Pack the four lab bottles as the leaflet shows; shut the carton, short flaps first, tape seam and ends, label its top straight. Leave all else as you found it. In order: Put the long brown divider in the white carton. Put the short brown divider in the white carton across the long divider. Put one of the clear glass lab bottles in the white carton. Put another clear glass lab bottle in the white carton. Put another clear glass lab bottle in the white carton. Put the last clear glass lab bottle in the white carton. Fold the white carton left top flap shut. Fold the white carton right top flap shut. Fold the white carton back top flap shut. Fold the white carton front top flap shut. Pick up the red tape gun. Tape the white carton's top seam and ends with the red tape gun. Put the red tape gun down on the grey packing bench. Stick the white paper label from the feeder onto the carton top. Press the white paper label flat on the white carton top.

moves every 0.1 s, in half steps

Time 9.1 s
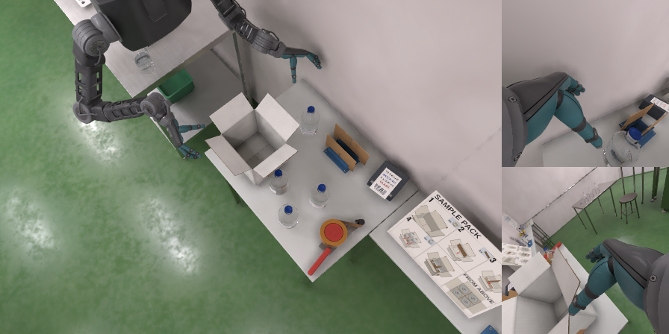C568 R419834406584554500485523404096t515488623i521606624m504606625r487607622e299837450 L526839481538574444412511455096t515512623i521394624m504394625r487393622e446847569

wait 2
Li501500500r500511501
Li502500500m501500500r500542494
Lm502500500r502564467
Li502500500r503553448
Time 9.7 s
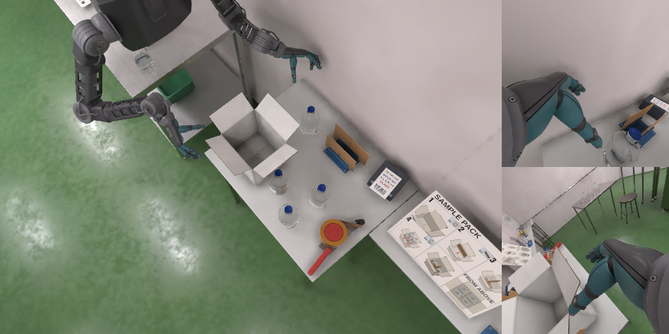C568 R419834406584554500485523404096t515488623i521606624m504606625r487607622e299837450 L526839481538574444412511455096t515512623i523395624m505394625r488435615e446847569

Lr503526454
Lr501504475
Lr500500492
Lr500499496
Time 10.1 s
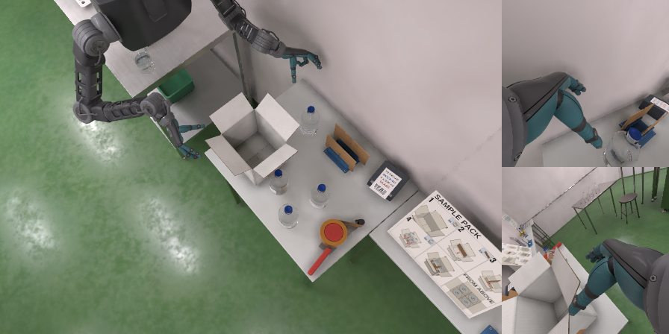C568 R419834406584554500485523404096t515488623i521606624m504606625r487607622e299837450 L526839481538574444412511455096t515512623i524395624m506394625r490460568e446847569

R500498500 L500498500
R500490500e500490500 L500490500e500490500
R500478500e500478500 L500478500e500478500
R500468500e500466500 L500468500e500466500
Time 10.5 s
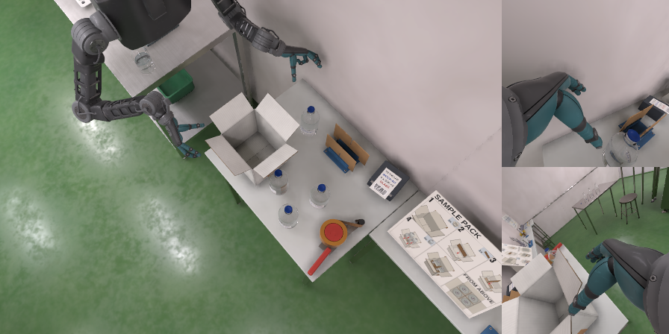C568 R419831406584554500485523404096t515488623i521606624m504606625r487607622e299835450 L526836481538574444412511455096t515512623i524395624m506394625r490459566e446846569

R500460500e500460500 L500460500e500460500
R500452500e502456499 L500452500e501456497
R500442500e505454496 L500442500e504454494
R500446500e503456497 L500448500e503456497
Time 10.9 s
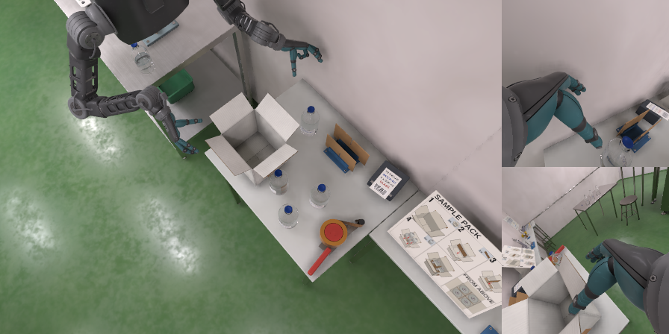C568 R419821406584554500485523404096t515488623i521606624m504606625r487607622e300826450 L526825481538574444412511455096t515512623i524395624m506394625r490459566e446837568

R500454500e502456499 L500454500e502456499
R500458500e500456500 L500460500e500456500
R500460500e499456503 L500460500e498456501
R500458500e498456501 L500458500e498456501
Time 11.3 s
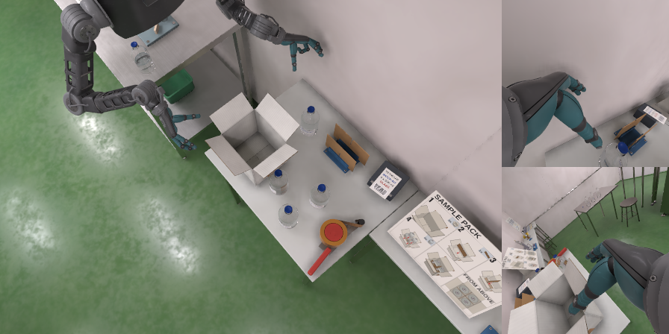C568 R419812406584554500485523404096t515488623i521606624m504606625r487607622e300817449 L526817481538574444412511455096t515512623i524395624m506394625r490459566e447828568

R500460500e498456501 L500458500e498456501
R500454500e500456500 L500454500e500456500
R500456500e500456500 L500456500e500456500
R500454500e500456500 L500454500e500456500
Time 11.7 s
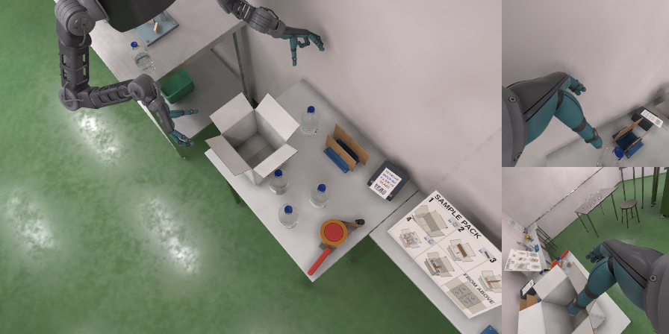C568 R419803406584554500485523404096t515488623i521606624m504606625r487607622e300809449 L526808481538574444412511455096t515512623i524395624m506394625r490459566e447819568

R500458500e500456500 L500458500e500456500
R500454500e500456500 L500456500e500456500
R500458500e498456501 L500458500e501456502
R500456500e500456500 L500456500e500456500
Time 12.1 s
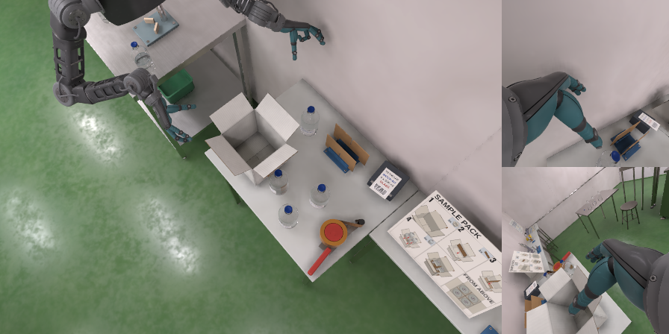C568 R419794406584554500485523404096t515488623i521606624m504606625r487607622e300800449 L526799481538574444412511455096t515512623i524395624m506394625r490459566e447811568

R500458500e500456500 L500458500e500456500
R500454500e500456500 L500454500e500456500
R500454500e500456500 L500454500e500454500
R500456500e500454500 L500454500e500454500
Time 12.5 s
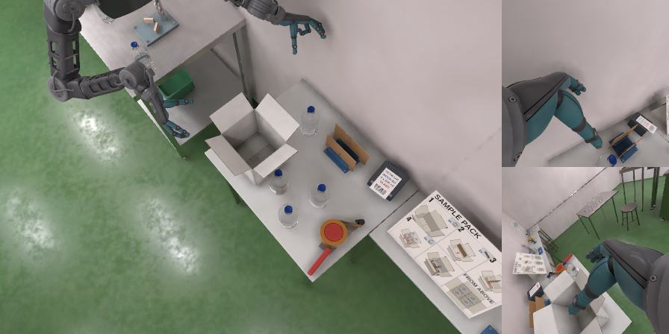C568 R419785406584554500485523404096t515488623i521606624m504606625r487607622e300791449 L526790481538574444412511455096t515512623i524395624m506394625r490459566e447802568

R500458500e498454501 L500458500e498454501
R500458500e498454501 L500458500e498454501
R500460500e499454503 L500460500e499454503
R500466500e495456504 L500466500e498456505
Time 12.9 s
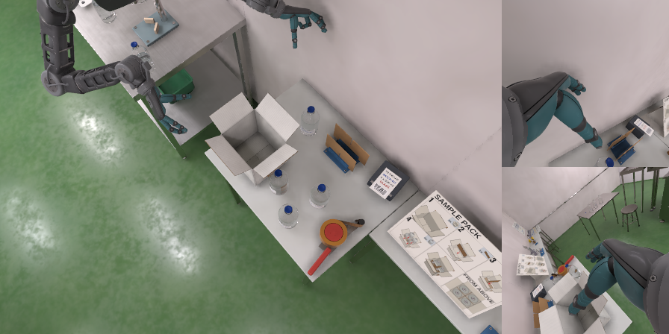C568 R419777406584554500485523404096t515488623i521606624m504606625r487607622e300782450 L526782481538574444412511455096t515512623i524395624m506394625r490459566e446792569

R500478500e497468503 L500478500e497468503
R500488500e498484501 L500488500e498484501
hold
hold
L500498500
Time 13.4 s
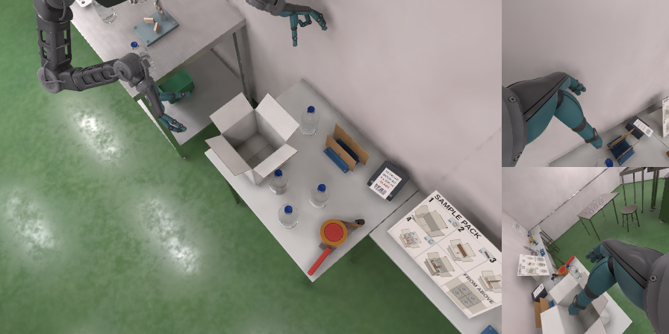C568 R419775406584554500485523404096t515488623i521606624m504606625r487607622e299777450 L526780481538574444412511455096t515512623i524395624m506394625r490459566e446788569

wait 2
B501500500
B507500500
B518500500
B531500500
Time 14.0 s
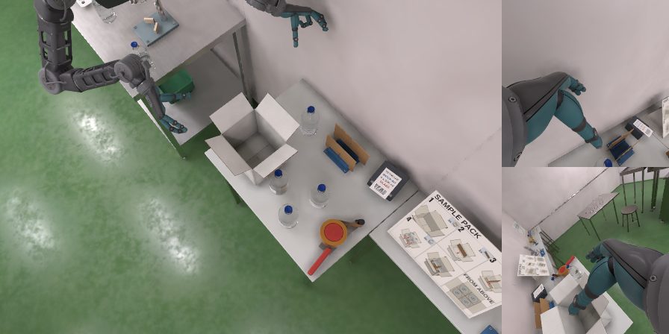C568 R420775404584554500485523404096t515488623i521606624m504606625r487607622e301777448 L527780479538574445412511455096t515512623i524395624m506394625r490459566e448788567

B543500501
B553500501
B560500501
B566500500
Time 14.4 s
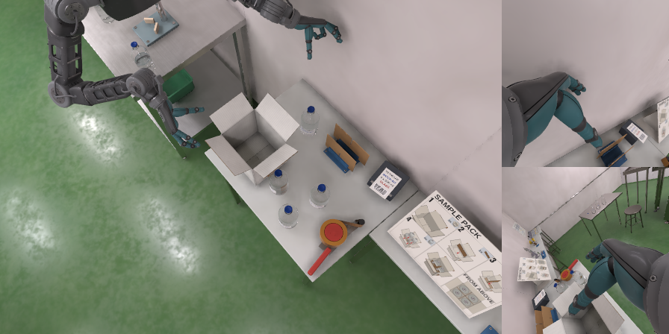C568 R433775389584554500485523404096t515488623i521606624m504606625r487607622e314777432 L540780464538574444412511454096t515512623i524395624m506394625r490459566e460788552

B570500501
B572500501
B571500501
B568500501
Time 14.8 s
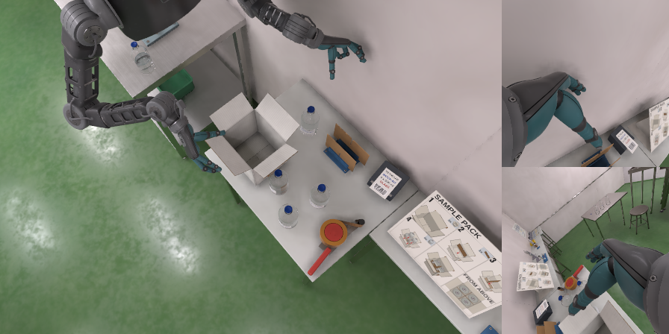C568 R451775367584554500486523404096t515488623i521606624m504606625r487607622e332777410 L558780442538574445412511454096t515512623i524395624m506394625r490459566e478788530

B563500501
B557500501
B548500500
B537500500
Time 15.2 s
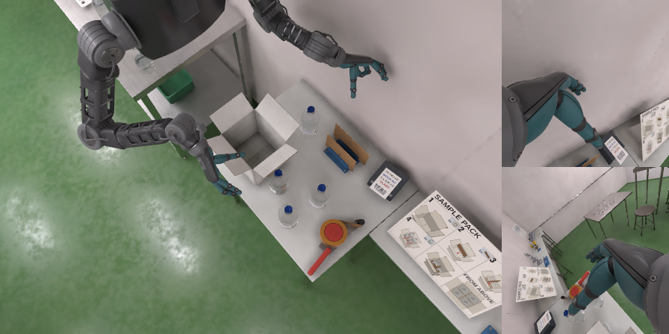C568 R466775348584554501486523404096t515488623i521606624m504606625r487607622e346777391 L573780424538574445412511454096t515512623i524395624m506394625r490459566e492788511

B526500500
B514500500
hold
hold
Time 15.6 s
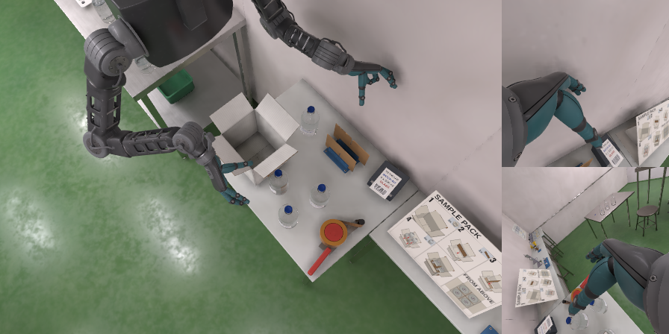C568 R471775343584554501486523404096t515488623i521606624m504606625r487607622e351777386 L578780418538574445412511454096t515512623i524395624m506394625r490459566e497788506

hold
hold
hold
L500504500t500499500i500501500m500501500
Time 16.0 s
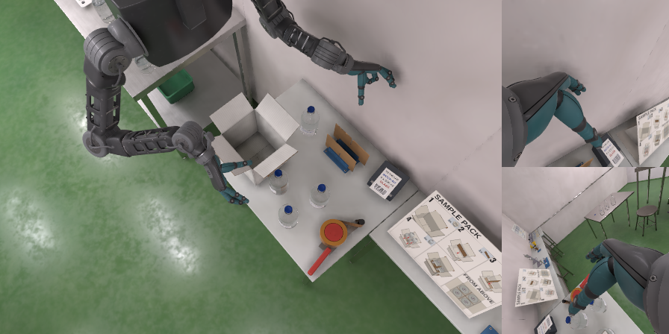C568 R470775343584554501486523404096t515488623i521606624m504606625r487607622e351777386 L577780419538574445412511454096t515512623i524395624m506394625r490459566e497788506

L496524502503498503500t500488501i500515501m500512500
L493552503508496507500
L490582502512494512500t500485501i500513500m500512500
L488604503516492515500t500488500i500511500m500512500e483504497
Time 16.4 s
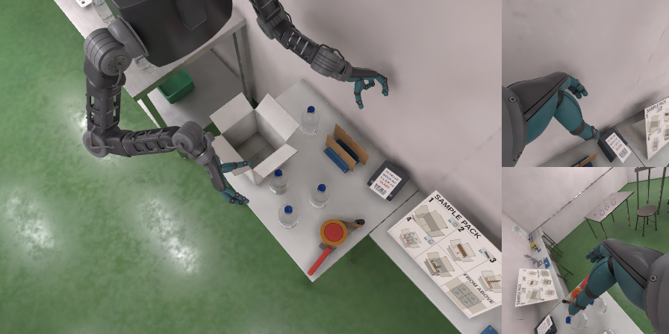C568 R471775343584554501486523404096t515488623i521606624m504606625r487607622e351777386 L576792419536579450413509452074t515498624i524410625m506407625r490459566e494789506

L486614504517490518500t500487500i500512500m500512500e491502495
L485614505518490520500t500487500i500512500m500512500e505498497
L483606506521488521500t500488500i500512500m500512500e515498491
L479598507524488524500t500490500i500512500m500512500e511500477
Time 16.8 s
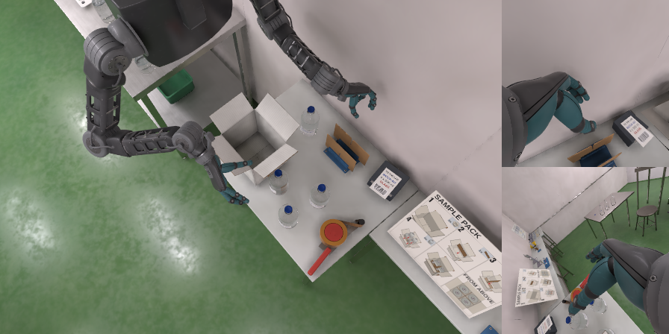C568 R471775343584554501486523404096t515488623i521606624m504606625r487607622e351777386 L572814421528589464416504446044t515483624i524426625m506422625r490459566e494789505

L476580509527486525500t500491500i500505500m500512500e512500468
L475568507524488524500t500492500i500505500m500505500e524496471
L485578505519490518500t500497500m500505500e523496478
L493602503513494514500t500497500e510498478
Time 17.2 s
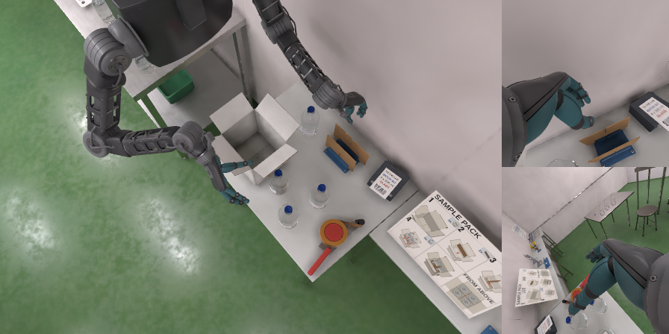C568 R471775343584554501486523404096t515488623i521606624m504606625r487607622e351777386 L568831423516597480420501440029t515475624i524432625m506431625r490459566e498788500

L496616502509496509500t500497499i500503499m500504499r500500499e502500477
L497616499505496506500t500500499i500501500m500501500r500501500e518496481
L502602499504496505500t500499500e523494478
L503586501504498505500e515494475
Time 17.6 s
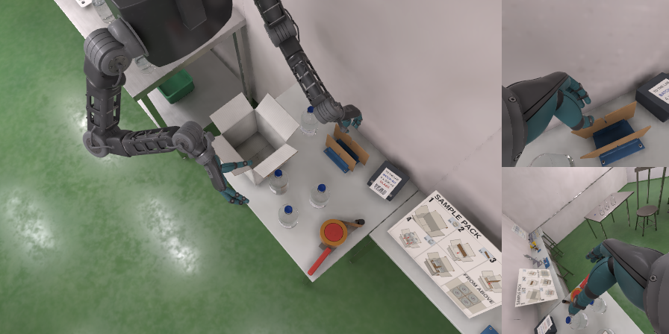C568 R471775343584554500486523404096t515488623i521606624m504606625r487607622e351777386 L568853423512598485422500438026t515474624i524433625m506433625r490460566e501788495

L499562498
L497540499501500502500
L500518500
hold
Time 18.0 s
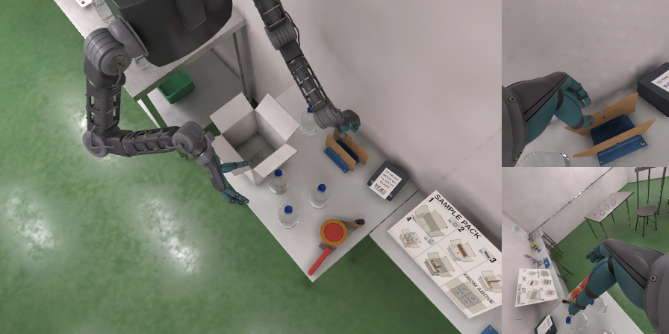C568 R471775343584554501486523404096t515488623i521606624m504606625r487607622e351777386 L568860423511598486422500438025t515473624i524433625m506433625r490460566e501787491

hold
hold
L501520502t500498500i500502500m500501500
L502538504t501488497i499506498m500506498r500499498e514496491
L500550504t500497499i500502499m500502499r500499500e522494490
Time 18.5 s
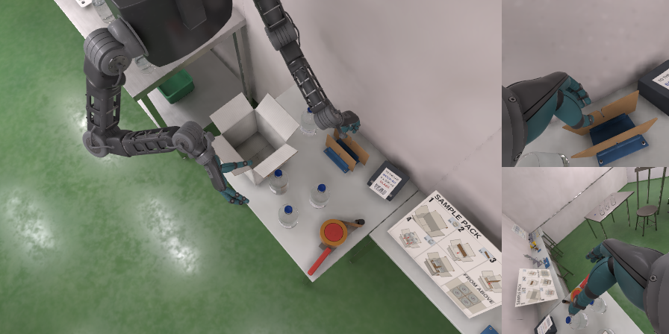C568 R471775343584554501486523404096t515488623i521606624m504606625r487607622e351777386 L568864423511598486422500438021t515471624i524435625m506434625r490460566e502787491

L504548505t501488497i499506499m500506498r500499498e519494484
L500550504501500502500t499502502i500500501m500501501r500500501e509496476
L497546499t500497500i500501500m500502500r500501500
L497530499t499505502i501499501m500499501r500501501
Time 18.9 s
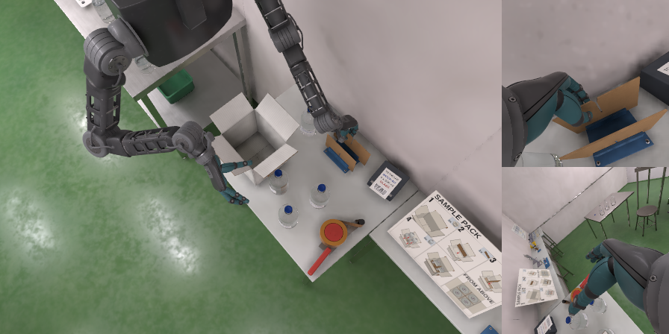C568 R471775343584554500486523404096t515488623i521606624m504606625r487607622e351777386 L568874424510599486422500438012t515466624i523438625m506438625r490460565e504786487

hold
hold
hold
Lr500499501
Lt500495500i500506500m500504501
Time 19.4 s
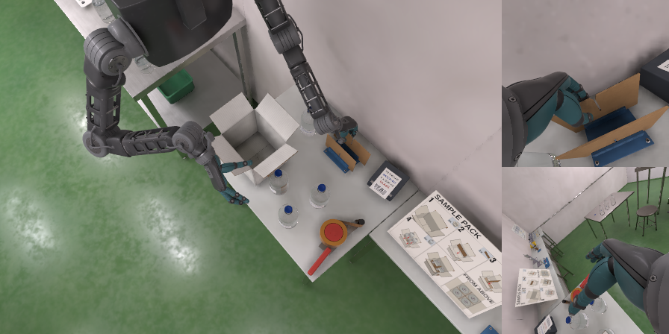C568 R471775343584554501486523404096t515488623i521606624m504606625r487607622e351777386 L568875424511599486422500438016t515468624i524438626m506438625r490460566e504786486

Lr500500501
Lt500495500i500506500m500505500
Lt500495500i499501500m500506500
Lt500496500m500506500
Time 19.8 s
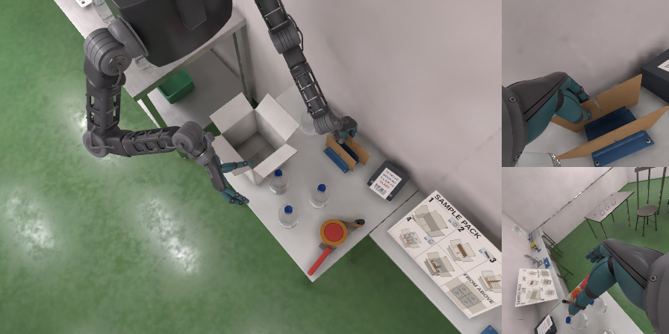C568 R471775343584554501486523404096t515488623i521606624m504606625r487607622e351777386 L568875424510599486422500438003t515462625i524443626m506444626r490460566e504786486

Lt500495500m500505500
Lt500498499i500502499m500501499
Lt501493497i500505498m500503497r500500499
Lt501487495i499508498m500507496r500500497
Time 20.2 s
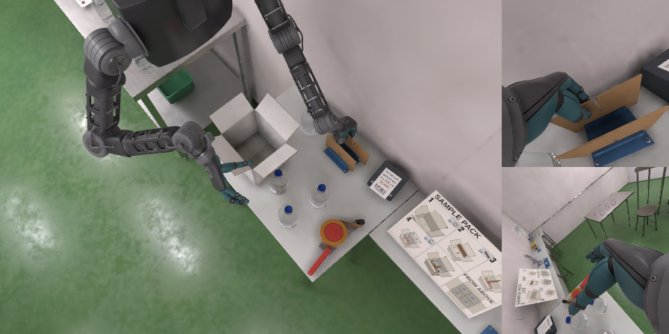C568 R471775343584554501486523404096t515488623i521606624m504606625r487607622e351777386 L568875424510599486422500438000t515460624i524445625m506445625r490460566e504786486

Lt502484493i498508497m500509495
Lr500500497
L500496500m499508496r500500497
L500482500r500500497
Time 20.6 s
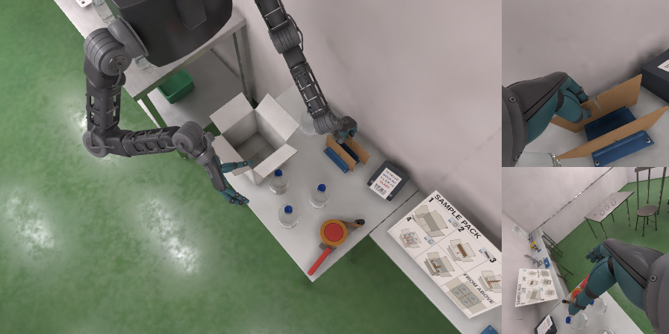C568 R471775343584554501486523404096t515488623i521606624m504606625r487607622e351777386 L568875424511598486422500438000t515459623i523446625m507446625r490460562e504786486

L502464499r500500497
L502450499r500500497
L502442499
L500422500t502485495r500499498
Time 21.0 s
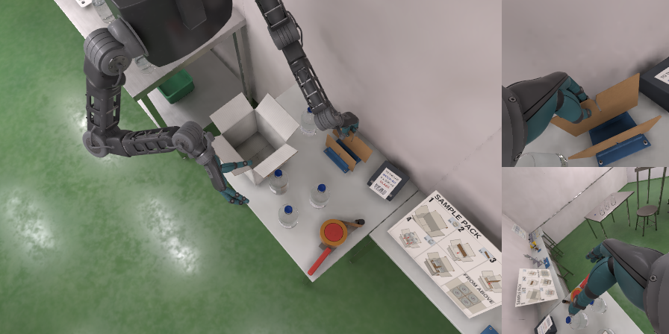C568 R471775343584554501486523404096t515488623i521606624m504606625r487607622e351777386 L568865424510599486422500438000t515459623i523446625m506446625r490460559e504786491

L502400499e506500537
L502388495496500502500e510498535
L499392487492502506500r500499498e510498526
L493412475483504515500e505498515
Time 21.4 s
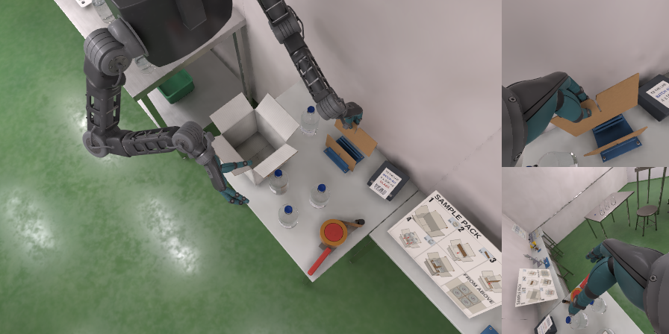C568 R471775343584554501486523404096t515488623i521606624m504606625r487607622e351777386 L568843422508598482421495439000t515459624i523445625m506446625r490459557e505786497

L488434464475506523500e502500504
L486454456471506527500t501485494i499508497r499498499e499500498
L485462454470506525500
L486464456469506523500
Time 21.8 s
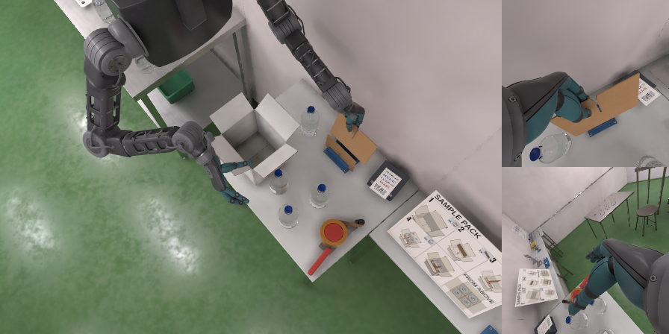C568 R471775343584554501486523404096t515488623i521606624m504606625r487607622e351777386 L564833413490593463422470445000t515459624i523446625m506446625r489457555e505786497

L484466457469508523500
L482466457469508523500
L482464456469508523500
L480462456466508522500
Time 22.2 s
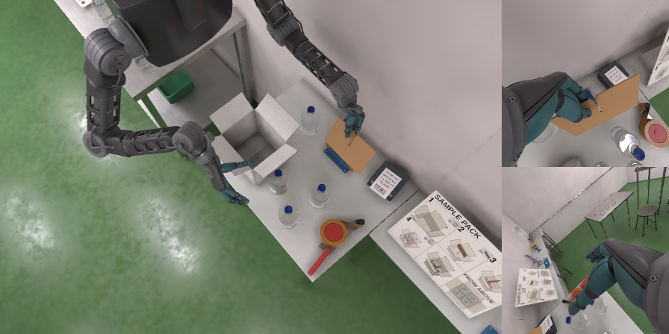C568 R471775343584554501486523404096t515488623i521606624m504606625r487607622e351777386 L560826403474580446426447459000t515459624i523446625m506446625r489456555e503787495

L478462457465508520500
L473460462466510518500
L467456462465510514500e498500514
L458452467464512508500e501500535
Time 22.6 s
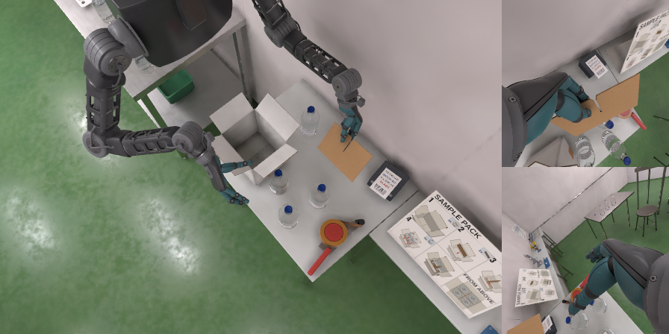C568 R471775343584554501486523404096t515488623i521606624m504606625r487607622e351777386 L554817395461561431431431478000t515459624i523446625m506446625r489456555e501787495

L447450476466514498500e488504541
L434450491474516486500
L427456510482514475500
L428466525493512466500
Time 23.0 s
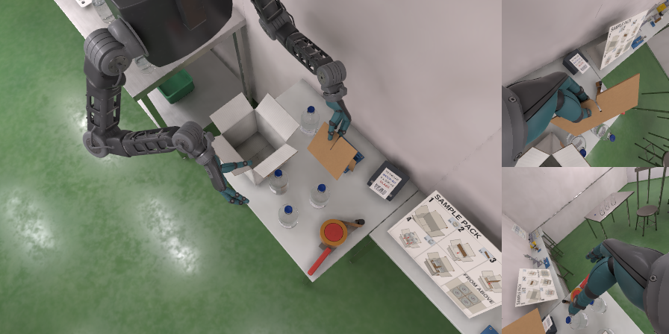C568 R471775343584554501486523404096t515488623i521606624m504606625r487607622e351777386 L540807394460554426422438497000t515459624i523446625m506446625r489456555e496789504

L429478533500510462500
L434484537507508464500
L434490539512506464500m500507497
L431494541516504464500
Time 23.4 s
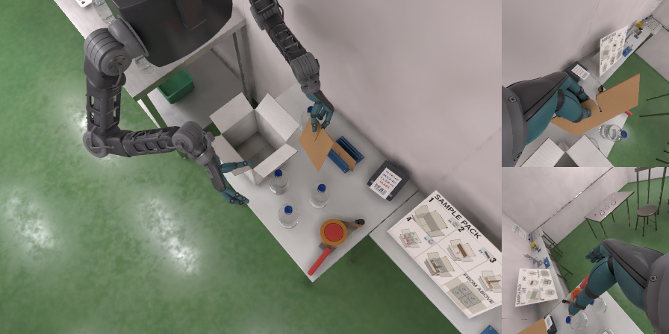C568 R471775343584554501486523404096t515488623i521606624m504606625r487607622e351777386 L527804401473567431408461498000t515459624i523446625m507446625r489456555e488788516

L426500541517502466500e461490545
L422504541521502468500e463490539
L419508540523502469500e461490529
L409512538527500472500e453494517
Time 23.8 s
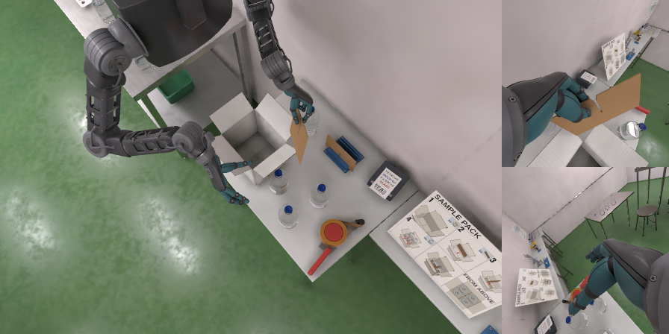C568 R471775343584554501486523404096t515488623i521606624m504606625r487607622e351777386 L512806410489581442402483495000t515459624i523446625m507446625r489456555e479786524

L400518537531496477500e447496505
L393522532534494482500e464502488
L391524526533494487500e477506473
L392528519532492494500e464510461
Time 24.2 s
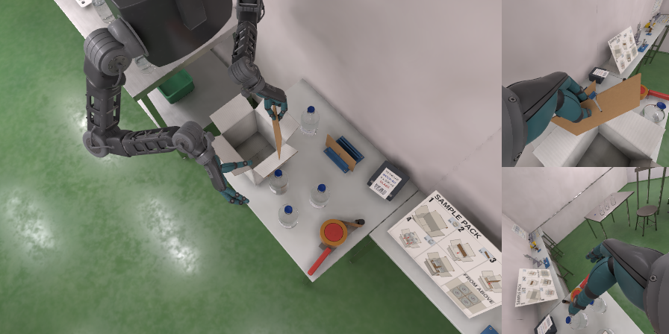C568 R471775343584554501486523404096t515488623i521606624m504606625r487607622e351777386 L491810417501592461401497489000t515459624i523446625m507446625r489456555e472786523

L392530515532490498500e438506456
L401528511530490504500e419498458
L416522508524492504500
L441518505518494505500
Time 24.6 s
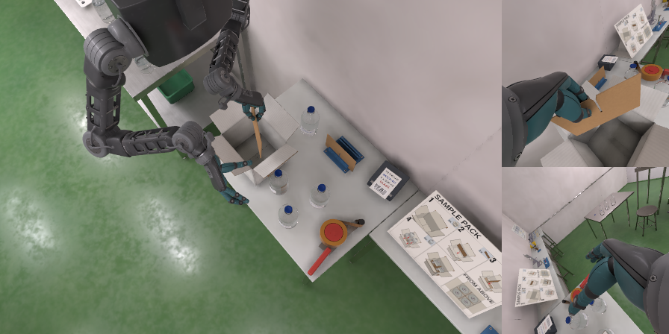C568 R471775343584554501486523404096t515488623i521606624m504606625r487607622e351777386 L473816420502598479402498482000t515459624i523446625m507446625r489456555e458786516

L463512502511496504500
L483506501505498502500
L494502501503498501500
hold
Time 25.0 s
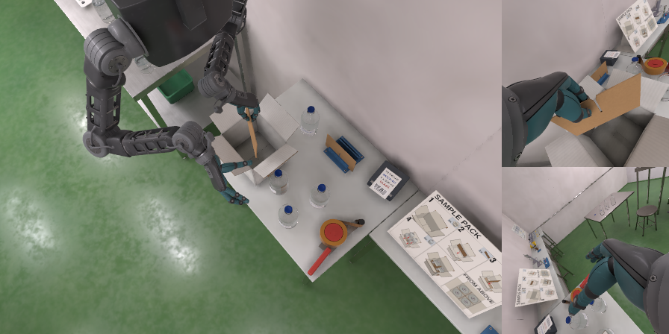C568 R471775343584554501486523404096t515488623i521606624m504606625r487607622e351777386 L469817421501598483402498480000t515459624i523446625m507446625r489456555e455786513

hold
L499518503501500497500
L498540505502500495500
L496564506502502495500
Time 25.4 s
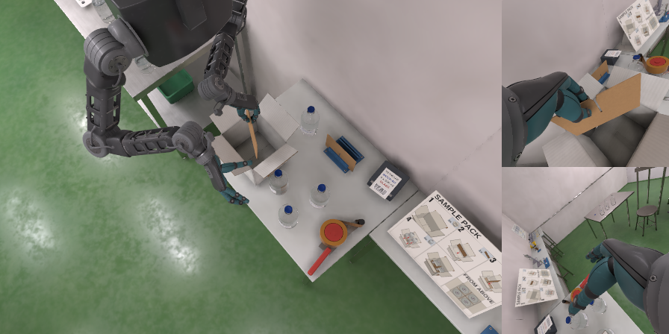C568 R471775343584554501486523404096t515488623i521606624m504606625r487607622e351777386 L469822421503599483402500480000t515459624i523446625m507446625r489456555e455786514

L497578503
L499588503499500498500
L500592500e514504496
L500592500
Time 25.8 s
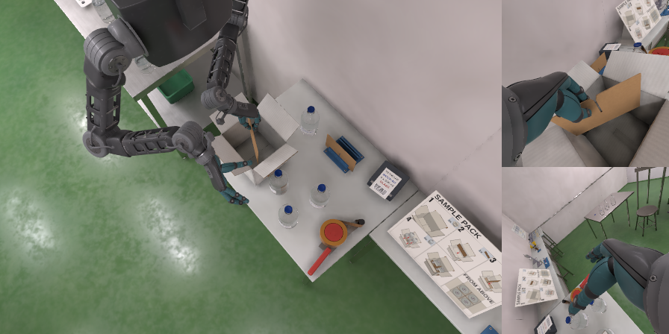C568 R471775343584554501486523404096t515488623i521606624m504606625r487607622e351777386 L469840421505599483402501480000t515459624i523446625m507446625r489456555e456786515

L500592500t502486494
L498592501
L500592500
L502586499
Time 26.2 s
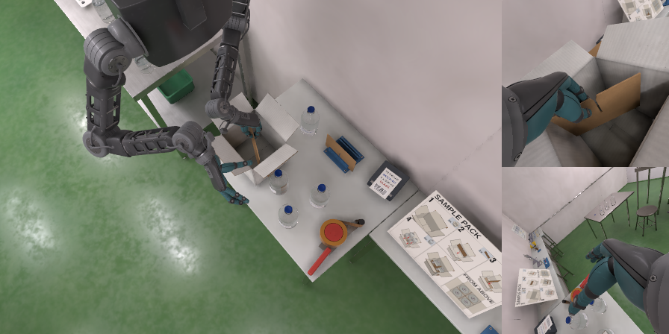C568 R471775343584554500486523404096t515488623i521606624m504606625r487607622e351777386 L469859421505599483402501480000t515459624i523446625m507446625r489456555e458787511

L501578497e513508472
L502562495e524510471
L504548494e530510470
L504538494e521508475
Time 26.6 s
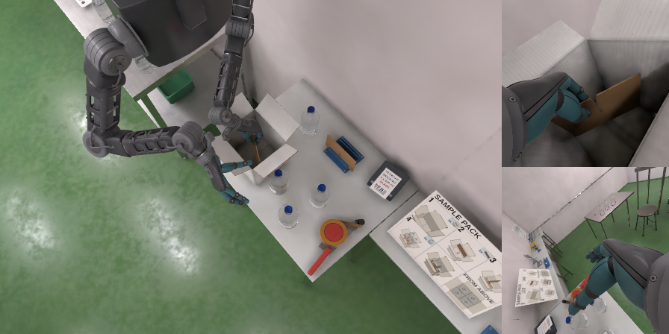C568 R471775343584554500486523404096t515488623i521606624m504606625r487607622e351777386 L470871420505598483402501480000t515459624i523446625m507446625r489456555e462789506

L506532493e512506479
L504526494e509504481
L503520497e512504483
hold
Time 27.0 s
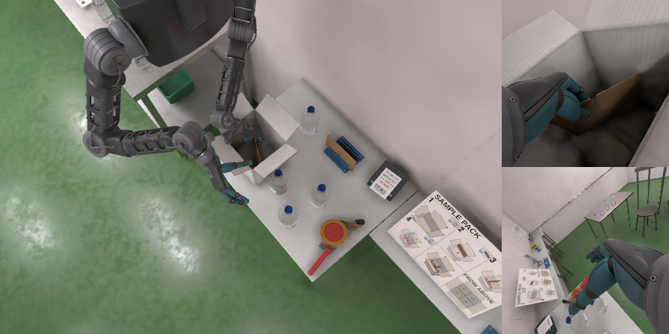C568 R471775343584554501486523404096t515488623i521606624m504606625r487607622e351777386 L470876419505598483402501480000t515459623i523446625m507446625r489456555e464790502

L500504500
L500502500
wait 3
Lt501493498i499504499m499504498
Lt500499500i500501500m500501500
Lt500502500i500498500m500498500
Lt500504500i500495500m500495500
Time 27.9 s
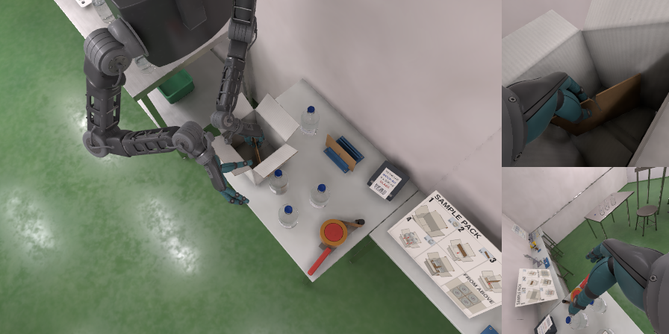C568 R471775343584554501486523404096t515488623i521606624m504606625r487607622e351777386 L470876419504598483402501480000t515461624i524445625m507445625r489456555e465790502

Lt500511500i501489500m500488500r500501503
Lt500518500i500484500m500483500r501503506
Lt500514500i500488500m500487500r501504505
Lt500508500r500501504
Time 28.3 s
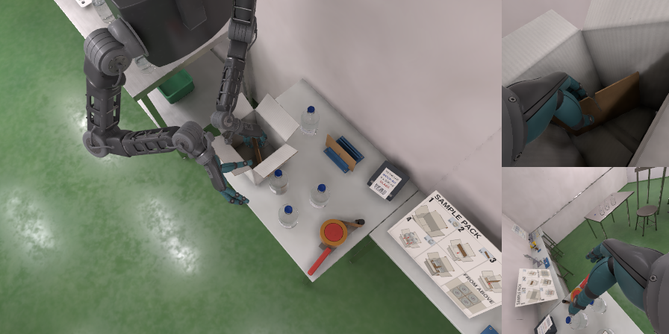C568 R471775343584554501486523404096t515488623i521606624m504606625r487607622e351777386 L471876419504598483402501480030t515475624i524430625m507430625r490459560e465790501

Lm499499500r500501504
Lr500501505
Lr500500506
Lr500500507
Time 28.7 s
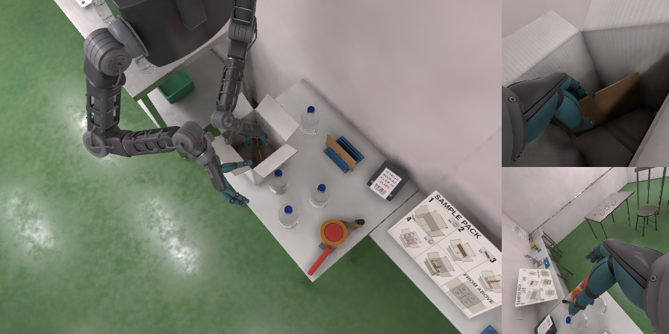C568 R471775343584554501486523404096t515488623i521606624m504606625r487607622e351777386 L471875419505599483402501480034t515478624i524429625m506429625r490461564e465790501

Lr500499506
Lr500499505
hold
hold
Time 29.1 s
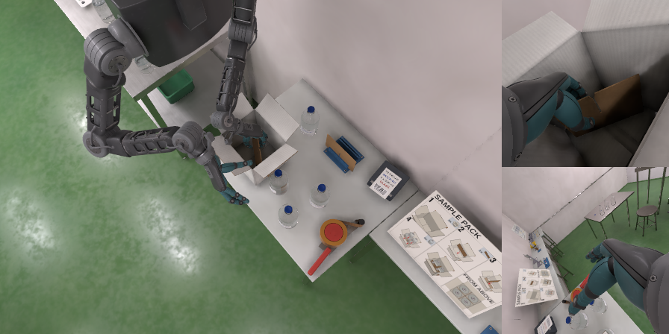C568 R471775343584554501486523404096t515488623i521606624m504606625r487607622e351777386 L471875419505599484402501480034t515478624i524429625m506429625r490459570e465790501

hold
L497500503
L497494503
L499488503500500500500
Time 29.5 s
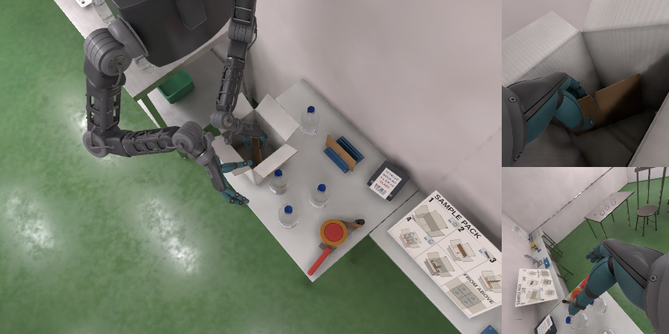C568 R471775343584554501486523404096t515488623i521606624m504606625r487607622e351777386 L470875419504599484402501480034t515478624i524429625m506429625r490459571e465790502

L502486499r500501496
L500490500
Lr500501496
Lr500500498
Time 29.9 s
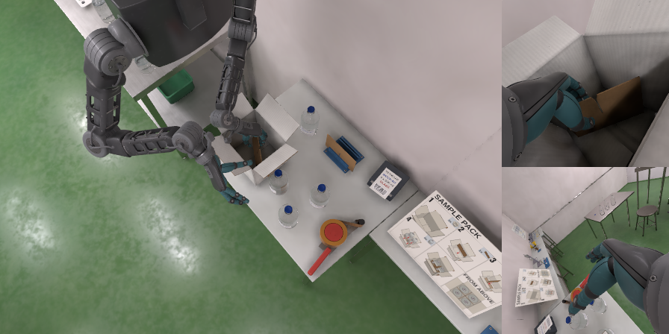C568 R471775343584554501486523404096t515488623i521606624m504606625r487607622e351777386 L470873419504599484402501480034t515478624i524429625m506429625r490460567e465790503

hold
hold
Lt500496500i500504500m500505500
hold
Lm500505500
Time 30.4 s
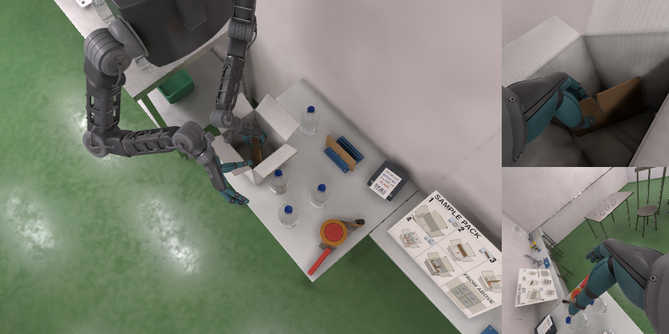C568 R471775343584554501486523404096t515488623i521606624m504606625r487607622e351777386 L470873419505599484402501480027t515474624i524432625m506433625r490460566e465790503

Lt500497500i500504500m500505500
Lt500497500i500504500m500505500
Lt500497500m500505500
Lt500497500i500504500m500505500
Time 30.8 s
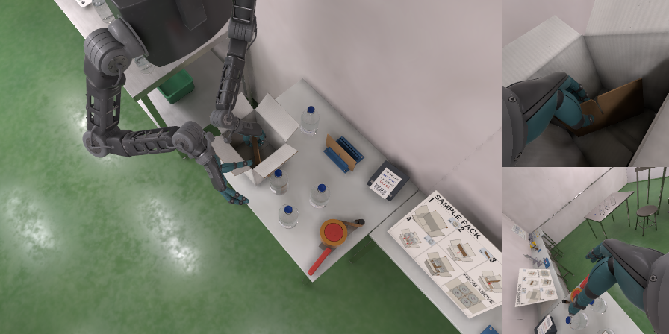C568 R471775343584554501486523404096t515488623i521606624m504606625r487607622e351777386 L470873419505599484402501480019t515471624i524436625m506438625r490460566e465790503

Lt500497500i500504500m500505500
Lt499496500i500504500m500505500
Li500504500m500505500
Lt500496500i500504500m500505500
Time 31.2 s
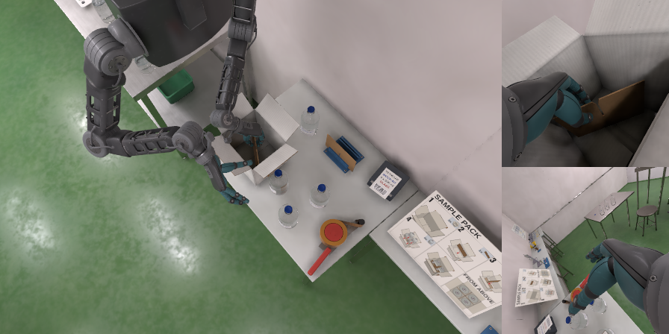C568 R471775343584554501486523404096t515488623i521606624m504606625r487607622e351777386 L470873419505599484402501480010t515468624i524441625m506444626r490460566e465790503

Lt500496500i500504500m500505500
Lt500496500i500504500m500504500
Lt500496500i500504500
Lt500500501i500505500
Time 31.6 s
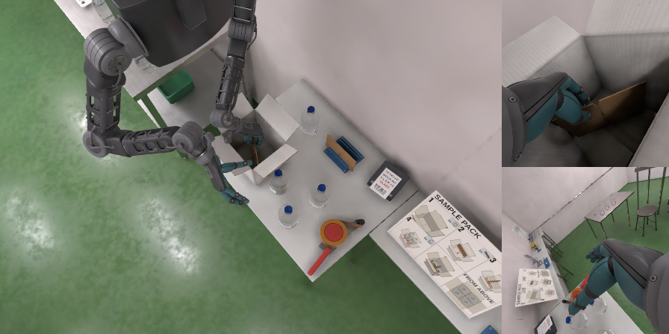C568 R471775343584554501486523404096t515488623i521606624m504606625r487607622e351777386 L470873419505599484402501480002t515464624i524446625m506448626r490460566e465790503

Lt500499500
Lt501494498i499502499m500505498r500500499
Lt501486495i499503498m500507496r500500497
Lt502482493i498505497m499509495
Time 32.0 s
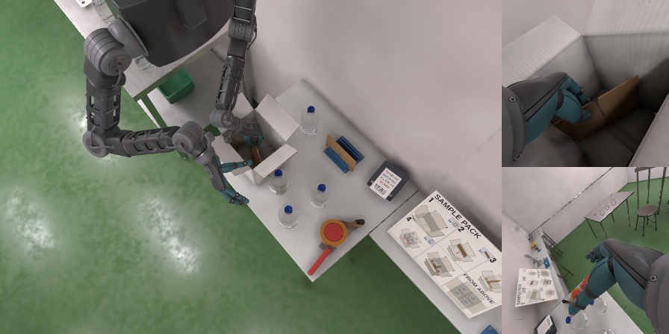C568 R471775343584554501486523404096t515488623i521606624m504606625r487607622e351777386 L470873419505599484402501480000t515462624i523448625m506450625r490460564e465790503

Lt501484494m499507496r500500497
Li498508497m499508496r500500497
hold
Lr500500497
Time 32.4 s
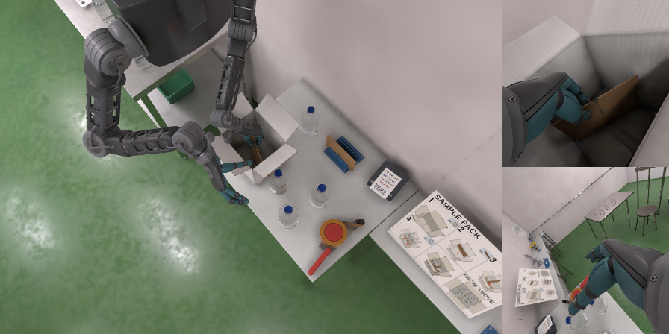C568 R471775343584554501486523404096t515488623i521606624m504606625r487607622e351777386 L470873419505599484402501480000t515462624i523448625m506450625r490460561e465790503

Li499507497r500499497
hold
L502500499r500499497
L504496498501506497500
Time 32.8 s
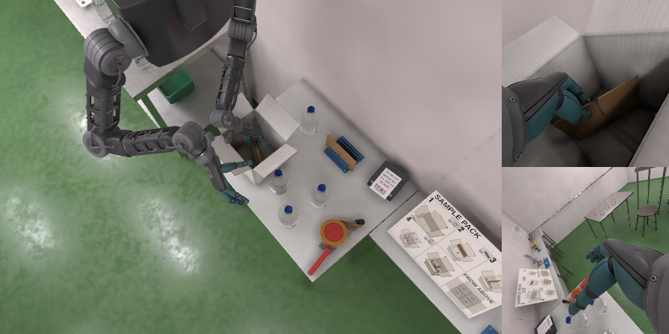C568 R471775343584554501486523404096t515488623i521606624m504606625r487607622e351777386 L471873419505599484402501480000t515462624i523448625m506450625r490459557e465790503

L505494497502510495500
L505498497501512493500r500499499
L505504497500512496500
L504506498501508497500
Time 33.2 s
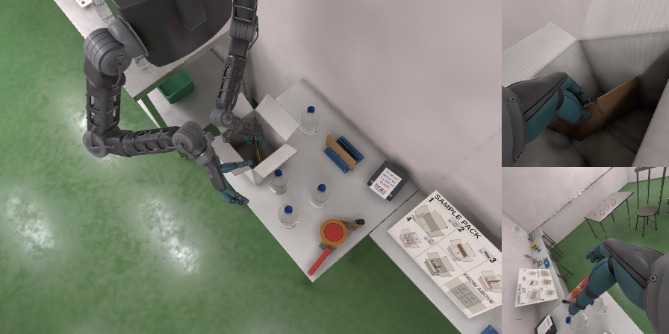C568 R471775343584554501486523404096t515488623i521606624m504606625r487607622e351777386 L472873419507598484401505489000t515462624i523448625m506450625r490458556e466790503

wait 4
Lt500492498i499503499m500504498
Lt501500500i500501500m500501500
Lt500502500i500498500m500498500
Lt500504500i500496500m500496500
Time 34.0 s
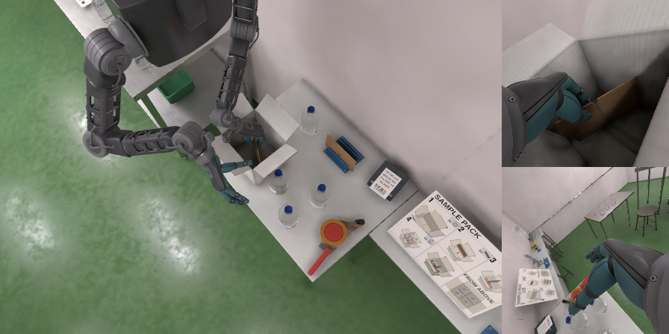C568 R471775343584554501486523404096t515488623i521606624m504606625r487607622e351777386 L472873419507599484401506489001t516464624i524447625m506449626r490458556e467790503

Lt500510500i501488500m500486500r500501502
Lt500517500i500483500m500481499r500501505
Lt500511500r500501506
Lm500491500r500501506
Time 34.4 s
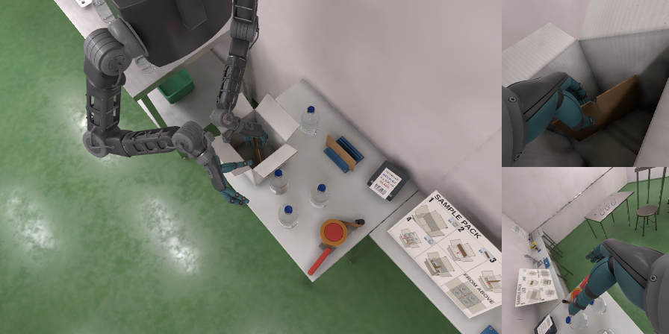C568 R471775343584554501486523404096t515488623i521606624m504606625r487607622e351777386 L472873419507599484401506489031t515477624i524432625m506432625r490459560e467790503

Lr500501505
hold
Lr500500502
Lr500500501
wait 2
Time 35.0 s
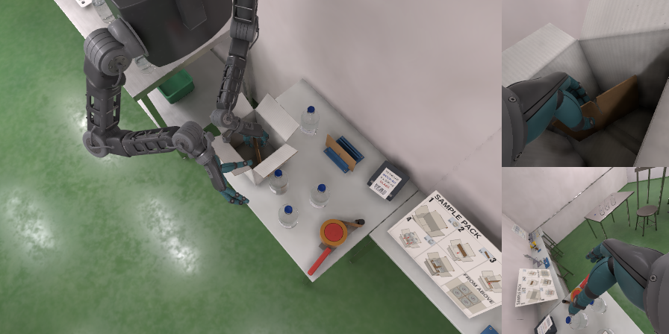C568 R471775343584554501486523404096t515488623i521606624m504606625r487607622e351777386 L472873419507599484401506489034t515478624i523429625m506428625r490460566e467790503

L500488500
L500474500
L500456500
L501440502
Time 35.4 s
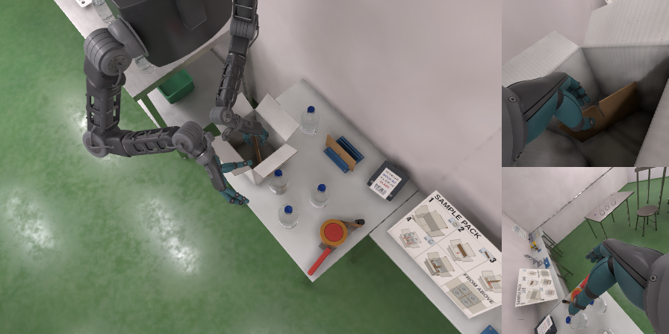C568 R471775343584554501486523404096t515488623i521606624m504606625r487607622e351777386 L472867419507599484401505489034t515478624i523429625m506428625r490460566e467790505

L500420500e506498526
L500404500e507498525
L500396500
L499396498
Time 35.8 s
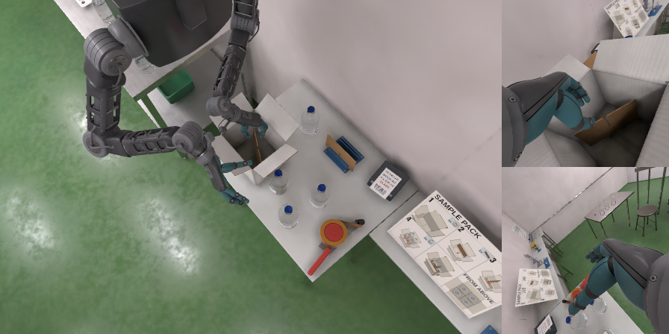C568 R471775343584554501486523404096t515488623i521606624m504606625r487607622e351777386 L472847419507598484401505489034t515478624i523429625m506428625r490460566e467789510

L499406498
L500420500
L500444500
L502464499
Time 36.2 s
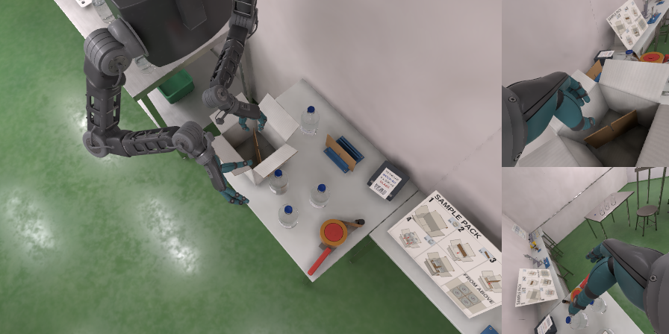C568 R471775343584554501486523404096t515488623i521606624m504606625r487607622e351777386 L472833419507599484401505489034t515478624i523429625m506428625r490460566e466789512

L499482498
hold
L500500500
hold
hold
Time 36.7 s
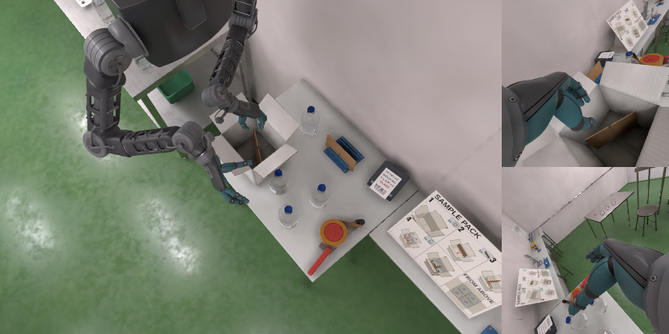C568 R471775343584554501486523404096t515488623i521606624m504606625r487607622e351777386 L472832419507599484401505489034t515478624i523429625m506428625r490460566e466789512

B504500500
B516499500
B529499500
B536500500
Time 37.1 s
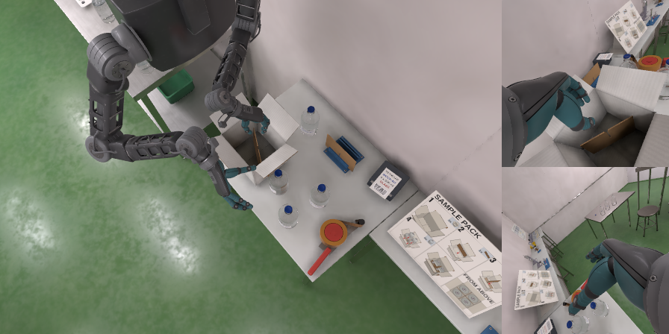C568 R475775337584554500486523404096t515488623i521606624m504606625r487607622e354777382 L476832413507598484401506489034t515478624i523429625m506428625r490460566e469789508

B529501500
hold
hold
hold
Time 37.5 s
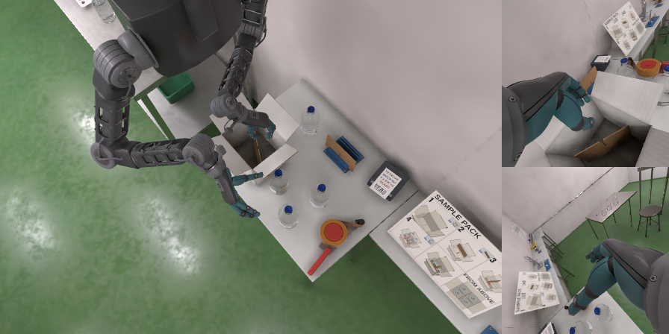C568 R478775333584554501486523404096t515488623i521606624m504606625r487607622e359777376 L480832409507599485401505489034t515478624i523429625m506428625r490460566e474789502

hold
hold
hold
L525502497501496502500t500499500i500501501m500501500
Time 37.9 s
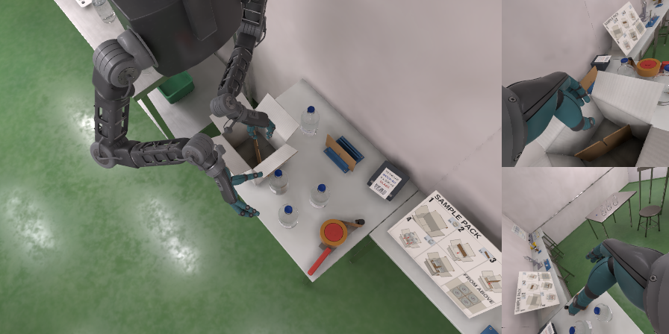C568 R478775333584554501486523404096t515488623i521606624m504606625r487607622e359777376 L480832409507599484401505489034t515478624i523429625m506428625r490460566e474789502

L553506495503490501500t500495499i500501500m500503499
L589510492503484503500t500496500i500503500m500504500
L607514492504480505500t500496499m500502499
L617514492504478505500t500491498i500505499m500504499r500500498
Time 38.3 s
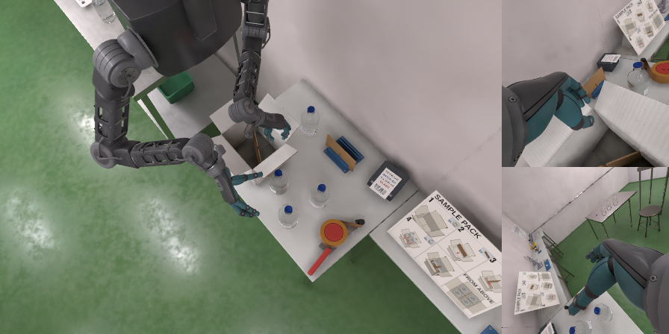C568 R478775333584554501486523404096t515488623i521606624m504606625r487607622e359777376 L498834407506599488403503477026t516473624i523432625m506432625r490460566e477790500

L619512491506478504500t500499500i501500500m500501500r500500501e537508465
L617512490506478504500t500495499i500502499m500503499r500500499e539506460
L618512489506478504500t500503501i500499500m500499500r500500501e540504457
L617514490504478505500t500496500i499503500m500502500r500500499e538502454
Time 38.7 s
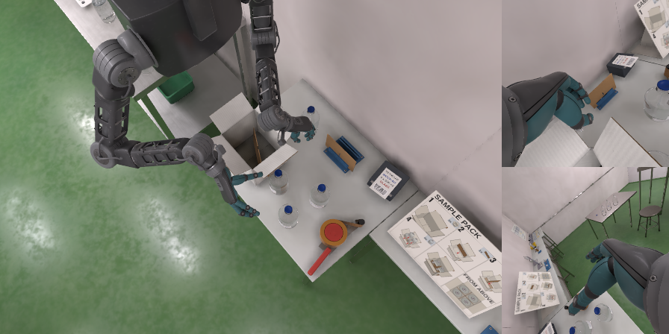C568 R478775333584554500486523404096t515488623i521606624m504606625r487607622e359777376 L521837406504600493407502463021t516470623i524434624m506434624r490460565e484791492

L619514491504478505500t500502501i500498501m500499501r500500501e543502449
L619514491506478504500t500497500i500501500m500502500r500500499e546498448
L617514490506478504500t499505501i500498501m500498501r500500501e551494443
L617514490504476505500
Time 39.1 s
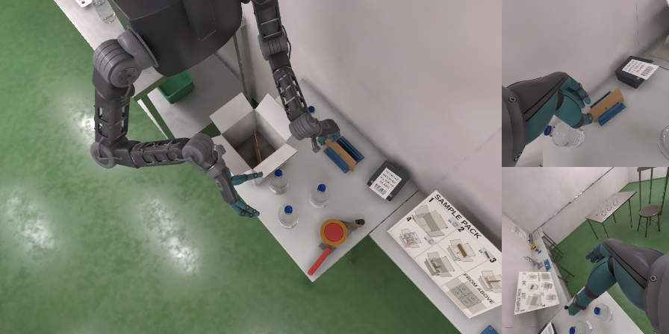C568 R478775333584554500486523404096t515488623i521606624m504606625r487607622e359777376 L545839404502600497414500449022t515470624i523433625m506434625r490460565e493790481

L615518491503478503500
L601540490503482503500
L581566493503484503500t500501500
L547580496e535484462
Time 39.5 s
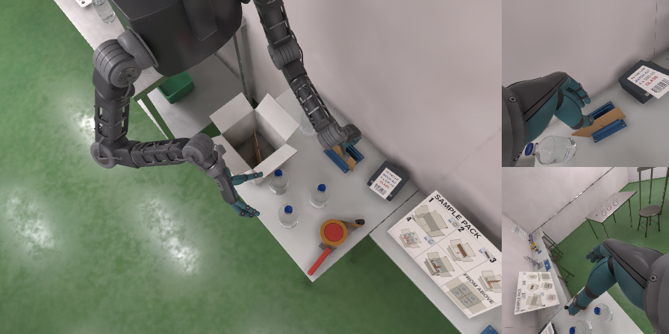C568 R478775333584554500486523404096t515488623i521606624m504606625r487607622e359777376 L564849402499600500422500438026t515474624i523432626m506432625r490460566e503787469

L517578499e531488481
L501562502e521492493
L499542503
L500520500
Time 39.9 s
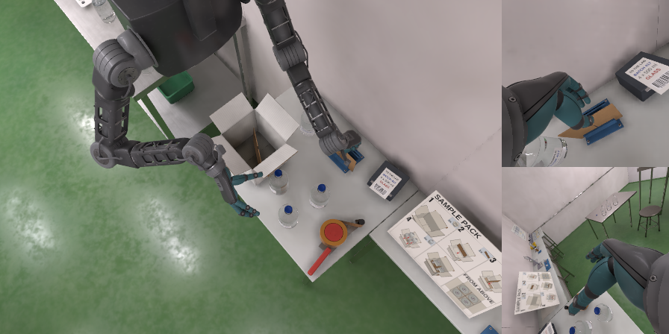C568 R478775333584554500486523404096t515488623i521606624m504606625r487607622e359777376 L565860402500600500422500438026t515474624i523432626m506432625r490460566e508785466

hold
hold
hold
L501508502t500496500i500505500m500505500
L501520502
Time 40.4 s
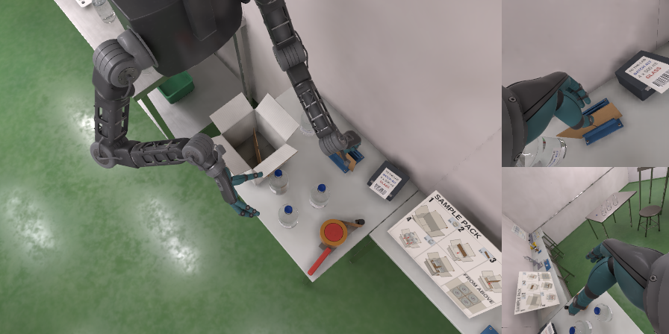C568 R478775333584554501486523404096t515488623i521606624m504606625r487607622e359777376 L566861403500600500422500438023t515472624i523434626m506435626r490460566e508785466

L502532504t500496500
L502538504t500496499i500503499m500502499
L502540504t500499500i500501500m500501500
L501540502t500497499i500503499m500502499r500500499
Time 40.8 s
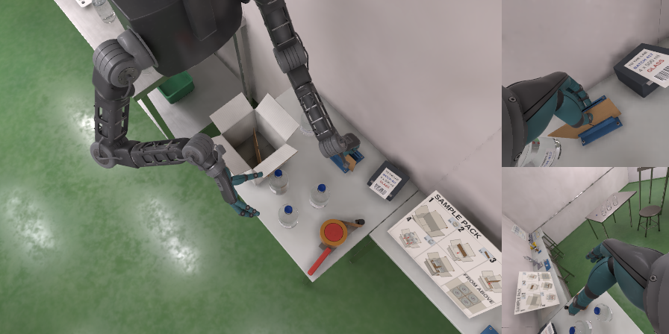C568 R478775333584554500486523404096t515488623i521606624m504606625r487607622e359777376 L566869403500600500422500438016t515469624i523438625m506438625r490460566e508784463

L501538502t501494499i500504499m500504499r500500497
L501532502t500500501i500499500m500499500r500500501
L500522500t500502501m500498501r500500501
L498514501
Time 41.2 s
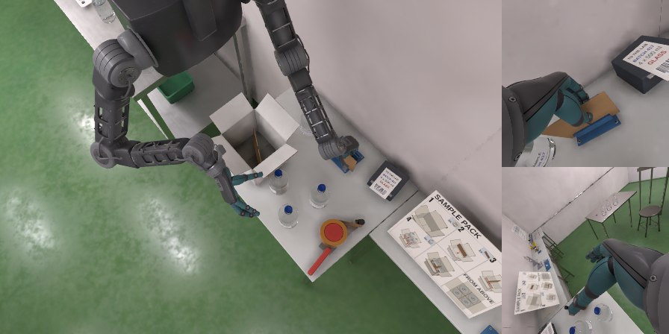C568 R478775333584554501486523404096t515488623i521606624m504606625r487607622e359777376 L566875404500600500422500438015t515468624i523438625m506438625r490460566e509782459

hold
L500502500
hold
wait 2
Lt500495500i500505500m500505500
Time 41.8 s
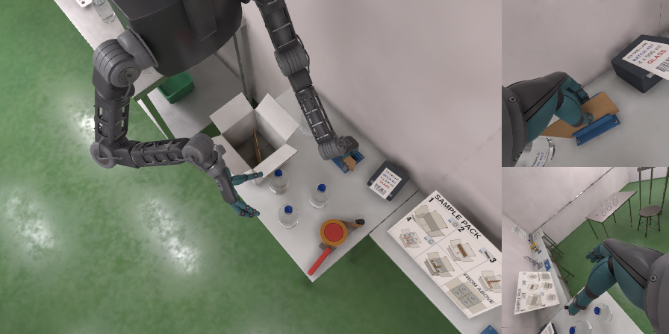C568 R478775333584554501486523404096t515488623i521606624m504606625r487607622e359777376 L566875403500600500422500438016t515469624i523438625m506437626r490460566e509782459

hold
Lt500495500i500505500m500506500
Lt500495500i500505500m500506500
Lt500496500i500505500m500506500
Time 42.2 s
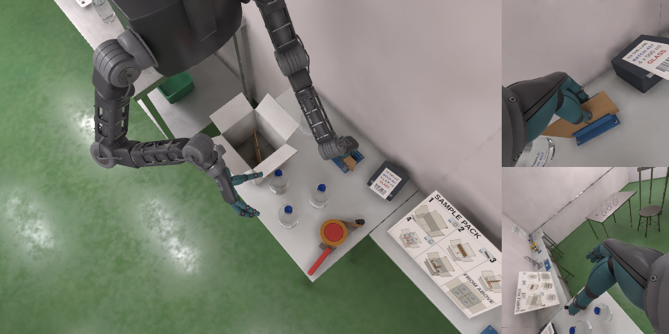C568 R478775333584554501486523404096t515488623i521606624m504606625r487607622e359777376 L566875403500600500422500438005t515463624i523443626m506444626r490460566e509782459

Lt500496500i500506500m500506500
Lt500499499i500503499m500501499
Lt501492497i499503498m500503497r500500499
Lt501485494i499504497m499505496r500500497
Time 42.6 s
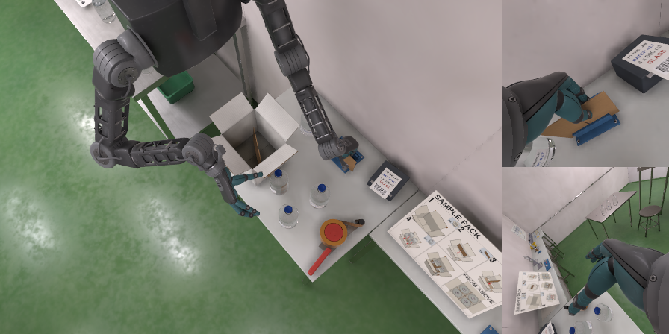C568 R478775333584554501486523404096t515488623i521606624m504606625r487607622e359777376 L566875404500600500422500438000t515462624i524447625m506447625r490460566e509782459

Lt502482493i498506497m499508496
Li499507497r500500497
Lt502485494r500500497
hold
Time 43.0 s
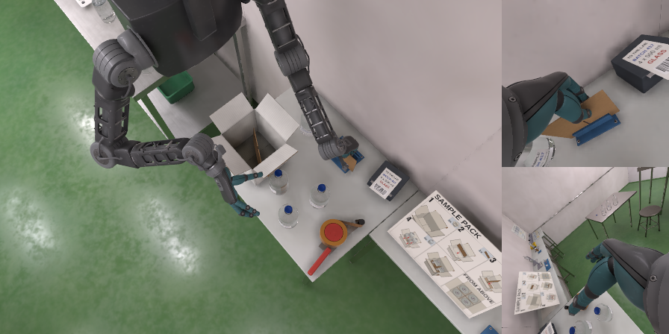C568 R478775333584554501486523404096t515488623i521606624m504606625r487607622e359777376 L566875404500600500421500438000t515460624i524447625m506447625r490460562e509782459

Lr500500497
hold
L500496500r500499497
L500480500
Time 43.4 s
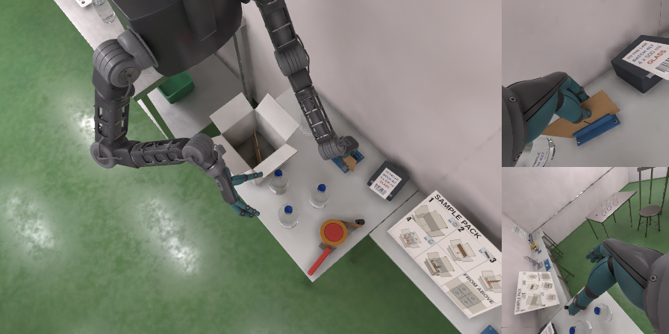C568 R478775333584554501486523404096t515488623i521606624m504606625r487607622e359777376 L566875403500600500421500438000t515460624i524447625m506447625r490459558e509782459

L500464500
L500450500r500499498
L500442500
L503418501e510510540
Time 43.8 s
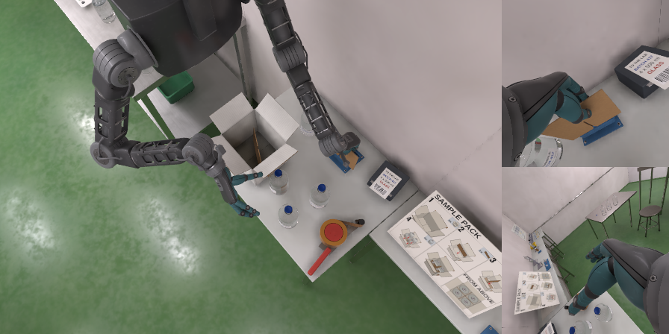C568 R478775333584554501486523404096t515488623i521606624m504606625r487607622e359777376 L566864403500600500422500438000t515460624i524447625m506447625r490458556e507785464

L502400499e522506543
L502398499e520502535
L500414500e512500521
L500438500e507500510
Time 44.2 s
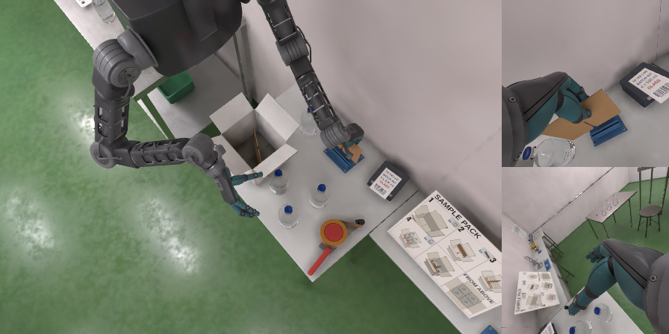C568 R478775333584554501486523404096t515488623i521606624m504606625r487607622e359777376 L566845403500600499422500438000t515460624i524447625m506447625r490458556e511785472

L501460502
L499480498
hold
hold
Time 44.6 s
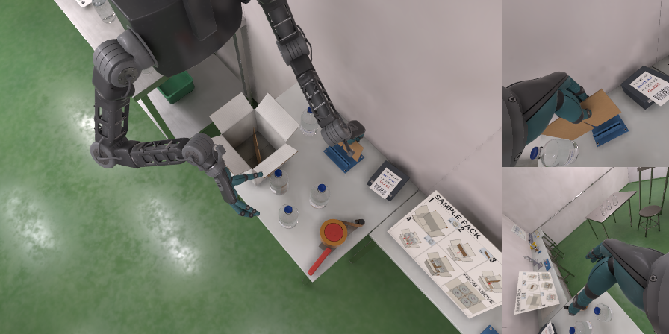C568 R478775333584554501486523404096t515488623i521606624m504606625r487607622e359777376 L566842403500600500422500438000t515460624i524447625m506447625r490458556e511785472

hold
L503486497497506503500
L506468493495516509500
L509448491492524512500
L509438487490530516500
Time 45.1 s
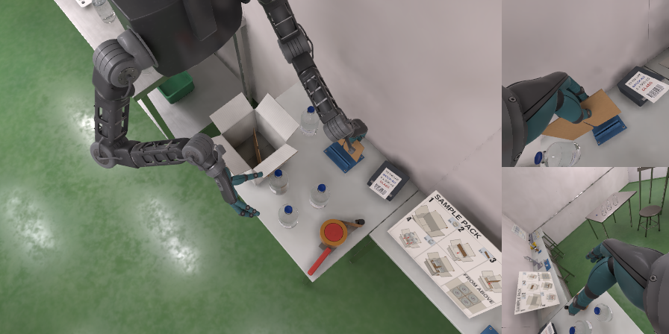C568 R478775333584554501486523404096t515488623i521606624m504606625r487607622e359777376 L566836402495600497416494445000t515460624i524447625m506447625r490458556e513785475

L508432483487534519500
L507432481487536519500
L507434481486534517500e529490515
L503436479485534516500
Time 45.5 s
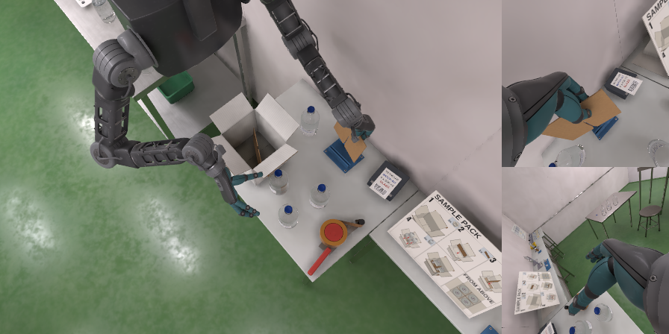C568 R478775333584554501486523404096t515488623i521606624m504606625r487607622e359777376 L567823399481598492408479468000t515460624i524447625m506447625r490458556e517784478

L501438478485534516500
L495442476484536514500
L493444475483536515500
L490446474483536515500
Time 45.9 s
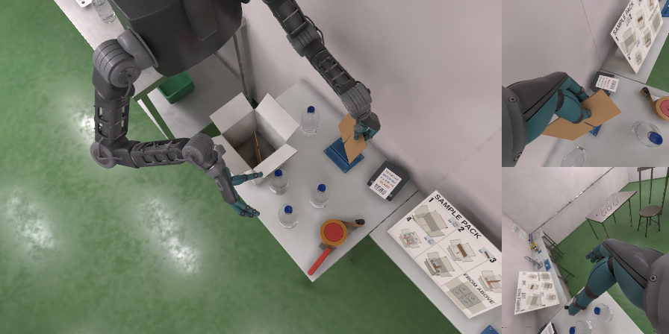C568 R478775333584554501486523404096t515488623i521606624m504606625r487607622e359777376 L566811394469594488405468494000t515460624i524447625m506447625r490458556e522782479

L487450473484534512500
L483454473483534510500
L478458473483536510500
L474462472482536508500
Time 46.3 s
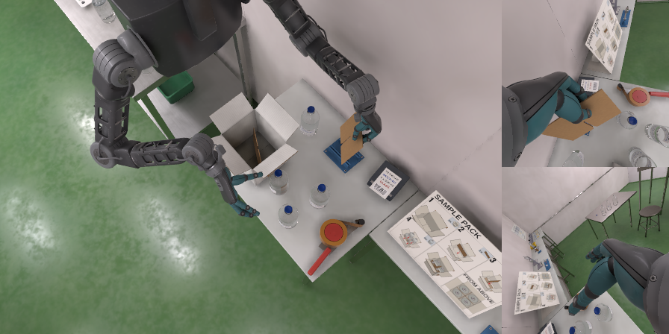C568 R478775333584554501486523404096t515488623i521606624m504606625r487607622e359777376 L562801388458590486410461521000t515460624i524447625m506447625r490458556e524781478

L469466470481536507500
L461470472481536507500
L456474472480536505500
L451480474481536502500
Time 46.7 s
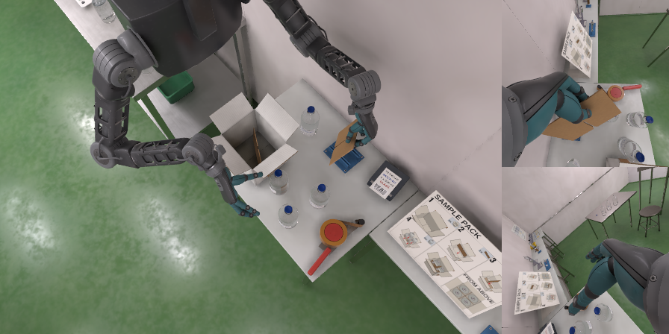C568 R478775333584554501486523404096t515488623i521606624m504606625r487607622e359777376 L555795382451586486420462548000t515460624i524447625m506447625r490458556e524781477

L442486479482536499500i497508497m500508496r500499500
L432492483482536499500
L423498487482536495500
L415504493481534493500
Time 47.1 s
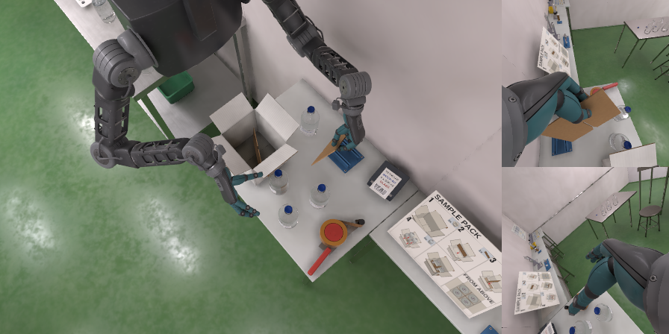C568 R479775333584554501486523404096t515488623i521606624m504606625r487607622e359777376 L541793379449585489435471570000t515460624i523447625m507447625r490457556e521783479

L406510502483534488500
L397518510484534485500
L391524522487532482500
L387530533489528481500
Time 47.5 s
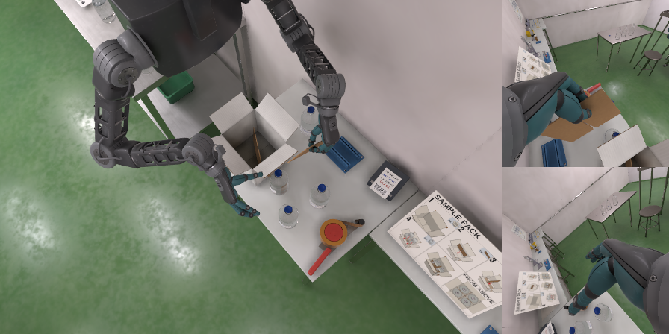C568 R478775333584554501486523404096t515488623i521606624m504606625r487607622e359777376 L521796380456589491451485586000t515460624i523447625m507447625r490457556e514786488

L388532539490524478500
L390534544492522477500
L393534550495520476500
L396536555498518477500
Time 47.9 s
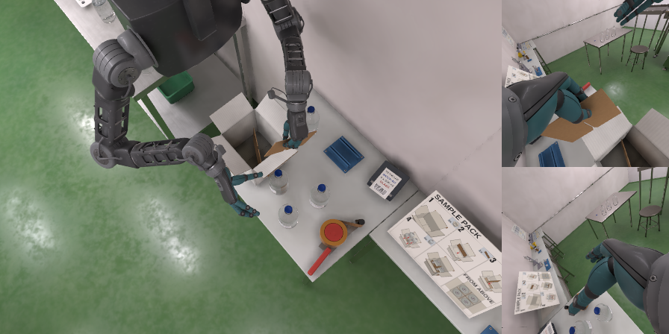C568 R478775333584554501486523404096t515488623i521606624m504606625r487607622e359777376 L500803389469595492464497593000t515460624i523447625m507447625r490457556e506787502

L396536557498516477500
L400536560500514476500
L401536562502514475500
L403536561502512475500
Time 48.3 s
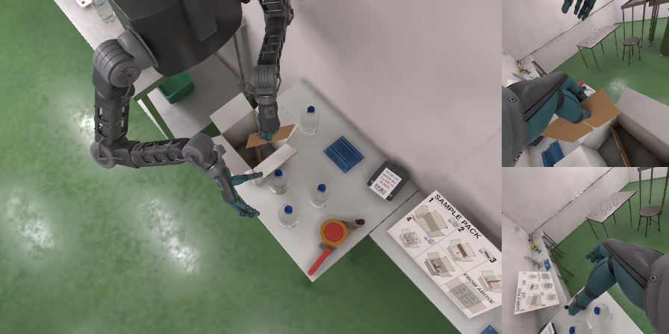C568 R478775333584554501486523404096t515488623i521606624m504606625r487607622e359777376 L480810401485599494474502597000t515460624i523447625m507447625r490457556e498785515

L413534556502510477500
L427528547502508481500
L450520534502508486500
L467512524502506490500
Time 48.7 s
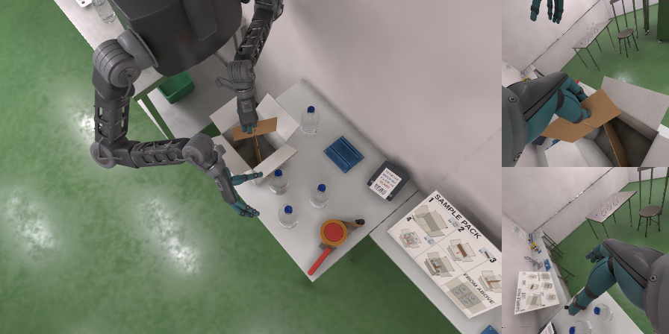C568 R478775333584554501486523404096t515488623i521606624m504606625r487607622e359777376 L466816411499600495481504598000t515460624i523447625m507447625r490457556e490782523

L485506511
hold
hold
hold
hold
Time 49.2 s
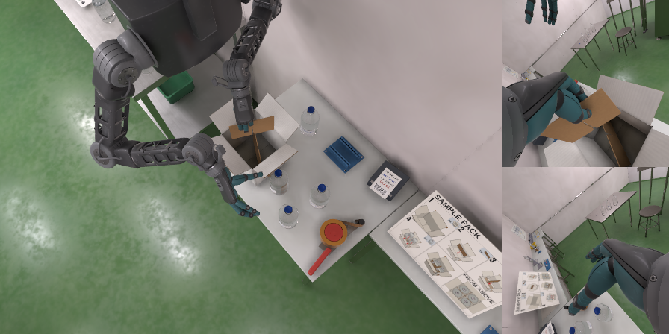C568 R478775333584554501486523404096t515488623i521606624m504606625r487607622e359777376 L464817412501600496482504598000t515460624i523447625m507447625r490457556e489782524

L500518500497502497500e513498505
L501538502493506494500
L502556504493506494500i499507498
L503562501494504496500
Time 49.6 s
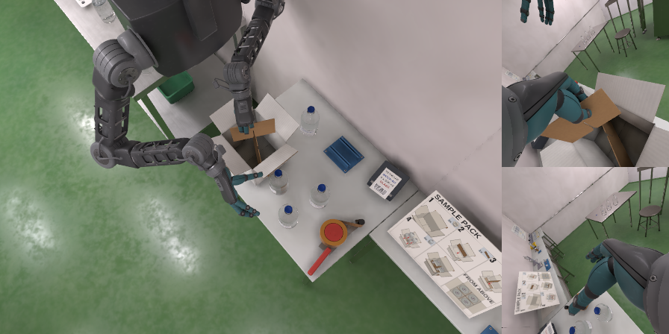C568 R478775333584554501486523404096t515488623i521606624m504606625r487607622e359777376 L464823413503600492485508599000t515460623i523446625m507447625r490457556e492781525

L504568498
L505570497
L505564497
L505554497
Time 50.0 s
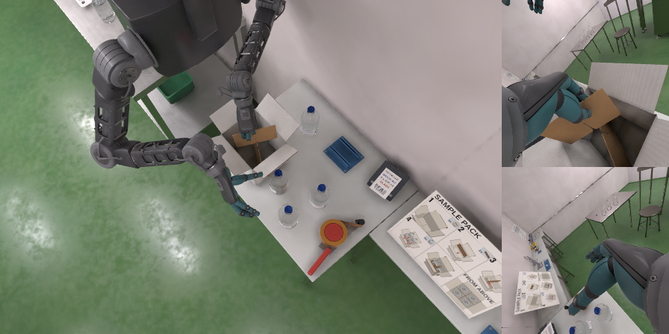C568 R478775333584554501486523404096t515488623i521606624m504606625r487607622e359777376 L465837412504600491486509599000t515460623i523446626m507447625r490457556e493781525

L504538498
L502524499
L500510500
hold
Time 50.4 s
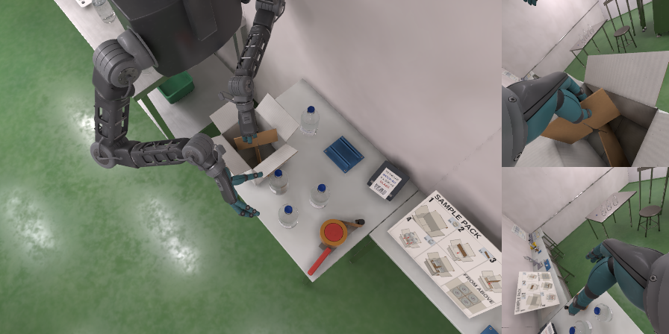C568 R478775333584554501486523404096t515488623i521606624m504606625r487607622e359777376 L465842412504599491486510598000t515460623i523446626m507447625r490457556e492782525

hold
L500508500
L500516500499500503500
L501520502497502503500e511500499
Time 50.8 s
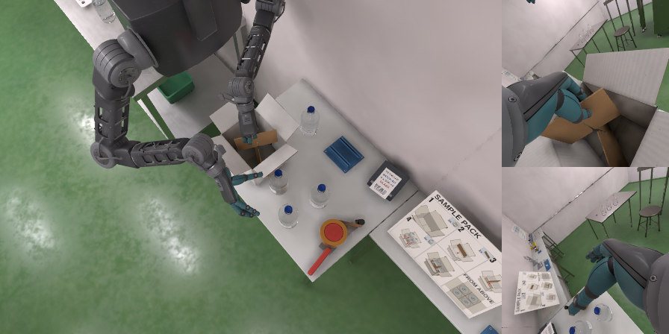C568 R478775333584554501486523404096t515488623i521606624m504606625r487607622e359777376 L465844412503599490485510598000t515460623i523446626m507447625r490457556e492782524

L501520502495502503500e512498501
L501522502
L497526499
L497530499499500503500
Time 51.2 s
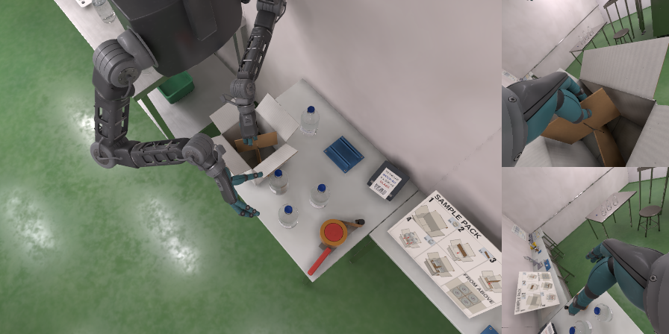C568 R478775333584554501486523404096t515488623i521606624m504606625r487607622e359777376 L465849412502599488486512598000t515460623i523446626m507447625r490457556e493782524

L497532499
L497534499
L497532499t501486495i499508496
L497520499
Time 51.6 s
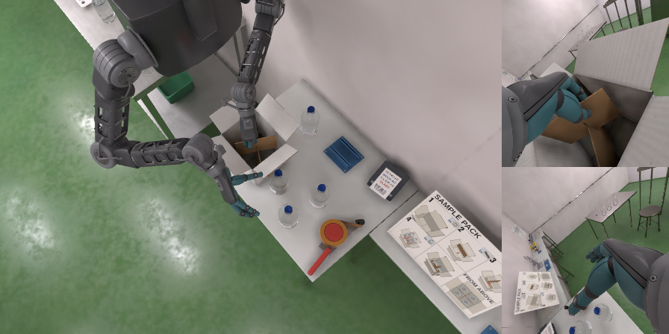C568 R478775333584554501486523404096t515488623i521606624m504606625r487607622e359777376 L465856412501599488486512598000t515460624i523447625m507447625r490457556e492782523

hold
L500500500
hold
hold
hold
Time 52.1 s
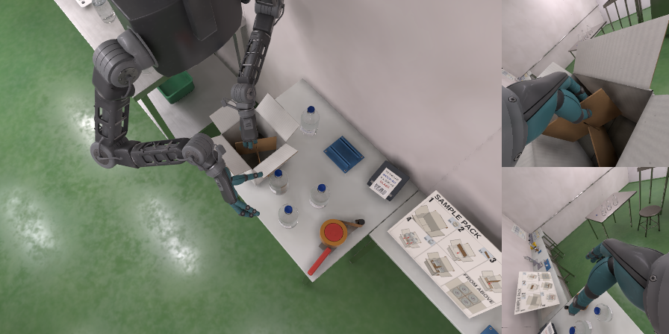C568 R478775333584554501486523404096t515488623i521606624m504606625r487607622e359777376 L464856412501599488486512598000t515460624i524447625m507447625r490457556e491783523

L496508500501498497500
L493516499502496495500
L490520498504496494500
L495520498502496495500
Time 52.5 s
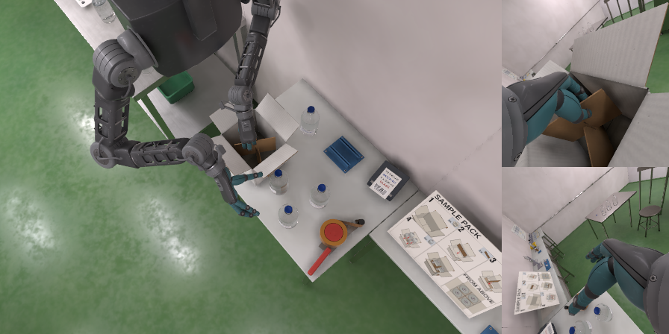C568 R478775333584554501486523404096t515488623i521606624m504606625r487607622e359777376 L463859411505599490484511598000t515460624i524447625m507447625r490457556e488783522

L497520499
L498522501
L500520500
L500520500
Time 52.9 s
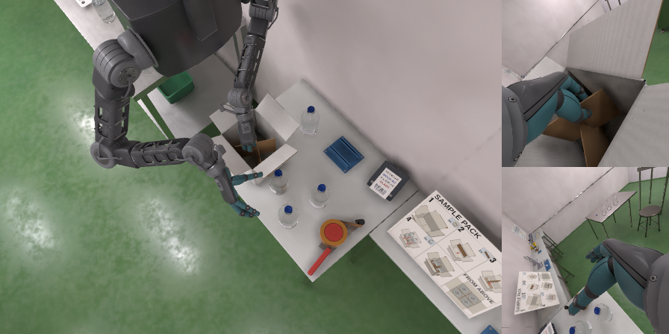C568 R478775333584554501486523404096t515488623i521606624m504606625r487607622e359777376 L463863411505599490484511598000t515460624i524447625m507447625r490457556e486784520

hold
hold
L500500500
hold
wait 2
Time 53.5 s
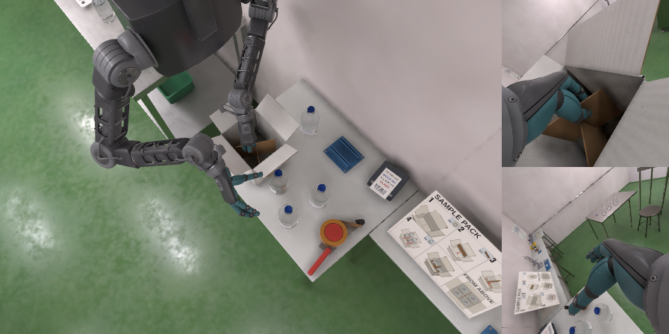C568 R478775333584554501486523404096t515488623i521606624m504606625r487607622e359777376 L463864411505599490484511598000t515460624i524447625m507447625r490457556e485784520

L498516501502500499500
L495532503502498499500t502485495i498506498m499509496
L496536502502488499500e472504487
L498528501502478499500e457502489
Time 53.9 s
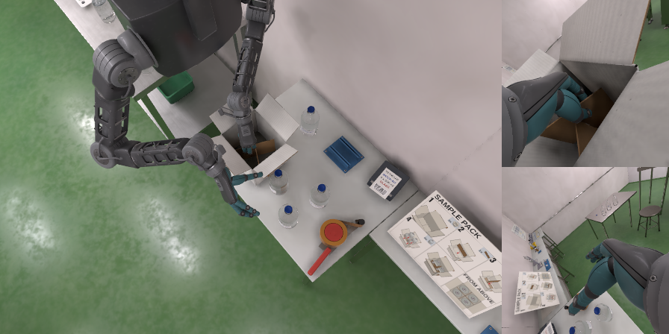C568 R478775333584554501486523404096t515488623i521606624m504606625r487607622e359777376 L463870412506599491479510597000t516460624i523446625m507447625r490457556e482785518

L502520499502468499500e448500487
L501514497500464500500e456502485
L504506494500464500500e471504480
L504502494500464500500
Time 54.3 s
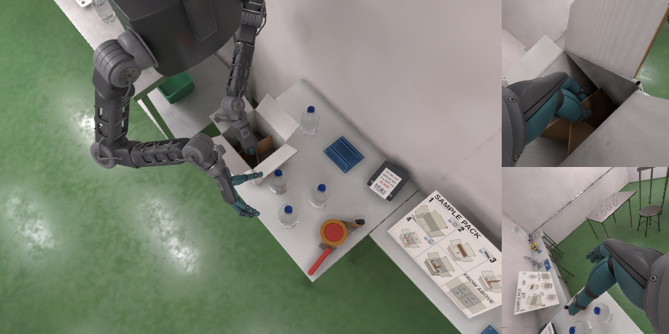C568 R478775333584554501486523404096t515488623i521606624m504606625r487607622e359778376 L463872411508599493457510590000t516460624i523446625m507447625r490457556e474785515

L505500491500464500500
L503500492500464500500
L507500490500464500500
L507500492500462500500
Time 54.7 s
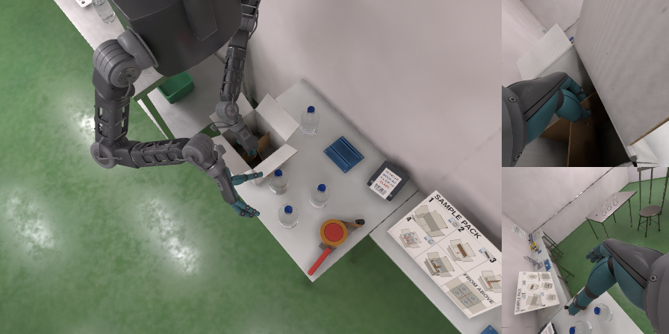C568 R478775333584554501486523404096t515488623i521606624m504606625r487607622e359777376 L464872409509599495435510576000t516460624i523446625m507447625r490457556e466785511

L505500491500462500500e470500468
L504500494502466499500e482502466
L504500494501478497500
hold
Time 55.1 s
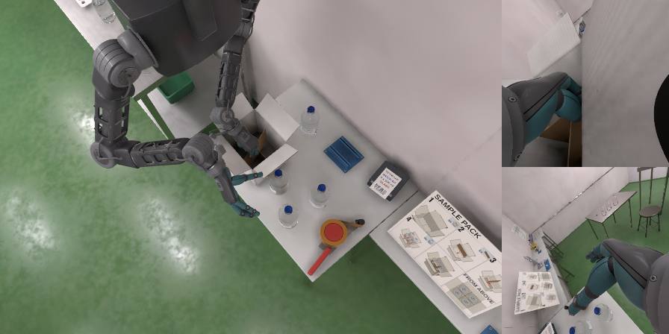C568 R478775333584554500486523404096t515488623i521606624m504606625r487607622e359777376 L465872408511599497422511561000t516460624i523446625m507447625r490457556e461785505

hold
hold
hold
L497500503501514502500
L496500506501528502500
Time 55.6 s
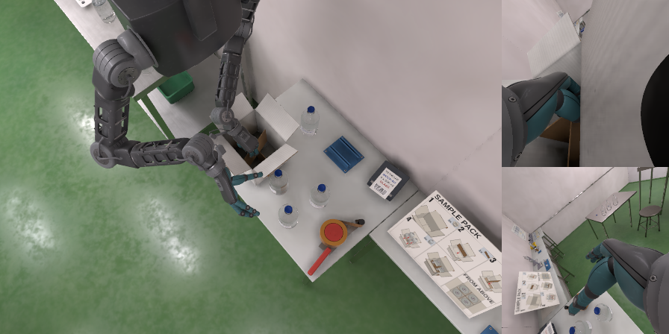C568 R478775333584554501486523404096t515488623i521606624m504606625r487607622e359777376 L465872408510599497423510563000t516460624i523446625m507447625r490457556e462785505

L498500510500534500500
L494500507498534501500
L494506505498528501500
L498512505500520500500
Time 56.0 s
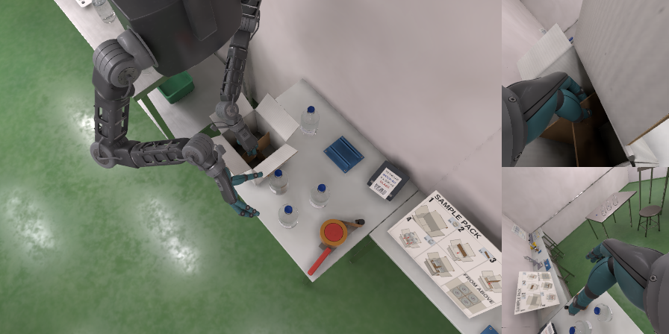C568 R478775333584554501486523404096t515488623i521606624m504606625r487607622e359777376 L464872410509599494440510579000t516460624i523446625m507447625r490457556e468785510

L499518503500512500500
L500520500
L500514500m498509494
L499506498
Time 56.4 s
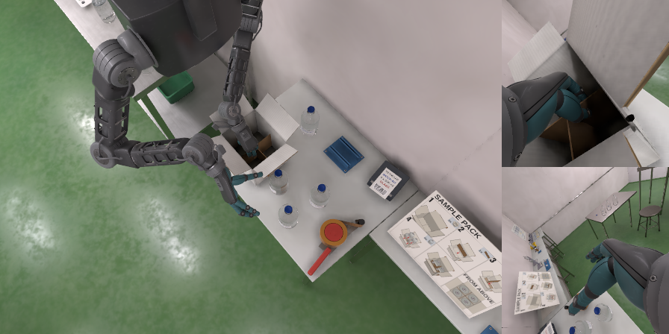C568 R478775333584554501486523404096t515488623i521606624m504606625r487607622e359777376 L464876410509599494444510582000t516460624i523446625m507447625r490457556e470786510

hold
hold
Lm499508496
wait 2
Lt500493498i500504499m500504498
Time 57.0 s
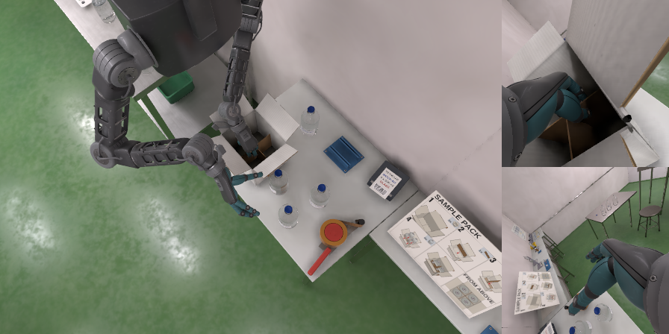C568 R478775333584554501486523404096t515488623i521606624m504606625r487607622e359777376 L464876410509599494444510582000t515460624i523446625m505447625r490457556e470786510

Lt501500500i500501500m501500500
Lt500502500i500498500m501498500
Lt500504500i500495500m500496500
Lt500508499i500492499m500491499r500501502
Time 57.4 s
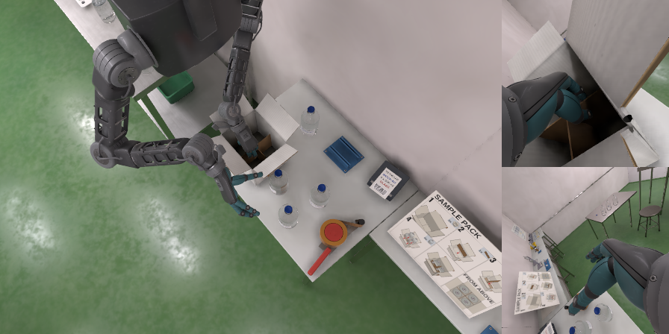C568 R478775333584554501486523404096t515488623i521606624m504606625r487607622e359777376 L464876410509599494444510582004t516463624i524443625m506444625r490457556e470786510

Lt499509500i500492500m500491500r500501505
Lt500506500i500495500r500501505
Lr500501505
Lr500501505
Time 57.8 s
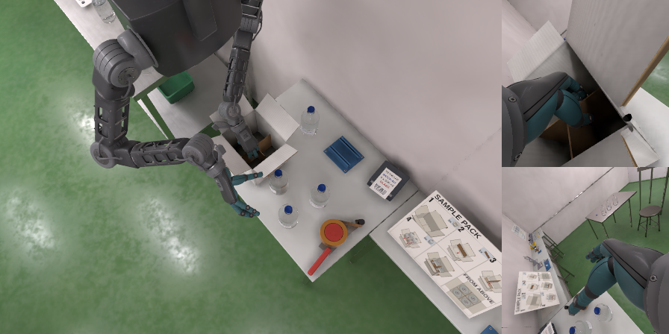C568 R478775333584554501486523404096t515488623i521606624m504606625r487607622e359777376 L464876410509599494444510582018t515470624i524437625m506436625r490459562e470786510

Lr500501504
Lr500501503
hold
L500490500
L500476500
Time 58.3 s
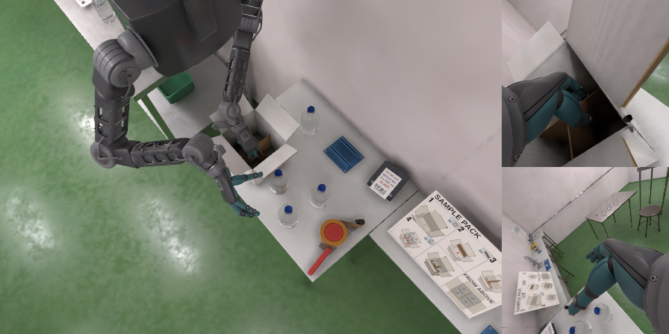C568 R478775333584554501486523404096t515488623i521606624m504606625r487607622e359777376 L464875410509599494444510582019t515470624i524437625m506436625r490460566e470786510

L500456500
L502440499e503492525
L500424500e501490530
L502410499e515494528
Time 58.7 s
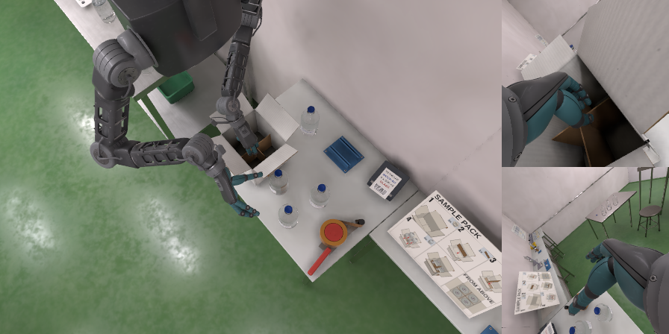C568 R478775333584554501486523404096t515488623i521606624m504606625r487607622e359777376 L464864410509599494444510582019t515470624i524437625m506436625r490460566e470784515

L500400500e525496526
L502396499e519494522
L500404500e502492519
L497416499e493492514
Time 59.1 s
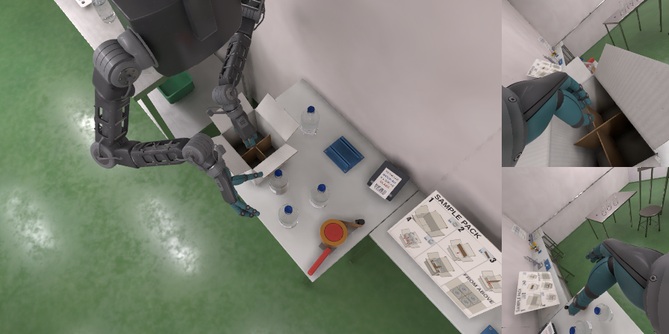C568 R478775333584554501486523404096t515488623i521606624m504606625r487607622e359777376 L464844410509599494444510582019t515470624i524437625m506436625r490460566e473783520

L502434499
L500454500
L500476500
L500490500
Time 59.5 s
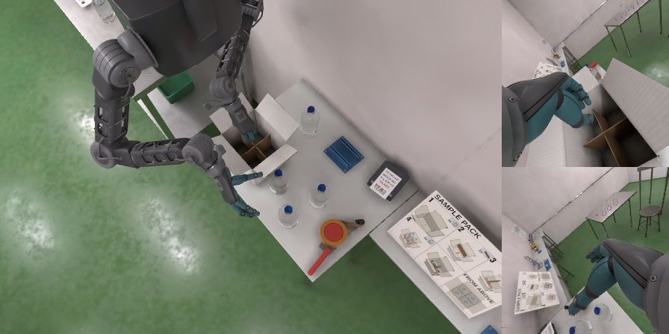C568 R478775333584554501486523404096t515488623i521606624m504606625r487607622e359777376 L464834410509599494444510582019t515470624i524437625m506436625r490460566e472782521

hold
hold
hold
L513482490504506500500t500512500i500487500m500488500
L530460479508512498500t500517500i500482500m500482500e521514479
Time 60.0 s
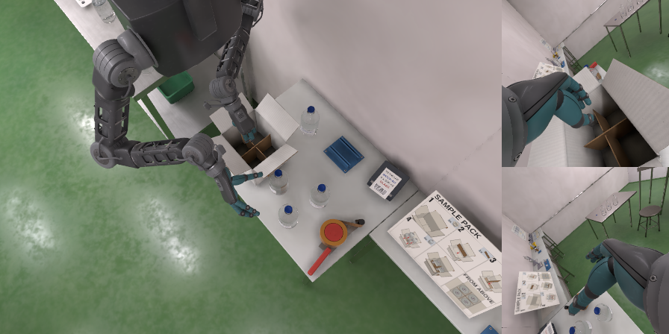C568 R478775333584554501486523404096t515488623i521606624m504606625r487607622e359777376 L465833410509599495445509583022t515472624i524435625m506434625r490460566e472782521

L555440461514520498500e560528453
L571440454519526498500e574534432
L588454442520528500500e571530421
L595478438518526501500e563522422
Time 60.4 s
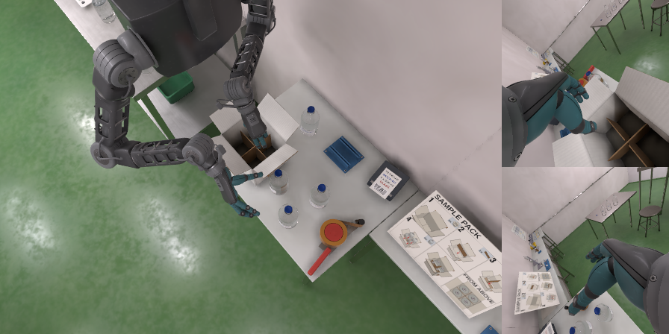C568 R478775333584554500486523404096t515488623i521606624m504606625r487607622e359778376 L478822401510599505459500591053t515487624i524419625m506419625r490460566e484788509

L600494436514522502500
L602504435511520504500
L600512436507516506500
L600518436503514505500
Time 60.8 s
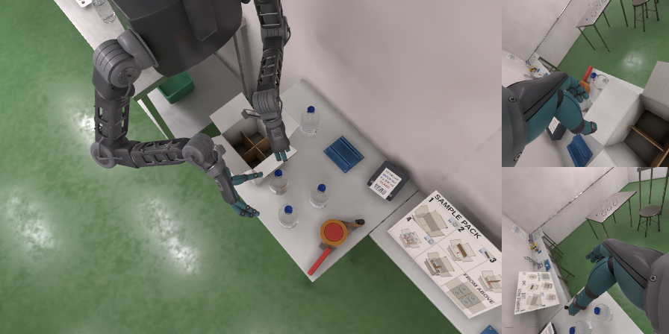C568 R478775333584554500486523404096t515488623i521606624m504606625r487607622e359777376 L498822389509599512472491596054t515487624i524419625m506418625r490460566e497790495

L598522437499512507500
L597526437496510506500
L594530436494508507500
L591538436490506507500
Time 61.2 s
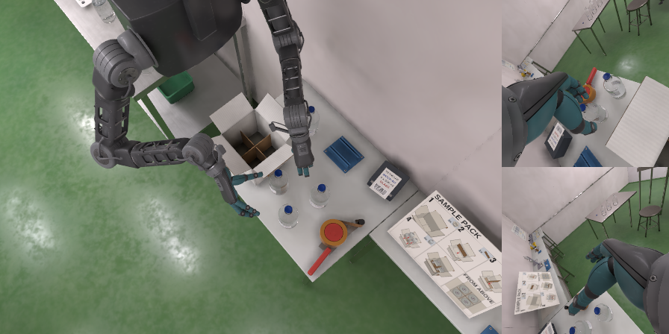C568 R478775333584554500486523404096t515488623i521606624m504606625r487607622e359777376 L517827376505599510480491598054t515487624i524419625m506418625r490460566e507788484

L586550438488506508500
L576562445487506506500
L556570459489504505500
L537572474490502502500
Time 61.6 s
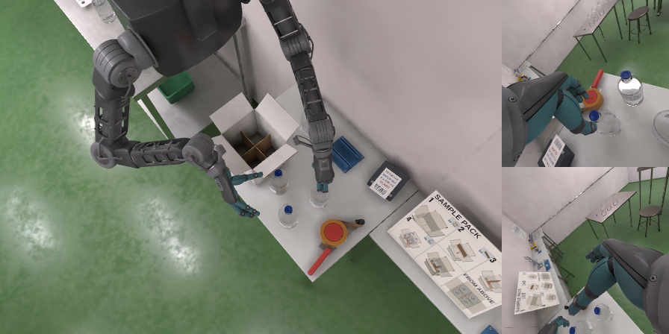C568 R479775333584554500486523404096t515488623i521606624m504606625r487607622e359777376 L533839364501600503484497599054t515487624i524419625m506418625r490460566e514785475

L518558487
L508540494496500500500
L503518497498500501500
L500508500
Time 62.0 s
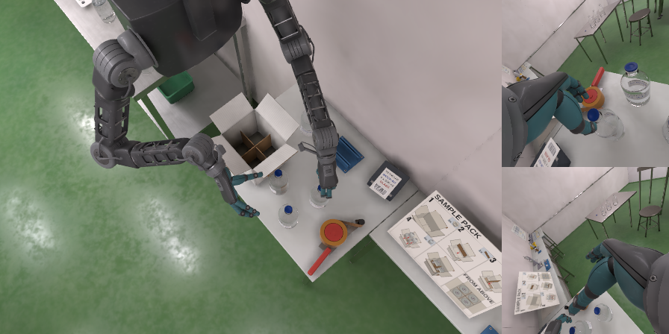C568 R478775333584554501486523404096t515488623i521606624m504606625r487607622e359777376 L535847362500600500485500599054t515487624i524419625m506418625r490460566e514785473

hold
hold
hold
hold
L500522500t500494500i500505500m500505500
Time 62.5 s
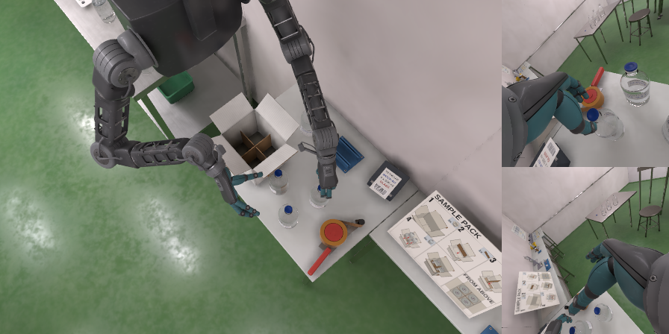C568 R478775333584554501486523404096t515488623i521606624m504606625r487607622e359777376 L535847362500600500485500599054t515487624i524419625m506418625r490460566e514785473

L500544500e508496494
L499558503i500505500m500505500e516492492
L502552504t500496500i500504500m500505500e512492492
L501534502t500497500i500502500m500502500
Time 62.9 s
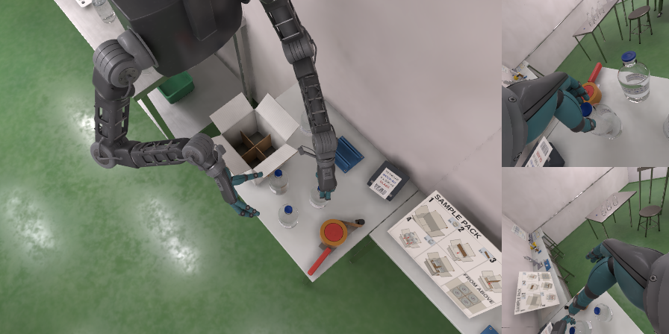C568 R479775333584554501486523404096t515488623i521606624m504606625r487607622e359777376 L536857363500600501485500599042t516482624i524424625m506424625r490460566e516784471

L497514499i500502500m500502500
Lt500495499i500503499m500503499
Lt499501500i500501500m501500500
Lt499501500m501500500
Lt500498501i500503501m500504501
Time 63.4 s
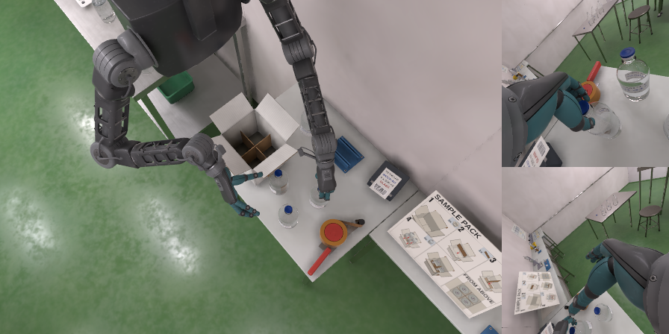C568 R478775333584554501486523404096t515488623i521606624m504606625r487607622e359777376 L535859362500600500485500599037t515479624i524427625m507426625r490460566e515784471

Li500504500
Lt500496500i500505500m500505500
Lt500495500i500506500m500506500
Lt500495500i500505500m500506500
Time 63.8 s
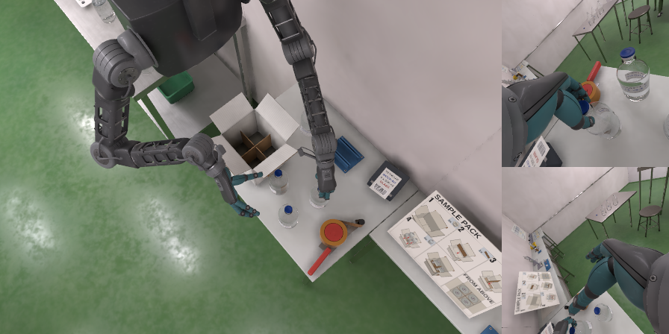C568 R478775333584554501486523404096t515488623i521606624m504606625r487607622e359777376 L535859362500600500485500599028t515475624i524432625m506432625r490460566e515784471

Li500505500m500505500
Lt499500500i500506500m500500499
Lt500497499i500501500m500502499
Lt501488496i499505498m500507497r500500499
Lt502480494i498508497m499511497r500500497
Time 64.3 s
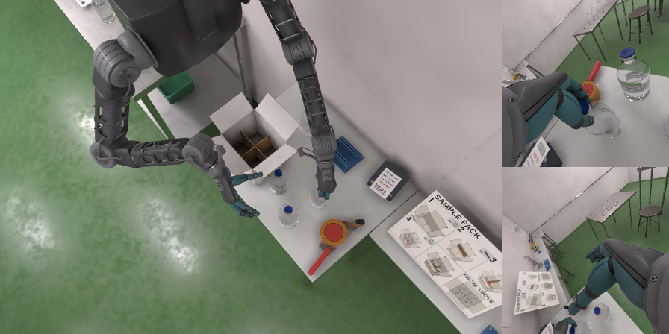C568 R478775333584554501486523404096t515488623i521606624m504606625r487607622e359777376 L535859362500600500485500599023t515473624i524436626m506435625r490460566e515784471

Lm499510496
Lr500500497
Lm500510496r500500497
Lt501481494i499509497
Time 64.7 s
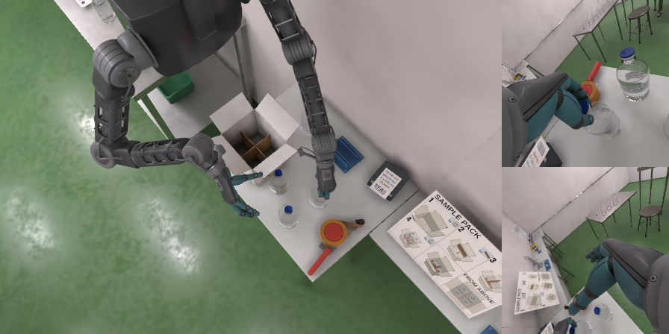C568 R478775333584554501486523404096t515488623i521606624m504606625r487607622e359777376 L535859362500600500485500599021t515472624i523436625m506435625r490460562e515784471

Lt501482495i499508498r500500497
L501498502r500499497
L501490502
L500476500
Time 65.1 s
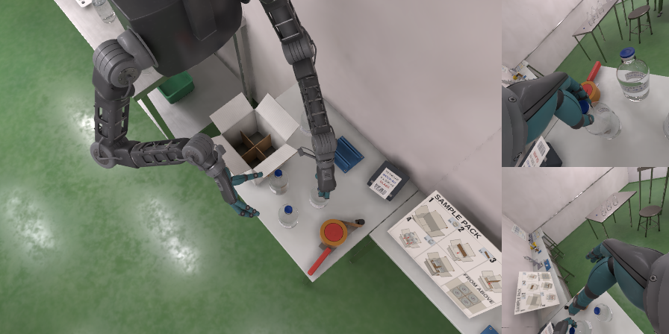C568 R478775333584554501486523404096t515488623i521606624m504606625r487607622e359777376 L535859363500600500485500599021t515472624i524436626m506435625r490459558e516784471

L501452497t501481494i499509497r500499498
L502426495t502478493i499510496m499512495
L505398496t502476492i498511496m499513495
L503384497t502475491i498511496m499514494r500499499
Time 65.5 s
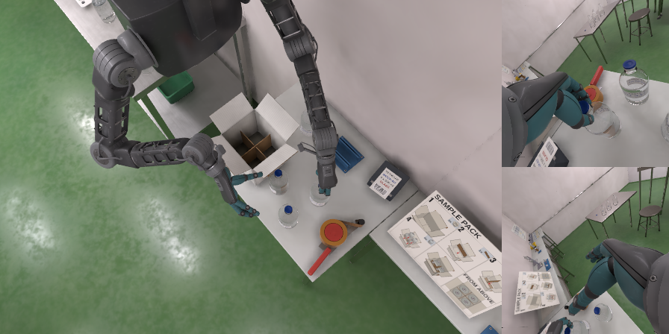C568 R478775333584554501486523404096t515488623i521606624m504606625r487607622e359777376 L535847363500600500484500599021t515472624i524437625m506435626r490458556e517784474

L503376497
L501376497t502475491
L501374497
L501374497500502500500
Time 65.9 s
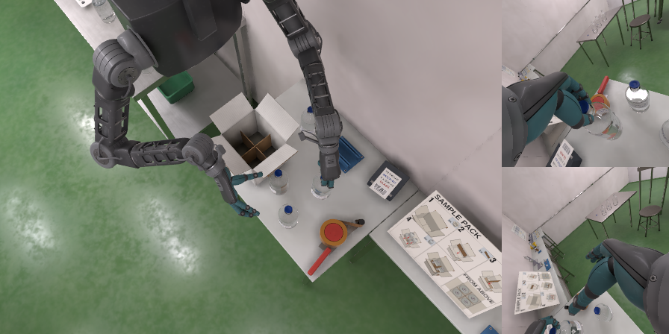C568 R478775333584554501486523404096t515488623i521606624m504606625r487607622e359777376 L535823363500600500484500599020t515471624i524437625m505435626r490457556e522782476

L501376497
L501378497
L502390499
L502406499
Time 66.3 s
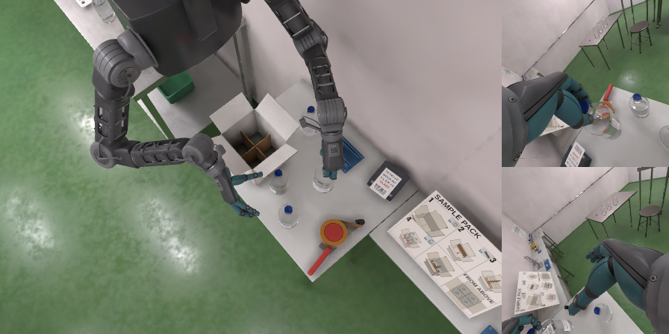C568 R478775333584554501486523404096t515488623i521606624m504606625r487607622e359777376 L535799362500600500485500599020t515471624i524437625m505435626r490457556e527779472

L502434499
L501456497
L499476498
hold
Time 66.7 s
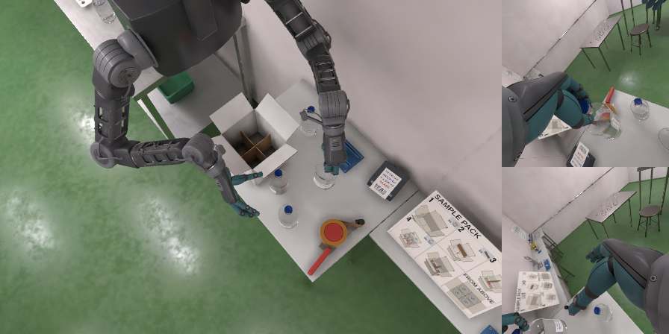C568 R478775333584554501486523404096t515488623i521606624m504606625r487607622e359777376 L535790362500600500485500599020t515471624i524437625m505435626r490457556e529777470

hold
hold
L502496499
hold
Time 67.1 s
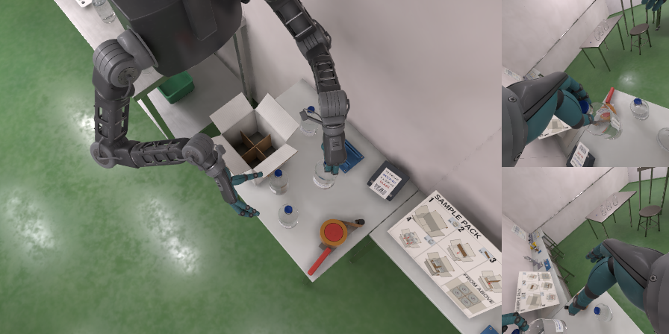C568 R478775333584554501486523404096t515488623i521606624m504606625r487607622e359777376 L535790362500600500485500599020t515471624i524437625m505435626r490457556e529777470

hold
L502496499
hold
hold
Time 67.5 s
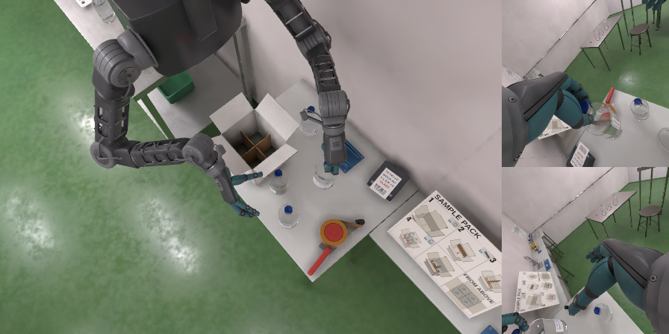C568 R478775333584554501486523404096t515488623i521606624m504606625r487607622e359777376 L535790362500600500485500599020t515471624i524437625m505435626r490457556e529777470

L502494499
Lt501475491
B499500500
B492500500
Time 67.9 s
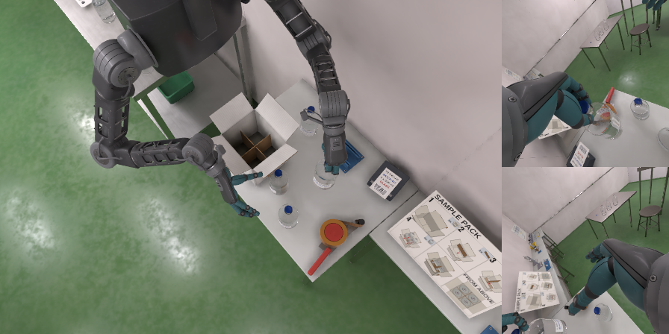C568 R478775333584554501486523404096t515488623i521606624m504606625r487607622e359777376 L535790362500600500485500599020t515471624i524437625m505435626r490457556e529776470

B478500500
B462500500
B449500500
B440500500
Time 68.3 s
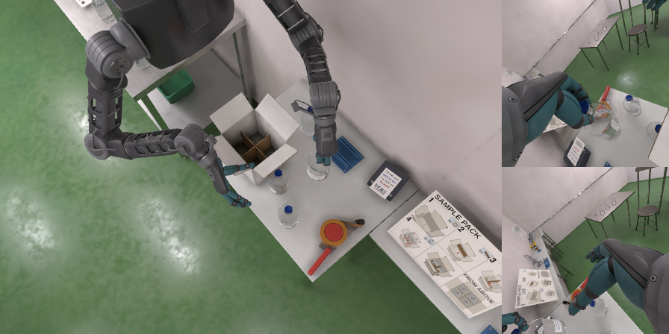C568 R470775343584554501486523404096t515488623i521606624m504606625r487607622e351777386 L528790372500600500485500599020t515471624i524437625m505435626r490457556e521776480

B436500500
B438500500
B445500500
B457500500
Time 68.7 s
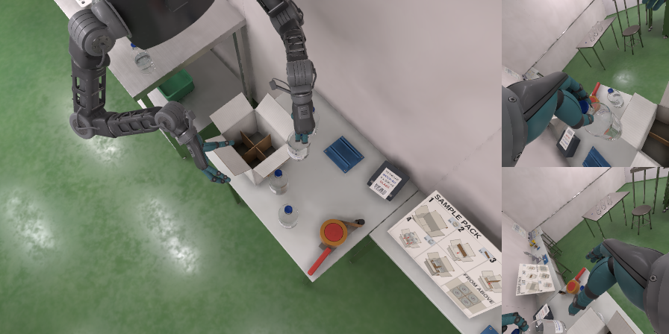C568 R455775363584554501486523404096t515488623i521606624m504606625r487607622e335777405 L512790392500600500485500599020t515471624i524437625m505435626r490457556e505777499

B471500500
hold
hold
hold
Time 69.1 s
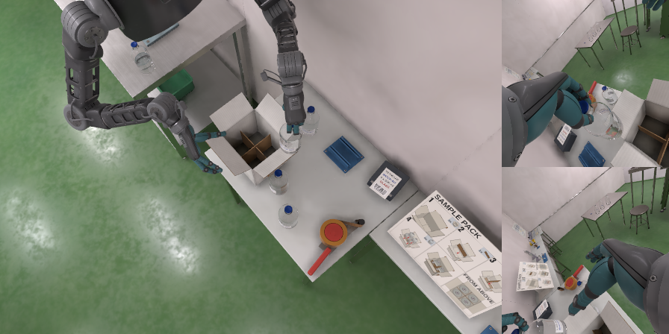C568 R450775368584554500486523404096t515488623i521606624m504606625r487607622e330777411 L507790398500600500485500599020t515471624i524437625m505435626r490457556e500777505

hold
hold
hold
hold
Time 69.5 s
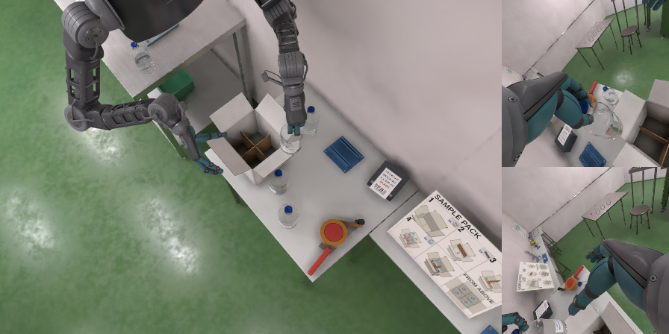C568 R450775368584554501486523404096t515488623i521606624m504606625r487607622e331777411 L507790397500600500485500599020t515471624i524437625m505435626r490457556e501776504

L488474499500496500500
L472454497500492500500
L440450490500484500500
L411466488500480500500
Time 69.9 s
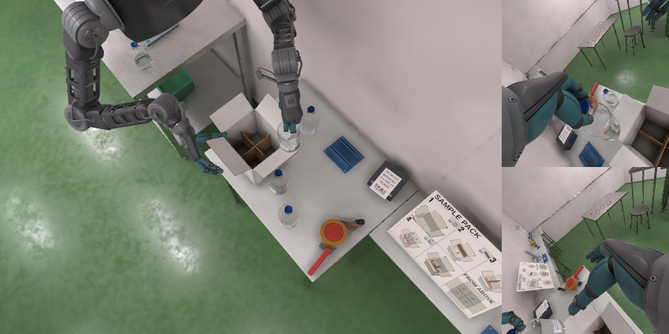C568 R450775368584554501486523404096t515488623i521606624m504606625r487607622e331777411 L502784397500600500479500598020t515471624i524437625m505435626r490457556e499776501

L392484506500482500500
L391492531500486500500
L396496551502488499500e484514518
L396496557502490499500e490512520
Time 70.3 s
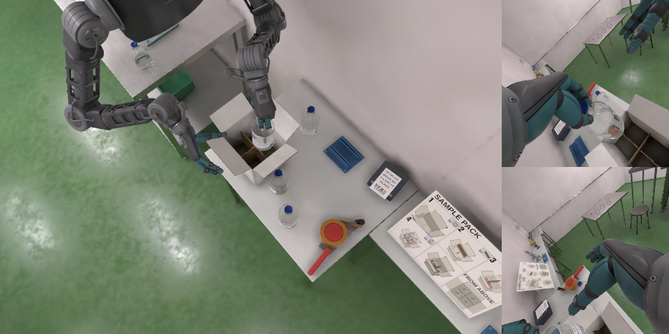C568 R450775368584554501486523404096t515488623i521606624m504606625r487607622e331777411 L480783401500600499469500595020t515471624i524437625m505435626r490457556e492780501

L404500560502492499500e482514524
L402510559501492502500e463524526
L412536552501492502500e458526537
L425560543503492501500e452528549
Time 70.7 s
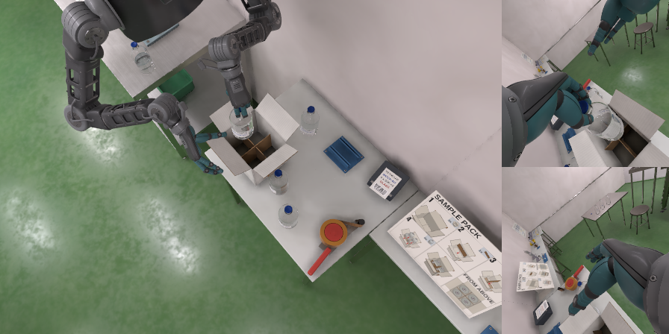C568 R450775368584554501486523404096t515488623i521606624m504606625r487607622e331777411 L461786413500600499463501593020t515471624i524437625m505435626r490457556e486784507

L450574530502494499500e463520553
L471572518e480512547
L490556507500498500500e495506531
L496534502
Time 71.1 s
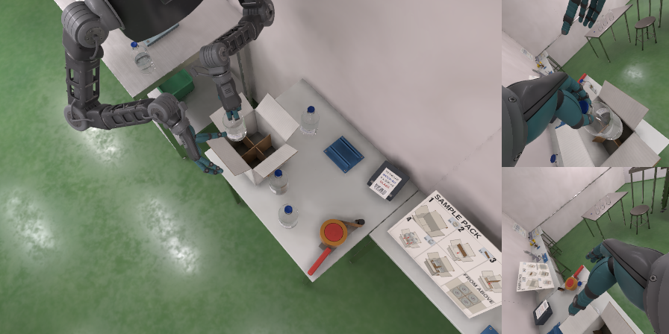C568 R450775368584554501486523404096t515488623i521606624m504606625r487607622e331777411 L454800417500600500460500592020t515471624i524437625m505435626r490457556e481787516

L499514498
hold
L502496499
Lt502476492i497512496m501515493
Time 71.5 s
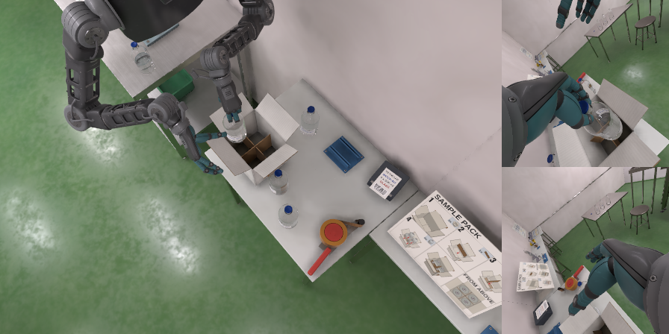C568 R450775368584554501486523404096t515488623i521606624m504606625r487607622e331777411 L454803417500600500460500592020t515471624i524437625m505435626r490457556e481787517

hold
hold
hold
hold
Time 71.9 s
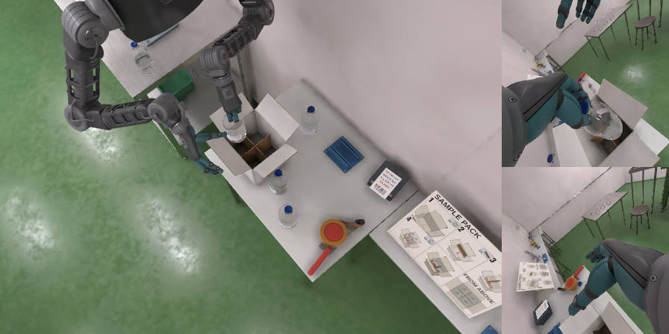C568 R450775368584554501486523404096t515488623i521606624m504606625r487607622e331777411 L454803417500600500460500592020t515472624i523438625m507435626r490457556e481787517

L501494497
hold
hold
hold
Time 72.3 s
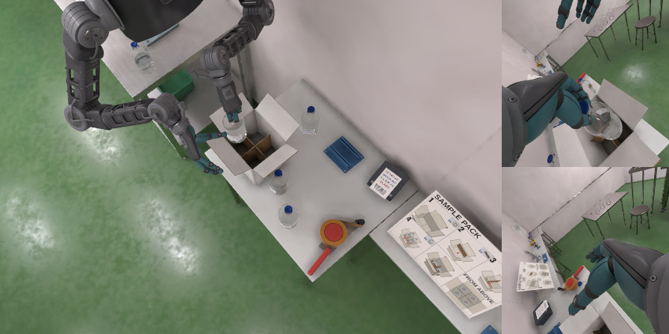C568 R450775368584554501486523404096t515488623i521606624m504606625r487607622e331777411 L454803417500600500460500592020t514472624i523438625m507435626r490457556e481787517

L496516500497500499500t502475491i499511496m499514494
L494538501497500497500
L494560501
L497564499
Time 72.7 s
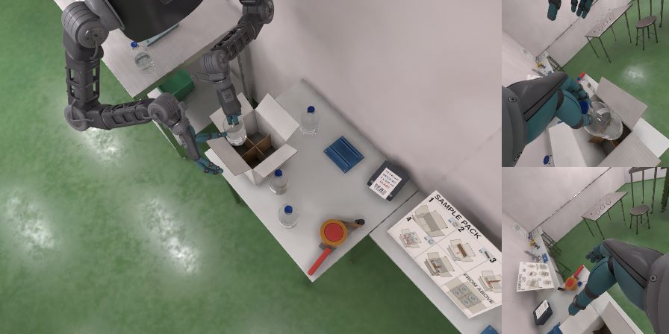C568 R450775368584554501486523404096t515488623i521606624m504606625r487607622e331777411 L453810417501600499460502592020t514472624i524438625m507435626r490457556e480788520

L497566499
L498562501
L498552501
L500538500e503500507
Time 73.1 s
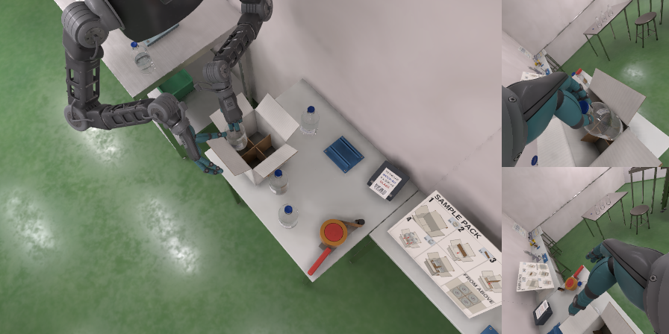C568 R450775368584554501486523404096t515488623i521606624m504606625r487607622e331777411 L453823417501600499460502592020t514472624i524438625m507435626r490457556e479788523

L501530497e504500505
L502526499t503475491m499514493e502500504
L500516500e499500503
L500504500e501500502
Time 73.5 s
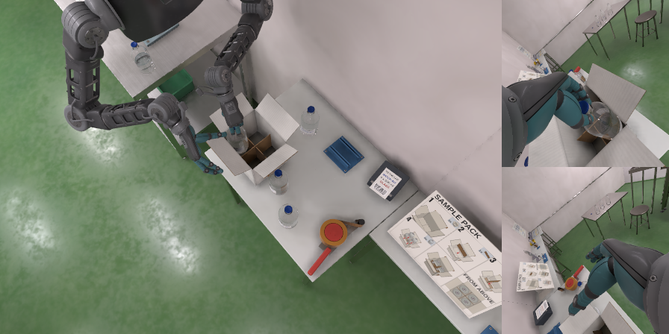C568 R450775368584554501486523404096t515488623i521606624m504606625r487607622e331777411 L453829417501600499460502592020t515472624i524438625m506435626r490457556e480788524

hold
hold
hold
L500512500
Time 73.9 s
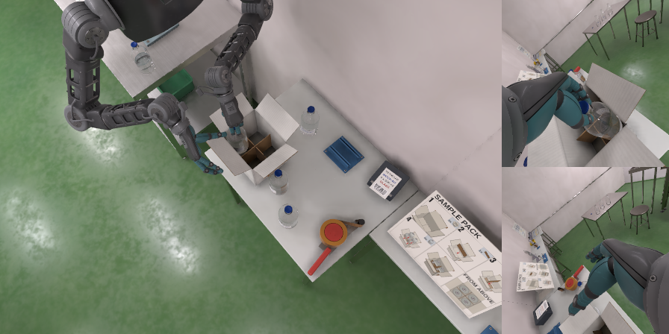C568 R450775368584554501486523404096t515488623i521606624m504606625r487607622e331777411 L453829417501600498460502592020t515472624i524438625m506435626r490457556e480788524

L502532499
L500556500
L502566499
L502574499t504475491
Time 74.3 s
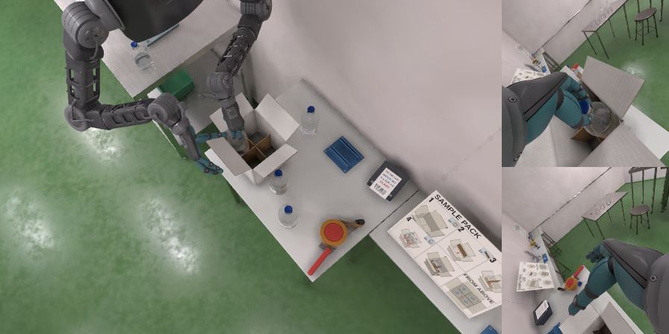C568 R450775368584554501486523404096t515488623i521606624m504606625r487607622e331777411 L453840417501600499460502592020t515472624i524438625m506435625r490457556e478788525

L503572501e495502498
L500562500e496500495
L502546499e496500495
L501532497e494502496
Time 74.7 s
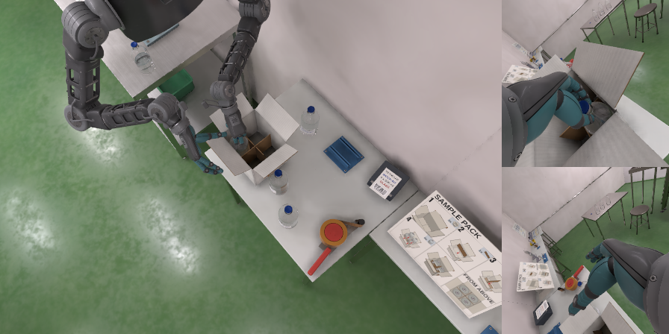C568 R450775368584554501486523404096t515488623i521606624m504606625r487607622e331777411 L453853417501600499460502592020t516472624i524438625m506436625r490457556e477789524

L500522500e495502498
L500510500e497500499
hold
hold
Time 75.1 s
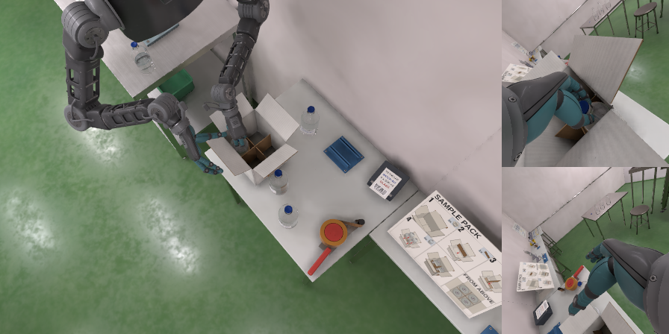C568 R450775368584554501486523404096t515488623i521606624m504606625r487607622e331777411 L453857417501600499460502592020t516472624i524438625m506436625r490457556e476789524

hold
L500498500t501487496i498506498m500507497
Lt499500500i500501500m500501500
Lt500502500i500498500m500498500
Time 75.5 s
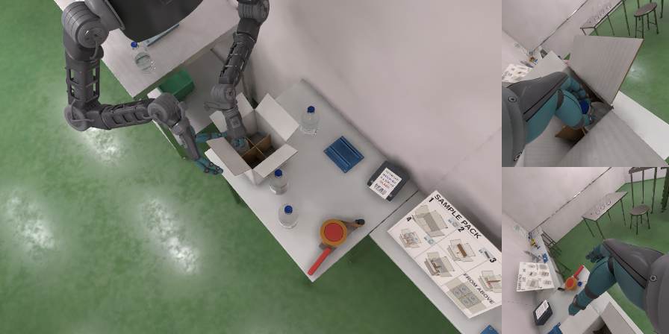C568 R450775368584554501486523404096t515488623i521606624m504606625r487607622e331777411 L453857417501600498460502592023t516473625i524437625m506435626r490457556e476789524

L500498500t500504500i500496500m500496500
Lt500508500i500491500m500492500r500501502
Lt500507500i500490500m500492499r500501505
Lt500504500i500494501m500495500r500501506
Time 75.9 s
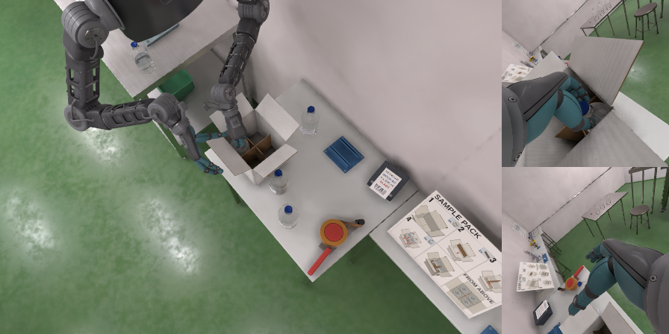C568 R450775368584554501486523404096t515488623i521606624m504606625r487607622e331777411 L453856417501600498460502592038t516480625i524428625m506427625r490458559e476789523

Li500498500r500501506
Lm500501500r500501505
Lr500501504
hold
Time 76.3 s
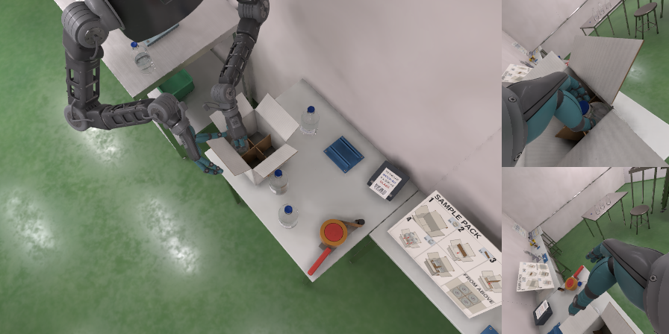C568 R450775368584554501486523404096t515488623i521606624m504606625r487607622e331777411 L453857417501600498460502592039t516480624i524427625m506427625r490460565e476789524

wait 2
Lt499499500
L500490500
L500472500
L500452500
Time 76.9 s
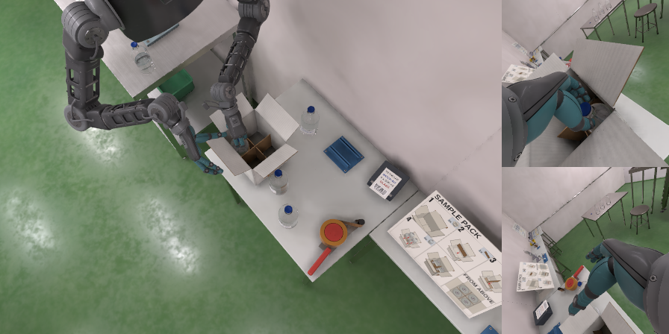C568 R450775368584554501486523404096t515488623i521606624m504606625r487607622e331777411 L453853417501600498460502592038t515480624i524427625m506427625r490460566e476789524

L502438499
L500420500e515496504
L500402500e518496501
L500394500e515496495
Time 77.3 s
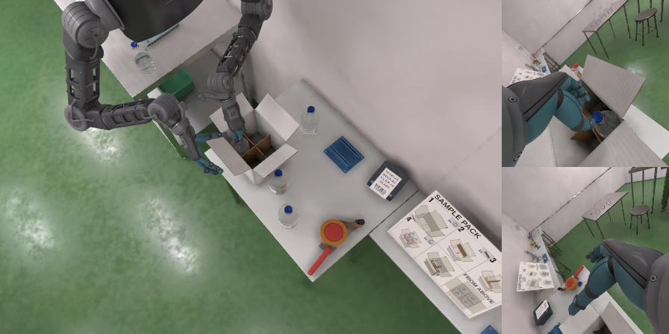C568 R450775368584554501486523404096t515488623i521606624m504606625r487607622e331777411 L453836417501600498460502592038t515479624i524427625m506427625r490460566e479788525

L499404498
L499426498
L500450500500500500500
L500470500
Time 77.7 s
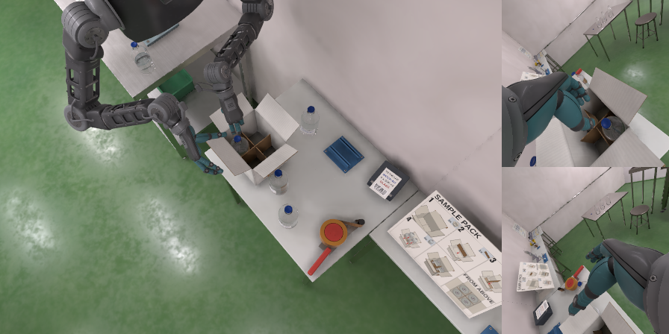C568 R450775368584554501486523404096t515488623i521606624m504606625r487607622e331777411 L453822417501600498460502592038t515479624i524427625m506427625r490460566e480788524

hold
hold
hold
hold
L510494489497500508500t500506500i500494500m500494500
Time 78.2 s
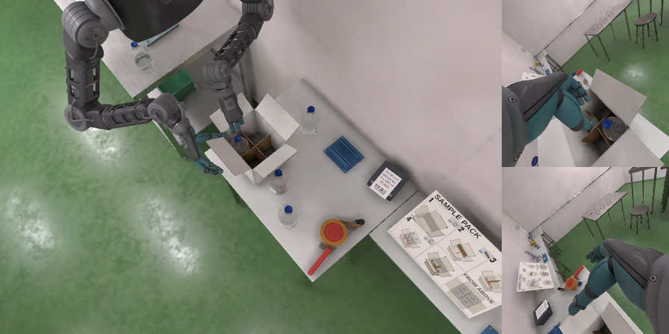C568 R450775368584554501486523404096t515488623i521606624m504606625r487607622e331777411 L453822417501600498460502592038t515480624i524427625m506427625r490460566e480788523

L520486477494500516500t500508500i500492500m500492500
L535478462490500527500
L540474453489502534500
L548470447486500537500
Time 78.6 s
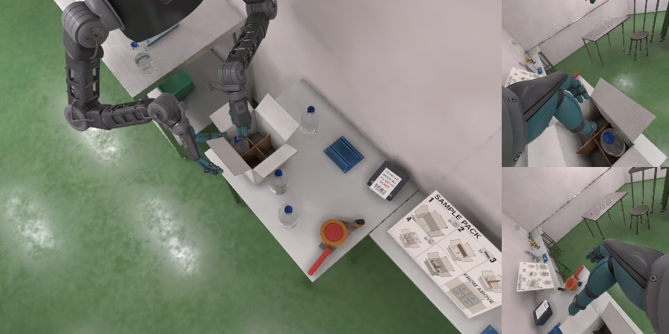C568 R450775368584554501486523404096t515488623i521606624m504606625r487607622e331777411 L459817409482598492461500592053t515487624i524419625m506419625r490460566e484787522

L555468443484500536500e538486487
L565468441481496535500
L577466438480494533500
L584468439478490528500
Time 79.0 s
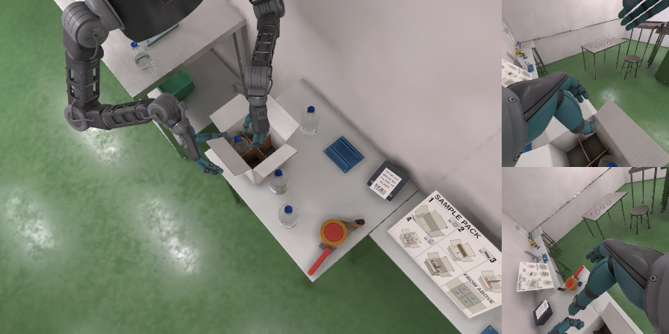C568 R450775368584554500486523404096t515488623i521606624m504606625r487607622e331777411 L472810396459589480458502591053t515487624i524419625m506419625r490460566e491784519

L592470442477488522500
L596474446475484514500
L599478452475480507500
L600482460474474501500
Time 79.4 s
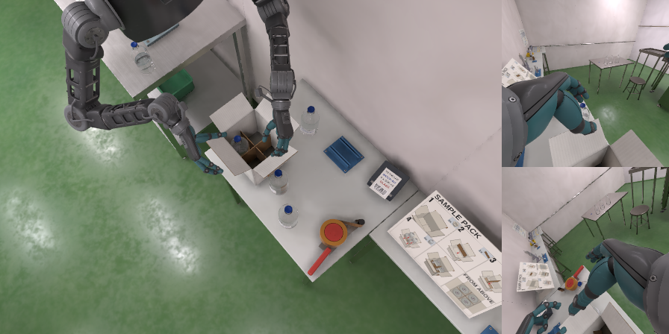C568 R450775368584554500486523404096t515488623i521606624m504606625r487607622e331777411 L491805385456580460447513584053t515487624i524419625m506419625r490460566e495782515

L603486465474472497500
L599492472477470493500
L597496477478468490500
L593502487479468488500
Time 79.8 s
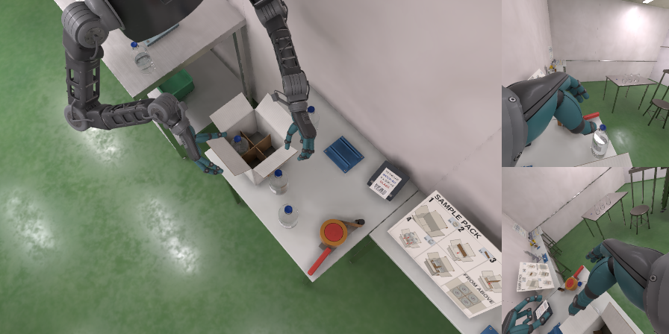C568 R450775368584554501486523404096t515488623i521606624m504606625r487607622e331777411 L512803379470574440433528568053t515487624i524419625m506419625r490460566e492783513

L591506495480466485500
L588510503483466483500
L583518512486464484500
L582526528491464485500
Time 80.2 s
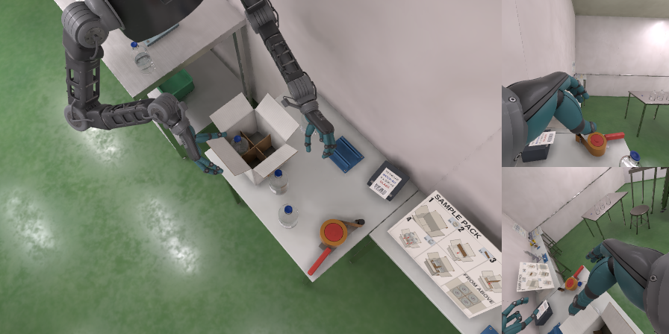C568 R450775368584554501486523404096t515488623i521606624m504606625r487607622e331777411 L530804379492568427423542548053t515487624i524419625m506419625r490460566e483786510

L576538544498464486500
L563548564506466489500
L547556577514468491500e423514500
L526560589522474496500e448512526
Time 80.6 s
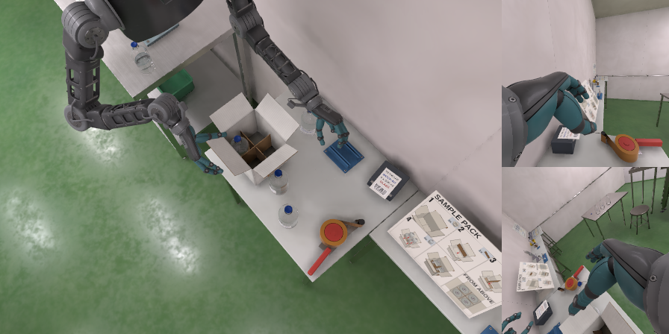C568 R450775368584554501486523404096t515488623i521606624m504606625r487607622e331777411 L543814392513571431417546532053t515487624i524419625m506419625r490460566e468789509

L513560593529480502500e481508553
L500556595534484506500e512504574
L488556594535488508500e532500584
L480554591536492510500e545492587
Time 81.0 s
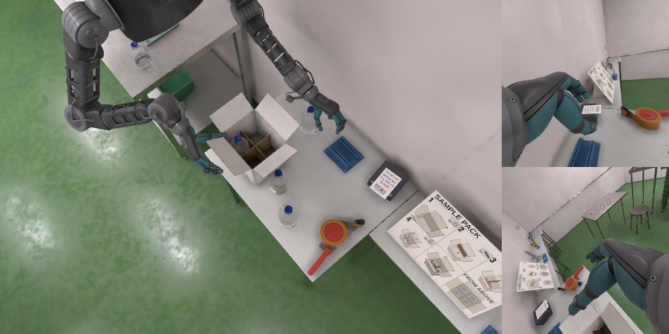C568 R450775368584554501486523404096t515488623i521606624m504606625r487607622e331777411 L542826412516585450412535532053t515487624i524419625m506419625r490460566e468790522

L476554591536494512500e531490572
L474552587537494514500e503494549
L469554585538496515500
L469550581538496515500
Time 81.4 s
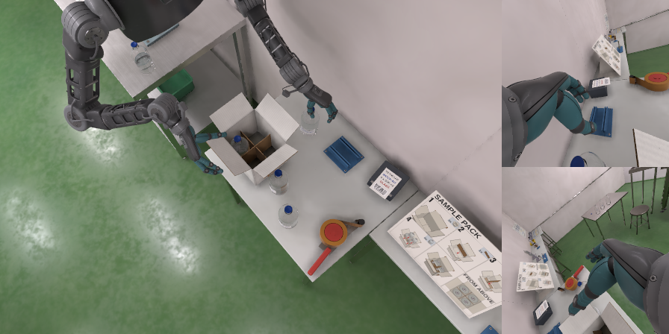C568 R450775368584554501486523404096t515488623i521606624m504606625r487607622e331777411 L537837430509596474408518536053t515487624i524419625m506419625r490460566e471789534

L471548580537498514500
L471544571534498511500
L475538560529498511500
L482526542521498508500
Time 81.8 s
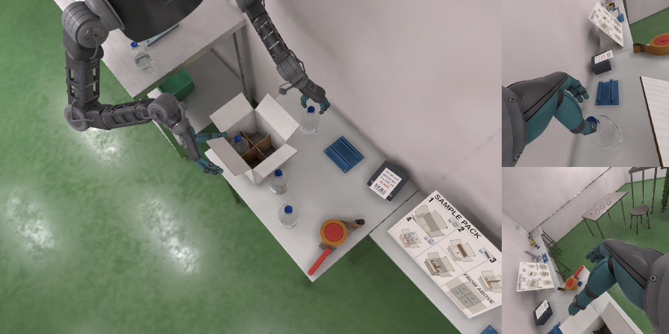C568 R450775368584554501486523404096t515488623i521606624m504606625r487607622e331777411 L531846445501600496407503536053t515487624i524419625m506419625r490460566e469788539

L490516527513500505500
L495508513
L498502505503500501500
L500500500
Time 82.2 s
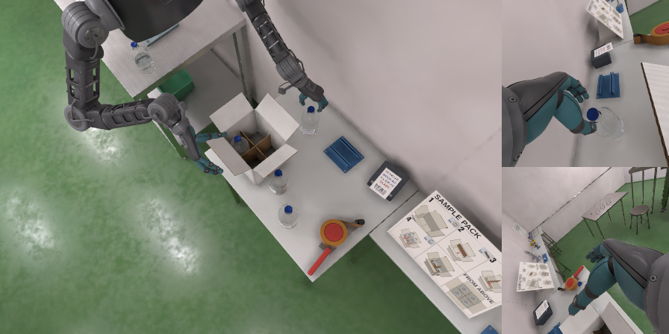C568 R450775368584554501486523404096t515488623i521606624m504606625r487607622e331777411 L530847447500600500407500537053t515487624i524419625m506419625r490460566e469788540

hold
hold
hold
L502522499t500494500i500505500m500505500
L502544499
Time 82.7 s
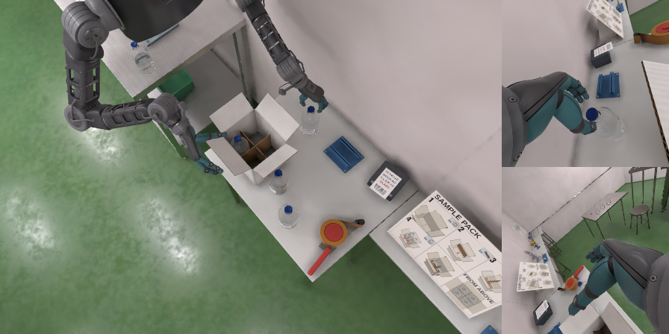C568 R450775368584554501486523404096t515488623i521606624m504606625r487607622e331777411 L530850447500600500407500537049t515485624i524421625m506421625r490460566e469788539

L501556502m500505500
L501552502t500499500i499500500m500501500
L500534500t501493499i499503500m500503499r500500499
Lt500498500i500503500m500503500r500500501
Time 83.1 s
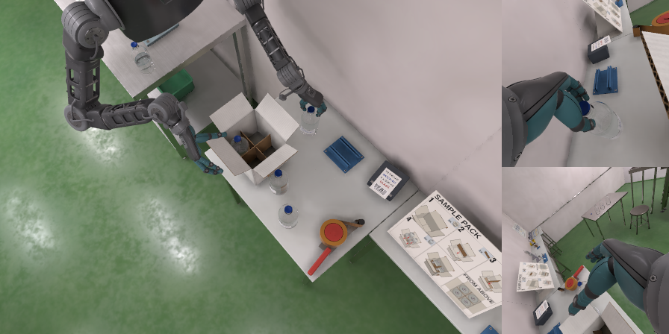C568 R450775368584554501486523404096t515488623i521606624m504606625r487607622e331777411 L530858447500600500407500537040t515479624i523425625m506425625r490460565e468789537

Lt501493499i500504500m500504499r500500499
Lt500501500i500499500m500499500r500500501
L501500502i500500501m500500501
Lm500500501
Li500501500
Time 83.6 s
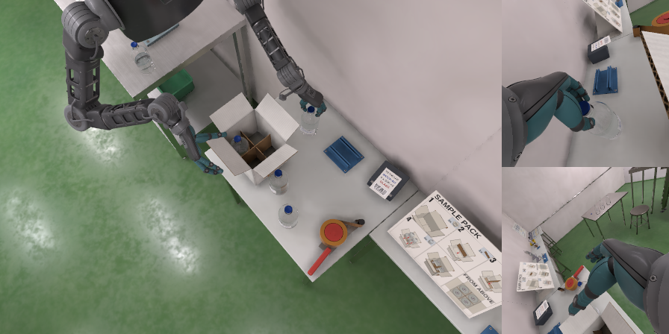C568 R450775368584554501486523404096t515488623i521606624m504606625r487607622e331777411 L530858448500600500407500537038t515479624i524426626m506427626r490460566e468789537

L501500502
hold
hold
hold
Lt500496500i500505500m500506500
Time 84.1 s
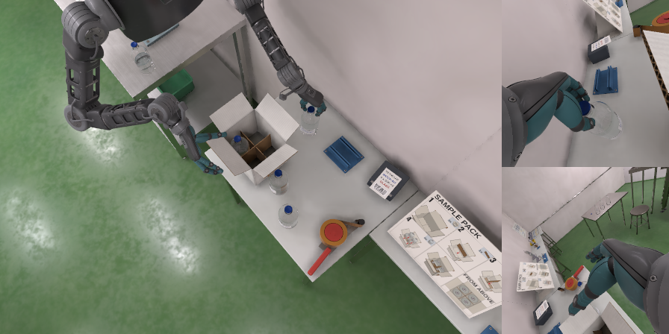C568 R450775368584554501486523404096t515488623i521606624m504606625r487607622e331777411 L531858448500600500407500537037t515479624i523427625m506427626r490460566e468789537

hold
Li500505500m500506500
Lt500497501i500505500m500506500
Lt500502500i500505500m500506500
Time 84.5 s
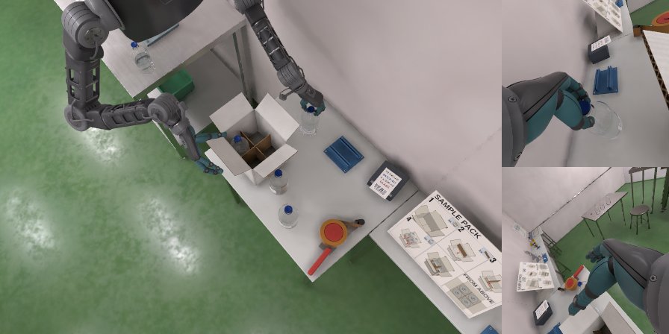C568 R450775368584554501486523404096t515488623i521606624m504606625r487607622e331777411 L531858448500600500407500537026t515476625i524434625m506435626r490460566e468789537

Li500505500m500506500
Li500505500m500501500
Li500506500m500500499
Lt500494499i500502499m500504498r500500499
Lt501488498i499505498m500507497r500500497
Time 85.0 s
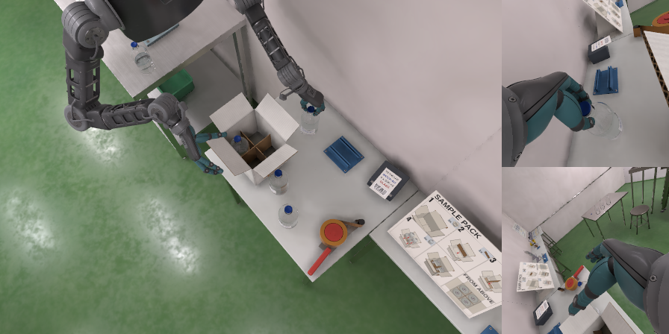C568 R450775368584554501486523404096t515488623i521606624m504606625r487607622e331777411 L531858448500600500407500537024t515477624i524437626m506438625r490460566e468789537

Lt501487498
Lt501487497i499507497m499508497r500500497
Lt501485496i499509497m499509496r500500497
Lt501484496
Lr500500497
Lr500500497
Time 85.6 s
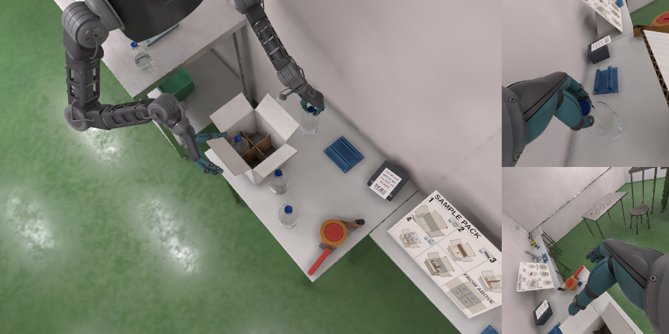C568 R450775368584554501486523404096t515488623i521606624m504606625r487607622e331777411 L531858448500600500407500537021t515474624i524437625m506439625r490459561e468789537

Lm500509497
Lr500499497
L497500499
hold
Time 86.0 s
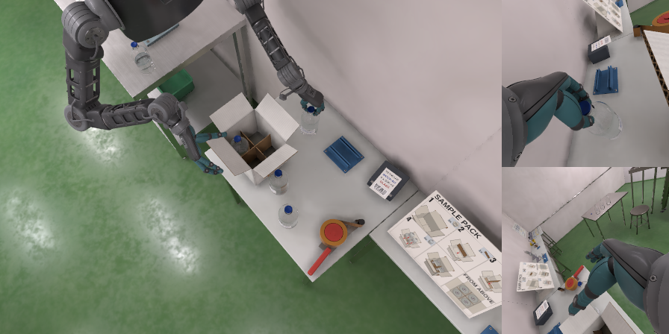C568 R450775368584554501486523404096t515488623i521606624m504606625r487607622e331777411 L531858448500600500407500537021t515475624i524438625m506439625r490459557e468789537

Lr500499499
hold
hold
L499492498
L499478498
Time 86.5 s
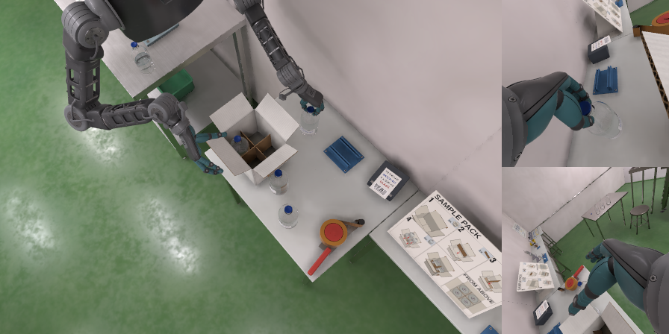C568 R450775368584554501486523404096t515488623i521606624m504606625r487607622e331777411 L530858448500600500407500537022t515475624i524438625m507439625r490458556e468789537

L502456495t502482495i498509497m499509496r500499499e509498509
L508434488t502480494i498510497m499511495e514496507
L515414466t502477493i498511496m499512494
L519406445500502500500t502476492i498512496
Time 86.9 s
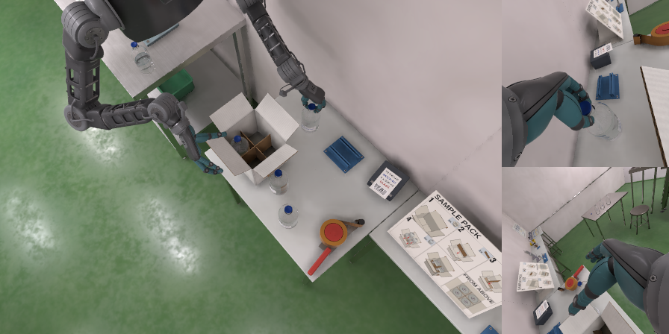C568 R450775368584554501486523404096t515488623i521606624m504606625r487607622e331777411 L531845444500600500407500537021t515475624i524438625m506440625r490457555e470788538

L523402432500504500500t503474492i498514496m500513494
L523404430500506500500
L521402431500508500500
L520402433500510500500
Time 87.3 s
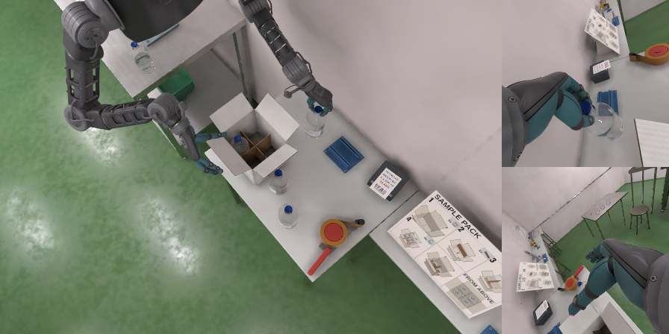C568 R450775368584554500486523404096t515488623i521606624m504606625r487607622e331777411 L535827430500600500409500541020t516474624i525438626m507440625r490457555e477789526

L520400433500514500500
L515400433498516501500
L509400434498522501500e548480442
L500400438500526500500
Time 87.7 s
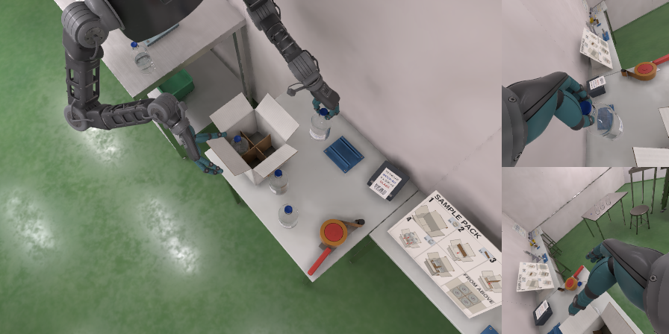C568 R450775368584554500486523404096t515488623i521606624m504606625r487607622e331777411 L538808417500600500415500552020t516474624i525438626m507440625r490457555e485786514

L491404442500532500500
L479412446500536500500
L469430457500538500500
L461446468498538501500
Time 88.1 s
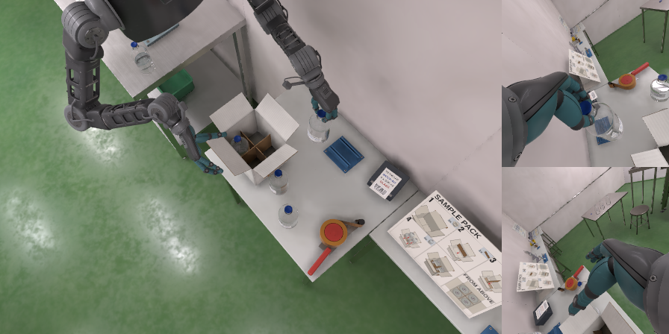C568 R450775368584554500486523404096t515488623i521606624m504606625r487607622e331777411 L533792408501600500430500571020t516474624i525438626m507440625r490457555e492782505

L451466481499538503500
L446478488501540502500
L440488495500540500500
L436498499500540500500
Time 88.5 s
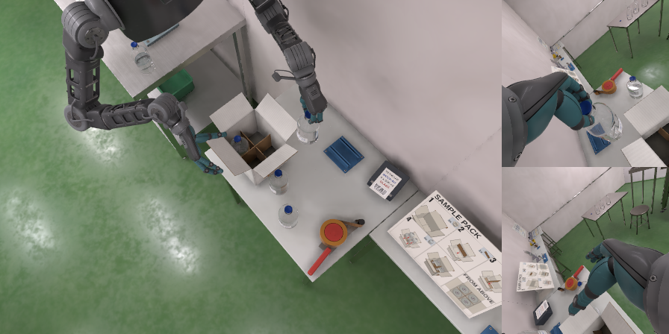C568 R450775368584554501486523404096t515488623i521606624m504606625r487607622e331777411 L522789405501600500452500588020t516474624i525438626m507440625r490457555e493781506

L432508505498538501500
L428514507498538501500
L425520510500538500500
L423524514501540502500
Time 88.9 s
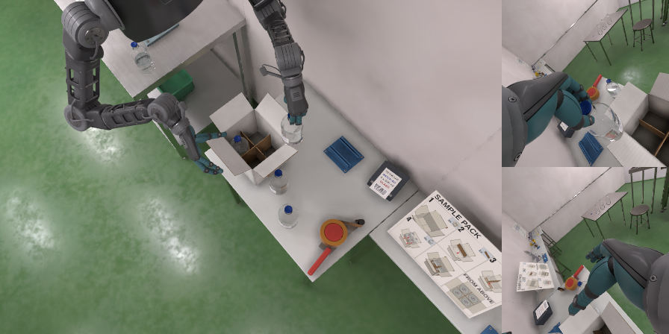C568 R450775368584554501486523404096t515488623i521606624m504606625r487607622e331777411 L507793407501600500477500597020t516474624i525438626m507440625r490457555e491783511

L420528517501540502500
L422530517500538500500
L428530516500534500500
L441524514499530503500
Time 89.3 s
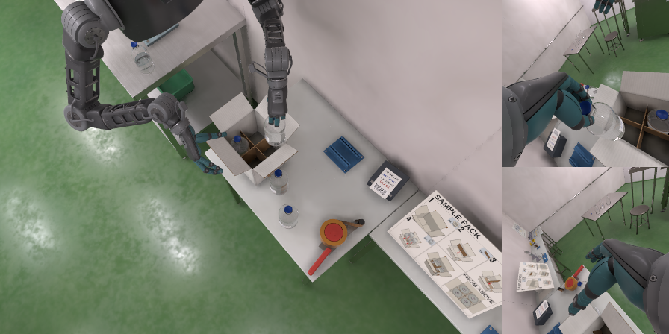C568 R450775368584554501486523404096t515488623i521606624m504606625r487607622e331777411 L492800411500600500502500600020t516474624i525438626m507440625r490457555e489784518

L457516511499522503500
L472508506500514500500
L487502501
hold
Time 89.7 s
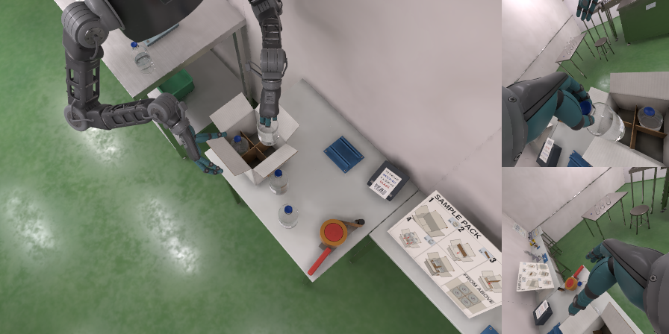C568 R450775368584554501486523404096t515488623i521606624m504606625r487607622e331777411 L487803412500600500511500599020t516474624i525438626m507440625r490457555e489785520

hold
hold
hold
hold
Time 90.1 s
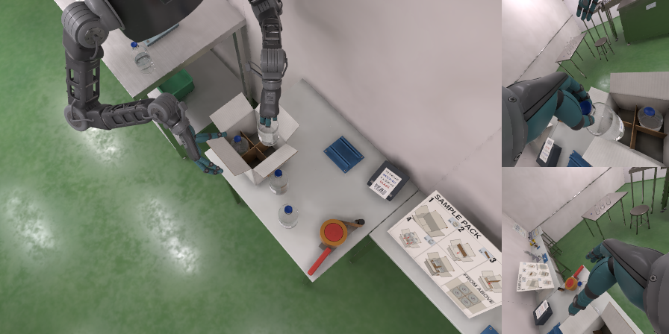C568 R450775368584554501486523404096t515488623i521606624m504606625r487607622e331777411 L487803412500600500511500599020t516474624i525438626m507440625r490457555e489785520

hold
hold
L501506506494500501500
L501516511489500501500
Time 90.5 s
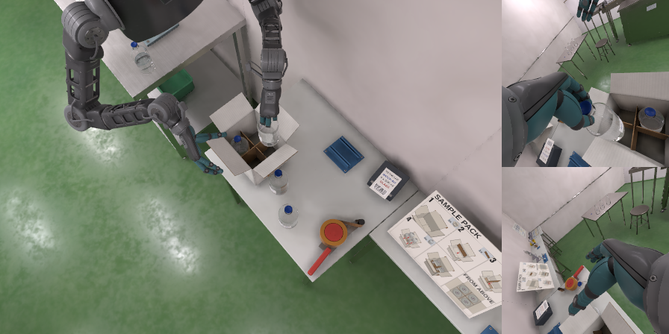C568 R450775368584554501486523404096t515488623i521606624m504606625r487607622e331777411 L487804412500600497511503599020t516474624i525438626m507440625r490457555e488785521

L499514512491500500500
hold
L501494497
hold
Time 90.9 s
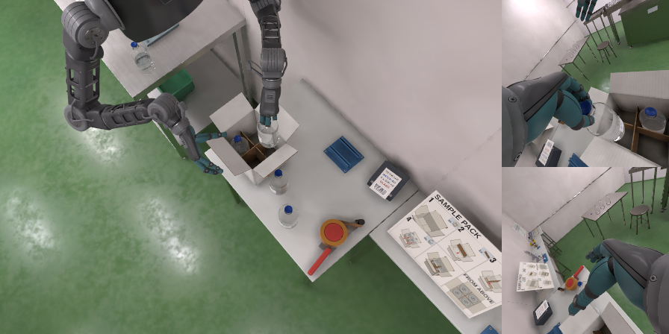C568 R450775368584554501486523404096t515488623i521606624m504606625r487607622e331777411 L487806413500600495511505599020t516474624i525438626m507440625r490457555e487785525

hold
hold
L502510499
L501526497
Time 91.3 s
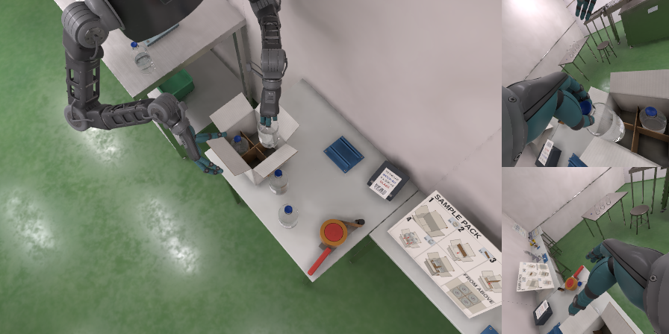C568 R450775368584554501486523404096t515488623i521606624m504606625r487607622e331777411 L487807413500600494511505599020t516474624i525438626m507440625r490457555e487785525

L499548498
L500556496
L500562496
L500558496
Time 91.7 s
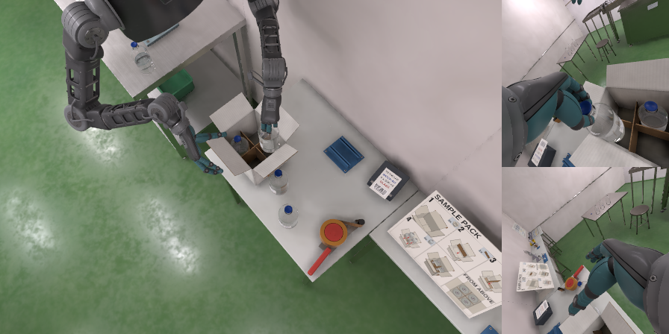C568 R450775368584554501486523404096t515488623i521606624m504606625r487607622e331777411 L487819412500600495511505599020t516474624i525438626m507440625r490457555e485786527

L499546498
L500536500
L500528500
L500526500
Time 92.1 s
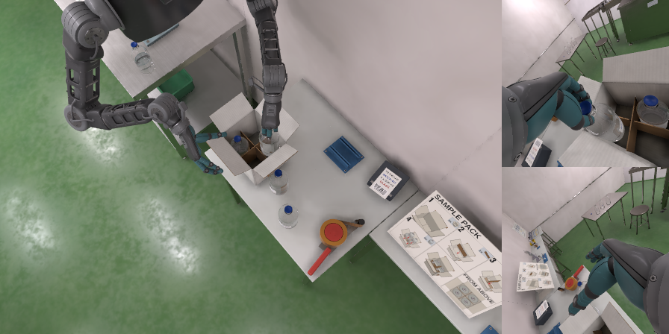C568 R450775368584554501486523404096t515488623i521606624m504606625r487607622e331777411 L487828412500600495511505599020t516474624i525438626m507440625r490457555e484786528

L500514500
hold
hold
hold
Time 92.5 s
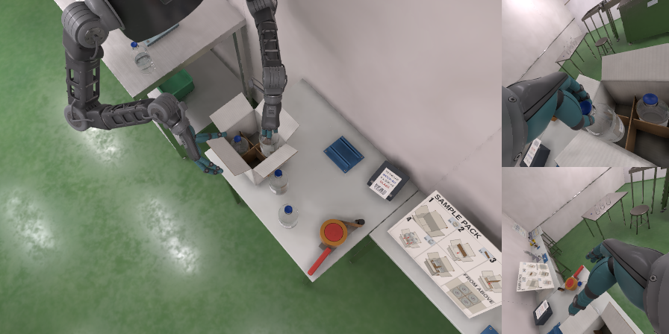C568 R450775368584554501486523404096t515488623i521606624m504606625r487607622e331777411 L487829412500600495511505599020t516474624i525438626m507440625r490457555e483787528

hold
L502512499t504474491i496513495m499514493
L502532499
L498556501
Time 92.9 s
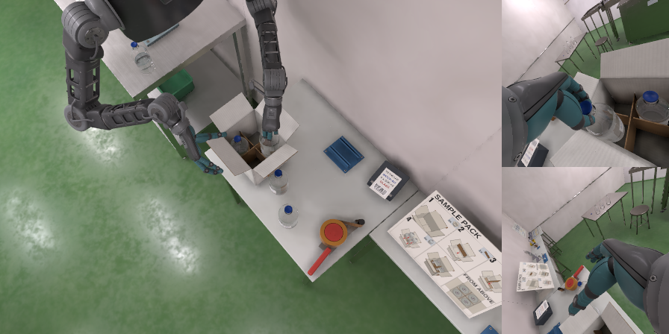C568 R450775368584554501486523404096t515488623i521606624m504606625r487607622e331777411 L487834412500600495511505599021t517475624i523438626m507440625r490457555e483787528

L498566501
L500574500
L500572500
L500562500t500474491m498513494
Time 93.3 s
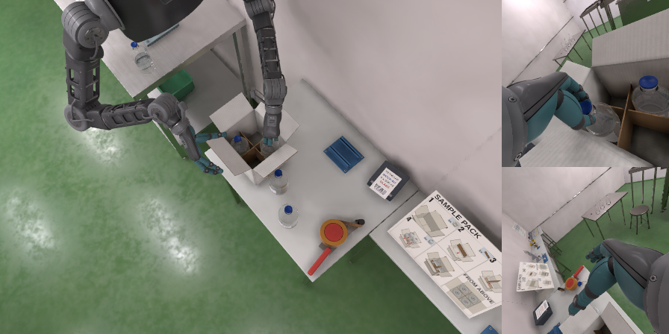C568 R450775368584554501486523404096t515488623i521606624m504606625r487607622e331777411 L486849412500600495511505599021t518475624i523438626m507440625r490457555e481787527

L500546500
L502532499
L502522499
L500510500
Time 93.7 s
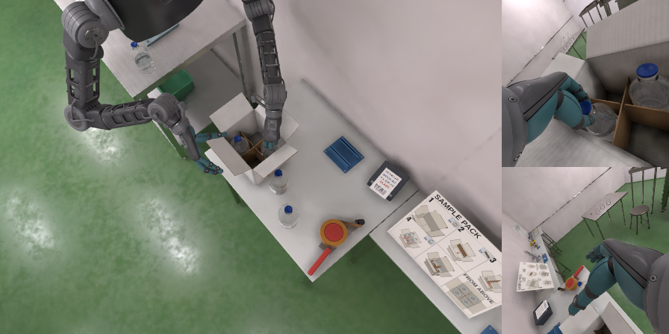C568 R450775368584554501486523404096t515488623i521606624m504606625r487607622e331777411 L487856412500600494511506599020t517474624i523438626m506441625r490457555e480788525

hold
hold
hold
L500502500t500480494i499510496m500510495
Lt500493499i500503499m500503499
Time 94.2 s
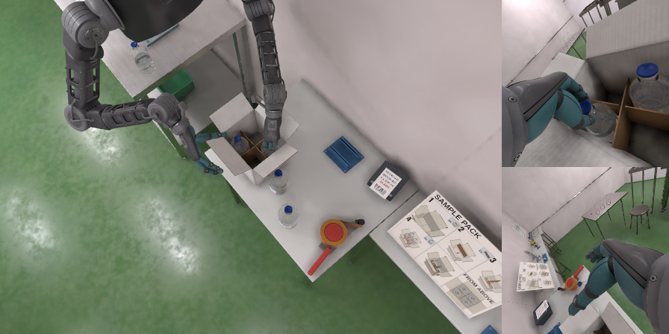C568 R450775368584554501486523404096t515488623i521606624m504606625r487607622e331777411 L486856412500600494511506599020t517474624i523437626m506440625r490457555e480788525

Lt500501500i500499500m500499500
Lt500503500i499497500m500497500
Lt500505500i499495500m500495500
Lt499509499i500489499m500486499r500502504
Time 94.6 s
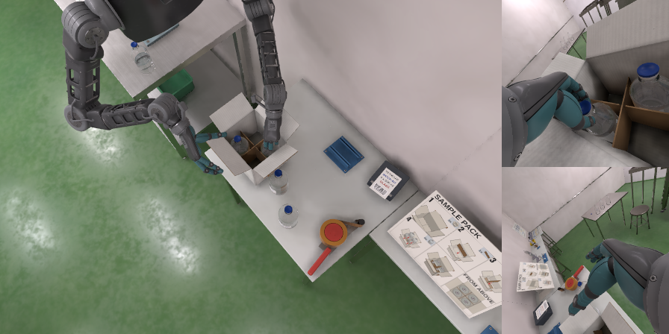C568 R450775368584554501486523404096t515488623i521606624m504606625r487607622e331777411 L487857412500600494511506599027t516477624i523434626m506437626r490457555e480788525

Lt499505500m500486499r500503506
Lt499501500i501495500m500491499r500502508
Lm500499500
Lt499498500r500500505
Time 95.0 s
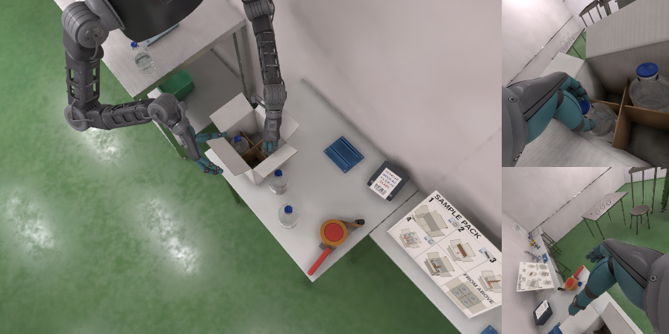C568 R450775368584554501486523404096t515488623i521606624m504606625r487607622e331777411 L486857412500600494511505599041t515481624i524426625m506424625r490459563e480788525

Li500501500
Lt500499500
hold
hold
L500496500
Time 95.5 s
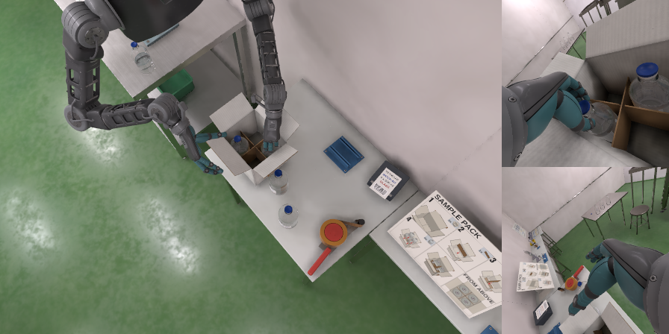C568 R450775368584554501486523404096t515488623i521606624m504606625r487607622e331777411 L486857412500600495511505599039t515480624i524426626m506426625r490460566e480788525

L500480500
L500462500
L500444500
L502430499
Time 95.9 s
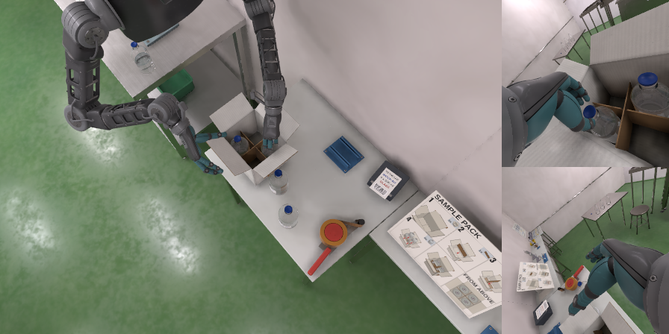C568 R450775368584554501486523404096t515488623i521606624m504606625r487607622e331777411 L486848412500600494511506599039t515480624i524426626m506426625r490460566e481787527

L502410499e504498509
L502396499
L500398500
L502412499
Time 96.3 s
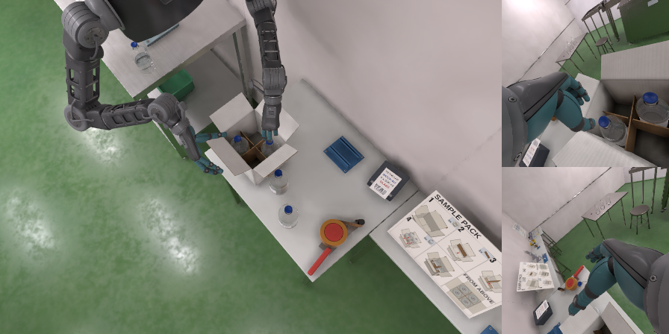C568 R450775368584554501486523404096t515488623i521606624m504606625r487607622e331777411 L487829412500600494511506599039t515480624i524426626m506426625r490460566e483787528

L500438500
L498460501
L498482501
hold
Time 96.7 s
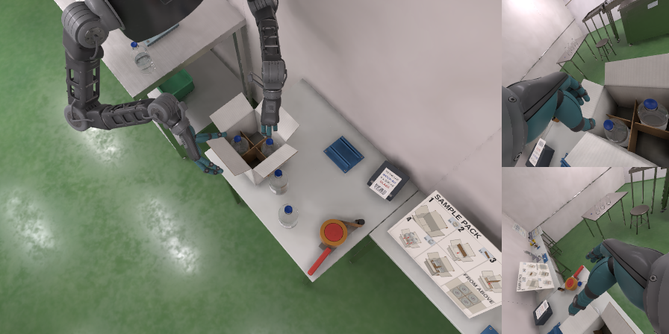C568 R450775368584554501486523404096t515488623i521606624m504606625r487607622e331777411 L486822412500600494511505599039t515480624i524426626m506426625r490460566e484786528

hold
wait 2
B504500500
B515500500
B530500501
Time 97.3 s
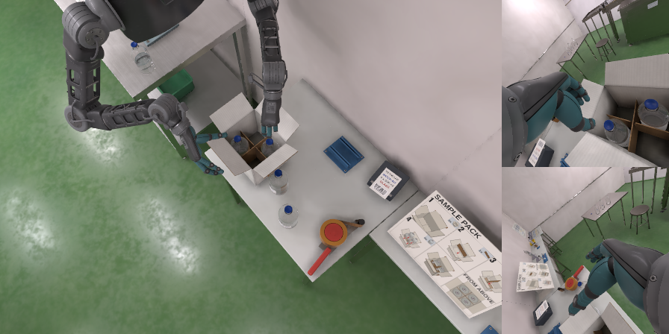C568 R451775367584554501486523404096t515488623i521606624m504606625r487607622e332777409 L487822411500600495511505599039t515480624i524426626m506426625r490460566e485786526

B545500501
B556500501
B562500501
B563500501
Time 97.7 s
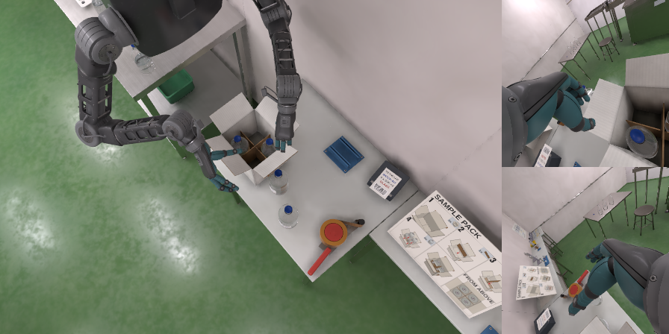C568 R465775351584554501486523404096t515488623i521606624m504606625r487607622e345777393 L501822395500600494511506599039t515480624i524426626m506426625r490460566e498786511

B559499501
B550499501
B537500501
B520500501
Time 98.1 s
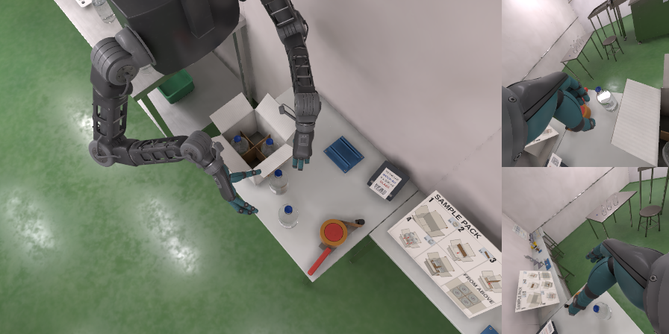C568 R478774334584554501487523404096t515488623i521606624m504606625r487607622e358777377 L514821379500600494511506599039t515480624i524426626m506426625r490460566e511786494

hold
hold
hold
hold
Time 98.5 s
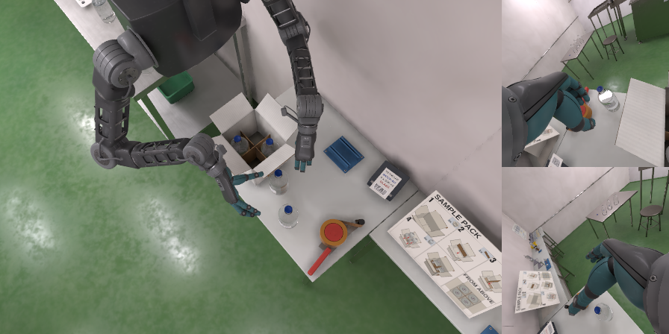C568 R479775333584554501487523404096t515488623i521606624m504606625r487607622e359777376 L515822378500600495511505599039t515480624i524426626m506426625r490460566e512786493

hold
hold
L498504496503506505500t500507500i500494500m500494500
L496508491506512513500t500508500i500492500m500493500
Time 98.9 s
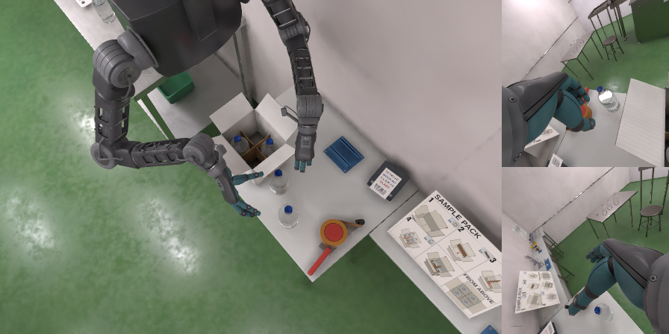C568 R479775333584554501487523404096t515488623i521606624m504606625r487607622e359777376 L514822378499600495512505599040t515481624i524426626m506425625r490460566e512786493

L493512485509520520500i500493500
L490514483511524524500
L489518481512528525500
L489520481513528527500
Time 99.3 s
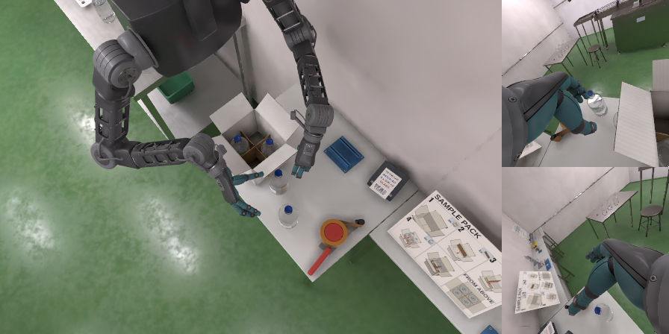C568 R479775333584554501486523404096t515488623i521606624m504606625r487607622e359777376 L512825375484599504527501596054t515488624i524419626m506419625r490460566e517784484

L491520480513528527500
L489520481513526527500
L487524482513526527500
L482530484513528527500e508478428
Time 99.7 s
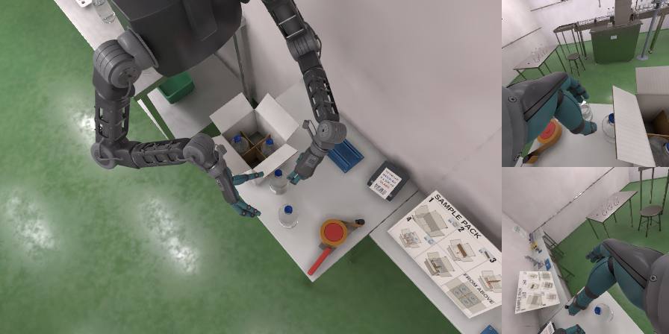C568 R479775333584554501486523404096t515488623i521606624m504606625r487607622e359777376 L509829372468593517545499590054t515488624i524419626m506419625r490460566e520781471

L475546489514528525500e508474428
L469560499513524523500e497478433
L463570511508514516500
L463568520503506507500
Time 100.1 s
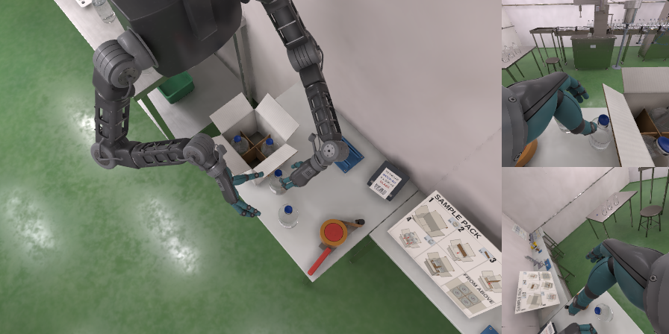C568 R479775333584554501486523404096t515488623i521606624m504606625r487607622e359777376 L503840372457585531559500581054t515488624i524419626m506419625r490460566e519778459

L472554520
L484536514
L494518507
hold
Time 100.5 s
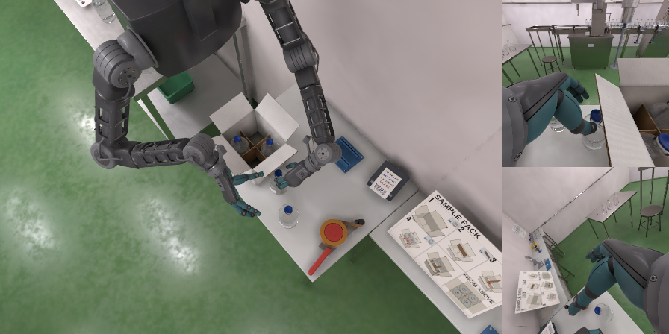C568 R479775333584554501487523404096t515488623i521606624m504606625r487607622e359777376 L499848375457585531559500581054t515488624i524419626m506419625r490460566e516779459

hold
hold
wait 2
L498500501
hold
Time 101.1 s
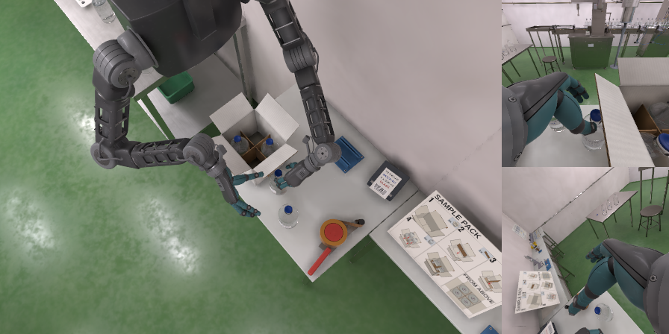C568 R479775333584554501487523404096t515488623i521606624m504606625r487607622e359777376 L499848375457585531559500581054t515488624i524419626m506419625r490460566e516779459

hold
hold
L492514506t500494500i500505500m500505500
L485528511
L481536516i500505500
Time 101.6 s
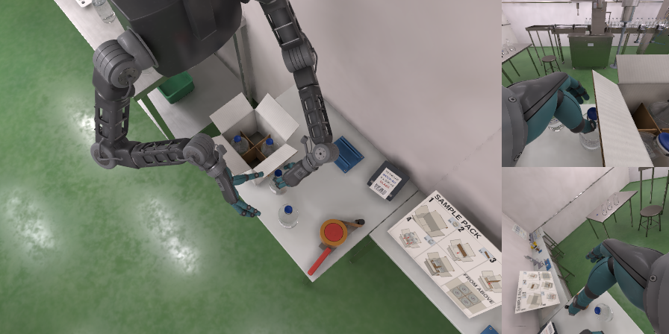C568 R479775333584554501487523404096t515488623i521606624m504606625r487607622e359777376 L497852376457585531559500581045t515483624i524423626m506423625r490460566e515780460

L483536515t500496500i500505500m500504500
L483536515t500495499
L483532515t500498500i500502500
L489522510t500494499i500504499m500503499r500500499
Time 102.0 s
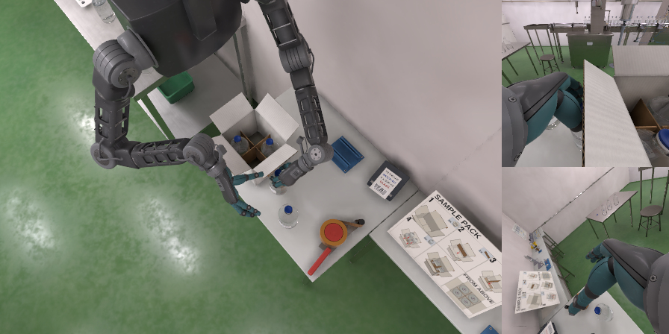C568 R479775333584554501487523404096t515488623i521606624m504606625r487607622e359777376 L494858379457585531559500581037t515479624i524427626m506427625r490460566e513781460

Lt500502501i500501500m501500500r500501500
Lt500501500i500499500
Lr500500501
Lt500501500i500499500
Lt500496500i500505500m500505500
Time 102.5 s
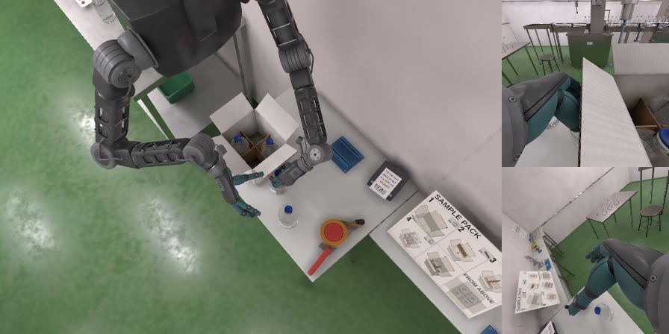C568 R479775333584554501487523404096t515488623i521606624m504606625r487607622e359777376 L494859379457585531559500581038t515480624i524427625m507427625r490460566e512781460

hold
Li500505500
Lt500497500i500505500m500505500
Lt500497500i500505500m500505500
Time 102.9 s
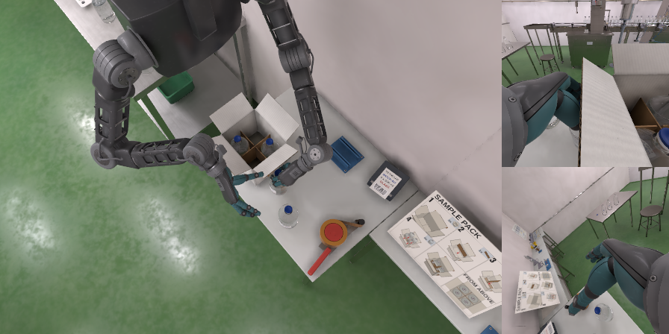C568 R479775333584554501487523404096t515488623i521606624m504606625r487607622e359777376 L494859379457585531559500581027t515475624i524434625m507433625r490460566e512781460

Li500505500
Lt500497500i500505500m499500500
Lt500501500i500505500
Li500505500
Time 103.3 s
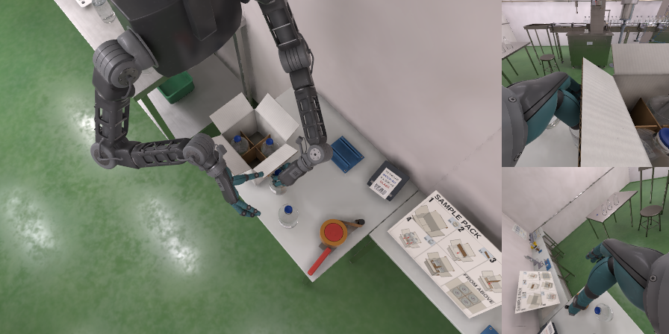C568 R479775333584554501487523404096t515488623i521606624m504606625r487607622e359777376 L494859379457585531559500581023t515474624i524439626m506433626r490460566e512781460

Li500506500
L500500500t500495499i499502499m500503499
Lt500489498i499505498m500505498r500500497
Lt501487497m500506498
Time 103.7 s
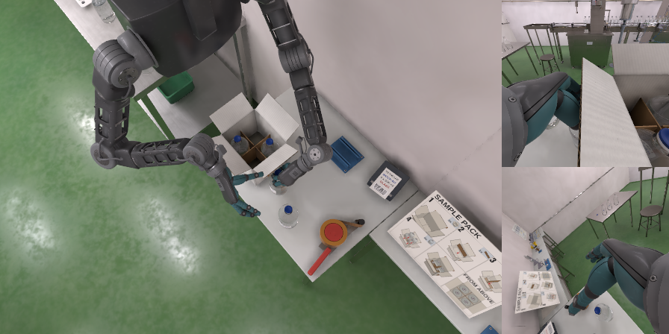C568 R479775333584554501487523404096t515488623i521606624m504606625r487607622e359777376 L494859379457585531559500581020t515473624i524441625m506434625r490460565e512781460

Lt501487497i499507498m500507498r500500497
Lt501485496i498508497m500508497r500500497
Lt501484496i498508497r500500497
Lt501483496i498509497m500509497r500500497
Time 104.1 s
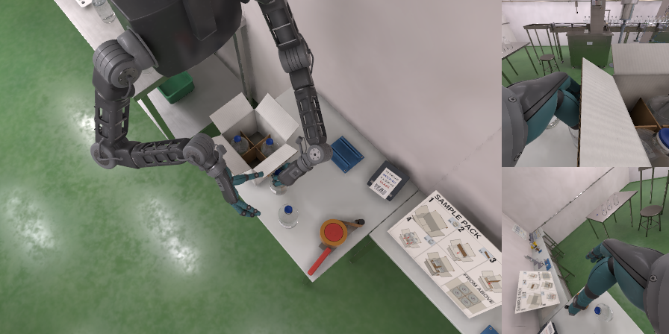C568 R479775333584554501487523404096t515488623i521606624m504606625r487607622e359777376 L493859379457585531559500581019t515472624i523442625m506435625r490460561e512781460

Lt501483495r500500497
Lm500510497
L502498499t502482494r500499497
L505490497i499510496m499510496
L508480494t502481494r500499498
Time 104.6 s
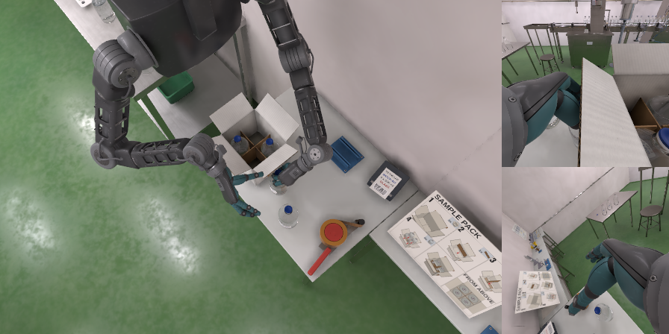C568 R479775333584554501487523404096t515488623i521606624m504606625r487607622e359777376 L494858379458585531559500581018t515471624i524442625m506435625r490459557e513781461

L520466486t502480494i498510496m499512495r500499499
L532454479t504478493m500513495
L545450474t501488496i499503499m500510496r500499499
L546448472t501491497i499505499m500503500r500499499
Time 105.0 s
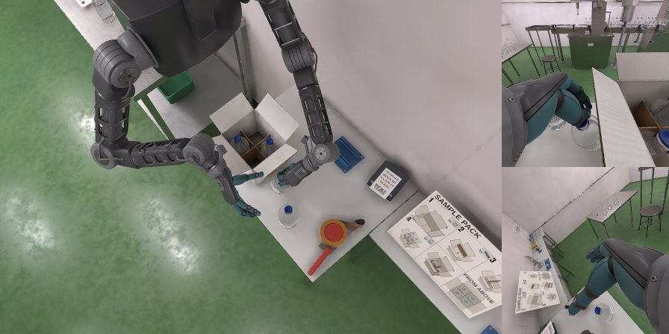C568 R479775333584554501487523404096t515488623i521606624m504606625r487607622e359777376 L499851376457585531559500581000t516457620i522448623m506447621r490458556e516780459

L547446469t501494498m500500501
L547442469500496500500t501491497i499508498m500501501
L542436472500486500500t499505504i501500502m501498504r500503510
L526454481500486500500i501501502
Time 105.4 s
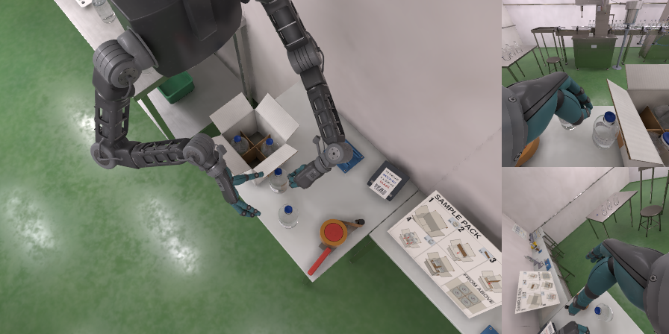C568 R479775333584554501487523404096t515488623i521606624m504606625r487607622e359777376 L509839370456585529556500583000t515457621i523449625m506447622r490458557e521776456

Lt500502503m501500503r500502509
L499498498501498502500t500497501m500504501
Lt501495499i499503499m500502499
Lt502485495i498507497m499507497r500499498
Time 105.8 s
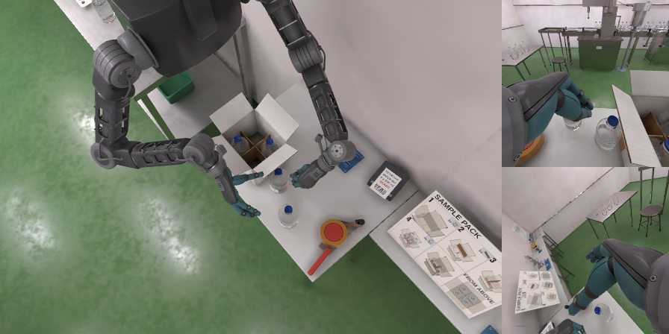C568 R479775333584554501487523404096t515488623i521606624m504606625r487607622e359777376 L510836369455585528553500585000t515459625i524449626m506448626r490460566e521776457

L500500500t502481492i497509496m499509495r500500497
Lt502487495i499506497m499506497
L495504504500502500500t502492497i499503499m500502499
L488512508500504500500t501506500i501491501m500490500r500500501
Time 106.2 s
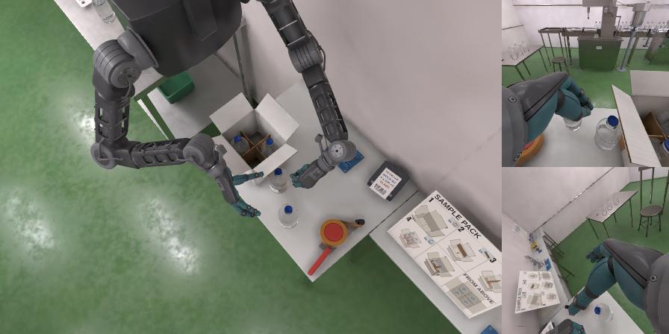C568 R479775333584554501487523404096t515488623i521606624m504606625r487607622e359777376 L510836369455585528553500585000t515456623i524450625m506449624r490460563e521776457

L482520513500506500500t500522501i502481501m500483501r500500503
L480522514500506500500i501480500m500479501
L480520514500506500500t500519501i499484500m500484501
L482520513500506500500t500509500i499491499
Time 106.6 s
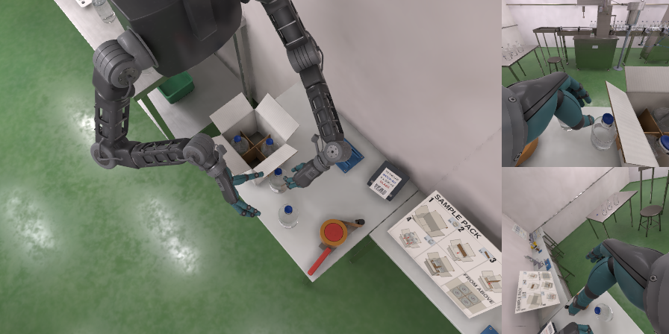C568 R479775333584554501487523404096t515488623i521606624m504606625r487607622e359777376 L506840371456585530556500583032t515476625i525430626m506429625r490460566e520777458

L482520513500506500500
L483520515500506500500
L481520516500506500500i500499500
L480520514500506500500
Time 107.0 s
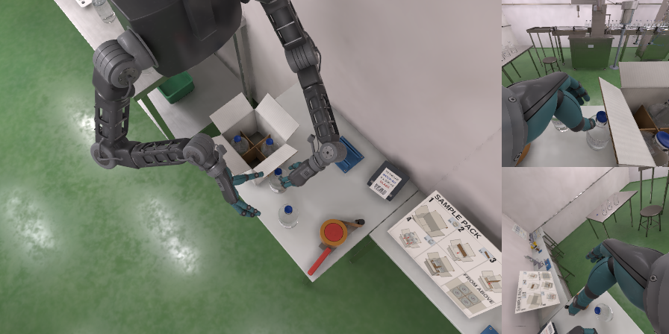C568 R479775333584554501487523404096t515488623i521606624m504606625r487607622e359777376 L502844374457585532560500580040t515480624i524426625m506426625r490460566e518778459

L480520514500506500500
L482520513500506500500
L487516510500506500500
hold
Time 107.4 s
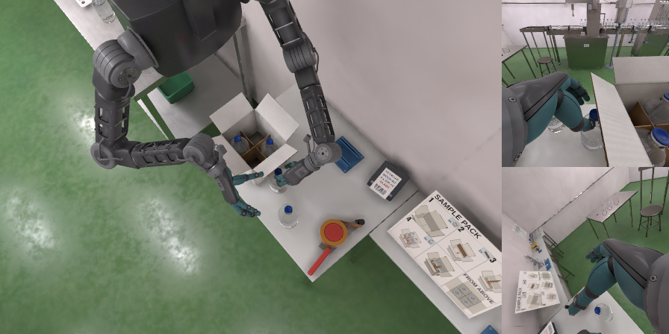C568 R479775333584554501487523404096t515488623i521606624m504606625r487607622e359777376 L499848377459585534563500577040t515481624i524426625m506426625r490460566e516779459

hold
hold
L498502501t500499500i500501500m500501500
L495512504
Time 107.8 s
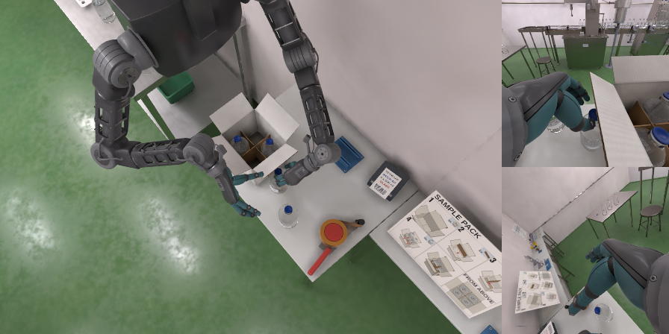C568 R479775333584554501487523404096t515488623i521606624m504606625r487607622e359777376 L499848377459585534564500577039t515480624i524426625m506426625r490460566e516779459

L489526510
L486534513
L486534513
L486532513
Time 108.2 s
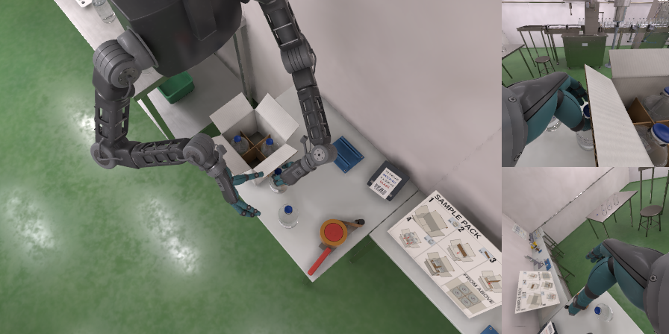C568 R479775333584554501487523404096t515488623i521606624m504606625r487607622e359777376 L496855379459585534564500577038t515480624i524427625m506427625r490460566e514780459

L487530510
L492520506
L497508503
L500500500
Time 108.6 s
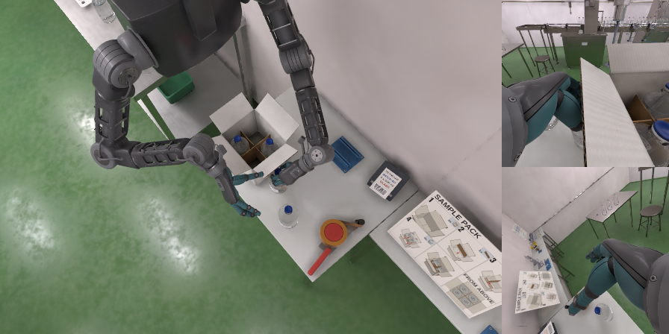C568 R479775333584554501487523404096t515488623i521606624m504606625r487607622e359777376 L495858381459585534564500577038t515480624i524427625m506427625r490460566e513781459

hold
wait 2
Lt500495500i500505500m500505500
hold
Lt500495500i500505500m500505500
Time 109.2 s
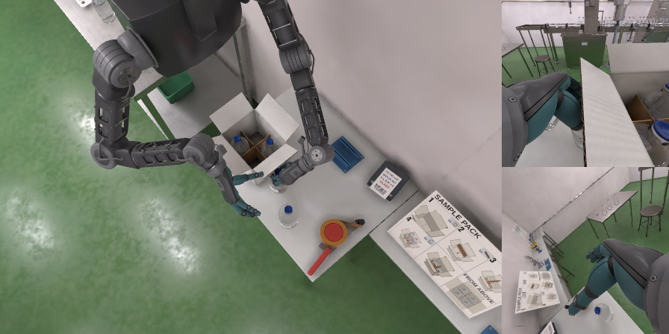C568 R479775333584554501487523404096t515488623i521606624m504606625r487607622e359777376 L495858381459585534564500577031t515476624i524430625m506430626r490460566e513781459

Lt500496500i500505500m500505500
Lt500496500i500505500m500505500
Lt500496500i500505500m500506500
Lt500501500i500505500m500500499
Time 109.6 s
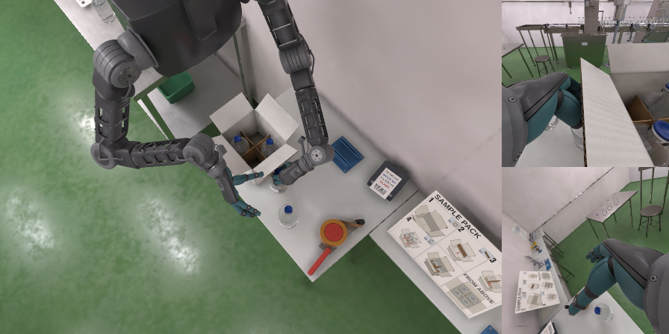C568 R479775333584554501487523404096t515488623i521606624m504606625r487607622e359777376 L495858380459585534564500577024t515474625i524436626m506434626r490460566e513781459

Lt500498500i500501500m500502499
Lt501488497i499505498m500507497r500500499
Lt502477493i498509497m500512496r500500497
hold
Li498509497r500500497
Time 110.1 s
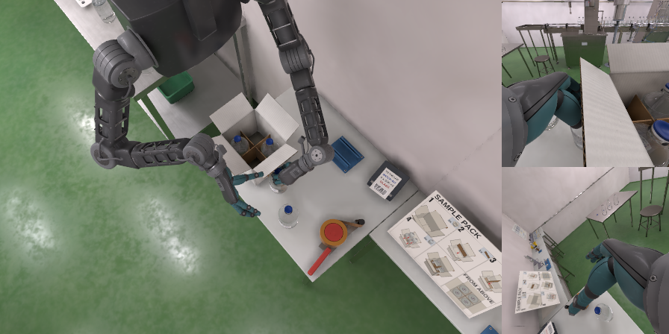C568 R479775333584554501487523404096t515488623i521606624m504606625r487607622e359777376 L495858381459585534564500577021t515471624i524437625m507434625r490460563e513781459

Lm499512496r500500497
hold
Lr500500497
Lt502477493i499510497m500513495r500499497
Lt502475491i499512496m500514494
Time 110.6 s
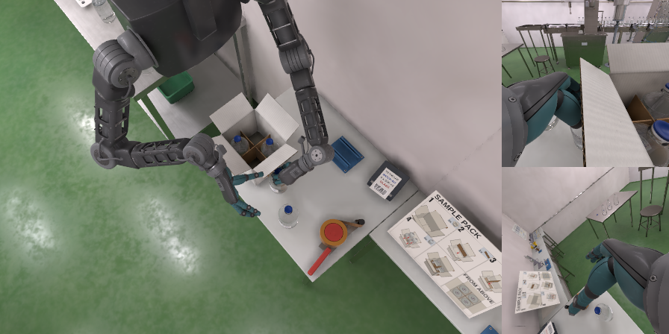C568 R479775333584554501487523404096t515488623i521606624m504606625r487607622e359777376 L494858381459585534564500577020t515471624i524437625m507434626r490459559e513781459

Lt503472490i498513496m499515494r500499497
L502500499t502475491i498511496m499514494r500499498
Lt502481494i498508498m499511496r500499498
Lt502479493i498509497m500512495r500499499
L502500499t502476492i498510497m500513495r500499499
Lt502474490i498512495m500515494
Lt503472489i498513495
L502496499t502476491i498511496m499514495
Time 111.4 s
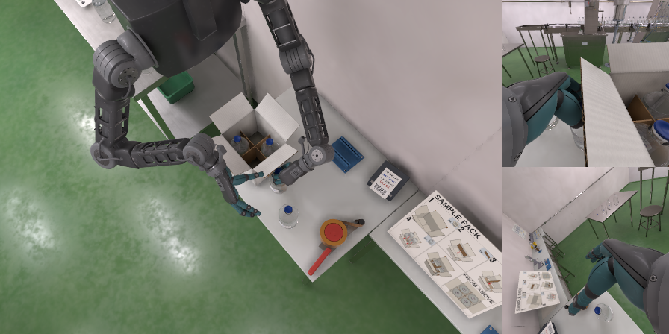C568 R479775333584554501487523404096t515488623i521606624m504606625r487607622e359777376 L495858380459585534564500577020t516471624i524437625m507434625r490457556e513781459

L504490498t501481494i498508498m499511496
L508486494t502479493i498509497m499512495
L515482489t503476492i499511497m500514495
L525484482t504474490i499512496m500515494
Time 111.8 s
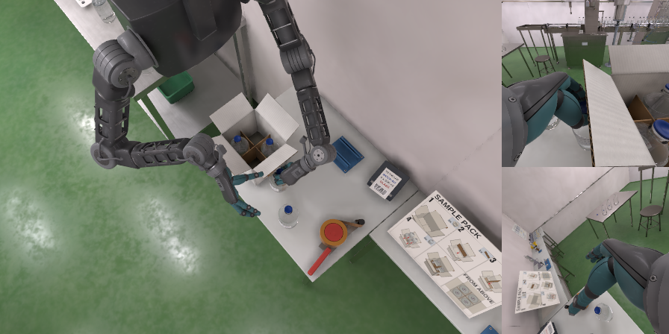C568 R479775333584554501487523404096t515488623i521606624m504606625r487607622e359777375 L497856380459585534564500577020t515471624i524438625m506434626r490457556e514780459

L532488479t503472490i498513496
L537490476m499516493
L537490474
L537492474
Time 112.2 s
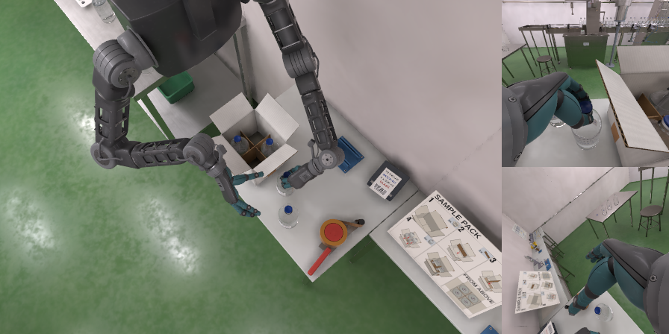C568 R479775333584554501486523404096t515488623i521606624m504606625r487607622e359777376 L504855375459585534564500577020t514471624i523438625m506434626r490457556e516776452

L535496475
L534496478
L530496479
L526496484
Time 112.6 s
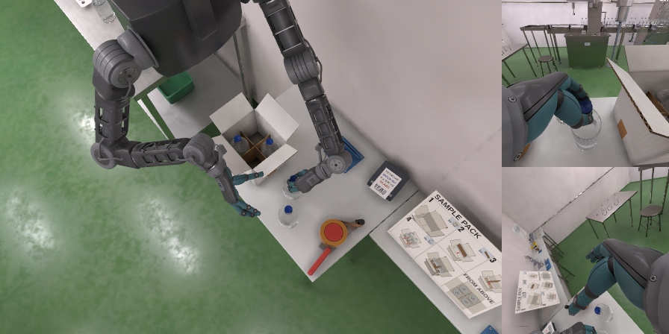C568 R479775333584554501486523404096t515488623i521606624m504606625r487607622e359777376 L510855371459584534564500577020t514471624i523438625m506434626r490457556e517768440

L518496487t505472489e496436429
L510494493e495456452
Le497480479
L503498501
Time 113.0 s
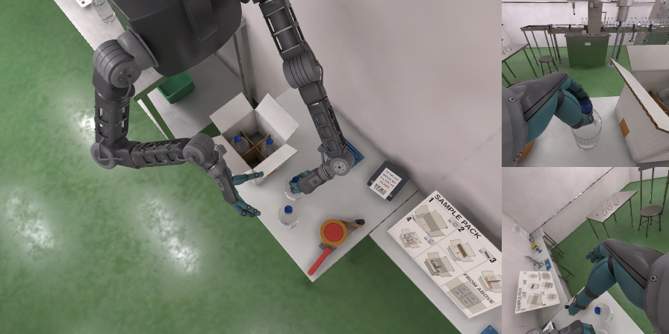C568 R479775333584554501487523404096t515488623i521606624m504606625r487607622e359777376 L511855370459585534564500577020t515471624i523438625m506434626r490457556e516760431

hold
hold
hold
hold
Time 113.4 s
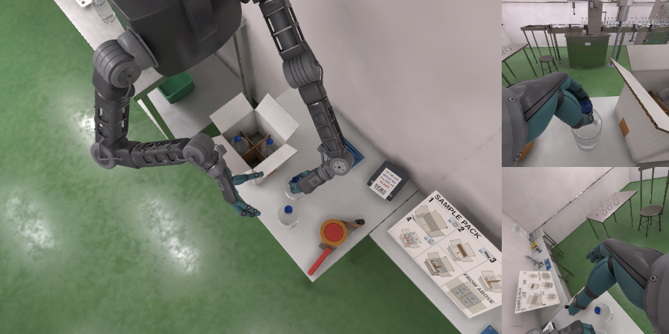C568 R479775333584554501487523404096t515488623i521606624m504606625r487607622e359777376 L511855371459585534564500577020t515471624i523438625m506434626r490457556e516760431

L506500495499492498500e511540543
L504500498497486499500e517572589
L504498509497482497500
L497496508497482497500
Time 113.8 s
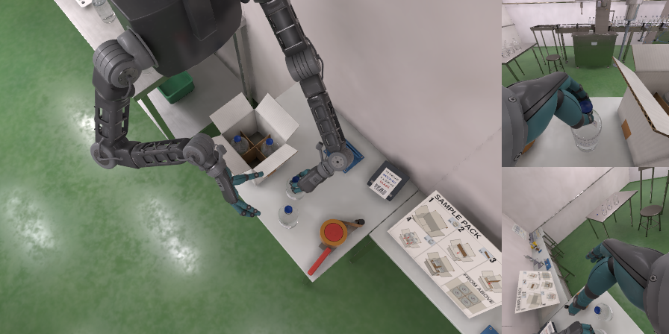C568 R479775333584554501487523404096t515488623i521606624m504606625r487607622e359777375 L511855371457586529557500582020t515471624i523437626m506434626r490457556e518770444

L496496506497478499500
L496500506496472500500
L500504509497470499500
L501510506497476499500
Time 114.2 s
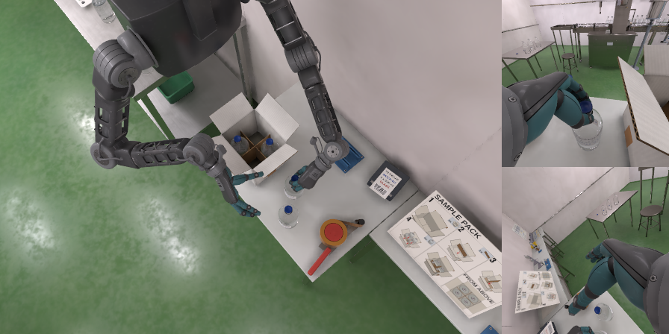C568 R479775334584554501487523404096t515488623i521606624m504606625r487607622e359777375 L510856372454587519541501591020t516471624i523437625m506434626r490457556e518778459

L502508499497486499500
hold
L501498497500498500500
hold
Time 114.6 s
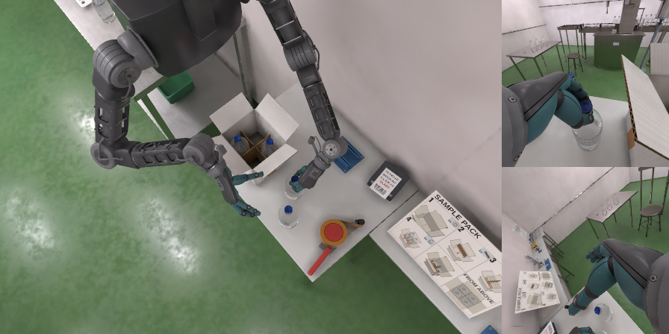C568 R479775333584554501487523404096t515488623i521606624m504606625r487607622e359777375 L510858372453587516537502593020t516471624i523437625m506434626r490457556e517780462

hold
L502496499
L502500499t502478492i499510496m499513495
Lt501491498i500504499m500505498
Lt500501500i500499500m500499500
Lt500503500i499497500m500497500
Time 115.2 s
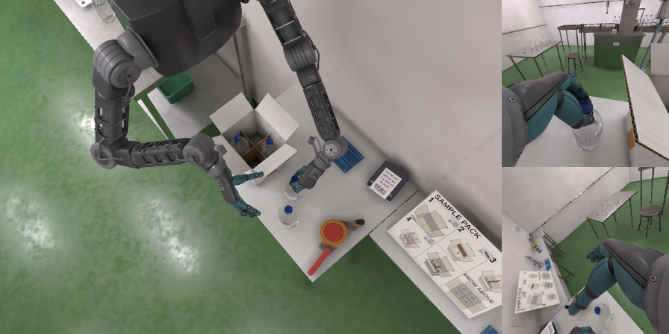C568 R479775333584554501487523404096t515488623i521606624m504606625r487607622e359777376 L510858372453587516537502593023t516473625i524436626m506434626r490457556e517780461

Lt500504500i499495500m500495500
Lt500509500i500488500m500490500r500502504
Lt499508500i500490500m500493500r500501505
Lt499506500i500494500r500500507
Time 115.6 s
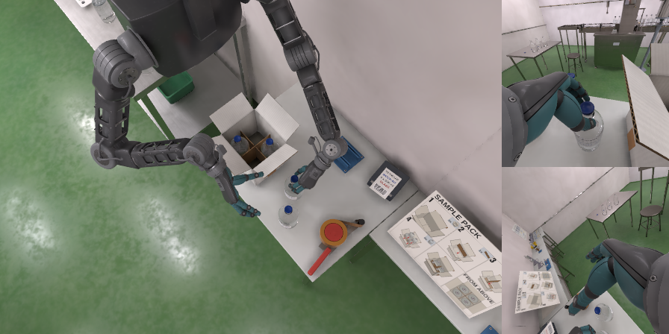C568 R479775333584554501487523404096t515488623i521606624m504606625r487607622e359777376 L510858372453587516537502593041t515481625i523426626m506425626r490459560e517780461

Lt499501500i500499500r500501506
Lt500499500r500501505
Lm500501500
Lt500499500
Lr500500501
hold
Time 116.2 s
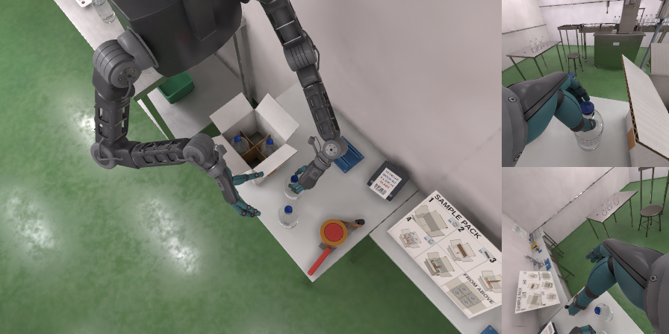C568 R479775333584554501487523404096t515488623i521606624m504606625r487607622e359777376 L510858372453587516537502593040t515481625i524426626m506426626r490459566e517780461

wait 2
L500498500
L505488497499496494500
L510478498499492487500
L513468499495488480500
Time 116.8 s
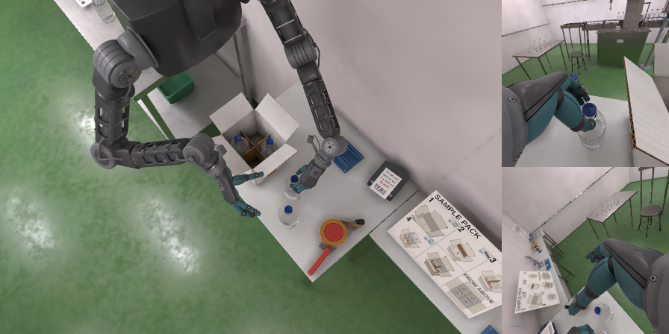C568 R479775333584554501487523404096t515488623i521606624m504606625r487607622e359777376 L512855372458589514533501594040t515481625i524426626m506426626r490459566e518781465

L507464501495484476500e512510565
L503462501495480469500
L498464501493480470500
L496476502495486480500
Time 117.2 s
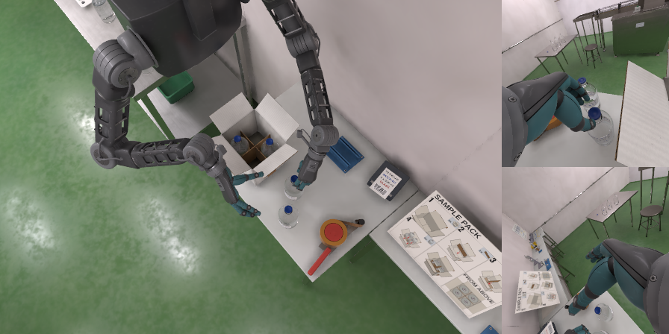C568 R479775333584554501487523404096t515488623i521606624m504606625r487607622e359777376 L513848371475597505521500598040t515481625i524426626m506426626r490459566e519783477

L498490501
hold
hold
hold
hold
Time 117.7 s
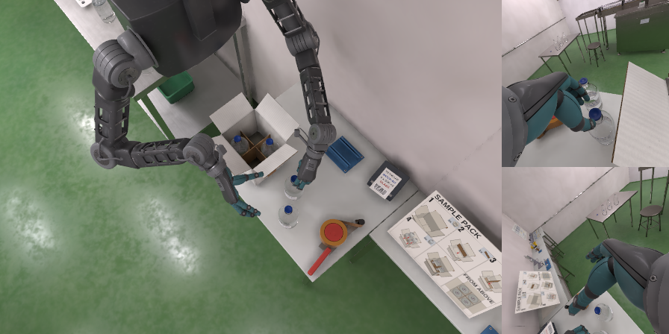C568 R479775333584554501487523404096t515488623i521606624m504606625r487607622e359777376 L513847371476597505520500598040t515481625i524426626m506426626r490459566e519783479

L494520501t500499500i500501500m500501500
L490542502
L485556505
L489552505
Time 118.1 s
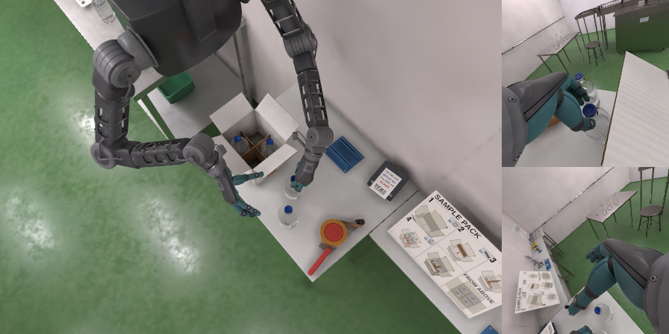C568 R479775333584554501487523404096t515488623i521606624m504606625r487607622e359777376 L511855372476597505520499598039t515480625i524426626m506427626r490459566e517784478

L493534503
hold
hold
hold
Lt500495500i500505500m500506500
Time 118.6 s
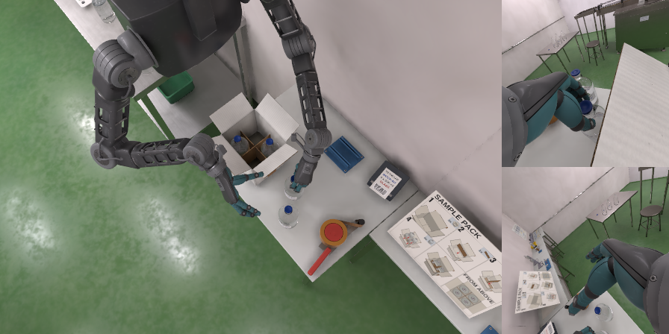C568 R479775333584554501487523404096t515488623i521606624m504606625r487607622e359777376 L510858372476597505520500598038t515480625i524427626m506427626r490459566e516784477

hold
Lt500495500i500506500m500506500
Lt500495500i500506500m500506500
Lt500495500i500506500m500506500
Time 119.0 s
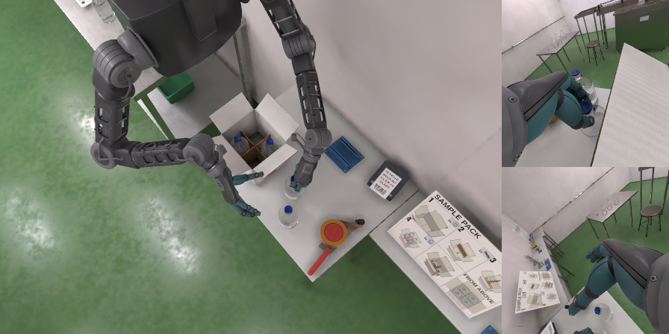C568 R479775333584554501487523404096t515488623i521606624m504606625r487607622e359777376 L510858372476597505520500598025t515474625i524434626m506435626r490459566e516784477

Lt500495500i500506500m500506500
Lt500498500i500502500m500502499
Lt501488497i499505498m500506497r500500499
Lt502479493i498509497m500510495r500500497
Lt502473490i498513495m500513494
Lr500500497
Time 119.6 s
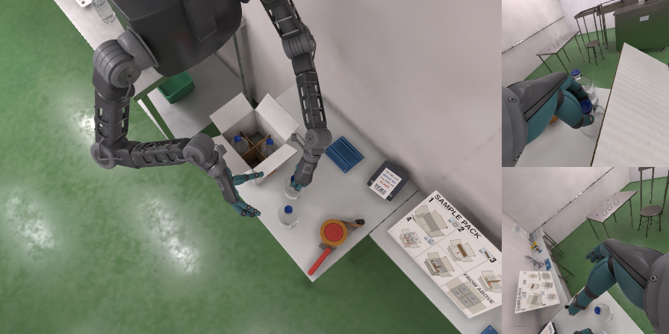C568 R479775333584554501487523404096t515488623i521606624m504606625r487607622e359777376 L510858372476597505520500598021t515472624i524436625m506436626r490459563e516784477

Lt502474491i498514496m499514494r500500497
hold
Lr500500497
hold
Lr500499497
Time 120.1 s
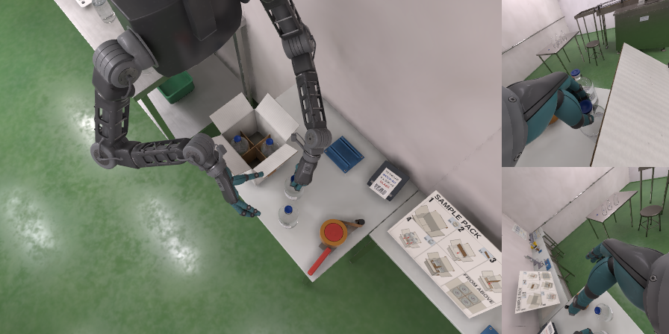C568 R479775333584554501487523404096t515488623i521606624m504606625r487607622e359777376 L510858372476597505520500598020t515472624i523437626m505437626r490459560e516784477

L502490499
L503478497
L508456490r500499498
L513434481497498499500
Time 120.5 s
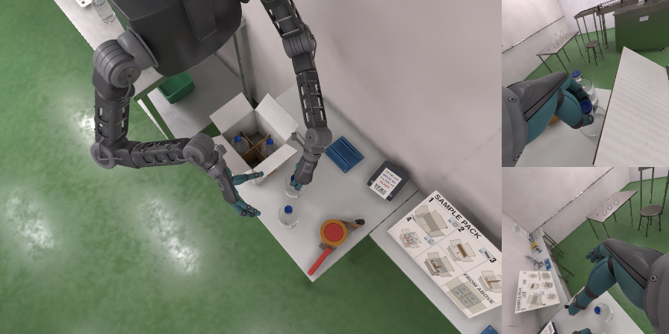C568 R479775333584554501487523404096t515488623i521606624m504606625r487607622e359777376 L511855372476597506520499598020t515472624i523437626m505437626r490458557e517784478

L515408480497490499500
L512394488500482500500
L506382495500474500500
L502380499501470502500
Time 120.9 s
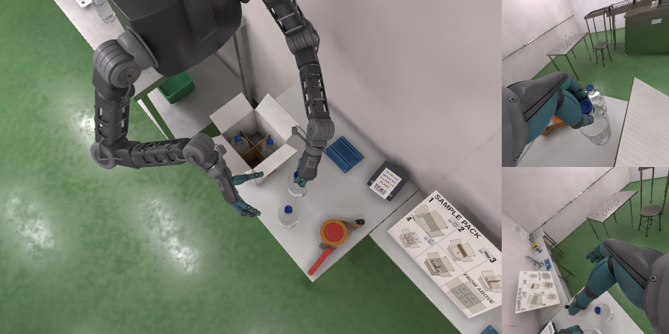C568 R479775333584554501487523404096t515488623i521606624m504606625r487607622e359777375 L513836369476597502509500600020t515472624i523437626m505437626r490458556e519783481

L500376500501468502500
L502376499500468500500
L502376499500466500500
L500378500500466500500
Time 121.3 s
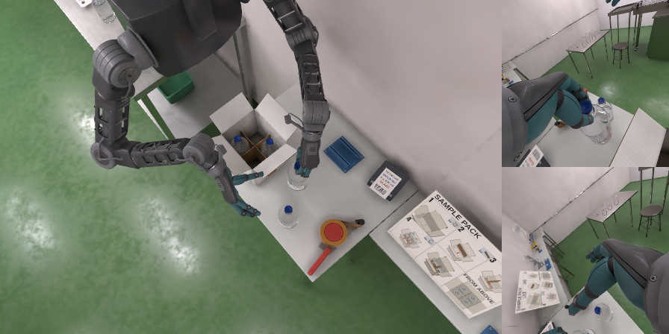C568 R479775333584554501487523404096t515488623i521606624m504606625r487607622e359777376 L513812370476597496486500599020t515472624i523437626m505437626r490458556e519784484

L493378503500466500500
L481386511502466499500
L456410529502464499500
L432440545503462501500
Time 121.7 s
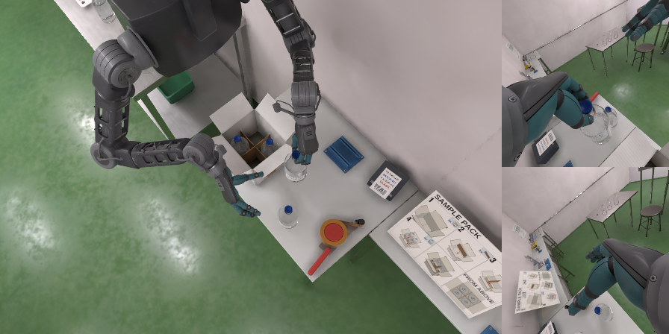C568 R479775333584554501487523404096t515488623i521606624m504606625r487607622e359777376 L509791372478597490462500592020t515472624i523437626m505437626r490458556e516785481

L414472557503462501500e430526521
L410488557500462500500e423524529
L416496552500460500500e439518526
L429496546502460499500e469508514
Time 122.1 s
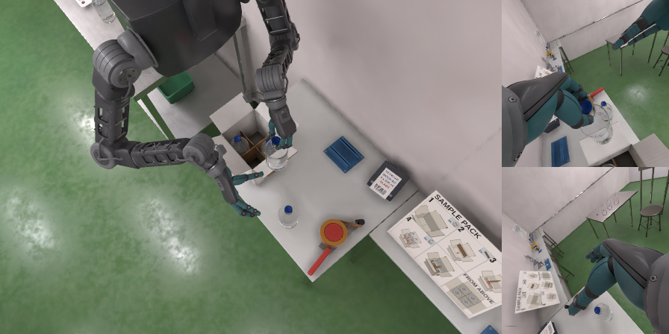C568 R479775333584554501487523404096t515488623i521606624m504606625r487607622e359777376 L493787383481597484438500579020t514472624i523437626m505437626r490458556e503789486

L441496539502460499500e473506504
L446498536502460499500e458506500
L449498533501460502500e446510497
L452498529501460502500e429508500
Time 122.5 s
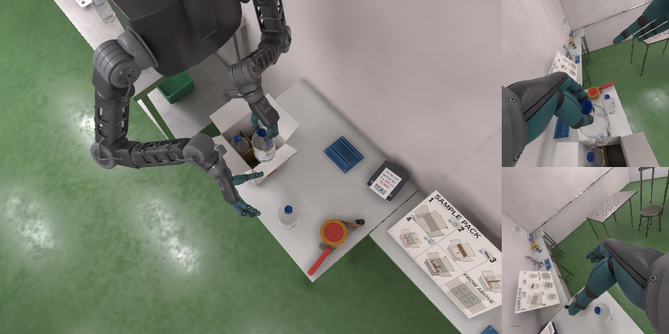C568 R479775333584554501487523404096t515488623i521606624m504606625r487607622e359777376 L482787390486597480418500558020t514472624i523437626m505437626r490458556e495790487

L455502527502460499500e428506502
L455508527502460499500
L462520527502460499500
L466532522502462499500t504474491i498514495r500499500e436496519
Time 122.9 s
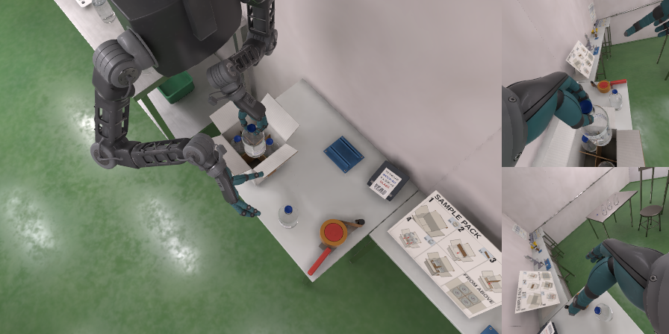C568 R479775333584554501487523404096t515488623i521606624m504606625r487607622e359777376 L473790396492597477406500533020t514472624i523437626m505437626r490458556e482791488

L473546517502466499500e423492534
L481554511501472502500e433490536
L490548507501480502500
L498534501500488500500
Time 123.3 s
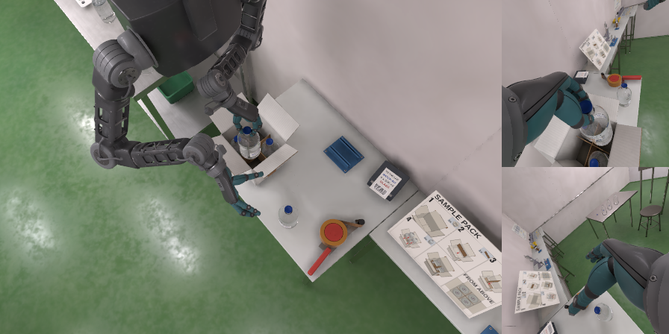C568 R479775333584554501487523404096t515488623i521606624m504606625r487607622e359777376 L469800398496597476401499513020t515472625i523437626m505437626r490457556e470789494

L500516500
hold
hold
hold
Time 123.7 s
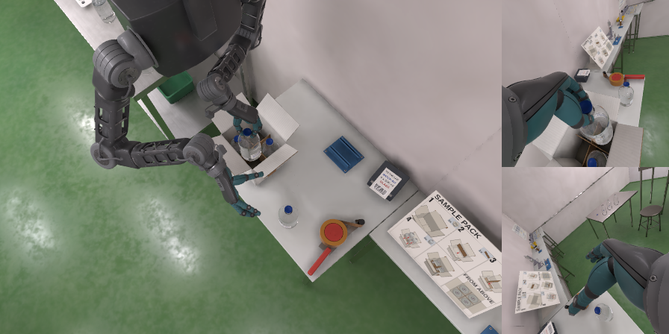C568 R479775333584554501487523404096t515488623i521606624m504606625r487607622e359777376 L469803398497597476401500511020t515472625i523437626m505437626r490457556e470789495

L501516502499500498500
L501540502498500496500
L499560503
L499564498
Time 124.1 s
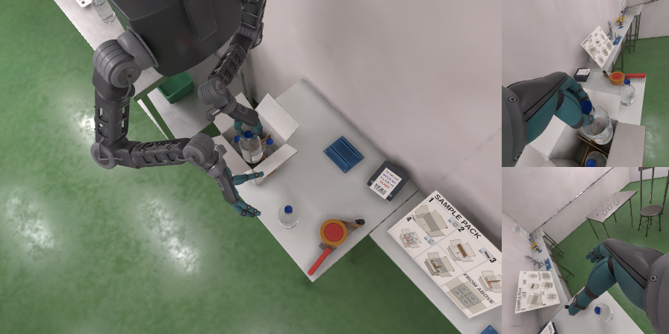C568 R479775333584554501487523404096t515488623i521606624m504606625r487607622e359777376 L469810398499597475401501511020t515472625i523437626m505437626r490457556e471789497

L499564498
L499560498
L499548498e511502504
L500538500
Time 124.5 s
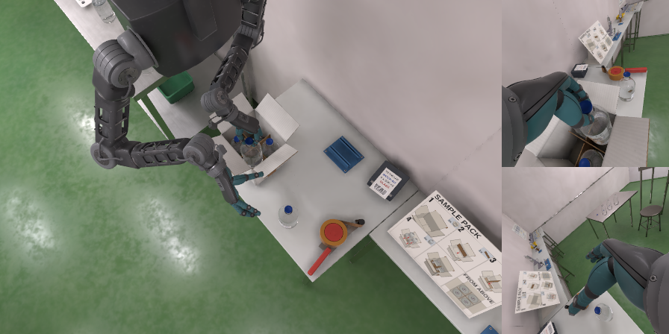C568 R479775333584554501487523404096t515488623i521606624m504606625r487607622e359777376 L469823398499597475401501511020t515472625i523437626m505437626r490457556e472789499

L500530500
L501526502
L500516500
hold
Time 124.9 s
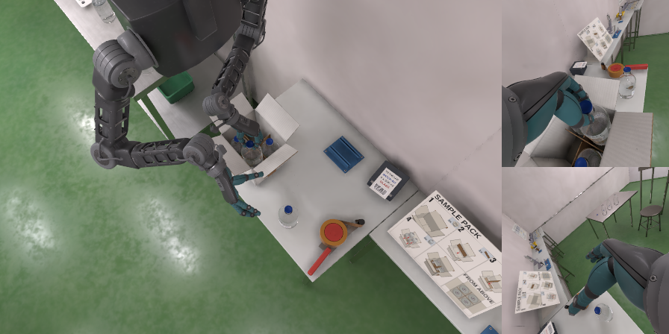C568 R479775333584554501487523404096t515488623i521606624m504606625r487607622e359777375 L469829398499597475401502511020t515472625i523437626m505437626r490457556e473789500

hold
hold
Lt502473491m501512495
L500498500
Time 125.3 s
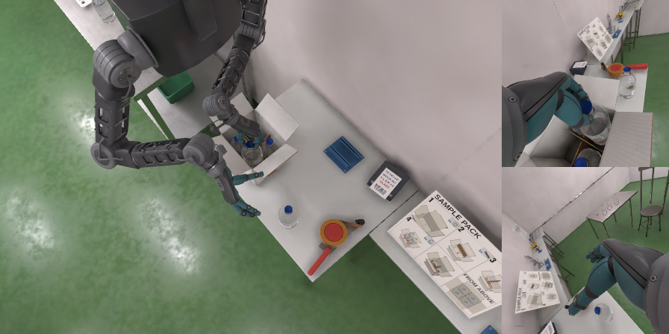C568 R479775333584554501487523404096t515488623i521606624m504606625r487607622e359777376 L469829398499597475401501511020t515472625i523437626m505437626r490457556e473789500

L500512500
L501532502
L502554504
L502568504
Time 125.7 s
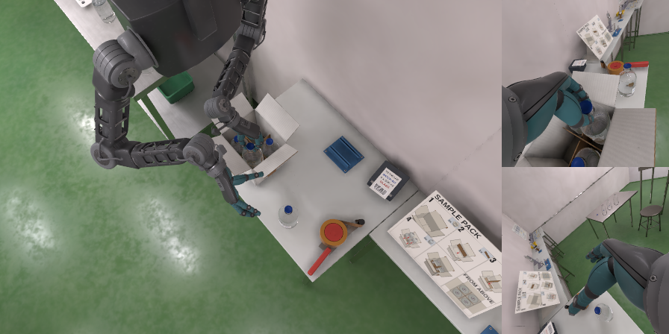C568 R479775333584554501487523404096t515488623i521606624m504606625r487607622e359777376 L469835398499597475401502511021t515472625i523437626m507436626r490457556e473789500

L501574502e510502493
L501572502e510502489
L501560502
L501546502
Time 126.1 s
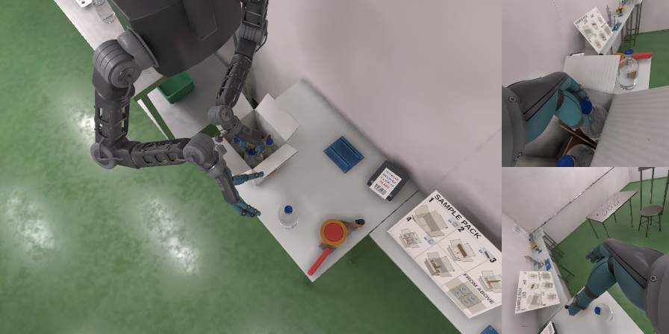C568 R479775333584554501487523404096t515488623i521606624m504606625r487607622e359777376 L469850399499597475401502511021t515472625i523437626m507436626r490457556e475789498

L500532500
L500522500
Lt504473490m499513494
hold
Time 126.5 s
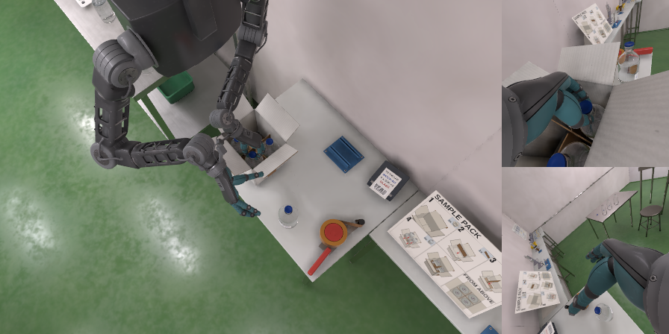C568 R479775333584554501487523404096t515488623i521606624m504606625r487607622e359777376 L469856399499597475401502512021t515472625i523437626m507436626r490457556e475789497

L502496499
hold
hold
hold
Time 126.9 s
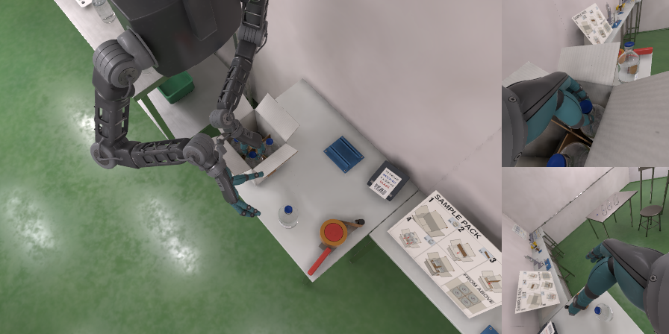C568 R479775333584554501487523404096t515488623i521606624m504606625r487607622e359777376 L469856399499597475401501512020t515472625i523437626m507437626r490457556e475789497

L500500500t502486497i499507498m499507498
Lt500501500i500501500m500501500
Lt500502500i500498500m500498500
Lt500503500i500495500m501495500
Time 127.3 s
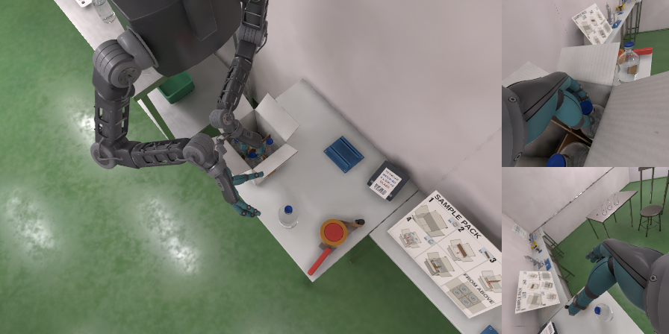C568 R479775333584554501487523404096t515488623i521606624m504606625r487607622e359777376 L469856398499597475401502512025t515475625i524435626m506435626r490457556e475789497

Lt500508499i500489499m500489499r500501502
Lr500502506
Lt500504499i500495499m500494499r500503507
Li500499500m500499500r500502506
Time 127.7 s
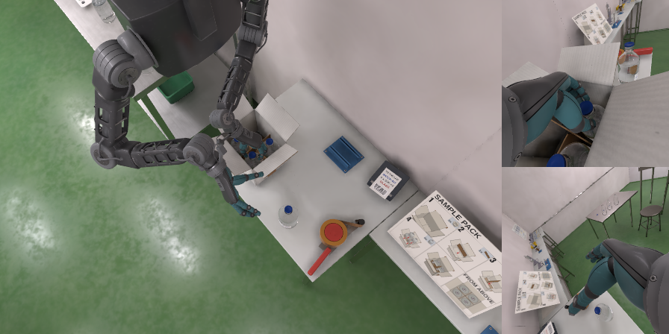C568 R479775333584554501487523404096t515488623i521606624m504606625r487607622e359777376 L469856399499597475401502511041t515482624i524426625m506426625r490459562e475789497

Lt500498500r500501504
Lr500500503
hold
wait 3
L500490500
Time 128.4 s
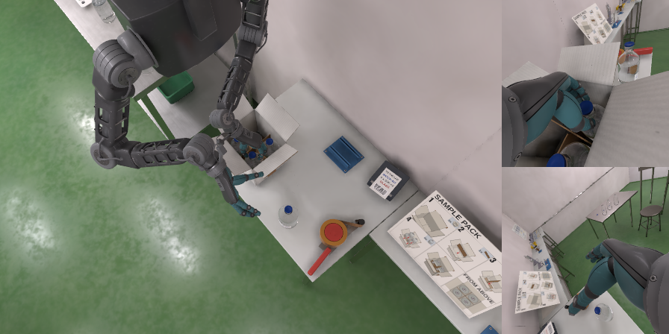C568 R479775333584554501487523404096t515488623i521606624m504606625r487607622e359777376 L469856399499597475401501512039t515480624i524426625m506426625r490460566e475789497

L500472500
L500452500
L500438500
L500420500e500500509
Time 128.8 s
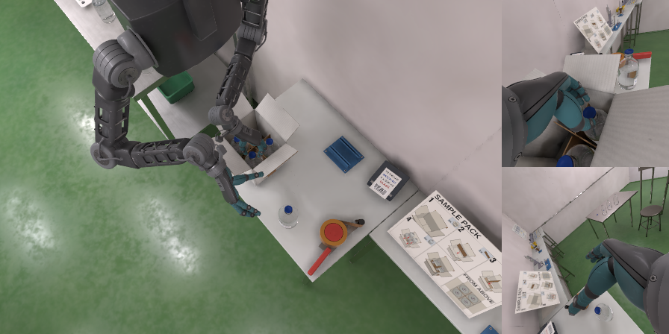C568 R479775333584554501487523404096t515488623i521606624m504606625r487607622e359777376 L469848399499597475401501512039t515480624i524426625m506426625r490460566e474789499

L500402500e499500507
L501396497e495500503
L499404498e490498498
L500426500e493500494
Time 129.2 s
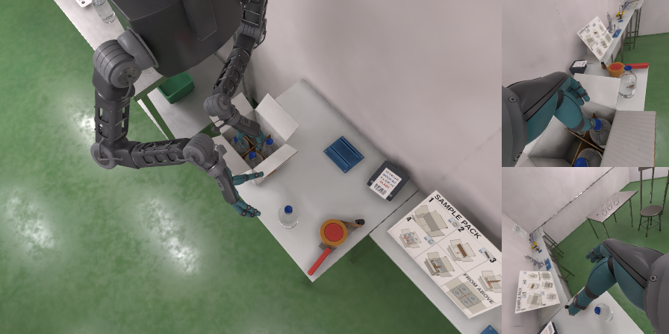C568 R479775333584554501487523404096t515488623i521606624m504606625r487607622e359777375 L469828399498597475401501511039t515480624i524426625m506426625r490460566e474789500

L500448500
L502472499
hold
L500498500
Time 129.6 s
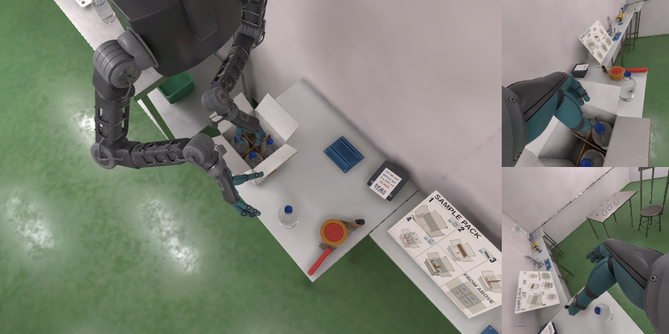C568 R479775333584554501487523404096t515488623i521606624m504606625r487607622e359777375 L469821399498597475401501511039t515480624i524426625m506426625r490460566e473789500

hold
hold
hold
L523490492503506501500
L549480482508514503500
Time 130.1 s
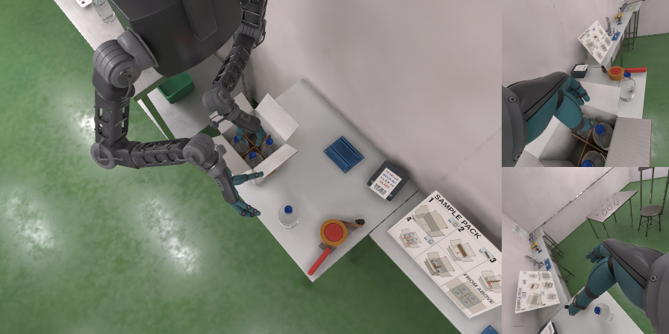C568 R479775333584554501487523404096t515488623i521606624m504606625r487607622e359777375 L472820398498597477401501514039t515480624i524426625m506426625r490460566e473789499

L580466467513522505500
L594458461517526508500e554508460
L606454457517528508500e564506448
L608454457515530508500e567504445
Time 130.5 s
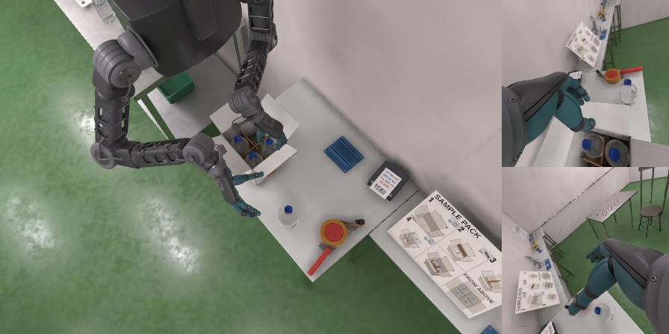C568 R479775333584554501487523404096t515488623i521606624m504606625r487607622e359777376 L491812391490599489405494531039t515480624i524426625m506426625r490460566e483791492

L606458457516532510500
L605458456514532511500e572494436
L607460455511530510500e603482437
L607462455511530510500e634466442
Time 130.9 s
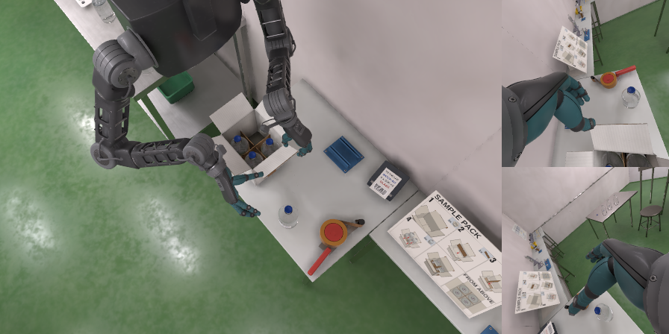C568 R479775333584554501486523404096t515488623i521606624m504606625r487607622e359777376 L511804382482598502415483549039t515480624i523426625m506426625r490460566e499789479

L609464454510532513500e642452450
L608466452507532515500e612448452
L608472452503530516500e578454455
L606478448501528517500
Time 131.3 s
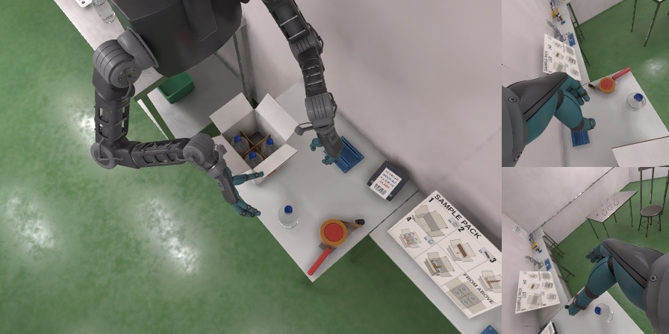C568 R479775333584554501486523404096t515488623i521606624m504606625r487607622e359777376 L533798373473596512429472565039t515480624i524426625m506426625r490460566e522780469

L607486446496528520500
L606494444490526522500
L600510449481522522500
L589524454473516522500
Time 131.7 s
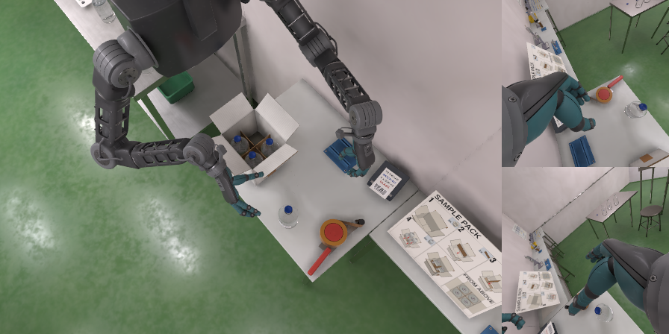C568 R479775333584554501486523404096t515488623i521606624m504606625r487607622e359777376 L553797362461592510447468579039t515480624i524426625m506426625r490460566e531771460

L567538469466506516500
L546544481462498509500
L524544500461490501500
L513538514463486495500
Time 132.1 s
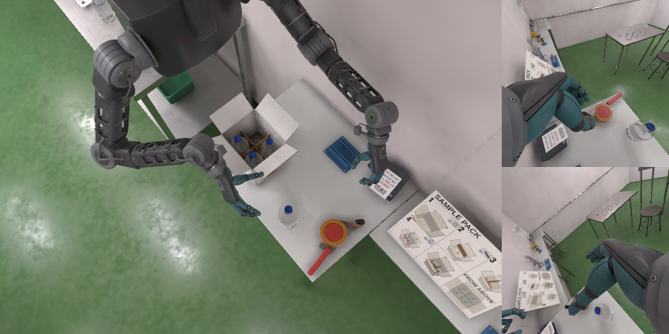C568 R479775333584554501487523404096t515488623i521606624m504606625r487607622e359777376 L562804358456589487447487584039t515480624i523426625m506426625r490460566e530773463

L503528530464484488500
L500518538467482482500
L498506547471482476500
L499494551475484474500
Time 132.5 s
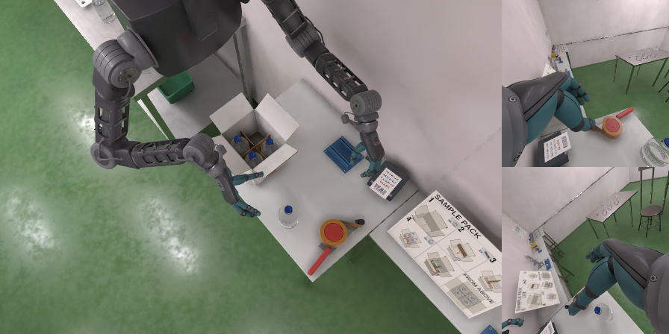C568 R479775333584554501487523404096t515488623i521606624m504606625r487607622e359777375 L562807365471588463438512578039t515480624i524426625m506426625r490460566e521782479

L499484555478486471500
L500478557480486467500
L499472560486486465500
L502466561488488464500
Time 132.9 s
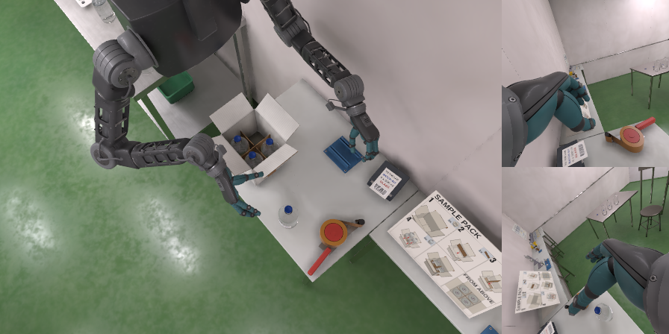C568 R479775333584554501487523404096t515488623i521606624m504606625r487607622e359777375 L563802376495587450437536569039t515480624i523426625m506426625r490460566e510787494

L505460564489488463500
L508458565493490461500
L507454563495490460500
L509452562495490460500
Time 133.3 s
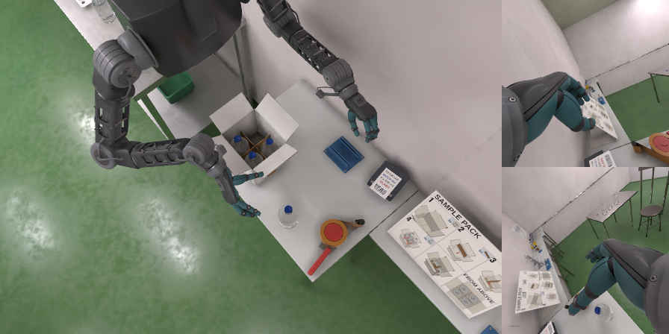C568 R479775333584554501487523404096t515488623i521606624m504606625r487607622e359777375 L566792389522581446445556562039t515480624i524426625m506426625r490460566e500787506

L510452564498490461500
L510452564500492462500
L508456556499492465500
L508462547499494470500
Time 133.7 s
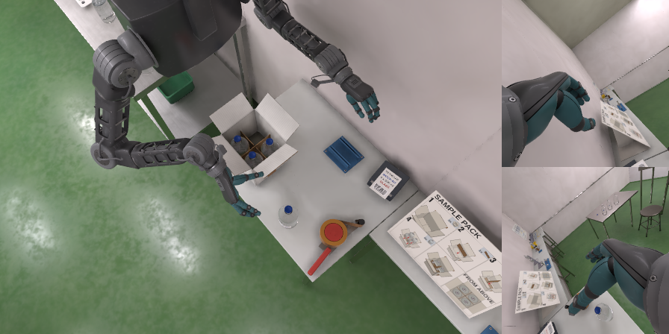C568 R479775333584554501487523404096t515488623i521606624m504606625r487607622e359777375 L568783401544572447457569558039t515480624i523426625m506426625r490460566e492786515

L506474532499496478500
L506482522500498487500
L502492510501498493500
hold
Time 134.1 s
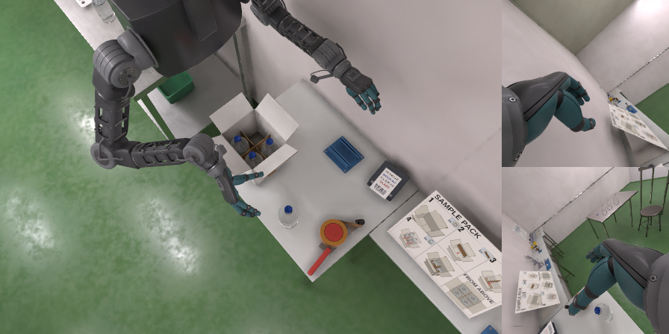C568 R479775333584554501487523404096t515488623i521606624m504606625r487607622e359777375 L570779405552568448462572558039t515480624i524426625m506426625r490460566e489785519

L500500500
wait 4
Rr500499500
Ri501500500m501500500r500480501
Ri502500500m502500500r501448487
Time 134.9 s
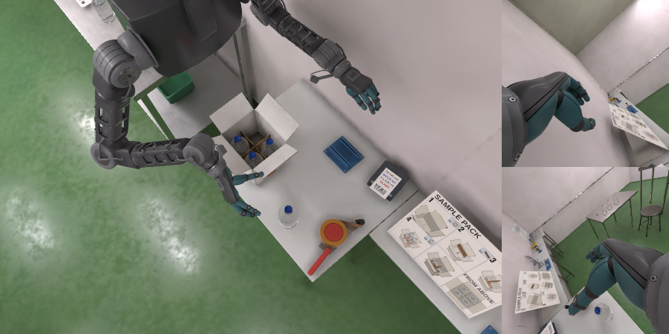C568 R479775333584554501487523404096t515488623i522605624m504606625r487596623e359777376 L570780405552568448462572558039t515480624i523426625m506426625r490460566e488785519

Rr502436457
Ri502500500r502456447
Rr502484459
Rr501498485
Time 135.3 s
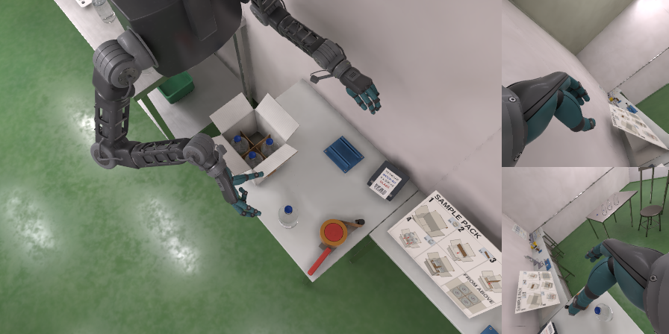C568 R479775333584554501487523404096t515488623i524605624m506606625r490540570e359777376 L570780405552568448462572558039t515480624i523426625m506426625r490460566e488785518

Rr500500494
R502504499t500505501i500493501m500494500r500500497
R505518491496498506500t500512501i500485501m500488500
R509536482492494515500t500512501i500486501m500488500
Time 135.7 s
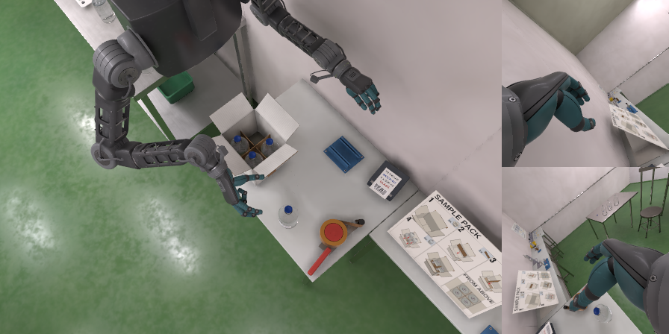C568 R480777332583556501487521403086t515496624i524594626m506598625r490540566e359777375 L569780405552568448462572558039t515480624i524426625m506426625r490460566e488785518

R518558472486490522500t500513500i500489500m500488500
R522574468484486527500t500512500i500489500m500488500
R525580469482484528500t500513500i500489500m500488500e524494471
R524576471482484528500t500512500i500490500m500488500e526494470
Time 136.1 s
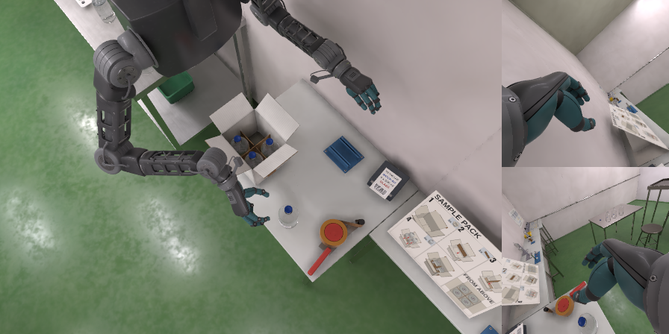C568 R484792326571570501494508401057t515510624i524581626m506584625r490540566e363776371 L570780405552568448462572558039t515480624i523426625m506426625r490460566e488785518

R524574476482484528500i500498500m500497500r500500499e530496475
R525572482483482530500t500502500i500498500m501496500r500501500e535498480
R527568487483480530500t500503500i500496500m500497500e537498480
R529564491484480527500t501512499i499491499m500492499r500500498e538500482
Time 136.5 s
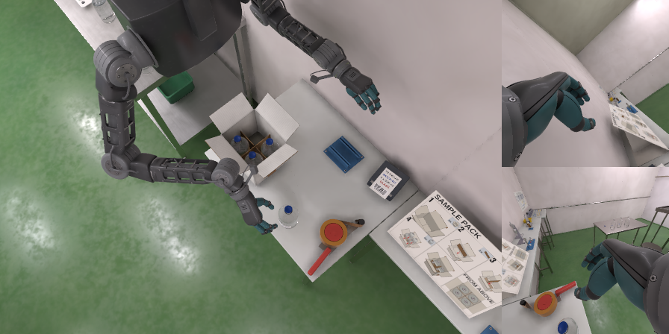C568 R488807322555584500506496400046t515516624i524577626m506578625r490541566e370776366 L570779405552568448462572558039t515480624i523426625m506426625r490460566e488785518

R531562496484480527500t500504500i500498500m500498500r500499500e539500484
R531560501486478526500t500498500i500502500
R534554506486476526500r500500501
R536552512485476525500
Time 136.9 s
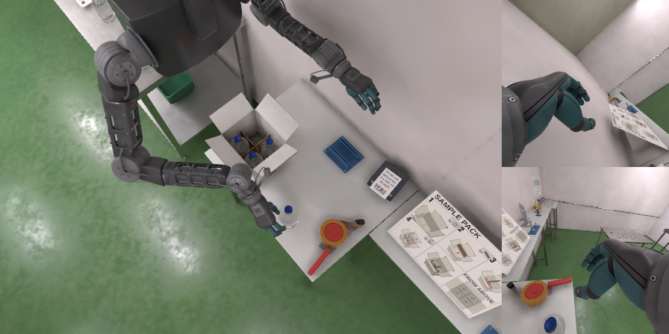C568 R494819323539592499523489403044t515517624i524576626m506577625r490540566e378776363 L569779405552568448462572558039t515480624i523426625m506426625r490460566e488785518

R542548520487474524500i500501500m500501500
R545546525487472524500
R543544531489472523500
R539548537491472524500
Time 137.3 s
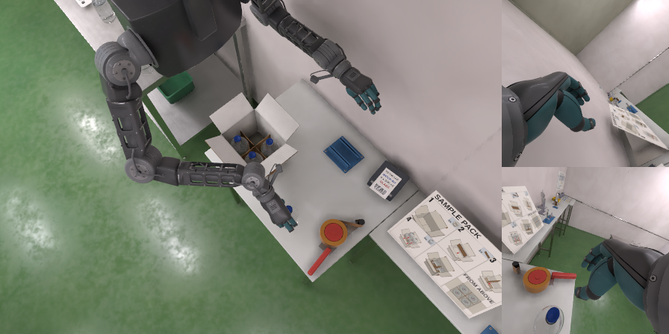C568 R502828328523597496543486411046t515516624i524577626m506577625r490540566e388776362 L570780405552568448462572558039t515480624i523426625m506426625r490460566e488785518

R526560545496474524500
R515568551498476525500e537500503
R499572551503478525500
R496562544504482522500
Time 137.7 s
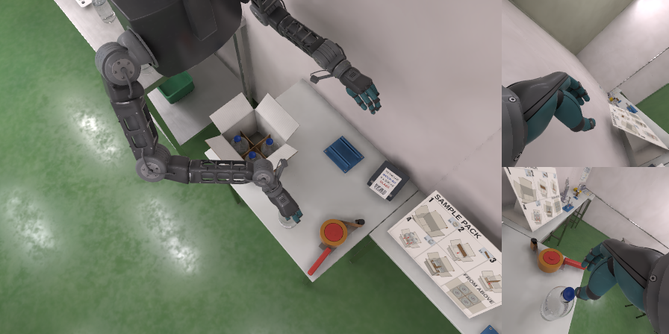C568 R504842337507600499559495419046t515516624i524577626m506577625r490540566e396776363 L570779405552568448462572558039t515480624i524426625m506426625r490460566e488785518

R494546534503488516500
R496530524502492510500
R498514510
hold
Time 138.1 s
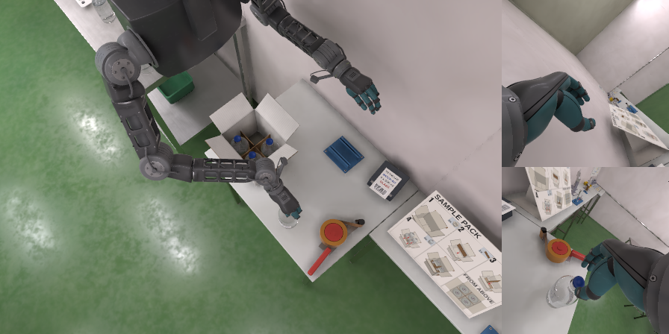C568 R503847342500600500563500422046t515516624i524577626m506577625r490540566e398777365 L569780405552568448462572558039t515480624i523426625m506426625r490460566e488785518

hold
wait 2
R497522499t500503500i500498500m500499500
R497544499t500511499i500495499m500495499r500500498
R496558500t500504500i500498500m500498500r500500501
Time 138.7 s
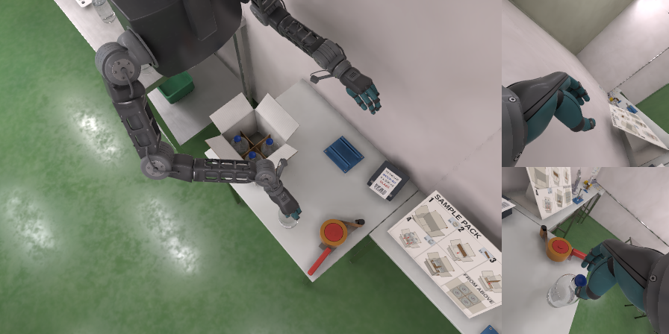C568 R503851342500600500563500422041t515519624i524575625m506576625r490540566e399778366 L569780405552568448462572558039t515480624i524426625m506426625r490460566e488785518

R497552499t501511498i500494499m500494498r500500498
R497532499t500497500i500500501m500499500r500500501
R500512500
Rt499494501i500502500m500501501
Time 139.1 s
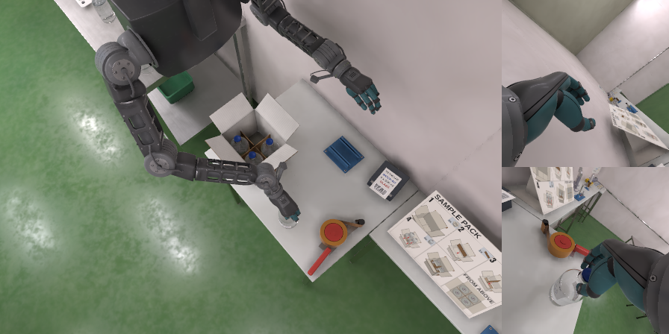C568 R503858342500600500563500422035t515523624i524573626m506573625r490540565e401779368 L570780405552568448462572558039t515480624i523426625m506426625r490460566e488785518

hold
hold
Rt500505500i500496500m500496500
hold
Rt500505500m500495500
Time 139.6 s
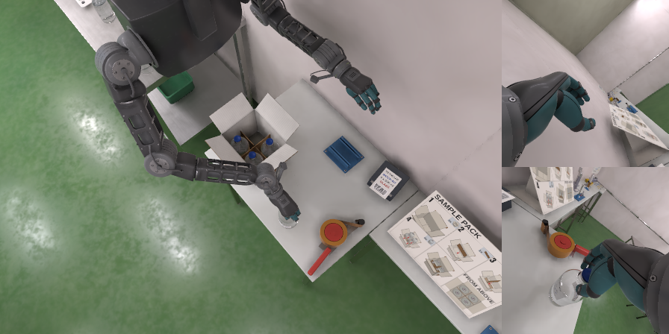C568 R503858341500600500563500422032t515523624i524571625m506570625r490540566e401779368 L570780405552568448462572558039t515480624i523426625m506426625r490460566e488785518

Rt500504500i500496500m500496500
Rt500503500i500496500m500496500
Rt500503500i500496500m500495500
Rt500499500i500496500m500495500
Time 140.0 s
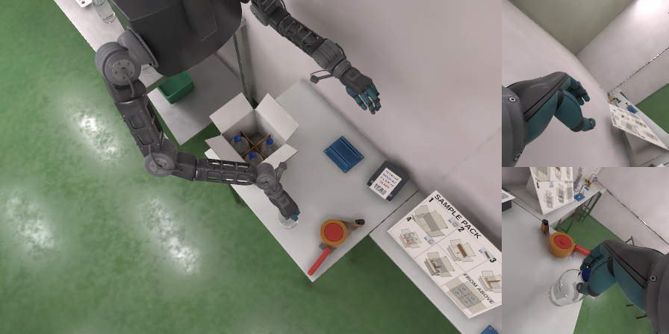C568 R503858341500600500563500422025t515526624i524566625m506566625r490540566e401779368 L569780405552568448462572558039t515480624i523426625m506426625r490460566e488785518

Ri500496500m500501500
Ri500496500
Ri500495500
Rt500506499i500498499m500496499
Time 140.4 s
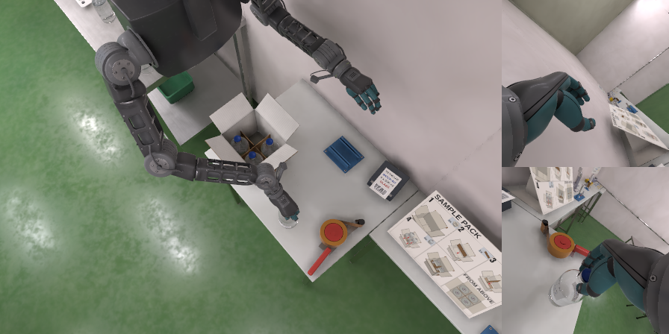C568 R503858341500600500563500422025t515525624i524563626m506567625r490540566e401779368 L570779405552568448462572558039t515480624i524426625m506426625r490460566e488785518

Rt501514497i499495498m500491498r500500497
Rt501513497m500492498
Rt501512497i499494498r500500497
Rt501514496i499493498m499493497r500500497
Rt501517495i499492497m499491496
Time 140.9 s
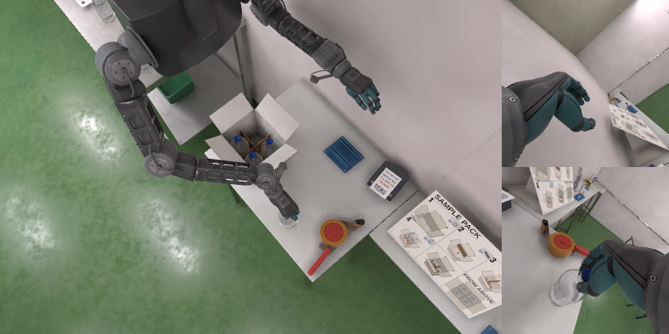C568 R503858341500600500563500422021t515527624i524563625m506565625r490540562e401779368 L570779405552568448462572558039t515480624i524426625m506426625r490460566e488785518

Rr500500497
Rm500491497r500501497
Ri498492498
R500498500r500501497
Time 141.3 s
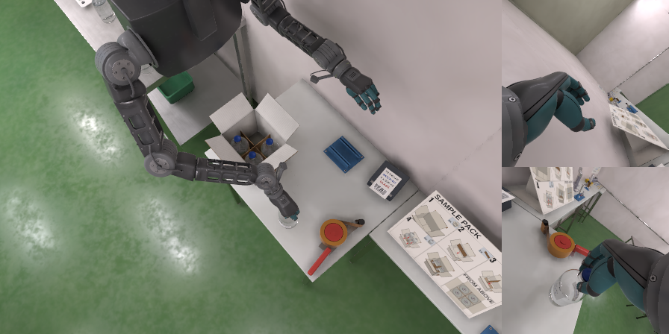C568 R503858341500600500563500422021t515528624i524562625m506565625r490541558e401779368 L570779405552568448462572558039t515480624i524426625m506426625r490460566e488785518

R500490500
R500478500
R502454499t502517495i499491497m500490496r500501499
R505428496500500500500t502520494i499490497e484486474
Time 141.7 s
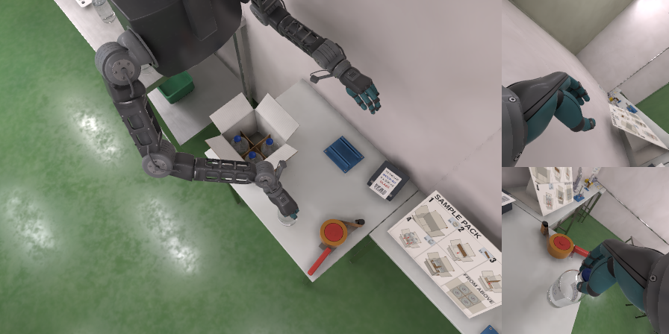C568 R502853342500600500562500422021t515527624i524562625m506565626r490542556e400779367 L569780405552568448462572558039t515480624i524426625m506426625r490460566e488785519

R505398496t502522493i498489496m499488495r500501499e480482467
R501382497t502524492i498488496m499487494r500501499e480480467
R500376500t502525492i498487496m499485494e484480470
R501378497m500486494e490478469
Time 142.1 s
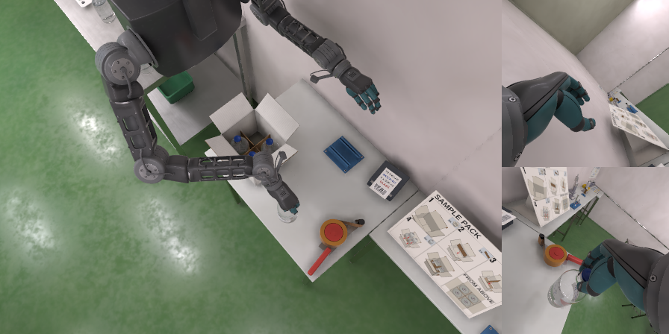C568 R502831342500600500563500422020t515528624i524562625m506564625r490543555e396775361 L569779405552568448462572558039t515480624i523426625m506426625r490460566e488784519

R503376497e497478470
R504376498e504476471
R501374497e509476472
R501378497e513474472
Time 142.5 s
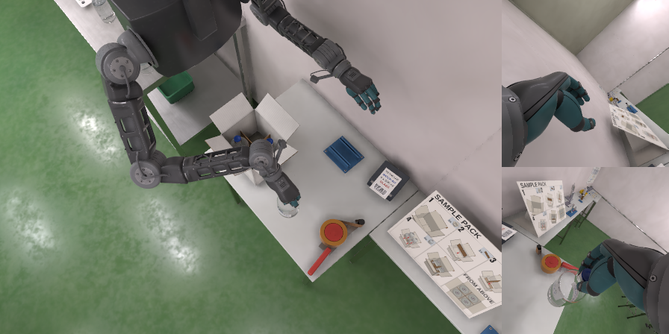C568 R502807341500600500563500422020t515528624i525561625m506564626r490543555e395771356 L569780405552568448462572558039t515480624i524426625m506426625r490460566e488784519

R501390497e517476475
R502406499e519478480
R502432499e516484486
R502456499e511488490
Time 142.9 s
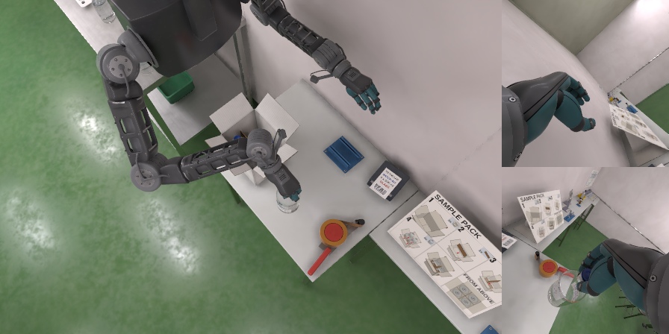C568 R502791341500600500563500422020t515528624i525561625m506564626r490543555e398767352 L569779405552568448462572558039t515480624i524426625m506426625r490460566e488785518

R501478497
hold
R500494500
hold
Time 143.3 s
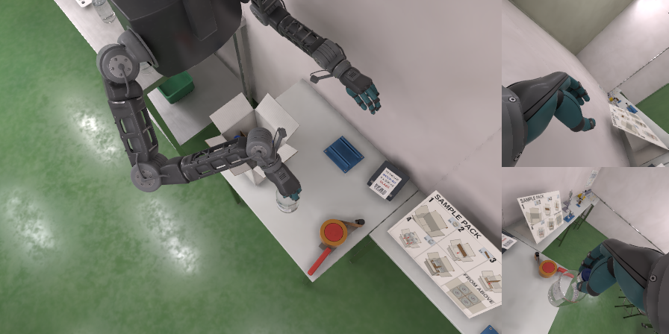C568 R502790341500600500563500422020t515528624i525561625m506564626r490543555e399766351 L569780405552568448462572558039t515480624i524426625m506426625r490460566e488785518

hold
B496500500
B484501500
B467501500
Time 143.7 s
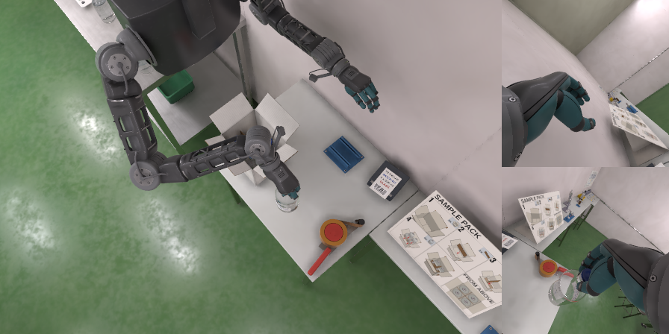C568 R501789344500600500562500422020t515528624i525561625m506564625r490543555e398766353 L568779407552568448462572558039t515480624i524426625m506426625r490460566e487785520

B453500500
B445500500
R500496500 B446501500
B454501501
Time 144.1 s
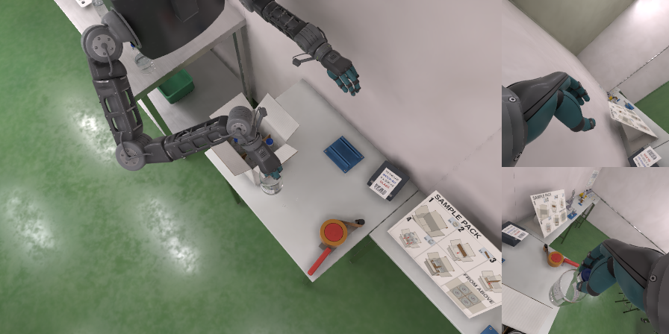C568 R487790361500600500563500422020t515528624i525561625m506564626r490543555e385766368 L554780425552568448462572558039t515480624i524426625m506426625r490460566e475784536

B470500501
B487500500
hold
hold
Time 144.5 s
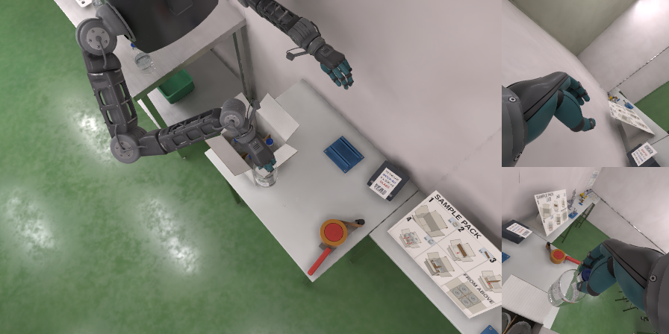C568 R484790365500600500563500422020t515528624i525561625m506564626r490543555e380766375 L551779429552568448462572558039t515480624i524426625m506426625r490460566e469784542

hold
hold
hold
R499496503
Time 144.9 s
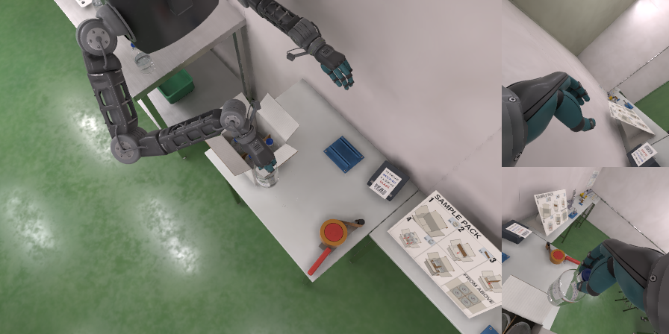C568 R484790365500600500563500422020t515528624i525561625m506564626r490543555e381766374 L551780428552568448462572558039t515480624i523426625m506426625r490460566e470785542

R495494522500498500500
R491494548500494500500
R486494579500490500500
R482496599500488500500
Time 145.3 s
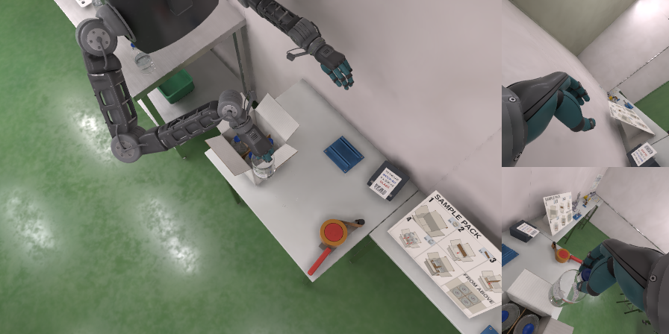C568 R482790376500600500566500425020t515528624i525561625m506564626r490543555e380768376 L551780428552568448462572558039t515480624i523426625m506426625r490460566e470784542

R480496609500488500500
R478496609500488500500
R478494609501488502500e507516521
R478494609501488502500e512516521
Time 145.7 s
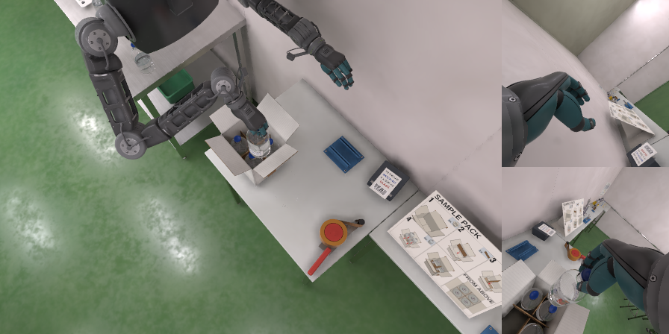C568 R477790398500600500572500431020t515528624i525561625m506564626r490543555e380772381 L551779428552568448462572558039t515480624i523426625m506426625r490460566e470784542

R480496609500486500500e516518526
R480502609500486500500e517522532
R481514606501488502500t502526491m500485493e513524533
R482530599501490502500e507522534
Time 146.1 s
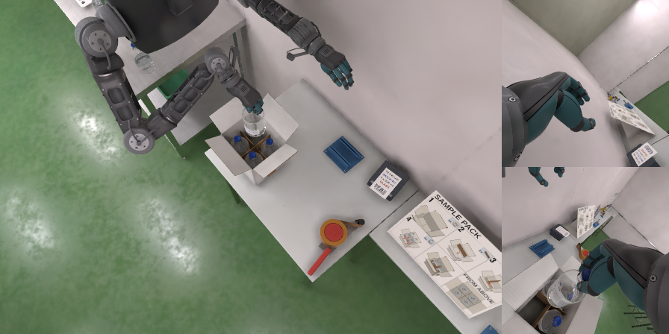C568 R473792420500600500578500437020t515528624i525561625m507564626r490543555e383776387 L551779428552568448462572558039t515480624i523426625m506426625r490460566e470784542

R484546580501492502500e496522530
R488550559500492500500e490516522
R492542535e489510514
R496528520e492506506
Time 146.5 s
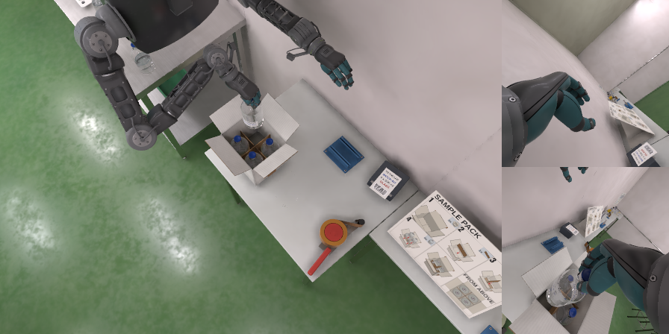C568 R471802430500600500580500441020t515527624i525561625m507564626r490543555e381779392 L551780428552568448462572558039t515480624i524426625m506426625r490460566e470784542

R499512507
hold
hold
hold
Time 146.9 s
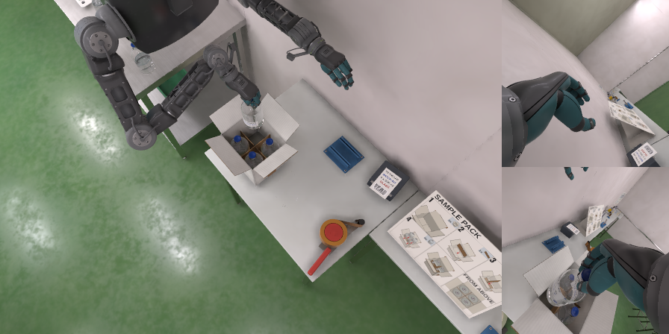C568 R471803431500600500580500441020t515527624i525561625m507564626r490543555e381780392 L551780428552568448462572558039t515480624i523426625m506426625r490460566e470785542

hold
hold
hold
R502494499
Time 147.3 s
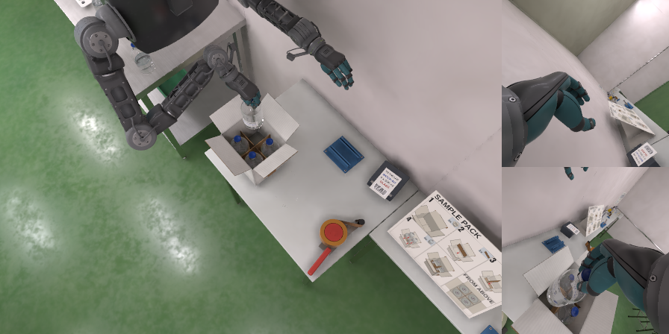C568 R471803431500600500580500441020t515527624i525561625m507564626r490543555e381780392 L551780428552568448462572558039t515480624i524426625m506426625r490460566e470785542

hold
hold
R502496499
hold
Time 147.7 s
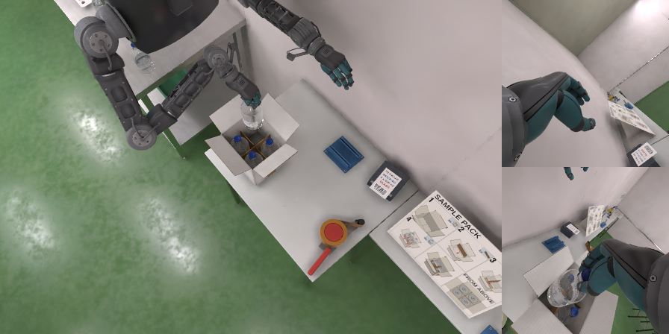C568 R471803431500600500580500441020t515527624i525561625m507564626r490543555e381780392 L551780428552568448462572558039t515480624i523426625m506426625r490460566e470785542

hold
R500502500496500500500
R500508500493500499500
R500508500495500498500t503526491i497489496
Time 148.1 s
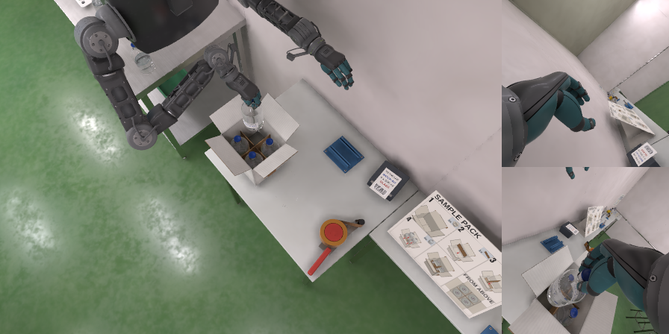C568 R471804431500600497581498441020t515527624i525561625m507564626r490543555e381780392 L551780428552568448462572558039t515480624i523426625m506426625r490460566e470785542

hold
hold
hold
R500510500
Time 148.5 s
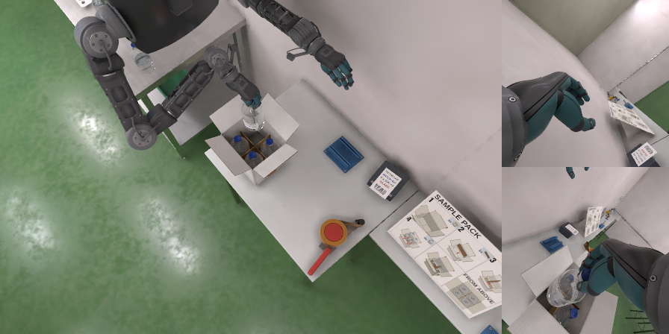C568 R471805431501600497580497441020t516527624i524562625m507564626r490543555e381780392 L551780428552568448462572558039t515480624i524426625m506426625r490460566e470785542

R500528500
R498548501
R499558503
R499562503e485504505
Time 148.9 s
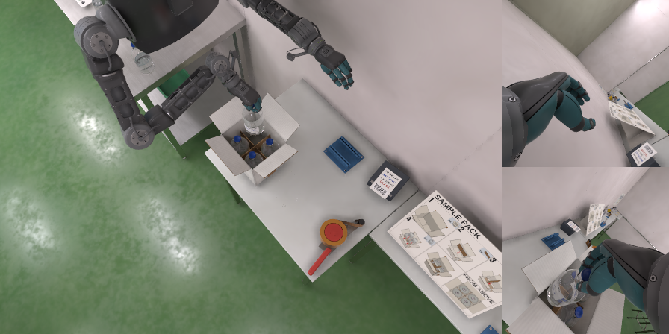C568 R471816431501600497580498441020t516527624i524562625m507564626r490543555e378781394 L551780428552568448462572558039t515480624i524426625m506426625r490460566e470785542

R501560502e488502503
R500548500e493502503
R500536500e493502503
R500528500e495502504
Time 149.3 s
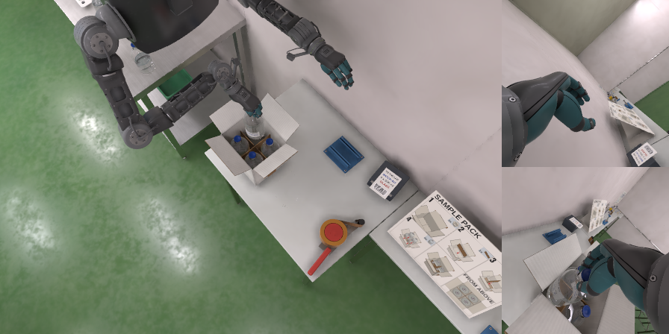C568 R471826431501600497580497441020t516527624i524562625m507564626r490543555e376781394 L551780428552568448462572558039t515480624i524426625m506426625r490460566e470785542

R500526500e497502503
R500516500
hold
hold
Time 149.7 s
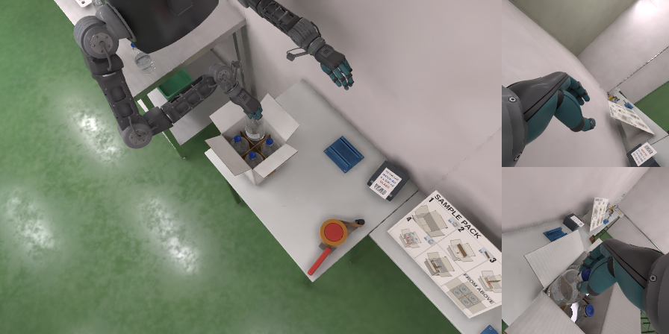C568 R471829431501600497581497441020t516527624i524562625m507564626r490543555e375782395 L551780428552568448462572558039t515480624i524426625m506426625r490460566e470785542

R502494499i498489497m498484492
hold
R502504499
R502520499
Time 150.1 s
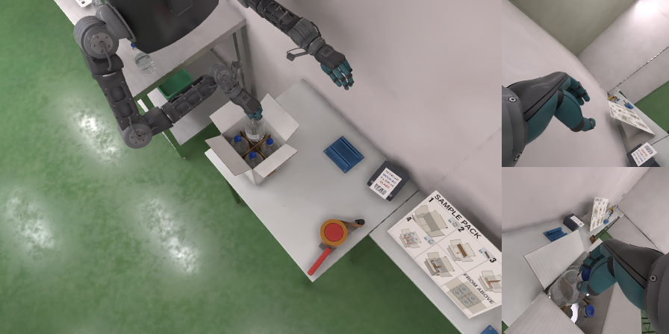C568 R471830431501600497580497441020t516528624i524562626m506563625r490543555e375782395 L551780428552568448462572558039t515480624i524426625m506426625r490460566e470785542

R499542498
R499560498
R499572498e499506512
R500576500e503506512
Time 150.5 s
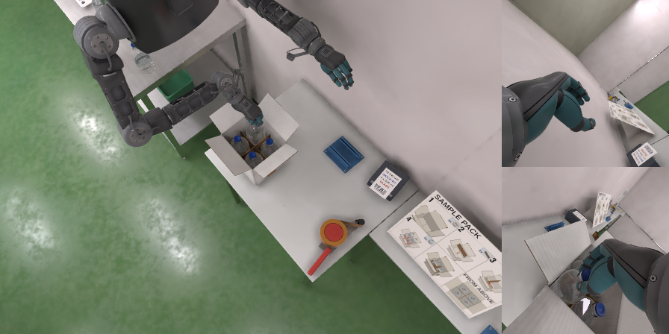C568 R471843431501600497580497441020t516528624i524562626m506563625r490543555e374783397 L551780428552568448462572558039t515480624i523426625m506426625r490460566e470785542

R499568498e503504512
R499554498e503504512
R499538498
R500528500
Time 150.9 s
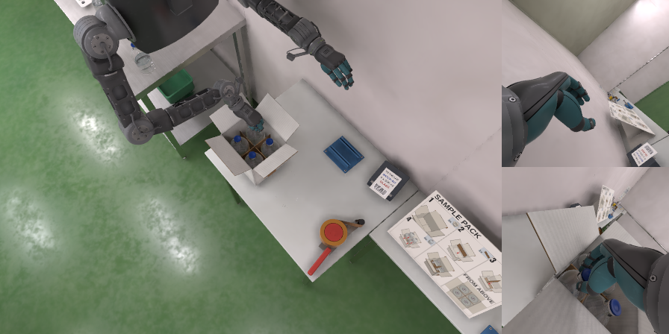C568 R471855430501600496580497441020t516528624i524562626m506563625r490543555e375784399 L551780428552568448462572558039t515480624i524426625m506426625r490460566e470785542

R500516500
hold
hold
hold
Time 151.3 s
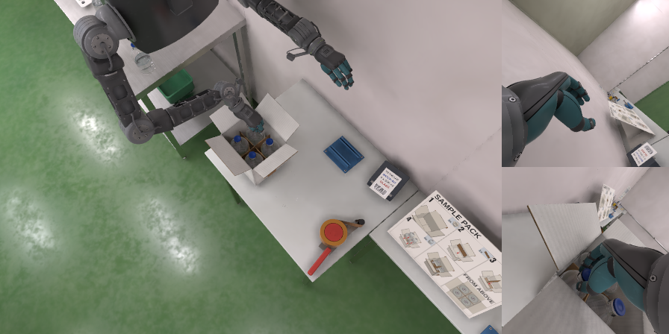C568 R471856430501600497581497441020t516528624i524562626m506563625r490543555e375784400 L551780428552568448462572558039t515480624i524426625m506426625r490460566e470784542

hold
hold
R500498500t501526491i498489496
hold
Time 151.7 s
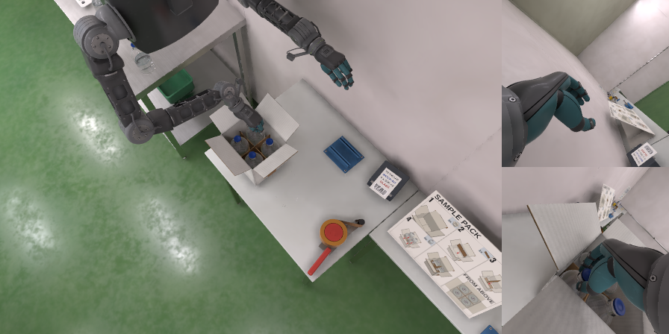C568 R471856430501600497580497441020t516528624i524561626m506563625r490543555e375784400 L551780428552568448462572558039t515480624i524426625m506426625r490460566e470784542

hold
R500502500t500513496i499495498m500492496
Rt501500500i500501500m500499500
Rt501498500i500502500m500502500
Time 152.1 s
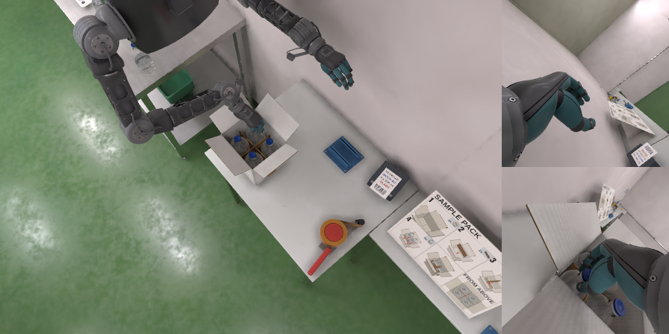C568 R471856430501600497580497441022t515526624i524562626m506565626r490543555e375784400 L551779428552568448462572558039t515480624i524426625m506426625r490460566e470784542

Rt501496500i500504500m500504500
Rt500491500i500512500m500510500r500499503
R499500503t499493500i499512500m500510500r500499505
Rt499497500i499507500m501508499r500499505
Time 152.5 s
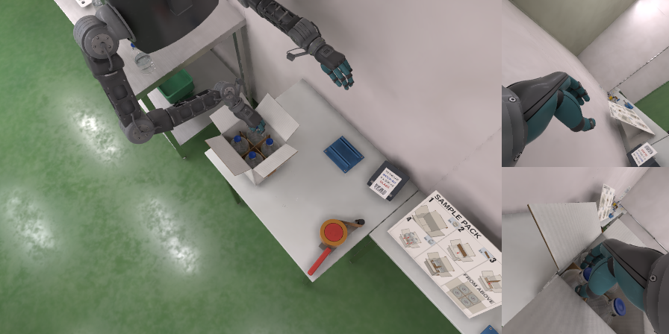C568 R471856431501600497581497441040t515519625i524574626m506575626r490542559e375784400 L551780428552568448462572558039t515480624i523426625m506426625r490460566e470784542

Rm500501500r500499505
Rm500498500r500499505
Rm500497500r500499505
Rr500499503
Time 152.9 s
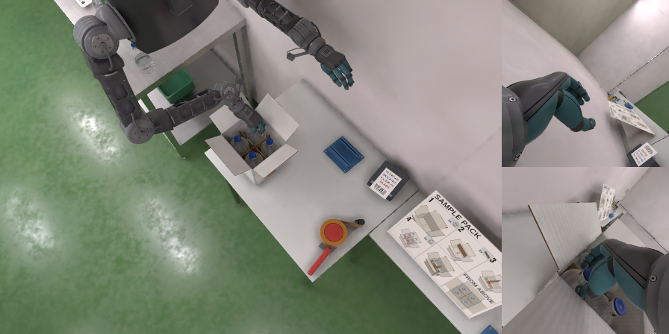C568 R471856431501600497581497441039t515520624i524574626m506574625r490541565e375784400 L551780428552568448462572558039t515480624i524426625m506426625r490460566e470784542

Rr500499502
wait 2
R500490500
R500472500
R500452500
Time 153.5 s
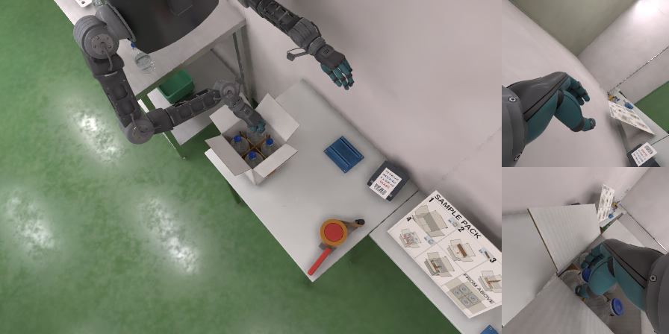C568 R471854431501600496580497441039t515520624i524574626m506574625r490540566e375784400 L551780428552568448462572558039t515480624i523426625m506426625r490460566e470784542

R500438500e499492483
R500422500e501490479
R501402497e503490479
R502396499e505492482
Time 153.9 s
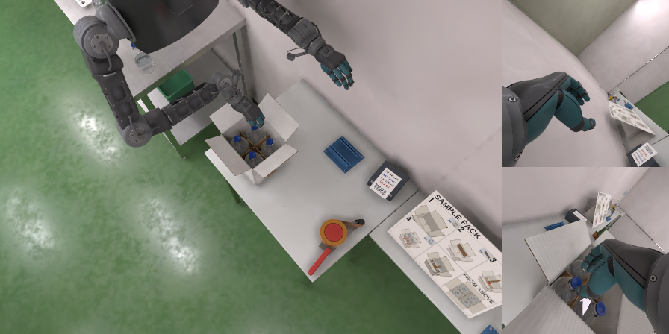C568 R471839431501600497580497441039t515520624i524574626m506574625r490540566e374782396 L551780428552568448462572558039t515480624i523426625m506426625r490460566e470784542

R500404500e508492485
R500426500
R500448500
R500472500
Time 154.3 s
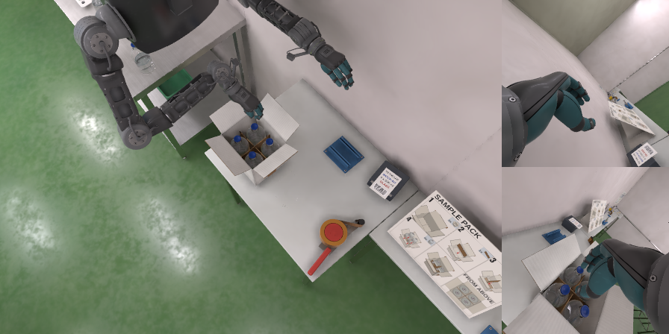C568 R471823430501600497580497441039t515520624i524574626m506574625r490540566e375781394 L551779428552568448462572558039t515480624i524426625m506426625r490460566e470785542

R500488500
hold
hold
hold
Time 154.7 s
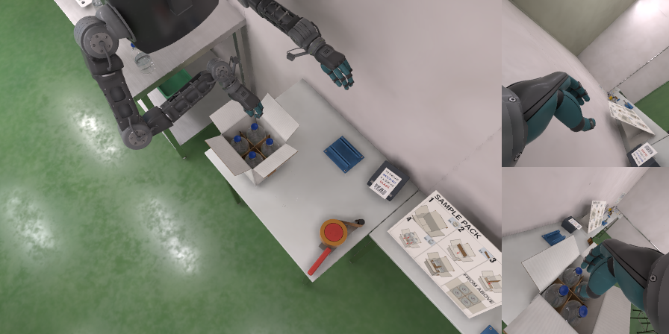C568 R471821430501600497580497441039t515520624i524574626m506574625r490540566e376781394 L551780428552568448462572558039t515480624i523426625m506426625r490460566e470785542

R483492510495500494500t500505500i500494500m500495500 L484514490506502504500t500513500i500488500m500488500
R464486521490500487500 L468530478513504509500t500524500i500476500m500477500
R438480533484500479500t500505500i500494500m500495500 L447550463518506516500t500529500i500470499m500472501
R427478538480500472500t500504500i500494500m500495500e444500502 L439560453524508519500t500521499m500478500
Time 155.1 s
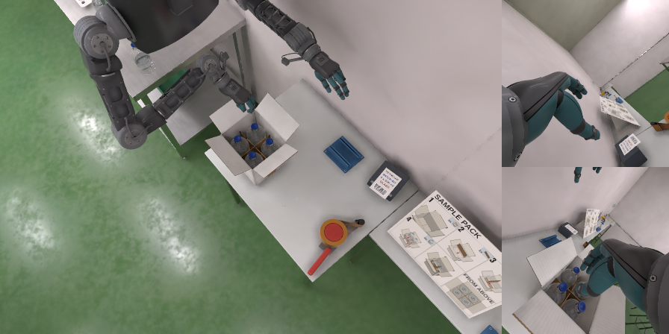C568 R463818435511599488580484441028t515525624i524568626m506568625r490540566e370782394 L544787423545576454459564565090t515505625i524399625m507402627r490460566e469785540

R418482542479500468500t500504500i500494500m500495500e439498502 L431568451528510522500t500512498m500488499
R418488542479500468500t500504500i500494500m500495500e442498507 L430564449528510522500e519510465
R417498545479500468500t500505500i500493500m500495500e445498515 L427558448528510522500e531508462
R419510544477500469500t500505500i500494500m500495500e450500516 L426548446529510524500e529510449
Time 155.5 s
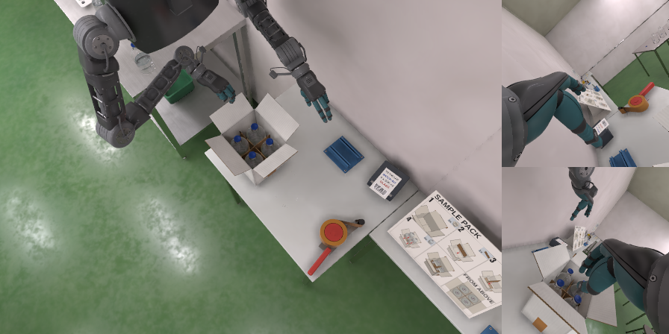C568 R447816443533591474573458446016t515530625i524560626m506562625r490540566e359781396 L529800414530590468456543579096t515512623i524394624m507394625r490460566e472788532

R419524544477498469500t500505500i500493500m500495500e459502521 L423530443529510524500e536510439
R419538544479500470500t500505500i500493500m500495500e466504527 L423520443529510524500e543508431
R421556543479500470500t500505500i500493499m500495500e470508536 L426522444528512522500e551504430
R425570542479500470500t500505500i500495499m500495500e463512553 L429534447528510522500e548500432
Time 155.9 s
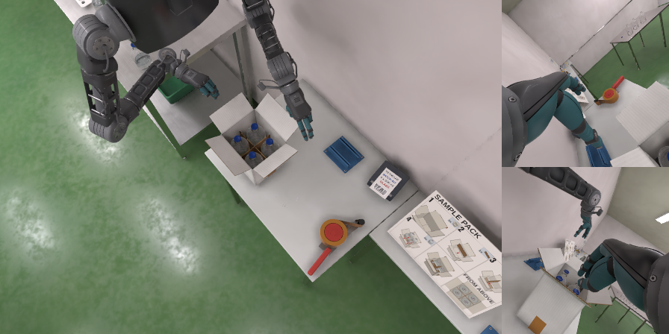C568 R432824451551577461562436454003t516536625i524552626m506556626r490540566e351782401 L513806403513598485457519588096t515512623i524394624m507394625r490460566e479789519

R426580539479498470500t499505500m500495500e458512570 L437560454525508521500e550494446
R433586536481498474500t499505500m500495500e469514576 L450580464519506518500e530494460
R460594519483500477500t500505500e491516575 L467588476515506513500
R492596497486500480500t500505499i499498500m500498499e511520567 L474576481509504509500e505500482
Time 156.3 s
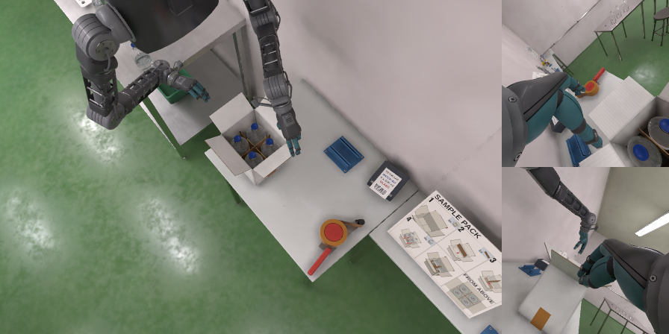C568 R422841456564560453549420464000t515540625i524551625m506551626r490540566e346785415 L503821397502600498459502591096t515512623i524394624m507394625r490460566e485789510

R522582476t501512495i498494498m499494497r500501498 L486554489505502506500e507498490
R538560469t502518492i497491496m499491495r500500497 L493536494e505498496
R538536472t501512495i499494497m500494497r500500497 L497518497
R526524479t501503499i500499499m500499499r500500497 L497508499500502500500
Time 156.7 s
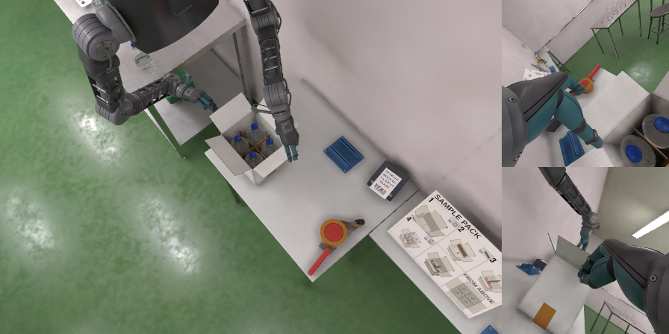C568 R428852451566557452546418466000t515543623i524550625m506550625r490540563e351787421 L502828396500600500459500591096t515512623i524394624m507394625r490460566e486788509

R511510490r500500497 L500500500
R505504496t501502500m499499500r500500497
R499500498500500500500t500502499r500501498
hold
Rt500503499m501498499
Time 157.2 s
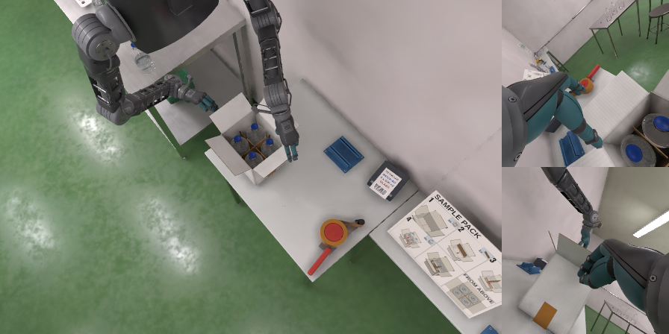C568 R429853450566557452546418466000t515542624i524550625m505550625r490541560e352788421 L502827396500600500460500592096t515512623i524394624m507394625r490460566e487788509

R500500500
hold
R506502495r500500501
R515504484 L501500502
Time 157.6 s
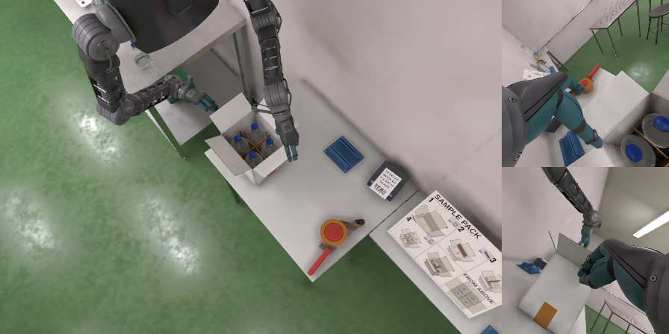C568 R430853449566558452546418466000t515542624i524550625m507550625r490541560e352788421 L502828396500600500460500592096t515512623i524394624m507394625r490460566e487788509

R525494473 L501500502500498500500
R531474468
R531452468501500502500t501503499m499498499
R530438469502500504500
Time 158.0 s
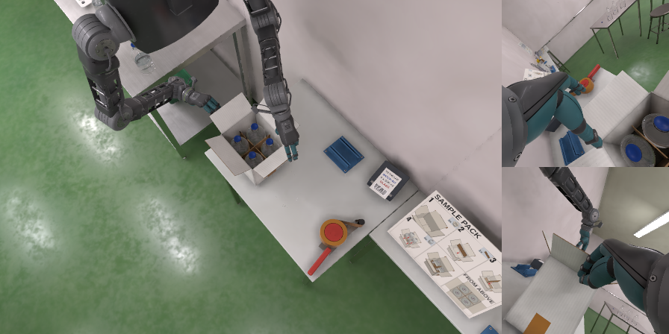C568 R436847443565558452547419465000t515542624i524550625m506550625r490541561e352787415 L502828396500600500459500591096t515512623i524394624m507394625r490460566e486788509

R529438467503500505500
R533446458503500505500m500499499
R541458450503500503500t500504499m500499499
R546472443504500505500e508486455
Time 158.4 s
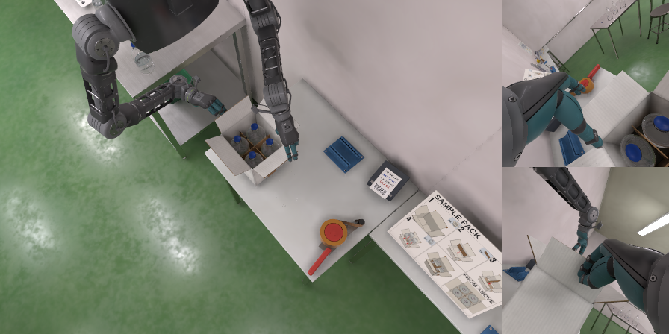C568 R443837435563562453550421463000t515542624i524550625m506549625r490541561e349783406 L502828396500600500459500591096t515512623i524394624m507394625r490460566e486788509

R548488442506500508500 L500510500
R549504440509500514500t501503499 L500526500
R545520444516500519500 L499546503
R539530451519500526500 L497564503
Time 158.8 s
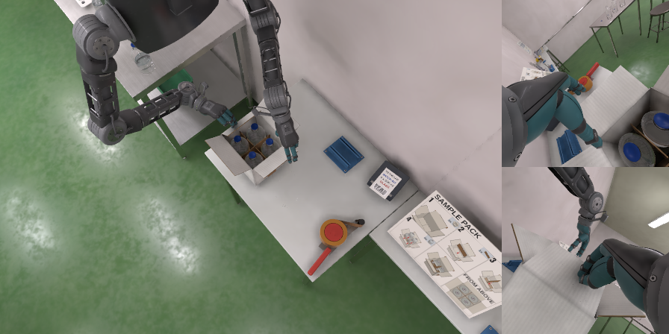C568 R452839424556572459558431457000t515541624i524550625m506548623r490541561e351781399 L502834396500600500459500591096t515512623i524394624m507394625r490460566e486789509

R532536461522500529500m500501501 L491550513
R524536471520498528500t500507497i499496499m500498499 L476508529503500501500
R515534480516500521500t501517493i498491497m499493496 L467470542505500502500
R508526488511500515500t502524489i496487495m499489494r500500498e510498489 L459458550509500505500
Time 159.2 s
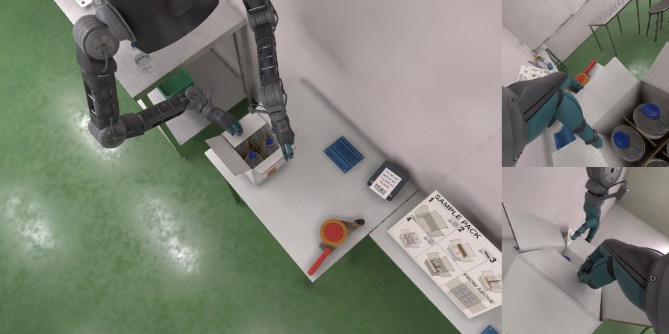C568 R456846419543585469568447449000t516545623i524550625m505549624r490541561e352780395 L497834402499600502459498591096t515512623i523390623m507394625r490460566e483789514

R500506500m499489494r500501497 L455464556511502506500i501504502
R488478512497500499500 L453472559513502505500i501506502
R470454525491498491500t503519491i497487494r500501497 L449484561513502505500i501507503
R449438533488496484500 L445498561513500505500i501506502
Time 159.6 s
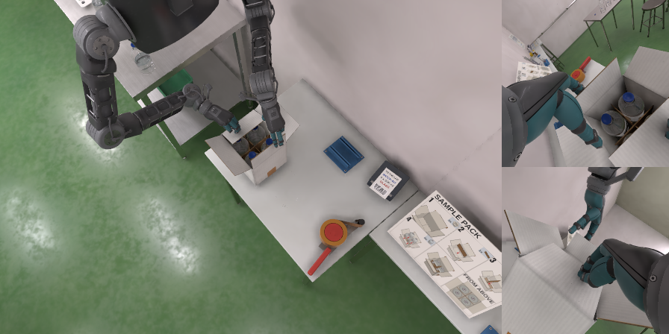C568 R452840421545583467568445451000t516547622i524551626m507548624r490543557e351779394 L488828413496600508460491591096t515512623i524395625m507394625r490460566e480789521

R426438526486492475500r500501498 L444510555511500506500
R407452514485486472500e438460476 L443518544
R395470502485482472500e439450469 L453528531500500500500
R391482493485480472500e444448469 L469544519489500494500
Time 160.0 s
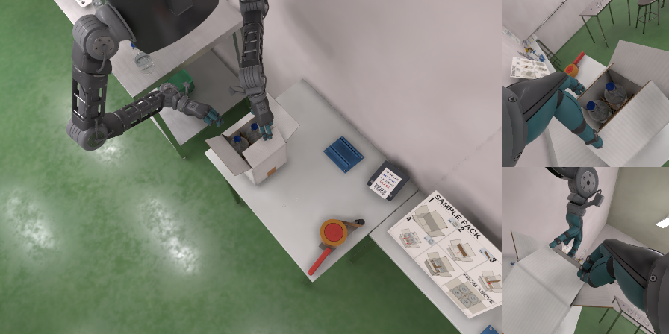C568 R435831423562570465560429464000t516547622i525551625m507548624r490543556e339772390 L478832421496599510459489591096t515512623i523394624m507394625r490460566e475788528

R393498483486478474500 L486556509483500492500
R398516466486476475500t501516492i496489495m499492495r500500499 L495564504483502492500
R416534447492476482500t501507496i498494497m498497498r500501498 L500560500489502494500
R437552430495476489500t500498500i499498500m498501501 L503556501
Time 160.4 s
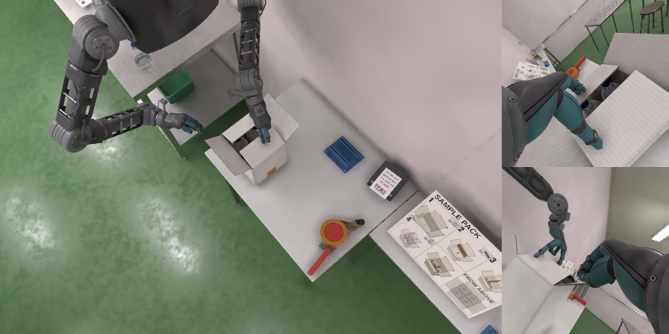C568 R417834416576558471554418479000t517547622i525551626m507548624r490544554e331762385 L477843421500600500460500592096t515513622i524396625m507394625r490460566e473787535

R459564422497478495500t499497500i499498500m497502501r500500501 L504544500t500498501
R476570419499480498500r500498503 L504534500
R502568424500484500500r500498504 L503524501i499498499
R534562431500486500500r500498504 Li499497499m499498500
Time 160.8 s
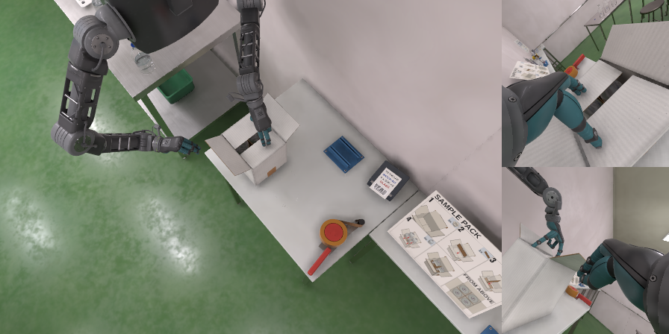C568 R414848400581556481554417487000t516544622i525551626m505549625r490542557e334762382 L477848421500600499460501592096t515512623i524396625m507395625r490460566e472787534

R561550445500490500500
R569534464r500500502
R562520482e542518496 Lt501499500
R545510492r500500501 Lm499497501
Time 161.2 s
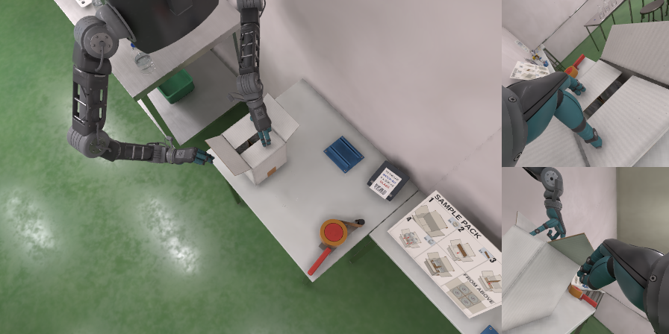C568 R427854394582556484555417489000t516544622i525551626m505550625r490542560e344767381 L477848421500600499460501592096t515512623i523394624m507395625r490460566e472787534

R526504494
Rm501500500
Lm499497500
hold
Lt502499500m499496500
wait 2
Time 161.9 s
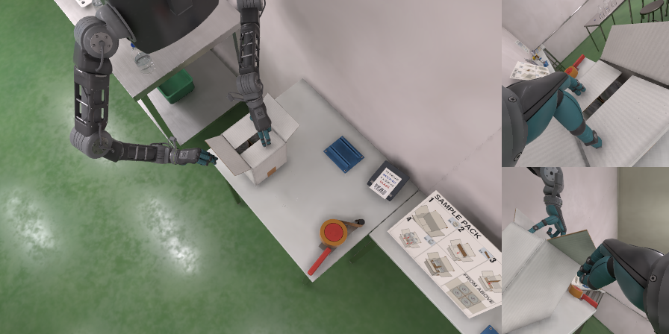C568 R429854393581556484555417489000t516543623i525551626m506550625r490541560e346768381 L477848421500600499460501592096t515512622i523394624m506394626r490460566e472787534

Lt502498500
Lt503496501
Lm499496499
hold
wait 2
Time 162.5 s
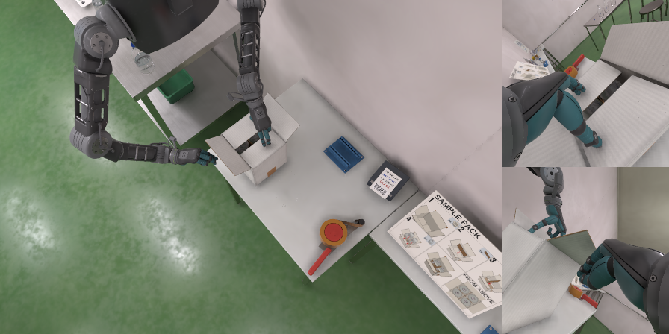C568 R429854393581556484555417489000t516543623i525551626m506550625r490541560e346768381 L477848421500600500461500592096t515511622i523394624m507393625r490460566e472787534

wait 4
Lm500496500
hold
Lt503497501m500496501
hold
hold
Lm499496500
hold
Lt503496501
Lm499496499
hold
Lm499496499
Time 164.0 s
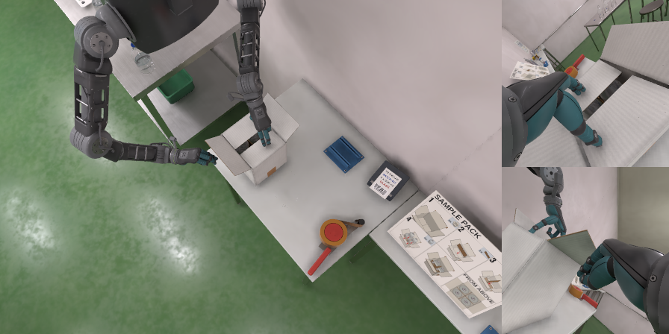C568 R429854393581556484555417489000t516543623i525551626m506550625r490541560e346768381 L477848421500600499461501592096t516511623i523394624m506394625r490460566e472787534

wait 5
Lt502497501
hold
hold
hold
hold
Lt502497500
hold
hold
hold
Lm499497500
Lt501498500
hold
hold
hold
Lt500498500
hold
Lm499497501
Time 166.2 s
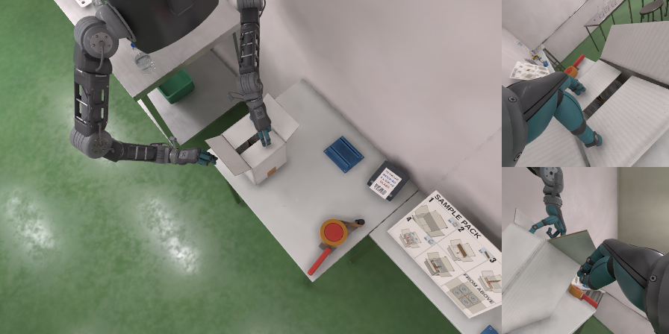C568 R429854393581556484555417489000t516543623i525551626m506550625r490541560e346768381 L477848421500600499460501592096t516509622i523394624m506393625r490460566e472787534

hold
Lt500499501
hold
L504510500503498501500
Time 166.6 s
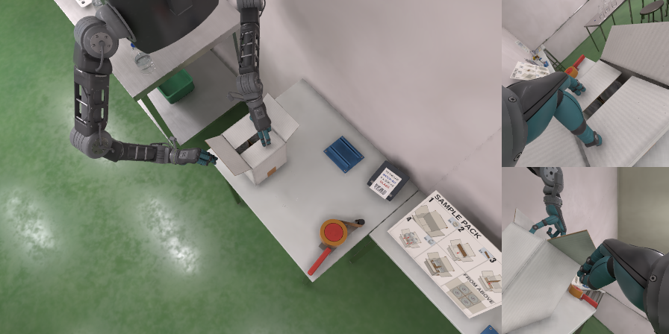C568 R429854393581556484555417489000t516543623i525551626m506550625r490541560e346768381 L477848421500600499460501592096t516510622i523394624m506394626r490460566e472787534

Lm499496499
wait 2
Lt500499500m499496499
hold
Lm500495500
hold
Lt500499500
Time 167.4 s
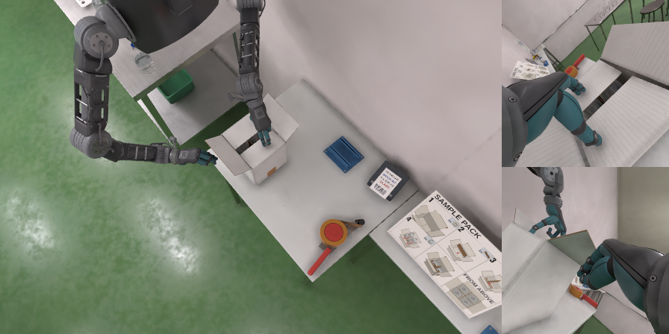C568 R429854393581556484555417489000t516543623i525551626m506550625r490541560e346768381 L477848421500600499460501592096t516509622i523394624m506394625r490460566e472787534

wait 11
Lt499499500m499495499
hold
R510494498
R522484499
R528462503501500502500 Lm499496500
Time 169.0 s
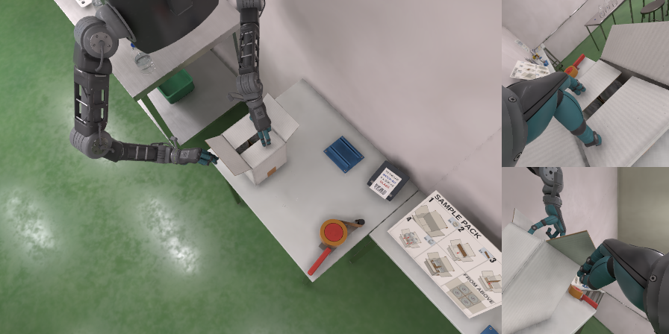C568 R431853393581556484555417489000t516543623i525551626m506550625r490541560e346767380 L477848421500600499460501592096t515509622i523394624m506393625r490460566e472787534

R524442509500500504500
R526434519501500506500
R534436526 Lt500499500
R545446536503500505500
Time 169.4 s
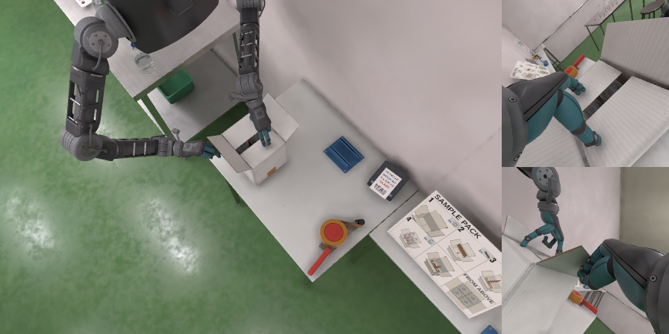C568 R437841397579559484558419489000t516543623i524551626m506550625r490541560e341761376 L477848421500600499460501592096t515509622i523394624m506393625r490460566e472787534

R552456540501500506500
R559472546502498508500t501500499 Lm500496500
R562488548502498510500t501500499i500501500
R562508548504500518500i501502500
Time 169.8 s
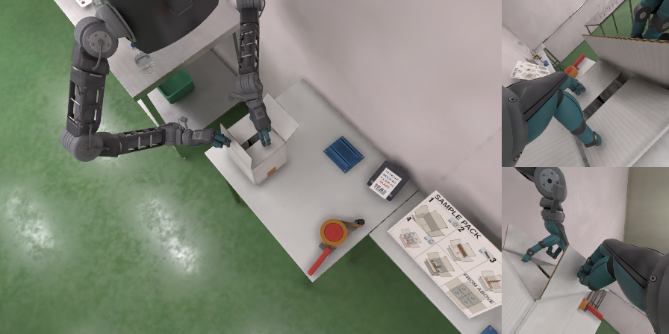C568 R447836405575564485563423488000t515542622i524549625m506549625r490541560e343762376 L477848421500600499460501592096t515509622i523394624m506394625r490460566e472787534

R559524547506500526500e537528509 L505508502
R549536539507500530500t501502499e537524509 L505496502
R538540531506498528500t501502499 L504478505
R523538520506500522500t501504499i501502500m500499499 L503454507
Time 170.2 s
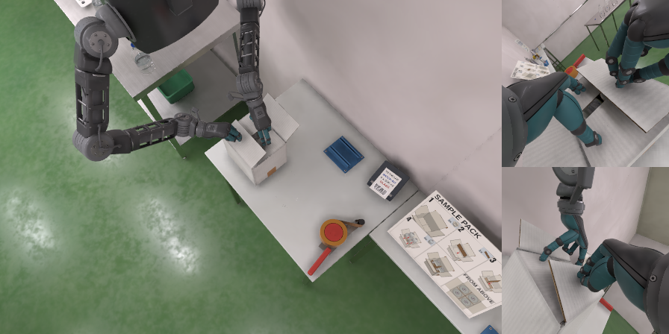C568 R457841412563577487575436485000t514542622i524548625m506550625r490541560e350766378 L477846421500600500460500592096t516508622i523394624m506391625r490460566e472787535

R513530514503500516500t503512496i499497498m499494497 L502438510t500502501e512496512
R506520508t504521492i497492496m499489494r500500499 L500426509t500503501m500503500
Rt504521492i497491496r500501497 L500424509t500503500m500504500
R497508499501500502500t504520492i497492496 L500430509t500502500
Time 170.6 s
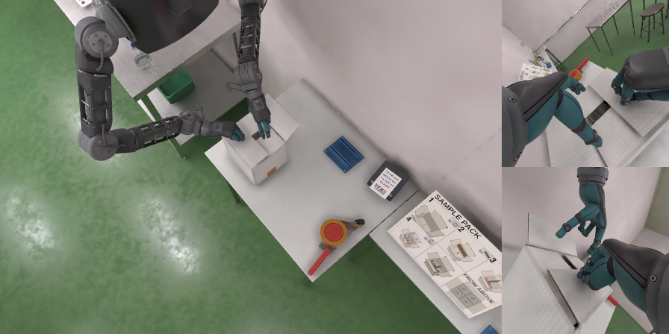C568 R459845414557581488580441484000t514547621i524547624m502548624r490542559e352768379 L477832423500600500460500591096t515511623i523394624m506392625r490460566e474786537

Rt504516493i497492496m503493496 L500442509
Rt503510497i497495498m503496498 L498458505
R497506499t502504499i498497499m503498499 L497472503
Rt501501500i498498499m500499499r500499502 L499486503
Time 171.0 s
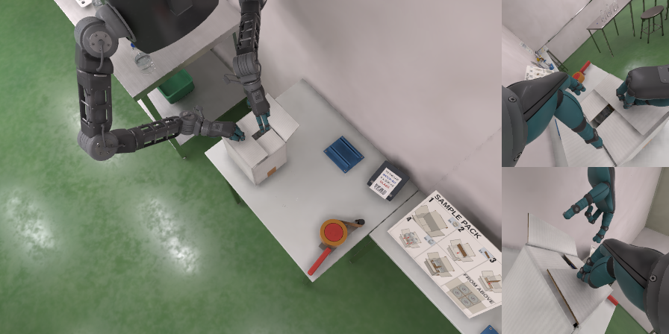C568 R459845414557581489580442484000t515548622i524548625m506549625r490542557e352768379 L477823425500600500459500591096t515513623i523394624m506393625r490460566e474786537

Rm500498499r500499503 L500494500
Rt501500501i499499499m500498499r500499503
Rt501502500i499498499m500497499
Rm500496498
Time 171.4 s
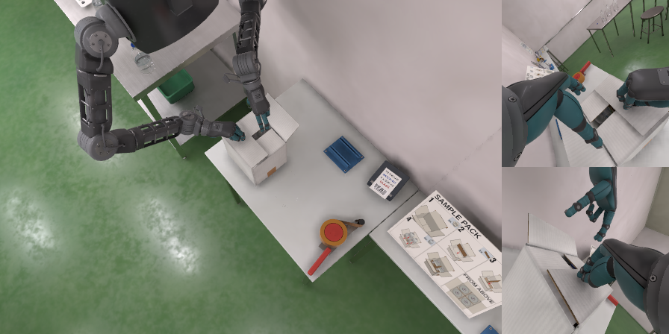C568 R459845414557581489580442484000t515548622i524549625m506550625r490541561e352768379 L477822424500600500459500591096t515512623i523394624m506393625r490460566e474786537

Rt501500500i499498499m500497498r500500501
hold
Rt501501500r500500501
Rt501504499i498497499m500496498
Ri498496498
Rt501504498i498496498r500500499
Rt500499500i500498499m500498499r500500497
Rt500495501i501501500m499500500
R499504498t500496501i501503501r500500499
R495488494t500492502i501504501m500504501r500500502 L510484493497500497500
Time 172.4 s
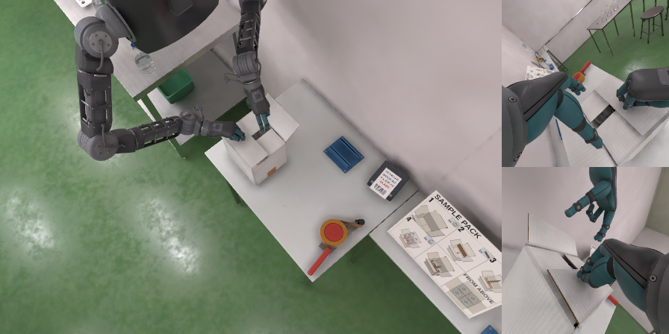C568 R459845414557581489580442484000t514547622i524549625m505550625r490541559e352768379 L477822425500600500459500591096t515512623i523394624m506393625r490460566e474786537

R489468490t500482503i501514502m501514502r500499505 L520464482492500497500
R484442485499500503500t501479503i499522500m501520501r500499506 L536438468486500493500
R486422484501500506500t501474503i500521501m501522501r500499505e468454469 L545420459483500492500
R503420492504498518500t501478500i499515498m501512498e488454464 L553410453482500491500
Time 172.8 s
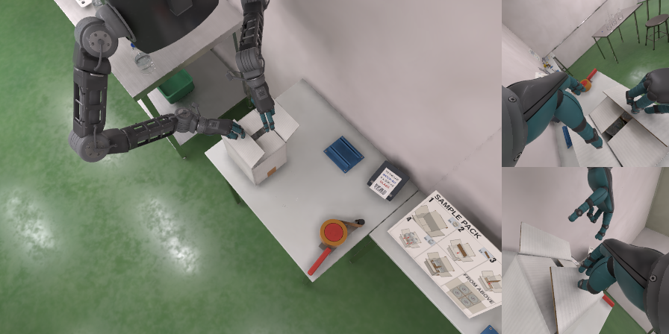C568 R456834412555582489581443484024t515529625i524567627m506569627r490540565e346762375 L483811419504600492460509591096t515512623i523394624m506393625r490460566e477787534

R526430503505496531500t500488499i500508498e520464462 L555408452482500491500
R544450515506494537500t500497500e556478463 L556408454482500489500
R549466521505494540500t500502500m500501500e582484464 L553408453480500490500
R553480524506494541500e604486467 L551408454480500490500
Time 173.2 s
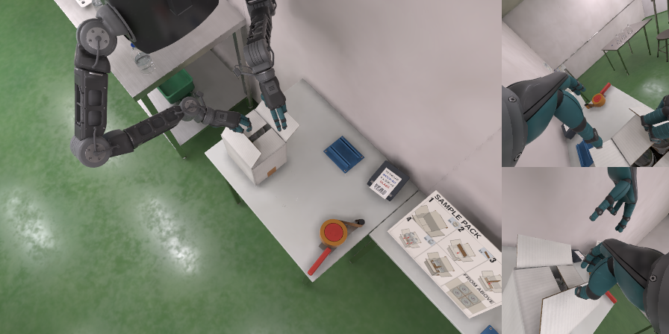C568 R462824414535593493592464485041t515518625i524574625m507574625r490540566e355757368 L494793409511597479461523589096t515512623i523394624m506393625r490460566e484788524

R558482530506494541500e618484474 L552408456480500490500
R569488539506494541500e635488486 L555406461479500488500
R580492549505494540500e648492504 L554406464476500487500
R592502561505496531500e644502526 L555406466475500485500
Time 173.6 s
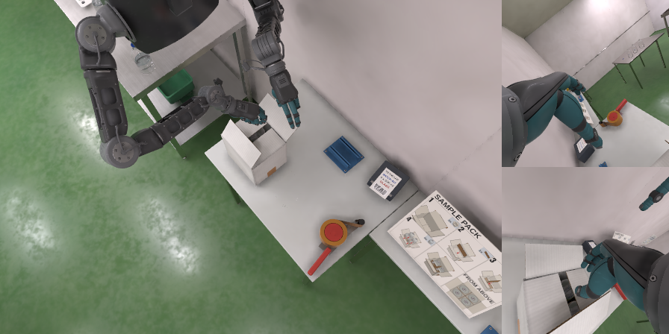C568 R475822422509600498599491488041t515519624i524574625m506575625r490540566e381754365 L505774400518592465464539584096t515512623i523394624m506393625r490460566e491787515

R594508569504498518500e629512546 L555406466475500485500
R594516573502500508500e612522560 L556406468475500485500
R591522572e596524568 L556408469474500486500
R577536561e573526567 L562414476473498484500
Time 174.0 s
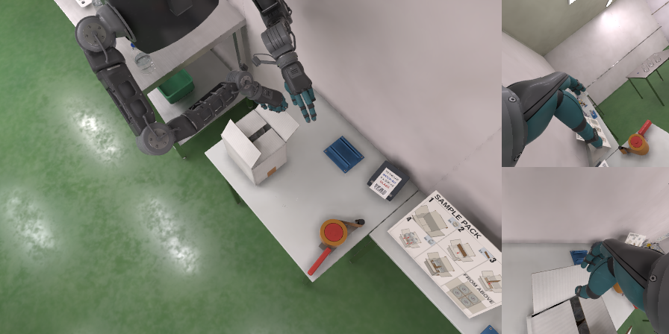C568 R493824436500600500599500489041t515519624i524574625m506575625r490540566e405758376 L517754393527582450468556576096t515512623i523394624m506393625r490460566e498785507

R556554545e548528561 L568420484469496481500
R526570523e521530545 L565434492471494480500
R505574506e500526529 L556448496474496481500
R480542485 L539464498480496485500
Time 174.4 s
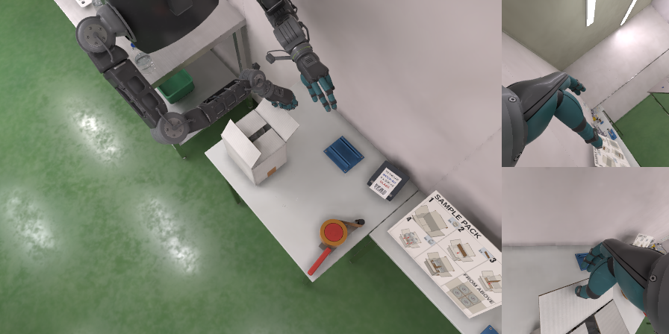C568 R501837442500600500599500489041t515519624i524574625m506575625r490540566e411763386 L529740390538567437475573563096t515512623i523394624m506393625r490460566e503782507

R463496469 L528476498487498491500
R452464458 L513488499493498494500
R449458457
R445466457m500499500e450474448
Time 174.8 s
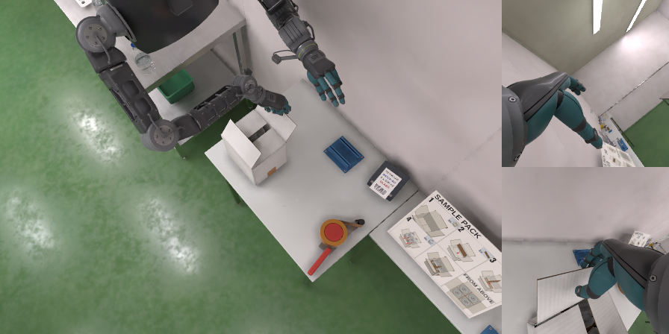C568 R493833435500600500599500489041t515519624i524574625m507576626r490540566e403761378 L533736390543561434478578558096t515512623i523394624m506393625r490460566e503782507

R441474453e446474450
R440488451m499496499e442478456
R441502453
R448522458m499496499
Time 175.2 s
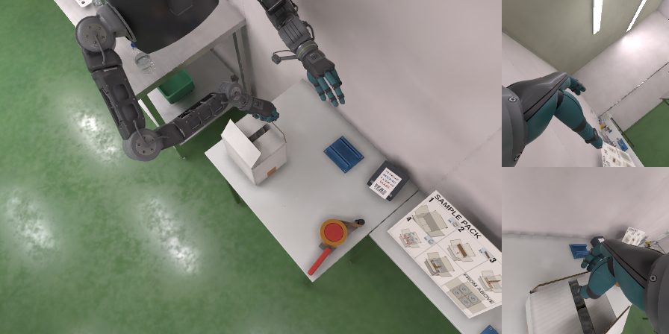C568 R481830426501600500599499489041t515519624i524574625m507576626r490540566e391757369 L533736390542561433478578558096t515512623i523394624m506393625r490460566e503782507

R457540465m499496499
R469552477m499496499
R480558485 L500500500
R489558494e497516512
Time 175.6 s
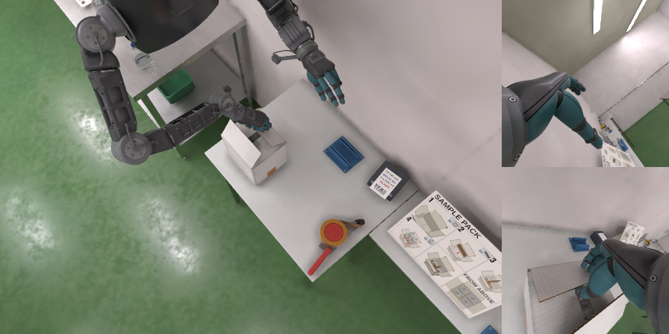C568 R475838420501600499599499489042t514517624i524574625m506572623r490540566e383759368 L533736390543561433478578558096t515512623i523394624m506393625r490460566e503782507

R493554499t501502500m500501502
R497544503t503509499i499498500r500500499
R500528509t504515499i499496500m501501502r500500497
R502486508t504514498
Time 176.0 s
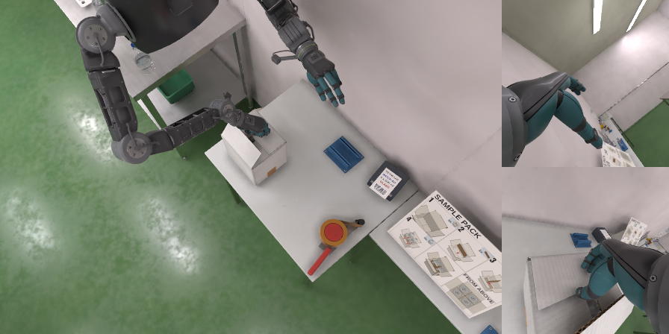C568 R474845419501600499599499489041t512517624i523573625m506572625r490540565e383761370 L533736390543561434478578558096t515512623i523394624m506393625r490460566e503782507

R501444506i500496499m500498499r500500497
R507412506t503500500i501502500m500502500r500500502e505464473
R509400505t503498501m500503501r500500503e508458470
R505402502t502495501e507458472
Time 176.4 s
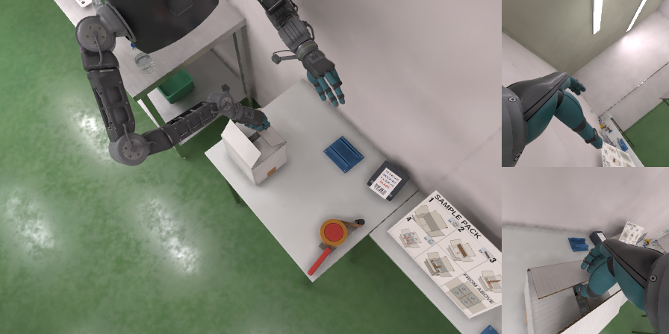C568 R474831420500600500599500489036t515521624i524573625m506573625r490540565e383755366 L533736390543561433478578558096t515512623i523394624m506393625r490460566e503782507

R503406503t501497501e504460476
R503432501t500499500
R501470502
hold
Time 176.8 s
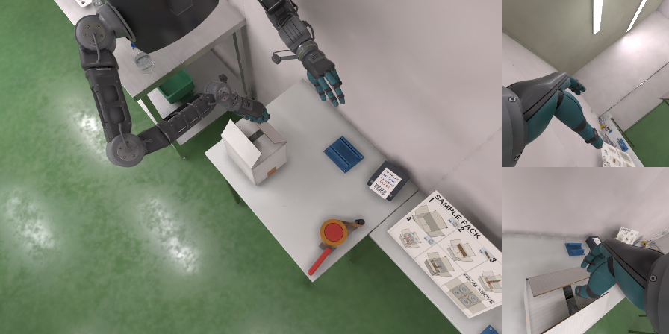C568 R474818420500600500599500489040t516519625i524574625m506574625r490540566e384749362 L533736390543561433478578558096t515512623i523394624m506393625r490460566e503782507

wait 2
R500500500
Rt500498500i500503501m500501500
Rt499490501i499511502m500508501r500499510
Rt500480501i498522501m499519501r499504532
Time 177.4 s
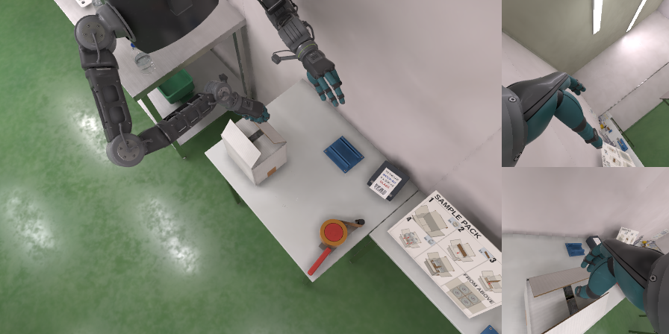C568 R474818421500600500599500489045t515517625i524578626m506576626r490539568e384749363 L533736390543561434478578558096t515512623i523394624m506393625r490460566e503782507

Rt500477500i497523499m498527500r497535553
Rt500478498i498520497m498524499r496562545
Rr496556524
Rt500493498i500506499r501533504
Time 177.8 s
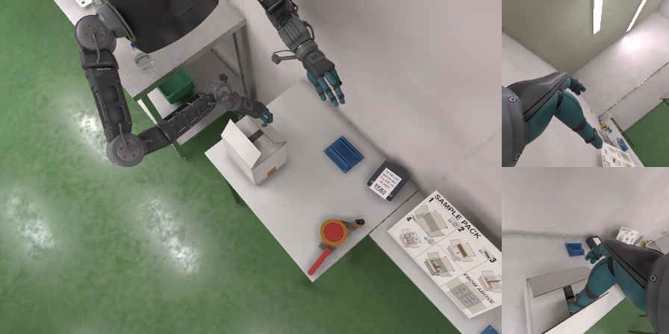C568 R474818421500600500599500489096t515491624i521604625m504604626r486591623e384749363 L533736390543561434478578558096t515512623i523394624m506393625r490460566e503782507

Rr501513498
Rr502509499
R500498500
R500480500
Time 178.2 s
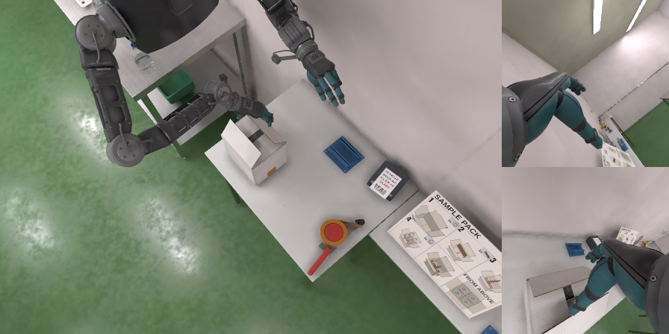C568 R474818421500600500599500489096t515488623i521604625m504606625r488606622e384749363 L533736390543561434478578558096t515512623i523394624m506393625r490460566e503782507

R500456500
R502426499
R500406500e510456478
R502392499e513448476
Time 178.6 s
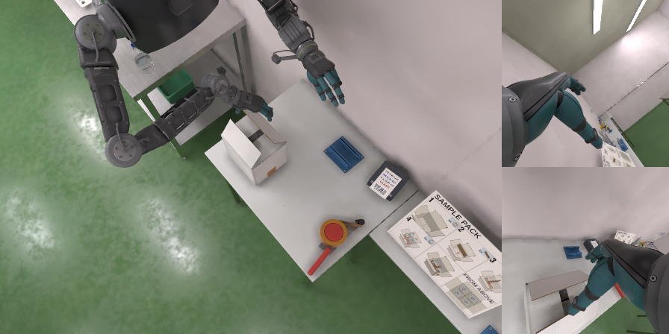C568 R474805421501600500599499489096t515488623i521604625m504606625r488607622e384744360 L533736390543561434478578558096t515512623i523394624m506393625r490460566e503782507

R499390498e512446479
R500390500e512448483
R500392500e513450485
R502400499e515454489
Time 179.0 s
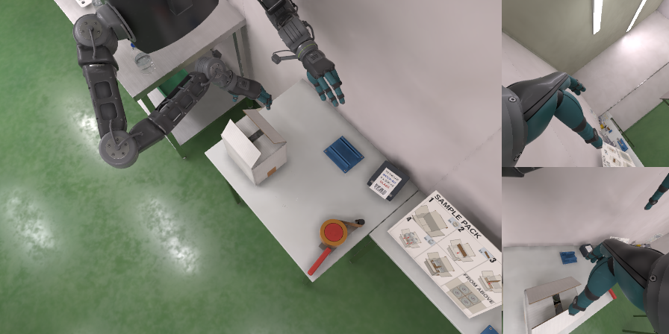C568 R474782421501600500599499489096t515488623i521604625m504606625r488607622e387734356 L533736390543561433478578558096t515512623i523394624m506393625r490460566e503782507

R500414500e513456490
R500436500
R500458500
R500480500
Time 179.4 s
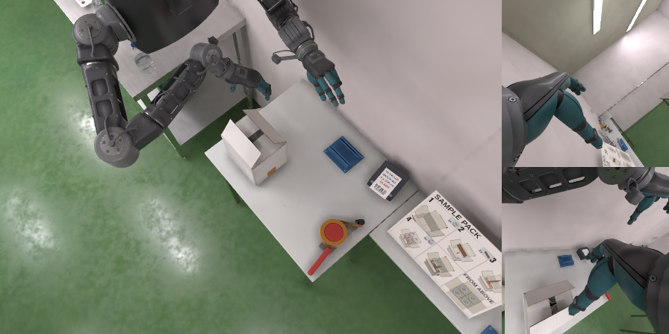C568 R474769421500600500599500489096t515488623i521604625m504606625r488607622e389727355 L533736390543561434478578558096t515512623i523394624m506393625r490460566e503782507

R500492500
hold
hold
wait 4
B503500500
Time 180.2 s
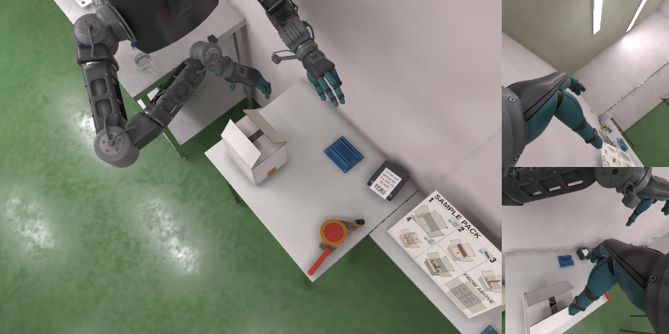C568 R474768421500600500599500489096t515488623i521604625m504606625r488607622e389726354 L533736390543561434478578558096t515512623i523394624m506393625r490460566e503782507

B512500500
R502500499 B527500500
B543499500
B555499500
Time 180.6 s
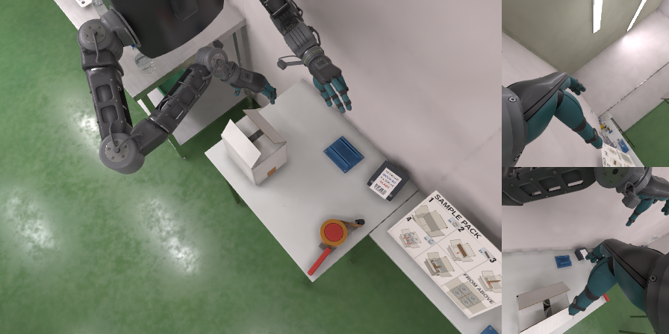C568 R480768414500600500599500489096t515488623i521604625m504606625r488607622e395726347 L539736383543561434478578558096t515512623i523394624m506393625r490460566e508782500

B561499500
B561500499
B555500499
B545499500
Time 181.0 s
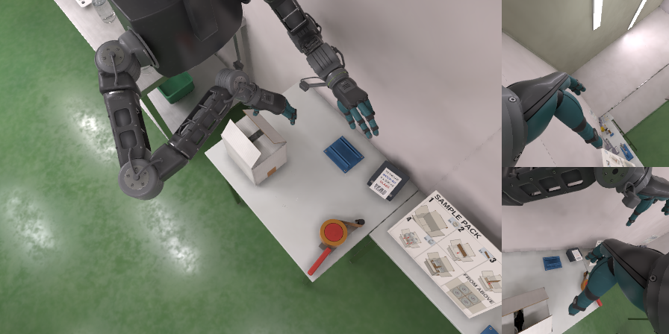C568 R495768395500600500599500489096t515488623i521604625m504606625r488607622e410726329 L554736364543561433478578558096t515512623i523394624m506393625r490460566e524782481

B531499500
B515500500
hold
hold
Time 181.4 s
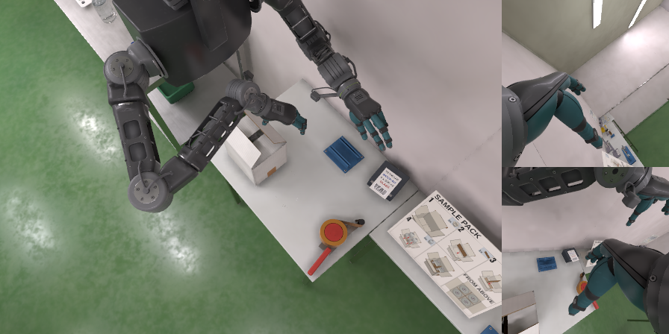C568 R500768388500600500599500489096t515488623i521604625m504606625r488607622e415726322 L559736357542561433478578558096t515512623i523394624m506393625r490460566e529782475

hold
hold
hold
hold
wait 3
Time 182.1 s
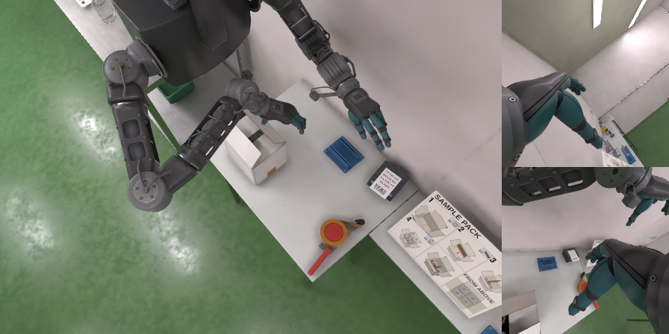C568 R500768388500600500599500489096t515488623i521604625m504606625r488607622e415726322 L559736358542561433478578558096t515512623i523394624m506393625r490460566e529782475

hold
R500502500 L500502500
R500508500e500508500 L500508500e500508500
R500518500e500518500 L500518500e500518500
R500528500e500528500 L500528500e502528499
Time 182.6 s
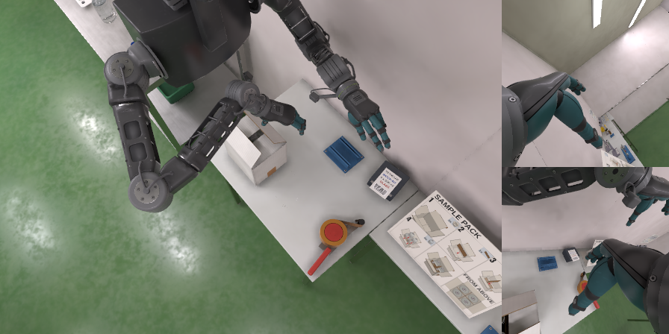C568 R500770388500600500599500489096t515488623i521604625m504606625r488607622e415728322 L559739358542561433478578558096t515512623i523394624m506393625r490460566e528784475

R500534500e500536500 L500534500e502536499
R500542500e500542500 L500542500e500542500
R500550500e498548501 L500550500e497546503
R500556500e498550501 L500556500e494548505
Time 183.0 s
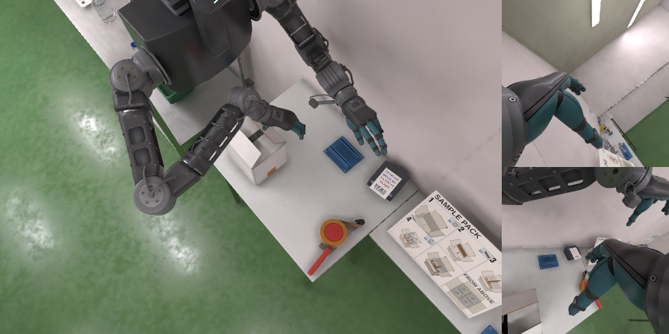C568 R500779388500600500599500489096t515488623i521604625m504606625r488607622e415736322 L559748357542561433478578558096t515512623i523394624m506393625r490460566e528792475

R500554500e498550501 L500554500e495548504
R500546500e500546500 L500548500e498546501
R500542500e500544500 L500544500e500544500
R500544500e500544500 L500544500e500544500
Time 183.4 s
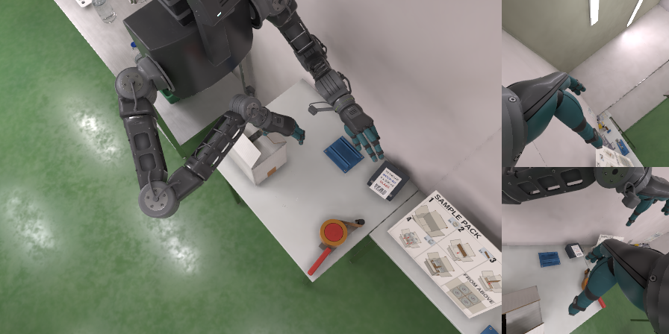C568 R500789388500600500599500489096t515488623i521604625m504606625r488607622e414746323 L559758357542561433478578558096t515512623i523394624m506393625r490460566e528801476

R500544500e500544500 L500542500e502544499
R500544500e500544500 L500544500e502544499
R500544500e500546500 L500546500e500546500
R500544500e500546500 L500546500e500546500
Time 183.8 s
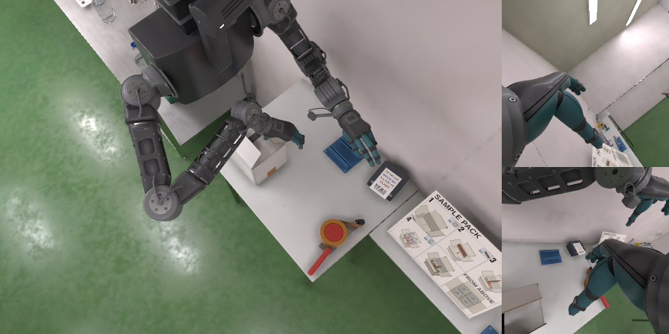C568 R500798388500600500599500489096t515488623i521604625m504606625r488607622e414755323 L559767357542561433478578558096t515512623i523394624m506393625r490460566e528810476

R500546500e500546500 L500546500e500546500
R500544500e500544500 L500542500e502544499
R500544500e500544500 L500542500e502544499
R500544500e500544500 L500544500e500544500
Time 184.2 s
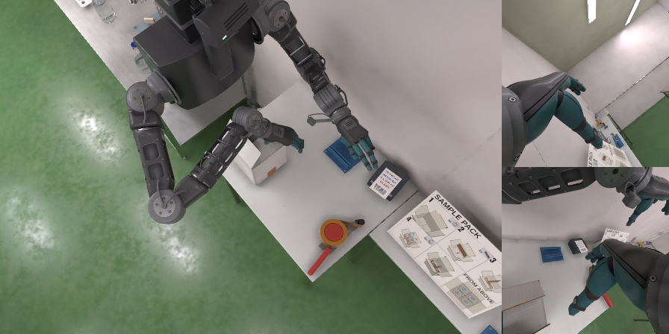C568 R500807388500600500599500489096t515488623i521604625m504606625r488607622e414764323 L559776357542561433478578558096t515512623i523394624m506393625r490460566e528819476

R500544500e500544500 L500544500e498544501
R500542500e500542500 L500544500e500544500
R500544500e500544500 L500544500e500544500
R500546500e500546500 L500546500e500546500
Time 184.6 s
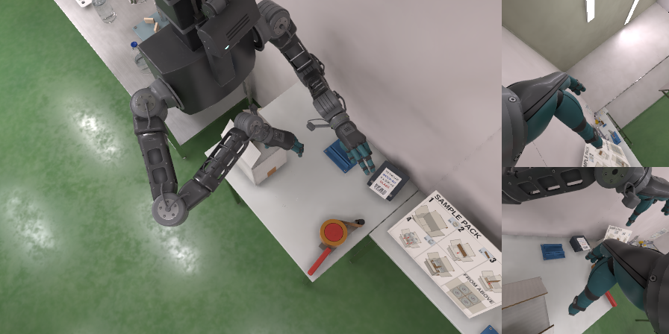C568 R500816388500600500599500489096t515488623i521604625m504606625r488607622e414773323 L559785357542561433478578558096t515512623i523394624m506393625r490460566e528828476

R500548500e500546500 L500546500e500546500
R500544500e500546500 L500544500e500546500
R500542500e500544500 L500542500e500544500
R500542500e500542500 L500542500e502544499
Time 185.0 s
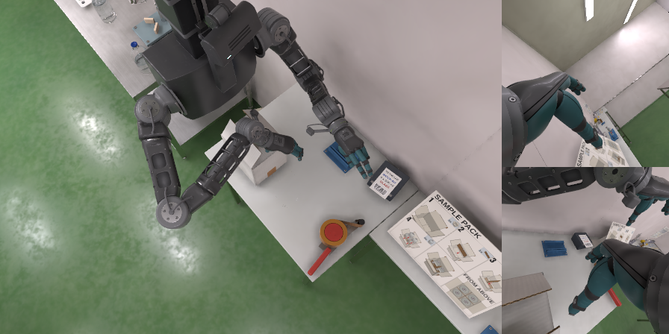C568 R500825388500600500599500489096t515488623i521604625m504606625r488607622e414782323 L559794357542561433478578558096t515512623i523394624m506393625r490460566e528837476

R500546500e500544500 L500544500e500546500
R500546500e500546500 L500546500e500546500
R500544500e500546500 L500544500e500546500
R500542500e500544500 L500544500e500544500
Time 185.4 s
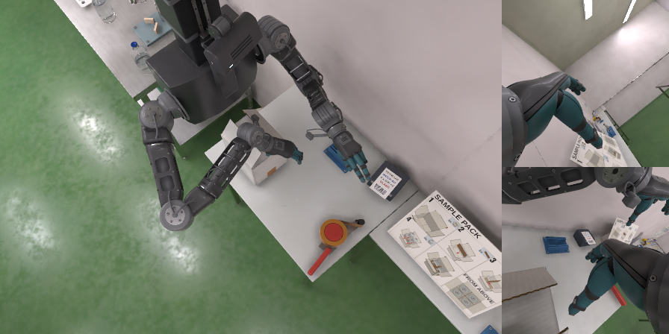C568 R500834388500600500599500489096t515488623i521604625m504606625r488607622e414791323 L559803357542561433478578558096t515512623i523394624m506393625r490460566e528846476

R500540500e500542500 L500540500e502542499
R500534500e502538499 L500534500e505540496
R500526500e502530499 L500526500e506534493
R500516500e502518499 L500516500e503522497
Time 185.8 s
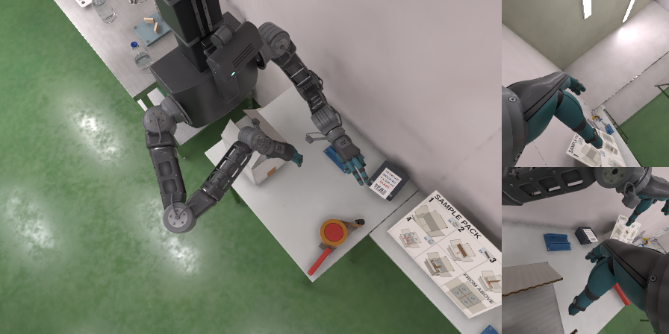C568 R500840388500600500599500489096t515488623i521604625m504606625r488607622e415798322 L559809357542561434478578558096t515512623i523394624m506393625r490460566e529854475

hold
hold
hold
hold
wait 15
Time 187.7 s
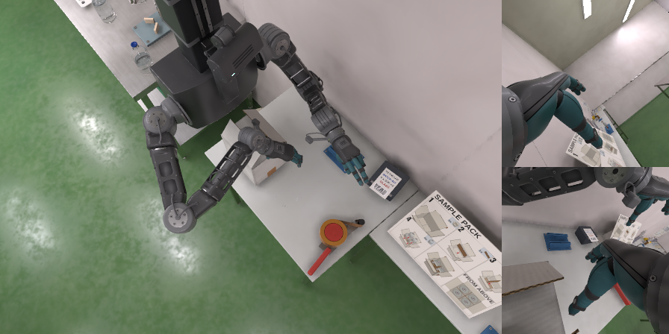C568 R500841388500600500599500489096t515488623i521604625m504606625r488607622e415799322 L559809358542561433478578558096t515512623i523394624m506393625r490460566e529855475

R510510478500504500500t500513502i500492501m500492500r500491500
R520520453500510500500t500517502i500488501m500488500r500488500
R532534426500516500500t500515501i500490500m500488500r500489500
R537540410500518500500t500510500m500488500r500489500
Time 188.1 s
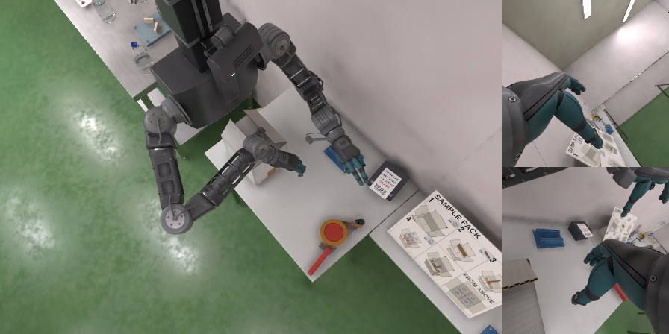C568 R504845378500600500598500481074t515504625i521591626m504594625r488595622e412801322 L559809358542561433478578558096t515512623i523394624m506393625r490460566e529855475

R541544399500520500500t500509500i500494499m500488500r500489500
R542544397500520500500t500512500i500490500m500488500r500489500e487506500
R543546398499520498500t500511500i500489500m500488500r500489500e494506501
R543544398499520498500t500508500i500489500m500493500r500489500e501506502
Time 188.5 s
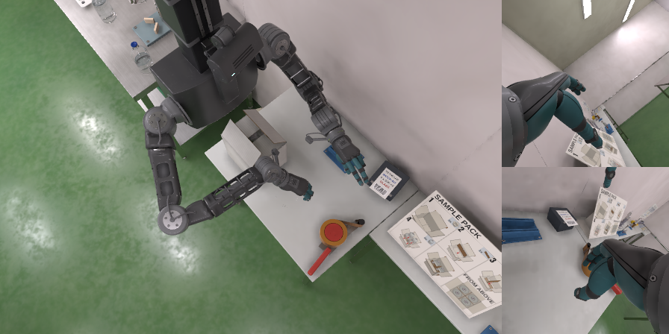C568 R513854357500600500595500468049t515516625i521582626m504579626r488581622e409802322 L559809357542561433478578558096t515512623i523394624m506393625r490460566e529855475

R541546399500520500500t500502500i500496500m500495500r500495500
R543544398500520500500t500502500i500495500m500496500r500495500
R544544400499520498500t500502499m500498499
R544544400499522498500t500509498i500494499m500496499
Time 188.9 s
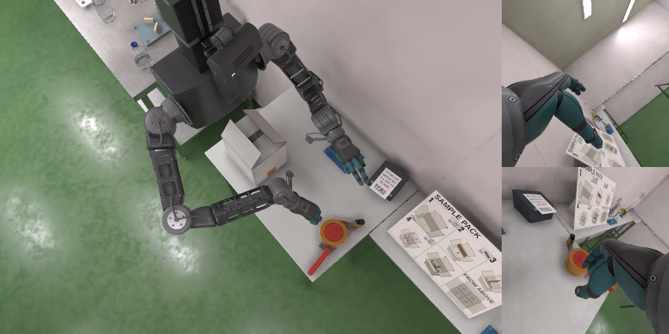C568 R521863337500600501589500455041t515519624i521576626m504575625r488575622e411805323 L559809358543561433478578558096t515512623i523394624m506393625r490460566e529855475

R541544399497522499500t500503499i500497499m500499499e531510510
R543544398497520499500t500499501i500499500m500500501e539510513
R543544398499520498500t500496501m500501501e544510515
R542544401499520498500
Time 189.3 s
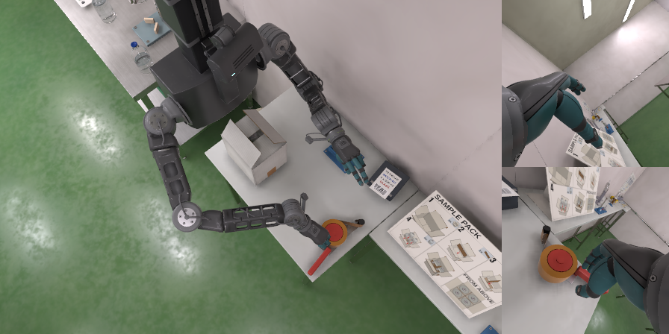C568 R530872317500600501582500443039t515520625i521574625m504575626r488575622e418808326 L559809358543561434478578558096t515512623i523394624m506393625r490460566e529855475

R538538412499518498500
R532532426499516498500
R524524447498512501500
R515514466498508501500
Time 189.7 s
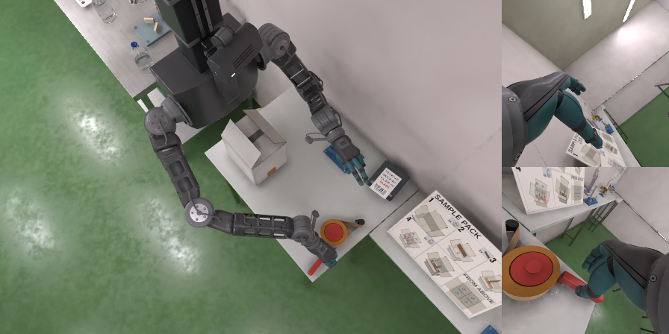C568 R535878303499600500576501435040t515520624i521574626m504575626r488575622e428810330 L559809357543561434478578558096t515512623i523394624m506393625r490460566e529855475

R508506485
hold
hold
hold
hold
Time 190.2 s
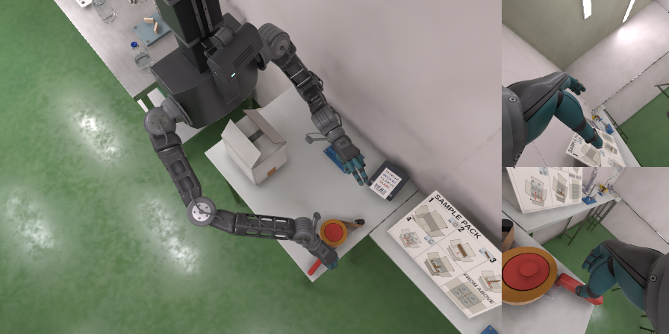C568 R536879302500600500575500434040t515520624i521574626m504574626r488575622e429810331 L559809358542561433478578558096t515512623i523394624m506393625r490460566e529855475

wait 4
R501500502
hold
hold
R498514501t500504500i500498500m500499500r500498500
R498530501t500508499i500495499m500497499
R496546502t500503500i500498500m500499500
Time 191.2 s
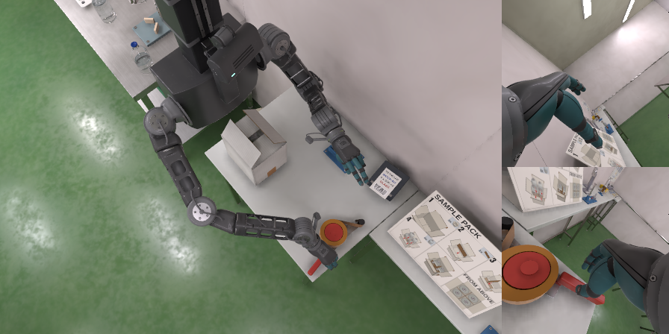C568 R536881302500600500575500434035t515523624i521572625m504574625r488573622e430812332 L559809357542561433478578558096t515512623i523394624m506393625r490460566e529855475

R497552503t500499500m500499500
R498554501i500502500e511518515
R498552501t500497500i500501500e511516515
R502542499e512516516
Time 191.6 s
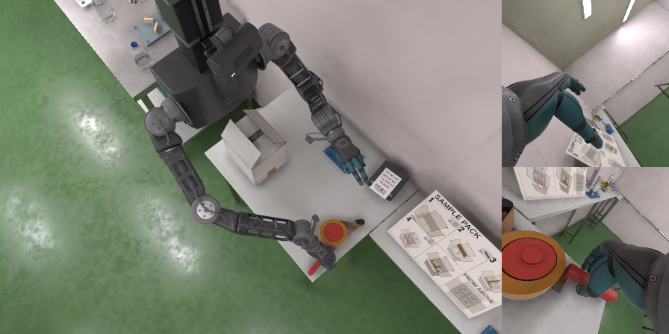C568 R536892302500600500575500434035t515522624i521572625m504573625r488573622e432816334 L559809358542561433478578558096t515512623i523394624m506393625r490460566e529855475

R500536500e509514514
R500528500
R500522500
hold
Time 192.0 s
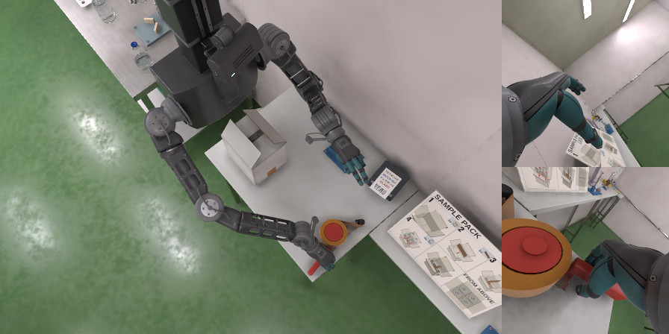C568 R536898302500600500576500434036t515521624i521572625m504572625r488573622e434818337 L559809357542561433478578558096t515512623i523394624m506393625r490460566e529855475

R498508501
Rt500501500
R498508501500500500500
Ri500502500
Rt500502500
hold
R496506502t500506500i500496500m500495500r499494500
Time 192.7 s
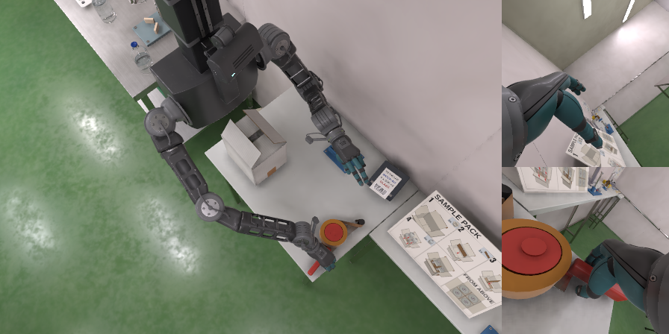C568 R536898302500600500576500435037t515520624i521572625m504572625r488573622e434818337 L559809357542561433478578558096t515512623i523394624m506393625r490460566e529855475

R496502502i500496500
R498500501r500494500
Rt500506500i500496500m500495500r500494500
Rt500505500i500496500m500495500r500494500
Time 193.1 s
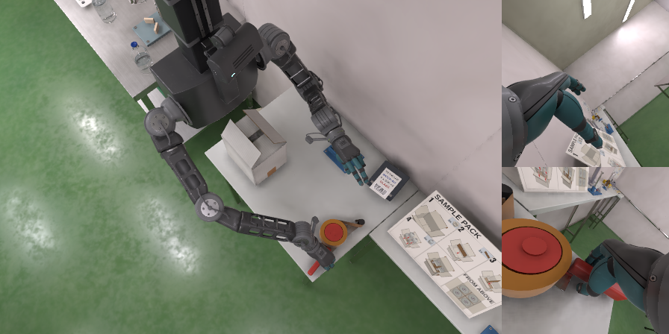C568 R536898302500600500576500434026t515526625i521567625m504566625r487565622e434818337 L559809358542561433478578558096t515512623i523394624m506393625r490460566e529855475

R500500500t500505500m500495500r500494500
Rt500505500i500496500m500495500r500494499
Rt500505500i500496500m500495500r500499499
Rt500500499m500495500
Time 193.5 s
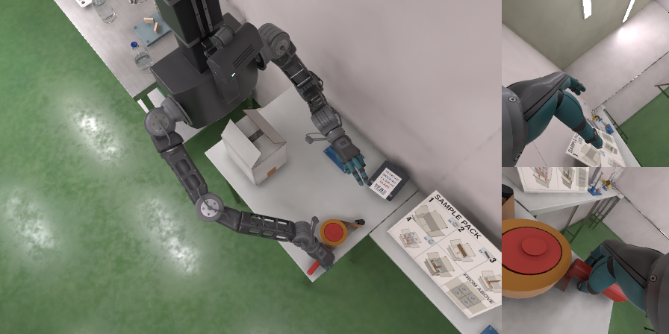C568 R536897302500600500576500435018t515529625i521562625m504561626r487562622e434818337 L559809357542561433478578558096t515512623i523394624m506393625r490460566e529855475

Rt500500499i500496500m500500499
Ri500496500
Ri500496500
Rt501506499i500498499m500497499
Rt502518495i499492497m500494498r501498500
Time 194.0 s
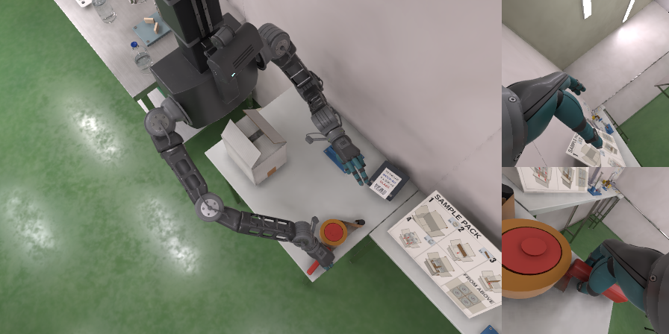C568 R536898302500600500576500434018t515527624i521560626m504561625r487561621e434818337 L559809357542561433478578558096t515512623i523394624m506393625r490460566e529855475

Rt503528490i499487494m500491497r501497499
Rt503530489i499485494m500491497r501496499
Rt502525490i499485494
R499498498t501514495i499486495m500497499
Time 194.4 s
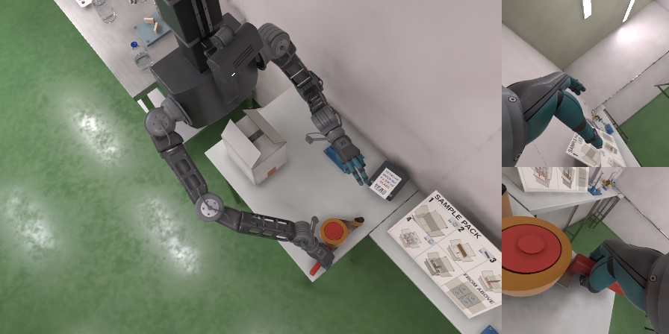C568 R536898302500600500576500434000t516542621i520556623m504552622r488558620e434818337 L559809358542561433478578558096t515512623i523394624m506393625r490460566e529855475

Rt501514494i500484494m500497499r500499500
R499492498t502515494
R500480500t502517493i500483494m500497500
R500476500
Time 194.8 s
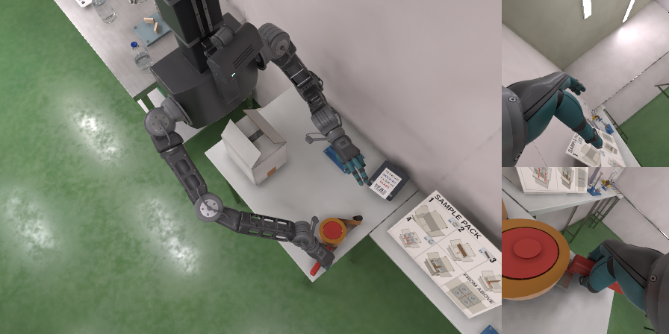C568 R536896302500600500575500434000t516540622i523555624m504550622r488557620e433818336 L559809358542561433478578558096t515512623i523394624m506393625r490460566e529855475

hold
R500494500t502520492m501496499r500499500
hold
hold
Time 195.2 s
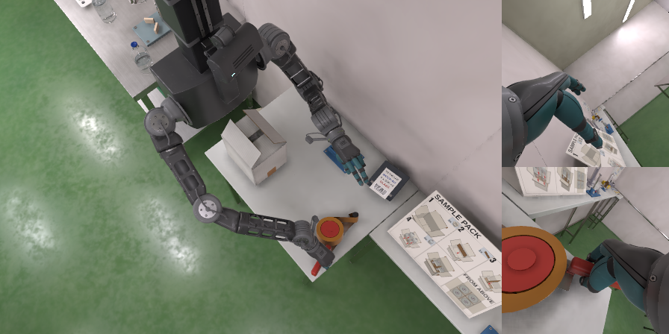C568 R536894302500600500575500434000t515540622i523554624m505549623r488556620e432817335 L559809358542561433478578558096t515512623i523394624m506393625r490460566e529855475

R500500500500498500500t503521491i497491496m500495496r501489495
Ri497490495m500490493
Rr501489494
Rm500492496r501489494
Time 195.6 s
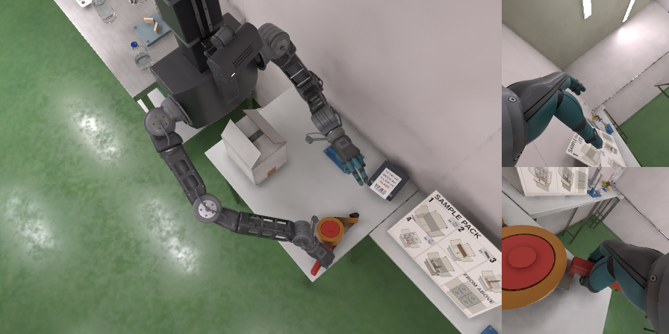C568 R535894302500600500576500435000t515540622i521553623m506546620r489550617e432817335 L559809358542561433478578558096t515512623i523394624m506393625r490460566e529855475

Rm499495497r501490494
Rt502521491m499495497r501490493
Rm499493495r501490493
Rt501519492i499491496r501491493
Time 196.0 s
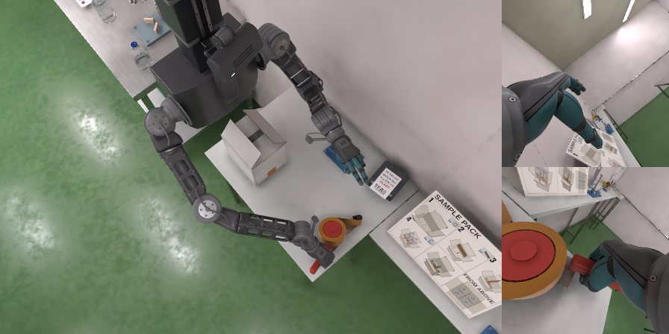C568 R535894302500600500576500435000t516542622i520552622m505545620r489542612e432817335 L559809358542561433478578558096t515512623i523394624m506393625r490460566e529855475

Rr502491493
hold
hold
Rt499487500i501490495m500493494r501493493
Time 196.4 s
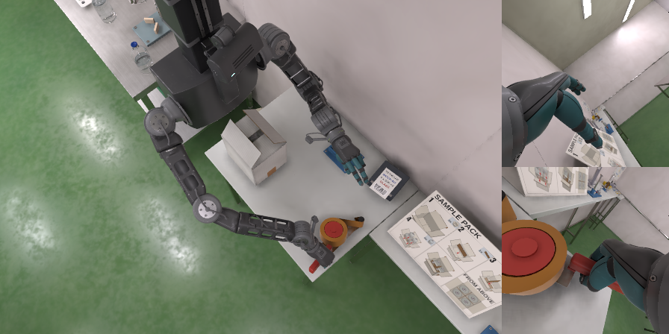C568 R535894302500600500576500435000t516542622i519552622m505544619r490538608e432817335 L559809358542561433478578558096t515512623i523394624m506393625r490460566e529855475

Rt498483502m500490492r501492492
Rt498480502
Rt497478501m500491491r500496496
Rt497485500i500498499m500492491r500497496
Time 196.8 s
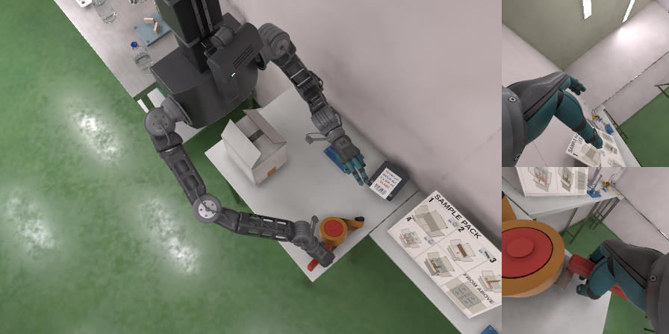C568 R536894302500600500576500435004t514518624i520542617m505533609r491531601e432817335 L559809358542561433478578558096t515512623i523394624m506393625r490460566e529855475

Rt498494499m500493491r500496495
Rt499501500m500495493r500496495
Rt500503500m500497495r500496495
Rm500498495r500496495
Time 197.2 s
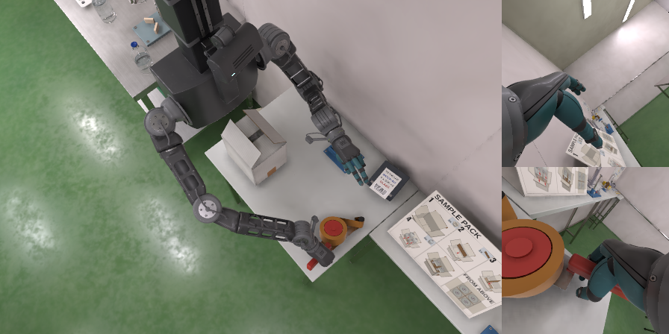C568 R536894302500600500576500435002t512516623i520541617m505526601r491527597e432817335 L559809358542561433478578558096t515512623i523394624m506393625r490460566e529855475

Rm501499496r500496495
Rm501499496r500497495
Rm501499496r500497495
Rm501500496r499497495
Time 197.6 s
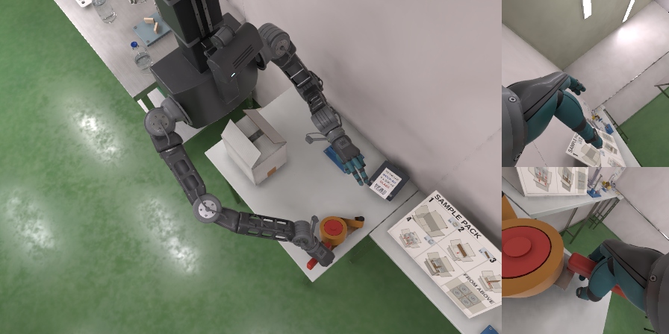C568 R536894302500600500576500435001t513517623i520541617m506525596r491524592e432817335 L559809358542561433478578558096t515512623i523394624m506393625r490460566e529855475

Rm500500497r499497495
Rt499494501i499497497m500502498r501501497
Rt500496501i499495496m499500496
Rt501496501m498500496
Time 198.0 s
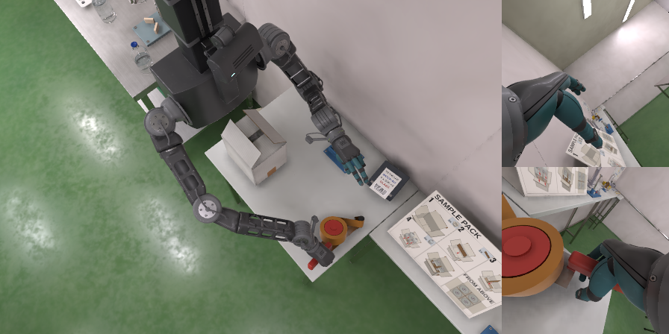C568 R536894302500600500576500435005t512513624i520538614m506527593r491524588e432817335 L559809358542561433478578558096t515512623i523394624m506393625r490460566e529855475

Rt500496500i499497496m497498494
Rt500498500i500498497m497498493r501500499
Rt499499500i500498497m499498493
Ri500498497
Ri500498497
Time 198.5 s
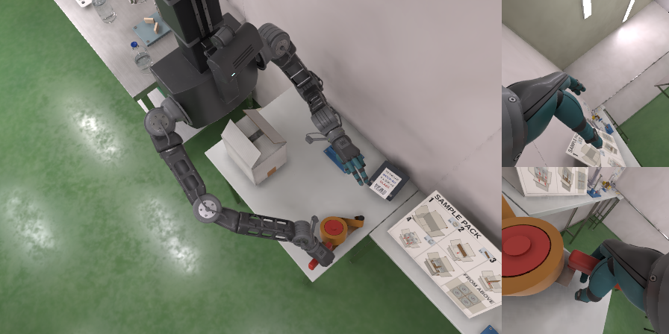C568 R536894302500600500576500435004t512511624i519534608m504525587r492524587e432817335 L559809358542561433478578558096t515512623i523394624m506393625r490460566e529855475

Ri500498497
Rt500498501i500498497
Ri500499497
Rt500498500i500499497
Rt500502499i500499497
Rt500506499i500499496
Rt502521500
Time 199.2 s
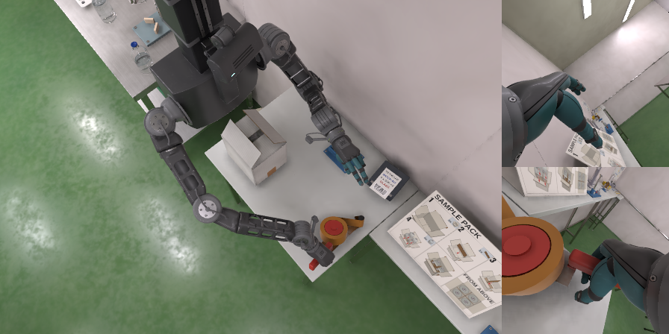C568 R536894302500600500576500435002t512511624i519531602m504525587r492524587e432817335 L559809358542561433478578558096t515512623i523394624m506393625r490460566e529855475

Rt502521500i500499497
Rt504526496i499499497
Rt505529490i500500497
Rt502529489i499499496
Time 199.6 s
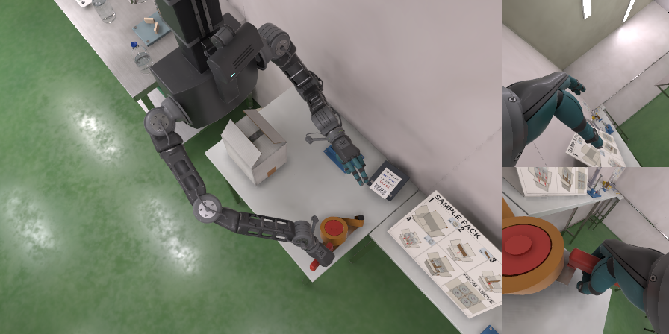C568 R536894302500600500576500435000t516531623i519532600m503527587r492524587e432817335 L559809358542561433478578558096t515512623i523394624m506393625r490460566e529855475

Rt502528488i499496494
Rt503526486i499494491
Rt503525487
Rt503524488
Rt503523489i500494492
Rt503523489i499494492
Ri499494492
Rt503523489i499494492
Rt500511500i499494492r500501499
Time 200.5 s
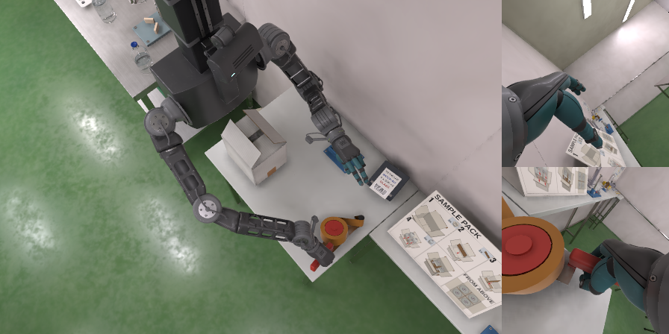C568 R536894302500600500576500435000t517540619i520536597m503527587r492525587e432817335 L559809358542561433478578558096t515512623i523394624m506393625r490460566e529855475

Rt502519494r501501499
Rt503523489i499494492r501501498
Rt504524488m500497498
Rt503524488i499494492
Rt503523488i499494492r501501499
hold
Ri499494492
Rt503522488i499494492
Rt503522488i499495492
hold
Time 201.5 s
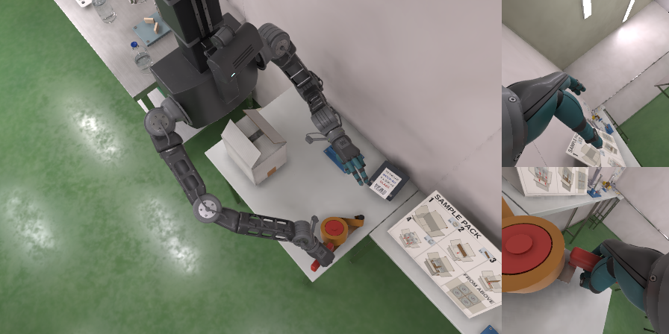C568 R535894302500600500576500435000t518545616i520539594m503528587r493526585e432817335 L559809358542561433478578558096t515512623i523394624m506393625r490460566e529855475

Rt503522488i499495492
hold
hold
Rt503521488
R502498499t503521488i500495492
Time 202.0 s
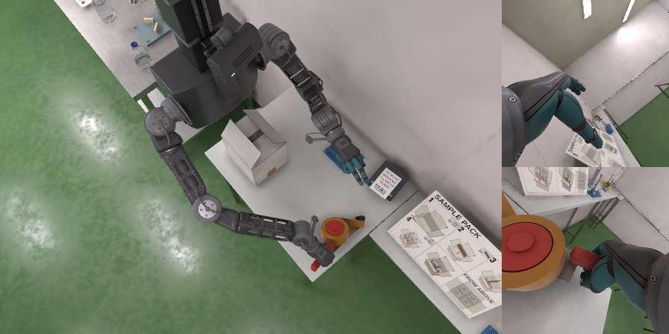C568 R535894302500600500576500435000t519547615i520539593m503528587r493526585e432817335 L559809358542561433478578558096t515512623i523394624m506393625r490460566e529855475

hold
Rt503521488
Rt503521488i499495492
hold
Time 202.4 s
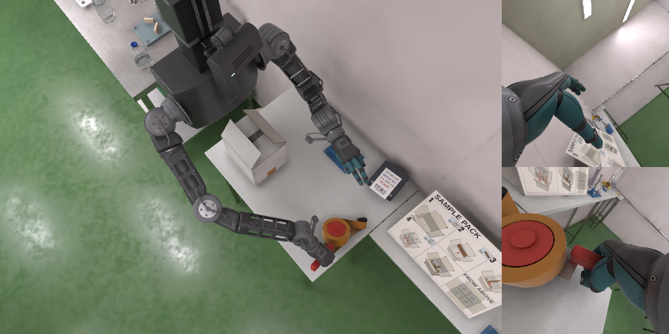C568 R536894302499600500576500435000t519549614i520541593m503528587r493526585e432817335 L559809358542561433478578558096t515512623i523394624m506393625r490460566e529855475

Rt503521488i499495492
Rt502517494i500495495m501501497r498501497
Rt503520488i499495492m503499494r498497493
Rt503521488i499495493m503498493r499497493
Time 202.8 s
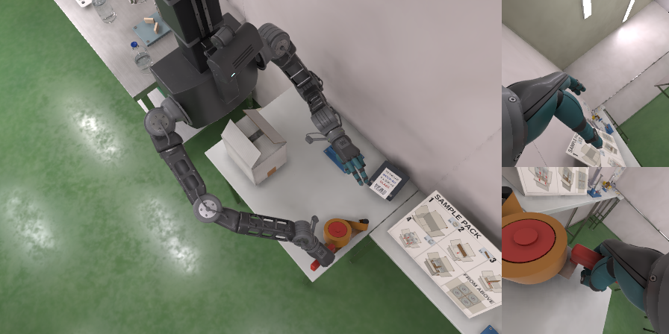C568 R536894302499600500576500435000t520550615i521543593m504529586r492527583e432817335 L559809358542561433478578558096t515512623i523394624m506393625r490460566e529855475

Rm503498493
Rt503521487i499495493m502499494
Rt502521487m501499494
Rt502521487i499495493
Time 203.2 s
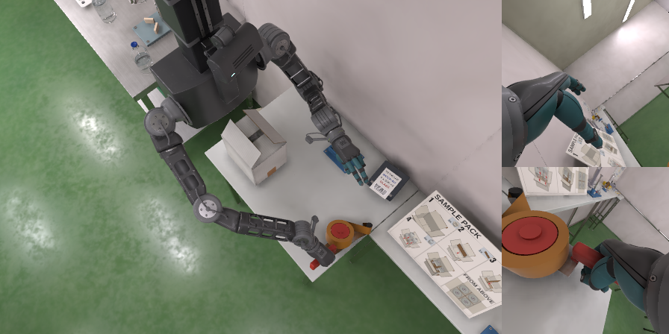C568 R536894302499600500576500435000t521553613i521545592m504530586r492525579e433817335 L559809358542561433478578558096t515512623i523394624m506393625r490460566e529855475

Rt502520486m501498493
Rt503520486i499495493
Rt503520486m501498493
Rt503520486i499495493
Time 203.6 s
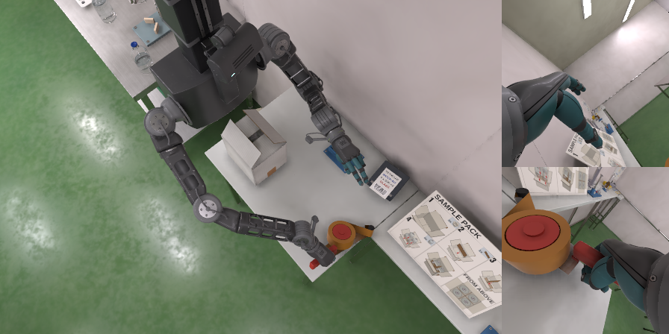C568 R536894302499600500576500435000t521555612i521546592m504531586r492524579e433817335 L559809358542561433478578558096t515512623i523394624m506393625r490460566e529855475

Rm501498493
Rt503520486i499495493m501498492
hold
Rt502518489i500495493r500501496
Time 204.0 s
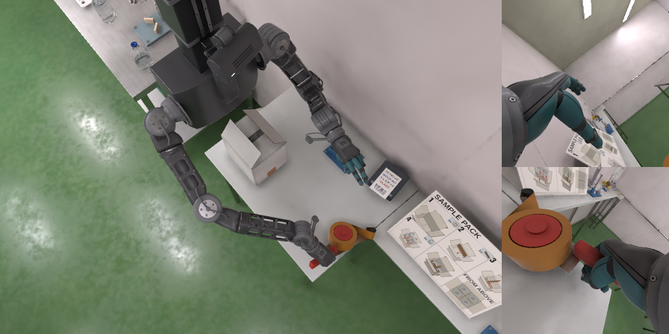C568 R536894302499600500576500435000t521557612i521547591m504532585r492524579e433817335 L559809358542561433478578558096t515512623i523394624m506393625r490460566e529855475

Rt503520485
Ri499495493m502497491
Rm503497491r500500498
Ri499495493r500500498
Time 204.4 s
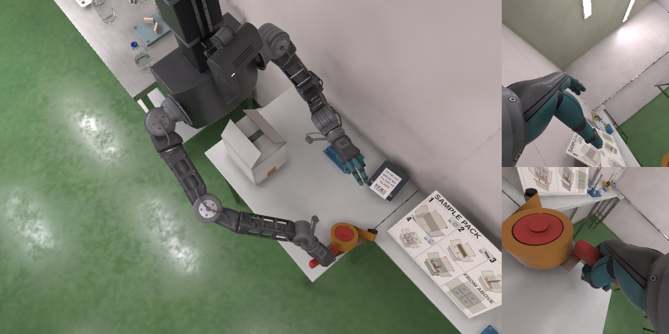C568 R536894302499600500576500435000t522558611i521548591m505532585r492526575e433817335 L559809358542561433478578558096t515512623i523394624m506393625r490460566e529855475

Rt503520485
Ri499495493r500500498
hold
Rr500500498
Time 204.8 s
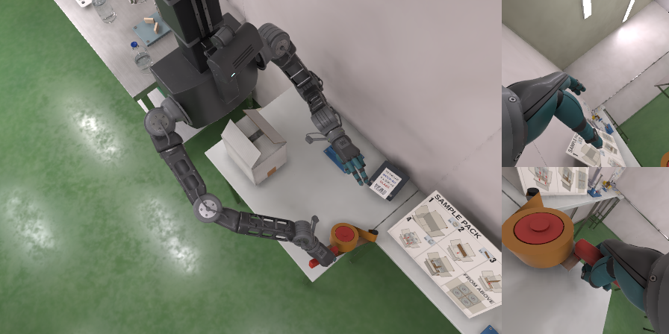C568 R536894302499600500576500435000t522559611i521549591m505532585r492526574e433817335 L559809358542561433478578558096t515512623i523394624m506393625r490460566e529855475

hold
hold
R502484499
R502468499
R501448497
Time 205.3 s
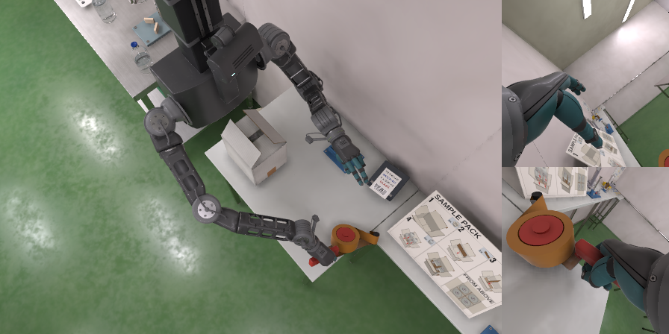C568 R536891302499600499576500435000t522559611i522549590m505532584r492526572e432816335 L559809358542561433478578558096t515512623i523394624m506393625r490460566e529855475

R499440498t498520484i499495494r500500499
R502430499t497521484i500495493e485470478
R502432499e486468480
R502438499t498519485e488472484
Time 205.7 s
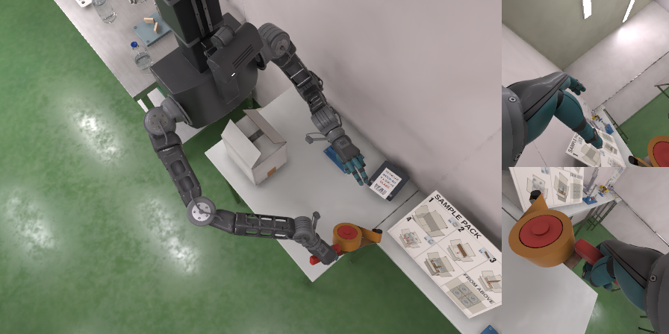C568 R536878302499600499576500435000t521561611i522551590m505532584r492526572e429810331 L559809358542561433478578558096t515512623i523394624m506393625r490460566e529855475

R500450500e490480487
R500464500e491486491
R500476500e495492494
Re498496496
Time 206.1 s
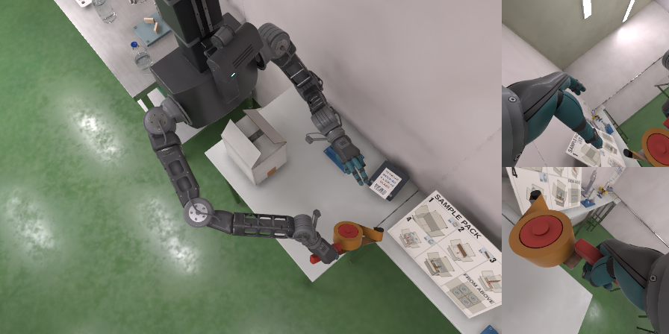C568 R535872302499600499576500435000t521561611i522551590m505532584r492526572e428807329 L559809358542561433478578558096t515512623i523394624m506393625r490460566e529855475

R502492499503500497500
hold
hold
hold
Ri500495494
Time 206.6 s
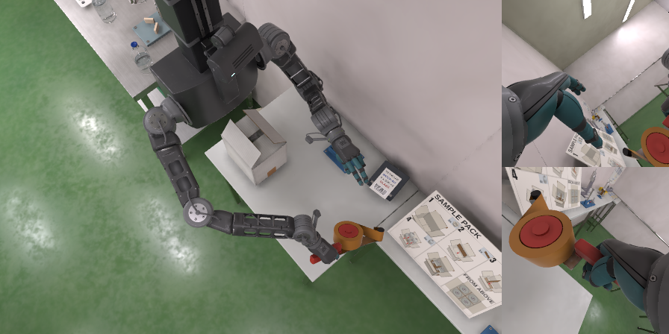C568 R536872302499600500576500435000t521561610i522551590m505532584r492526572e428807329 L559809358542561433478578558096t515512623i523394624m506393625r490460566e529855475

hold
R500498500
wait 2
R502498499
hold
R502498499503500497500
R500496500 L502498499
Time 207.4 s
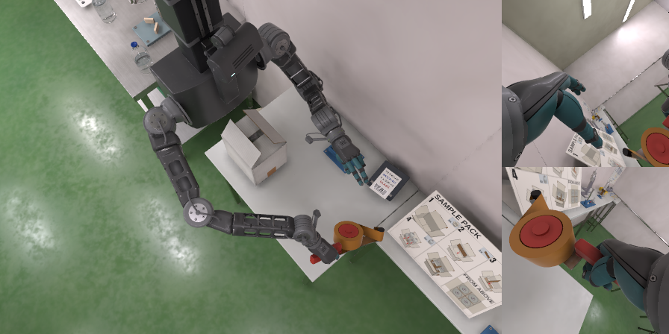C568 R536872302500600500576500435000t521561610i522551590m505533584r492526572e428807329 L559809358542561433478578558096t515512623i523394624m506393625r490460566e529855475

R500490500e499492498 L500492500e500492500
R502480499e499482498 L500484500e500484500
R502470499e500472500 L500474500e500474500
R502464499e500466500 L502466499e500466500
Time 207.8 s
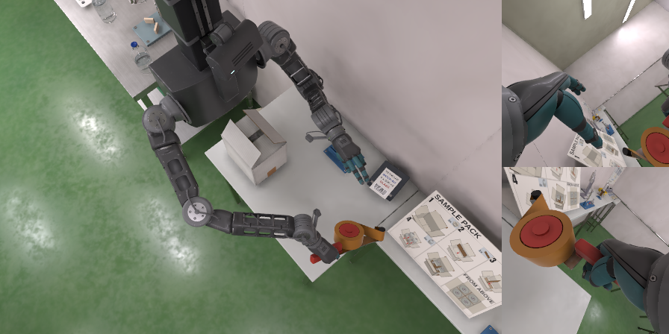C568 R536868302500600500576500435000t521561610i522551590m505533584r492526572e428804329 L559806358542561433478578558096t515512623i523394624m506393625r490460566e529853475

R500454500e497458499 L502456499e500458500
R502446499e497454499 L502450499e501454497
R499440498e497450497 L500444500e504452494
R499444498e497452497 L500446500e505452496
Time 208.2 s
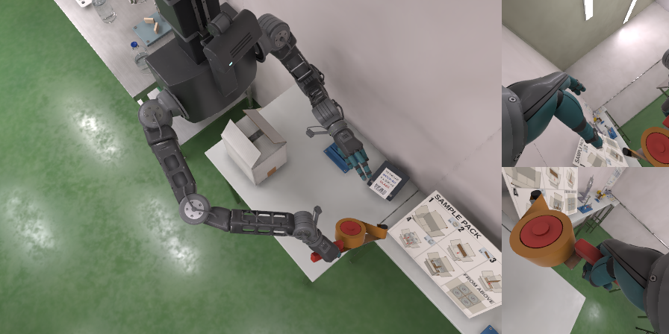C568 R536857302500600500576500435000t521561610i522551590m505533584r492526572e428795329 L559795358542561433478578558096t515512623i523394624m506393625r490460566e529844474

R499446498e497452499 L500448500e503452497
R500452500e500454500 L500454500e500454500
R500452500e500454500 L500454500e500454500
R502452499e500456500 L499456498e500454500
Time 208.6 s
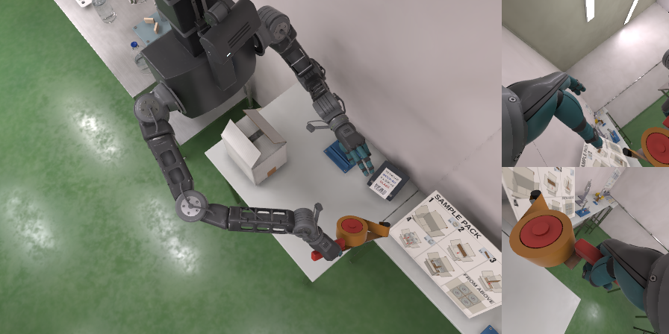C568 R536848302500600500576500435000t521561610i522551590m505533584r492526572e427785328 L559785358542561433478578558096t515512623i523394624m506393625r490460566e529834474

R502450499e500456500 L502454499e502454499
R500452500e500456500 L502456499e500456500
R500454500e497456499 L500458500e498456501
R500454500e497456499 L500456500e500456500
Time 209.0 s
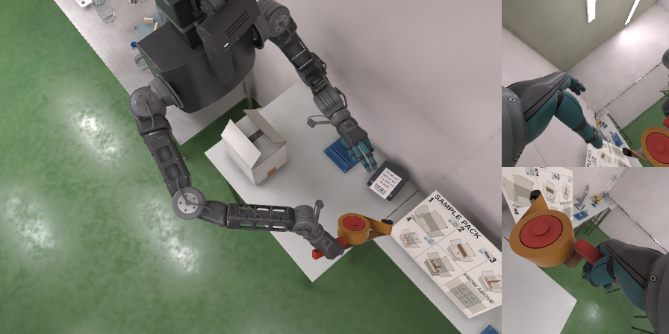C568 R536839302500600500576500435000t521561610i522551590m505533584r492526572e428776329 L559777358542561434478578558096t515512623i523394624m506393625r490460566e529825474

R500454500e500456500 L500454500e500456500
R502450499e500454500 L502452499e502454499
R501452497e500454500 L500454500e500454500
R500450500e497454499 L500454500e500454500
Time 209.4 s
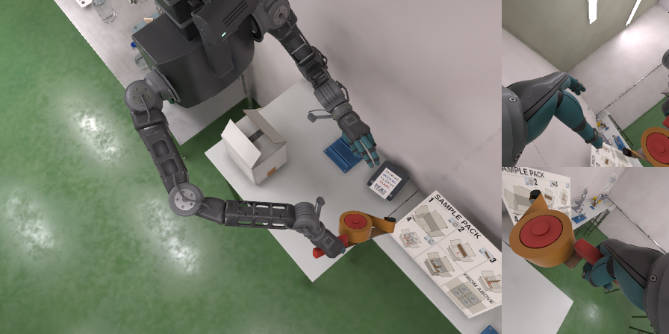C568 R536830302500600500576500435000t521561610i522551590m505533584r492526572e428767329 L559767358542561433478578558096t515512623i523394624m506393625r490460566e530816474

R500454500e498456501 L500456500e498456501
R500452500e498456501 L500454500e500454500
R499452498e500456500 L500454500e500454500
R500448500e499454498 L500452500e502454499
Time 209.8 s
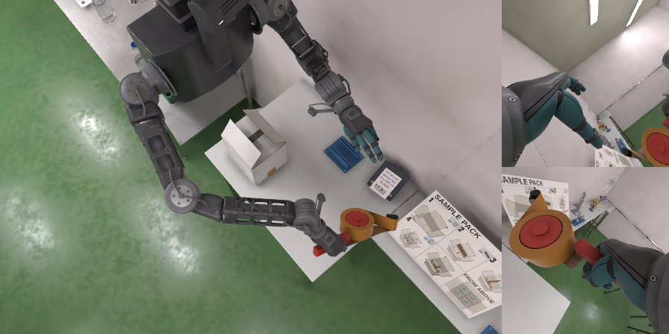C568 R536821302500600500576500435000t521561610i522551590m505533584r492526572e428758329 L559758358542561433478578558096t515512623i523394624m506393625r490460566e529807474

R502450499e499454498 L501454497e500456500
R502452499e500456500 L502456499e500456500
R500456500e500456500 L500458500e498456501
R500456500e498456501 L500458500e499456503
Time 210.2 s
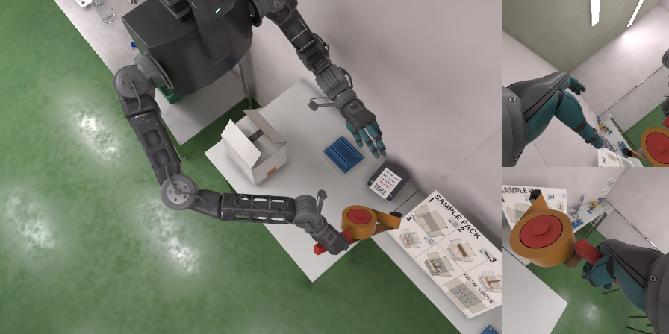C568 R536812302500600500576500435000t521561610i522551590m505533584r492526572e428749329 L559749358542561434478578558096t515512623i523394624m506393625r490460566e529798474

R500452500e498454501 L500454500e500454500
R502448499e497454499 L502452499e502454499
R500450500e497456499 L500452500e502456499
R500454500e498458501 L500456500e500456500
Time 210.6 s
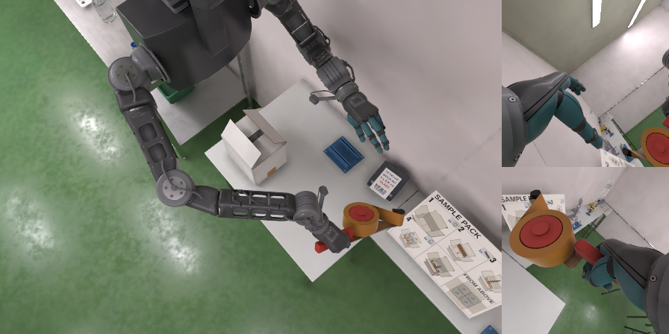C568 R536802302500600500576500435000t521561610i522551590m505533584r492526572e428740329 L559740358542561433478578558096t515512623i523394624m506393625r490460566e530788474

R499460498e501458502 L500462500e495458504
R500468500e501462502 L500472500e493462508
R500478500e501476502 L500482500e495474504
R501488502501500497500e500490500 L499490498e498488501
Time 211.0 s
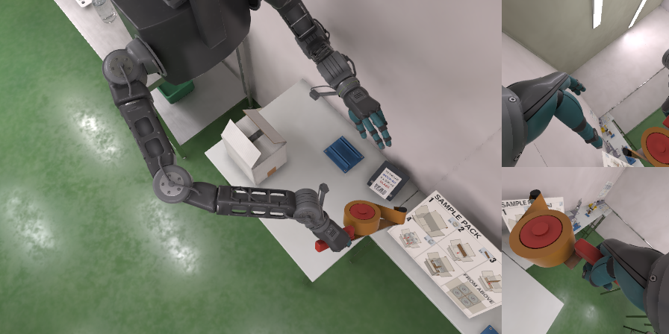C568 R536798302500600500576500435000t521561610i522551590m505533584r492526572e428733329 L559735358542561434478578558096t515512623i523394624m506393625r490460566e528781475

hold
L500496500
hold
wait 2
R499490503497494495500 L492520502503498507500
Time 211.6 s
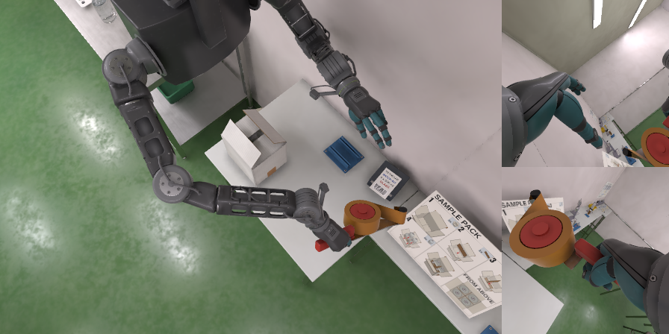C568 R536797302500600500576500435000t521561610i522551590m505533584r492526572e428732329 L559735358542561433478578558096t515512623i523394624m506393625r490460566e528781475

R500484509494484492500 L480544505508494516500
R496478515490476487500 L466574507514490525500
R496474520489470485500 L460590510515486528500
R495472522488466484500 L454600515517486532500e431524512
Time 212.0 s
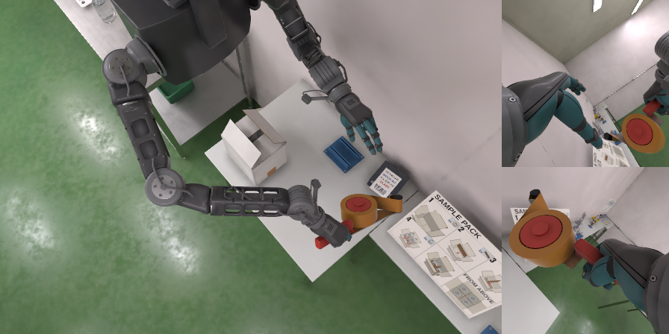C568 R535794305506600493584491447000t521561610i522551590m505533584r492526572e422732326 L553748359536572441463569562096t515512623i523394624m506393625r490460566e519785476

R496472524488466484500 L450600521517484532500e455514526
R496474524488466484500 L446596525516484530500e464510532
R496474524488466484500 L443592529514484526500e475506536
R493476523486466484500 L438590533514484526500e461506536
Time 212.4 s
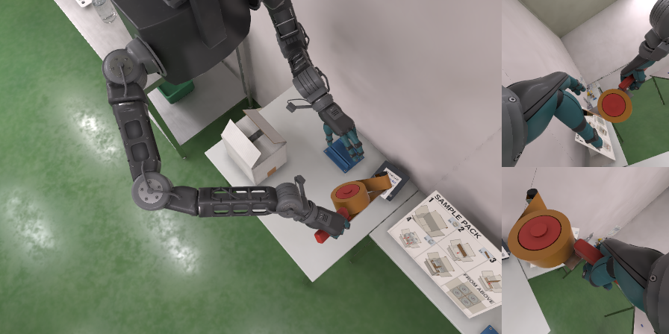C568 R535789309518597486593478470000t521561610i522551590m505533584r492526572e414731324 L542768365526584452443553563096t515512623i523394624m506393625r490460566e510787482

R495476527486466484500 L437586536516484526500e466502536
R495478527488466484500r500500499 L430582539515482524500e466502536
R495480527488466484500r500501498 L427576543515482522500e457502535
R494480529489466485500i500495494 L423572547513480523500e459502535
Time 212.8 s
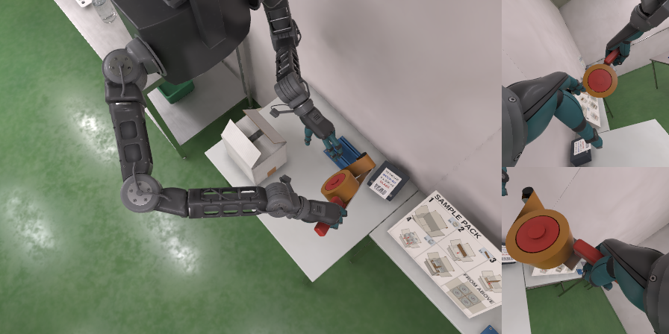C568 R535785314532593481594466496000t521561610i522551590m505533584r492527571e408729322 L528785373516592464429537560096t515512623i523394624m506393625r490460566e502788489

R493484532489466485500r500501498 L421568548513480523500e465498534
R494488534489466485500 L420562550511480519500e457496535
R494492538489466485500 L416556552510480517500e460494536
R493496541487466486500 L411550555508480518500e468494535
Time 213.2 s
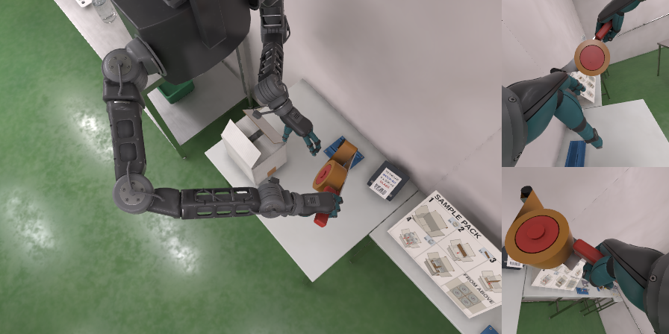C568 R534782321545587481589459522000t521561610i522551589m505533584r492528569e405725321 L511798383507596472416521551096t515512623i523394624m506393625r490460566e494787497

R495498542487466486500 L412544557508480516500e461490536
R494500538489466485500 L405538557505478515500e462490533
R493500536489466485500 L401532557504478514500e470488530
R494500536488466488500 L403526556501478513500e464486532
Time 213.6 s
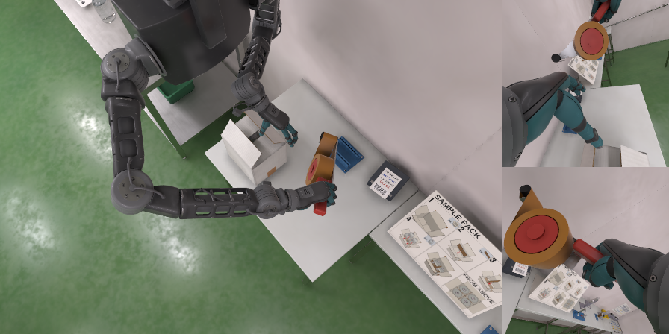C568 R533782329558580484576454546000t521561610i522551589m505533584r492528569e406717320 L492806395501597475408511538096t515512623i523394624m506393625r490460566e488785504

R493500536488466488500 L402522559499478512500e450480539
R493500532488466488500 L400520560494478511500e446476545
R493500532488466488500 L402518563491478509500e452470549
R495498533488466488500 L409522571485476507500e461464558
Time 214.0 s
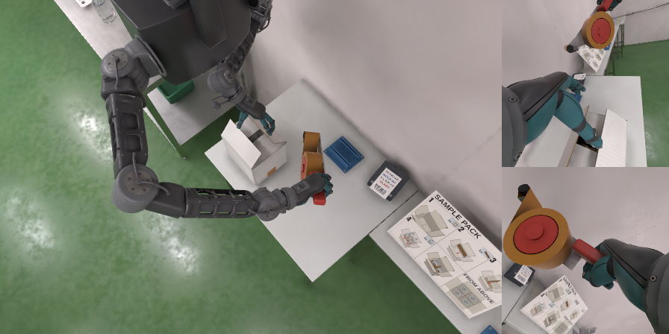C568 R532782336568573491558454567000t521561610i522551589m505533584r492528569e411710320 L472810407498596472403505523096t515512623i523394624m506393625r490460566e478780512

R495500531488466488500 L421530576484474503500e468458563
R496502529487466486500 L454544572488480499500e488466554
R496502529487466486500 L485552558496488495500
R497508528488466488500 L507546539502494495500
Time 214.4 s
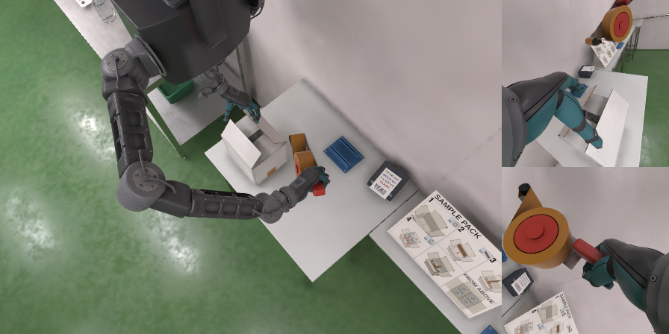C568 R532783342576565500536458583000t521562610i522551589m505533584r492528569e415709321 L462818421503593464401506509096t515512623i523394624m506394625r490460566e475774523

R496512529488466488500r500500499 L508530523503498497500
R495520527486466489500r500501498 L505514511
R495528527486466489500
R497536528486466489500e532532512
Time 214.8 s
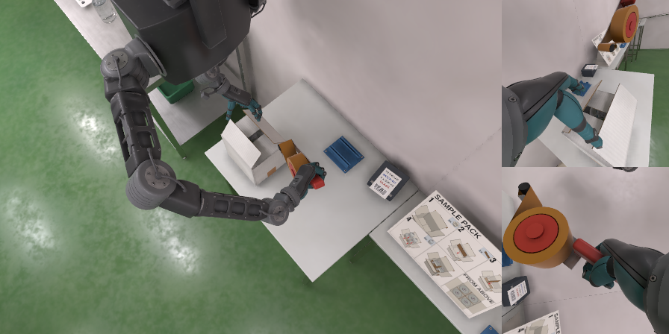C568 R531786349580558512511465593000t521562610i522551589m505533584r492529568e421711322 L463822424504594465401508508096t515512623i523394624m506394625r490460566e476773525

R498544525488466488500r500500499e531546514
R498556525487466491500r500500498e538548520
R498566523487468491500
R499570522487470491500
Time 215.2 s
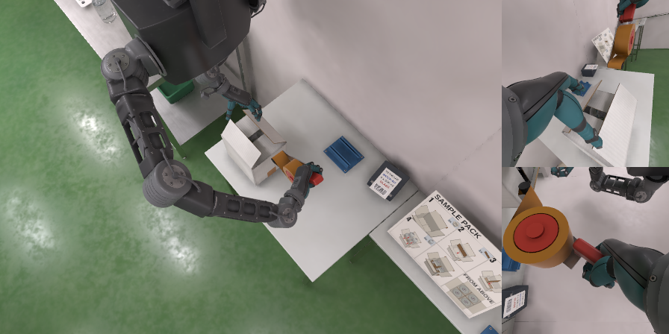C568 R531797354581553526486475596000t521562610i522551589m505533584r492529567e428721326 L463822424504594465401508508096t515512623i523394624m506394625r490460566e476773524

R499570518490476492500e534560531
R501554513493482494500e523550527
R499536507495490498500
R499516503
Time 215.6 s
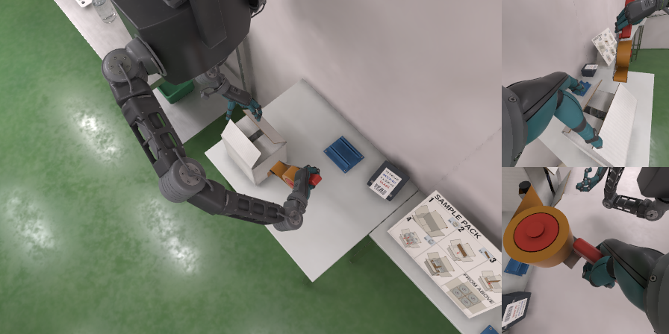C568 R531809358580550534472482594000t521562610i522551589m505533584r492529567e434731331 L463822424504594465401508508096t515512623i523394624m506394625r490460566e476773524

R499504498
hold
R500498500500500504500
hold
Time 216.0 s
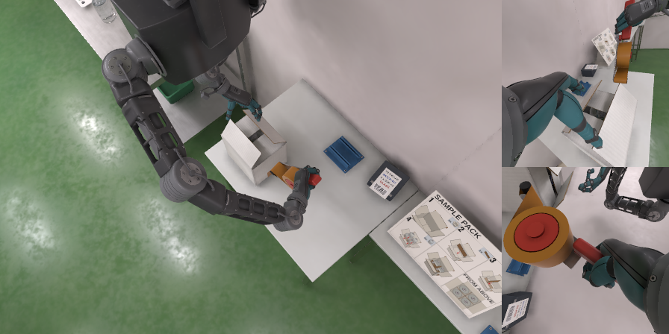C568 R530809357579551533472482594000t521562610i522551589m505533584r492529567e434731332 L463822424504594465401508508096t515512623i523394624m506394625r490460566e476773524

hold
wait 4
L498500501
hold
hold
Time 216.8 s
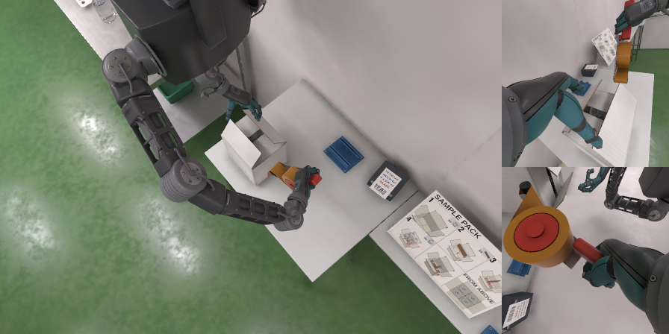C568 R530810357579551533472482594000t521562610i522551589m505533584r492529567e434731332 L463822424504594465401508508096t515512623i523394624m506394625r490460566e476773525

hold
R500516500505514506500 L501518502t500495501i500508501m500507500
R499536503508526512500 L501534506t500488501i500516501m500513500
R494556507510522511500 L499550507t500486501i500515501m500513500
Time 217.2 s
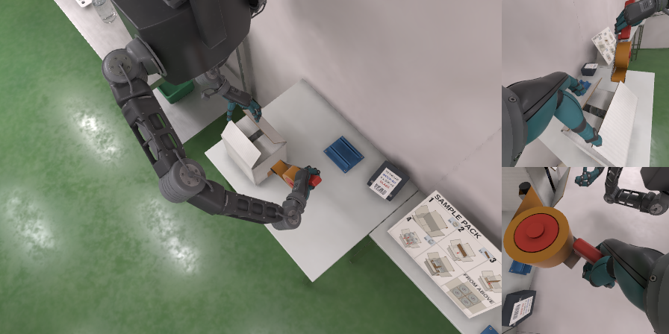C568 R530813357580553528480479596000t521562610i522551589m505533584r492529567e432733331 L463825425504594465401508508091t516507624i523402625m506400625r490460566e477773524

R494560507506510508500 L498554505t499487500i500512500m500512500
R493566510505500506500 L499556503t499489500m500511500
R493566510504500505500 L499554503t499494500i500505500m500505500
R492566512504500505500 L500556509t500495500m500505500
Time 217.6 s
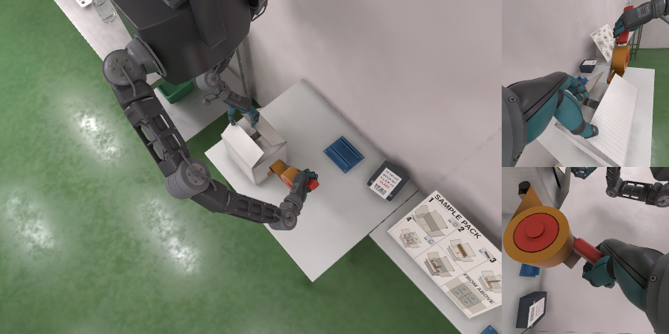C568 R529826359579555527485475596000t521562610i522551589m505533584r492529567e434744337 L462835424504593464401508509063t515494624i527418625m506413625r490460566e477774523

R493560514505500506500 L502558514t500490500i497502500m500504500r500500499
R492546517508500507500 L505558520t500488500m500505500r500500497
R491530518508500507500 L505554520t499488500i497500500m500506500
R488516512505500506500 L498532505t498493500i499501500m500505500r500500497
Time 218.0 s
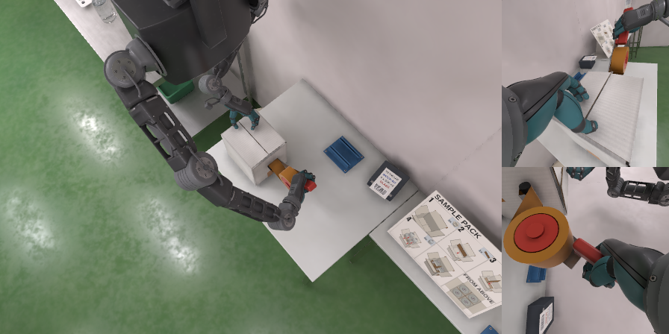C568 R527836362578556530485470594000t521562610i522551589m505533584r492529567e437752345 L462845426504593464401508509051t518484624i524420625m507416625r490460563e477775521

R489506510505500506500 L501518502t498499500i500499500m500503500r500500497
R491496513 Lt497503500i500498500m499502500
R490490511 Lt497504500i500497500m499500500r500499498
R490486511 Lt497504500
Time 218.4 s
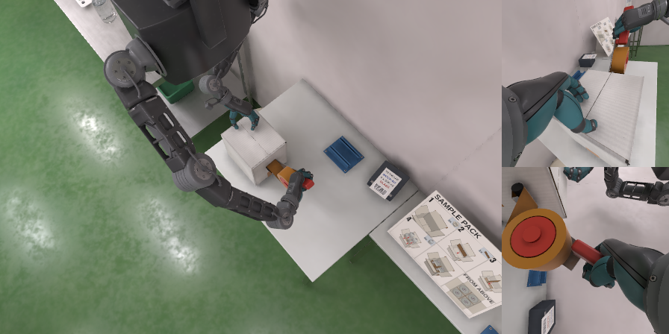C568 R525837364577556530486469594000t521562610i522551589m505533584r492529567e435752343 L461845426503593464401506509050t518484624i524419625m507418624r490459561e477775521

R488486512503500505500 L501516502t497504501i500498500r500500501
R491488509 Lt497505501m500498501r500500502
Ri500496494 Lr500500503
Li500499500r500500502
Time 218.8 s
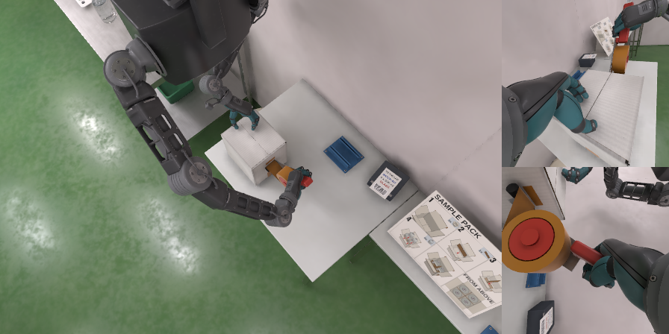C568 R525835365577557530486469594000t521561610i522551589m505533584r492529567e433749340 L461845426503593464401506509051t518484624i524417625m507419624r490459562e477775521

Lr500501502
hold
Lt497506501
Lr500500501
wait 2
R494484505504502505500
R494470505503504505500
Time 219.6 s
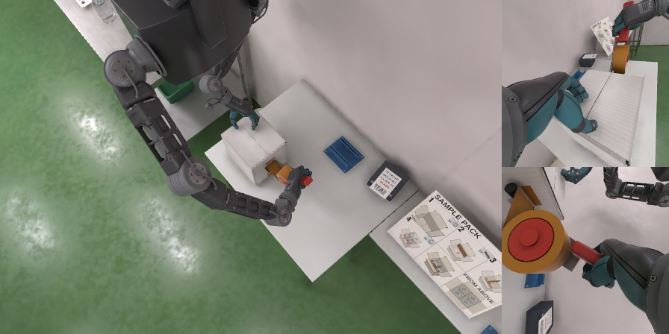C568 R524833365577556529486470594000t521561610i522551589m505533584r492529567e433749340 L462845426503593464401506509052t518484624i524417625m507419624r490460565e477775521

R494460505503506505500 Lm499497501
R494460505503506505500
R492460506503506505500
R492458506503504505500
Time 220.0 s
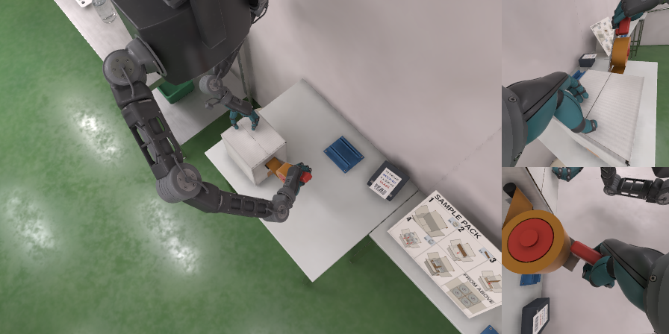C568 R524826365578557525490472595000t521561610i522551589m505533584r492529567e428743333 L462845426503593464401506509052t518484624i524417625m507419625r490460565e477775521

R494458507503504505500
R493458508502504504500
R488462512498504501500
R482464519494504496500
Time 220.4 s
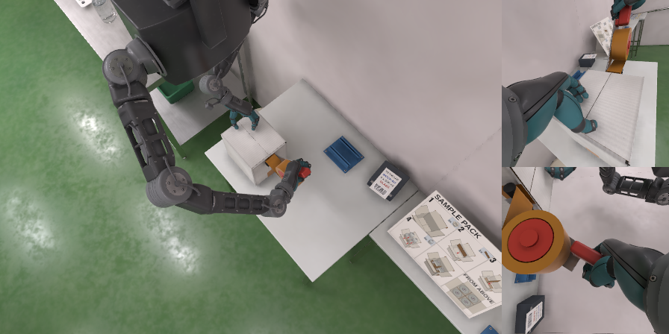C568 R523818366580556521491476597000t521561610i522551589m505533584r492529567e423737329 L462845426503593464401506509052t518484624i524417625m506419625r490460565e477775521

R480466527490502493500
R476466529490500492500
R475468531490500492500
R474468530490500492500
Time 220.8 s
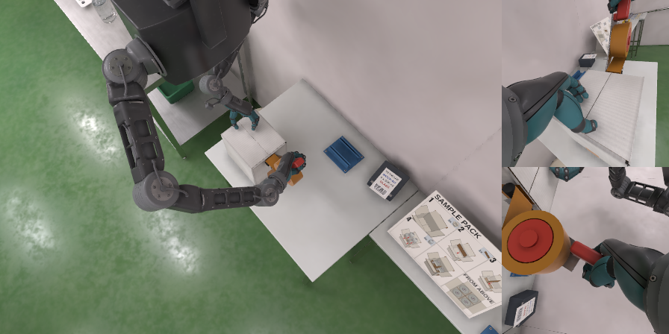C568 R519812371585551515490487599000t521561610i522551589m505533584r492530567e415733325 L462845426503593464401506509052t518484624i524417625m506419625r490460565e477775521

R475468531490500492500
R474468530490500492500
R474468530490500492500
R476468529490502492500
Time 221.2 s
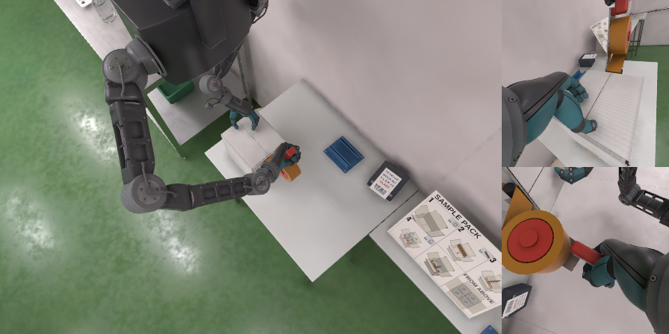C568 R515805375589544510489500599000t521562610i522551589m505533584r492530567e408731323 L462845426503593464401506509052t518484624i524417625m506419625r490460565e477775521

R475472531490502492500
R472476535490500492500
R471480538488500492500
R469482538488500492500
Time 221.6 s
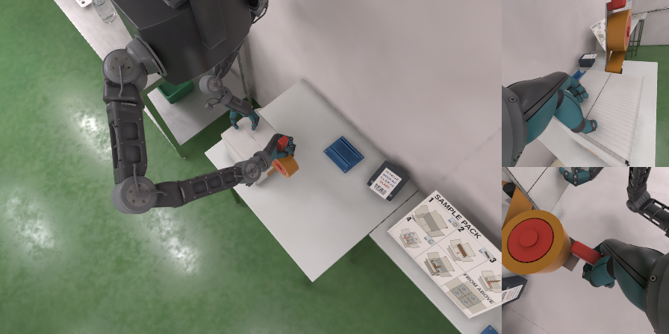C568 R511801381593536505490513599000t521562610i522551589m505533584r492530567e401731322 L462845426503593464401506509052t518484624i524417625m506419625r490460565e477775521

R469484538490500492500
R469486537490500492500
R469486537490500492500
R468484539490500492500
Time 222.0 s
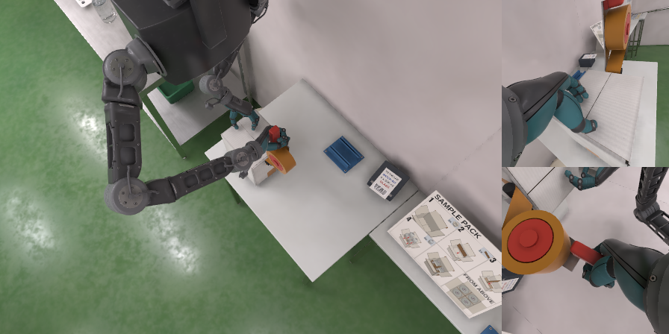C568 R506798387596527501492525596000t521562610i522551589m505533584r492530567e395734323 L462845426503593464401506509052t518484624i524417625m506419625r490460565e477775521

R468484539490500493500
R469484538490500493500
R469484538490502493500
R468486539490502493500
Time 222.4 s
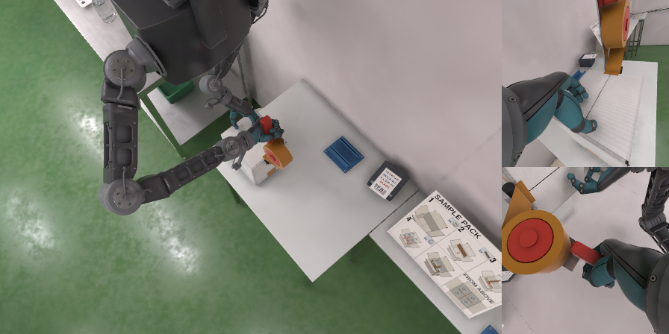C568 R501794394598519498495536593000t521562610i522551589m505533584r492530567e390737324 L462845426503593464401506509052t518484624i524417625m506419625r490460565e477775521

R469488537493500494500
R469492534496500495500
R470494536499500498500
R469496537500500500500
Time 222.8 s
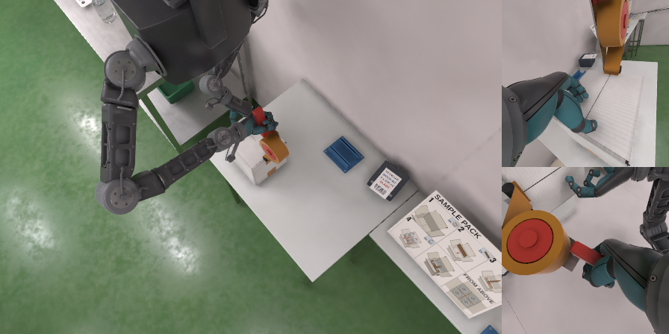C568 R496792400599513498496542590000t521561610i522551589m505533584r492530567e386741326 L462845426503593464401506509052t518484624i524417625m506419625r490460565e477775521

R470500536
R470506531503502503500
R482506517
R490506507
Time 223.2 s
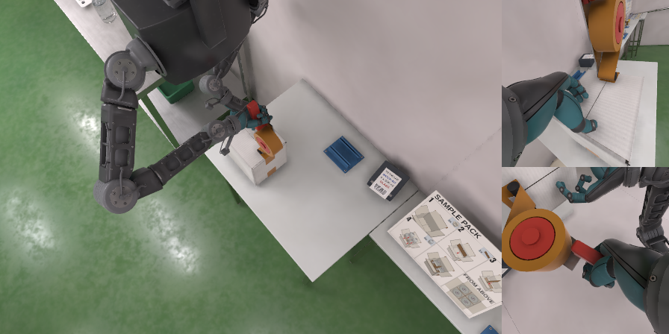C568 R492792405599514497497542591000t521562610i522551588m505533584r492529567e384743328 L462845426503593464401506509052t518484624i524417625m506418625r490460565e477775521

hold
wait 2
L496492506i500499500r500500501e502502499
L493468510t497509500i500497500m500495500e502494508
L490446511t498509500i500495500m500494500r500500501e498488514
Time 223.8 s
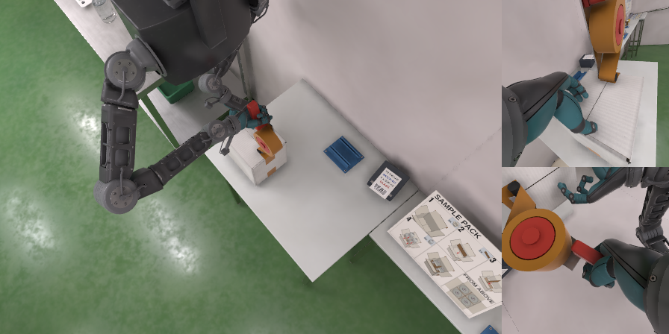C568 R492792405599514498496542591000t521562610i522551588m505533584r492529567e384742327 L461843427504594465401507509059t516489625i524416625m506416625r490460565e478775522

L490442511i500495500
L493462508t500504500
L497484503
R499506498500500500500i500496494
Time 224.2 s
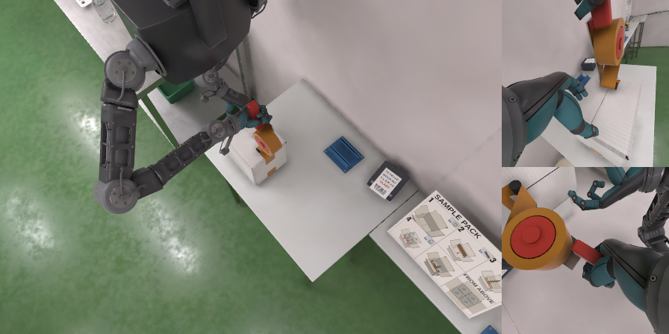C568 R492792405599514498496542591000t521562610i522551588m505533584r492529567e384742327 L460834429504594465401508508069t515495625i524411625m506411625r490460566e477773525

hold
hold
hold
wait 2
B499500500
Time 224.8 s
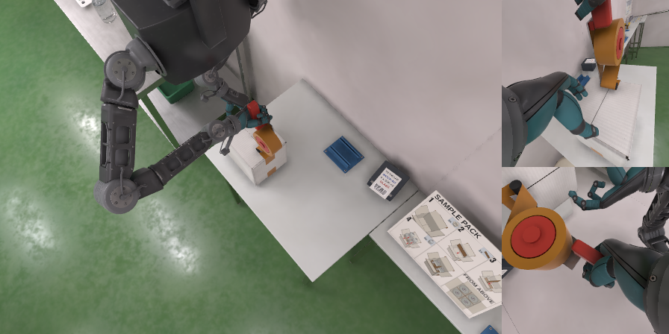C568 R492792405599514498496542591000t521562610i522551588m505533584r492529567e384742327 L460834429504594465401508508070t515496624i524411625m506411625r490460566e477773525

R499506498 L500500500
R500506496 B498500500
R502506495 B497500500
R502506495 B496500500
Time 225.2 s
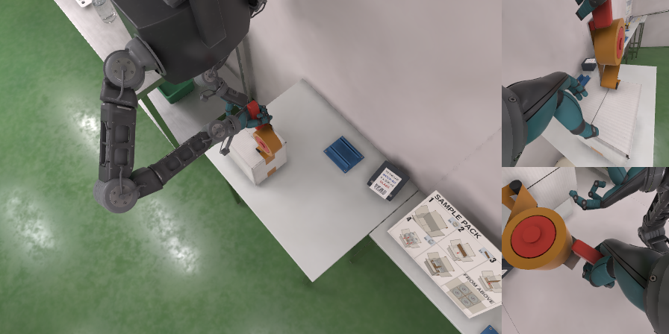C568 R492792405599514498496542591000t521562610i522551588m505533584r492529567e384742328 L459834429504594465401508508070t515496624i524411625m506411625r490460566e477773525

R504506494 B496500500
R504506489 B495500500
R506506489 B494500500
R506506489 B494500500
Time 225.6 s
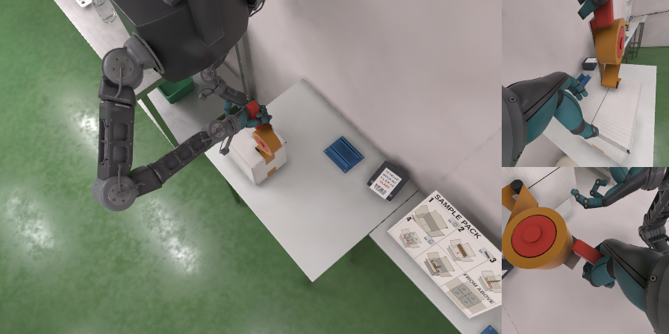C568 R492792405599515498496541591000t521562610i522551588m505533584r492529567e383741329 L458834431504594465401508508070t515496624i524411625m506411625r490460566e475773527

R508506488 B493500500
R508506485 B492500500
R508506485 B491500500
R510506484 B491500500
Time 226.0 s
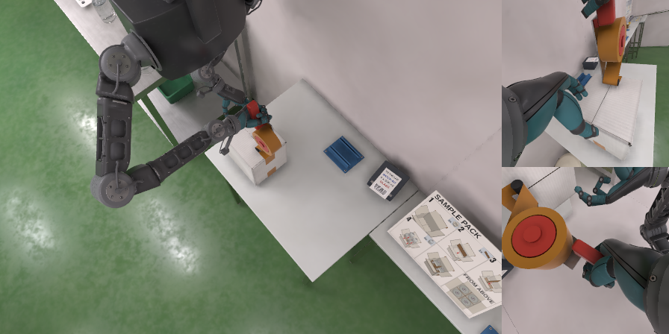C568 R492792405599515498496542591000t521562610i522551588m505533584r492529567e382740330 L456834434504594465401508508070t515496624i524411625m506411625r490460566e473773529

R512506483 B490500500
R511508482 B490500500
R511508482 B489501500
R513506481 B488501500
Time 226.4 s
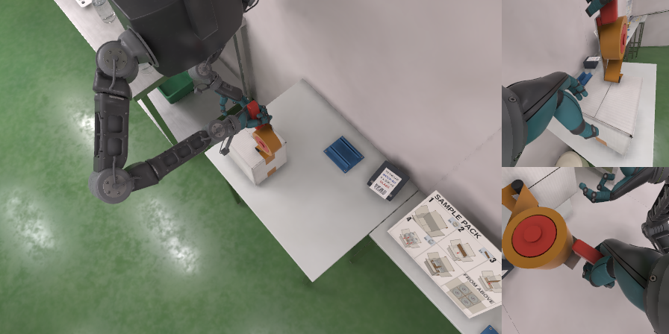C568 R492792405599515498496542591000t521562610i522551588m505533584r492529567e381738333 L453834437504594465401508508070t515496624i524411625m506411625r490460566e471773532

R515506480 B487500500
R514508478 B487499500
R516508477 B487500500
R516508477 B486501500
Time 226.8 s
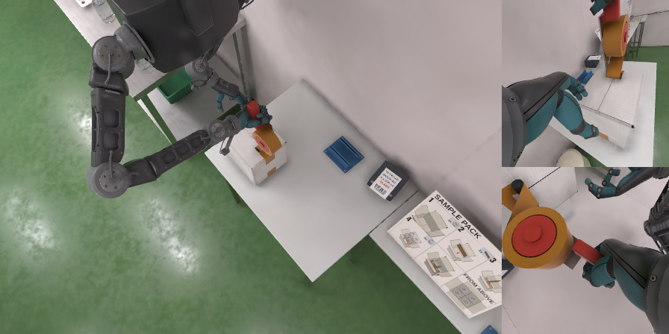C568 R492792405599515498496542591000t521562610i522551588m505533584r492529567e380737336 L450834441504594465401508508070t515496624i524411625m506411625r490460566e468773536

R516506477 B485500500
R515508475 B484500500
R517508475 B484500500
R519508476 B484500500
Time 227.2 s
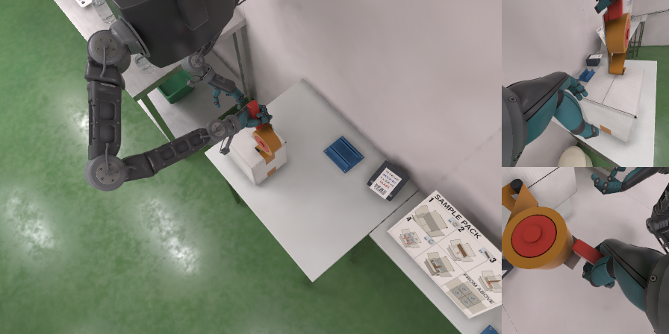C568 R492792405599515498496542591000t521562610i522551588m505533584r492529567e378735340 L446834446504594465401508508070t515496624i524411625m506411625r490460566e464773541

R518508472 B484500500
R518508472 B483501500
R520508473 B483500500
R518508472 B483500500
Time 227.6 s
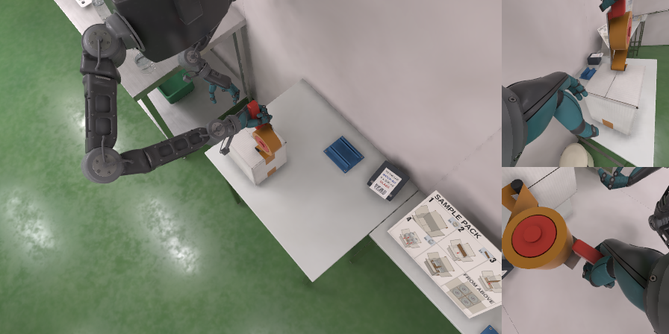C568 R492792405599515498496542591000t521562610i522551588m505533584r492529567e376734345 L442834451504594465401508508070t515496624i524411625m506411625r490460566e460773547

R520508471 B482500500
R520508473 B482500500
R520508471 B481500500
R521508468 B482501500
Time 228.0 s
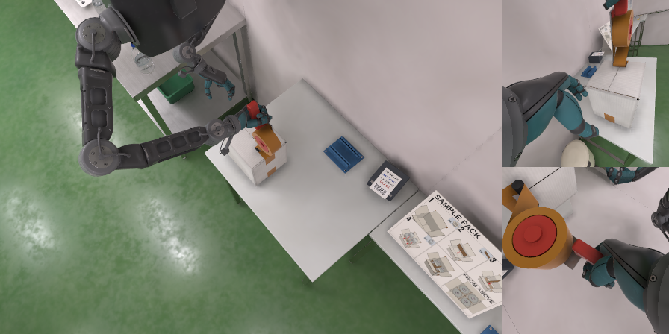C568 R492792405599515498496542591000t521562610i522551588m505533584r492529567e374732350 L437834457504594465401508508070t515496624i524411625m506411625r490460566e455773552

R521508470 B481500500
R521508470 B481500500
R520508471 B481500500
R522508472 B481501500
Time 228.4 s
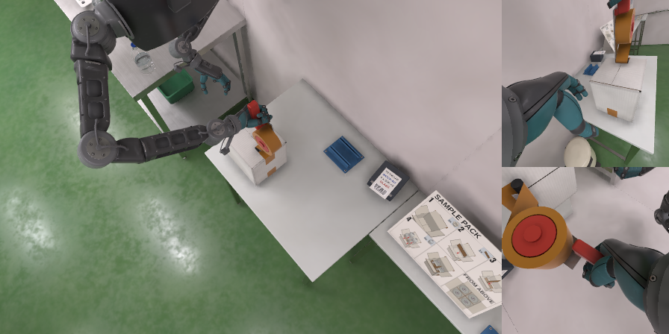C568 R492792405599515498496541591000t521562610i522551587m505533584r492529567e372731355 L433834463504594465401508508070t515496624i524411625m506411625r490460566e450773558

R519508469 B481500500
R521508470 B481500500
R520508471 B481500500
R521508470 B481501499
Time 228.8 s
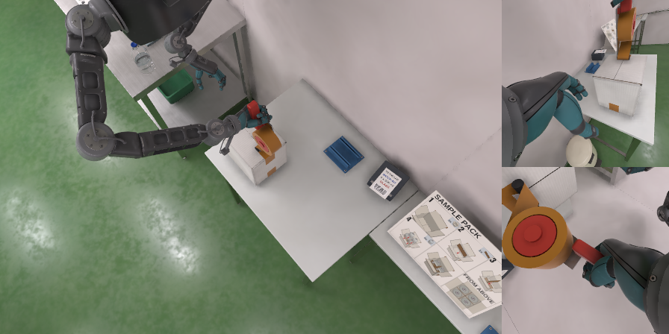C568 R492791405599515498496542591000t521562610i522551587m505533584r492529567e370731361 L428834469504594465401508508070t515496624i524411625m506411625r490460566e446773564

R521508470 B481500499
R521508468 B481500500
R520508471 B481500500
R520508473 B481500500
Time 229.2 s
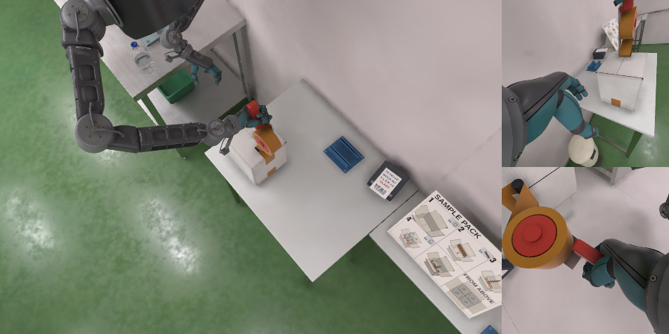C568 R492791405599515498496541591000t521562610i522551587m505533584r492529567e368730368 L423834475504594465401508509070t515496624i524411625m506411625r490460566e441773570

R520510471 B482500500
R520510471 B482500500
R519508474 B482500500
R516508473 B482500500
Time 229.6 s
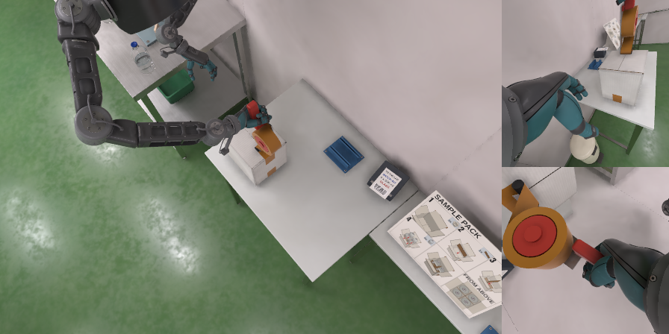C568 R491791405599515498496542591000t521562610i522551587m505533584r492529567e367730374 L418834480504594465401508509070t515496624i524411625m506411625r490460566e436773576

R519508474e515506504 B483501500
R519510474e518508505 B484501500
R517510475e516510506 B484500500
R515508475e516510506 B484499500
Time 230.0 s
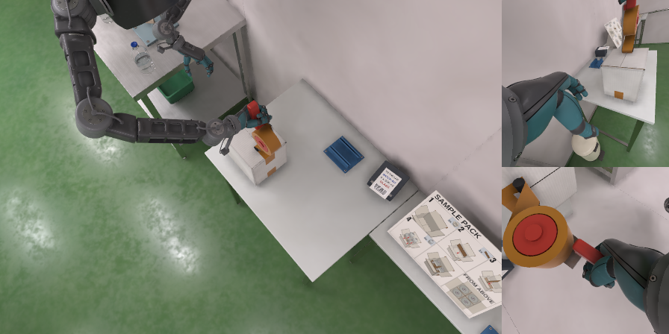C568 R492791405599515498496541591000t521562610i522551587m505533584r492529567e367730379 L414834485504594465401508509070t515496624i524411625m506411625r490460566e432773581

R516508477e516510506 B484500500
R516508477e516510506 B485501500
R517510479e514510507 B486500500
R514510478e514510507 B486500500
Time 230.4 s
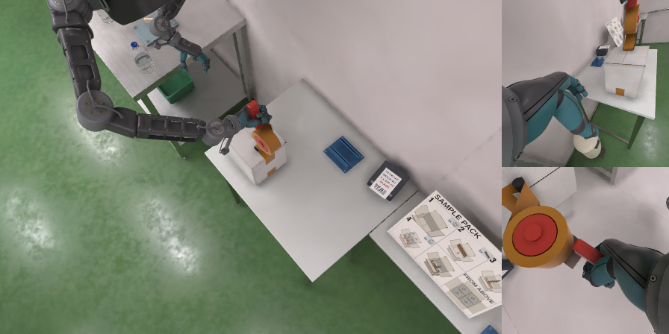C568 R492791405599515498496541591000t521562610i522551587m505533584r492529567e367730385 L410834490504594465401508509070t515496624i524411625m506411625r490460566e428773586

R512508479e514510507 B486500500
R514508483e514510507 B487500500
R511508482e514510507 B488500500
R511508482e511508506 B488500500
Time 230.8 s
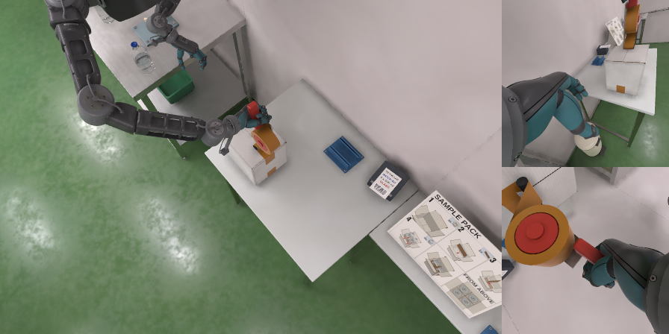C568 R492791405599515498496541591000t521563609i522551587m505533584r492529567e367730390 L407834494504594465401508509070t515496624i524411625m506411625r490460566e425773590

R511508486e514512507 B489500500
R510508484i500496495e512510508 B489500500
R510508484e514512507 B490500500
R507508486e511508506 B491500500
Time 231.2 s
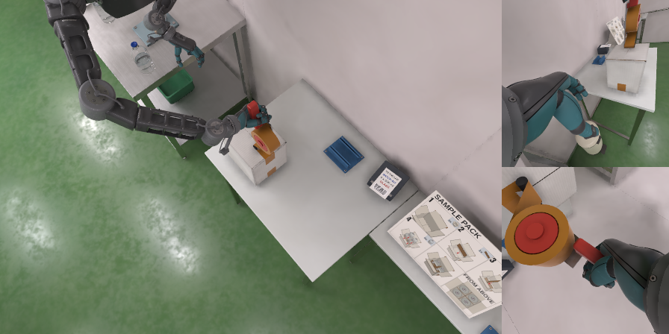C568 R491791405599515498496541591000t521563609i522551586m505533584r492529567e367731395 L404834497504594465401508509070t515496624i524411625m506411625r490460566e422773593

R506508489e509508505 B492501500
R508508488i500496494e511510506 B492500500
R507508490e511510506 B493500500
R503508492e507508506 B494500500
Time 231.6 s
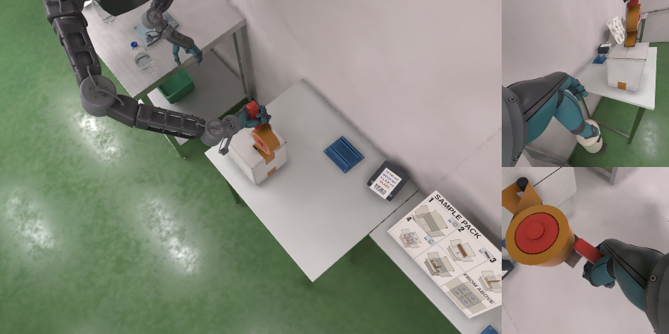C568 R491791405599515498496541591000t520563609i522551585m505533584r492529567e367731398 L403834500504594465401508509070t515496624i524411625m506411625r490460566e420773596

R506508493e504506505 B495500500
R503508492e504508505 B495500500
R501508493e503508503 B496500500
R501508497e502508504 B497500500
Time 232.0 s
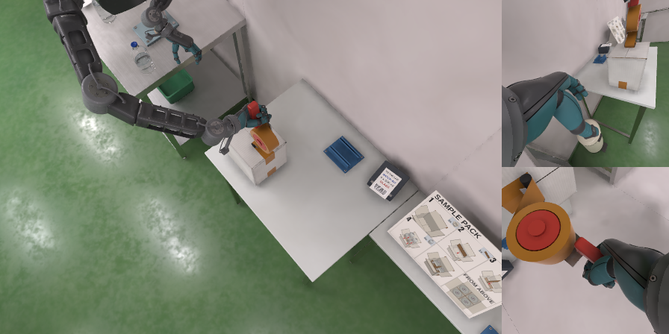C568 R491792405599515498496541591000t519564609i522551584m506533583r492529567e367732400 L402834501504594465401508509070t515496624i524411625m506411625r490460566e419773597

R498508496e501506502 B498500500
R499508498i500497495e501506502 B498500500
Rm501496494r500500499e496506502
R497506499r500500498
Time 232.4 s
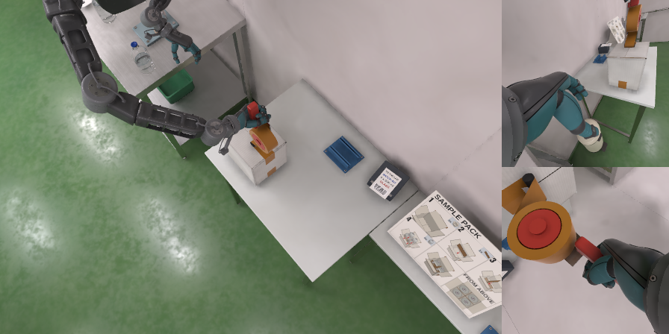C568 R491792405599515498496541591000t519564608i522551584m506533582r492529566e367731401 L401834502504594465401508509070t515496624i524411625m506411625r490460566e419773598

Rm501496495r500501498
hold
hold
R489500514497500499500 L515484495501498493500
R477500526495500498500 L533464489500496485500
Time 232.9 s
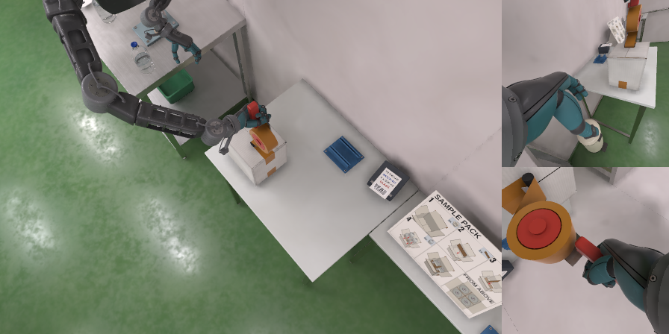C568 R491792406599515498496541591000t519564608i522551584m507533582r492530565e367731401 L402834502506594465401509508070t515496624i524411625m506411625r490460566e419773598

R469502534493500494500 L552440478500494476500
R470504531491502491500 L564424472500492471500
R471506533491500491500 L572416464501492469500
R469508534492500493500 L571416467500490467500
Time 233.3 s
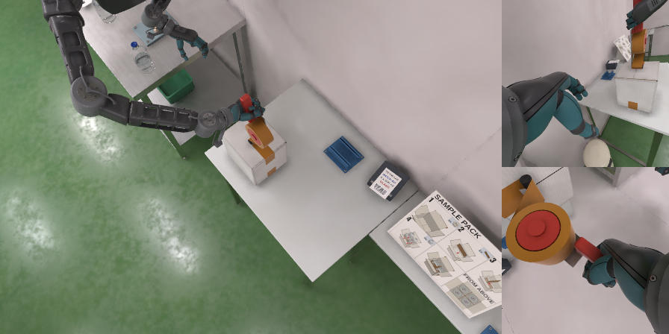C568 R485791413599511496498546589000t519564608i522551583m507533582r492530565e359732398 L415819496524591466404527504070t515496624i524411625m506411625r490460566e418774596

R468510535492500493500 L571416467500490467500
R466510536492500493500 L571416467500492467500
R467512538492500493500 L573416466502492466500
R466512540492500493500 L571418467502490466500e515524460
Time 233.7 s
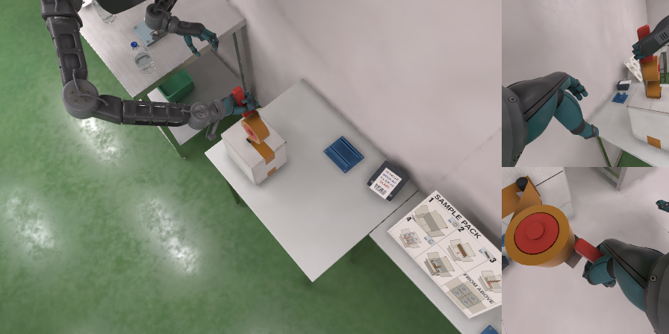C568 R480791419600506496500551586000t519564608i522550584m507533582r492530565e352733397 L430802490546583469412548498070t515496624i524411625m506411625r490460566e419778590

R461512545495500494500 L571418467500490467500
R460512547496500495500 L571418467500492467500
R460512547496500495500 L572418464501494469500
R460514547496500495500 L574420461504496470500
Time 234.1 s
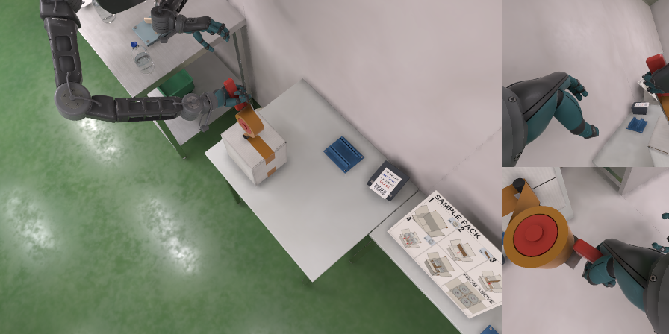C568 R473791428600502496502556583000t519564609i522550584m507532582r492530565e345735397 L445785483565571473425566494070t515496624i524411625m506411625r490460566e422782581

R458512548497500495500i500497495 L575422457506498471500
R458512548497500495500 L576424454510500473500
R460512547497500495500 L577428451513504476500
R462512546497500497500 L577432447517508479500e550516446
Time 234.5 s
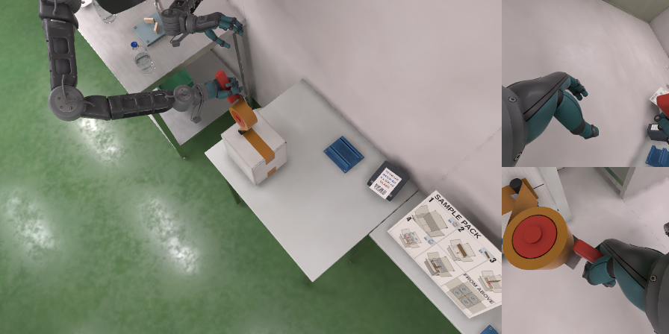C568 R466792437600497496505560580000t519564609i522550584m507532582r492530565e338739398 L461769474577559477439579498070t515496624i524411625m506411625r490460566e428786571

R462512546497500497500 L578434444519510480500e577514438
R463510544498500496500 L580436439521512484500e582510435
R469510537498502496500 L580440434525514486500e582502435
R475510527499500498500 L579444432529516491500e572496438
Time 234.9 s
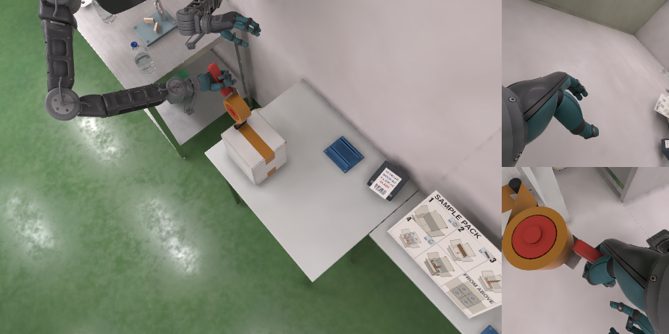C568 R459792445600493496507563577000t519564609i522550584m507532582r492530565e333743400 L477756462582553480449585515070t515496624i524411625m506411625r490460566e443788558

R487508515 L580446430530518493500e566490438
R494506505503500501500 L578446431530520493500e560488439
L578444431528522494500e559482442
L580440434524524495500e562478445
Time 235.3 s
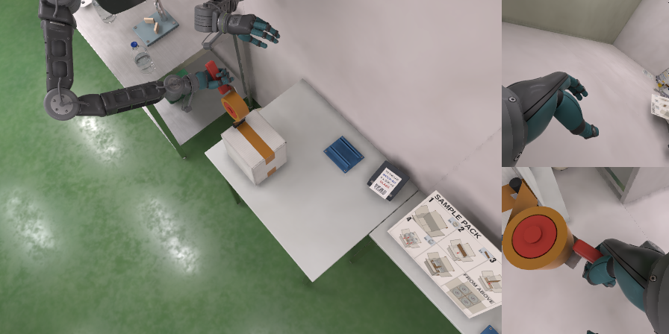C568 R458793447600492496508564576000t519564609i522550584m507532582r492530565e331744401 L493745448583553481457582538070t515496624i524411625m506411625r490460566e456786545

L580436439522526499500e568470446
L579436441518528501500e571466449
L578432444512530503500e572458456
L576430449507530506500e573452462
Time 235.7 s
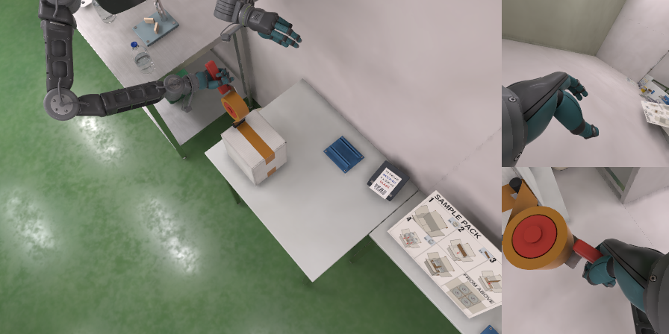C568 R458793447600492496508564576000t519564609i522550583m507532582r492530565e331744400 L509731436579555473466576556070t515496624i524411625m506411625r490460566e469779534

L568432457503528507500
L557442467500526509500
L541458479497520508500
L525474488496514506500
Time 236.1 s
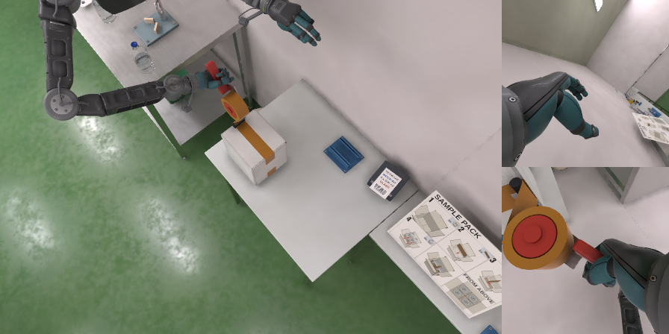C568 R458793447600492496508564576000t519564609i522550583m507532582r492530565e331744401 L521719428571559461472574562070t515496624i524411625m506411625r490460566e481770529

L512488492
hold
hold
hold
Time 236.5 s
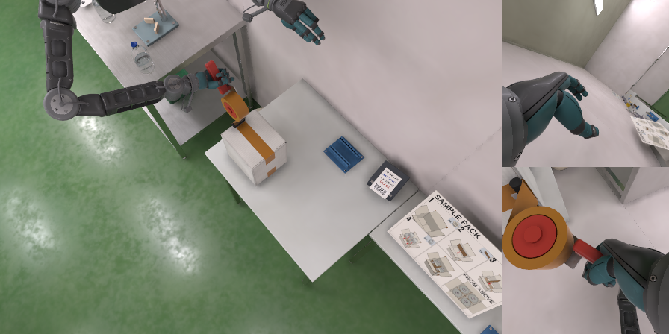C568 R458793447600492496508564576000t519564609i522550583m507532582r492530565e331744401 L522717427569560459473574562070t515496624i524411625m506411625r490460566e482769528

hold
hold
R489508510499502498500
R482510519495502494500
R478510528492502493500
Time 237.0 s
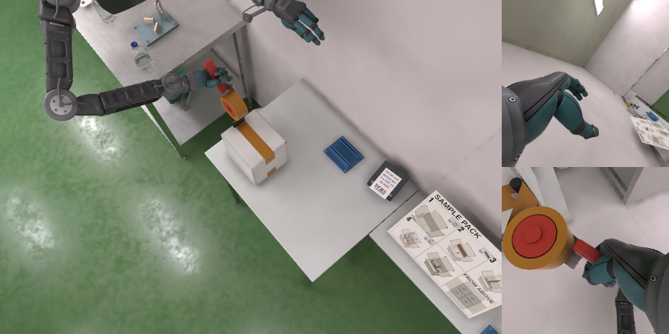C568 R456793449599489496511566574000t519564609i522550583m507532582r492530565e329746402 L522717427569560459473574562070t515496624i524411625m506411625r490460566e482769528

R478508528492502493500
R476508529491502491500
R474510530488500488500
R476506529484500485500
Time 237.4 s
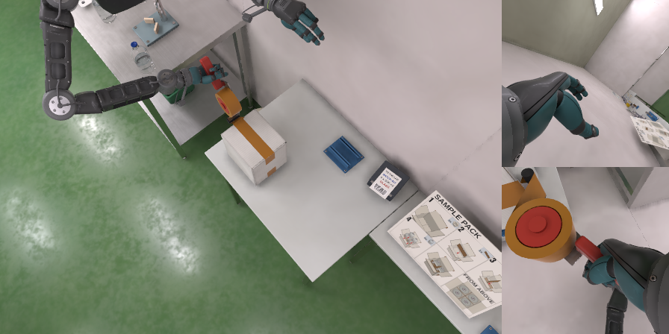C568 R451795455598481497516571568000t519565608i522550582m507532582r492530566e323753407 L522717427569560459473574562070t515496624i524411625m506411625r490460566e482769528

R479506530483500486500
R476508533483500486500
R477508531480500485500
R477514531483500486500
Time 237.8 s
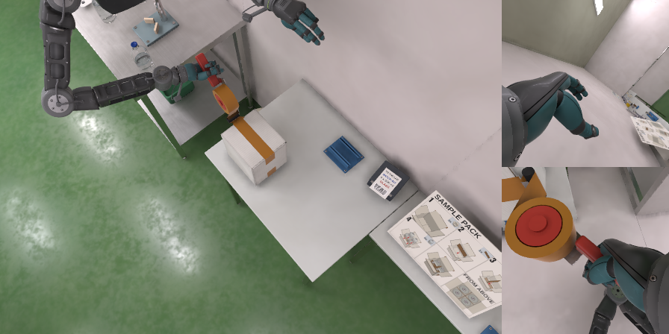C568 R446796461596472499523577559000t519565608i522550582m507532582r492530566e315761416 L522717427569560459473574562070t515496624i524411625m506411625r490460566e482769528

R480518529485500487500
R481524526486500489500
R481526524484500490500
R481526524487500491500
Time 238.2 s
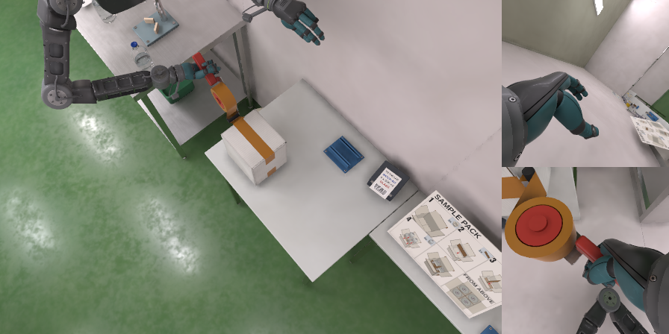C568 R442801467594465503529580552000t519565608i522550582m507532582r492530566e308769430 L522717427569560459473574562070t515496624i524411625m506411625r490460566e482769528

R482526524487502491500
R486528517487502491500e473530583
R489528514487500491500e480526575
R492528510487500491500e487520568
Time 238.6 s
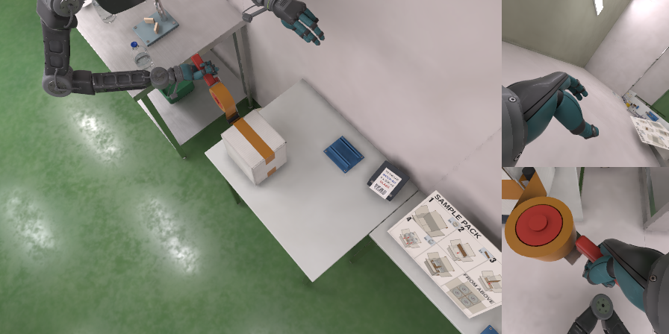C568 R439807470591459505534582546000t519565608i522550582m507532582r492530566e302775446 L522717427569560459473574562070t515496624i524411625m506411625r490460566e482769528

R493526510487500491500e492516563 L500500500
R495518509483500486500e496516568
R496508506477500484500
R499500503481502487500
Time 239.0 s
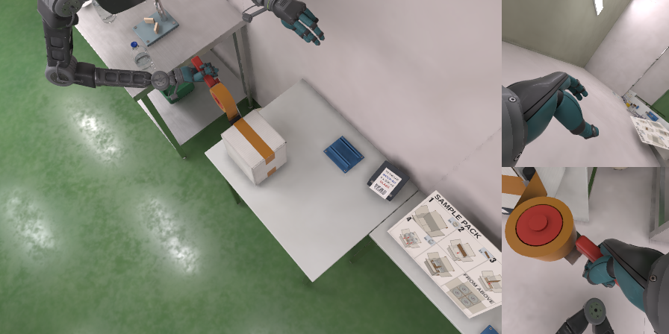C568 R437810472587452511541583537000t519565608i522550582m507532582r492530566e301779459 L522718427569560459473574562070t515496624i524411625m506411625r490460566e482769528

hold
hold
Ri500497496
R502498499i500497495
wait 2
R500498500491498495500
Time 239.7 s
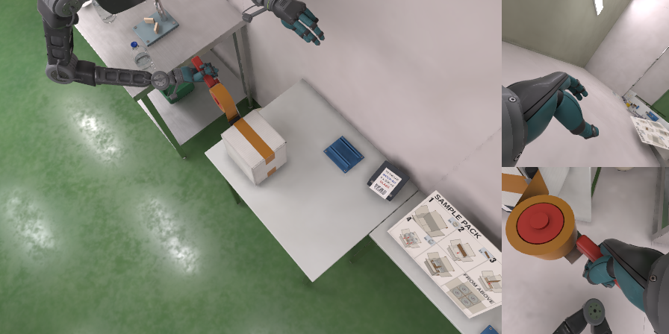C568 R437810472587452510542583535000t519565608i522551582m507532582r492529567e300779462 L522717427569560459473574562070t515496624i524411625m506411625r490460566e482769528

R500498500488498492500
R500498500490500493500
hold
hold
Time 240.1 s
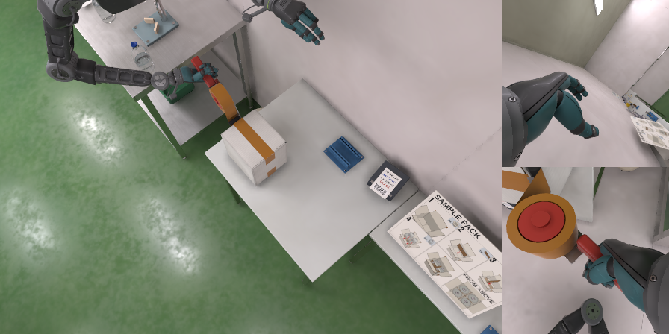C568 R437810473586450512544583533000t519565608i522551582m507532582r492529567e300779464 L522718427569560459473574562070t515496624i524411625m506411625r490460566e482769528

hold
hold
R503506501494492501500
R503518501493486503500
R502530499493488503500
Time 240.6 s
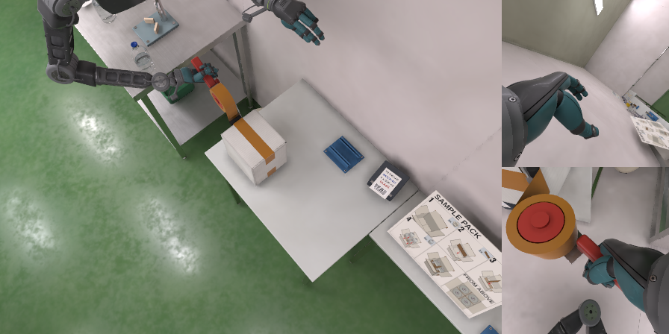C568 R437812473586451516541584534000t519565608i522551582m507532582r492529567e301779461 L522717427569560459473574562070t515496624i524411625m506411625r490460566e482769528

R502536499
R502538499
R503534497
R507522492498500501500
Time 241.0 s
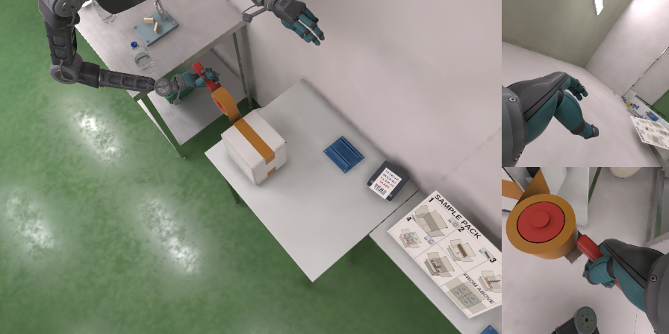C568 R437819473586452518540585535000t519565608i522551582m507532582r492529567e304781463 L522718427569560459473574562070t515496624i524411625m506411625r490460566e482769528

R513508485502500504500
R517492479508500507500
R519482476510500511500
R520474473510500511500
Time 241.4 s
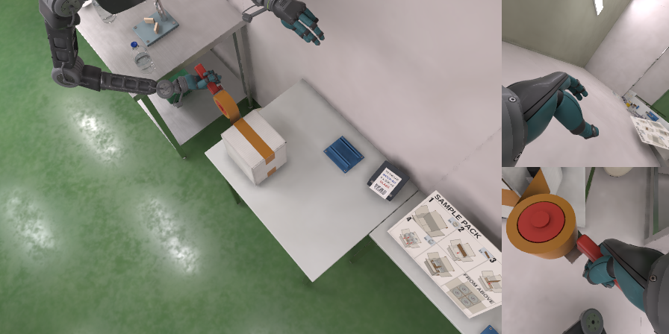C568 R439820470589456514535584541000t519565608i522551582m507532582r492529567e306781457 L522718427569560459473574562070t515496624i524411625m506411625r490460566e482769528

R520472473511500510500
R520474473511500510500
R522474472511498510500
R520478473510498511500
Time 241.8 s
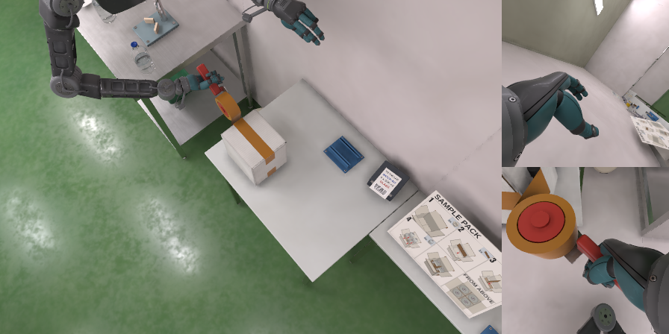C568 R443815465592462510528582550000t519565608i522551582m507532582r492529567e308778445 L522718427569560459473574562070t515496624i524411625m506411625r490460566e482769528

R521480475510500511500
R521482475511500510500
R520484473511500510500
R520484473511498510500
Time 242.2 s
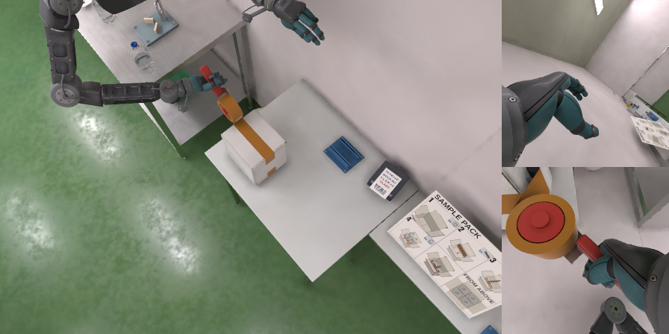C568 R447812460595469506522578558000t519565608i522551582m507532582r492529567e313774433 L522718427569560459473574562070t515496624i524411625m506411625r490460566e482769528

R521486475510500511500
R518488476509500509500
R515490480506500508500
R510494484
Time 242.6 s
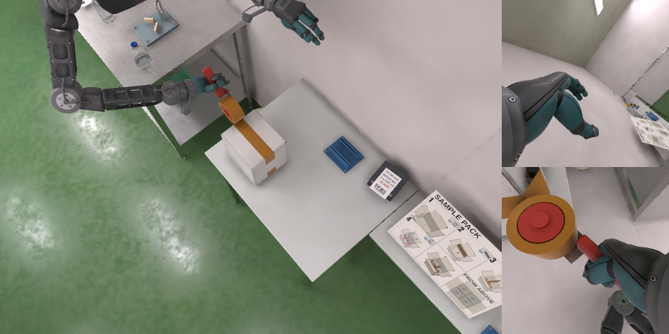C568 R450810456597476504516574565000t519565608i522551582m507532582r492529567e317769424 L522718427569560459473574562070t515496624i524411625m506411625r490460566e482769528

hold
R504500494497500497500
R504500494497500497500
R504500494
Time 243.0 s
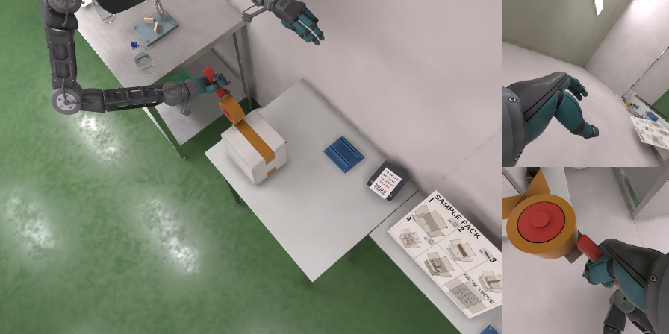C568 R451809455597477503515573567000t519565608i522551582m507532582r492529567e318769423 L522718427569560459473574562070t515496624i524411625m506411625r490460566e482769528

R502498495
R490494511491500495500
R476490529490498493500
R467482542490498493500
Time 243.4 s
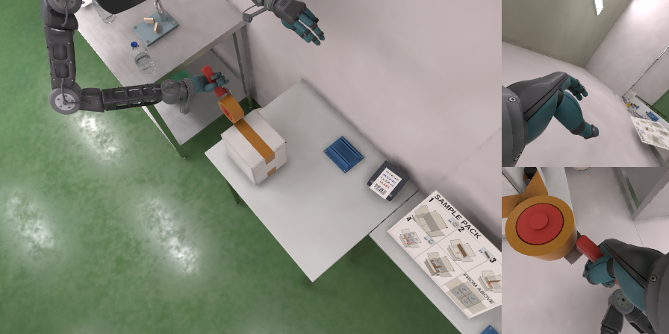C568 R449808457597476504516575565000t519565608i522551582m507532582r492530566e316768423 L522717427569560459473574562070t515496624i524411625m506411625r490460566e482769528

R468470541
R487448519501500502500
R504428494508500507500
R518416476511500510500
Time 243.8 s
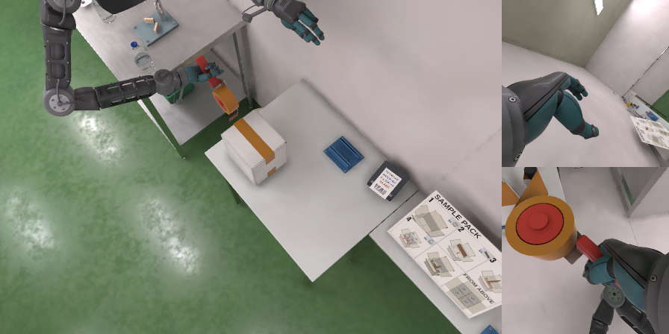C568 R446799462597476504516574566000t519565608i522551582m507532582r492530566e316761415 L522717427569560459473574562070t515496624i524411625m506411625r490460566e482769528

R517414475512500512500
R517414475515500513500
R517418475513500514500
R517430479511500510500
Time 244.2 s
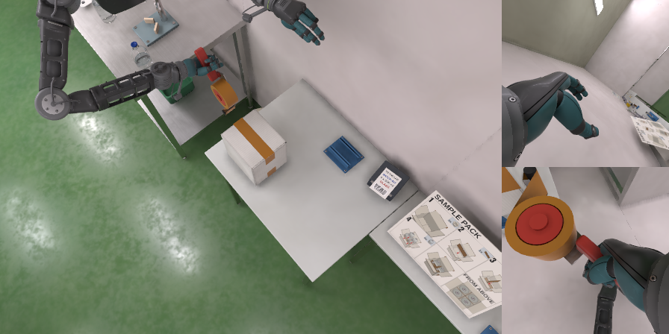C568 R449782457599484501510567573000t519565608i522551582m507532582r492530566e325741400 L522717427569560459473574562070t515496624i524411625m506411625r490460566e482769528

R513448485508500507500
R507468490504498505500
hold
R502494499501500502500
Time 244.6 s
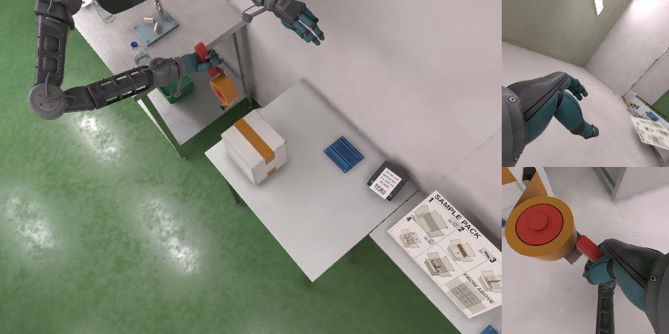C568 R451775455599488501507564576000t519565608i522550582m507532582r492530566e328732396 L522717427569560459473574562070t515496624i524411625m506411625r490460566e482769528

hold
hold
hold
R515508484497500499500
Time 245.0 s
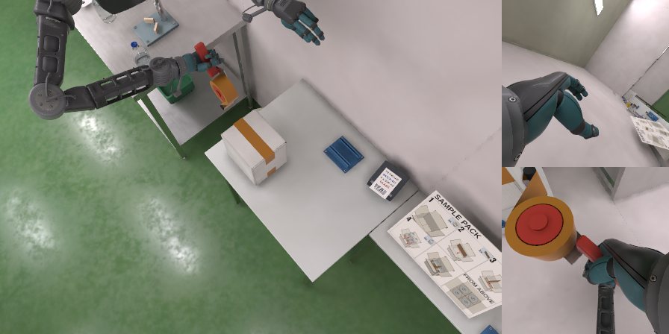C568 R451775455599488501507564577000t519565608i522550582m507532582r492530566e328732396 L522717427569560459473574562070t515496624i524411625m506411625r490460566e482769528

R528520469497502497500
R539534455494502496500
R540544453494502496500
R536550455494502496500
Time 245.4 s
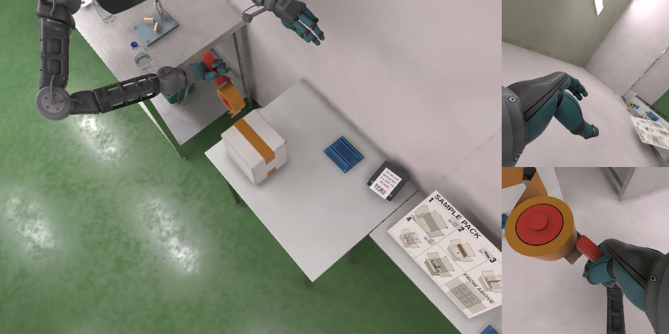C568 R457781448599486500509566575000t519565608i522550582m507532582r492530566e329739399 L522717427569560459473574562070t515496624i524411625m506411625r490460566e482769528

R526550466
R513542481501502502500
R503534492506504504500
R496528502508506507500
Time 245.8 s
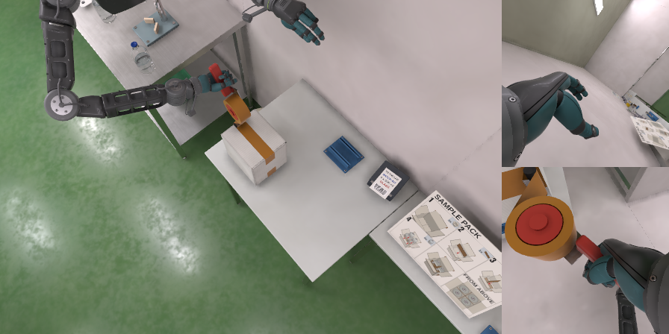C568 R461790443599486499511565575000t519565608i522550582m507532582r492530566e330748403 L522717427569560459473574562070t515496624i524411625m506411625r490460566e482769528

R494526505508506507500
R487520510
R481518520
R477514526500500500500
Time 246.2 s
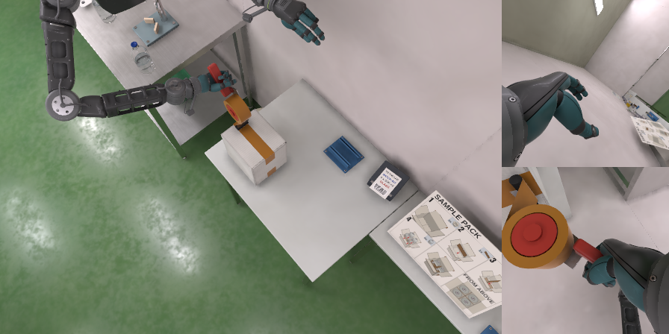C568 R459792445599488496511564576000t519564608i522549582m507532582r492530565e329749404 L522717427569560459473574562070t515496624i524411625m506411625r490460566e482769528

R475510527497500497500
R473512528496500495500i500498495
R472510531495500494500
R473510532493500494500
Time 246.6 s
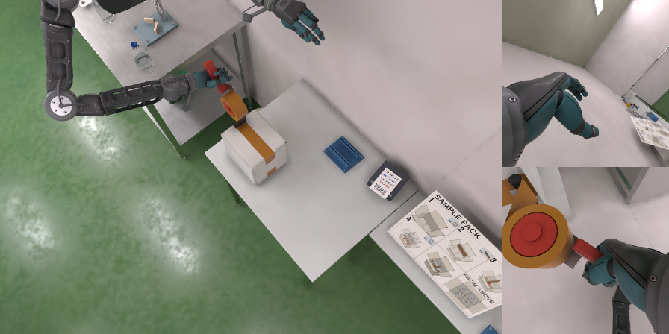C568 R455793450599483497514567573000t519564608i522549582m507532582r492530565e325752406 L522717427569560459473574562070t515496624i524411625m506411625r490460566e482769528

R473510532490500493500i501498494
R473512532489500490500
R470512536485498487500
R471512538483498488500
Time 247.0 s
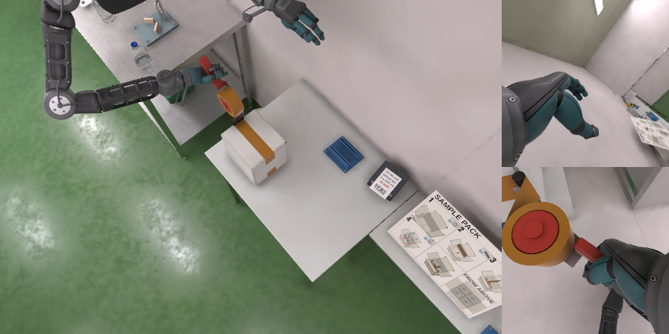C568 R450795457597476499519573566000t519565608i522549581m507532582r492530565e319758412 L522717427569560459473574562070t515496624i524411625m506411625r490460566e482769528

R474510534483498486500
R478508532483496486500
R476516533483496486500
R479520530483498486500
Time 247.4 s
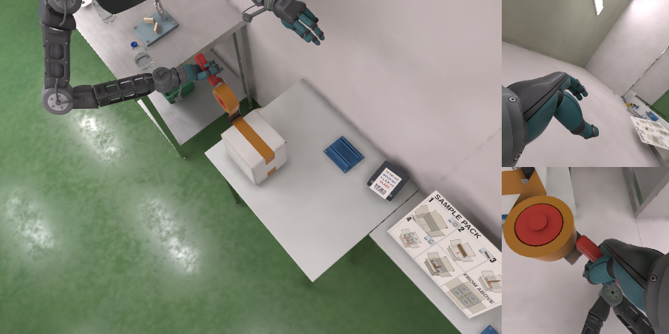C568 R445797463594467505524578558000t519565608i523549580m507532582r492530566e311766423 L522717427569560459473574562070t515496624i524411625m506411625r490460566e482769528

R479526530483498488500e462540575
R480526529482498489500t500514489e467532572
R481526524482500489500e472528573
R484528523483500488500e477526575
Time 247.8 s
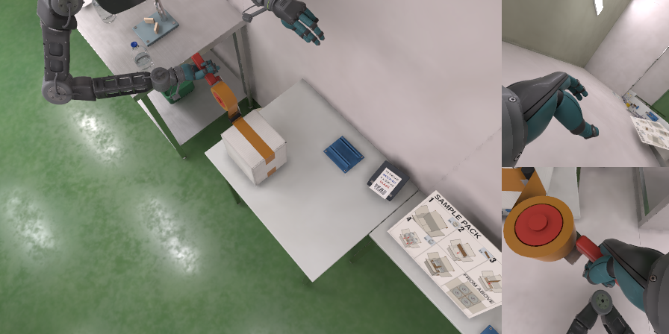C568 R440802469591461510530582549000t519565608i523549580m507532582r492530566e304773438 L522717427569560459473574562070t515496624i524411625m506411625r490460566e482769528

R486530517484500490500e483524572
R491530513484498490500e489520567
R492530512484498490500e494518562
R495526509480500485500e499516564
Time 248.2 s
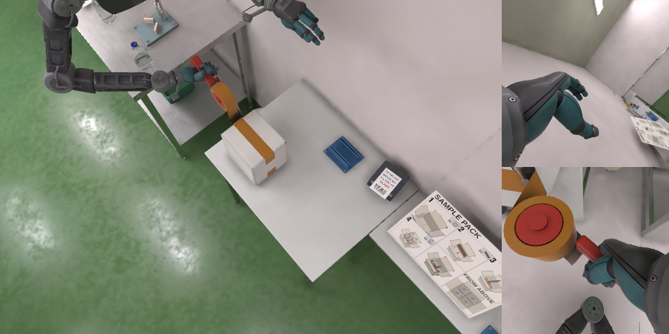C568 R438809473588456515535584542000t519565608i523550580m507532582r492530566e302778452 L522717427569560459473574562070t515496624i524411625m506411625r490460566e482769528

R496520506476500482500e503516563
R499510503482500489500e502510543
Re501504517
hold
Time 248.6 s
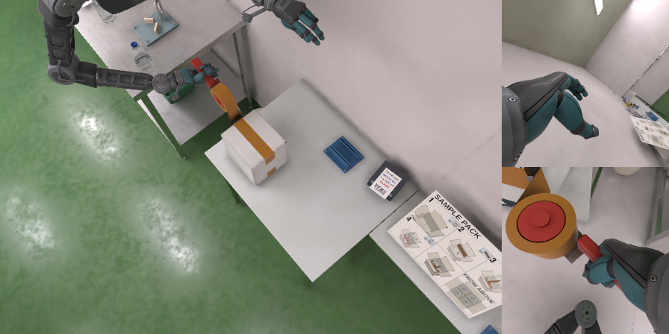C568 R437812474585451519541585534000t519565608i523550580m507532582r492529567e302780461 L522718427569560459473574562070t515496624i524411625m506411625r490460566e482769528

hold
R503498497494500496500
hold
hold
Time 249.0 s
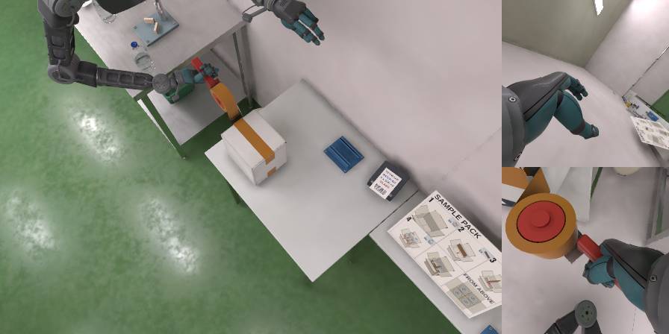C568 R437812474585451519541585534000t519565608i523550580m507532582r492529567e302780462 L522718427569560459473574562070t515496624i524411625m506411625r490460566e482769528

hold
R505506496
R505518496
R505526496
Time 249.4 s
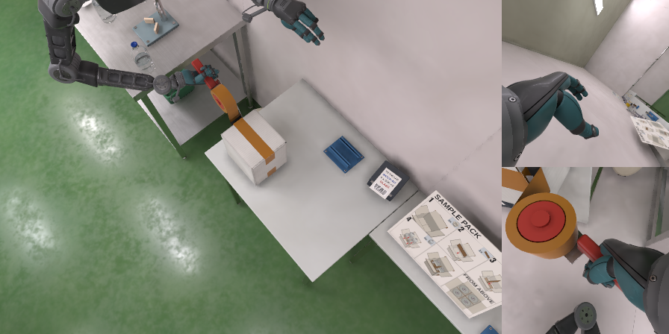C568 R437815474585451519541585534000t519565608i523550580m507532582r492529567e302780463 L522718427569560459473574562070t515496624i524411625m506411625r490460566e482769528

R505526496
R505526496
R505524496
R505524496
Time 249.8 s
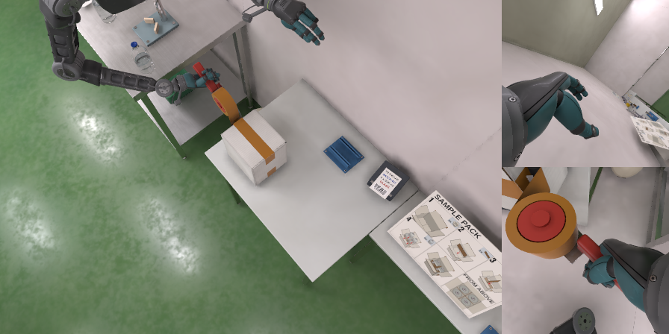C568 R437821474585451519541585534000t519565608i523550580m507532582r492529567e305782466 L522718427569560459473574562070t515496624i524411625m506411625r490460566e482769528

R505524496
R505514496
hold
hold
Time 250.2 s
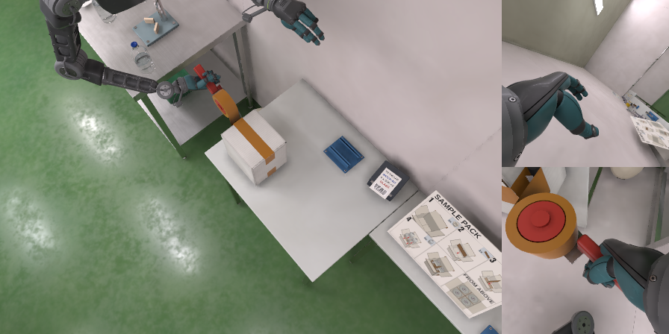C568 R437824474585451519541585534000t519565608i523550580m507532582r492529567e306782468 L522718427569560459473574562070t515496624i524411625m506411625r490460566e482769528

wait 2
R511488486501500502500
R520480477505500506500
R524472471509500509500
R522472472509500509500
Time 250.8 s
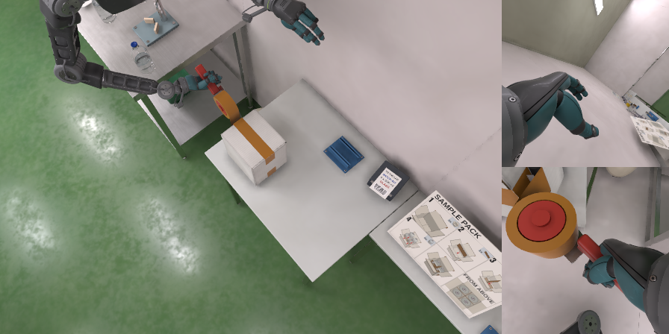C568 R439821471588454515537584539000t519566608i523550580m507532582r492529567e307782462 L522718427569560459473574562070t515496624i524411625m506411625r490460566e482769528

R521472470509498509500
R521472470509498509500
R523472469509500509500e514486430
R522474472509500509500e516484431
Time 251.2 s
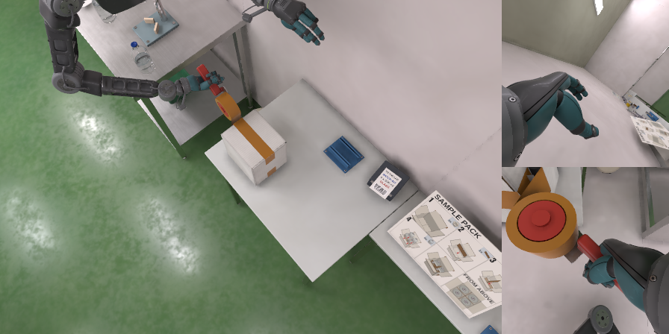C568 R443817466591460511530582548000t519566608i523550580m507532582r492529567e308780450 L522718427569560459473574562070t515496624i524411625m506411625r490460566e482769528

R522476472509500509500e519484436
R522480472509498509500
R522482472509498509500
R522482472509500509500
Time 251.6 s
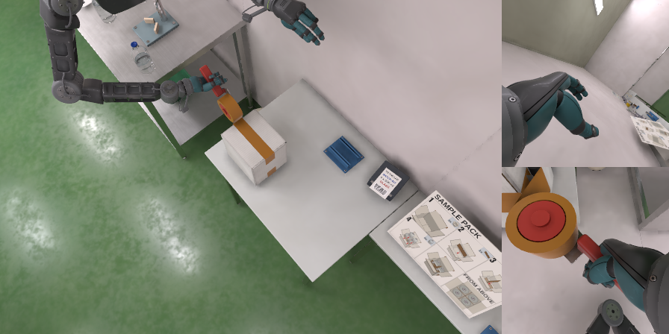C568 R447813461594467508523579556000t519566608i523550580m507532582r492529567e312777438 L522718427569560459473574562070t515496624i524411625m506411625r490460566e482769528

R522480472509500509500
R522482472509500509500
R518486472506500508500
R515490475503500505500
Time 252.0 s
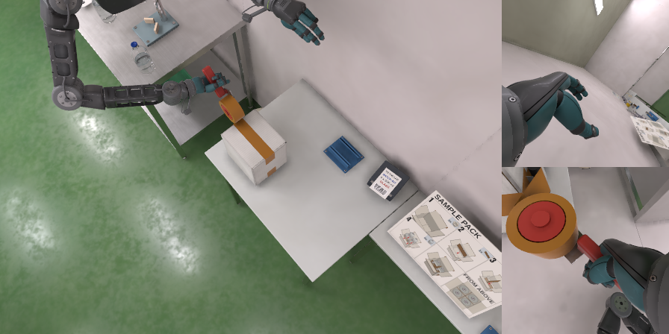C568 R450811457596473505518575564000t519566608i523550580m507532582r492529567e316772429 L522718427569560459473574562070t515496624i524411625m506411625r490460566e482769528

R511494482
hold
R508498488495500498500
hold
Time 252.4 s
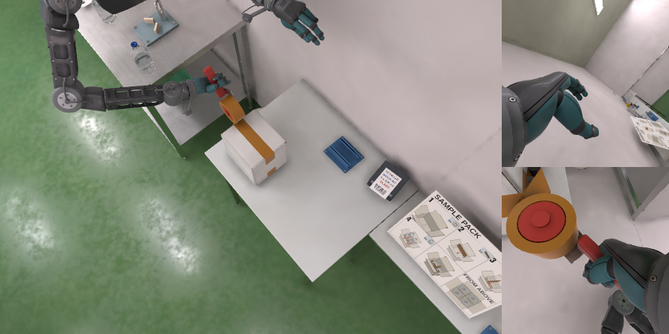C568 R451810456597475504516574566000t519566608i523550580m507532582r492529567e318771426 L522718427569560459473574562070t515496624i524411625m506411625r490460566e482769528

hold
R506500489
hold
hold
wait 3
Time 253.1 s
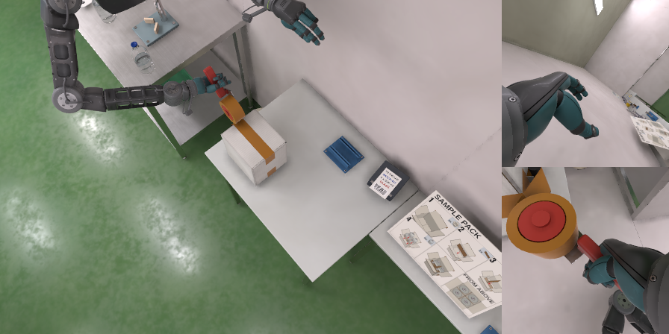C568 R451810456597476504515573566000t519566608i523550580m507532582r492529567e318771425 L522718427569560459473574562070t515496624i524411625m506411625r490460566e482769528

R498496496
R490492507
R481490520493500494500
R474486534493500494500
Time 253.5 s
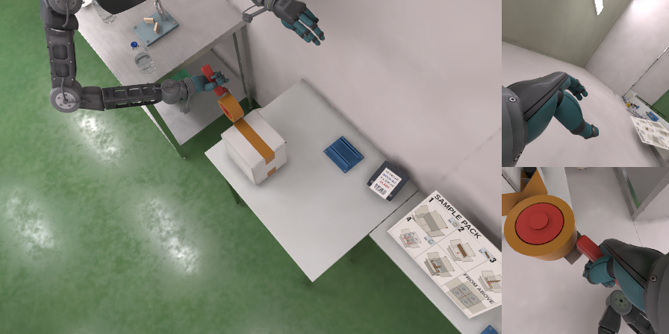C568 R449809459597474505517575564000t519565608i523550580m507532582r492530566e316770426 L522717427569560459473574562070t515496624i524411625m506411625r490460566e482769528

R473472537497500499500
R479454525501500502500
R494436505504500505500
R505430491508500507500
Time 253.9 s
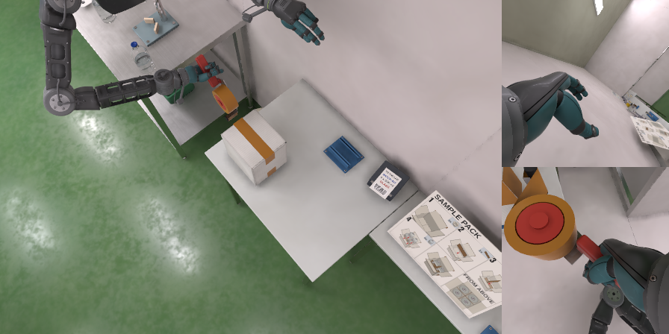C568 R446799463597476504516573566000t519565608i523550580m507532582r492530566e315764419 L522718427569560459473574562070t515496624i524411625m506411625r490460566e482769528

R513420481511500510500
R514416478512500512500
R513414481513502514500
R513420481512502512500
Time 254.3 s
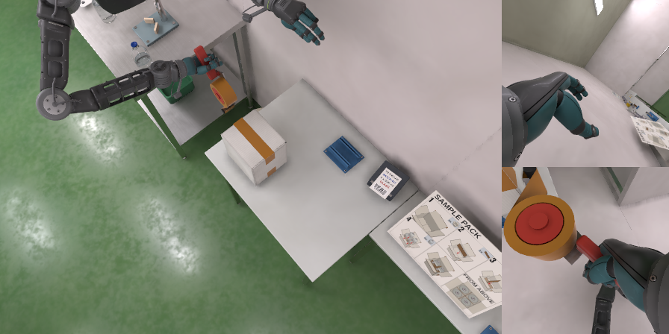C568 R448783460599483501511567573000t519565608i523550580m507532582r492530566e325744401 L522717427569560459473574562070t515496624i524411625m506411625r490460566e482769528

R510434484509500509500
R508454488505500506500
R506470493504500505500
hold
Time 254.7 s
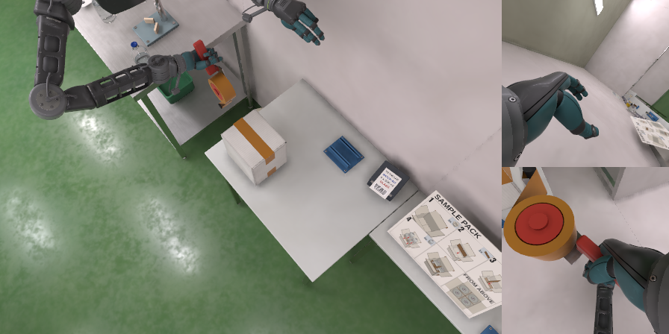C568 R450775457599487500508564577000t519565608i523550580m507532582r492530566e328732396 L522717427569560459473574562070t515496624i524411625m506411625r490460566e482769528

hold
hold
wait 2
B502500500
B508500500
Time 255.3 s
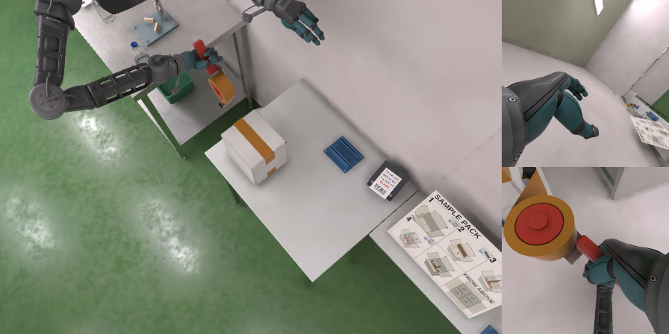C568 R450775457599487500508564577000t519565608i523550580m507532582r492530566e329732396 L522718427569560459473574562070t515496624i524411625m506411625r490460566e482769528

B518500500
B529500500
B540500500
B549500500
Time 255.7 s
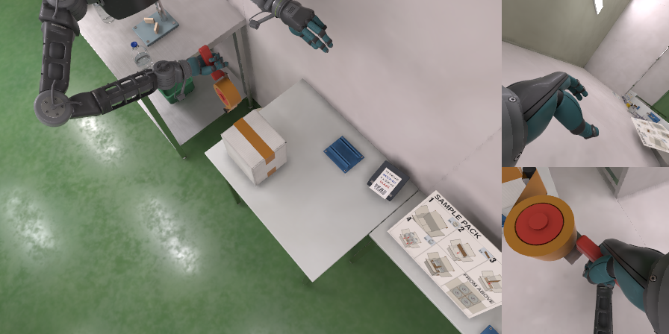C568 R456775450599487500509564577000t519565608i523550580m507532582r492530566e335732388 L528718419569560459473574562070t515496624i524411625m506411625r490460566e489769520

B558499500
B564499500
B569499500
B572500500
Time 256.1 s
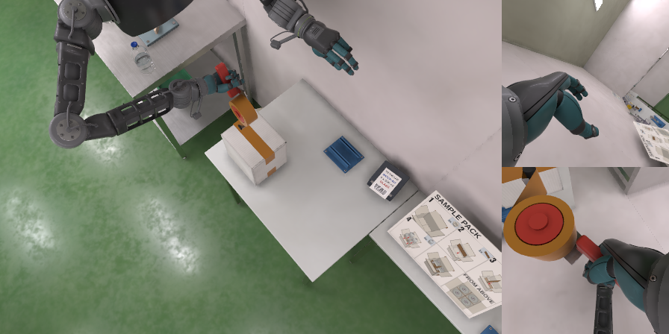C568 R472774430599487500509564577000t519565608i523549580m507532582r492530566e350732368 L544717400569560459473574562070t515496624i524411625m506411625r490460566e504769501

B573500500
B572499500
B570499500
B566499500
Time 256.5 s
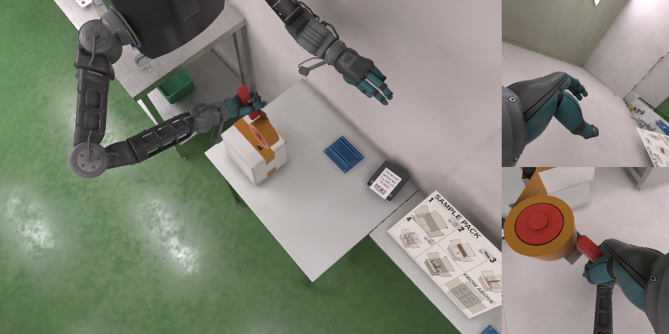C568 R490775407599487500509564577000t519565608i523549580m507532582r492530566e369732346 L562718377569560459473574562070t515496624i524411625m506411625r490460566e522769478

B561500500
B553500500
B544500500
B534499500
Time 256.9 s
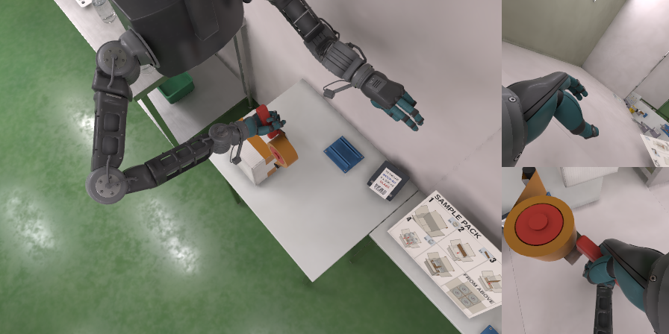C568 R504774390599487500509564577000t519565608i523549580m507532582r492530566e383732329 L576717360569560459473574562070t515496624i524411625m506411625r490460566e536769461

B524499500
B513500500
hold
hold
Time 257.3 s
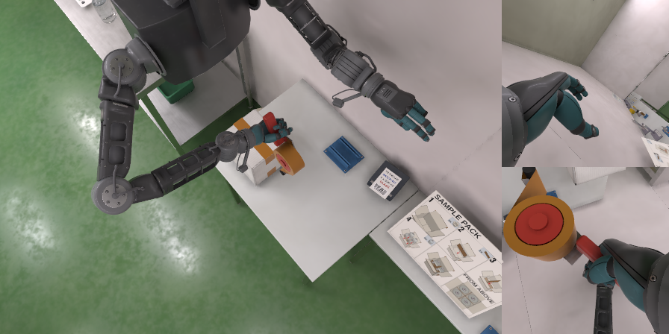C568 R508774385599487500508564577000t519565608i523549580m507532582r492530566e387732323 L580717355569560459473574562070t515496624i524411625m506411625r490460566e540769456

hold
hold
hold
hold
R503504492505506502500
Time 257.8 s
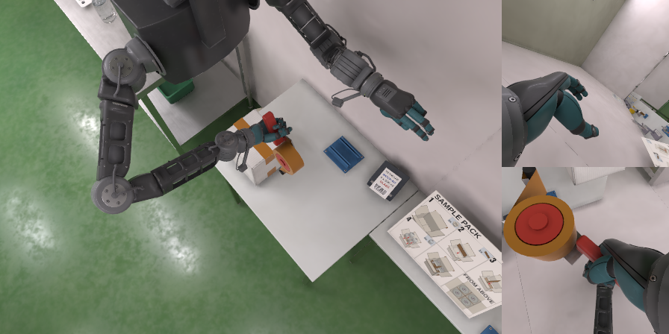C568 R508775385599487500508564577000t519565608i523549580m507532582r492530566e387732324 L580717355569560459473574562070t515496624i524411625m506411625r490460566e540769456

R506508484513512505500
R508516474520520506500
R512518468526524508500
R512522464528526509500
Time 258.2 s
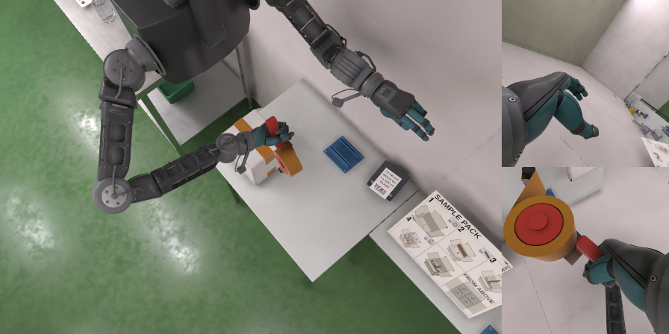C568 R509778380599492487516553583000t519565608i523549580m507532582r492530566e384738326 L580717355569560459473574562070t515496624i524411625m506411625r490460566e540769456

R514520463528526509500
R512522464528528509500
R514520463530528508500
R512520464530528508500
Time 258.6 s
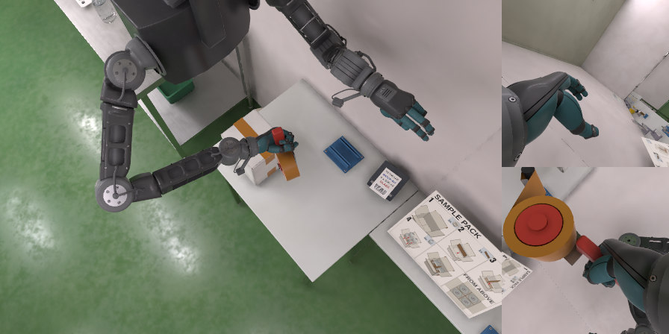C568 R512782372595502468529537588000t519565608i523549580m507532582r492530566e382745330 L580717355569560459473574562070t515496624i524411625m506411625r490460566e540769456

R514520463530528508500
R514520465530526508500
R514518465530526508500
R514518463528526509500
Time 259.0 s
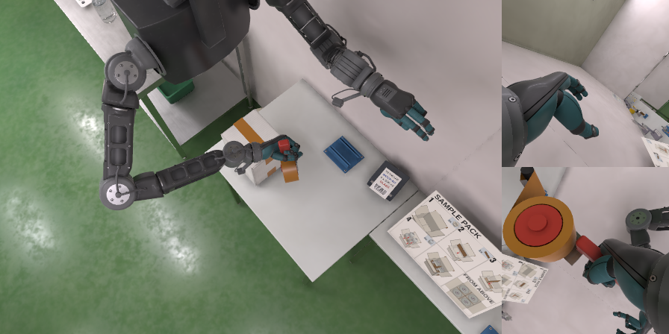C568 R514787364587515452544520587000t519565608i523549580m507532582r492530566e382750333 L580717355569560459473574562070t515496624i524411625m506411625r490460566e540769456

R514520463528528509500
R515520462531528510500
R515518462531526510500
R515518460530526508500
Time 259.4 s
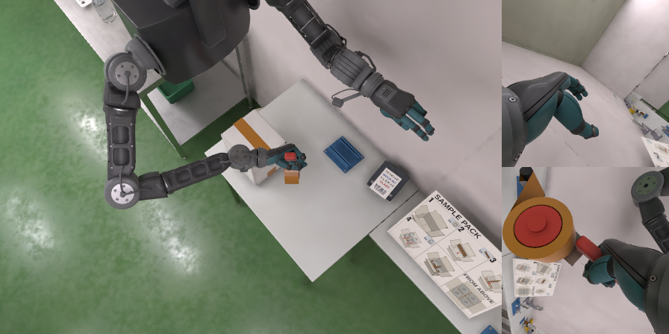C568 R517792356575531442560505580000t519565608i523549580m507532582r492530566e384753334 L580717355569560459473574562070t515496624i524411625m506411625r490460566e540769456

R515518460530526508500
R513520461533528509500
R515516460533528509500
R515518460531528510500
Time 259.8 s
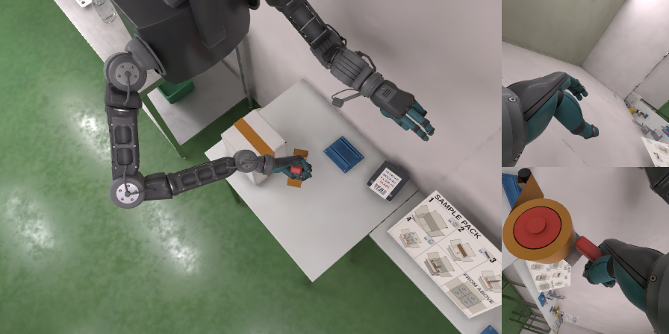C568 R519797347562547437574493567000t519565608i523549580m507532582r492530566e387755335 L580717355569560459473574562070t515496624i524411625m506411625r490460566e540769456

R516518459530526508500
R516516459530526508500
R515518460533526509500
R515518460533526509500e528494494
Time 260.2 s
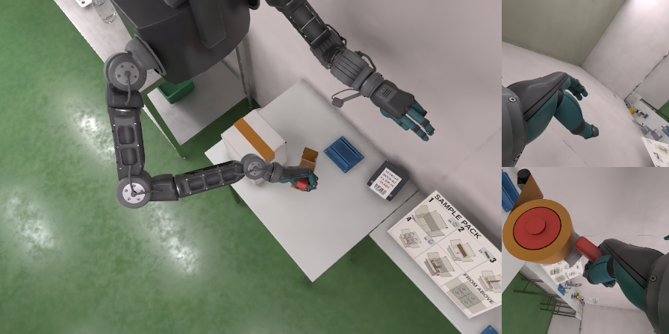C568 R521801339547563438585485550000t519565608i523549580m507532582r492530565e392756335 L580717355569560459473574562070t515496624i524411625m506411625r490460566e540769456

R516518457533528509500e528494494
R516518457532528507500e529494495
R516518457532528507500
R516520457532526507500
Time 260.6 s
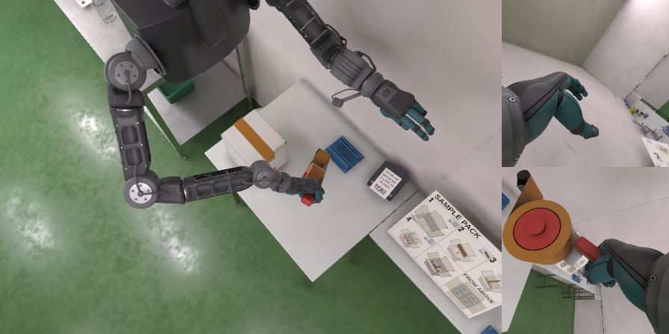C568 R524806331533577446594481529000t519565608i523549580m507532582r492530565e398756335 L580717355569560459473574562070t515496624i524411625m506411625r490460566e540769456

R515518456533526509500
R515516456533526509500
R515518456532528507500
R516520457532528507500
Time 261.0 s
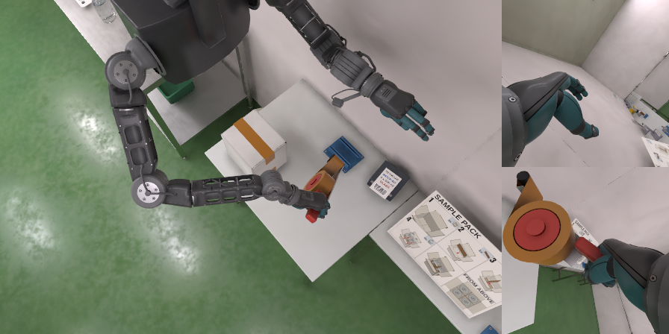C568 R526811323519589458598483508000t519565608i523549580m507532582r492530565e405755335 L580717355569560459473574562070t515496624i524411625m506411625r490460566e540769456

R515520456532526507500
R514516454532526507500
R514518454534528506500
R515520456534528506500
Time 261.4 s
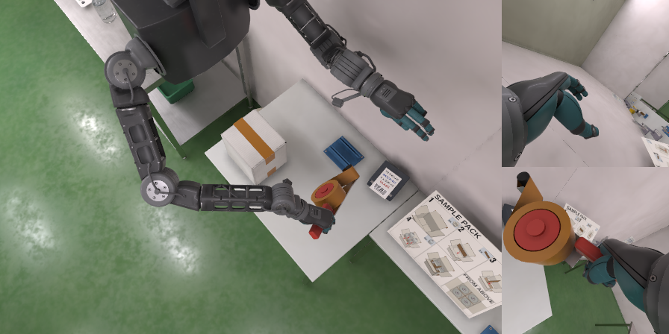C568 R529816314508597476598489486000t519565608i523549580m507532582r492530565e413753335 L580717355569560459473574562070t515496624i524411625m506411625r490460566e540769456

R515520456532526507500
R514516458528524507500
R511514466524520504500
R508508474518514501500
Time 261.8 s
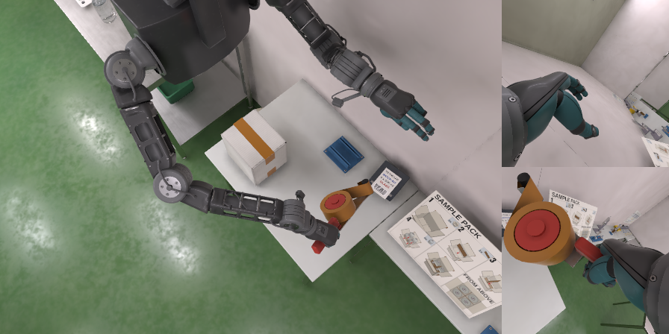C568 R531820307500600494595498468000t519565608i523549580m507532582r492530565e422752337 L580717355569560459473574562070t515496624i524411625m506411625r490460566e540769456

R503504483512510501500
R501502493
hold
R500496500504500498500
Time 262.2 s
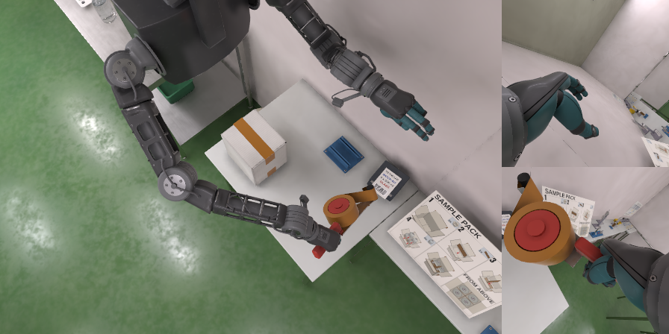C568 R531821305499600498593500464000t519565608i523549580m507532582r492530565e425751338 L580717355569560459473574562070t515496624i524411625m506411625r490460566e540769456

R500496500
R500496500505500496500
hold
R500498500
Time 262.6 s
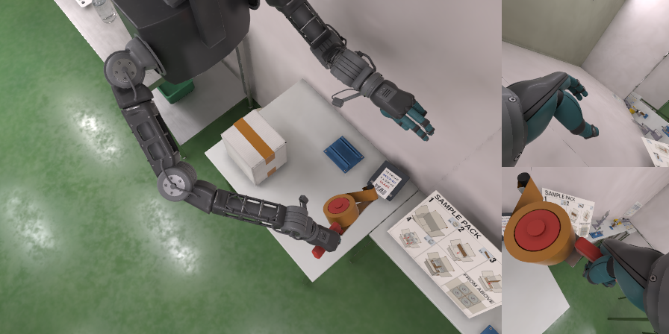C568 R531821305500600499593500464000t519565608i523549580m507532582r492530565e424752338 L580717355569560459473574562070t515496624i524411625m506411625r490460566e540769456

hold
R502500499 L500502500
R500506500e500502496 L500508500e500510500
R500516500e500514496 L500520500e500520500
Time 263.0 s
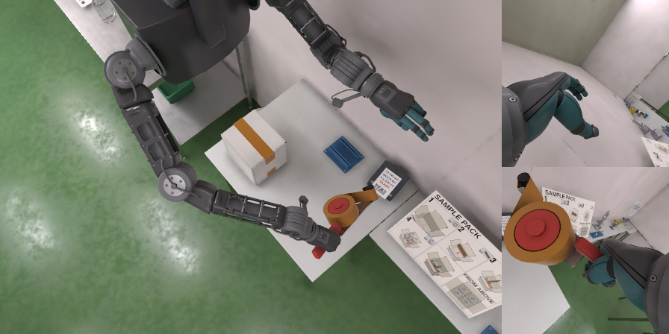C568 R531822305500600500593500464000t519565608i523549580m507532582r492530565e424752338 L580719355569560459473574562070t515496624i524411625m506411625r490460566e540770456

R500528500e498528496 L500530500e502532499
R500536500504500498500e500540500 L500540500e500540500
R500546500e501544502 L500548500e499546503
R500552500e503546503 L500554500e496548506
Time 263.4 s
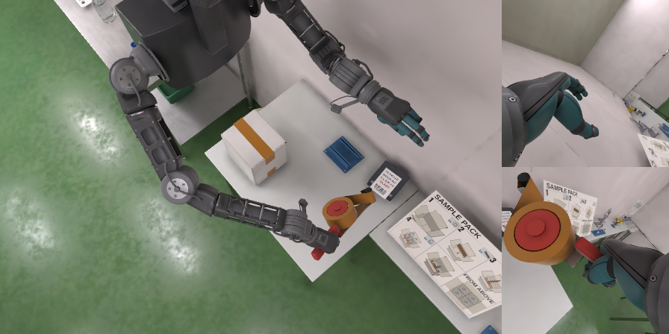C568 R531831305500600500593500464000t519565608i523549580m507532582r492530565e425759338 L580727355569560459473574562070t515496624i524411625m506411625r490460566e540777456

R500548500e501546502 L500550500e497546503
R502542499e500544500 L500544500e500544500
R501538497e497544499 L501542497e501544497
R500542500e497544499 L502544499e500544500
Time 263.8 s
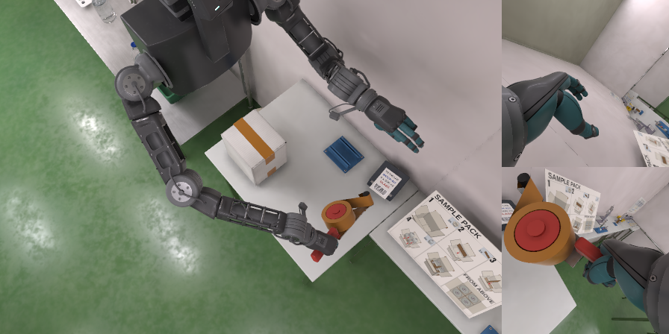C568 R531840305500600500593500464000t519565608i523549580m507532582r492530565e425768338 L580737355569560459473574562070t515496624i524411625m506411625r490460566e540787457

R501538502e497544499 L500542500e500544500
R500540500e497544499 L500542500e500544500
R500538500e497544499 L499542498e501544497
R500542500e497544499 L500544500e500544500
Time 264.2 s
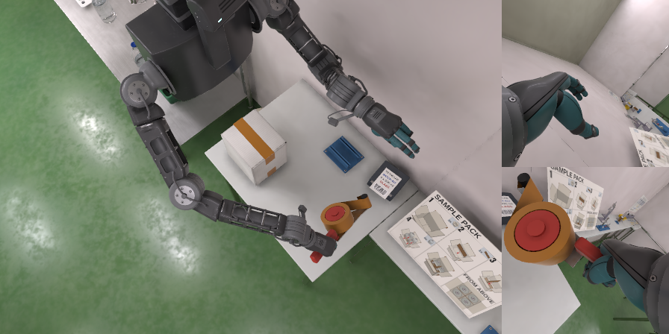C568 R531849305500600500593500464000t519565608i523549580m507532582r492530565e425777338 L580746355569560459473574562070t515496624i524411625m506411625r490460566e540795457

R500540500e499544498 L500542500e500544500
R502540499e499542498 L500540500e502542499
R500540500e499544498 L500542500e502544499
R500542500e497544499 L500544500e500544500
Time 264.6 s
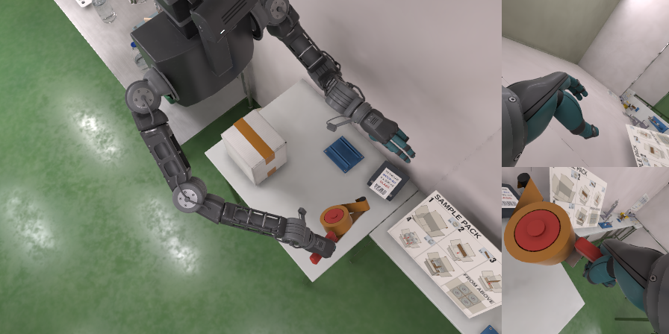C568 R531858305500600500593500464000t519565608i523549580m507532582r492530565e425785338 L580754355569560459473574562070t515496624i524411625m506411625r490460566e540804457

R500542500e497544499 L502546499e500544500
R502540499e499544498 L502542499e499544498
R502540499e499546498 L500544500e500544500
R500540500e497546499 L500542500e500544500
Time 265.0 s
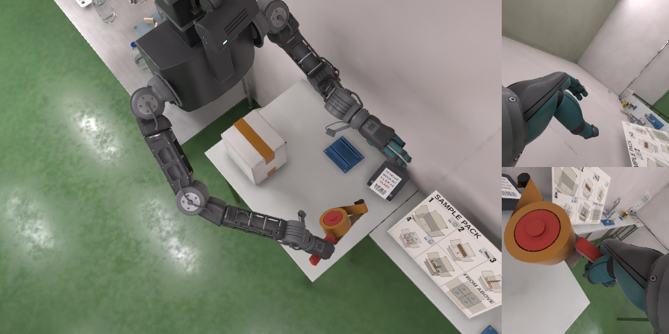C568 R531867305500600500593500464000t519565608i523549580m507532582r492530565e425794338 L580763355569560459473574562070t515496624i524411625m506411625r490460566e540813457

R500540500e497544499 L500544500e500544500
R500540500e497544499 L500542500e499544498
R500538500e497542499 L499542498e501544497
R500532500e496540495 L500534500e505540496
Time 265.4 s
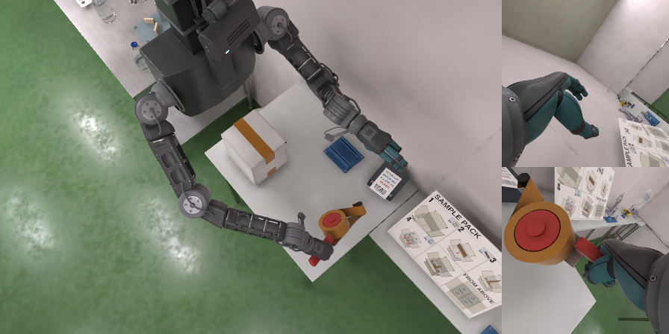C568 R531875305500600500593500464000t519565608i523549580m507532582r492530565e425803338 L580772355569560459473574562070t515496624i524411625m506411625r490460566e540822456

R499522498e496534495 L502526499e506532493
R501510497e497520497 L502512499e503518497
hold
R503498501
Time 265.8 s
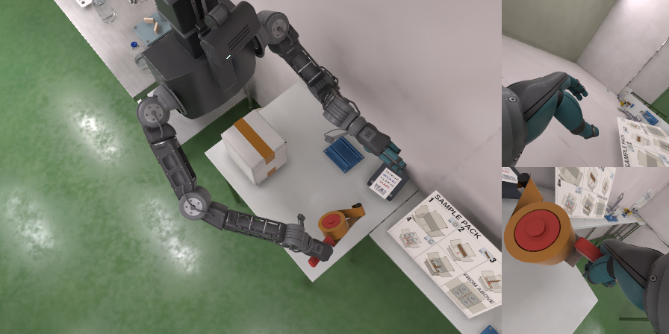C568 R531878305500600500593500464000t519565608i523549580m507532582r492530565e424808338 L580774355569560459473574562070t515496624i524411625m506411625r490460566e540826455

hold
hold
L500502500
R500500500
R500512500
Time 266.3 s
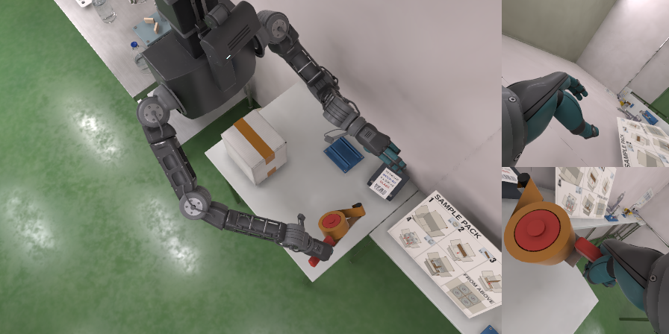C568 R531878305500600500593500464000t519565608i523549580m507532582r492530565e424808338 L580774355569560459473574562070t515496624i524411625m506411625r490460566e540826456

R500526500502502499500
R501542502502506499500
R501548502
R501546502501504497500
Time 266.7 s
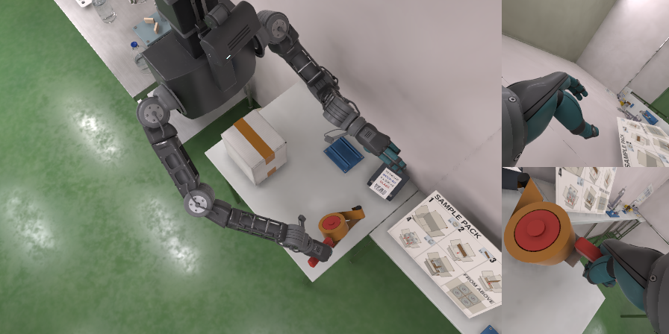C568 R531887306499600500592500462000t519565608i523549580m507532582r492530565e427810341 L580774355569560459473574562070t515496624i524411625m506411625r490460566e540826456

R500534500
R502526499
R499522498
R500514500
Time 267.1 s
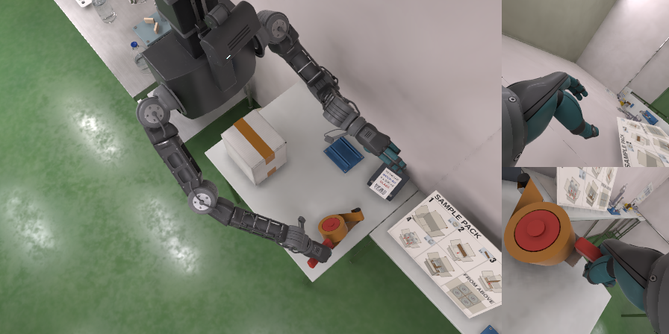C568 R531893305500600500592500461000t519565608i523549580m507532582r492530565e430812344 L580774355569560459473574562070t515496624i524411625m506411625r490460566e540826456

hold
hold
hold
R500506500500500500500t500507495i500499498m500498498
R500510500t500499500i500499500m500501500
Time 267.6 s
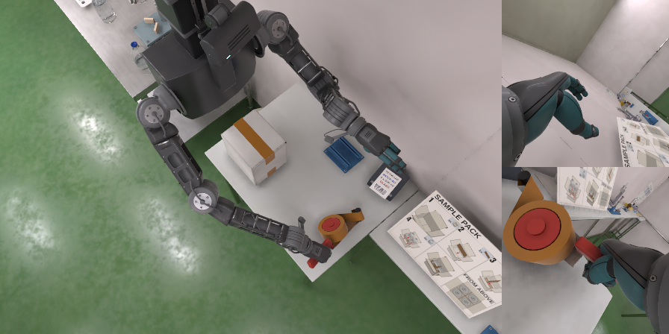C568 R531894305500600499592500461000t519565609i523549580m507532582r492530565e430812344 L580774355569560459473574562070t515496624i524411625m506411625r490460566e540826456

R500514500t500497501i500501501m499502501r500501501
R500514500t500496500i500502501m499504501r499502501
R501516502t498479508i499504514m499514518r498508520
R501514502t497465514i498525539m498534536r496531547
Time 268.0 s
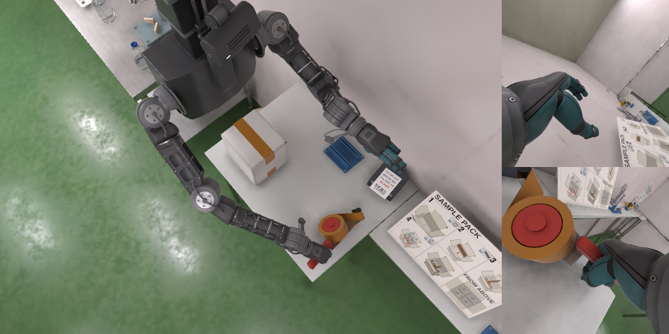C568 R532896305500600500592500461000t520553613i522550589m506540592r490533576e432813346 L580774355569560459473574562070t515496624i524411625m506411625r490460566e540826456

R498510501t494451514i498534540m498536535r496551551
Rt496467507i500535526m498527522r497558534
Rt498482502i501523507m500518509r500526510
R502500499i501504502m500510505r501506501
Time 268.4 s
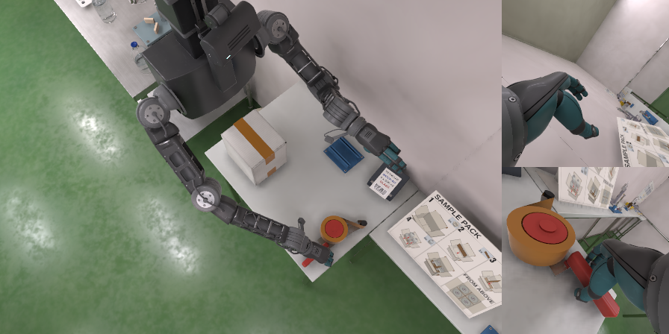C568 R531897305500600500592500461053t515514624i521589625m503575623r487586621e433813346 L580774355569560459473574562070t515496624i524411625m506411625r490460566e540826456

Ri500494501m500508503r500494500
R500500500t500499500
Rt500499500
Rt500499500
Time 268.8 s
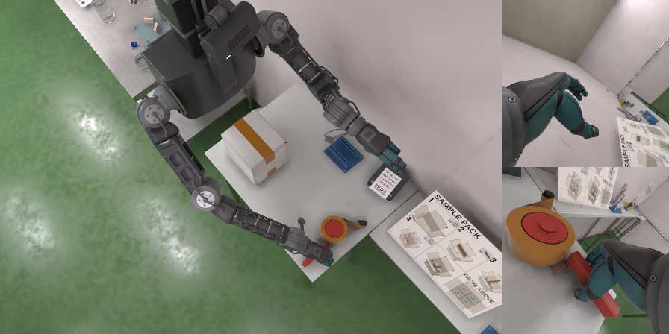C568 R531897305500600500592500461053t515513624i521581625m504581625r487582621e433813346 L580774355569560459473574562070t515496624i524411625m506411625r490460566e540826456

hold
Rt500499500
R500494500
R500458500
R500416500
R501390497e452470449
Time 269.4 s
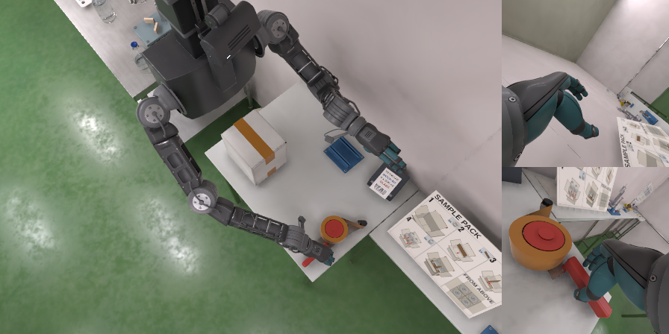C568 R531889306500600500592500461053t515513624i521581625m504581625r487582621e428812343 L580774355569560459473574562070t515496624i524411625m506411625r490460566e540826456

R500394500
R501432502
R498472501
hold
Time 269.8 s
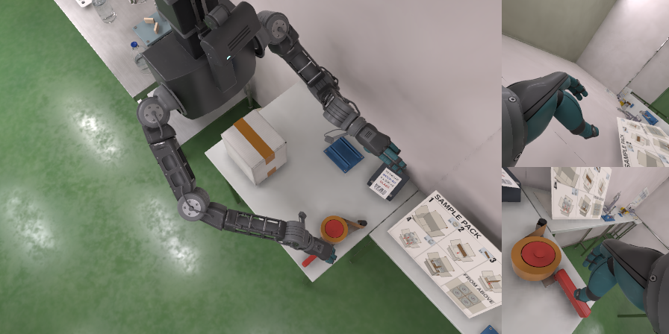C568 R531874305500600499592500461053t515513624i521581625m504581625r487582621e423807337 L580774355569560459473574562070t515496624i524411625m506411625r490460566e540826456

hold
hold
hold
L478512499501506502500
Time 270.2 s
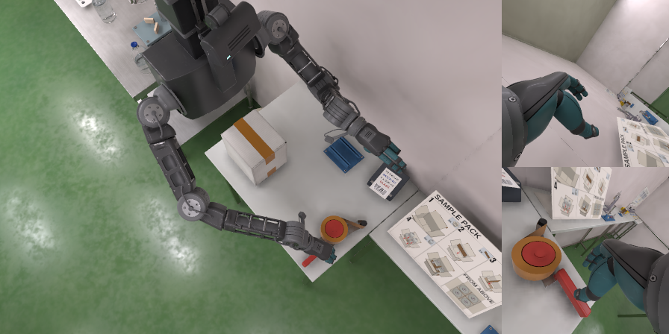C568 R531874305500600500592500461053t515513624i521581625m504581625r487582621e423807337 L580774355569560459473574562070t515496624i524411625m506411625r490460566e540826456

L454524495500514504500
L426540492501520506500
R500500500 L410546491502526508500
L399552492502528508500
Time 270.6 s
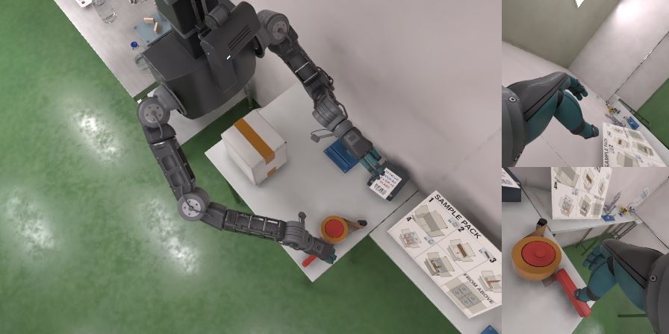C568 R531874305500600500592500461053t515513624i521581625m504581625r487582621e423807337 L564782353559563450480572566070t515496624i524411625m506411625r490460566e536830459

L398550490500530509500
L396542489501530511500
L393530488501532511500
L389520488501532511500
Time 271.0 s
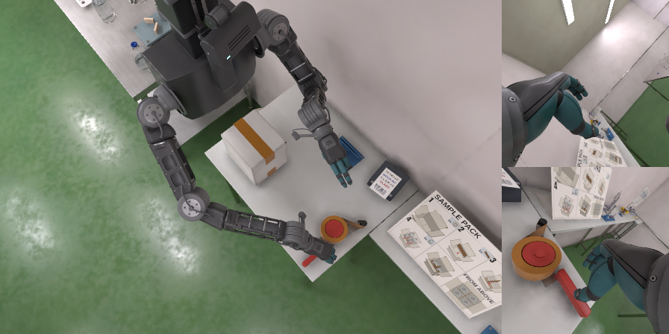C568 R531874305500600500592500461053t515513624i521581625m504581625r487582621e423807337 L542790350543567439489571570070t515496624i524411625m506411625r490460566e531835464

L389518488501532511500e488504503
L396530489502530510500e487506510
L409550489502528508500
L429564493501522506500
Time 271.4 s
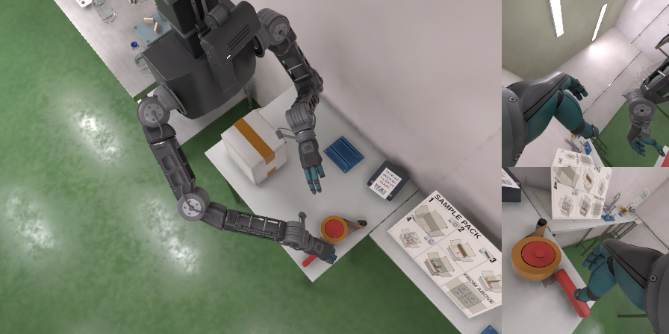C568 R531874305500600500592500461053t515513624i521581625m504581625r487582621e423807337 L522798348526569433499570572070t515496624i524411625m506411625r490460566e527837466

L449566495501516506500
L470554496
L486538498501504502500
L493518499
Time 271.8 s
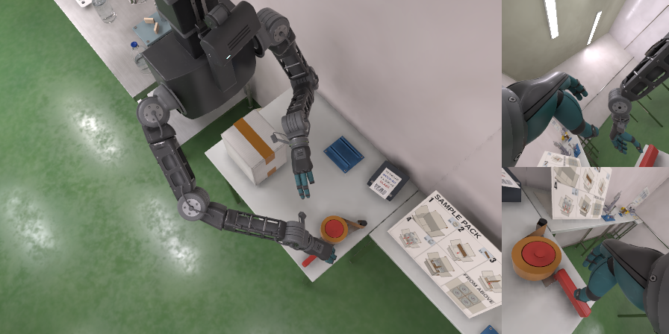C568 R531874305500600500592500461053t515513624i521581625m504581625r487582621e423807337 L516808347521570432502569572070t515496624i524411625m506411625r490460566e523839472

L500506500500502500500
hold
hold
L500500500
B499500503
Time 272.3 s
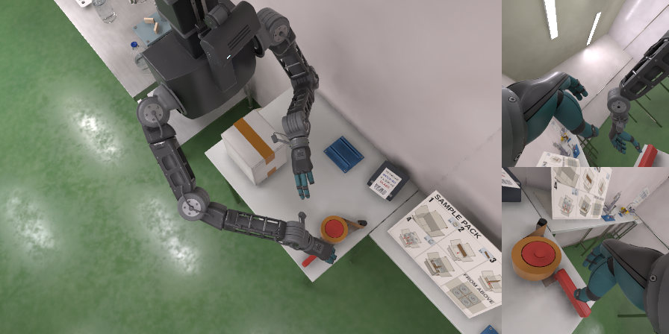C568 R531874305500600500592500461053t515513624i521581625m504581625r487582621e423807337 L516808347520570432502569572070t515496624i524411625m506411625r490460566e524839473

B499500514
B500500529
B500500544
B500500557
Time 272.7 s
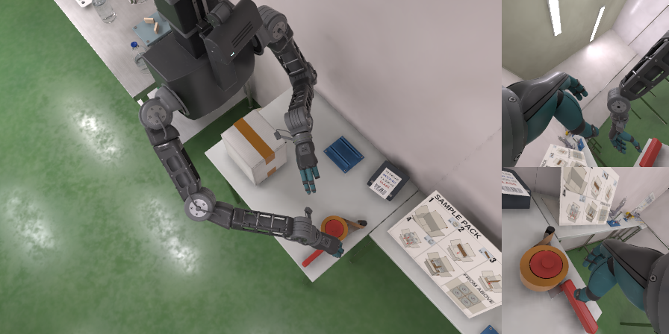C568 R541874312500600500595500467053t515513624i521581625m504581625r487582621e431807336 L522808353525570433497569572070t515496624i524411625m506411625r490460566e522839479

B500500568
B500500575
B500500579
B500500578
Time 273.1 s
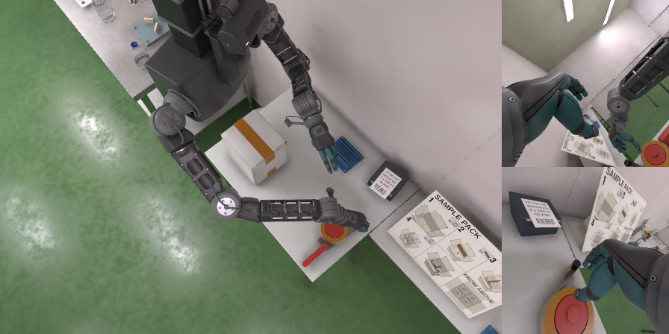C568 R566874336500600500599500487053t515513624i521581625m504581625r487582621e453807337 L540808372538570440483569570070t515496624i524411625m506411625r490460566e514839495

B500500575
B500500567
B500500558
B500500545
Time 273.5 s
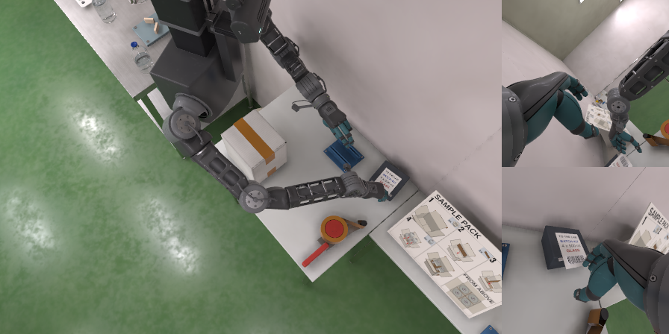C568 R585874362500600500600500506053t515513624i521581625m504581625r487582621e474807342 L552808393549570448470569565070t515496624i524411625m506411625r490460566e503839509

B500500530
B500500513
hold
hold
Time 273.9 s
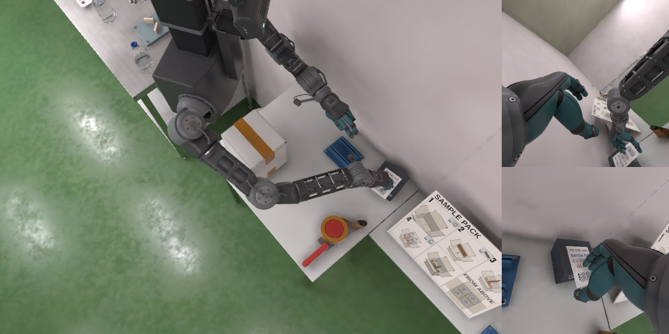C568 R589874370500600500599500512053t515513624i521581625m504581625r487582621e480807344 L555808399551570451466569563070t515496624i524411625m506411625r490460566e500839512

hold
hold
R491500500501498493500t500505500i500495500m500495500r500495500
R478500499503496483500t500502500i500498500m500498500r500494500
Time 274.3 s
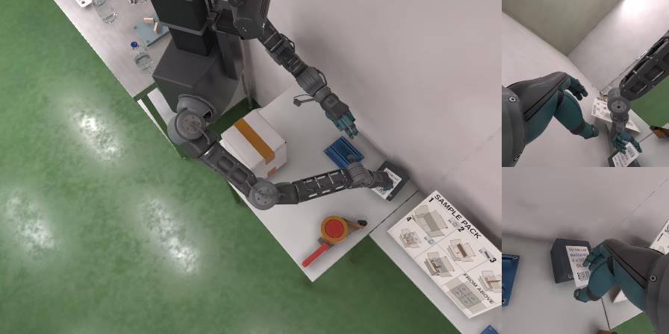C568 R589874370502600500599498512052t515513624i521580625m504580625r487581621e479807343 L555808399551570451466569564070t515496624i524411625m506411625r490460566e500839512

R457504502506494475500t500509500i500495500m501498500r500494500
R442504507507494468500t500504500i500495500m500496500r500496500
R436502510510492464500t500504500m500495500r500496500
R440500508509492463500t500503500i500495500m500495500r500495500
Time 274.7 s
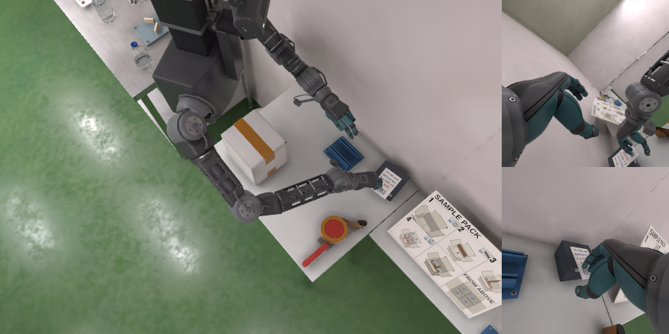C568 R580875371522597505596477516040t515519624i521574626m504575625r487574621e463814334 L555808399551570451466569564070t515496624i524411625m506411625r490460566e500839512

R455502499510492464500t500503500i500495500m500495500
R473504490510492464500t500504500m500496500
R500504471509492463500m500499500
R519504460507492464500t501514497i500492498m500496499
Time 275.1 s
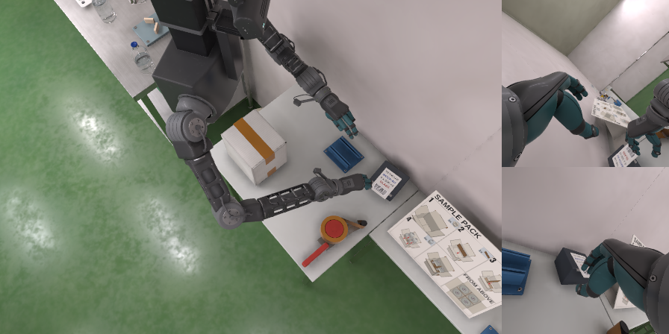C568 R575875370545588512586453519032t515523624i521569626m504570625r487570621e450820332 L555808399551570451466569564070t515496624i524411625m506411625r490460566e500839512

R536506450507492464500t500503500i500498500m500499500
R543512449508492465500t499499500i500501500
R537520456507494468500
R526526470507494472500
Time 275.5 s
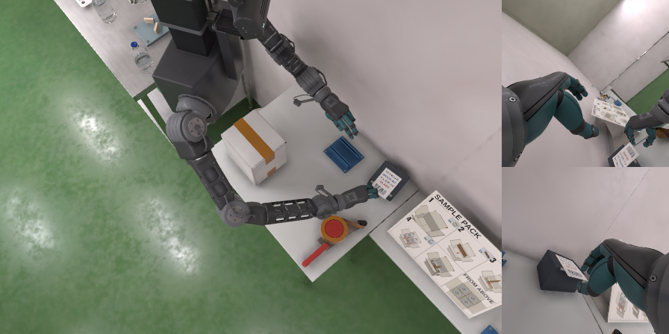C568 R583876360564574519572433520028t515526624i521568625m504569625r487570621e455820335 L555808399551570451466569564070t515496624i524411625m506411625r490460566e500839512

R512528483504496480500i500501500
R505522491503498488500
R501512497501500493500
hold
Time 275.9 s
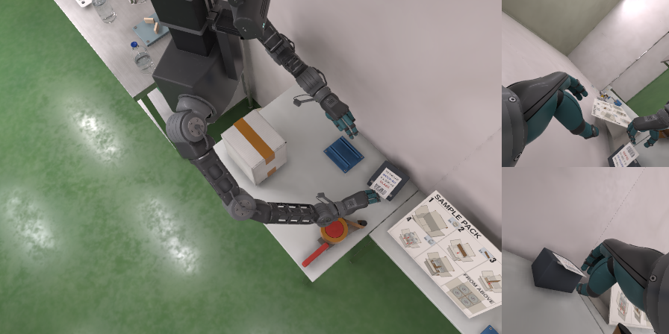C568 R585880358571567522564426520030t515524624i521569625m504569625r487570621e459822340 L555808399551570451466569564070t515496624i524411625m506411625r490460566e500839512

hold
hold
hold
R507504510
R517506518500498500500
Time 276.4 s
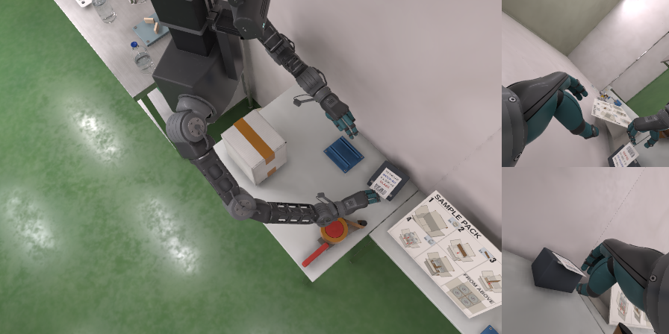C568 R585881358571567522564426520030t515524624i521569625m504569625r487570621e460822341 L555808399551570451466569564070t515496624i524411625m506411625r490460566e500839512

R524506524
R524502518
R522500514
R521500512
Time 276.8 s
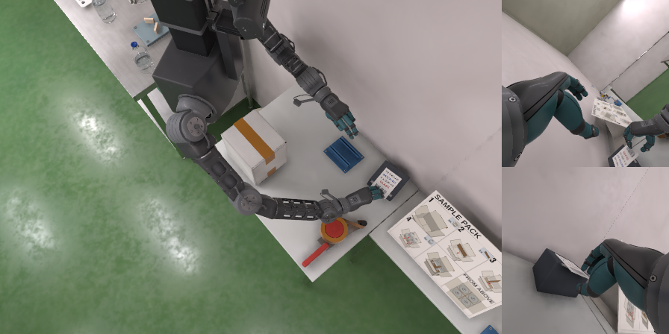C568 R590882362571567523564425520030t515524624i521569625m504569625r487570621e465822345 L555808399551570451466569564070t515496624i524411625m506411625r490460566e500839512

R516500510
hold
hold
hold
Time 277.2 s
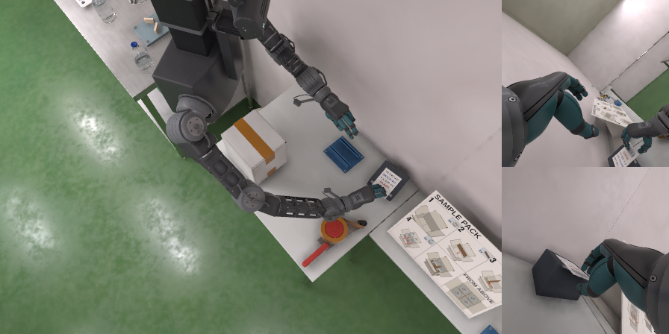C568 R592882364571567523564426520030t515524624i521569625m504569625r487570621e467822347 L555808399551570451466569564070t515496624i524411625m506411625r490460566e500839512

hold
Rt500504500i500496500m500495500r500496500
hold
Ri500495500m500495500r500496500
Rt500503500i500495500m500495500r500496500
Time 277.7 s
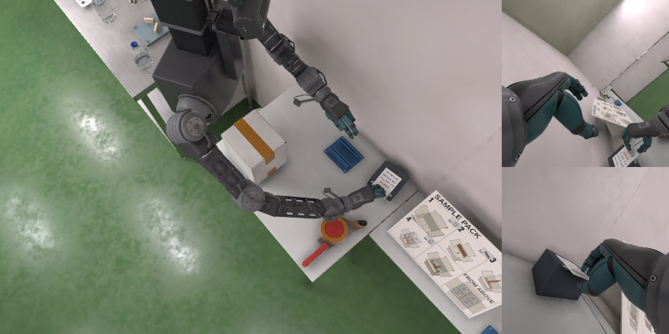C568 R592882364571567523564426520022t515528624i521565625m504564625r487566621e467822347 L555808399551570451466569564070t515496624i524411625m506411625r490460566e500839512

Rt500503500i500495500m500495500r500496500
Rt500503500i500495500m500495500r500496500
Rt500503500i500495500m500495500r500496500
Rt500503500i500495500m500495500r500496500
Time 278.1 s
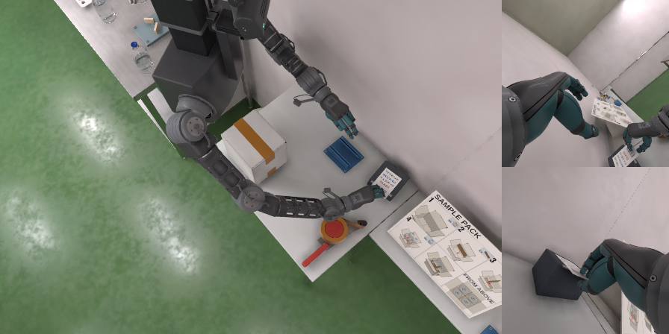C568 R592882364571567523564426520013t515531624i521559625m504559625r487562621e467822347 L555808399551570451466569564070t515496624i524411625m506411625r490460566e500839512

Rt500503500i500495500m500495500r500496500
Rt500504500i500495500m500499500r500496500
Ri500495500r500496500
Rt500504501r500495500
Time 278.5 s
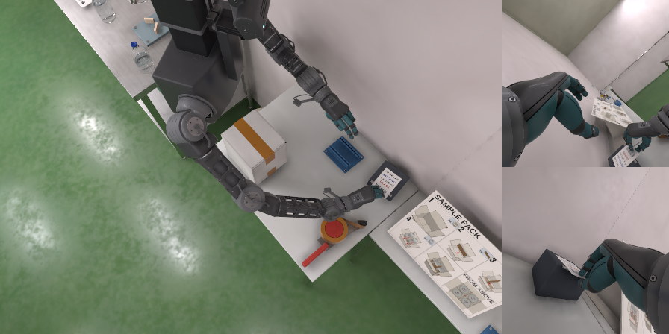C568 R592881364571567523563425520005t515535624i521554626m504556626r487557621e467822347 L555808399551570451466569564070t515496624i524411625m506411625r490460566e500839512

Rt500504500i500499499r500495500
Rt500505500r500495500
Rt500507500
Rt500505500
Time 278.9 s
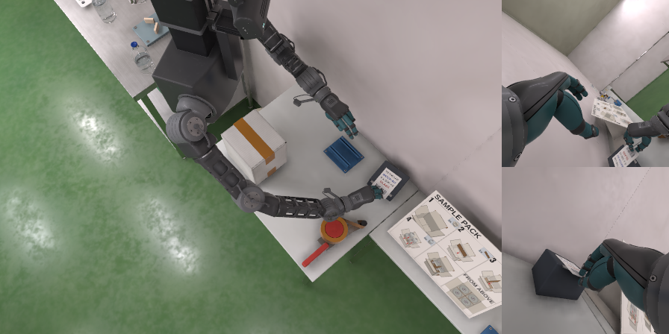C568 R591882364571567523564426520004t515537625i521555626m504557626r487551621e467822347 L555808399551570451466569564070t515496624i524411625m506411625r490460566e500839512

Rt500506498i500495499m500497499r500498500
Rt500507497i499493498m500496498
Ri499494498
Rt501508497
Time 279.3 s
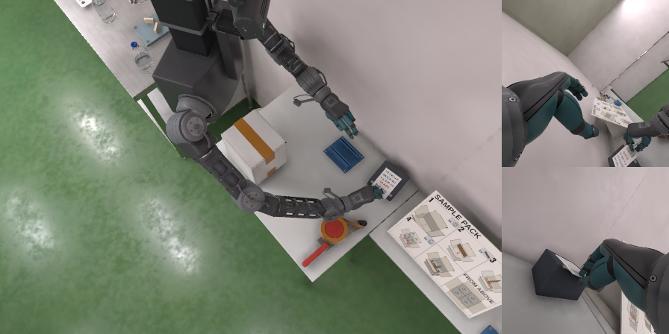C568 R591881364571567523563425520002t515537625i521553625m504556625r487549621e467822347 L555808399551570451466569564070t515496624i524411625m506411625r490460566e500839512

R500500500i500496499
Rt501509497
Rt501510496i500496498
R500500500t501511496i500495498
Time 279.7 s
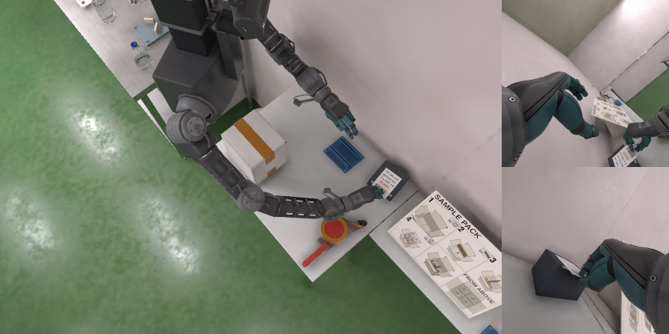C568 R591881364571567523563425520002t515538625i521553626m504556625r487549621e467822347 L555808399551570451466569564070t515496624i524411625m506411625r490460566e500839512

R496490495
R491476491t502513496i499494498m501496499
R485460483i499493497m501495498
R482448480t501511496i499491496
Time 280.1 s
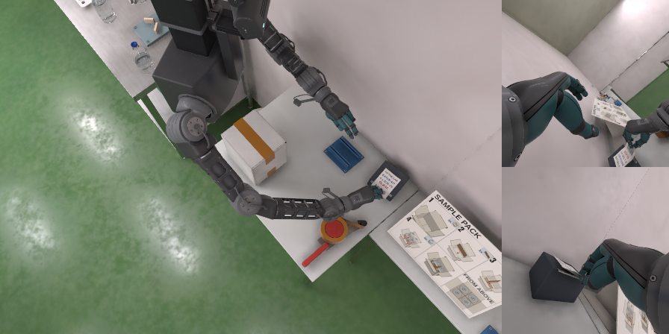C568 R590877362571567523564425520000t515542623i521553625m504554625r487549621e463821342 L555808399551570451466569564070t515496624i524411625m506411625r490460566e500839512

R481436478
R482428480
R483414483500500500500
R488404488
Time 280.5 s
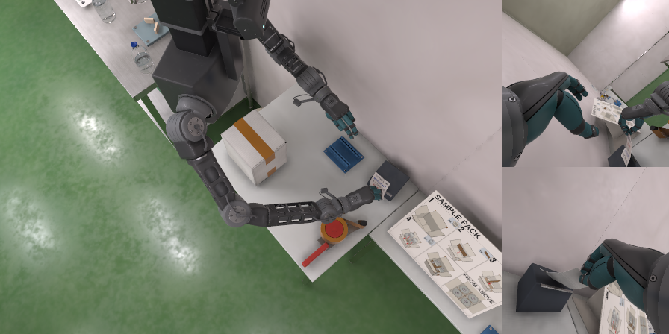C568 R586863358571567522564426520000t515542623i521552625m504553624r487549621e455817332 L555808399551570451466569564070t515496624i524411625m506411625r490460566e500839512

R491406491
R494420492
R496440495
R497462499
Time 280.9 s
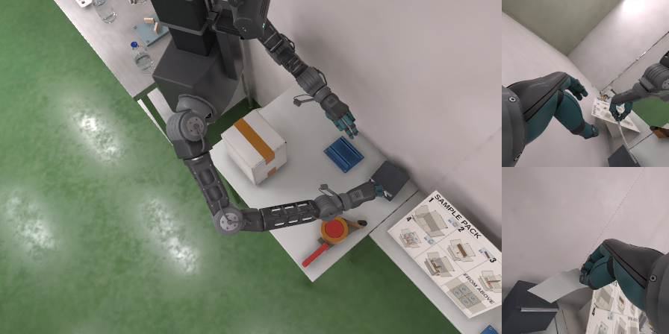C568 R585846356571567522564426520000t515542623i521552625m504553624r487549621e451810324 L555808399551570451466569564070t515496624i524411625m506411625r490460566e500839512

R500482500
R500494500
hold
hold
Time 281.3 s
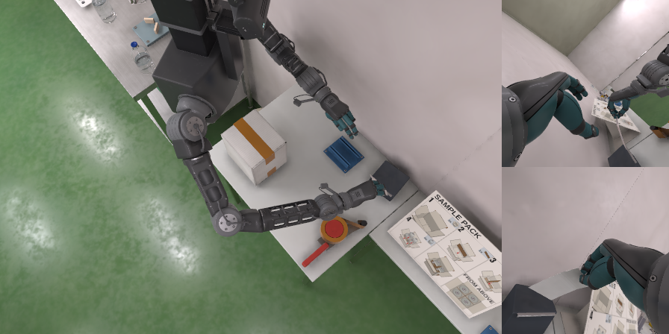C568 R585844356571567523564426520000t515542623i521552625m504553624r487549621e450809323 L555808399551570451466569564070t515496624i524411625m506411625r490460566e500839512

hold
hold
hold
R500498500 L500498500
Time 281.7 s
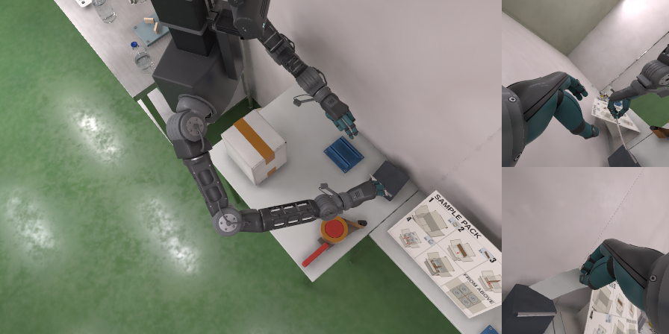C568 R585844356571567523564426520000t515542623i521552625m504553624r487549621e450810323 L555808399551570451466569564070t515496624i524411625m506411625r490460566e500839512

R500490500e500492500 L500490500e500490500
R500478500e500480500 L500478500e500478500
R500466500e501466502 L500466500e498466501
R500458500e500458500 L500458500e500458500
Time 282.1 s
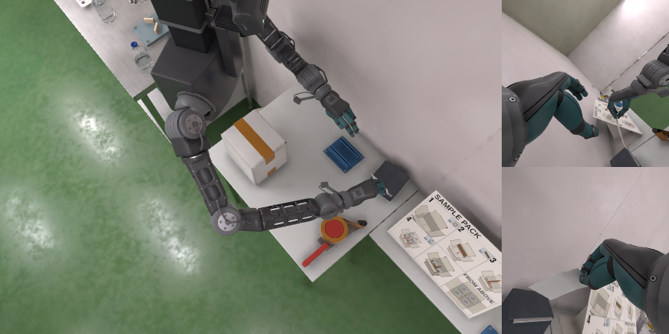C568 R585839356571567523564425520000t515542623i521552625m504553624r487549621e450806323 L555803399551570451466569564070t515496624i524411625m506411625r490460566e500836512

R500448500e499452498 L500448500e504454498
R502444499e498450496 L500444500e506452495
R502448499e499452498 L500448500e503454497
R500454500e500454500 L500454500e500454500
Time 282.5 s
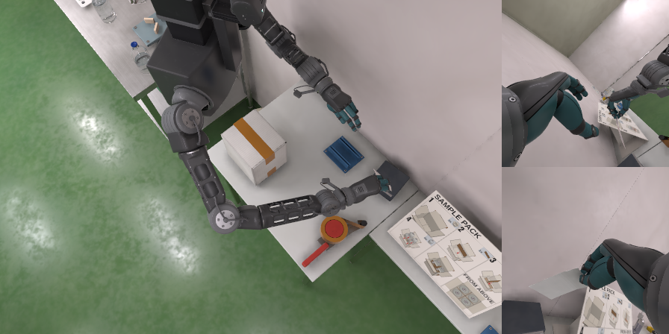C568 R585828356571567523564426520000t515542623i521552625m504553624r487549621e450796323 L555792399551570451466569564070t515496624i524411625m506411625r490460566e501826511

R498458501e498454501 L500458500e498454501
R500456500e500454500 L500456500e500454500
R500454500e500454500 L500454500e500456500
R500456500e500456500 L500456500e500456500
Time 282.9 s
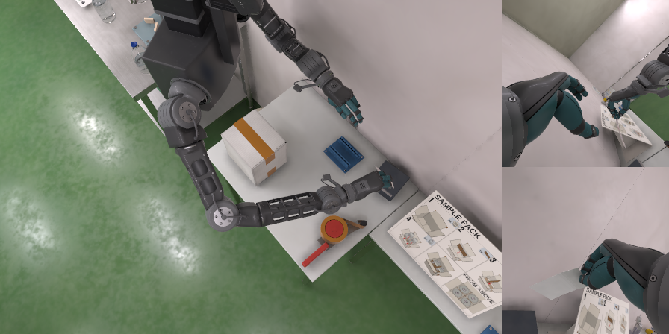C568 R585819356571567523564426520000t515542623i521552625m504553624r487549621e450787323 L555783399551570451466569564070t515496624i524411625m506411625r490460566e501817511

R500456500e500456500 L500456500e500456500
R500458500t502509497e500458500 L500458500e500456500
R500456500e500456500 L500456500e500456500
R500456500e500456500 L500456500e500456500
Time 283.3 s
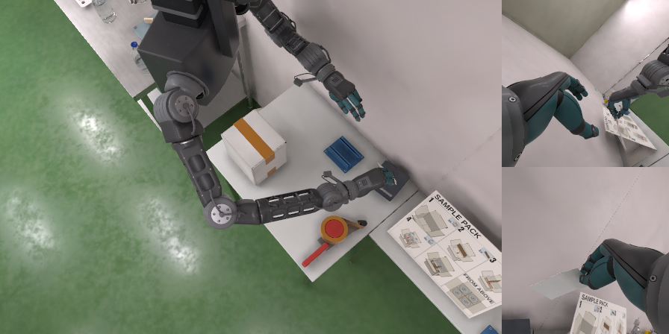C568 R585811356571567523564426520000t515542623i521552625m504553624r487549621e450778323 L555775399551570451466569564070t515496624i524411625m506411625r490460566e501808511

R500456500e500456500 L500456500e500456500
R500456500e500456500 L500456500e500456500
R500456500e500456500 L500456500e500456500
R500456500e500456500 L500458500e498456501
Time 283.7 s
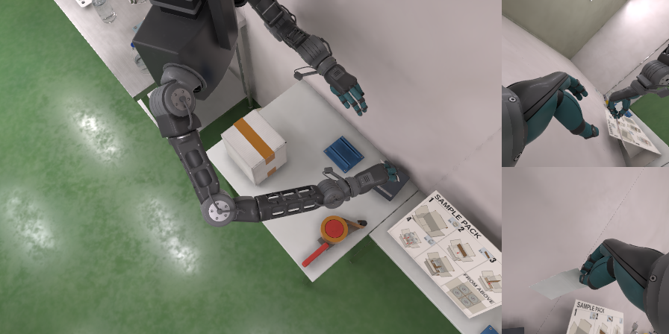C568 R585802356571567523564426520000t515542623i521552625m504553624r487549621e450769323 L555766399551570451466569564070t515496624i524411625m506411625r490460566e501799511

R500458500e500456500 L500458500e498456501
R500458500e500456500 L500458500e498456501
R500460500e501458502 L500460500e499456503
R500468500e500462504 L500468500e494458505
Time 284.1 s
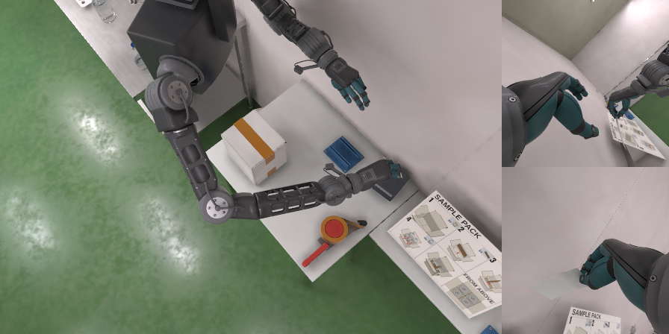C568 R585793356571567523564425520000t515542623i521552625m504553624r487549621e450761323 L555757399551570451466569564070t515496624i524411625m506411625r490460566e500791511

R500480500e500474504 L500480500e495470504
Re501488502
hold
R500498500
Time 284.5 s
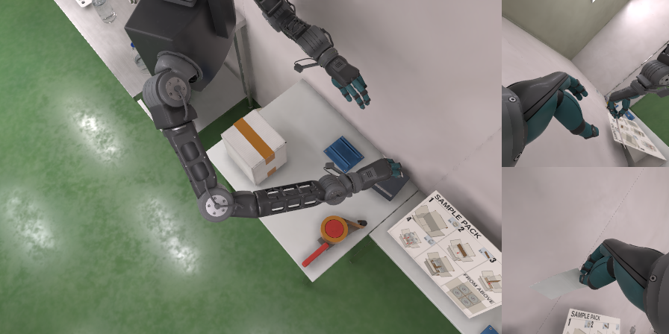C568 R585792356571567523564426520000t515542623i521552625m504553624r487549621e450757324 L555756399551570451466569564070t515496624i524411625m506411625r490460566e500787512

hold
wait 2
B496502500
B486508500
B472517499
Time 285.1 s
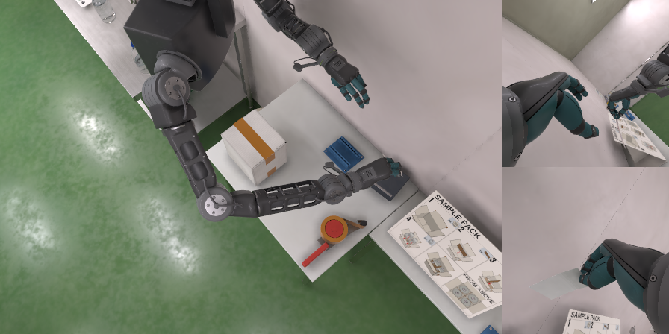C568 R584791357571567522563425520000t515542623i521552625m504553624r487549621e449757325 L554756400551570451466570563070t515496624i524411625m506411625r490460566e498787514

B459524499
B450528499
B448530500
B451529500
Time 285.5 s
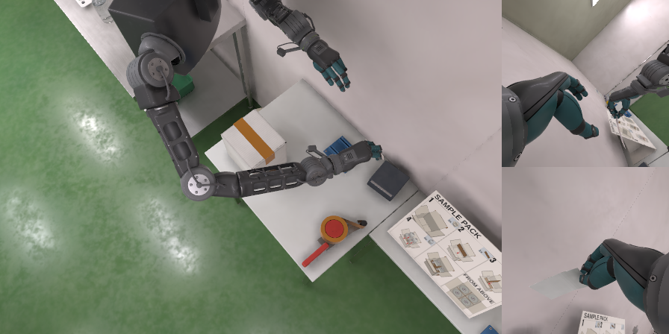C568 R570792374571567522564426520000t515542623i521552625m504553624r487549621e436757342 L540756417551570451466569564070t515496624i524411625m506411625r490460566e486787530

B459524500
B471516499
B486508499
hold
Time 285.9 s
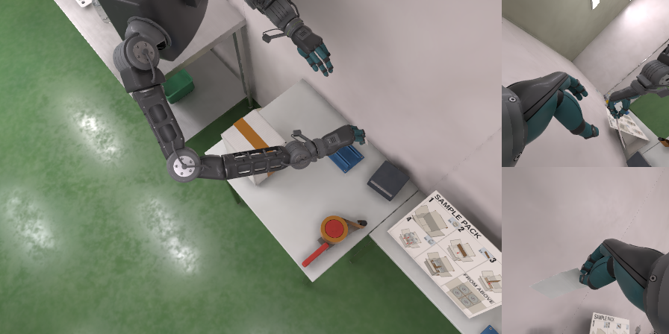C568 R560792386571567522564426520000t515542623i521552625m504553624r487549621e426757353 L531756428551570451466569564070t515496624i524411625m506411625r490460566e476787542

hold
hold
hold
hold
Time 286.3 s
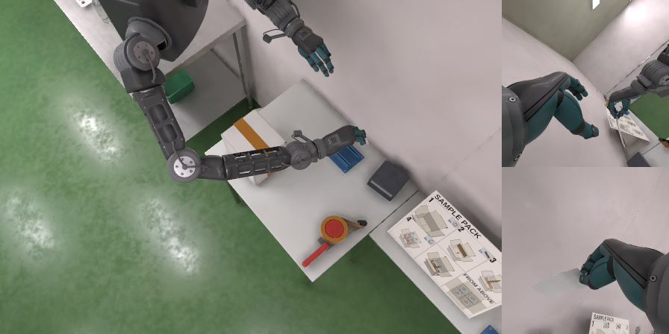C568 R561792385571567522564426520000t515542623i521552625m504553624r487549621e426757353 L531756428551570450466569564070t515496624i524411625m506411625r490460566e477787541

R477506506499500498500i499492497m500499500
R449514515497500495500
R417528525495502494500
R401530533494502492500
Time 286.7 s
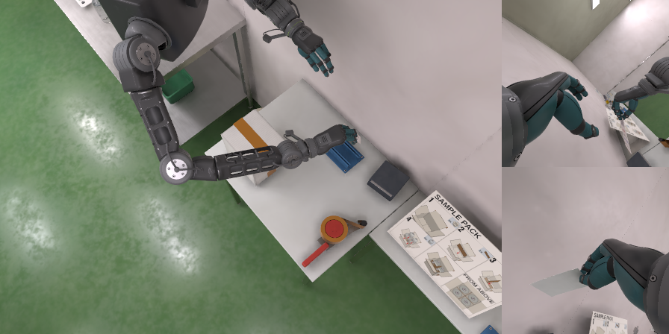C568 R552794388573565521562424521000t515542623i521552625m504554624r487549621e417763354 L531756428551570450466569564070t515496624i524411625m506411625r490460566e477787541

R390532534493502490500
R387530533495502489500
R389530532495502489500
R390532534495502489500
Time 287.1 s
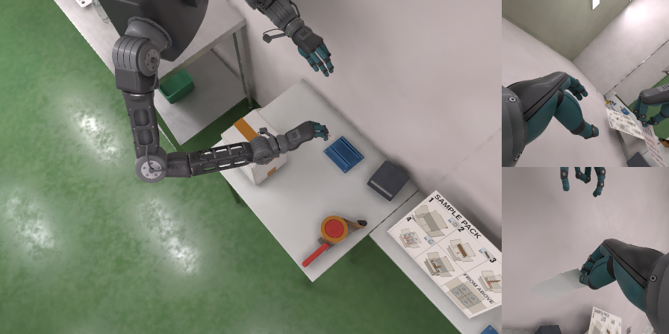C568 R530800394577561517557421524000t515542623i521552625m504554624r487549621e394772361 L531756428551570450466569564070t515496624i524411625m506411625r490460566e477787541

R390534534493502490500
R389534536493502490500
R391532535493502490500
R390532534495502489500
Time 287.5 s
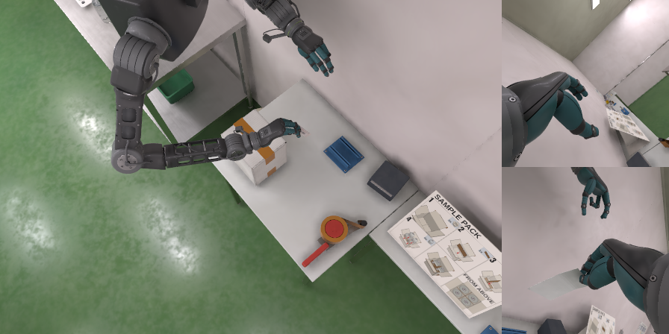C568 R508806401582556513552419527000t515542623i521552625m504554624r487549621e372774371 L531756428551570450466569564070t515496624i524411625m506411625r490460566e477787541

R390532534495500489500
R390532534493500490500
R390532534493502490500
R392532533494502492500
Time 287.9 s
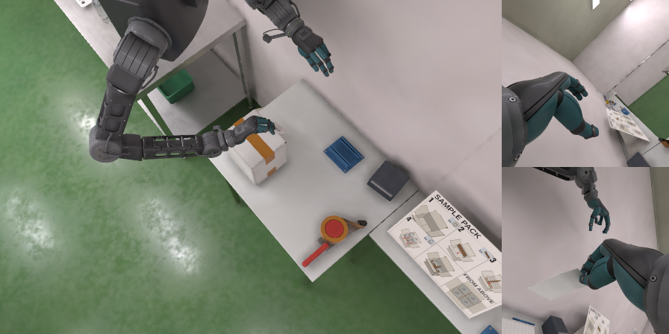C568 R486813407586551510546417531000t515542623i521552625m504554624r487549621e355769380 L531756428551570450466569564070t515496624i524411625m506411625r490460566e477787541

R403528529496502491500
R419524524497502493500
R442518518497500495500
R463512511497500497500
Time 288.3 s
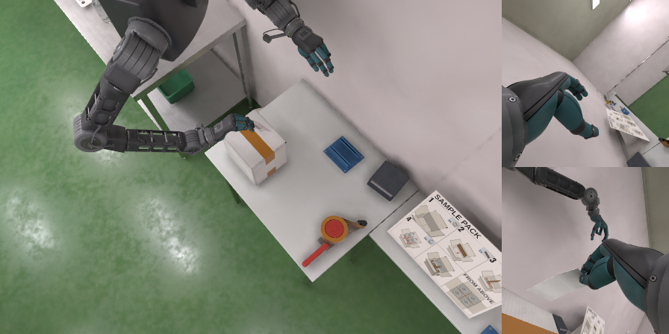C568 R469817412588547507542415532000t515542623i521552625m504554624r487549621e346764386 L531756428551570450466569564070t515496624i524411625m506411625r490460566e477787541

R484504503
R495502503
hold
Ri499491497m500497499
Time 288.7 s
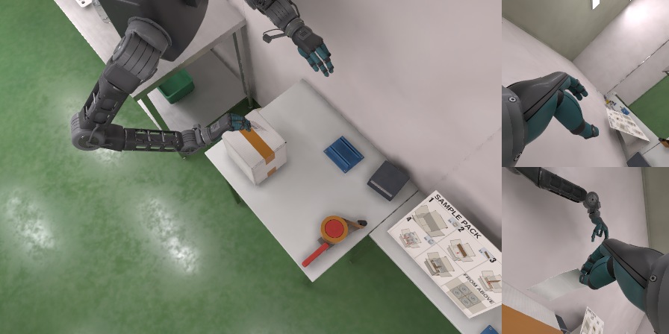C568 R467818413588546507542415533000t515542623i521552625m504554624r487549621e344763387 L531756428551570450466569564070t515496624i524411625m506411625r490460566e477787541

hold
hold
hold
hold
hold
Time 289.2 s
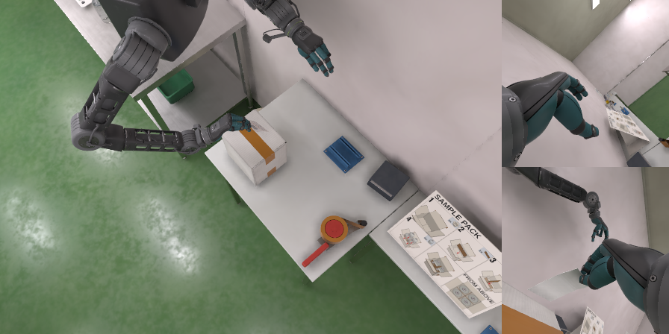C568 R467818413588546507542415533000t515542624i520551625m504553624r487549621e345763387 L531756428551570450466569564070t515496624i524411625m506411625r490460566e477787541

Rm500499500
R501500497
hold
hold
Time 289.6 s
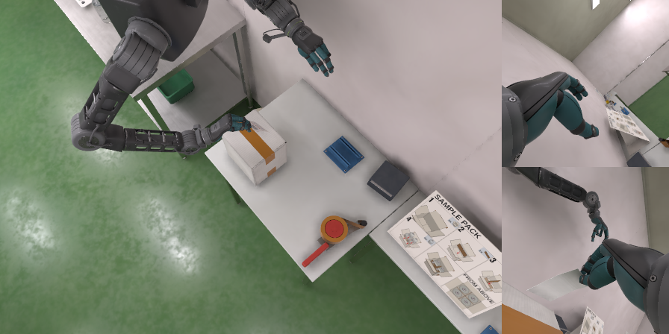C568 R467818413588546507542415533000t515542624i520551625m504553625r487549621e345763386 L531756428551570450466569564070t515496624i524411625m506411625r490460566e477787541

hold
R497508503505510496500
R495516504510518493500
R493522510512524492500
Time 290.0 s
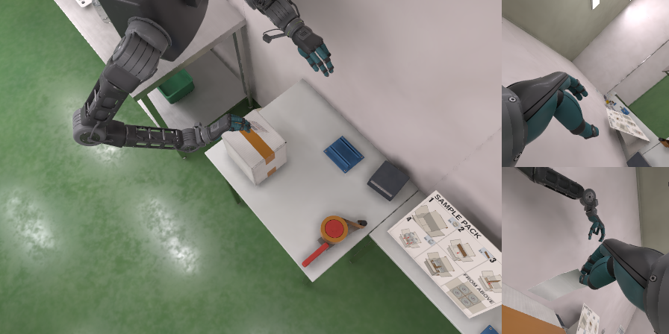C568 R466820413590543502541413526000t515542624i520551625m504553625r487549621e344765391 L531756428551570451466569564070t515496624i524411625m506411625r490460566e477787541

R494520505510522493500
R495514504506516495500
R498506501
hold
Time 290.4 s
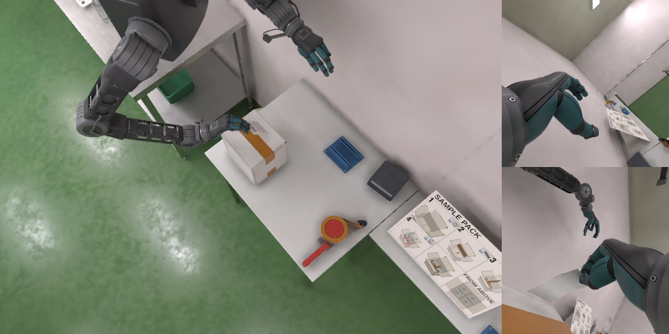C568 R466822413591540495541411519000t515542624i520551625m504553625r487549621e344768400 L531756428551570450466569564070t515496624i524411625m506411625r490460566e477787541

hold
hold
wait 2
R499510498502498499500
R497522497504498498500
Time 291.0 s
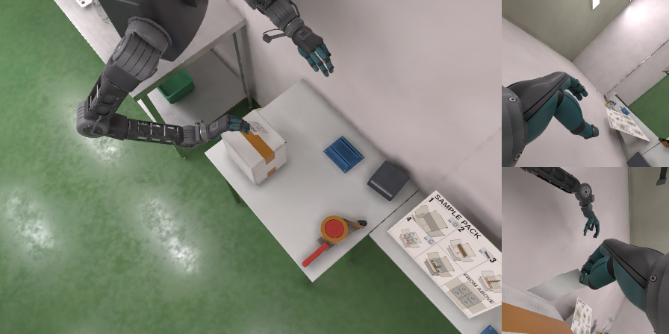C568 R466823413591540496540410519000t515542624i520551625m504553625r487549621e344768400 L531756428551570450466569564070t515496624i524411625m506411625r490460566e477787541

R493530494503498501500
R490532493499500503500
R486530489497500503500
R483530488495500504500
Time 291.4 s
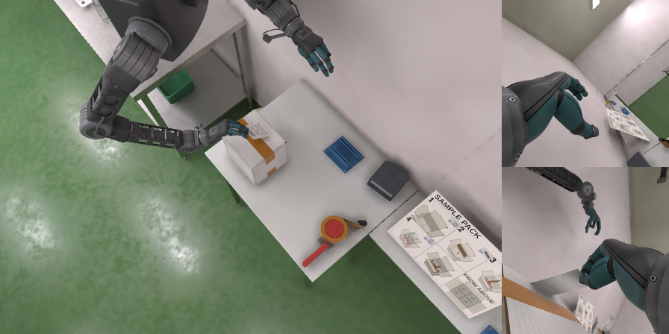C568 R463830412591542496541411519000t515542624i520551625m504553625r487549621e346770399 L531756428551570450466569564070t515496624i524411625m506411625r490460566e477787541

R482530484494500507500
R483530486494500507500
R486530489491500513500
R490530493485500520500
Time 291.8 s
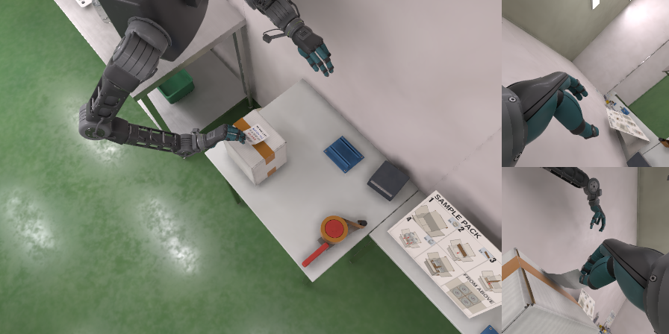C568 R460836409588548494548416524000t515542624i520551625m504553625r487549621e346769398 L531756428551570450466569564070t515496624i524411625m506411625r490460566e477787541

R494530496480500527500
R497528499475500531500
R501524502475500531500
R503520503476500529500
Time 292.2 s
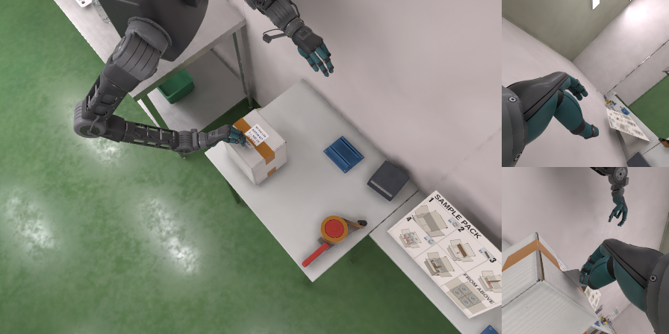C568 R459841408577563484563432537000t515542623i520552625m504553625r487549621e343767399 L531756428551570450466569564070t515496624i524411625m506411625r490460566e477787541

R501514502485500520500
R503510503493500510500
hold
hold
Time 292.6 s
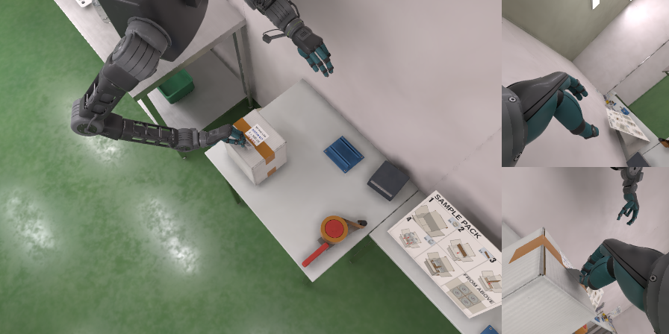C568 R459842408572566481567438540000t514541624i520552625m504553624r487549621e341765400 L531756428551570450466569564070t515496624i524411625m506411625r490460566e477787541

hold
R510506507492500512500t502505499i500495498
R516508510482500524500t500501500i500500501m500499500
R519508513475500531500t500498500i500502500m500502500r500502500
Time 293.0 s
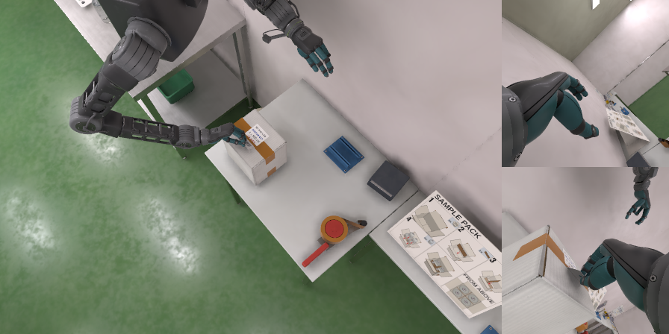C568 R459843409565572476573449545000t511540624i520554627m504553625r487549621e340765402 L531756428551570450466569564070t515496624i524411625m506411625r490460566e477787541

R521508512475500531500t502496500i500504500m500505500r500505500
R522506510475500531500t504490500i500511498m500512500r500512500
R522506510475500531500t506479500i500523499m500516501r500521500
R521504512475500531500t507480499i500522497
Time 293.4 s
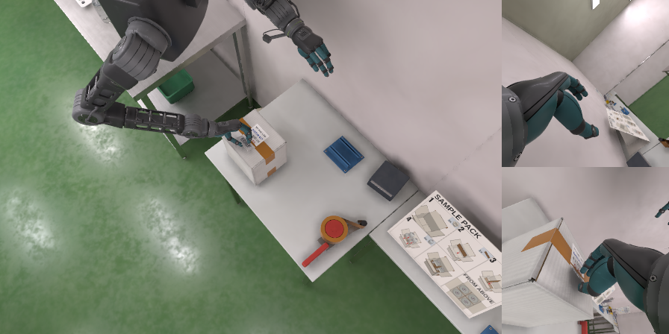C568 R462844410548579462582475551029t513523624i520567626m504566625r487565621e341767410 L531756428551570450466569564070t515496624i524411625m506411625r490460566e477787541

R518504511477500531500t506483499i501513499m500511501r501511500
R511506510477500531500t505489499m500506500r500507500
R511506510475500531500r500504500
R512504512475502531500t503498500i500499501e532526549
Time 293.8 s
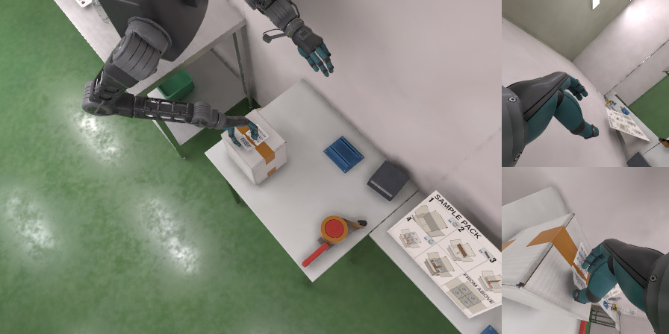C568 R464845411531580448584502553049t518510623i521573625m504574625r487574621e345771421 L531756428551570450466569564070t515496624i524411625m506411625r490460566e477787541

R513504509476502529500t500502501e534526531
R506508504485502520500t497505501
R502510499493500510500t497507501
R496510495t497506501
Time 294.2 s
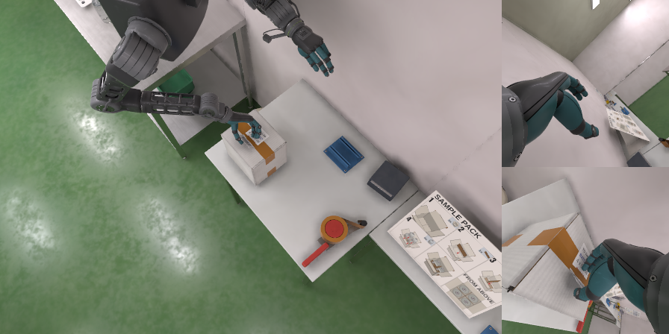C568 R465844412523578441584515552042t516515624i520569624m504574625r487575621e350774425 L531756428551570450466569564070t515496624i524411625m506411625r490460566e476787541

R496510495t499502500i501504501
Rt500506499i501501500m500498499
Rt501510498i501499500m500497499
Rt500507499i501500500m500498499
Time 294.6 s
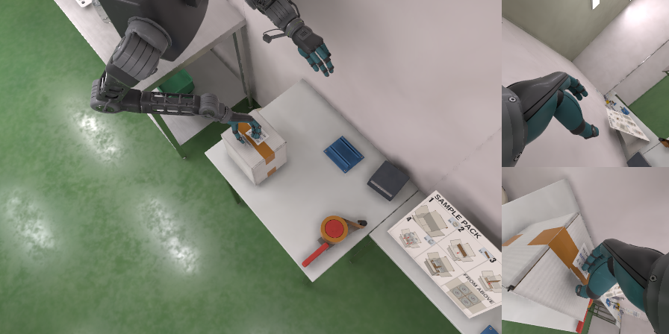C568 R465844412523578441584515552033t516523623i520569624m504572624r487575621e349774425 L531756428551570450466569564070t515496624i524411625m506411625r490460566e476787541

R496510495t500502500i501502501m500501500r500501500
R492508493t499492501i501508501m500507501r500506500e499500487
R488506492t499485501i501515501m500513501r500511500e494498478
R486502489t500484501i501517501m500514501r500512500e492496473
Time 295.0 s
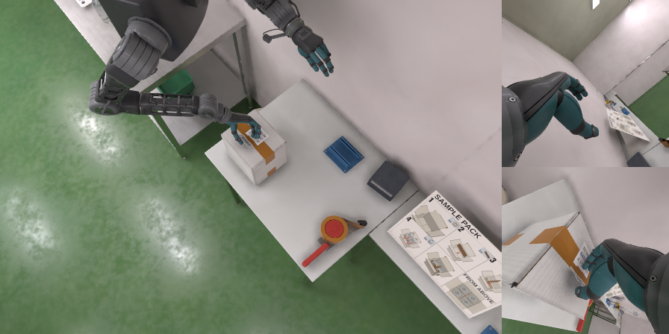C568 R464844412523578441584515552048t515515624i520575624m504581625r487582622e349774423 L531756428551570450466569564070t515496624i524411625m506411625r490460566e477787541

R487494491i501517501e489494476
R490482492i502515501m500504500
R493474494t500498500i502511500
R497468497i501501500
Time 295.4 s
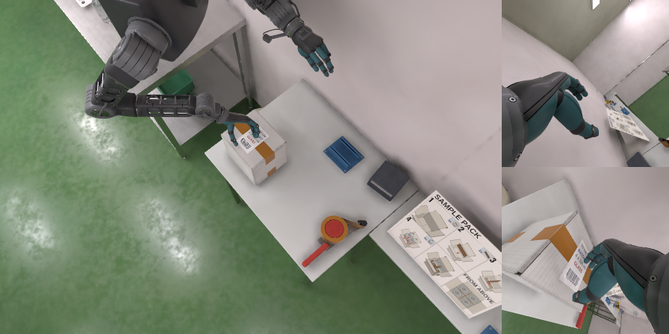C568 R462840410522578441584516552068t515507625i522592625m504587625r487588621e346772419 L531756428551570450466569564070t515496624i524411625m506411625r490460566e477787541

R499472498i500496500
R498478501i499495500
R500486500
hold
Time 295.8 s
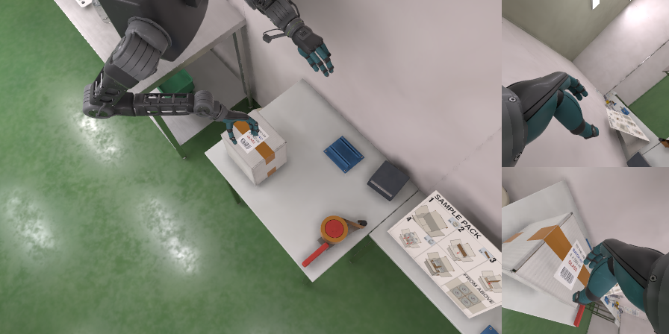C568 R462836410522578441584516552066t515506624i521588625m504587625r487588621e345771418 L531756428551570450466569564070t515496624i524411625m506411625r490460566e477787541

hold
hold
R504500500507500497500t500504500i500495500m500495500r500495500
R509500500515498493500
R513502500523498487500t500504500i500495500m500495500r500495500
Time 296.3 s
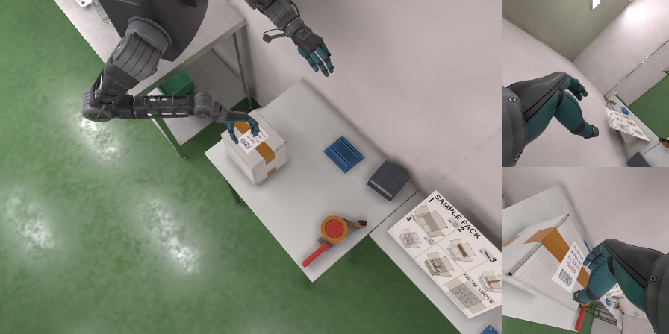C568 R463836410525581446584510554059t515509625i521583625m504583625r487584621e345771416 L531756428551570450466569564070t515496624i524411625m506411625r490460566e477787541

R519502502530498484500t500504500i500495500m500495500r500495500
R519502502534498484500t500504500i500495500m500495500r500495500
R521502501534496484500t500504500i500495500m500495500r500495500
R519502502534496484500t500504500i500495500m500495500r500495500
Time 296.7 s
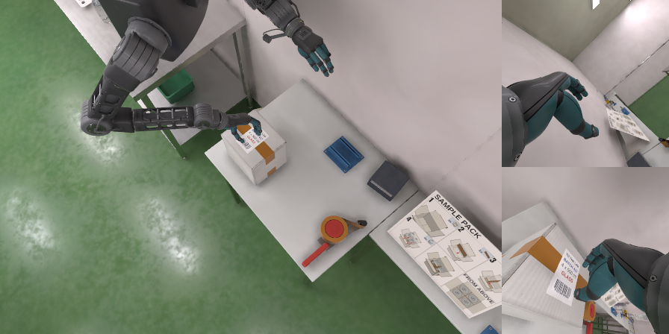C568 R467837412535587466583488555049t515514625i521578625m504577625r487578621e346771403 L531756428551570450466569564070t515496624i524411625m506411625r490460566e477787541

R521502501534498482500t500504500i500495500m500495500r500495500
R521504501534498482500t500504500i500495500m500495500r500495500
R521504501534496482500t500504500i500495500m500495500r500495500
R519504502534496484500t500504500i500495500m500495500r500495500
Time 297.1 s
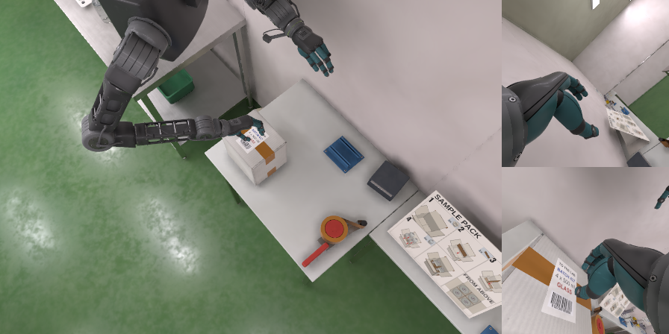C568 R472837413546588487579466551038t515518625i521572625m504571625r487572621e350769388 L531756428551570450466569564070t515496624i524411625m506411625r490460566e477787541

R519504502534498484500t500505500i500495500m500495500r500495500
R519506502534498484500t500505500i500495500m500495500r500495500
R521506501534496482500t500505500i500495500m500495500r500495500
R520506500534496482500t500505500i500495500m500495500r500495500
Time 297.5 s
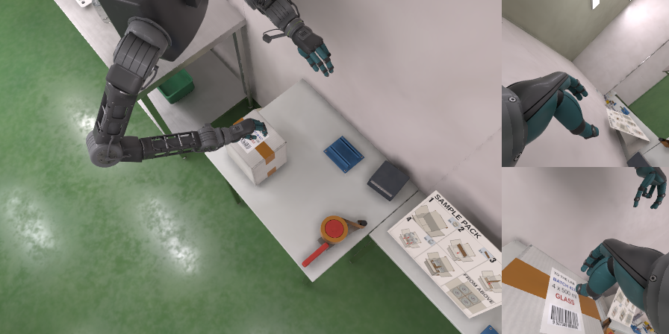C568 R477838414556582509573446542027t515524625i521566625m504565625r487566621e358767373 L531756428551570450466569564070t515496624i524411625m506411625r490460566e477787541

R521506501534498484500t500505500i500495500m500495500r500495500
R517506503531498486500t500505500i500495500m500495500r500495500
R514504502525496488500t500505500i500495500m500495500r500495500
R510504502518498492500t500505500i500495500m500495500r500495500
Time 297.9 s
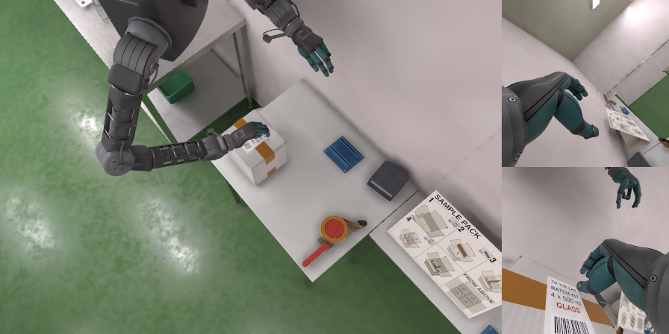C568 R480839415563573525566432531015t516529625i521560626m504559626r487560622e368767366 L531756428551570451466569564070t515496624i524411625m506411625r490460566e477787541

R509504500513498494500t499505500i500494500m500494500r500495500
R507516506t499505500i500494500m500494500r500495500
R507528506t500506500i500494500m500494500r500495500
R505536506t500506500i500495500r500495500
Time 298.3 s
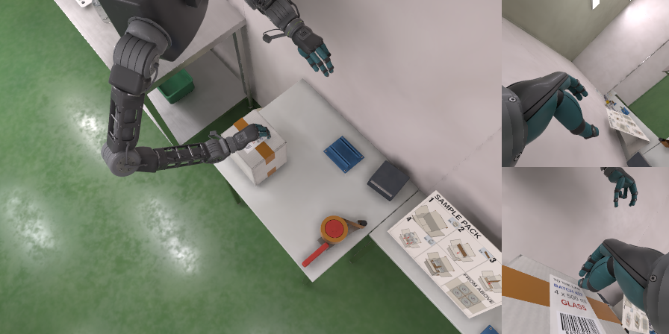C568 R482843416565571529565429528002t515536625i521553626m504552626r487554622e372769366 L531756428551570451466569564070t515496624i524411625m506411625r490460566e477787541

R505536506t500506500
R505522502t500506500
Rt500499500i500497499m500499499
R498508501t500501500i500494498m500498499
Rt501505498i499491497m500496498
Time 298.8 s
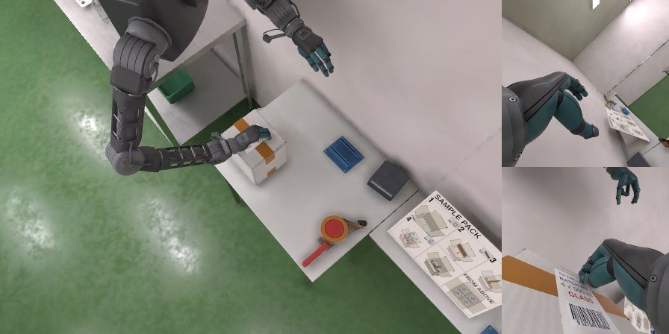C568 R482846417565570529564429528000t515544623i521553627m504551626r487551622e374772368 L531756428551570450466569564070t515496624i524411625m506411625r490460566e477787541

Rt501510496i499488496m500495498
hold
Rt501507496i499490496
Rt500499499i499496498m501499499
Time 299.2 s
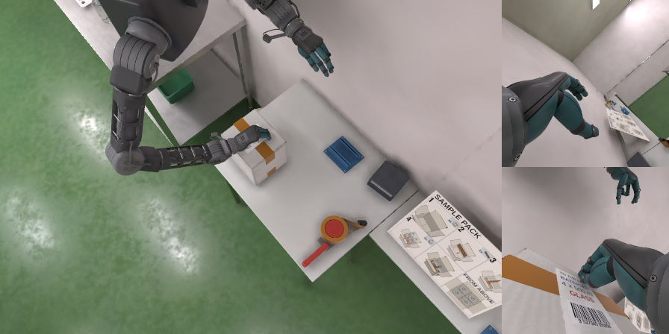C568 R482846417565570529564429528000t515546623i522552626m504550625r487551622e374772368 L531756428551570450466569564070t515496624i524411625m506411625r490460566e477787541

Rt500498500i499497499
R494504496t500498500i500498499
R485506487t500501500i500497499
R472506478t501506498i500494498m500497499
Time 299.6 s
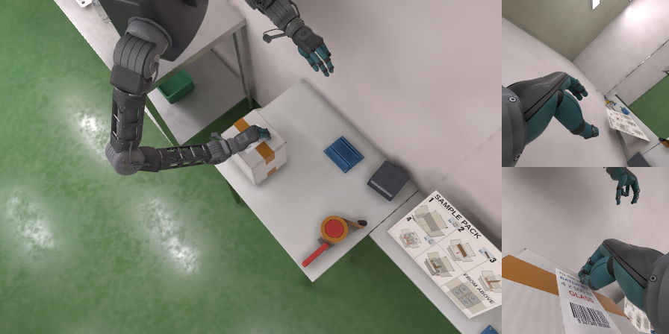C568 R482846416565570529564429528000t515544622i522551626m505550625r487551622e373771367 L531756428551570450466569564070t515496624i524411625m506411625r490460566e477787541

R462506469t501508496i499493497m500496498
R454506466
R453504465t500499499i500499499m500499499
R452504463t499497500i500501500
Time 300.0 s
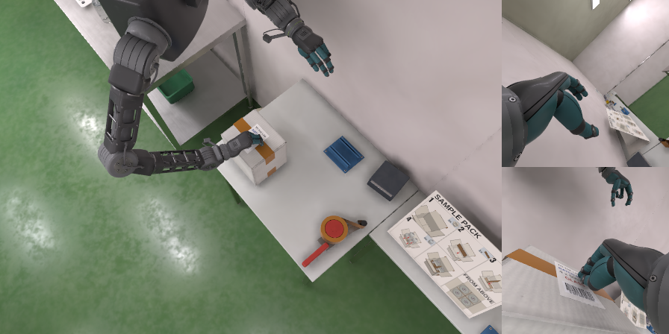C568 R474846410565570529564429528000t514544621i522550625m504549625r487551622e370767364 L531756428551570450466569564070t515496624i524411625m506411625r490460566e477787541

R452504463m500499500
R459498473i500501500m500499500
R466486489t499497500e486472484
R488474521e486484493
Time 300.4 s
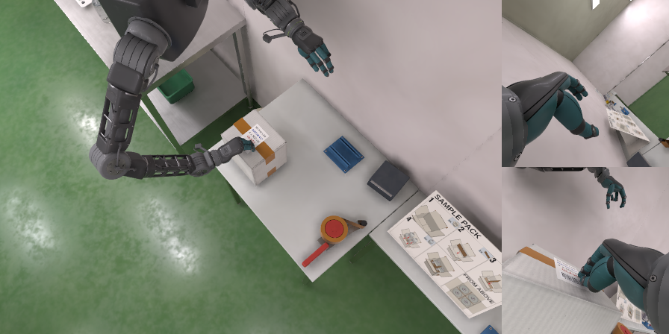C568 R466845405565571529565429528000t514541622i522549625m504549625r487551622e366761361 L531756428551570450466569564070t515496624i524411625m506411625r490460566e477787541

R518466558i501502501e490504511
R543474584t500501500e497532532
R552492588e509550544
R545514568t500503500i500500499e518552543
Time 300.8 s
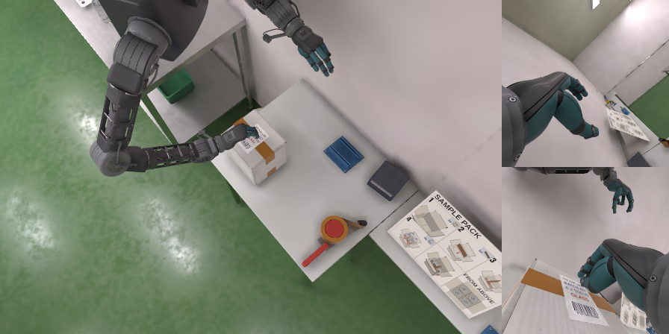C568 R472841418565571528565429528000t514540621i523551626m504549625r487551622e366766366 L531756428551570450466569564070t515496624i524411625m506411625r490460566e477787541

R530528541t500508498i499495498m500498499e521542532
R508530512t501511496i499494497m500497498e515522517
R487524491t500503500i499500500m500499500e505502502
R472514478t500499500i500503501m500500501e495486489
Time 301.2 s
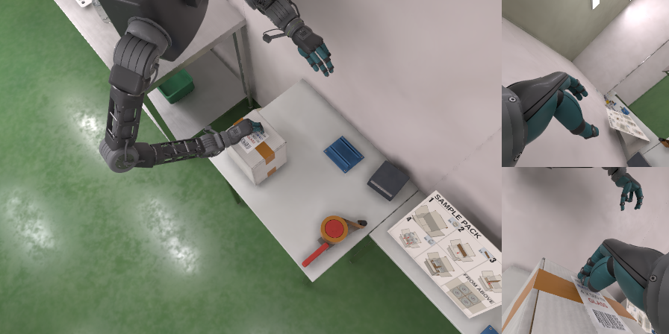C568 R475845423565570529565429528000t513542622i522547625m504549625r487551622e369771370 L531756428551570450466569564070t515496624i524411625m506411625r490460566e477787541

R462508469t500499500m500500501e487478482
R455506466t500500499i500500499m500498499e484474479
R452504463t500505498i500496498m500496497e481472478
R452504463t500503499i500497499m500497498e484470479
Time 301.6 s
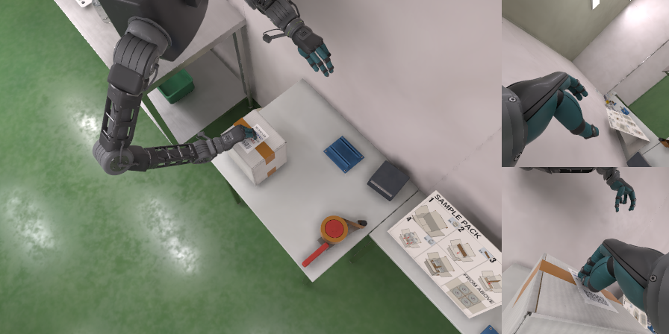C568 R467846417565570529565429528000t513543621i522549625m504550625r487551622e366766366 L531756428551570450466569564070t515496624i524411625m506411625r490460566e477787541

R453504465t501507497i500496498m501496498e486472480
R455492461t500503499i500499499m501498499
R459474459t500497501i500503501m500499500
R464450461t500497501
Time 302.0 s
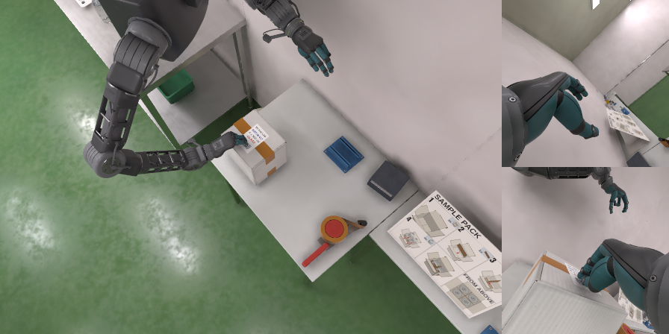C568 R458844409565571528565429528000t513542621i523548625m504550625r487551622e363759361 L531756428551570450466569564070t515496624i524411625m506411625r490460566e477787541

R473436466
R483440473500502500500
R489456481
R494474492t499500500
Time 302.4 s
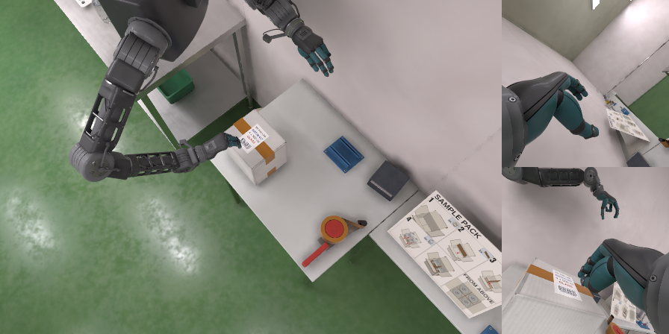C568 R454833404565571528565430528000t513541621i522550626m504549625r487551622e360746354 L531756428551570450466569564070t515496624i524411625m506411625r490460566e477787541

Ri500500499
Ri499499499
hold
hold
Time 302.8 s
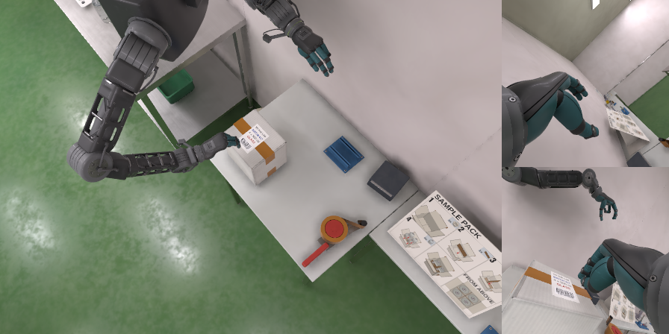C568 R454831403565571528565429528000t512540622i521548625m504549625r487551622e360745353 L531756428551570450466569564070t515496624i524411625m506411625r490460566e477787541

R500484500t500501500i501504501
R500468500t500495501i501509503m500506500r500505501
R499458498t500484502i502521504m500515501r500511500
R499458498t500477501i502526502m500519500r500521500
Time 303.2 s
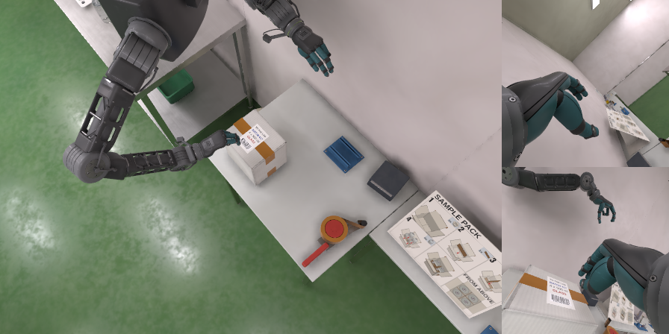C568 R454825403565571528565429528012t512532623i522558628m504558626r487558622e361741351 L531756428551570450466569564070t515496624i524411625m506411625r490460566e477787541

R500458500t500481501i500521499m500520500
R500462500t501490500i499512497m500512499
R500476500i498505498r500506500
R500490500t501500501
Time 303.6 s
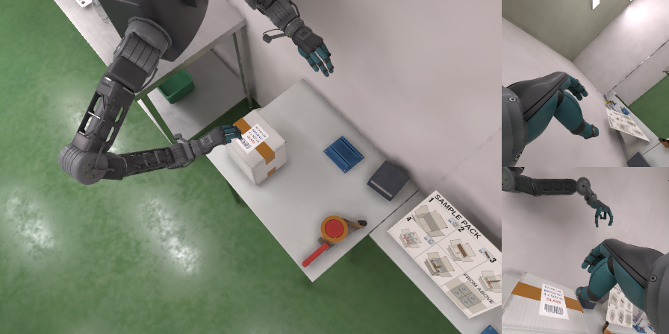C568 R454819403565571528565429528042t513518623i522575626m504574625r487574622e362734347 L531756428551570450466569564070t515496624i524411625m506411625r490460566e477787541

Rt501501501
hold
Rt501501500
Ri500499500
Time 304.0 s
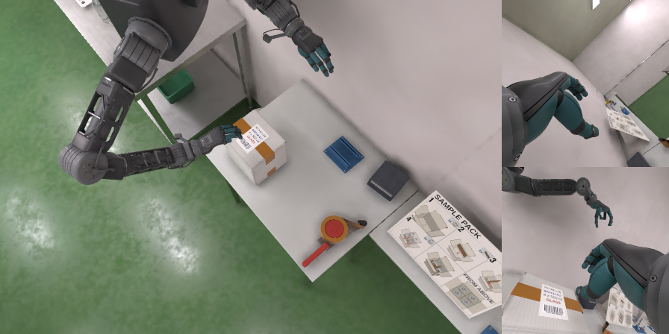C568 R454819403565571528565429528041t514519624i521575626m504574625r487575622e362734347 L531756428551570450466569564070t515496624i524411625m506411625r490460566e477787541

Rt501501500
hold
hold
Rt501500500
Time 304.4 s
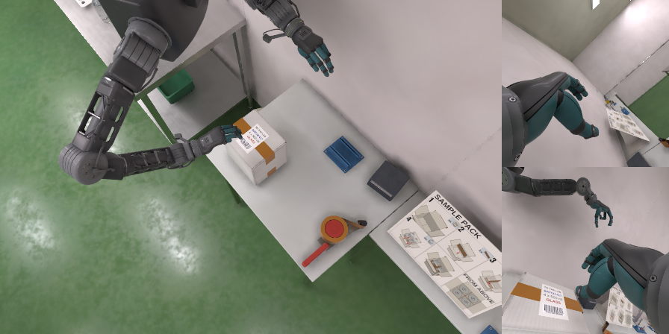C568 R454819403565571528565429528040t514519624i521574626m504574625r487575622e362734347 L531756428551570450466569564070t515496624i524411625m506411625r490460566e477787541

done
